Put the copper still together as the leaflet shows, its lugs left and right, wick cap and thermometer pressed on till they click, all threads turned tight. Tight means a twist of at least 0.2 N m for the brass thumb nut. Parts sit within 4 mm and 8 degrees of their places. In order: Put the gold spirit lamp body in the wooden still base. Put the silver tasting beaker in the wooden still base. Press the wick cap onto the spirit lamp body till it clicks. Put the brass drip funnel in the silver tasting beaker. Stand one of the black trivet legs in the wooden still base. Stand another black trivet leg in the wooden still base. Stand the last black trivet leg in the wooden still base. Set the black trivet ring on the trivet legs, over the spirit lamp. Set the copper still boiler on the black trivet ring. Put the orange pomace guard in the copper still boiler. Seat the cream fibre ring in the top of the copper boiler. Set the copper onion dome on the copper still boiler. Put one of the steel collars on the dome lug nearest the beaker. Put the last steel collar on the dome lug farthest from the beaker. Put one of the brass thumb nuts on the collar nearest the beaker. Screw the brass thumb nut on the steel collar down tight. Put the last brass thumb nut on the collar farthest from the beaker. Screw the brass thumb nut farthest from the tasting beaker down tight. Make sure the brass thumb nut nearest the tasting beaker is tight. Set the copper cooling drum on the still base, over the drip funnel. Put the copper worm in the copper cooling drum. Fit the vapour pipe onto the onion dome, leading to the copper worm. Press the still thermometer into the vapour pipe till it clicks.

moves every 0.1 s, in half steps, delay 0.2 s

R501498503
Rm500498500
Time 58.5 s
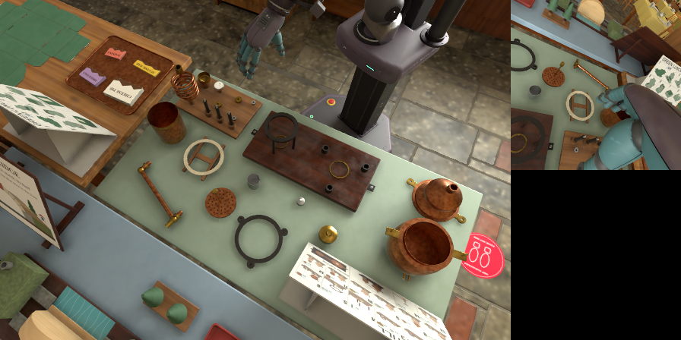C564 R499654404500600500421500438096t515488623i521606624m504606625r487607622l472604602e590577469

Ri498500500m500481499r500489501l500498501
Ri496500500m500456485r500458494l502476507
Ri495500500m502444462r502436467l506446496
Rm502458456r503448447l507438468
Ri498500500m502482468r502476456l504462454
Rl502488463
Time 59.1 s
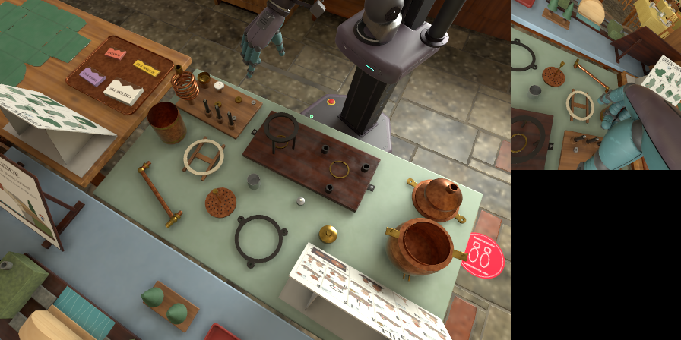C564 R499654404500600500421500438073t515488623i516605624m505548592r489543591l477550598e590577469

Rm500499494l500500484
Rm500500496r500501495l501500494
R499504502r500501496l501500498
R499516502e500516500
R501526503e500526500
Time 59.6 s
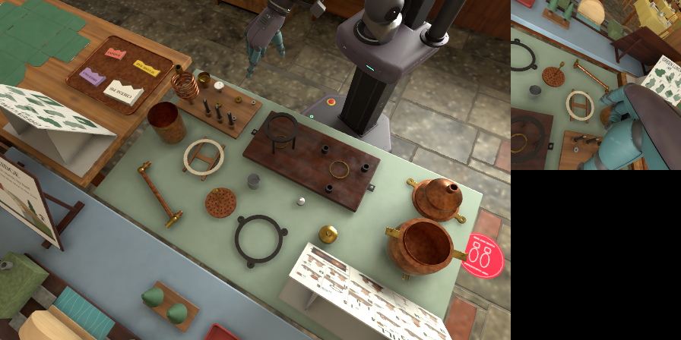C564 R499654404500600500421500438072t515488623i516605624m506544575r490540567l479539560e590577469

R501528503e502530501
hold
hold
hold
hold
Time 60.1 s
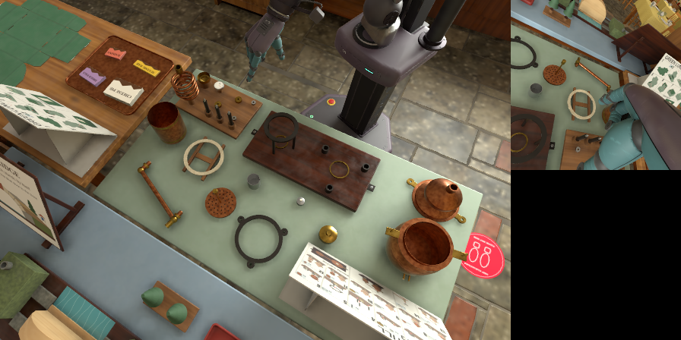C564 R499658404500600500421500438072t515488623i516605624m506544575r490540567l479539560e590581469

R508510486500498500500t500502501i500498501
R516522470500494500500t500512501i500489501
R529542442500488500500
R539558421500484500500t500513501i499487501
R546570404500482500500i499494500
R552576393500480500500t500505498i500495500
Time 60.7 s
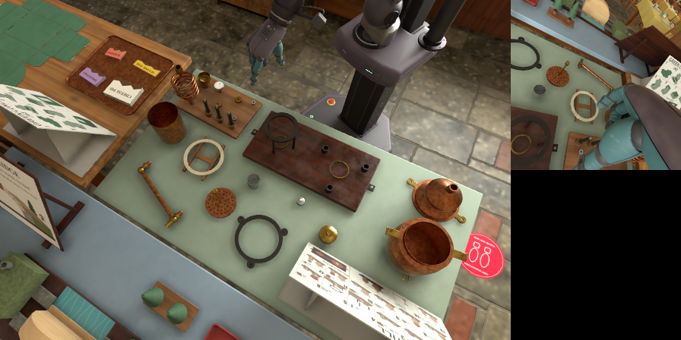C564 R501662399500600500424500435055t515499626i516595625m506544575r490540567l479539560e587581468

R553578390498480499500t500506501i501488500m500500498r500500498l500501499
R556578389497480501500t500502500i500499500m500500499r500500499
R556578389497480501500
R556580387497478501500
R556580389500478500500
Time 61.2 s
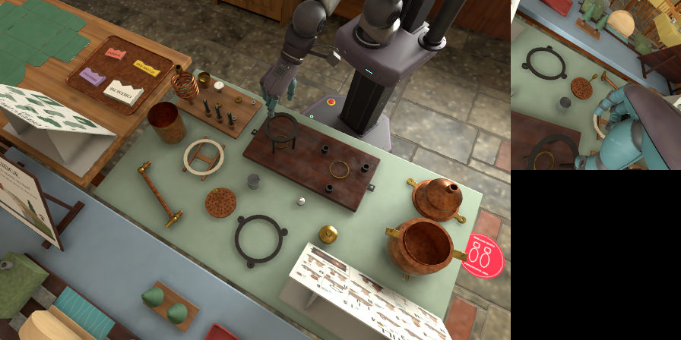C564 R510677378500600500432500426042t515507625i515585626m506544574r490540566l479539559e576583459

R556580389500478500500
R556580389500480500500
R556580389498480499500
R556580389497480501500
R554580388497480501500
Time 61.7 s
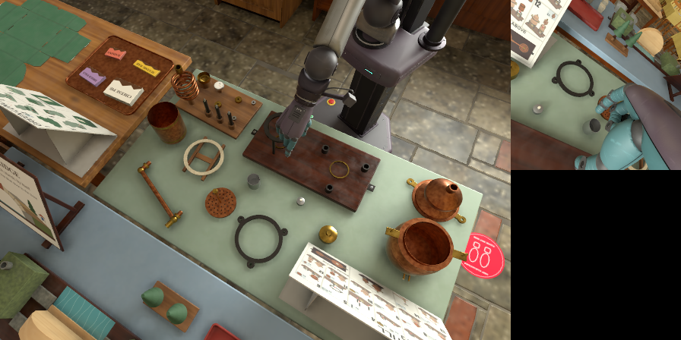C564 R521692356500600501444501417045t515506625i515588625m506544574r490540566l479540559e567589442

R554580388499478502500
R554580388498478499500
R553580390498478499500
R555580390498480499500
R555578390497480501500
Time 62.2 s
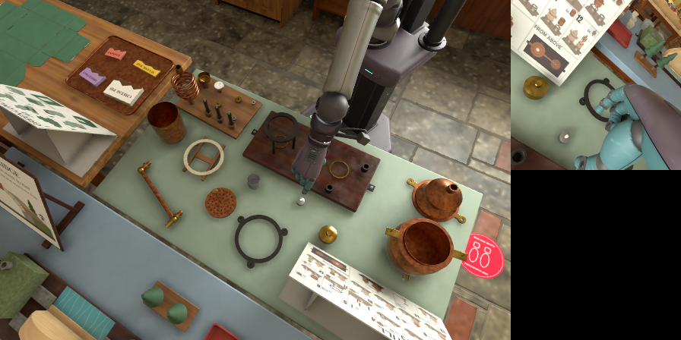C564 R531708334500600501456501410045t515506625i515588625m506544574r490540566l479540559e563601422

R554576394499480502500
R547568405499482502500
R540558417498484499500
R531544437498488499500
R524532455
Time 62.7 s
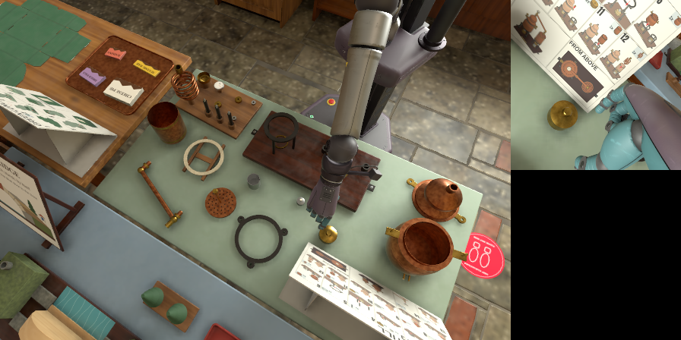C564 R541723313500600501468501405045t515506625i515588625m506544574r490540566l479540559e562617406

R514518475
hold
R501502496
hold
hold
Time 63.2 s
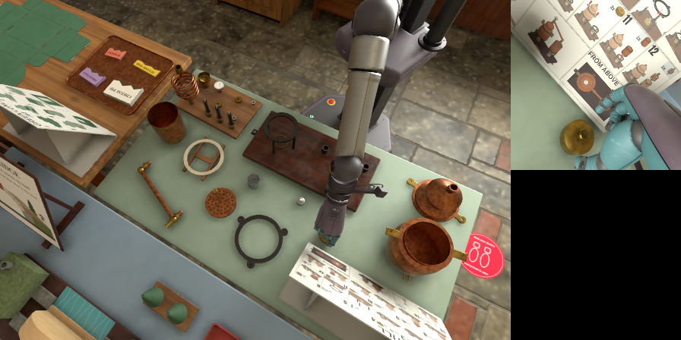C564 R545729306500600500472500404045t515506625i515588625m506544574r490540566l479540559e562622402

hold
R501498503500498500500
hold
hold
hold
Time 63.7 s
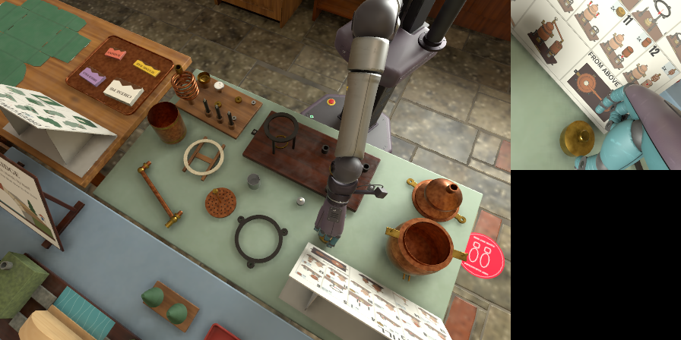C564 R545729305500600500473500404045t515506625i515588625m506544574r490540566l479540559e562623402

R498512506
R495528507
R495544507499500502500
R496552505
R499550502
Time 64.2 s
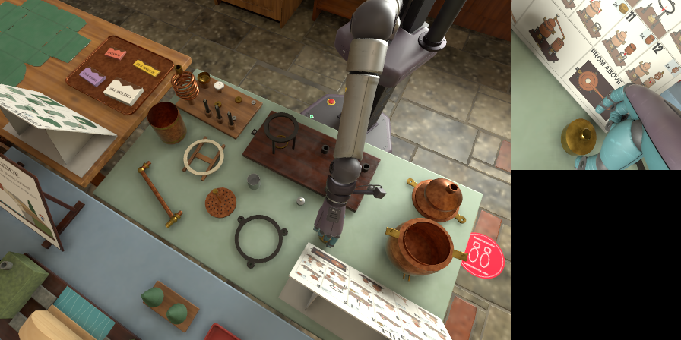C564 R544732306500600500473500404045t515506625i515588625m506544574r490540566l479540559e561624401

R501542503
R501526503
R501514503
hold
Rt500503500i500495500
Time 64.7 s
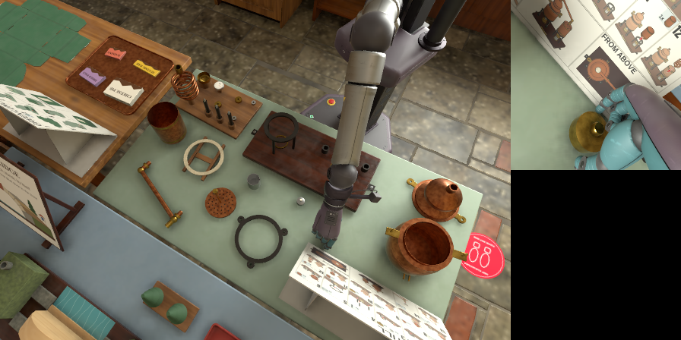C564 R544740306499600500473500404045t515506625i515588625m506544574r490540566l479540559e562629398

hold
Rt500503500i500495500
Rt500503500i500495500
Rt500503500i500495500
Rt500503500i500495500
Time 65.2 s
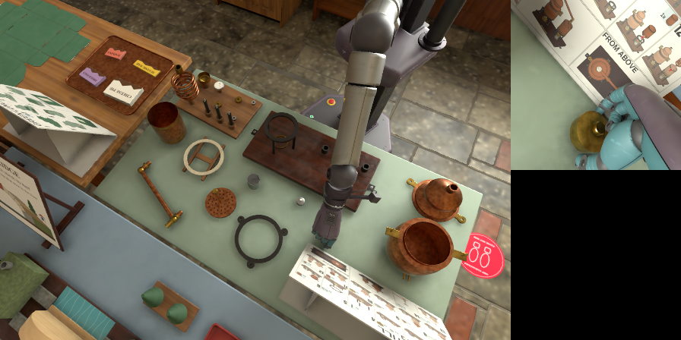C564 R544740306499600500473500404039t515509625i515582625m506544574r490540566l479540559e562629398

Rt500503500i500501500
Rt500503500
Rt500501500i500497500
Rt500508499i501489499m500500499r500500499l500500499
Rt501514499i502483498m500500497r500500497l500500497
Rt501517498i502483497
Rt501519497i502482497m500500497r500500497
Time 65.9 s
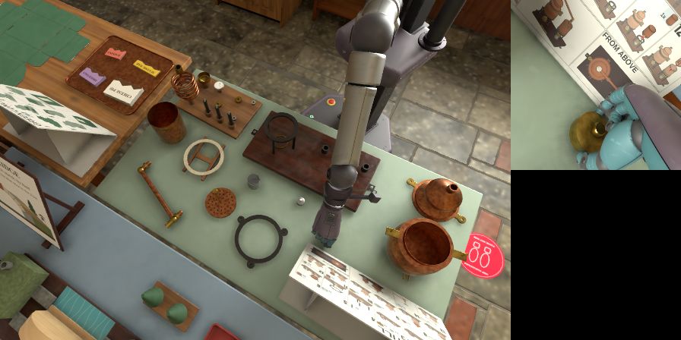C564 R544740306499600500473500404034t515512624i515578625m506544573r490540565l479540559e562629398

Rm500500497r500500497l501501498
Ri501482497m500500497l501501498
Rm500500497r500500497l501501498
Rm500500497r500501497l500500498
hold
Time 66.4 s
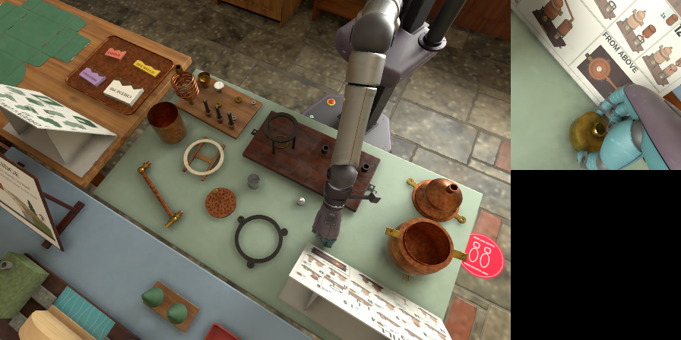C564 R544740306499600500473500404032t515513624i515578625m506544568r490540560l479541554e562629398

Rm500500497r500501497l500500498
hold
hold
Rm500501498r500501499l500501499
hold
R500494504
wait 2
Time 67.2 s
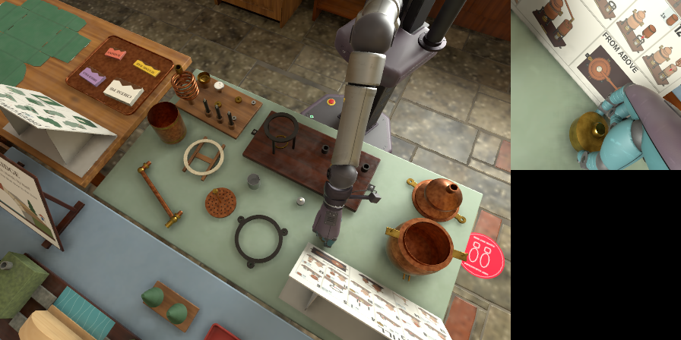C564 R544740306499600500473500404033t515513624i515578625m506545563r490542556l478542551e562629398

hold
hold
R501482503
R502468505499500497500
R505444519
R510426536
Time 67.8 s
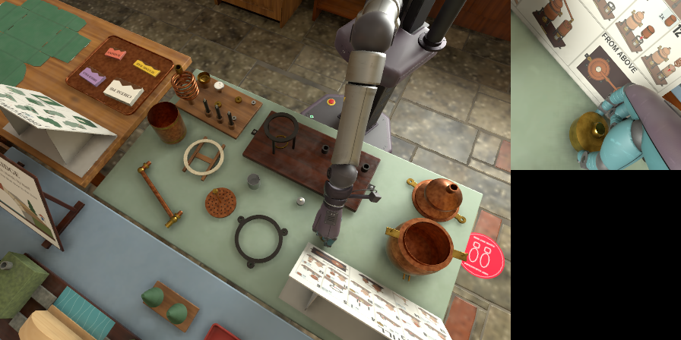C564 R544738306500600500473500404033t515513624i515578625m506545562r490542556l478542551e562628399

R518410560
R523402584
R529412608
R535430627
R539456639
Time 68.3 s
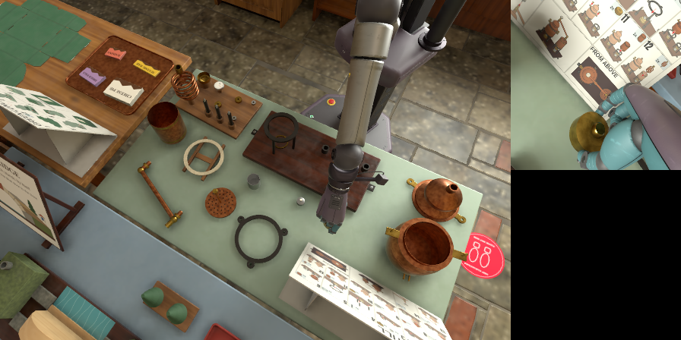C564 R547723317500600499473499404033t515513624i515578625m506545562r490542556l478542551e565612410

R540478646
R541498649
R540514646
R536530636
R531542619
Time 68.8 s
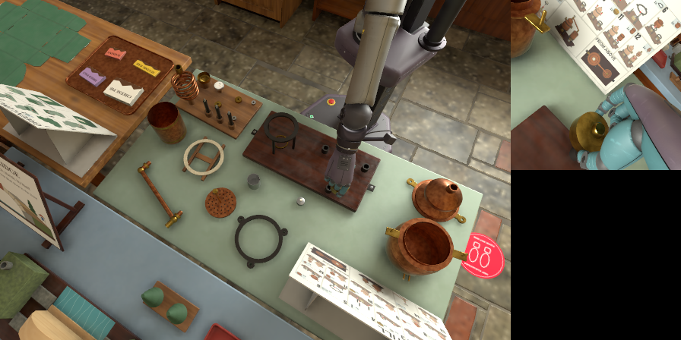C564 R555718344500600499473499404033t515513624i515578625m506545562r490542556l478542551e573597424

R523550590e535502488
R517552562e527514470
R510548536e519520462
R505540519e507522464
R503526510e503516475
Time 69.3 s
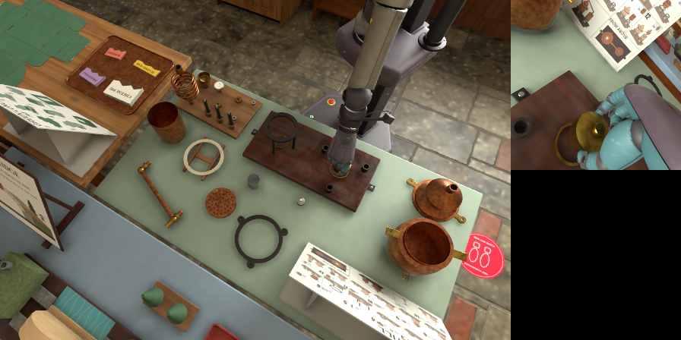C564 R559728361500600499473500404033t515513624i515578625m506545562r490542556l478542551e579596422

Re501510485
hold
hold
Rt500518498r499501499
hold
hold
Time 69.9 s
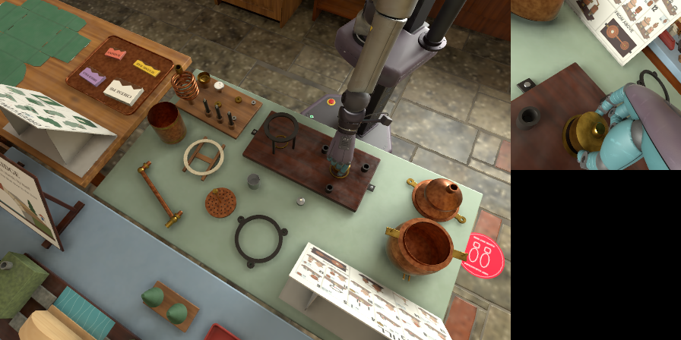C564 R560731362500600500473500404033t515513624i515578625m506545562r490542556l478542551e579598419

R499504502499500502500
R498510499499498504500
R498514499
R498516499
R499516502
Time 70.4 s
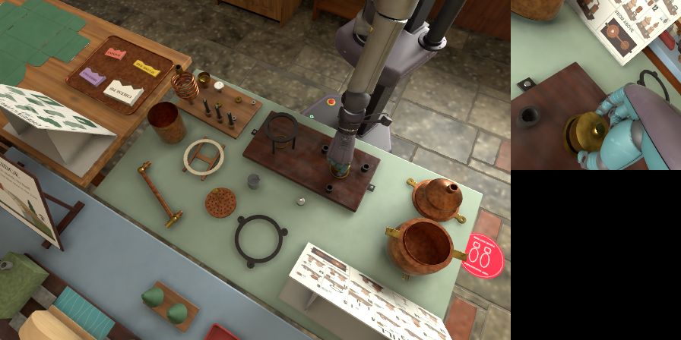C564 R559732362500600499473499404033t515513625i515578625m506545562r489543556l478542551e580599417

R499516502
R501510503
hold
hold
hold
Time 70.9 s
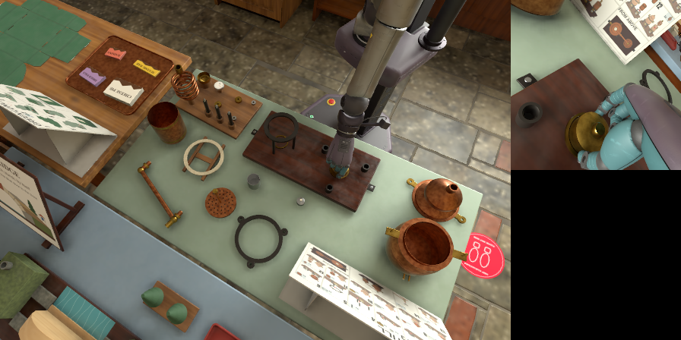C564 R559735361499600499474499404033t514513625i515578625m506545562r489543556l478542551e580601415

R501502503t500509499i501490499
Rt501500500i500499500
Rt500498500i500502500
Rt500496500i500504500
Rt500492500i500509500m500499503r500499502l500499501
Rm500499506r501497503l500499503
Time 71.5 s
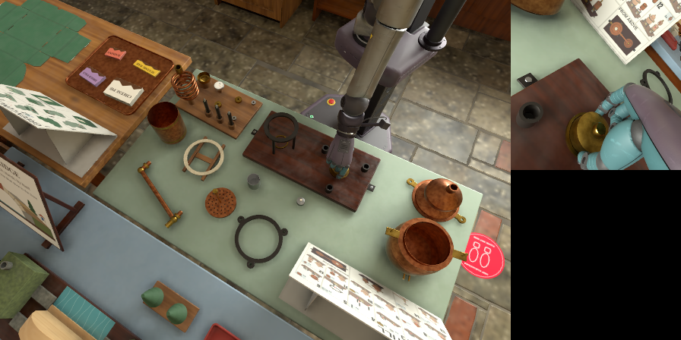C564 R559736361499600499474499404036t514511624i514580625m506545562r489543556l478542551e580602414

Rt501497500m500500507r500498506
Ri501501500m500500506r500499504l501498506
R499490502m500500505l501500503
R499478502m500499504r500500502l500500503
R499464502r500500502l500500502
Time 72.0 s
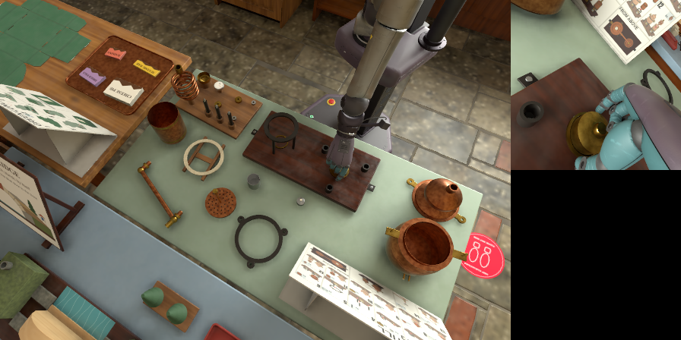C564 R559736361499600499474499404045t515506624i515588626m506544570r490540561l478540556e580602415

R501452503m500500502l500500502
R499450502r500500502
R499454502r500500502l501500501
R499468502r500500502
R501480503r500500502
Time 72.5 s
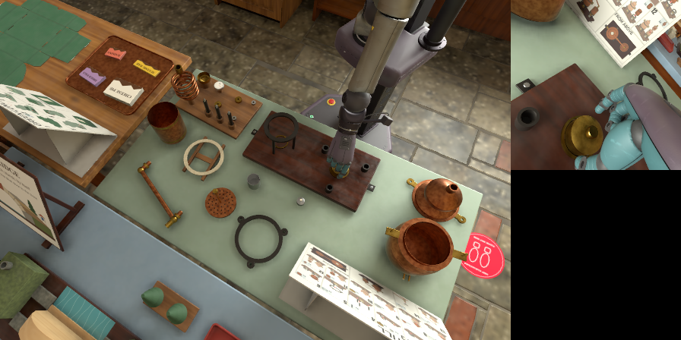C564 R559729361499600499474499404045t515506624i515588626m506544574r490540564l478540559e580596421

Rl500499501
hold
hold
hold
B498498504
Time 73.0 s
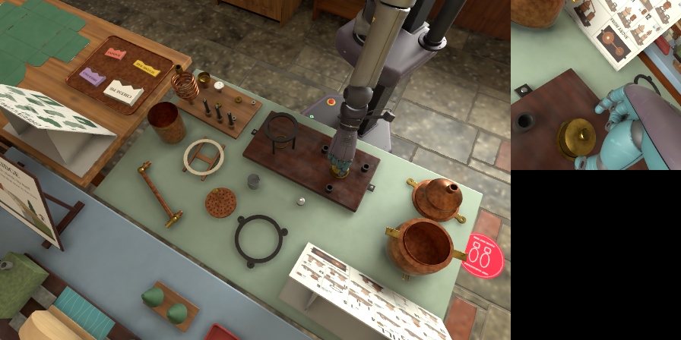C564 R559726361499600499474499404045t515506624i515588626m506544574r490540566l478539560e580595424

B490492516
B480483533
B471475549
B464468561
B460464568
B459463571
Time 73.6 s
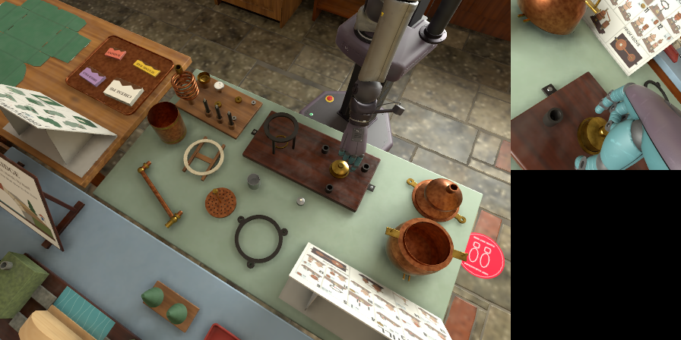C564 R574726369499600499484499401045t515506624i515588626m506544574r490540566l478539560e590595436

B462465567
B467470559
B474476546
B483485530
hold
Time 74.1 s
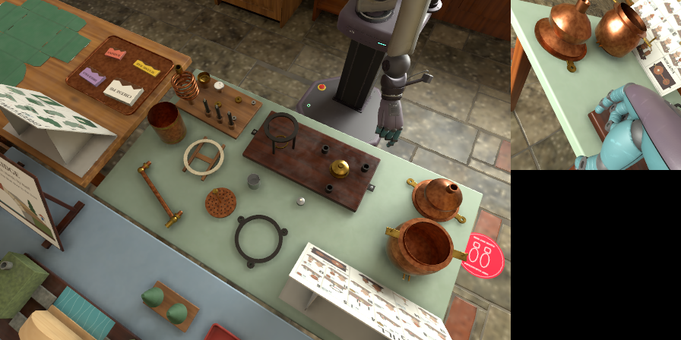C564 R604725391499600499507499400045t515506624i515588626m506544574r490540566l478539560e603595458

hold
hold
hold
hold
R497494501
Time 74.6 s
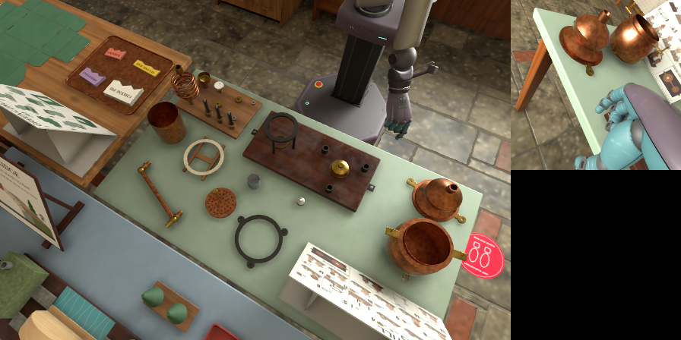C564 R607726394499600499511499401045t515506624i515588626m506544574r490540566l478539560e604595460

R493484491t500504500i500496500
R486466480
R474440462t500501500i499500500
R460418448499502497500t500504500i500495500m500500499r500500499l501500499
R441408437498504495500t500501500i500499500m500499500r500500499
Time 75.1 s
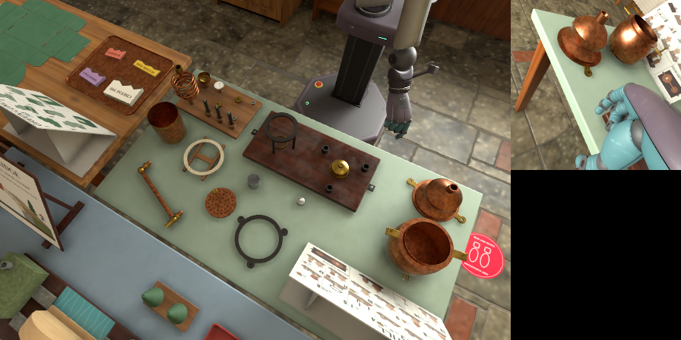C564 R606723392499600499511499401040t515509625i515584626m506544574r490540566l478539560e600593462

R425406433495508492500t500505500i501494500m500500499
R406414434492514486500t500499500i500501500m500500501r500500501
R389424438488520480500t500499500r500500501
R373442447487524473500
R363460454482528468500
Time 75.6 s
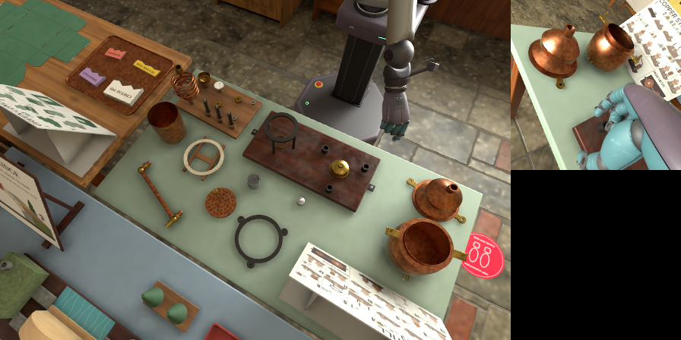C564 R594707380504600497506496400036t515511625i515582626m506544574r490540566l479539559e576593470

R360476463481532465500
R360488470479534464500
R363494473481534465500
R364498475481534465500
R364500475481534465500
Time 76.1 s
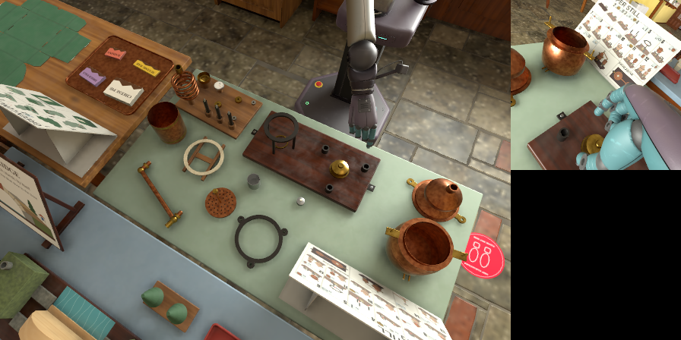C564 R570701371523596484485487402038t515510625i515583626m506544575r490540566l479539559e549603477

R366502476481534465500
R366502476481534465500
R367502477481534465500
R367504477479534464500
R369506479479534464500
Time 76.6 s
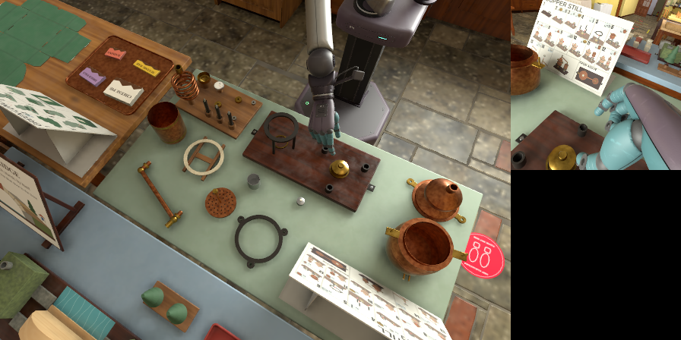C564 R544701365539586466460482410038t515510625i515583626m506544575r490540566l479539559e529620485

R368514481481534465500
R366522485481534465500
R366536491481534465500
R368550498481534465500
R370566508483534466500
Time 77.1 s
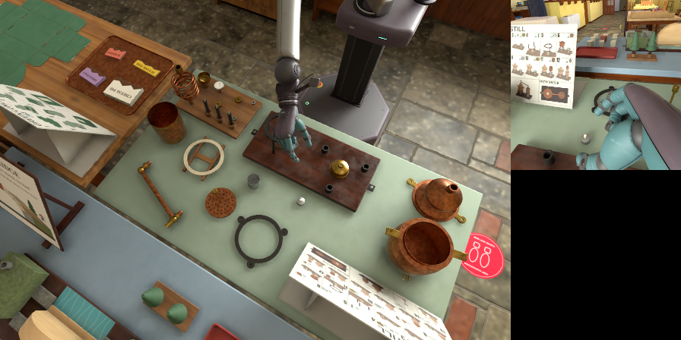C564 R519703360548570447438484423038t515510625i515583626m506544575r490540566l479539559e517642492

R375578514482532468500
R381588521484530470500
R390594524485528473500
R403590525486524475500
R417580522489522479500
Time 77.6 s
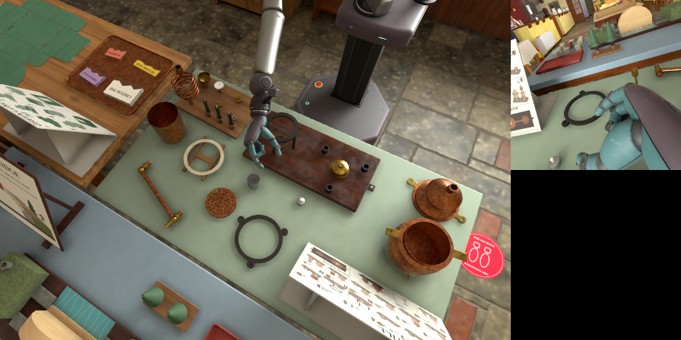C564 R495715360548552430421492440038t515510625i515583626m506544575r490540566l479539559e512670497

R435562518491516484500
R454546514494512489500
R473528509497508492500
hold
hold
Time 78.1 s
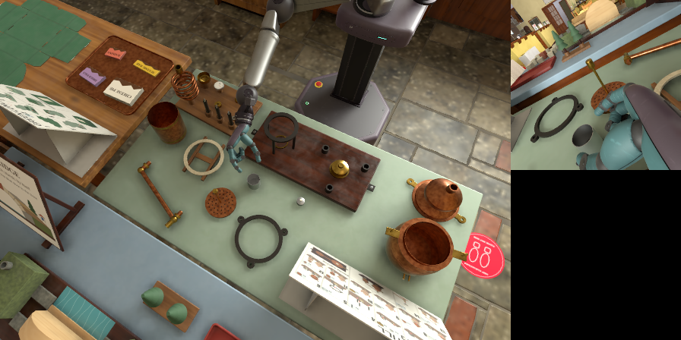C564 R480728364545542421413499450038t515510625i515583626m506544575r490540566l479539559e514687498

hold
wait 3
R504498500
hold
hold
hold
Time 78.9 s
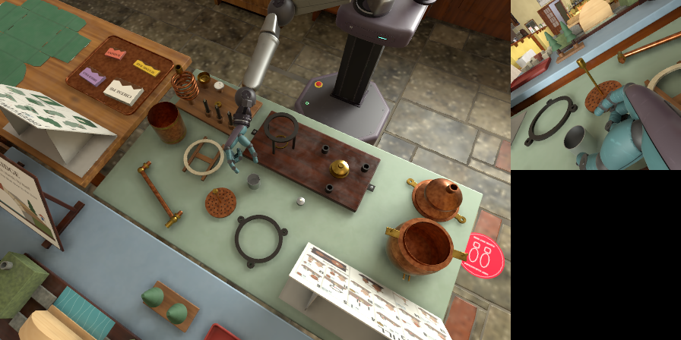C564 R479730364545541420413500451038t515510625i515583626m506544575r490540566l479539559e514688498

hold
R509512488
R516524474
R526532461
R528532455
R527524457499500502500
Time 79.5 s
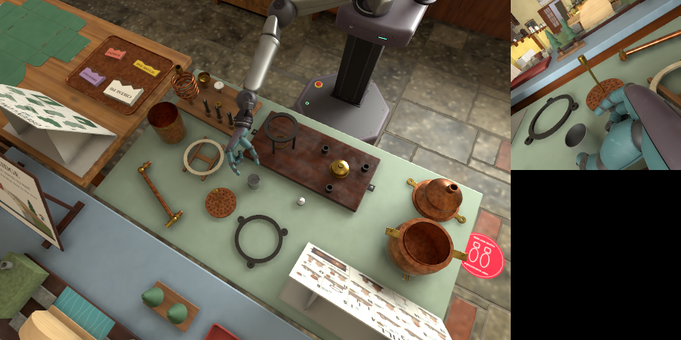C564 R481733361545541420413500451038t515510625i515583626m506544575r490540566l479539559e515690495

R526518461
R519510473
hold
hold
R503498499t500505500i500495500
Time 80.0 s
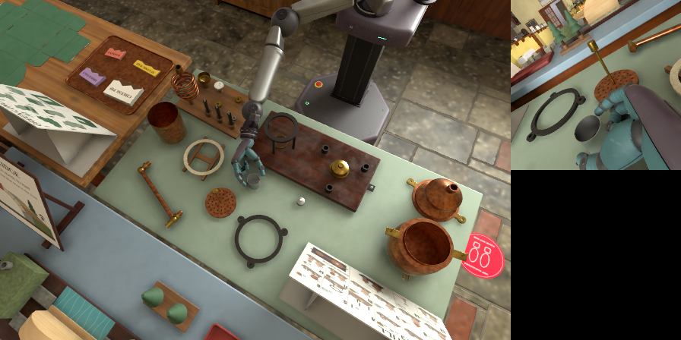C564 R485736354545541420413500451038t515510625i515583626m506544575r490540566l479539559e517693489

hold
hold
Rt500504500i500495500
Ri500495500
Rt500504500i500495500
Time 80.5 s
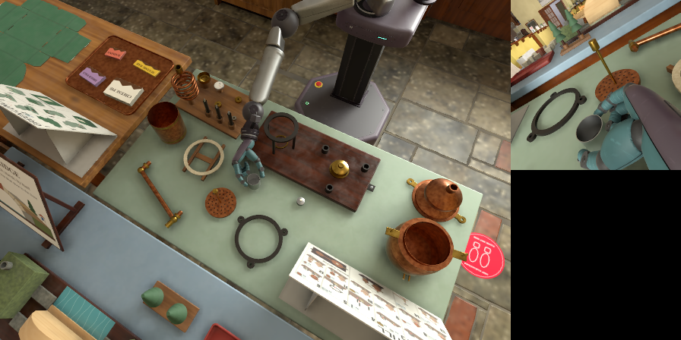C564 R485736353544541420413500451031t515515625i515578626m506544575r490540566l479539559e517693488

Rt500504500i500494500
Rt500504500i500494500
Rt500502499i500497499m500500499
Rt501507498i501492498m500500498r500500498
Rt501513498i501487497m500500497r500500497l500500497
Rt501515498i501486497m500500497
Rt501515498m500500497r500500497l501500497
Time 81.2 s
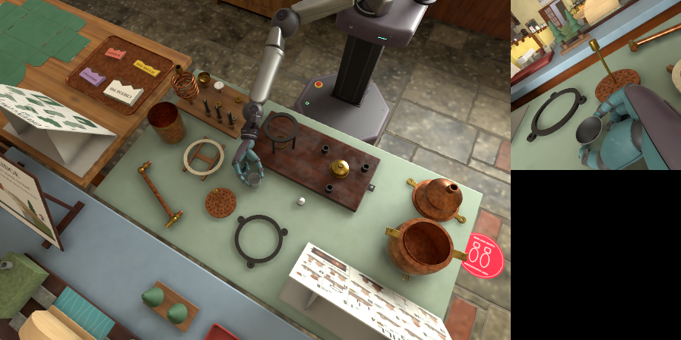C564 R485736353544541420413500451025t515518624i515572625m506544573r490540565l479539558e517693488

Rt501515497i502486497m500500497r500500497l501501497
Rm500500497
Rm500500497r500500497l500500498
Rm500500497r500501497l500500498
hold
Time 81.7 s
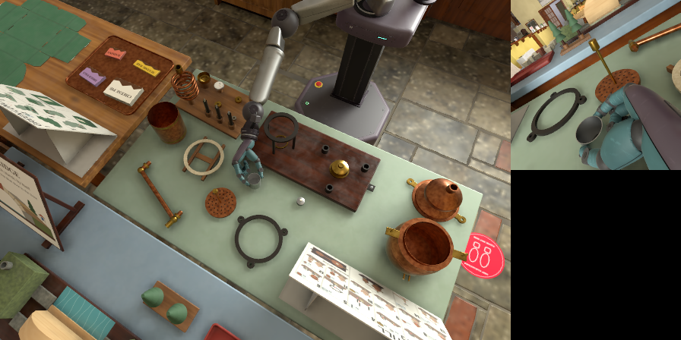C564 R485736353544541420413500451024t515519624i515572625m506544568r490540561l479540554e517693488

Rm500500497r500501498l500501498
hold
Rm500501497r500501498l500501499
R502496501
R501484503
R499468502r499501499l500501499
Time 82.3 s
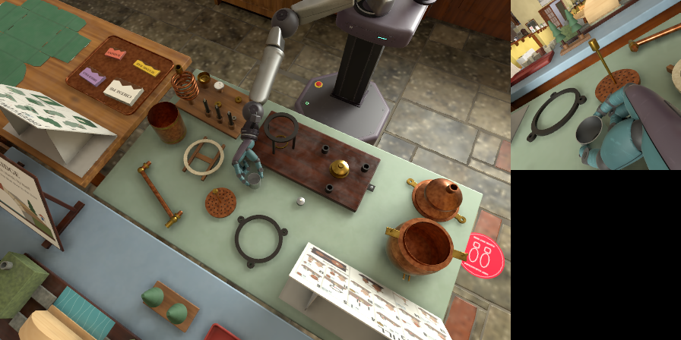C564 R485736353544541420413500451024t515519624i515572625m506545563r490541557l479541551e517693488

R499442502
R499418502
R502392501
R501372503
R505358508500502500500
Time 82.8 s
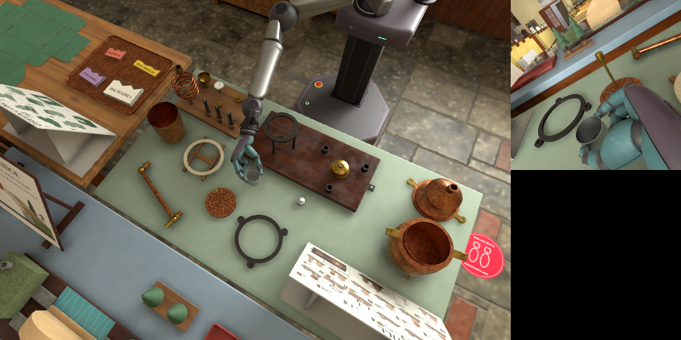C564 R485726354544541420413500451024t515519624i515572625m506545563r490542556l478542551e514684490

R512354518501508498500
R529366537501518498500
R544388558500528500500
R557422580500538500500e537312538
R564450595500544500500e553322529
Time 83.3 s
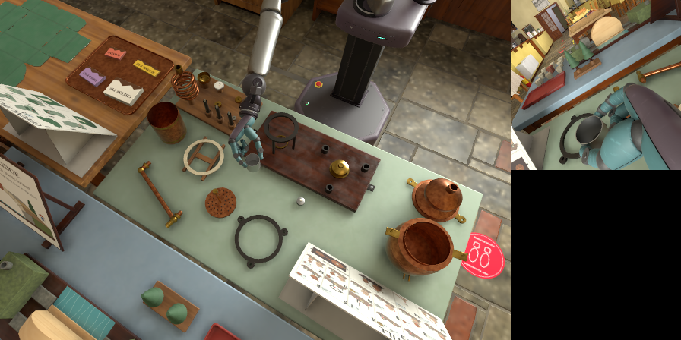C564 R488700357539540417409500458024t515519624i515572625m506545563r490542556l478542551e513653494

R569476604500548500500e561342515
R572490609500550500500e562368505
R574498610500552500500e559392497
R574500608500552500500e555414491
R577500607502552501500e549432484
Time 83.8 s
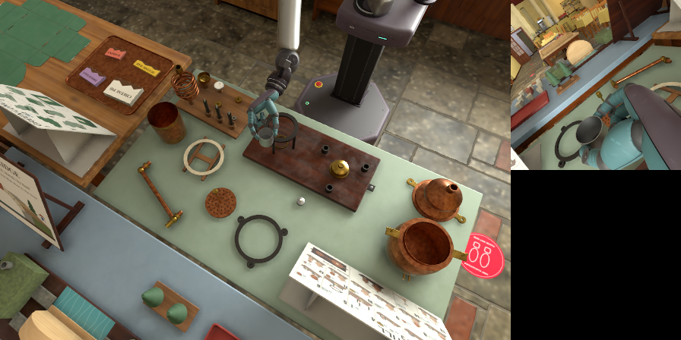C564 R499693376512540409401500487024t515519624i515572625m506545563r490542556l478542551e524623498

R575500606502552501500e544446480
R575500606502552501500
R576500604500552500500
R577500600500552500500
R576506598500552500500
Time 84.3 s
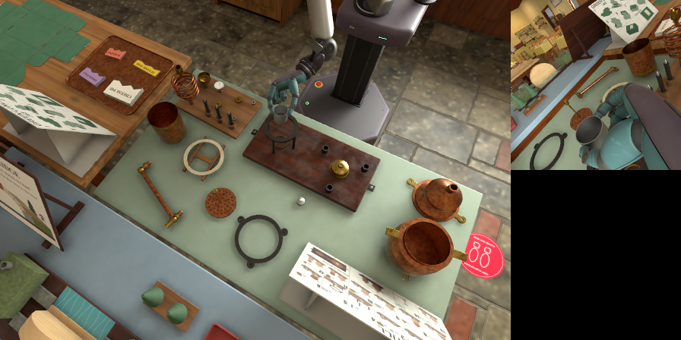C564 R512693396480540411402500522024t515519624i515572625m506545563r490542556l478542551e532612495

R567528588502546501500
R556554571502538501500
R537586544500524500500e463586417
R519610518500514500500e453610416
R504622500
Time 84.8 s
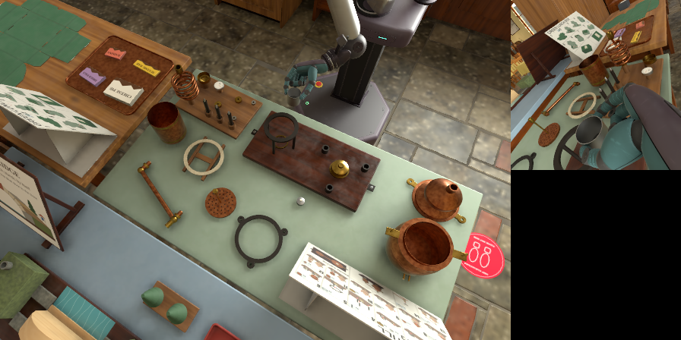C564 R522700413455541420413500549024t515519624i515572625m506545563r490542556l478542551e533616484

R496622488
R489610479
R484596468
R477572459
R474548456
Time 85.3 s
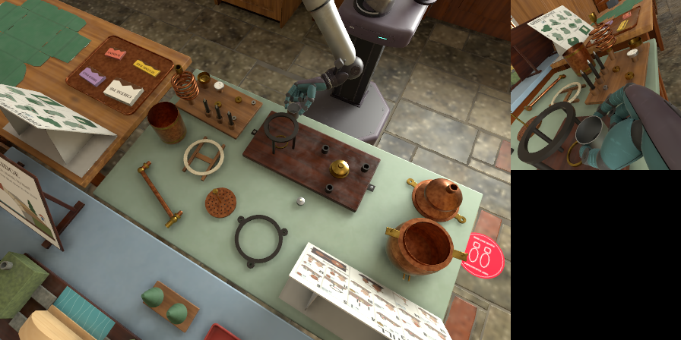C564 R521722410453540422414500551024t515519624i515572625m506545563r490542556l478542551e526636470

R473526458
R479514464
hold
R494502489
hold
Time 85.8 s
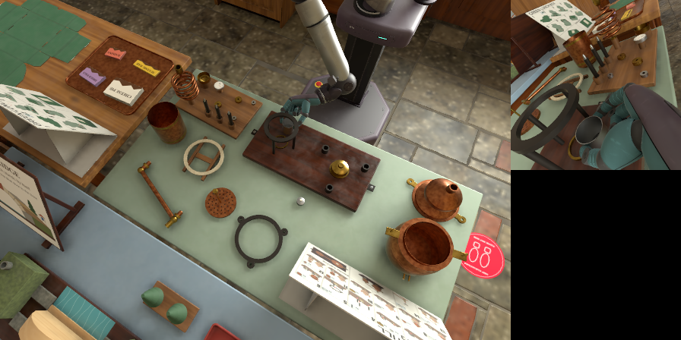C564 R517728403453540422414500551024t515519624i515572625m506545563r490542556l478542551e526642466

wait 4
R499498502
hold
hold
R493498495
R487498484
R481500476501500498500
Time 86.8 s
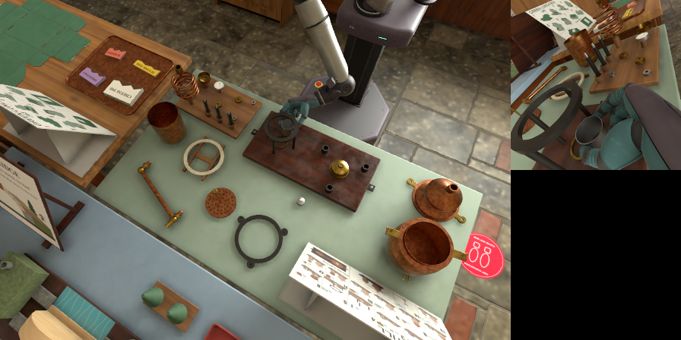C564 R516729402453541422414500551024t515519624i515572625m506545563r490542556l478542551e526642466

R478500468
R477500465
R477498465e499508497
R480498469
R485498473
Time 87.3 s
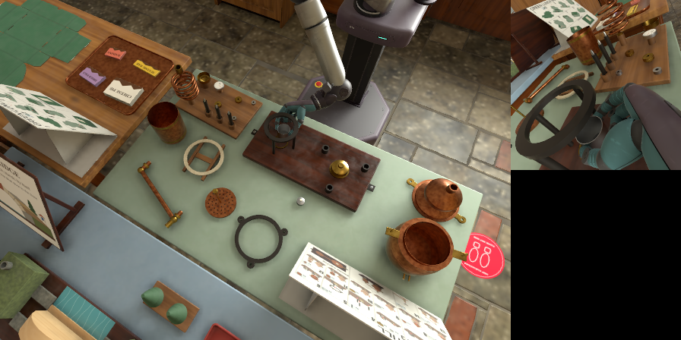C564 R512729396453541422414500551024t515519624i515572625m506545563r490542556l478542551e526642465

R489500483
hold
R499504497
R500508500
R500512500
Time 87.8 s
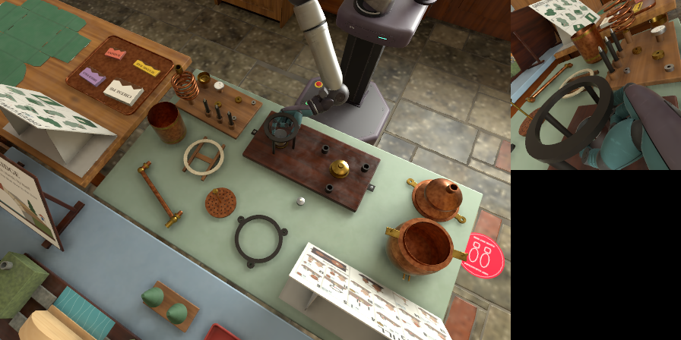C564 R510729392453541422414500551024t515519624i515572625m506545563r490542556l478542551e526643465

R499514502
hold
R501506503
hold
hold
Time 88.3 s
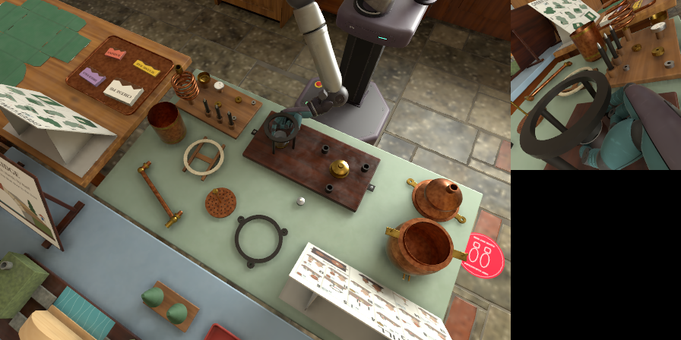C564 R510731392453541422414500551024t515519624i515572625m506545563r490542556l478542551e526645464

hold
Rt501511498i501489498r500501500
Rt500504500i500496500r500501500
Rt500499500i500501500r500499500
Rt500497500i500503500r500499500
Rt500495500i500505500
Rt500494500i500508500m500499505r500499504l500499503
Rt500496500i500506500m500498507r500499503
Rt500499500i500503500m500498508r500499507l501498506
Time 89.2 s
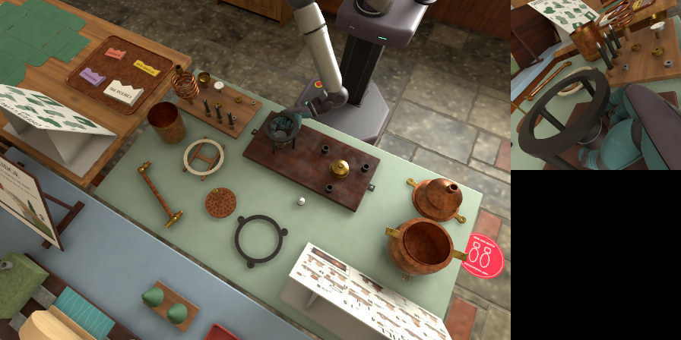C564 R510732392453541422414500551032t515514624i515578626m506544564r490541557l478541551e526645464

R502498505m500500506l501499503
R512496520m500501504
R522494538r500500502l500500502
R536486561m500500502r500500502
R545476577t500505500i500495500m500500501r500500502l500499503
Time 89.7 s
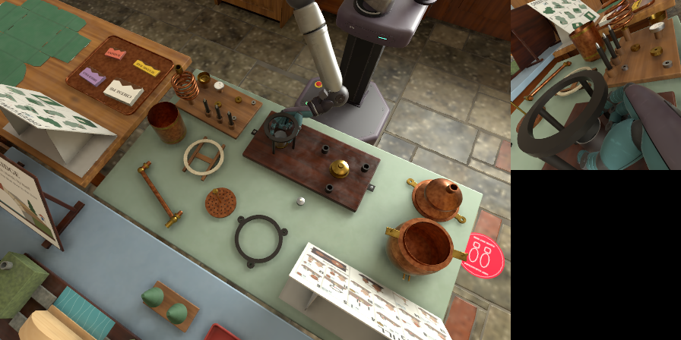C564 R511731394453541422414500551034t515513624i515581625m506544573r490540564l479540556e526645464

R548458581
R544438575t500505500i500495500r500500501
R531406553t500504500i500496500e509420549
R517380528502498501500t500502500e521396562
R507368498507492503500t500507499i500492499m500500498r500500498l501501499e534382567
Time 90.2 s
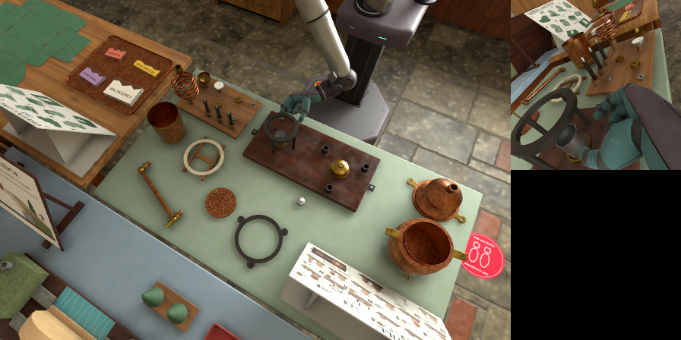C564 R519723408454541422414500551026t515518624i515575626m506543574r490540566l478539559e526636470

R503376475516484504500t500502500i500497500m500501500r500499500l501500500
R503404454523474507500i500501500m500500501r500500501
R501434441529468509500t500498500r500500501l500500501
R502464432531462508500
R502480428533460508500t500499500
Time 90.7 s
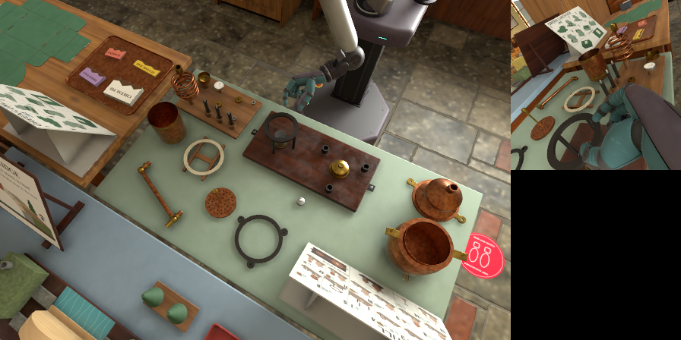C564 R520702403461548422409493541022t515521624i515573625m506544574r490540566l479539559e534616481

R503488426535460509500
R503492426535460509500
R503492426535460509500
R503494426535458509500
R503492426535458509500e514490491
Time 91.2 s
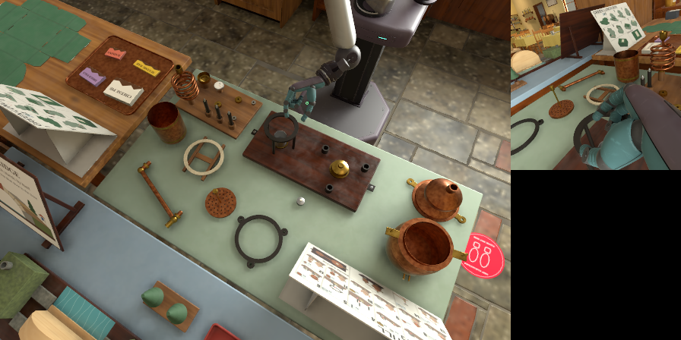C564 R521700389478564427403482514023t515520624i515574625m506543575r490540566l479539560e539610481

R503494426535460509500
R503494424535460509500
R503494424535460509500
R503494424535460509500
R503494424535460509500
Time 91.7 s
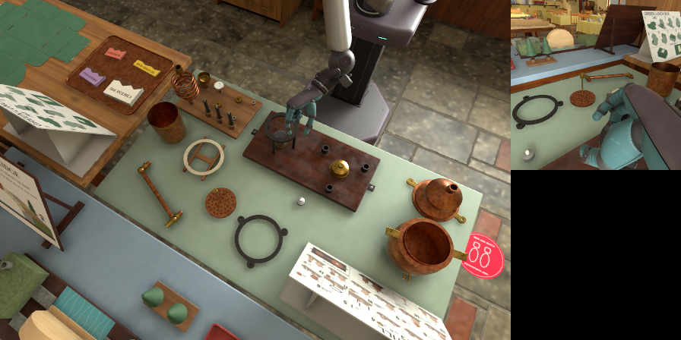C564 R522700375491580440405476482023t515520624i515574625m506543575r490540566l479539560e542608477

R503494424533460508500
R504492422533460508500
R504492422533460508500e516518453
R505492420535458509500e504530450
R505496420535458509500e489546451
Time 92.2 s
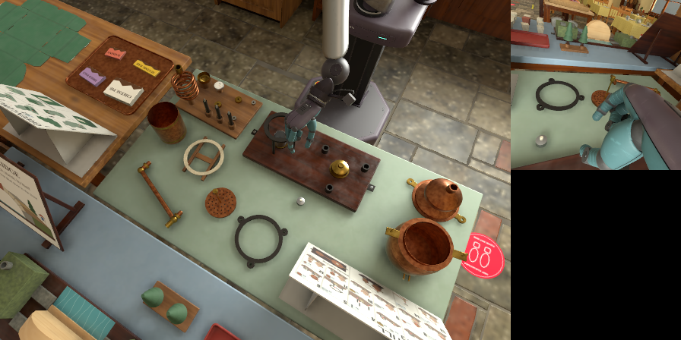C564 R523700361500591459414479453023t515520624i515574625m506543575r490540566l479539560e547609469

R505500420535458509500e477562448
R507508421535458509500e470580445
R508520424535458509500
R507544426533460508500
R506568429531462508500
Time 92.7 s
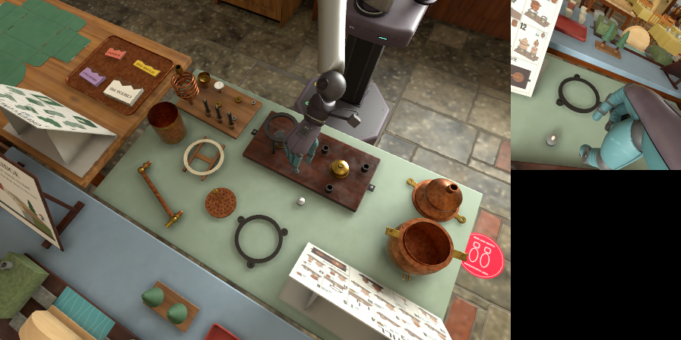C564 R524701346503598482432489428023t515520624i515574625m506543575r490540566l479539560e543621459

R504598444527468508500
R505616459519476505500
R504620478511486504500
R502610490
R501588498
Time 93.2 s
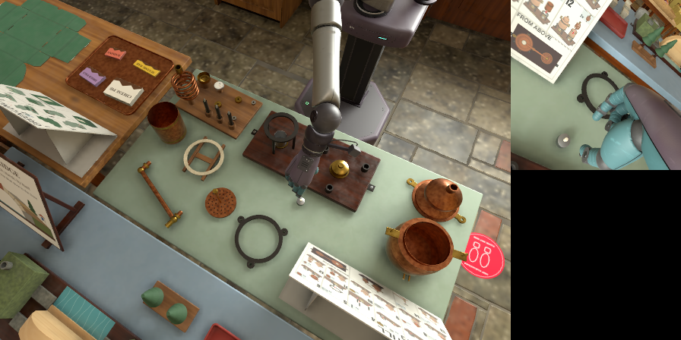C564 R525719335501600500448500415023t515520624i515574625m506543575r490540566l479539560e542642446

R499566502
R499540502
hold
hold
hold
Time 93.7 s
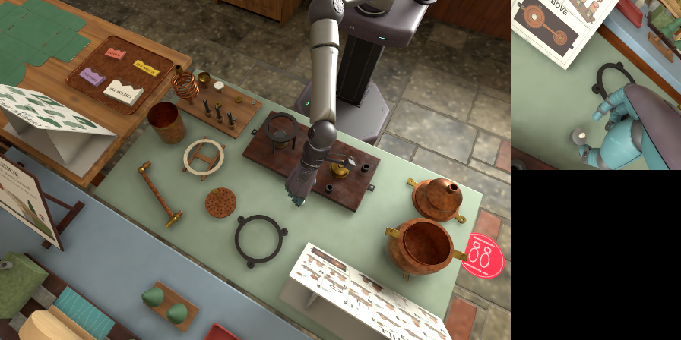C564 R525732335500600500449500414023t515520624i515574625m506543575r490540566l479539560e543649443

R501498503
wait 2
R499510502
R499524504
R499540504
R500546504
R501544503
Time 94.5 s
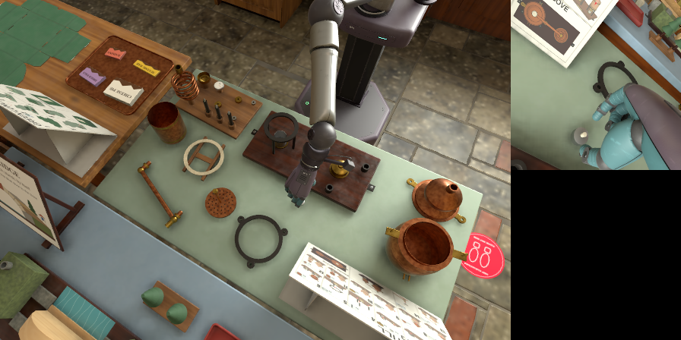C564 R525734335500600500449500414023t515520624i515574625m506543575r490540566l479539560e543651443

R501534503
R499522502
hold
hold
Rt500505500i500495500
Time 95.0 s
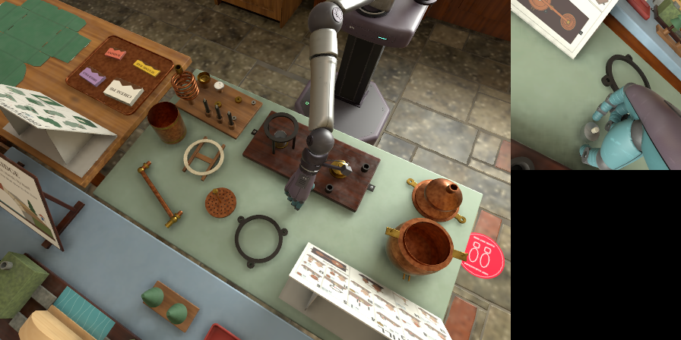C564 R525742335500600500449500414023t515520624i515574625m506543575r490540566l479539560e543654442

hold
Ri500495500
Rt500504500i500495500
Ri500495500
Rt500503500i500495500
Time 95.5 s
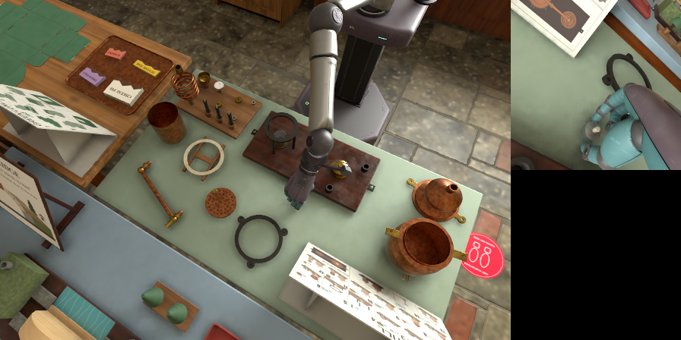C564 R525742335500600500449500414016t515525624i516569625m506543575r490540566l479539560e543655442

Rt500504500i500499500
Rt500511497i501488496m500500498r500500499l500500499
Rt502524492i504476491m500500497r500500497l500500497
Rt504533486i506466484m500500497l501500497
Rm500500497r500500497
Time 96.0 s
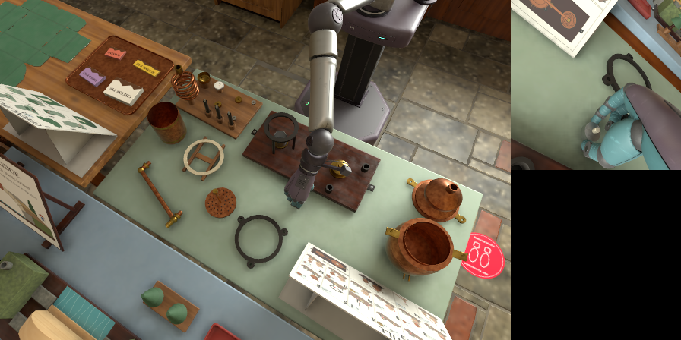C564 R525742335500600500449500414011t515528624i515565625m506543574r490540566l479539559e543655442

Rt504532486m500500497r500500497l501501497
Rm500500497
Rm500500497r500500497
Rm500500497r500501497l500500498
hold
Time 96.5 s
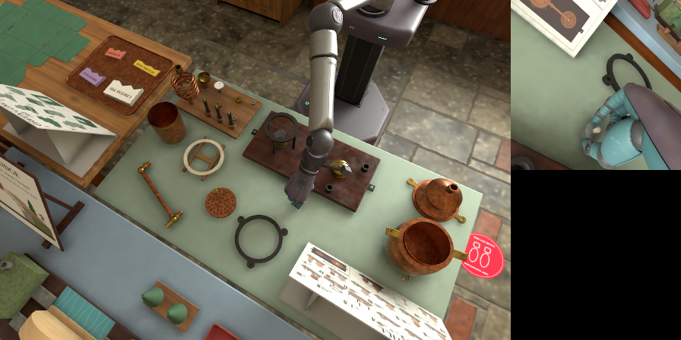C564 R525742335500600500449500414009t515529624i515564625m506544569r490540561l479540555e543655442

Rm500500497r500501497l500500498
hold
hold
R501484503m500501498r500501499l500501499
R502468505500498500500
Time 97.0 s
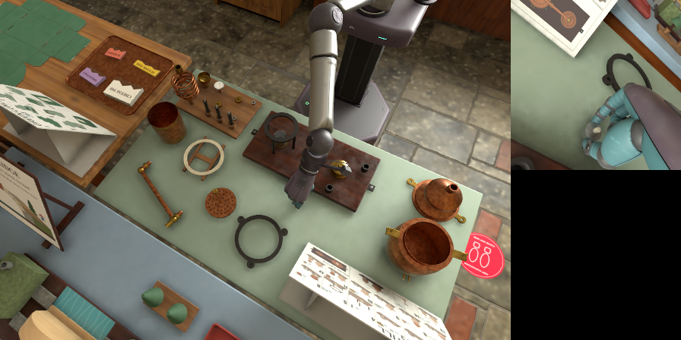C564 R525742335500600500449500414009t515529624i515564625m506544565r490541557l479540552e543655442

R511444511
R521426519r499501499l500501499
R539408532499500497500e501410530
R557396546e506392539
R577406562
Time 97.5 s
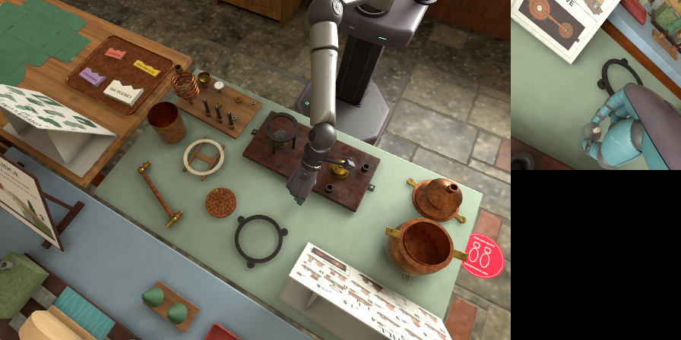C564 R528732337500600500449500414010t515529624i515564625m506545563r490542556l478542551e542646445

R593428576
R606456586
R613478591
R608492587
R598502579
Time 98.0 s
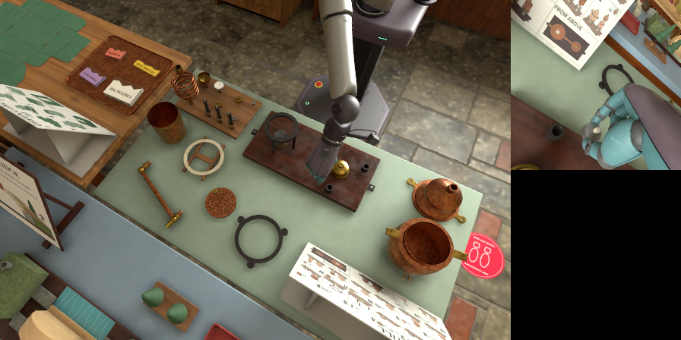C564 R545719350500600499449499414010t515529624i515564625m506545563r490543556l478542551e546624453

R575514561
R552526544
R529534524
R515532512
R506524507
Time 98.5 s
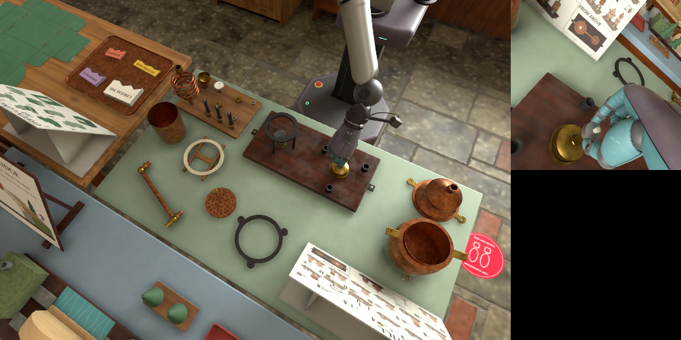C564 R559722361501600499449500414010t515529624i515564625m506545563r490543556l478542551e552616455

hold
hold
hold
hold
R499502502
R497506501503502499500
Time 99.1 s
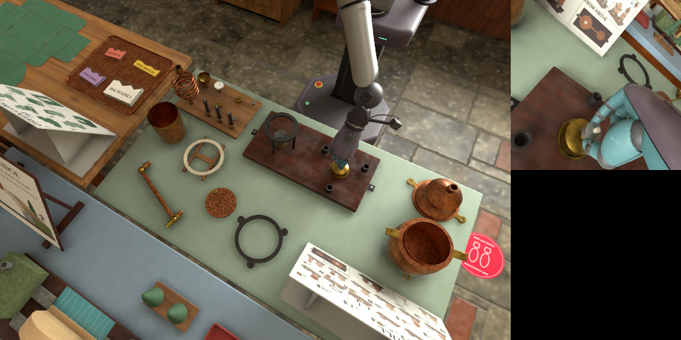C564 R560725362501600500449500414010t515529624i515564625m506545563r490543556l478542551e552617454

R497510501503502497500
R497512501503504497500
R499514502503502499500
R499514502
R499514502
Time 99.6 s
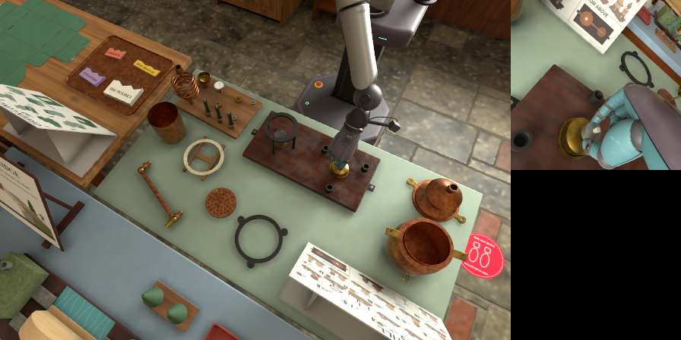C564 R559727362502600502448502415010t515529624i515564625m506545563r490543556l478542551e552619453

R499514502
R499514502
R501514503
R501516503
R501516503
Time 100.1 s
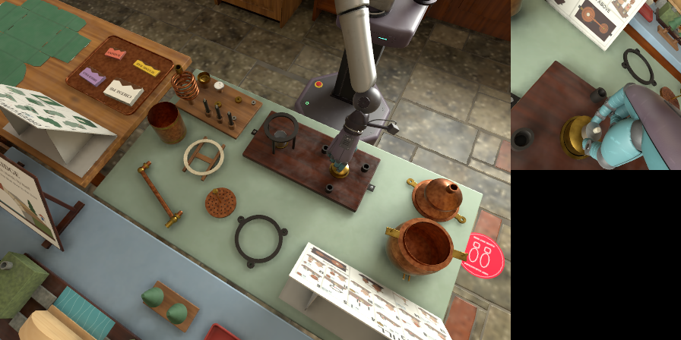C564 R559729361502600502448502415010t515529624i515564625m506545563r490543556l478542551e552620451

hold
hold
R500514504
R500510504
R500506504
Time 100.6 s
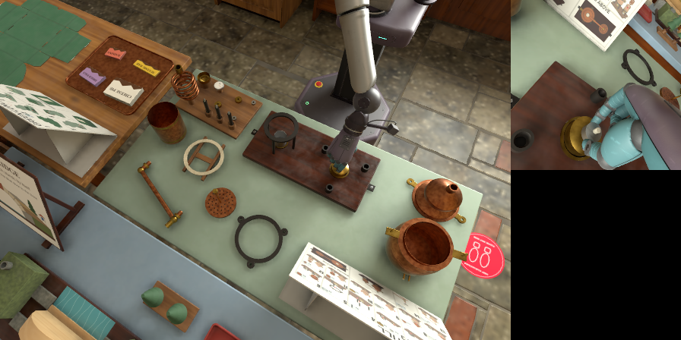C564 R559730361501600501448501415010t515528624i515563625m506545563r490543556l478542551e552621451

R500500504
hold
hold
hold
hold
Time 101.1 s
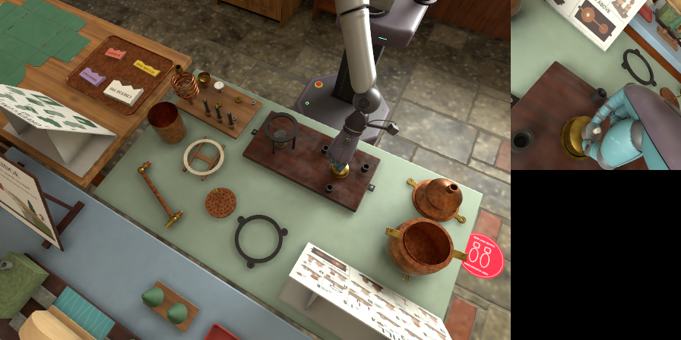C564 R559730361501600501448502415010t515529624i515563625m506545563r490543556l478542551e552620451

R500496504
R500492504
hold
hold
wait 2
R499496502
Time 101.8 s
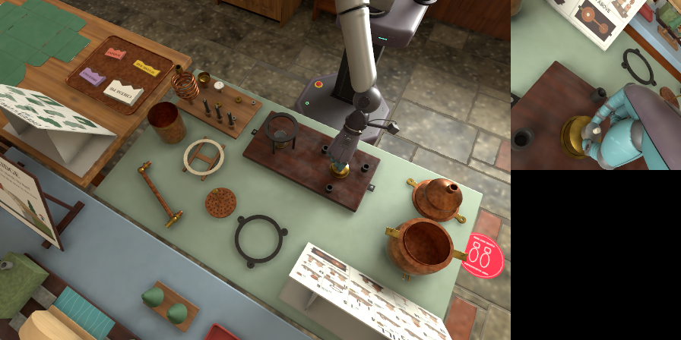C564 R559729362502600502448503415010t515529624i515563625m506545563r490543556l478542551e552620452

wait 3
R500500500
R500502500498500499500t502526491i504476491
Rt500509498i501491498
Rt500499500i500501500
Rt500497500i500502500
Rt500495500i500504500
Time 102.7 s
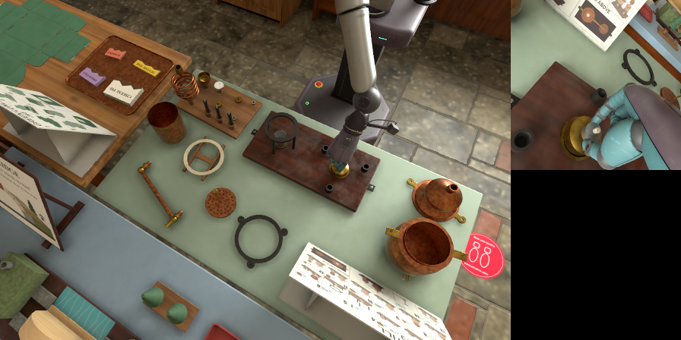C564 R559729361502600501448502415012t515528624i515565625m506545563r490543556l478542551e552620451

Rt500492500i500508500m500500502r500500503l500498504
Ri500508500m500500506r500499504l500499503
Rt500497500i500504500m500500507r500498507l501498506
R499496502m500500506r500499504l501499502
R499478502m500499505r500500504l500500502
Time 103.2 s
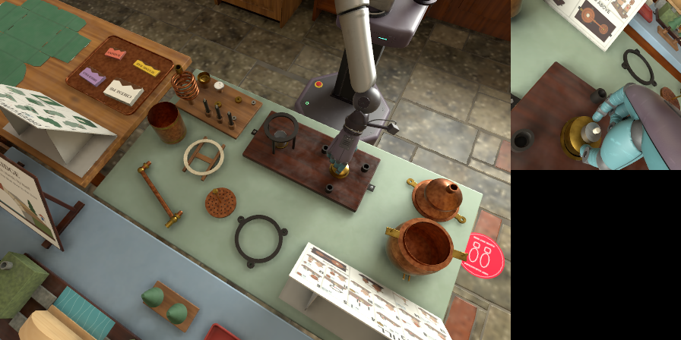C564 R559729361502600501448502415024t515519624i515574625m506544568r490541560l478540554e552620451

R496458505t500494500i500506500m500499504r500500502l500500502
R481438523494504500500t500488500i500512500m500500502r500500502
R460428543490510498500m500500501r500500502
R435430569484516496500m500500501r500500502l501500502
R415436587480520497500
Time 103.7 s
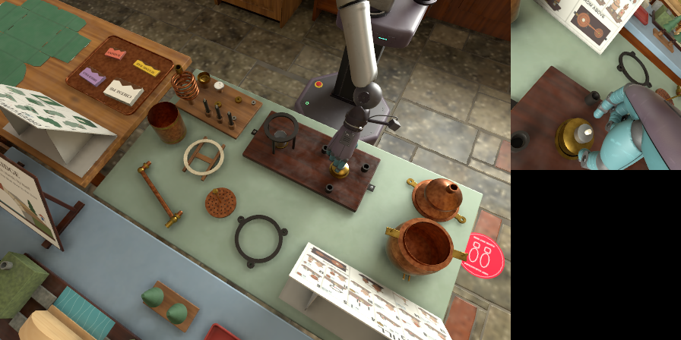C564 R557722363502600499446500416038t515511624i515583625m506544573r490541565l478539558e552615456

R403444602476524495500r500499501
R399448607474526494500e491442608
R396456610471528491500e478456614
R395462612469530490500e462474620
R395470612467534492500e449494626
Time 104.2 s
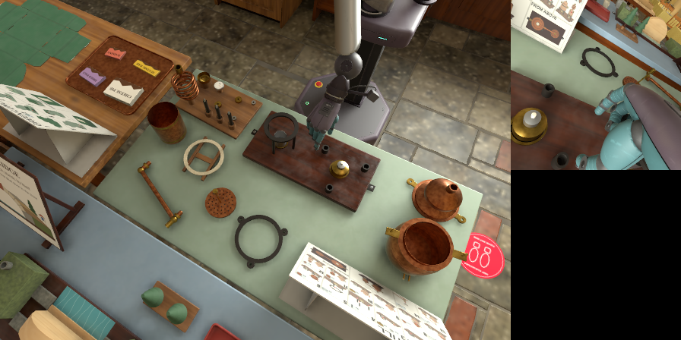C564 R539711380504598483434490426041t515508624i515585625m506544574r490540566l479539559e550602476

R397476611467536492500e438514635
R402484606465536491500
R405488603462536492500
R409492598462536492500
R412496595462536492500
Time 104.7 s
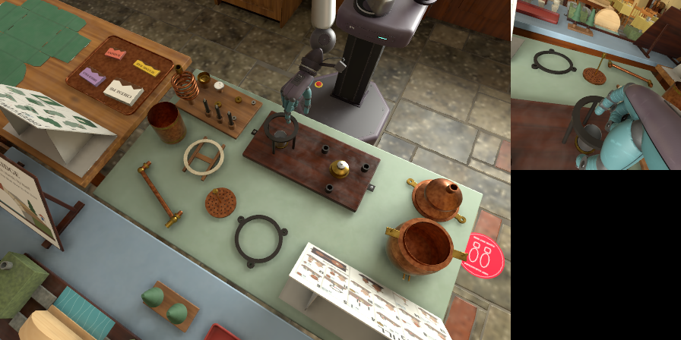C564 R519706400503592461418480446041t515508624i515585625m506544574r490540566l479539559e539605501

R413498593462536492500e446580636
R415502594462538492500
R415502594462538492500
R415502594462538492500
R415502592462538492500e487598623
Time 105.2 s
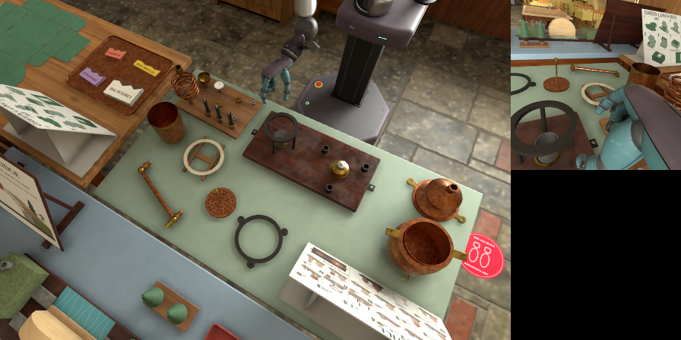C564 R502706417496580440407475474041t515508624i515585625m506544574r490540566l479539559e529619527

R415502592462536492500
R415504592462536492500
R412508595462538492500
R409514598462538492500
R406520599462538492500e524614595
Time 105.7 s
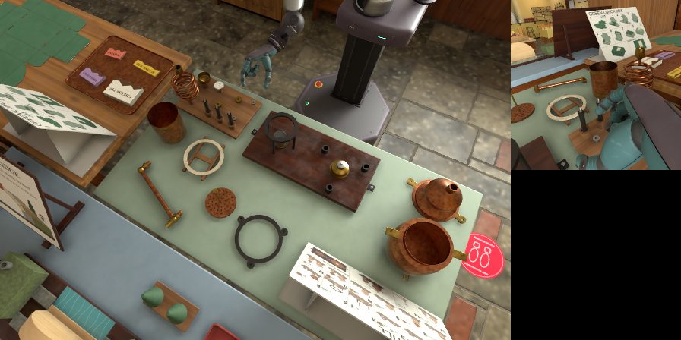C564 R485706434483564425403478503041t515508624i515585625m506544574r490540566l479539559e528637549

R405530603464536493500
R402540604466534493500
R403550602468532494500
R406558601470530495500
R406564599472528494500
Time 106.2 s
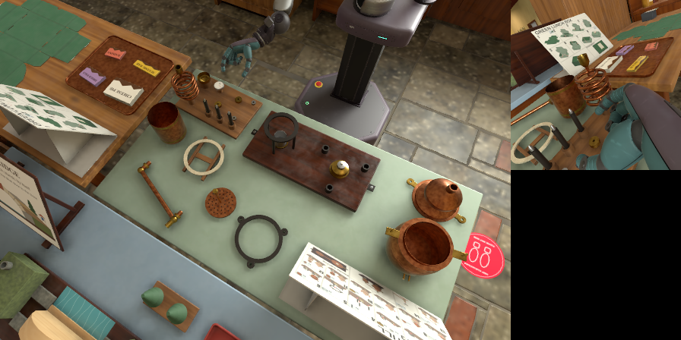C564 R465711453467546418406487530041t515508624i515585625m506544574r490540566l479539559e533658565

R410566594476526495500e533614530
R420562585479524494500
R431554574482520495500
R447542559486516497500
R461530541490510498500
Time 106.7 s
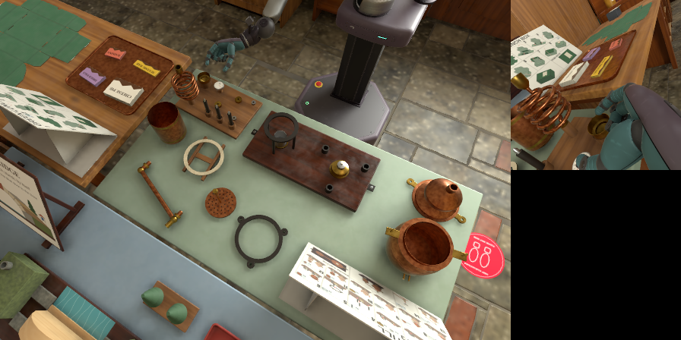C564 R448723470455534418412497547041t515508624i515585625m506544574r490540566l479539559e539679571

R478518524494506500500
hold
hold
hold
hold
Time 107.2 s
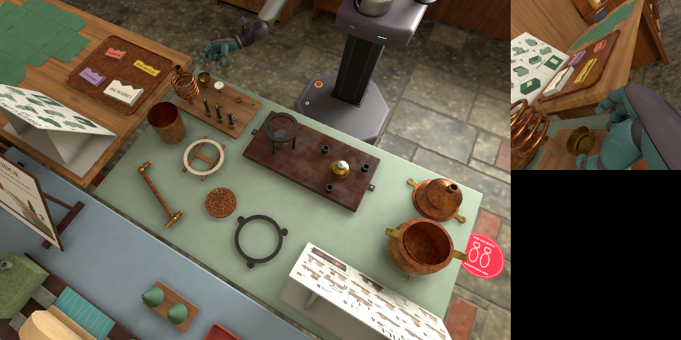C564 R442727476452531418414500551041t515508624i515585625m506544574r490540566l479539559e541685571

hold
hold
hold
R503498497
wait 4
R494512487
R487526473
R480534458
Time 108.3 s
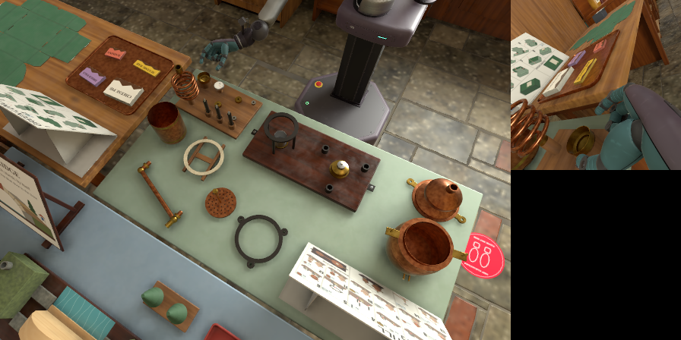C564 R442727475451531418414500551041t515508624i515585625m506544574r490540566l479539559e541685571

R477534453
R477524455500502500500
R479518460
R485508471
hold
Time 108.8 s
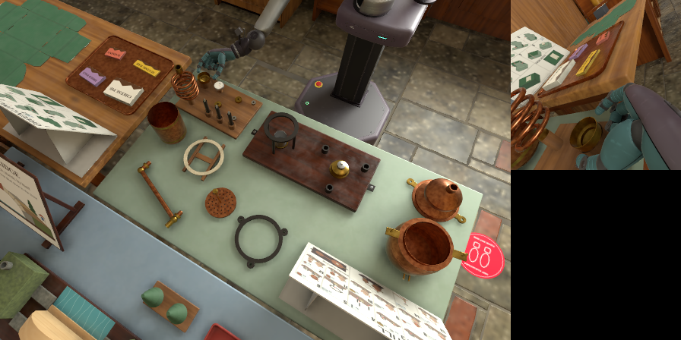C564 R438733467451531418414500551041t515508624i515585625m506544574r490540566l479539559e535690564

hold
Rt500506500i500494500
hold
hold
Rt500504500i500495500
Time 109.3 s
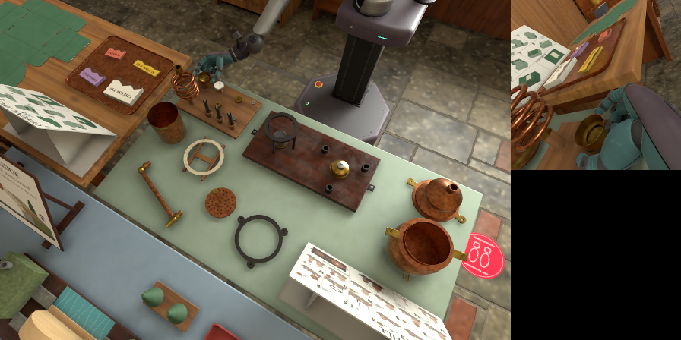C564 R437733465451531419414500552035t515512624i515581625m506544574r490540566l479539559e533691562

Ri500495500
Rt500503500i500495500
Rt500500501i500499500
Rt501506500i501494499m500500499r500500499l500500499
Rt501513499i501487498m500500497r500500497l500500497
Rt501518497i502483497
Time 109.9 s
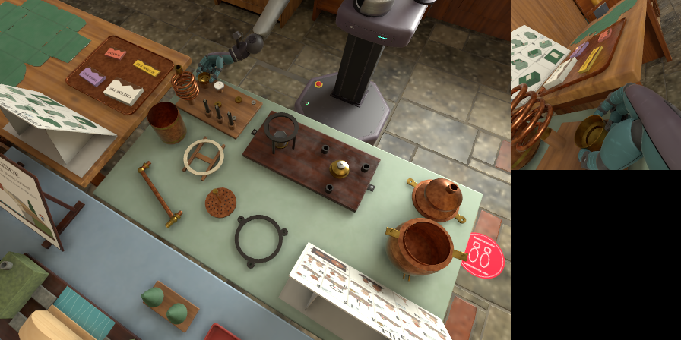C564 R437733465451531419414500552031t515514624i515577625m506544574r490540566l479539559e533691562

Rm500500497r500500497
Rt501518497i502482497m500500497r500500497l501501498
Rm500500497l501501498
Rm500500497r500500497l501501498
Rm500500497r500501497l500500498
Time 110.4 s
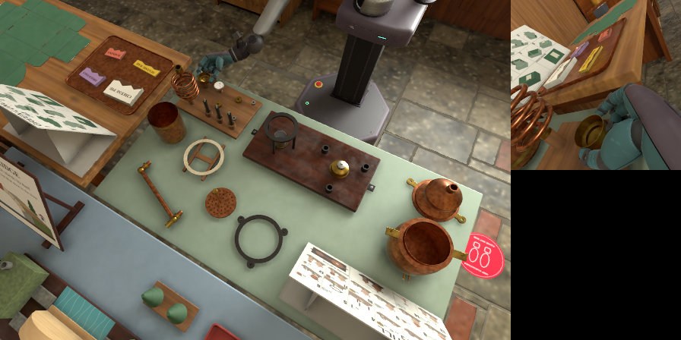C564 R437733465451531419414500552028t515517624i515575625m507544569r490540561l479540555e533691562

hold
Rm500500497r500501497l500500498
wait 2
Rm500501498r500501499l500501499e493484497
Re478448491
Re463418479
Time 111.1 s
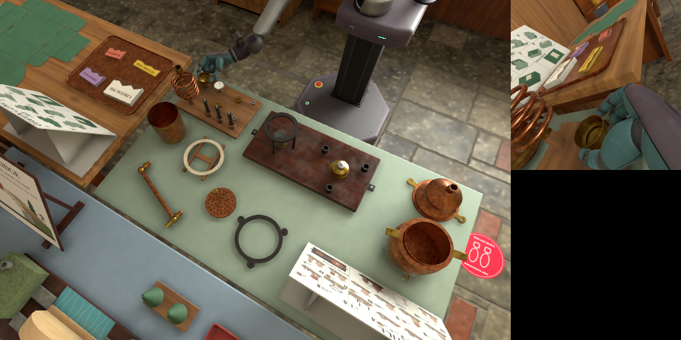C564 R437733465451531419414500552028t515517624i515575625m507544565r490541557l478541552e533690562

Rt502518497r500501499e456394470
Re453386456
hold
hold
R502500501501500498500
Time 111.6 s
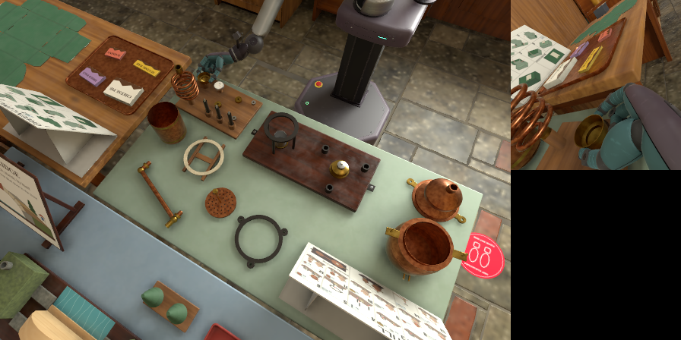C564 R437733465451531418414500552028t515517624i515575625m507545563r490542556l478542551e526673556

hold
hold
Re465406431
Re439334341
Re435302263
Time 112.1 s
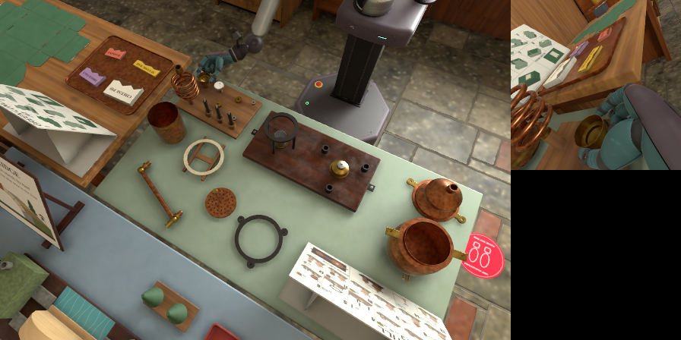C564 R437733465451531418414501552028t515517624i515575625m507545563r490542556l478542551e524669554

Rt499516497e459346272
Re483400305
Re496444344
Re502464355
Re507478359
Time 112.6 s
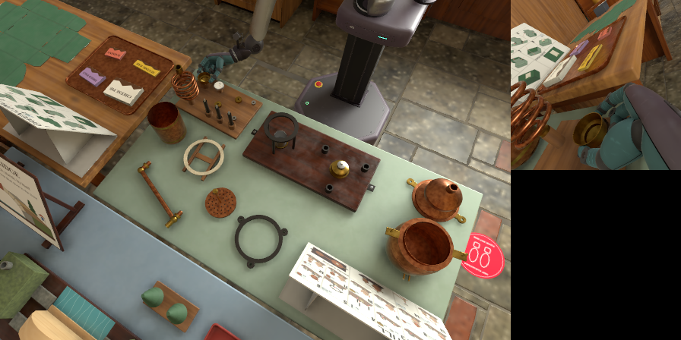C564 R437734465452531418414500551027t516518624i515576626m507545563r490542556l478542551e516641516

Re513488361
Re518498365
Re522510365
Re526524364
Re531532368
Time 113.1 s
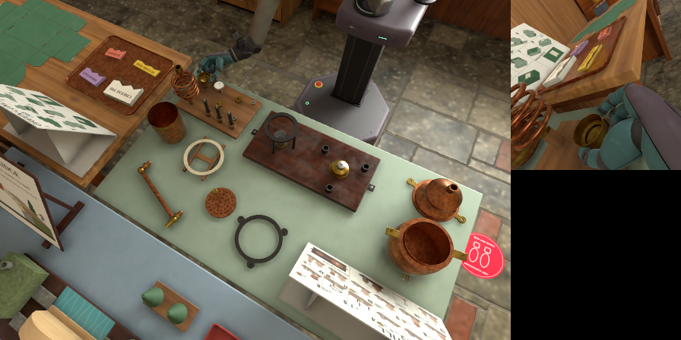C564 R437734465452531418414501551027t516518624i515575626m507545563r490542556l478542551e518639490

R501488498e531528392
R500474500e527506431
R500456500499500502500e522480466
R501438503e521456489
R504422501e526438499
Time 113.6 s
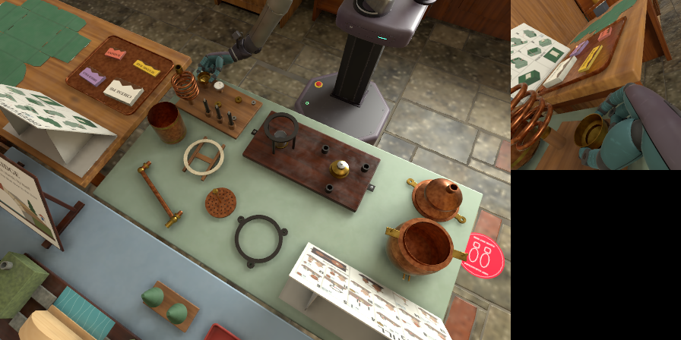C564 R437732465451531418414501551027t515518624i515575626m507545563r490542556l478542551e523642472

R507406498e533424502
R517394494e544412502
R528382487e558400501
R552392475497500501500e567402494
R580416460495500502500e568418483
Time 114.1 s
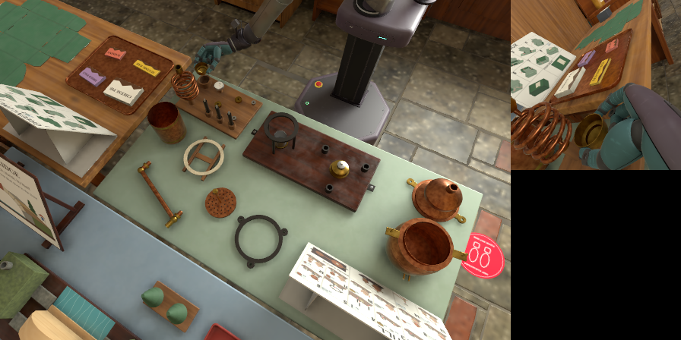C564 R438716465451531418414500551027t515518624i515575626m507545563r490542556l478542551e530627472

R606448448492498503500e566438474
R624474440492498505500
R631490437491498507500
R637498435489500506500
R637500435489500506500
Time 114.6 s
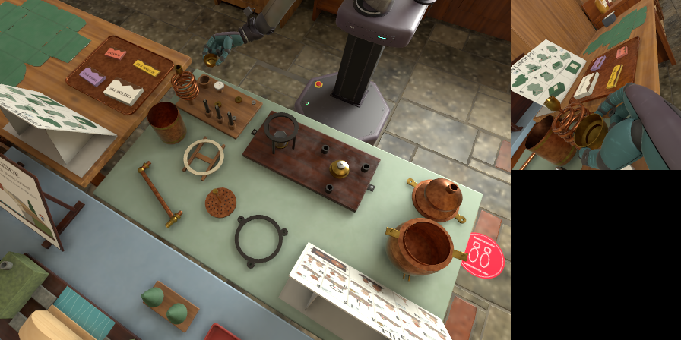C564 R454703457451527417414501551027t515518624i515575626m507545563r490542556l478542551e543614467

R637500435489500506500e550492453
R636502437489500506500e549498450
R634502436489500506500e551506447
R635508434489498506500
R634516436491498507500
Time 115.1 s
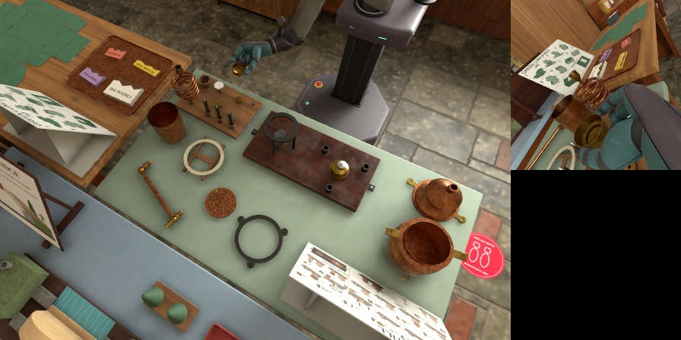C564 R480703444450519416414501551027t514518624i515575626m507545563r490542556l478542551e552612459

R634528436491498507500e542538430
R631538439492500505500e551554419
R628548440492500505500
R625556441492500505500
R613562441492500505500
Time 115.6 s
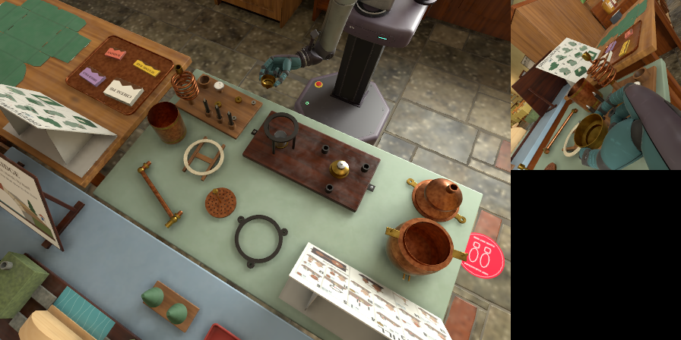C564 R506707431449512415414500551027t514518624i515575626m507545563r490542556l478542551e562619445

R595562442492500505500
R563558441492500505500
R525552441492500503500
R493540440494500504500
R475526441495498502500
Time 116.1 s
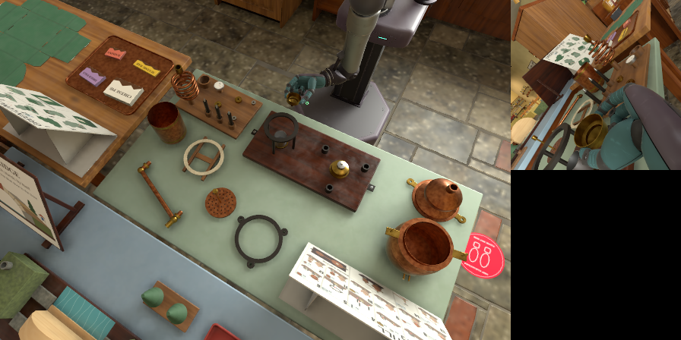C564 R525718419449506414414500551027t514518624i515575626m507545563r490542556l478542551e567634433

R471514448
R473506458
R479500471
hold
R494498493
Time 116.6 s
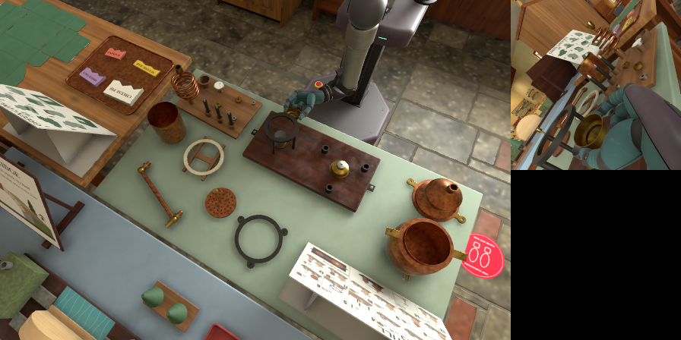C564 R521723409449503414414500551027t514518624i515575626m507545563r490542556l478542551e567638432

hold
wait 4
R499500504
R498500506
hold
hold
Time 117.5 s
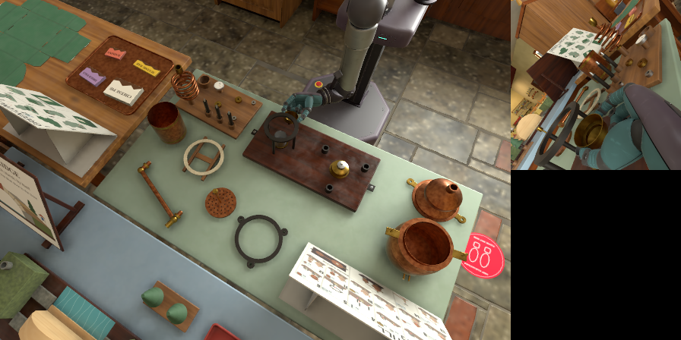C564 R520723407449503414414500551027t514518624i515575626m507545563r490542556l478542551e566637432

hold
hold
R494496493
R489494485498502499500
R483490476496502499500
R481490471
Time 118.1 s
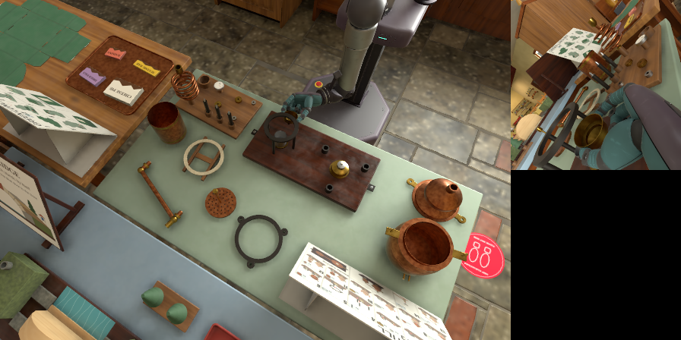C564 R519723406449503414414500551027t514518624i515575626m507545563r490542556l478542551e566637432

R482488469497500497500
R482490469497500497500
R482492474
R485496477
R486498480
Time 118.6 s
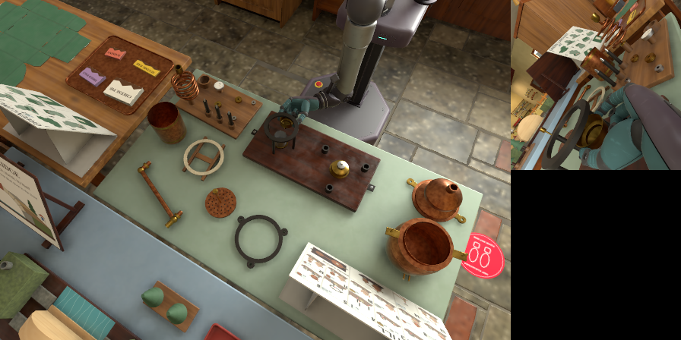C564 R515721400449502414414503551027t514518624i515575626m507545563r490542556l478542551e566635434

R488500482
R488504482
R487506484503500499500
R489508485505500498500
R489508485508500495500
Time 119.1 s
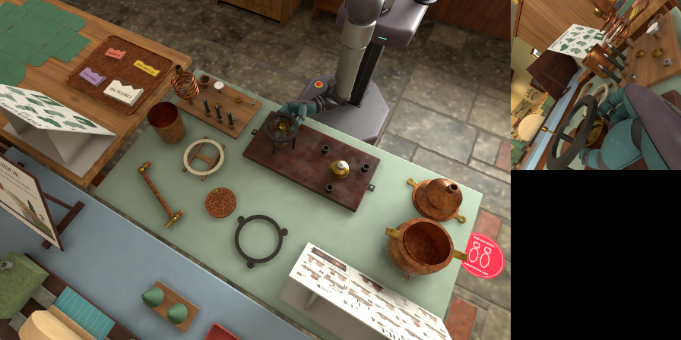C564 R513722396449502414414503551027t514518624i515575626m507545563r490542556l478542551e565636434

R491512486514500492500
R491512486520500488500
R492514488525500484500
R495514492526500482500
R497512497525500484500
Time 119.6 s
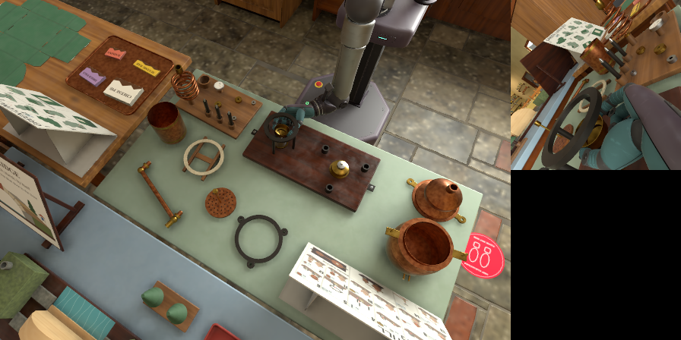C564 R511724393449513415414503552027t514518624i515575626m507545563r490542556l478542551e565634435

R500510500520500486500
hold
hold
R499502502
hold
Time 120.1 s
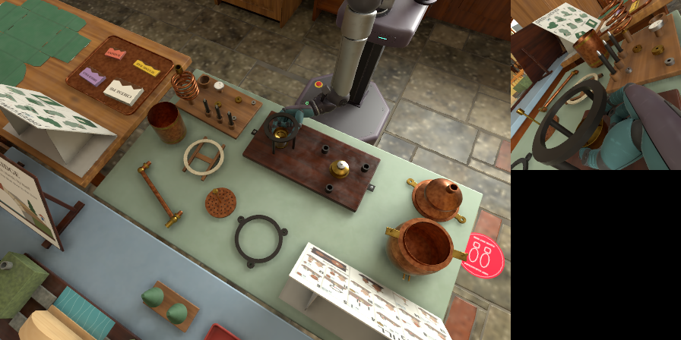C564 R511727393451528418415503552027t514518624i515575626m507545563r490542556l478542551e565629437

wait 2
Rt500508499i501491499
Rt499500500i500499500
Rt500498500i500502500
Rt500496500i500504500
Rt500494500i500507500m500499503r500499502l500499501
Rm500500506r500497503l500499504
Rt501497500m500500506r500498506l500499503
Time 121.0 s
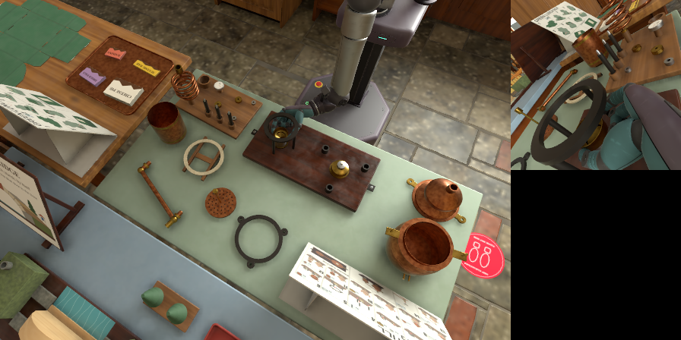C564 R511727393451528418415503552032t514514624i515579626m507545563r490542556l478542551e565629437

Rt501500500i500501500m500500506r500499504l501499506
R505498510m500499505r500500503l501499504
R512496524i500499500m500499504r500500502l501499504e511496498
R524494544r500500502e513490501
R536490561m500500501r500500502
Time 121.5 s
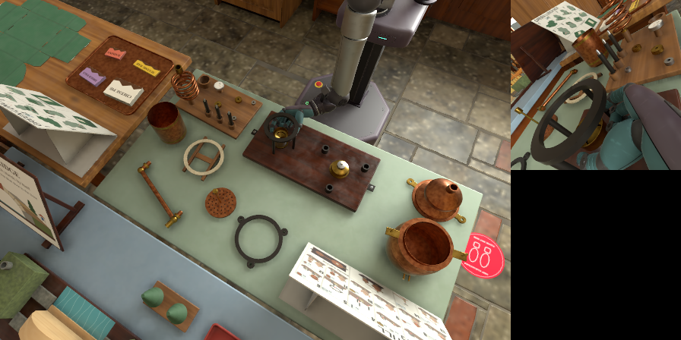C564 R511727393451528418415503552038t515511624i515583626m507544572r490540562l479539558e565629437

R541484572r500500502
R543476572r500500502
R538474564
R528476549
R519484535
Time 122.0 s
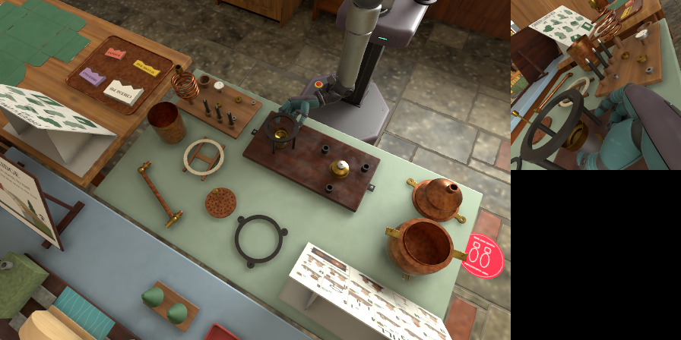C564 R518725404451528418415503552037t515511624i515583626m507543574r490540565l479539559e567625438

R509490521
hold
hold
hold
hold
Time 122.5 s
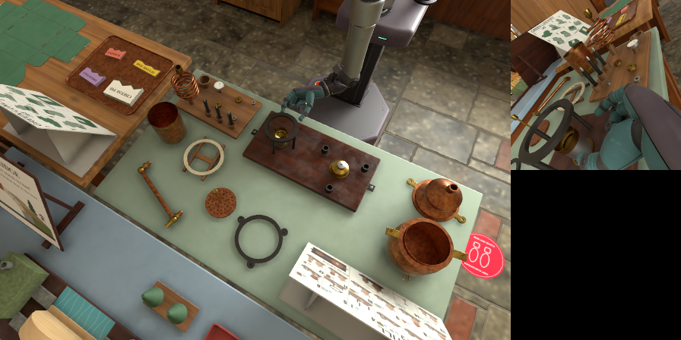C564 R521722410451528418415503552037t515511624i515583626m507543574r490540566l479539559e568623439

Rt500499500i500501500m500500501
Rt500494501i502507501m499501512
Rt500486501i505516501m498514535
Rt500481499i506517500m499537547
Rt500483497i507515497m501558537
Rm502549517
Rt500495499m501529503
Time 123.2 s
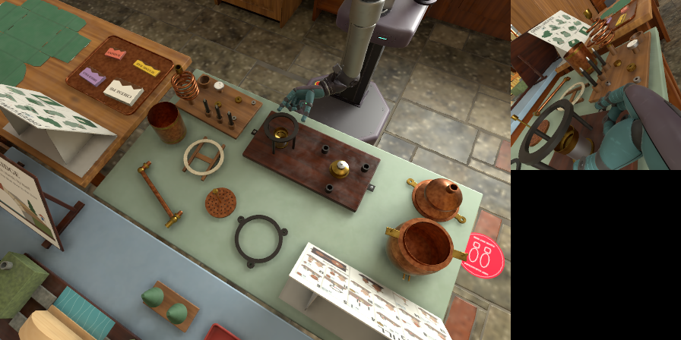C564 R521722410451528418415503552072t515495625i520599626m505565617r490540566l479539559e568623439

Rm500511499
hold
hold
R494486517507498498500t500512501i500484501m500488500
R485472533516494498500t500517501
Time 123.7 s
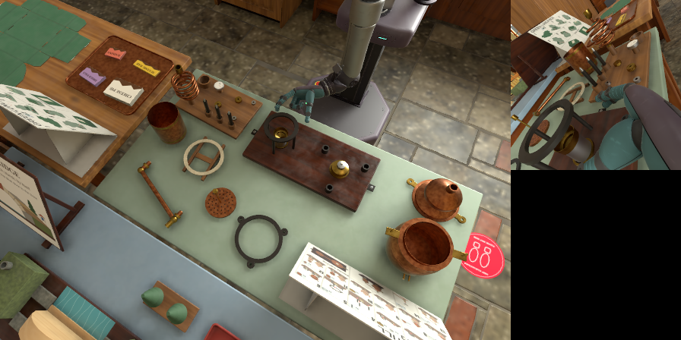C564 R521722410451528418415503552096t515488623i524606624m506606625r490540566l479539559e568623439

R469454552526490493500t500515501i500486501m500488500
R458446565536486490500t500513500i500488500m500488500
R446444569543484489500t500514500i500487500m500488500
R438450566547482488500t500513500i500489500m500488500
R432458555548482486500t500511500i500488500m500488500
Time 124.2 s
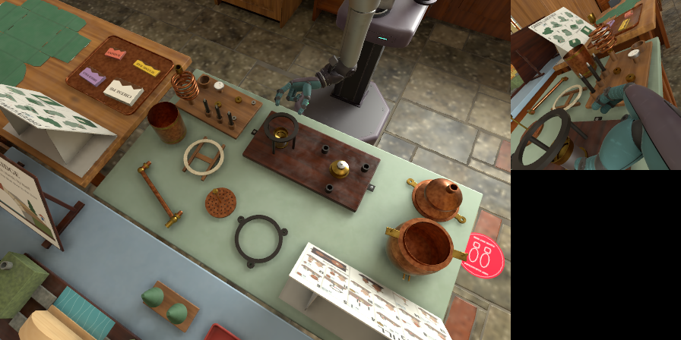C564 R516716417456541420412499548064t515507624i524585626m506589625r490540566l479539559e568609451

R426466547548482486500t500509500i500489500m500488500
R424474537548482486500t500508500i500495500m500488500
R419480531548482486500t500502500i500496500m500495500
R418486524548482486500t500503500m500496500
R414490518548482486500
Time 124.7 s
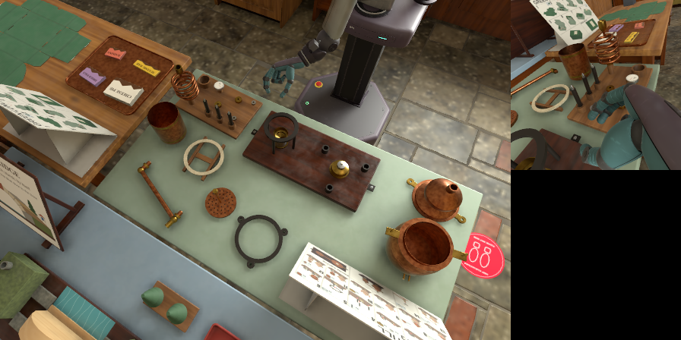C564 R503711427470568433407494536032t515523624i524570625m506570625r490540566l479539559e570596467

R411492515547480488500t500508499i500495499m500496499r500501498l500500499
R406494511547482488500t500503499i500499499m500498499r500501500l500500501
R400494509549482489500t500499500i500501500m501500500r500500501
R392494503550482487500t500497501m500501501l500500501
R381492497548482486500
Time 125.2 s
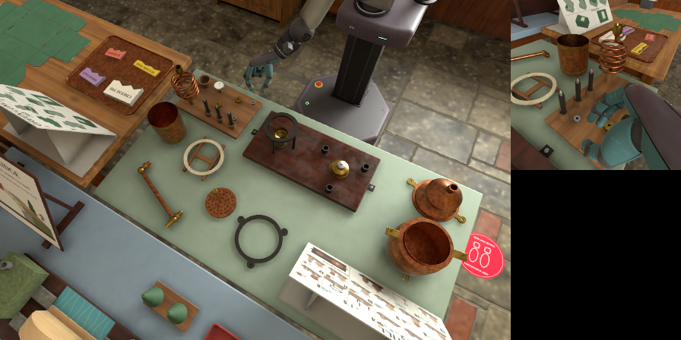C564 R487710430484588455403493522022t515528624i524565625m506566625r490541565l479539559e570597466

R370494493547482488500
R362494486545482489500
R360496480540484490500
R369498478533488491500
R386498478526490493500
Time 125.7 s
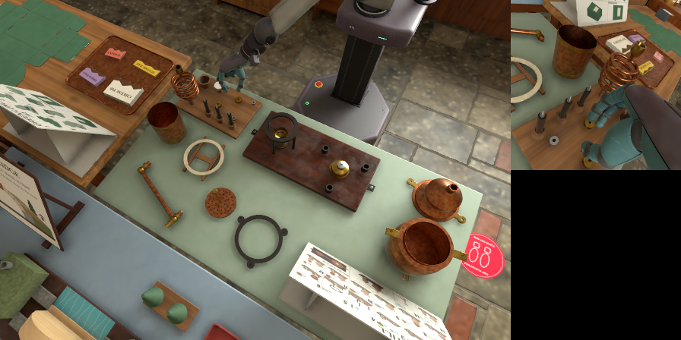C564 R463710430495599483400497508027t515525625i524568625m506568626r490540566l479539560e562611453

R410498483519494496500
R437498486513494499500
R462498492
hold
hold
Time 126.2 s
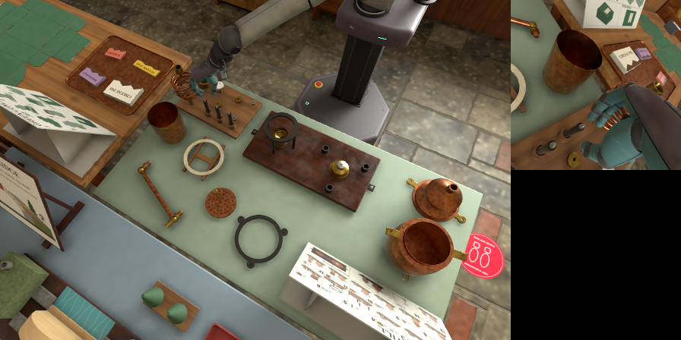C564 R444710427500600499400500502027t515525625i524568625m506568626r490540566l479539560e550624450

R499498502500500500500
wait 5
R502498501
hold
hold
R503514499
R503530499
R503548499500502500500
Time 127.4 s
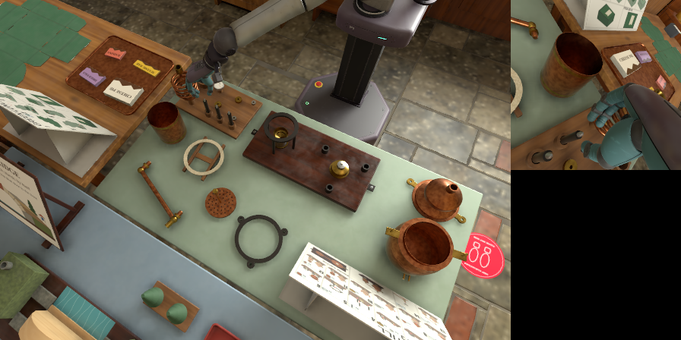C564 R442710426500600500400500501027t515525625i524568625m506568626r490540566l479539560e549625450

R503556499
R502552501
R502544501
R501528503
hold
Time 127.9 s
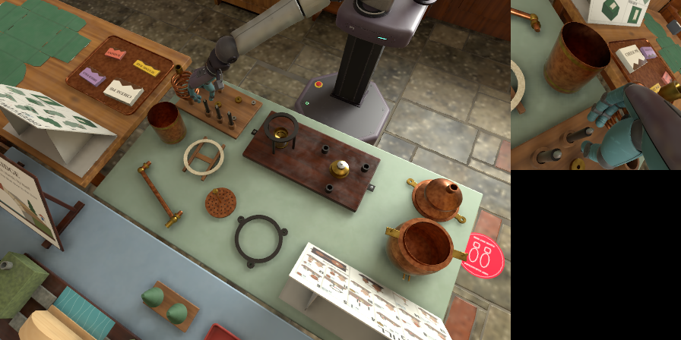C564 R442719426500600500400500502027t515525625i524568625m506568626r490540566l479539560e548630448

hold
Rt500507500i500495500m500494500
hold
Rt500507500i500495500m500494500
Rt500506500i500495500m500494500
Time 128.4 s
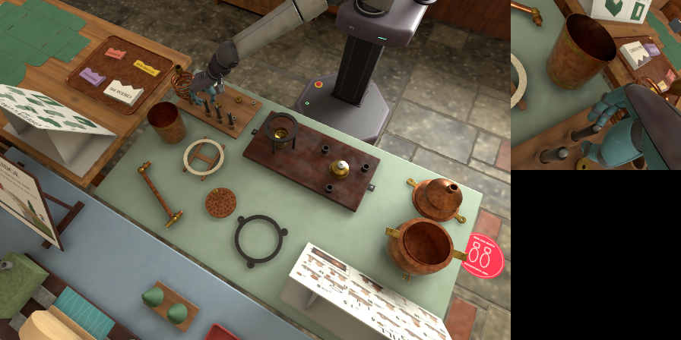C564 R442722426500600500400500502022t515528625i524565625m506565626r490540566l479539560e547631447

Rt500505500i500495500m500494500
Rt500506500i500495500m500494500
Rt500502500i500495500m500494500
Rt500505498i500498499m500498498
Rt501510496i499497498m500497497r500500498l500500498
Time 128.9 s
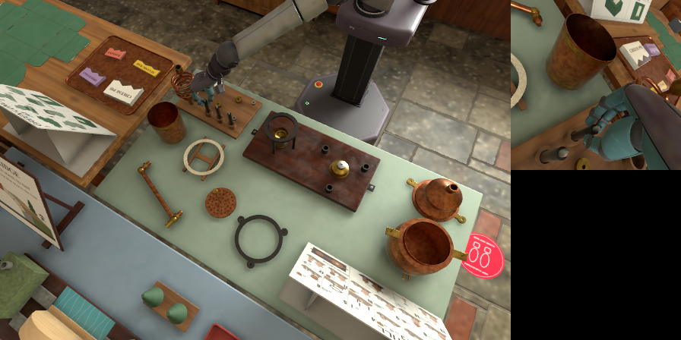C564 R442722426500600500400500502008t515535625i524559626m506557626r490540566l479539560e547631447

Rt501516494i499495497m500496496r500500497l501500497
Rt501514495m500495497
Rt501512496i498493498r500500497l501501497
Rr500500497
Ri498492498l500500498
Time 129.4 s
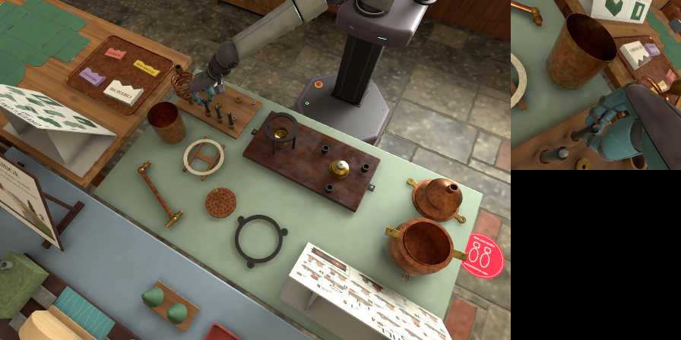C564 R442722426500600500400500502005t515538624i524559625m506556625r491540563l479539557e547631447

Rr500500497l500500498
hold
Rr500500497l500501498
hold
Rm500495498r499501498l500501498
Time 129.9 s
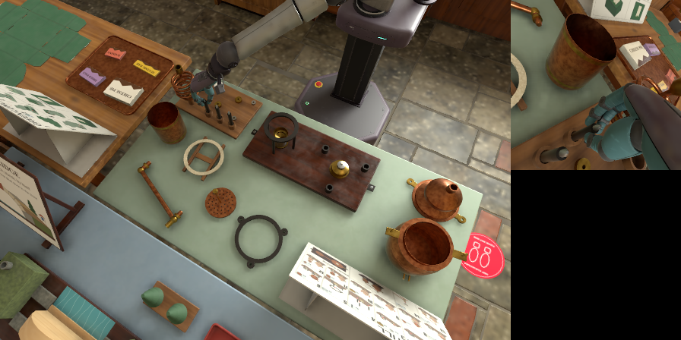C564 R442722426500600500400500502005t515537624i524559626m506556625r491540559l479540553e547631447

R502496501
R502482501
R500466500r500501499l500501499
R500444500
R502426501499498502500
R506408500r500502499
R511390498
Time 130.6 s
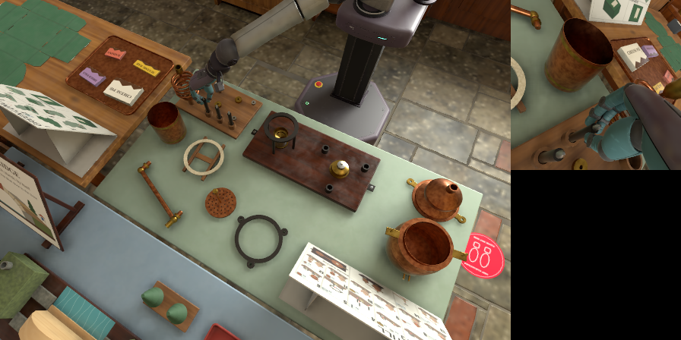C564 R442717426500600500400500502005t515537624i524559626m507556625r490541556l478542551e549628448

R517374494
R528362489498498499500
R548364480500494500500
R572378470500488500500
R601410455501480498500
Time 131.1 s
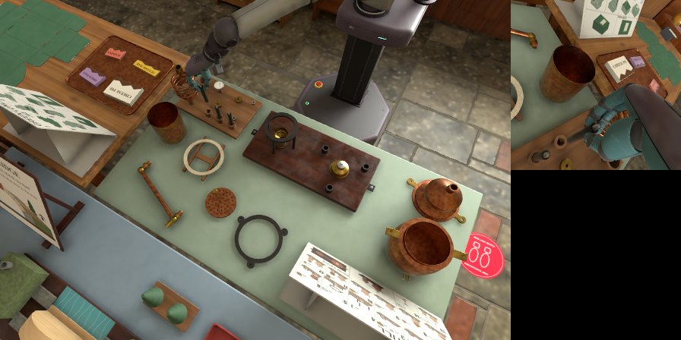C564 R445695424499600500400499501005t515537624i524559626m507556625r490543556l478542551e556616452

R621444448501472498500
R634472440501468498500
R642488437500466500500
R645494436500466500500
R645498436500464500500
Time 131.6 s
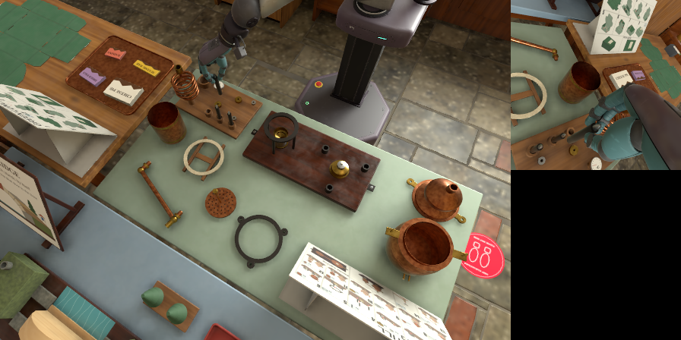C564 R465681415500600500401500486005t515537624i524559626m507556625r490543556l478542551e572603456

R645498436501464498500
R645498436501464498500
R645498436500466500500
R645498436500466500500
R645500436498466499500
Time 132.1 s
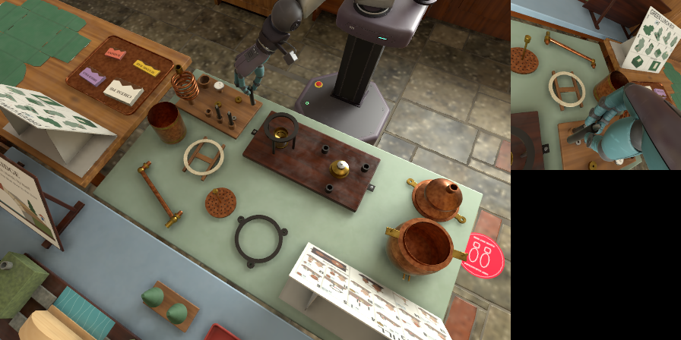C564 R493681402500600500407500463005t515537624i524559626m507556625r490543556l478542551e587595462

R644500438499464497500
R644502438499464497500
R642506437501466498500
R642514437500468500500
R642524437500468500500t502512496i498491496m499496498
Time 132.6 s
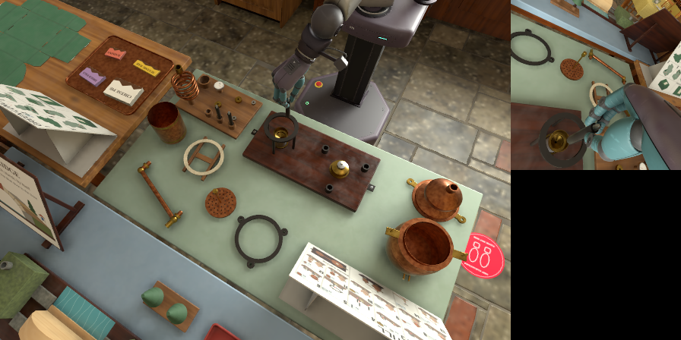C564 R520681390500600499418500443005t515537624i524559626m507556625r490543556l478542551e597591467

R640534438500470500500
R637542439500472500500
R634554442501472498500
R631562443499474497500
R627568444498476499500
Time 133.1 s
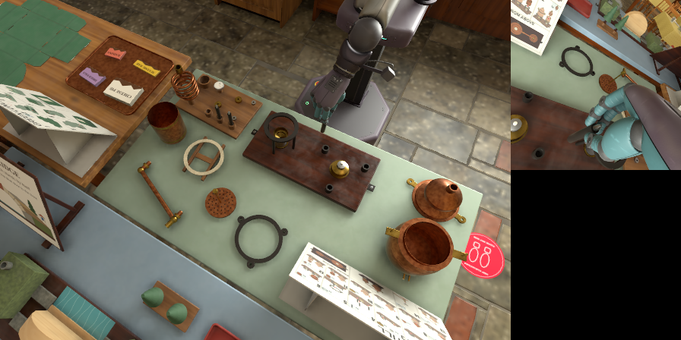C564 R547687377500600500431500427005t515537624i524559625m506556625r490543556l478542551e605592465

R624570445498478499500
R619568447498478499500
R605564455500480500500
R582562465500484500500
R559558475
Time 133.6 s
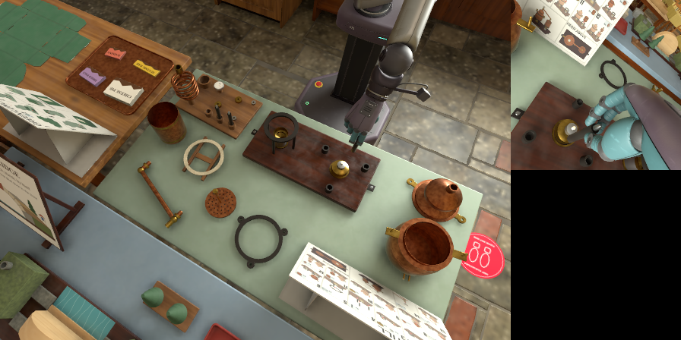C564 R571700366500600500444500417005t515537624i524559625m506556625r490543556l478542551e612598457

R533552487498494499500
R517542496m500497499
R506528500
R501514503
hold
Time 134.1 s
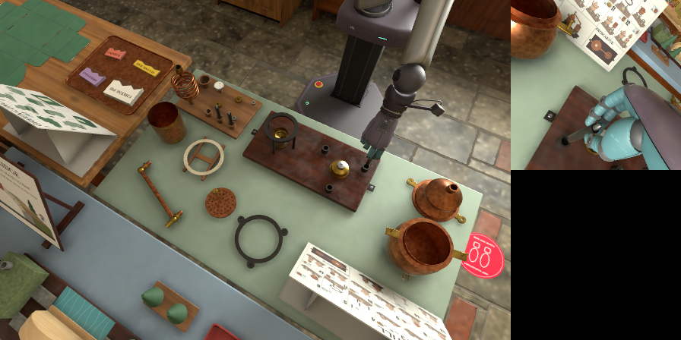C564 R581711362500600500449500414005t515538624i524559625m506556625r490543556l478542551e616603452

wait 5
R499498504
hold
hold
R499498504
R499504504499500502500
R498508506499500504500
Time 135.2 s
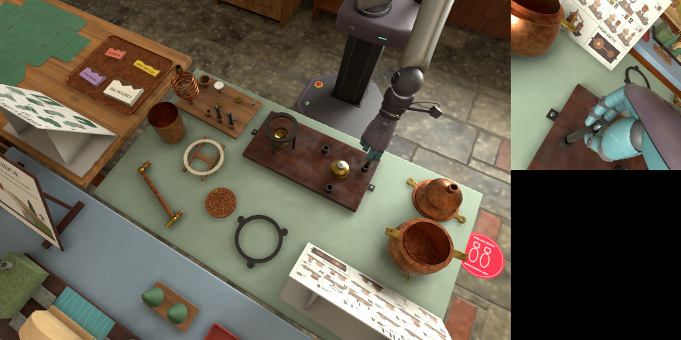C564 R581712362500600499449500414005t515538624i524559625m506556625r490543556l478542551e616604451

R500512506498500506500
R500512504
R500512504
R499514504
R499514504
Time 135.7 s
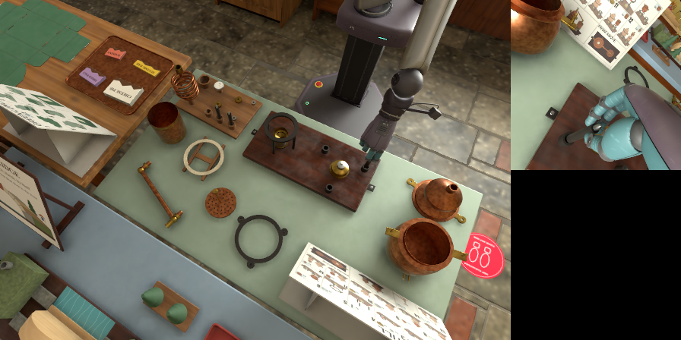C564 R581714362498600499449498414005t515538624i524559625m506556625r490543556l478542551e619605450

R499514502
R499514502
R499514502
R499514502
R499514502
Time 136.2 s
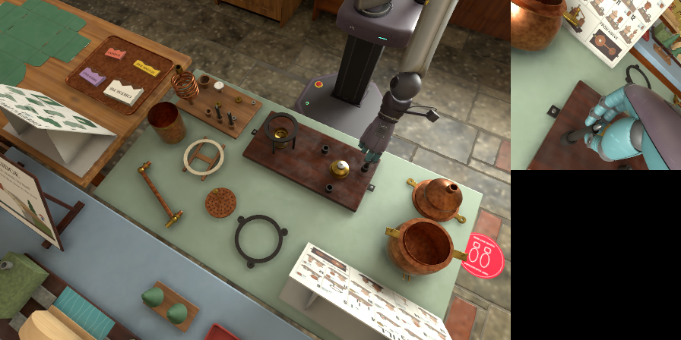C564 R581718362498600498449497414005t515538624i524559625m506556625r490543556l478542551e619607449

R499514502
R499512502
R499508502
hold
hold
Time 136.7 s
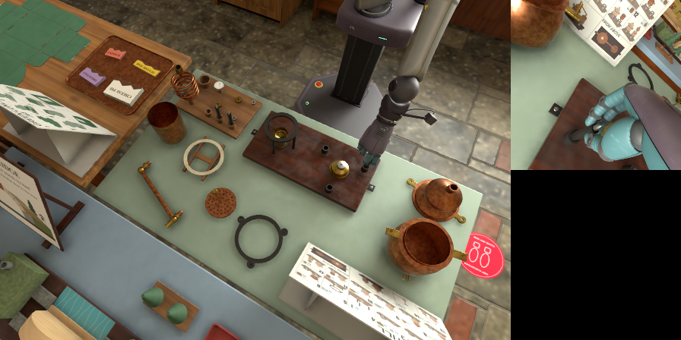C564 R581720362498600498449497414005t515538624i524559625m506556625r490543556l478542551e619609447

Rt501510497m500497499
Rt500505499i499496499m500499500
Rt500499500i500501500m500501500
Rt500498500i500503500m500503500
Rt500496500i500505500m500505500
Rt500491500i500509500m500511500r500499502l500499501
Rm500509500r500498506l501498505
Ri500502500m500505500r500499505l500499504
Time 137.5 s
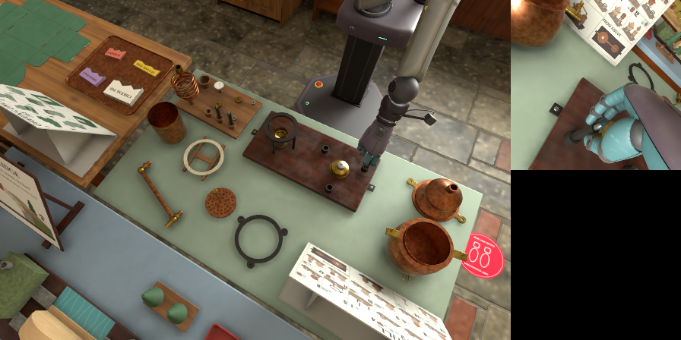C564 R581721362498600499449498414015t515533624i524564625m506562625r490543556l478542551e619609447

Rr500499503l501498504
R499484504m501500500r500500502l501498503
R499462504t500499500i500501500m501501500
R483440511r500500502l500500502
R460428521m500501500r500500502
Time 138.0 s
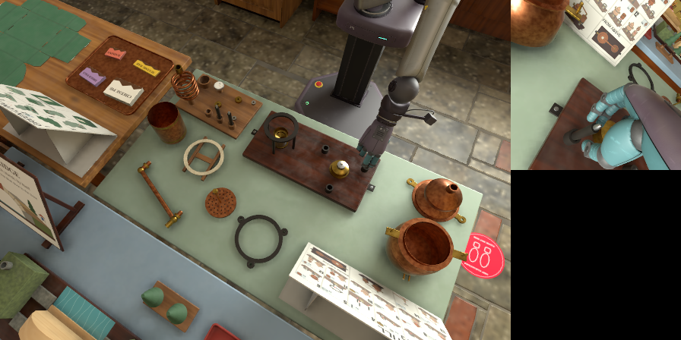C564 R581719362498600499449498414025t515527624i524567625m506567625r490541562l479538557e619608448

R424432535l500500501
R393444549r500500502l500500501
R373454558l500500501
R362462565501500498500
R359468566r500499501
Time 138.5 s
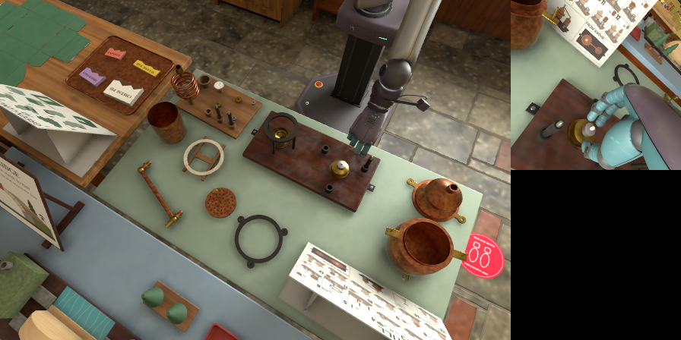C564 R567708368498600499449498414027t515526624i524568625m506568625r490541565l479539559e607599455

R356474567
R355480566
R354486568
R354490568
R354494568499500497500
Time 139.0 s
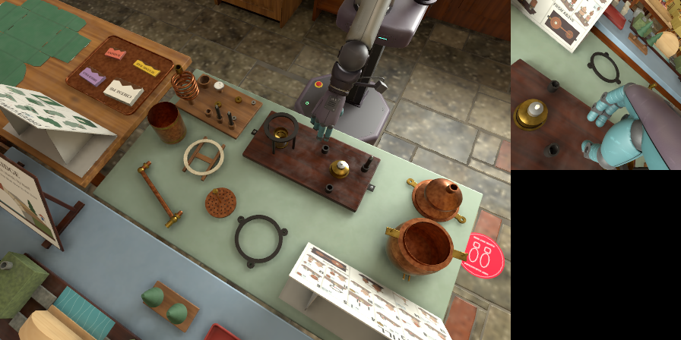C564 R540703380498600499449498414027t515526624i524568625m506568625r490540566l478539559e584594465

R354496568
R352498567
R352498567500500500500
R352498567500500500500
R354502568
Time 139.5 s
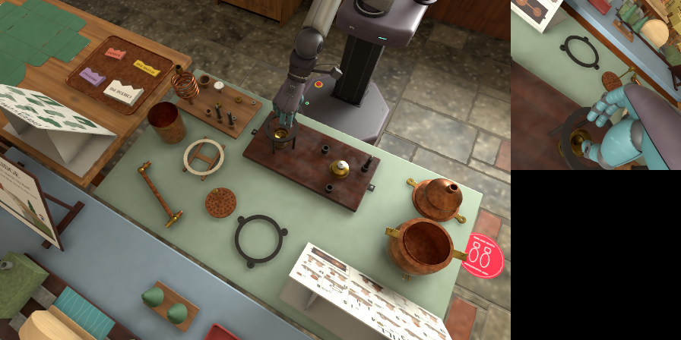C564 R512703393499600499449499414027t515526624i524568625m506568625r490540566l478539559e561596476

R353506570501500498500
R354510568
R354514568
R356518567
R359522566
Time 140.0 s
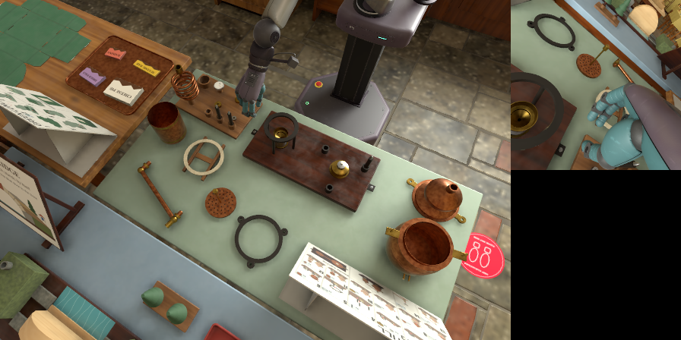C564 R483704405500600500449500414027t515526624i524568625m506568625r490540566l478539559e543604487

R369524561
R384524556
R408520544
R431516534
R457510522
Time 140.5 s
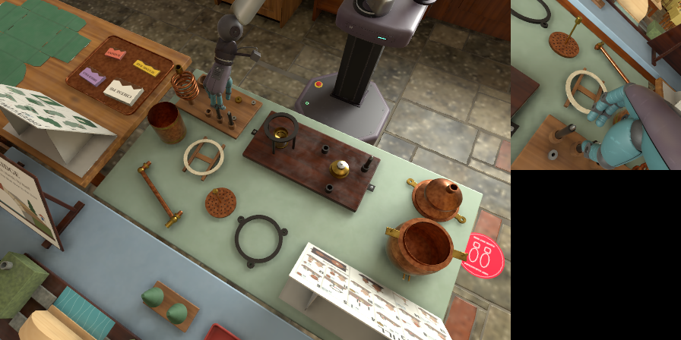C564 R459709416500600500449500414027t515526624i524568625m506568625r490540566l478539559e529617493

hold
hold
hold
hold
hold
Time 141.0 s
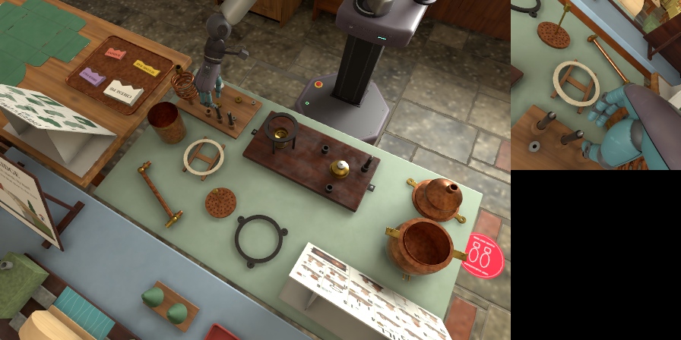C564 R453710419500600500449500414027t515526624i524568625m506568625r490540566l478539559e527620494

hold
R504498500
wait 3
R504512500
R505528498
R505546498
R503552499
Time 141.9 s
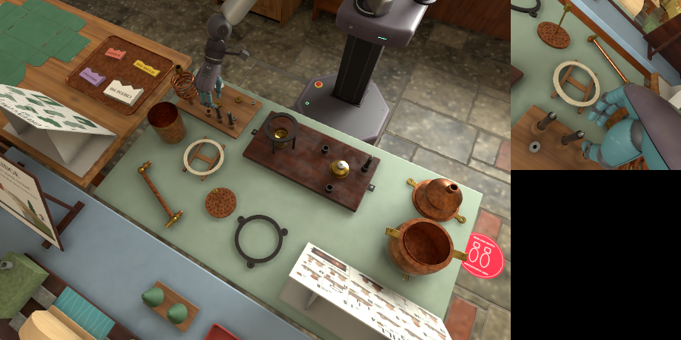C564 R453712419500600500449500414027t515526624i524568625m506568625r490540566l478539559e526621494

R502550501
R502542501500502500500
R502526501
hold
hold
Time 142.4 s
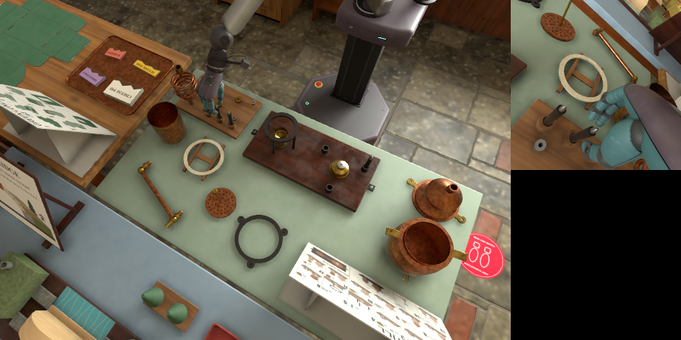C564 R454721418500600500449500414027t515526624i524568625m506568625r490540566l478539559e524625493

Rt500505500i500496500m500495500
hold
Rt500505500i500496500m500495500
Rt500504500i500496500m500495500
Rt500504500i500496500m500495500
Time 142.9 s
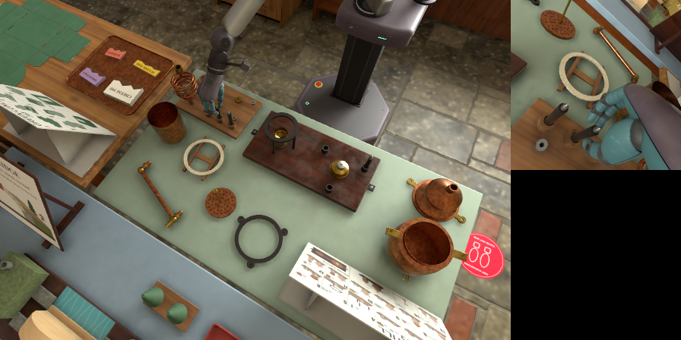C564 R454722418500600500448500414018t515531624i524564625m506563625r490540566l478539559e524626493

Rt500504500i500496500m500495500
Rt500504500i500495500m500495500
Rm500495500
Rt500499500i500495500m500500499
Ri500495500m500501499
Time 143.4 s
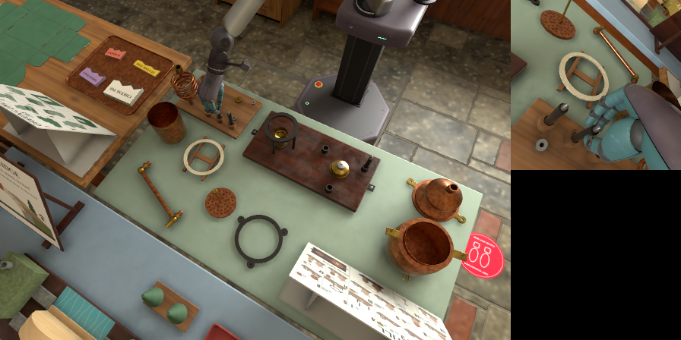C564 R453721418500600500448500414008t515534625i524558625m506557626r490540566l478539559e524626493

Rt500505499i499499500m500497499
Rt501512497i499499499m500494499r500500498l500501499
Rr500500497l501500497
Ri499497498m499494498l501501497
Rt501510497i499495498m499494497r500500497
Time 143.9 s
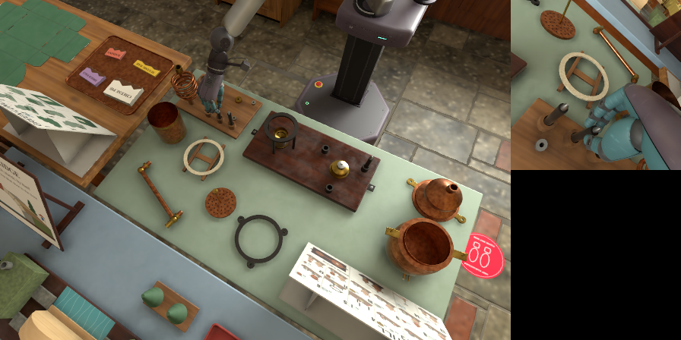C564 R453721418500600500448500414006t515536625i524557626m507557626r490540564l479539558e524626493

Rr500500497l501500498
Rl500500498
Ri499496499r500500497l500500498
hold
Rr500501497l500501498
hold
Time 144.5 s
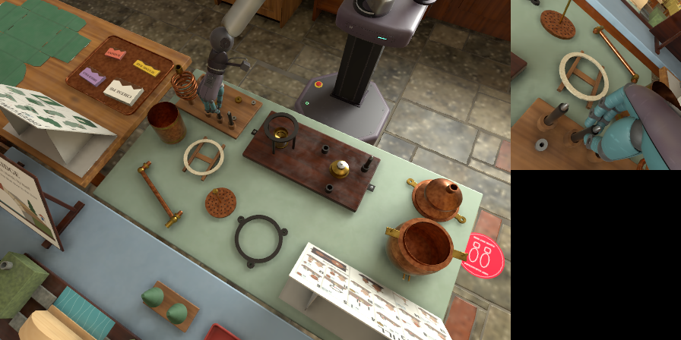C564 R454722418500600500448500414006t515536625i524557625m506556625r491540559l479540554e524626493

R502496501
R502484501t500509497r499501499l500501498
R502468501
R503448499502498501500
R507434492r500501499
R519436462
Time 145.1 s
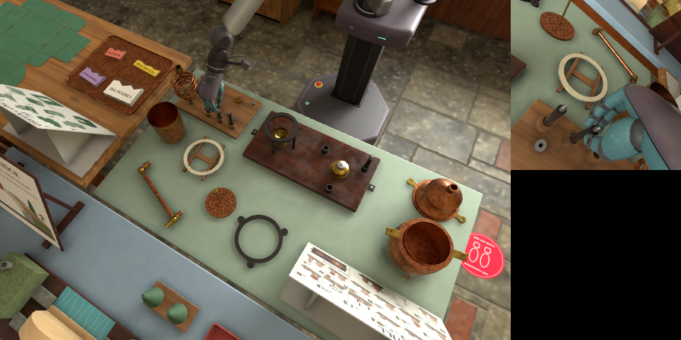C564 R454718418500600500449500414006t515536624i524557625m506556625r490541557l478541551e525624493

R532446429t500511496i499495498m500493497r500501499
R545460395t500513496i499494498r500501499
R554470375
R564476368m499492496
R574480368
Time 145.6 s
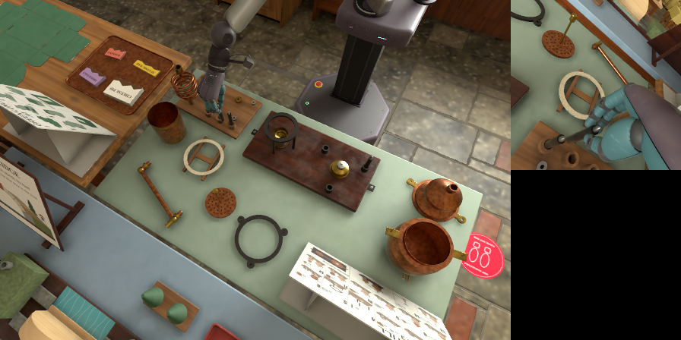C564 R459709405500600501449501414005t515536624i524557625m507556626r490543556l478541551e530620484

R586482372
R596486378
R605490388
R613494396
R619496402499500502500
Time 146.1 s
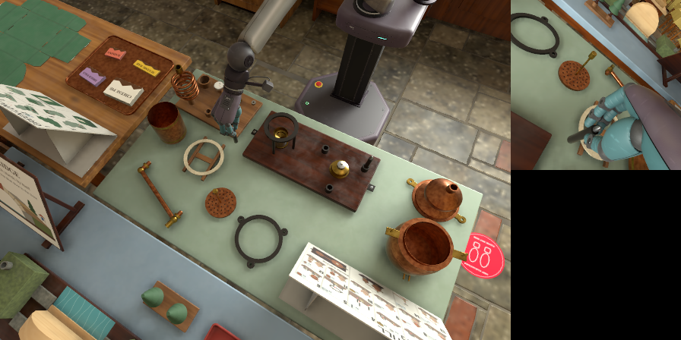C564 R475706380500600501449501414005t515536624i524557625m506556625r490543556l478541551e539619468

R621496403
R622496406
R623496408
R627496414
R632498420
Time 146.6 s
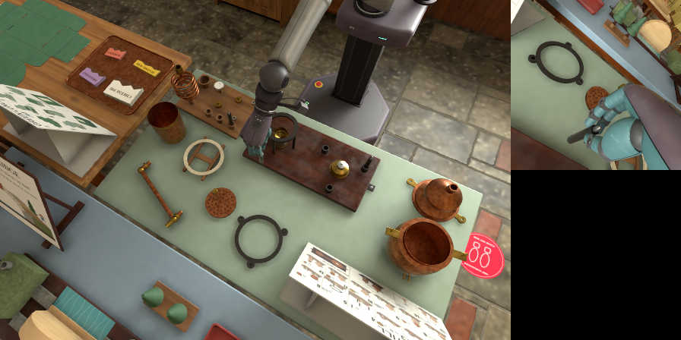C564 R498706362500600501449500414005t515536624i524557625m506556625r490543556l478541551e552616455

R638498431
R643498441
R646496455
R646498466
R638498476t499512496
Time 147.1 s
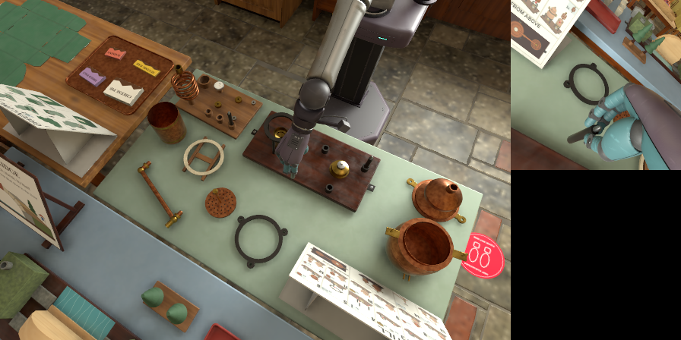C564 R524706348500600501449500414005t515536624i524557625m506556625r490543556l478541551e569615445

R624502483
R597512488
R567524494
R537532497
R519532501
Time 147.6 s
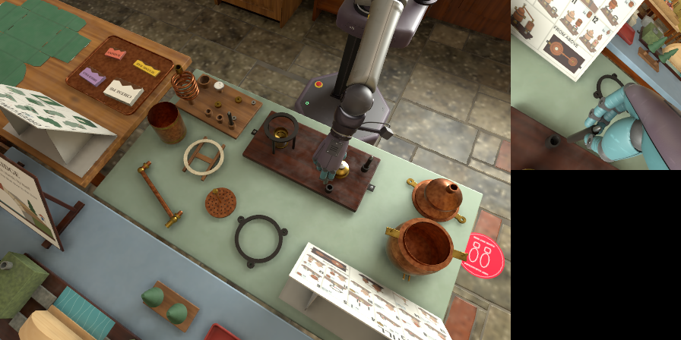C564 R546707344499600500449500414005t515536624i524557625m506556625r490543556l478541551e584612442

R507522503
R503512503
hold
hold
hold
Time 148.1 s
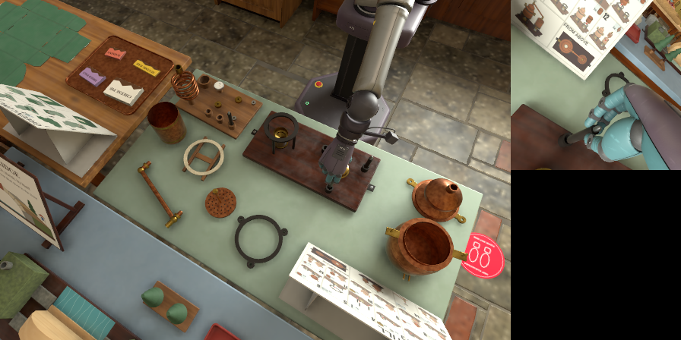C564 R549712344499600501449500414005t515536624i524557625m506556625r490543556l478541551e586614440

hold
hold
hold
R497498503
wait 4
R501500503498500499500
R501504503496500500500
R501508503494500500500
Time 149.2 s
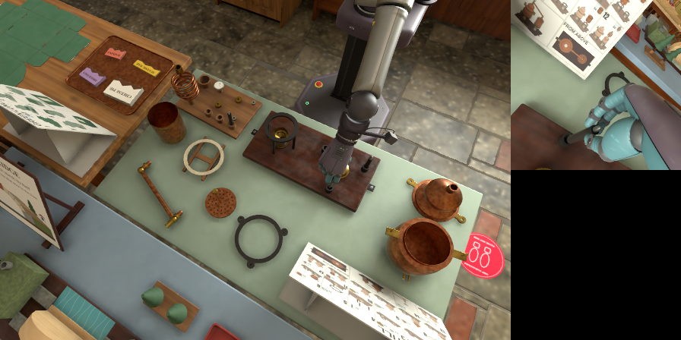C564 R548712344500600501449500414005t515536624i524557625m506556625r490543556l478541551e586614440

R501510503
R499512502497500501500
R499514502
R499514502
R499514502
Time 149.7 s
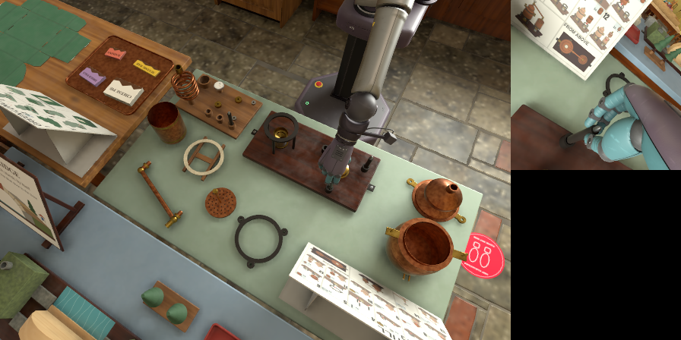C564 R549714343499600498449498414005t515536624i524557625m506556625r490543556l478541551e586615440

R499514504
R499514504
R499514504
R499514502
R499514502
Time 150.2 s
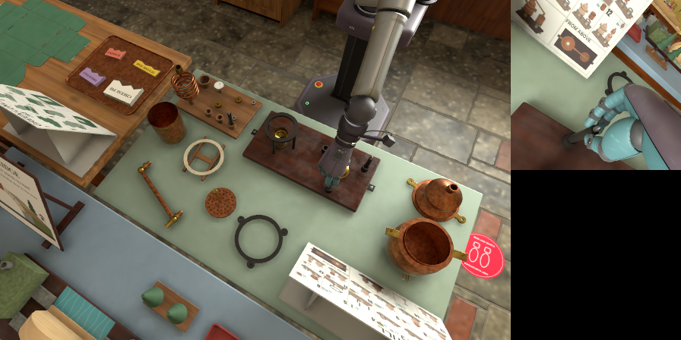C564 R549717344499600498449498414005t515536624i524557625m506556625r490543556l478541551e586616438

R499512502
Rt498511496i499494497m500491495
hold
hold
hold
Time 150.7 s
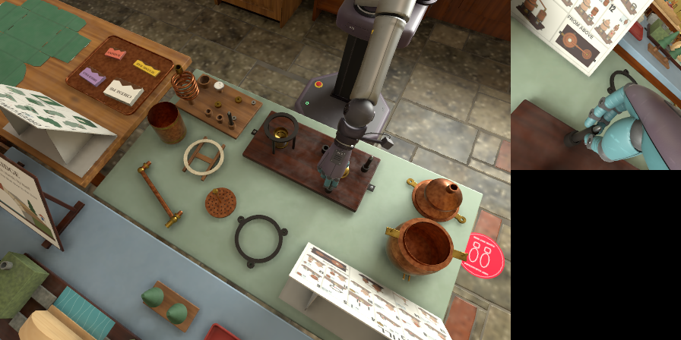C564 R549720343499600498449498414005t514536624i524556625m506555625r490543556l478541551e586618437

hold
Rt500511497i499496499m500493497
Rt500505499i499498500m500497499
Rt500499500i500501500m500501500
Rt500497500i500502500m500503500
Rt500496500i500504500m500504500
Rt500492500i500510500m500511500r500499502l500499502
Rt501494500r500498506l500498505
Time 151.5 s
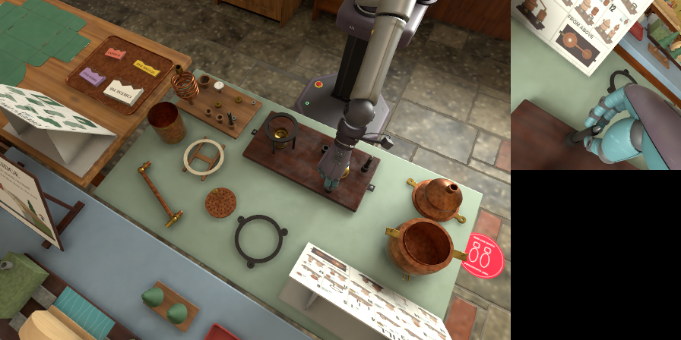C564 R549720343499600498449498414011t514532625i524558625m506558625r490543556l478541551e586618437

Ri500506500m500506500r500499505l500499504
Rr500499503
Rr500500502l500500502
Rr500500502
R499484502r500500502
R499466504t500499500i500501501m500501501r500500502l501500502
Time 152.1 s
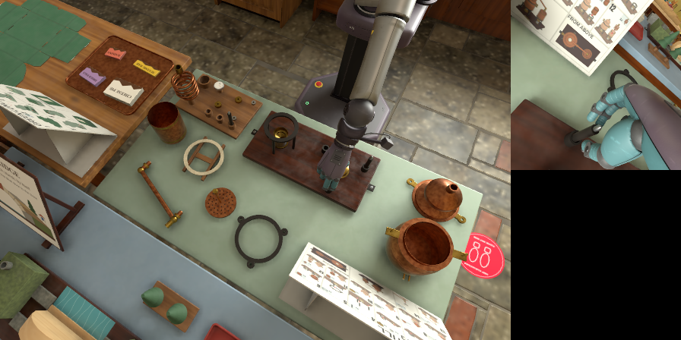C564 R549720343499600498449498414025t515526625i524567625m506567625r490541562l478540556e586618437

R489444513m500501501r500500502
R473428526m500501500r500500502
R445428548l500500501
R419436565r500499501
R399450583r500499501
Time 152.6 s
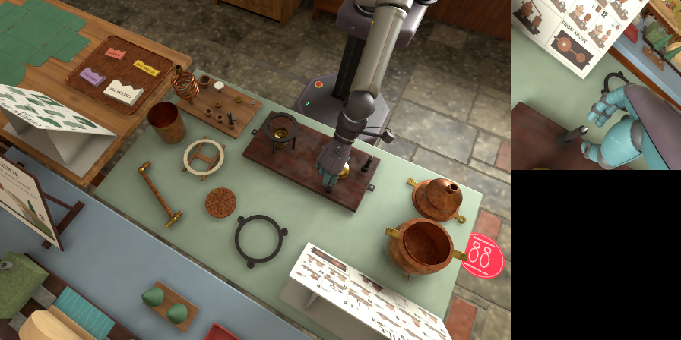C564 R545711346499600498449498414027t515526625i524568626m506568625r490541565l479540558e584612442

R390460591l500499501
R386468595501500498500
R384476597
R383484599
R381490598
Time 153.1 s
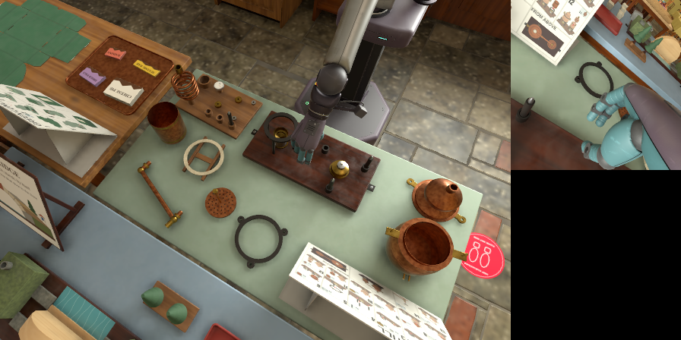C564 R525703362499600498449498414027t515526625i524568626m506568625r490540566l478539560e570604456

R383496599
R381498598
R383500599502502501500
R383504599
R384508597
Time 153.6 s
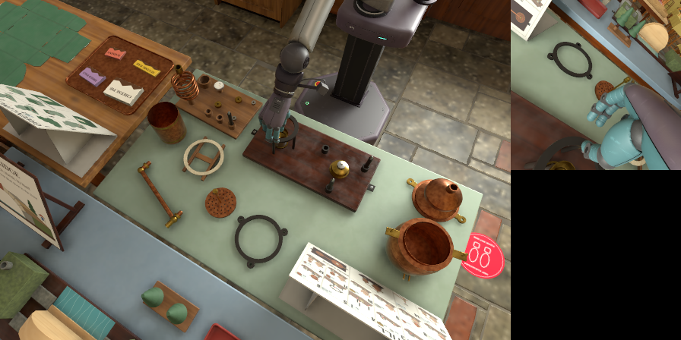C564 R502703381499600499449498414027t515526625i524568626m506568625r490540566l478539560e554603470

R384514597501500498500
R384518597
R386522595
R396524586
R409524576500500500500
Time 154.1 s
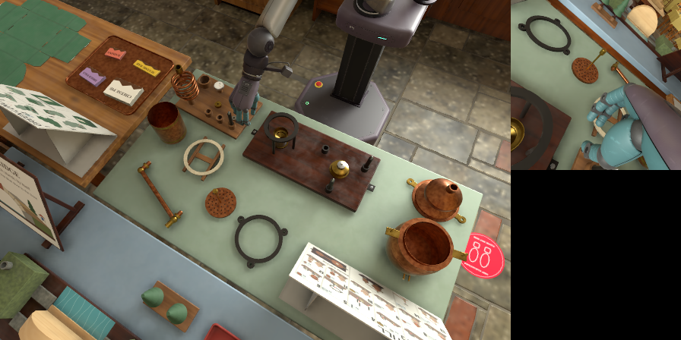C564 R480705399500600500449500414027t515526625i524568626m506568625r490540566l478539560e540608483

R430522561
R448518546
R469510531
hold
R493500506
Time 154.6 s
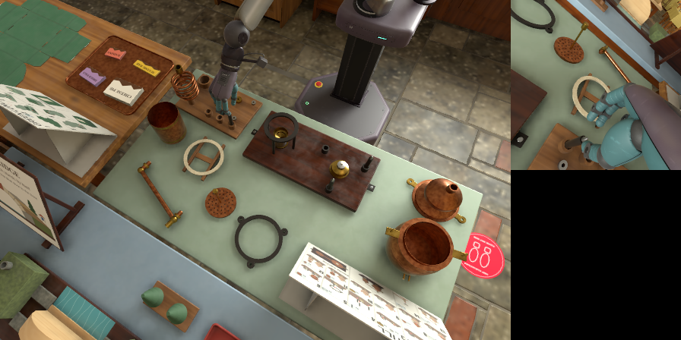C564 R466710410500600500449500414027t515526625i524568626m506568625r490540566l478539560e532615491

hold
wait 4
R504498501
R504498500
hold
hold
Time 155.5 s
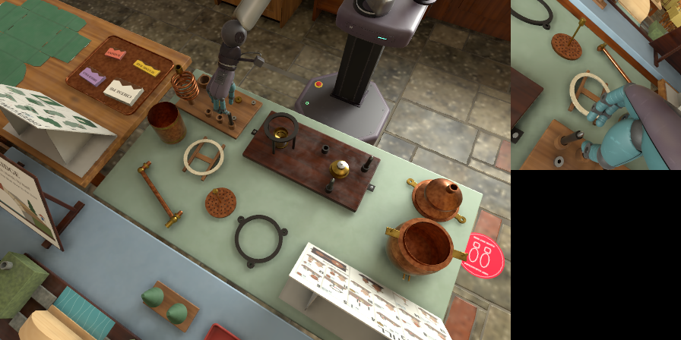C564 R465710411500600500449500414027t515526625i524568626m506568625r490540566l478539560e531615491

hold
R502514501
R502530501502500501500
R502548501
R502556501
R502552501
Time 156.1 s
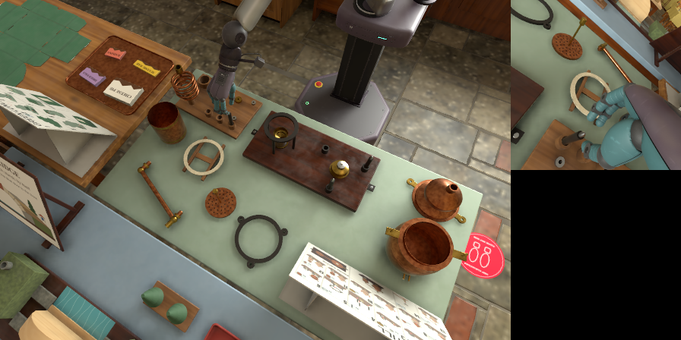C564 R465712411500600500449500414027t515526625i524568626m506568625r490540566l478539560e530617490

R502542501
R504528501
hold
hold
R501500503t500506500i500493500m500495500
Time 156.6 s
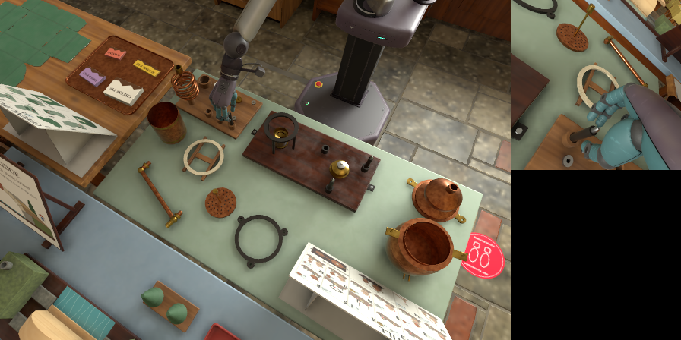C564 R465721411500600500449500414027t515526625i524568626m506568625r490540566l478539560e528620489

hold
Ri500493500m500495500
Rt500505500i500493500m500495500
Rt500505500i500493500m500495500
Rt500505500i500493499m500495500
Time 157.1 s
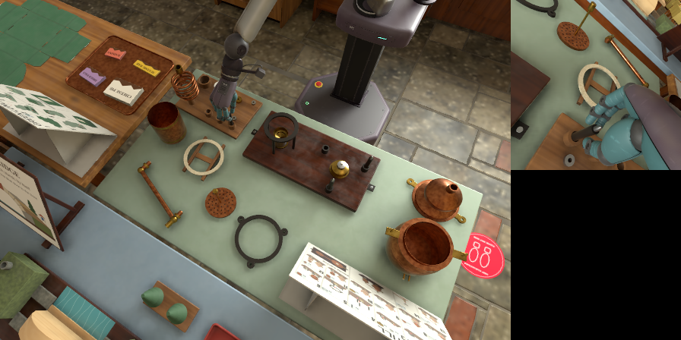C564 R465722411500600501449500414015t515531625i524561626m506563625r490540566l478539560e528621489

Rt500505500i500493499m500495500
Rt501500500i499498499m500495500
Rt501506498i499497499m500498499
Rt502512496i498496498m500497497r500501498l501501498
Ri499495498r500500497
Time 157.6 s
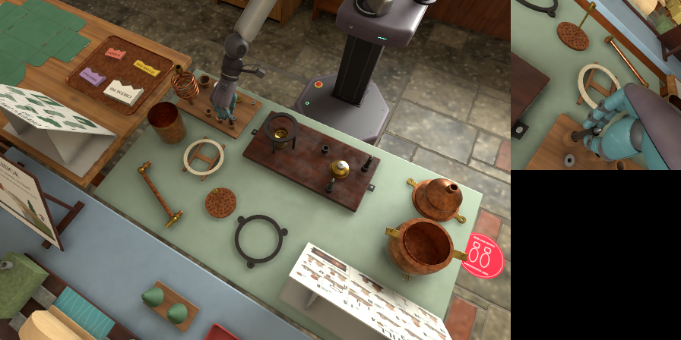C564 R465722411500600500449500414007t515533625i524554626m506557626r490540566l478539560e528621489

Rt501511497l501501497
Rt501510497m499496498r500500497
Rm499495498r500500497l500500498
Ri498494498r500500497l500500498
hold
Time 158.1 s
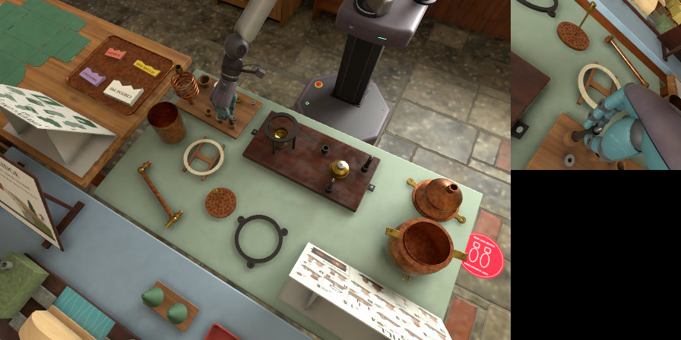C564 R465722411500600501449500414005t515536624i525554626m506558625r490540562l479540556e528621489

Rr500500497l500501498
hold
Rt501510497r500501497l500501498
R502496501l500501498
R502484501t501511497
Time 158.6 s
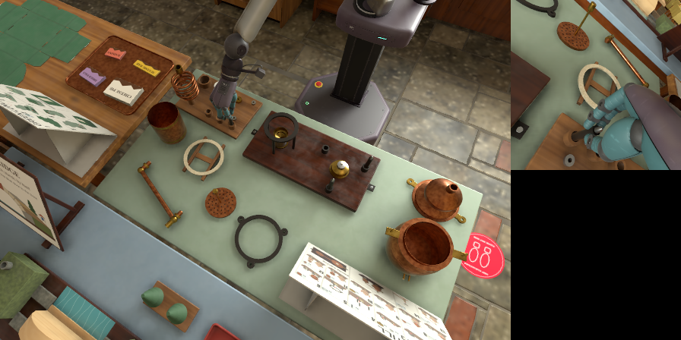C564 R465722411500600500449500414005t515536624i524554626m506558625r491540558l479541553e528621489

R502468501m500494498r499501499l500501498
R502448501
R504430500r499501499
R517416496t502512496m500494497r500502499
R534408490498500499500i498493498
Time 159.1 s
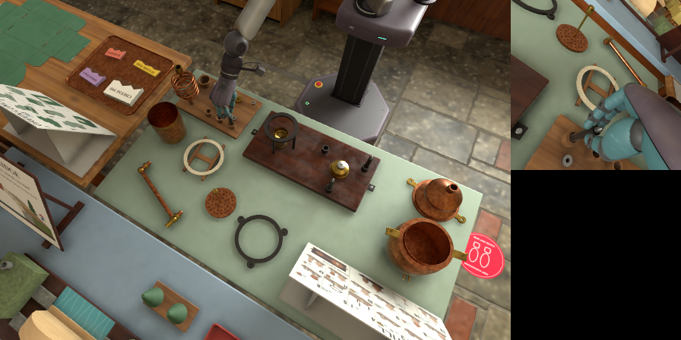C564 R465717411500600501449500414005t514536625i524554626m506558625r490542556l478542551e530617490

R555398480m500493497
R571390476i498493497
R584386470
R596390468
R608402464
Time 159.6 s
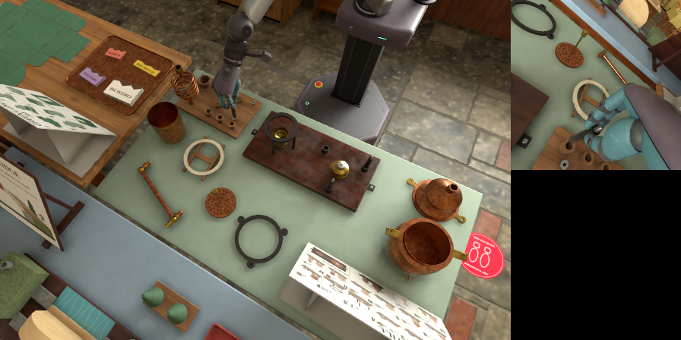C564 R473699408500600500449500414005t514536625i524554626m506558625r490543556l478542550e541605490

R618418460
R628438457
R636458454
R639476451
R641490451
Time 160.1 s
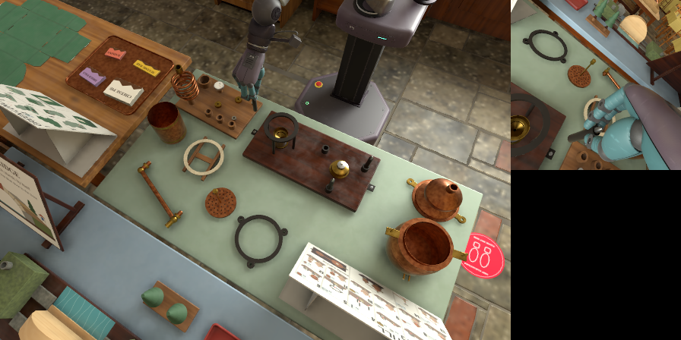C564 R494682400500600500449500414005t514536625i524554625m506558625r490543556l478542550e558593488

R641504451
R640518453
R635538455
R628556457
R618576462
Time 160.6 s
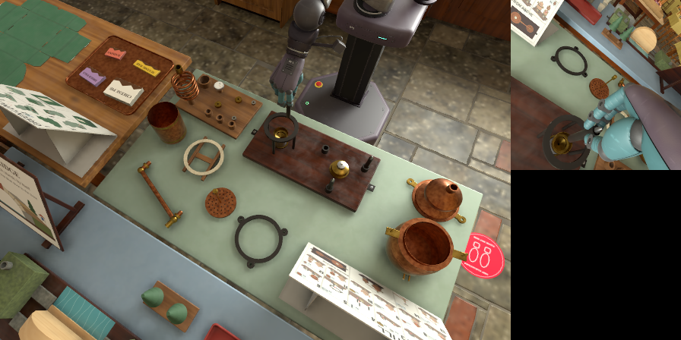C564 R521682391500600500449500414005t514536625i524554625m506558625r490543556l478542550e572588483

R606590464t501513496
R593594469
R581590473
R560582482
R541572488
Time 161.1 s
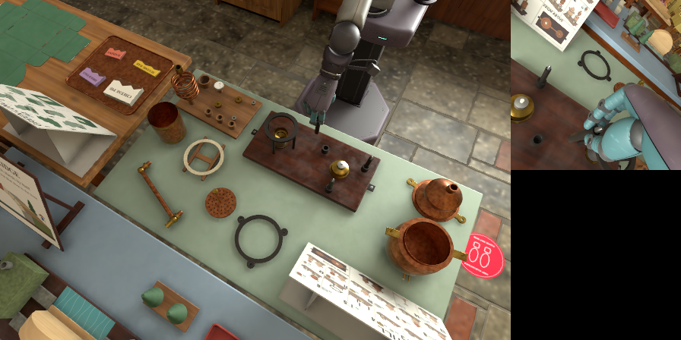C564 R542698383500600500449500414005t514536625i524554625m506558625r490543556l478542550e582591470

R521558495
R511544500499500502500
R504526501
R501512503
hold
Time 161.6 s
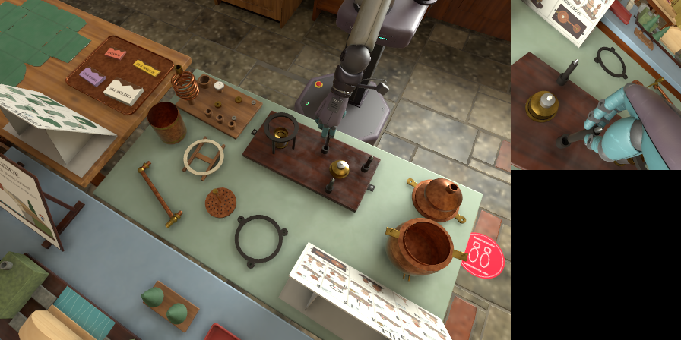C564 R549711381500600500449500414005t514536625i524554625m506558625r490543556l478542550e587595461

Ri499494498m500493496
hold
hold
hold
hold
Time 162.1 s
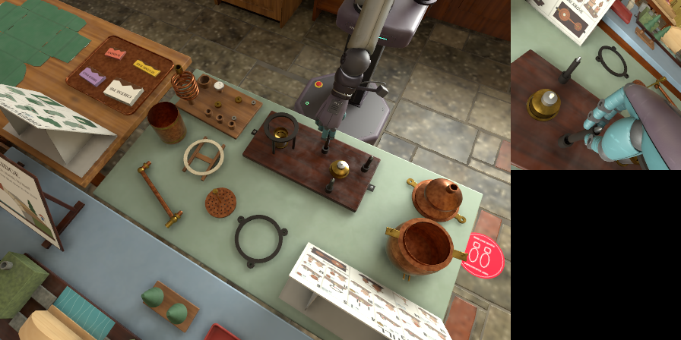C564 R549712381499600500449499414004t514536624i525554626m507558625r490543556l478542550e587595461

R497498503
hold
hold
hold
hold
R501500503
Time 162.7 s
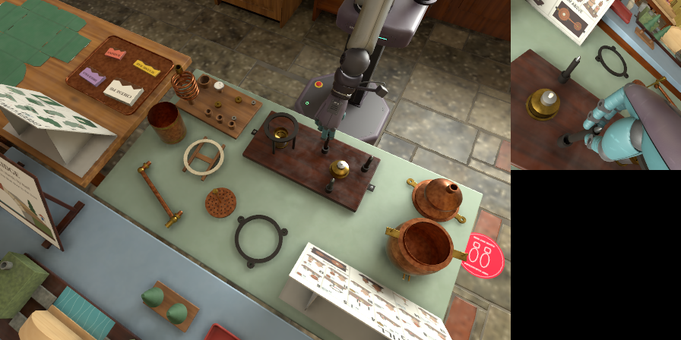C564 R549712381499600500449499414004t514536624i525554626m507558625r490543556l478542550e587595461

R501506503501498498500
R504510501503498499500
R502512501503498499500
R502512501
R502512501
R499514502
R499514502
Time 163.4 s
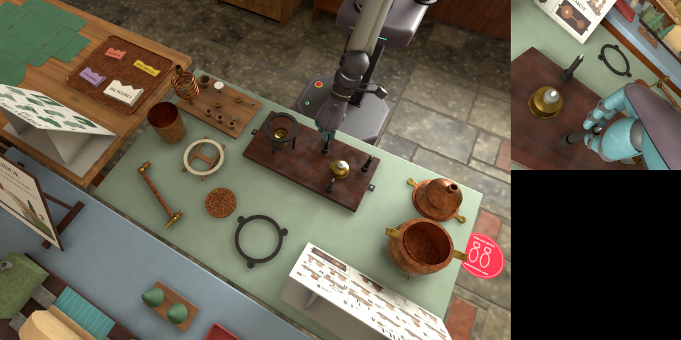C564 R549714381500600501450501414004t514536624i525554626m507558625r490543556l478542550e586597459

R499514502
R499514502
R499514502
R499514502
R499514504t502513495i498495498
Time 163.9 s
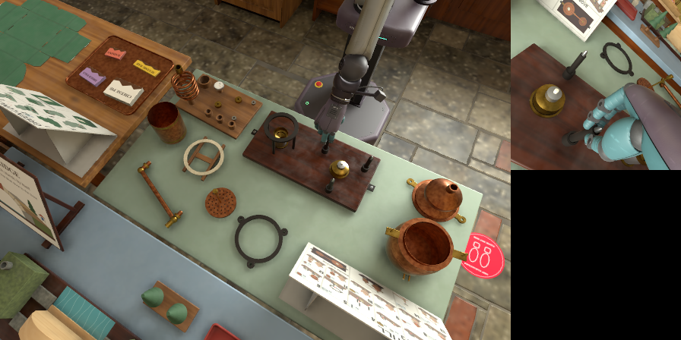C564 R549717381500600501450501414004t514536624i525554626m507558625r490543556l478542550e586598457

R499514504
R499514504
hold
R501506503
hold
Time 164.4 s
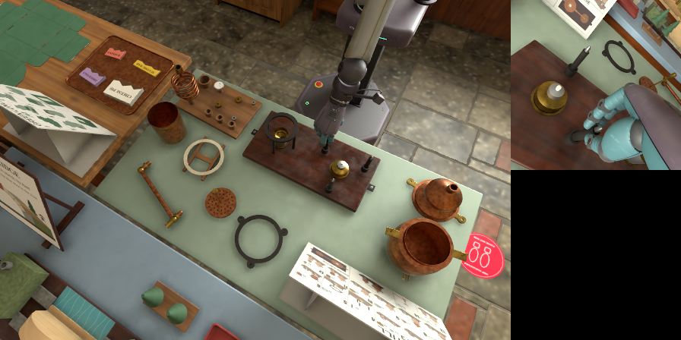C564 R549720381500600501450501414005t514536624i524554626m507558625r490543556l478542550e586600455

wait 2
Rt501508498i499497499m499496498
Rt500501500i500499500m500499500
Rt500498500i500502500m500502500
Rt500496500i500504500m501504500
Rt500492500i501511500m500508500r500499501l500499501
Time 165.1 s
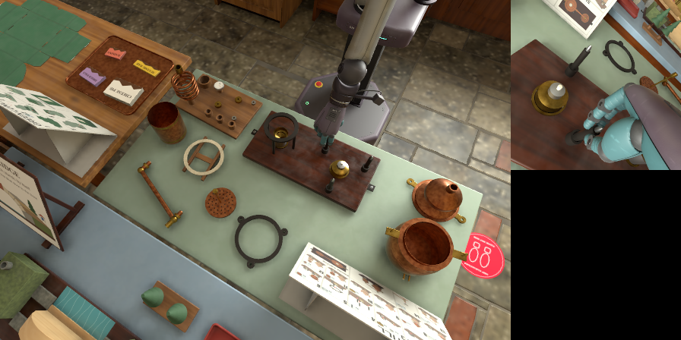C564 R549720381500600501450501414007t514535624i524555626m506559625r490543556l478542550e587600455

Rt501491500i501514499m500510500r500499502l501497503
Rt501495500i499510500m500505501r500498506l500499504
R499498502i499503500m500501500r500499504l501498504
R499490502r500497504l500499505
R499472502r500499505
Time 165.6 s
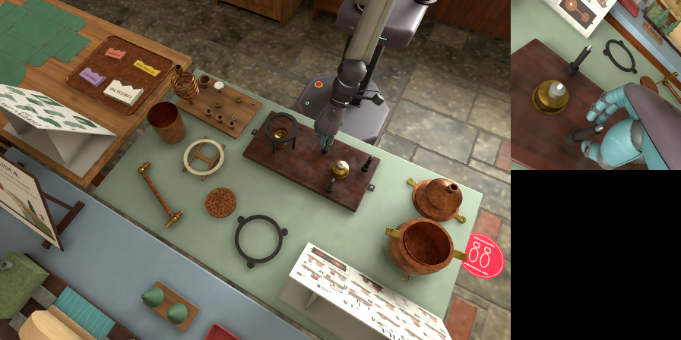C564 R549721381500600501450501414026t515527624i524568625m507568625r490541560l478540554e587600454

R499448502l500500504
R499426502r500501503l501500502
R499416504
R499424502r500500501
R499442502
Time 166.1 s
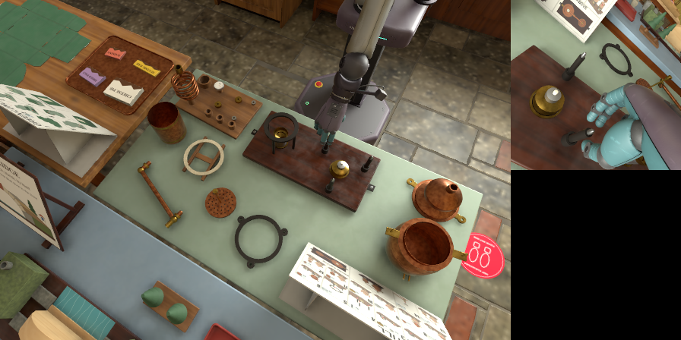C564 R549712381500600501450501414025t515527624i524567625m507567625r490540565l479539559e586595461

R499466502
hold
hold
hold
hold
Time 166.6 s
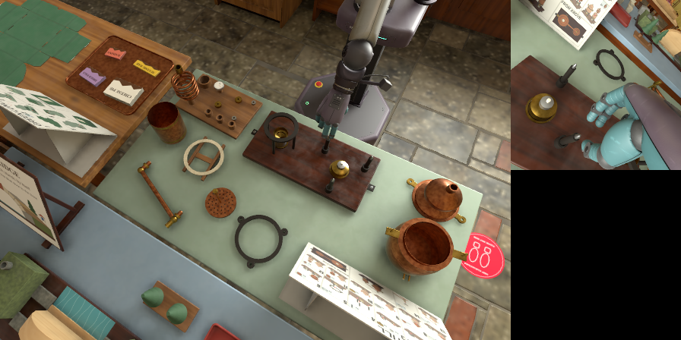C564 R549705381500600501450501414025t515527624i524567625m507567625r490540566l479539559e586593466

Ri500501500
Rt500493502i499509502m499493496
Rt500480502i497523502m498480481
Rt500468500i494531500m499477463
Rt500469497i495529496m501485458
Rt500479496i494517496m501496474
Rm500499489
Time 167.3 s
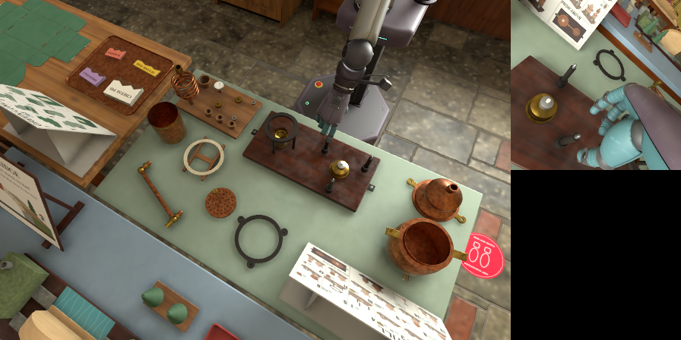C564 R549705381500600501450501414052t515502626i520594627m506544597r490540566l479539559e586593466

Rm500500495
Rm500500495
hold
B501500500
B506500500
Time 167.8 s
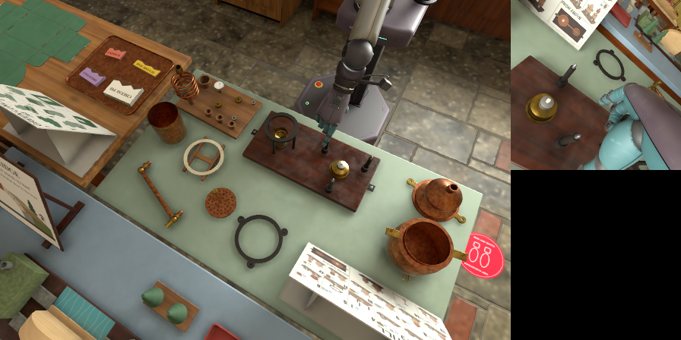C564 R549705381500600501450501414071t515488623i515606624m506543575r490540566l479539559e586593466

B518501500
B533501500
B547502499
B556502499
B560502499
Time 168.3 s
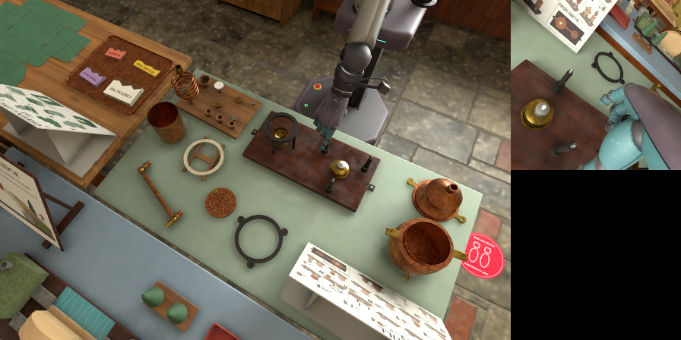C564 R545704373500600501450501414072t515488623i515606624m506543574r490540566l479539559e580593455

B560501500
B556501499
B547502499
B535502499
B520501500
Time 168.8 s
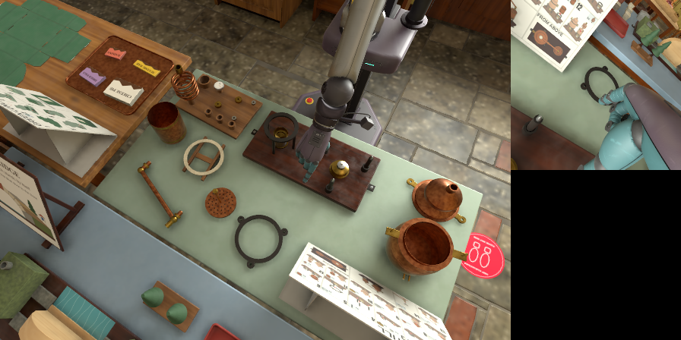C564 R530705346500600501449501414072t515488623i515606624m506543574r490540566l479539559e566593429

hold
hold
hold
hold
hold
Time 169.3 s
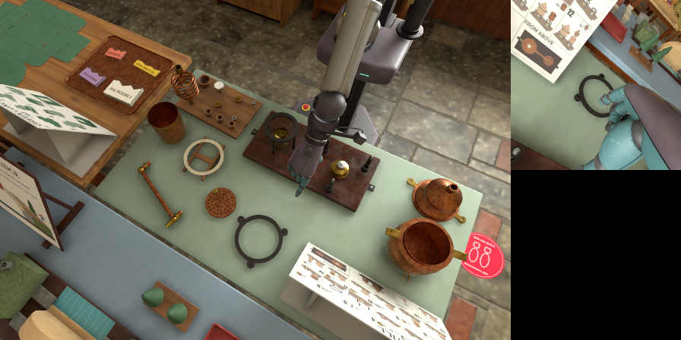C564 R527704341500600501449501414072t515488623i515606624m506543574r490540566l479539559e563592425

hold
hold
hold
hold
hold
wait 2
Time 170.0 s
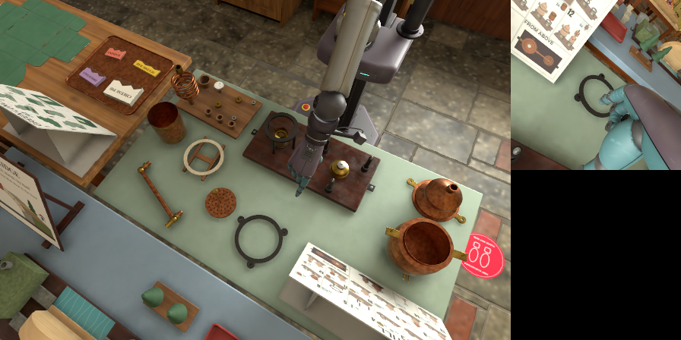C564 R527705340500600501449501414072t515488623i515606624m506543574r490540566l479539559e563593425

hold
R498500499500502500500t500502501i500499500
R490500488500510500500t500516501i500489501
R481500471500520500500t500517499i500489502
R470498454500532500500i499485495
R464498443500542500500t500508493i499486489
R462496438497546501500t501511486i501486483
R462498438497550501500t501510485i502491487
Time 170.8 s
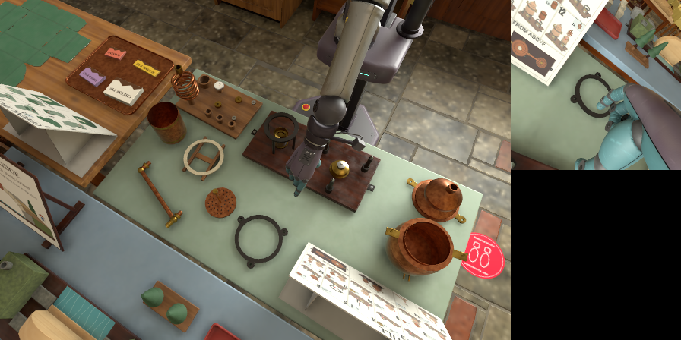C564 R524705335500600501440501420046t515505622i515589623m506543574r490540566l479539559e567596418

R464498439499550502500t500504491i501497493
R465498441499550502500t499501498i499500501
R465500441499550502500t500502499i500499500
R466504444499550502500
R468518445499548502500t501502498
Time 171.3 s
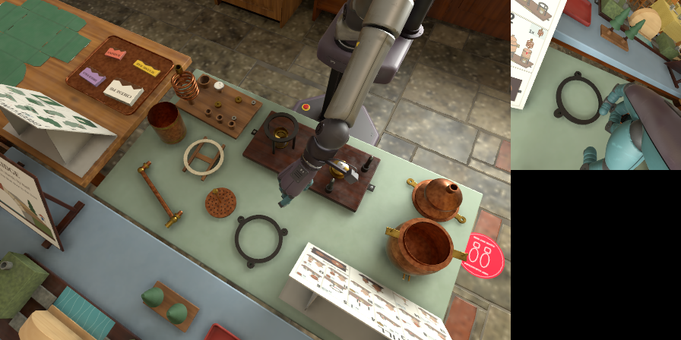C564 R516705323501600501418501443031t515515608i516578609m506543574r490540566l479539559e574606405

R467534447499548502500
R471566452497542501500
R476594463497534501500
R483618476
R490626488
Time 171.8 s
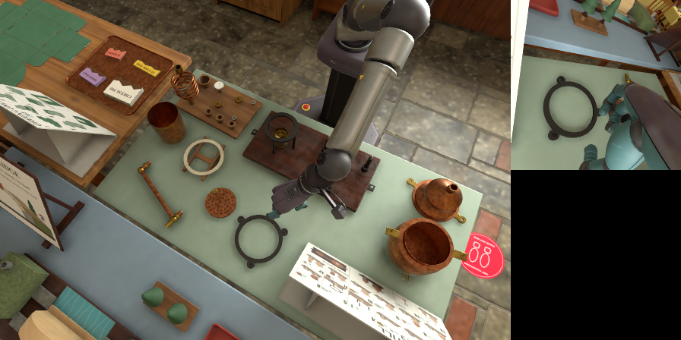C564 R510711312500600500404500472027t516517607i516577608m506543574r490540566l479539559e575623392

R493618495
R496604499
R497580501
R499558502
R499534502
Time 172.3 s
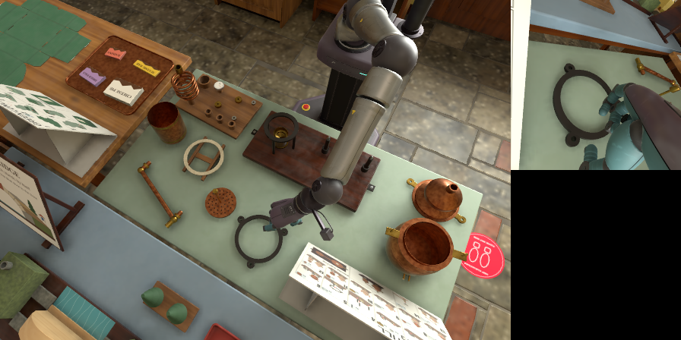C564 R508733310500600500402500478027t516517606i516577608m506543574r490540566l479539559e574639385

hold
R499506502
hold
hold
hold
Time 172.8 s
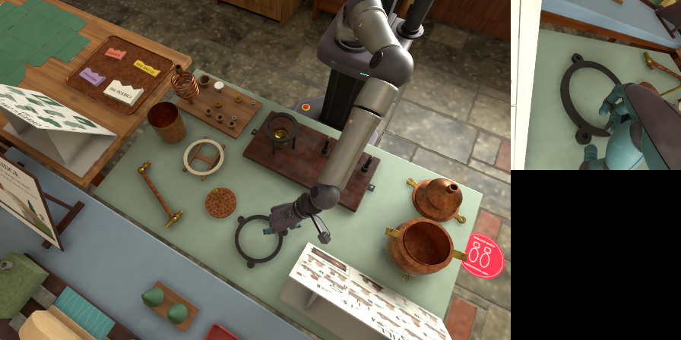C564 R508740309500600500402500478027t516517606i516577608m506543574r490540566l479539559e574642384

R501512503
R501526503
R501536503501502498500
R501536503
R499524502
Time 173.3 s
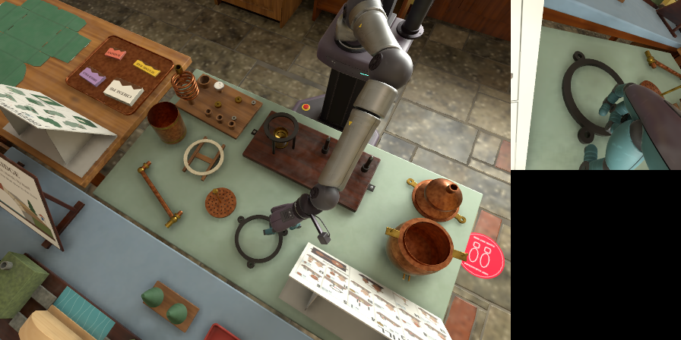C564 R509743310500600500402500478027t516517606i516577608m506543574r490540566l479539559e574644383

R501514503500500500500
hold
hold
R499498502
hold
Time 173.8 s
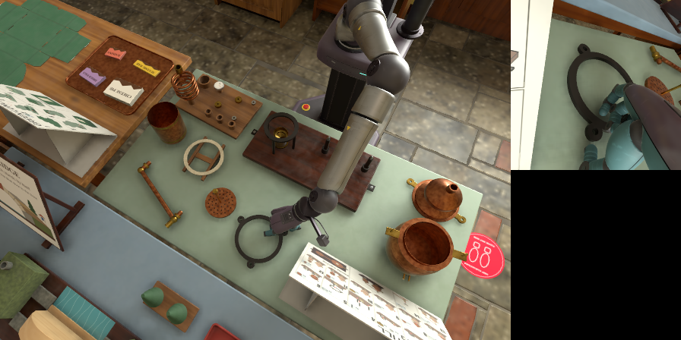C564 R509746309500600500402500478027t516517606i516577608m506543574r490540566l479539559e574646382

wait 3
R499500502
hold
hold
Rt500505500i500495500
hold
Ri500495500
Ri501495500
Rt501501500i501495500
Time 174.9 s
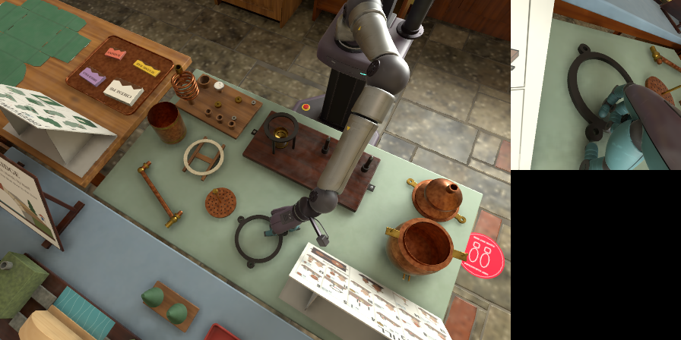C564 R509746309500600500402500478021t516521606i517572608m506543574r490540566l479539559e574646382

Rt501501500i501495500
Rt500498500i500499500
Rt500504499i501495498m500500499r500500499l500500499
Rt501514495i502487493m501500497r500500497l500500498
Rt502522491i504480488l501500497
Rt502522491i504480488m500500497r500500497
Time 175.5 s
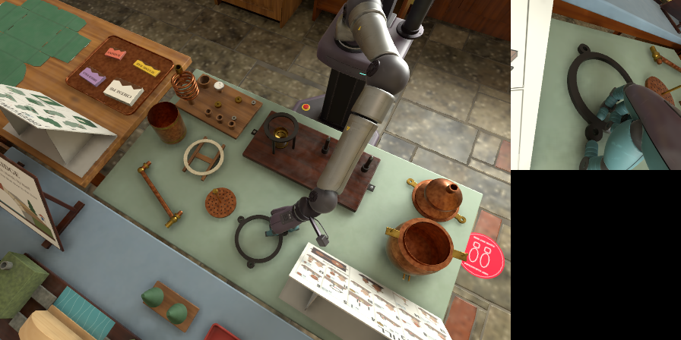C564 R508746309500600500402500478016t517524606i518567608m506543573r490540565l479539559e574646382

Rt503524490i505477487m500500497r500500497l501501497
R501500503m500500497r500500497
Rm500500497r500500497l500500498
Rm500500497r500500497l500500498
hold
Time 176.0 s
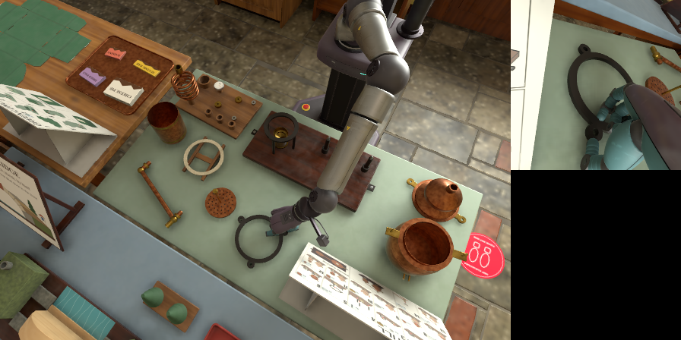C564 R509746309500600500402500478015t517525607i517567608m506543569r490540561l479540555e573646382

R499500502m500500497r500501498l500501498
hold
hold
Rm500501498r499501499l500501499
hold
hold
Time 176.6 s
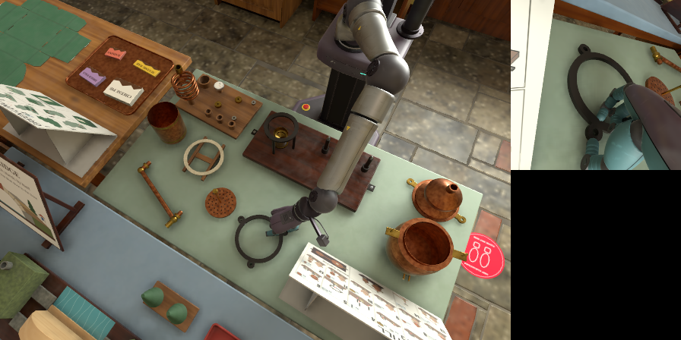C564 R509746309500600500402501478015t517525607i517567608m506544563r490541557l478541551e573646382

R499490504501500496500m500501500r500501499l500501499
R499480504502500490500
R496470505503500486500
R496462511503496486500
R498468527502486488500
R504474545501476492500
R509482559500466496500
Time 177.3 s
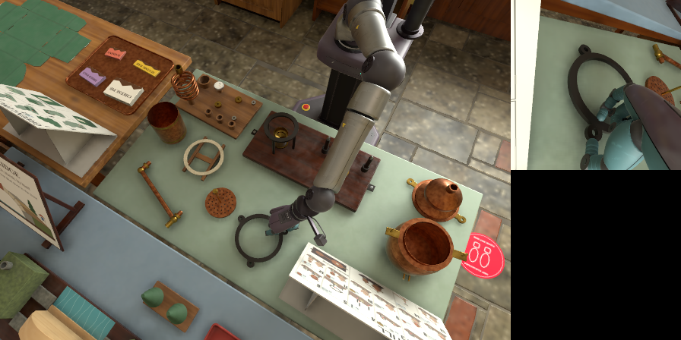C564 R509743310507600502403508477016t517525607i517567609m506545563r490542556l478542551e569641384

R512488569501462498500
R512492573500458500500
R514494574500458500500
R514494574500458500500
R516494575500458500500
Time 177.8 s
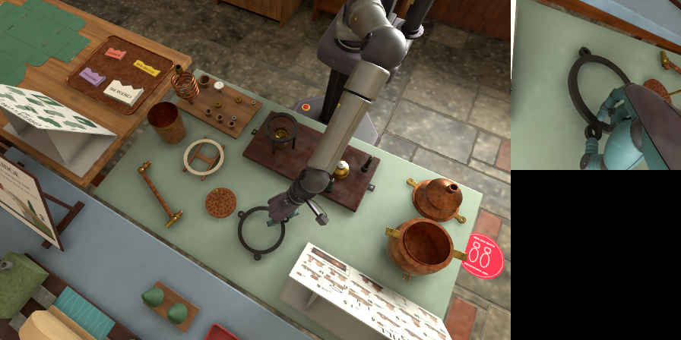C564 R510740321510599505411511456015t518525607i517567609m506545563r490542556l478542551e566627391

R514494576500458500500
R516494577500456500500
R514494576500456500500
R514494574500456500500
R515494572500458500500
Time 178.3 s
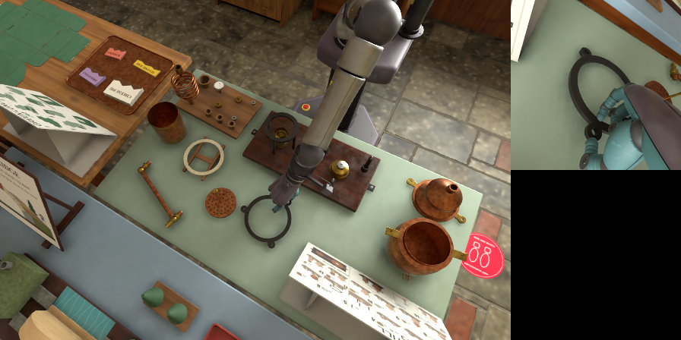C564 R513740336508599508427511433015t518525607i517567609m506545563r490542556l478542551e559616399

R516494570498462499500
R518496565498470499500t500523488i505476484r500501500
R519496557498480499500
R520500544
R516506532501494498500t500518493i503481489
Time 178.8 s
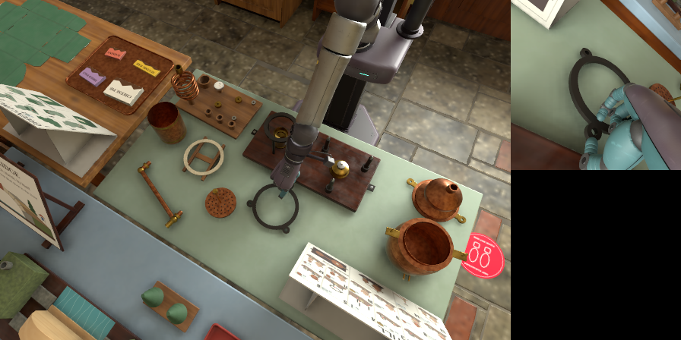C564 R516740349506599510446512417015t518525607i518567609m506545563r490542556l478542551e549609408

R511506521t501506498i500493497
Rt501499500i499501500
R502500507500500500500t501496500i499503500
Rt500494500i499506500
Rt498490500i499512499m500499505r500498503l500498503
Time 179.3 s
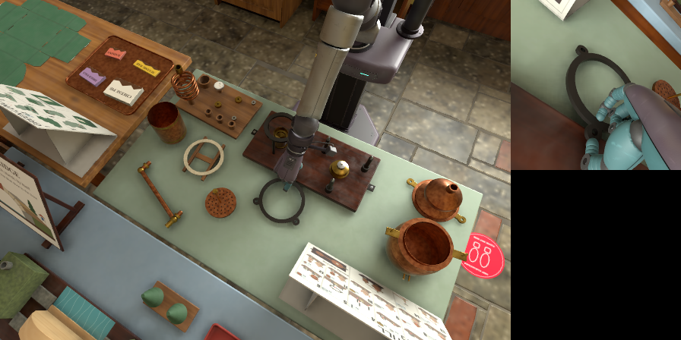C564 R518741354506599510449512415016t517525607i517568609m506545563r490543556l478542551e549608410

Rt498494499i499509498m500500506r500497504
Rt499497499i499505498m500500506r500498506l501498506
Ri500500499m500500506l500500504
Ri500499500m500499505r500500503l500500502
Rm500499504r500500502l500500502
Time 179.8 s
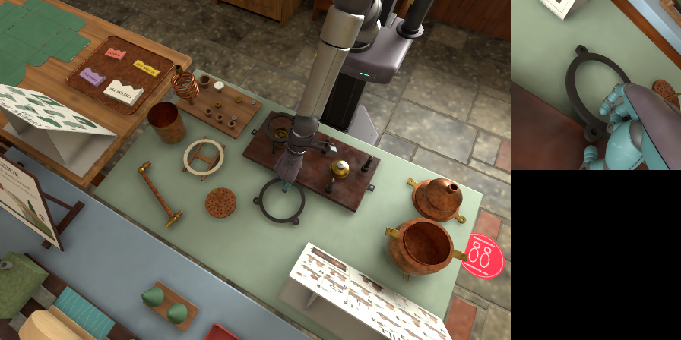C564 R518741354506599510449512415030t516516607i516578607m506545569r490540561l478540555e549608409

Rr500500502
Rr500500502
Rr500500502l500500501
hold
R499496502
R499480502l501499501
R501460503
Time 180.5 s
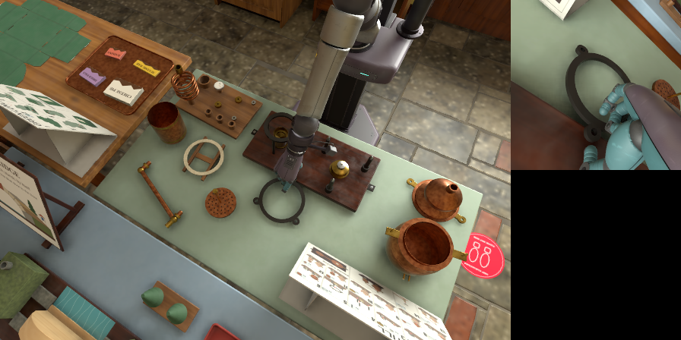C564 R518741354506599510449512415029t516516607i516578607m506544574r490540566l478540559e549608409

R501448503
R501450503
R499464502
hold
hold
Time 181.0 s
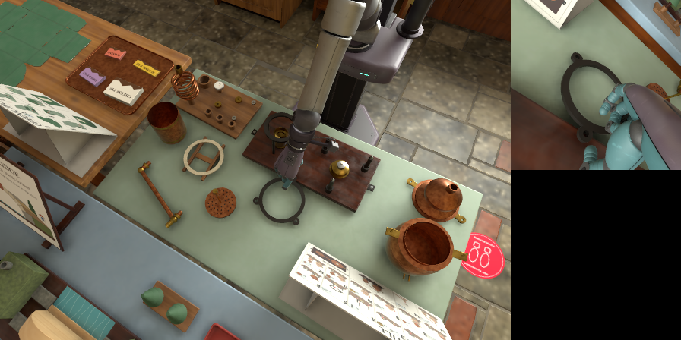C564 R518733354506599510449512415029t516516607i516578607m506544574r490540566l479539559e549603415

hold
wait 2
Rt501498504i500503506m500500504r500500501
Rt503491512i500512514m499505522r499499514l500499504
Rt500482516i502522516m498528544r498511539l500501526
Rt497476512i504523510m498552545r495544553l497524546
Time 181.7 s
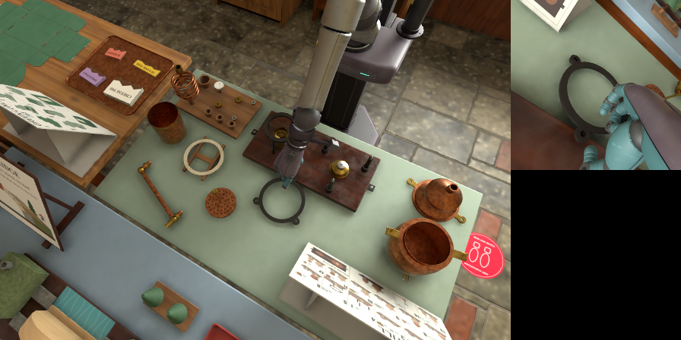C564 R518732354506599510449512415031t517515609i516580611m506543577r490540567l479539560e549603416

Rt499482505i505514503m499552528r498565540l492559540
Rt499489500r499549517l490563517
Rt500496499i502501500m500518500r501527501l496542496
Rr501511498l501513495
R499498502500498500500t499505501i500495501m500495499r500497499l502494503
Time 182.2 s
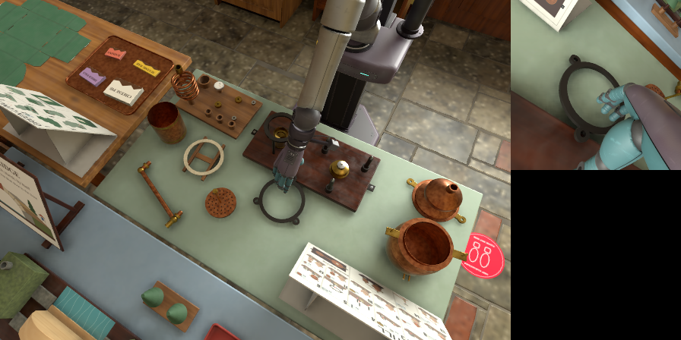C564 R518732354506599510449512415096t516489623i521605624m504599626r487598623l471596607e549603416

R495498502499488497500t500516501i500488501m500489499r500490499
R487500501499476497500i500486501m500489500r500489500l500493503
R478500502498464495500t500512500i500489500m500488500r500489500l500492503
R471500502498454495500t500511500i500489500m500488500r500488500l500487502
R468498500496450494500t500514500i500489500m500488500r500489500l500485501
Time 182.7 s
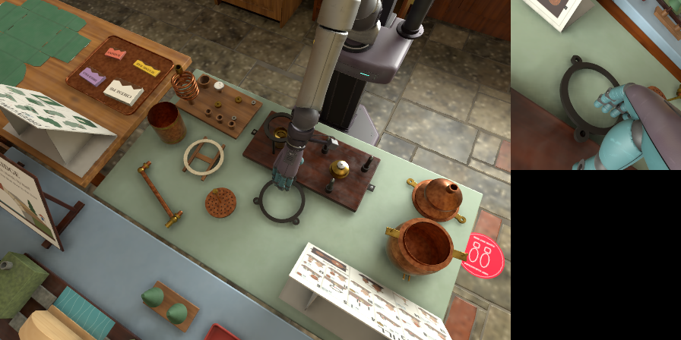C564 R518732354506599511455512411075t516503624i521592626m504594625r488594622l472593608e540604420

R466496500494446493500t500512500i500489500m500488500r500488500l500489500
R466494500494446493500t500510500i500489500m500488500r500488500l500492499
R466494500494446493500t500499500i500499500m500499500r500494500l500499500
R466492500494446493500t500510498i500494499m500498499r500495500l500498500
R466494500494446493500t500503500i500495500m500496500r500497500l500498500
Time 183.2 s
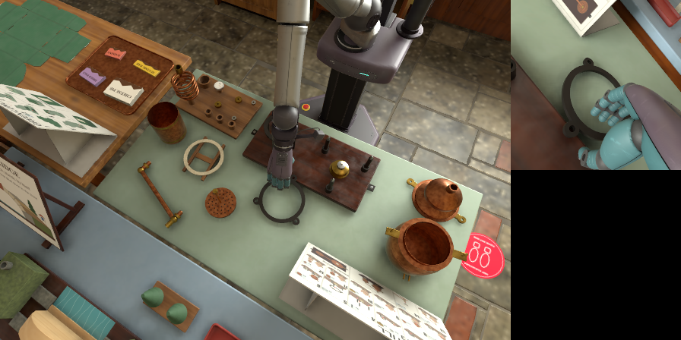C564 R512733354506599512488512401041t515519625i521576626m504574625r488575622l472575609e511617439

R466496500494446493500m500495500
R466498500494446493500t500500501m500496500
R468498500496446494500t501515497i500492498m500497499e448612536
R470498501497448492500t500501500i500499500m499500500e462598520
R474498501498456495500i500501500m500500501e474582507
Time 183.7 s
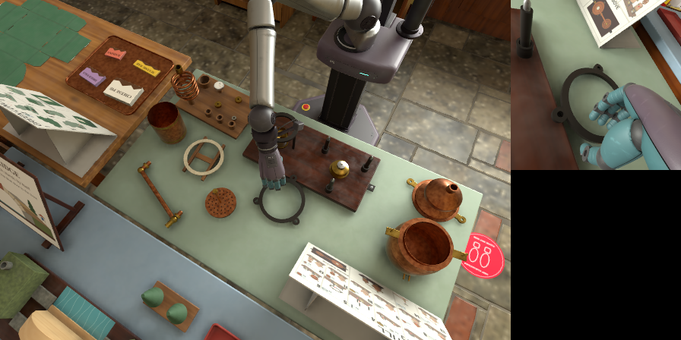C564 R505732354506599511524509403033t515523624i521571626m504571625r488571622l472573609e496638452

R480500503498466495500e484558496
R489500502499478497500
R495500502499488497500
hold
hold
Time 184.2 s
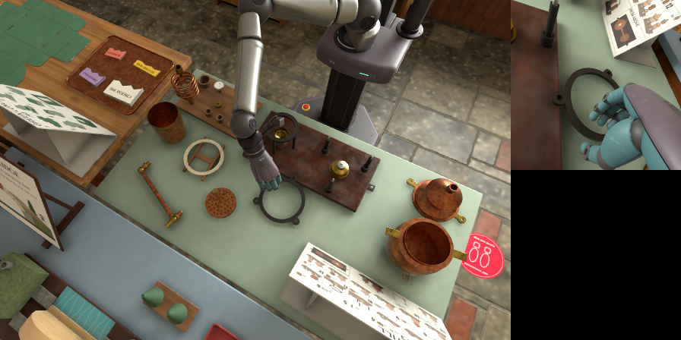C564 R501732354507599511548506412032t515523624i521570625m504571626r488571622l472573609e492649453

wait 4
R502498501
hold
R504498500
hold
hold
hold
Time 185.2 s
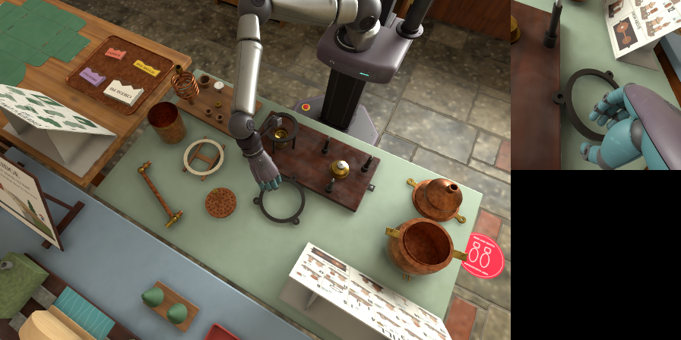C564 R501732353507599511549506413032t515523624i521570625m504571626r488571622l472573609e492649452

hold
R501510498499498502500
R500522494
R500536494
R500544494500498500500
R501542496
R501534498
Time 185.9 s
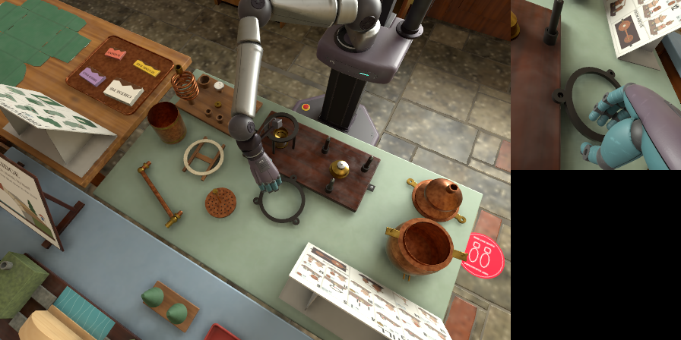C564 R501736353506599511550506413032t515523624i521570625m504571626r488571622l472573609e492652451

R502522501
hold
hold
Rt500505500i500495500m500494499r500495500l500495500
hold
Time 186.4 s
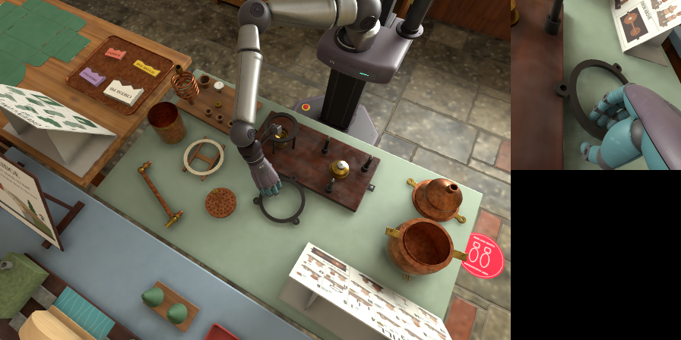C564 R501741352507599511550506414032t515523624i521570625m504571626r488571622l472573609e492655449

Rt500505500i500495500m500494500r500494500l500495500
Rt500504500i500495500m500495500r500494500l500495500
Rt500504500i500495500m500495500r500494500l500495500
Rt500504500i500495500m500495500r500494500l500495500
Rt500504500i500495500m500495500r500494500l501500500
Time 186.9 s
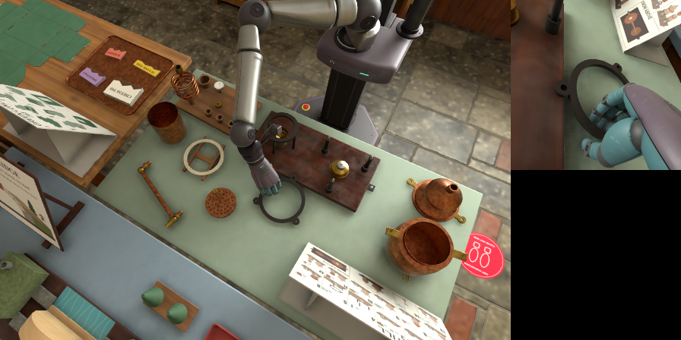C564 R501741352507599511550506414018t515529624i521563625m504563625r488563622l472567609e492655449

Rt500504500i500495500m500495500r500500499l500501500
Rt500505500i500495500m500495500r500501499
Rt499500500i500494500m500495500
Rt500499500i500494500m500497500
Rt501510497i500495498m500498498r500499500l500499500
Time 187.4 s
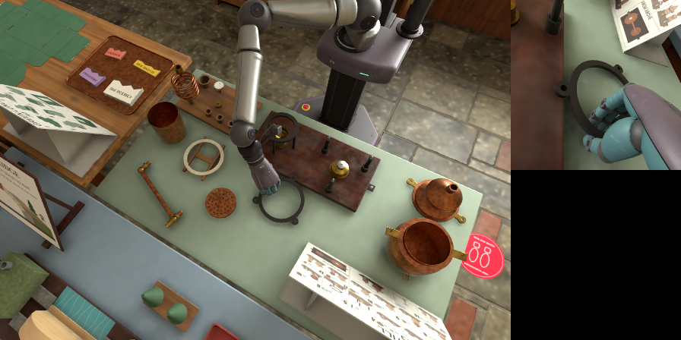C564 R501741352507599511550506414007t515534625i521556626m504556626r487561622l473566609e492655449

Rt503527489i499488494m500495496r500497499
Rt505540479i498481489m501491494r501495498l500498500
Rt505540477i498480489m501490495r501495498l500497500
Rt504536480i498479489l499496499
Rt503527484l498494499
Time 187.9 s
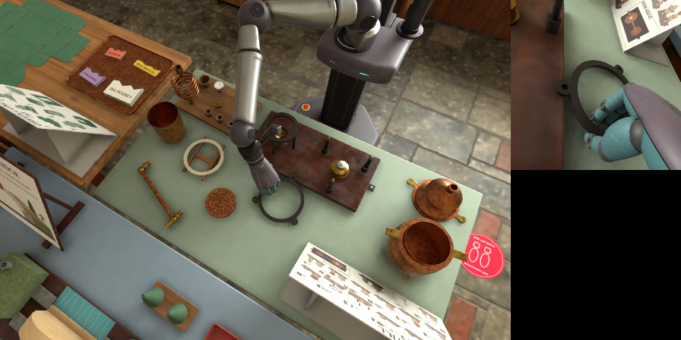C564 R501741352506599511550506414000t517544622i522552624m505550622r488558620l474567609e492655450

Rt503528484i498479489
Ri498478489m500495498l499494499
Rr500499500
hold
Rt503529484
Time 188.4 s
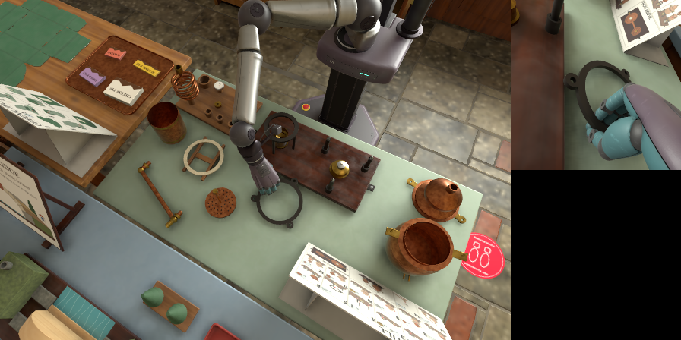C564 R501741352507599511550506414000t516545621i521553624m505547622r488556620l473564609e492655449

Rr500499500
hold
Ri497477489
Rr500498500l499495499
R499496502m500495498
Ri497477488
Rt503530483i497476487r500498499
R501496503
hold
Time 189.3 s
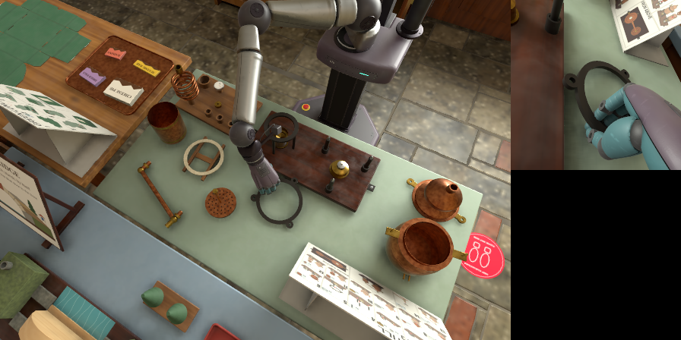C564 R501741352507599511550506414000t517544622i521552625m504546622r488553620l473563609e492655450

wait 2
R503484497495500502500t502530484
R507468492490500505500
R513446483483500506500
R517432479478502507500
R522424472477502504500r500499500e501476520
R524422466480502503500m501496497e502480511
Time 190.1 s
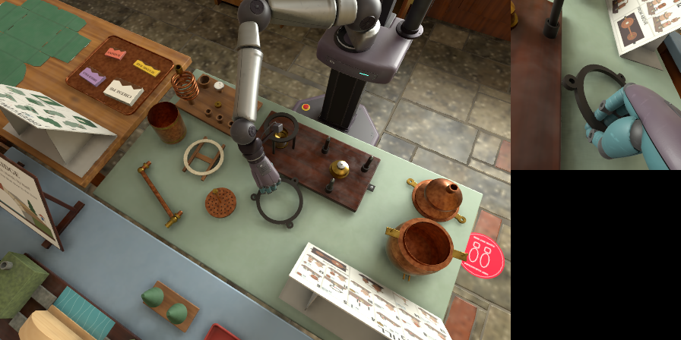C564 R502737351504600505550502414000t516545622i521552625m504545622r488553619l473563609e492651452

R527424459483500500500t505533480i497478489l499497500e504484501
R529426453486500497500m500495497
R530428449489500496500i497477488
R531432448491500496500t504530481i497475487l499496499
R533436446491500496500i497474487
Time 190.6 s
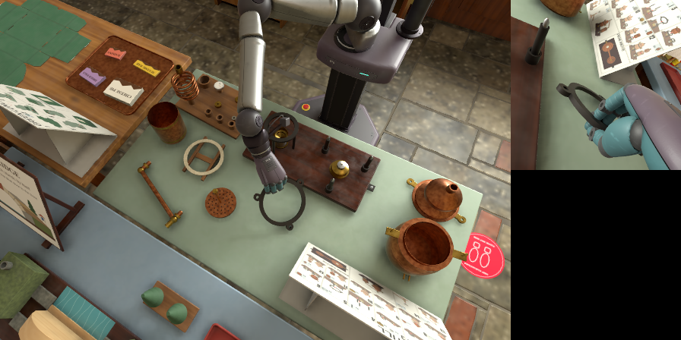C564 R506723343504600493550492414000t516548621i522554626m505546622r488552619l474562609e493647452

R536438445493500497500
R535442443493500497500t506528482i498473486r500499500
R537442442493502495500l499499500
R540442445493504495500t506529482
R543438450494512498500t506529481
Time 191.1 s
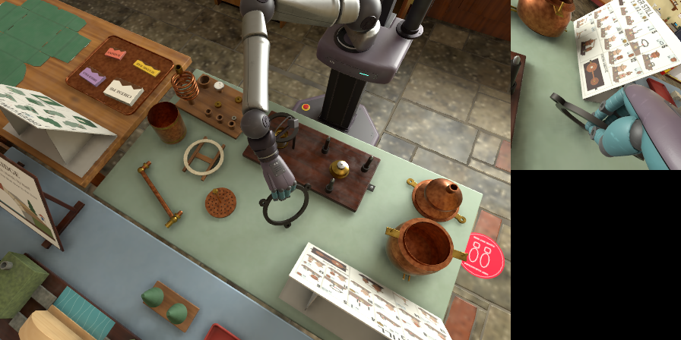C564 R513711332506599488550487414000t515549621i521553626m504545621r488551619l473559608e495644445

R547436467496522499500r500499500
R549434484496536500500i498474487
R551436502496544499500
R550438515498550499500
R548442521500554500500t506530481
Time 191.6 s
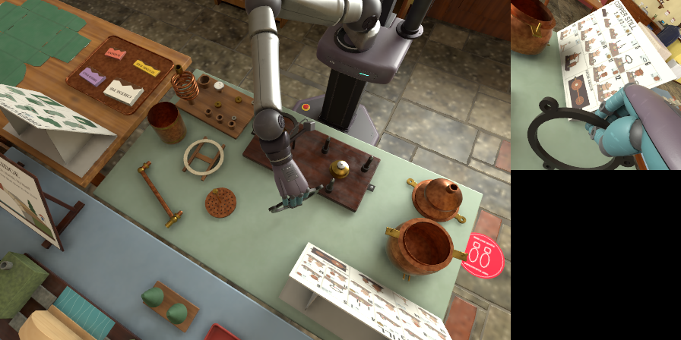C564 R521700324506599485538484409000t515549621i521553626m504545621r488552620l472559608e502630442

R547444522500554500500
R547444522499556502500
R547442522499556502500
R545440522499556502500
R545438524498556499500r500498499
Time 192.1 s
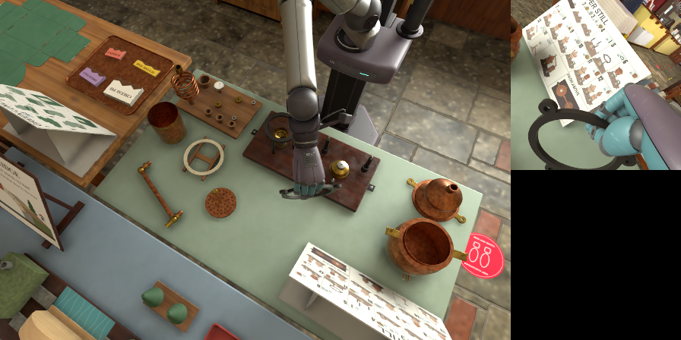C564 R530690327500599484505484401000t515549621i521553626m504545621r488551620l472559608e528600441

R545436524498554499500
R544436525498554499500e662448509
R546444526497552501500e634464513
R542460529497550501500e606478515
R537486531499540502500e576488510
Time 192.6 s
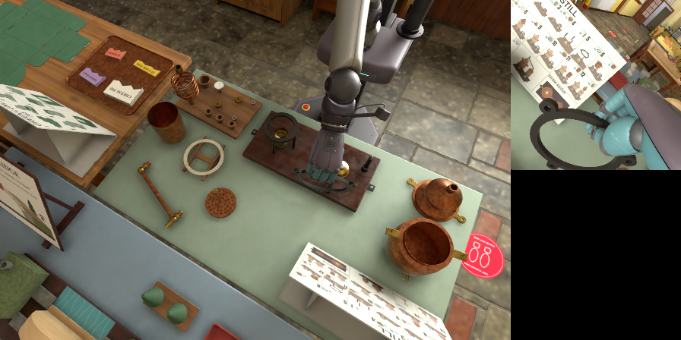C564 R539680331495599485469484406000t515549621i521553626m504545621r488551620l472559608e561586441

R531508531499528502500
R522524528
R517528524
R509520516
R505510510
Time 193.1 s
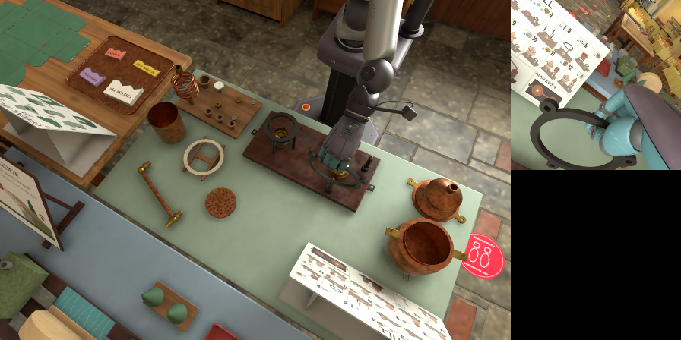C564 R545679336491599486450483415000t515549621i521553626m504545621r488551620l472559608e572584442

hold
hold
hold
hold
hold
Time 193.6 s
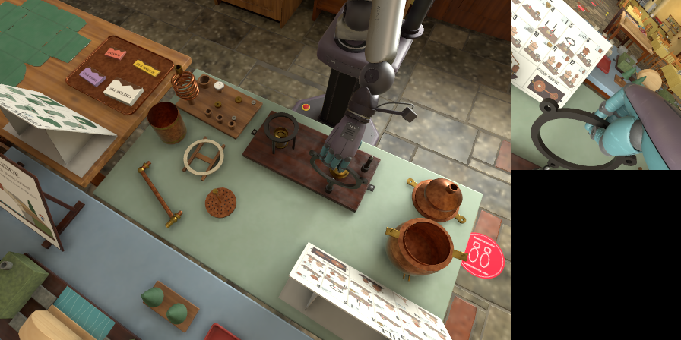C564 R546682338491599486450483415000t515549621i521553626m504545621r488551620l472559608e573584442

hold
R499498504
hold
hold
hold
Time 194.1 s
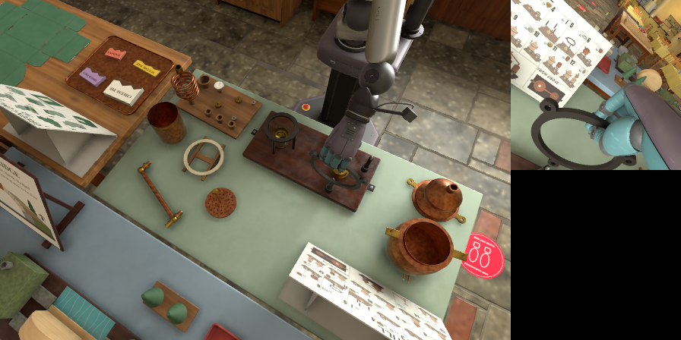C564 R546682338491599486450483415000t515549621i521553626m504545621r488551620l472559608e573584442

hold
R508496512499496497500
R517494522499492497500
R524494537498490499500
R529494548499492502500
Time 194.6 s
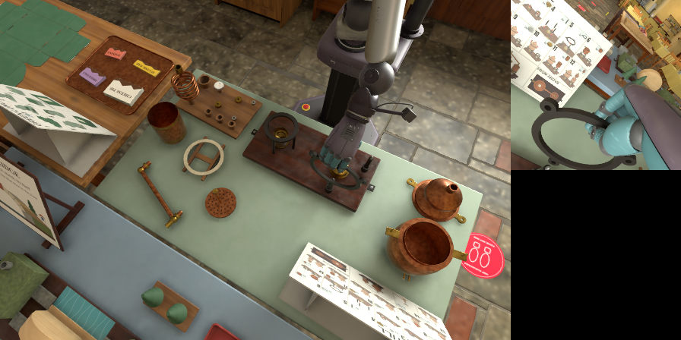C564 R547682338491599486450483415000t515549621i521553626m504545621r488551620l472559608e573584443

R532498555501492503500
R533502558
R533506560503492503500
R531510559503492503500
R531514559504492506500
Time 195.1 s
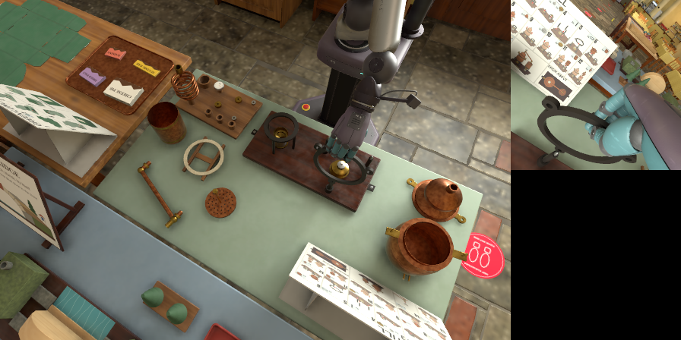C564 R552682347491598485455483412000t515549621i521553626m504545621r488551620l472559608e575582451

R532520557504492506500
R530524555505492508500
R529526554505492508500
R527530551506492511500
R526536551506492513500
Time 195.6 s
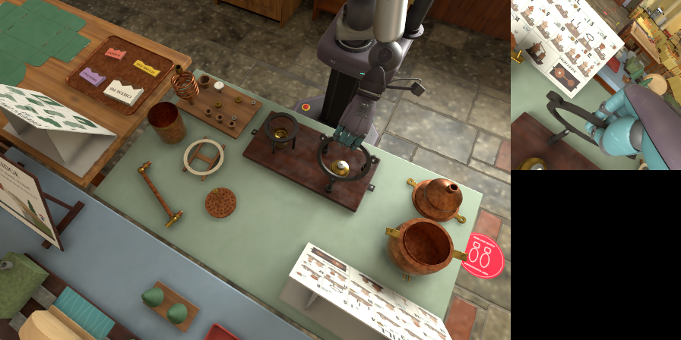C564 R558686357488598487461483410000t515549621i521553626m504545621r488550619l472559608e576581457

R524540548508492514500
R521544545508492514500
R520548542507494516500
R519550539507494516500
R517554534508496518500
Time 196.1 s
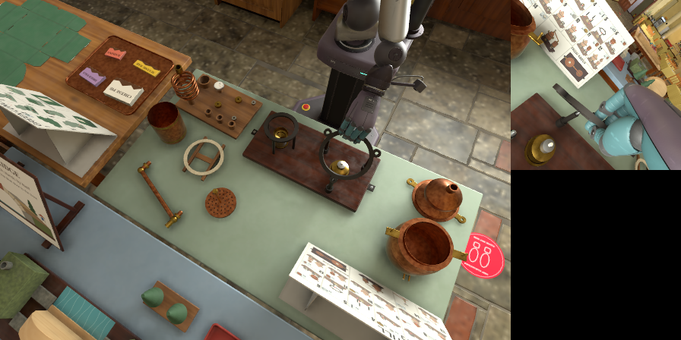C564 R563693366480598491467484407000t515549621i521553626m504545621r488550619l472559608e577581457

R514556531508498518500
R513558528508500518500
R511560528508500518500
R510560525508502518500
R508560523508504518500
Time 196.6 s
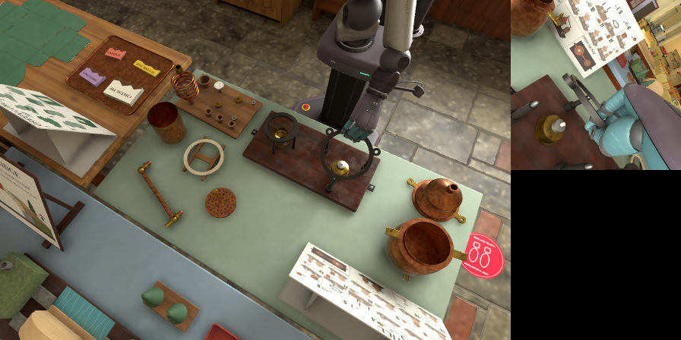C564 R565704372468595495470485406000t515549621i521553626m504545621r488551620l472559608e579583446

R505552519507506516500
R502542516506506513500
R500526511l501499500
Rr501497499
hold
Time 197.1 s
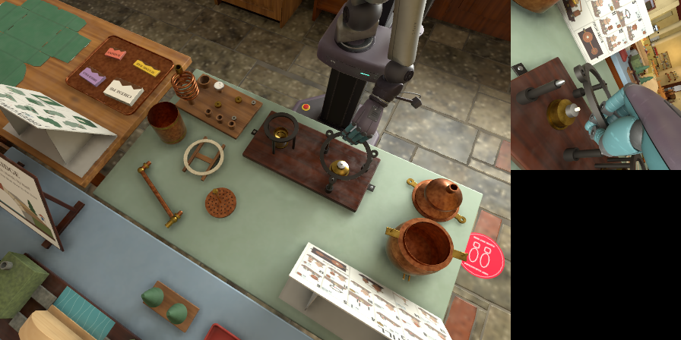C564 R566714376458591500469486406000t515549621i521553626m504545621r488552620l472560608e583588433

Rt505529481
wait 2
R503504503
R505512504499502497500
R505518504r500496498
R505522504
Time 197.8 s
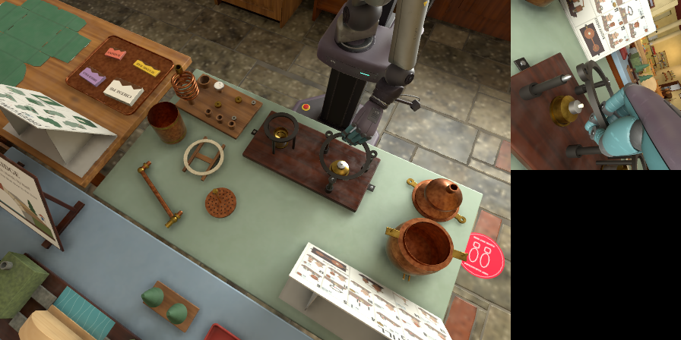C564 R566716377457590501469486406000t515549621i521553626m504545621r488552621l472560609e584589431

R502524505
R502524505
R500524504l502500500
R500524504r501495498
R500524504
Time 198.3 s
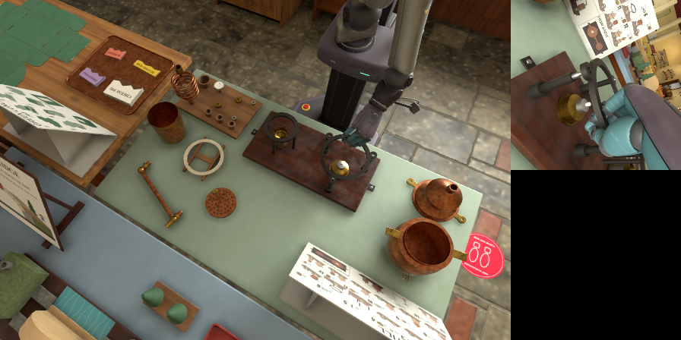C564 R567720377458591500468485406000t515549621i521553626m504544621r488552620l472559608e585592425

R500522504
R501516503l502500500
R499512502m501496498
Rr500498499
hold
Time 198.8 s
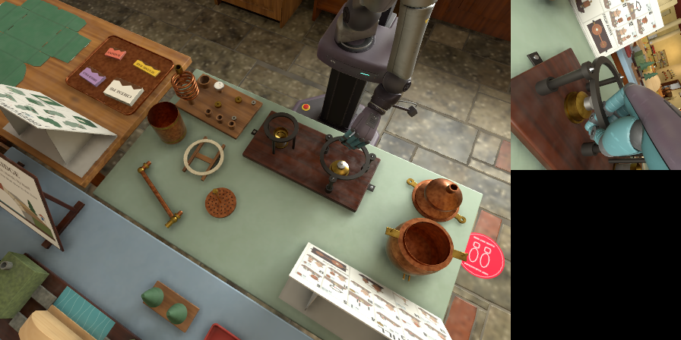C564 R568724377458591500468486406000t515549621i521553626m504544621r488549619l473561609e587594421

hold
Rt502516492i499486494m501498499r501500500l500499500
Rt500499500i500499500m500499500r501500500l500501500
Rt500498500i499502500m500502500r500502500l500502500
Rt499496500i499504500m499505500r499505500l500504500
Rt499488501i500510498m498514501r499511502l498511500
Rt499478503i500512498m497524504r499515502l498514500
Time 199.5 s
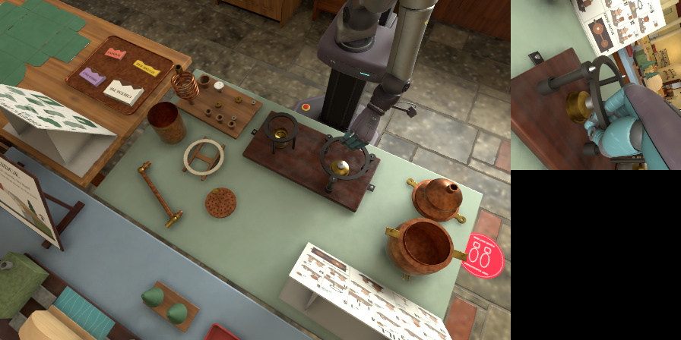C564 R567725377458591501468486406000t515547621i521556627m504545621r489549619l474563609e586595421

Rt499478503i500513499m500520503r499517502l499511500
Rt500486502m501512502r500512501l500502500
Rt500493501m501505501r500507501
Rm501503501r500503500
hold
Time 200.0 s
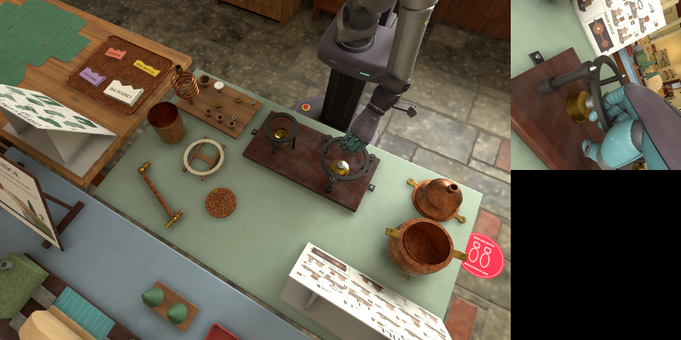C564 R567725377458591501468486406030t515525624i521571625m503569625r487570621l472576609e586595421

hold
R499488502
R499468502
R504444495t500494500i500506500m500507500r500506500l500506500
R513424483499500497500
R528420460500500496500m500505500
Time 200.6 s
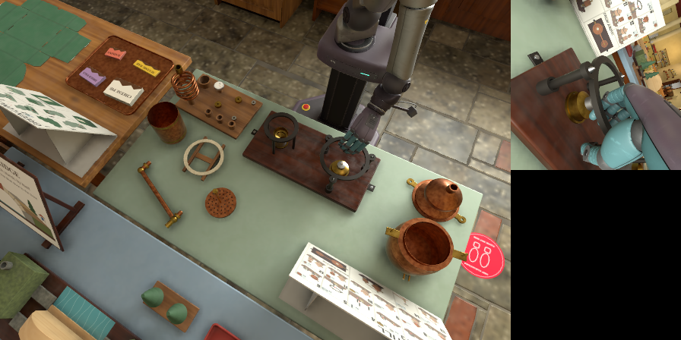C564 R567723377458591501468486406034t515523624i521572625m504571625r487572621l472574609e586592425

R549428429500500489500
R565440403499500485500
R576454386499500480500
R579466378500500478500
R582478375499500476500
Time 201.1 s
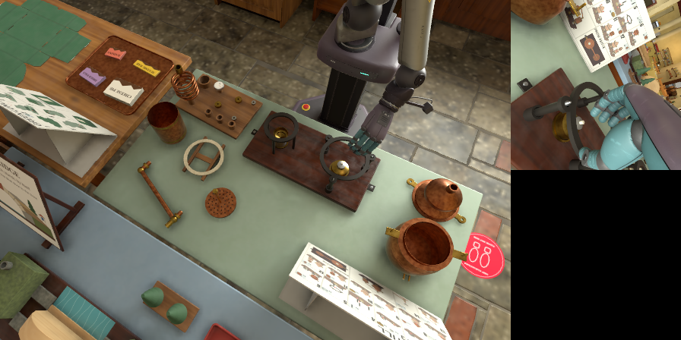C564 R575709366463593501467487406045t514517624i522577625m504577625r487577621l472580609e584588433

R580486374499500474500
R583492373498502471500
R580496374498502471500
R583496373497502473500
R582498375497500475500
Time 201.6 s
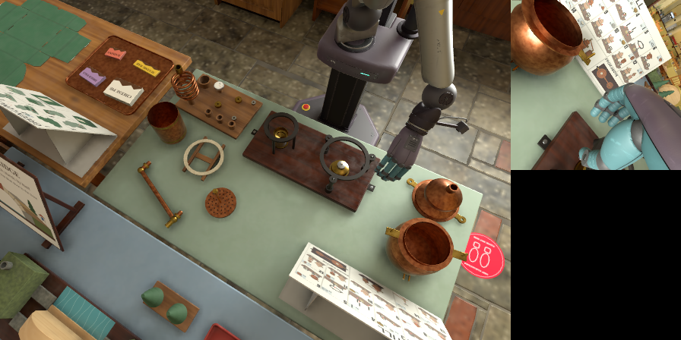C564 R592706341478598501465493407045t514517624i522577625m504577625r487577621l472580609e584594422

R582498375499500476500
R575498383498500478500
R568498395498500482500
R556498416497500486500
R543496437497500490500
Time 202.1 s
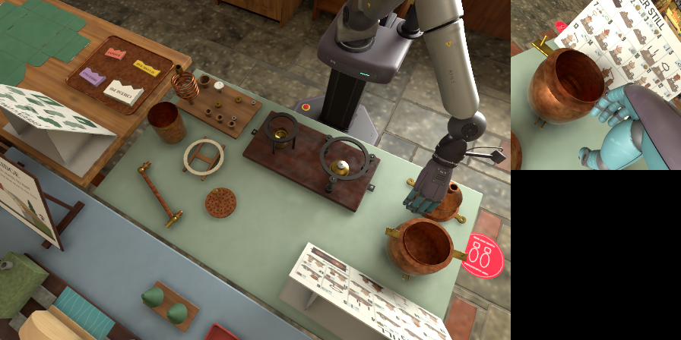C564 R608706317494600501464499407045t514517624i522577625m504577625r487577621l472580609e585605407

R528496460498500493500
hold
hold
hold
hold
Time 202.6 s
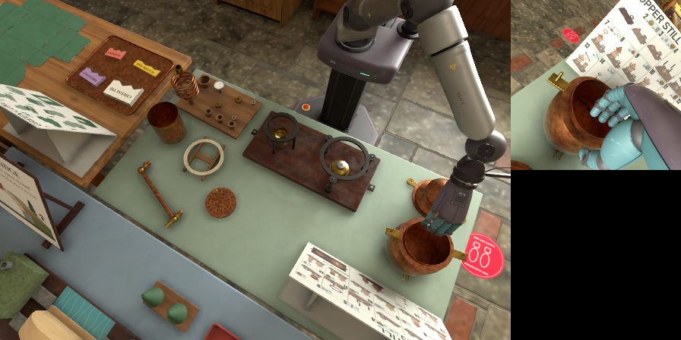C564 R615706307500600500464500407045t514517624i522577625m504577625r487577621l472580609e586611402

R499498502
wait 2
R499516502
R499536502
R499560502
R499574502
R500574504
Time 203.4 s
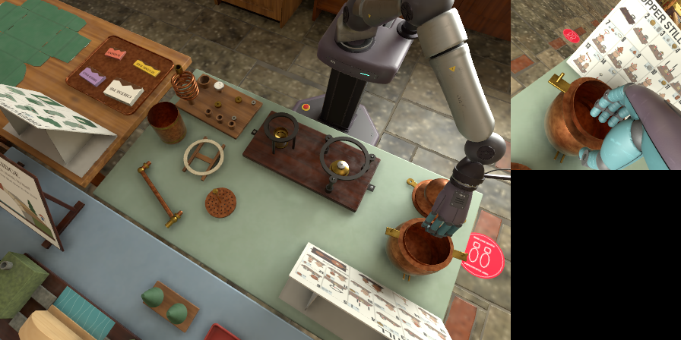C564 R615709306500600500463500407045t514517624i522577625m504577625r487577621l472580609e587612400

R500570504e515534478
R502556507e512530481
R502546507t501506500i499495500m500494500r500494500l500493500
R502528507t501512500i499489500m500488500r500488500l500487500
R501514509t500512500i500489500m500488500r500488500l500488500
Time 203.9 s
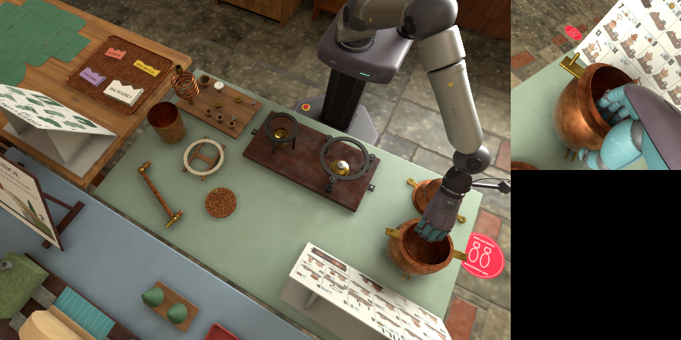C564 R616723306500600500464500407045t515517624i521577625m504577625r487577621l472580609e590618397

R501504509t500510500i500489500m500494500r500493500l500495500
R501500509t500503500i500496500m500495500r500495500l500501500
R503500510t500503500i500496500
R503500510t501507498i500497499m500496499l500499500
Rt502520493i500490497m501494497l500499500
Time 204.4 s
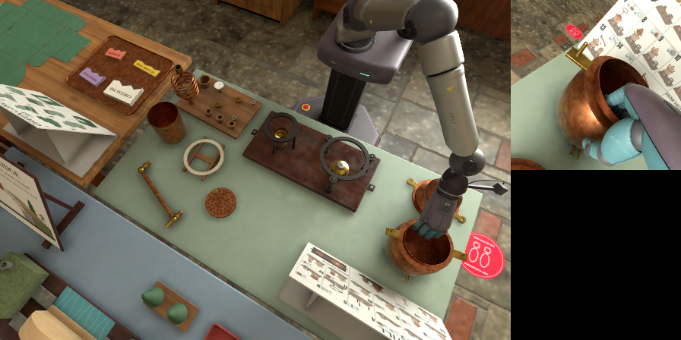C564 R616725307500600500464500407018t515530624i521563625m504564626r487564622l472570609e591619396

R502498507498502499500t503526489i499486495m501492497l500498500
Rt501518493i500492497m500495498r500495500
Rt501514495i500497499m500498500
Rt502525488i500491497m500497499l500497500
Rt503531483i499488495m500495498r500498500
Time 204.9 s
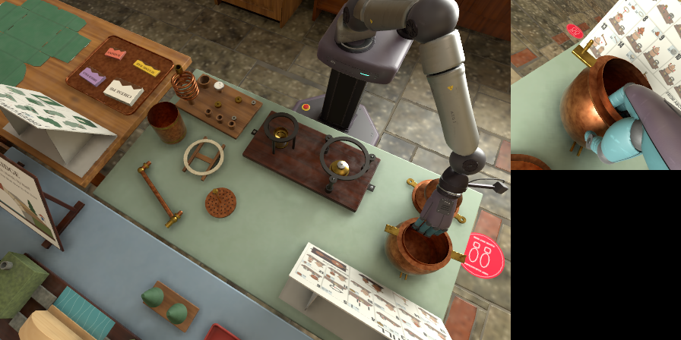C564 R616726308500600501464501407001t517539622i521555622m504556623r487560622l472571609e591618397

Rt503532482i499485494m500493497r500498500
Rt503532482r500497500l500497500
Rt503532482i500484494r500497500
Rt503533481m500497499r500497500l501497500
Ri500484493l501497500
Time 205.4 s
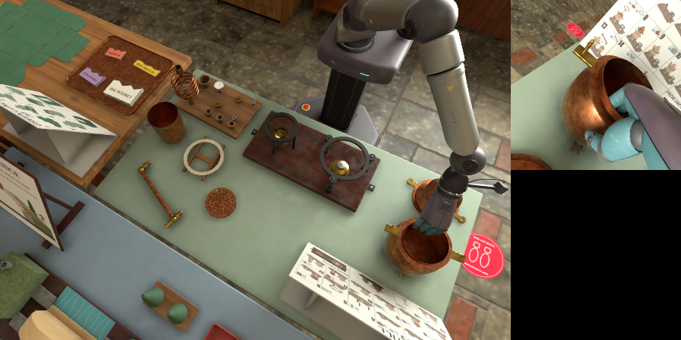C564 R616726308500600501464501407000t517541622i520554623m504551621r487556622l472570609e590618396

Rt501527486i500488495m500499500
Rt500523489i500490496m500500501l500498500
Rt501526486i501488495m501499500
Rt501526487i500489495
Rt501525488i500489496
R499492502t500523489i500491496
R499478502t501527486i500488495m500498499
R496458505495502502500t500526487i500489496
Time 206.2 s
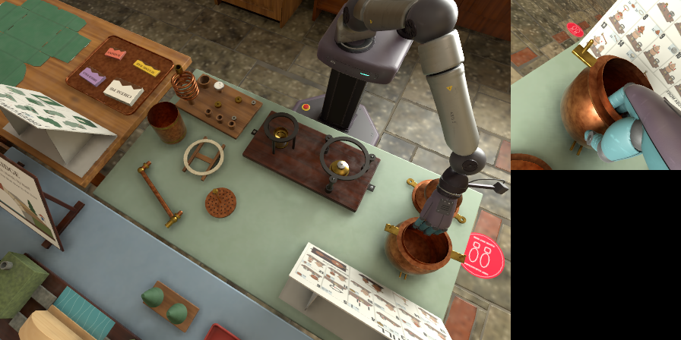C564 R616725308501600501463502407000t517540622i521554623m505551622r487553622l473569609e590618396

R492434510493502502500t500527486i499488495l499498500
R484408520t501531483i499487494m500497498
R473382537492502503500t501535480i499485493m500497498
R464372555l500497500
R457368567494504504500i498486494
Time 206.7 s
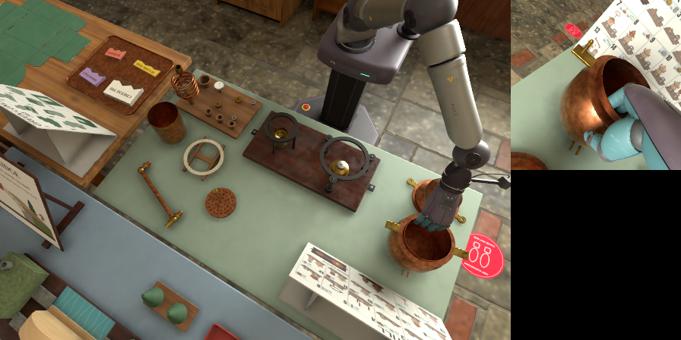C564 R614715311501600501462501407000t518540623i522553623m505550622r487553622l473569609e588611402

R451374578i496487494l498497500
R443386587494506504500e463418602
R434402599497506503500e465424609
R427424611497508503500e469430614
R422446620497510503500i500485493m500497498l500497500
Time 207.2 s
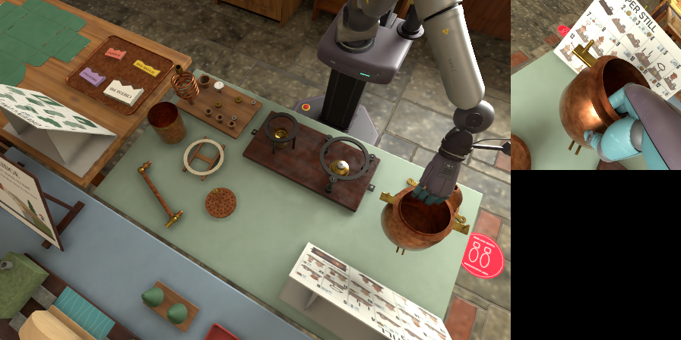C564 R605694325501600500460500408000t518540623i520553623m505550622r487553622l472568609e580595420

R420466626496510505500
R417480627496510505500
R417488627496510505500
R414490628497510503500
R416492629497510503500
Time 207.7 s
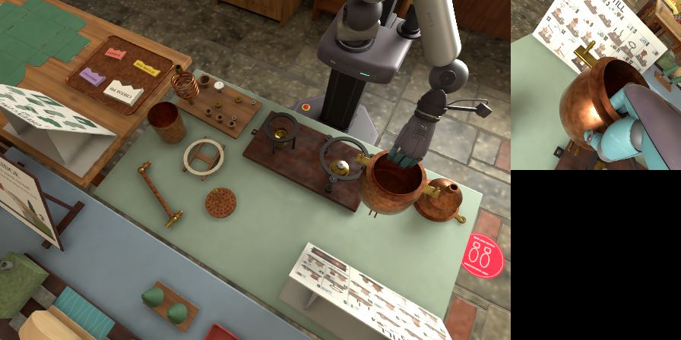C564 R590688348501600500454500411000t518540623i517553622m505550621r487553622l472567609e576584442

R421492622497508503500t500534479
R426494613496506505500
R441502593496504505500
R456512569
R473522543t499534480i503485493m500496498
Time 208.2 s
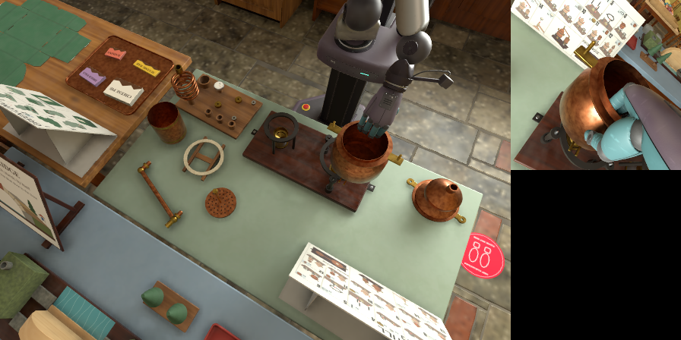C564 R575688370501600500450500414000t517540623i517553622m504550621r487553622l472567609e576581464

R485524522497502503500
R491520512
R495508507496502505500i500487494l499498500
R498498506495500507500
hold
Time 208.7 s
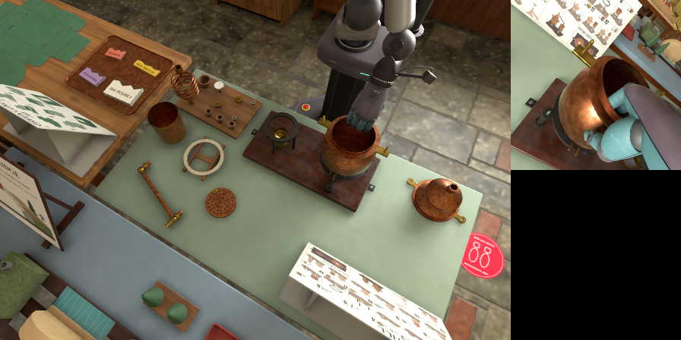C564 R572694375501600500448501414000t518540623i520553623m504550622r487553622l473568609e576581464

R499490504493500506500
R499490504493500506500
hold
hold
Rt497534480i501486494l498498500
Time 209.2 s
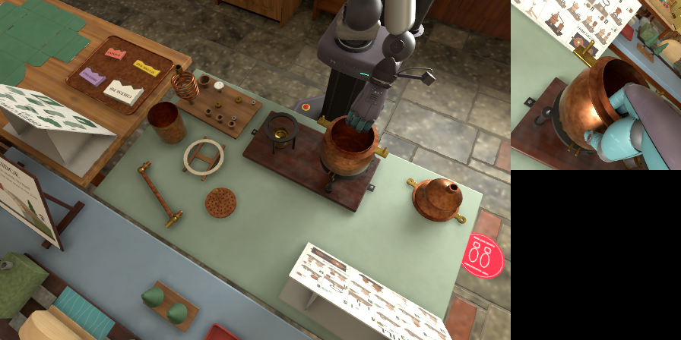C564 R572695375500600499448499414000t518540623i519553623m504550622r487553622l473568609e576581464

hold
R497488503495496507500
R497488503497490507500
R497490503497486507500
R496492505499484508500
R498496506498488506500
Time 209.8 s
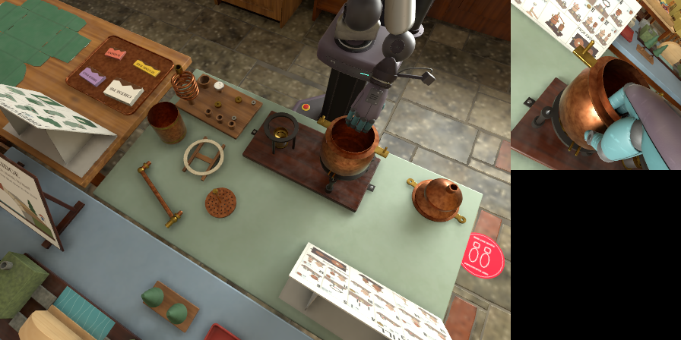C564 R571695375499600499451499413000t517540623i519553623m504550622r487553622l472568609e576581464

R499500504
R499504504496496505500
R499504502
R499504504
R499504504
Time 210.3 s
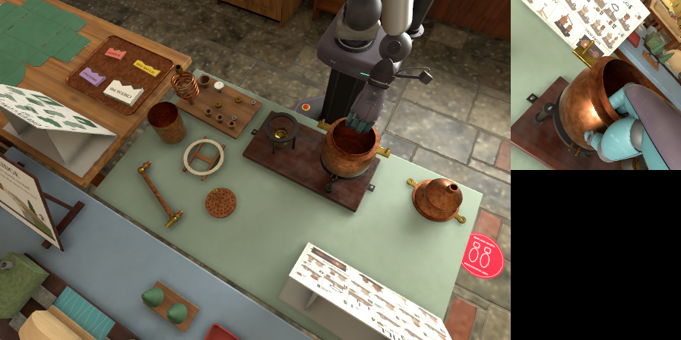C564 R571696376497600501457499410000t517540623i519553623m504550622r487553622l472568609e576581462

R499504504
R499504502t496534479l498497500
R499506502
R499508502
R499508504
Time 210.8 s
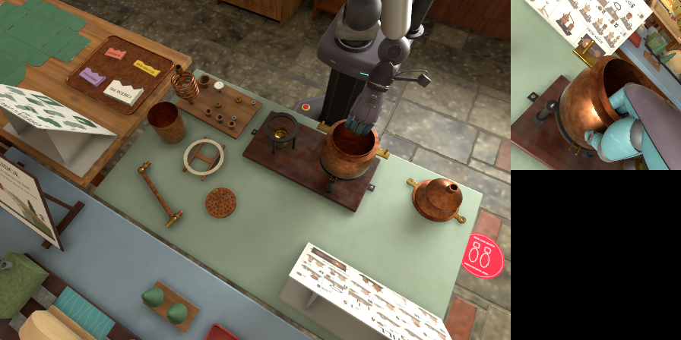C564 R571699376497600500457498410000t517540623i519553623m504550622r487553622l472567609e575581460

R497506503497500501500
hold
hold
R497500501t496534480l499497500
hold
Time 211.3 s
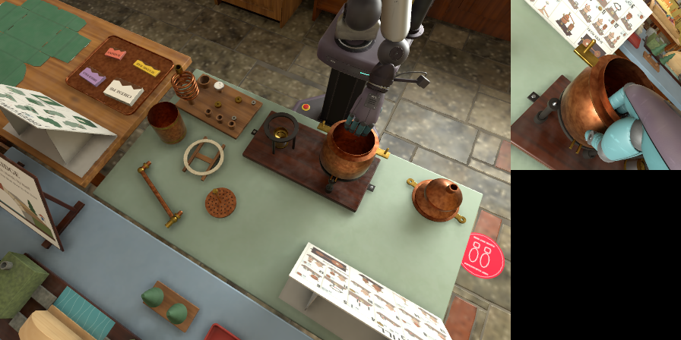C564 R571700376496600498457497410000t516540622i519553623m504550622r487553622l471567609e575581458

hold
R496486500503500499500
R496474500
R494462498505502498500
R496458500
R497462501
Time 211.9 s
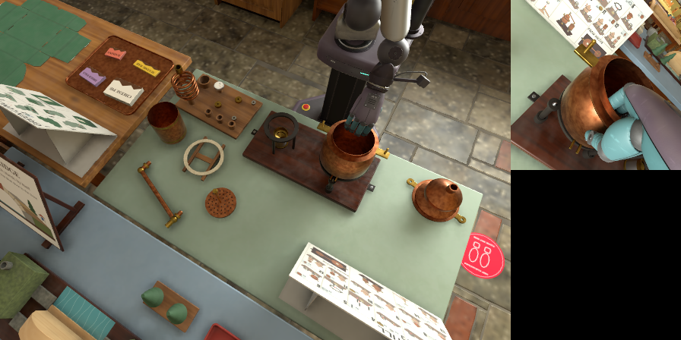C564 R571699376497600500457499410000t516540623i519553623m504550622r487553622l471566609e575581460

R499472502497500501500
hold
hold
R499488502497500503500
hold
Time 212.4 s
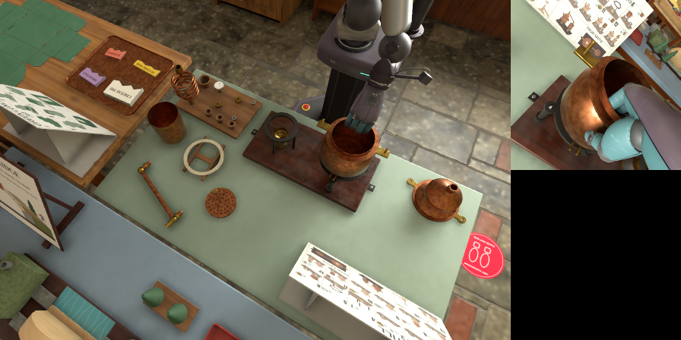C564 R571696376499600503457502410000t516540623i519553623m504550622r487553622l471566609e576581463

hold
hold
Rt495535479l500497500
R499488504495498502500
R500488504495496502500
R500492504
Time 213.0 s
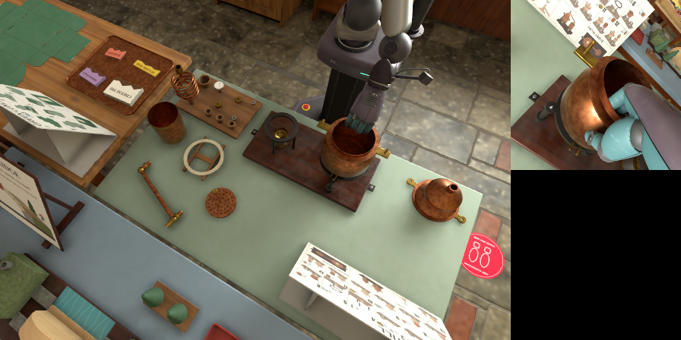C564 R571696375499600504456503410000t516540623i519553623m504550622r487553622l472566609e576581463

R500498504
R499502504
R499504504
R499504504
R499502504
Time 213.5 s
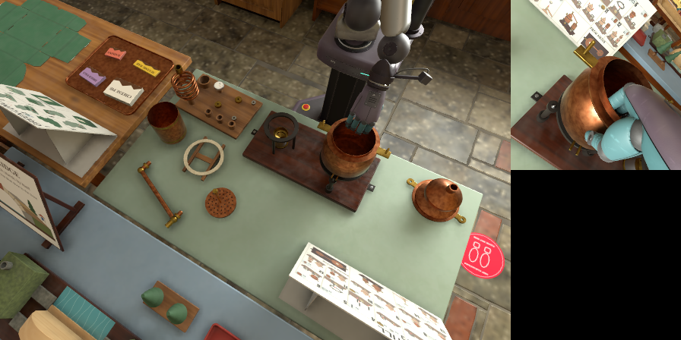C564 R571697376500600503458503409000t516540623i519553623m504550622r487553622l472566609e576581461

R499504504
R497504503
R497504503
R497502503
R499500504
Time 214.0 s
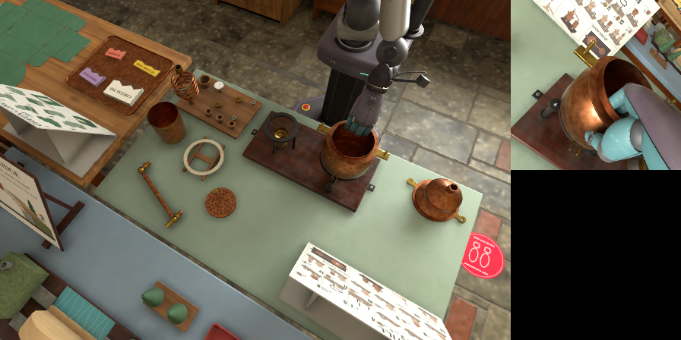C564 R571700376500600503458503409000t516540623i519553623m504550622r487553622l472566609e575581458

hold
hold
hold
R499492502494500504500
R499492502497500503500
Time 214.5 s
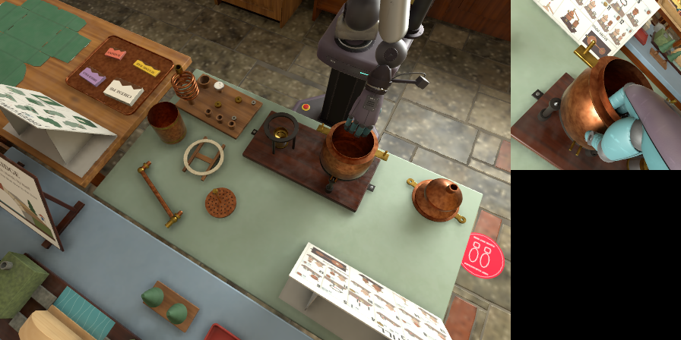C564 R571701376500600503458502409000t516540623i519553623m504550621r487553622l472566609e575581458

hold
R497492501497500503500
hold
hold
R499492502
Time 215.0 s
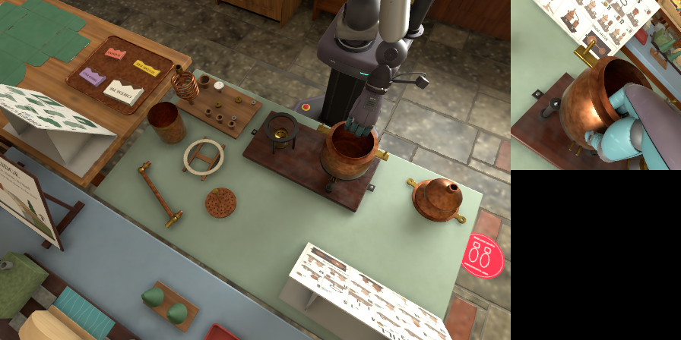C564 R571700376500600503458502409000t516540623i519553623m504550621r487553622l472566609e575581458

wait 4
R499498502500500500500t497520491i501492497m500498499l500498500
Rt499502499i500499500m500499500l500499500
Rt500498500i500502500m500502500r500502500l500502500
Rt499497500i499504500m500504500r500505500l500504500
Rt499492500i500509501m500510501r500508499l499508500
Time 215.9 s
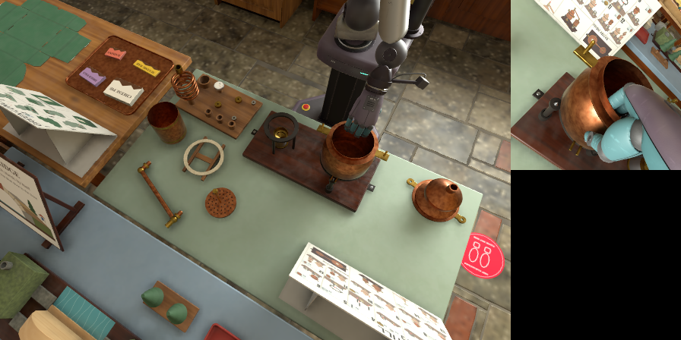C564 R572700375501600504458504409000t517538623i519554623m504550622r487554622l472566609e575581458

Rt499490501i501512502m500511503r500509500l500506500
Rt499492501i501513502m500510503r500508500l500503500
Rt499497501i502508501m500506502l501496500
R496494499t500490500i501512500m500513501r500511500l501505500
R492482493t500489500i501508500m500514501r500512500l500507500
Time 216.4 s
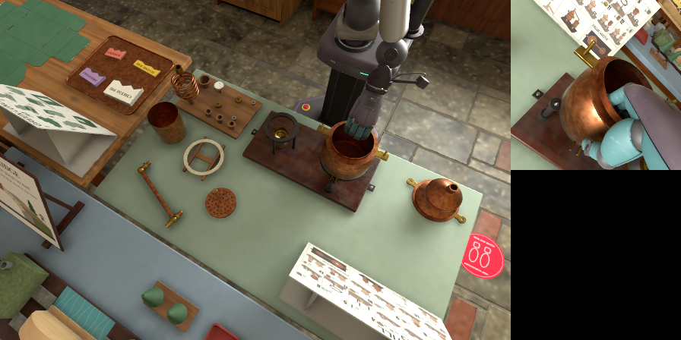C564 R572700376500600503458503409023t515528624i520569625m504564625r487565621l472573609e575581458

R490466488t500490500r500511500
R491446490
R494432493l500501500
R496420499
R497424501
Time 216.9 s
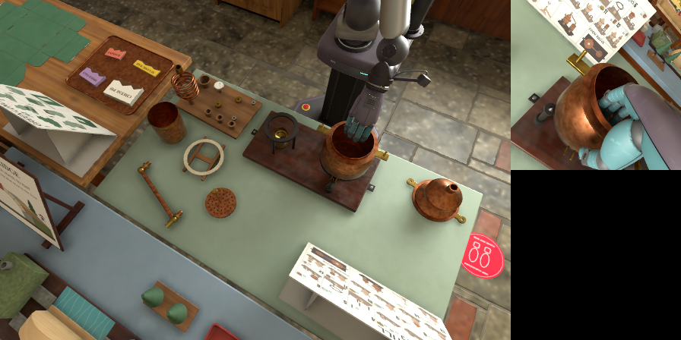C564 R570694374500600503458502409045t515517624i521577625m504577625r487578621l472580609e576581463

R499434502
R501454503
R500472500
hold
hold
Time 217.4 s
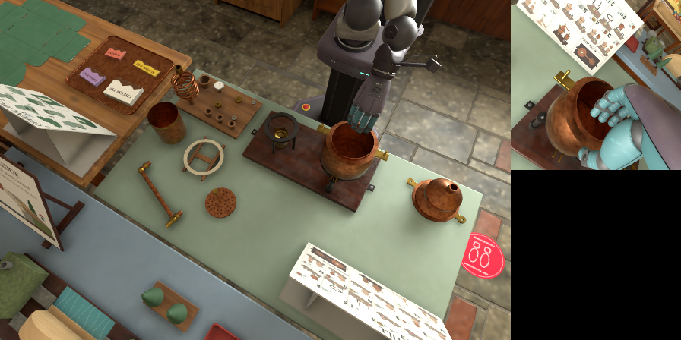C564 R570682374500600503458502409046t515517624i521577625m504577625r487578621l472580609e577581472

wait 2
Rt500499501i500501501
Rt500494501i501508501m500504500r500495499l500499500
Rt500484501i501517501m501513501r501481490l502486498
Rt500477499i502521500m502522501r502464468l505467485
Rt500478498i502518499m502524500r502468451l507461463
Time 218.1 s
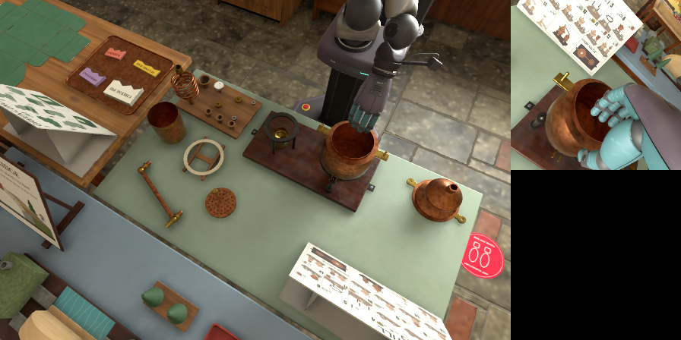C564 R570682373500600503458503409058t515510625i522586627m504582626r488571619l473576609e577581472

Rt500486498i502512498r502483460l504475457
Rl501492467
Rt500498499i500503499l500500485
Rr500501496
Rl501500498
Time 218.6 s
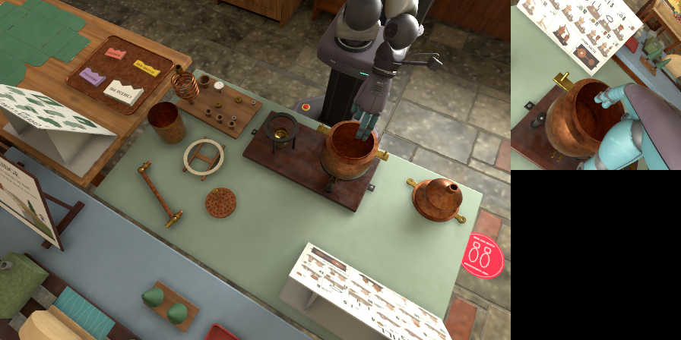C564 R570682373500600503458503409096t515489623i524606624m506606626r490539570l478539562e577581472

Rr500500498
Rr500500499
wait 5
R480494497t500515501i500491501m500491499
R459488491t500518502i500488501m500489499
R425480478500502500500t500516501i500487500m500489499
R398474469t500514500i500489500m500488500
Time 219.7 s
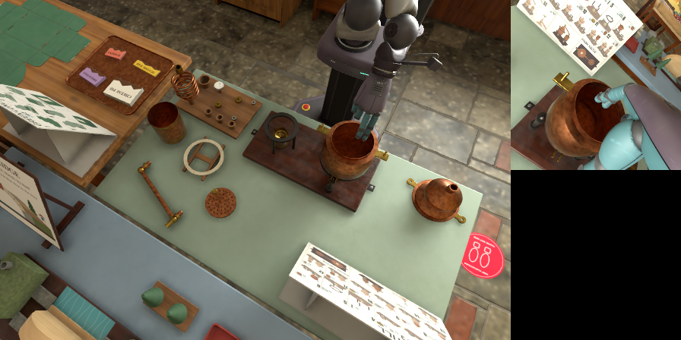C564 R569682373500600503458503409090t515495624i523600626m506601625r490540566l479539560e577581472

R376472461500504500500t500512500i500488500m500487500
R364472458498504499500t500512500i500488500m500488500
R356476457t500511500i500488500m500488500
R354480457498504499500t500509500i500488500m500488500
R352484456497504501500t500503500i500493500m500489500
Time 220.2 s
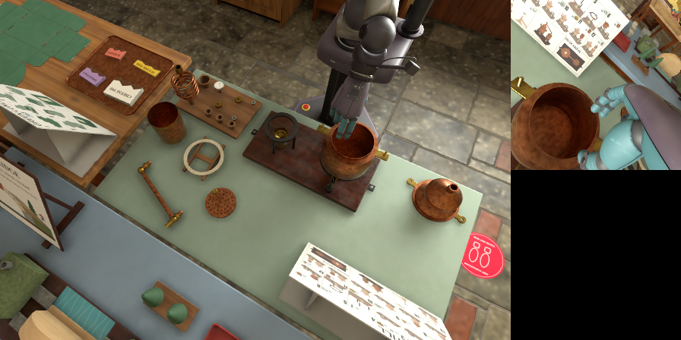C564 R549677366500600503456503410050t515516624i523581625m506582625r490540566l479539560e576581465

R352488456497504501500t501508498i500495499m500496499r500500499l500501499
R352492456497504501500t500502500i500497500m500497500l500501500
R352496456497504501500t501512498i500493499m500495499r500500499l500500499
R352500456497504501500t500498501i500499501m500498501r500500501l500500501
R354504457497506501500t501511498i499494499m500495499r500500499l500500499
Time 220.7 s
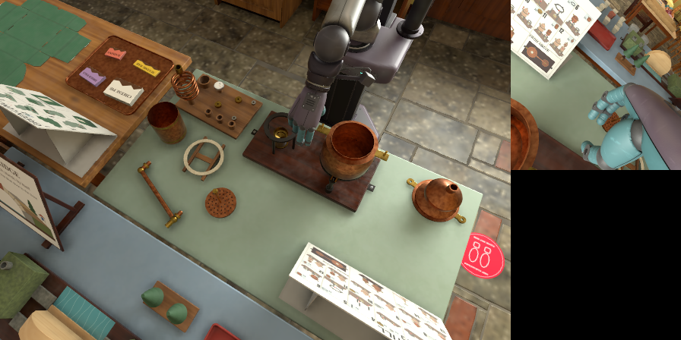C564 R521674357501600502454502411029t515526624i523570625m506571625r490540566l479539559e567583450

R356514457t499494501i500502500m500502501r500500501l500500501
R358524458497506501500
R364542458i501504501
R368558460497504501500
R377576463r500500499
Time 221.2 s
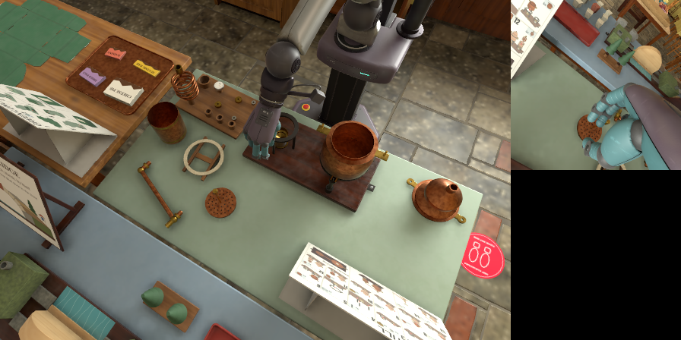C564 R493677348501600502451502413028t515526624i523568625m506569625r490540567l479539560e551590436

R384588466
R394598468497502501500
R402604471497504501500
R414598473
R427586478
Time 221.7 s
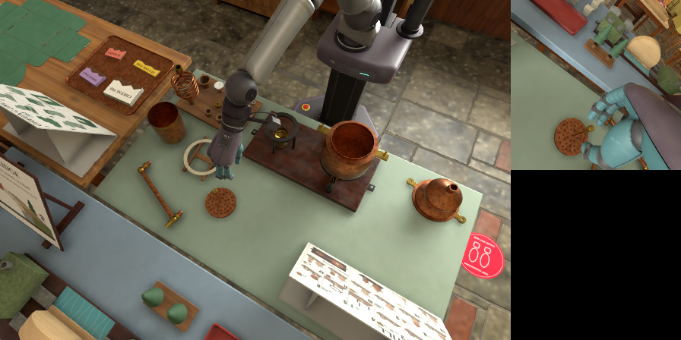C564 R470692341501600501450501413030t514524624i524569626m506570625r490540566l479539560e532605425

R444566483
R461548489
R476528495
hold
hold
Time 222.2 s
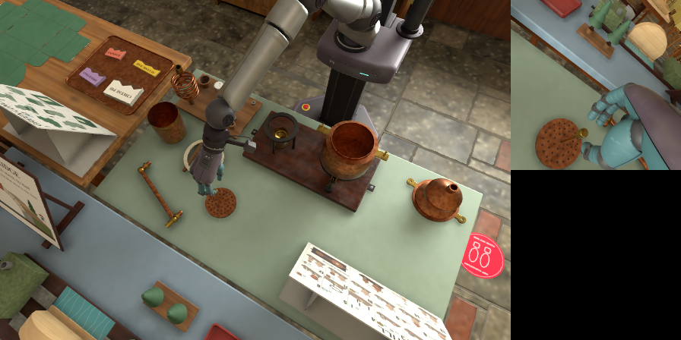C564 R458707336501600500449501414030t514524624i524569626m506570625r490540566l479539560e523617420

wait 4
R502500501
hold
hold
R502518501
R504536501
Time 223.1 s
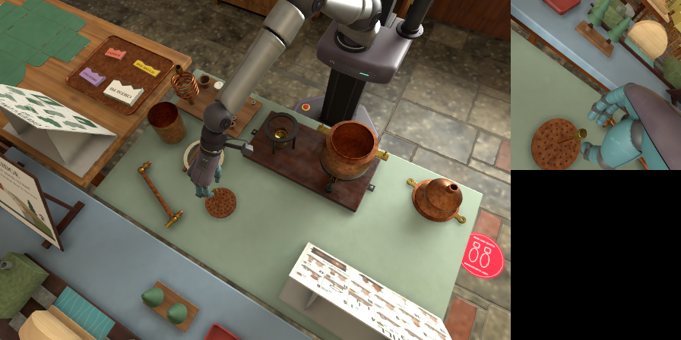C564 R457708336500600500449500414030t514524624i524569626m506570625r490540566l479539560e523618420

R504548501
R502546501
R502532501
hold
hold
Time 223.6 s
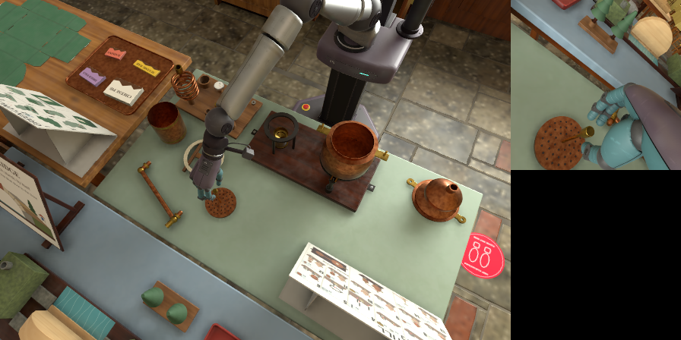C564 R457715336500600500449500414030t514524624i524569626m506570625r490540566l479539560e521621418

Rt501505500i500494500m500495500
hold
Ri500494500m500495500
Rt500504500i500494500m500495500
Rt500504500i500494500m500495500
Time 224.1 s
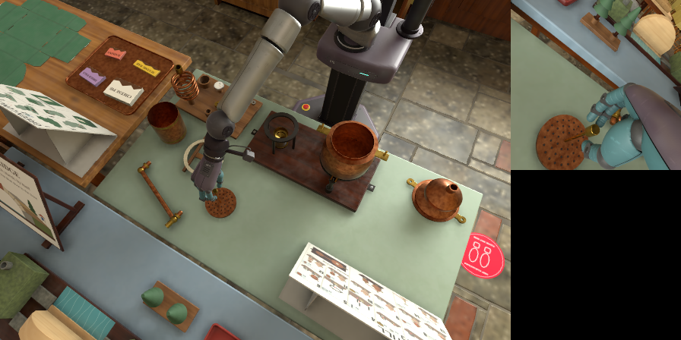C564 R457717336500600500449500414022t515528624i524564626m506565625r490540566l479539560e520621418

Ri500493500m500495500
Rt500504500i500493499m500495499
Rt500504500i499499499m500494500
Rt500499500m500495500
Rt500504499i499496499m500499499l500500499
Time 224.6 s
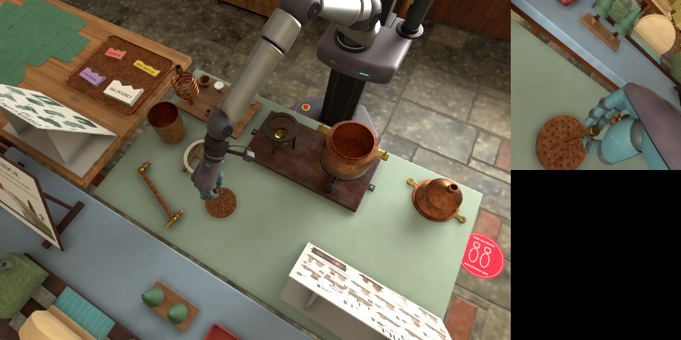C564 R457717336500600500449500414010t515532624i524557626m506559625r490540566l479539560e520621418

Rt501510497i499491498m500497497r500501498l500500497
Rt501513496m500496497r500500497l501500497
Rt501513496m500495498r500500497
Ri498493498r500500497l501501497
Rm500495498r500500497
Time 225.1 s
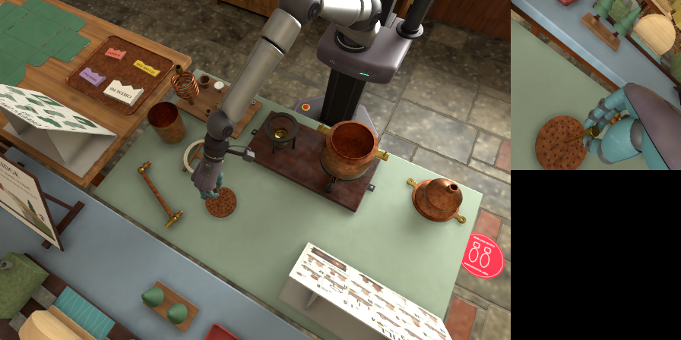C564 R457717336500600500449500414008t516534624i524555626m506557625r490540564l479539557e520621418

Rr500500497l500500498
Ri498492497r500500497l500500498
Rt501513496l500500498
Rt501514496r500501497l500501498
Rm499494497l500501498
Rt501514495
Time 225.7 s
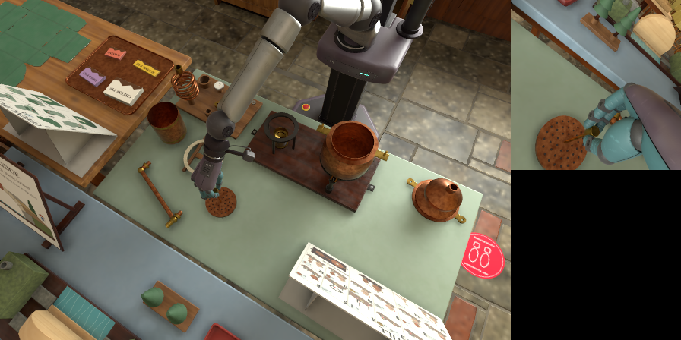C564 R457717336500600500449500414007t515534624i524555626m506557625r490540559l479540553e520621418

Rt501515495r499501499l500501499
R499492502i498492497
R499484502r499501499
R501470503t501515495i498491497r500501499
R505456504t502517494m500493497
R513440505i498491496
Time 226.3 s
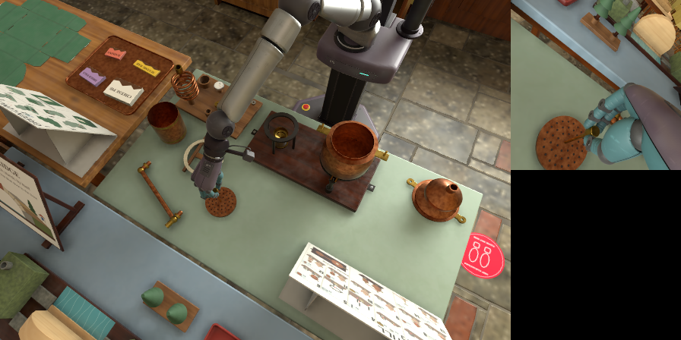C564 R457716336500600500449500414007t515534624i524555626m505557625r490542556l478542551e521621419

R523426507r500501500
R532412510
R541402511
R544394513
R546390513
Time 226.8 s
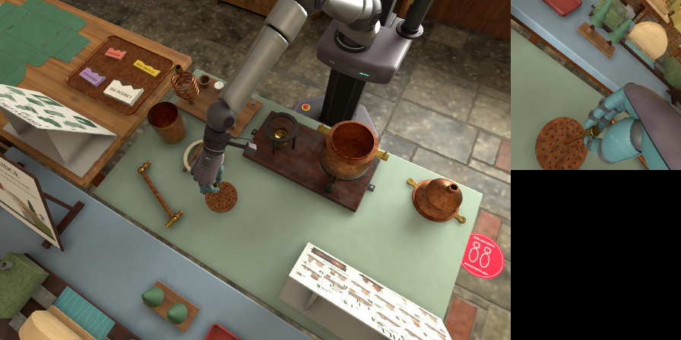C564 R460704337500600500449500414007t515534624i524555625m506557625r490543556l478542551e526612422

R546388513
R548388514
R548386514
R550388515
R554390514
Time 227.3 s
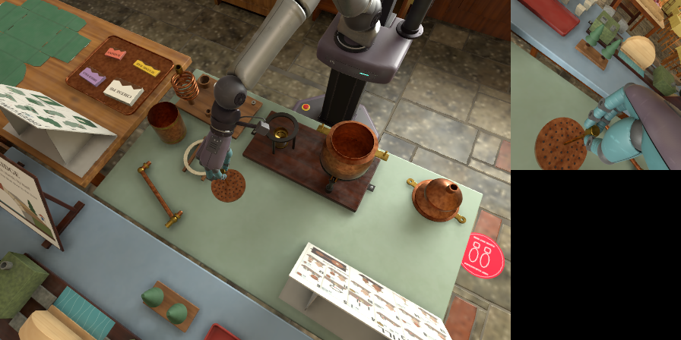C564 R469683339500600500449500414007t515534624i524555625m506557625r490543556l478542551e537601428

R558394516
R567400520
R578408521
R587422525
R597436527
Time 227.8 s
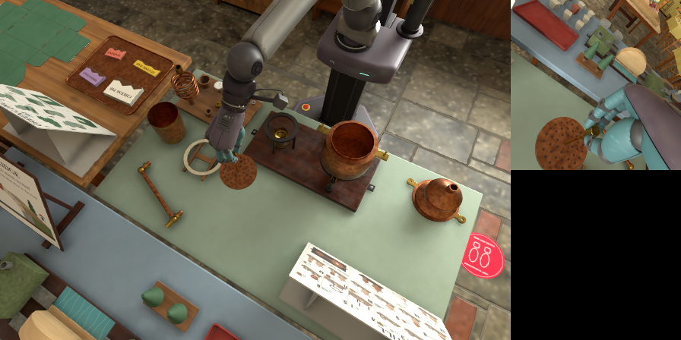C564 R480663342500600500449500414007t515534624i524555625m506557625r490543556l478542551e548592435

R604452529
R611466530
R614478531
R616488532
R616494532
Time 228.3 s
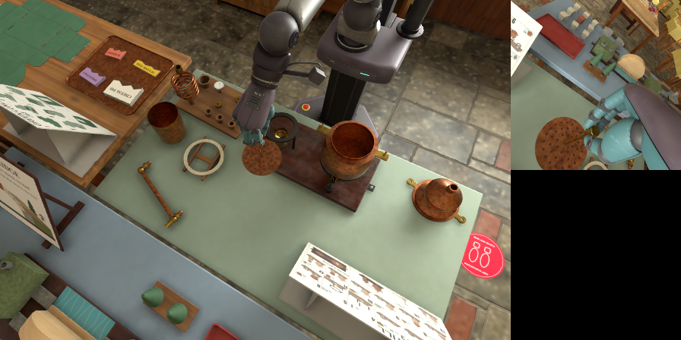C564 R499653347500600500449500414007t515534624i524555625m506557625r490543556l478542551e561585445

R616496532
R616498532
R616498532
R616498534
R614496533
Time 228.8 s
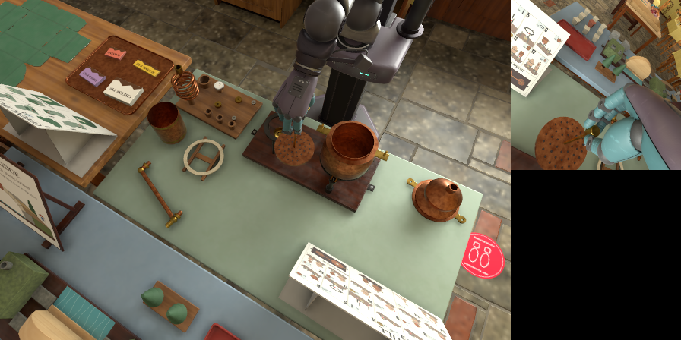C564 R521652352500600500449500414007t515534624i524555625m506557625r490543556l478542551e572581457

R614496531
R613496530
R608498531
R601498528
R585502524
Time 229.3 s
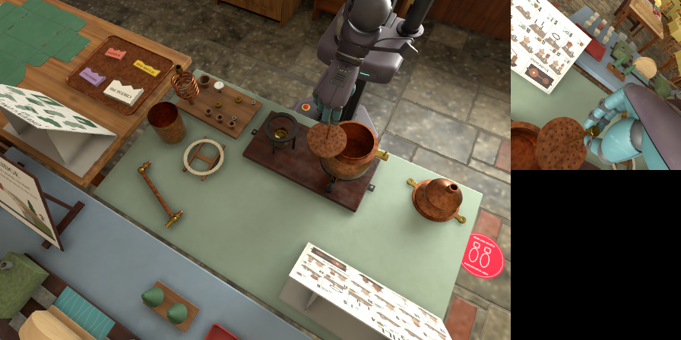C564 R544652358500600500449500414007t515534624i524555625m506557625r490543556l478542551e577581468

R569508520
R548518514
R532526512
R517528506
R507526505
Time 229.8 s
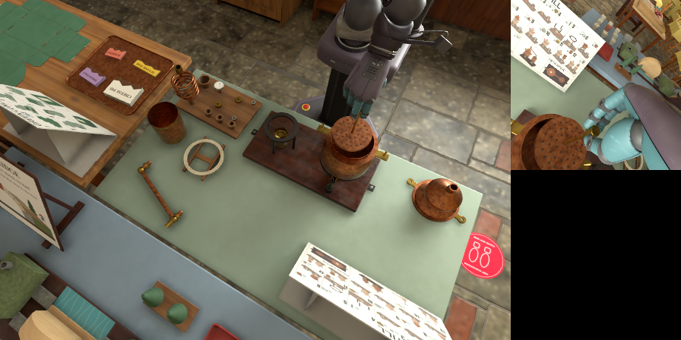C564 R558654362500600500449500414007t515534624i524555625m506557625r490543556l478542551e578581473

R503518503
hold
hold
hold
hold
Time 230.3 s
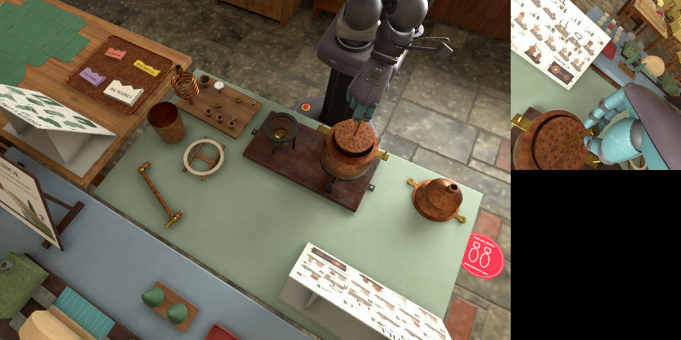C564 R560658362500600500449500414007t515534624i524555625m506557625r490543556l478542551e578581472

hold
hold
R497498503
R495498502
hold
hold
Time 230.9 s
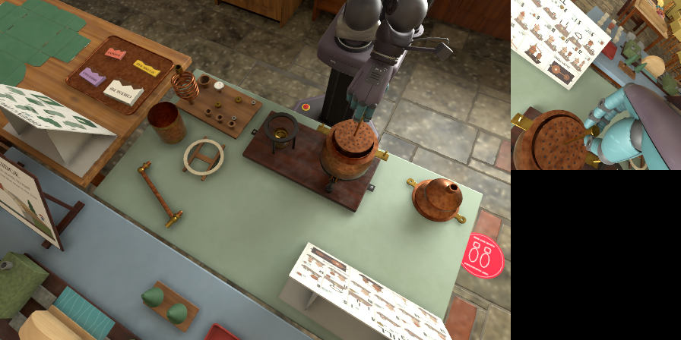C564 R560658362500600500449500414007t515534624i524555625m506557625r490543556l478542551e578581472

hold
R499502502497502503500
R502510501495502502500
R502524501494500504500
R502536501495500502500
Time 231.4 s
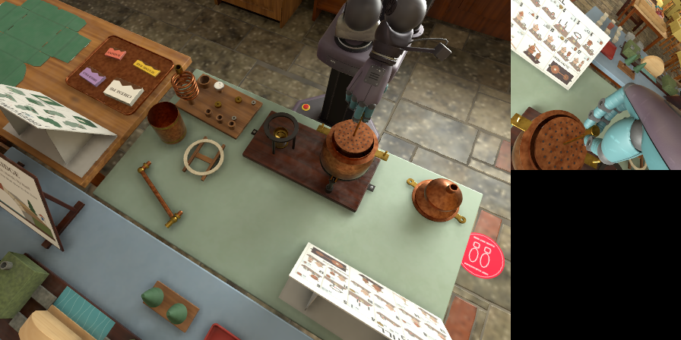C564 R559659362499600499448499414007t515534624i524555625m506557625r490543556l478542551e578581472

R500550500
R499560502
R499572502
R499580502
R500580504
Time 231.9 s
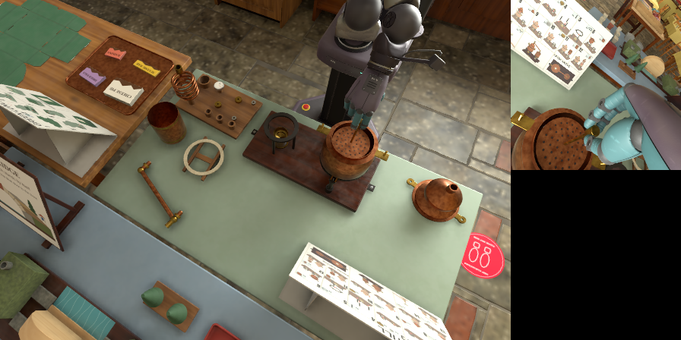C564 R560669361498600497448497414007t515534624i524555625m506557625r490543556l478542551e577581469

R500576504
R501566503
R499558502
R499550502
R499544504
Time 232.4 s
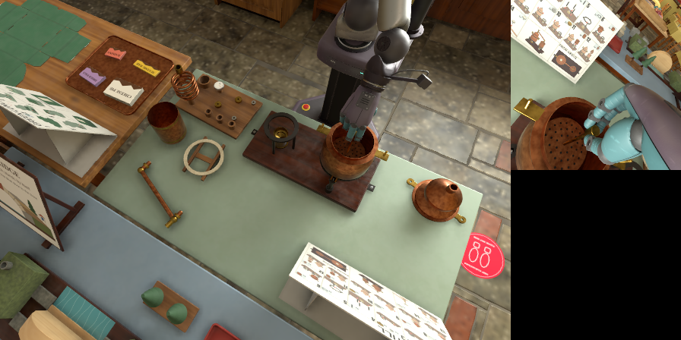C564 R560683361498600497448497414007t515534624i524555625m506557625r490543556l478542551e575581460

R499538504t503516495i498491497m500492496
R500532504
hold
R499510502
R499502502
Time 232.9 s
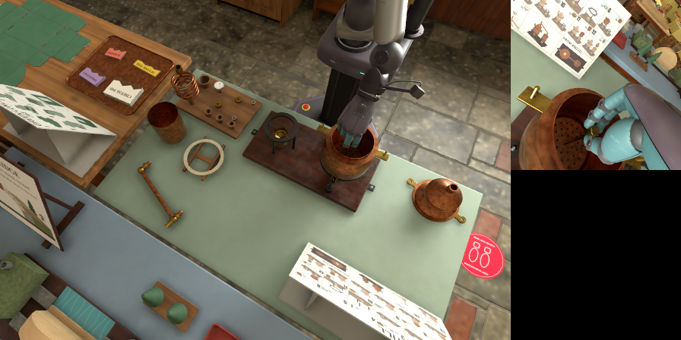C564 R560691362498600497448497414007t515534624i524555626m506557625r490543556l478542551e574581455

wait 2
R499502504t502512496i499493498m500494497
Rt501504499i500498499m500498499
Rt500499500i500501500m500501500
Rt500497500i500503500m500503500
Rt500495500i500505500m500505500
R499500502t500488500i499516500m500512500r500498503l500499501
Rt500492500i499514499r500497504l501498505
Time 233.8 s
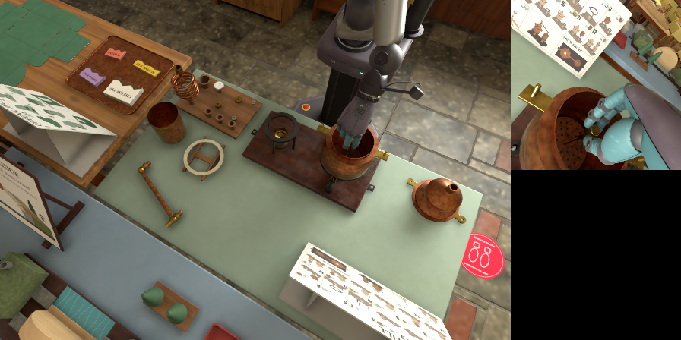C564 R560691362498600497448497414011t515532624i525558626m506560625r490543556l478542551e574582454

Rt500496500i499508499m500506500r500498507l500499504
Rl500499503
Ri500498500r500500504l500500502
R499494502
R499478502r500500502l500500502
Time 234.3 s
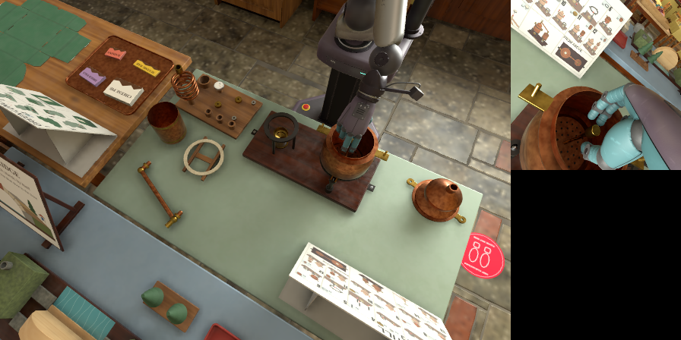C564 R560691362498600497448497414031t515524624i524570625m506570625r490540563l478540556e574582454

R495456502t500505500i500496500m500495500r500500502l501499503
R475438510t500502500i500499500m500499500
R450428517t500507499i500497500m500497499r500500499l501500500
R414434529t500502500i500499500m500499500r499500500l500500501
R386444535501498498500t501507498i499496499m500496499r500500499l500500499
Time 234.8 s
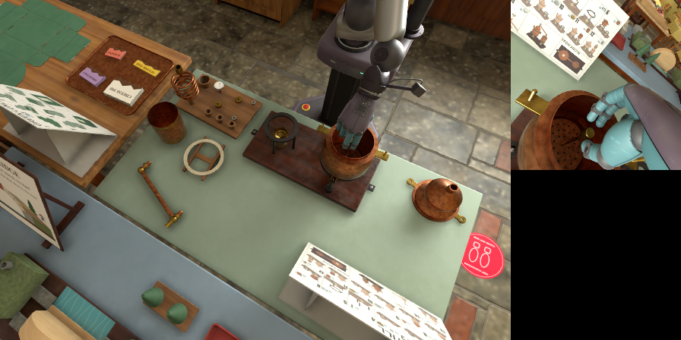C564 R558685362498600497448497414025t515527624i524567625m506567625r490540566l479539559e575581460

R366456541t500501500i500499500m500499500r500500501l500500501
R357464544t500507498i500496499m500497499r500500499l500500499
R352474546502498501500t500499500i500501500m500500501r500500501l500500501
R349480547502496501500t500506498i500497499m500497499r500500498l500500499
R349488547t500494502i500502501m500501501r500500501l500500501
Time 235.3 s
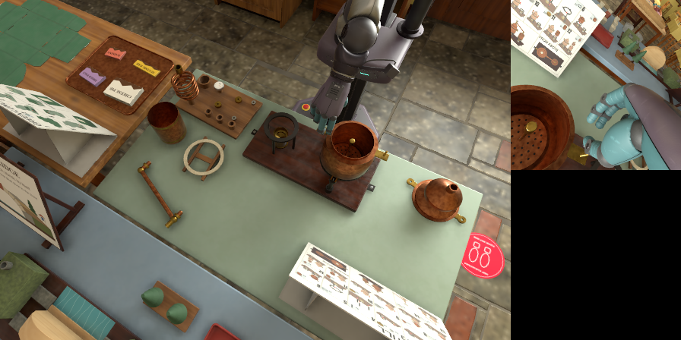C564 R536676369499600498449498414015t515534623i524563625m506564624r490540565l479539559e576581466

R349494547
R349496547500496500500
R349500547
R349506547500496500500
R351516548
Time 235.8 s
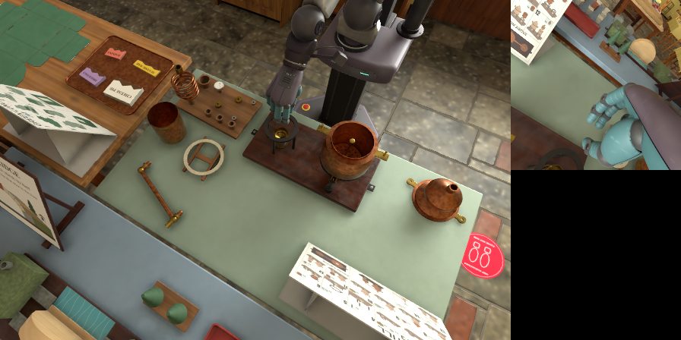C564 R507674377500600499450499413021t515529624i524565625m506565625r490540566l478539560e570581460

R356534545502496501500
R363554544
R378580539
R392600536
R407618531
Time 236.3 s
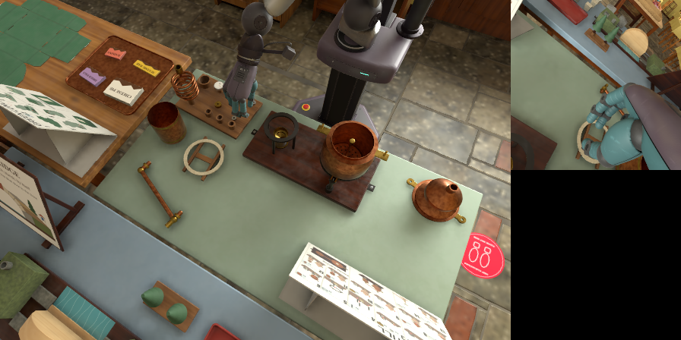C564 R479679385500600500452500412021t515529625i524565625m506565625r490540566l478539560e553585451

R419628527
R429634524500500500500
R433638524
R436638522500498500500
R438636521e391588505
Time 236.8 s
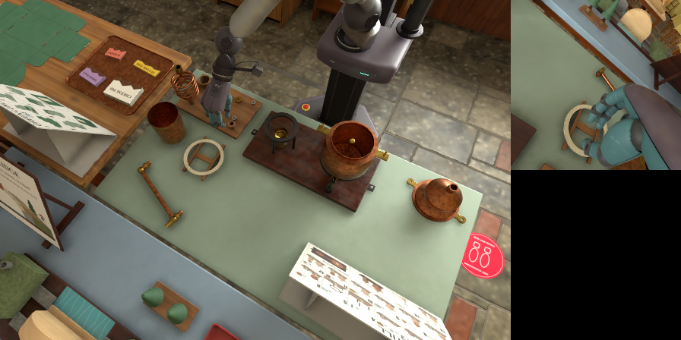C564 R462703390500600500453501412021t515529625i524565625m506565625r490540566l478539560e530597448

R443622519
R451606516
R463582514
R472560511
R484536507
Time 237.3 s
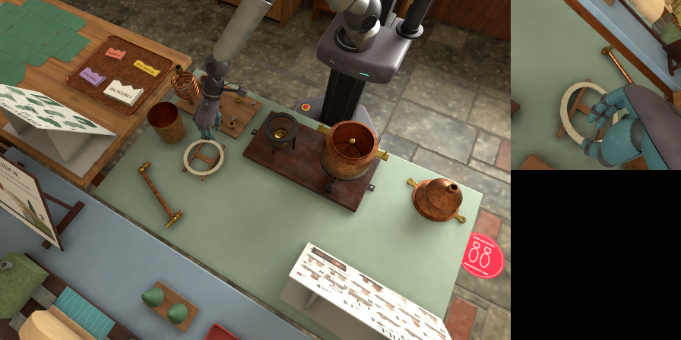C564 R450727394501600501454501411021t515529625i524565625m506565625r490540566l478539560e512612449

hold
hold
hold
hold
hold
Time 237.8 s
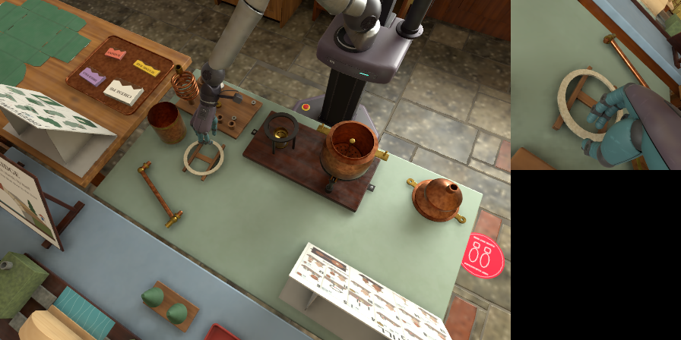C564 R447733395500600500453500412021t515529625i524565625m506565625r490540566l478539560e508616450

hold
R504498500
R505498498
hold
R504498500
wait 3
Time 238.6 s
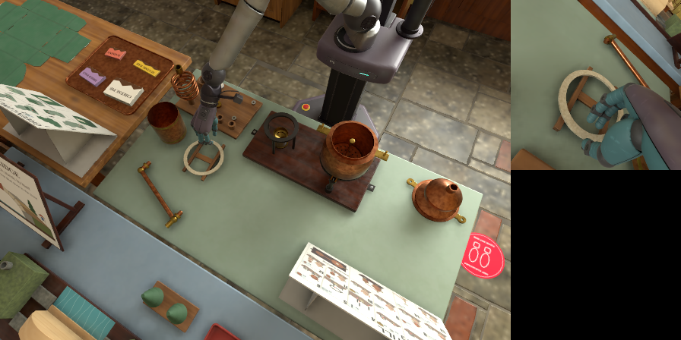C564 R448733395500600500453500412021t515529625i524565625m506565625r490540566l478539560e509616450

R502514501
R502528501
R502540501
R502538501499500502500
R501528503
R502514501
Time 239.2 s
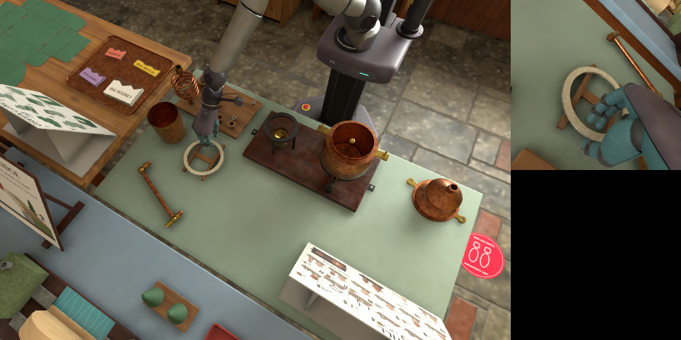C564 R448738394500600500453501412021t515529625i524565625m506565625r490540566l478539560e506619451

hold
Rt500506500i500495500m500495500
hold
Rt500506500i500495500m500495500
Rt500505500i500495500m500495500
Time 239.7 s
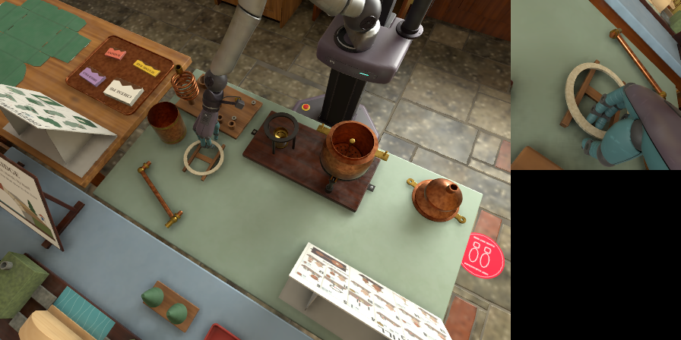C564 R448740394500600500453500412014t515532625i524562626m506561625r490540566l478539560e505621452

Rt500503500i500495500m500495500
Rt500503499i500498499m500499499
Rt500509497i499497499m500497498r500500498l501500499
Rt501515495i499495498m500495497r500500497l501500497
Rt501515495i499494498m500494497
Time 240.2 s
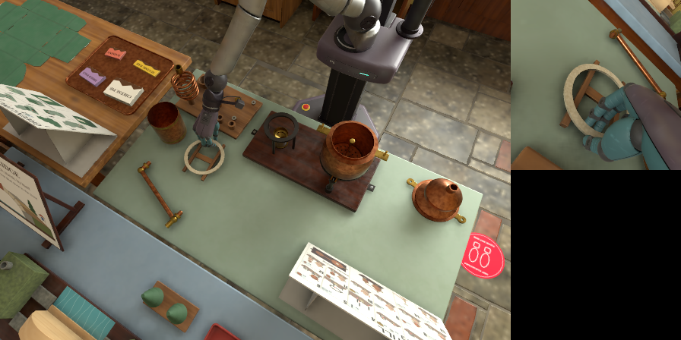C564 R448740394500600500453500412009t515534625i524559626m506559625r490540566l478539560e505621452

Rt501515495i499492497m500492497r500500497l501501497
Rr500500497l501501497
hold
Rm499493497r500500497l500500498
hold
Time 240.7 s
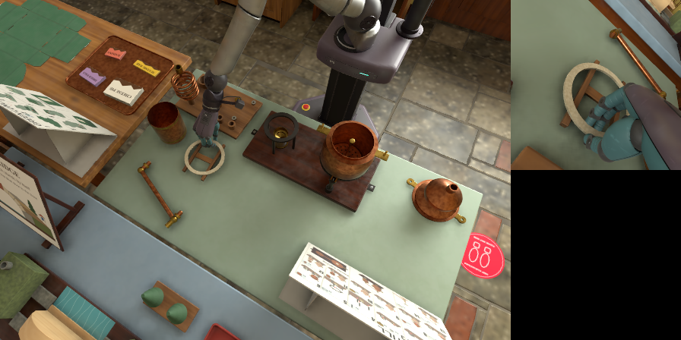C564 R448740394500600500453500412007t515536624i524558625m507558625r490540561l479540554e505621452

Rr500501497l500500498
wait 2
R501484503t502515495r500501498l500501499
R502468501
R506446500
R513428499r499501499l500501499
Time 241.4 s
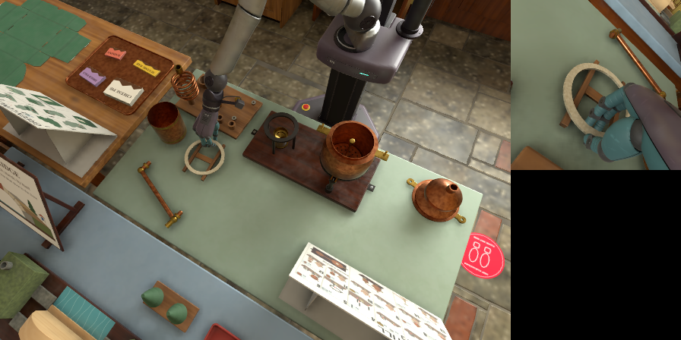C564 R448739395500600500453500412007t516536624i524558625m507558625r490541557l478541552e505619452

R529406496501500498500
R547390495e581416478
R559376493
R567368492503500499500
R570366491
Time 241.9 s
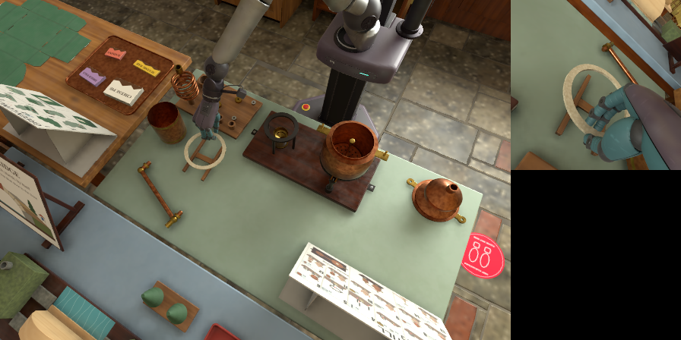C564 R453722394500600500453500412007t516536624i524558625m507558625r490542556l478542551e517606449

R570364491
R573364489
R575366490503502499500
R582372489
R590380488503502497500
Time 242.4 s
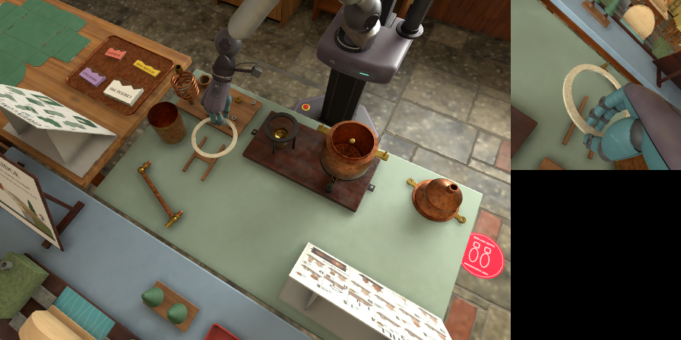C564 R467696392500600501453501412007t516536624i524558625m507558625r490542556l478542551e539591449

R606396485
R620414484503502497500
R633438483505502498500
R641458479506502496500
R645476479506502496500
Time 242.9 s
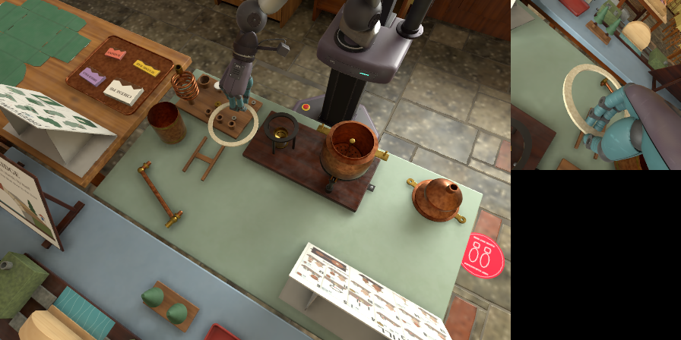C564 R487676388502600503452504412007t516536624i524558625m507558625r490542556l478542551e562583455

R648486478506502496500
R650494478
R650496478505502498500
R650498478506502496500
R649500480
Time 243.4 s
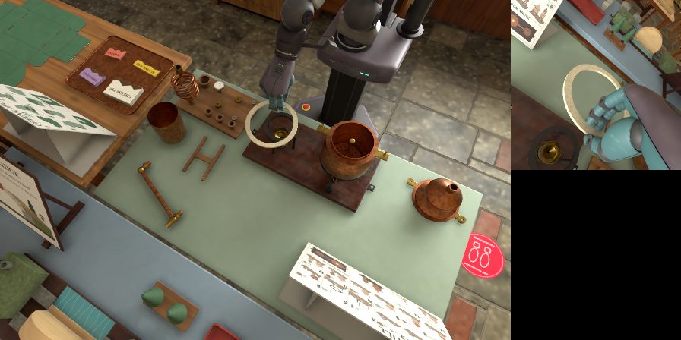C564 R515673384504600507451508413007t516536624i524558625m507558625r490542556l478542551e576581466

R649500480504502495500
R650500478503502497500
R648498478503502497500
R645500479503502497500
R636500481503502497500
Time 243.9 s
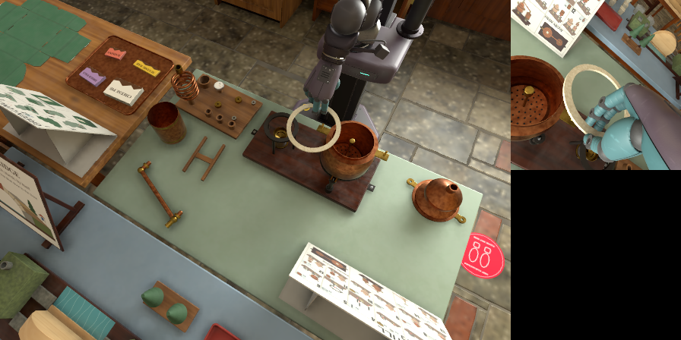C564 R544674380506599510450512414007t516536624i524558625m507558626r490542556l478542551e581581475

R622504485
R593514486
R564526490
R536532497
R518532498501500498500
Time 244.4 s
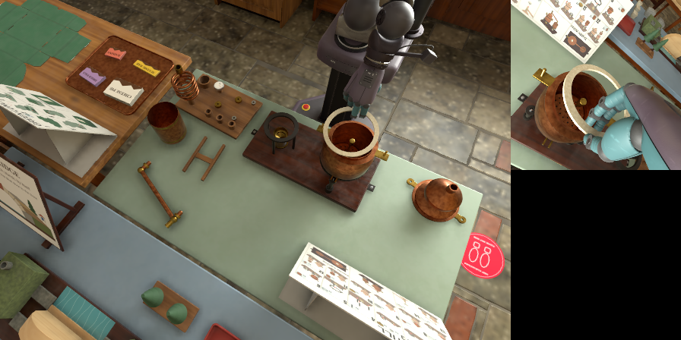C564 R566675377507599512450513415007t516536624i524558625m507558626r490542556l478542551e580581475

R506522500
R501514503
hold
Rt503515495i499494498m499492496r500501500
hold
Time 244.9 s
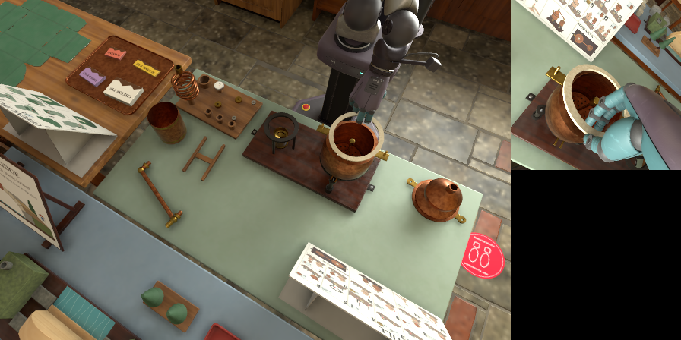C564 R569680376507599512450514415007t516536624i524558625m507558626r490542556l478542551e579581472

hold
hold
hold
R495498502
hold
hold
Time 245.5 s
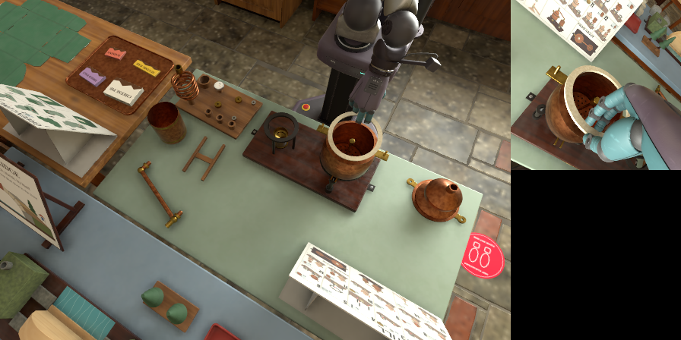C564 R569680376507599512450514415007t517536624i524558625m506558625r490543556l478542551e579581472

hold
Rt501515495
hold
hold
R500502500494502504500
R501504498489502506500
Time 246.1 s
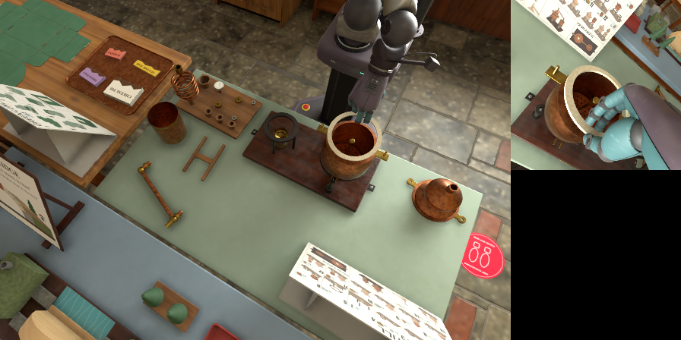C564 R568680376507599512450514415007t516536624i524558625m506558625r490543556l478542551e579581472

R501508496489502506500
R501512498
R500518500
R499520502
R499522502
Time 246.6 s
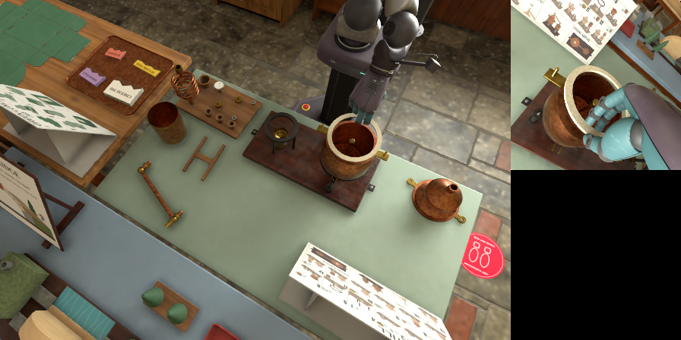C564 R568682375504600507448508415007t516536624i524558625m506558625r490543556l478542551e579581472

R501520503
R499516502
R499508502
hold
hold
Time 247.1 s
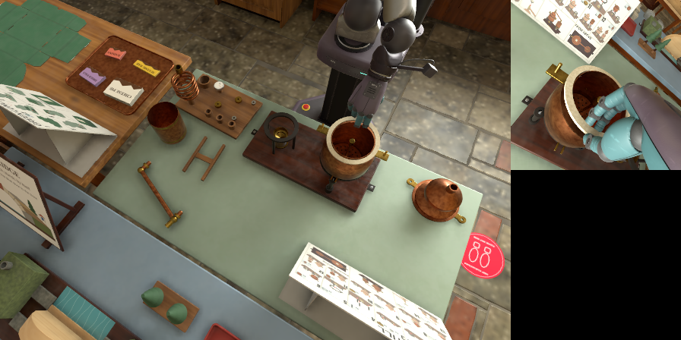C564 R568685375504600507448508415007t516536624i524558625m506558625r490543556l478542551e578581470

Rt500511496i499495498m500495497
Rt500504499i500498499m500498499
Rt500499500i500501500m500501500
Rt500497500i500503500m500503500
Rt500495500i500505500m500505500
Rt500492500i500508500m500508500r500498503l500498504
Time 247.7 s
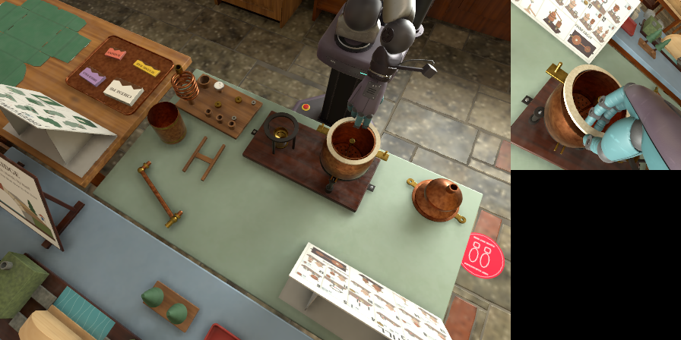C564 R568685375504600507448508415011t516534625i524560625m506560625r490543556l478542551e578581470

Rt500494500i500505500m500505500r500497504l500499503
Rt499497500r500498507l501498506
R499496502
R499478502r500500504l500500503
R502460501t500495500i499505500m500505500l500500502
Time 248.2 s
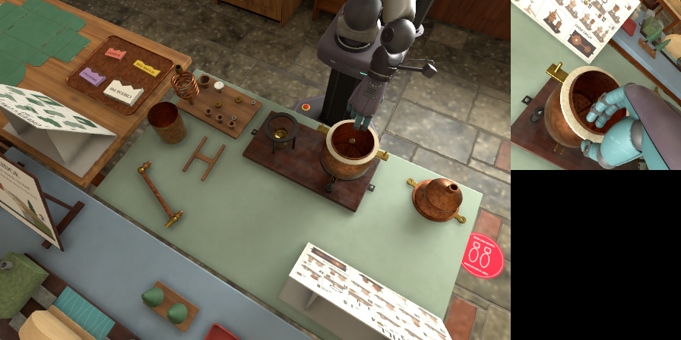C564 R568685375504600507448508415024t515527625i524566625m506566625r490540563l478539557e578581470

R516450493498498499500t500493500i499507500m500507500r500500502
R535454481498494499500r500500502
R567474459497486501500l501500501
R595496442497478501500
R617514429496472500500
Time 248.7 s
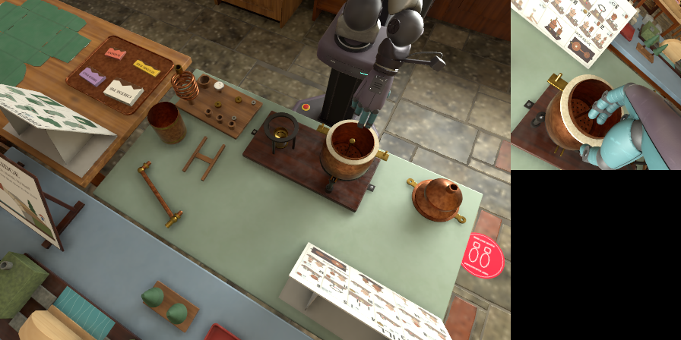C564 R573678373504600506451507413038t515520625i523573625m506573625r490540566l478539559e579581472

R626522424496468500500
R630526424494468500500
R631528422494466500500
R630536424494468500500
R628544425494468500500
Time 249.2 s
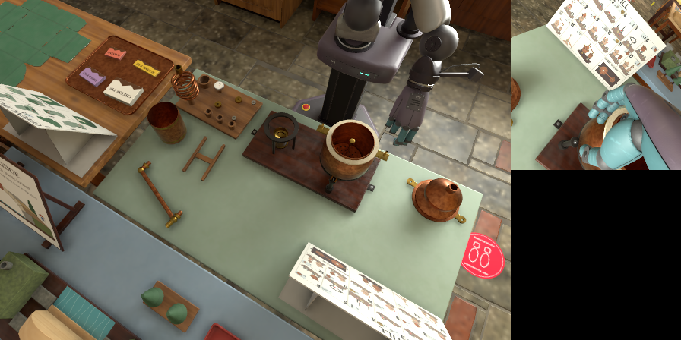C564 R596682358502600504469505405038t515520625i523573625m506573625r490540566l479539559e573582453

R622556429494472500500
R616566431494474500500
R611576435496476500500
R605584440496478500500
R591584447496480500500e544562397
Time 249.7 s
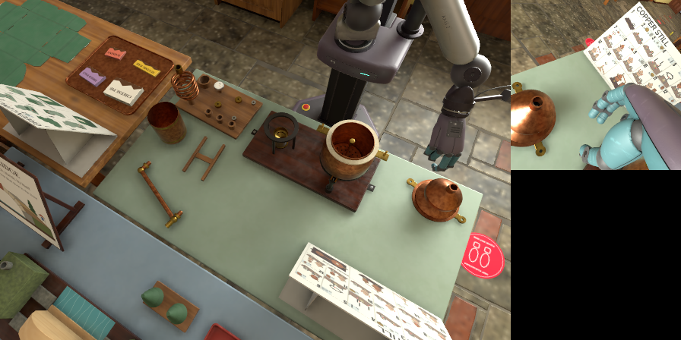C564 R619692344501600502487502401038t515520625i523573625m506573625r490540566l479539559e576589429

R575576456496484500500
R555560468496488500500
R539544476
R524526488498496499500
hold
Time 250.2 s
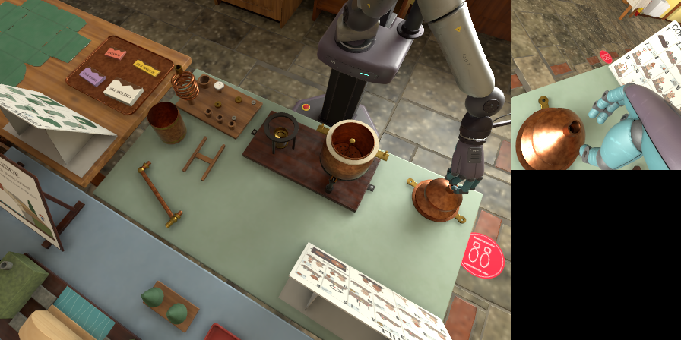C564 R634706335500600500498500400038t515520625i523573625m506573625r490540566l479539559e583600413

hold
hold
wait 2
R499510502
R497524501499500502500
R497538501
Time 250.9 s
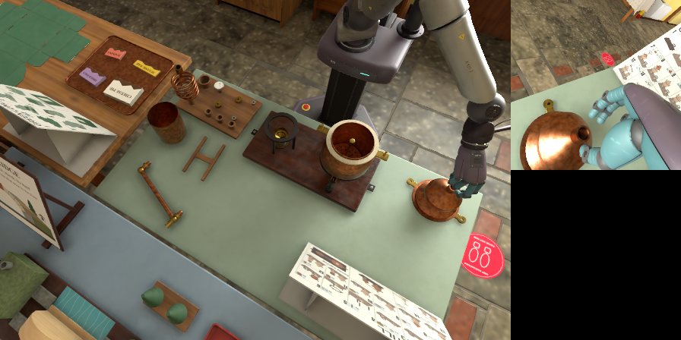C564 R636708334500600500499500400038t515520625i523573625m506573625r490540566l479539559e584601411

R499544502
R499542502
R499534502
R499522504
hold
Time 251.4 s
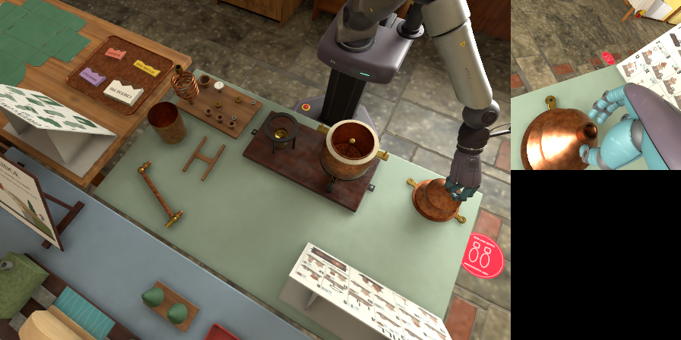C564 R635715334500600500499500400038t515520625i523573625m506573625r490540566l479539559e587604408

hold
Rt500507500i500495500m500495500
hold
Ri500495500m500495500
Rt500505500i500495500m500495500
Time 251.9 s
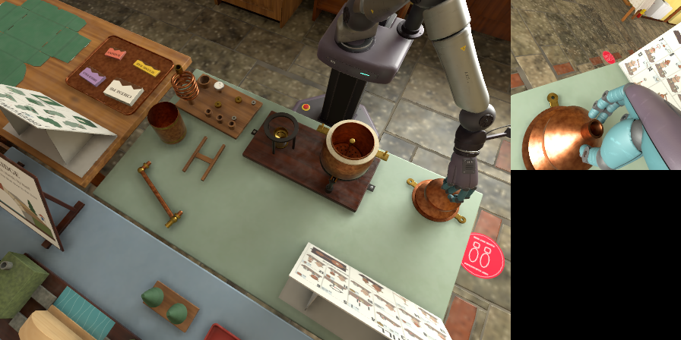C564 R635717334500600500499500400033t515523625i523571625m506571625r490540566l479539559e588605408

Rt500505500i500495500m500495500
R499498502t500505500i500495500m500495500
Rt500500499i501500500m500495500
Rt500502500i500498500m500499500
Rt501513496i499493498m500495498r500500499l500500499
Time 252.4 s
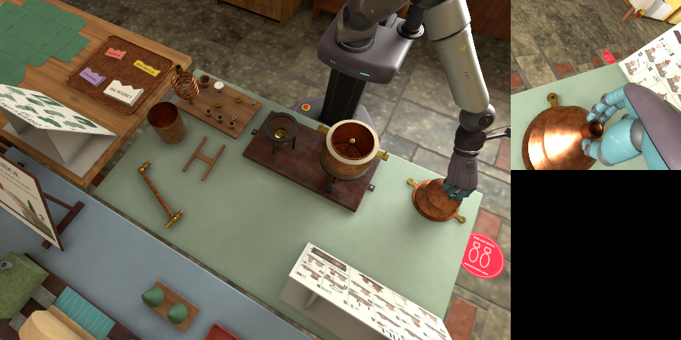C564 R635717334500600500499500400021t515528625i524566626m506563626r490540566l479539559e588605408

Rt502522493i498488497m499492496r500500497l500500497
Rt502523492i498488496m499491495
Rm500491496r500500497
Rt503521493r500500497l501501498
Rl501501498
Rr500500497l501501498
Rr500501497l500500498
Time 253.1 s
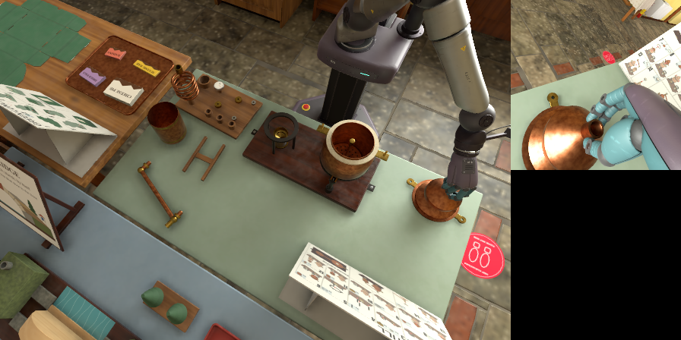C564 R635718334500600500499500400017t514531624i524565625m506562625r490540562l479540556e588605408

hold
Rr500501497l500500498
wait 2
Rt504522493r500501499l500501499
hold
R501496503
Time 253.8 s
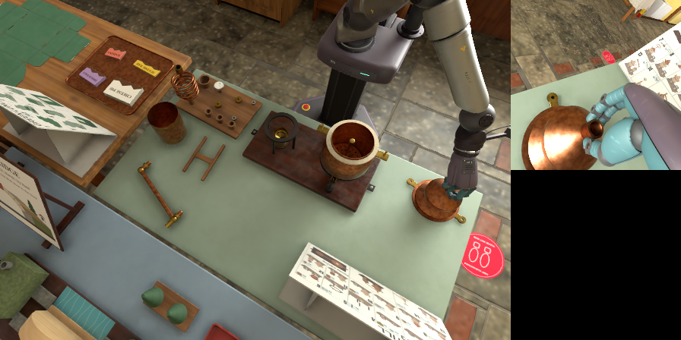C564 R635718334499600500499500400018t515531624i524565626m507562625r490542556l478541551e588605408

Rr500501499
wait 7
R501492503
R501486503
R499476502
R497464503501500498500t504524491i498486496m499490496
R494448504t503527489i498484495m499489495
R492438505t503529488i497483494m499487495
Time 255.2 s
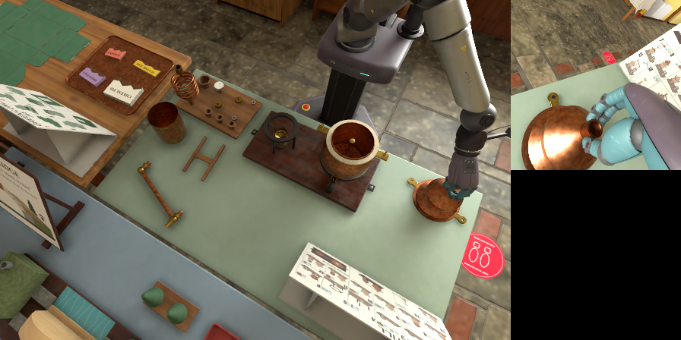C564 R636716334499600500499500400018t516531625i524565626m507563625r490543556l478541551e587604409

R486422508
R479412509500498500500i497482494
R476404512m500488494
R471402515e454464547
R471400515500498500500
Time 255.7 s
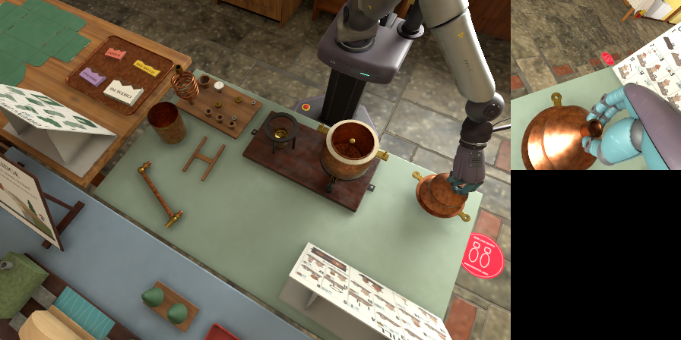C564 R633704335500600500499500400017t516532624i524565626m506562625r490543556l478541551e582598415

R471398515500496500500
R471398515
R470396512
R470398512
R469398514500498500500
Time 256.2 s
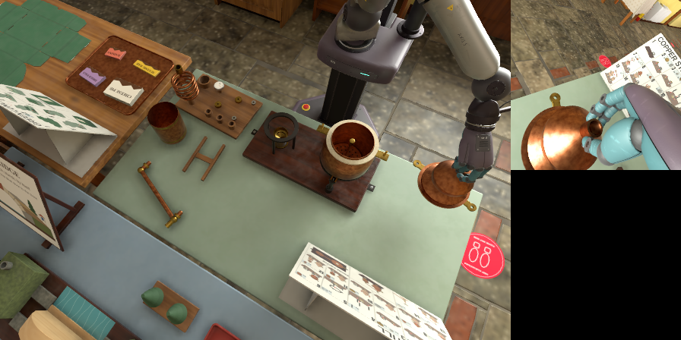C564 R628686337500600500501500400017t516532624i524565626m506562625r490543556l478541551e574591426

R471398515
R468398516500496500500
R464400516
R456404520500494500500
R446412522500494500500
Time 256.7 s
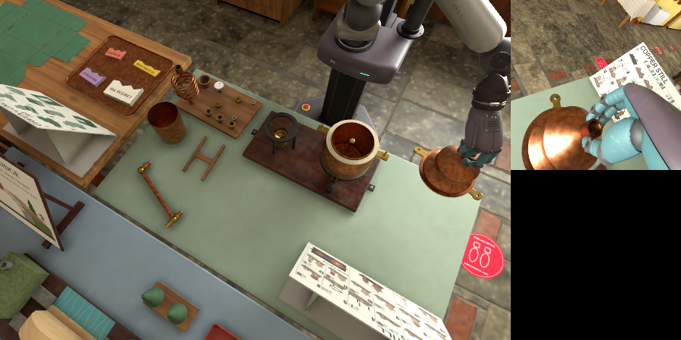C564 R622667339500600500502500400017t516532624i524565626m506562625r490543556l478541551e570586437

R437420525500494500500t501529488
R426434530500492500500e488484570
R419446533500490500500
R412460535500490500500
R408472538500488500500
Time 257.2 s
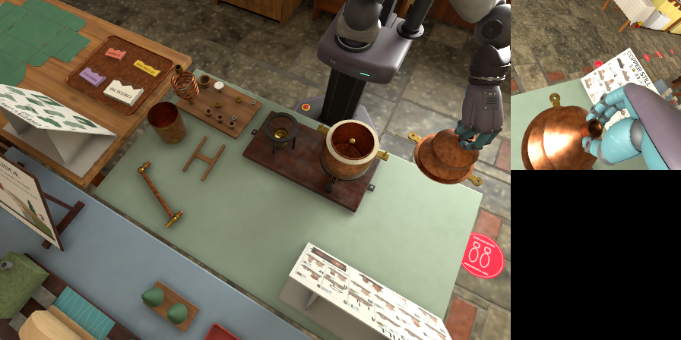C564 R611653343500600500506500400017t515532624i524565626m506562625r490543556l478541551e567583450

R407482537500488500500
R407488537500488500500
R404492538500488500500
R404494538500488500500
R404494538500488500500
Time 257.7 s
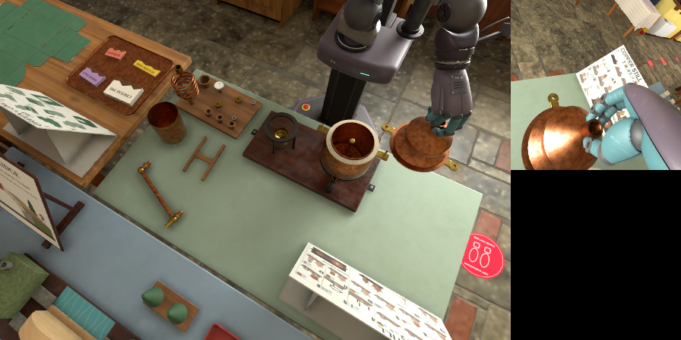C564 R594649349500600500514500401017t515532624i524565626m506562625r490543556l478541551e572581463

R404494538500490500500
R404494538500490500500
R407494537498492499500
R414494535498492499500
R421494532500494500500t504528488
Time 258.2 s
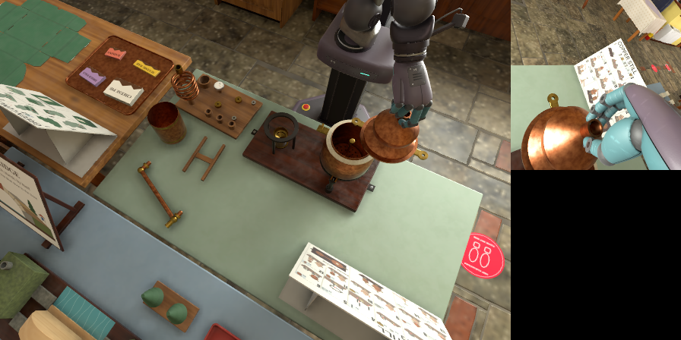C564 R575649356500600500521500402017t515532624i524565626m506562625r490543556l478541551e579581468

R434500528500494500500
R448508523
R463516518
R476522512
R486524508
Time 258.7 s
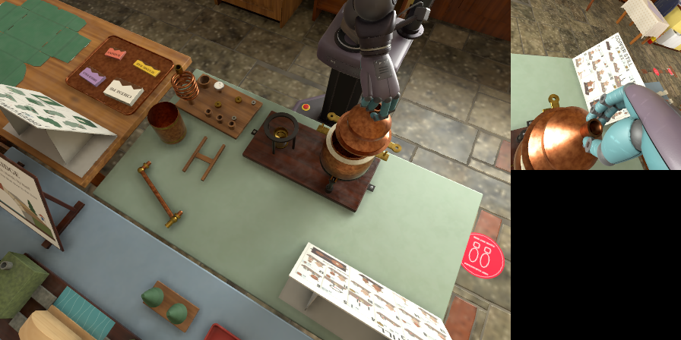C564 R562650361500600500525500403017t515532624i524565626m506562625r490543556l478541551e579581469

R494522504
hold
hold
hold
R499496504
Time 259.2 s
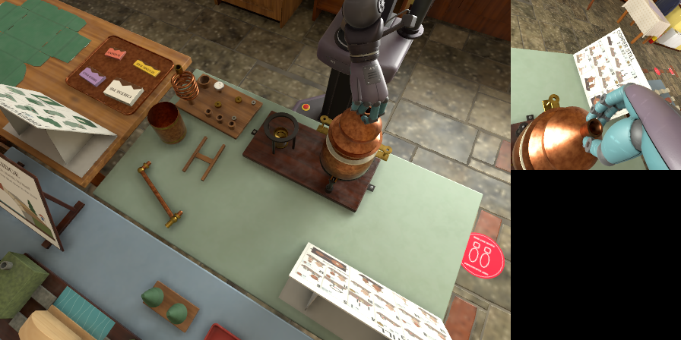C564 R559655362500600500525500403017t515532624i524565626m506562625r490543556l478541551e578581468

hold
hold
hold
hold
hold
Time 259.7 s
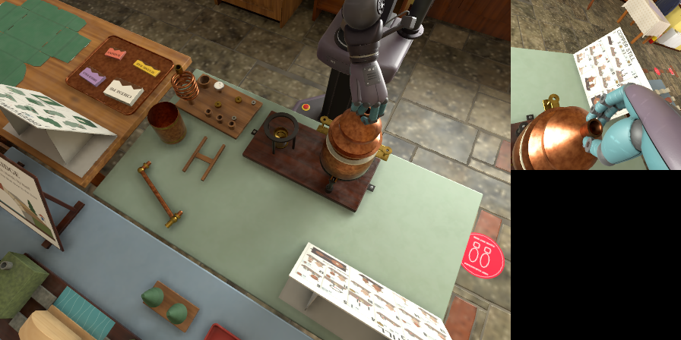C564 R559655362500600500525500403017t515532624i524565626m506562625r490543556l478541551e578581468

R499494504500498500500
R499496504498496499500
R497498503497494497500
R497502503495492496500
R497506503
R499508504
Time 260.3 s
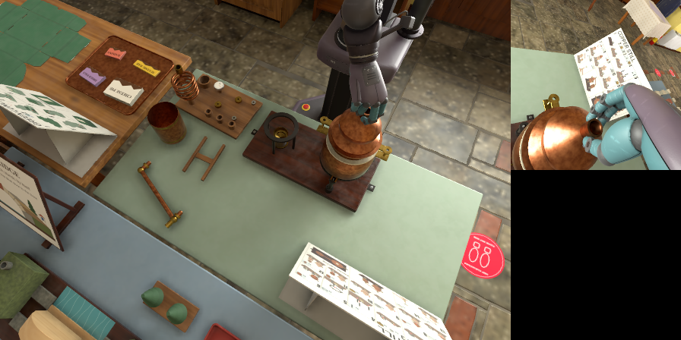C564 R559656362501600499527499404017t515532624i524565626m506562625r490543556l478541551e577581467

R499510504
R500510504500498500500
R500510504t504528489i497482493
R499510504
R499510504
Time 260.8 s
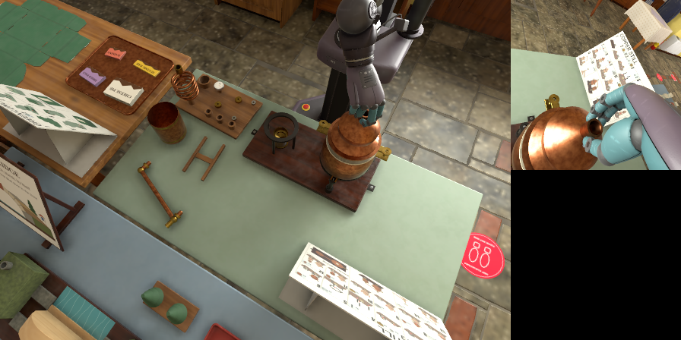C564 R559658362502600498530498404017t515532624i524565626m506562625r490543556l478541551e576581467

R499510504
R499510504
R500510504
R501510503
R499508502
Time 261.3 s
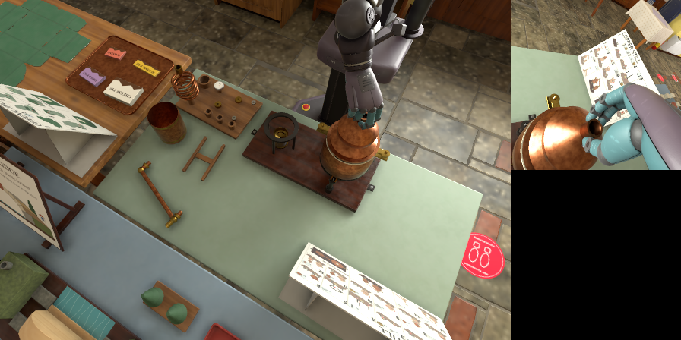C564 R559661362502600499530498405017t516531624i525564626m506562625r490543556l478541551e575581466

hold
R499500504
hold
hold
R499494502
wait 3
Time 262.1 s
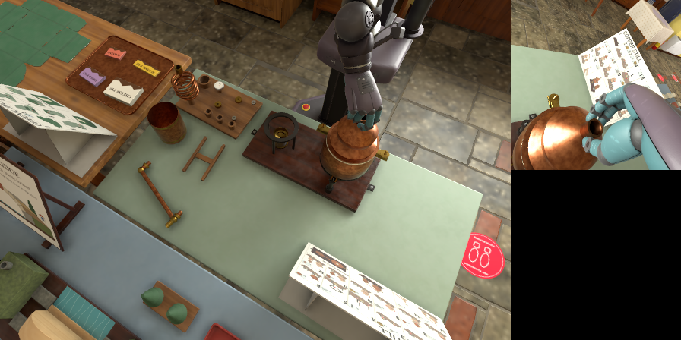C564 R559663362502600499530498405017t516531624i525564625m506562625r490543556l478541551e574581466

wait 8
R499498504t502523492i497485495m500491496
Rt501509498i499494499m500496499
Rt500499500i500501500m500501500
Rt500497500i500503500m500503500
Rt500496500i500505500m500505500
Rt500489499i500510499m500511499r500498503l500499503
Rt500491500i499508500m500509500r500498506
R501500503t499494500i499503500m500505500r500498506l501497504
Rt499499500i499499500r500500502l501499505
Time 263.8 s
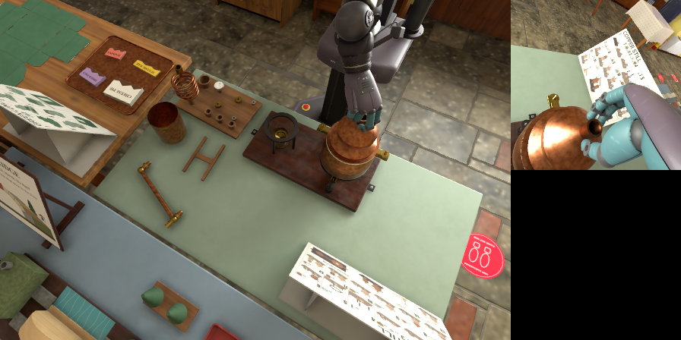C564 R559662362502600498530498405033t516523624i525573625m507571625r490541558l478541553e574581466

Rr500500502
R499498502r500500502
R499484502r500499503l500500502
R499466502r500500502
R499454504r500500502
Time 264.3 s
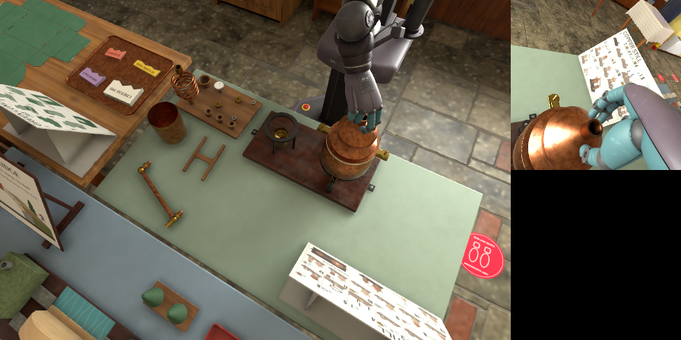C564 R559662362502600498530498405038t515520624i524573625m507573625r490540563l479539558e574581466

R499452504
R499464504
hold
hold
hold
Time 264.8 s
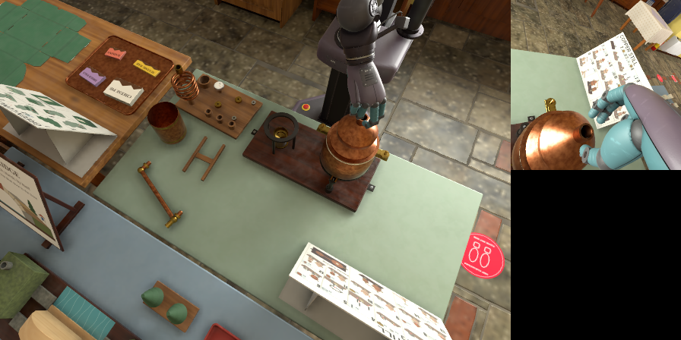C564 R559655362502600498530498405038t515520624i524573625m507573625r490540566l479539559e577581467

hold
hold
Rt500497501i499504501m499497499
Rt500488502i497514502m498484489
Rt500477501i495525501m499473471
Rt500473498i493525498m500477461
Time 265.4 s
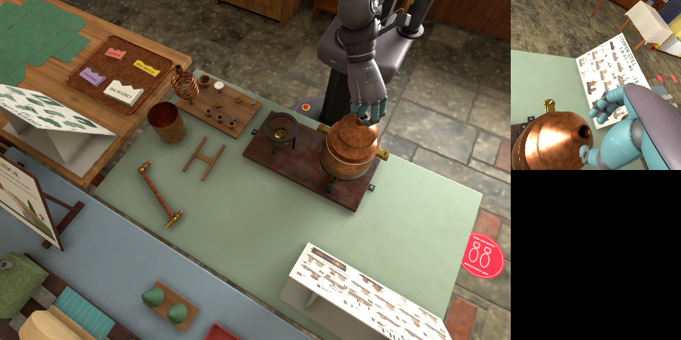C564 R559655362502600498530498405042t515516625i523579627m506568622r490540566l479539559e577581468

Rt500480497i494517496m501487466
Rm501496481
Rm501498492
Rm500500494
Ri500503499m500500496
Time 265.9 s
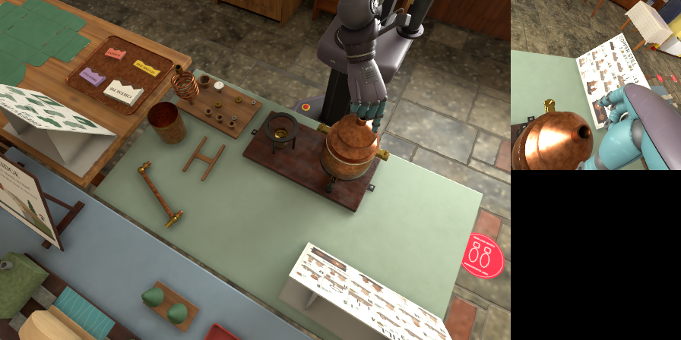C564 R559655362502600498530498405069t515489623i515603625m506543579r490540566l479539559e577581467

hold
hold
hold
R481506505500504500500t501508501i500495501
R458512509500506500500t501515500i500488501
R423524516500512500500t500515499i500488501
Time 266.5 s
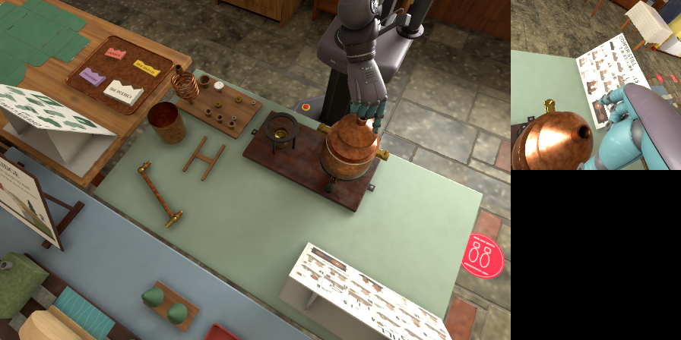C564 R559655362502600498530498405070t515489623i515605624m506543575r490540566l479539559e577581467

R397532523500516500500t500512494i500491499
R378536534500522500500t500512487i500490489
R366536547500528500500t500511485i500488484
R366532560500532500500t501511488i501489484
R368526571500534500500t501512494i501491491
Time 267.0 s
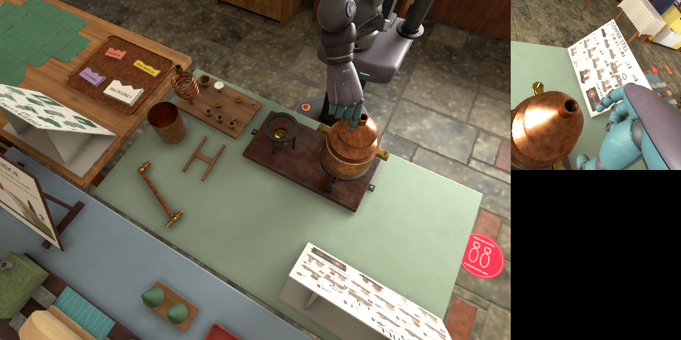C564 R543660365502600498521498402037t516512615i515584620m506543575r490540566l479539559e573581465

R371520583502538501500t501508498i501490497
R378514594501540503500i501494499
R383508603501542503500t500500499i500495500
R390504608501542503500t500499500i500498500
R395512612502542501500t500499500
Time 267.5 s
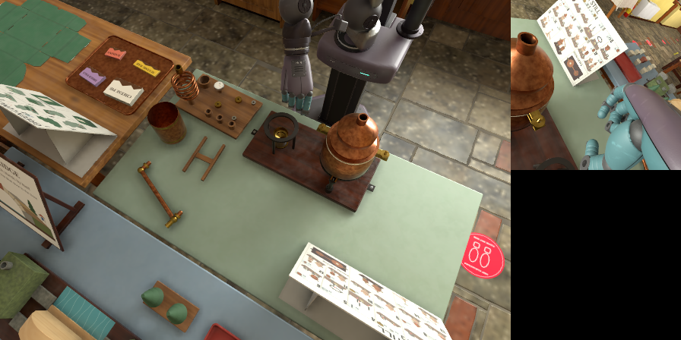C564 R518664379501600498497498400018t517524607i517570607m506543575r490540566l479539559e573581466

R401524614502542501500i500498500
R410546611502538501500t500505498i501494498m500500497r500500498l500500498
R420568607502534501500t500502499i500498499m500500499r499500500l501500500
R439594597502528501500t501501500i500502500r500500501l500500501
R453612589502522501500t500499501m500500502l500500501
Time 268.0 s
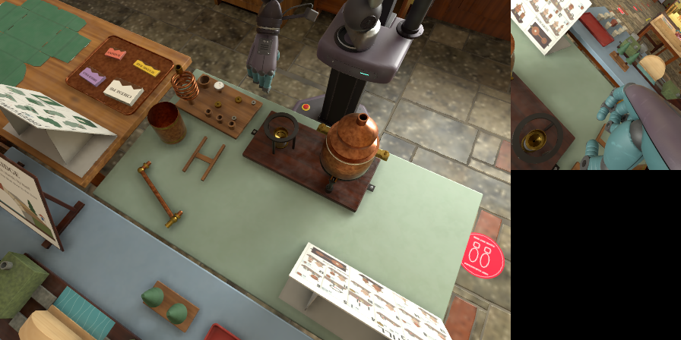C564 R498669400501600499470499405014t517525606i518565607m506543573r490540565l479539559e572581466

R467624580502516501500r500500501
R476632572502512501500e413514509
R483636566502510501500
R486638565501510503500
R488638566499510502500
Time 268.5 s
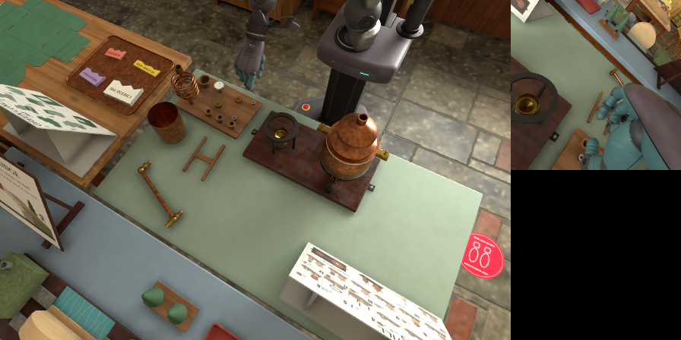C564 R490691416501600499458500409016t517525606i517569607m506543575r490540566l479539560e558583467

R488638566500508500500
R488638564500508500500
R489634562502508501500
R489622556502508501500
R491606550
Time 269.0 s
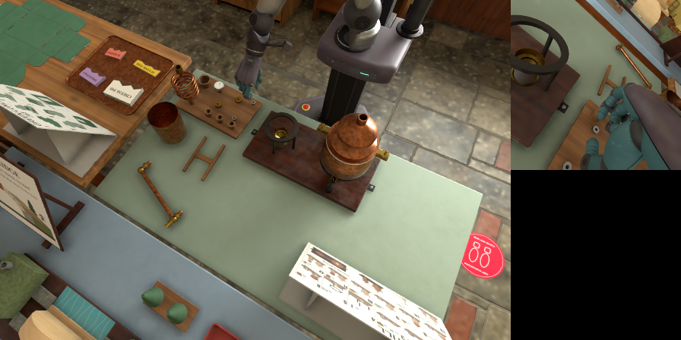C564 R486718428501600499452499412016t517525606i517569607m506543575r490540566l479539560e534592477

R494580538501504503500
R496558528
R498534516499502502500
hold
hold
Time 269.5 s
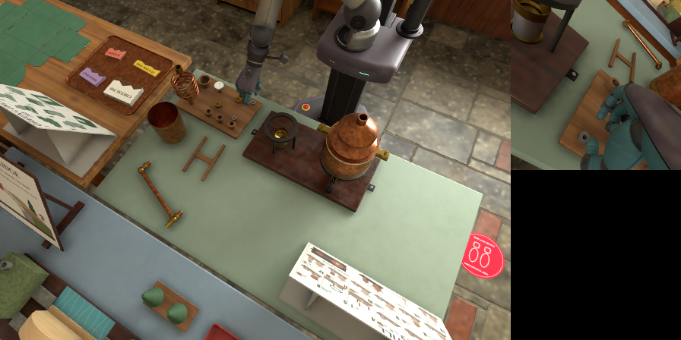C564 R485736437500600500449500414016t517525606i517569607m506543575r490540566l479539560e520604487

hold
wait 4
R503500499
hold
hold
hold
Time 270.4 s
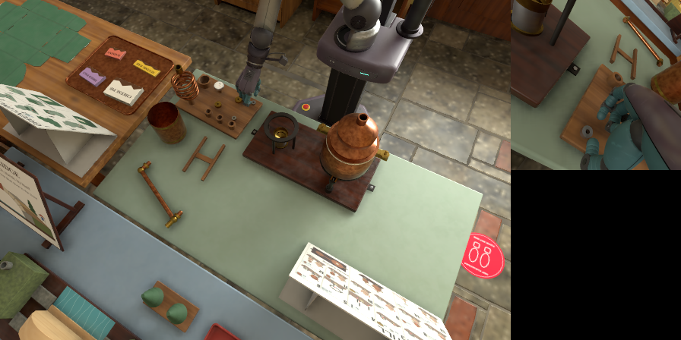C564 R485737437500600499449499414016t517525606i517569607m506543575r490540566l479539560e520605488

hold
R503512499502500501500
R503524499e480512475
R503532499e472516466
R500532500e473516464
R500522500
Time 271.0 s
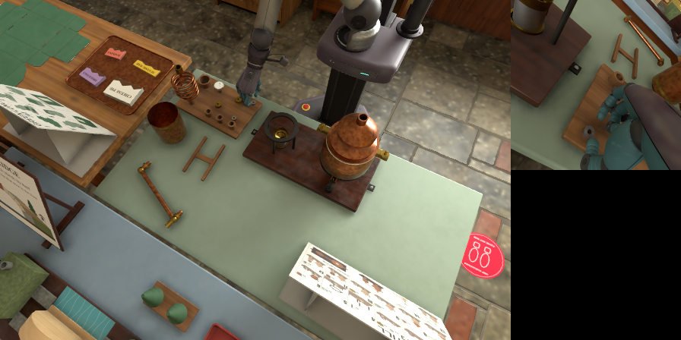C564 R485739437500600500449500414016t517525606i517569607m506543575r490540566l479539560e517606485

hold
hold
Rt500505500i500495500
hold
Rt501504500
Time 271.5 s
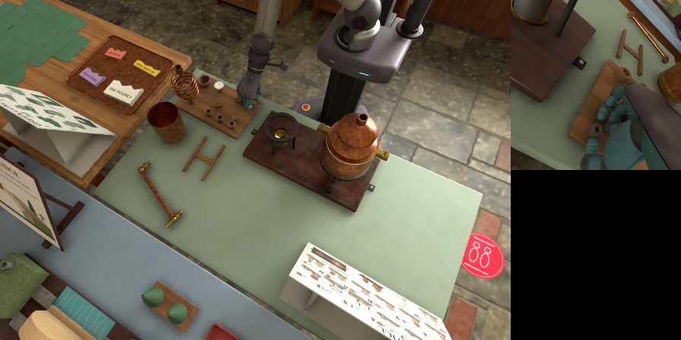C564 R485743437500600500449500414016t517525606i517569607m506543575r490540566l479539560e515608482

Rt501502500i501495500
hold
Rt500502500i501495500
Rt500503500i500495500
Rt500501500i499500500
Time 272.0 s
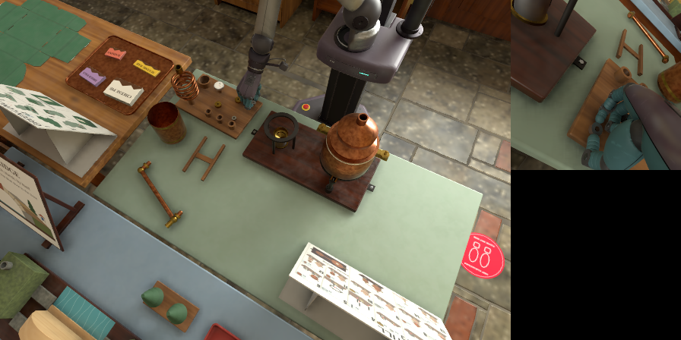C564 R485743437500600500449500414007t518530606i518561608m506543574r490540566l479539560e515608482

Rt500500499i500498499m500500499r500500499
Rt500502498i501497498m500500497r500500497l501500497
hold
Rt500504498i500496498m500500497r500500497
Rt500503499i500495498m500500497r500500497l500500498
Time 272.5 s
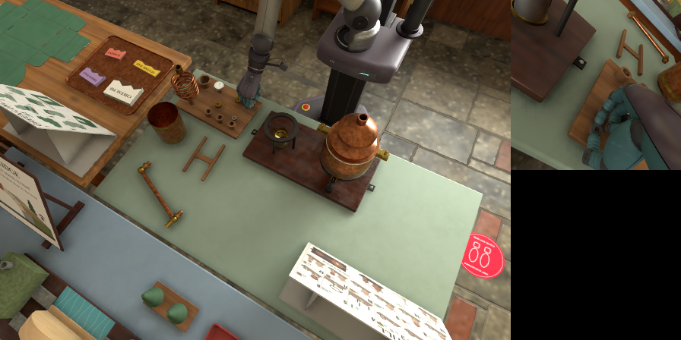C564 R485743437500600500449500414005t518531606i518560608m506543573r490540564l479539558e515608482

Rm500500497l500500498
Ri501495498m500500497r500500497l500500498
Rm500500497l501501498
hold
Rm500500497r500501498l500501498
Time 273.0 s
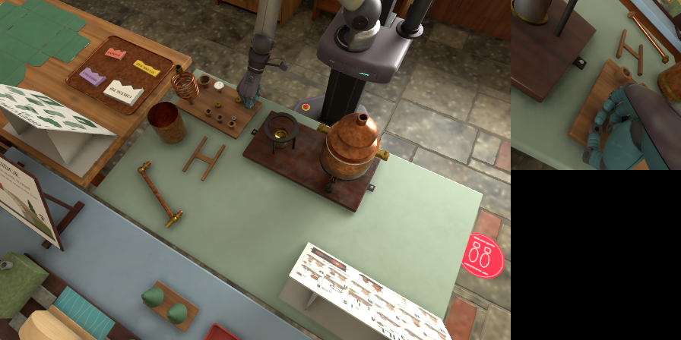C564 R485743437500600500449500414004t518532606i518560608m506543568r490540560l479539555e515608482

hold
R502498501
R502490501m500501499r500501499l500501499
R502480501
R502470501501500498500
R503462497
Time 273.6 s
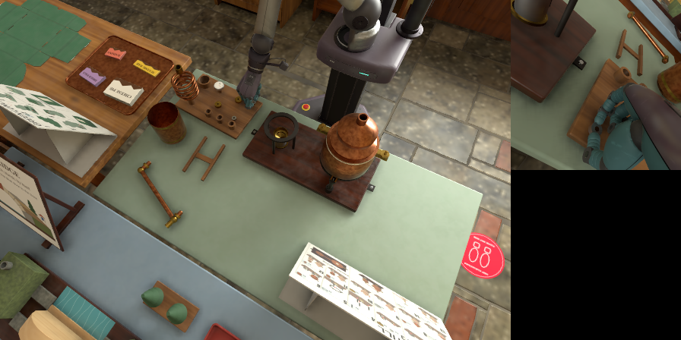C564 R485742437500600500449500414005t518532606i518560608m506544564r490541558l478541552e516607482

R508448490
R515434484
R523410474
R529392468
R537374461
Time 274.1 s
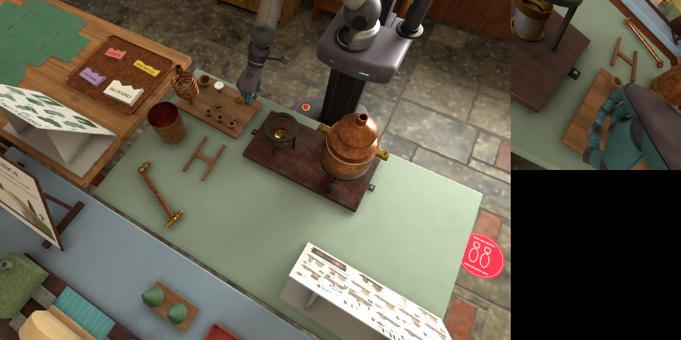C564 R486732435500600500449501414005t518532606i518560608m506544564r490541557l478541552e525599481

R540366457
R544362453
R547364450
R556372438
R567386427
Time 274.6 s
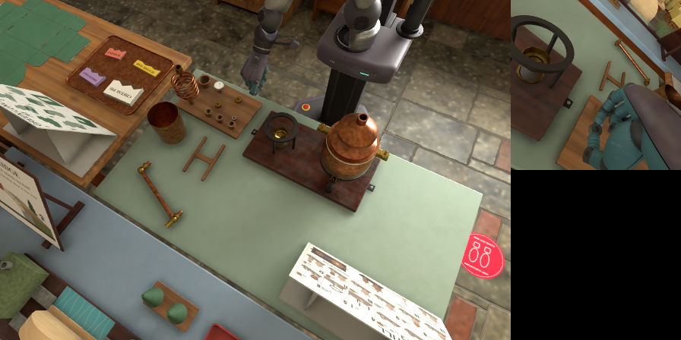C564 R493706427500600501449500414005t518532606i518560608m506544564r490541557l478541552e553584470

R579410412
R587432401
R595458391
R598476385
R600486384
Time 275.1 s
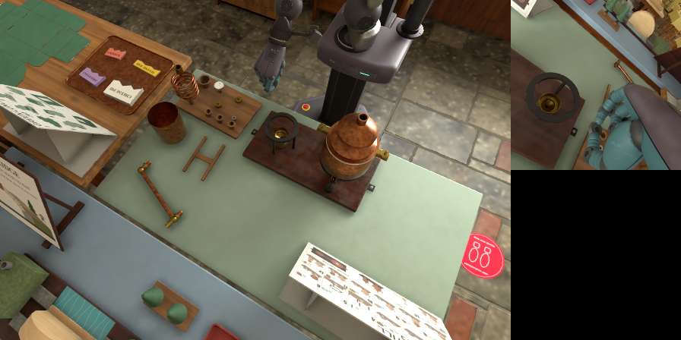C564 R508689410500600501449501414005t518532606i518560608m506544564r490541557l478541552e578581467

R600486384
R599476386
R596464389
R587456396
R578456410e505500493
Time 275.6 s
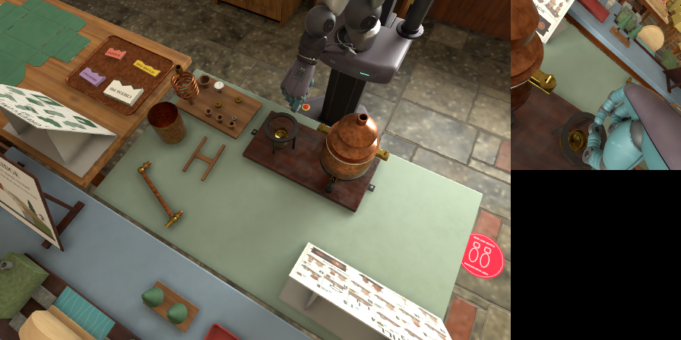C564 R527686388500600501449501414005t518532606i518560608m506544564r490541557l478541552e582581468

R557474430
R539496453
R521516474
R511524487
R504520495
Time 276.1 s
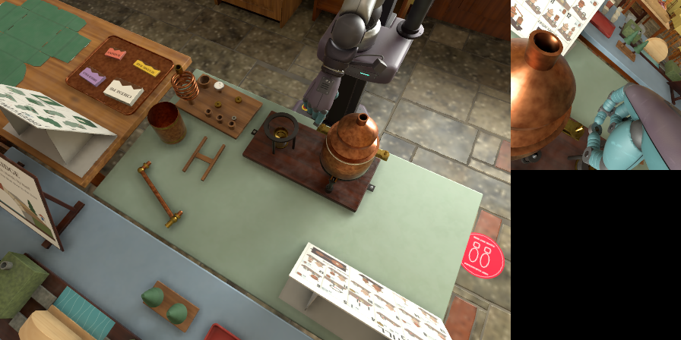C564 R538682375500600501449501414005t518532606i518560608m506544564r490541557l478541552e579581467

hold
hold
hold
hold
hold
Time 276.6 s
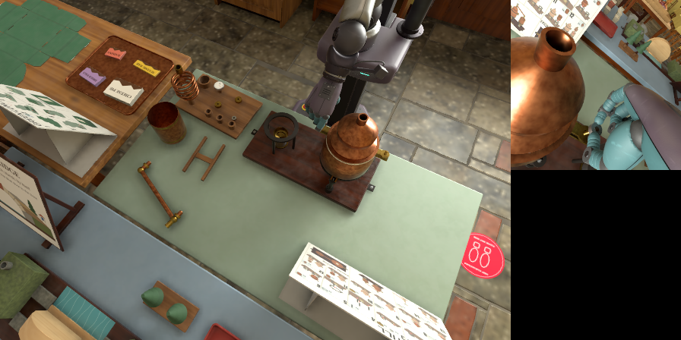C564 R539684374500600501449501414005t518532606i518560608m506544564r490541557l478541552e573581467

hold
hold
hold
R497500503t499502500i501494497r499501500
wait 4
R499500502
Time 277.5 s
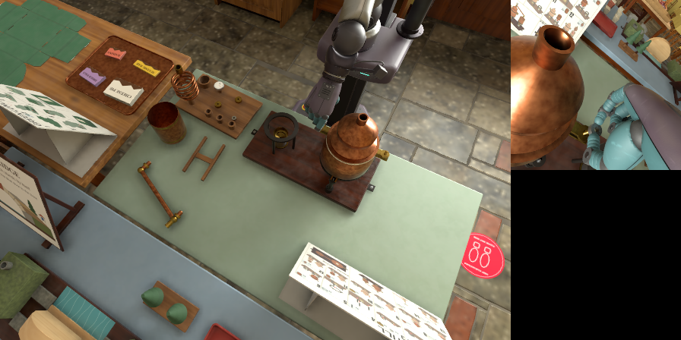C564 R539685374500600501449501414005t517532607i518560608m506544564r490542557l478541552e573581467

R500504500499498502500
R500510500
R500514500501498503500
R500516500
R500516500
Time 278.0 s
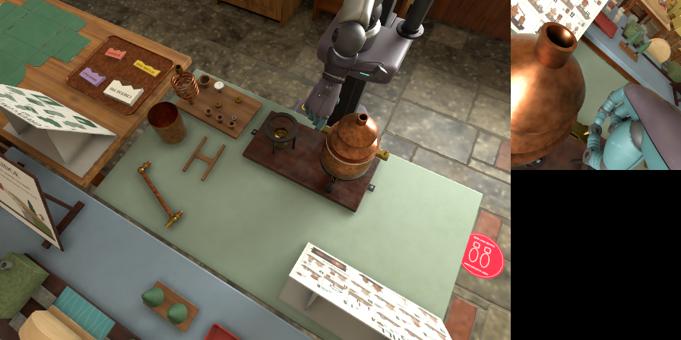C564 R539686374500600500450500414005t517532607i518560608m506544564r490542557l478541552e571581466

R499516502
R499516502
R499514502
R499514502
hold
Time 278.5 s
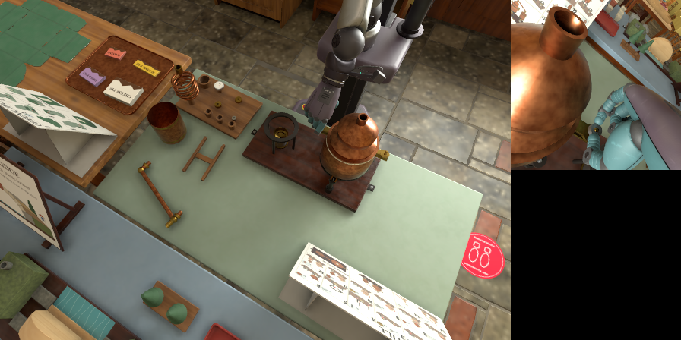C564 R538689373499600501450500414005t517532607i518559608m506544564r490542557l478541552e567581465

hold
hold
R501500503
hold
hold
Rt500502499i501496498
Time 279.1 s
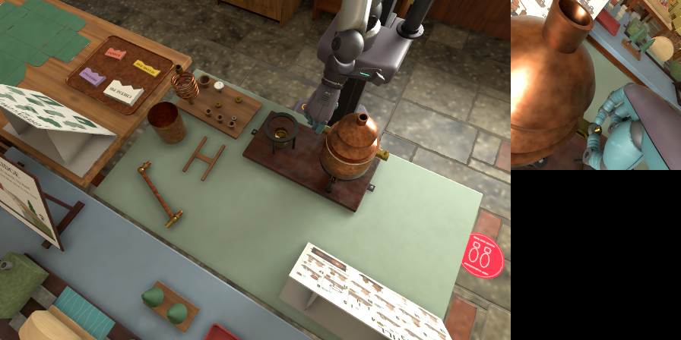C564 R539690373499600501450501414005t517532607i518559608m506544564r490542557l478541552e565581464

Rt500501500i500499500
Rt500499500i500501500
Rt500496500i500504500
Rt500495500i500505500
hold
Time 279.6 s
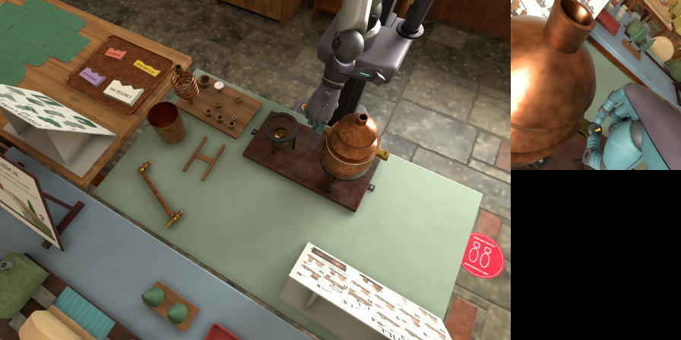C564 R539690374499600501450500414007t517530607i518561608m506544564r490542557l478541552e566581464

Rt500499500i499503500m500499504r500500502l500498502
Rt500501499m500500506r500500504l501498503
R499494502m500500506r500499503l500499503
R497478501m500500506r500500502l501499505
R493464506498502499500t500498500i500503500r500500502
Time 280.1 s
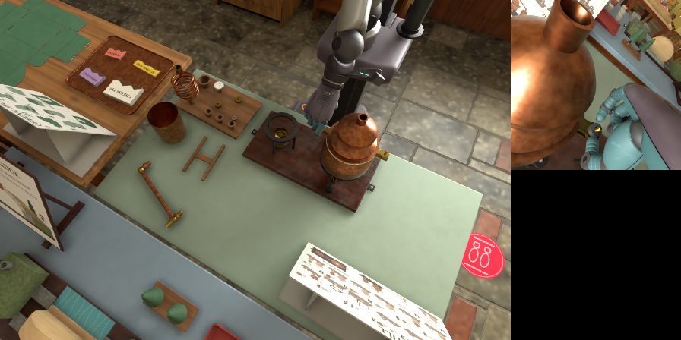C564 R539690374499600501450501414012t517527607i517566608m506544570r490542561l478540555e566581464

R474468518498512499500m500500503r500500502l501500504
R453486533500524500500i500502499r500500502l500500502
R430512548500536500500r500500502
R416530556500544500500
R413536559500550500500e465502495
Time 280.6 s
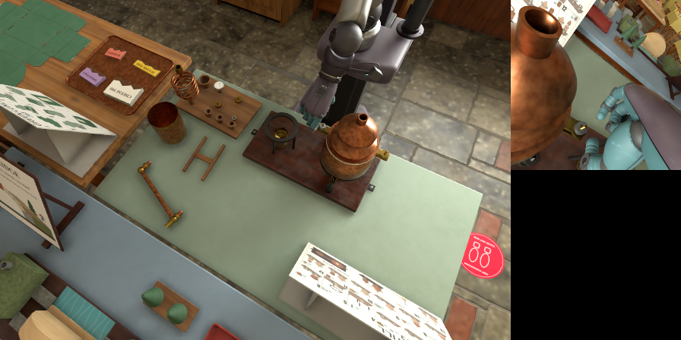C564 R533686377499600501442500419015t517526607i517569608m506544574r490542564l478539559e572581466

R416532558499552502500r500499501e464502495
R422522553499552502500
R427514549499552502500r500499501
R433508545499552502500r500499501
R437502542499552502500
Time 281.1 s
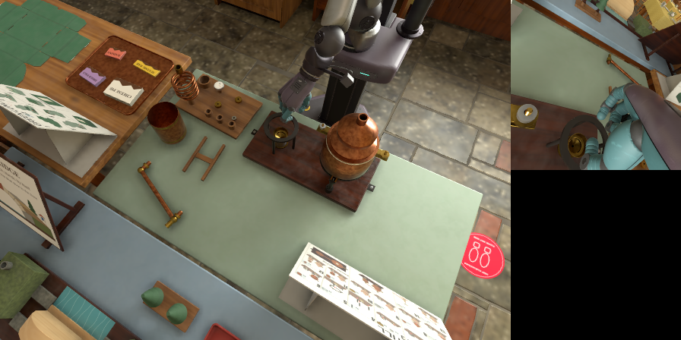C564 R517692387500600501418500442016t517525607i517569607m506544574r490541565l478539560e565581465

R439500543499552502500
R439500543499552502500
R439498543500552500500
R439500541500552500500
R439502541500552500500
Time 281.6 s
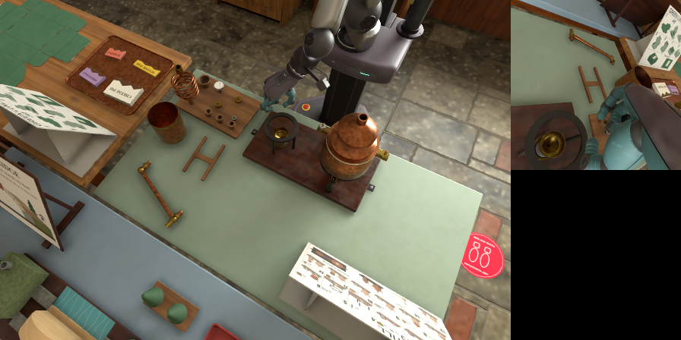C564 R505693395499600500404499474016t517525607i517569607m506544574r490540566l478539560e561582464

R439504541500552500500
R439510543500552500500
R439518543499552502500e441516486
R436530544499552502500
R433544545500552500500
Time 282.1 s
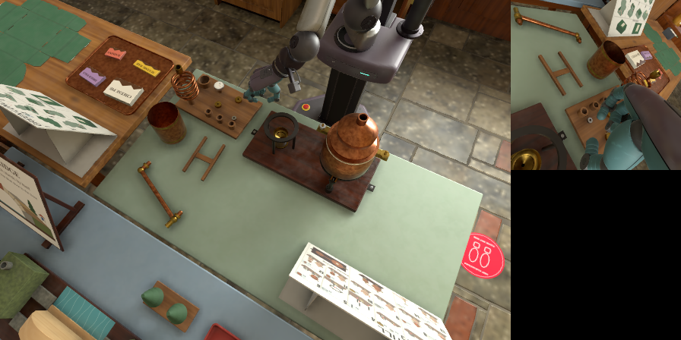C564 R493694403500600500400500508016t517525607i517569607m506544574r490540566l478539560e553584462

R430564548500552500500
R430586548500550500500
R433606547502544501500e393560461
R436620544501538503500e390570458
R441628542501532503500e394578459
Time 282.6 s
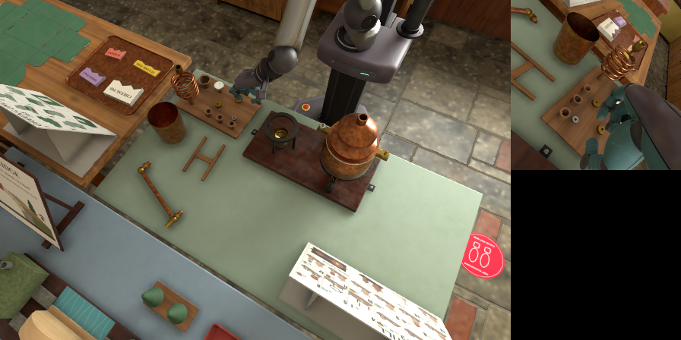C564 R480707411500600500409500541016t517525607i517569607m506544574r490540566l478539560e536591456

R449628538499528502500e402582460
R455616532499524502500
R461600528499522502500
R472576523500516500500
R480554518500512500500
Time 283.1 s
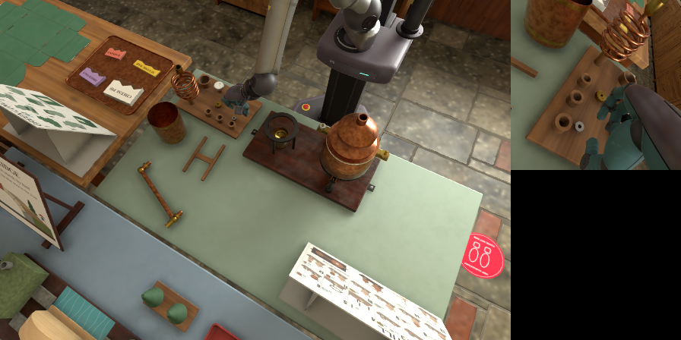C564 R470730418500600500418500557016t517525607i517569607m506544574r490540566l478539560e518606449

R489530511
hold
hold
hold
R500500500
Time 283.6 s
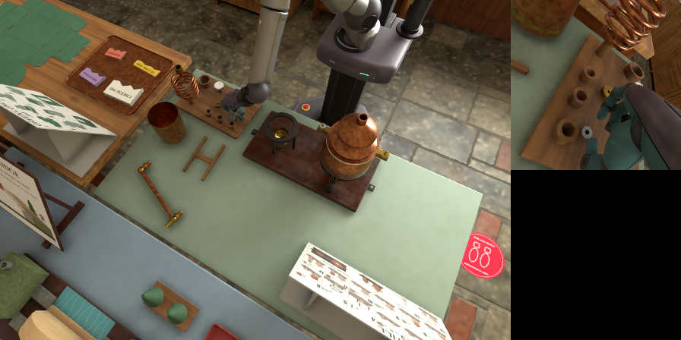C564 R467737420500600500421500562016t517525607i517569607m506544574r490540566l478539560e513611447

hold
R502502501
R502514501
R503524499
R501532498
R501528498
R502520501
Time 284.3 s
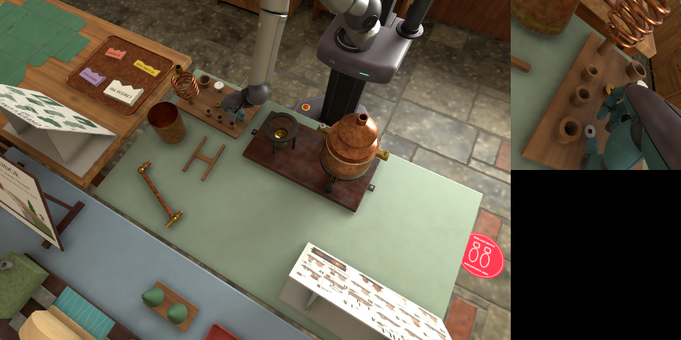C564 R467740420500600500421500562016t517525607i517569607m506544574r490540566l478539560e512613445

hold
hold
Rt500505500i500495501
hold
Ri501495500
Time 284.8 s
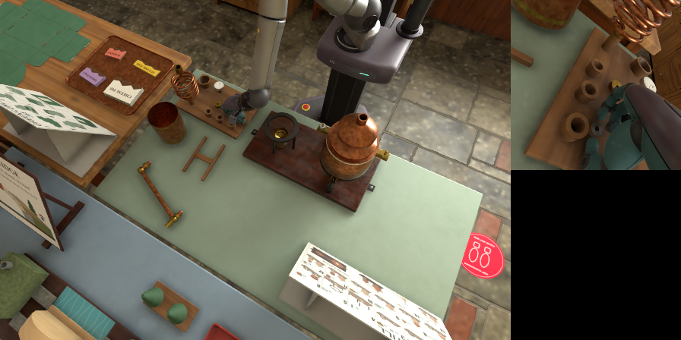C564 R467743420500600500421500562014t517526607i517568608m506544574r490540566l478539560e511615444

Ri501494500
Rt500501500i501494500
Rt500502500i500495500
Rt500500499i500499499
Rt500501498i500498498m500500499r500500499l501500499
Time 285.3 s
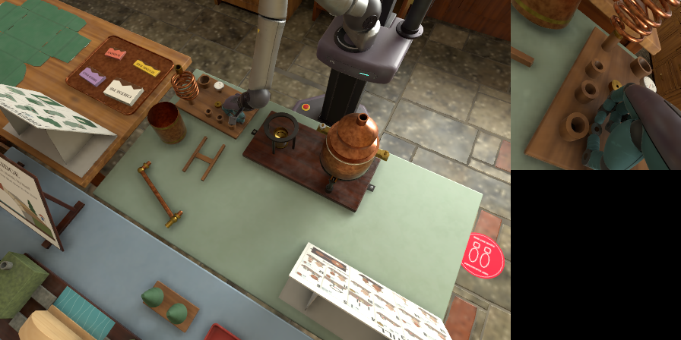C564 R467743420500600500421500562006t517530607i518560609m506544574r490540566l478539560e511615444

Rt501502498i501496498m500500497r500500497l501500497
hold
Rt500503499m500500497r500500497l501500497
Rt499503499i500495498m500500497r500500497l501500497
Rm500500497
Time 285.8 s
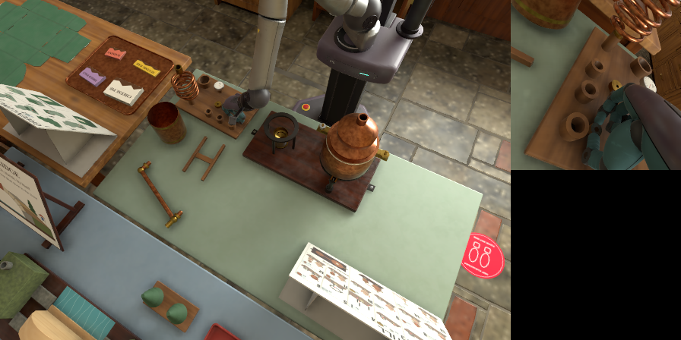C564 R467743420500600500421500562005t518532606i518559608m506544571r490540563l479539557e511615444

Ri501495498m500500497r500500497l500501498
hold
Rm500500497r500501498l500501499
hold
hold
Rm500501499r500501499l500501499
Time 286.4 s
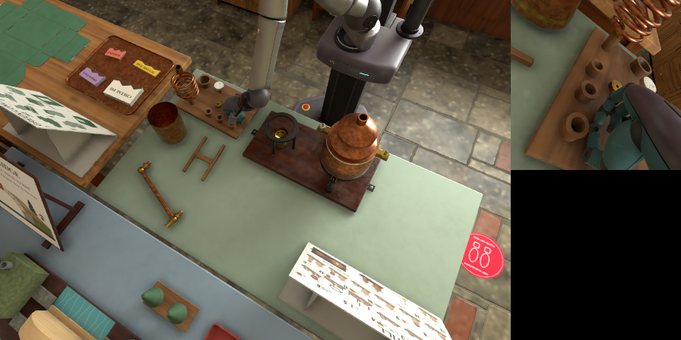C564 R467743420500600500421500562004t518532606i518560609m506544566r490540559l479540553e511615444

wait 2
R502488501498502499500i501494497r500501499e500496511
R502478501e505488515
R502468501498500499500e510480519
R504460500
R513448494500494500500
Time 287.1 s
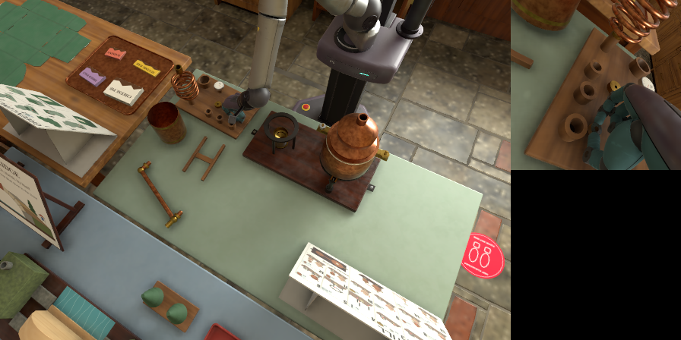C564 R467741420500600500422500562005t518532606i518560609m506545565r490542558l478541552e512613446

R521432489500488500500
R533408481500482500500
R544388476500478500500e574424535
R552372471500474500500e589418543
R555364468500472500500e600418547
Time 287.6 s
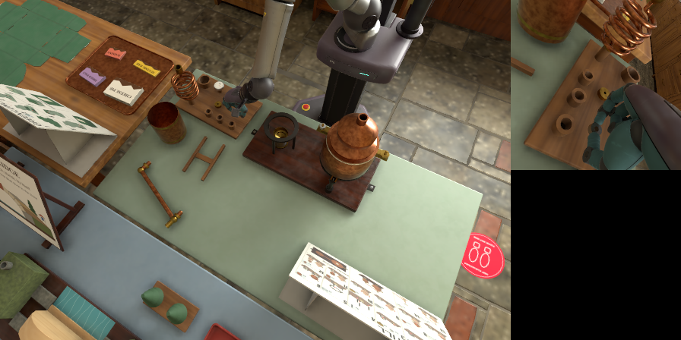C564 R471727417500600499417500556005t518532606i518560609m506545565r490542558l478541552e520603449

R558360467501470498500e610422549
R559358465501470498500e619430548
R558356467501470498500e623438547
R558356467500470500500e627446544
R558356467500470500500
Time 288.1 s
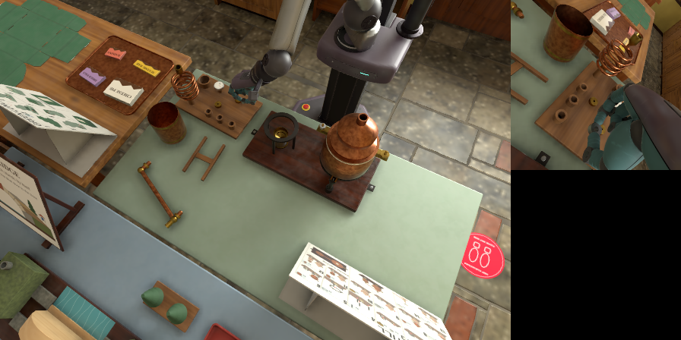C564 R482700411500600500408500539005t518532606i518560609m506545565r490542558l478541552e541589459

R559358465500468500500
R561358464500468500500
R564362461500464500500
R572374459501460498500
R578388453501454498500
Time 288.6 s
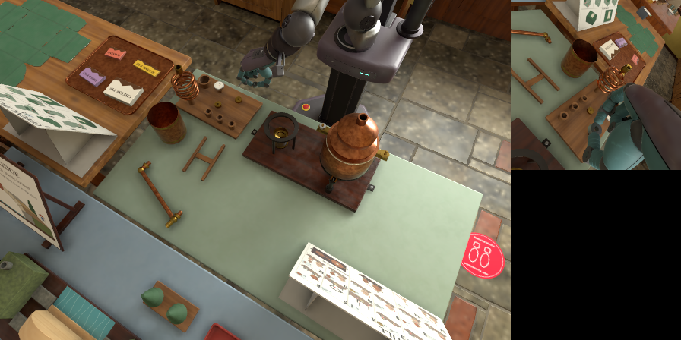C564 R493673404500600500402500519005t518532606i518560609m506545565r490542558l478541552e567581466

R581410452501450498500
R581430450500446500500
R581450452500446500500
R579466451498444499500
R578480453498446499500
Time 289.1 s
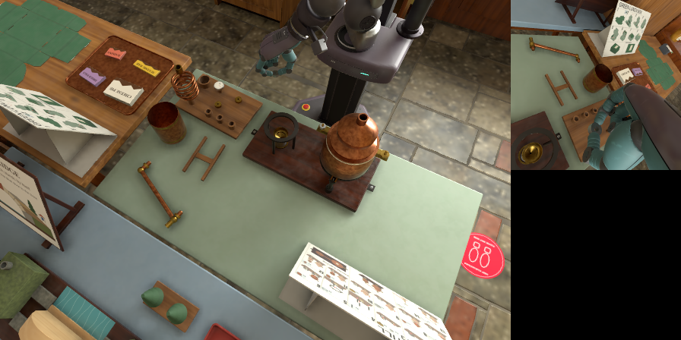C564 R508656394500600500401500487005t518532606i518560609m506545565r490542558l478541552e587581469

R576488452498446499500
R576494454500446500500
R576496454500446500500
R576498454500446500500
R576500454499446497500t499501499i501494496
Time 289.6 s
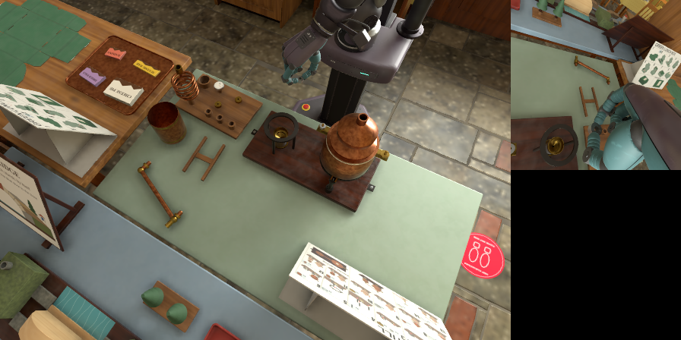C564 R523653385500600500412500452005t518532606i518560609m506545565r490542558l478541552e593582473

R576500454499446497500
R576500454498446499500
R576500454500444500500
R576498454500446500500
R576498454500446500500
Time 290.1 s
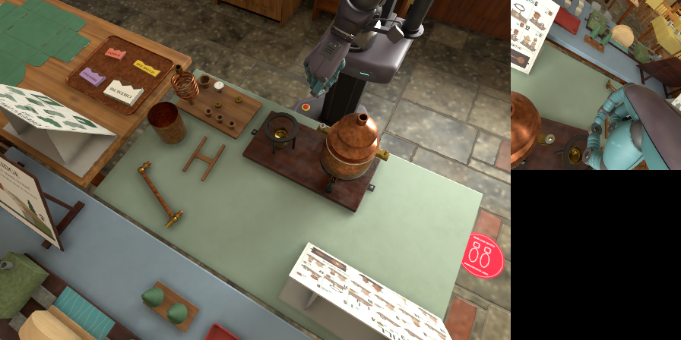C564 R538653375500600501435500424005t518532606i518559608m506545565r490542558l478541552e592582476

R574498453498446499500
R576500454498446499500
R576500454499446497500
R576500452499446497500
R576498452499446497500
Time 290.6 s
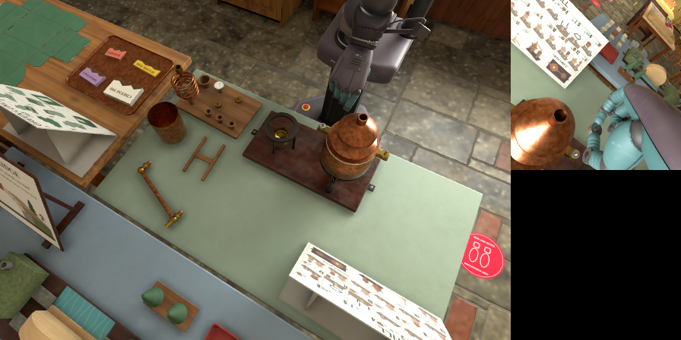C564 R553653366500600501466501406005t518532606i518559608m506545565r490542558l478541552e586582475

R576498454498446499500
R576502454500446500500
R576512454500446500500
R576528454500448500500
R570556458499454497500
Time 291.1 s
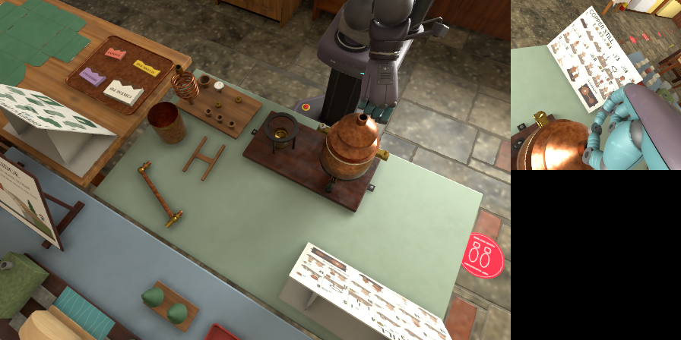C564 R567654357500600501501501400005t518532606i518559608m506545565r490542558l478541552e578581469

R559586465499466497500
R544608474498478499500
R530616484e446512434
R520608493
R511594498
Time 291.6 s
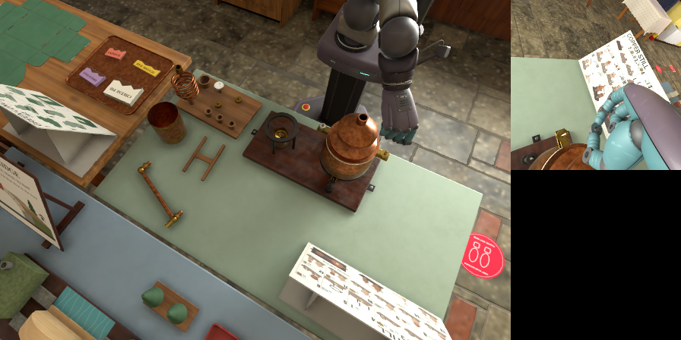C564 R578669350500600501523501403005t518532606i518559608m506545565r490542558l478541552e568582456

R506572500
R504554501
R501532503
hold
hold
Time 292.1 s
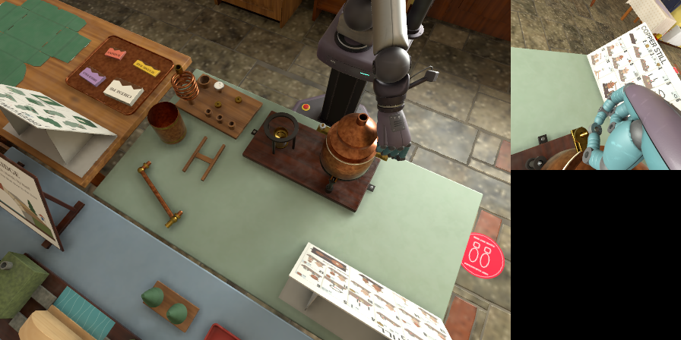C564 R580684349500600501524501403005t518532606i518559608m506545565r490542558l478541552e562584449

hold
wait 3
R497498503
hold
hold
R499498504
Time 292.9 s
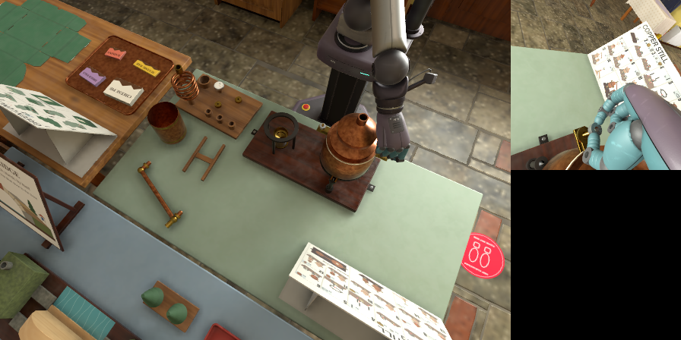C564 R580684349500600500524500403005t518532606i518559608m506545565r490542558l478541552e562584448

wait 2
R499500504498498499500
R499504504492496499500
R499508504490496498500
R499512504
R499512502494498500500
R499514502
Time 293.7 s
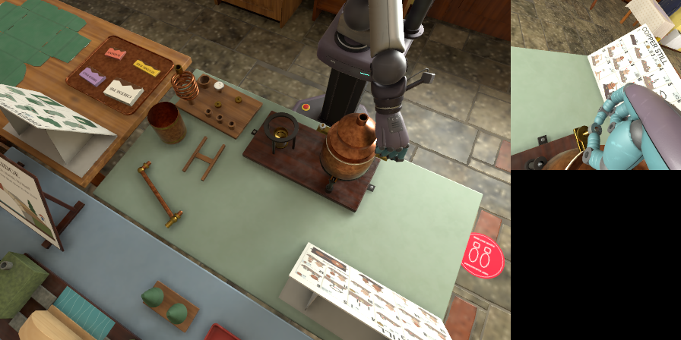C564 R580685349500600497525497403005t518532606i518559608m506545565r490542558l478541552e560584449

R499514502
R499514502
R499516502
R499516504
R499514504
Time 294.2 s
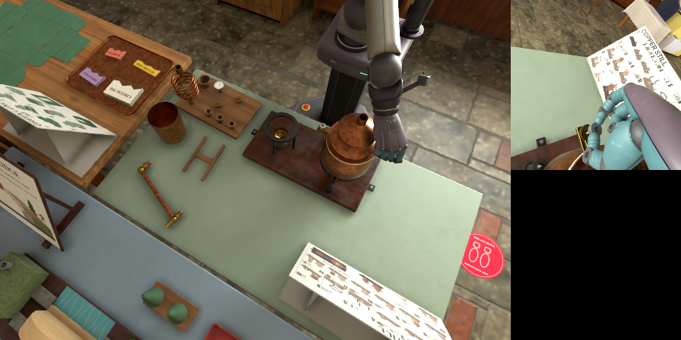C564 R580688349500600495526495404005t518532606i518559608m506545565r490542558l478541552e559585447

hold
hold
hold
hold
Ri501496498
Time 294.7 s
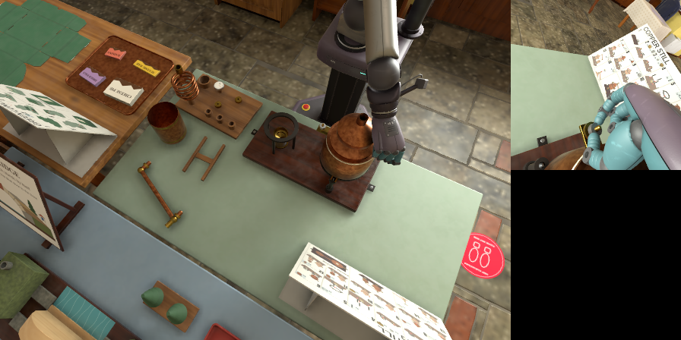C564 R580690349500600495526495404005t518532606i518559608m506545565r490542558l478541552e558585446

Rt500501500i500499500
Rt500498500i500501500
Rt500496501i500504500
Rt500494500i500505499
hold
Ri499502500
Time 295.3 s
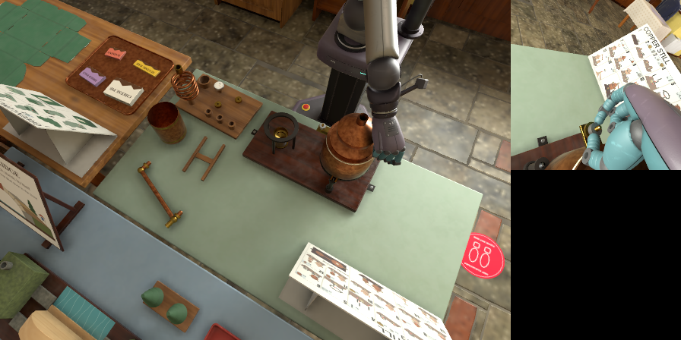C564 R580690349500600495526495404008t518530607i518562608m506545565r490542558l478541552e559585446

Rt499497500
R499494504
R499476504
R499448504t498497501
R499414502t499500501i500501500m500500501r500500501l500500501
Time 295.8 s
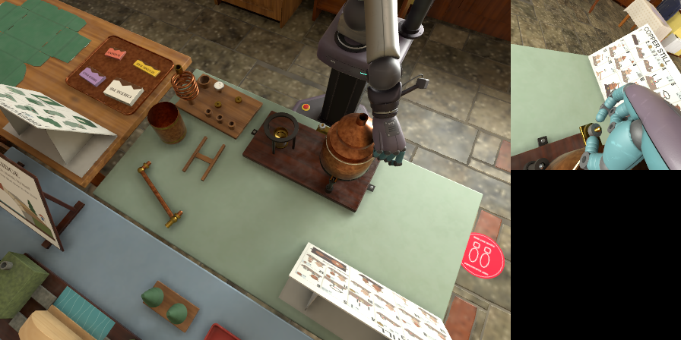C564 R580690349500600496526496404014t518526606i517565608m506545565r490542558l478541552e559585446

R499390502t500502500m500499505r500499504l500498503
R499382502m500500506l501498503
R499390502m500500506l501498503
R499412504t500501500m500500505r500500502l501499503
R500436504r500500502l500500502
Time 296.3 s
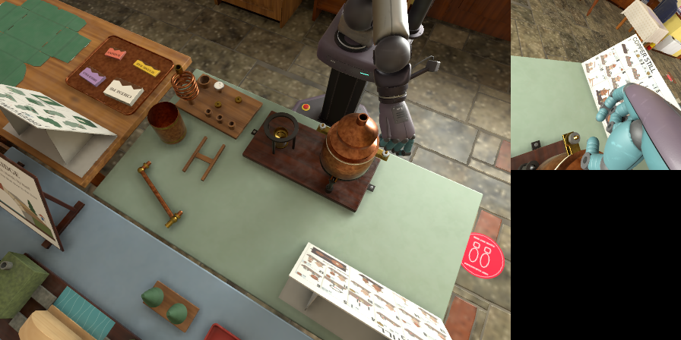C564 R579671349500600495526495404013t517527606i517566608m506544570r490541561l479539556e565582457

R501460503m500499502l500500502
R499480502r500500502
Rl500500502
Rr500500502
hold
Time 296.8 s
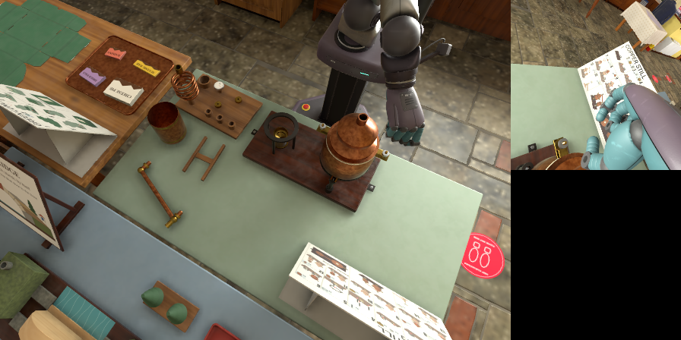C564 R580663349500600495526495404012t517528607i517566608m507543574r490541564l479539559e568581460

Rr500499501
hold
Rt501496506i499506508
Rt501484515i497519516
Rt502473517i498532515
Rt498468511i499531507
Rt498476503
Rt497487499i501508499
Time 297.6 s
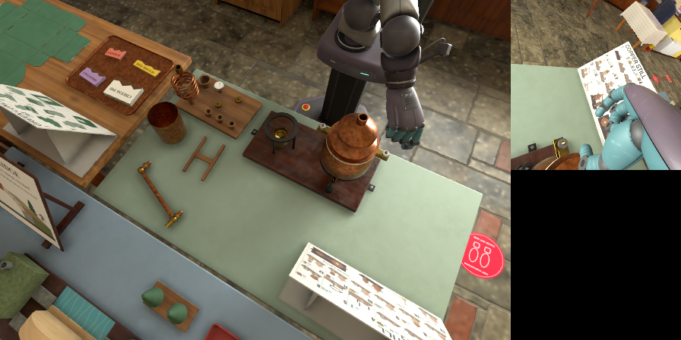C564 R580663349500600495526495404045t519507623i514593625m506543574r490540566l479539559e568581460

Rt498494498
hold
R495496507500502500500t499509501i499493502
R483488517500504500500t500516501i499488501
R464478533500508500500t500516501i499488501
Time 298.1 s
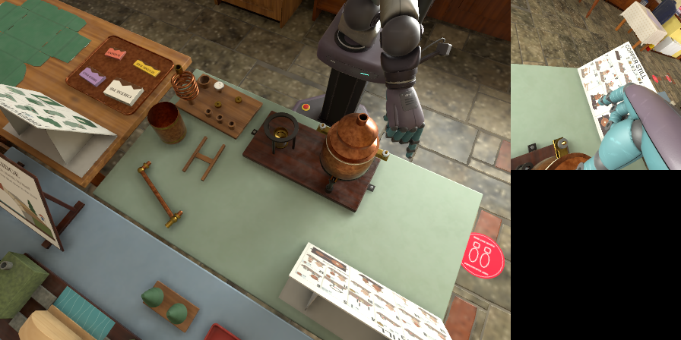C564 R580663349500600495526495404070t515488623i516604624m506543574r490540566l479539559e568581460

R439464554500512500500t500512500i500492499
R416454573501518498500t500513500i500492499
R401448584501522498500t500514500i500490500
R394448592503524499500t500511500i500488500
R389452594502526501500t500503500i500489500
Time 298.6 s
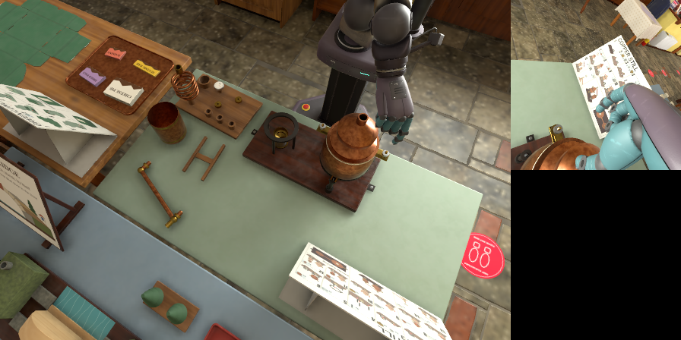C564 R570658357500600495519495402039t515511624i515587625m506543574r490540566l479539559e580581469

R385458597502528501500t500501500i500495500
R384466601503532499500t500501500i500496500
R384474601503534499500i500496500
R381482602503538499500t501500500i500498500e546512503
R381490602503540499500t500501500e536510495
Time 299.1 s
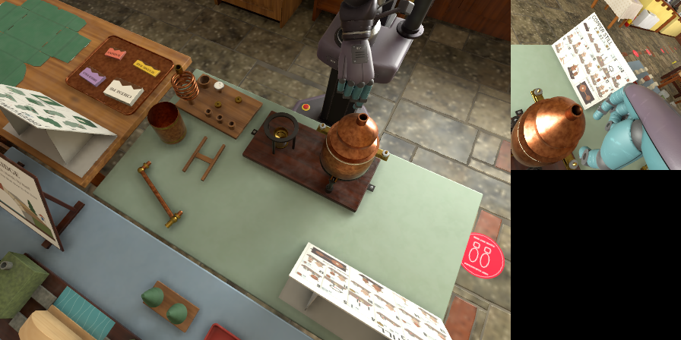C564 R549650375500600496500496400026t515518624i515575625m507543574r490540566l479539559e594583476

R380494602503540499500e527506487
R381498602503540499500
R380500602503542499500
R381502602503542499500
R381510602503542499500
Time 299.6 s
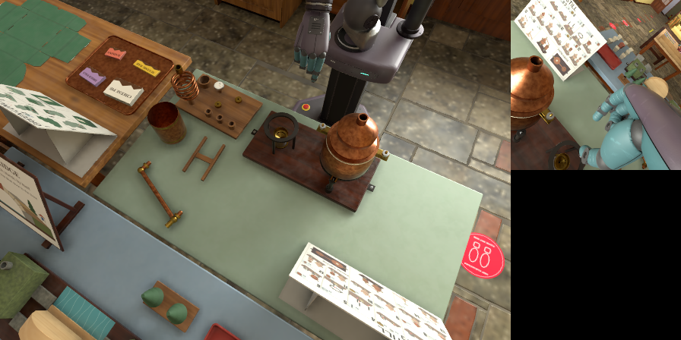C564 R526648394500600497475497403024t515519624i515573625m507543574r490540566l479539559e599584475

R383522599504540501500
R388544596504536501500
R395566588502534501500
R408590578502528501500
R420610568502524501500
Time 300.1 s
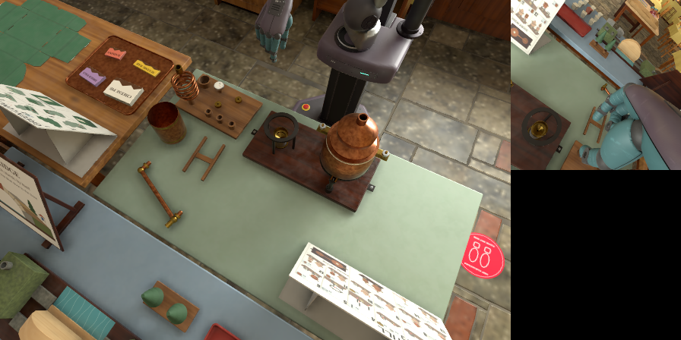C564 R503652412500600498450499413024t515519624i515573625m507543574r490540566l479539559e593582471

R435624557502518501500
R445636549502514501500
R450640545502512501500
R453642544502510501500
R454642542502510501500
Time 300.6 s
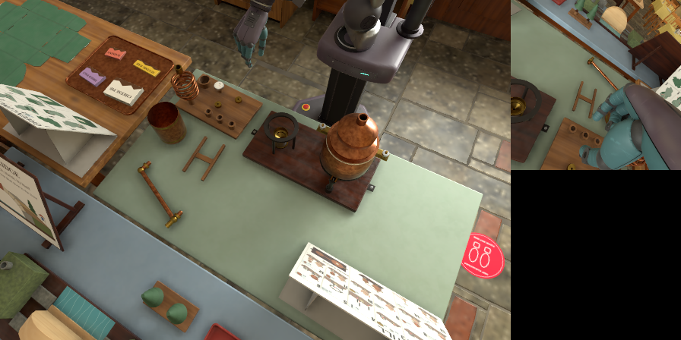C564 R489674424500600499439499421024t515519624i515573625m507543574r490540566l479539559e576581467

R454642540502510501500e363520499
R454642540500510500500e356532511
R456642541500510500500e351542526
R456640541499510502500e350554539
R457636539501510503500
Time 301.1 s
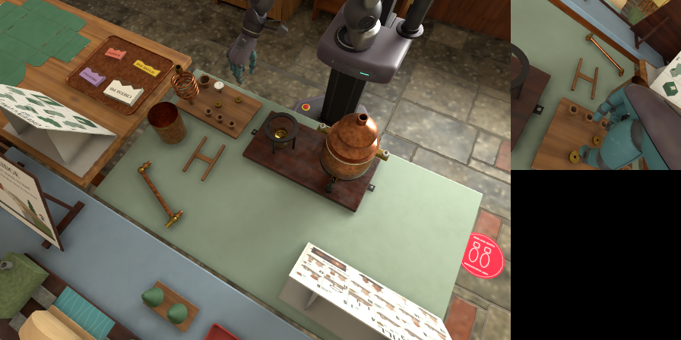C564 R480701432501600500434500425024t515519624i515573625m507543574r490540566l479539559e550585466

R462622537501510503500
R468604533502508501500
R475578525
R483554517
R490530509499502502500
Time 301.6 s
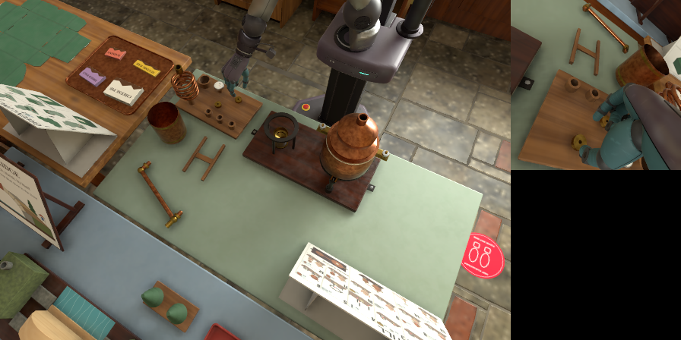C564 R472725439501600500429500430024t515519624i515573625m507543574r490540566l479539559e526596473

R496514505
hold
hold
hold
hold
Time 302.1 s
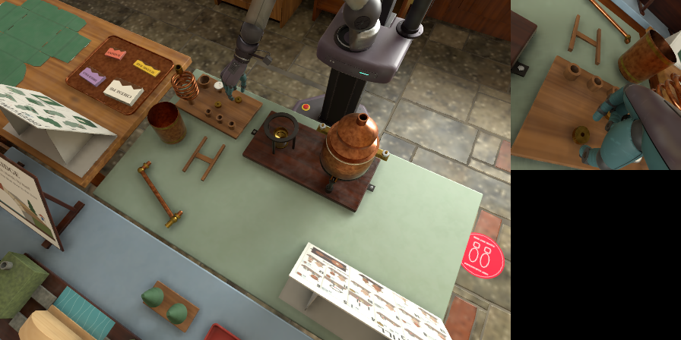C564 R470731440500600500428500430024t515519624i515573625m507543574r490540566l479539559e523599474

hold
hold
R503498499
R503500497
hold
R503500499
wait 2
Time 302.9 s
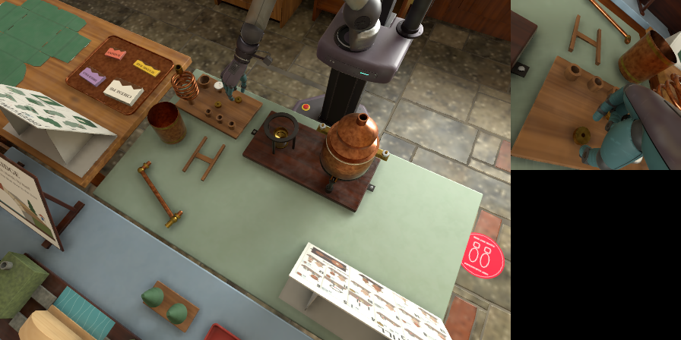C564 R470731440500600500428500430024t515519624i515573625m507543574r490540566l479539559e522599473

R503514503
R503530503
R501540503
R502540501502500501500
R502528501
hold
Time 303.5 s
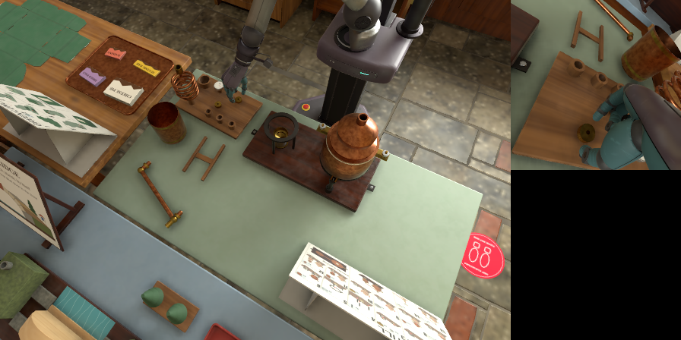C564 R471736440500600500428500430024t515519624i515573625m507543574r490540566l479539559e519602472

hold
Rt500505500i500495500
hold
Rt500505500i500494500
Rt500505500i500494500
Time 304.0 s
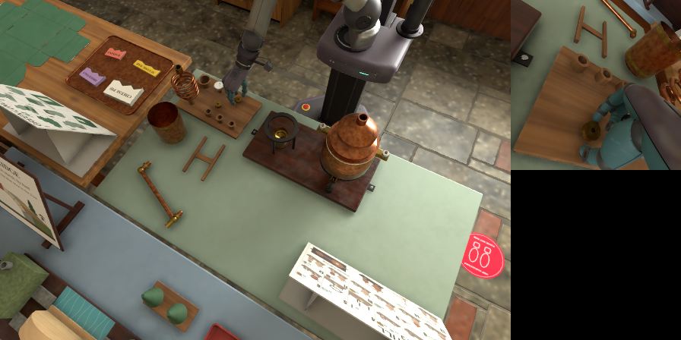C564 R471738440500600501428500430019t515523624i515570626m507543574r490540566l479539559e517604470

Rt500504500i500494500
Rt500504500i501494500
Rt500501500i500498500
Rt500506498i501494498l500500499
Rt501511497i502489496m500500497r500500497l501500498
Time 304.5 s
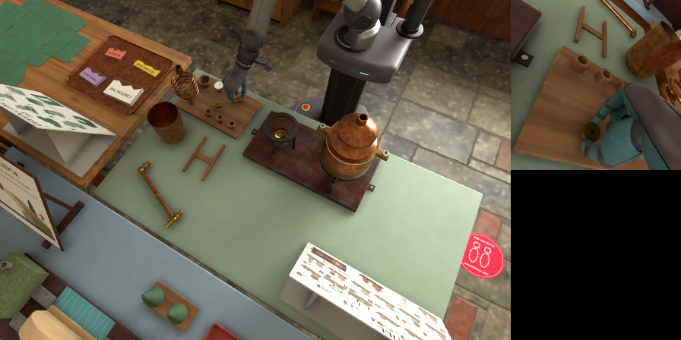C564 R471738440500600501428500430013t515526625i515565626m507543574r490540566l479539559e517604470

Rt501514496i502486495l501500497
Rm500500497r500500497
Ri501488497m500500497r500500497l501500497
Rm500500497
Rm500500497r500500497l500500498
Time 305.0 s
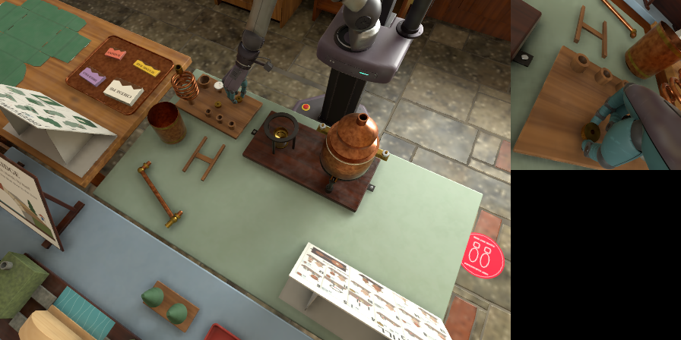C564 R471738440500600501428500430011t515527624i515563625m507543570r491540562l479539556e517604470

Rm500500497r499500497l500500498
hold
Ri502487496m500500497r500501498l500501498
hold
hold
R501486498m500501498r499501499l500501499
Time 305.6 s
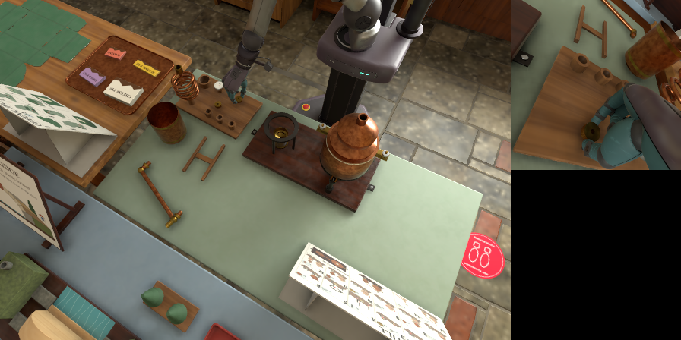C564 R471738440500600501428500430011t515528624i515564625m507544565r491540558l479540552e517604470

R504470495498500499500e521482517
R515454482e540468513
R534442466t502512497r500501499l500501499
R557432447
R575424428
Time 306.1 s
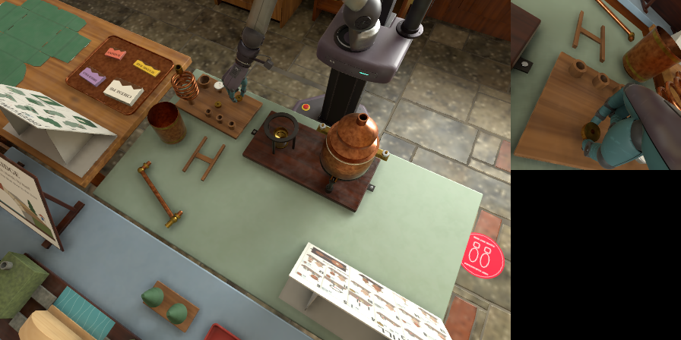C564 R472733438500600500428500430011t515528624i515564625m507545563r490541557l478541551e522600472

R587420418r500502499
R594418412
R596418411e614446477
R595420410e614454493
R591424415e606462504
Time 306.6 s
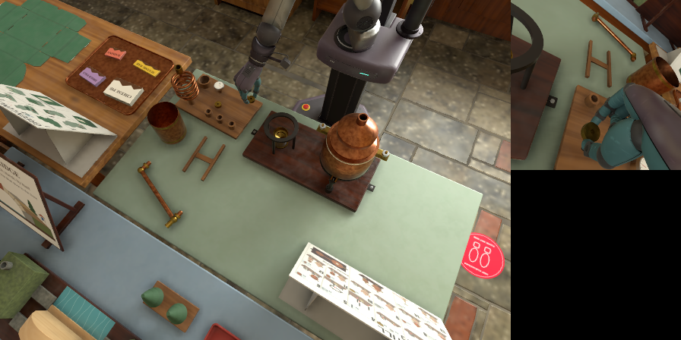C564 R488718423500600500428500430011t516528624i515564625m507545563r490543556l478541551e541588464

R584430421
R579436428
R573440434e558488537
R567444438
R564444439
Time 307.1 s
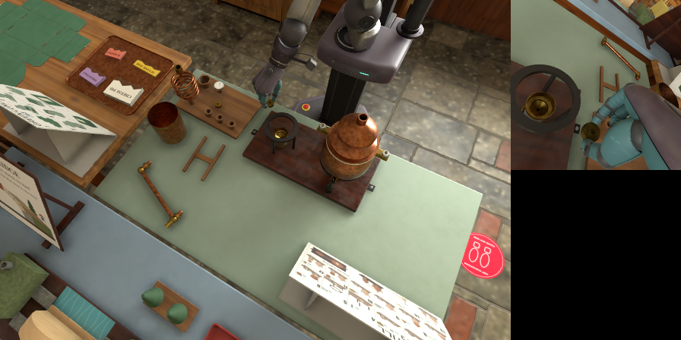C564 R504704408500600500428500430011t516528624i515564625m507545563r490543556l478541551e560582467

R566440435
R568440434
R563450441
R555460452
R545468462
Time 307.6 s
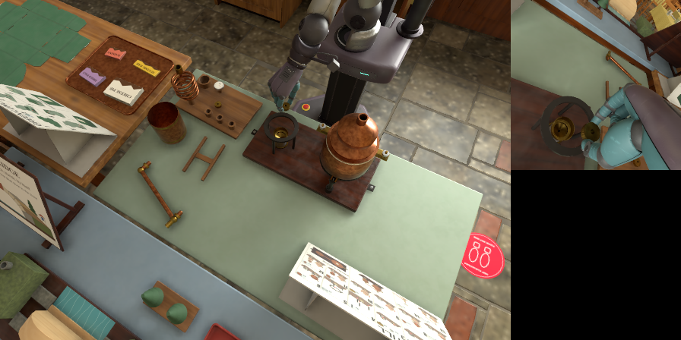C564 R516693396499600500428499431011t516528624i515564625m507545563r490543556l478541551e571581470

R536470467
R534468468
R537466465e471504530
R554452450e459506529
R568440434e453506521
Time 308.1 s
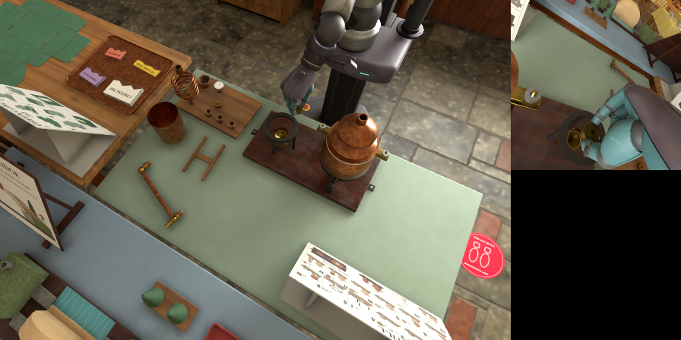C564 R524687389500600500428500430011t516528624i515564625m507545563r490543556l478541551e571581473

R577434427e457506505
R573442432
R557466447
R540492464
R523514479t500512497
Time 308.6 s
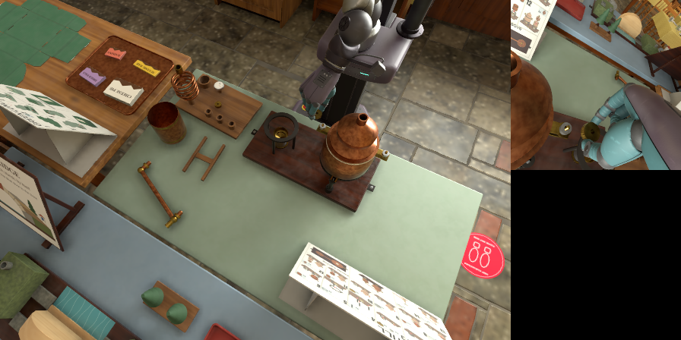C564 R536676376500600500428500430011t516528624i515564625m507545563r490543556l478541551e565582474

R512522492
R503518497
hold
hold
hold
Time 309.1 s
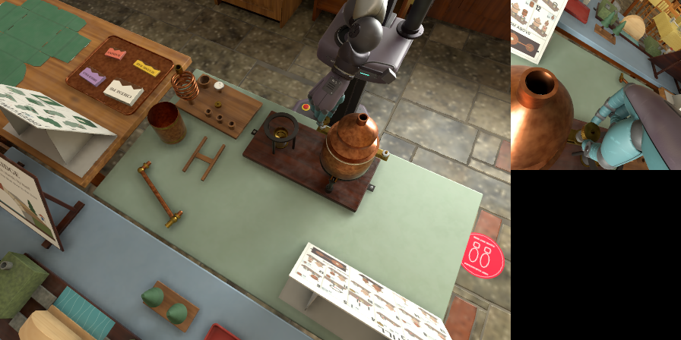C564 R539679373500600500428500430011t515528624i515564625m507545563r490543556l478541551e575581468

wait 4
R497500503
hold
hold
R499498504
hold
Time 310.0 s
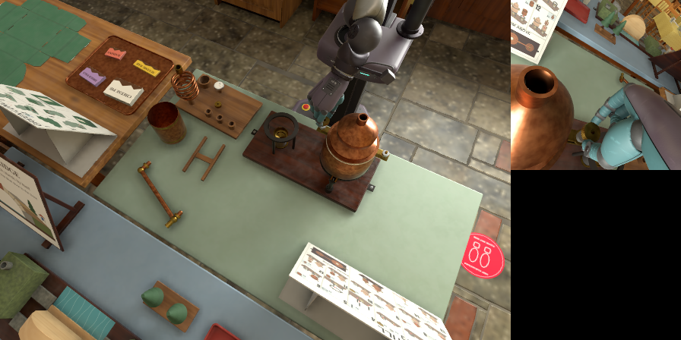C564 R539680373500600500428500430011t515528624i515564625m507545563r490543556l478541551e575581467

hold
hold
R499500502
R499504502
R499510502497500501500
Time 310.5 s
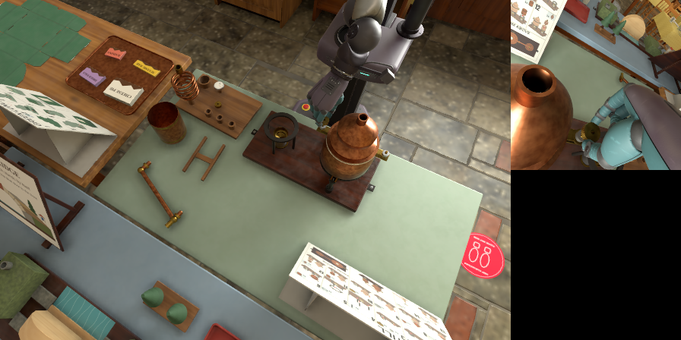C564 R539679373500600500428500430011t515528624i515564625m507545563r490543556l478541551e574581468

R499514502
R499514502
R499514502
R499510502
hold
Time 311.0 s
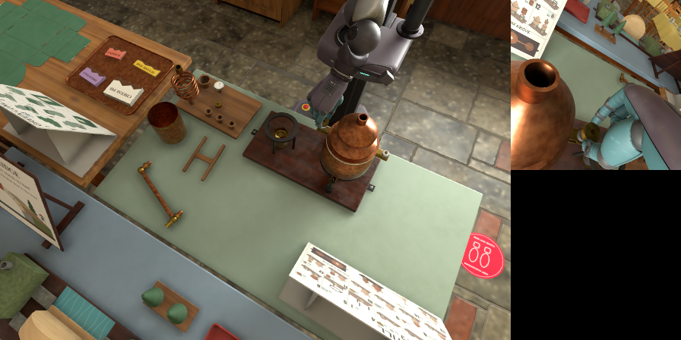C564 R539682373500600499428499430011t515528624i515564625m507545563r490543556l478541551e580581465

hold
Rt502512497
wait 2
R499500502t500508498i501492498m500500501r500500501l500500501
Rt500497500i500503500m500500502r500499502
Rt499495500i501505500m500500503l500499502
Rt494497500i506503500m500500503r500499502l501499502
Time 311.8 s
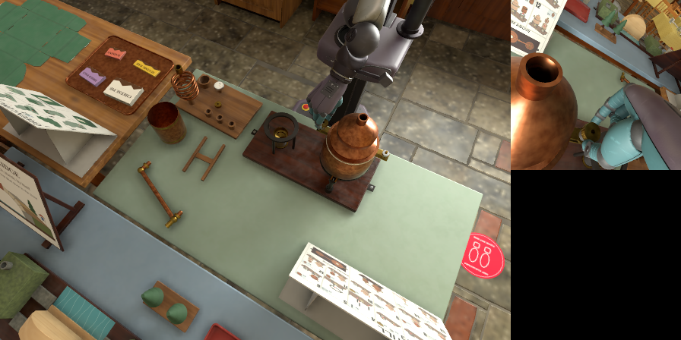C564 R539683373500600499428499430012t514527624i515565625m507544564r490543557l478541551e582581464

Rt488501500i511499500r500500502l501499502
Rt485506500i514494500m500500502
Rt489508500i511492500r500500502l500500501
Rt497509500i504491499m500500502l500500501
Rt505511500i496489498
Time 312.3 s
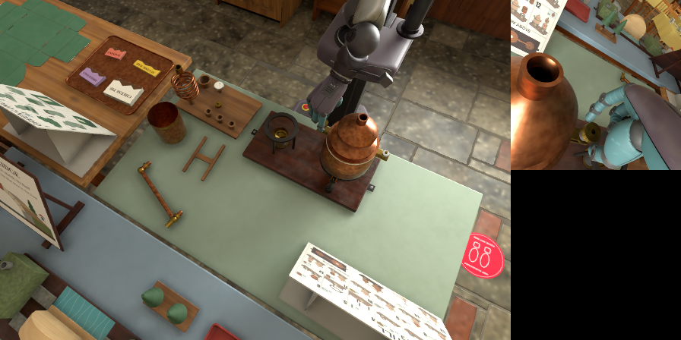C564 R539683373500600499428499430010t499528624i530563626m507544567r490542559l478540554e582581464

Rt510513499i493488497
Rt511508499i494491497l500500501
Rt511507499r500500501
Rt511507499i494492497m500500501
Rt511508498i493492496
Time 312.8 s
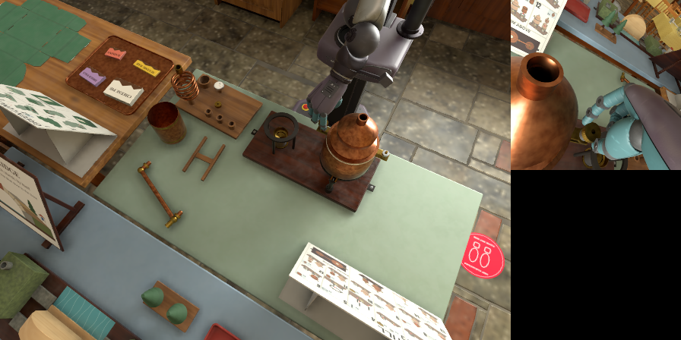C564 R539683373500600499428499430003t502533624i528558626m507544569r490542561l478540555e582581464

Rt512508498
Rt512510497i494491496
Rt512511497i495490496
Rt511512496i495489496
hold
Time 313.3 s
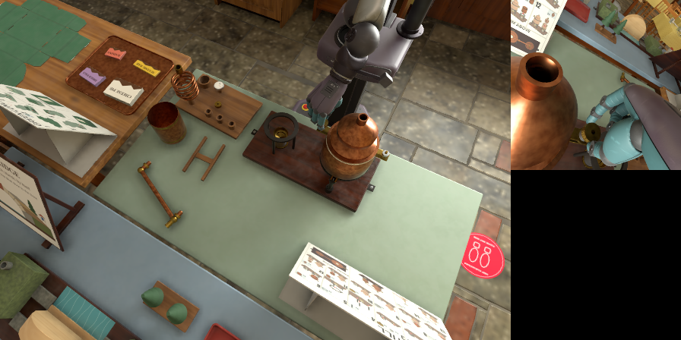C564 R539683373500600499428499430010t509529625i521563626m507544570r490542561l478540555e582581464

Rt503499499i496501499
Rt501497500i498504500
Rt500496500i499505500
Rt497497500i503503500
Rt491500500i509500500
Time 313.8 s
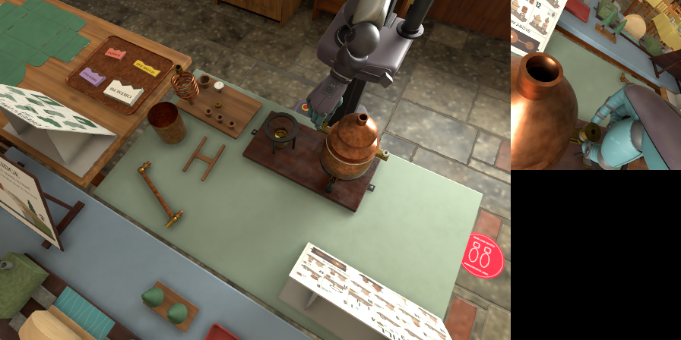C564 R539683373500600499428499430015t514525624i515567625m507544570r490542561l478540555e582581464

Rt486505500i514495500
R499500502t486508500i513493500
Rt493509500i507492500
Rt503510499i499490498
Rt510512499i494487497
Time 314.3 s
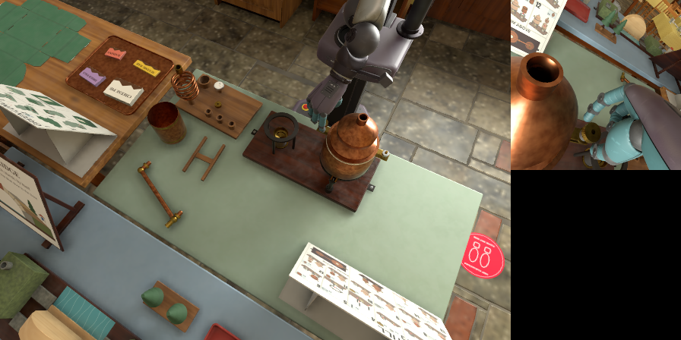C564 R539683373500600499428499430008t498530625i531562626m507544570r490542561l478540555e582581464

Rt510512498i493488496
Rt511507499i494491497
Ri494492497
Rt512507499i494492497
Rt512508498i494492496
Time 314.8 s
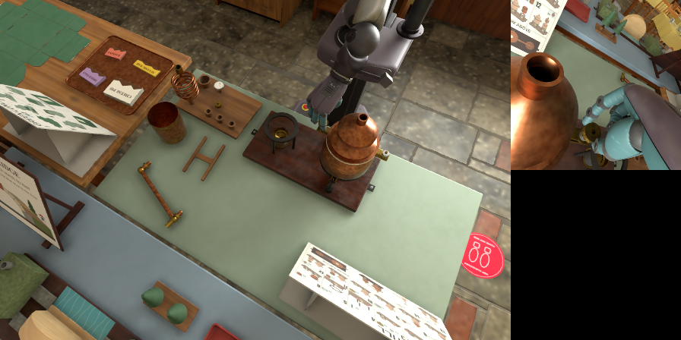C564 R539683373500600499428499430003t502533624i527558626m507544570r490542561l478540555e582581464

Rt512509497i493491496
Rt513510497
Ri495489496
Rt510513496i496489496
hold
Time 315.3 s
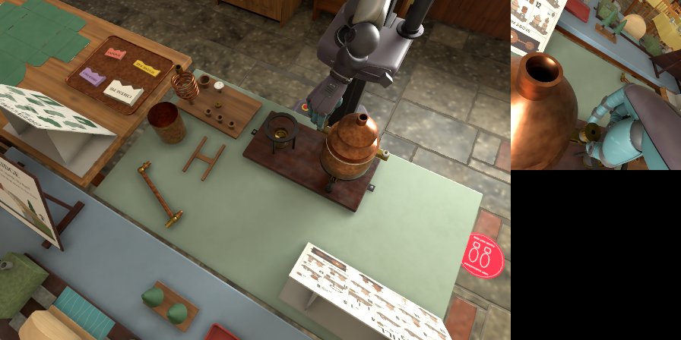C564 R539683373500600499428499430010t510528625i519563626m507544570r490542561l478540555e582581464

Rt503498500i498503500
Rt501495500i500505500
Rt499496500i502504500
Rt493498500i507502500
Rt487503500i512497500
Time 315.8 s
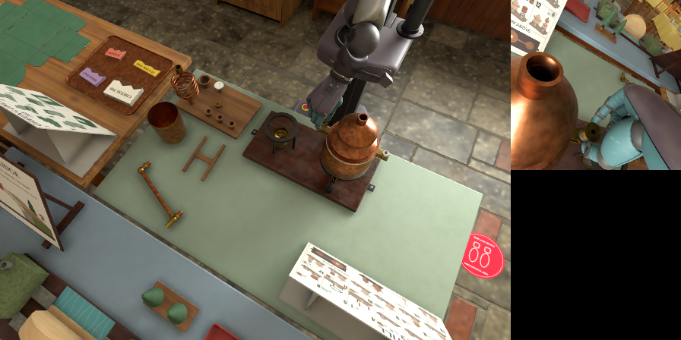C564 R539683373500600499428499430017t514524625i516567626m507545570r490542561l478540555e582581464

Rt485507500i514493500
Rt490509499i509492499
Rt499510499i502491499
Rt506512499i495489498
Rt510512499i493488497
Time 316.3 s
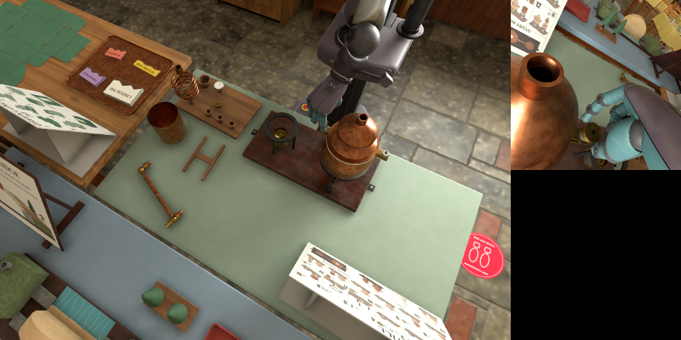C564 R539683373500600499428499430005t499532624i531559625m507545570r490542561l478540555e582581464

Rt511508500i494491497
hold
Rt511507499i494492497
Rt512508498i494492496
Rt512509497i493491496
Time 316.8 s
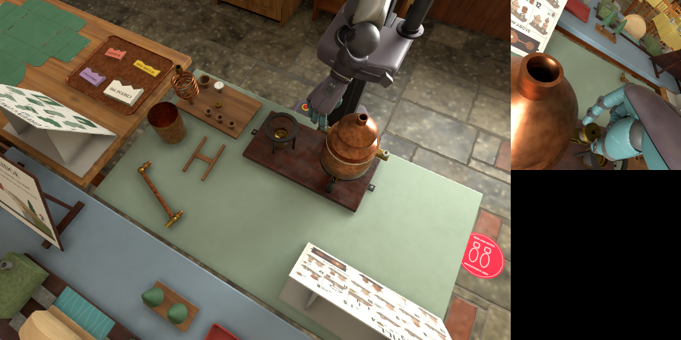C564 R539683373500600499428499430004t502532625i527559626m507545570r490542561l478540555e582581464

Rt513510497i494491496
Ri494490496
Rt511512496
Ri498488496
Rt503499499i498501499
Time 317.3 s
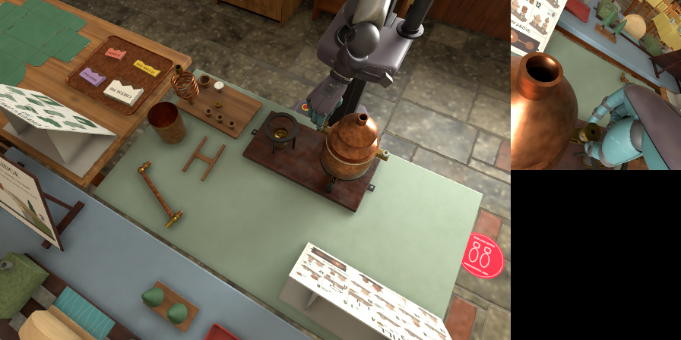C564 R539683373500600499428499430011t512528625i518563626m507545570r490542561l478540555e582581464

Rt501496500i498504500
Rt500496500i499505500
Rt496498500i504503500
Rt489501500i510499500
Rt485505500i514494500
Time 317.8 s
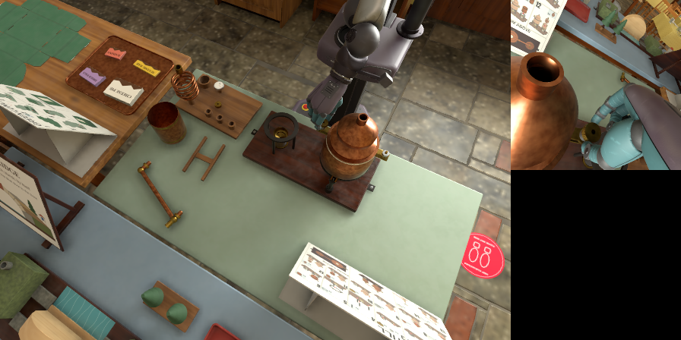C564 R539683373500600499428499430017t514524624i516568626m507545570r490542561l478540555e582581464

Rt487508500i513492500
Rt495509499i505492499
Rt504511499i497490498
Rt510513499i493488497
Rt512508500i494490497
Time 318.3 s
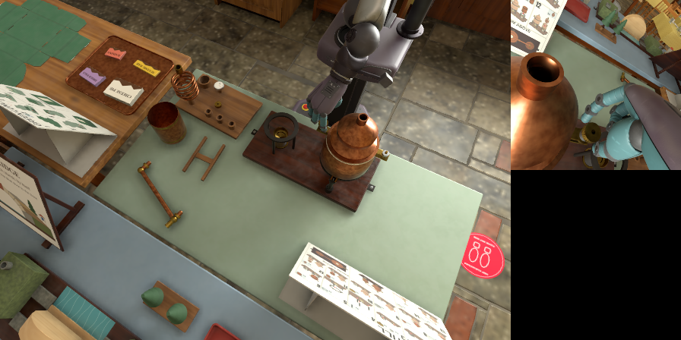C564 R539683373500600499428499430003t499533624i530558625m507545570r490542561l478540555e582581464

Ri494491497
Rt511507499i494492497
Rt511508498i494492496
Rt512509497i494491496
Rt512510497i494491496
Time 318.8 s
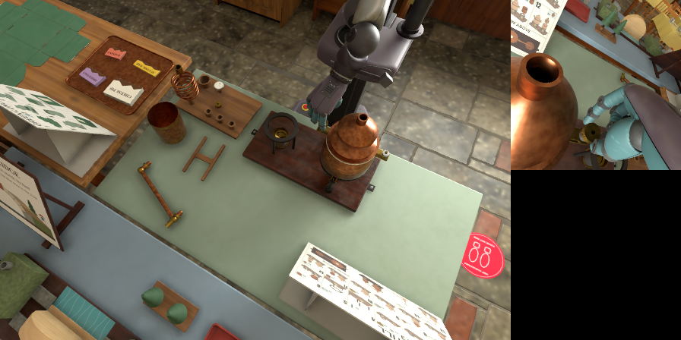C564 R539683373500600499428499430006t503531625i526560626m507545570r490542561l478540555e582581464

Rt512511497i494490496
Rt511512497i495489496
Rt510513496
Rt504500499i497501499
Rt501497499i498503500
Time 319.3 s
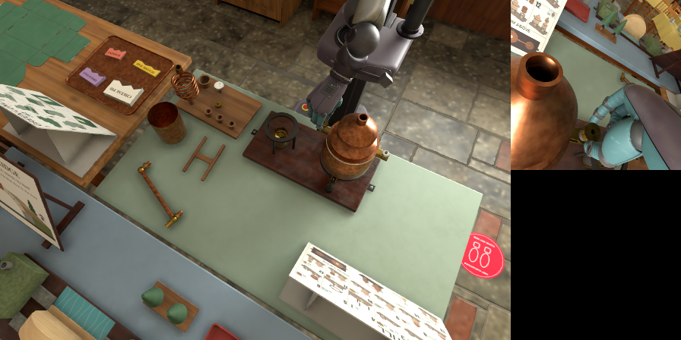C564 R539683373500600499428499430011t513528625i517563626m507545570r490542561l478540555e582581464

Rt500496500i499505500
Rt498497500i502503500
Rt492499500i508501500
Rt487504500i513496500
Rt486507500i514493500
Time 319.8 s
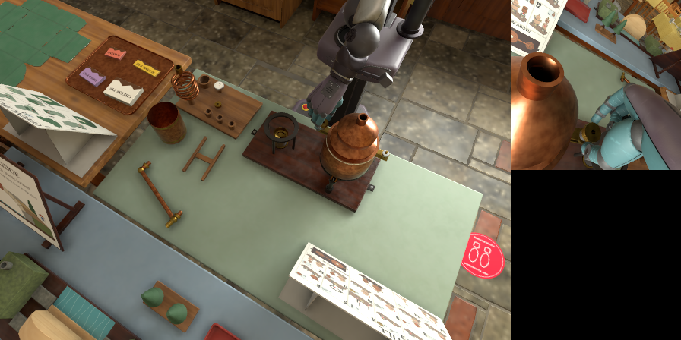C564 R539683373500600499428499430017t511524624i518568625m507545570r490542561l478540555e582581464

Rt491509500i508492500
Rt500510500i500491499
Rt508512499i494488497
Rt511512498i493487496
Rt511507499i494491497
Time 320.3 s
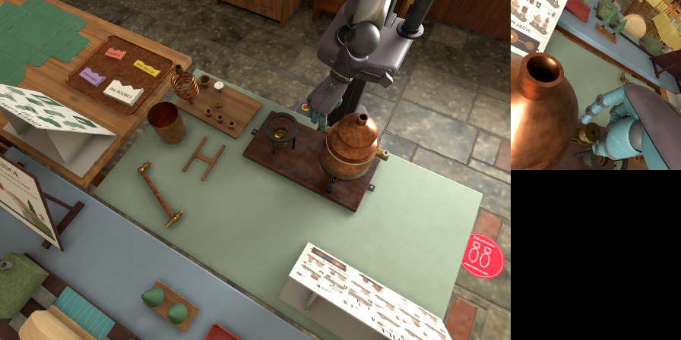C564 R539683373500600499428499430002t500534624i529558625m507545570r490542561l478540555e582581464

Rt511507499
Rt512507499i494492496
Rt512508498i494491496
Rt513509498i494491496
Rt513510497i494490496
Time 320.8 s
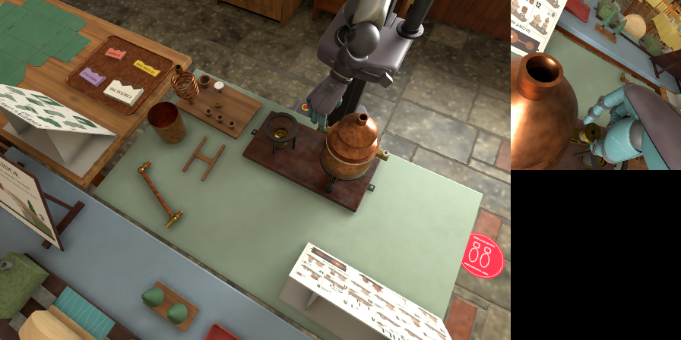C564 R539683373500600499428499430006t503531624i525560626m507545570r490542561l478540555e582581464

Rt512511497i495489496
Rt510513496i495488496
hold
Rt502499499i498502499
Rt500496500i500505500
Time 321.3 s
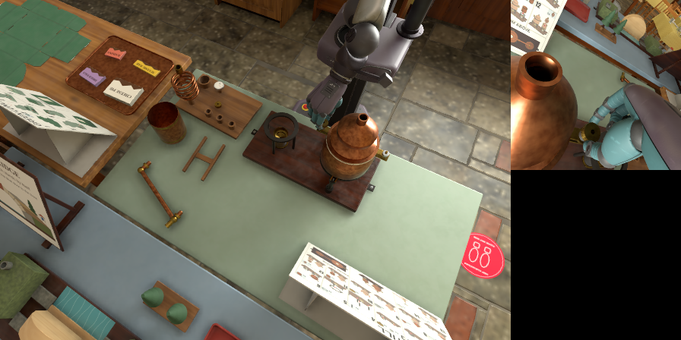C564 R539683373500600499428499430011t514528625i515563626m507544570r490542561l478540555e582581464

Rt499496500i501505500
R499500502t494498500i505502500
Rt488502500i511498500
Rt485506500i514494500
Rt489508500i511492500
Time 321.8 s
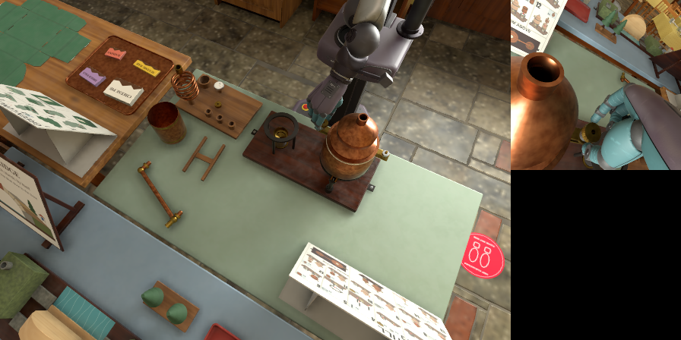C564 R539683373500600499428499430017t509524625i521568626m507545570r490542561l478540555e582581463

Rt497509499i504491499
Rt505512499i496489498
Rt510513498i493487496
Rt511508500i494491497
Rt511507500
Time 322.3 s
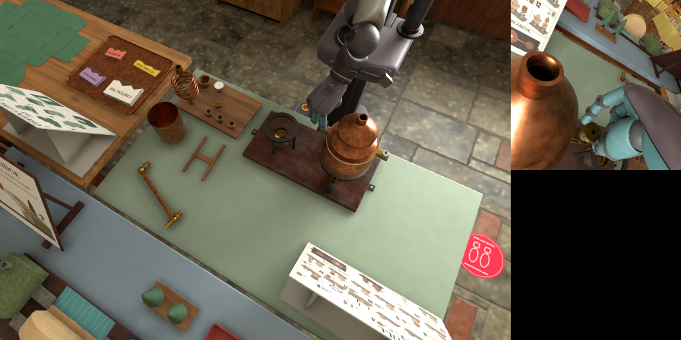C564 R539683373500600499428499430002t500534624i529558625m507545570r490542561l478540555e583581463

Rt512507499i494491497
Rt512507498i493491496
Rt513508498i493491496
Rt513509497i494490495
Rt512511497i494490496
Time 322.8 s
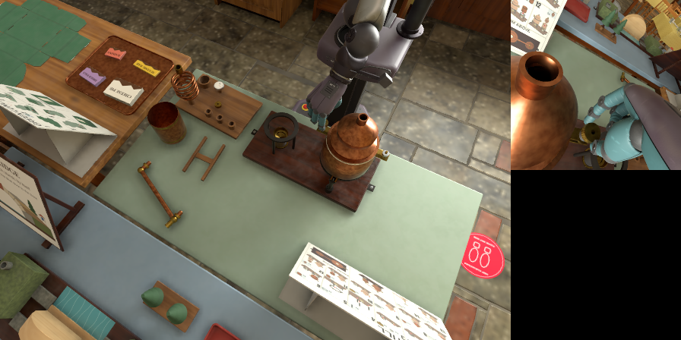C564 R539683373500600499428499430007t505530624i524561626m507545570r490542561l478540555e582581463

Rt511512496
Ri497488496
Rt503500500i497501500
Rt501497500i498504500
Rt501496500i500505500
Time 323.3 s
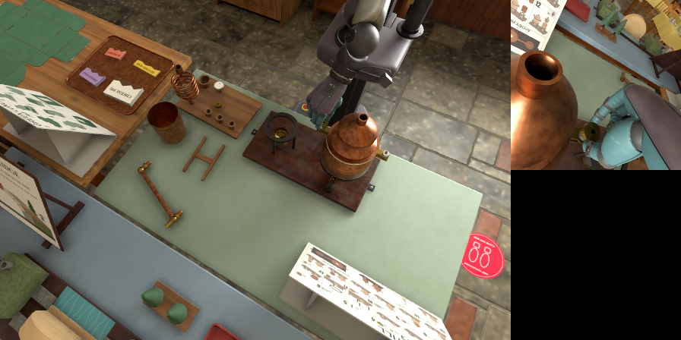C564 R539683374500600499428499430012t514527624i516564626m507545570r490542561l478540555e582581463

Rt497497500i503503500
Rt491500500i510500500
Rt486505500i514495500
Rt486508499i513492499
Rt493509499i506492499
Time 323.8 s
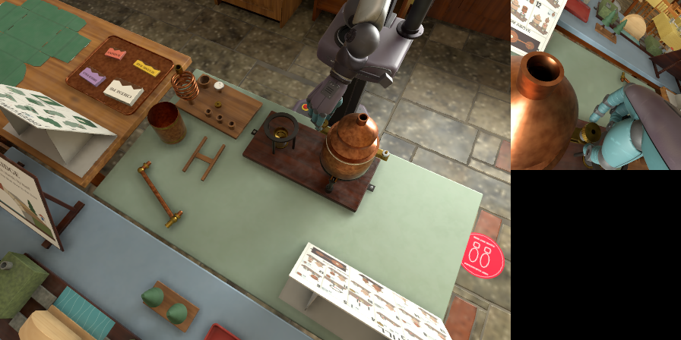C564 R539683373500600499428499430016t506525625i525567626m507545570r490542561l478540555e582581463

Rt502510499i499490498
Rt509512499i494488497
Rt510512499i493488497
Rt511507500i494491498
Rt511507499i494492497
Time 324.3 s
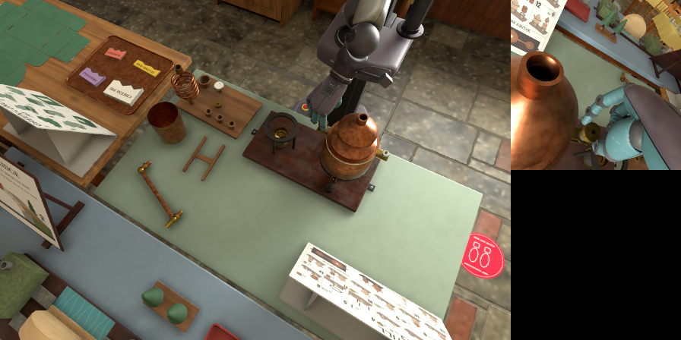C564 R539683373500600499428499430002t501534624i529557625m507545570r490542561l478540555e582581463

Rt512507498i494492496
Rt512508498i493492496
Rt512509497i493491496
Rt513511497i494490496
Ri495489496
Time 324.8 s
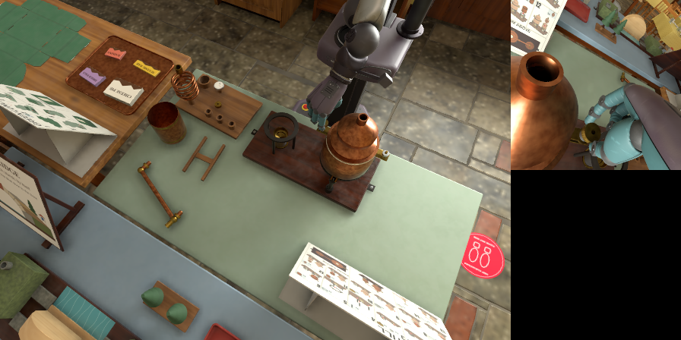C564 R539683373500600499428499430008t505530624i523562626m507545570r490542561l478540555e582581463

Rt510513496
Ri498488496
Rt502498500i498502500
Rt500496500i499505500
Rt498496500i502505500
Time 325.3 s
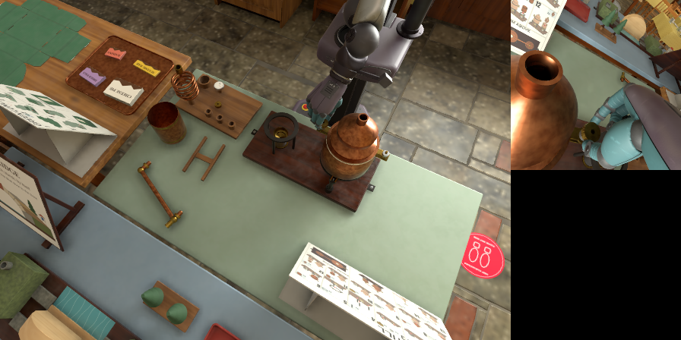C564 R539683373500600499428499430012t515527624i515564626m507545570r490542561l478540555e582581463

Rt493499500i507502500
Rt487503500i512497500
Rt485507500i514493500
Rt490508499i510492499
Rt499509499i502491499
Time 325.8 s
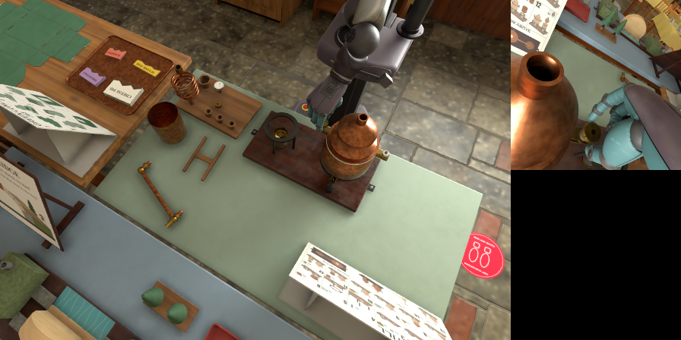C564 R539683373500600499428499430013t502526625i527565626m507545570r490542561l478540555e583581463

Rt507512499i495489498
Rt510512499i492487497
Rt511508500i494491497
hold
Rt511508499i494492496
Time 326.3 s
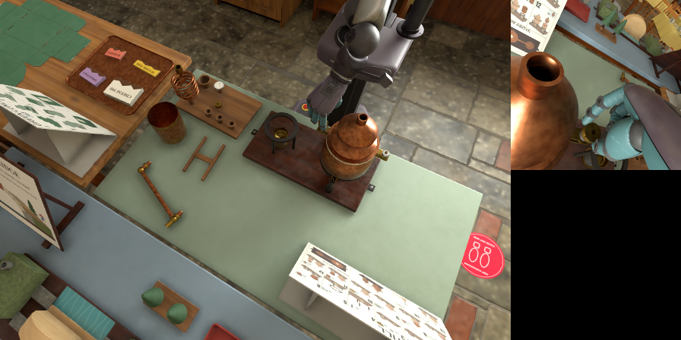C564 R539683373500600499428499430003t501533625i528558626m507545570r490542561l478540555e582581463

Rt512508498
Rt512509497i493491496
Rt513510497i494490496
Rt513511497i494489496
Rt511512496
Rt509513496i497488496
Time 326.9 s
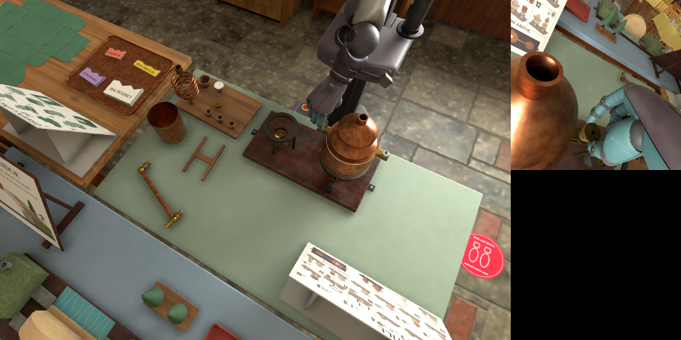C564 R539683373500600499428499430010t508529625i521563626m507545570r490542561l478540555e582581463

Rt502499499i497501499
Rt501496500i499504500
Ri500505500
Rt496498500i505503500
Rt489501500i510499500
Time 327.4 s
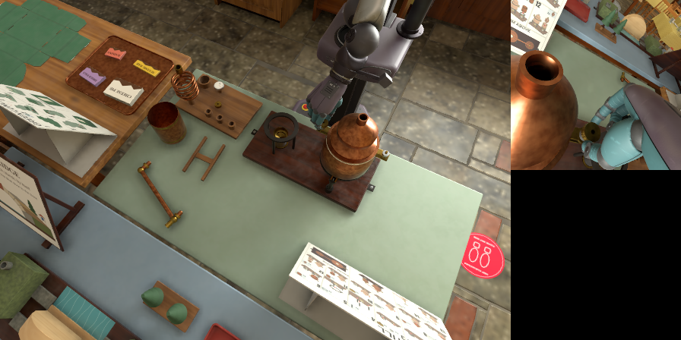C564 R539683373500600499428499430015t514525624i515566626m507545570r490542561l478540555e583581463

Rt485505500i514494500
Rt486508500i512492500
Rt495509499i505492499
Rt504511499i497490498
Rt510513499i493488497
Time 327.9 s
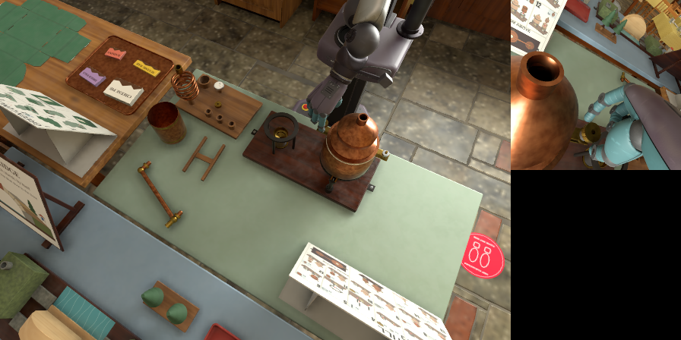C564 R539683373500600499428499430009t498529625i531562626m507545570r490542561l478540555e582581463

Rt512508500
hold
Rt512507499i495491497
Rt512507498i494491496
Rt513508498i493491496
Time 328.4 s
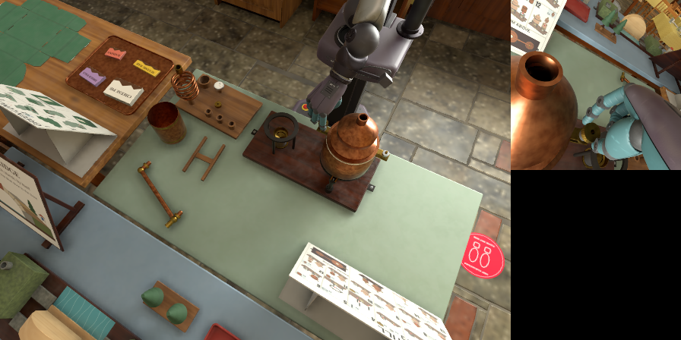C564 R539683373500600499428499430003t501534625i528558626m507545570r490542561l478540555e582581463

Rt513509497i493491495
Rt513510497i493490496
Rt512512497
Rt510513496i496488496
Rt504500500i497500500
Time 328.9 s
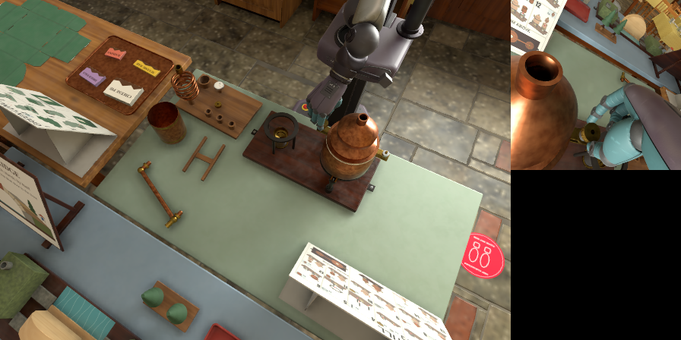C564 R539683373500600499428499430010t510528625i519563626m507545570r490542561l478540555e582581463

Rt502497499i498503499
Rt501496500i500505500
Rt498497500i502503500
Rt492500500i508501500
Rt486504500i513496500
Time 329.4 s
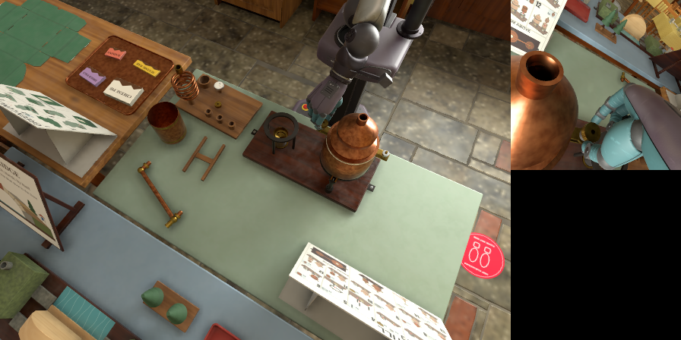C564 R539683373500600499428499430016t515525624i515567625m507545570r490542561l478540555e582581463

Rt486507500i514493500
Rt491508500i508492500
Rt500510499i500491498
R499500502t508512499i494488497
Rt510512498i493488496
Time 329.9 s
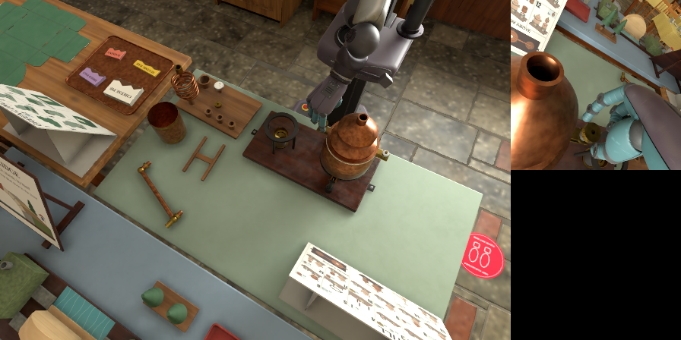C564 R539683373500600499428499430007t498531625i531561626m507545570r490542561l478540555e583581463

Rt511507500i494491498
Rt511507499
Rt512507499i495491497
Rt512508498i494491496
Rt513509497i494491495
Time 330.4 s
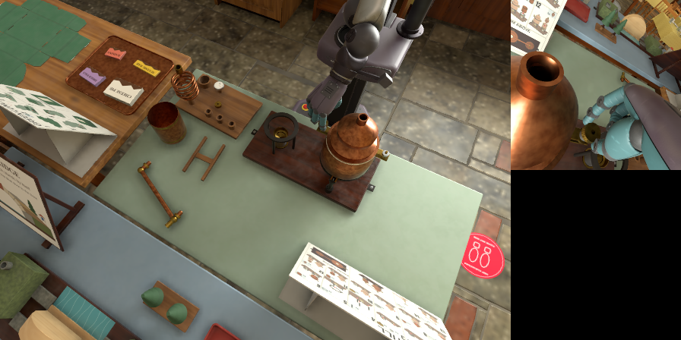C564 R539683373500600499428499430004t502532624i527559626m507545570r490542561l478540555e583581463

Rt513510497i493491496
Rt512511497i494490496
Rt511512496i495489496
hold
Rt502499500i498502500
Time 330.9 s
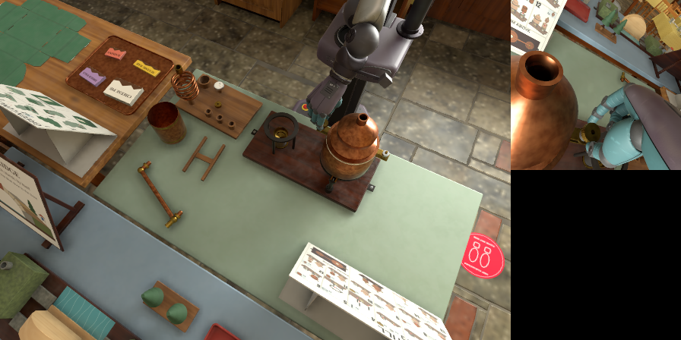C564 R539683373500600499428499430011t511528625i518563626m507545570r490542561l478540555e583581463

Rt501496500i500505500
Rt499496500i501505500
Rt495498500i506502500
Rt488502500i511498500
Rt485506500i514494500
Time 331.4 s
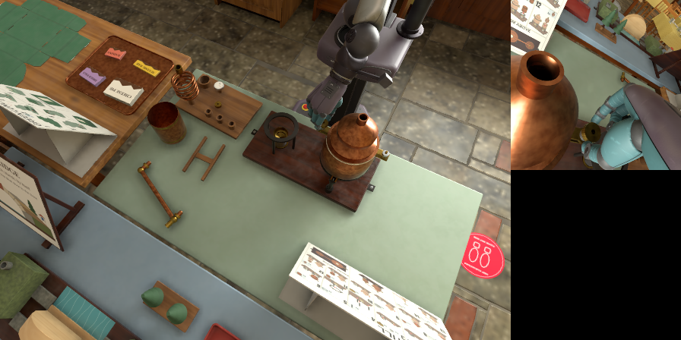C564 R539683373500600499428499430017t514524624i516568625m507545570r490542561l478540555e583581463

Rt489508500i511492500
Rt497509499i504491499
Rt505512499i496489498
Rt510513498i493487496
Rt511508500i494491497
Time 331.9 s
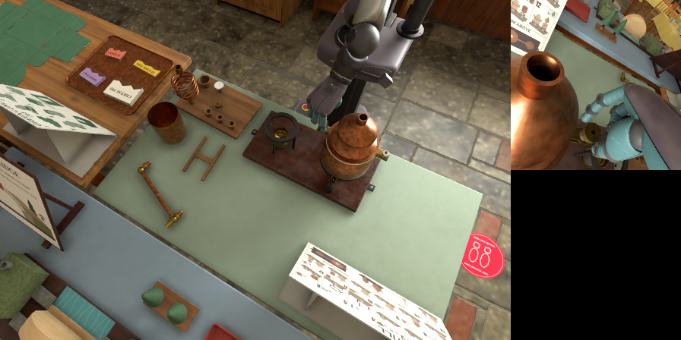C564 R539683373500600499428499430004t499532624i531559625m507545570r490542561l478540555e583581463

Ri494491497
Rt511507499i494492497
Rt512508498i494492496
Rt512509497i493491496
Rt512510497i493491496
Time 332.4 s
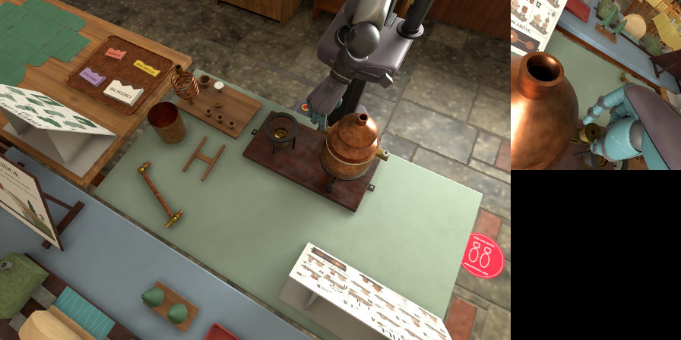C564 R539683373500600499428499430005t503531625i526559626m507545570r490542561l478540555e583581463

Rt513511497i494490496
Ri496489496
Rt509513496i497488496
Rt503500499i497501499
Rt501497499i498504500
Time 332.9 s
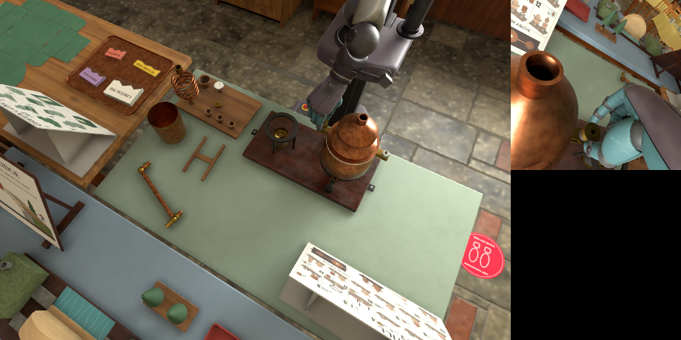C564 R539683373500600499428499430011t513528625i517563626m507545570r490542561l478540555e583581463

Rt500496500i500505500
Rt497497500i503503500
Rt491500500i509500500
Rt486505500i514495500
Rt486508500i513492500
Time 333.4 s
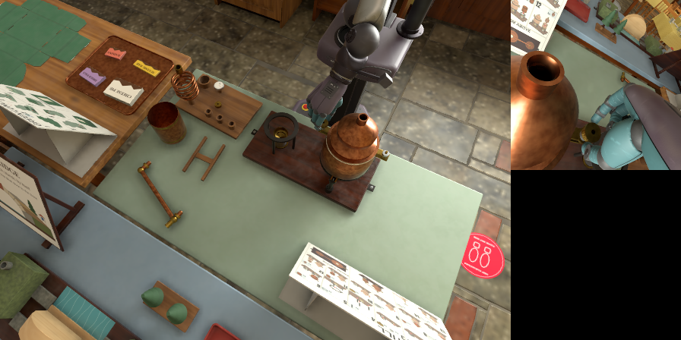C564 R539683373500600499428499430018t511524624i519568625m507545570r490542561l478540555e583581463

Rt493509500i507492500
Rt502510499i499490498
Rt509512499i493488497
Rt510512498i493488496
Rt511507499i494491497
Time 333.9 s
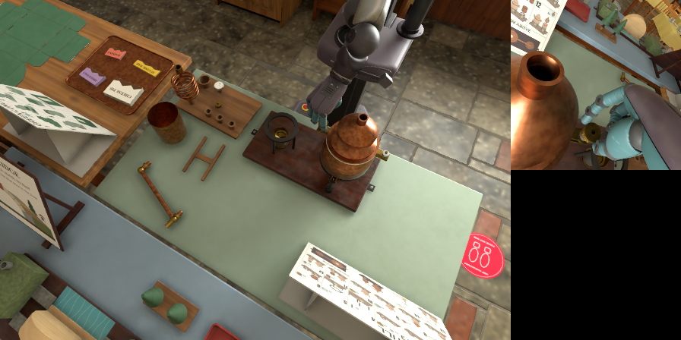C564 R539683373500600499428499430002t500534624i529558625m507545570r490542561l478540555e583581463

Rt511507499i495491497
Rt512507499i494492497
Rt512508498i494492496
Rt512509498i493491496
Rt513511497i494490496
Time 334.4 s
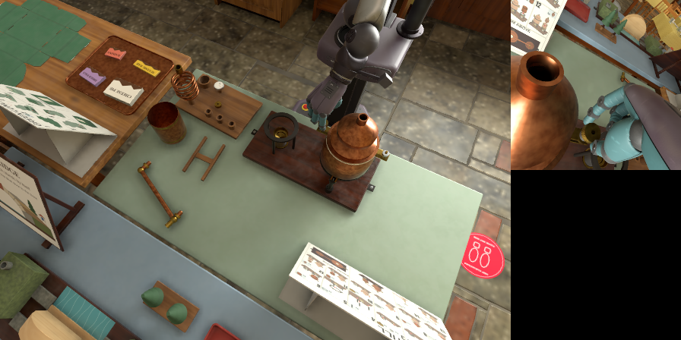C564 R539683373500600499428499430007t504531624i525560626m507545570r490542561l478540555e583581463

Ri494489496
Rt511513496
Ri498488496
Rt502498499i499502500
Rt501496500i500505500
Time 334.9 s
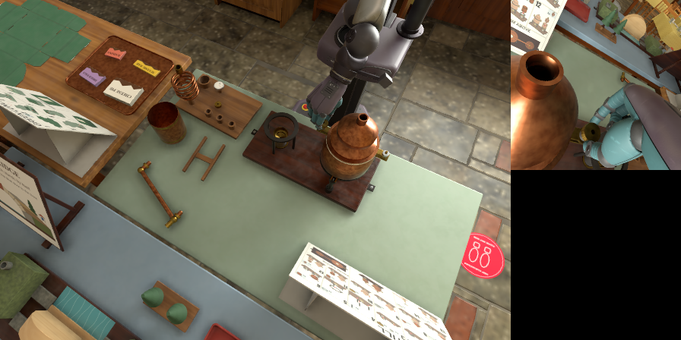C564 R539683373500600499428499430011t514528625i515563626m507545570r490542561l478540555e583581463

Rt498496500i502505500
Rt493499500i507502500
Rt487503500i512497500
Rt485507500i514493500
Rt490508499i509492499
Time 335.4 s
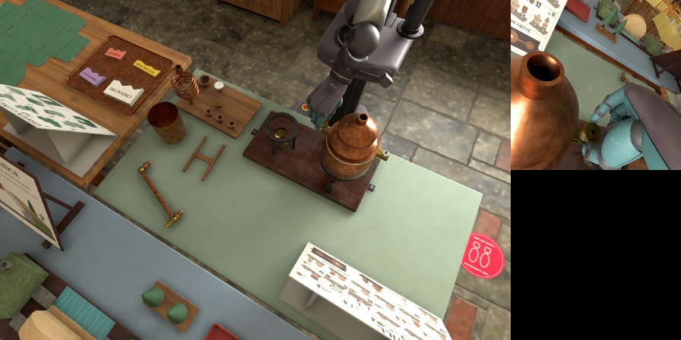C564 R539683373500600499428499430016t508524625i522567626m507545570r490542561l478540555e583581463

Rt499509500i502491499
Rt507512499i495489497
Rt510512499i493487497
R499500502t511508499i494491497
Rt511507499
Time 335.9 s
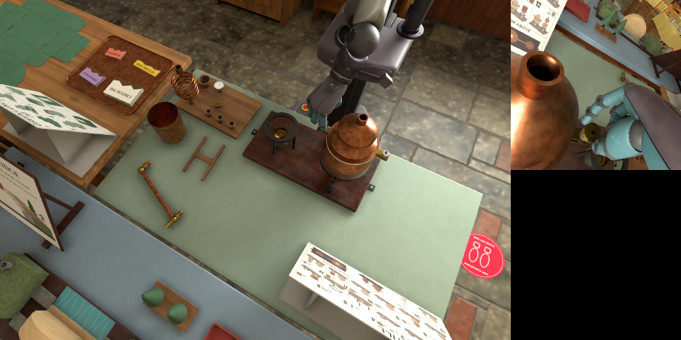C564 R539683373500600499428499430002t501534624i529558625m507545570r490542561l478540555e583581463

Ri494492496
Rt512508498i494492496
Rt512509497i493492496
Rt513510497i493491496
Rt513511497i494490496
Ri496489496
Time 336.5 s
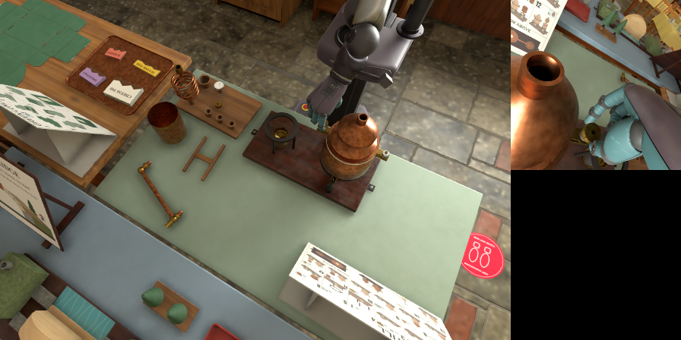C564 R539683373500600499428499430008t505530624i523562626m507545570r490542561l478540555e583581463

Rt509513496i498488496
Rt502499499i497501500
Rt501496499i499504500
Rt500496500i500505500
Rt496498500i505503500
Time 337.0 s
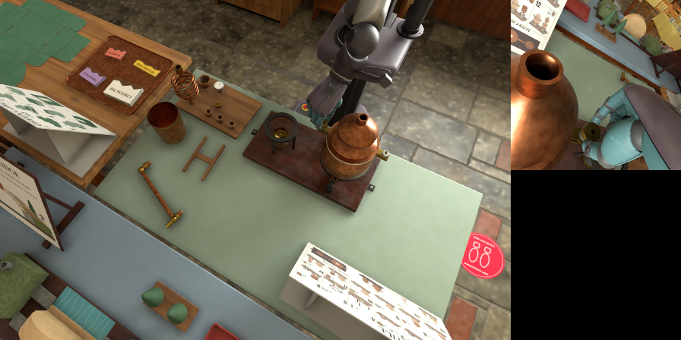C564 R539683373500600499428499430013t514526624i515564626m507545570r490542561l478540555e583581463

Rt489501500i510499500
Rt485506500i514494500
Rt487508500i512492500
Rt495509500i505492499
Rt504511499i497490498
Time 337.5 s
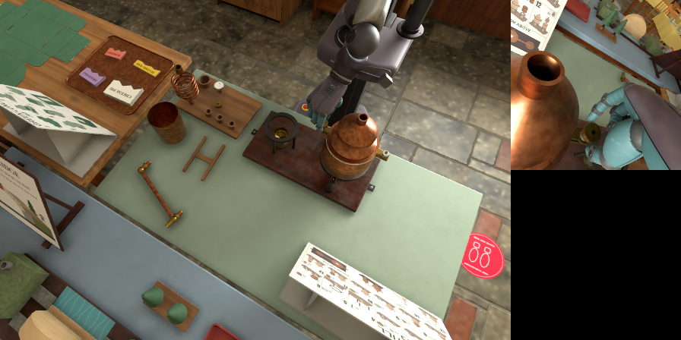C564 R539683373500600499428499430013t502526624i528565626m507545570r490542561l478540555e583581463

Rt510513499i493488497
Rt512508500
Ri495491497
Rt511508499i495491497
Rt511508498i494492496
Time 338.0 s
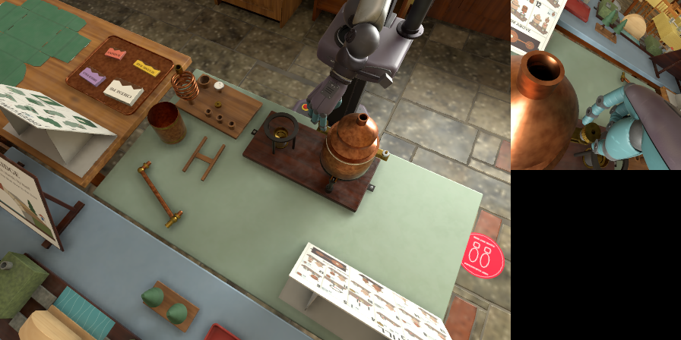C564 R539683373500600499428499430003t502533625i528558626m507545570r490542561l478540555e583581463

Rt512508497i493492496
Rt513509497i493491496
Rt513510497i494490496
Rt512512497i495489496
Ri496488496
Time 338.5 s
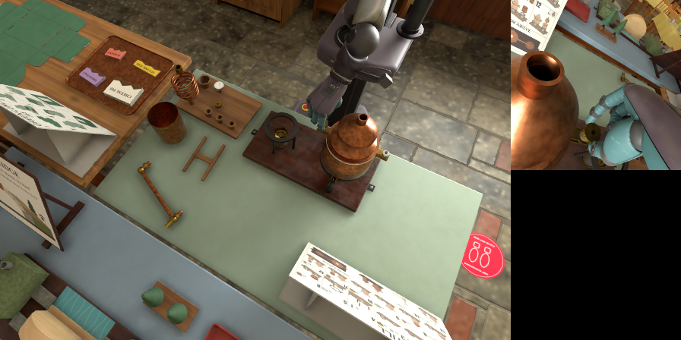C564 R539683373500600499428499430009t507529624i522562626m507545570r490542561l478540555e583581463

Rt504500500i496501500
Rt501498499i498503500
Rt501496499i500505500
Rt498497499i503503499
Rt492499500i508501500
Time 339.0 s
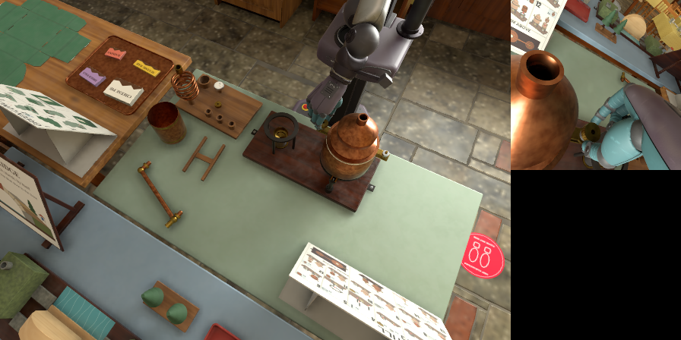C564 R539683373500600499428499430014t514526624i515566626m507545570r490542561l478540555e583581463

Rt487504500i513496500
Rt485508500i513493500
Rt491509500i508492500
Rt500510500i500491499
Rt508512499i494488497
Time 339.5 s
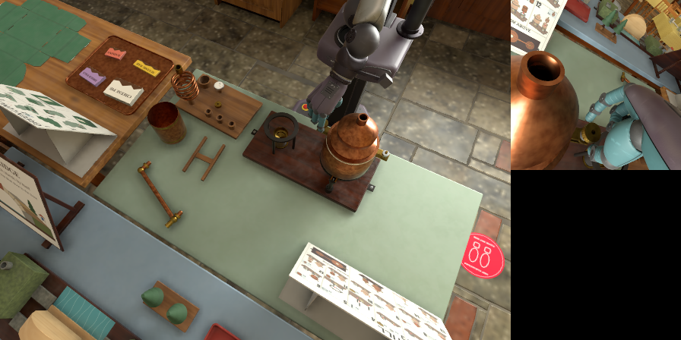C564 R539683373500600499428499430010t499528624i530563626m507545570r490542561l478540555e583581463

Rt511512499i493488496
Rt511507499i494491497
Rt511507499
Rt512507499i495491497
Rt512508498i494491496
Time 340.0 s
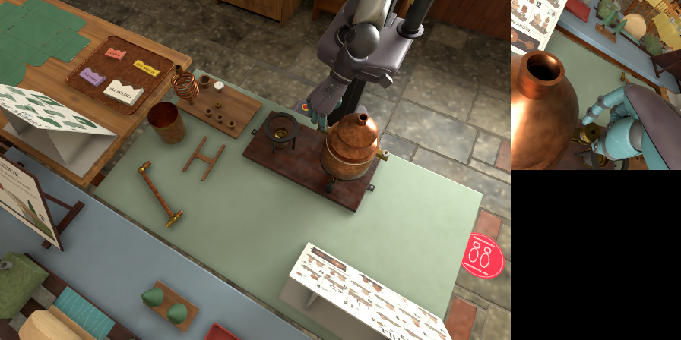C564 R539683373500600499428499430003t501533624i527558626m507545570r490542561l478540555e583581463

Rt513509498i494491496
Rt513510497i494491496
Rt512512497i494490496
Rt511513496
Rt509513496i497488496
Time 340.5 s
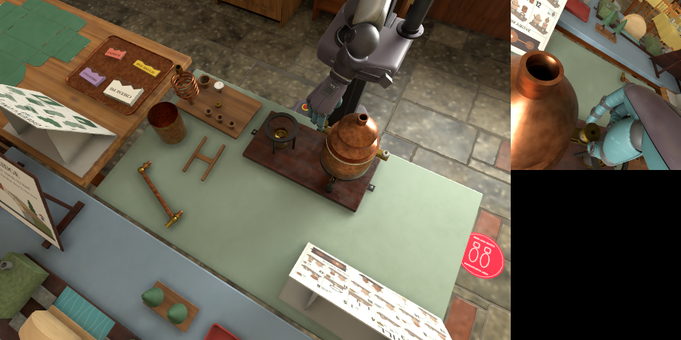C564 R539683373500600499428499430010t508529625i521563626m507545570r490542561l478540555e583581463

Rt503499499i498502499
Rt501496500i499505500
Rt499496500i501504500
Rt495498500i506502500
Rt488502500i511498500
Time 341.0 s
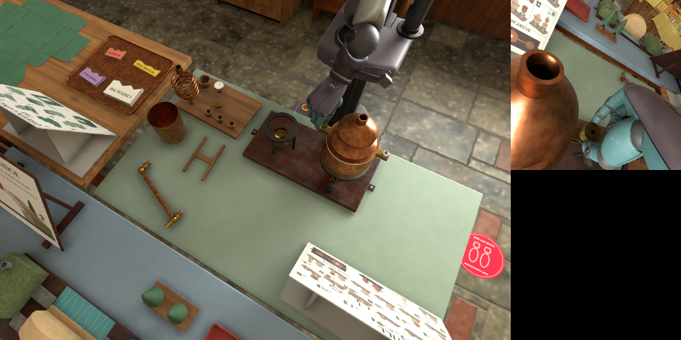C564 R539683373500600499428499430015t514525624i515567625m507545570r490542561l478540555e583581463

Rt485506500i514494500
Rt489508500i511492500
Rt497509499i504491499
Rt505511499i496489498
Rt510513499i493487497
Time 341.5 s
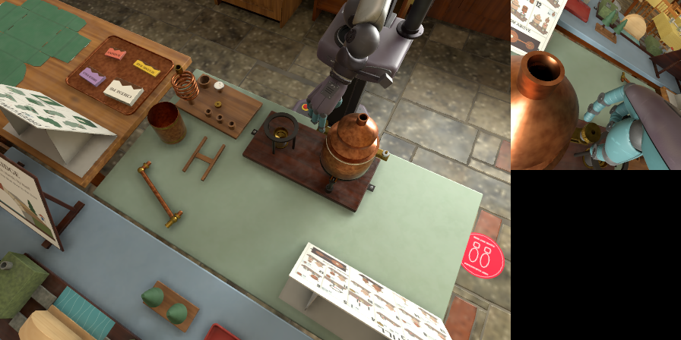C564 R539683373500600499428499430008t498530625i531561626m507545570r490542561l478540555e583581463

Rt511508500i493491497
hold
Rt511508498i494492496
Rt512508498i495492496
Rt512509497i494491496
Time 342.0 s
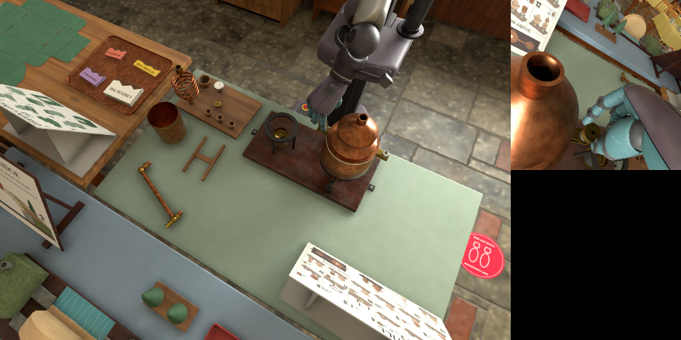C564 R539683373500600499428499430004t502533625i527558626m507545570r490542561l478540555e583581463

Rt513510497i494491496
Ri494490496
Rt512512496i495489496
hold
Rt504500500i497501500
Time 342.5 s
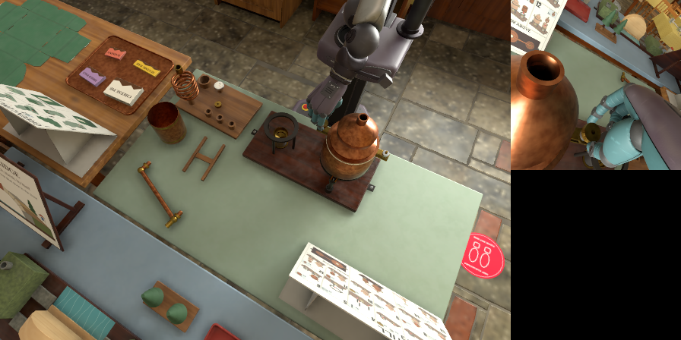C564 R539683373500600499428499430011t509528625i519563626m507545570r490542561l478540555e583581463

Rt501497500i499504500
Rt500496500i499505500
R499500502t497497500i503503500
Rt491500500i509500500
Rt486505500i514495500
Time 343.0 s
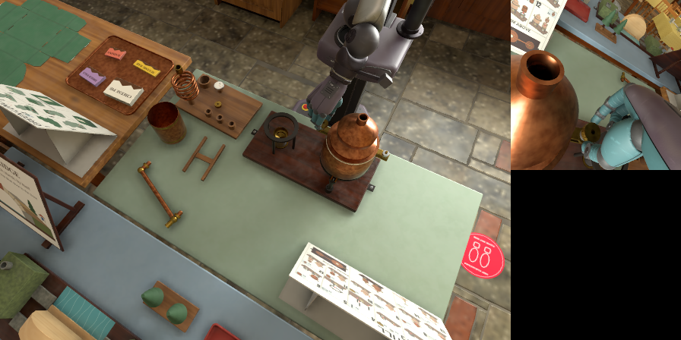C564 R539683373500600499428499430017t514524624i515568626m507545570r490542561l478540555e583581463

Rt486508500i513492500
Rt493509499i507492499
Rt502511499i499490498
Rt509512499i493488497
Rt510512499i493488497
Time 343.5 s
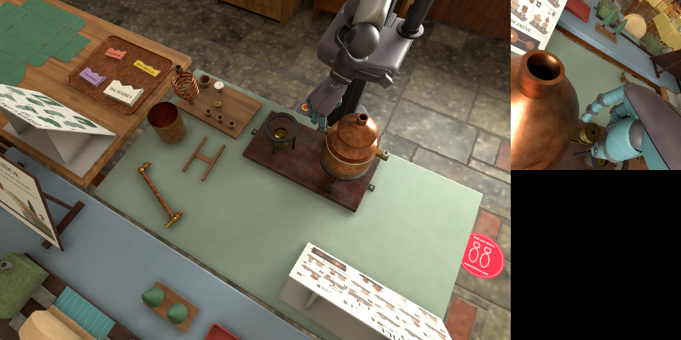C564 R539684373500600499428499430005t498532624i531560625m507545570r490542561l478540555e583581463

Rt511507499i494491497
Ri495492497
Rt512507498i494492496
Rt512508498i494492496
Rt512509498i493491496
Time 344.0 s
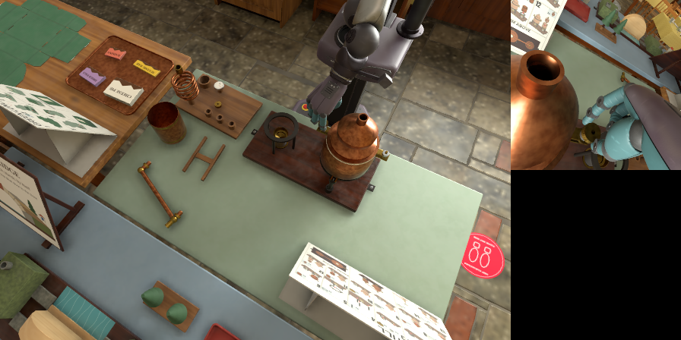C564 R539683373500600499428499430004t502532624i527558626m507545570r490542561l478540555e583581463

Rt512510497i493490496
Rt512512496
Rt511513496i496489496
hold
Rt502498500i498503500
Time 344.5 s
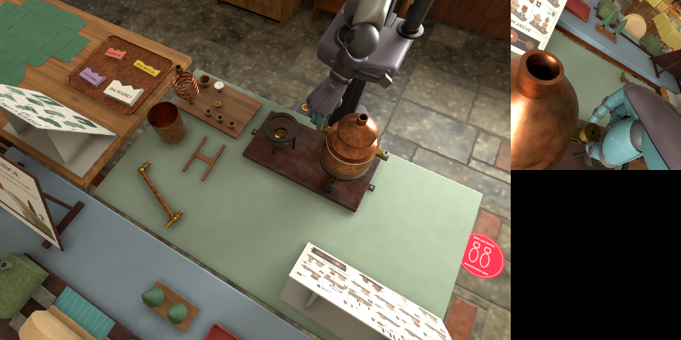C564 R539684373500600499428499430011t511528624i518563626m507545570r490542561l478540555e583581463

Rt500496500i500505500
Rt498496500i502504500
Rt493499500i507502500
Rt487503500i512497500
Rt485507500i514493500
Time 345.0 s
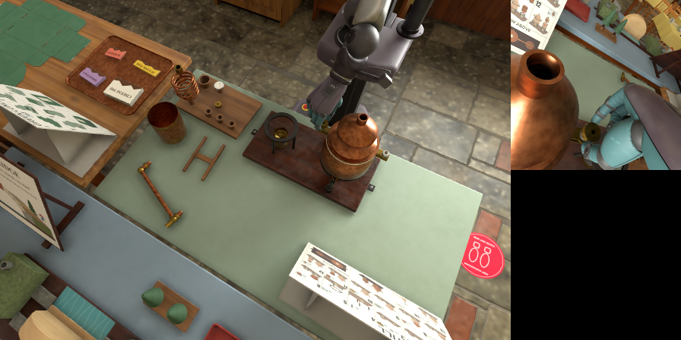C564 R539684373500600499428499430017t514524624i516568626m507545570r490542561l478540555e583581463

Rt490508500i509492500
Rt499510499i502491499
Rt507512499i495489497
Rt510512498i493487496
Rt511507499i494491497
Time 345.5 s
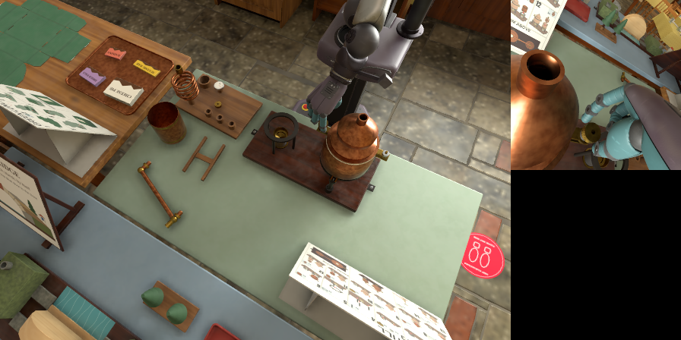C564 R539684373500600499428499430003t499533624i530558625m507545570r490542561l478540555e583581463

Ri494491497
Rt511507499
Rt512508498i494492496
Rt512509498i493491496
Rt513510497i493491496
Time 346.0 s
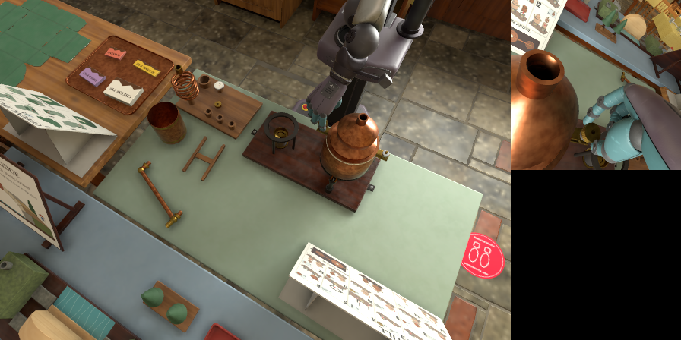C564 R539684373500600499428499430005t503532624i527559626m507545570r490542561l478540555e583581463

Rt512511497i494490496
Rt512512496i496489496
hold
Rt503499500i498501500
Rt500496500i499504500
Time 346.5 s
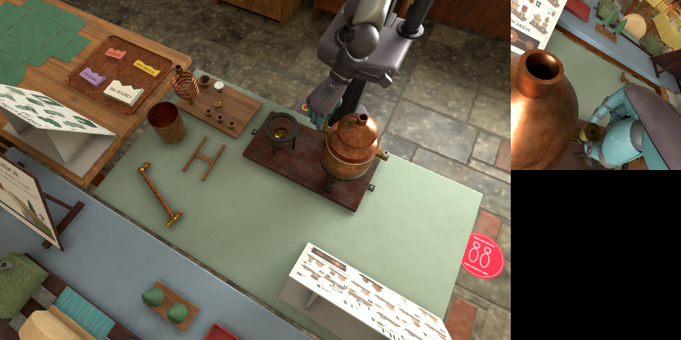C564 R539684373500600499428499430011t513528624i517563626m507545570r490542561l478540555e583581463

Ri500505500
Rt495498500i504503500
Rt490501500i510499500
Rt486506500i514494500
Rt487508500i512492500
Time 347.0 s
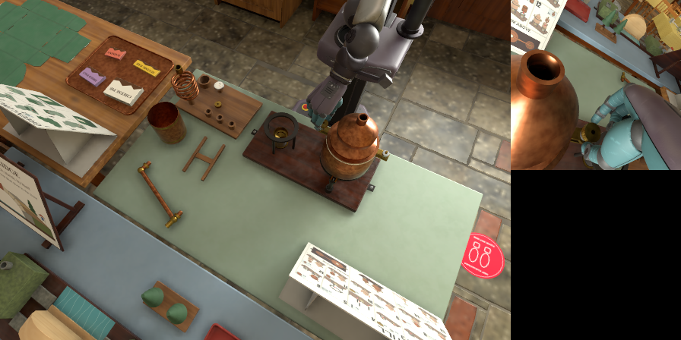C564 R539684373500600499428499430017t512524625i518568626m507545570r490542561l478540555e583581463

Rt495509499i505492499
Rt503511499i497490498
Rt510513498i493488496
Rt512508499i494490497
Ri495491497
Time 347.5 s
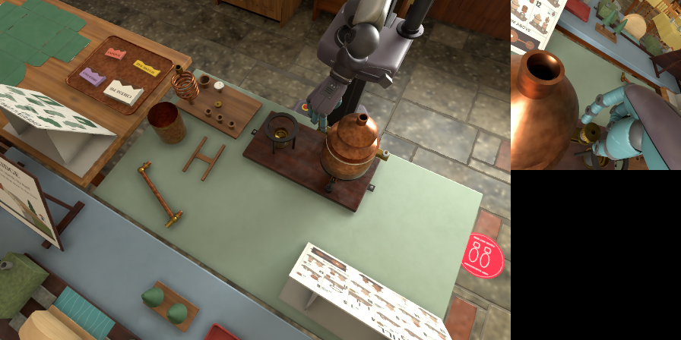C564 R539684373500600499428499430002t500534624i529558625m507545570r490542561l478540555e583581463

Rt511507499i495491497
Rt511508498i494491496
Rt512508498i493491496
Rt513509497i493491496
Rt513510497i494490496
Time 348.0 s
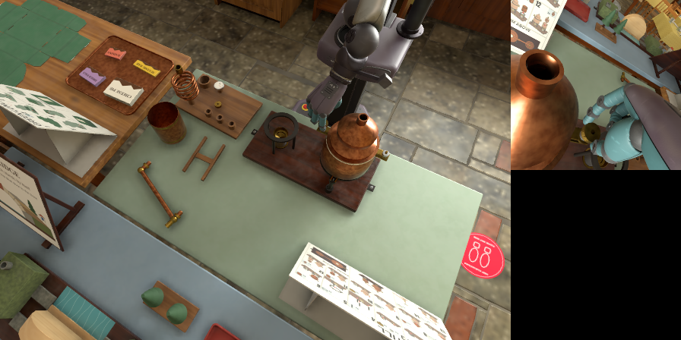C564 R539684373500600499428499430006t503531624i526560626m507545570r490542561l478540555e583581463

Rt512512497i495489496
Rt510513497i496488496
Rt504500500i496501500
Rt502498500i499503500
Rt501496499i500505499
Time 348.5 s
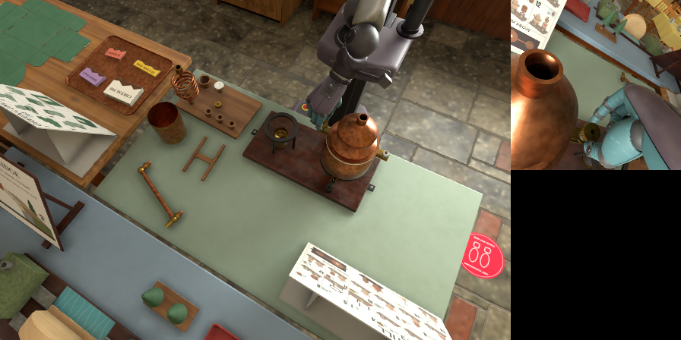C564 R539684373500600499428499430011t514527625i516563626m507545570r490542561l478540555e583581463

Rt498497499i502503499
R499500502t492499500i508501500
Rt486504500i513496500
Rt486508500i514493500
Rt491509500i508492500
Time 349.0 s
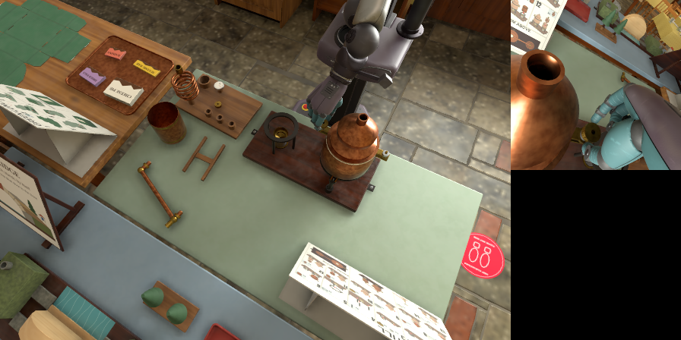C564 R539684373500600499428499430017t509524624i520568625m507545570r490542561l478540555e583581463

Rt500510500i500491499
Rt508512499i494488497
Rt511512498i493487496
Rt511507499i494491497
Rt511507499
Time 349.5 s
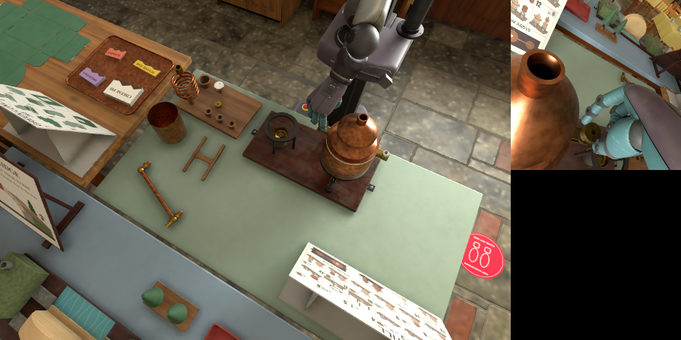C564 R539684373500600499428499430002t500534624i529558625m507545570r490542561l478540555e583581463

Rt511507499i494492497
Rt512508498i494492496
Rt513509497i494491496
Rt513510497i494491496
Rt512511497i494490496
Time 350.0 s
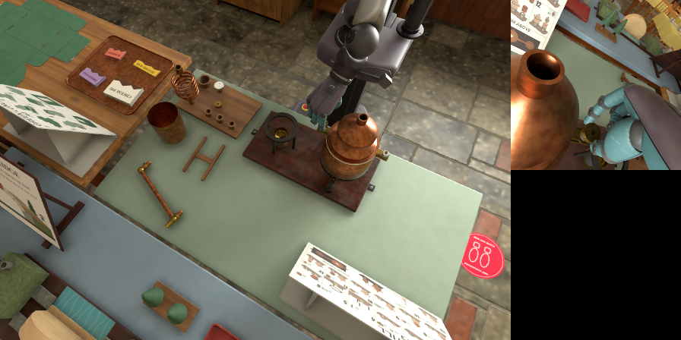C564 R539684373500600499428499430007t504530624i525561626m507545570r490542561l478540555e583581463

Rt511512497i495489496
Rt509513496
Rt503499500i498502500
Rt501496499i499505500
Rt499496500i500505500
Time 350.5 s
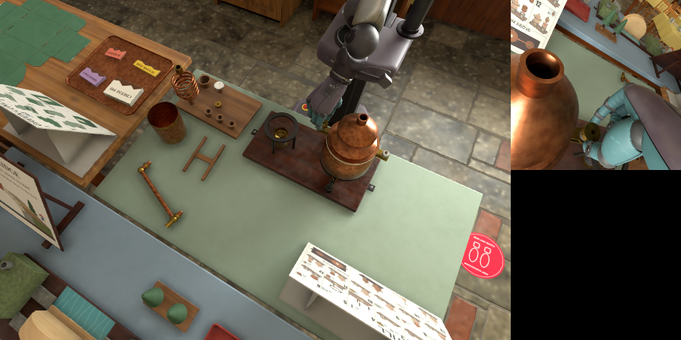C564 R539684373500600499428499430011t514527625i516563625m507545570r490542561l478540555e583581463

Rt494498500i505502500
Rt488502500i511498500
Rt485507500i514494500
Rt489509500i511492500
Rt497509499i504491499
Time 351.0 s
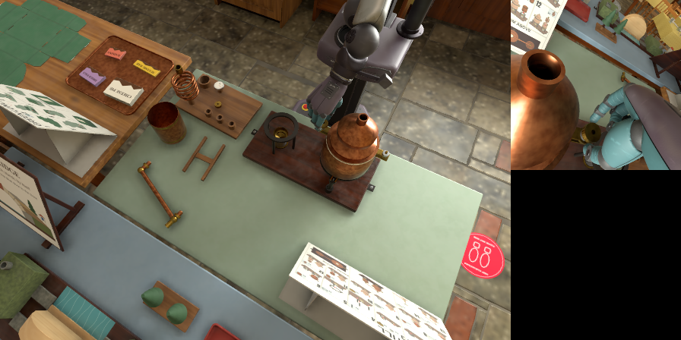C564 R539684373500600499428499430016t506525624i523567626m507545570r490542561l478540555e583581463

Rt506511499i497489498
Rt510512498i493487496
Rt511508500i494491497
Rt511507500i494491497
Rt511507499i494492497
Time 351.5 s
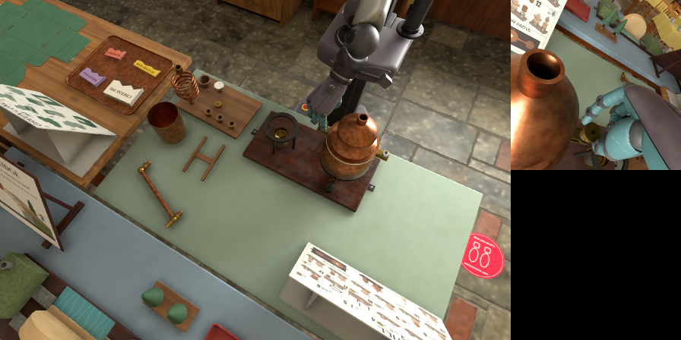C564 R539684373500600499428499430002t501534624i529558625m507545570r490542561l478540555e583581463

Rt512508498i494492496
Rt512509497i494491496
Rt513510497i494491496
Rt512511497i494490496
Rt512512497i495489496
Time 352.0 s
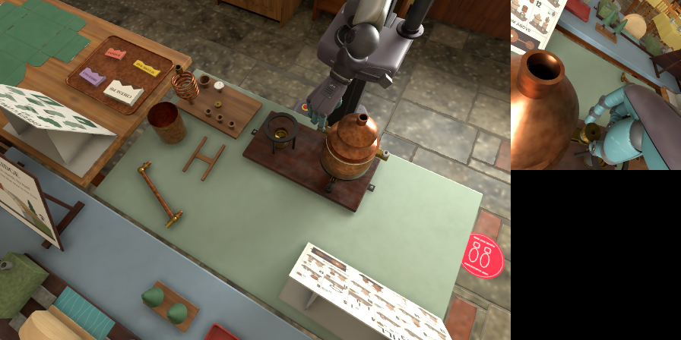C564 R539684373500600499428499430008t505530624i524561626m507545570r490542561l478540555e583581463

Rt510513496i497488496
Rt503500500i497501500
Rt501497499i499504500
Rt500496500i499505500
Rt497497500i503503500
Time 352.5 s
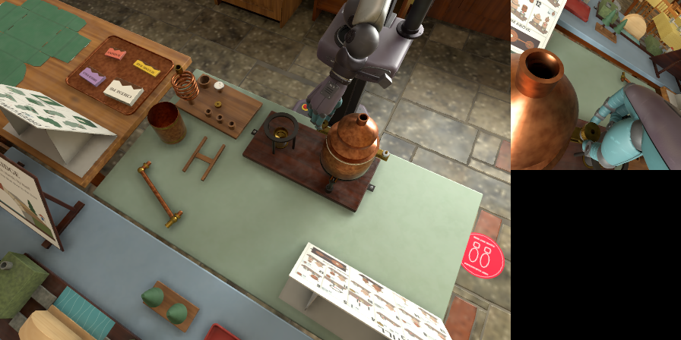C564 R539684373500600499428499430013t514527625i515565626m507545570r490542561l478540555e583581463

Rt491500500i509500500
Rt486505500i514495500
Rt486508500i513492500
Rt493509499i507492499
Rt502511499i499490498
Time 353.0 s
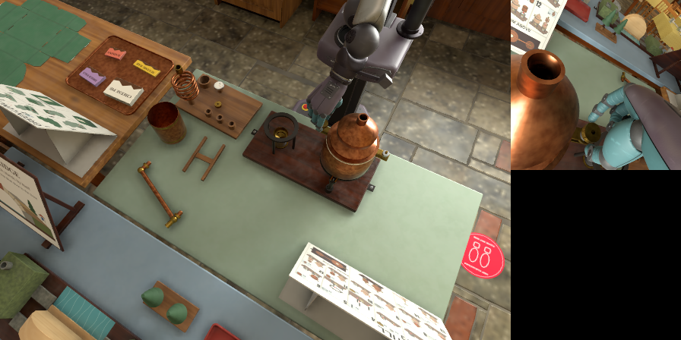C564 R539684373500600499428499430014t503526625i527565626m507545570r490542561l478540555e583581463

Rt509512499i493488497
Rt510511499i493488497
Rt511507499i494491497
Rt511507499i495492497
Rt512507498i494492496
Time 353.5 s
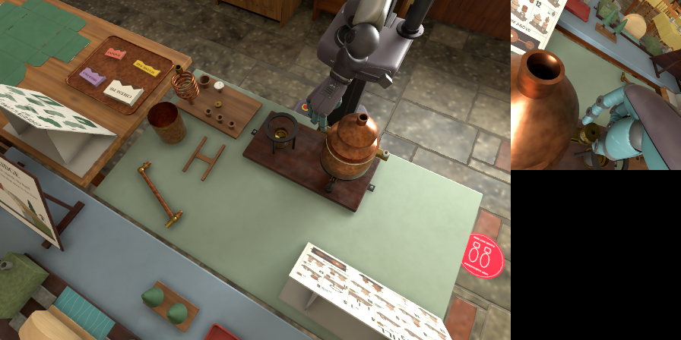C564 R539684373500600499428499430002t500534624i528558626m507545570r490542561l478540555e583581463

Rt512508498i494492496
Rt513509498i494491496
Rt513511497i494490496
Rt512512497i494489496
Rt511513496
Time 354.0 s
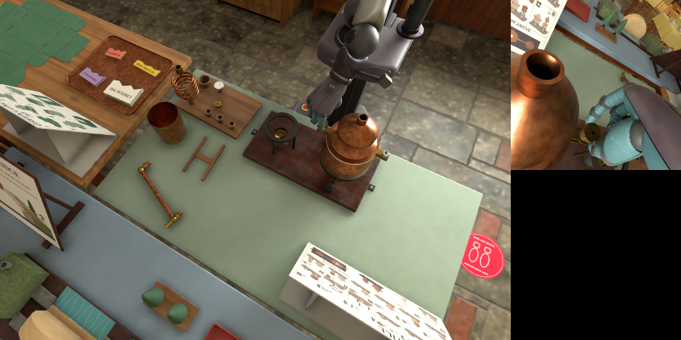C564 R539684373500600499428499430009t506529624i522562626m507545570r490542561l478540555e583581463

Ri498488496
Rt503498500i499502500
Rt500496500i500505500
Rt498496500i502504500
Rt493499500i507502500
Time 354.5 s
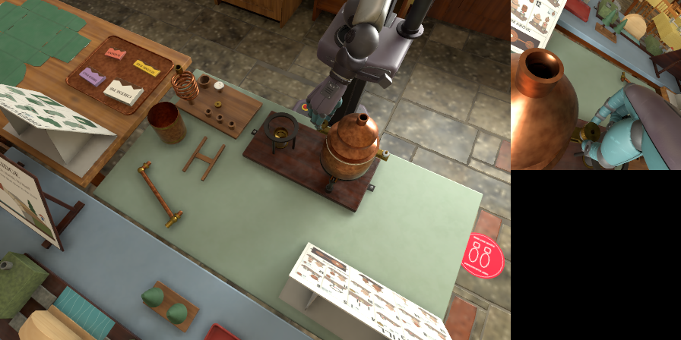C564 R539684373500600499428499430013t515526625i515565626m507545570r490542561l478540555e583581463

Rt487503500i512497500
Rt485507500i513493500
Rt490508499i509492499
Rt499509499i502491499
Rt507512499i496489498
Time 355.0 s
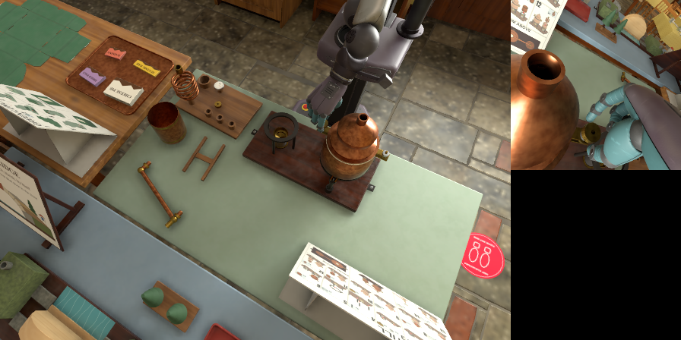C564 R539684373500600499428499430011t500528625i529563626m507545570r490542561l478540555e583581463

Rt510512499i493488497
Rt511508500i494491497
Rt511507499
Rt511508498i494492496
Rt512508498i494492496
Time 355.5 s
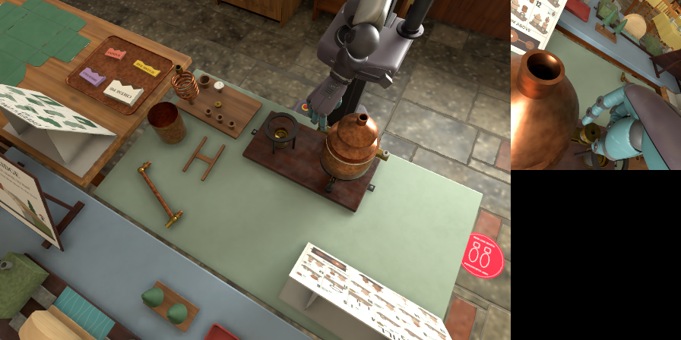C564 R539684373500600499428499430003t501533625i528558626m507545570r490542561l478540555e583581463

Rt512509498i493491496
Rt513510497i494490496
Rt512511497i494490496
Rt512512496
Ri497488496
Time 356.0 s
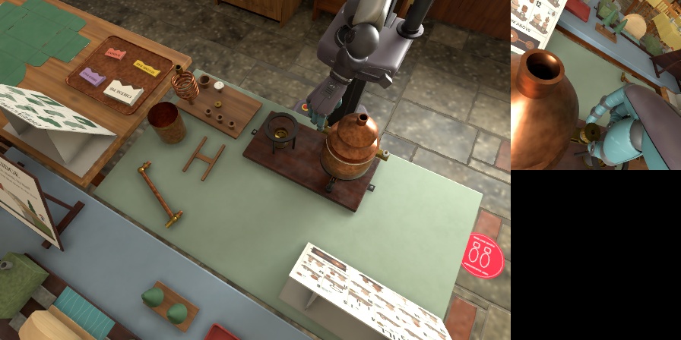C564 R539684373500600499428499430010t508529625i521562626m507545570r490542561l478540555e583581463

Rt503499500i498501500
Rt501496500i499504500
Ri500505500
Rt496498500i504503500
R499500502t489501500i510499500
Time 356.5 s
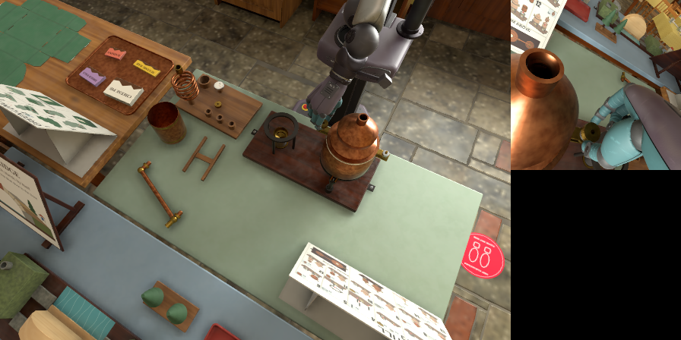C564 R539684373500600499428499430015t514525625i516566626m507545570r490542561l478540555e583581463

Rt485505500i514494500
Rt486508499i512492499
Rt495509499i505492499
Rt504511499i498490498
Rt510512499i493488497
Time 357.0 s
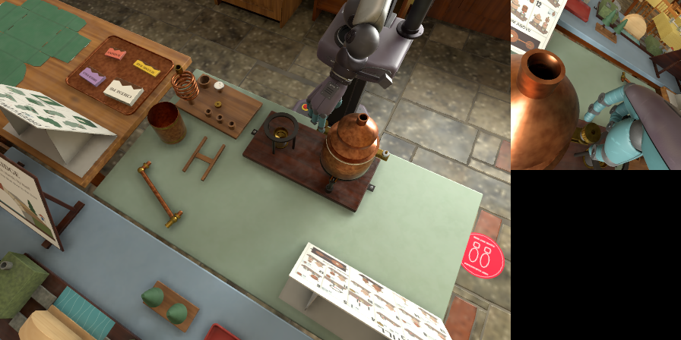C564 R539684373500600499428499430009t498529624i531562625m507545570r490542561l478540555e584581462

Rt512508500
hold
Rt511508499i495492497
Rt511508498i494492496
Rt512508497i493492496
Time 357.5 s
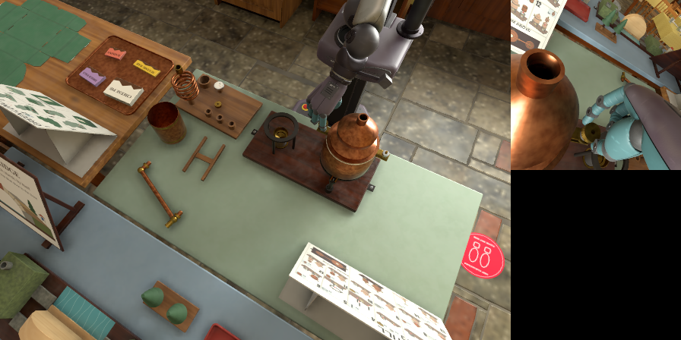C564 R539684373500600499428499430003t502533625i528558625m507545570r490542561l478540555e583581462

Rt513509497i493491496
Rt513510497i494490496
Rt512512497i495489496
Rt510513496i496488496
Rt504500500i496501500
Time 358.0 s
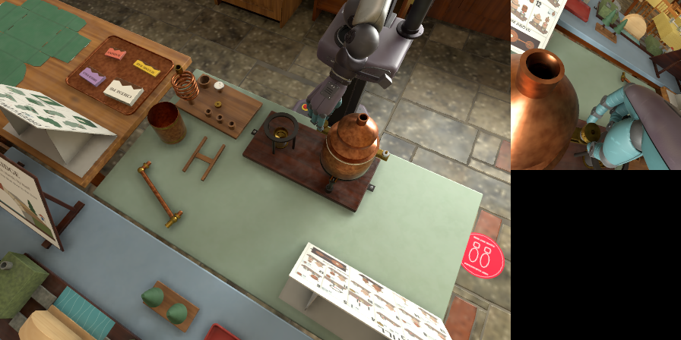C564 R539684373500600499428499430011t510528624i520563625m507545570r490542561l478540555e584581462

Rt502498500i498503500
Rt501496500i500505500
Rt498497500i502503500
Rt492500500i508501500
Rt486504500i513496500
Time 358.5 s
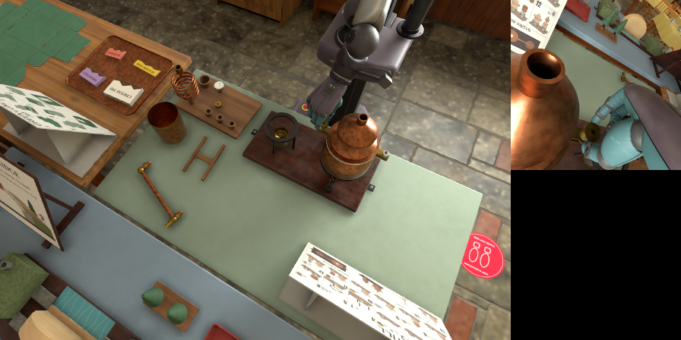C564 R539684373500600499428499430016t514524625i515567625m507545570r490542561l478540555e584581462

Rt486508500i514493500
Rt491508499i508492499
Rt500510499i500491498
Rt508512499i494488497
Rt510512499i493488497
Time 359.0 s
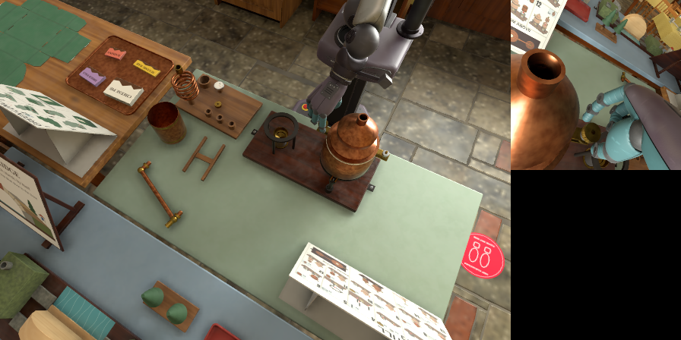C564 R539684373500600499428499430006t498531624i531560625m507545570r490542561l478540555e584581462

Rt511507500i494491498
Rt511507499
Rt511507498i494492496
Rt512508498i494492496
Rt513509498i494491496
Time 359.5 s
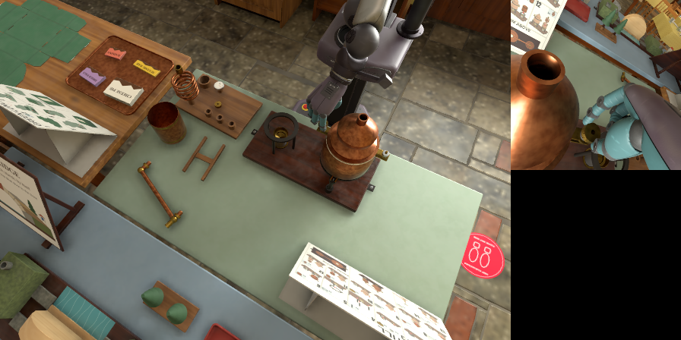C564 R539684373500600499428499430004t502532625i527558626m507545570r490542561l478540555e583581462

Rt513510497i494491496
Rt512512496
Rt511513496i495489496
Rt510513496
Rt504499500i497502500
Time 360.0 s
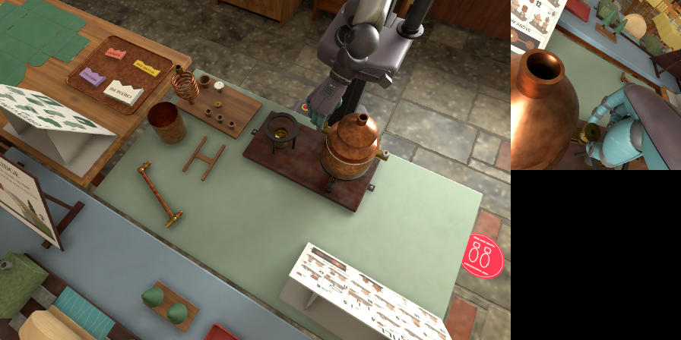C564 R539684373500600499428499430011t510528624i519563626m507545570r490542561l478540555e584581462

Rt502496500i499505500
Ri501505500
Rt496498500i506502500
Rt489502500i512498500
Rt485506500i514494500
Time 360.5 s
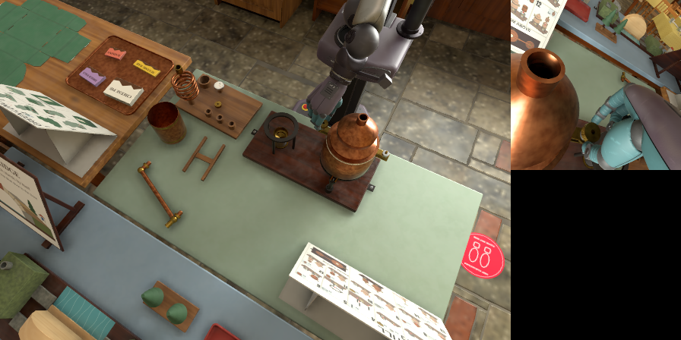C564 R539684373500600499428499430017t514524624i516568625m507545570r490542561l478540555e584581462

Rt488509500i510492500
Rt496509499i503491499
Rt505511499i496489498
Rt510512498i493488496
Rt511507500i494491497
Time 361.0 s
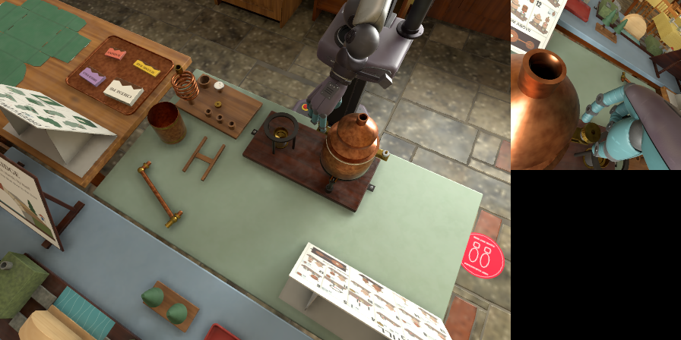C564 R539684373500600499428499430003t499533624i530559625m507545570r490542561l478540555e584581462

Rt511507500i495492497
Rt511507499i495492497
Rt512507498i495492496
Rt513508497i494492496
Rt513509497i493491496
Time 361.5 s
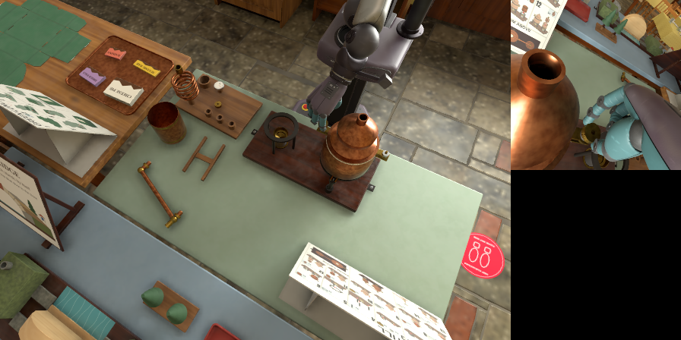C564 R539684373500600499428499430004t502533624i526559626m507545570r490542561l478540555e583581462

Rt513510497
Rt512511497i495489496
Rt511513497
Rt507512497i499489497
Rt505506498i499496498
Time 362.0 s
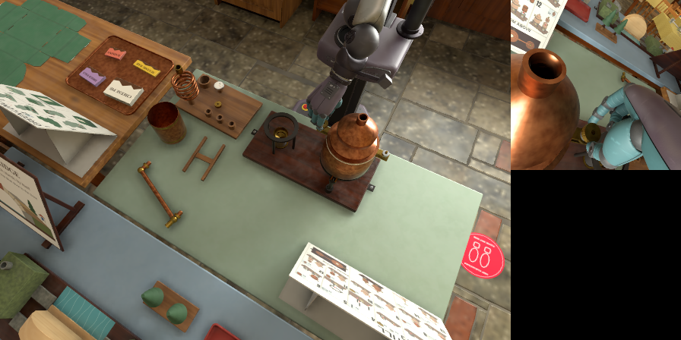C564 R539684373500600499428499430011t510528624i518563625m507545570r490542561l478540555e584581462

R499500502500502500500t504498500i499503500
Rt504496500i499505500
hold
hold
Rt500499500
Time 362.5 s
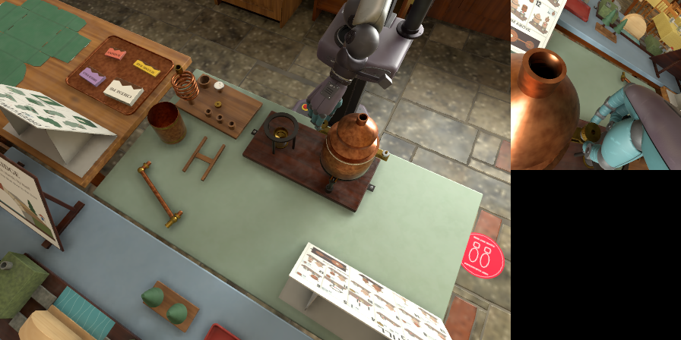C564 R539684373500600499428499431016t514525624i516567625m507545570r490542561l478540555e584581462

hold
Rm500500501
Rt500501500i499501500m499500502r500498503l500500502
hold
Rt500497500i499504500m499500502r500498503
Ri500504500m500500502r500500502l500500502
Rr500500502
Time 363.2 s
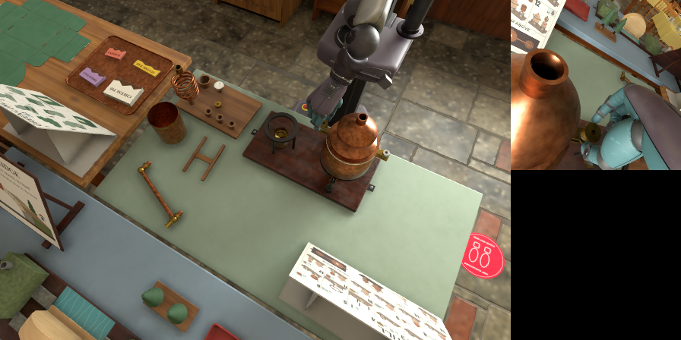C564 R539684373500600499428499431018t515524624i515570626m506544572r490540564l478540557e584581462

Rl501500501
R499496502m500499501l501499501
R499482504
R495466507t500499500i500501500e411496554
R472462523500504500500e371502575
R440466544500510500500e363510584
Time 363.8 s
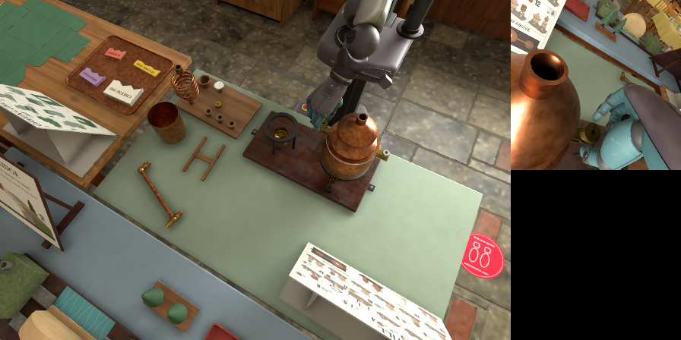C564 R539683373500600499428499431023t515521624i515573626m506544574r490540566l479539559e580581465

R409476564500518500500e389518582
R391486576500522500500e409522581
R382492583500526500500e423526578
R378498588500528500500e430530576
R376500589500532500500e440532571
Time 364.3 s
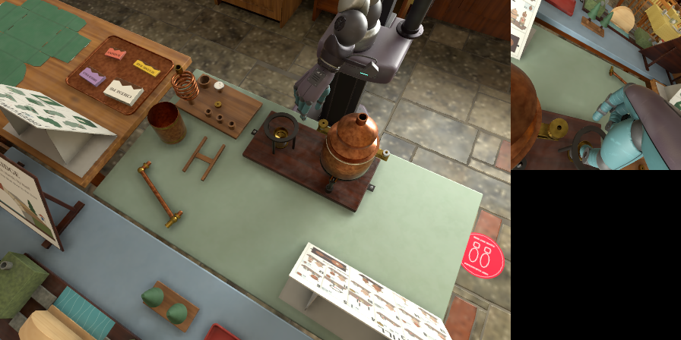C564 R526678383500600499422499437024t514520624i515574626m506543574r490540566l479539559e558584480

R376500589500534500500e461526558
R378500590502538501500e480518541
R378500590502538501500e494510526
R378502588502540501500e496506516
R378508588500538500500e493504506
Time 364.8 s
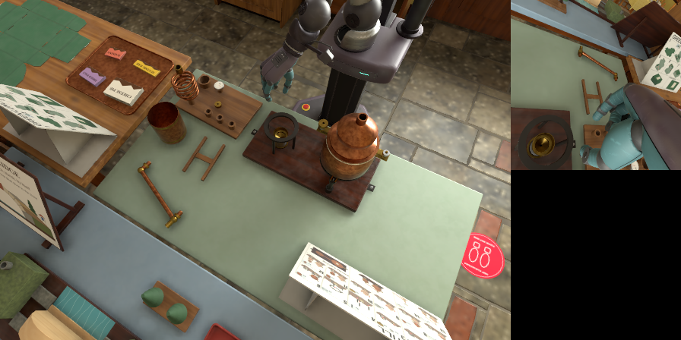C564 R502678399500600499410500456024t514520624i515574626m506543574r490540566l479539559e550588491

R381522587500538500500e488500491
R384538584502534501500
R393560579502532501500
R400580571501528503500
R414600563501522503500
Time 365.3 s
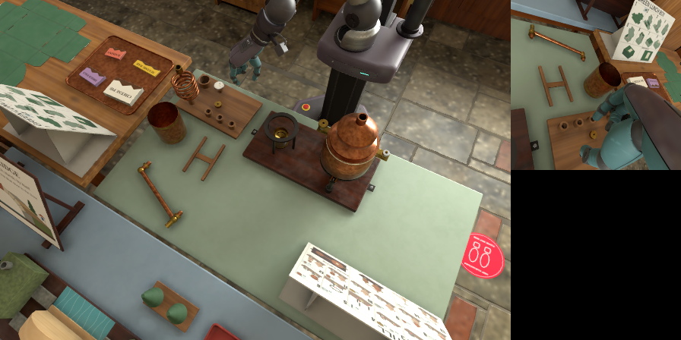C564 R479681416501600499402501479024t514520624i515574626m506543574r490540566l479539559e546590492

R425616555499518502500
R437626547500514500500
R443632542500512500500e399568502
R446634539502510501500e399578506
R449632538501510503500e403586508
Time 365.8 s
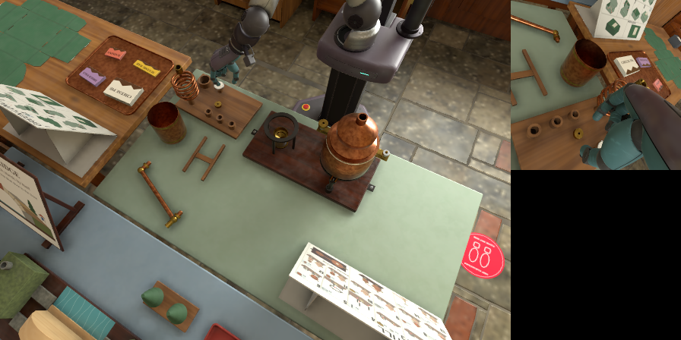C564 R462701427501600499400501493024t514520624i515574626m506543574r490540566l479539559e529599491

R455620534501510503500e415584508
R461604530499508502500e430576509
R470580523499506502500e446562507
R478560517e461548506
R488536510
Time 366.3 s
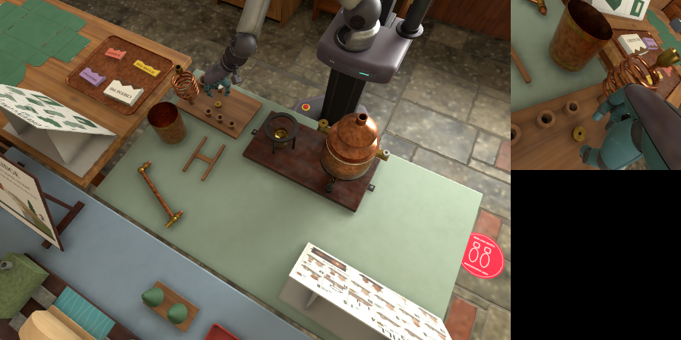C564 R453725434501600500400501499024t514520624i515574626m506543574r490540566l479539559e513614493

R496518505500502500500
R499506502
hold
hold
hold
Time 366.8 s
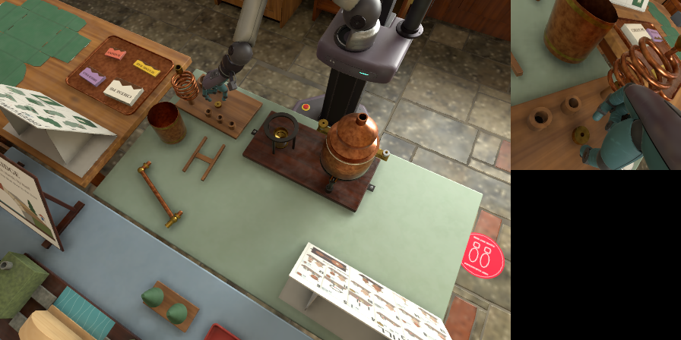C564 R450731436500600500400500501024t514520624i515574626m506543574r490540566l479539559e510617493

hold
hold
R503496499
hold
hold
R504498500
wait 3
R502514501
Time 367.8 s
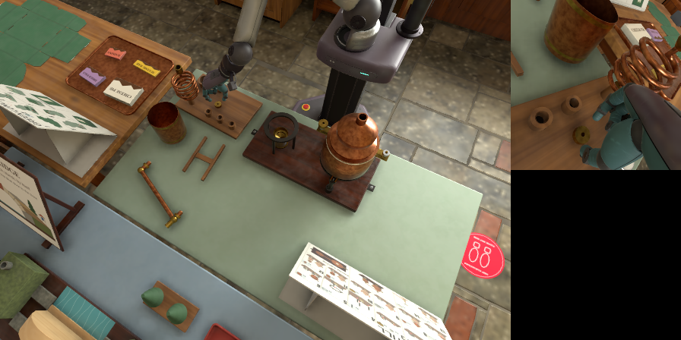C564 R451731435501600500400501501024t514520624i515574626m506543574r490540566l479539559e510617493

R501530498501500503500
R501542498
R501542498
R502528501
hold
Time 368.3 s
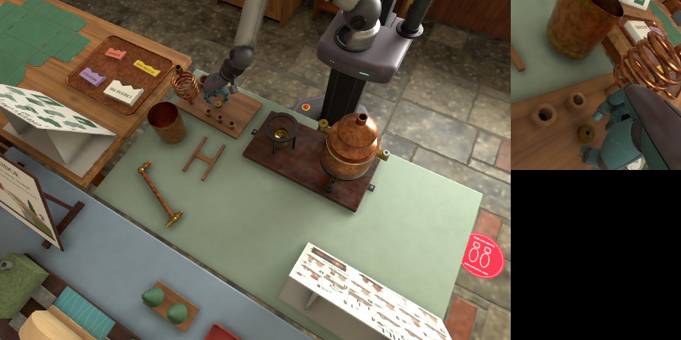C564 R451736435500600500400500501024t514520624i515574626m506543574r490540566l479539559e507621493

hold
Rt501505500i500494500
R503500499
Ri500494500
Rt500504500i500494499
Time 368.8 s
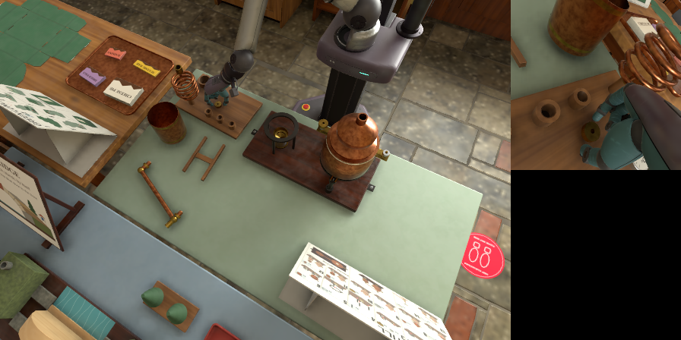C564 R451738435499600500400499501018t515523624i515570626m506543574r490540566l479539559e506623492

Ri500494499
Rt500503500i500494500
Rt500499500i500501500
Rt500504499i500496499r500500499
Rt500509498i501492497m500500497r500500497l500500498
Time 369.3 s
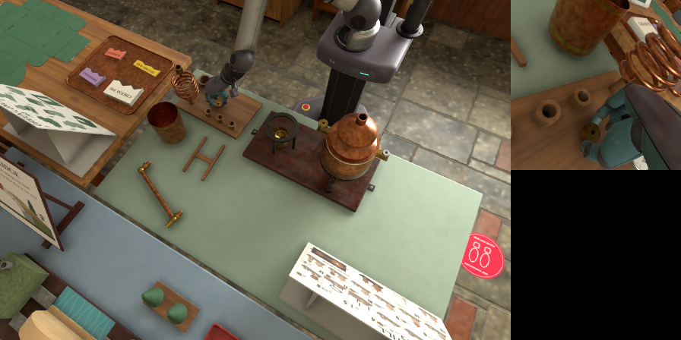C564 R451738435499600500400499501013t515526624i515565626m506543574r490540566l479539559e506623492

Rt501513497i502488496l501500497
Ri502489497m500500497r500500497
Rt501513497i502489497m500500497r500500497l501501497
Rm500500497r500500497
Rt501512497m500500497r500500497l500500498
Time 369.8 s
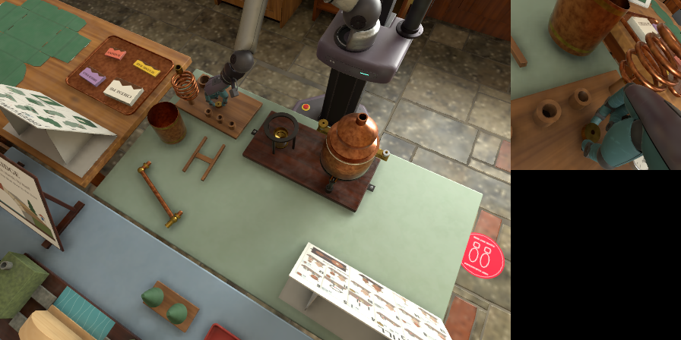C564 R451738435500600500400500501011t515527624i516564625m506544570r490540562l479539556e506623492

Rm500500497r500500497l500500498
hold
Rm500500497r500501497l500501498
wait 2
R502484501m500501498r499501499l500501499e507492505
R504466500498500499500e518478505
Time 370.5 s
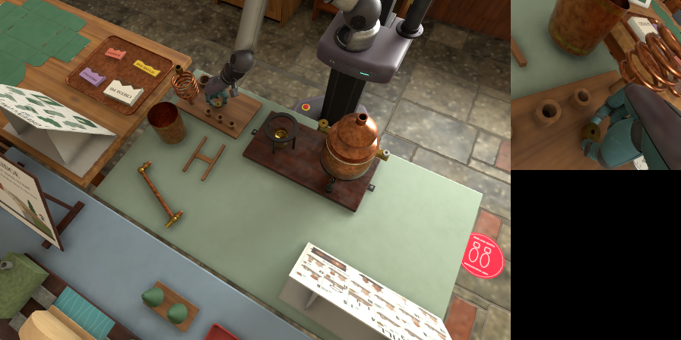C564 R451738435500600500400500501011t515528624i516564625m506544565r491541557l479541552e506623492

R511442489498498499500e530458499
R520420476498492499500r500502499e541440492
R531398458500486500500e553426484
R540382445500482500500e565416480
R549372435501480498500e574416479
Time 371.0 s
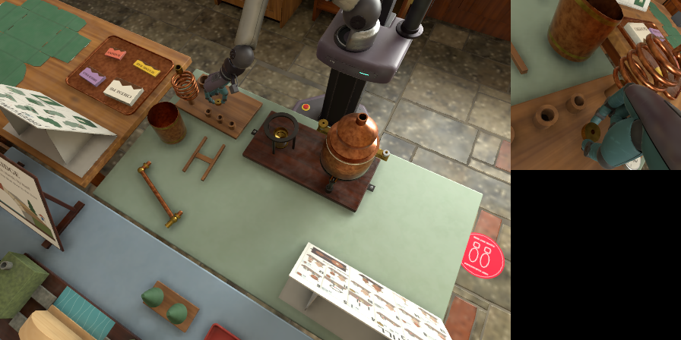C564 R452730433500600500400500499011t515528624i516564625m506545563r490542556l478542551e512615492

R552368432501478498500e578420481
R553366430500478500500e580428486
R553366428500478500500e576438491
R553366430500478500500
R553366430500476500500
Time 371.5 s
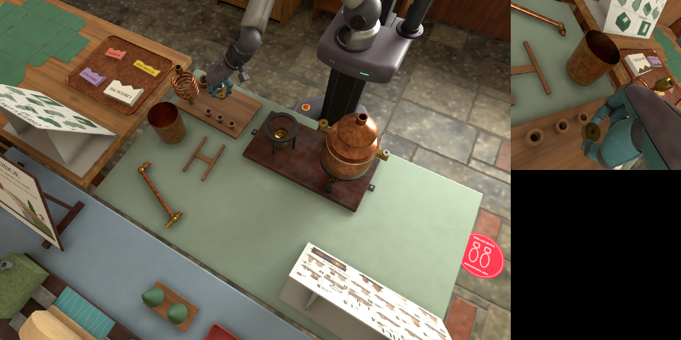C564 R461705421500600500401500486011t515528624i516564625m506545563r490543556l478542551e526600489

R553366430500476500500
R553368428501476498500
R558372428501474498500
R565378424499472497500
R580392419498466499500
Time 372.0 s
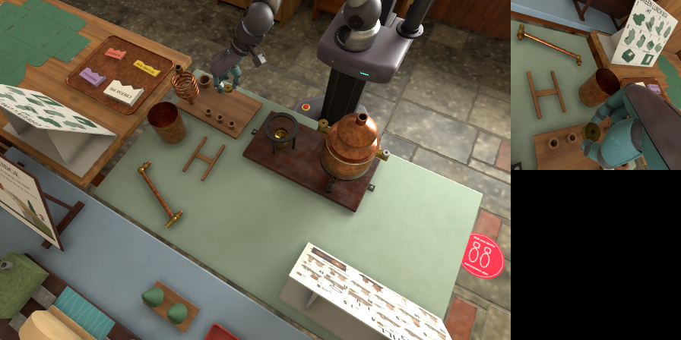C564 R471680407500600500404500471011t515528624i516564625m506545563r490543556l478542551e538593489

R592408416498460499500
R607430412500454500500
R615448413500450500500t502512497e487506495
R621468414501448498500e480508490
R625482415501446498500e474508484
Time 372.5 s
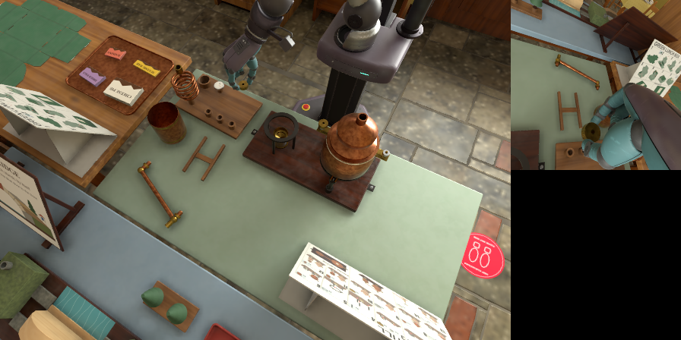C564 R487661391500600500414500449011t515528624i516564625m506545563r490543556l478542551e539592489

R627492416501446498500e468510477
R626496418498446499500e463512469
R628498418498446499500e461512462
R628500418498446499500e458514452
R627500420500446500500e458514441
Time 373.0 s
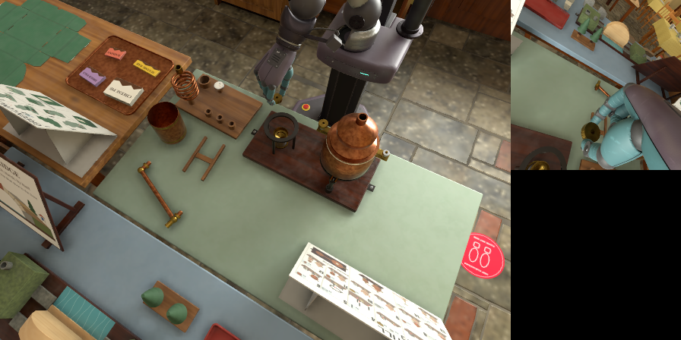C564 R510658375500600501438500422011t516528624i516564625m506545563r490543556l478542551e534594484

R625500420500446500500e458516430
R625498420500446500500e459518422
R626498418498446499500e460520414
R628498418498444499500e464524405
R627500420498446499500e467528397
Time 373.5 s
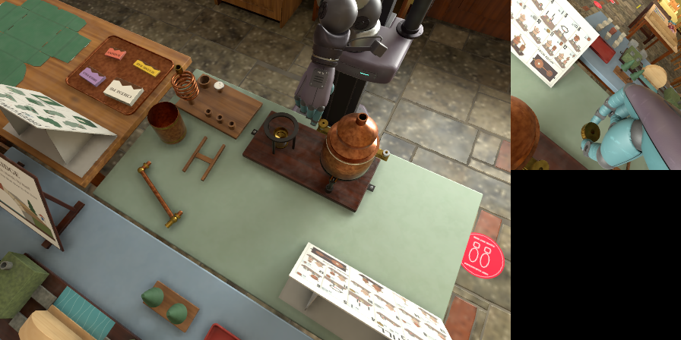C564 R535658359500600501469501405011t516528624i516564625m506545563r490543556l478542551e526597471

R629504425498446499500e474530394
R632512435498450499500e483530395
R630530462498458499500e496520415
R623548492500468500500e508508441
R608564525e520492471
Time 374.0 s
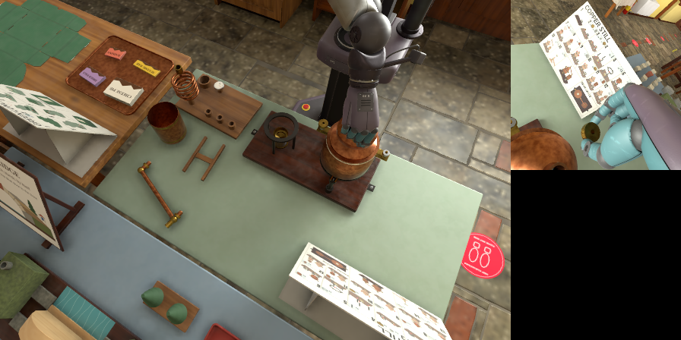C564 R559659344500600500504500400011t516528624i516564625m506545563r490543556l478542551e522602451

R591572541e527482491
R567572543499496497500e527480497
R546570537
R526558523
R512546513
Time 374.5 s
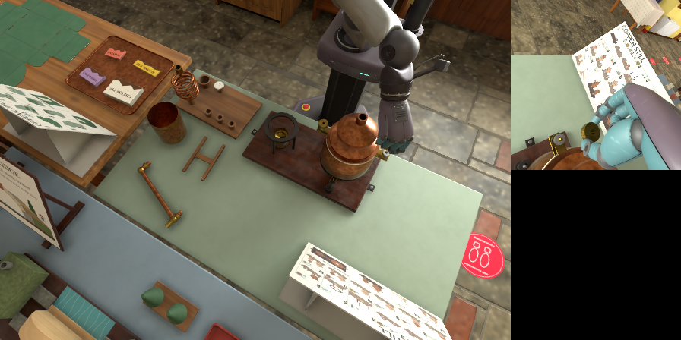C564 R578672348500600500515500401011t516528624i516564625m506545563r490543556l478542551e526599448

R506528507500500500500
hold
hold
hold
hold
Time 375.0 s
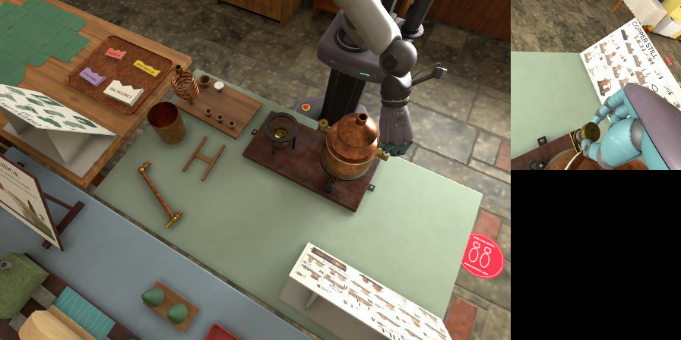C564 R581679349500600500516500401011t516528624i516564625m506545563r490543556l478542551e527599446

hold
hold
R499500504
R497500503
hold
hold
R499498504
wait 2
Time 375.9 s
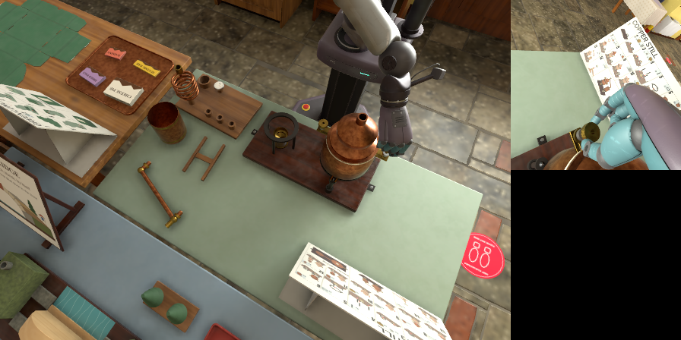C564 R580680350500600501516500401011t516528624i516564625m506545563r490543556l478542551e527599447

hold
R501502503497496503500
R502508501496494505500
R502512501496494505500
R500514500
R499514502
hold
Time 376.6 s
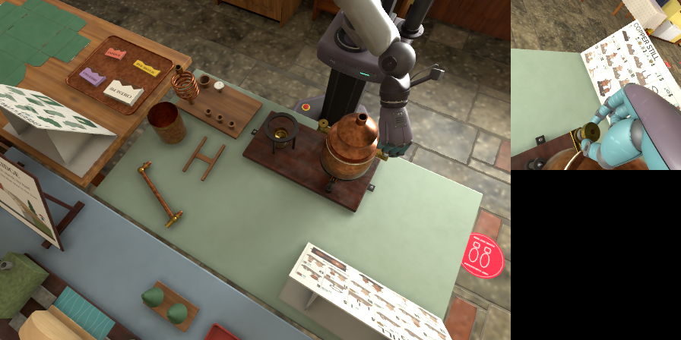C564 R580681349498600499518499402011t516528624i516564625m506545563r490543556l478542551e527599446

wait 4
Rt501511497i502489497m500500501
Rt500500499i500500499m500500502r500499501l500500501
Rt500495500i500505500m500500503r500499502l500499502
Rt496496500i504504500r500499503
Rt490499500i510501500m500500502l501499502
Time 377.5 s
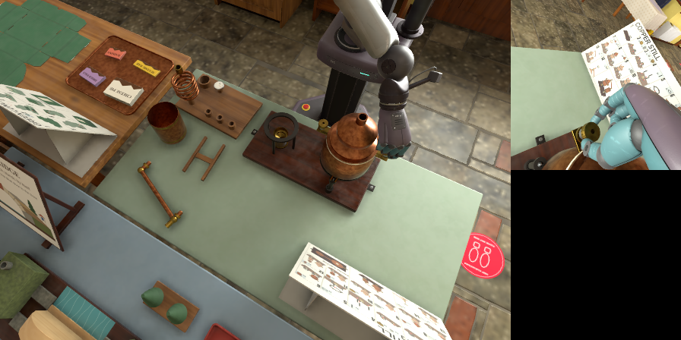C564 R580683349498600499519499402013t516527624i516565625m506545564r490542556l478542552e527599446

Rt485504500i514496500m500500502r500500502l501500502
Rt486507500i513493500
Rt494508500i506492500m500500502r500500501
Rt503511500i498490499r500500501l500500501
Rt509513499i493487497
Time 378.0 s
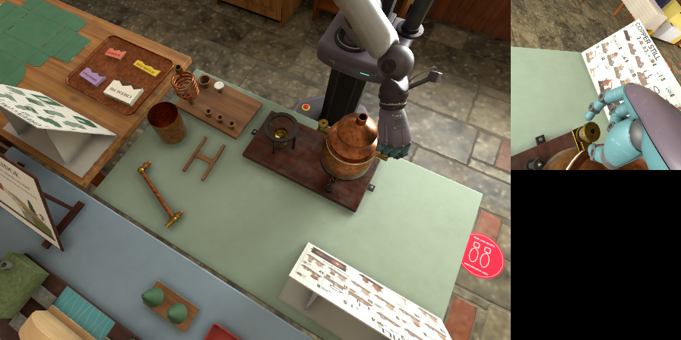C564 R580683349498600499519499402010t500529624i532563625m506545568r490542560l479541555e527599446

Rt511509500i493490497r500500501l500500501
Rm500500501
Rt511508498i494492496
R499500502t511508497i494492496
Rt512509497i493491496
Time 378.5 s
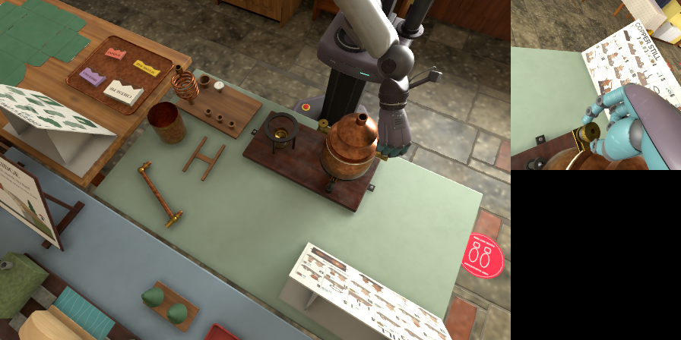C564 R580683349498600499519499402004t504532625i529559625m506545569r490542561l478541556e527599446

Rt512510497i493491496
Rt512511497i493490496r500500501
Rt511512496i494489496
Rt509513496
Rt504500500i496500500
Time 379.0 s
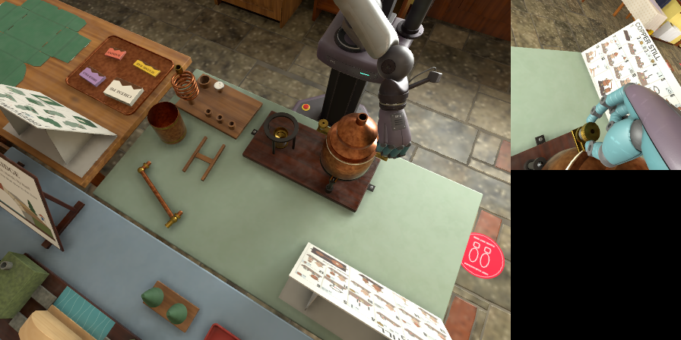C564 R580683349498600499519499402010t512528625i520563625m506545569r490542562l478541556e527599446

Rt502498500i498503500l500500501
Rt501496500i498505500
Rt499496499i501503499
Rt492498500i507501500
Rt486503500i514497500
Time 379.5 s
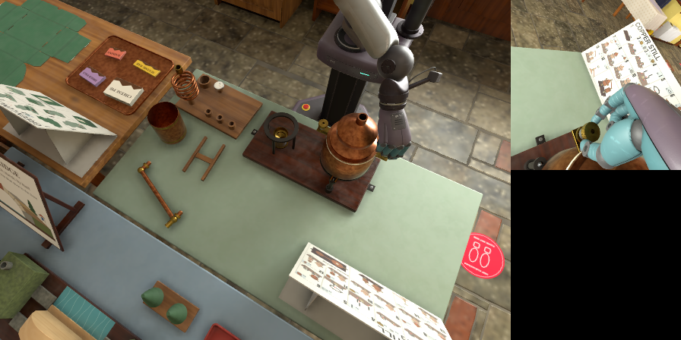C564 R580683349498600499519499402016t517525625i515568625m506545570r490542562l478541557e527599446

Rt484507500i515493500
Rt490509500i510492500
Rt498510499i501491499
Rt507512499i495489498
Rt510512498i493487496
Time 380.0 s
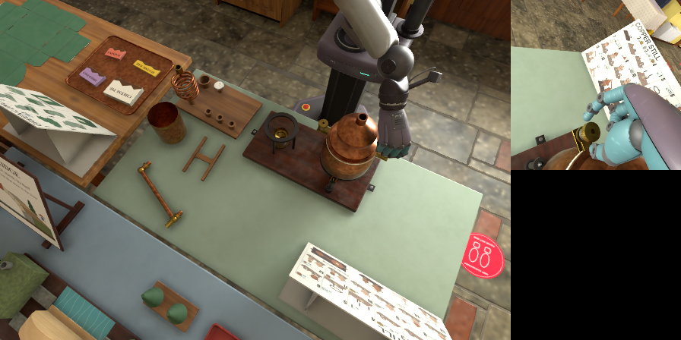C564 R580683349498600499519499402007t500531624i532561625m506545570r490542562l478541557e527599446

Rt511508499i494491497
hold
Rt511508498i493492496
Rt512508498i493492496
Rt512509497i492491496
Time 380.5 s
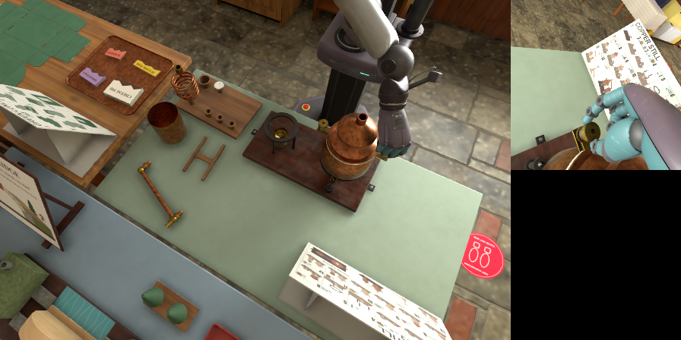C564 R580683349498600499519499402004t504532624i529559625m506545570r490542562l478541557e527599446

Rt512511497i493490496
Rt511512496i494489496
Rt510513496i496488496
hold
Rt503499500i497501500
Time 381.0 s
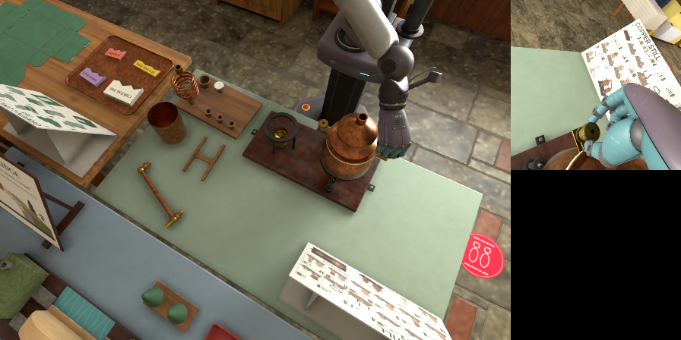C564 R580683349498600499519499402011t513528625i518564626m506545570r490542562l478541557e527599446

Rt502496500i498504500
Rt500495500i499505500
Rt495497499i504503499
Rt488501499i511499499
Rt484506500i516495500
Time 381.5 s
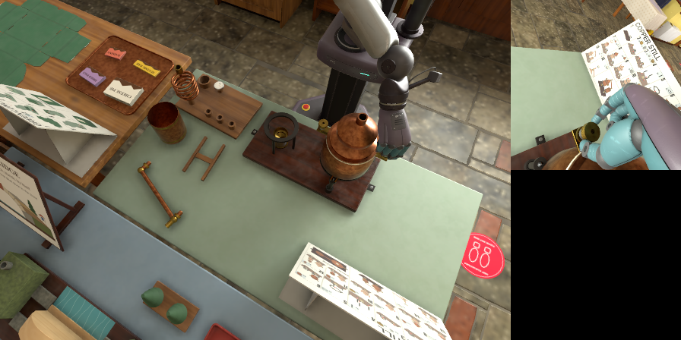C564 R580683349498600499519499402017t517524625i515568626m506545570r490542562l478541557e528599446

Rt486508500i514493500
Rt495509500i506491500
Rt504511499i497489498
Rt510513499i492487497
Rt511508499
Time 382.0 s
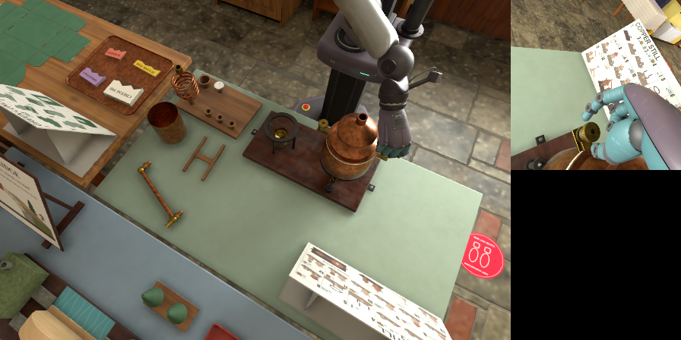C564 R580683349498600499519499402005t500532624i532560625m506545570r490542562l478541557e527599446

Ri494491497
Rt511507498i494492496
Rt511508498i493492496
Rt512509498i493491496
Rt512510497i493491496
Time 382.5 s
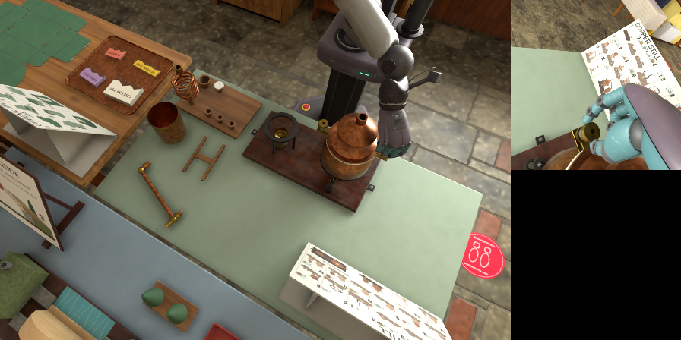C564 R580683349498600499519499402005t504532624i528559625m506545570r490542562l478541557e527599446

Rt512511496i494490496
Rt511512496i494489496
Rt509513496
Rt504500500i497500500
Rt502497500i498503500
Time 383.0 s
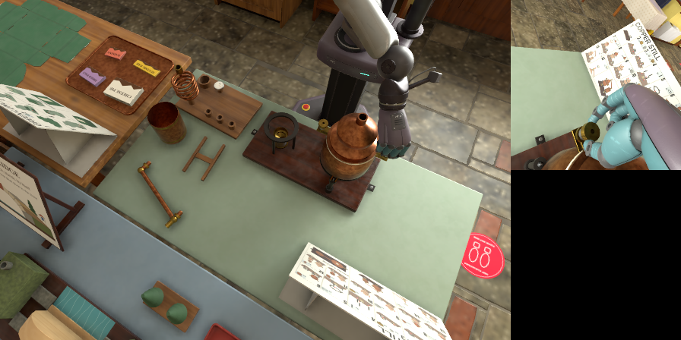C564 R580683349498600499519499402011t515528624i517564625m506545570r490542562l478541557e527599446

Rt501495500i499505500
Rt498497499i502503499
Rt491499500i509501500
R499500502t484504500i514496500
Rt484507500i515493500
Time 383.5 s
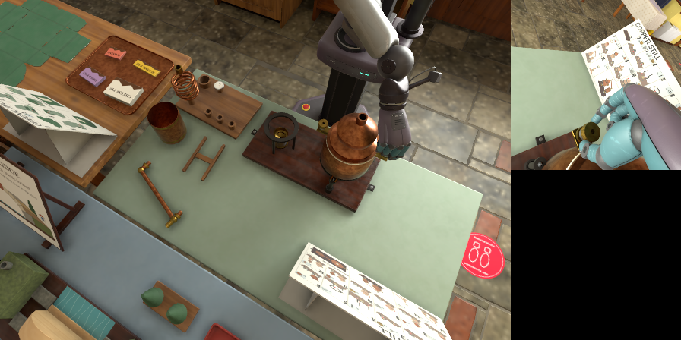C564 R580683349498600499519499402017t516524624i516568625m506545570r490542562l478541557e528599446

Rt491509500i508492500
Rt501510499i500490498
Rt508512499i494488497
Rt510512498i493488496
Rt511508499i494491497
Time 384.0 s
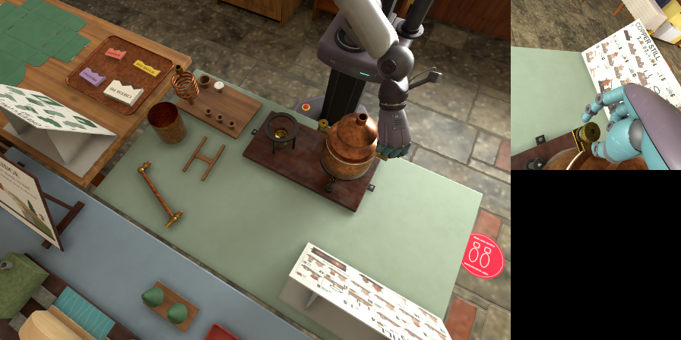C564 R580683349498600499519499402003t501533624i531558625m506545570r490542562l478541557e527599445

Rt511507499i494492497
Rt512507499i494492497
Rt512508498i493492496
Rt512509497i492491496
Rt512511496
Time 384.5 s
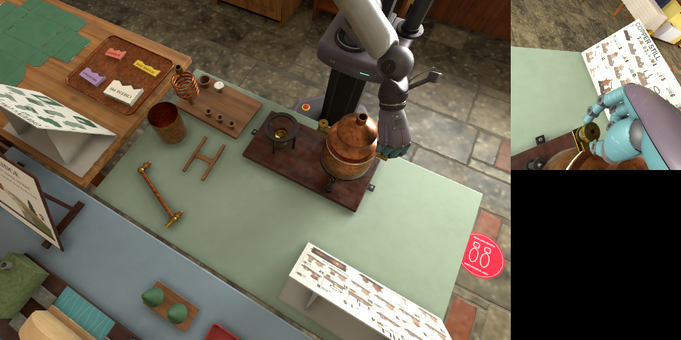C564 R580683349498600499519499402006t505531625i527560625m506545570r490542562l478541557e527599445

Rt511512496i494489496
Rt510513496i496488496
hold
Rt503498500i498502500
Rt501496500i499505500
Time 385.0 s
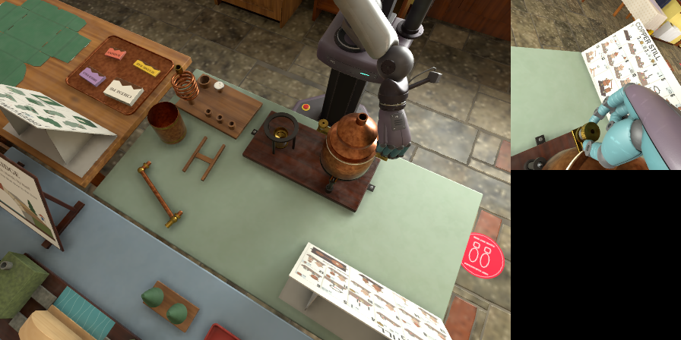C564 R580683349498600499519499402011t516528624i516564625m506545570r490542562l478541557e527599445

Rt499496500i500505500
Rt494498500i506502500
Rt487502500i512498500
Rt484506500i516494500
Rt488508499i512492499
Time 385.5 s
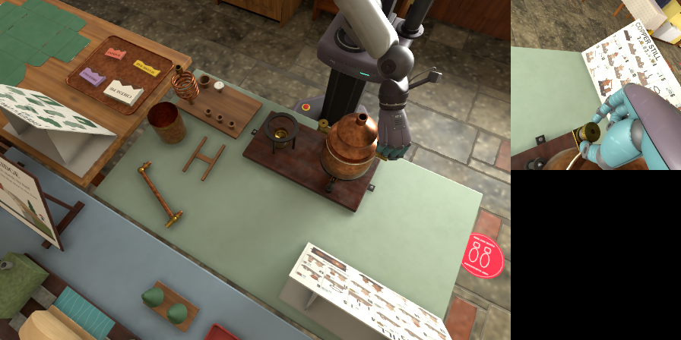C564 R580683349498600499519499402017t514524624i518568625m506545570r490542562l478541557e528599445

Rt497509499i504491499
Rt505511499i495489498
Rt509512499i492487497
Rt511508499i494491497
Ri495492497
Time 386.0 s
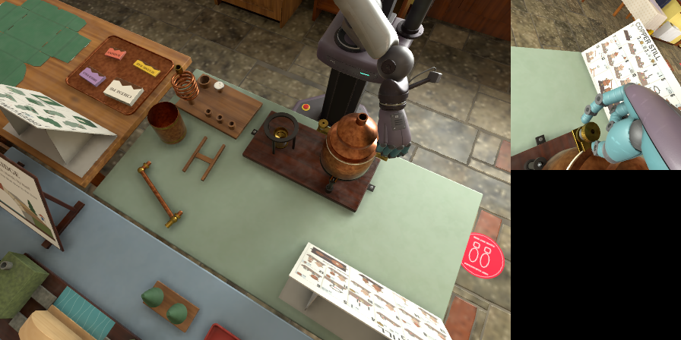C564 R580683349498600499519499402002t502534624i530558625m506545570r490542562l478541557e527599445

Rt511507498i494492496
Rt511508498i493492496
Rt512509497i493491496
Rt512510497i493491496
Rt512511496i494490496
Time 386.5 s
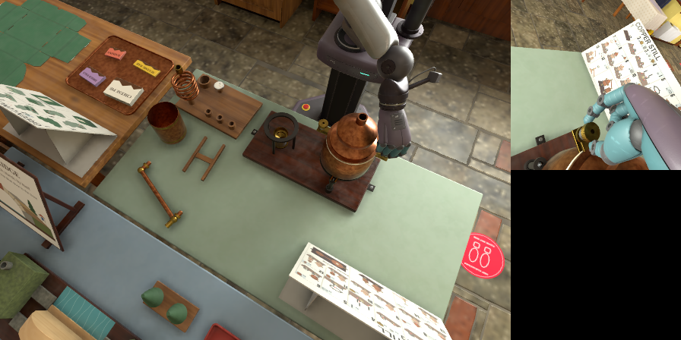C564 R580683349498600499519499402007t506531624i525561625m506545570r490542562l478541557e527599445

Rt511513496i495489496
hold
Rt504499500i497501500
Rt502496500i498504500
Rt501496500i498505500
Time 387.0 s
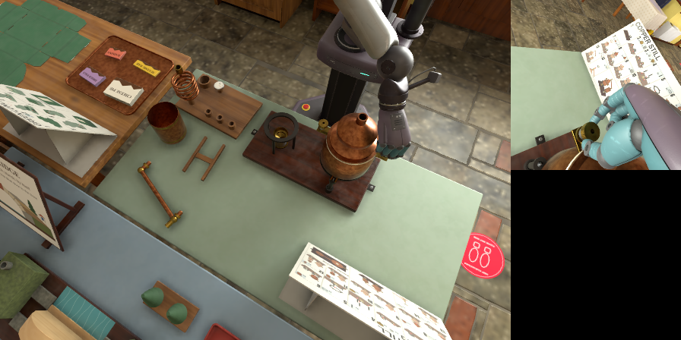C564 R580683349498600499519499402011t517528624i516564625m506545570r490542562l478541557e527599445

Rt496497500i503503500
Rt489500500i510500500
Rt484505500i515495500
Rt485508500i514493500
Rt493509499i507492499
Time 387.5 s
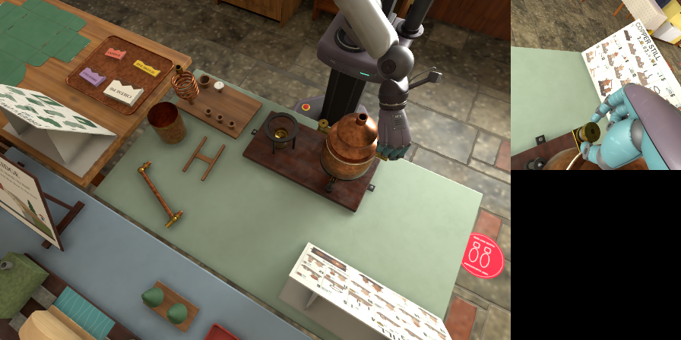C564 R580683349498600499519499402017t511524624i522568625m506545570r490542562l478541557e528599445

Rt502511499i498490498
Rt509512499i493487497
Rt511508499
Rt511507499i495491497
Rt511507499i494492497
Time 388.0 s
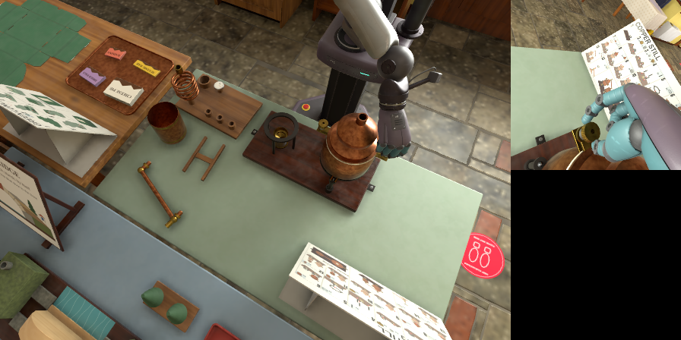C564 R580683349498600499519499402002t502534624i529558625m506545570r490542562l478541557e527599445

Rt511508498i493492496
Rt512509498i493491496
Rt512510497i493491496
Rt512511497i493490496
Rt512512496i494489496
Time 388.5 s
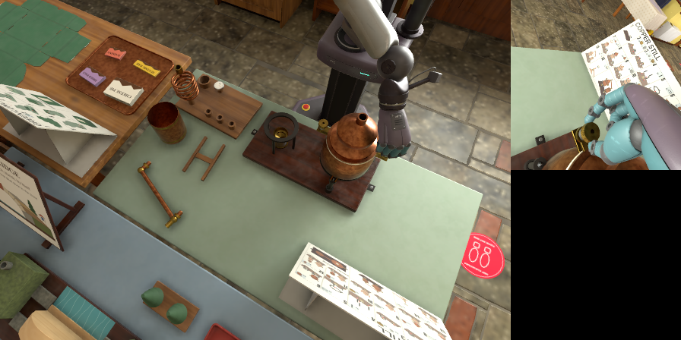C564 R580683349498600499519499402008t507530625i525561626m506545570r490542562l478541557e527599446

Ri496488496
Rt505500499i497500499
Rt502498500i498503500
Rt501496500i499505500
Rt499497500i501503500
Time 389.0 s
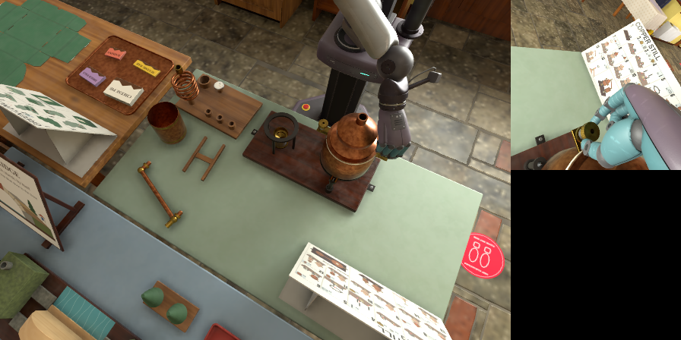C564 R580683349498600499519499402013t517527624i515565625m506545570r490542562l478541557e527599445

Rt492498500i507501500
Rt486503500i514497500
Rt484507500i516494500
Rt489508499i510492499
Rt499510499i502491498
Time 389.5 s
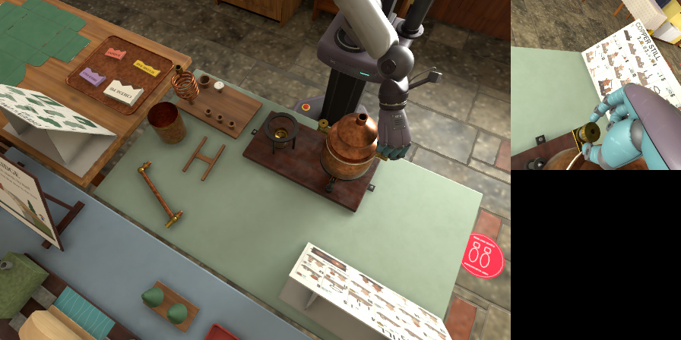C564 R580683349498600499519499402015t507525625i525567626m506545570r490542562l478541557e528599445

Rt507512499i494488498
Rt510512499i492487497
Rt511508500i494491498
Rt511507499
Rt512508498i494492496
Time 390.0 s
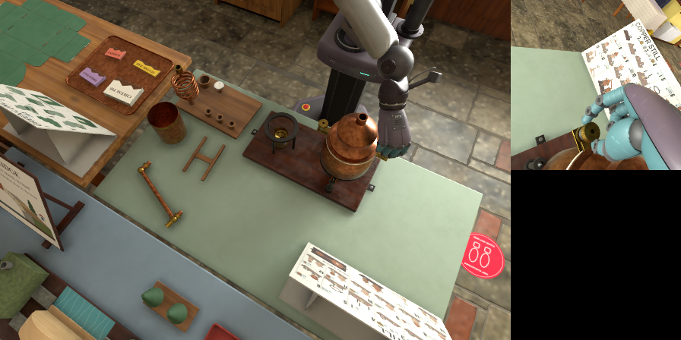C564 R580683349498600499519499402002t502534624i529558625m506545570r490542562l478541557e527599445

Rt512508497i493492495
Rt512509497i492491496
Rt512510497i493490496
Rt511512496i494489496
Rt510513496
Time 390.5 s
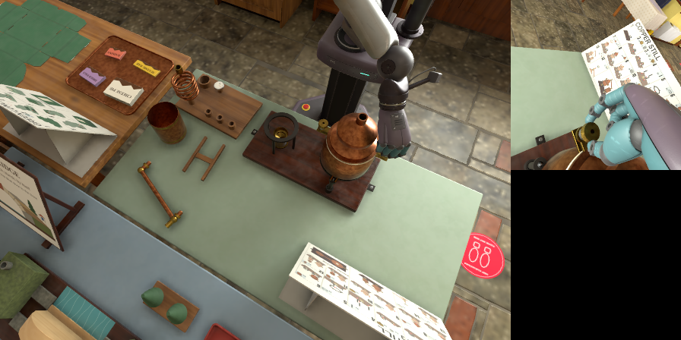C564 R580683349498600499519499402009t509529624i523562625m506545570r490542562l478541557e527599445

Rt509514496i498488496
Rt504499500i498502500
Rt502496500i498505500
Rt500496500
R501500503t495497500i504503500
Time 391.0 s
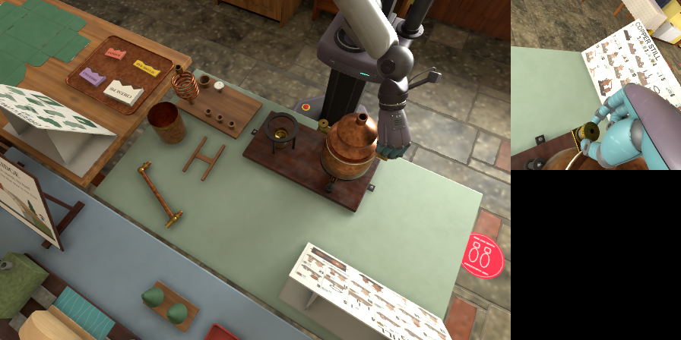C564 R580683349498600499519499402013t517527625i516565625m506545570r490542562l478541557e527599446

Rt488501500i511499500
Rt484505500i516495500
Rt486508500i514493500
Rt494509499i505491499
Rt504511499i497489498
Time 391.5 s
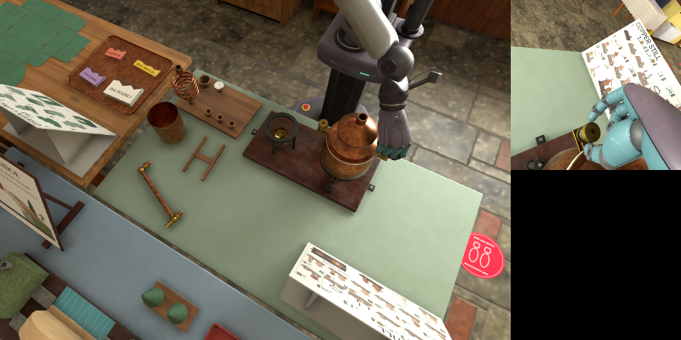C564 R580683349498600499519499402013t504526625i529566626m506545570r490542562l478541557e528599445

Rt510513498i492487496
Rt511508499
Rt511507499i494492497
Rt511507499i494492497
Rt511508498i493492496
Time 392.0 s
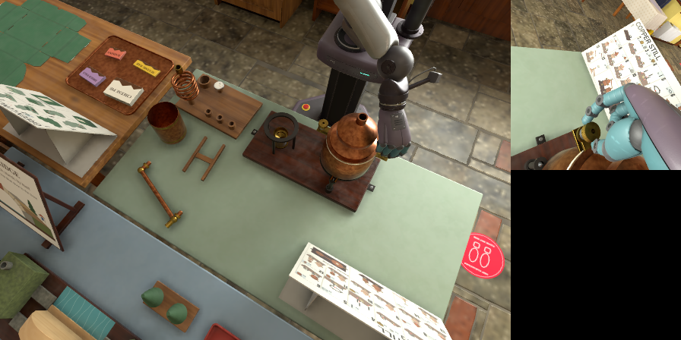C564 R580683349498600499519499402003t503534624i529558625m506545570r490542562l478541557e528599445

Rt512509497i493491496
Rt512510497i493491496
Rt512511496i494490496
Rt511513496i495489496
hold
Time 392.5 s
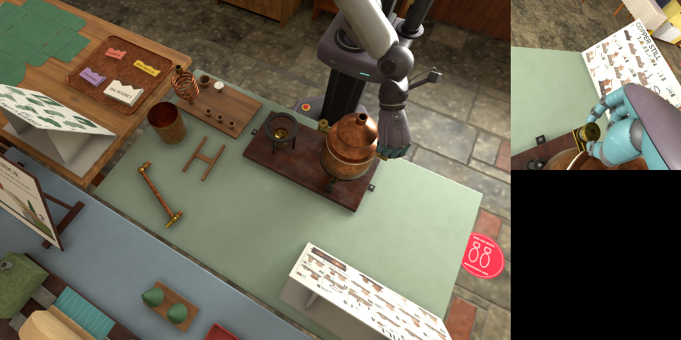C564 R580683349498600499519499402010t510529625i521563625m506545570r490542562l478541557e528599445

Rt504500500i498500500
Rt502497500i499503500
Rt502495500i499505500
Rt498497500i502503500
Rt490499500i508501500
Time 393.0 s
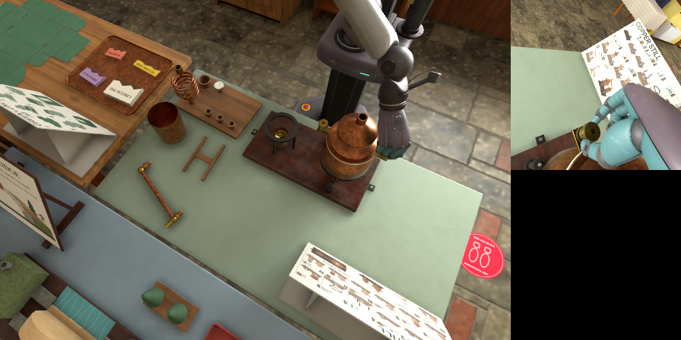C564 R580683349498600499519499402014t517526625i515566625m506545570r490542562l478541557e528599445

Rt484504500i514496500
Rt484507500i515493500
Rt491509499i508492499
Rt501511499i500490498
Rt508513498i494488497
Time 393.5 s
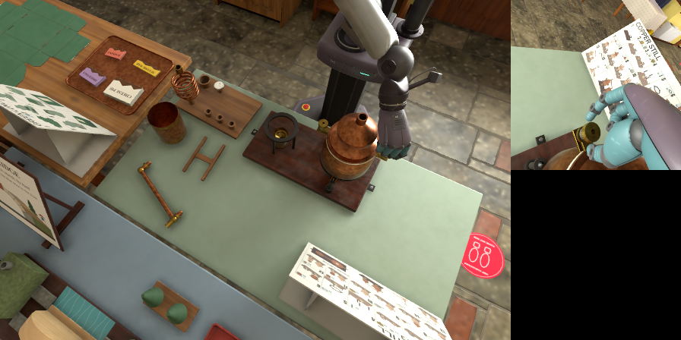C564 R580683349498600499519499402011t501528625i531564626m506545570r490542562l478541557e528599445

Rt510512499i493488497
Rt511507500i494491498
Rt511507499i494492497
Rt512507498i494492496
Rt512508497i493492496
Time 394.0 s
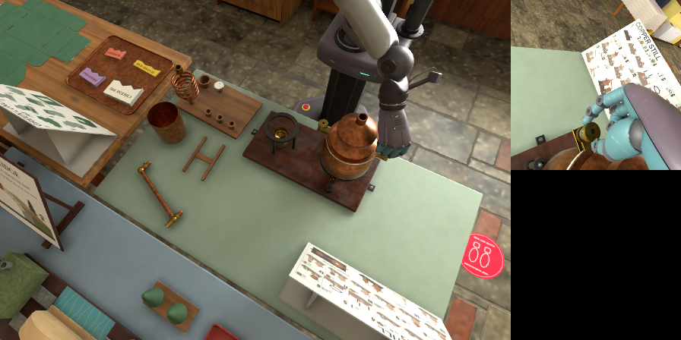C564 R580683349498600499519499402003t503533625i529558625m506545570r490542562l478541557e528599445

Rt512509497i493491496
Rt512511497i493490496
Rt511512496
Rt510513496i496488496
Rt508514496
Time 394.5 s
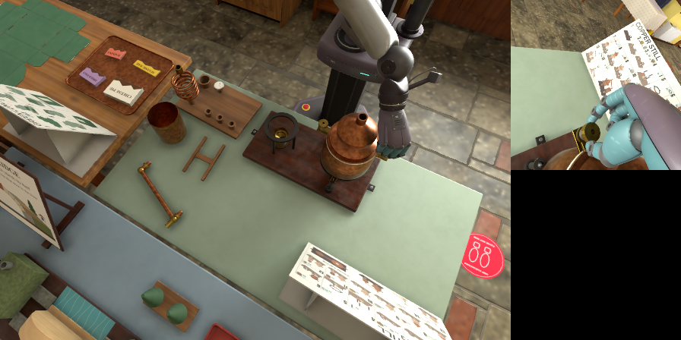C564 R580683349498600499519499402010t511528625i520563625m506545570r490542562l478541557e528599445

Rt503498500i497502500
Rt502496500i499505500
Rt500496500i501505500
Rt494498500i506502500
Rt486502500i512498500
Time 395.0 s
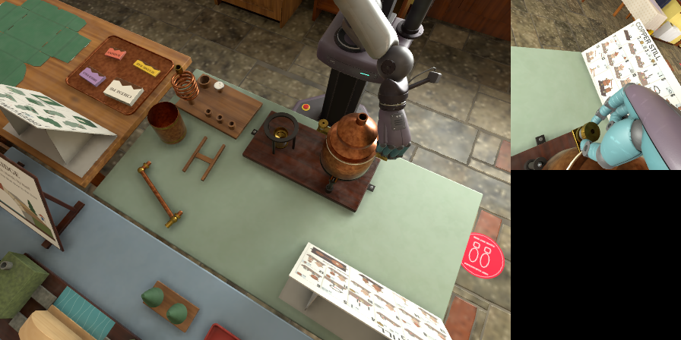C564 R580683349498600499519499402015t518525624i515567625m506545570r490542562l478541557e528599445

Rt483506500i515494500
Rt488508499i512492499
Rt497509499i504491499
Rt506511499i496489498
Rt509513499i492487497
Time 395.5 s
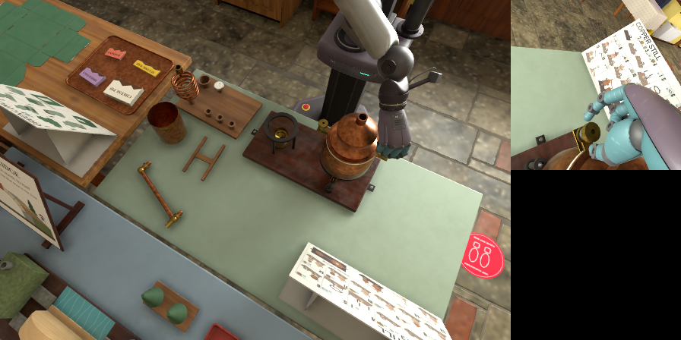C564 R580683349498600499519499402008t500530624i532562625m506545570r490542562l478541557e528599445

Rt511508499i494491497
Ri494492497
Rt511507498i494492496
Rt511508498i493492496
Rt512509497i493491496
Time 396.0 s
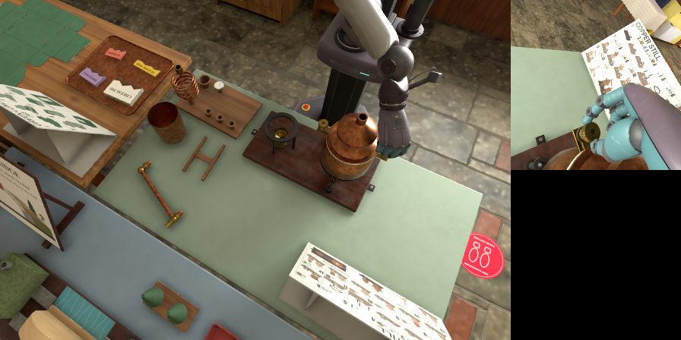C564 R580683349498600499519499402004t504532624i528559625m506545570r490542562l478541557e527599445

Rt512510497i493491496
Rt512512496i494490496
Rt511513496i495488496
hold
Rt504499500i498501500
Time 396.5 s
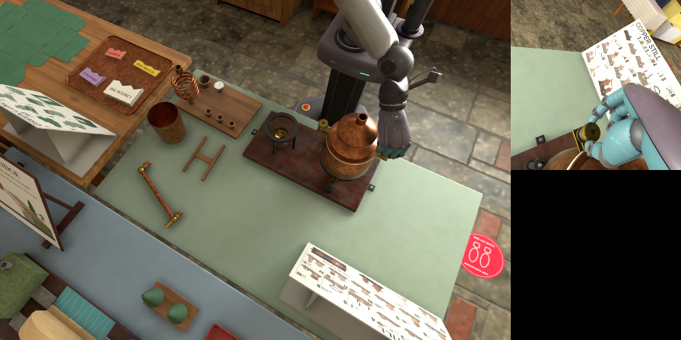C564 R580683349498600499519499402011t513528624i519564625m506545570r490542562l478541557e528599445

Rt502496500i499504500
Rt500495500i499504500
Rt496497500i503503500
Rt489500500i510500500
Rt484505500i515496500
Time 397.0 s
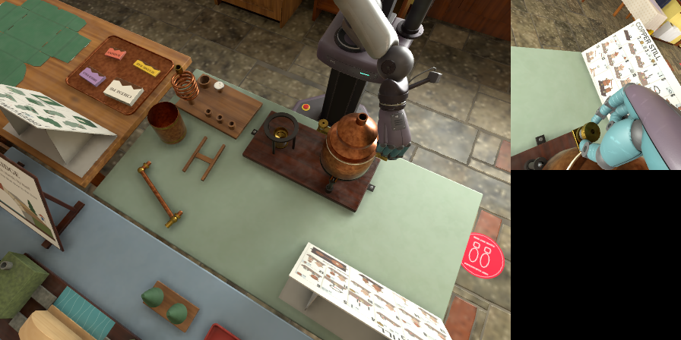C564 R580683349498600499519499402017t518524624i515568625m506545570r490542562l478541557e528599445

Rt485508500i514493500
Rt493509499i507492499
Rt503511499i499489498
Rt509513498i493487496
Rt511508499i493490497
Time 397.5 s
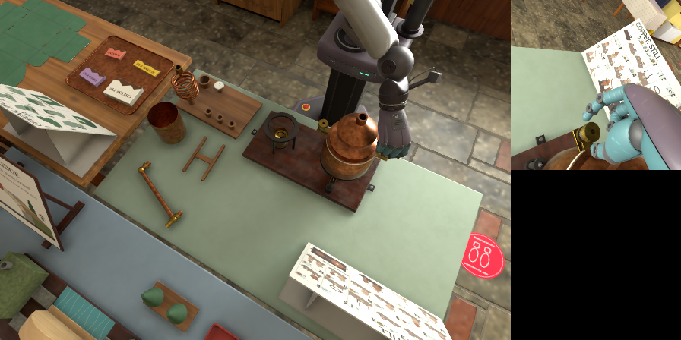C564 R580683349498600499519499402006t500532624i532561625m506545570r490542562l478541557e528599445

hold
Rt511507499i494492497
Rt511508498i494492496
Rt511509497i493491496
Rt512510497i493491496
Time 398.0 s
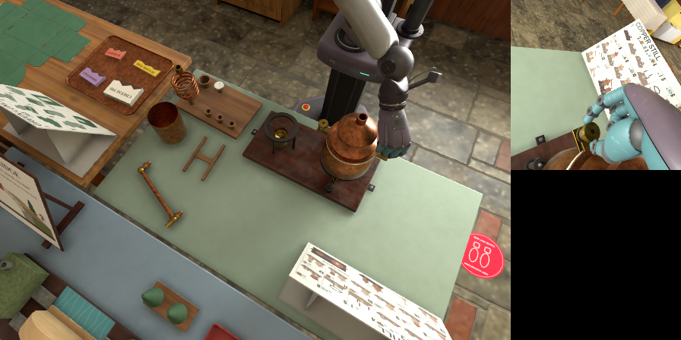C564 R580683349498600499519499402005t504532624i527559625m506545570r490542562l478541557e528599445

Rt512511496i494490496
Rt512512496i495489496
hold
Rt505500500i496500500
Rt503498500i498503500
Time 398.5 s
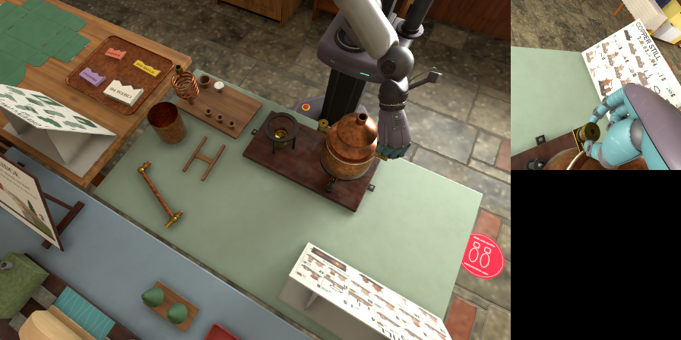C564 R580683349498600499519499402011t514528624i518564625m506545570r490542562l478541557e528599445

Rt502496500i498505500
Rt499497500i501503500
Rt492498500i507501500
Rt485503500i513497500
Rt483507500i515493500
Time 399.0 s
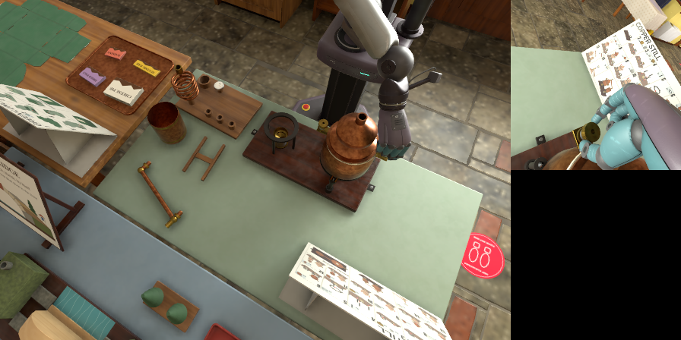C564 R580683349498600499519499402017t517524624i516568625m506545570r490542562l478541557e528599445

Rt489508499i510492499
Rt499510499i502491498
Rt507512499i495489497
Rt510513499i493488497
Rt511508500i494491498
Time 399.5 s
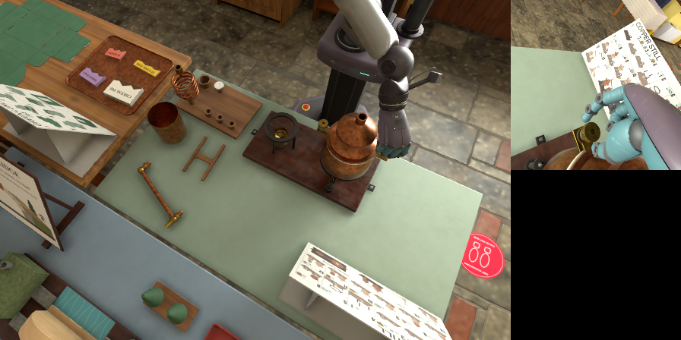C564 R580683349498600499519499402003t501533624i531558624m506545570r490542562l478541557e528599445

Rt511507499i494492497
R499500502t512507498i494492496
Rt512508497i494492496
Rt512509497i493491496
Rt512510497i493491496
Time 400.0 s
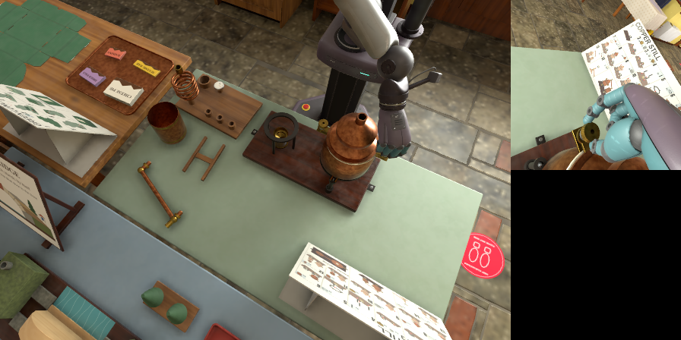C564 R580683349498600499519499402006t505531624i527560625m506545570r490542562l478541557e527599445

Rt512512496i494490496
Ri495488496
Rt508514496
Rt503499500i497501500
Rt502496500i499504500
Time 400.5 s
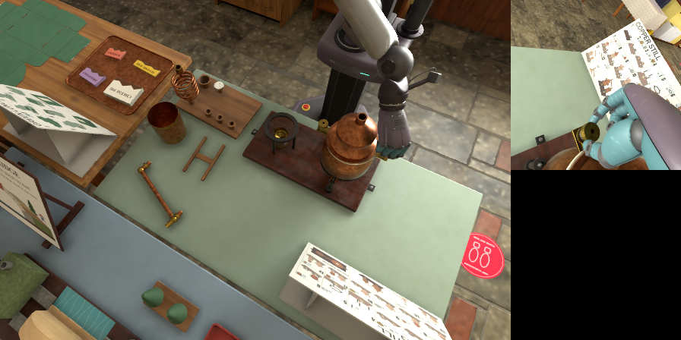C564 R580683349498600499519499402011t515528624i517564625m506545570r490542562l478541557e527599445

Rt501495500i500505500
Rt496497500i505503500
Rt488501500i511499500
Rt483506500i515494500
Rt485508500i513493500
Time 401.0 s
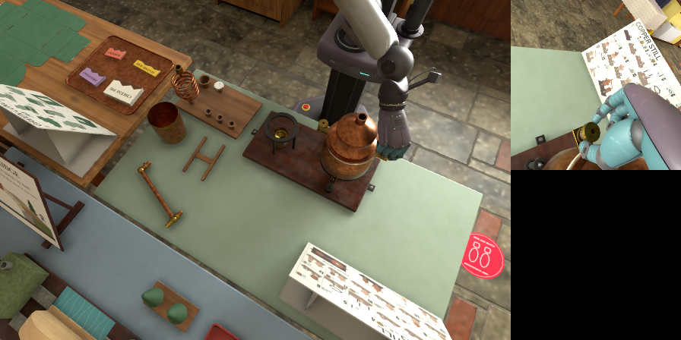C564 R580683349498600499519499402018t515523624i518569625m506545570r490542562l478541557e528599445

Rt494509499i505492499
Rt504511499i497489498
Rt510513498i493487496
Rt512508499i494490497
Ri494492497
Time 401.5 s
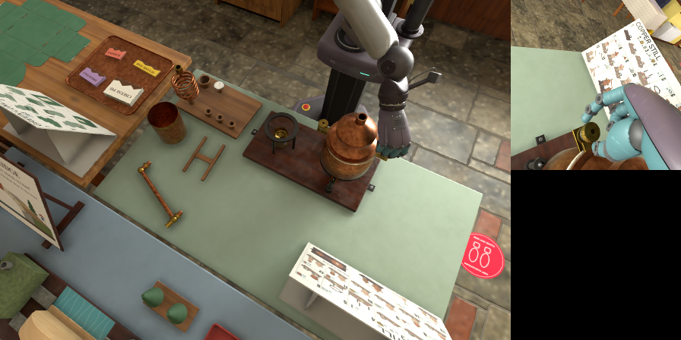C564 R580683349498600499519499402002t501534624i530558625m506545570r490542562l478541557e528599445

Rt511507499i494492497
Rt511508498i493492496
Rt512509497i493491496
Rt513509497i493491496
Rt512511496i493490496
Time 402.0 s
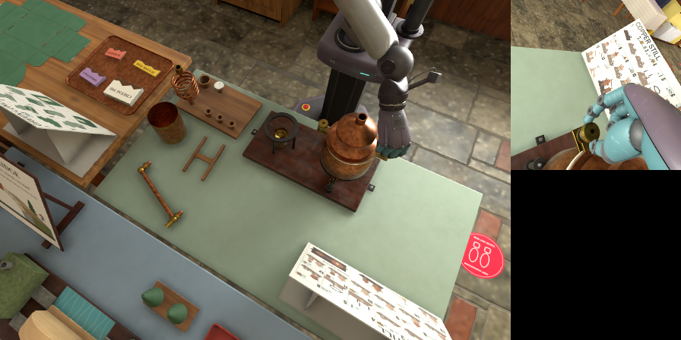C564 R580683349498600499519499402006t506531624i526561625m506545570r490542562l478541557e527599445

Rt511512496
Rt509513496i497488496
Rt504500500i497500500
Rt502497500i498503500
Rt502496500i499505500
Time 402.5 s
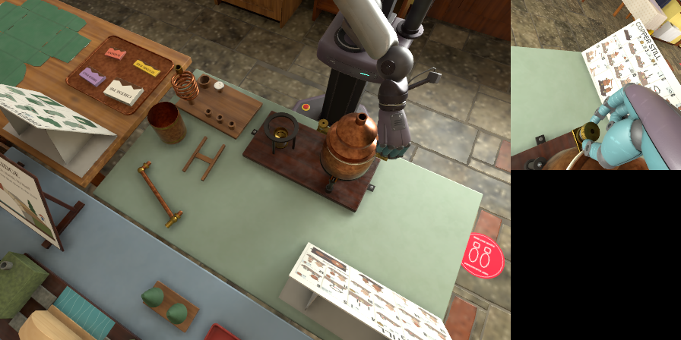C564 R580683349498600499519499402011t516528624i516564625m506545570r490542562l478541557e527599445

Rt498497500i502503500
Rt491499500i509501500
Rt484504500i514496500
Rt484507500i515493500
Rt491509499i508492499
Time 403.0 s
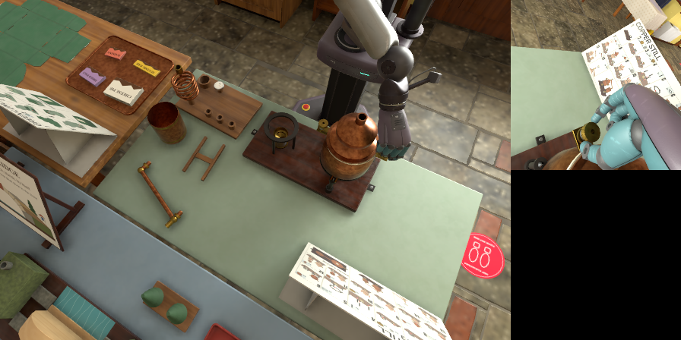C564 R580683349498600499519499402017t512524624i520568625m506545570r490542562l478541557e528599445

Rt501510499i500490498
Rt508512499i494488497
Rt510512499i493488497
Rt510507499i494491497
Rt511507499i494492497
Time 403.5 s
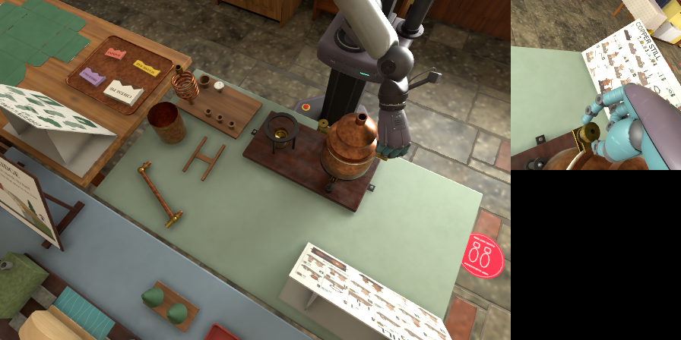C564 R580683349498600499519499402002t502534624i530558625m506545570r490542562l478541557e528599445

Rt512507498i494492496
Rt512508498i493492496
Rt512509497i493491496
Rt512511497i493490496
Rt511512496i494489496
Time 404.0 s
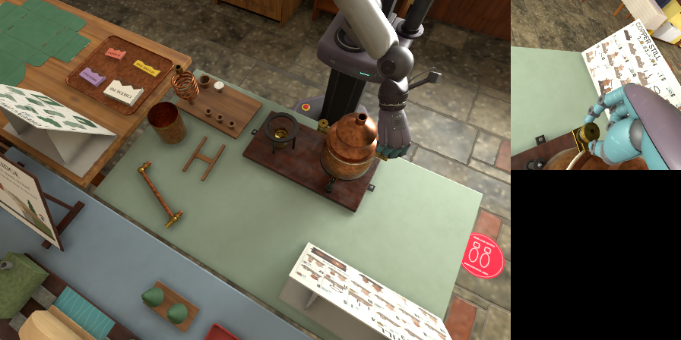C564 R580683349498600499519499402008t507530624i525561625m506545570r490542562l478541557e527599445

Rt510513496
Rt508514496
Rt503498500i498502500
Rt502496500i499505500
Rt500496500i500505500
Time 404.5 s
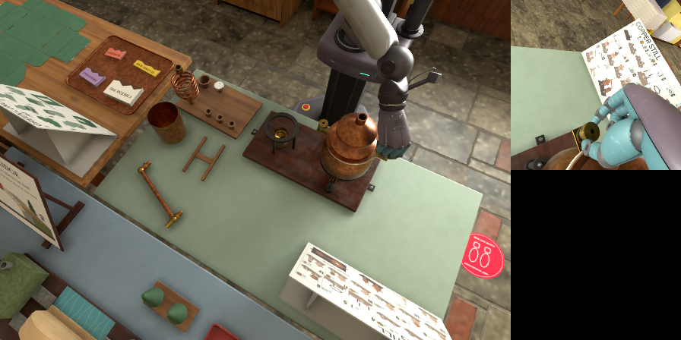C564 R580683349498600499519499402011t517528625i516564625m506545570r490542562l478541557e527599445

R501500503t494498500i506502500
Rt486502500i512498500
Rt483506500i515494500
Rt488508499i511492499
Rt497509499i504491499
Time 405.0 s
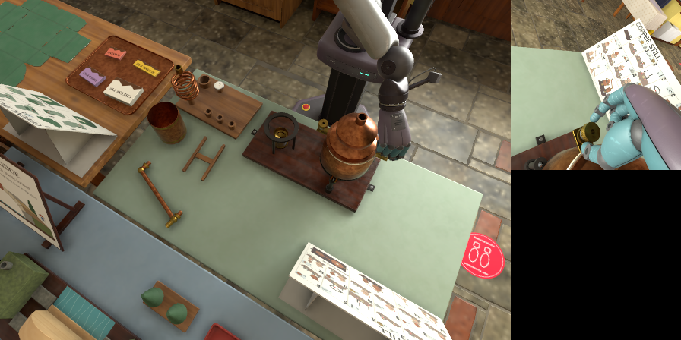C564 R580683349498600499519499402016t508525625i524567625m506545570r490542562l478541557e528599445

Rt506511499i496489498
Rt510513499i493487497
Rt511508499i494491497
hold
Rt512507498i494492496
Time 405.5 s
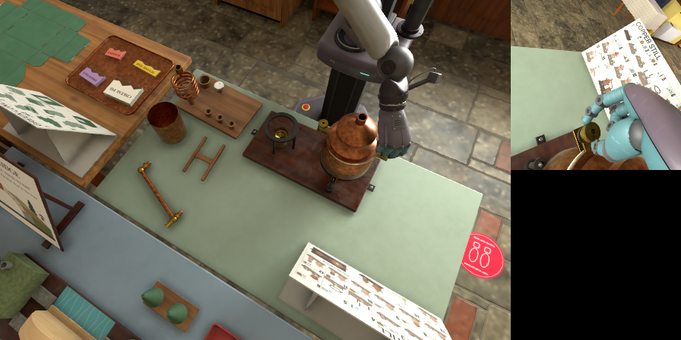C564 R580683349498600499519499402002t502534624i529557625m506545570r490542562l478541557e528599445

Ri493492496
Rt512509497i492492496
Rt512510497i492491496
Rt512511496i494490496
Rt511513496i496488496
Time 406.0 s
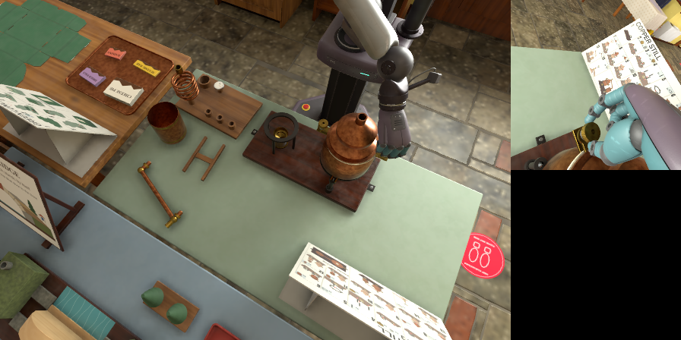C564 R580683349498600499519499402009t508530624i523562625m506545570r490542562l478541557e528599445

Ri498488496
Rt504500500i497501500
Rt502497500i498504500
Rt501496500i499505500
Rt497497500i504503500
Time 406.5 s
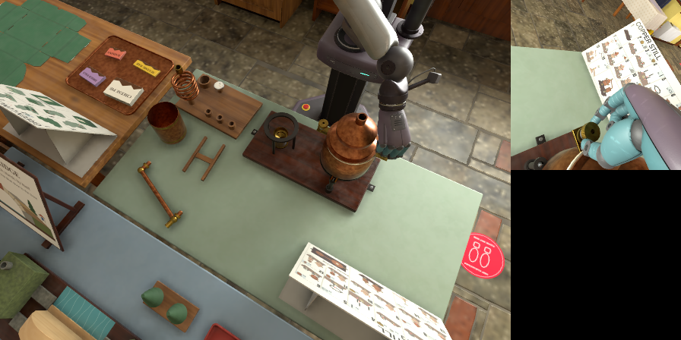C564 R580683349498600499519499402013t517527624i515565625m506545570r490542562l478541557e528599445

Rt489500500i510500500
Rt484504500i515495500
Rt485507500i514493500
Rt493509499i507492499
Rt502511499i498490498
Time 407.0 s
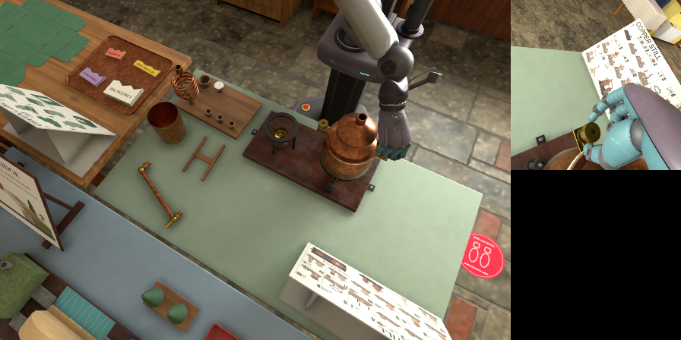C564 R580683349498600499519499402014t505526625i528566625m506545570r490542562l478541557e528599445

Rt509513499i493487497
Rt511508499i493490497
Rt511507499
Rt511507499i494492497
Rt511508498i494492496
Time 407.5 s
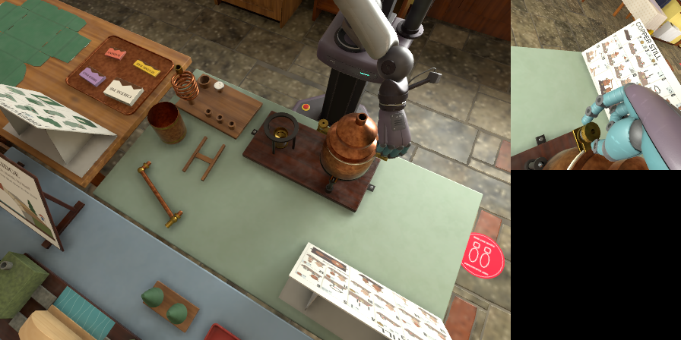C564 R580683349498600499519499402003t503533624i529558625m506545570r490542562l478541557e528599445

Rt511509497i493492496
Rt512510497i493491496
Rt512511496i493490496
Rt512512496i495489496
Ri497488496
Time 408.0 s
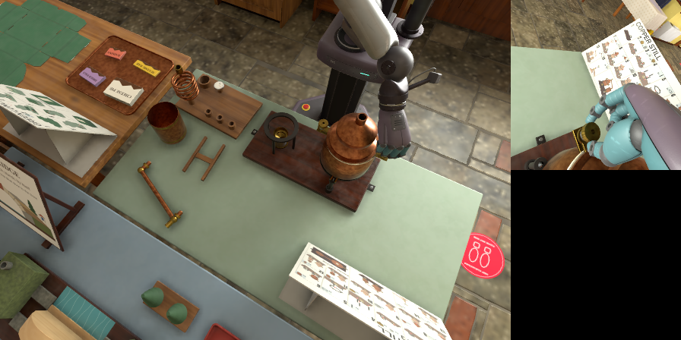C564 R580683349498600499519499402009t509529624i522562625m506545570r490542562l478541557e528599445

Rt504500500i497501500
Rt502498500i498503500
Rt502496500i499505500
Rt499497500i501503500
Rt492499500i507501500
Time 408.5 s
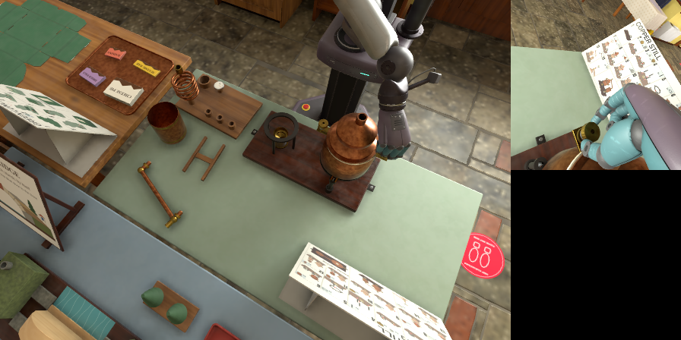C564 R580683349498600499519499402014t517526624i515566625m506545570r490542562l478541557e528599445

Rt485503500i513497500
Rt484507500i515494500
Rt490508500i511492500
Rt499510500i502491499
Rt507512499i495488497
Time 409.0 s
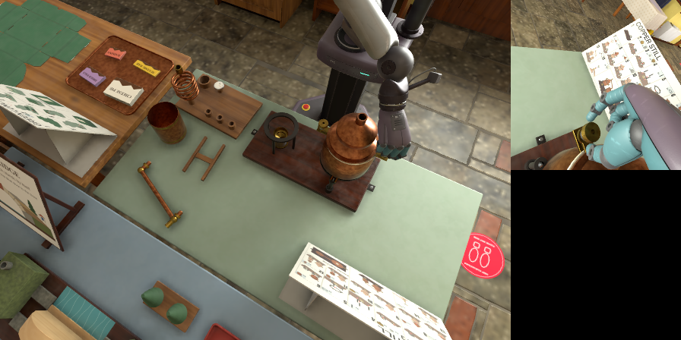C564 R580683349498600499519499402011t502528625i530564626m506545570r490542562l478541557e528599445

Rt510512498i492487496
Rt511508499i494491497
Rt511507499i494492497
Rt512507498i494492496
Rt512508497i494492496
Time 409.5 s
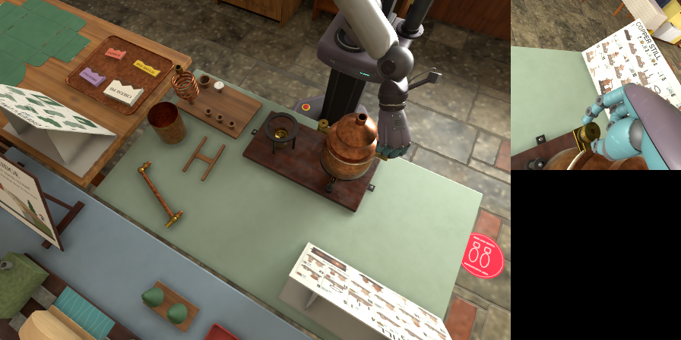C564 R580683349498600499519499402003t503533624i529558625m506545570r490542562l478541557e528599445

Rt512509497i493491496
Rt512511496i493491496
Rt511512496i493490496
Rt510513496
Rt509514496i498488496
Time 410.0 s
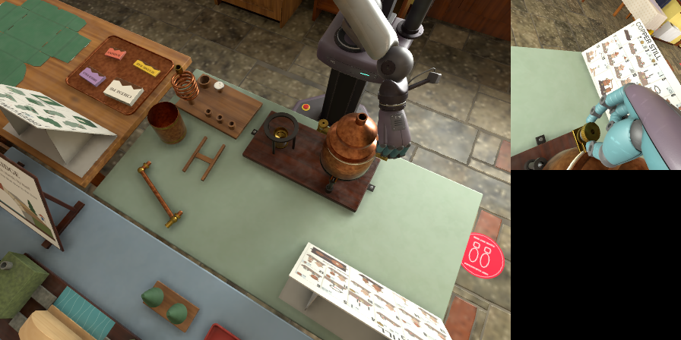C564 R580684349498600499519499402010t511528624i521563625m506545570r490542562l478541557e528599445

Rt504499500i498501500
Rt502496500i498505500
Rt500496500
Rt495497500i504503500
Rt488501500i511499500
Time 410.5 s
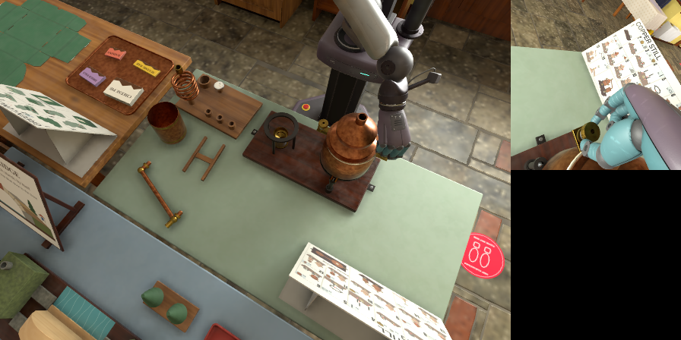C564 R580683349498600499519499402015t518525624i515567625m506545570r490542562l478541557e528599445

Rt484505500i516495500
Rt486508500i514493500
Rt494509499i505491499
Rt504511499i497489498
Rt509513498i492487496
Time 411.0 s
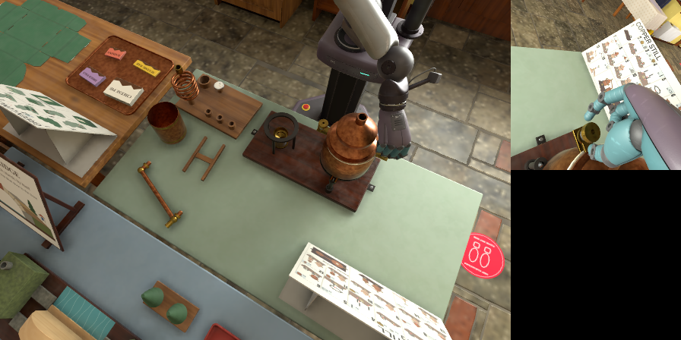C564 R580683349498600499519499402010t500529625i532563625m506545570r490542562l478541557e528599445

Rt511508499
Rt511507499i494492497
Rt511507499
Rt512508498i494492497
Rt512509497i493492496
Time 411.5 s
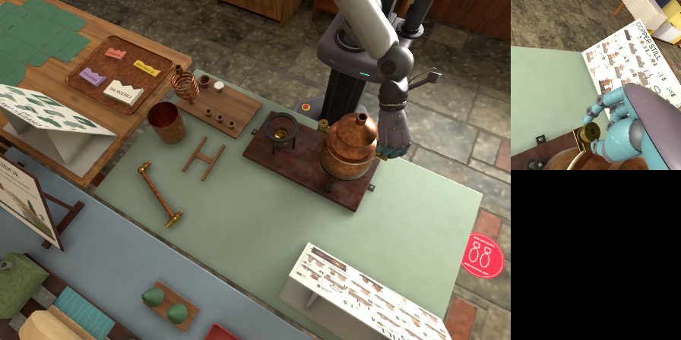C564 R580683349498600499519499402004t504532624i528559625m506545570r490542562l478541557e528599445

Rt513510497i493491496
Rt512511497i493490496
Rt511513496i495489496
hold
Rt504500499i497501500
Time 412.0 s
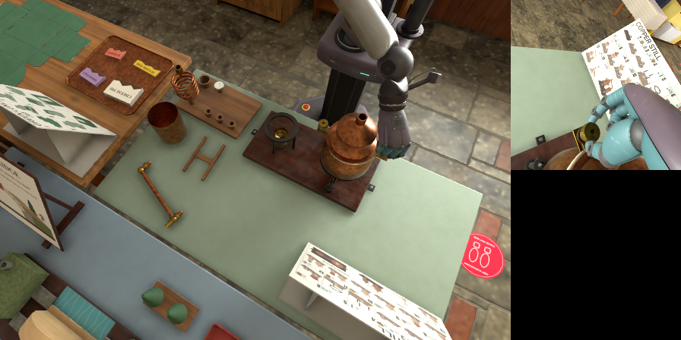C564 R580683349498600499519499402011t512528625i519563625m506545570r490542562l478541557e528599445

Rt502497500i498503500
Rt502496500i498505500
Rt498497500i502503500
R499500502t491499500i509501500
Rt485504500i515496500
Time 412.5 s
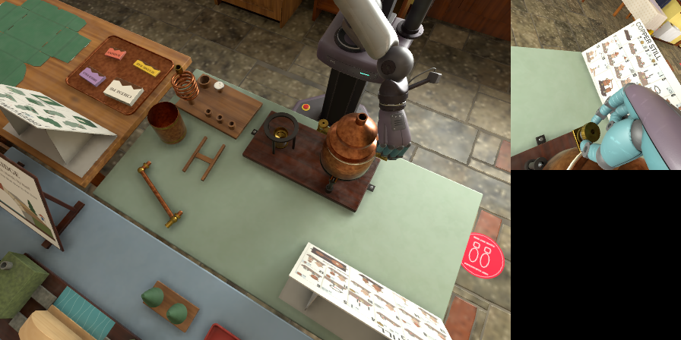C564 R580683349498600499519499402016t517525624i515567625m506545570r490542562l478541557e528599445

Rt484507500i515493500
Rt491509499i508492499
Rt501510499i500490498
Rt508512499i494488497
Rt510512499i493488497
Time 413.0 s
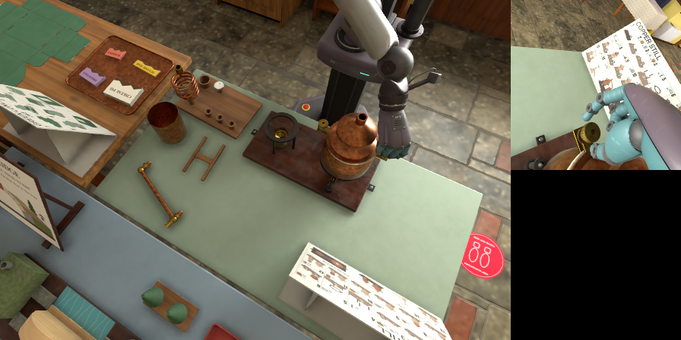C564 R580684349498600499519499402006t500531624i532561625m506545570r490542562l478541557e528599445

Rt511508500i494492498
Rt511507499i494492497
Rt512507498i494492496
Rt512508497i493492496
Rt513510497i493491496
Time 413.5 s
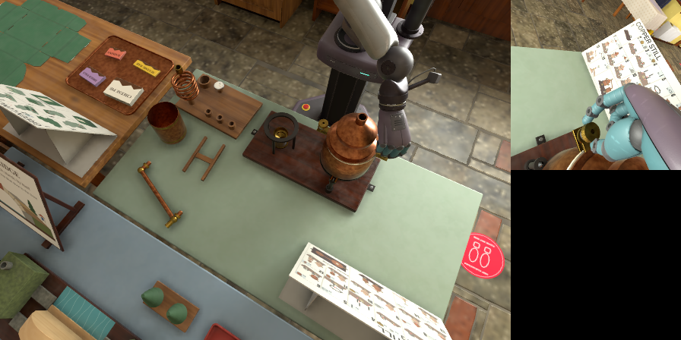C564 R580683349498600499519499402004t504532625i528559625m506545570r490542562l478541557e528599445

Ri493491496
Rt512512496i494489496
hold
Ri498488496
Rt504499500i498502500
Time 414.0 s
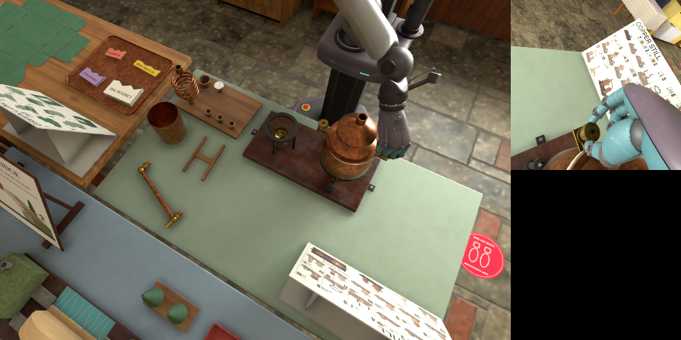C564 R580684349498600499519499402011t513528625i518563625m506545570r490542562l478541557e528599445

Rt502496500i498505500
Rt500496500i499505500
Rt494498500i506503500
Rt487502500i513498500
Rt484506500i516494500
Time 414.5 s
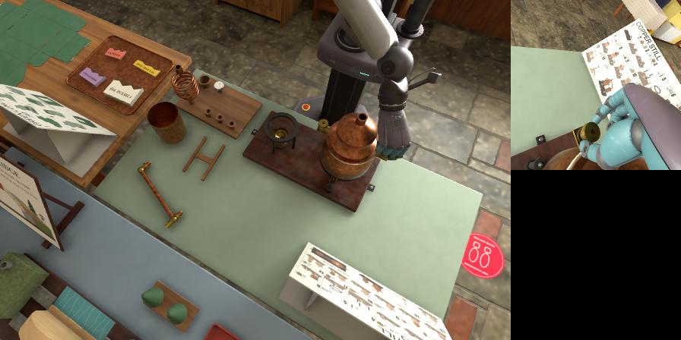C564 R580684349498600499519499402017t517524624i515568625m506545570r490542562l478541557e528599445

Rt488508500i511492500
Rt496509499i503491499
Rt505512499i495489498
Rt510513498i493487496
Rt511508499i494491497
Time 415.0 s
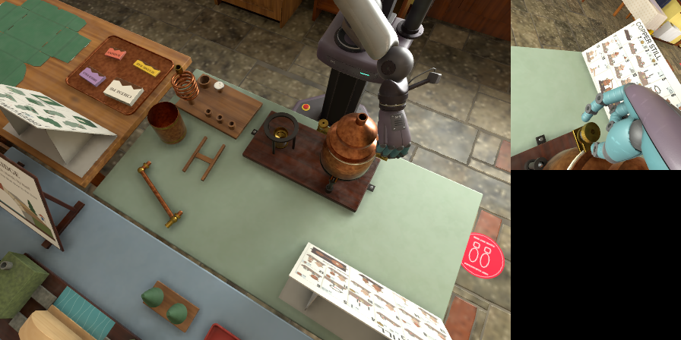C564 R580684349498600499519499402004t501532624i531559625m506545570r490542562l478541557e528599445

hold
Rt511507499i493492497
Rt511508498i493492496
Rt512509497i493492496
Rt513510497i494491496
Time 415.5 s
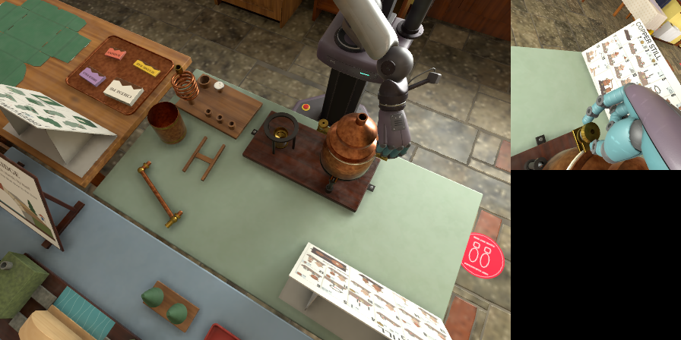C564 R580684349498600499519499402005t504531624i527559625m506545570r490542562l478541557e528599445

Rt512512496i494490496
Rt511513496i495489496
hold
Rt504500500i497501500
Rt502497500i498504500
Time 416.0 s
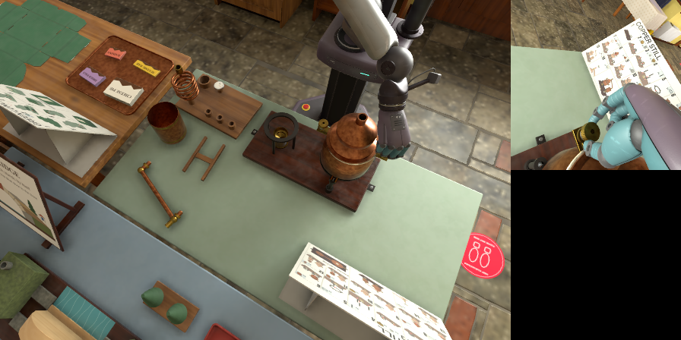C564 R580684349498600499519499402011t515528624i517564625m506545570r490542562l478541557e528599445

Rt502496500i499505500
Rt497497500i503503500
Rt490500500i510500500
Rt484504500i515495500
Rt485508500i514493500
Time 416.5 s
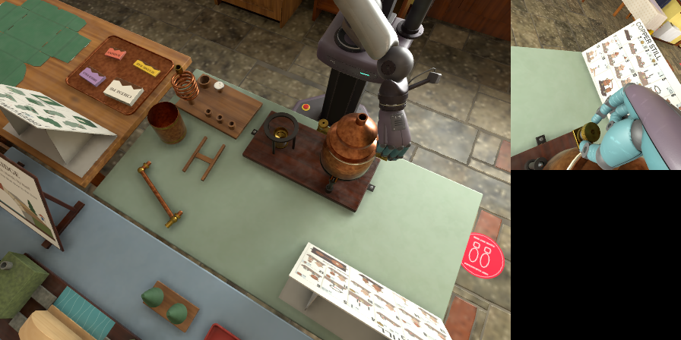C564 R580684349498600499519499402017t516524625i517568625m506545570r490542562l478541557e528599445

Rt493509499i507492499
Rt502511499i498490498
Rt509513498i493487497
Rt511509499
Ri494491497
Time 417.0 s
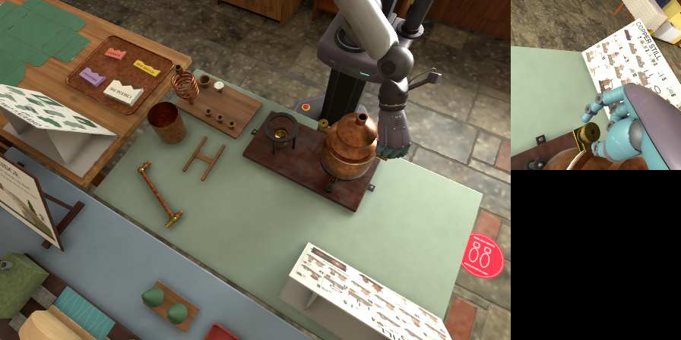C564 R580684349498600499519499402003t501533624i530558625m506545570r490542562l478541557e528599445

Rt511507499
Rt511508498i493492496
Rt512509498i493492496
Rt513510497i493491496
Rt513511496i494490496
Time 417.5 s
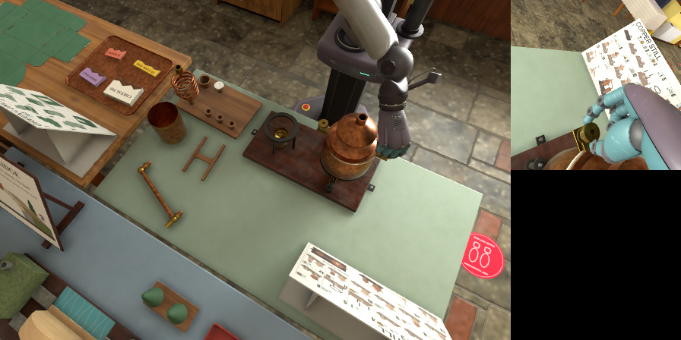C564 R580684349498600499519499402006t505531624i526560625m506545570r490542562l478541557e528599445

Rt512512496i494489496
hold
Rt505500500i496501500
Rt503498500i498503500
Rt503496500i499505500
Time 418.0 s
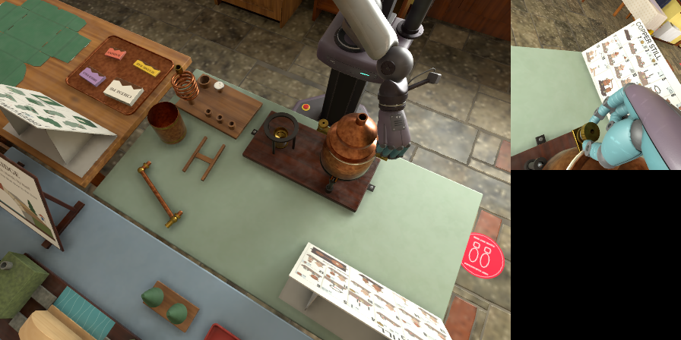C564 R580684349498600499519499402011t515528625i516563625m506545570r490542562l478541557e528599445

Rt500497499i501504499
Rt492499500i507502500
Rt485503500i513497500
Rt483507500i515493500
Rt489508500i510492500
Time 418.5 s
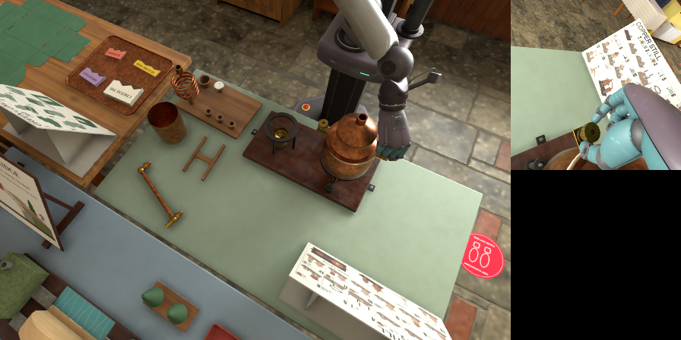C564 R580684349498600499519499402018t513524624i519569625m506545570r490542562l478541557e528599445

Rt499510499i502491499
Rt507512499i495488498
Rt510513498i492487496
Rt511508499i494491497
Rt511507499
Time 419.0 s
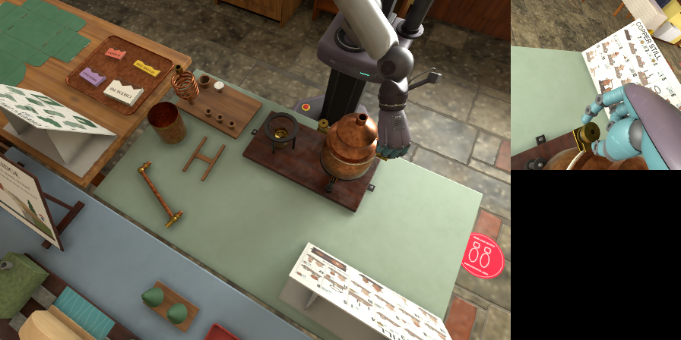C564 R580684349498600499519499402002t501534624i530558625m506545570r490542562l478541557e528599445

Rt512507498i494492496
Rt512508498i493492496
Rt513509497i493491496
Rt512510497i493490496
Rt512512496i494489496
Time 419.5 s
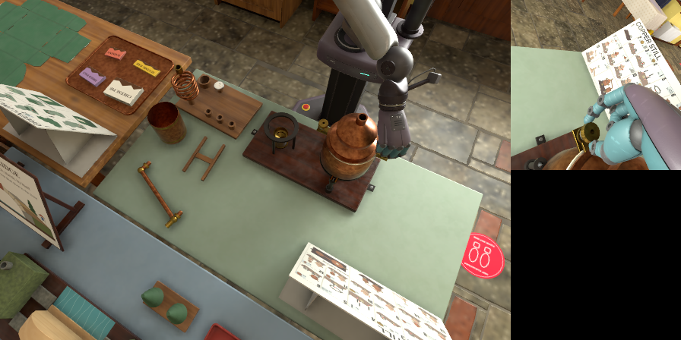C564 R580684349498600499519499402007t506530624i525561625m506545570r490542562l478541557e528599445

Rt511513496i495488496
Ri498488496
Rt504499500i498502500
Rt502496500i499505500
Rt501496500
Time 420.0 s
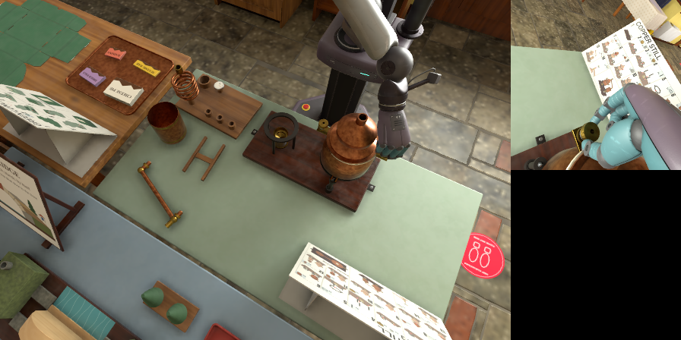C564 R580684349498600499519499402011t516528624i516564625m506545570r490542562l478541557e528599445

Rt495497500i504503500
Rt488501500i511499500
Rt483506500i515495500
Rt486508499i513493499
Rt495509499i505491499
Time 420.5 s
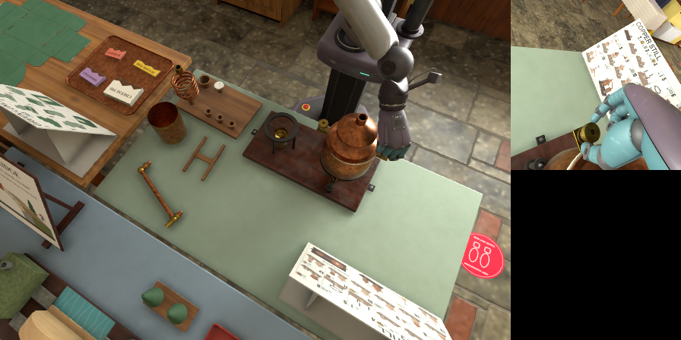C564 R580684349498600499519499402017t509524625i523568626m506545570r490542562l478541557e528599445

Rt504511499i497489498
Rt510513499i493487497
Rt511508499i494491497
Ri494492497
Rt512507499
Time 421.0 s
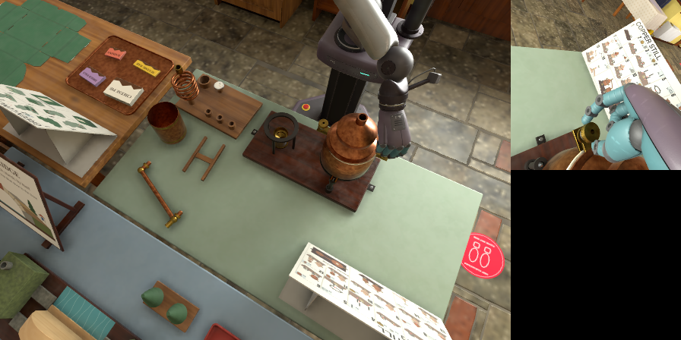C564 R580684349498600499519499402002t501534624i530558625m506545570r490542562l478541557e528599445

Rt511508498i493492496
Rt512509498i493491496
Rt513510497i493491496
Rt512511496i494490496
Rt511513496i495489496
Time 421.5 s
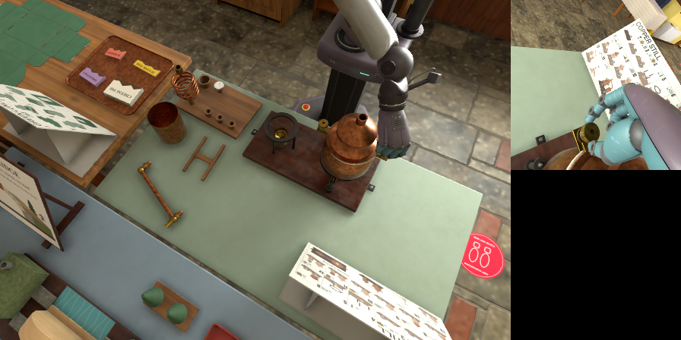C564 R580684349498600499519499402008t507530625i524562625m506545570r490542562l478541557e528599445

Rt509514496
Rt505500500i497501500
Rt503497500i498504500
Rt502496500i498505500
Rt498497500i501503500
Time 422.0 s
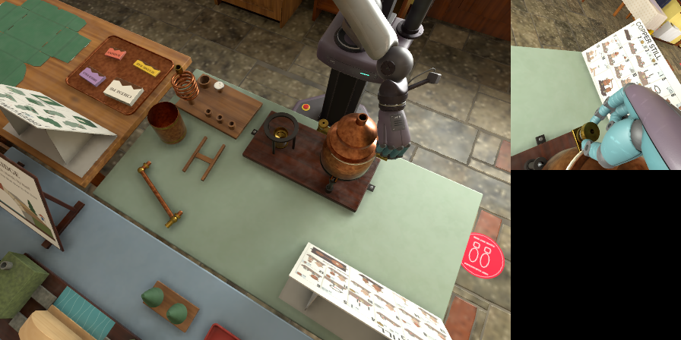C564 R580684349498600499519499402013t516527625i516565625m506545570r490542562l478541557e528599445

R499500502t491499500i509501500
Rt485504500i515496500
Rt484507499i515493499
Rt491509499i508492499
Rt501510499i500490498
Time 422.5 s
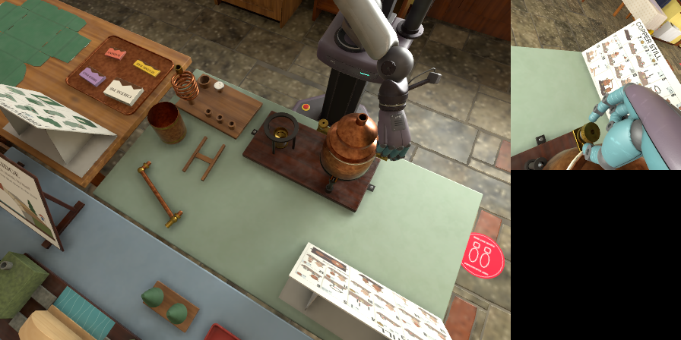C564 R580684349498600499519499402015t506526625i527566626m506545570r490542562l478541557e528599445

Rt508512499i494488497
Rt510512499i493488497
Rt511508500i494491498
Rt511507499i494492497
Rt512507498i493492496
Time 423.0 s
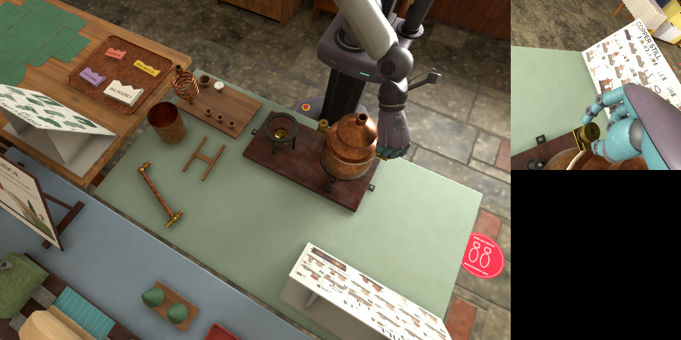C564 R580684349498600499519499402002t502534624i530558625m506545570r490542562l478541557e528599445

Rt513508497i493492496
Rt513510497i493491496
Rt512511497i493490496
Rt511512496i494489496
Rt510513496
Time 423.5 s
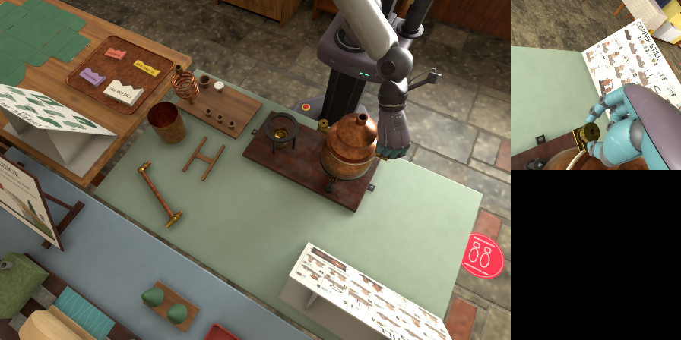C564 R580684349498600499519499402009t509529624i523562625m506545570r490542562l478541557e527599445

Ri498488496
Rt504499500i498502500
Rt503496500i498505500
Rt501496500i500505500
Rt494498500i505503500
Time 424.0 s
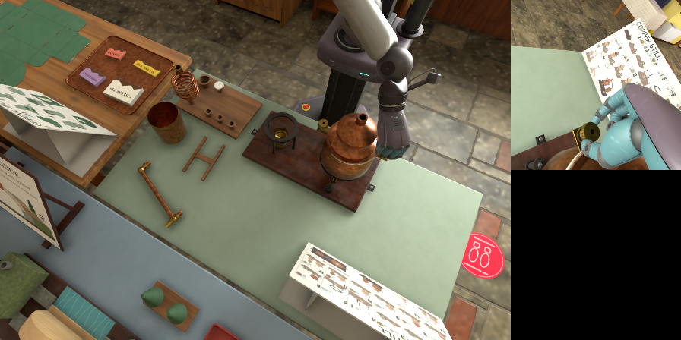C564 R580684349498600499519499402013t516527624i515565625m506545570r490542562l478541557e528599445

Rt487502500i513499500
Rt483506500i515494500
Rt488508500i512492500
Rt496510499i503491499
Rt506512499i496489498
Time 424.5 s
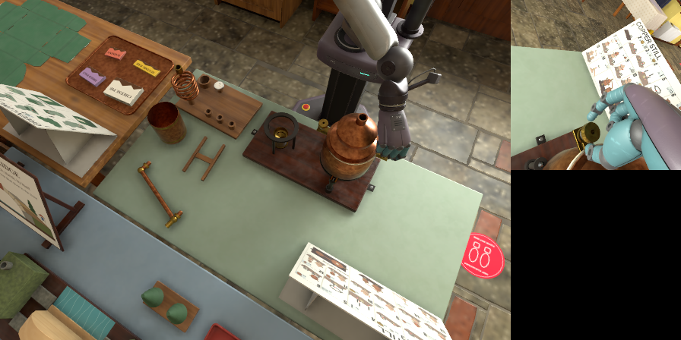C564 R580684349498600499519499402013t503527625i529565625m506545570r490542562l478541557e528599445

Rt510513498i493487496
Rt511508499i494491497
Rt511507499i494491497
Rt511507499i493491497
Rt512508498i493491496
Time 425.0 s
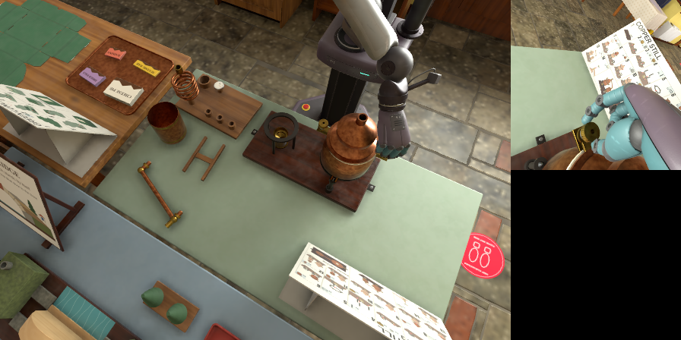C564 R580684349498600499519499402003t502534624i529558625m506545570r490542562l478541557e528599445

Rt513509497i493491496
Rt514509497i493491496
Rt515510497i494490496
R499498504t515511497i495489496
Ri496489496
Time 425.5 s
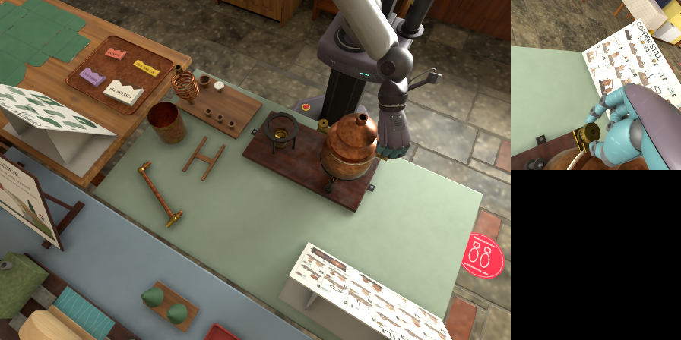C564 R580684349498600499519499402008t505530623i522562625m506545570r490542562l478541557e527599445

Rt509511498i498490497
Rt508503499i499497499
Rt508496500i499504500
Rt508494500i499506500
hold
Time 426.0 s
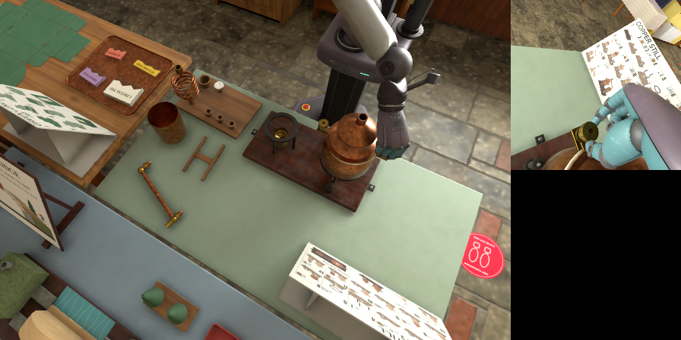C564 R580684349498600499519499402010t510529624i516564625m506545570r490542562l478541557e527599445

Rt501498500
Rt499499500i501501500
hold
Ri499500500m500500501
Rt498501500i499501500m500499504r500499503l500499502
Rr500498504l501498503
Rt499497501i500503500m500499503
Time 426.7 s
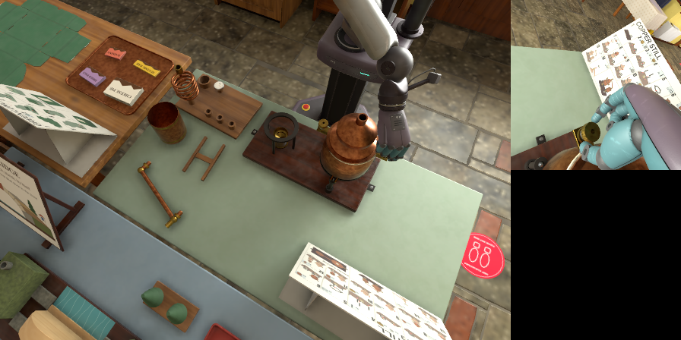C564 R580684349498600499519499402019t517523624i515569625m506544570r490542562l478541557e528599445

Rm500500502
Ri500502500
Rt500499500
R499496502
R499484502
R499472502
R501464503
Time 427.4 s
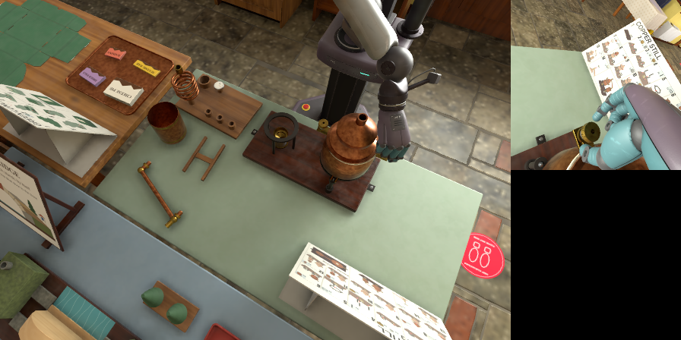C564 R580684349498600499519499402022t515521625i515573625m507544574r490540566l479539560e527599445

R501464503
R501472503
hold
hold
hold
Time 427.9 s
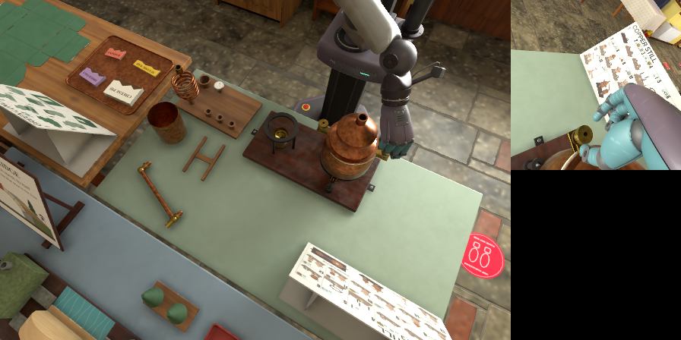C564 R580678349498600499518499402022t515521625i515573625m507544574r490540566l479539560e527599447

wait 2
Rt500497501i501505501m499500504
Rt500487502i502514502m499504522
Rt500476501i505524501m498526543
Rt500472498i505527498m499551545
Rt500480496i506519497m500553527
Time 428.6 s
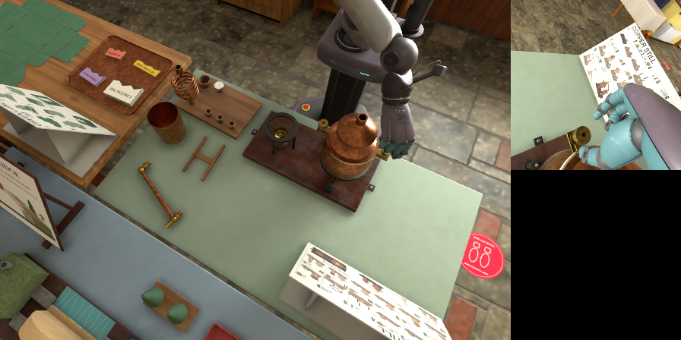C564 R580678349498600499519499402035t515513626i516582627m506544588r490540566l479539560e527599447

Ri505509498m502539508
Ri503503499m502519500
hold
hold
hold
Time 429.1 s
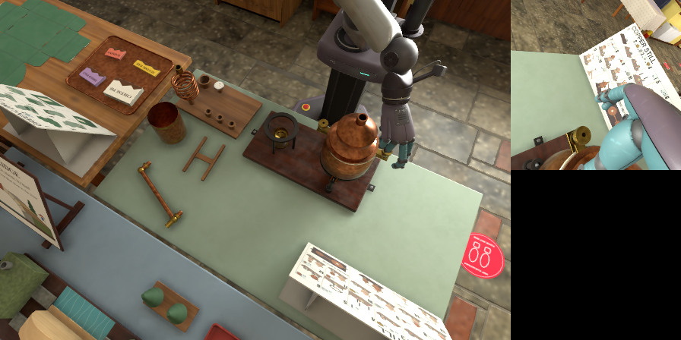C564 R580678349498600499519499402096t515488623i524606624m506605626r490540566l479539560e527599447

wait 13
R499496504t500502501i500498501m500499500
R499478504500498500500t500518502i500484502m500488500e499498508
R499454504i500485501e497500514
R499416502500496500500i500488500m500489500e492502521
R499386502500494500500t500509499i500492499m500489499e490504522
R501362503500494500500t500511500i500489500m500488500e488504519
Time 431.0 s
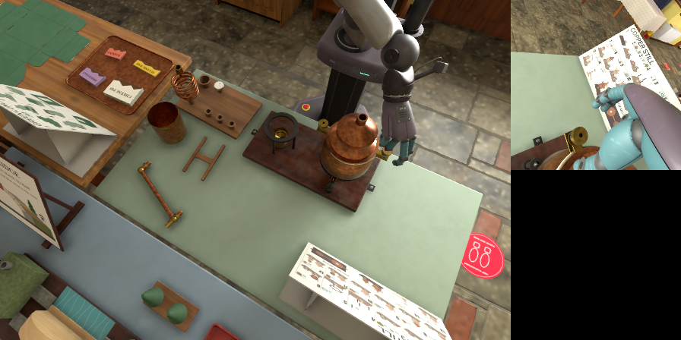C564 R580672349498600499519499402072t515505625i524590626m506595626r490540566l479539560e526599449

R500350504500492500500t500513500i500488500m500488500e493502512
R500342504501492498500t500511500i500488500m500488500
R500344504501490498500t500502500i500495500m500489500e487512484
R500360504501484498500t500502500i500495500m500495500e484520470
R500384504503476499500t500499500i500499500m500500499e473534453
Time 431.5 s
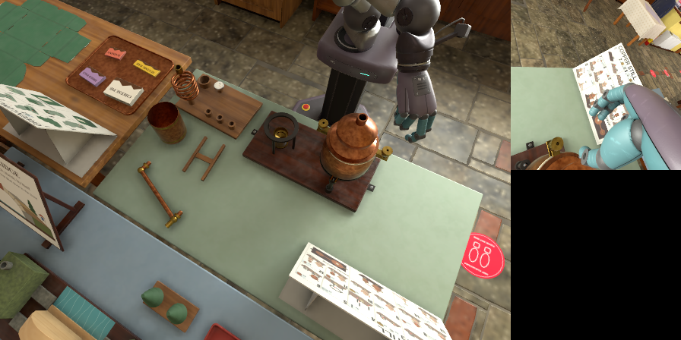C564 R580644349498600498524499403041t515519625i524575626m506576625r490540566l479539560e524600451

R499428504503466499500t500505499i500496499m500499499r500500499l500500499e460552442
R499472504503458499500t500502500i500499500m500498500r499500500l500501500e447572432
R497532503503462499500t500504499i500498499e439586440
R497582503503468499500t500500501i500501500r500500501e437592452
R499620504500478500500t500499500e441586471
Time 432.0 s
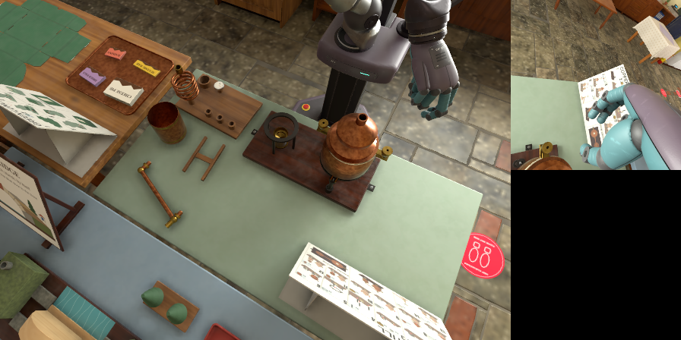C564 R580631350499600499544500410036t515522624i524572625m506573625r490540566l479539560e517610441

R500640504500486500500t500499500i500501501l500499500e447576486
R500650504500490500500e455568495
R500652504500492500500e462560498
R502640505
R502622505501494498500
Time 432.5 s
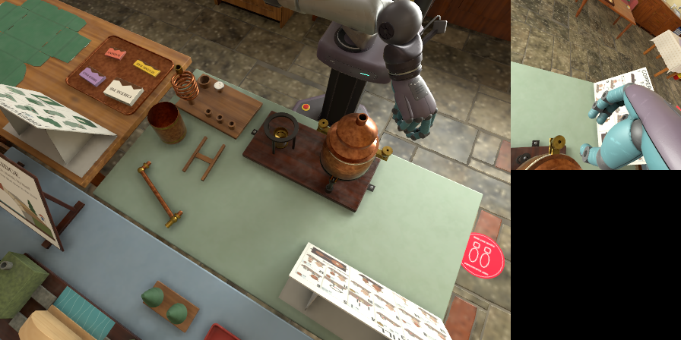C564 R580657350499600500553500415036t515521624i524573626m506573625r490540566l478539560e507624437

R502594505
R501568503
R499540502
hold
hold
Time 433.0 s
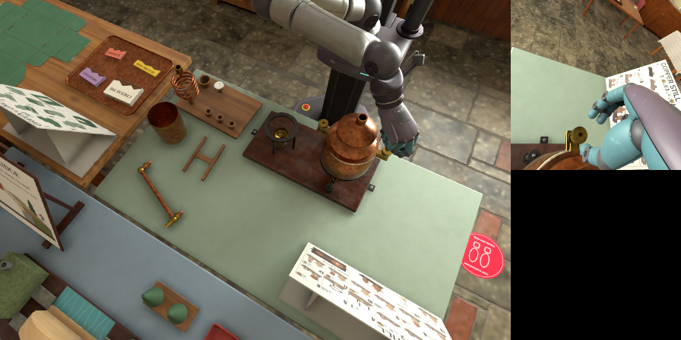C564 R580676350500600501556500417036t515521624i524573626m506573625r490540566l478539560e503631437

hold
hold
R501514503497500501500
R503530503
R503542503
R501542503
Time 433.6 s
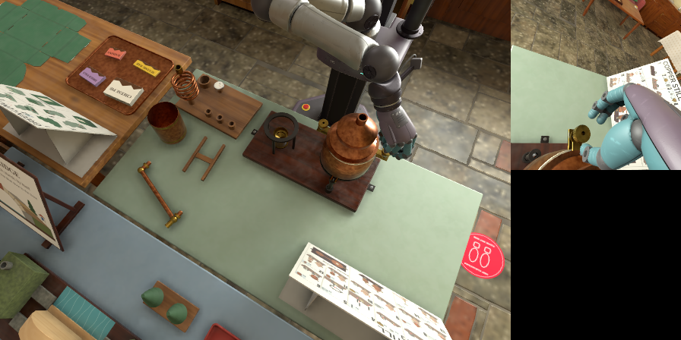C564 R580677350500600500556500417036t515521624i524573626m506573625r490540566l478539560e503632437

R501528503
hold
hold
Rt500505500i500494500m500495500
hold
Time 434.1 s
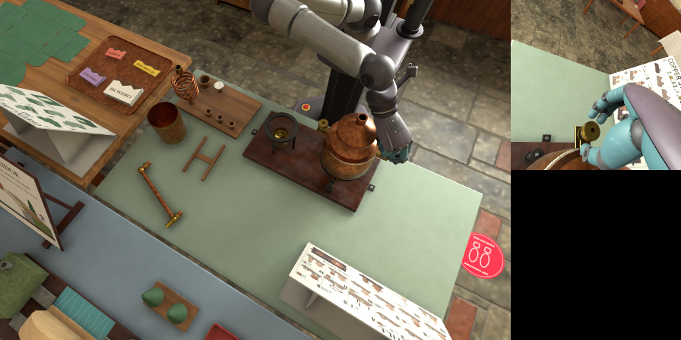C564 R580684350500600500556500417036t515521624i524573626m506573625r490540566l478539560e502634436

Ri500494500m500495500
Rt500504500i500494500m500495500
Ri500494499m500495500
Rt500504500i500499499m500495500
Rt500499500i500497499m500499500
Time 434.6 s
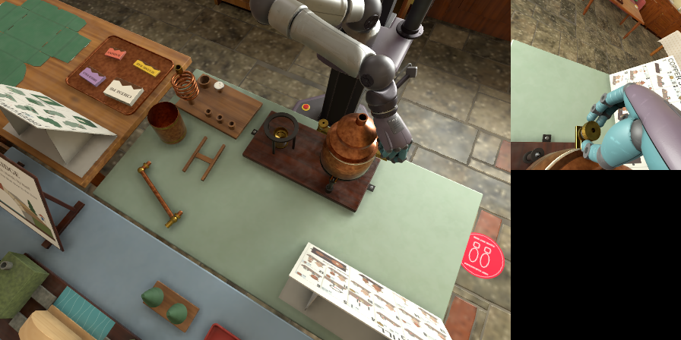C564 R580684350500600499556500417023t515527624i524566626m506566625r490540566l478539560e502634436

R499500504t501515496i498490498m500494497r500500498l501501499
Rt503527490i498484495m499488494r500500497l501500497
Rt503528489i497484495m499487494
Rt504528489i497483494m499486494r500500497l501500497
Rr500500497l501500497
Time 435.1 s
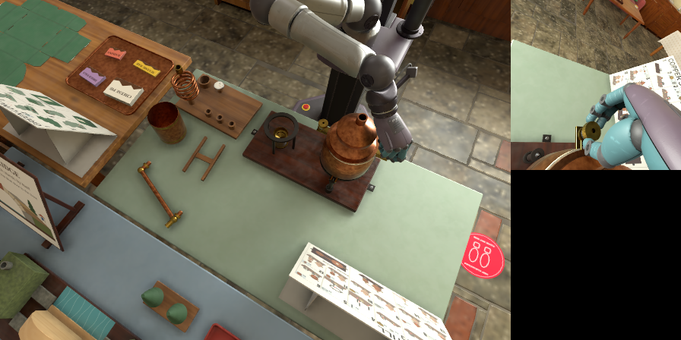C564 R580684350500600499556500417018t514530624i524563626m506564625r490540564l479539557e502634436

Rt505530487i497481493m500484493r500500497
Rt505534485i497479492m500482492r500500497l500500498
Rt506537482i496477491m500481491r500500497l500500498
Rl500501498
Rt505531486i496482493m498484493r500501497l500501498
Rt505531487
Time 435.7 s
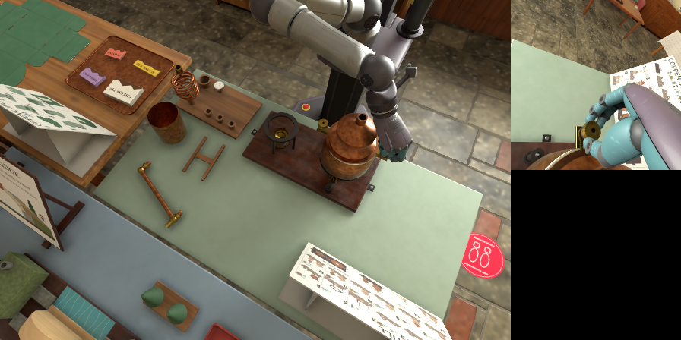C564 R580684350500600499556500417018t514530624i524563626m508563625r491539559l479539553e502634436

Rt506534484i496479492m498482492l500501499
Rt507537482i496478491m500481491r499501499
R499498502500502500500r499502499l500501499
R499498502500506500500l500501499
R501498503500508500500t505535484i494480492m498482492
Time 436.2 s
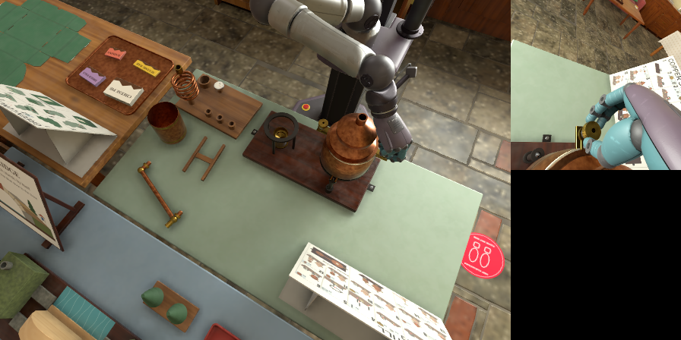C564 R580684350500600499556500417017t515531624i526562626m507563625r490541556l479541551e502634436

R500498504500510500500t504528489i494484494m498486494r500502499
R501498503500510500500t505527489
R499500502500512500500t507531487i496482493m498484493
R499500502500512500500t508535484i496480492m499482491
R499500504500510500500t508538481i496478491m499480490
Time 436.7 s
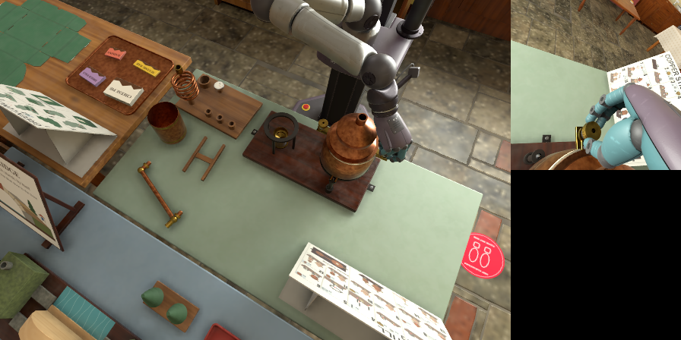C564 R580684350500600500551500414018t514530624i524563626m506564625r490543555l478542551e503632437

R499498502500508500500t509538481
R499498502500506500500
R499498502500506500500
hold
R499498504500506500500
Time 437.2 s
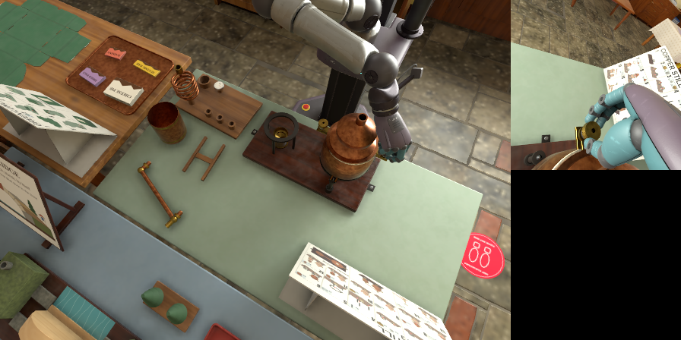C564 R580684350500600500546500411017t513531624i526562625m507564625r490543555l478542551e504630437

hold
R501498503500506500500
R501500503500508500500t511538481
R501498503500510500500
R501498503500512500500
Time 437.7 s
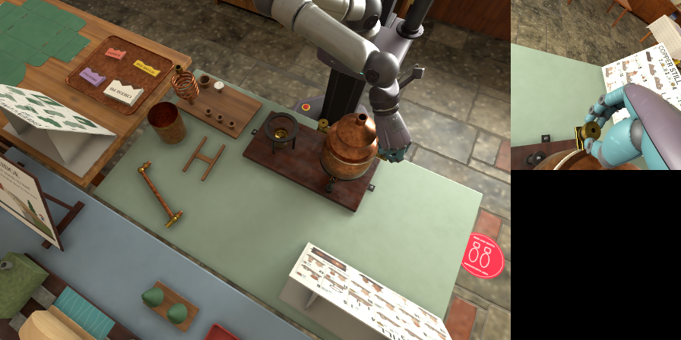C564 R580684350500600500544500410017t513531624i526562626m507564625r490543555l478542551e504628438

R499498502499512502500
R499498502499510502500
R499498502500508500500t513538481i494477490
hold
hold
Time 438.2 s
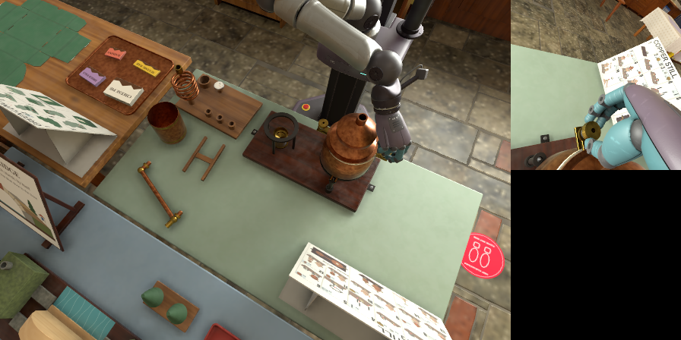C564 R580684350500600499538500407017t512531624i526562626m507563625r490543555l478542551e505626438

hold
hold
R499500504499504502500
R499500504499506502500
R500500504500508500500
R499500504500510500500
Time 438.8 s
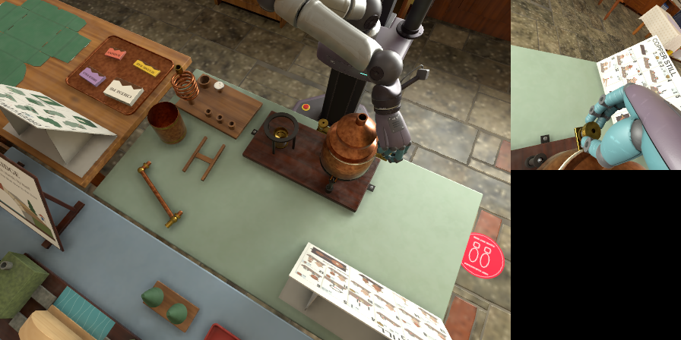C564 R580684350500600500536500407017t518530624i525562626m507563625r490543555l478542551e506625438

R499500504500510500500
R499500504500510500500
R499500504500510500500
R499500504500510500500
hold
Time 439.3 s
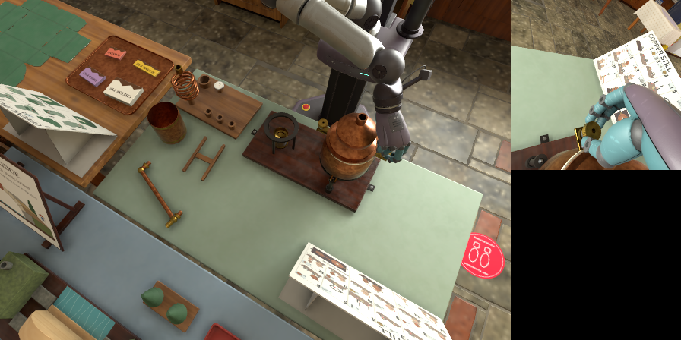C564 R580684350500600499531500405017t517531624i525562625m507563625r490543555l478542551e507623439

hold
hold
hold
R499500504500506500500
R499500504500508500500
R499500504500510500500t508538481i495478491
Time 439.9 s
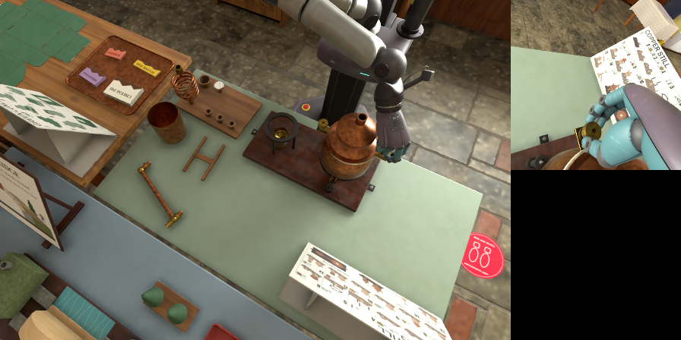C564 R580684350500600499528499404017t516531624i525562625m507564625r490543555l478542551e508622439

R499500502500512500500
hold
R499500504500508500500
R499500504500506500500
R499500504499506502500
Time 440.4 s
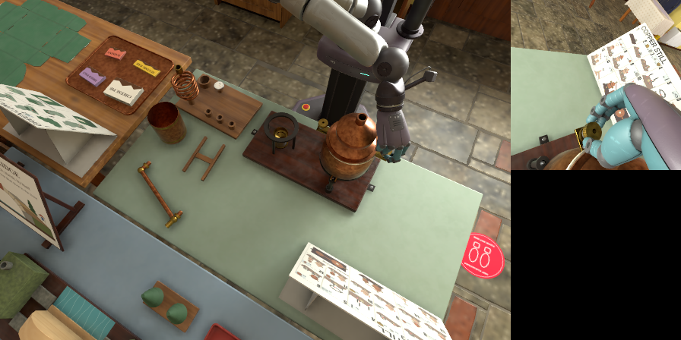C564 R580684350500600499523499403017t515531624i523562626m507564625r490543555l478542551e509620439

hold
R499498502500500500500
hold
hold
hold
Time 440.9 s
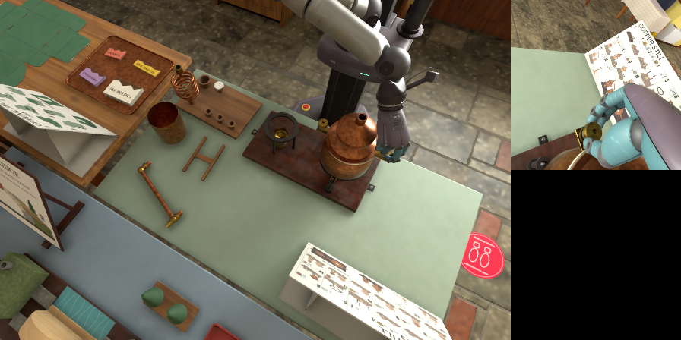C564 R580684350500600499521499402017t514531624i523562626m507564625r490543555l478542551e510619439

hold
Rt507524491i498487496m499487495
Rt501504499i500498499m500498499
Rt500498500i500502500m500502500
Rt500497500i500504500m500503500
R499500504500500500500t501492500i499508500m500507500r500499501l500499501
Rt501490500i500510499m500509500r500497503l501497503
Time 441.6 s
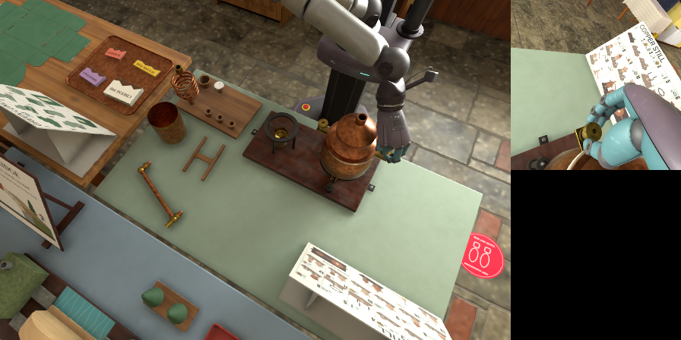C564 R580684350500600499522499402022t514528624i523564626m507566625r490543555l478542551e509619439

Rt501493500i500507499m499505500r500499505l500499504
R501498503t500498500i501503500r500497505l500499503
Rr500499507l500500506
Ri500499500r500499505
Ri500499500
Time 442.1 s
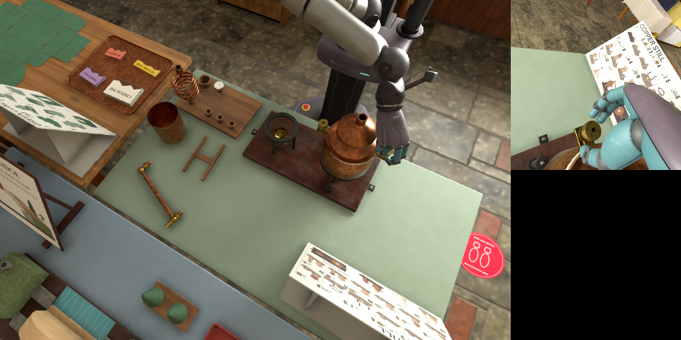C564 R580684350500600499522499402039t515520624i524574625m506573625r490540561l478540555e509619439

Rr500500502
Rr500500501
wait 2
R501478503
R499454504
R488418508500502500500t501504500i500497500m500497500r500500499
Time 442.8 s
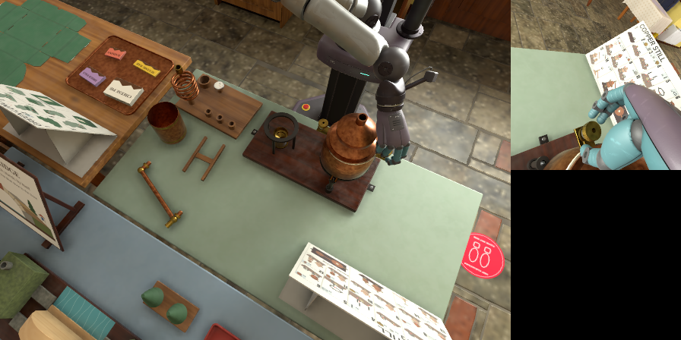C564 R580683350500600499522499402037t515520624i524573625m506573625r490540566l478539559e509619439

R477392515t500499500i500499500m500499500r500501500
R469370520500504500500t501505499i500497499m500497499r500500499
R463360524500504500500t500499500i500501500m500501500r500500501
R456356530500506500500
R448362536500506500500t500498501
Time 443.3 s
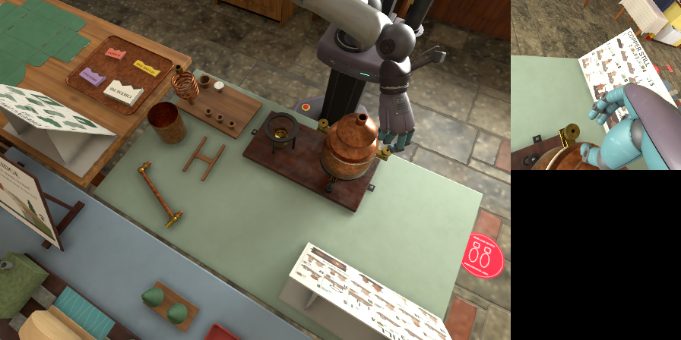C564 R576664352500600499520499402032t515523623i524570625m506571625r490540565l478539559e509616446

R426384547500512500500
R407414558502516501500e486500580
R388458568502520501500e478514596
R382500573502522501500e471528604
R393550566502520501500e466544599
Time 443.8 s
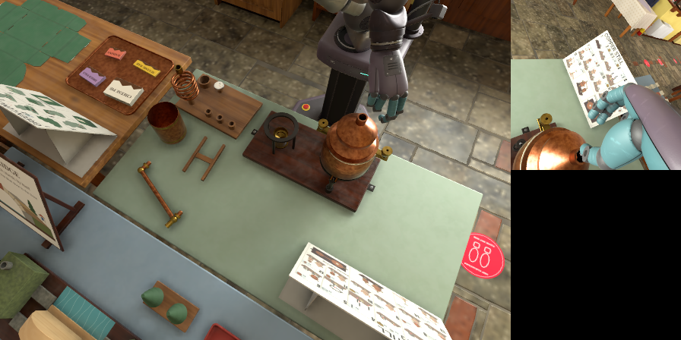C564 R562643360500600499512499401036t515521624i524572625m506572625r490540566l478539559e507615459

R412590556502516501500e465554585
R432618543502510501500e468558571
R448630534500508500500
R460624527
R470610523500504500500
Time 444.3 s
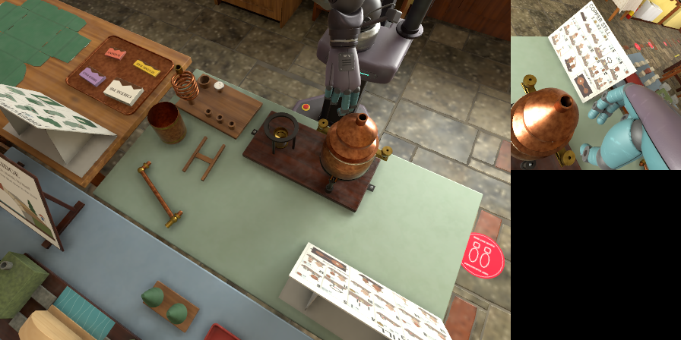C564 R544659371500600500502500400036t515521624i524572625m506572625r490540566l478539559e501625475

R478586519
R484562513500502500500
R490538509
hold
hold
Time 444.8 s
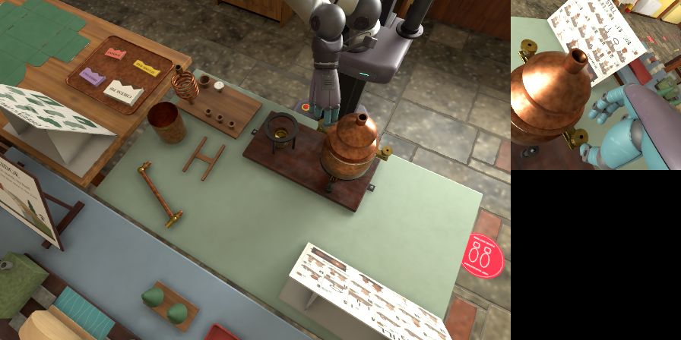C564 R539675374500600500500500400036t515521624i524572625m506572625r490540566l478539559e498632481

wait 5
R504498501
hold
hold
hold
hold
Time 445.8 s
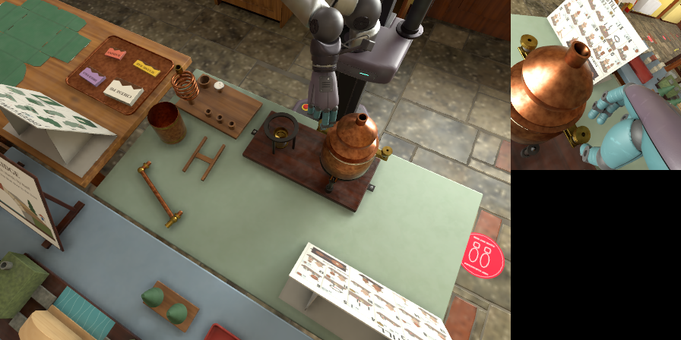C564 R539676374500600500500500400036t515521624i524572625m506572625r490540566l478539559e498632481

R502516501
R502532501
R502544501
R501542503
R501530503
hold
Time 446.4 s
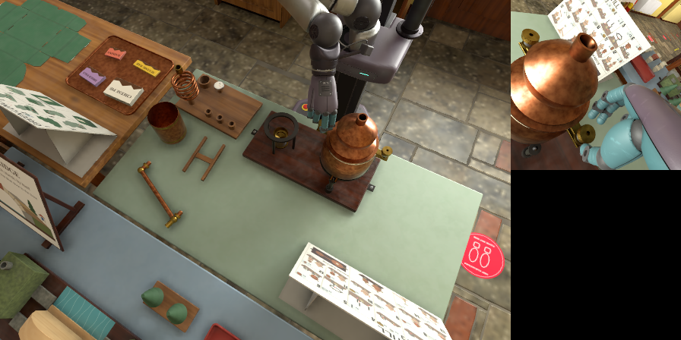C564 R539682374500600500500500400036t515521624i524572625m506572625r490540566l478539559e497634481

hold
Rt500505500i500495500m500495500
hold
Rt500505500i500495500m500495500
Rt500505500i500495500m500495500
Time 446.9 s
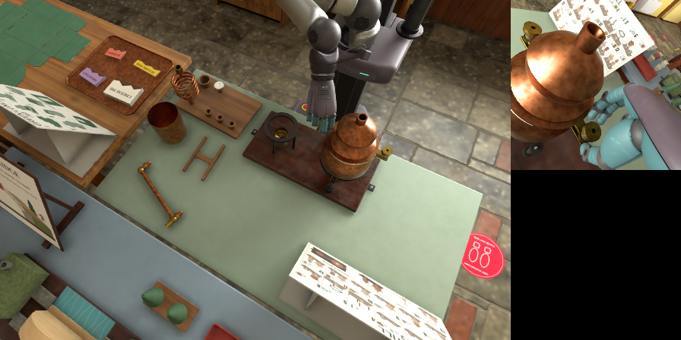C564 R539684374500600500500500400029t515525624i524568625m506569625r490540566l478539559e497635481

Rt500504500i500495500m500495500
Rt500502500i500495500m500495500
Rt500507498i499496499m500497499
Rt502523492i498489496m500490495r500500497l501500498
Rt504537484i497483493m499484492
Rt505540481i497480492m499481491r500500497l501500497
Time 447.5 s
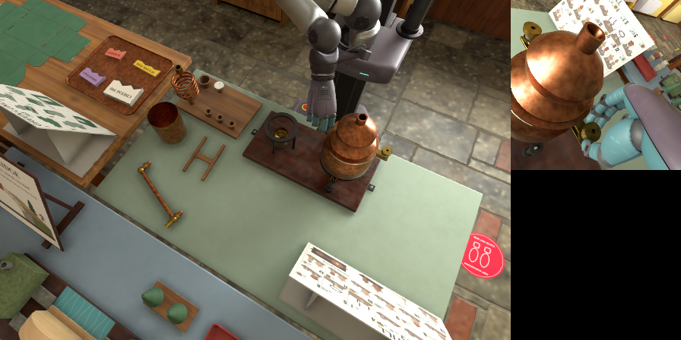C564 R539684374500600500500500400020t515529624i524564626m506564625r490540566l478539559e497635481

Ri497480492m499481491r500500497
Rt506539481i497480492r500500497l500500498
Rr500500497l500500498
Rr500500497l500501498
hold
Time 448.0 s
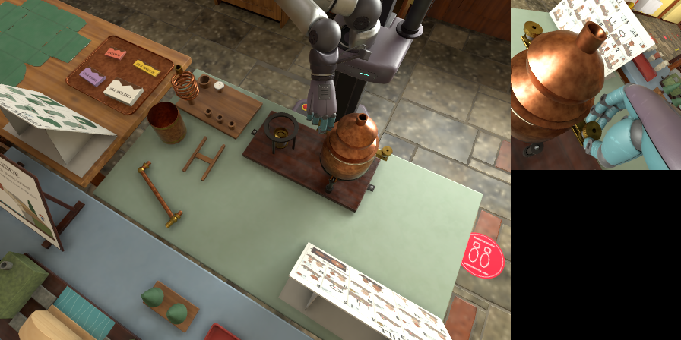C564 R539684374500600500500500400017t514531624i524563625m505563625r490540560l479540555e497635481

Rr500501497l500501498
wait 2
R502498501501504503500t507538481i497479492r500501499l500501498
R502498501501508503500
R502498501500510500500
R502498501500510500500t507538481r499501499
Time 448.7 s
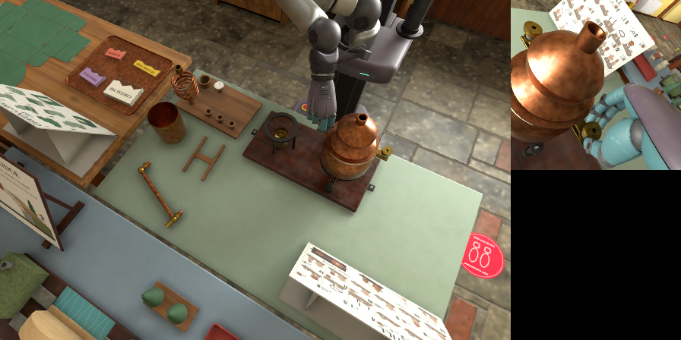C564 R539684374500600500499500400017t514531624i525563625m505563625r490541557l478541551e497634481

R502498501500510500500
R502498501500510500500
R502498501500510500500
R502498501500510500500
R502498501500510500500
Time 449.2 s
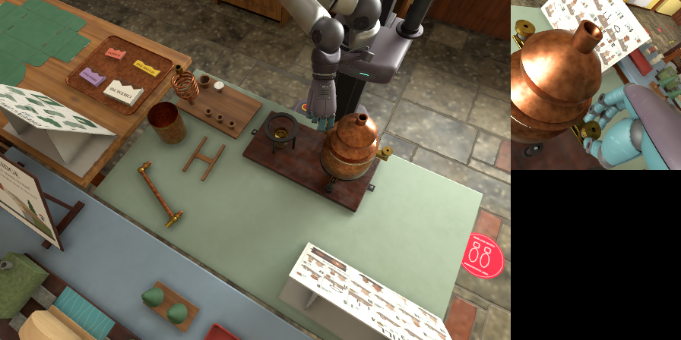C564 R539684374500600500492500400016t514531624i526562625m505562625r490542556l478542551e498631481

R502498501500512500500t509538481i494479491r500501500
R502498501500512500500
R502498501500512500500
R502498501500510500500
R500498500500510500500
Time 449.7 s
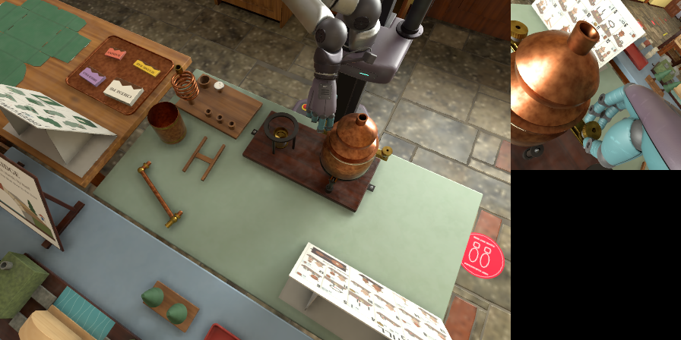C564 R539684374500600500485500401016t515531624i526562625m505563625r490543556l478542551e499629480

R500498500500510500500
R500498500500510500500
hold
R501498503
hold
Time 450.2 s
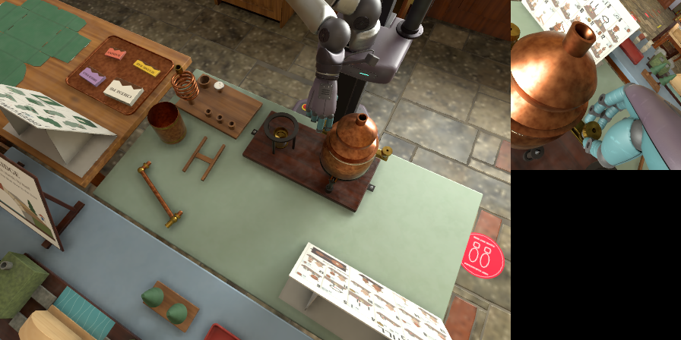C564 R539684374500600500479500402016t515531624i526562625m505563625r490543556l478542551e501626479

R501498503499502502500
hold
hold
hold
R500498500500504500500i494478491
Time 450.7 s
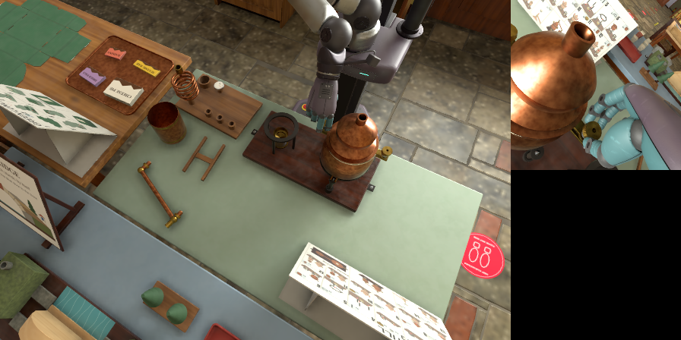C564 R539684374500600500478500402016t515531624i526562625m505563625r490543556l478542551e501626480

R500498500500508500500
R500498500500510500500
R499498502500510500500
R501498503500510500500
R501498503500510500500
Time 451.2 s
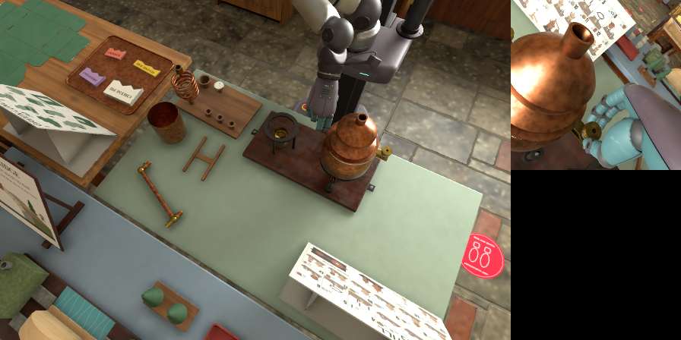C564 R539684374500600500474500403017t515530624i522563626m505562625r490543556l478542551e502624479

R501498503500512500500
R499498502500512500500
R499498502500512500500
R499498502500510500500
R499498502502508501500
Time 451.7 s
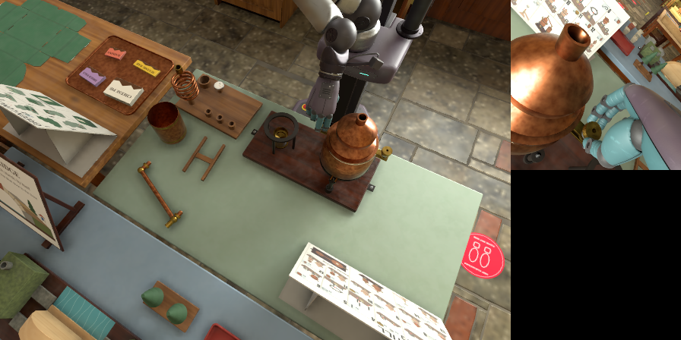C564 R539684374500600500468500405017t515530624i522563626m505562625r490543556l478542551e503622478

hold
hold
R499498502500502500500
hold
hold
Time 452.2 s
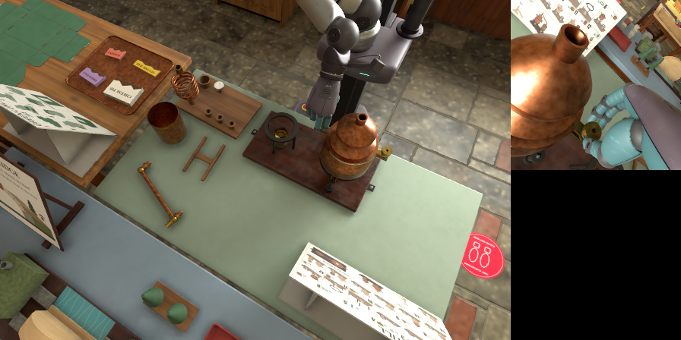C564 R539684374500600500465500406017t515530624i522563626m505562625r490543556l478542551e504621477

R501498503500504500500
R501498503500508500500
R501498503500510500500
R499498502500512500500
R499498502500512500500
R499498502500512500500
R500498500500512500500
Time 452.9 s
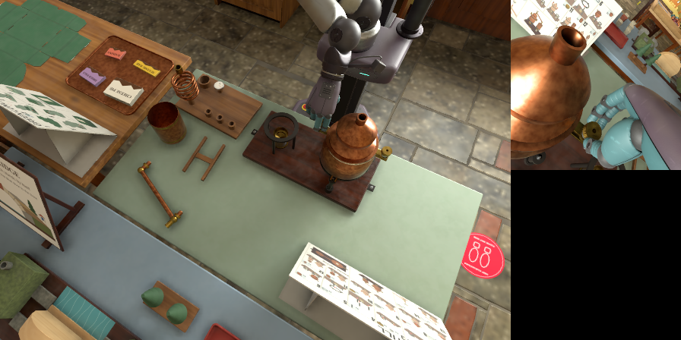C564 R539684374500600500459500409017t514531624i522563626m505563625r490543556l478542551e505619477

R499498502500512500500
R499498502500512500500
R499498502499512502500
R499498502499510502500
R499498502500510500500
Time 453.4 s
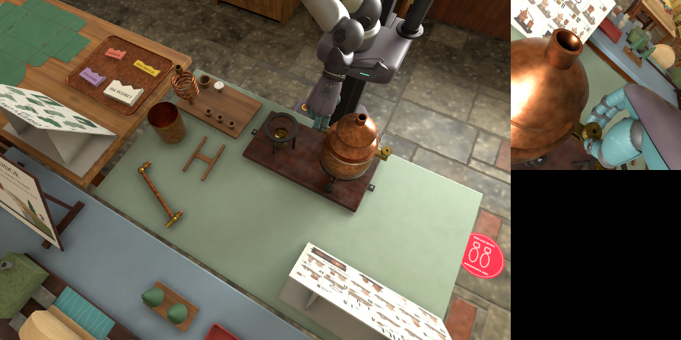C564 R539684374500600500453500412017t512530624i522563625m505563625r490543556l478542551e506617475

hold
R499498502500506500500
R499498502502506501500
hold
R499498502500506500500
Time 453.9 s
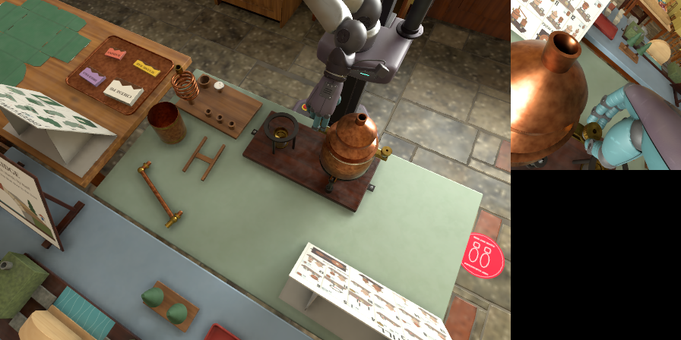C564 R540684374500600500449500414017t511530624i522562625m505563625r490543556l478542551e507615474

hold
R499498504500506500500
Rt513539481i498479491
hold
R499498502500506500500
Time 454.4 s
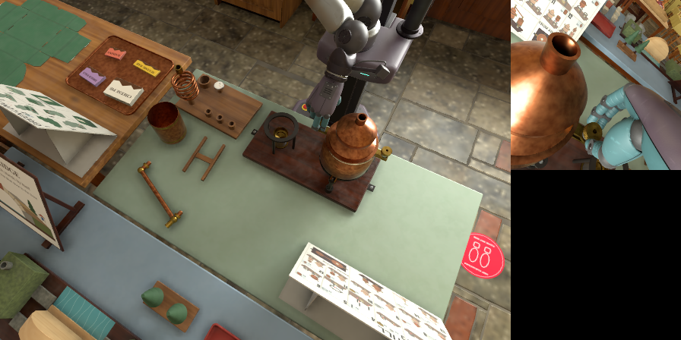C564 R540684374500600500447500415017t511530624i522562625m505563625r490543556l478542551e508614474

R499498502500508500500
R499498502500510500500
hold
R501498503500498500500
hold
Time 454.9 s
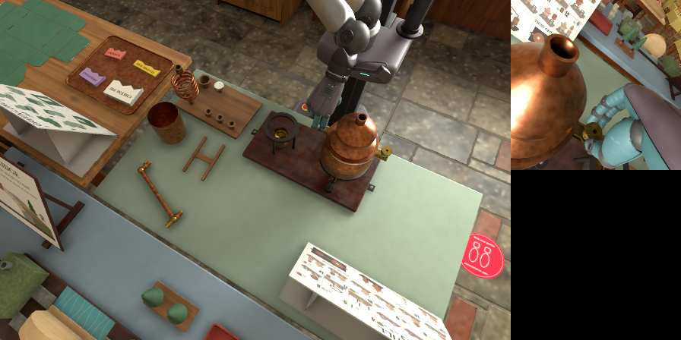C564 R540684374500600500444500417017t511530624i522562625m505563625r490543556l478542551e509613473

hold
Rt514539480
hold
R499498502500502500500
R499498502500506500500
hold
R499500502500506500500
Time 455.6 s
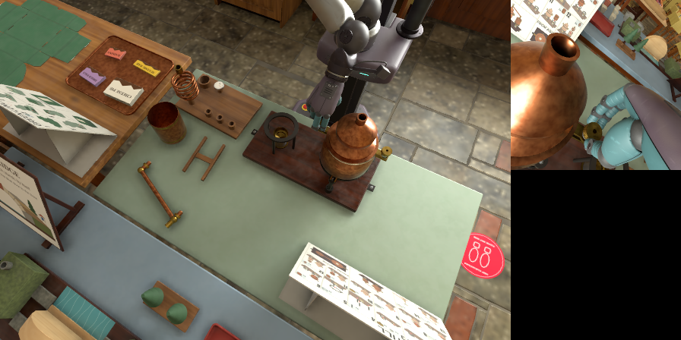C564 R540684374500600500446500416017t513530624i522562625m505563625r490543556l478542551e508614474

R501498503500500500500
R501498503500498500500
hold
hold
hold
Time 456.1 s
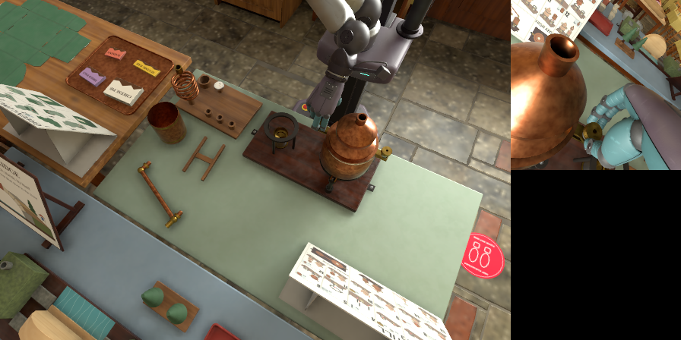C564 R540684374500600500446500416017t513530624i522562625m505563625r490543556l478542551e508614474

Rt510529489i499485494m500487494
Rt503509498i500495499m500496499
Rt500499500i500501500m500501500
Rt500497500i499504500m500503500
Rt500494500i499506500m500505500
Rt502490500i500511500m501511500r500498504l500499501
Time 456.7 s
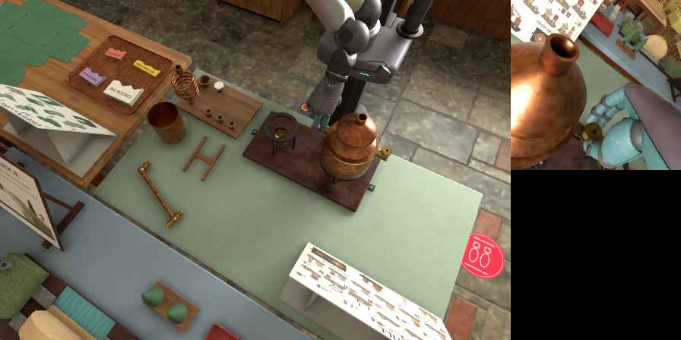C564 R540684374500600500446500416022t513528624i523564626m505565625r490543556l478542551e508614474

Rt502492500m501508500r500499504l501498505
Rt502497500i501504500m501503500r500498507l500498504
Rl501498504
Rr500499505l500499505
Ri501499500r500500502
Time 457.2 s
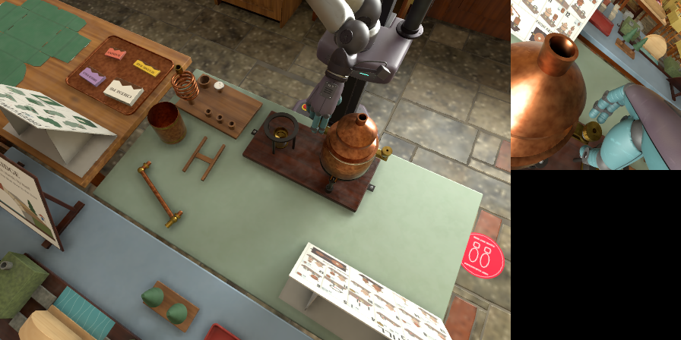C564 R540684374500600500446500416038t515520624i523574626m506573625r490540563l478539555e508614473

Rr500500502
hold
hold
R501486503
R501472503
R499462502
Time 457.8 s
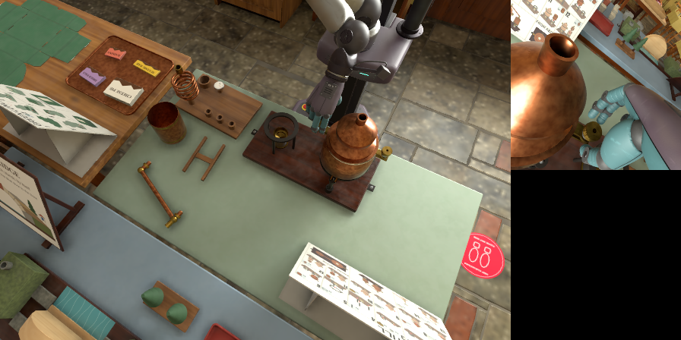C564 R540684374500600500446500416037t515520624i524573626m506573625r490540566l478539559e508614474

R502462501
R502474501
hold
hold
R499496502
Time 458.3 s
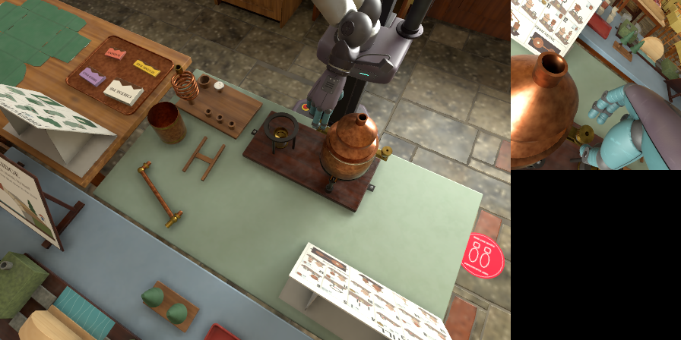C564 R540678374500600500446500416037t515520624i524573626m506573625r490540566l478539559e509613475

hold
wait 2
Rt500494501i500509500m500504500r500500501
Rt499475500i500528496m500518499r499501515l501500505
Rt499458493i498546488m499537494r497524542l499507530
Rt498454485i497544484m498545488r494565545l495541545
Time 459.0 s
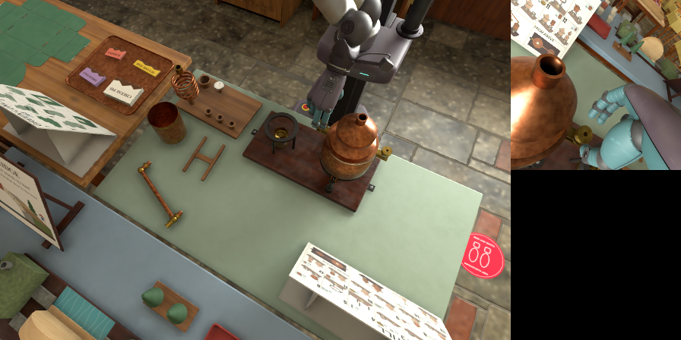C564 R540678374500600500446500416044t515517625i524578626m506575625r490540567l478539559e509613475

Rt499467483i497527487m498538485r498588521l489578525
Rt500483488i499514491l490575499
Rt502494493m500511493l496547479
Rt502497497m500504497r501509495l501516485
Rt501499498i500501499l501507492
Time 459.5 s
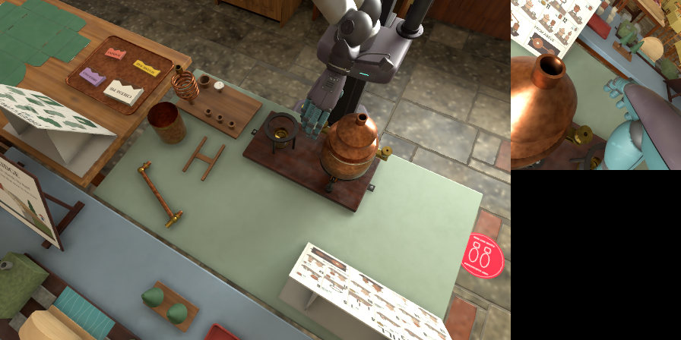C564 R540678374500600500446500416096t514465608i521628609m504628610r487626608l468615595e509613475

B500494500
B500483500
B501470501
B501459501
B501449502
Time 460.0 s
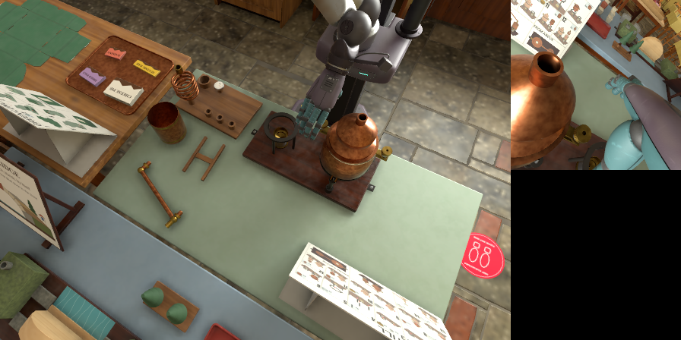C564 R537678376500600500446500416096t515464606i521630607m504630608r487631605l469625583e504613478

B501441502
B501435502
B501433501
B501432502
B502434502
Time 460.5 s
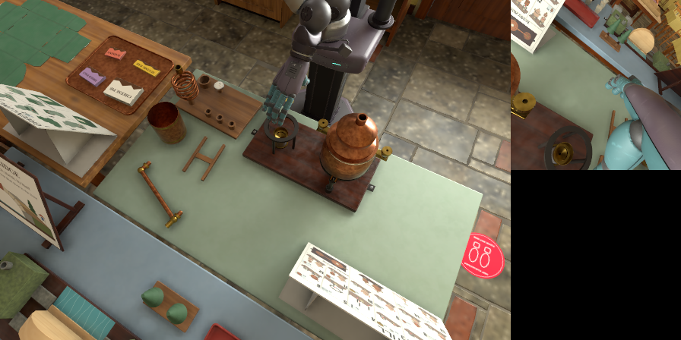C564 R511678390500600500446500416096t515464606i521630607m504630608r487631605l469625583e477613493

B502437502
R502500501 B501444501
B500452501
B500463501
B501474501
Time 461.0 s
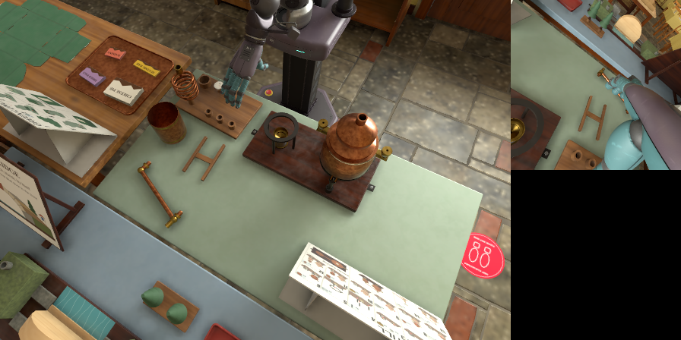C564 R483678405501600500447500415096t515464606i521630607m504630608r487631605l469625583e450613507

B501487501
hold
hold
hold
hold
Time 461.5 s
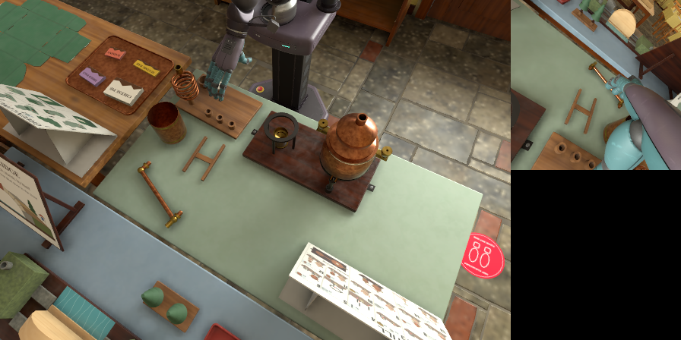C564 R476678409500600500447500415096t515464606i521630607m504630608r487631605l469625583e444613510

hold
hold
hold
R482506502t500504505i500495504m500495504r500494505l502496505
R461516500
R427530500i500495504m500495504r500494505l502496505
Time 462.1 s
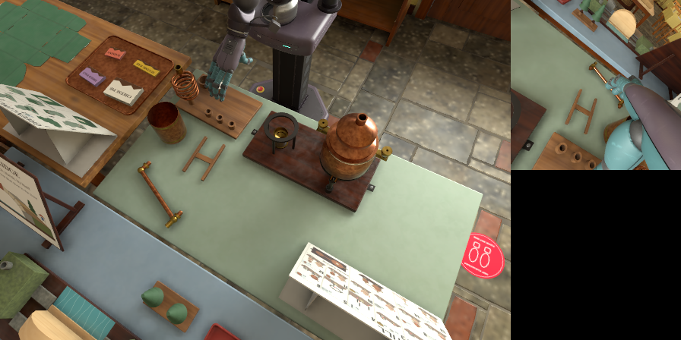C564 R476678409500600500447500415096t515464606i521630607m504630608r487631605l469625583e444613510

R402542499t500503503i500496504m500495504r500495503l501496505
R381552497500498500500t500503502i500496503r500497502
R370556497t500503502i500497503
R364558497t500502501i500499500m500501500
R361560498t500505503i500496502m500498501
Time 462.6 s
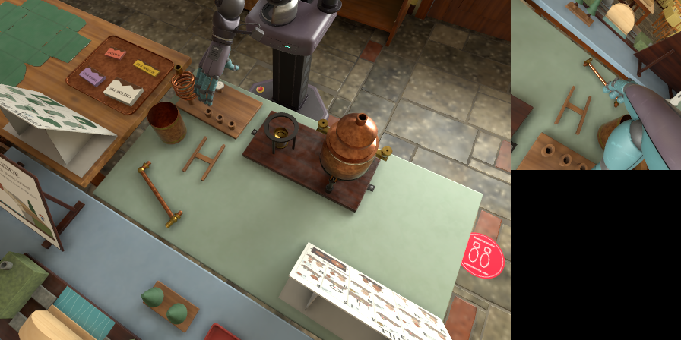C564 R460684409501600500447501415096t515470613i521622614m504622615r487622611l471618591e439621516

R361560498t500501500i500499500m500499500
R361560498499498502500t500504502i500497502m500498501e469568518
R364560497t500511505i500494503m500496502e472568513
R368558497t500499499i500501499m500501500e472570506
R381552497t500496498i500503499
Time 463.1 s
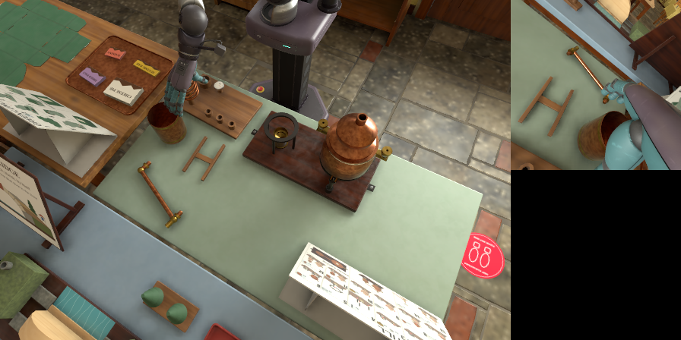C564 R433696408501600500448501414096t515474615i521619615m504621616r487622612l471618591e433633520

R396544498i500505498
R419534499
R442524499
R466514500
R485506501
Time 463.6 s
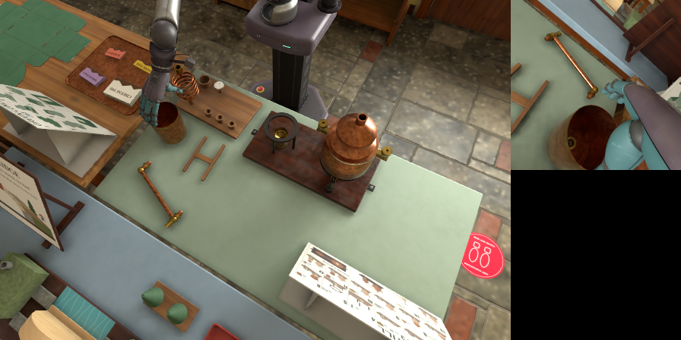C564 R412705407501600500449501414096t515473614i521621615m504622616r487622612l471618591e429643520

hold
hold
hold
R502510501
R504522501499498502500
R504536501
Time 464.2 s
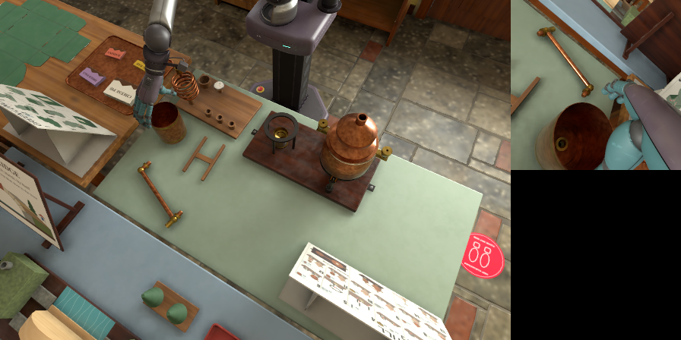C564 R409707407500600500449500414096t515473614i521621615m504622616r487622612l471618591e429644520

R504542501
R502540501
R502532501
R502520501
hold
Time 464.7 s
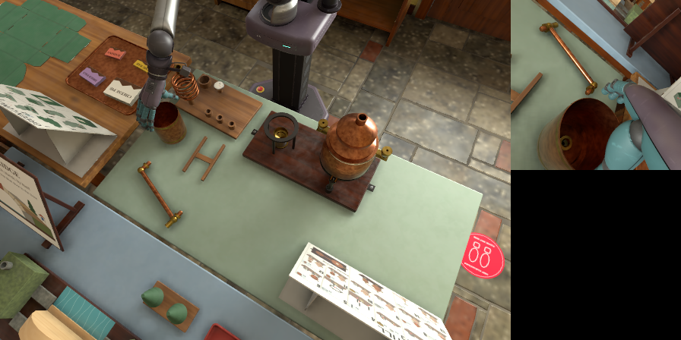C564 R409714407500600500449500414096t515473614i521621615m504622615r487622612l471618591e428647519

hold
Rt500503502i500495503m500495503r500496503l501496504
Rt500505504i500495504m500495504
Rt500505503i500495503r500496503l500496504
Ri500495503m500496503r500496503l500495504
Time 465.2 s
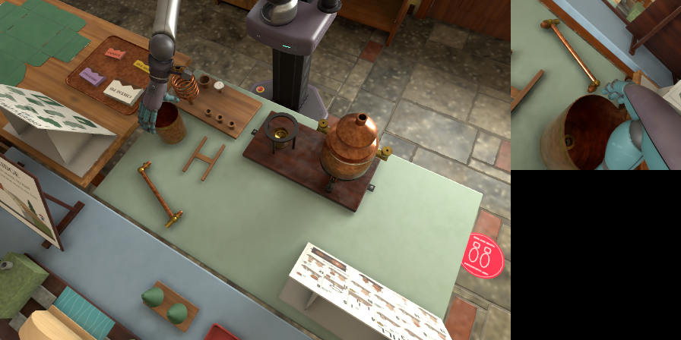C564 R409716407500600500449500414096t515474615i521618616m504619617r487620613l472616593e428647519

Ri500494503m500495503r500496503l500495504
Rt500501500i500496502m500495503r500495503l500495504
Rt500503501i500497502m500495503r500495503l500496503
Rt500503502i500498502m500495503r500495503l500493505
Rt500503502i500498502m500495503r500495503l500493504
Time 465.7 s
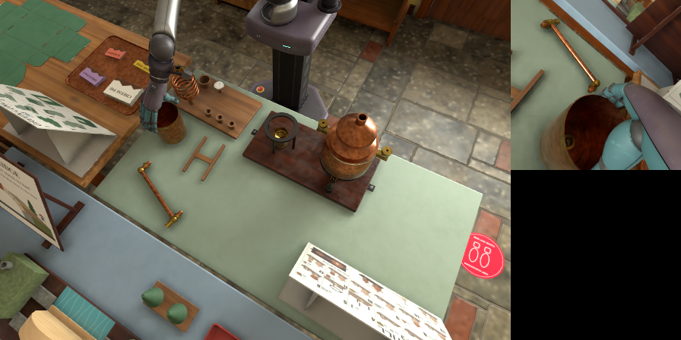C564 R409716407500600500449500414096t515479618i521611621m504612622r487614618l472609599e428647519

Rt500503502i500499500m500495502r500495502
Rt500505503i500500499m500499500r500495501
Rr500495501l500501500
Rt500505503i500501500r500494500l500502499
Rt500503501i500502499r500500501l500505497
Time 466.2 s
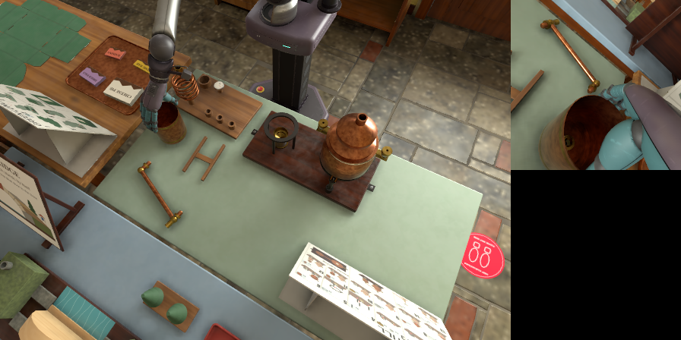C564 R409716407499600500449500414096t515484621i521610621m504608625r488606621l472601604e428647519

Rt500513503i500496501m500495501l500502499
Rt501526505i500489503m500492501r500500501l500502499
Rt501536505i499485504m500489501r501495501l500499500
Rt501534505m500488502l500498501
Rt500532504i499483505m500484502r501494501l500499500
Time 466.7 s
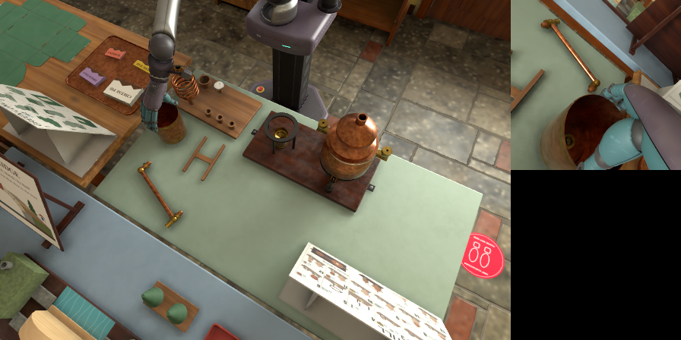C564 R409715407500600500449500414096t515487623i521609621m504609624r487607622l472605602e428647519

Rt499530504r501493502l500502499
hold
Rt499533504i499485504r501494501
Rm501486502r501496501
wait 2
R500492500
R502482501
R507468498501502498500
R516450498e505480498
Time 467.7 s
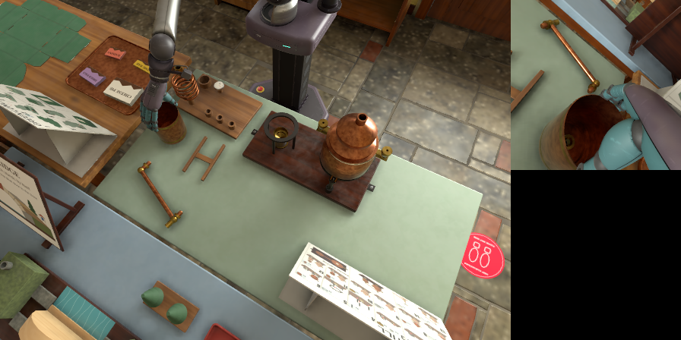C564 R409715407500600500449500414096t515488623i521608622m504608625r487605622l472606601e428647519

R536434495t498533504l500499501
R559424493
R582420489
R598416484r502495501l500498501
R610418482
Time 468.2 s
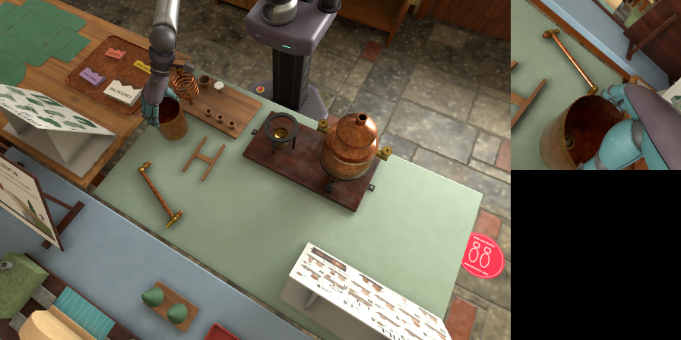C564 R416705406500600500448500414096t515488623i521608622m504608625r487605622l472605602e430641519

R616420482e521442474
R620426482l500501499
R625434482
R629442483
R633452483l500502499
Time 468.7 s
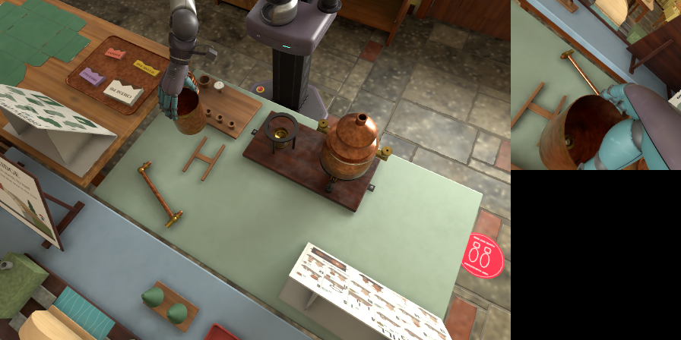C564 R437690402500600500448500414096t515488623i521608622m504608625r487605622l472604602e434629514

R636462481
R636468480
R636474480e526458426
R636476480e530460422
R636476481
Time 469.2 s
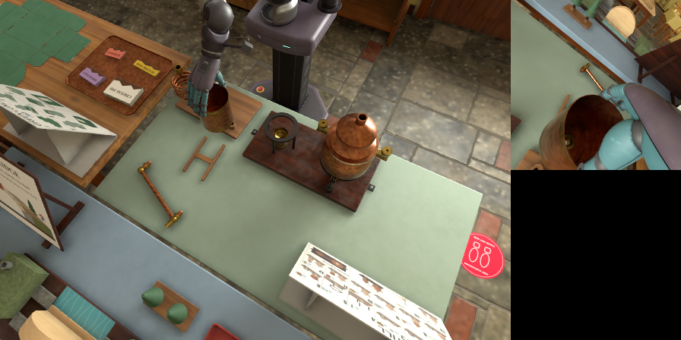C564 R463684398500600500448500414096t515488623i521608622m504608625r487606622l471606601e439619504

R638476482
R638476480
R636478481
R629478481
R620478484
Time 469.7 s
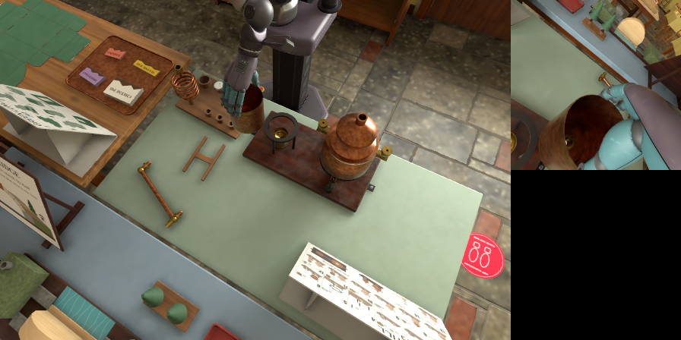C564 R489680394500600500448500414096t515488623i521608622m504608625r487606622l471606601e447611488

R606480487
R590484490
R565498493
R540514496
R517526500
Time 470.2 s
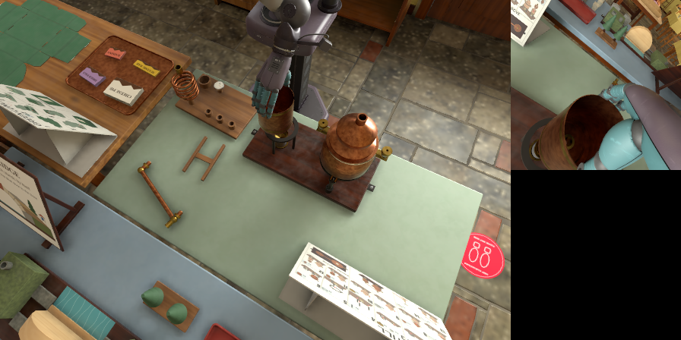C564 R509678391500600500448500414096t515488623i521608622m504608625r487605622l471606601e457605475

R506526502
R501518503t500532505i498486504m500485502
hold
hold
hold
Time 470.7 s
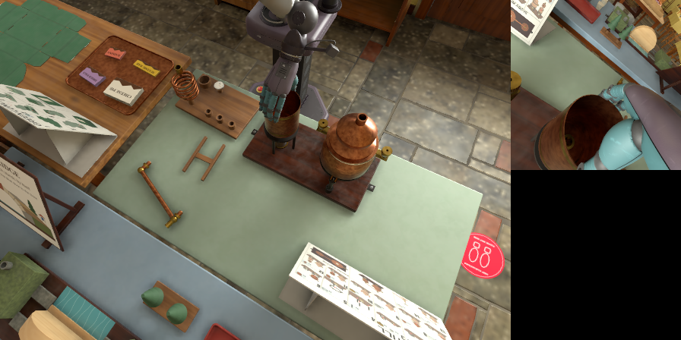C564 R512683390500600500449500414096t515488623i521609622m504609625r487606622l471606601e459606471

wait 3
R499494504
Rt498532505
hold
R499494504
hold
hold
R499496504
R500500506
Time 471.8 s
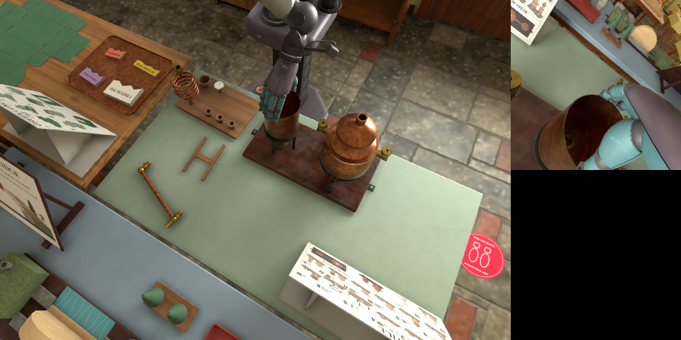C564 R512683391500600500449500414096t515488623i521609622m504609625r487606622l471606601e458606471

R500504506499498502500
R500508506
R500508504e495508492
R500510504e495510490
R499510504e495510492
R499510504e498506493
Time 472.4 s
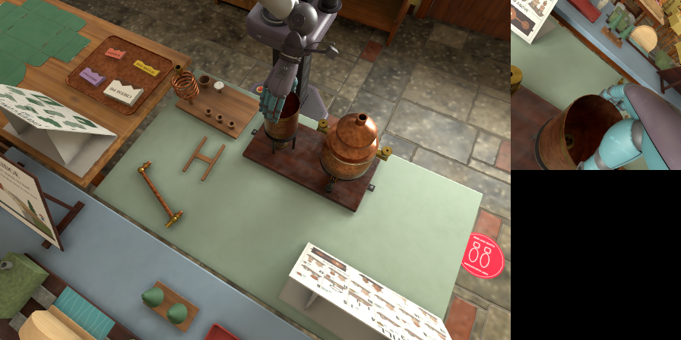C564 R512685391500600500449500414096t515488623i521609622m504609625r487606622l471606601e458607470

R499508504e500504494
R499502502e501502496
Re501500498
hold
hold
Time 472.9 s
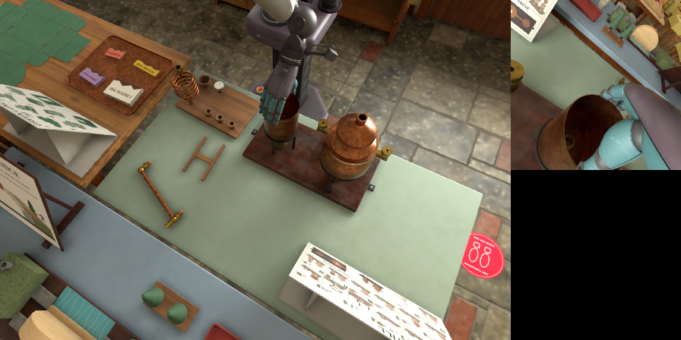C564 R511687391499600500449500414096t515488623i521609622m504609625r487606622l471606601e458608469

R499494502
hold
Rt497531504m501484501r502494501
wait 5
R499498504t499526504i498487503m501487501
Rt500511503i499495502m500494501r501498501
Rt500499500i500501500m500501500r500501500l500501500
Rt500498499i500503498m500503498r500503499l500503498
R499498502t500498499i500504497m500505497r500505497l500505497
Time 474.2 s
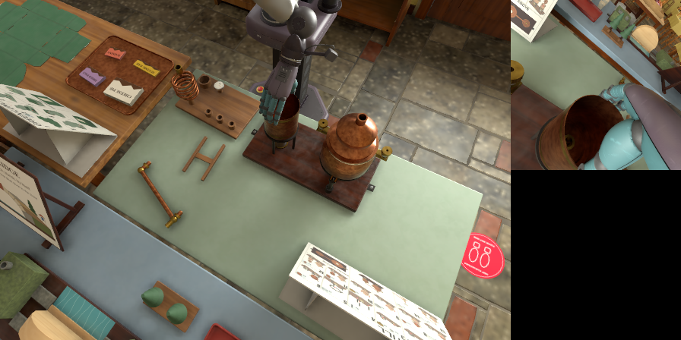C564 R511687391499600500449499414096t514487623i521609622m504608625r487606622l471606601e458608470

Rt500491495i499510492m500511492r500509494l499512489
Rt506485490i500513491r500509494l500509492
Rt503489493i500507496m500506496r500509495l500505496
Rt501497497i500500501m500501499l501500501
Rt497502501
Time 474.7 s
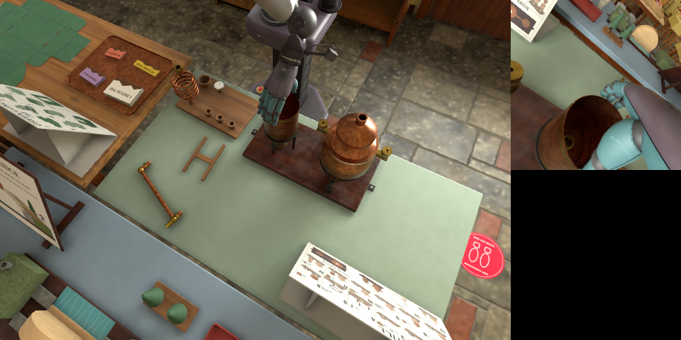C564 R511687391499600500449500414096t517473616i521621614m504620618r487616616l471617592e458608470

Rt502502500
Rt497501500
Rt499501500
R501490503
R501480503
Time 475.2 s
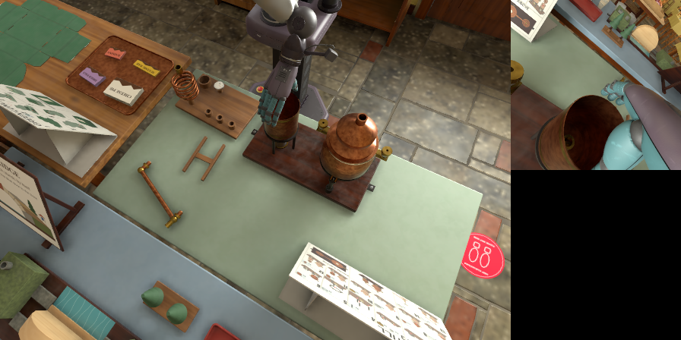C564 R511687391499600500449500414096t515474616i521619616m504620617r487620614l472616593e458608470

R501464503
R499454502
R499454502
R499460504
R501472503
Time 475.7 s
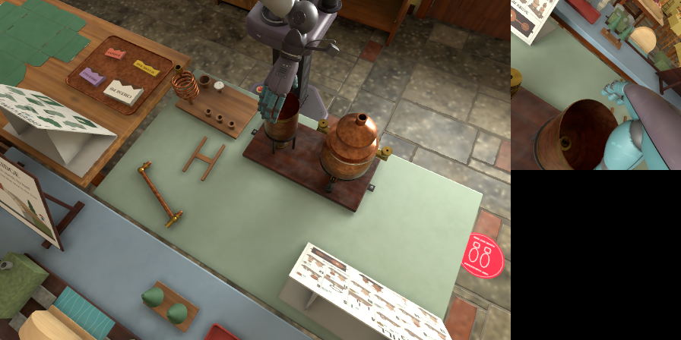C564 R511681391499600500449500414096t515475616i521619616m504620617r487620614l472616593e458606472

hold
R501492503
hold
hold
hold
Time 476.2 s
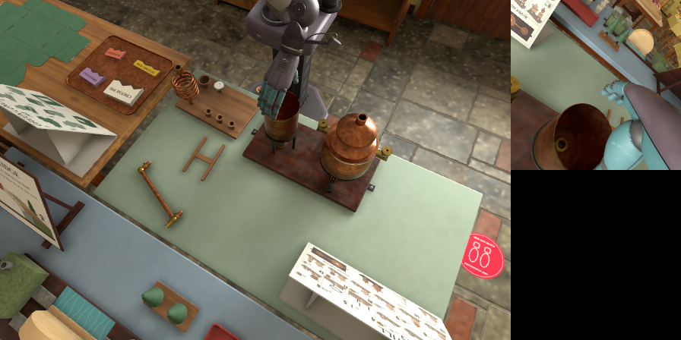C564 R512677391499600500449500414096t515475616i521619616m504620617r487620614l472616593e458605473

hold
Rt500502502i501497503m500498501r500495501
Rt502506504i502493505m501494503r500470504l501486509
Rt501510506i502487507m502490506r501431484l504449511
Rt501510506i502489506m502489507r502430460l507427486
Rr503456453l505441460
Rt499504501r502486470l504474456
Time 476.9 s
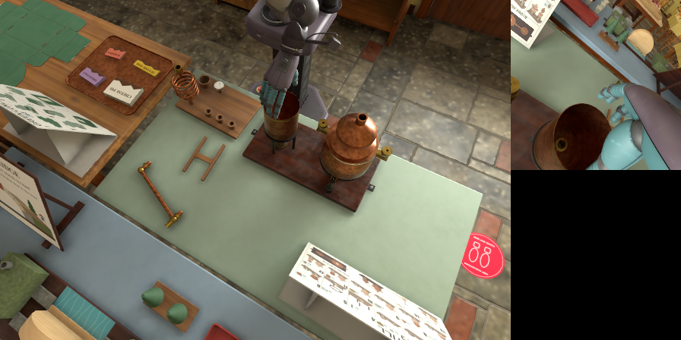C564 R512677391499600500449500414096t517483621i523608623m506611623r488553600l475565604e458605473

Rr501498489l501496479
Rt499501500l500500493
R493498506t499515502i500491501m500490500r500500495l501500497
R479498516t499519502i500488501m500488500r500500496
R457498528i500487500m500489500
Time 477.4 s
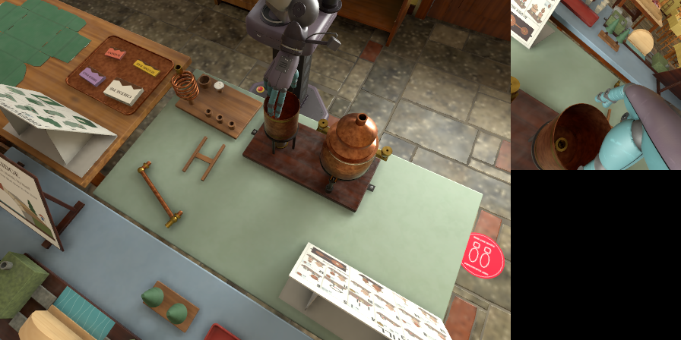C564 R511677391499600500449500414096t515490623i524603625m506605626r490540569l478539561e458605473

R428500543t500512500i500489500m500488500
R406498556t500512500i500488500m500488500
R387500566t500513500i500488500m500488500
R378498571t500505500i500489500m500488500e436542628
R375498574t500502500i500495500m500490500
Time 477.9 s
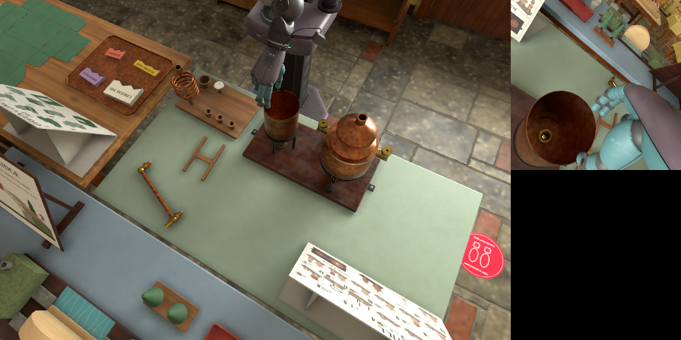C564 R498677399500600500449500414054t515515625i524582625m506584626r490540566l479539559e451607487

R375498574t500502500i500495500m500495500
R375498574500502500500m500497500
R375500574t500500499i500499500
R375500574t501509498i500495499m500494498r500500498l500500499
R375502574t500503500i500498500m500498500r500500499l500500501
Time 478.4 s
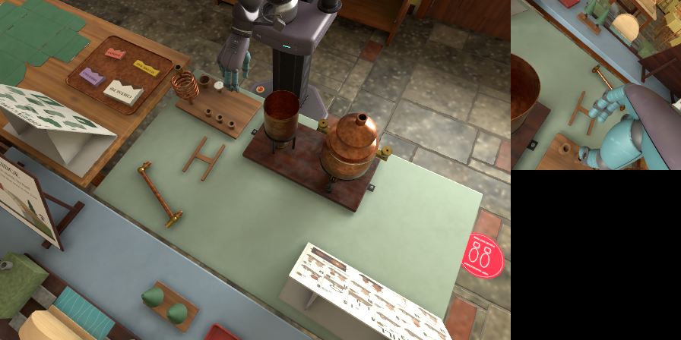C564 R474677412500600500449500414041t515518624i524575625m506575626r490540566l479539559e440618513

R375504574t501510499i500495499m500496499r500500498l500500499
R377508575t500497501i500502501m500502501r500500501l500500501
R377512575i500502500
R377518575
R380524572i500501500
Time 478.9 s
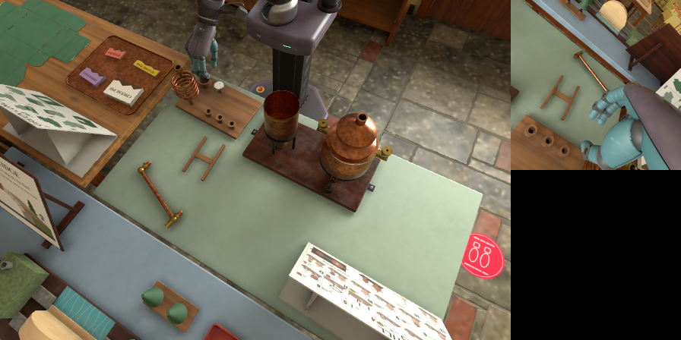C564 R450678426500600500449500414035t515522624i524573625m506572625r490540566l479539559e439632537

R386526568
R400526558
R417524549
R439520536
R458514527
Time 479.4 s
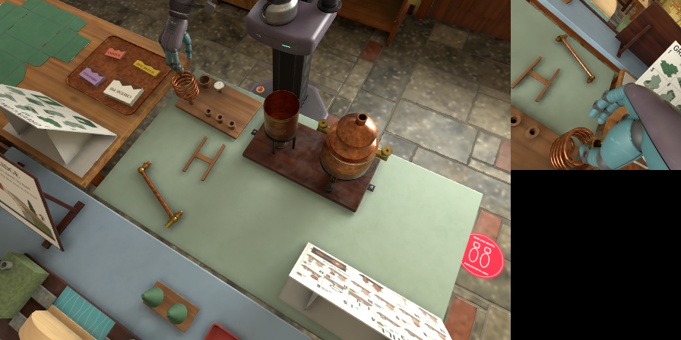C564 R429683438500600499449500414038t515520624i524574625m506573625r490540566l479539560e442644551

R477508515
hold
hold
hold
hold
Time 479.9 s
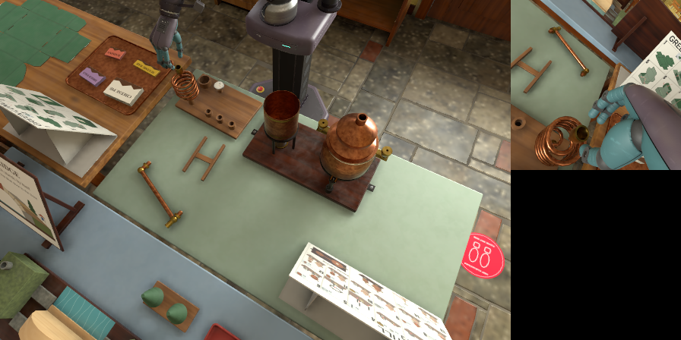C564 R423685442500600500449500414038t515520624i524574625m506573625r490540566l479539560e443647554

hold
hold
R505500498
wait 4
R503510499501500498500
R503522499e494516498
R503536499
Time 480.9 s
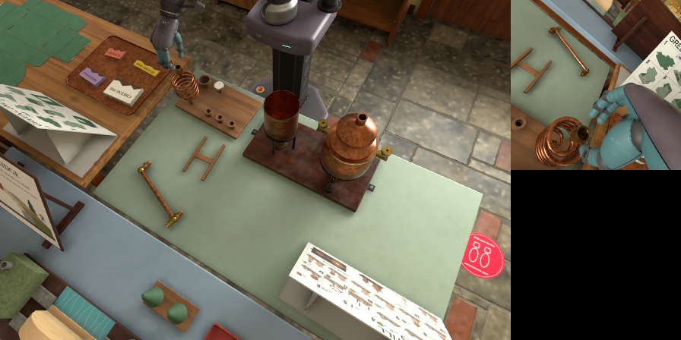C564 R423686441500600500449500414038t515520624i524574625m506573625r490540566l479539560e443647554

R503542499
R502538501
R502532501
R502520501
hold
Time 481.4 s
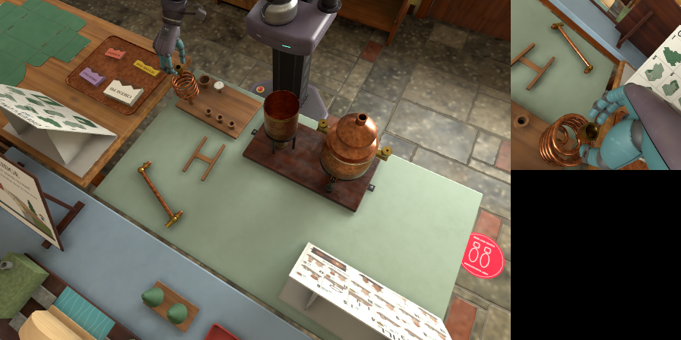C564 R423693441501600500449500414038t515520624i524574625m506573625r490540566l479539560e442651554

hold
Rt500505500i500495500m500495500
hold
Rt500505500i500495500m500495500
Rt500504500i500495500m500495500
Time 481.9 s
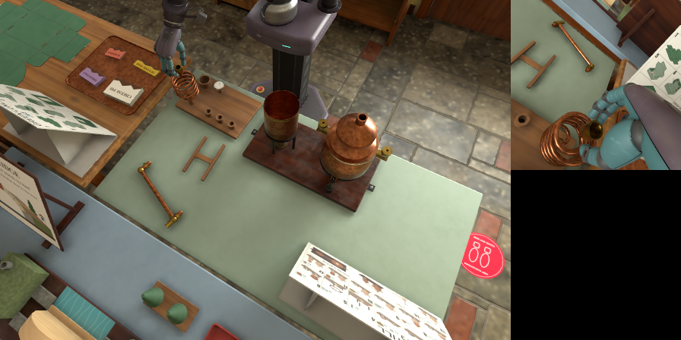C564 R423694441501600500449500414031t515524624i524570625m506570625r490540566l479539560e442651554

Rt500504500i500495500m500495500
Rt500504500i500495500m500495500
Rt500504500i500494500m500495500
Rt500501500i500499500m500499500
Rt500507498i499497499m500497498r500500499l500500499
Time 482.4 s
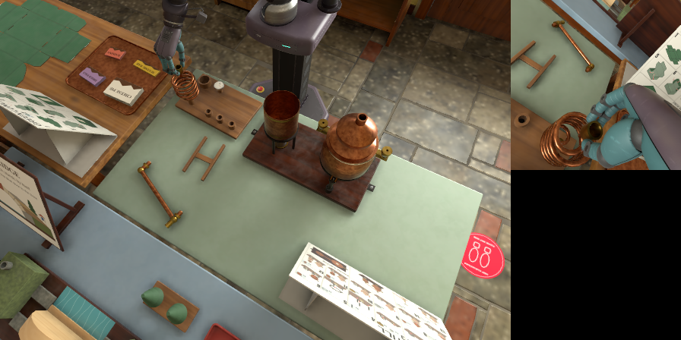C564 R423694441501600500449500414021t515528625i524564626m506564626r490540566l479539560e442651554

Rt501514496i499495498m500495497r500500497l500500497
Rt501517495i499493498m500493497l501500497
Rt501515495i499492497r500500497
Rt501515495i499491497m500492497r500500497l501501497
Rt501515496
Rr500500497
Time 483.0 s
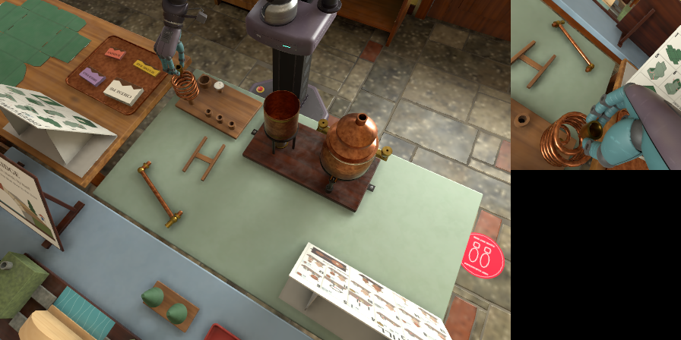C564 R423694441501600500449500414018t515530624i524564625m506563625r490540562l479540556e442651554

Rr500500497l500500498
hold
Rr500501497l500500498
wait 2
R502490501r499501499l500501499
R502480501
R500462500
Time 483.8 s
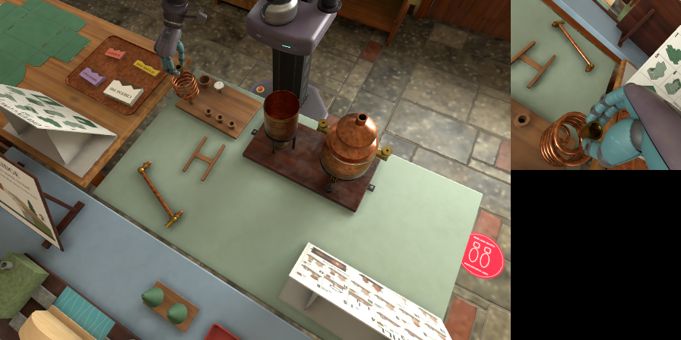C564 R423694441501600500449500414018t515530624i524563625m506563625r490541557l479540552e442651554

R502446501t502515495r500502499l500501499
R503428499
R507416498501500503500
R518406492
R532400484
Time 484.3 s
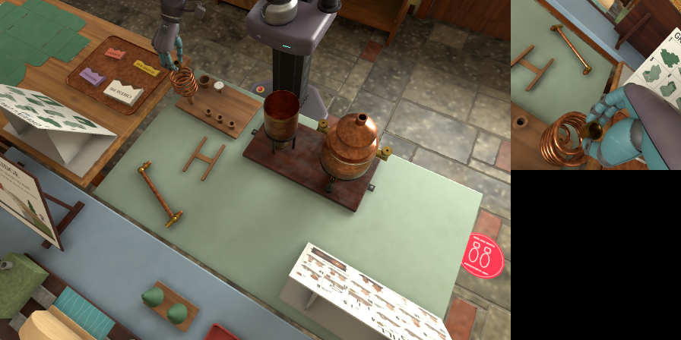C564 R423686441501600500449500414018t516530624i524563625m506563625r490543556l478542551e443647553

R543390478500498500500
R551382473
R555378470
R557376468
R560376467
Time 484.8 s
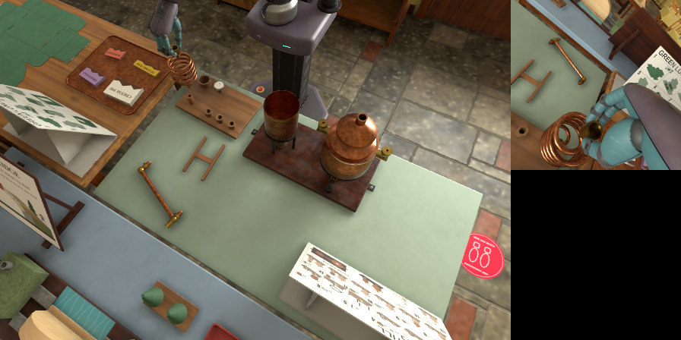C564 R429666438500600500449500414018t516530624i524563625m506563625r490543556l478542551e444635548

R563378464
R573386460500498500500
R582398454
R595414449
R603430443500498500500
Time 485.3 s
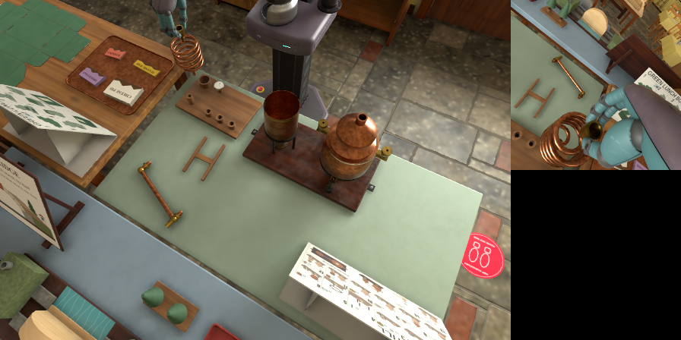C564 R441643431500600500450500414018t516530624i524563625m506563625r490543556l478542551e446621537

R612448438e528430432
R617464436500496500500e533432431
R619480435e535434430
R620490433e539440427
R622494433e543442427
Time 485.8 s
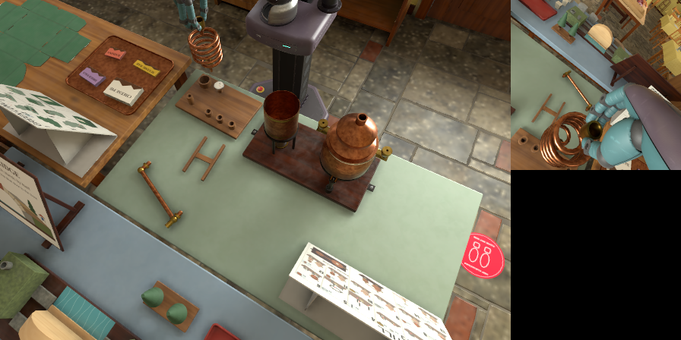C564 R461632419500600501451500413018t516530624i524563625m506563625r490543556l478542551e451608524

R622496433498498499500e550444425
R622496433e557444423
R622498433498496499500e564446424
R619498435e572446425
R619498436e577450427
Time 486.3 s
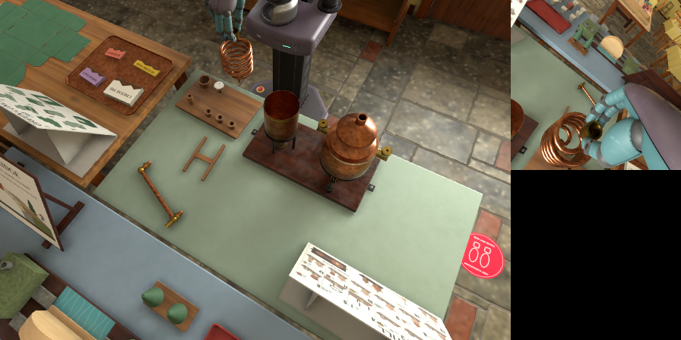C564 R484631406500600501452501412018t516530624i524563625m506563625r490543556l478542551e461597509

R610500442e578456431
R599504448t500515496e572466440
R573520462e553478456
R548536476500498500500e534488472
R523548490
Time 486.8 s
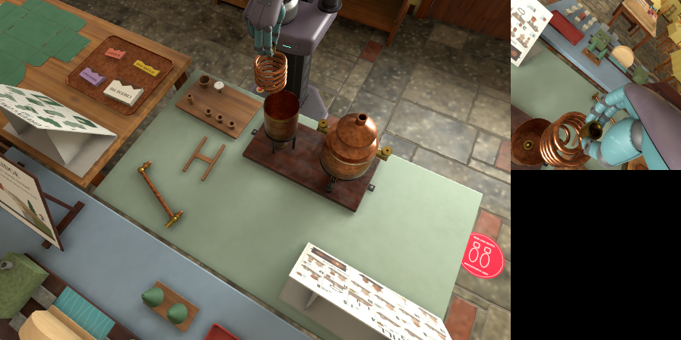C564 R506632394500600501453501412018t516530624i524563625m506563625r490543556l478542551e475589496

R510552497
R502546501
R499536502
R499524504
hold
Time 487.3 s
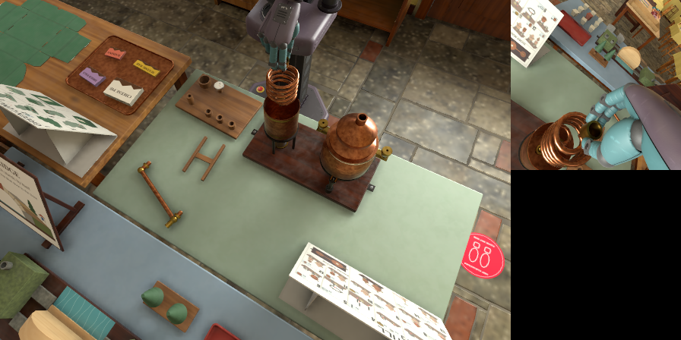C564 R510642391499600501454501411018t516530624i524563625m506563625r490543556l478542551e476588494

hold
hold
hold
hold
hold
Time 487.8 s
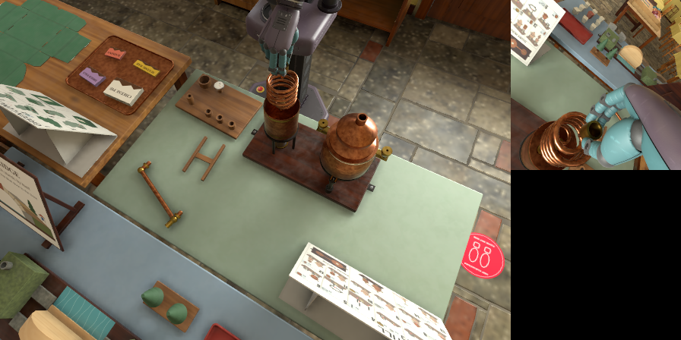C564 R510644391500600501454501411018t516530624i524563625m506563625r490543556l478542551e476589494

R499496504
R498496506
hold
R498496506
hold
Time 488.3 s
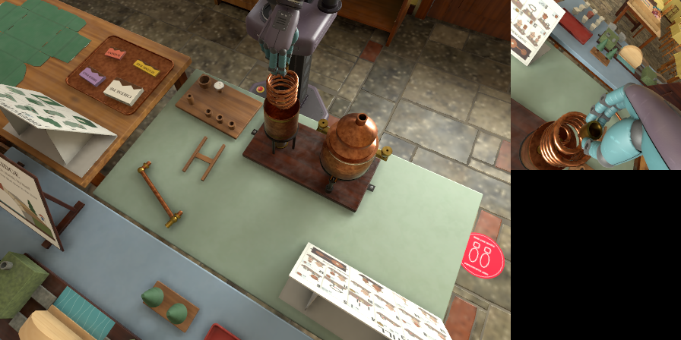C564 R510644391500600501454501411018t516530624i524563625m506563625r490543556l478542551e476589494

hold
R499498504498496499500
R499502504497492497500
R499512504497488497500
R499522504498486495500
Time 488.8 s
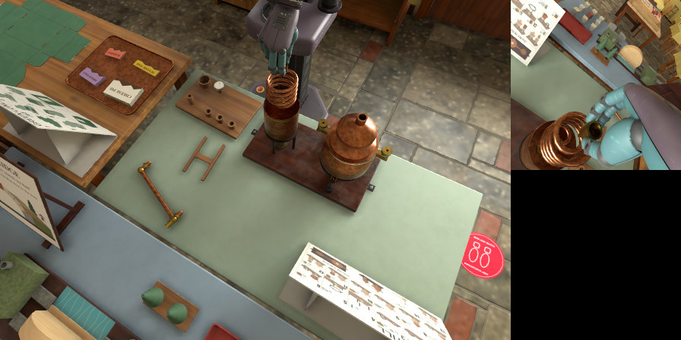C564 R510644392500600501455500411018t516530624i524563625m506563625r490543556l478542551e475589494

R500534504e483508500
R499546504t499515496m500493498e492504499
R499558504e501500496
R501566503
R501568503
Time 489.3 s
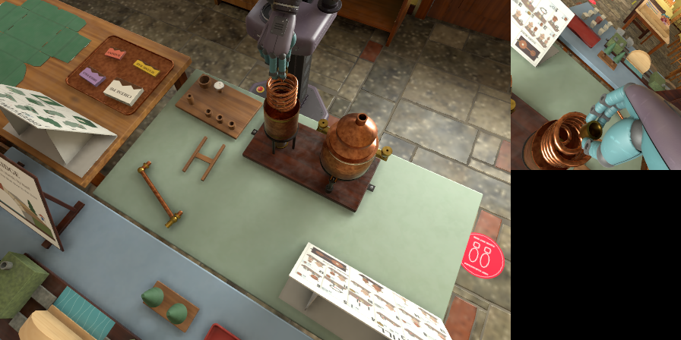C564 R510650392502600500460501408018t516530624i524563625m506563625r490543556l478542551e472591495

R501564503
R500556504
R499548504
R499544504
R499540502
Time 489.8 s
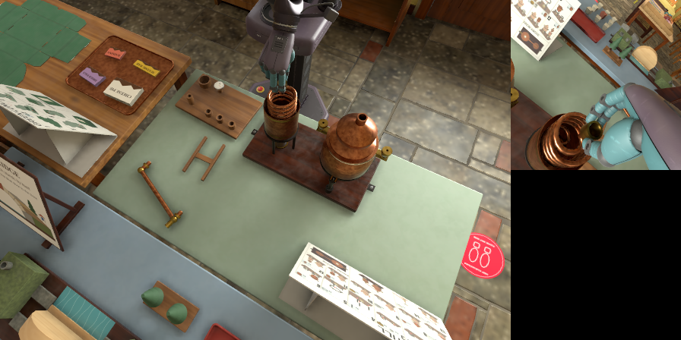C564 R510663392502600500461501408018t515530624i524563625m507563626r490543556l478542551e472591492

R499540502e509496488
R501538503t501515495m499492497
R500536504
R500530504
hold
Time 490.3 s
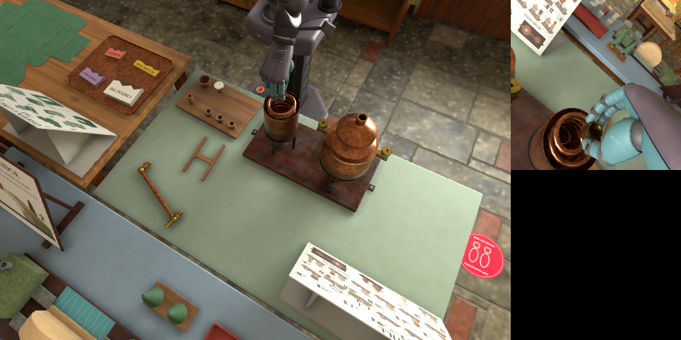C564 R510671392502600500461501408018t515530624i524563625m506563626r490543556l478542551e473591490

hold
hold
R499500504
hold
hold
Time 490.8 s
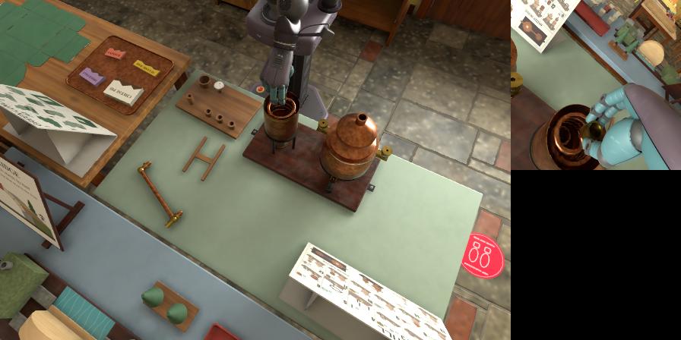C564 R510675392502600500461500408018t515530624i524563625m506563626r490543556l478542551e473591489

Rt501512497i499494499m500494498
R501500503t500504499i499498499m500498499
Rt500499500i500501500m500501500
Rt500497500i500503500m500503500
Rt500495500i500505500m500505500
Rt500491500i500510500m500511500r500498504l500498504
Rt500493500i500507500m500509500r500499503l500499503
Rt500496500m500505500r500498507l501498506
Rr500500504
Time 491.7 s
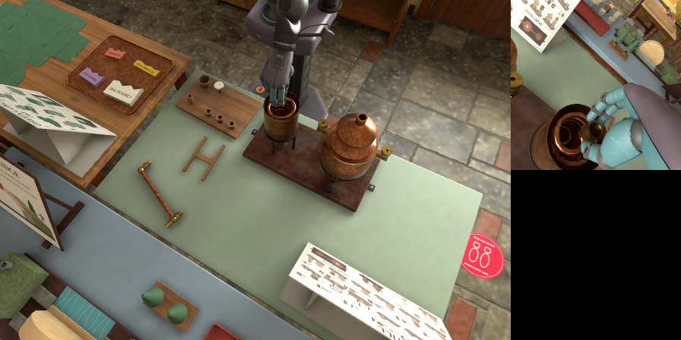C564 R510675392502600500461501408034t515522624i524571625m506571626r490542558l478541553e473591489

Rr500500504l500500503
R499496502r500500502l500500502
R499480502r500500502l500500502
R499460502
R499448504r500499501
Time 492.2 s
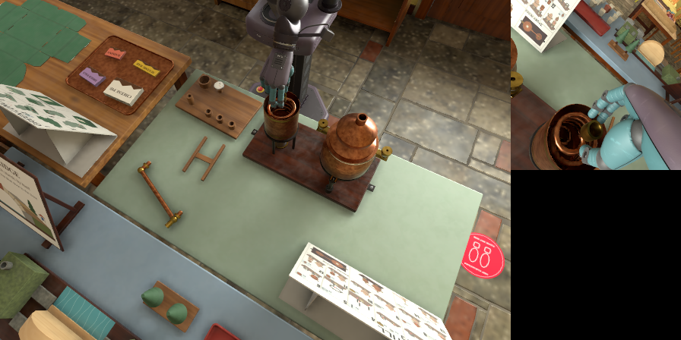C564 R510675392502600500461501408039t515520624i524573625m506574626r490541564l478540558e473591489

R499448504r500499501
R499464504
R499480502r500500501
hold
hold
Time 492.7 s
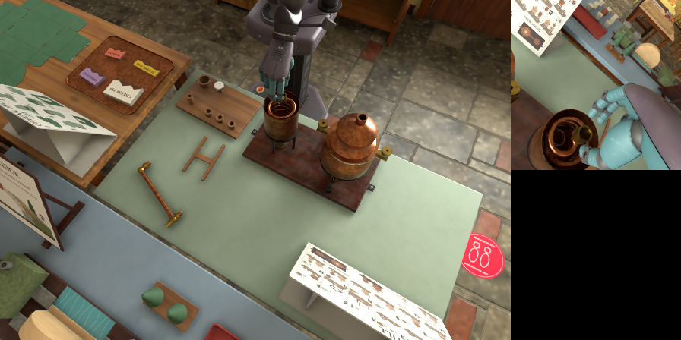C564 R510667392502600499461500408039t515520624i524573625m506574626r490540565l478539559e472590492

hold
hold
Rt500497501i499505501m500501500r500500501
Rt500487502i499514502m500510501r500498512l501498506
Rt500476500i498526500m499521501r498508537l501500526
Rt500473498i498525498m498528500r497539553l497523546
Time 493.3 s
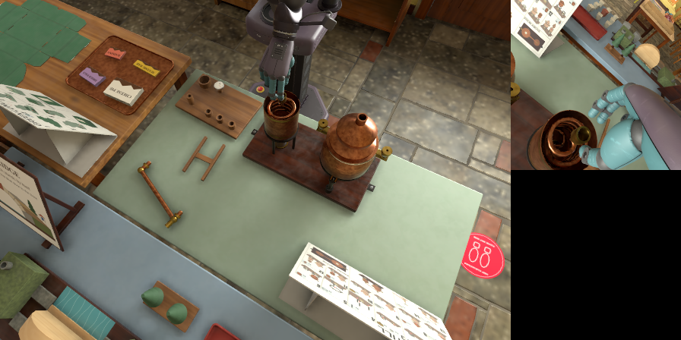C564 R510666392502600500461501408047t515516625i524579627m506576626r490539569l479539560e472591492

Rt500480497i498515498m498523499r495564542l492558539
Ri499508498m499513498r498551519l492563517
Rr501526502l496539499
Rr502513498l500514495
R497498503t500505501i500495501m500494500r501499498l501494503
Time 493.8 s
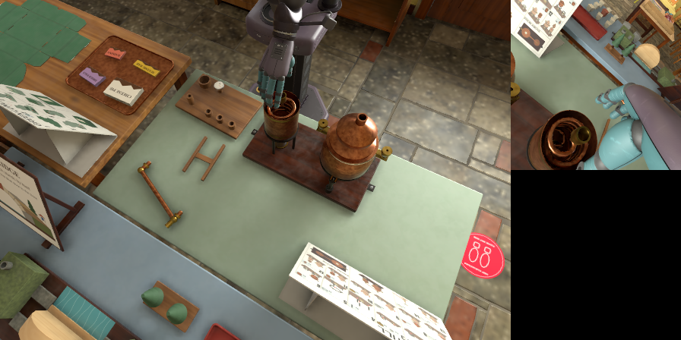C564 R510666392502600500461501408096t515488623i521605625m504606625r486598623l471599605e472591492

R482504495500502500500t500511501i500488501m500488500r500493498l501490504
R460512487500504500500t500515501m500488500r500490499
R428524470500508500500t500513500i500493499m500488500r500488500l500491502
R400532459500510500500t500512500i500493499m500488500r500487500l500486501
R380536450499514502500t500513500i500490500m500488500r500488500l500487500e463528473
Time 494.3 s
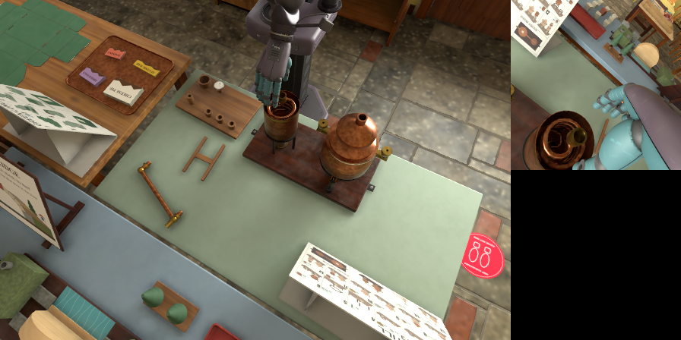C564 R505668390502600500459501409075t515503624i521592626m504593625r488592621l473589609e470592491

R367536445499516502500t500513500i500489500m500488500r500488500l500489500e460532470
R361532442499518502500t500511500i500489500m500488500r500488500l500496500e459536467
R358526441499518502500t500509500i500488500m500488500r500495500l500496500e456540464
R355518442499520502500t500499500i500499500m500499500r500498500l500501500
R355512442499522502500t500506499i500496499m500499499r500497500l500498500
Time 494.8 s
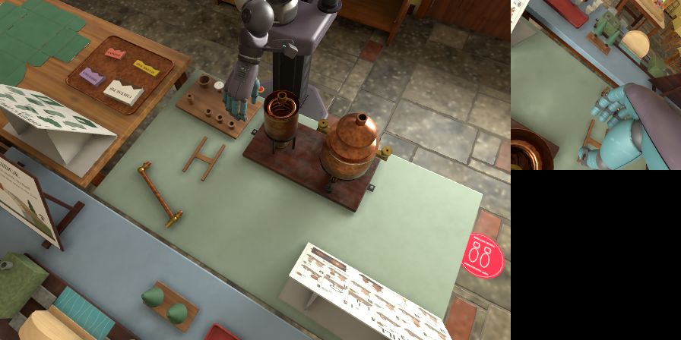C564 R480674379502600500450501413040t515520624i521576626m504574625r487573622l472574609e462598485

R355506442499524502500t500500499m500499500l500499500
R356504440501524503500t500507499i500493499m500496500
R356506440499524502500t500501501i500497501
R358510441499524502500t500503500i500499500m500501500
R360524442499524502500t501509499i500497500m500498500
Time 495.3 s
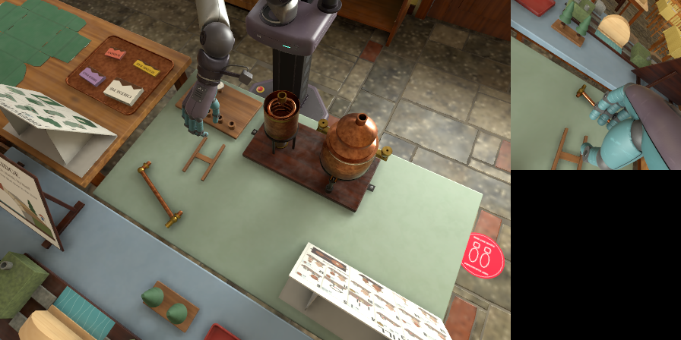C564 R453676367501600500438501422031t515524624i521570625m504571625r488570621l472572609e455607476

R365540444499522502500t500499500i500499500m500499500
R374566447499520502500
R385586454499516502500t499495501
R400608459499514502500
R415620465499510502500
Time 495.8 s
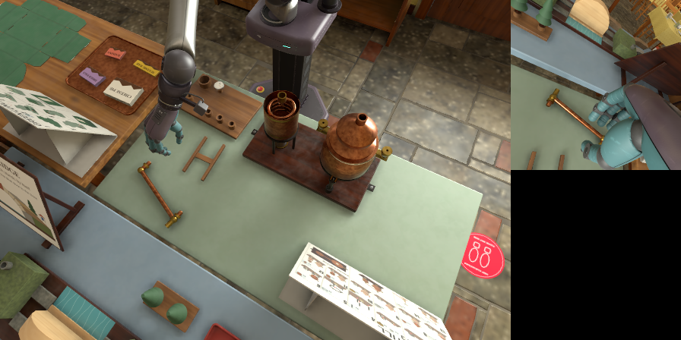C564 R427685356501600500427501431030t515524624i521569625m504570625r488570621l472572609e449620465

R424632469499508502500
R430636469499508502500
R434638472499508502500
R435634473499508502500
R443622476
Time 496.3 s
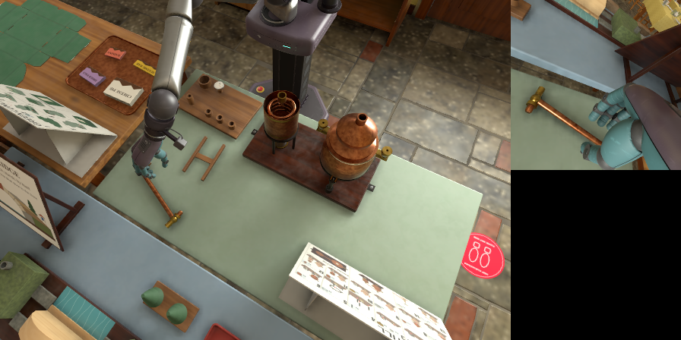C564 R411709349501600501423501436030t515524624i521569625m504570625r488570621l472572609e445638454

R450606479499506502500
R462584483
R472560489
R483536494
hold
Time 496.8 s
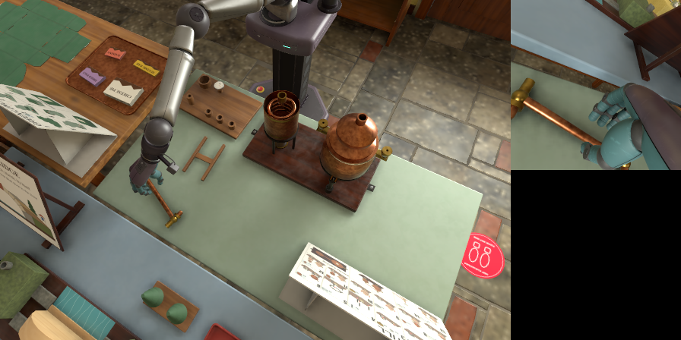C564 R402730344500600501421501439030t515524624i521569625m504570625r488570621l472572609e446655446

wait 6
R502498501
hold
hold
hold
R502510501498500499500
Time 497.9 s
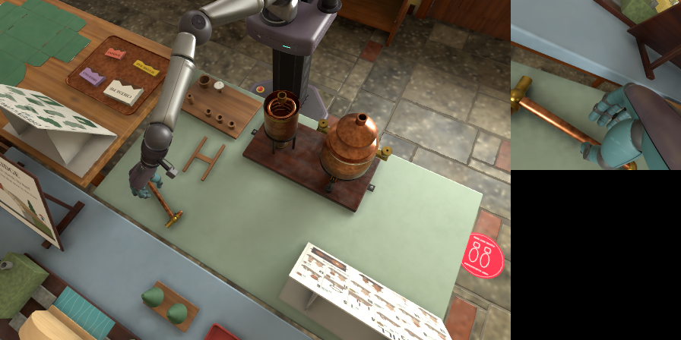C564 R401732344500600501421500439030t515524624i521569625m504570625r488570621l472572609e447658445

R504524501
R504538501
R502544501
R501542503
R501534503
R501522503
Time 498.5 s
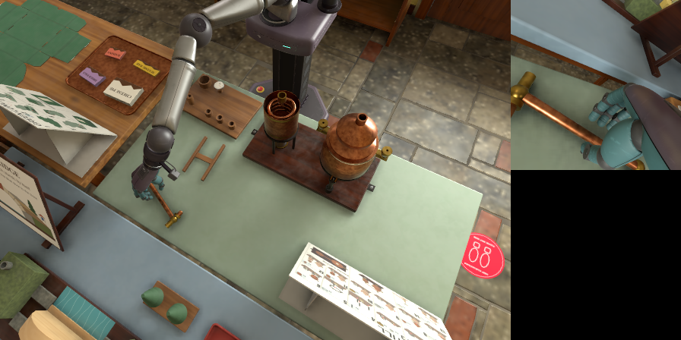C564 R401738344500600500421500439030t515524624i521569625m504570625r488570621l472572609e447661444

hold
hold
Rt500506500i500495500m500495500r500495500l500495500
hold
Ri500495500r500495500l500495500
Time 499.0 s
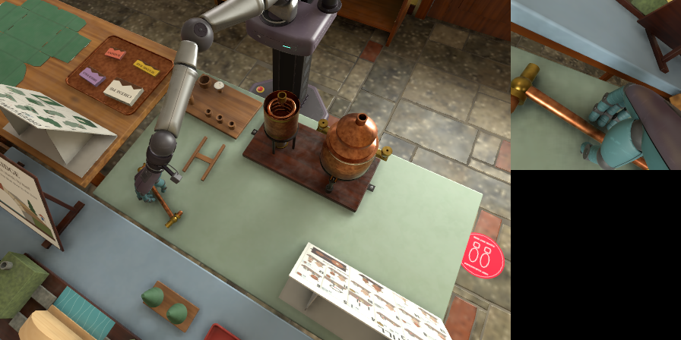C564 R401741344500600500421500439030t515524624i521569625m504570625r488570621l472572609e447663444

Rt500505500i500495500m500495500r500495500l500495500
Rt500504500i500495500r500495500l500495500
Rt500504500i500495500m500495500r500495500l500494500
Rt500505500i500499500m500495500r500495500l500494500
Rt500501500i500498500m500499500r500494500l501494500
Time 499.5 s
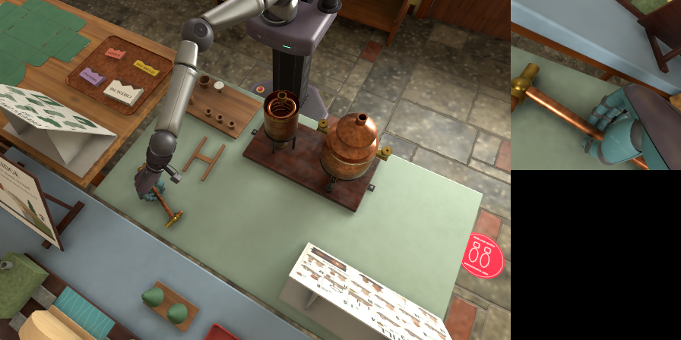C564 R401741344500600500421500439014t515532625i521562626m504562625r488562622l472564609e447663444

Rt501508497i499495498m500499499r500499499
Rt501516494i499491497m500498498r500497499
Rt502522492i499489496m500496498r501496499
Rr501497499
Rt502520493m500495498r501496498
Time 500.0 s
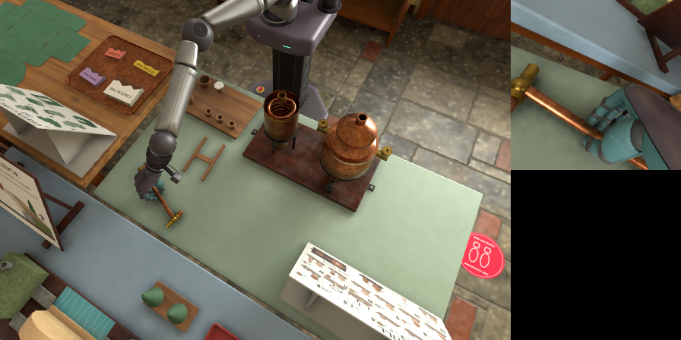C564 R401741344500600500421500439011t515533624i521560625m504560625r487560622l473557609e447663444

hold
Rr500497499
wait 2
R501484503
R501468503
R501444503497502501500
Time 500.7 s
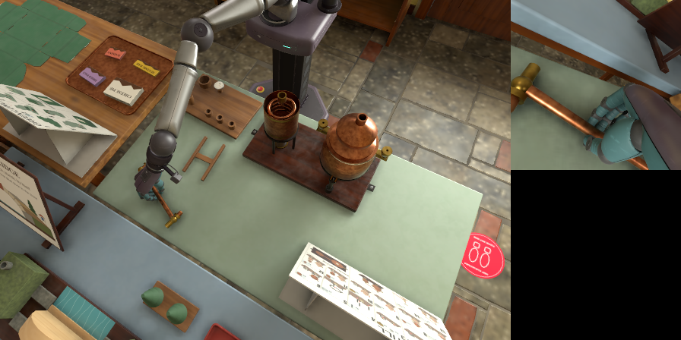C564 R401741344500600500421500439011t515534624i521560625m504560625r487560622l473557609e447663444

R505424504
R519404507494500504500
R534388511493500506500
R549374517491498507500
R559366520490498509500
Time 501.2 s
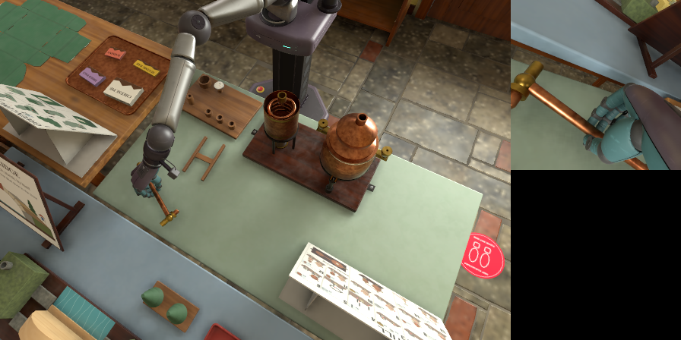C564 R402730344499600498421498439011t516534624i521560625m504560625r487559622l473557609e445652448

R563360520488498508500
R567358521488498508500
R567358520488498508500
R569358520488498508500
R567358520488498510500t500519493m501496499r500497499
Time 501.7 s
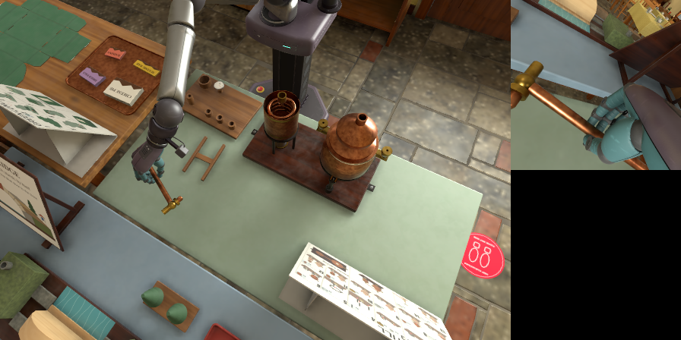C564 R413704347493599491421489439011t516534624i521560625m504560625r487559622l473557609e447630457

R569356522488498510500
R573360522485498511500
R581366525482498512500
R594378528476498517500
R609394533472498522500
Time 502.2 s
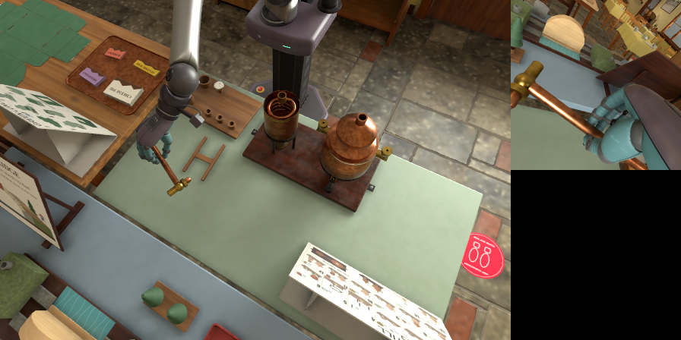C564 R426677350487597481423478440011t515534624i521560625m504560625r487559622l473557609e455612466

R623416537467496526500
R632440540461494528500
R635466539459494529500
R635484539459494529500e556464511
R633496538458494531500e540482490
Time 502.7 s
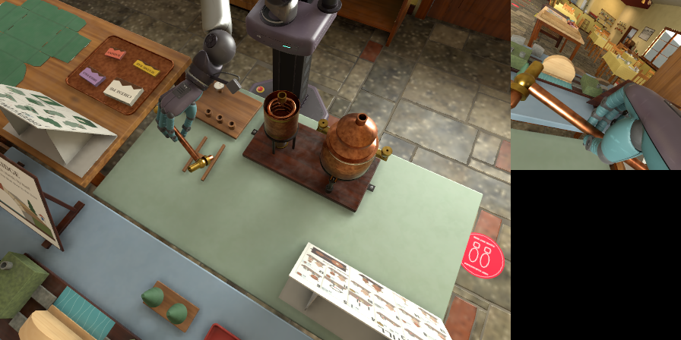C564 R447659355472588462430454445011t515534624i521560625m504560625r487558622l473557609e470596476

R631500538458494531500e529496470
R631500538456494530500
R633502538456494530500
R631504538456494530500
R633504538455494532500
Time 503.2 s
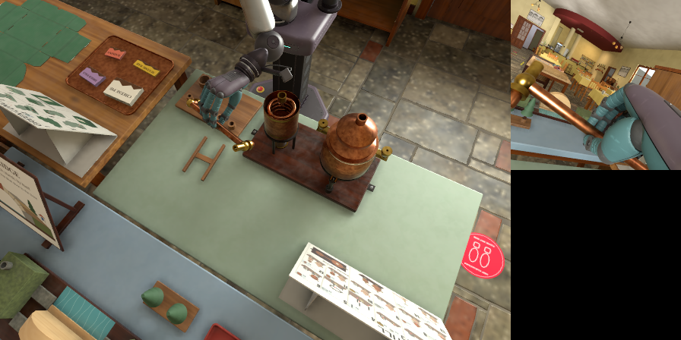C564 R472658361458567439444428459011t515534624i521560625m504560625r487558622l473557609e477594471

R638500538455494532500
R641496539455494532500
R645490541459496529500e588542399
R645486541461496528500e627524420
R636480537467498526500t499519493r501497499e669498456
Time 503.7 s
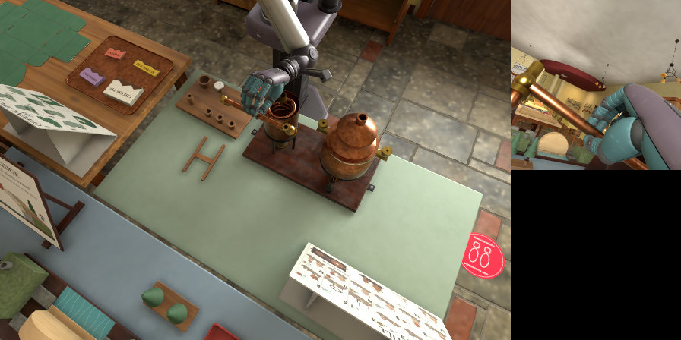C564 R498657367450537422463409481011t515534624i521560625m504559625r487558622l473557609e486602452

R622476534472498522500e693482493
R610472532476498519500e700478521
R606470532476498517500e695486539
R600472530477498515500e678500543
R582488525482500512500e647514535
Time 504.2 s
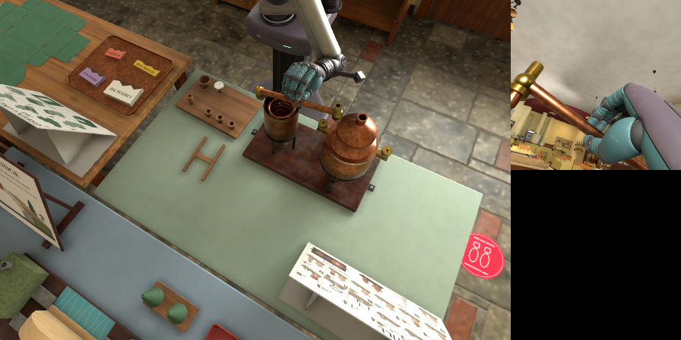C564 R522653373448512415478403500011t515534624i521560625m504559625r488558622l473557609e520600449

R559506519486500508500e614522522
R532522512e579526507
R514524508e554524499
R505518504499500502500
hold
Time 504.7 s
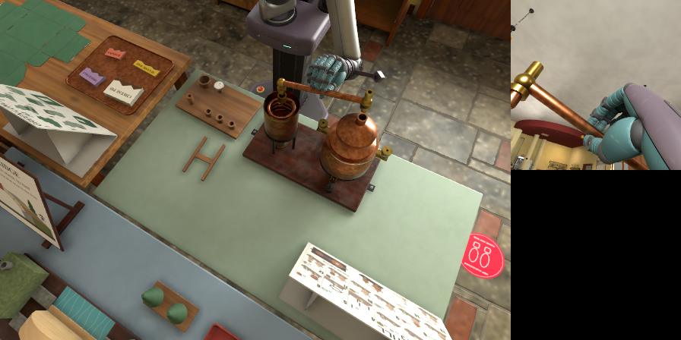C564 R536653377448500414484402510011t515534624i521560625m504559625r488558622l473557609e542603453

hold
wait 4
R499498504
R498500506
hold
hold
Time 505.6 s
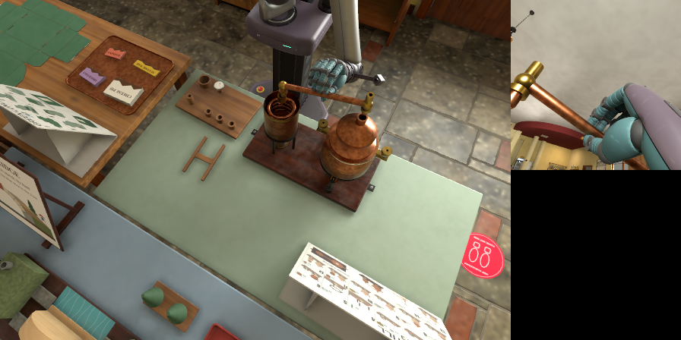C564 R536655377448500414485402510011t515534624i521560625m504559625r488558622l473557609e544604453

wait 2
R499500502502500505500
R499502502505500508500e512502507
R499506502506500511500
R500510504505500508500e521508508
R499512504e520510503
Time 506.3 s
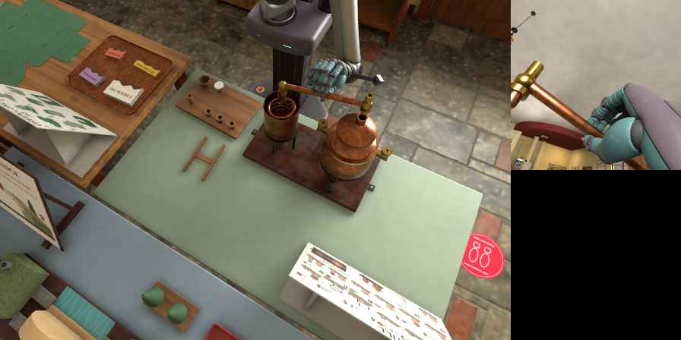C564 R536655377448500414487401508011t515534624i521560625m504559625r488558622l473557609e545604453

R499514504e521512502
R499514502e520512499
R499514502e520512497
R499514502e520512497
R499512504e520512499
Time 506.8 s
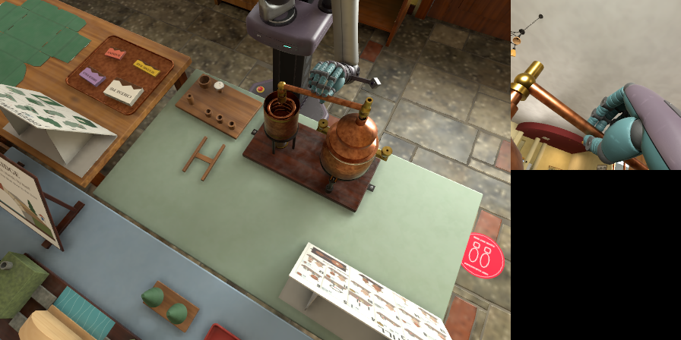C564 R536658377448500414490401506011t515534624i521560625m504559625r488558622l473557609e548606454

R499514504e518514498
R499510504e515512499
hold
hold
hold
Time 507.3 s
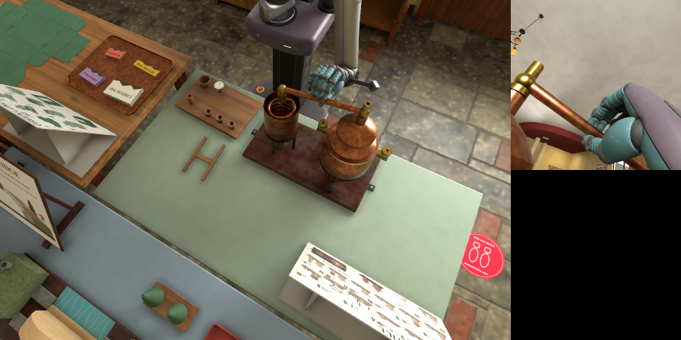C564 R536661377448500414490401506011t515534624i521560625m504559625r488558622l473557609e551609453

R502500507t498518494i500490497
R509498521t499509497i500495498m500498499r500499499e515498517
R520490538t500499500i499500500m500501500r500501500e527492536
R528466549t500497500i500502500m500502500r500502500l500503500e534476567
R531436553t500496500i500504500m500504500r500504500l500505500e526456589
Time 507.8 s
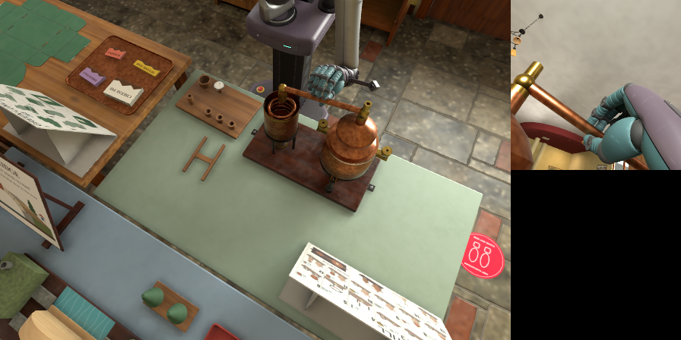C564 R537661379448500414490401506012t515533624i521561626m504560625r488559621l473557609e553608455

R521400540t500490500i500511500m500511500r500513500l500512500e492434598
R502378522503502499500t500481500i500519500m500516500r500519500l499518501e455422594
R469382503511508498500t500484500m500516500l500518500e428420582
R436404488520514497500r500510500l500513499
R404444478530520494500l500508499
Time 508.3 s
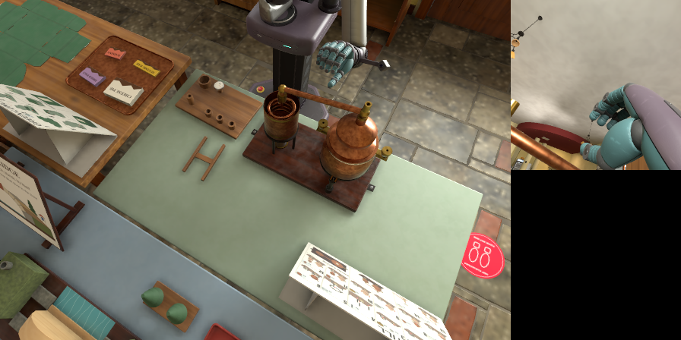C564 R540644385448501415490401505046t515516625i521578626m504576625r488577622l472575610e551597472

R382480472537526493500r500502500
R370508471541526492500l500502500
R364524475544526491500
R361532483545526489500
R360538491546524488500
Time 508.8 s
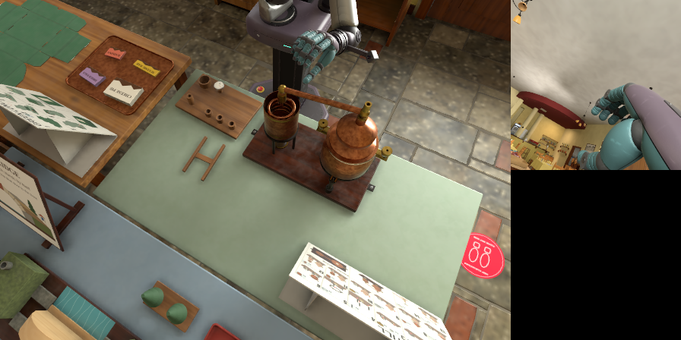C564 R518640380436523427485403483053t515512624i521581626m504581625r488581622l472583609e537588479

R361542500546522486500
R362544507547520484500
R367548517549516484500
R368552524550514483500
R374556533550512483500
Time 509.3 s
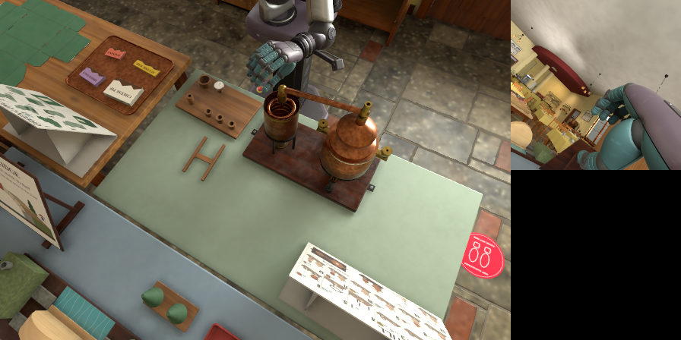C564 R491649380429548448472414457053t515512624i521581626m504581625r488581622l472583609e527584482

R377558541548508480500
R385562548548506480500
R390566556547502477500
R398570564548498476500
R405572569546496475500
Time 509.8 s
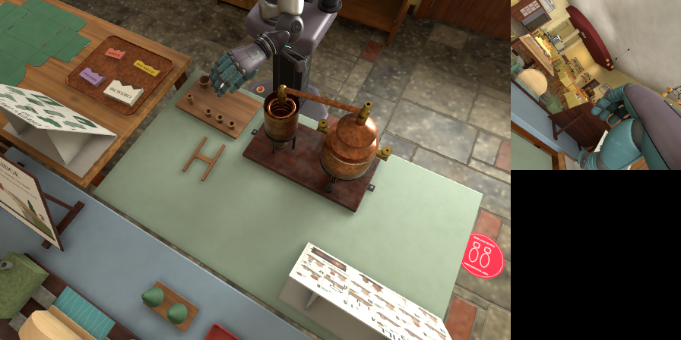C564 R468662388434570472460436434053t515512624i521581626m504581625r488581622l472583609e519582487

R413574576546492475500
R422578581544488474500
R432580587543484472500
R441582593539482470500
R453580595537478469500
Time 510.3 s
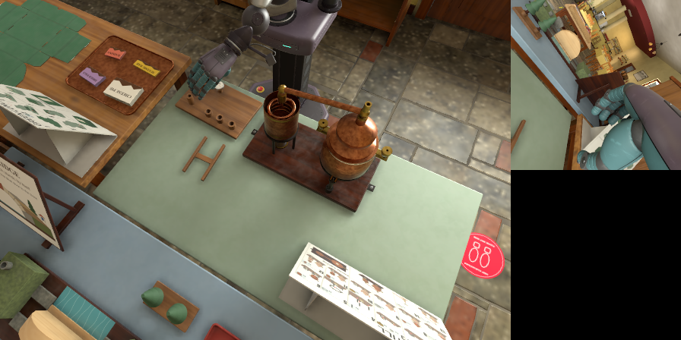C564 R452677403448585493456467417053t515512624i521581626m504581625r488581622l472583609e514581491

R462578594533478470500
R475568582527478474500
R484554569519482479500e466500504
R492542555513486483500e458500514
R494534549509488487500e457500518
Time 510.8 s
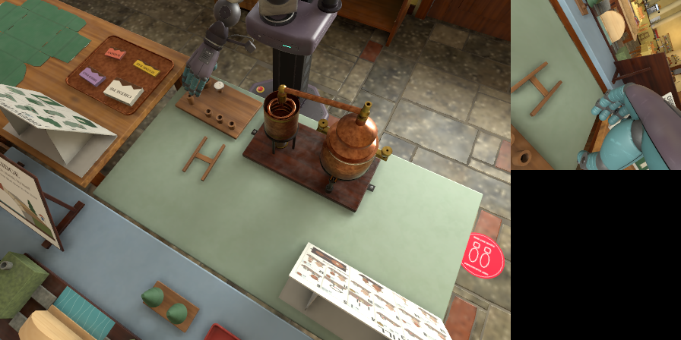C564 R446692420465593507465494407053t515512624i521581626m504581625r488581622l472583609e511582490

R494532545509488487500e466500510
R496540554509486482500e469502503
R501554575509478476500e465504497
R507566599508472469500e453506493
R516570613503468465500
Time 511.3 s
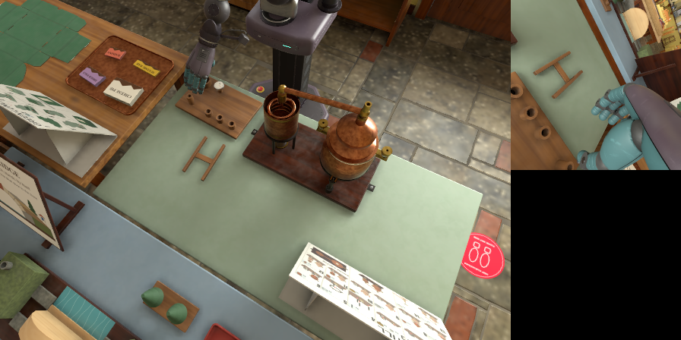C564 R445700430474596511474504404053t515512624i521581626m504581625r488581622l472583609e504582492

R524568616495468462500
R532564611486470465500
R531566591482476469500
R523574562484484481500
R513578533
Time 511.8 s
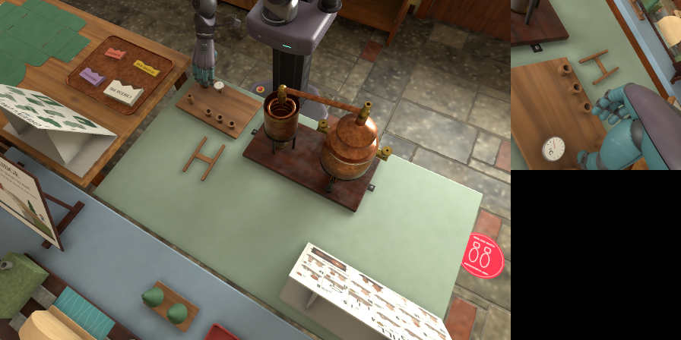C564 R450713450495600505495504400053t515512624i521581626m504581625r488581622l472583609e492584489

R506570513
R502552505
R501530503
R501514503500500500500
hold
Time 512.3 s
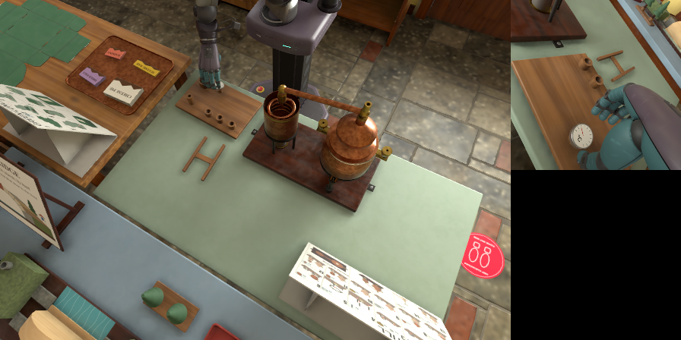C564 R452725454500600500499500400053t515512624i521581626m504581625r488581622l472583609e476590483

hold
R499500502
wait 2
R500516500
R501530498
R501540498
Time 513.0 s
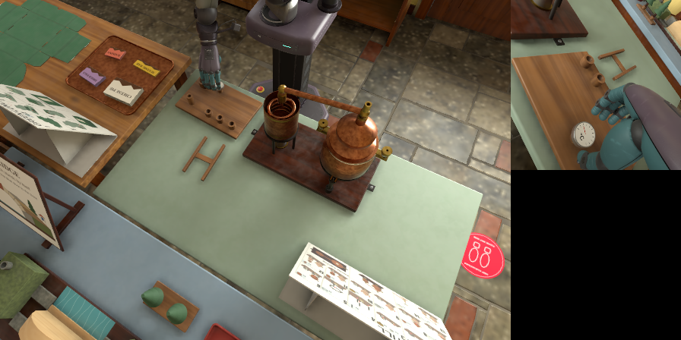C564 R452726454500600500499500400053t515512624i521581626m504581625r488581622l472583609e475591483

R500538500
R502528501
hold
hold
Rt500505500i500495500m500495500r500495500l500495500
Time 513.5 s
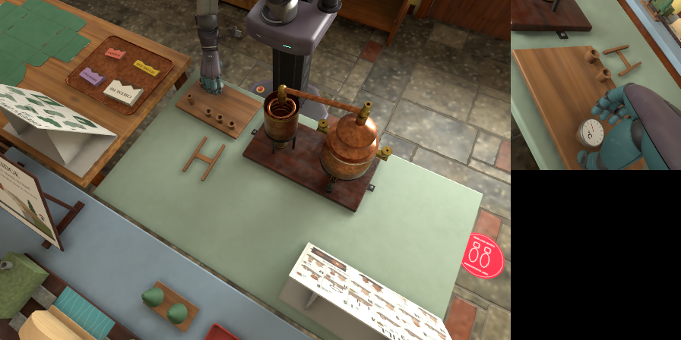C564 R452733454500600500499500400053t515512624i521581626m504581625r488581622l472583609e468596479

hold
Rt500505500i500495500m500495500r500495500l500495500
Rt500504500i500494500m500495500r500495500l500495500
Rt500504500i500494500m500495500r500495500l500495500
Rt500504500i500494500m500495500r500495500l500495500
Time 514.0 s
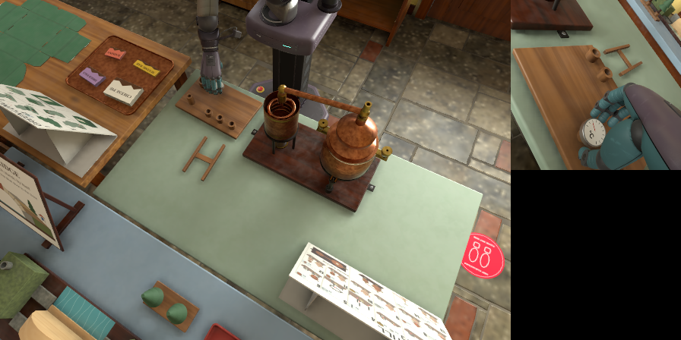C564 R452733454500600500499500400042t515518624i521575626m504575625r488575622l472577609e468596479

Rt500504500i500494500m500495500r500495500l500495500
Rt500501500i500498500m500495500r500495500l500495500
Rt500510498i500494498m500498499r500495500l500495500
Rt501521495i500489497m500496498
Rt502529491i500484495m500493497
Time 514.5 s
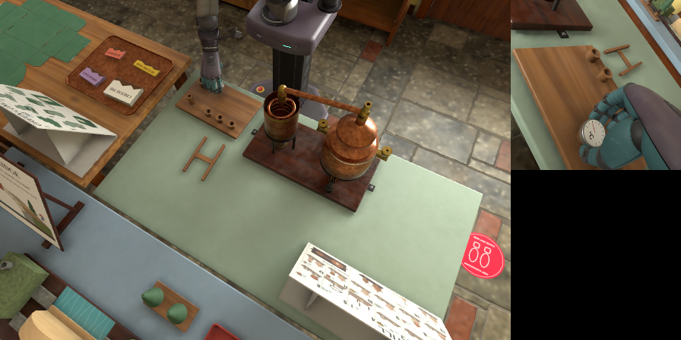C564 R452733454500600500499500400035t515520625i521570626m504570626r488567622l472569609e468596479

hold
Rt503527491i499482495m500490497r500498500l500498500
Rt503527492
hold
hold
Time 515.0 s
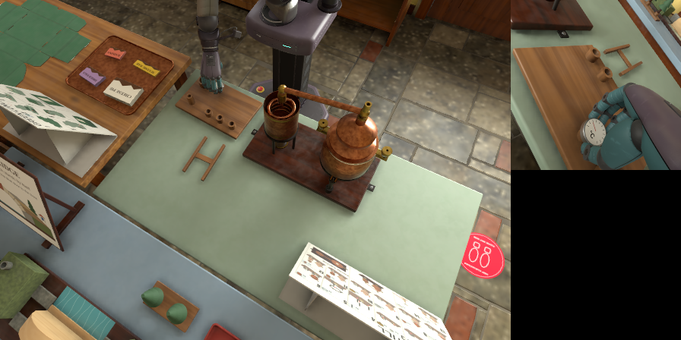C564 R452733454500600500499500400032t515523624i521570626m504571625r488564622l472566609e468596479

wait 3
R502498501
hold
hold
R502484501
R500468500
R503446499
R506428496499500497500
R513410483
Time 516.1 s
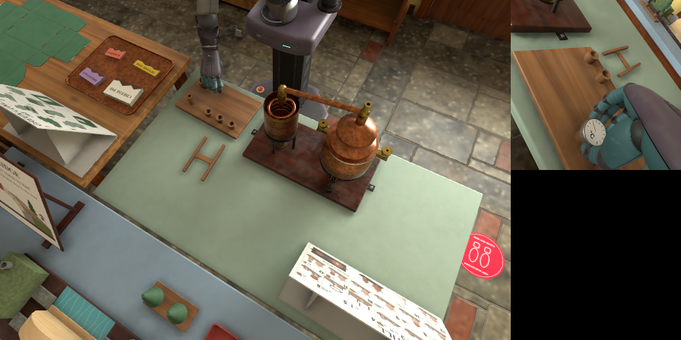C564 R452730454500600500499500400032t515523624i521570625m504570625r488564622l472566609e472593481

R520398469
R531384454
R537374443
R541368437
R542364435
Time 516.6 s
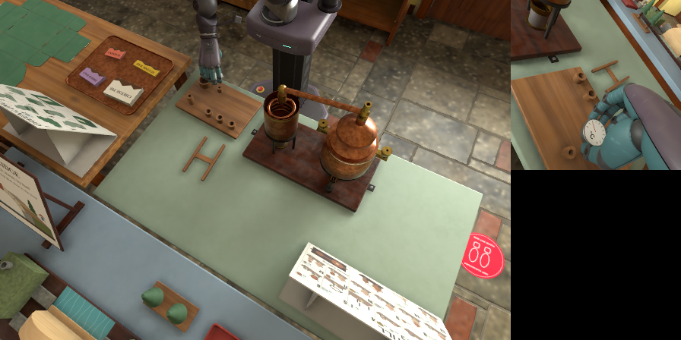C564 R456710447501600500499500400031t515523624i521570625m504570625r488564622l472566609e494583491

R542364435
R542364435
R542364435
R542364435
R542364435
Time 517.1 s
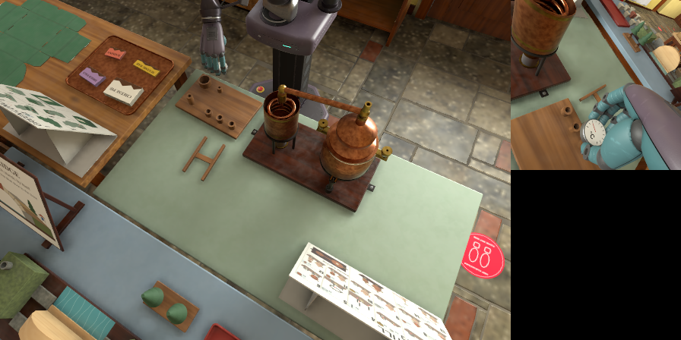C564 R464684434500600500499500400031t515523624i521570625m504570625r488564622l472566609e515581507

R542364435t504527492
R546366432500500500500
R551370429
R561382420t502523493i499484496m501491497
R574396415t501518495i499487497m501493498
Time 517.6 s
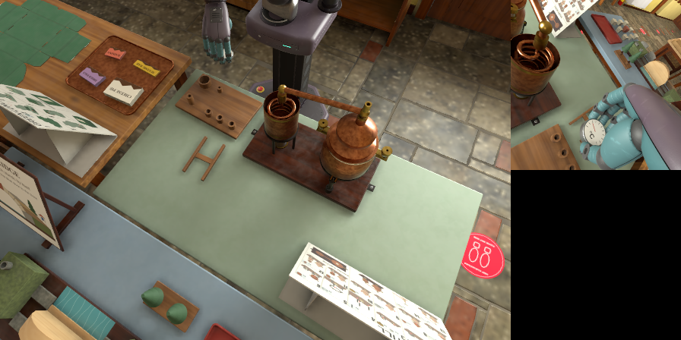C564 R473658421500600500499500400031t516523624i521570625m504570625r488564622l472566609e522582515

R587416407
R597436402
R607458400500498500500
R613476400
R618488400
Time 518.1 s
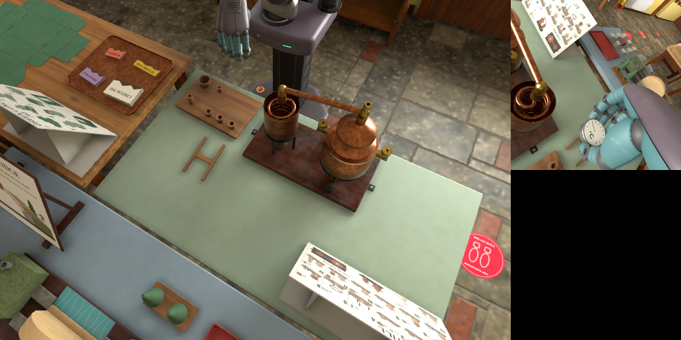C564 R489643404500600500499500400032t516523624i521570626m504570625r488564622l472566609e518581512

R620494400
R620496400
R620498400
R622498401498498499500
R622494406
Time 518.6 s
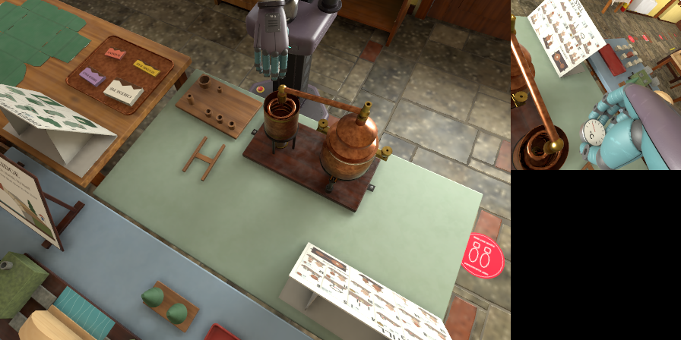C564 R512641384500600501500501400032t516523624i521570626m504570625r488564622l472566609e509581499

R627488414t500520495i499486496m501492497
R634480425t500522494i499485496
R639470440
R640462453
R633458467498498499500t502523494
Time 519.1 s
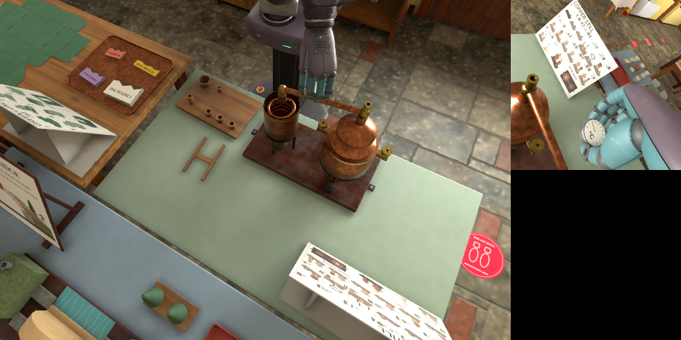C564 R536639367500600501501501400032t515523624i521569626m504570625r488564622l472566609e506584479

R621462476
R594480485t502524493i499485496m500491497
R566502491i499484496
R536520497
R517526500t503525493
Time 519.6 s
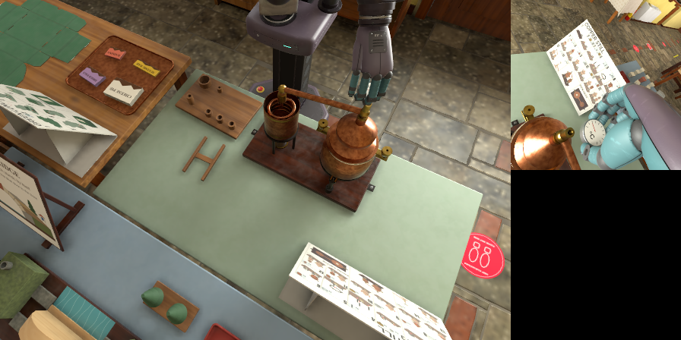C564 R558634361500600501502501400032t515523624i521569626m504570625r488564622l472566609e512588467

R507520503
Ri499484495
hold
hold
hold
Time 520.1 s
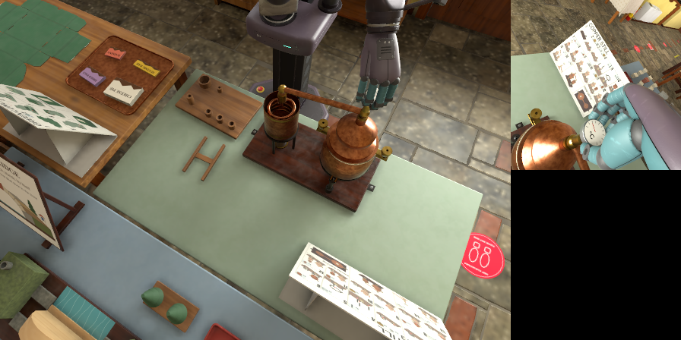C564 R561638361500600500502500400032t516523624i521569626m504570625r488564622l472566609e513589466

hold
hold
hold
R496498505
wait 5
R500502504
R500506506499500497500
R500510506497500497500
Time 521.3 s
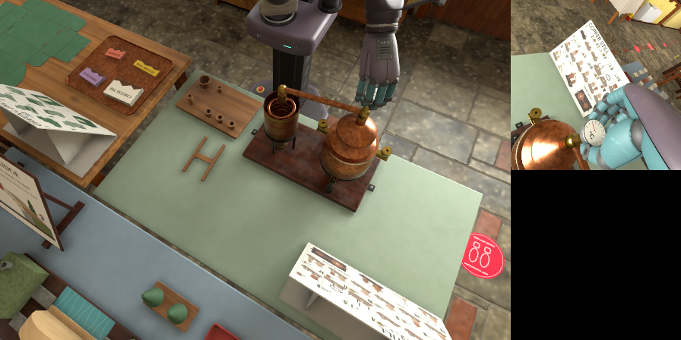C564 R560638361500600500502500400032t516523624i521569625m504570625r488564622l472566609e513589466

R498512506
R499514504
R499514504
R499516504
R499516504
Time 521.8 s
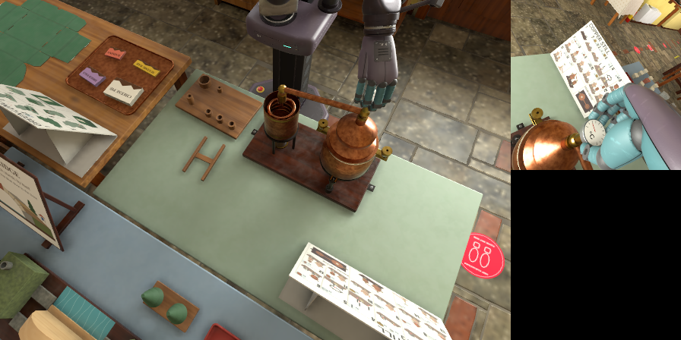C564 R560640362501600499502499400032t516523624i521569625m504570625r488564622l472566609e512588468

R499516504t502527492i499483495m501490497
R499518504
R499514504
R499512504
hold
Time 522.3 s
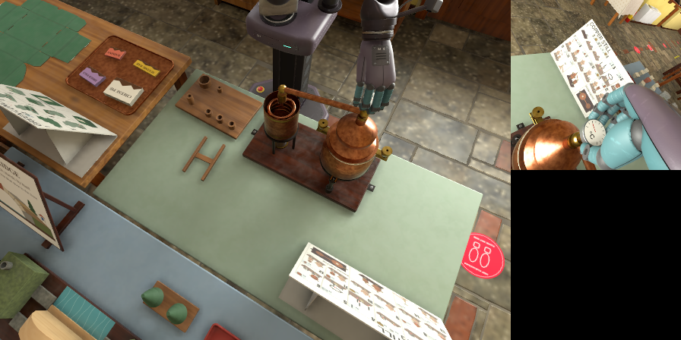C564 R560643362502600499502499400031t515523624i521569625m504570625r488564622l472566609e512588468

hold
hold
hold
R499502502
hold
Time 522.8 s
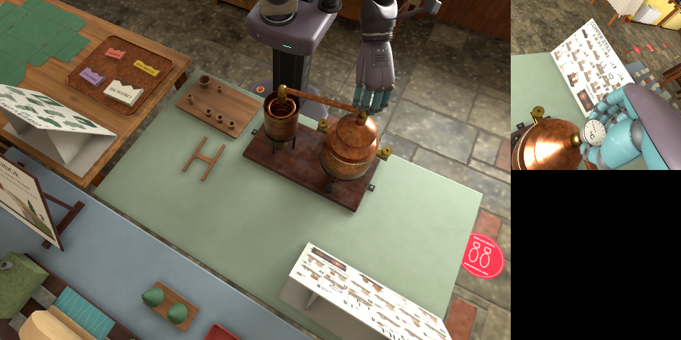C564 R560643362502600499502499400032t515523624i521569625m504570625r488564622l472566609e512588468

hold
hold
R499498504
R499492504
hold
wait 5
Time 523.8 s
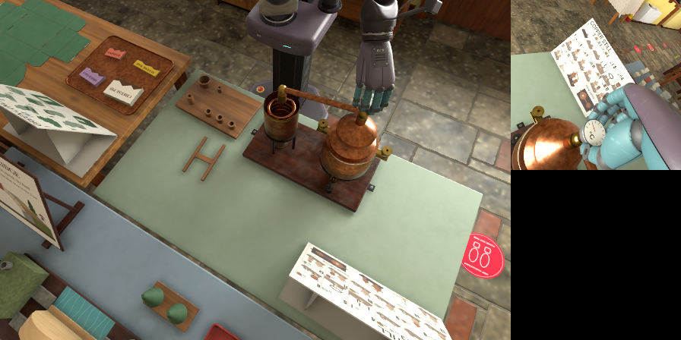C564 R560643362501600499502499400032t515523624i521569625m504570625r488564622l472566609e512588468

hold
R501498503t501521495i499487497m501493498
Rt500507499i499496499m500497499
Rt500499500i500501500m500501500r500501500l500501500
Rt500497500i500503500m500503500r500504500l500504500
Rt500496500i500505500m500505500r500506500l500506500
Rt500490500i500511500m500512500r500513500l500516500
Rt500492500i500509500m500508500r500512500l500515500
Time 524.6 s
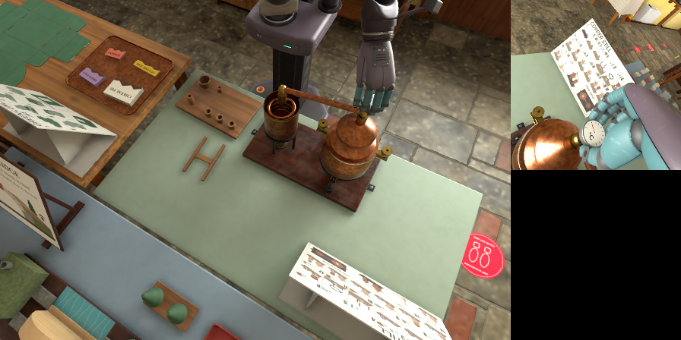C564 R560643362502600499502499400038t515519624i521572626m504573625r488567622l472569609e513588467

Rt500495500r500511500
Ri500501500l501503500
Rt500501500
R499496504
R499482504
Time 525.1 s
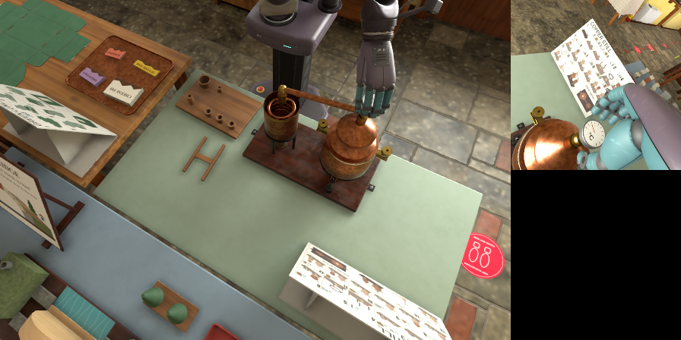C564 R560643362501600499502499400054t515512625i521581626m504581625r488581622l473583610e513588467

R497466507
R493450525
R487444551
R477448583
R471456609
R466466622
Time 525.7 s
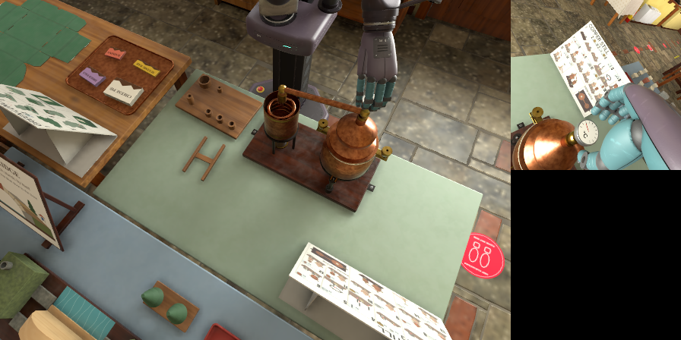C564 R559636365501600499502499400053t515513625i521581626m504581625r488581622l473583610e512586473

R468470623
R470476611
R474478595
R478484573
R484488554
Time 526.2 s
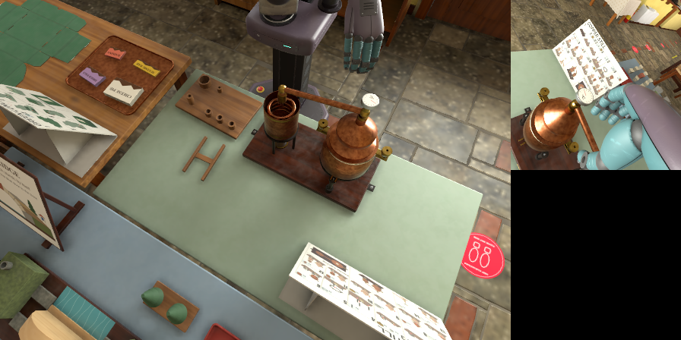C564 R554630387502600498502498400053t515513625i521581626m504581625r488581622l473583610e511581497

R489492534
hold
hold
hold
hold
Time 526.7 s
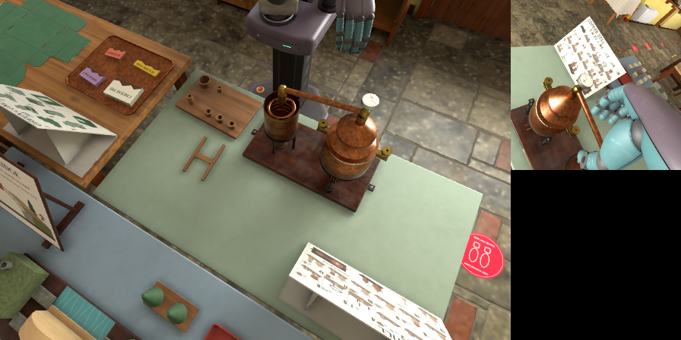C564 R551628395501600499502499400053t515513625i521581626m504581625r488581622l473583610e511581505

hold
hold
hold
hold
hold
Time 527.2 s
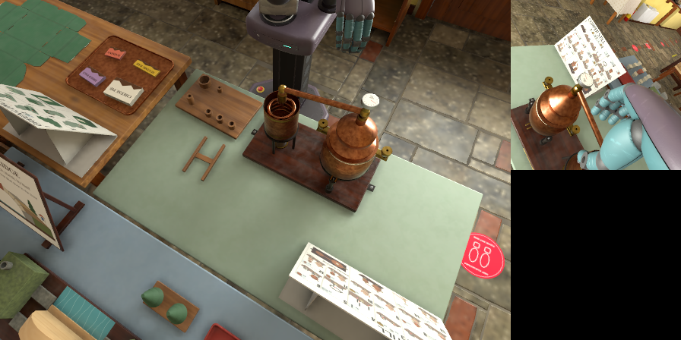C564 R551628395501600499502499400053t515513625i521581626m504581625r488581622l473583610e511581505

hold
hold
hold
hold
hold
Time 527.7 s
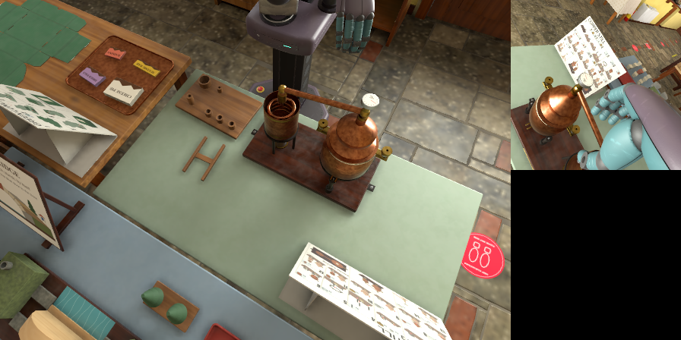C564 R551628395501600499502499400053t515513625i521581626m504581625r488581622l473583610e511581505

done
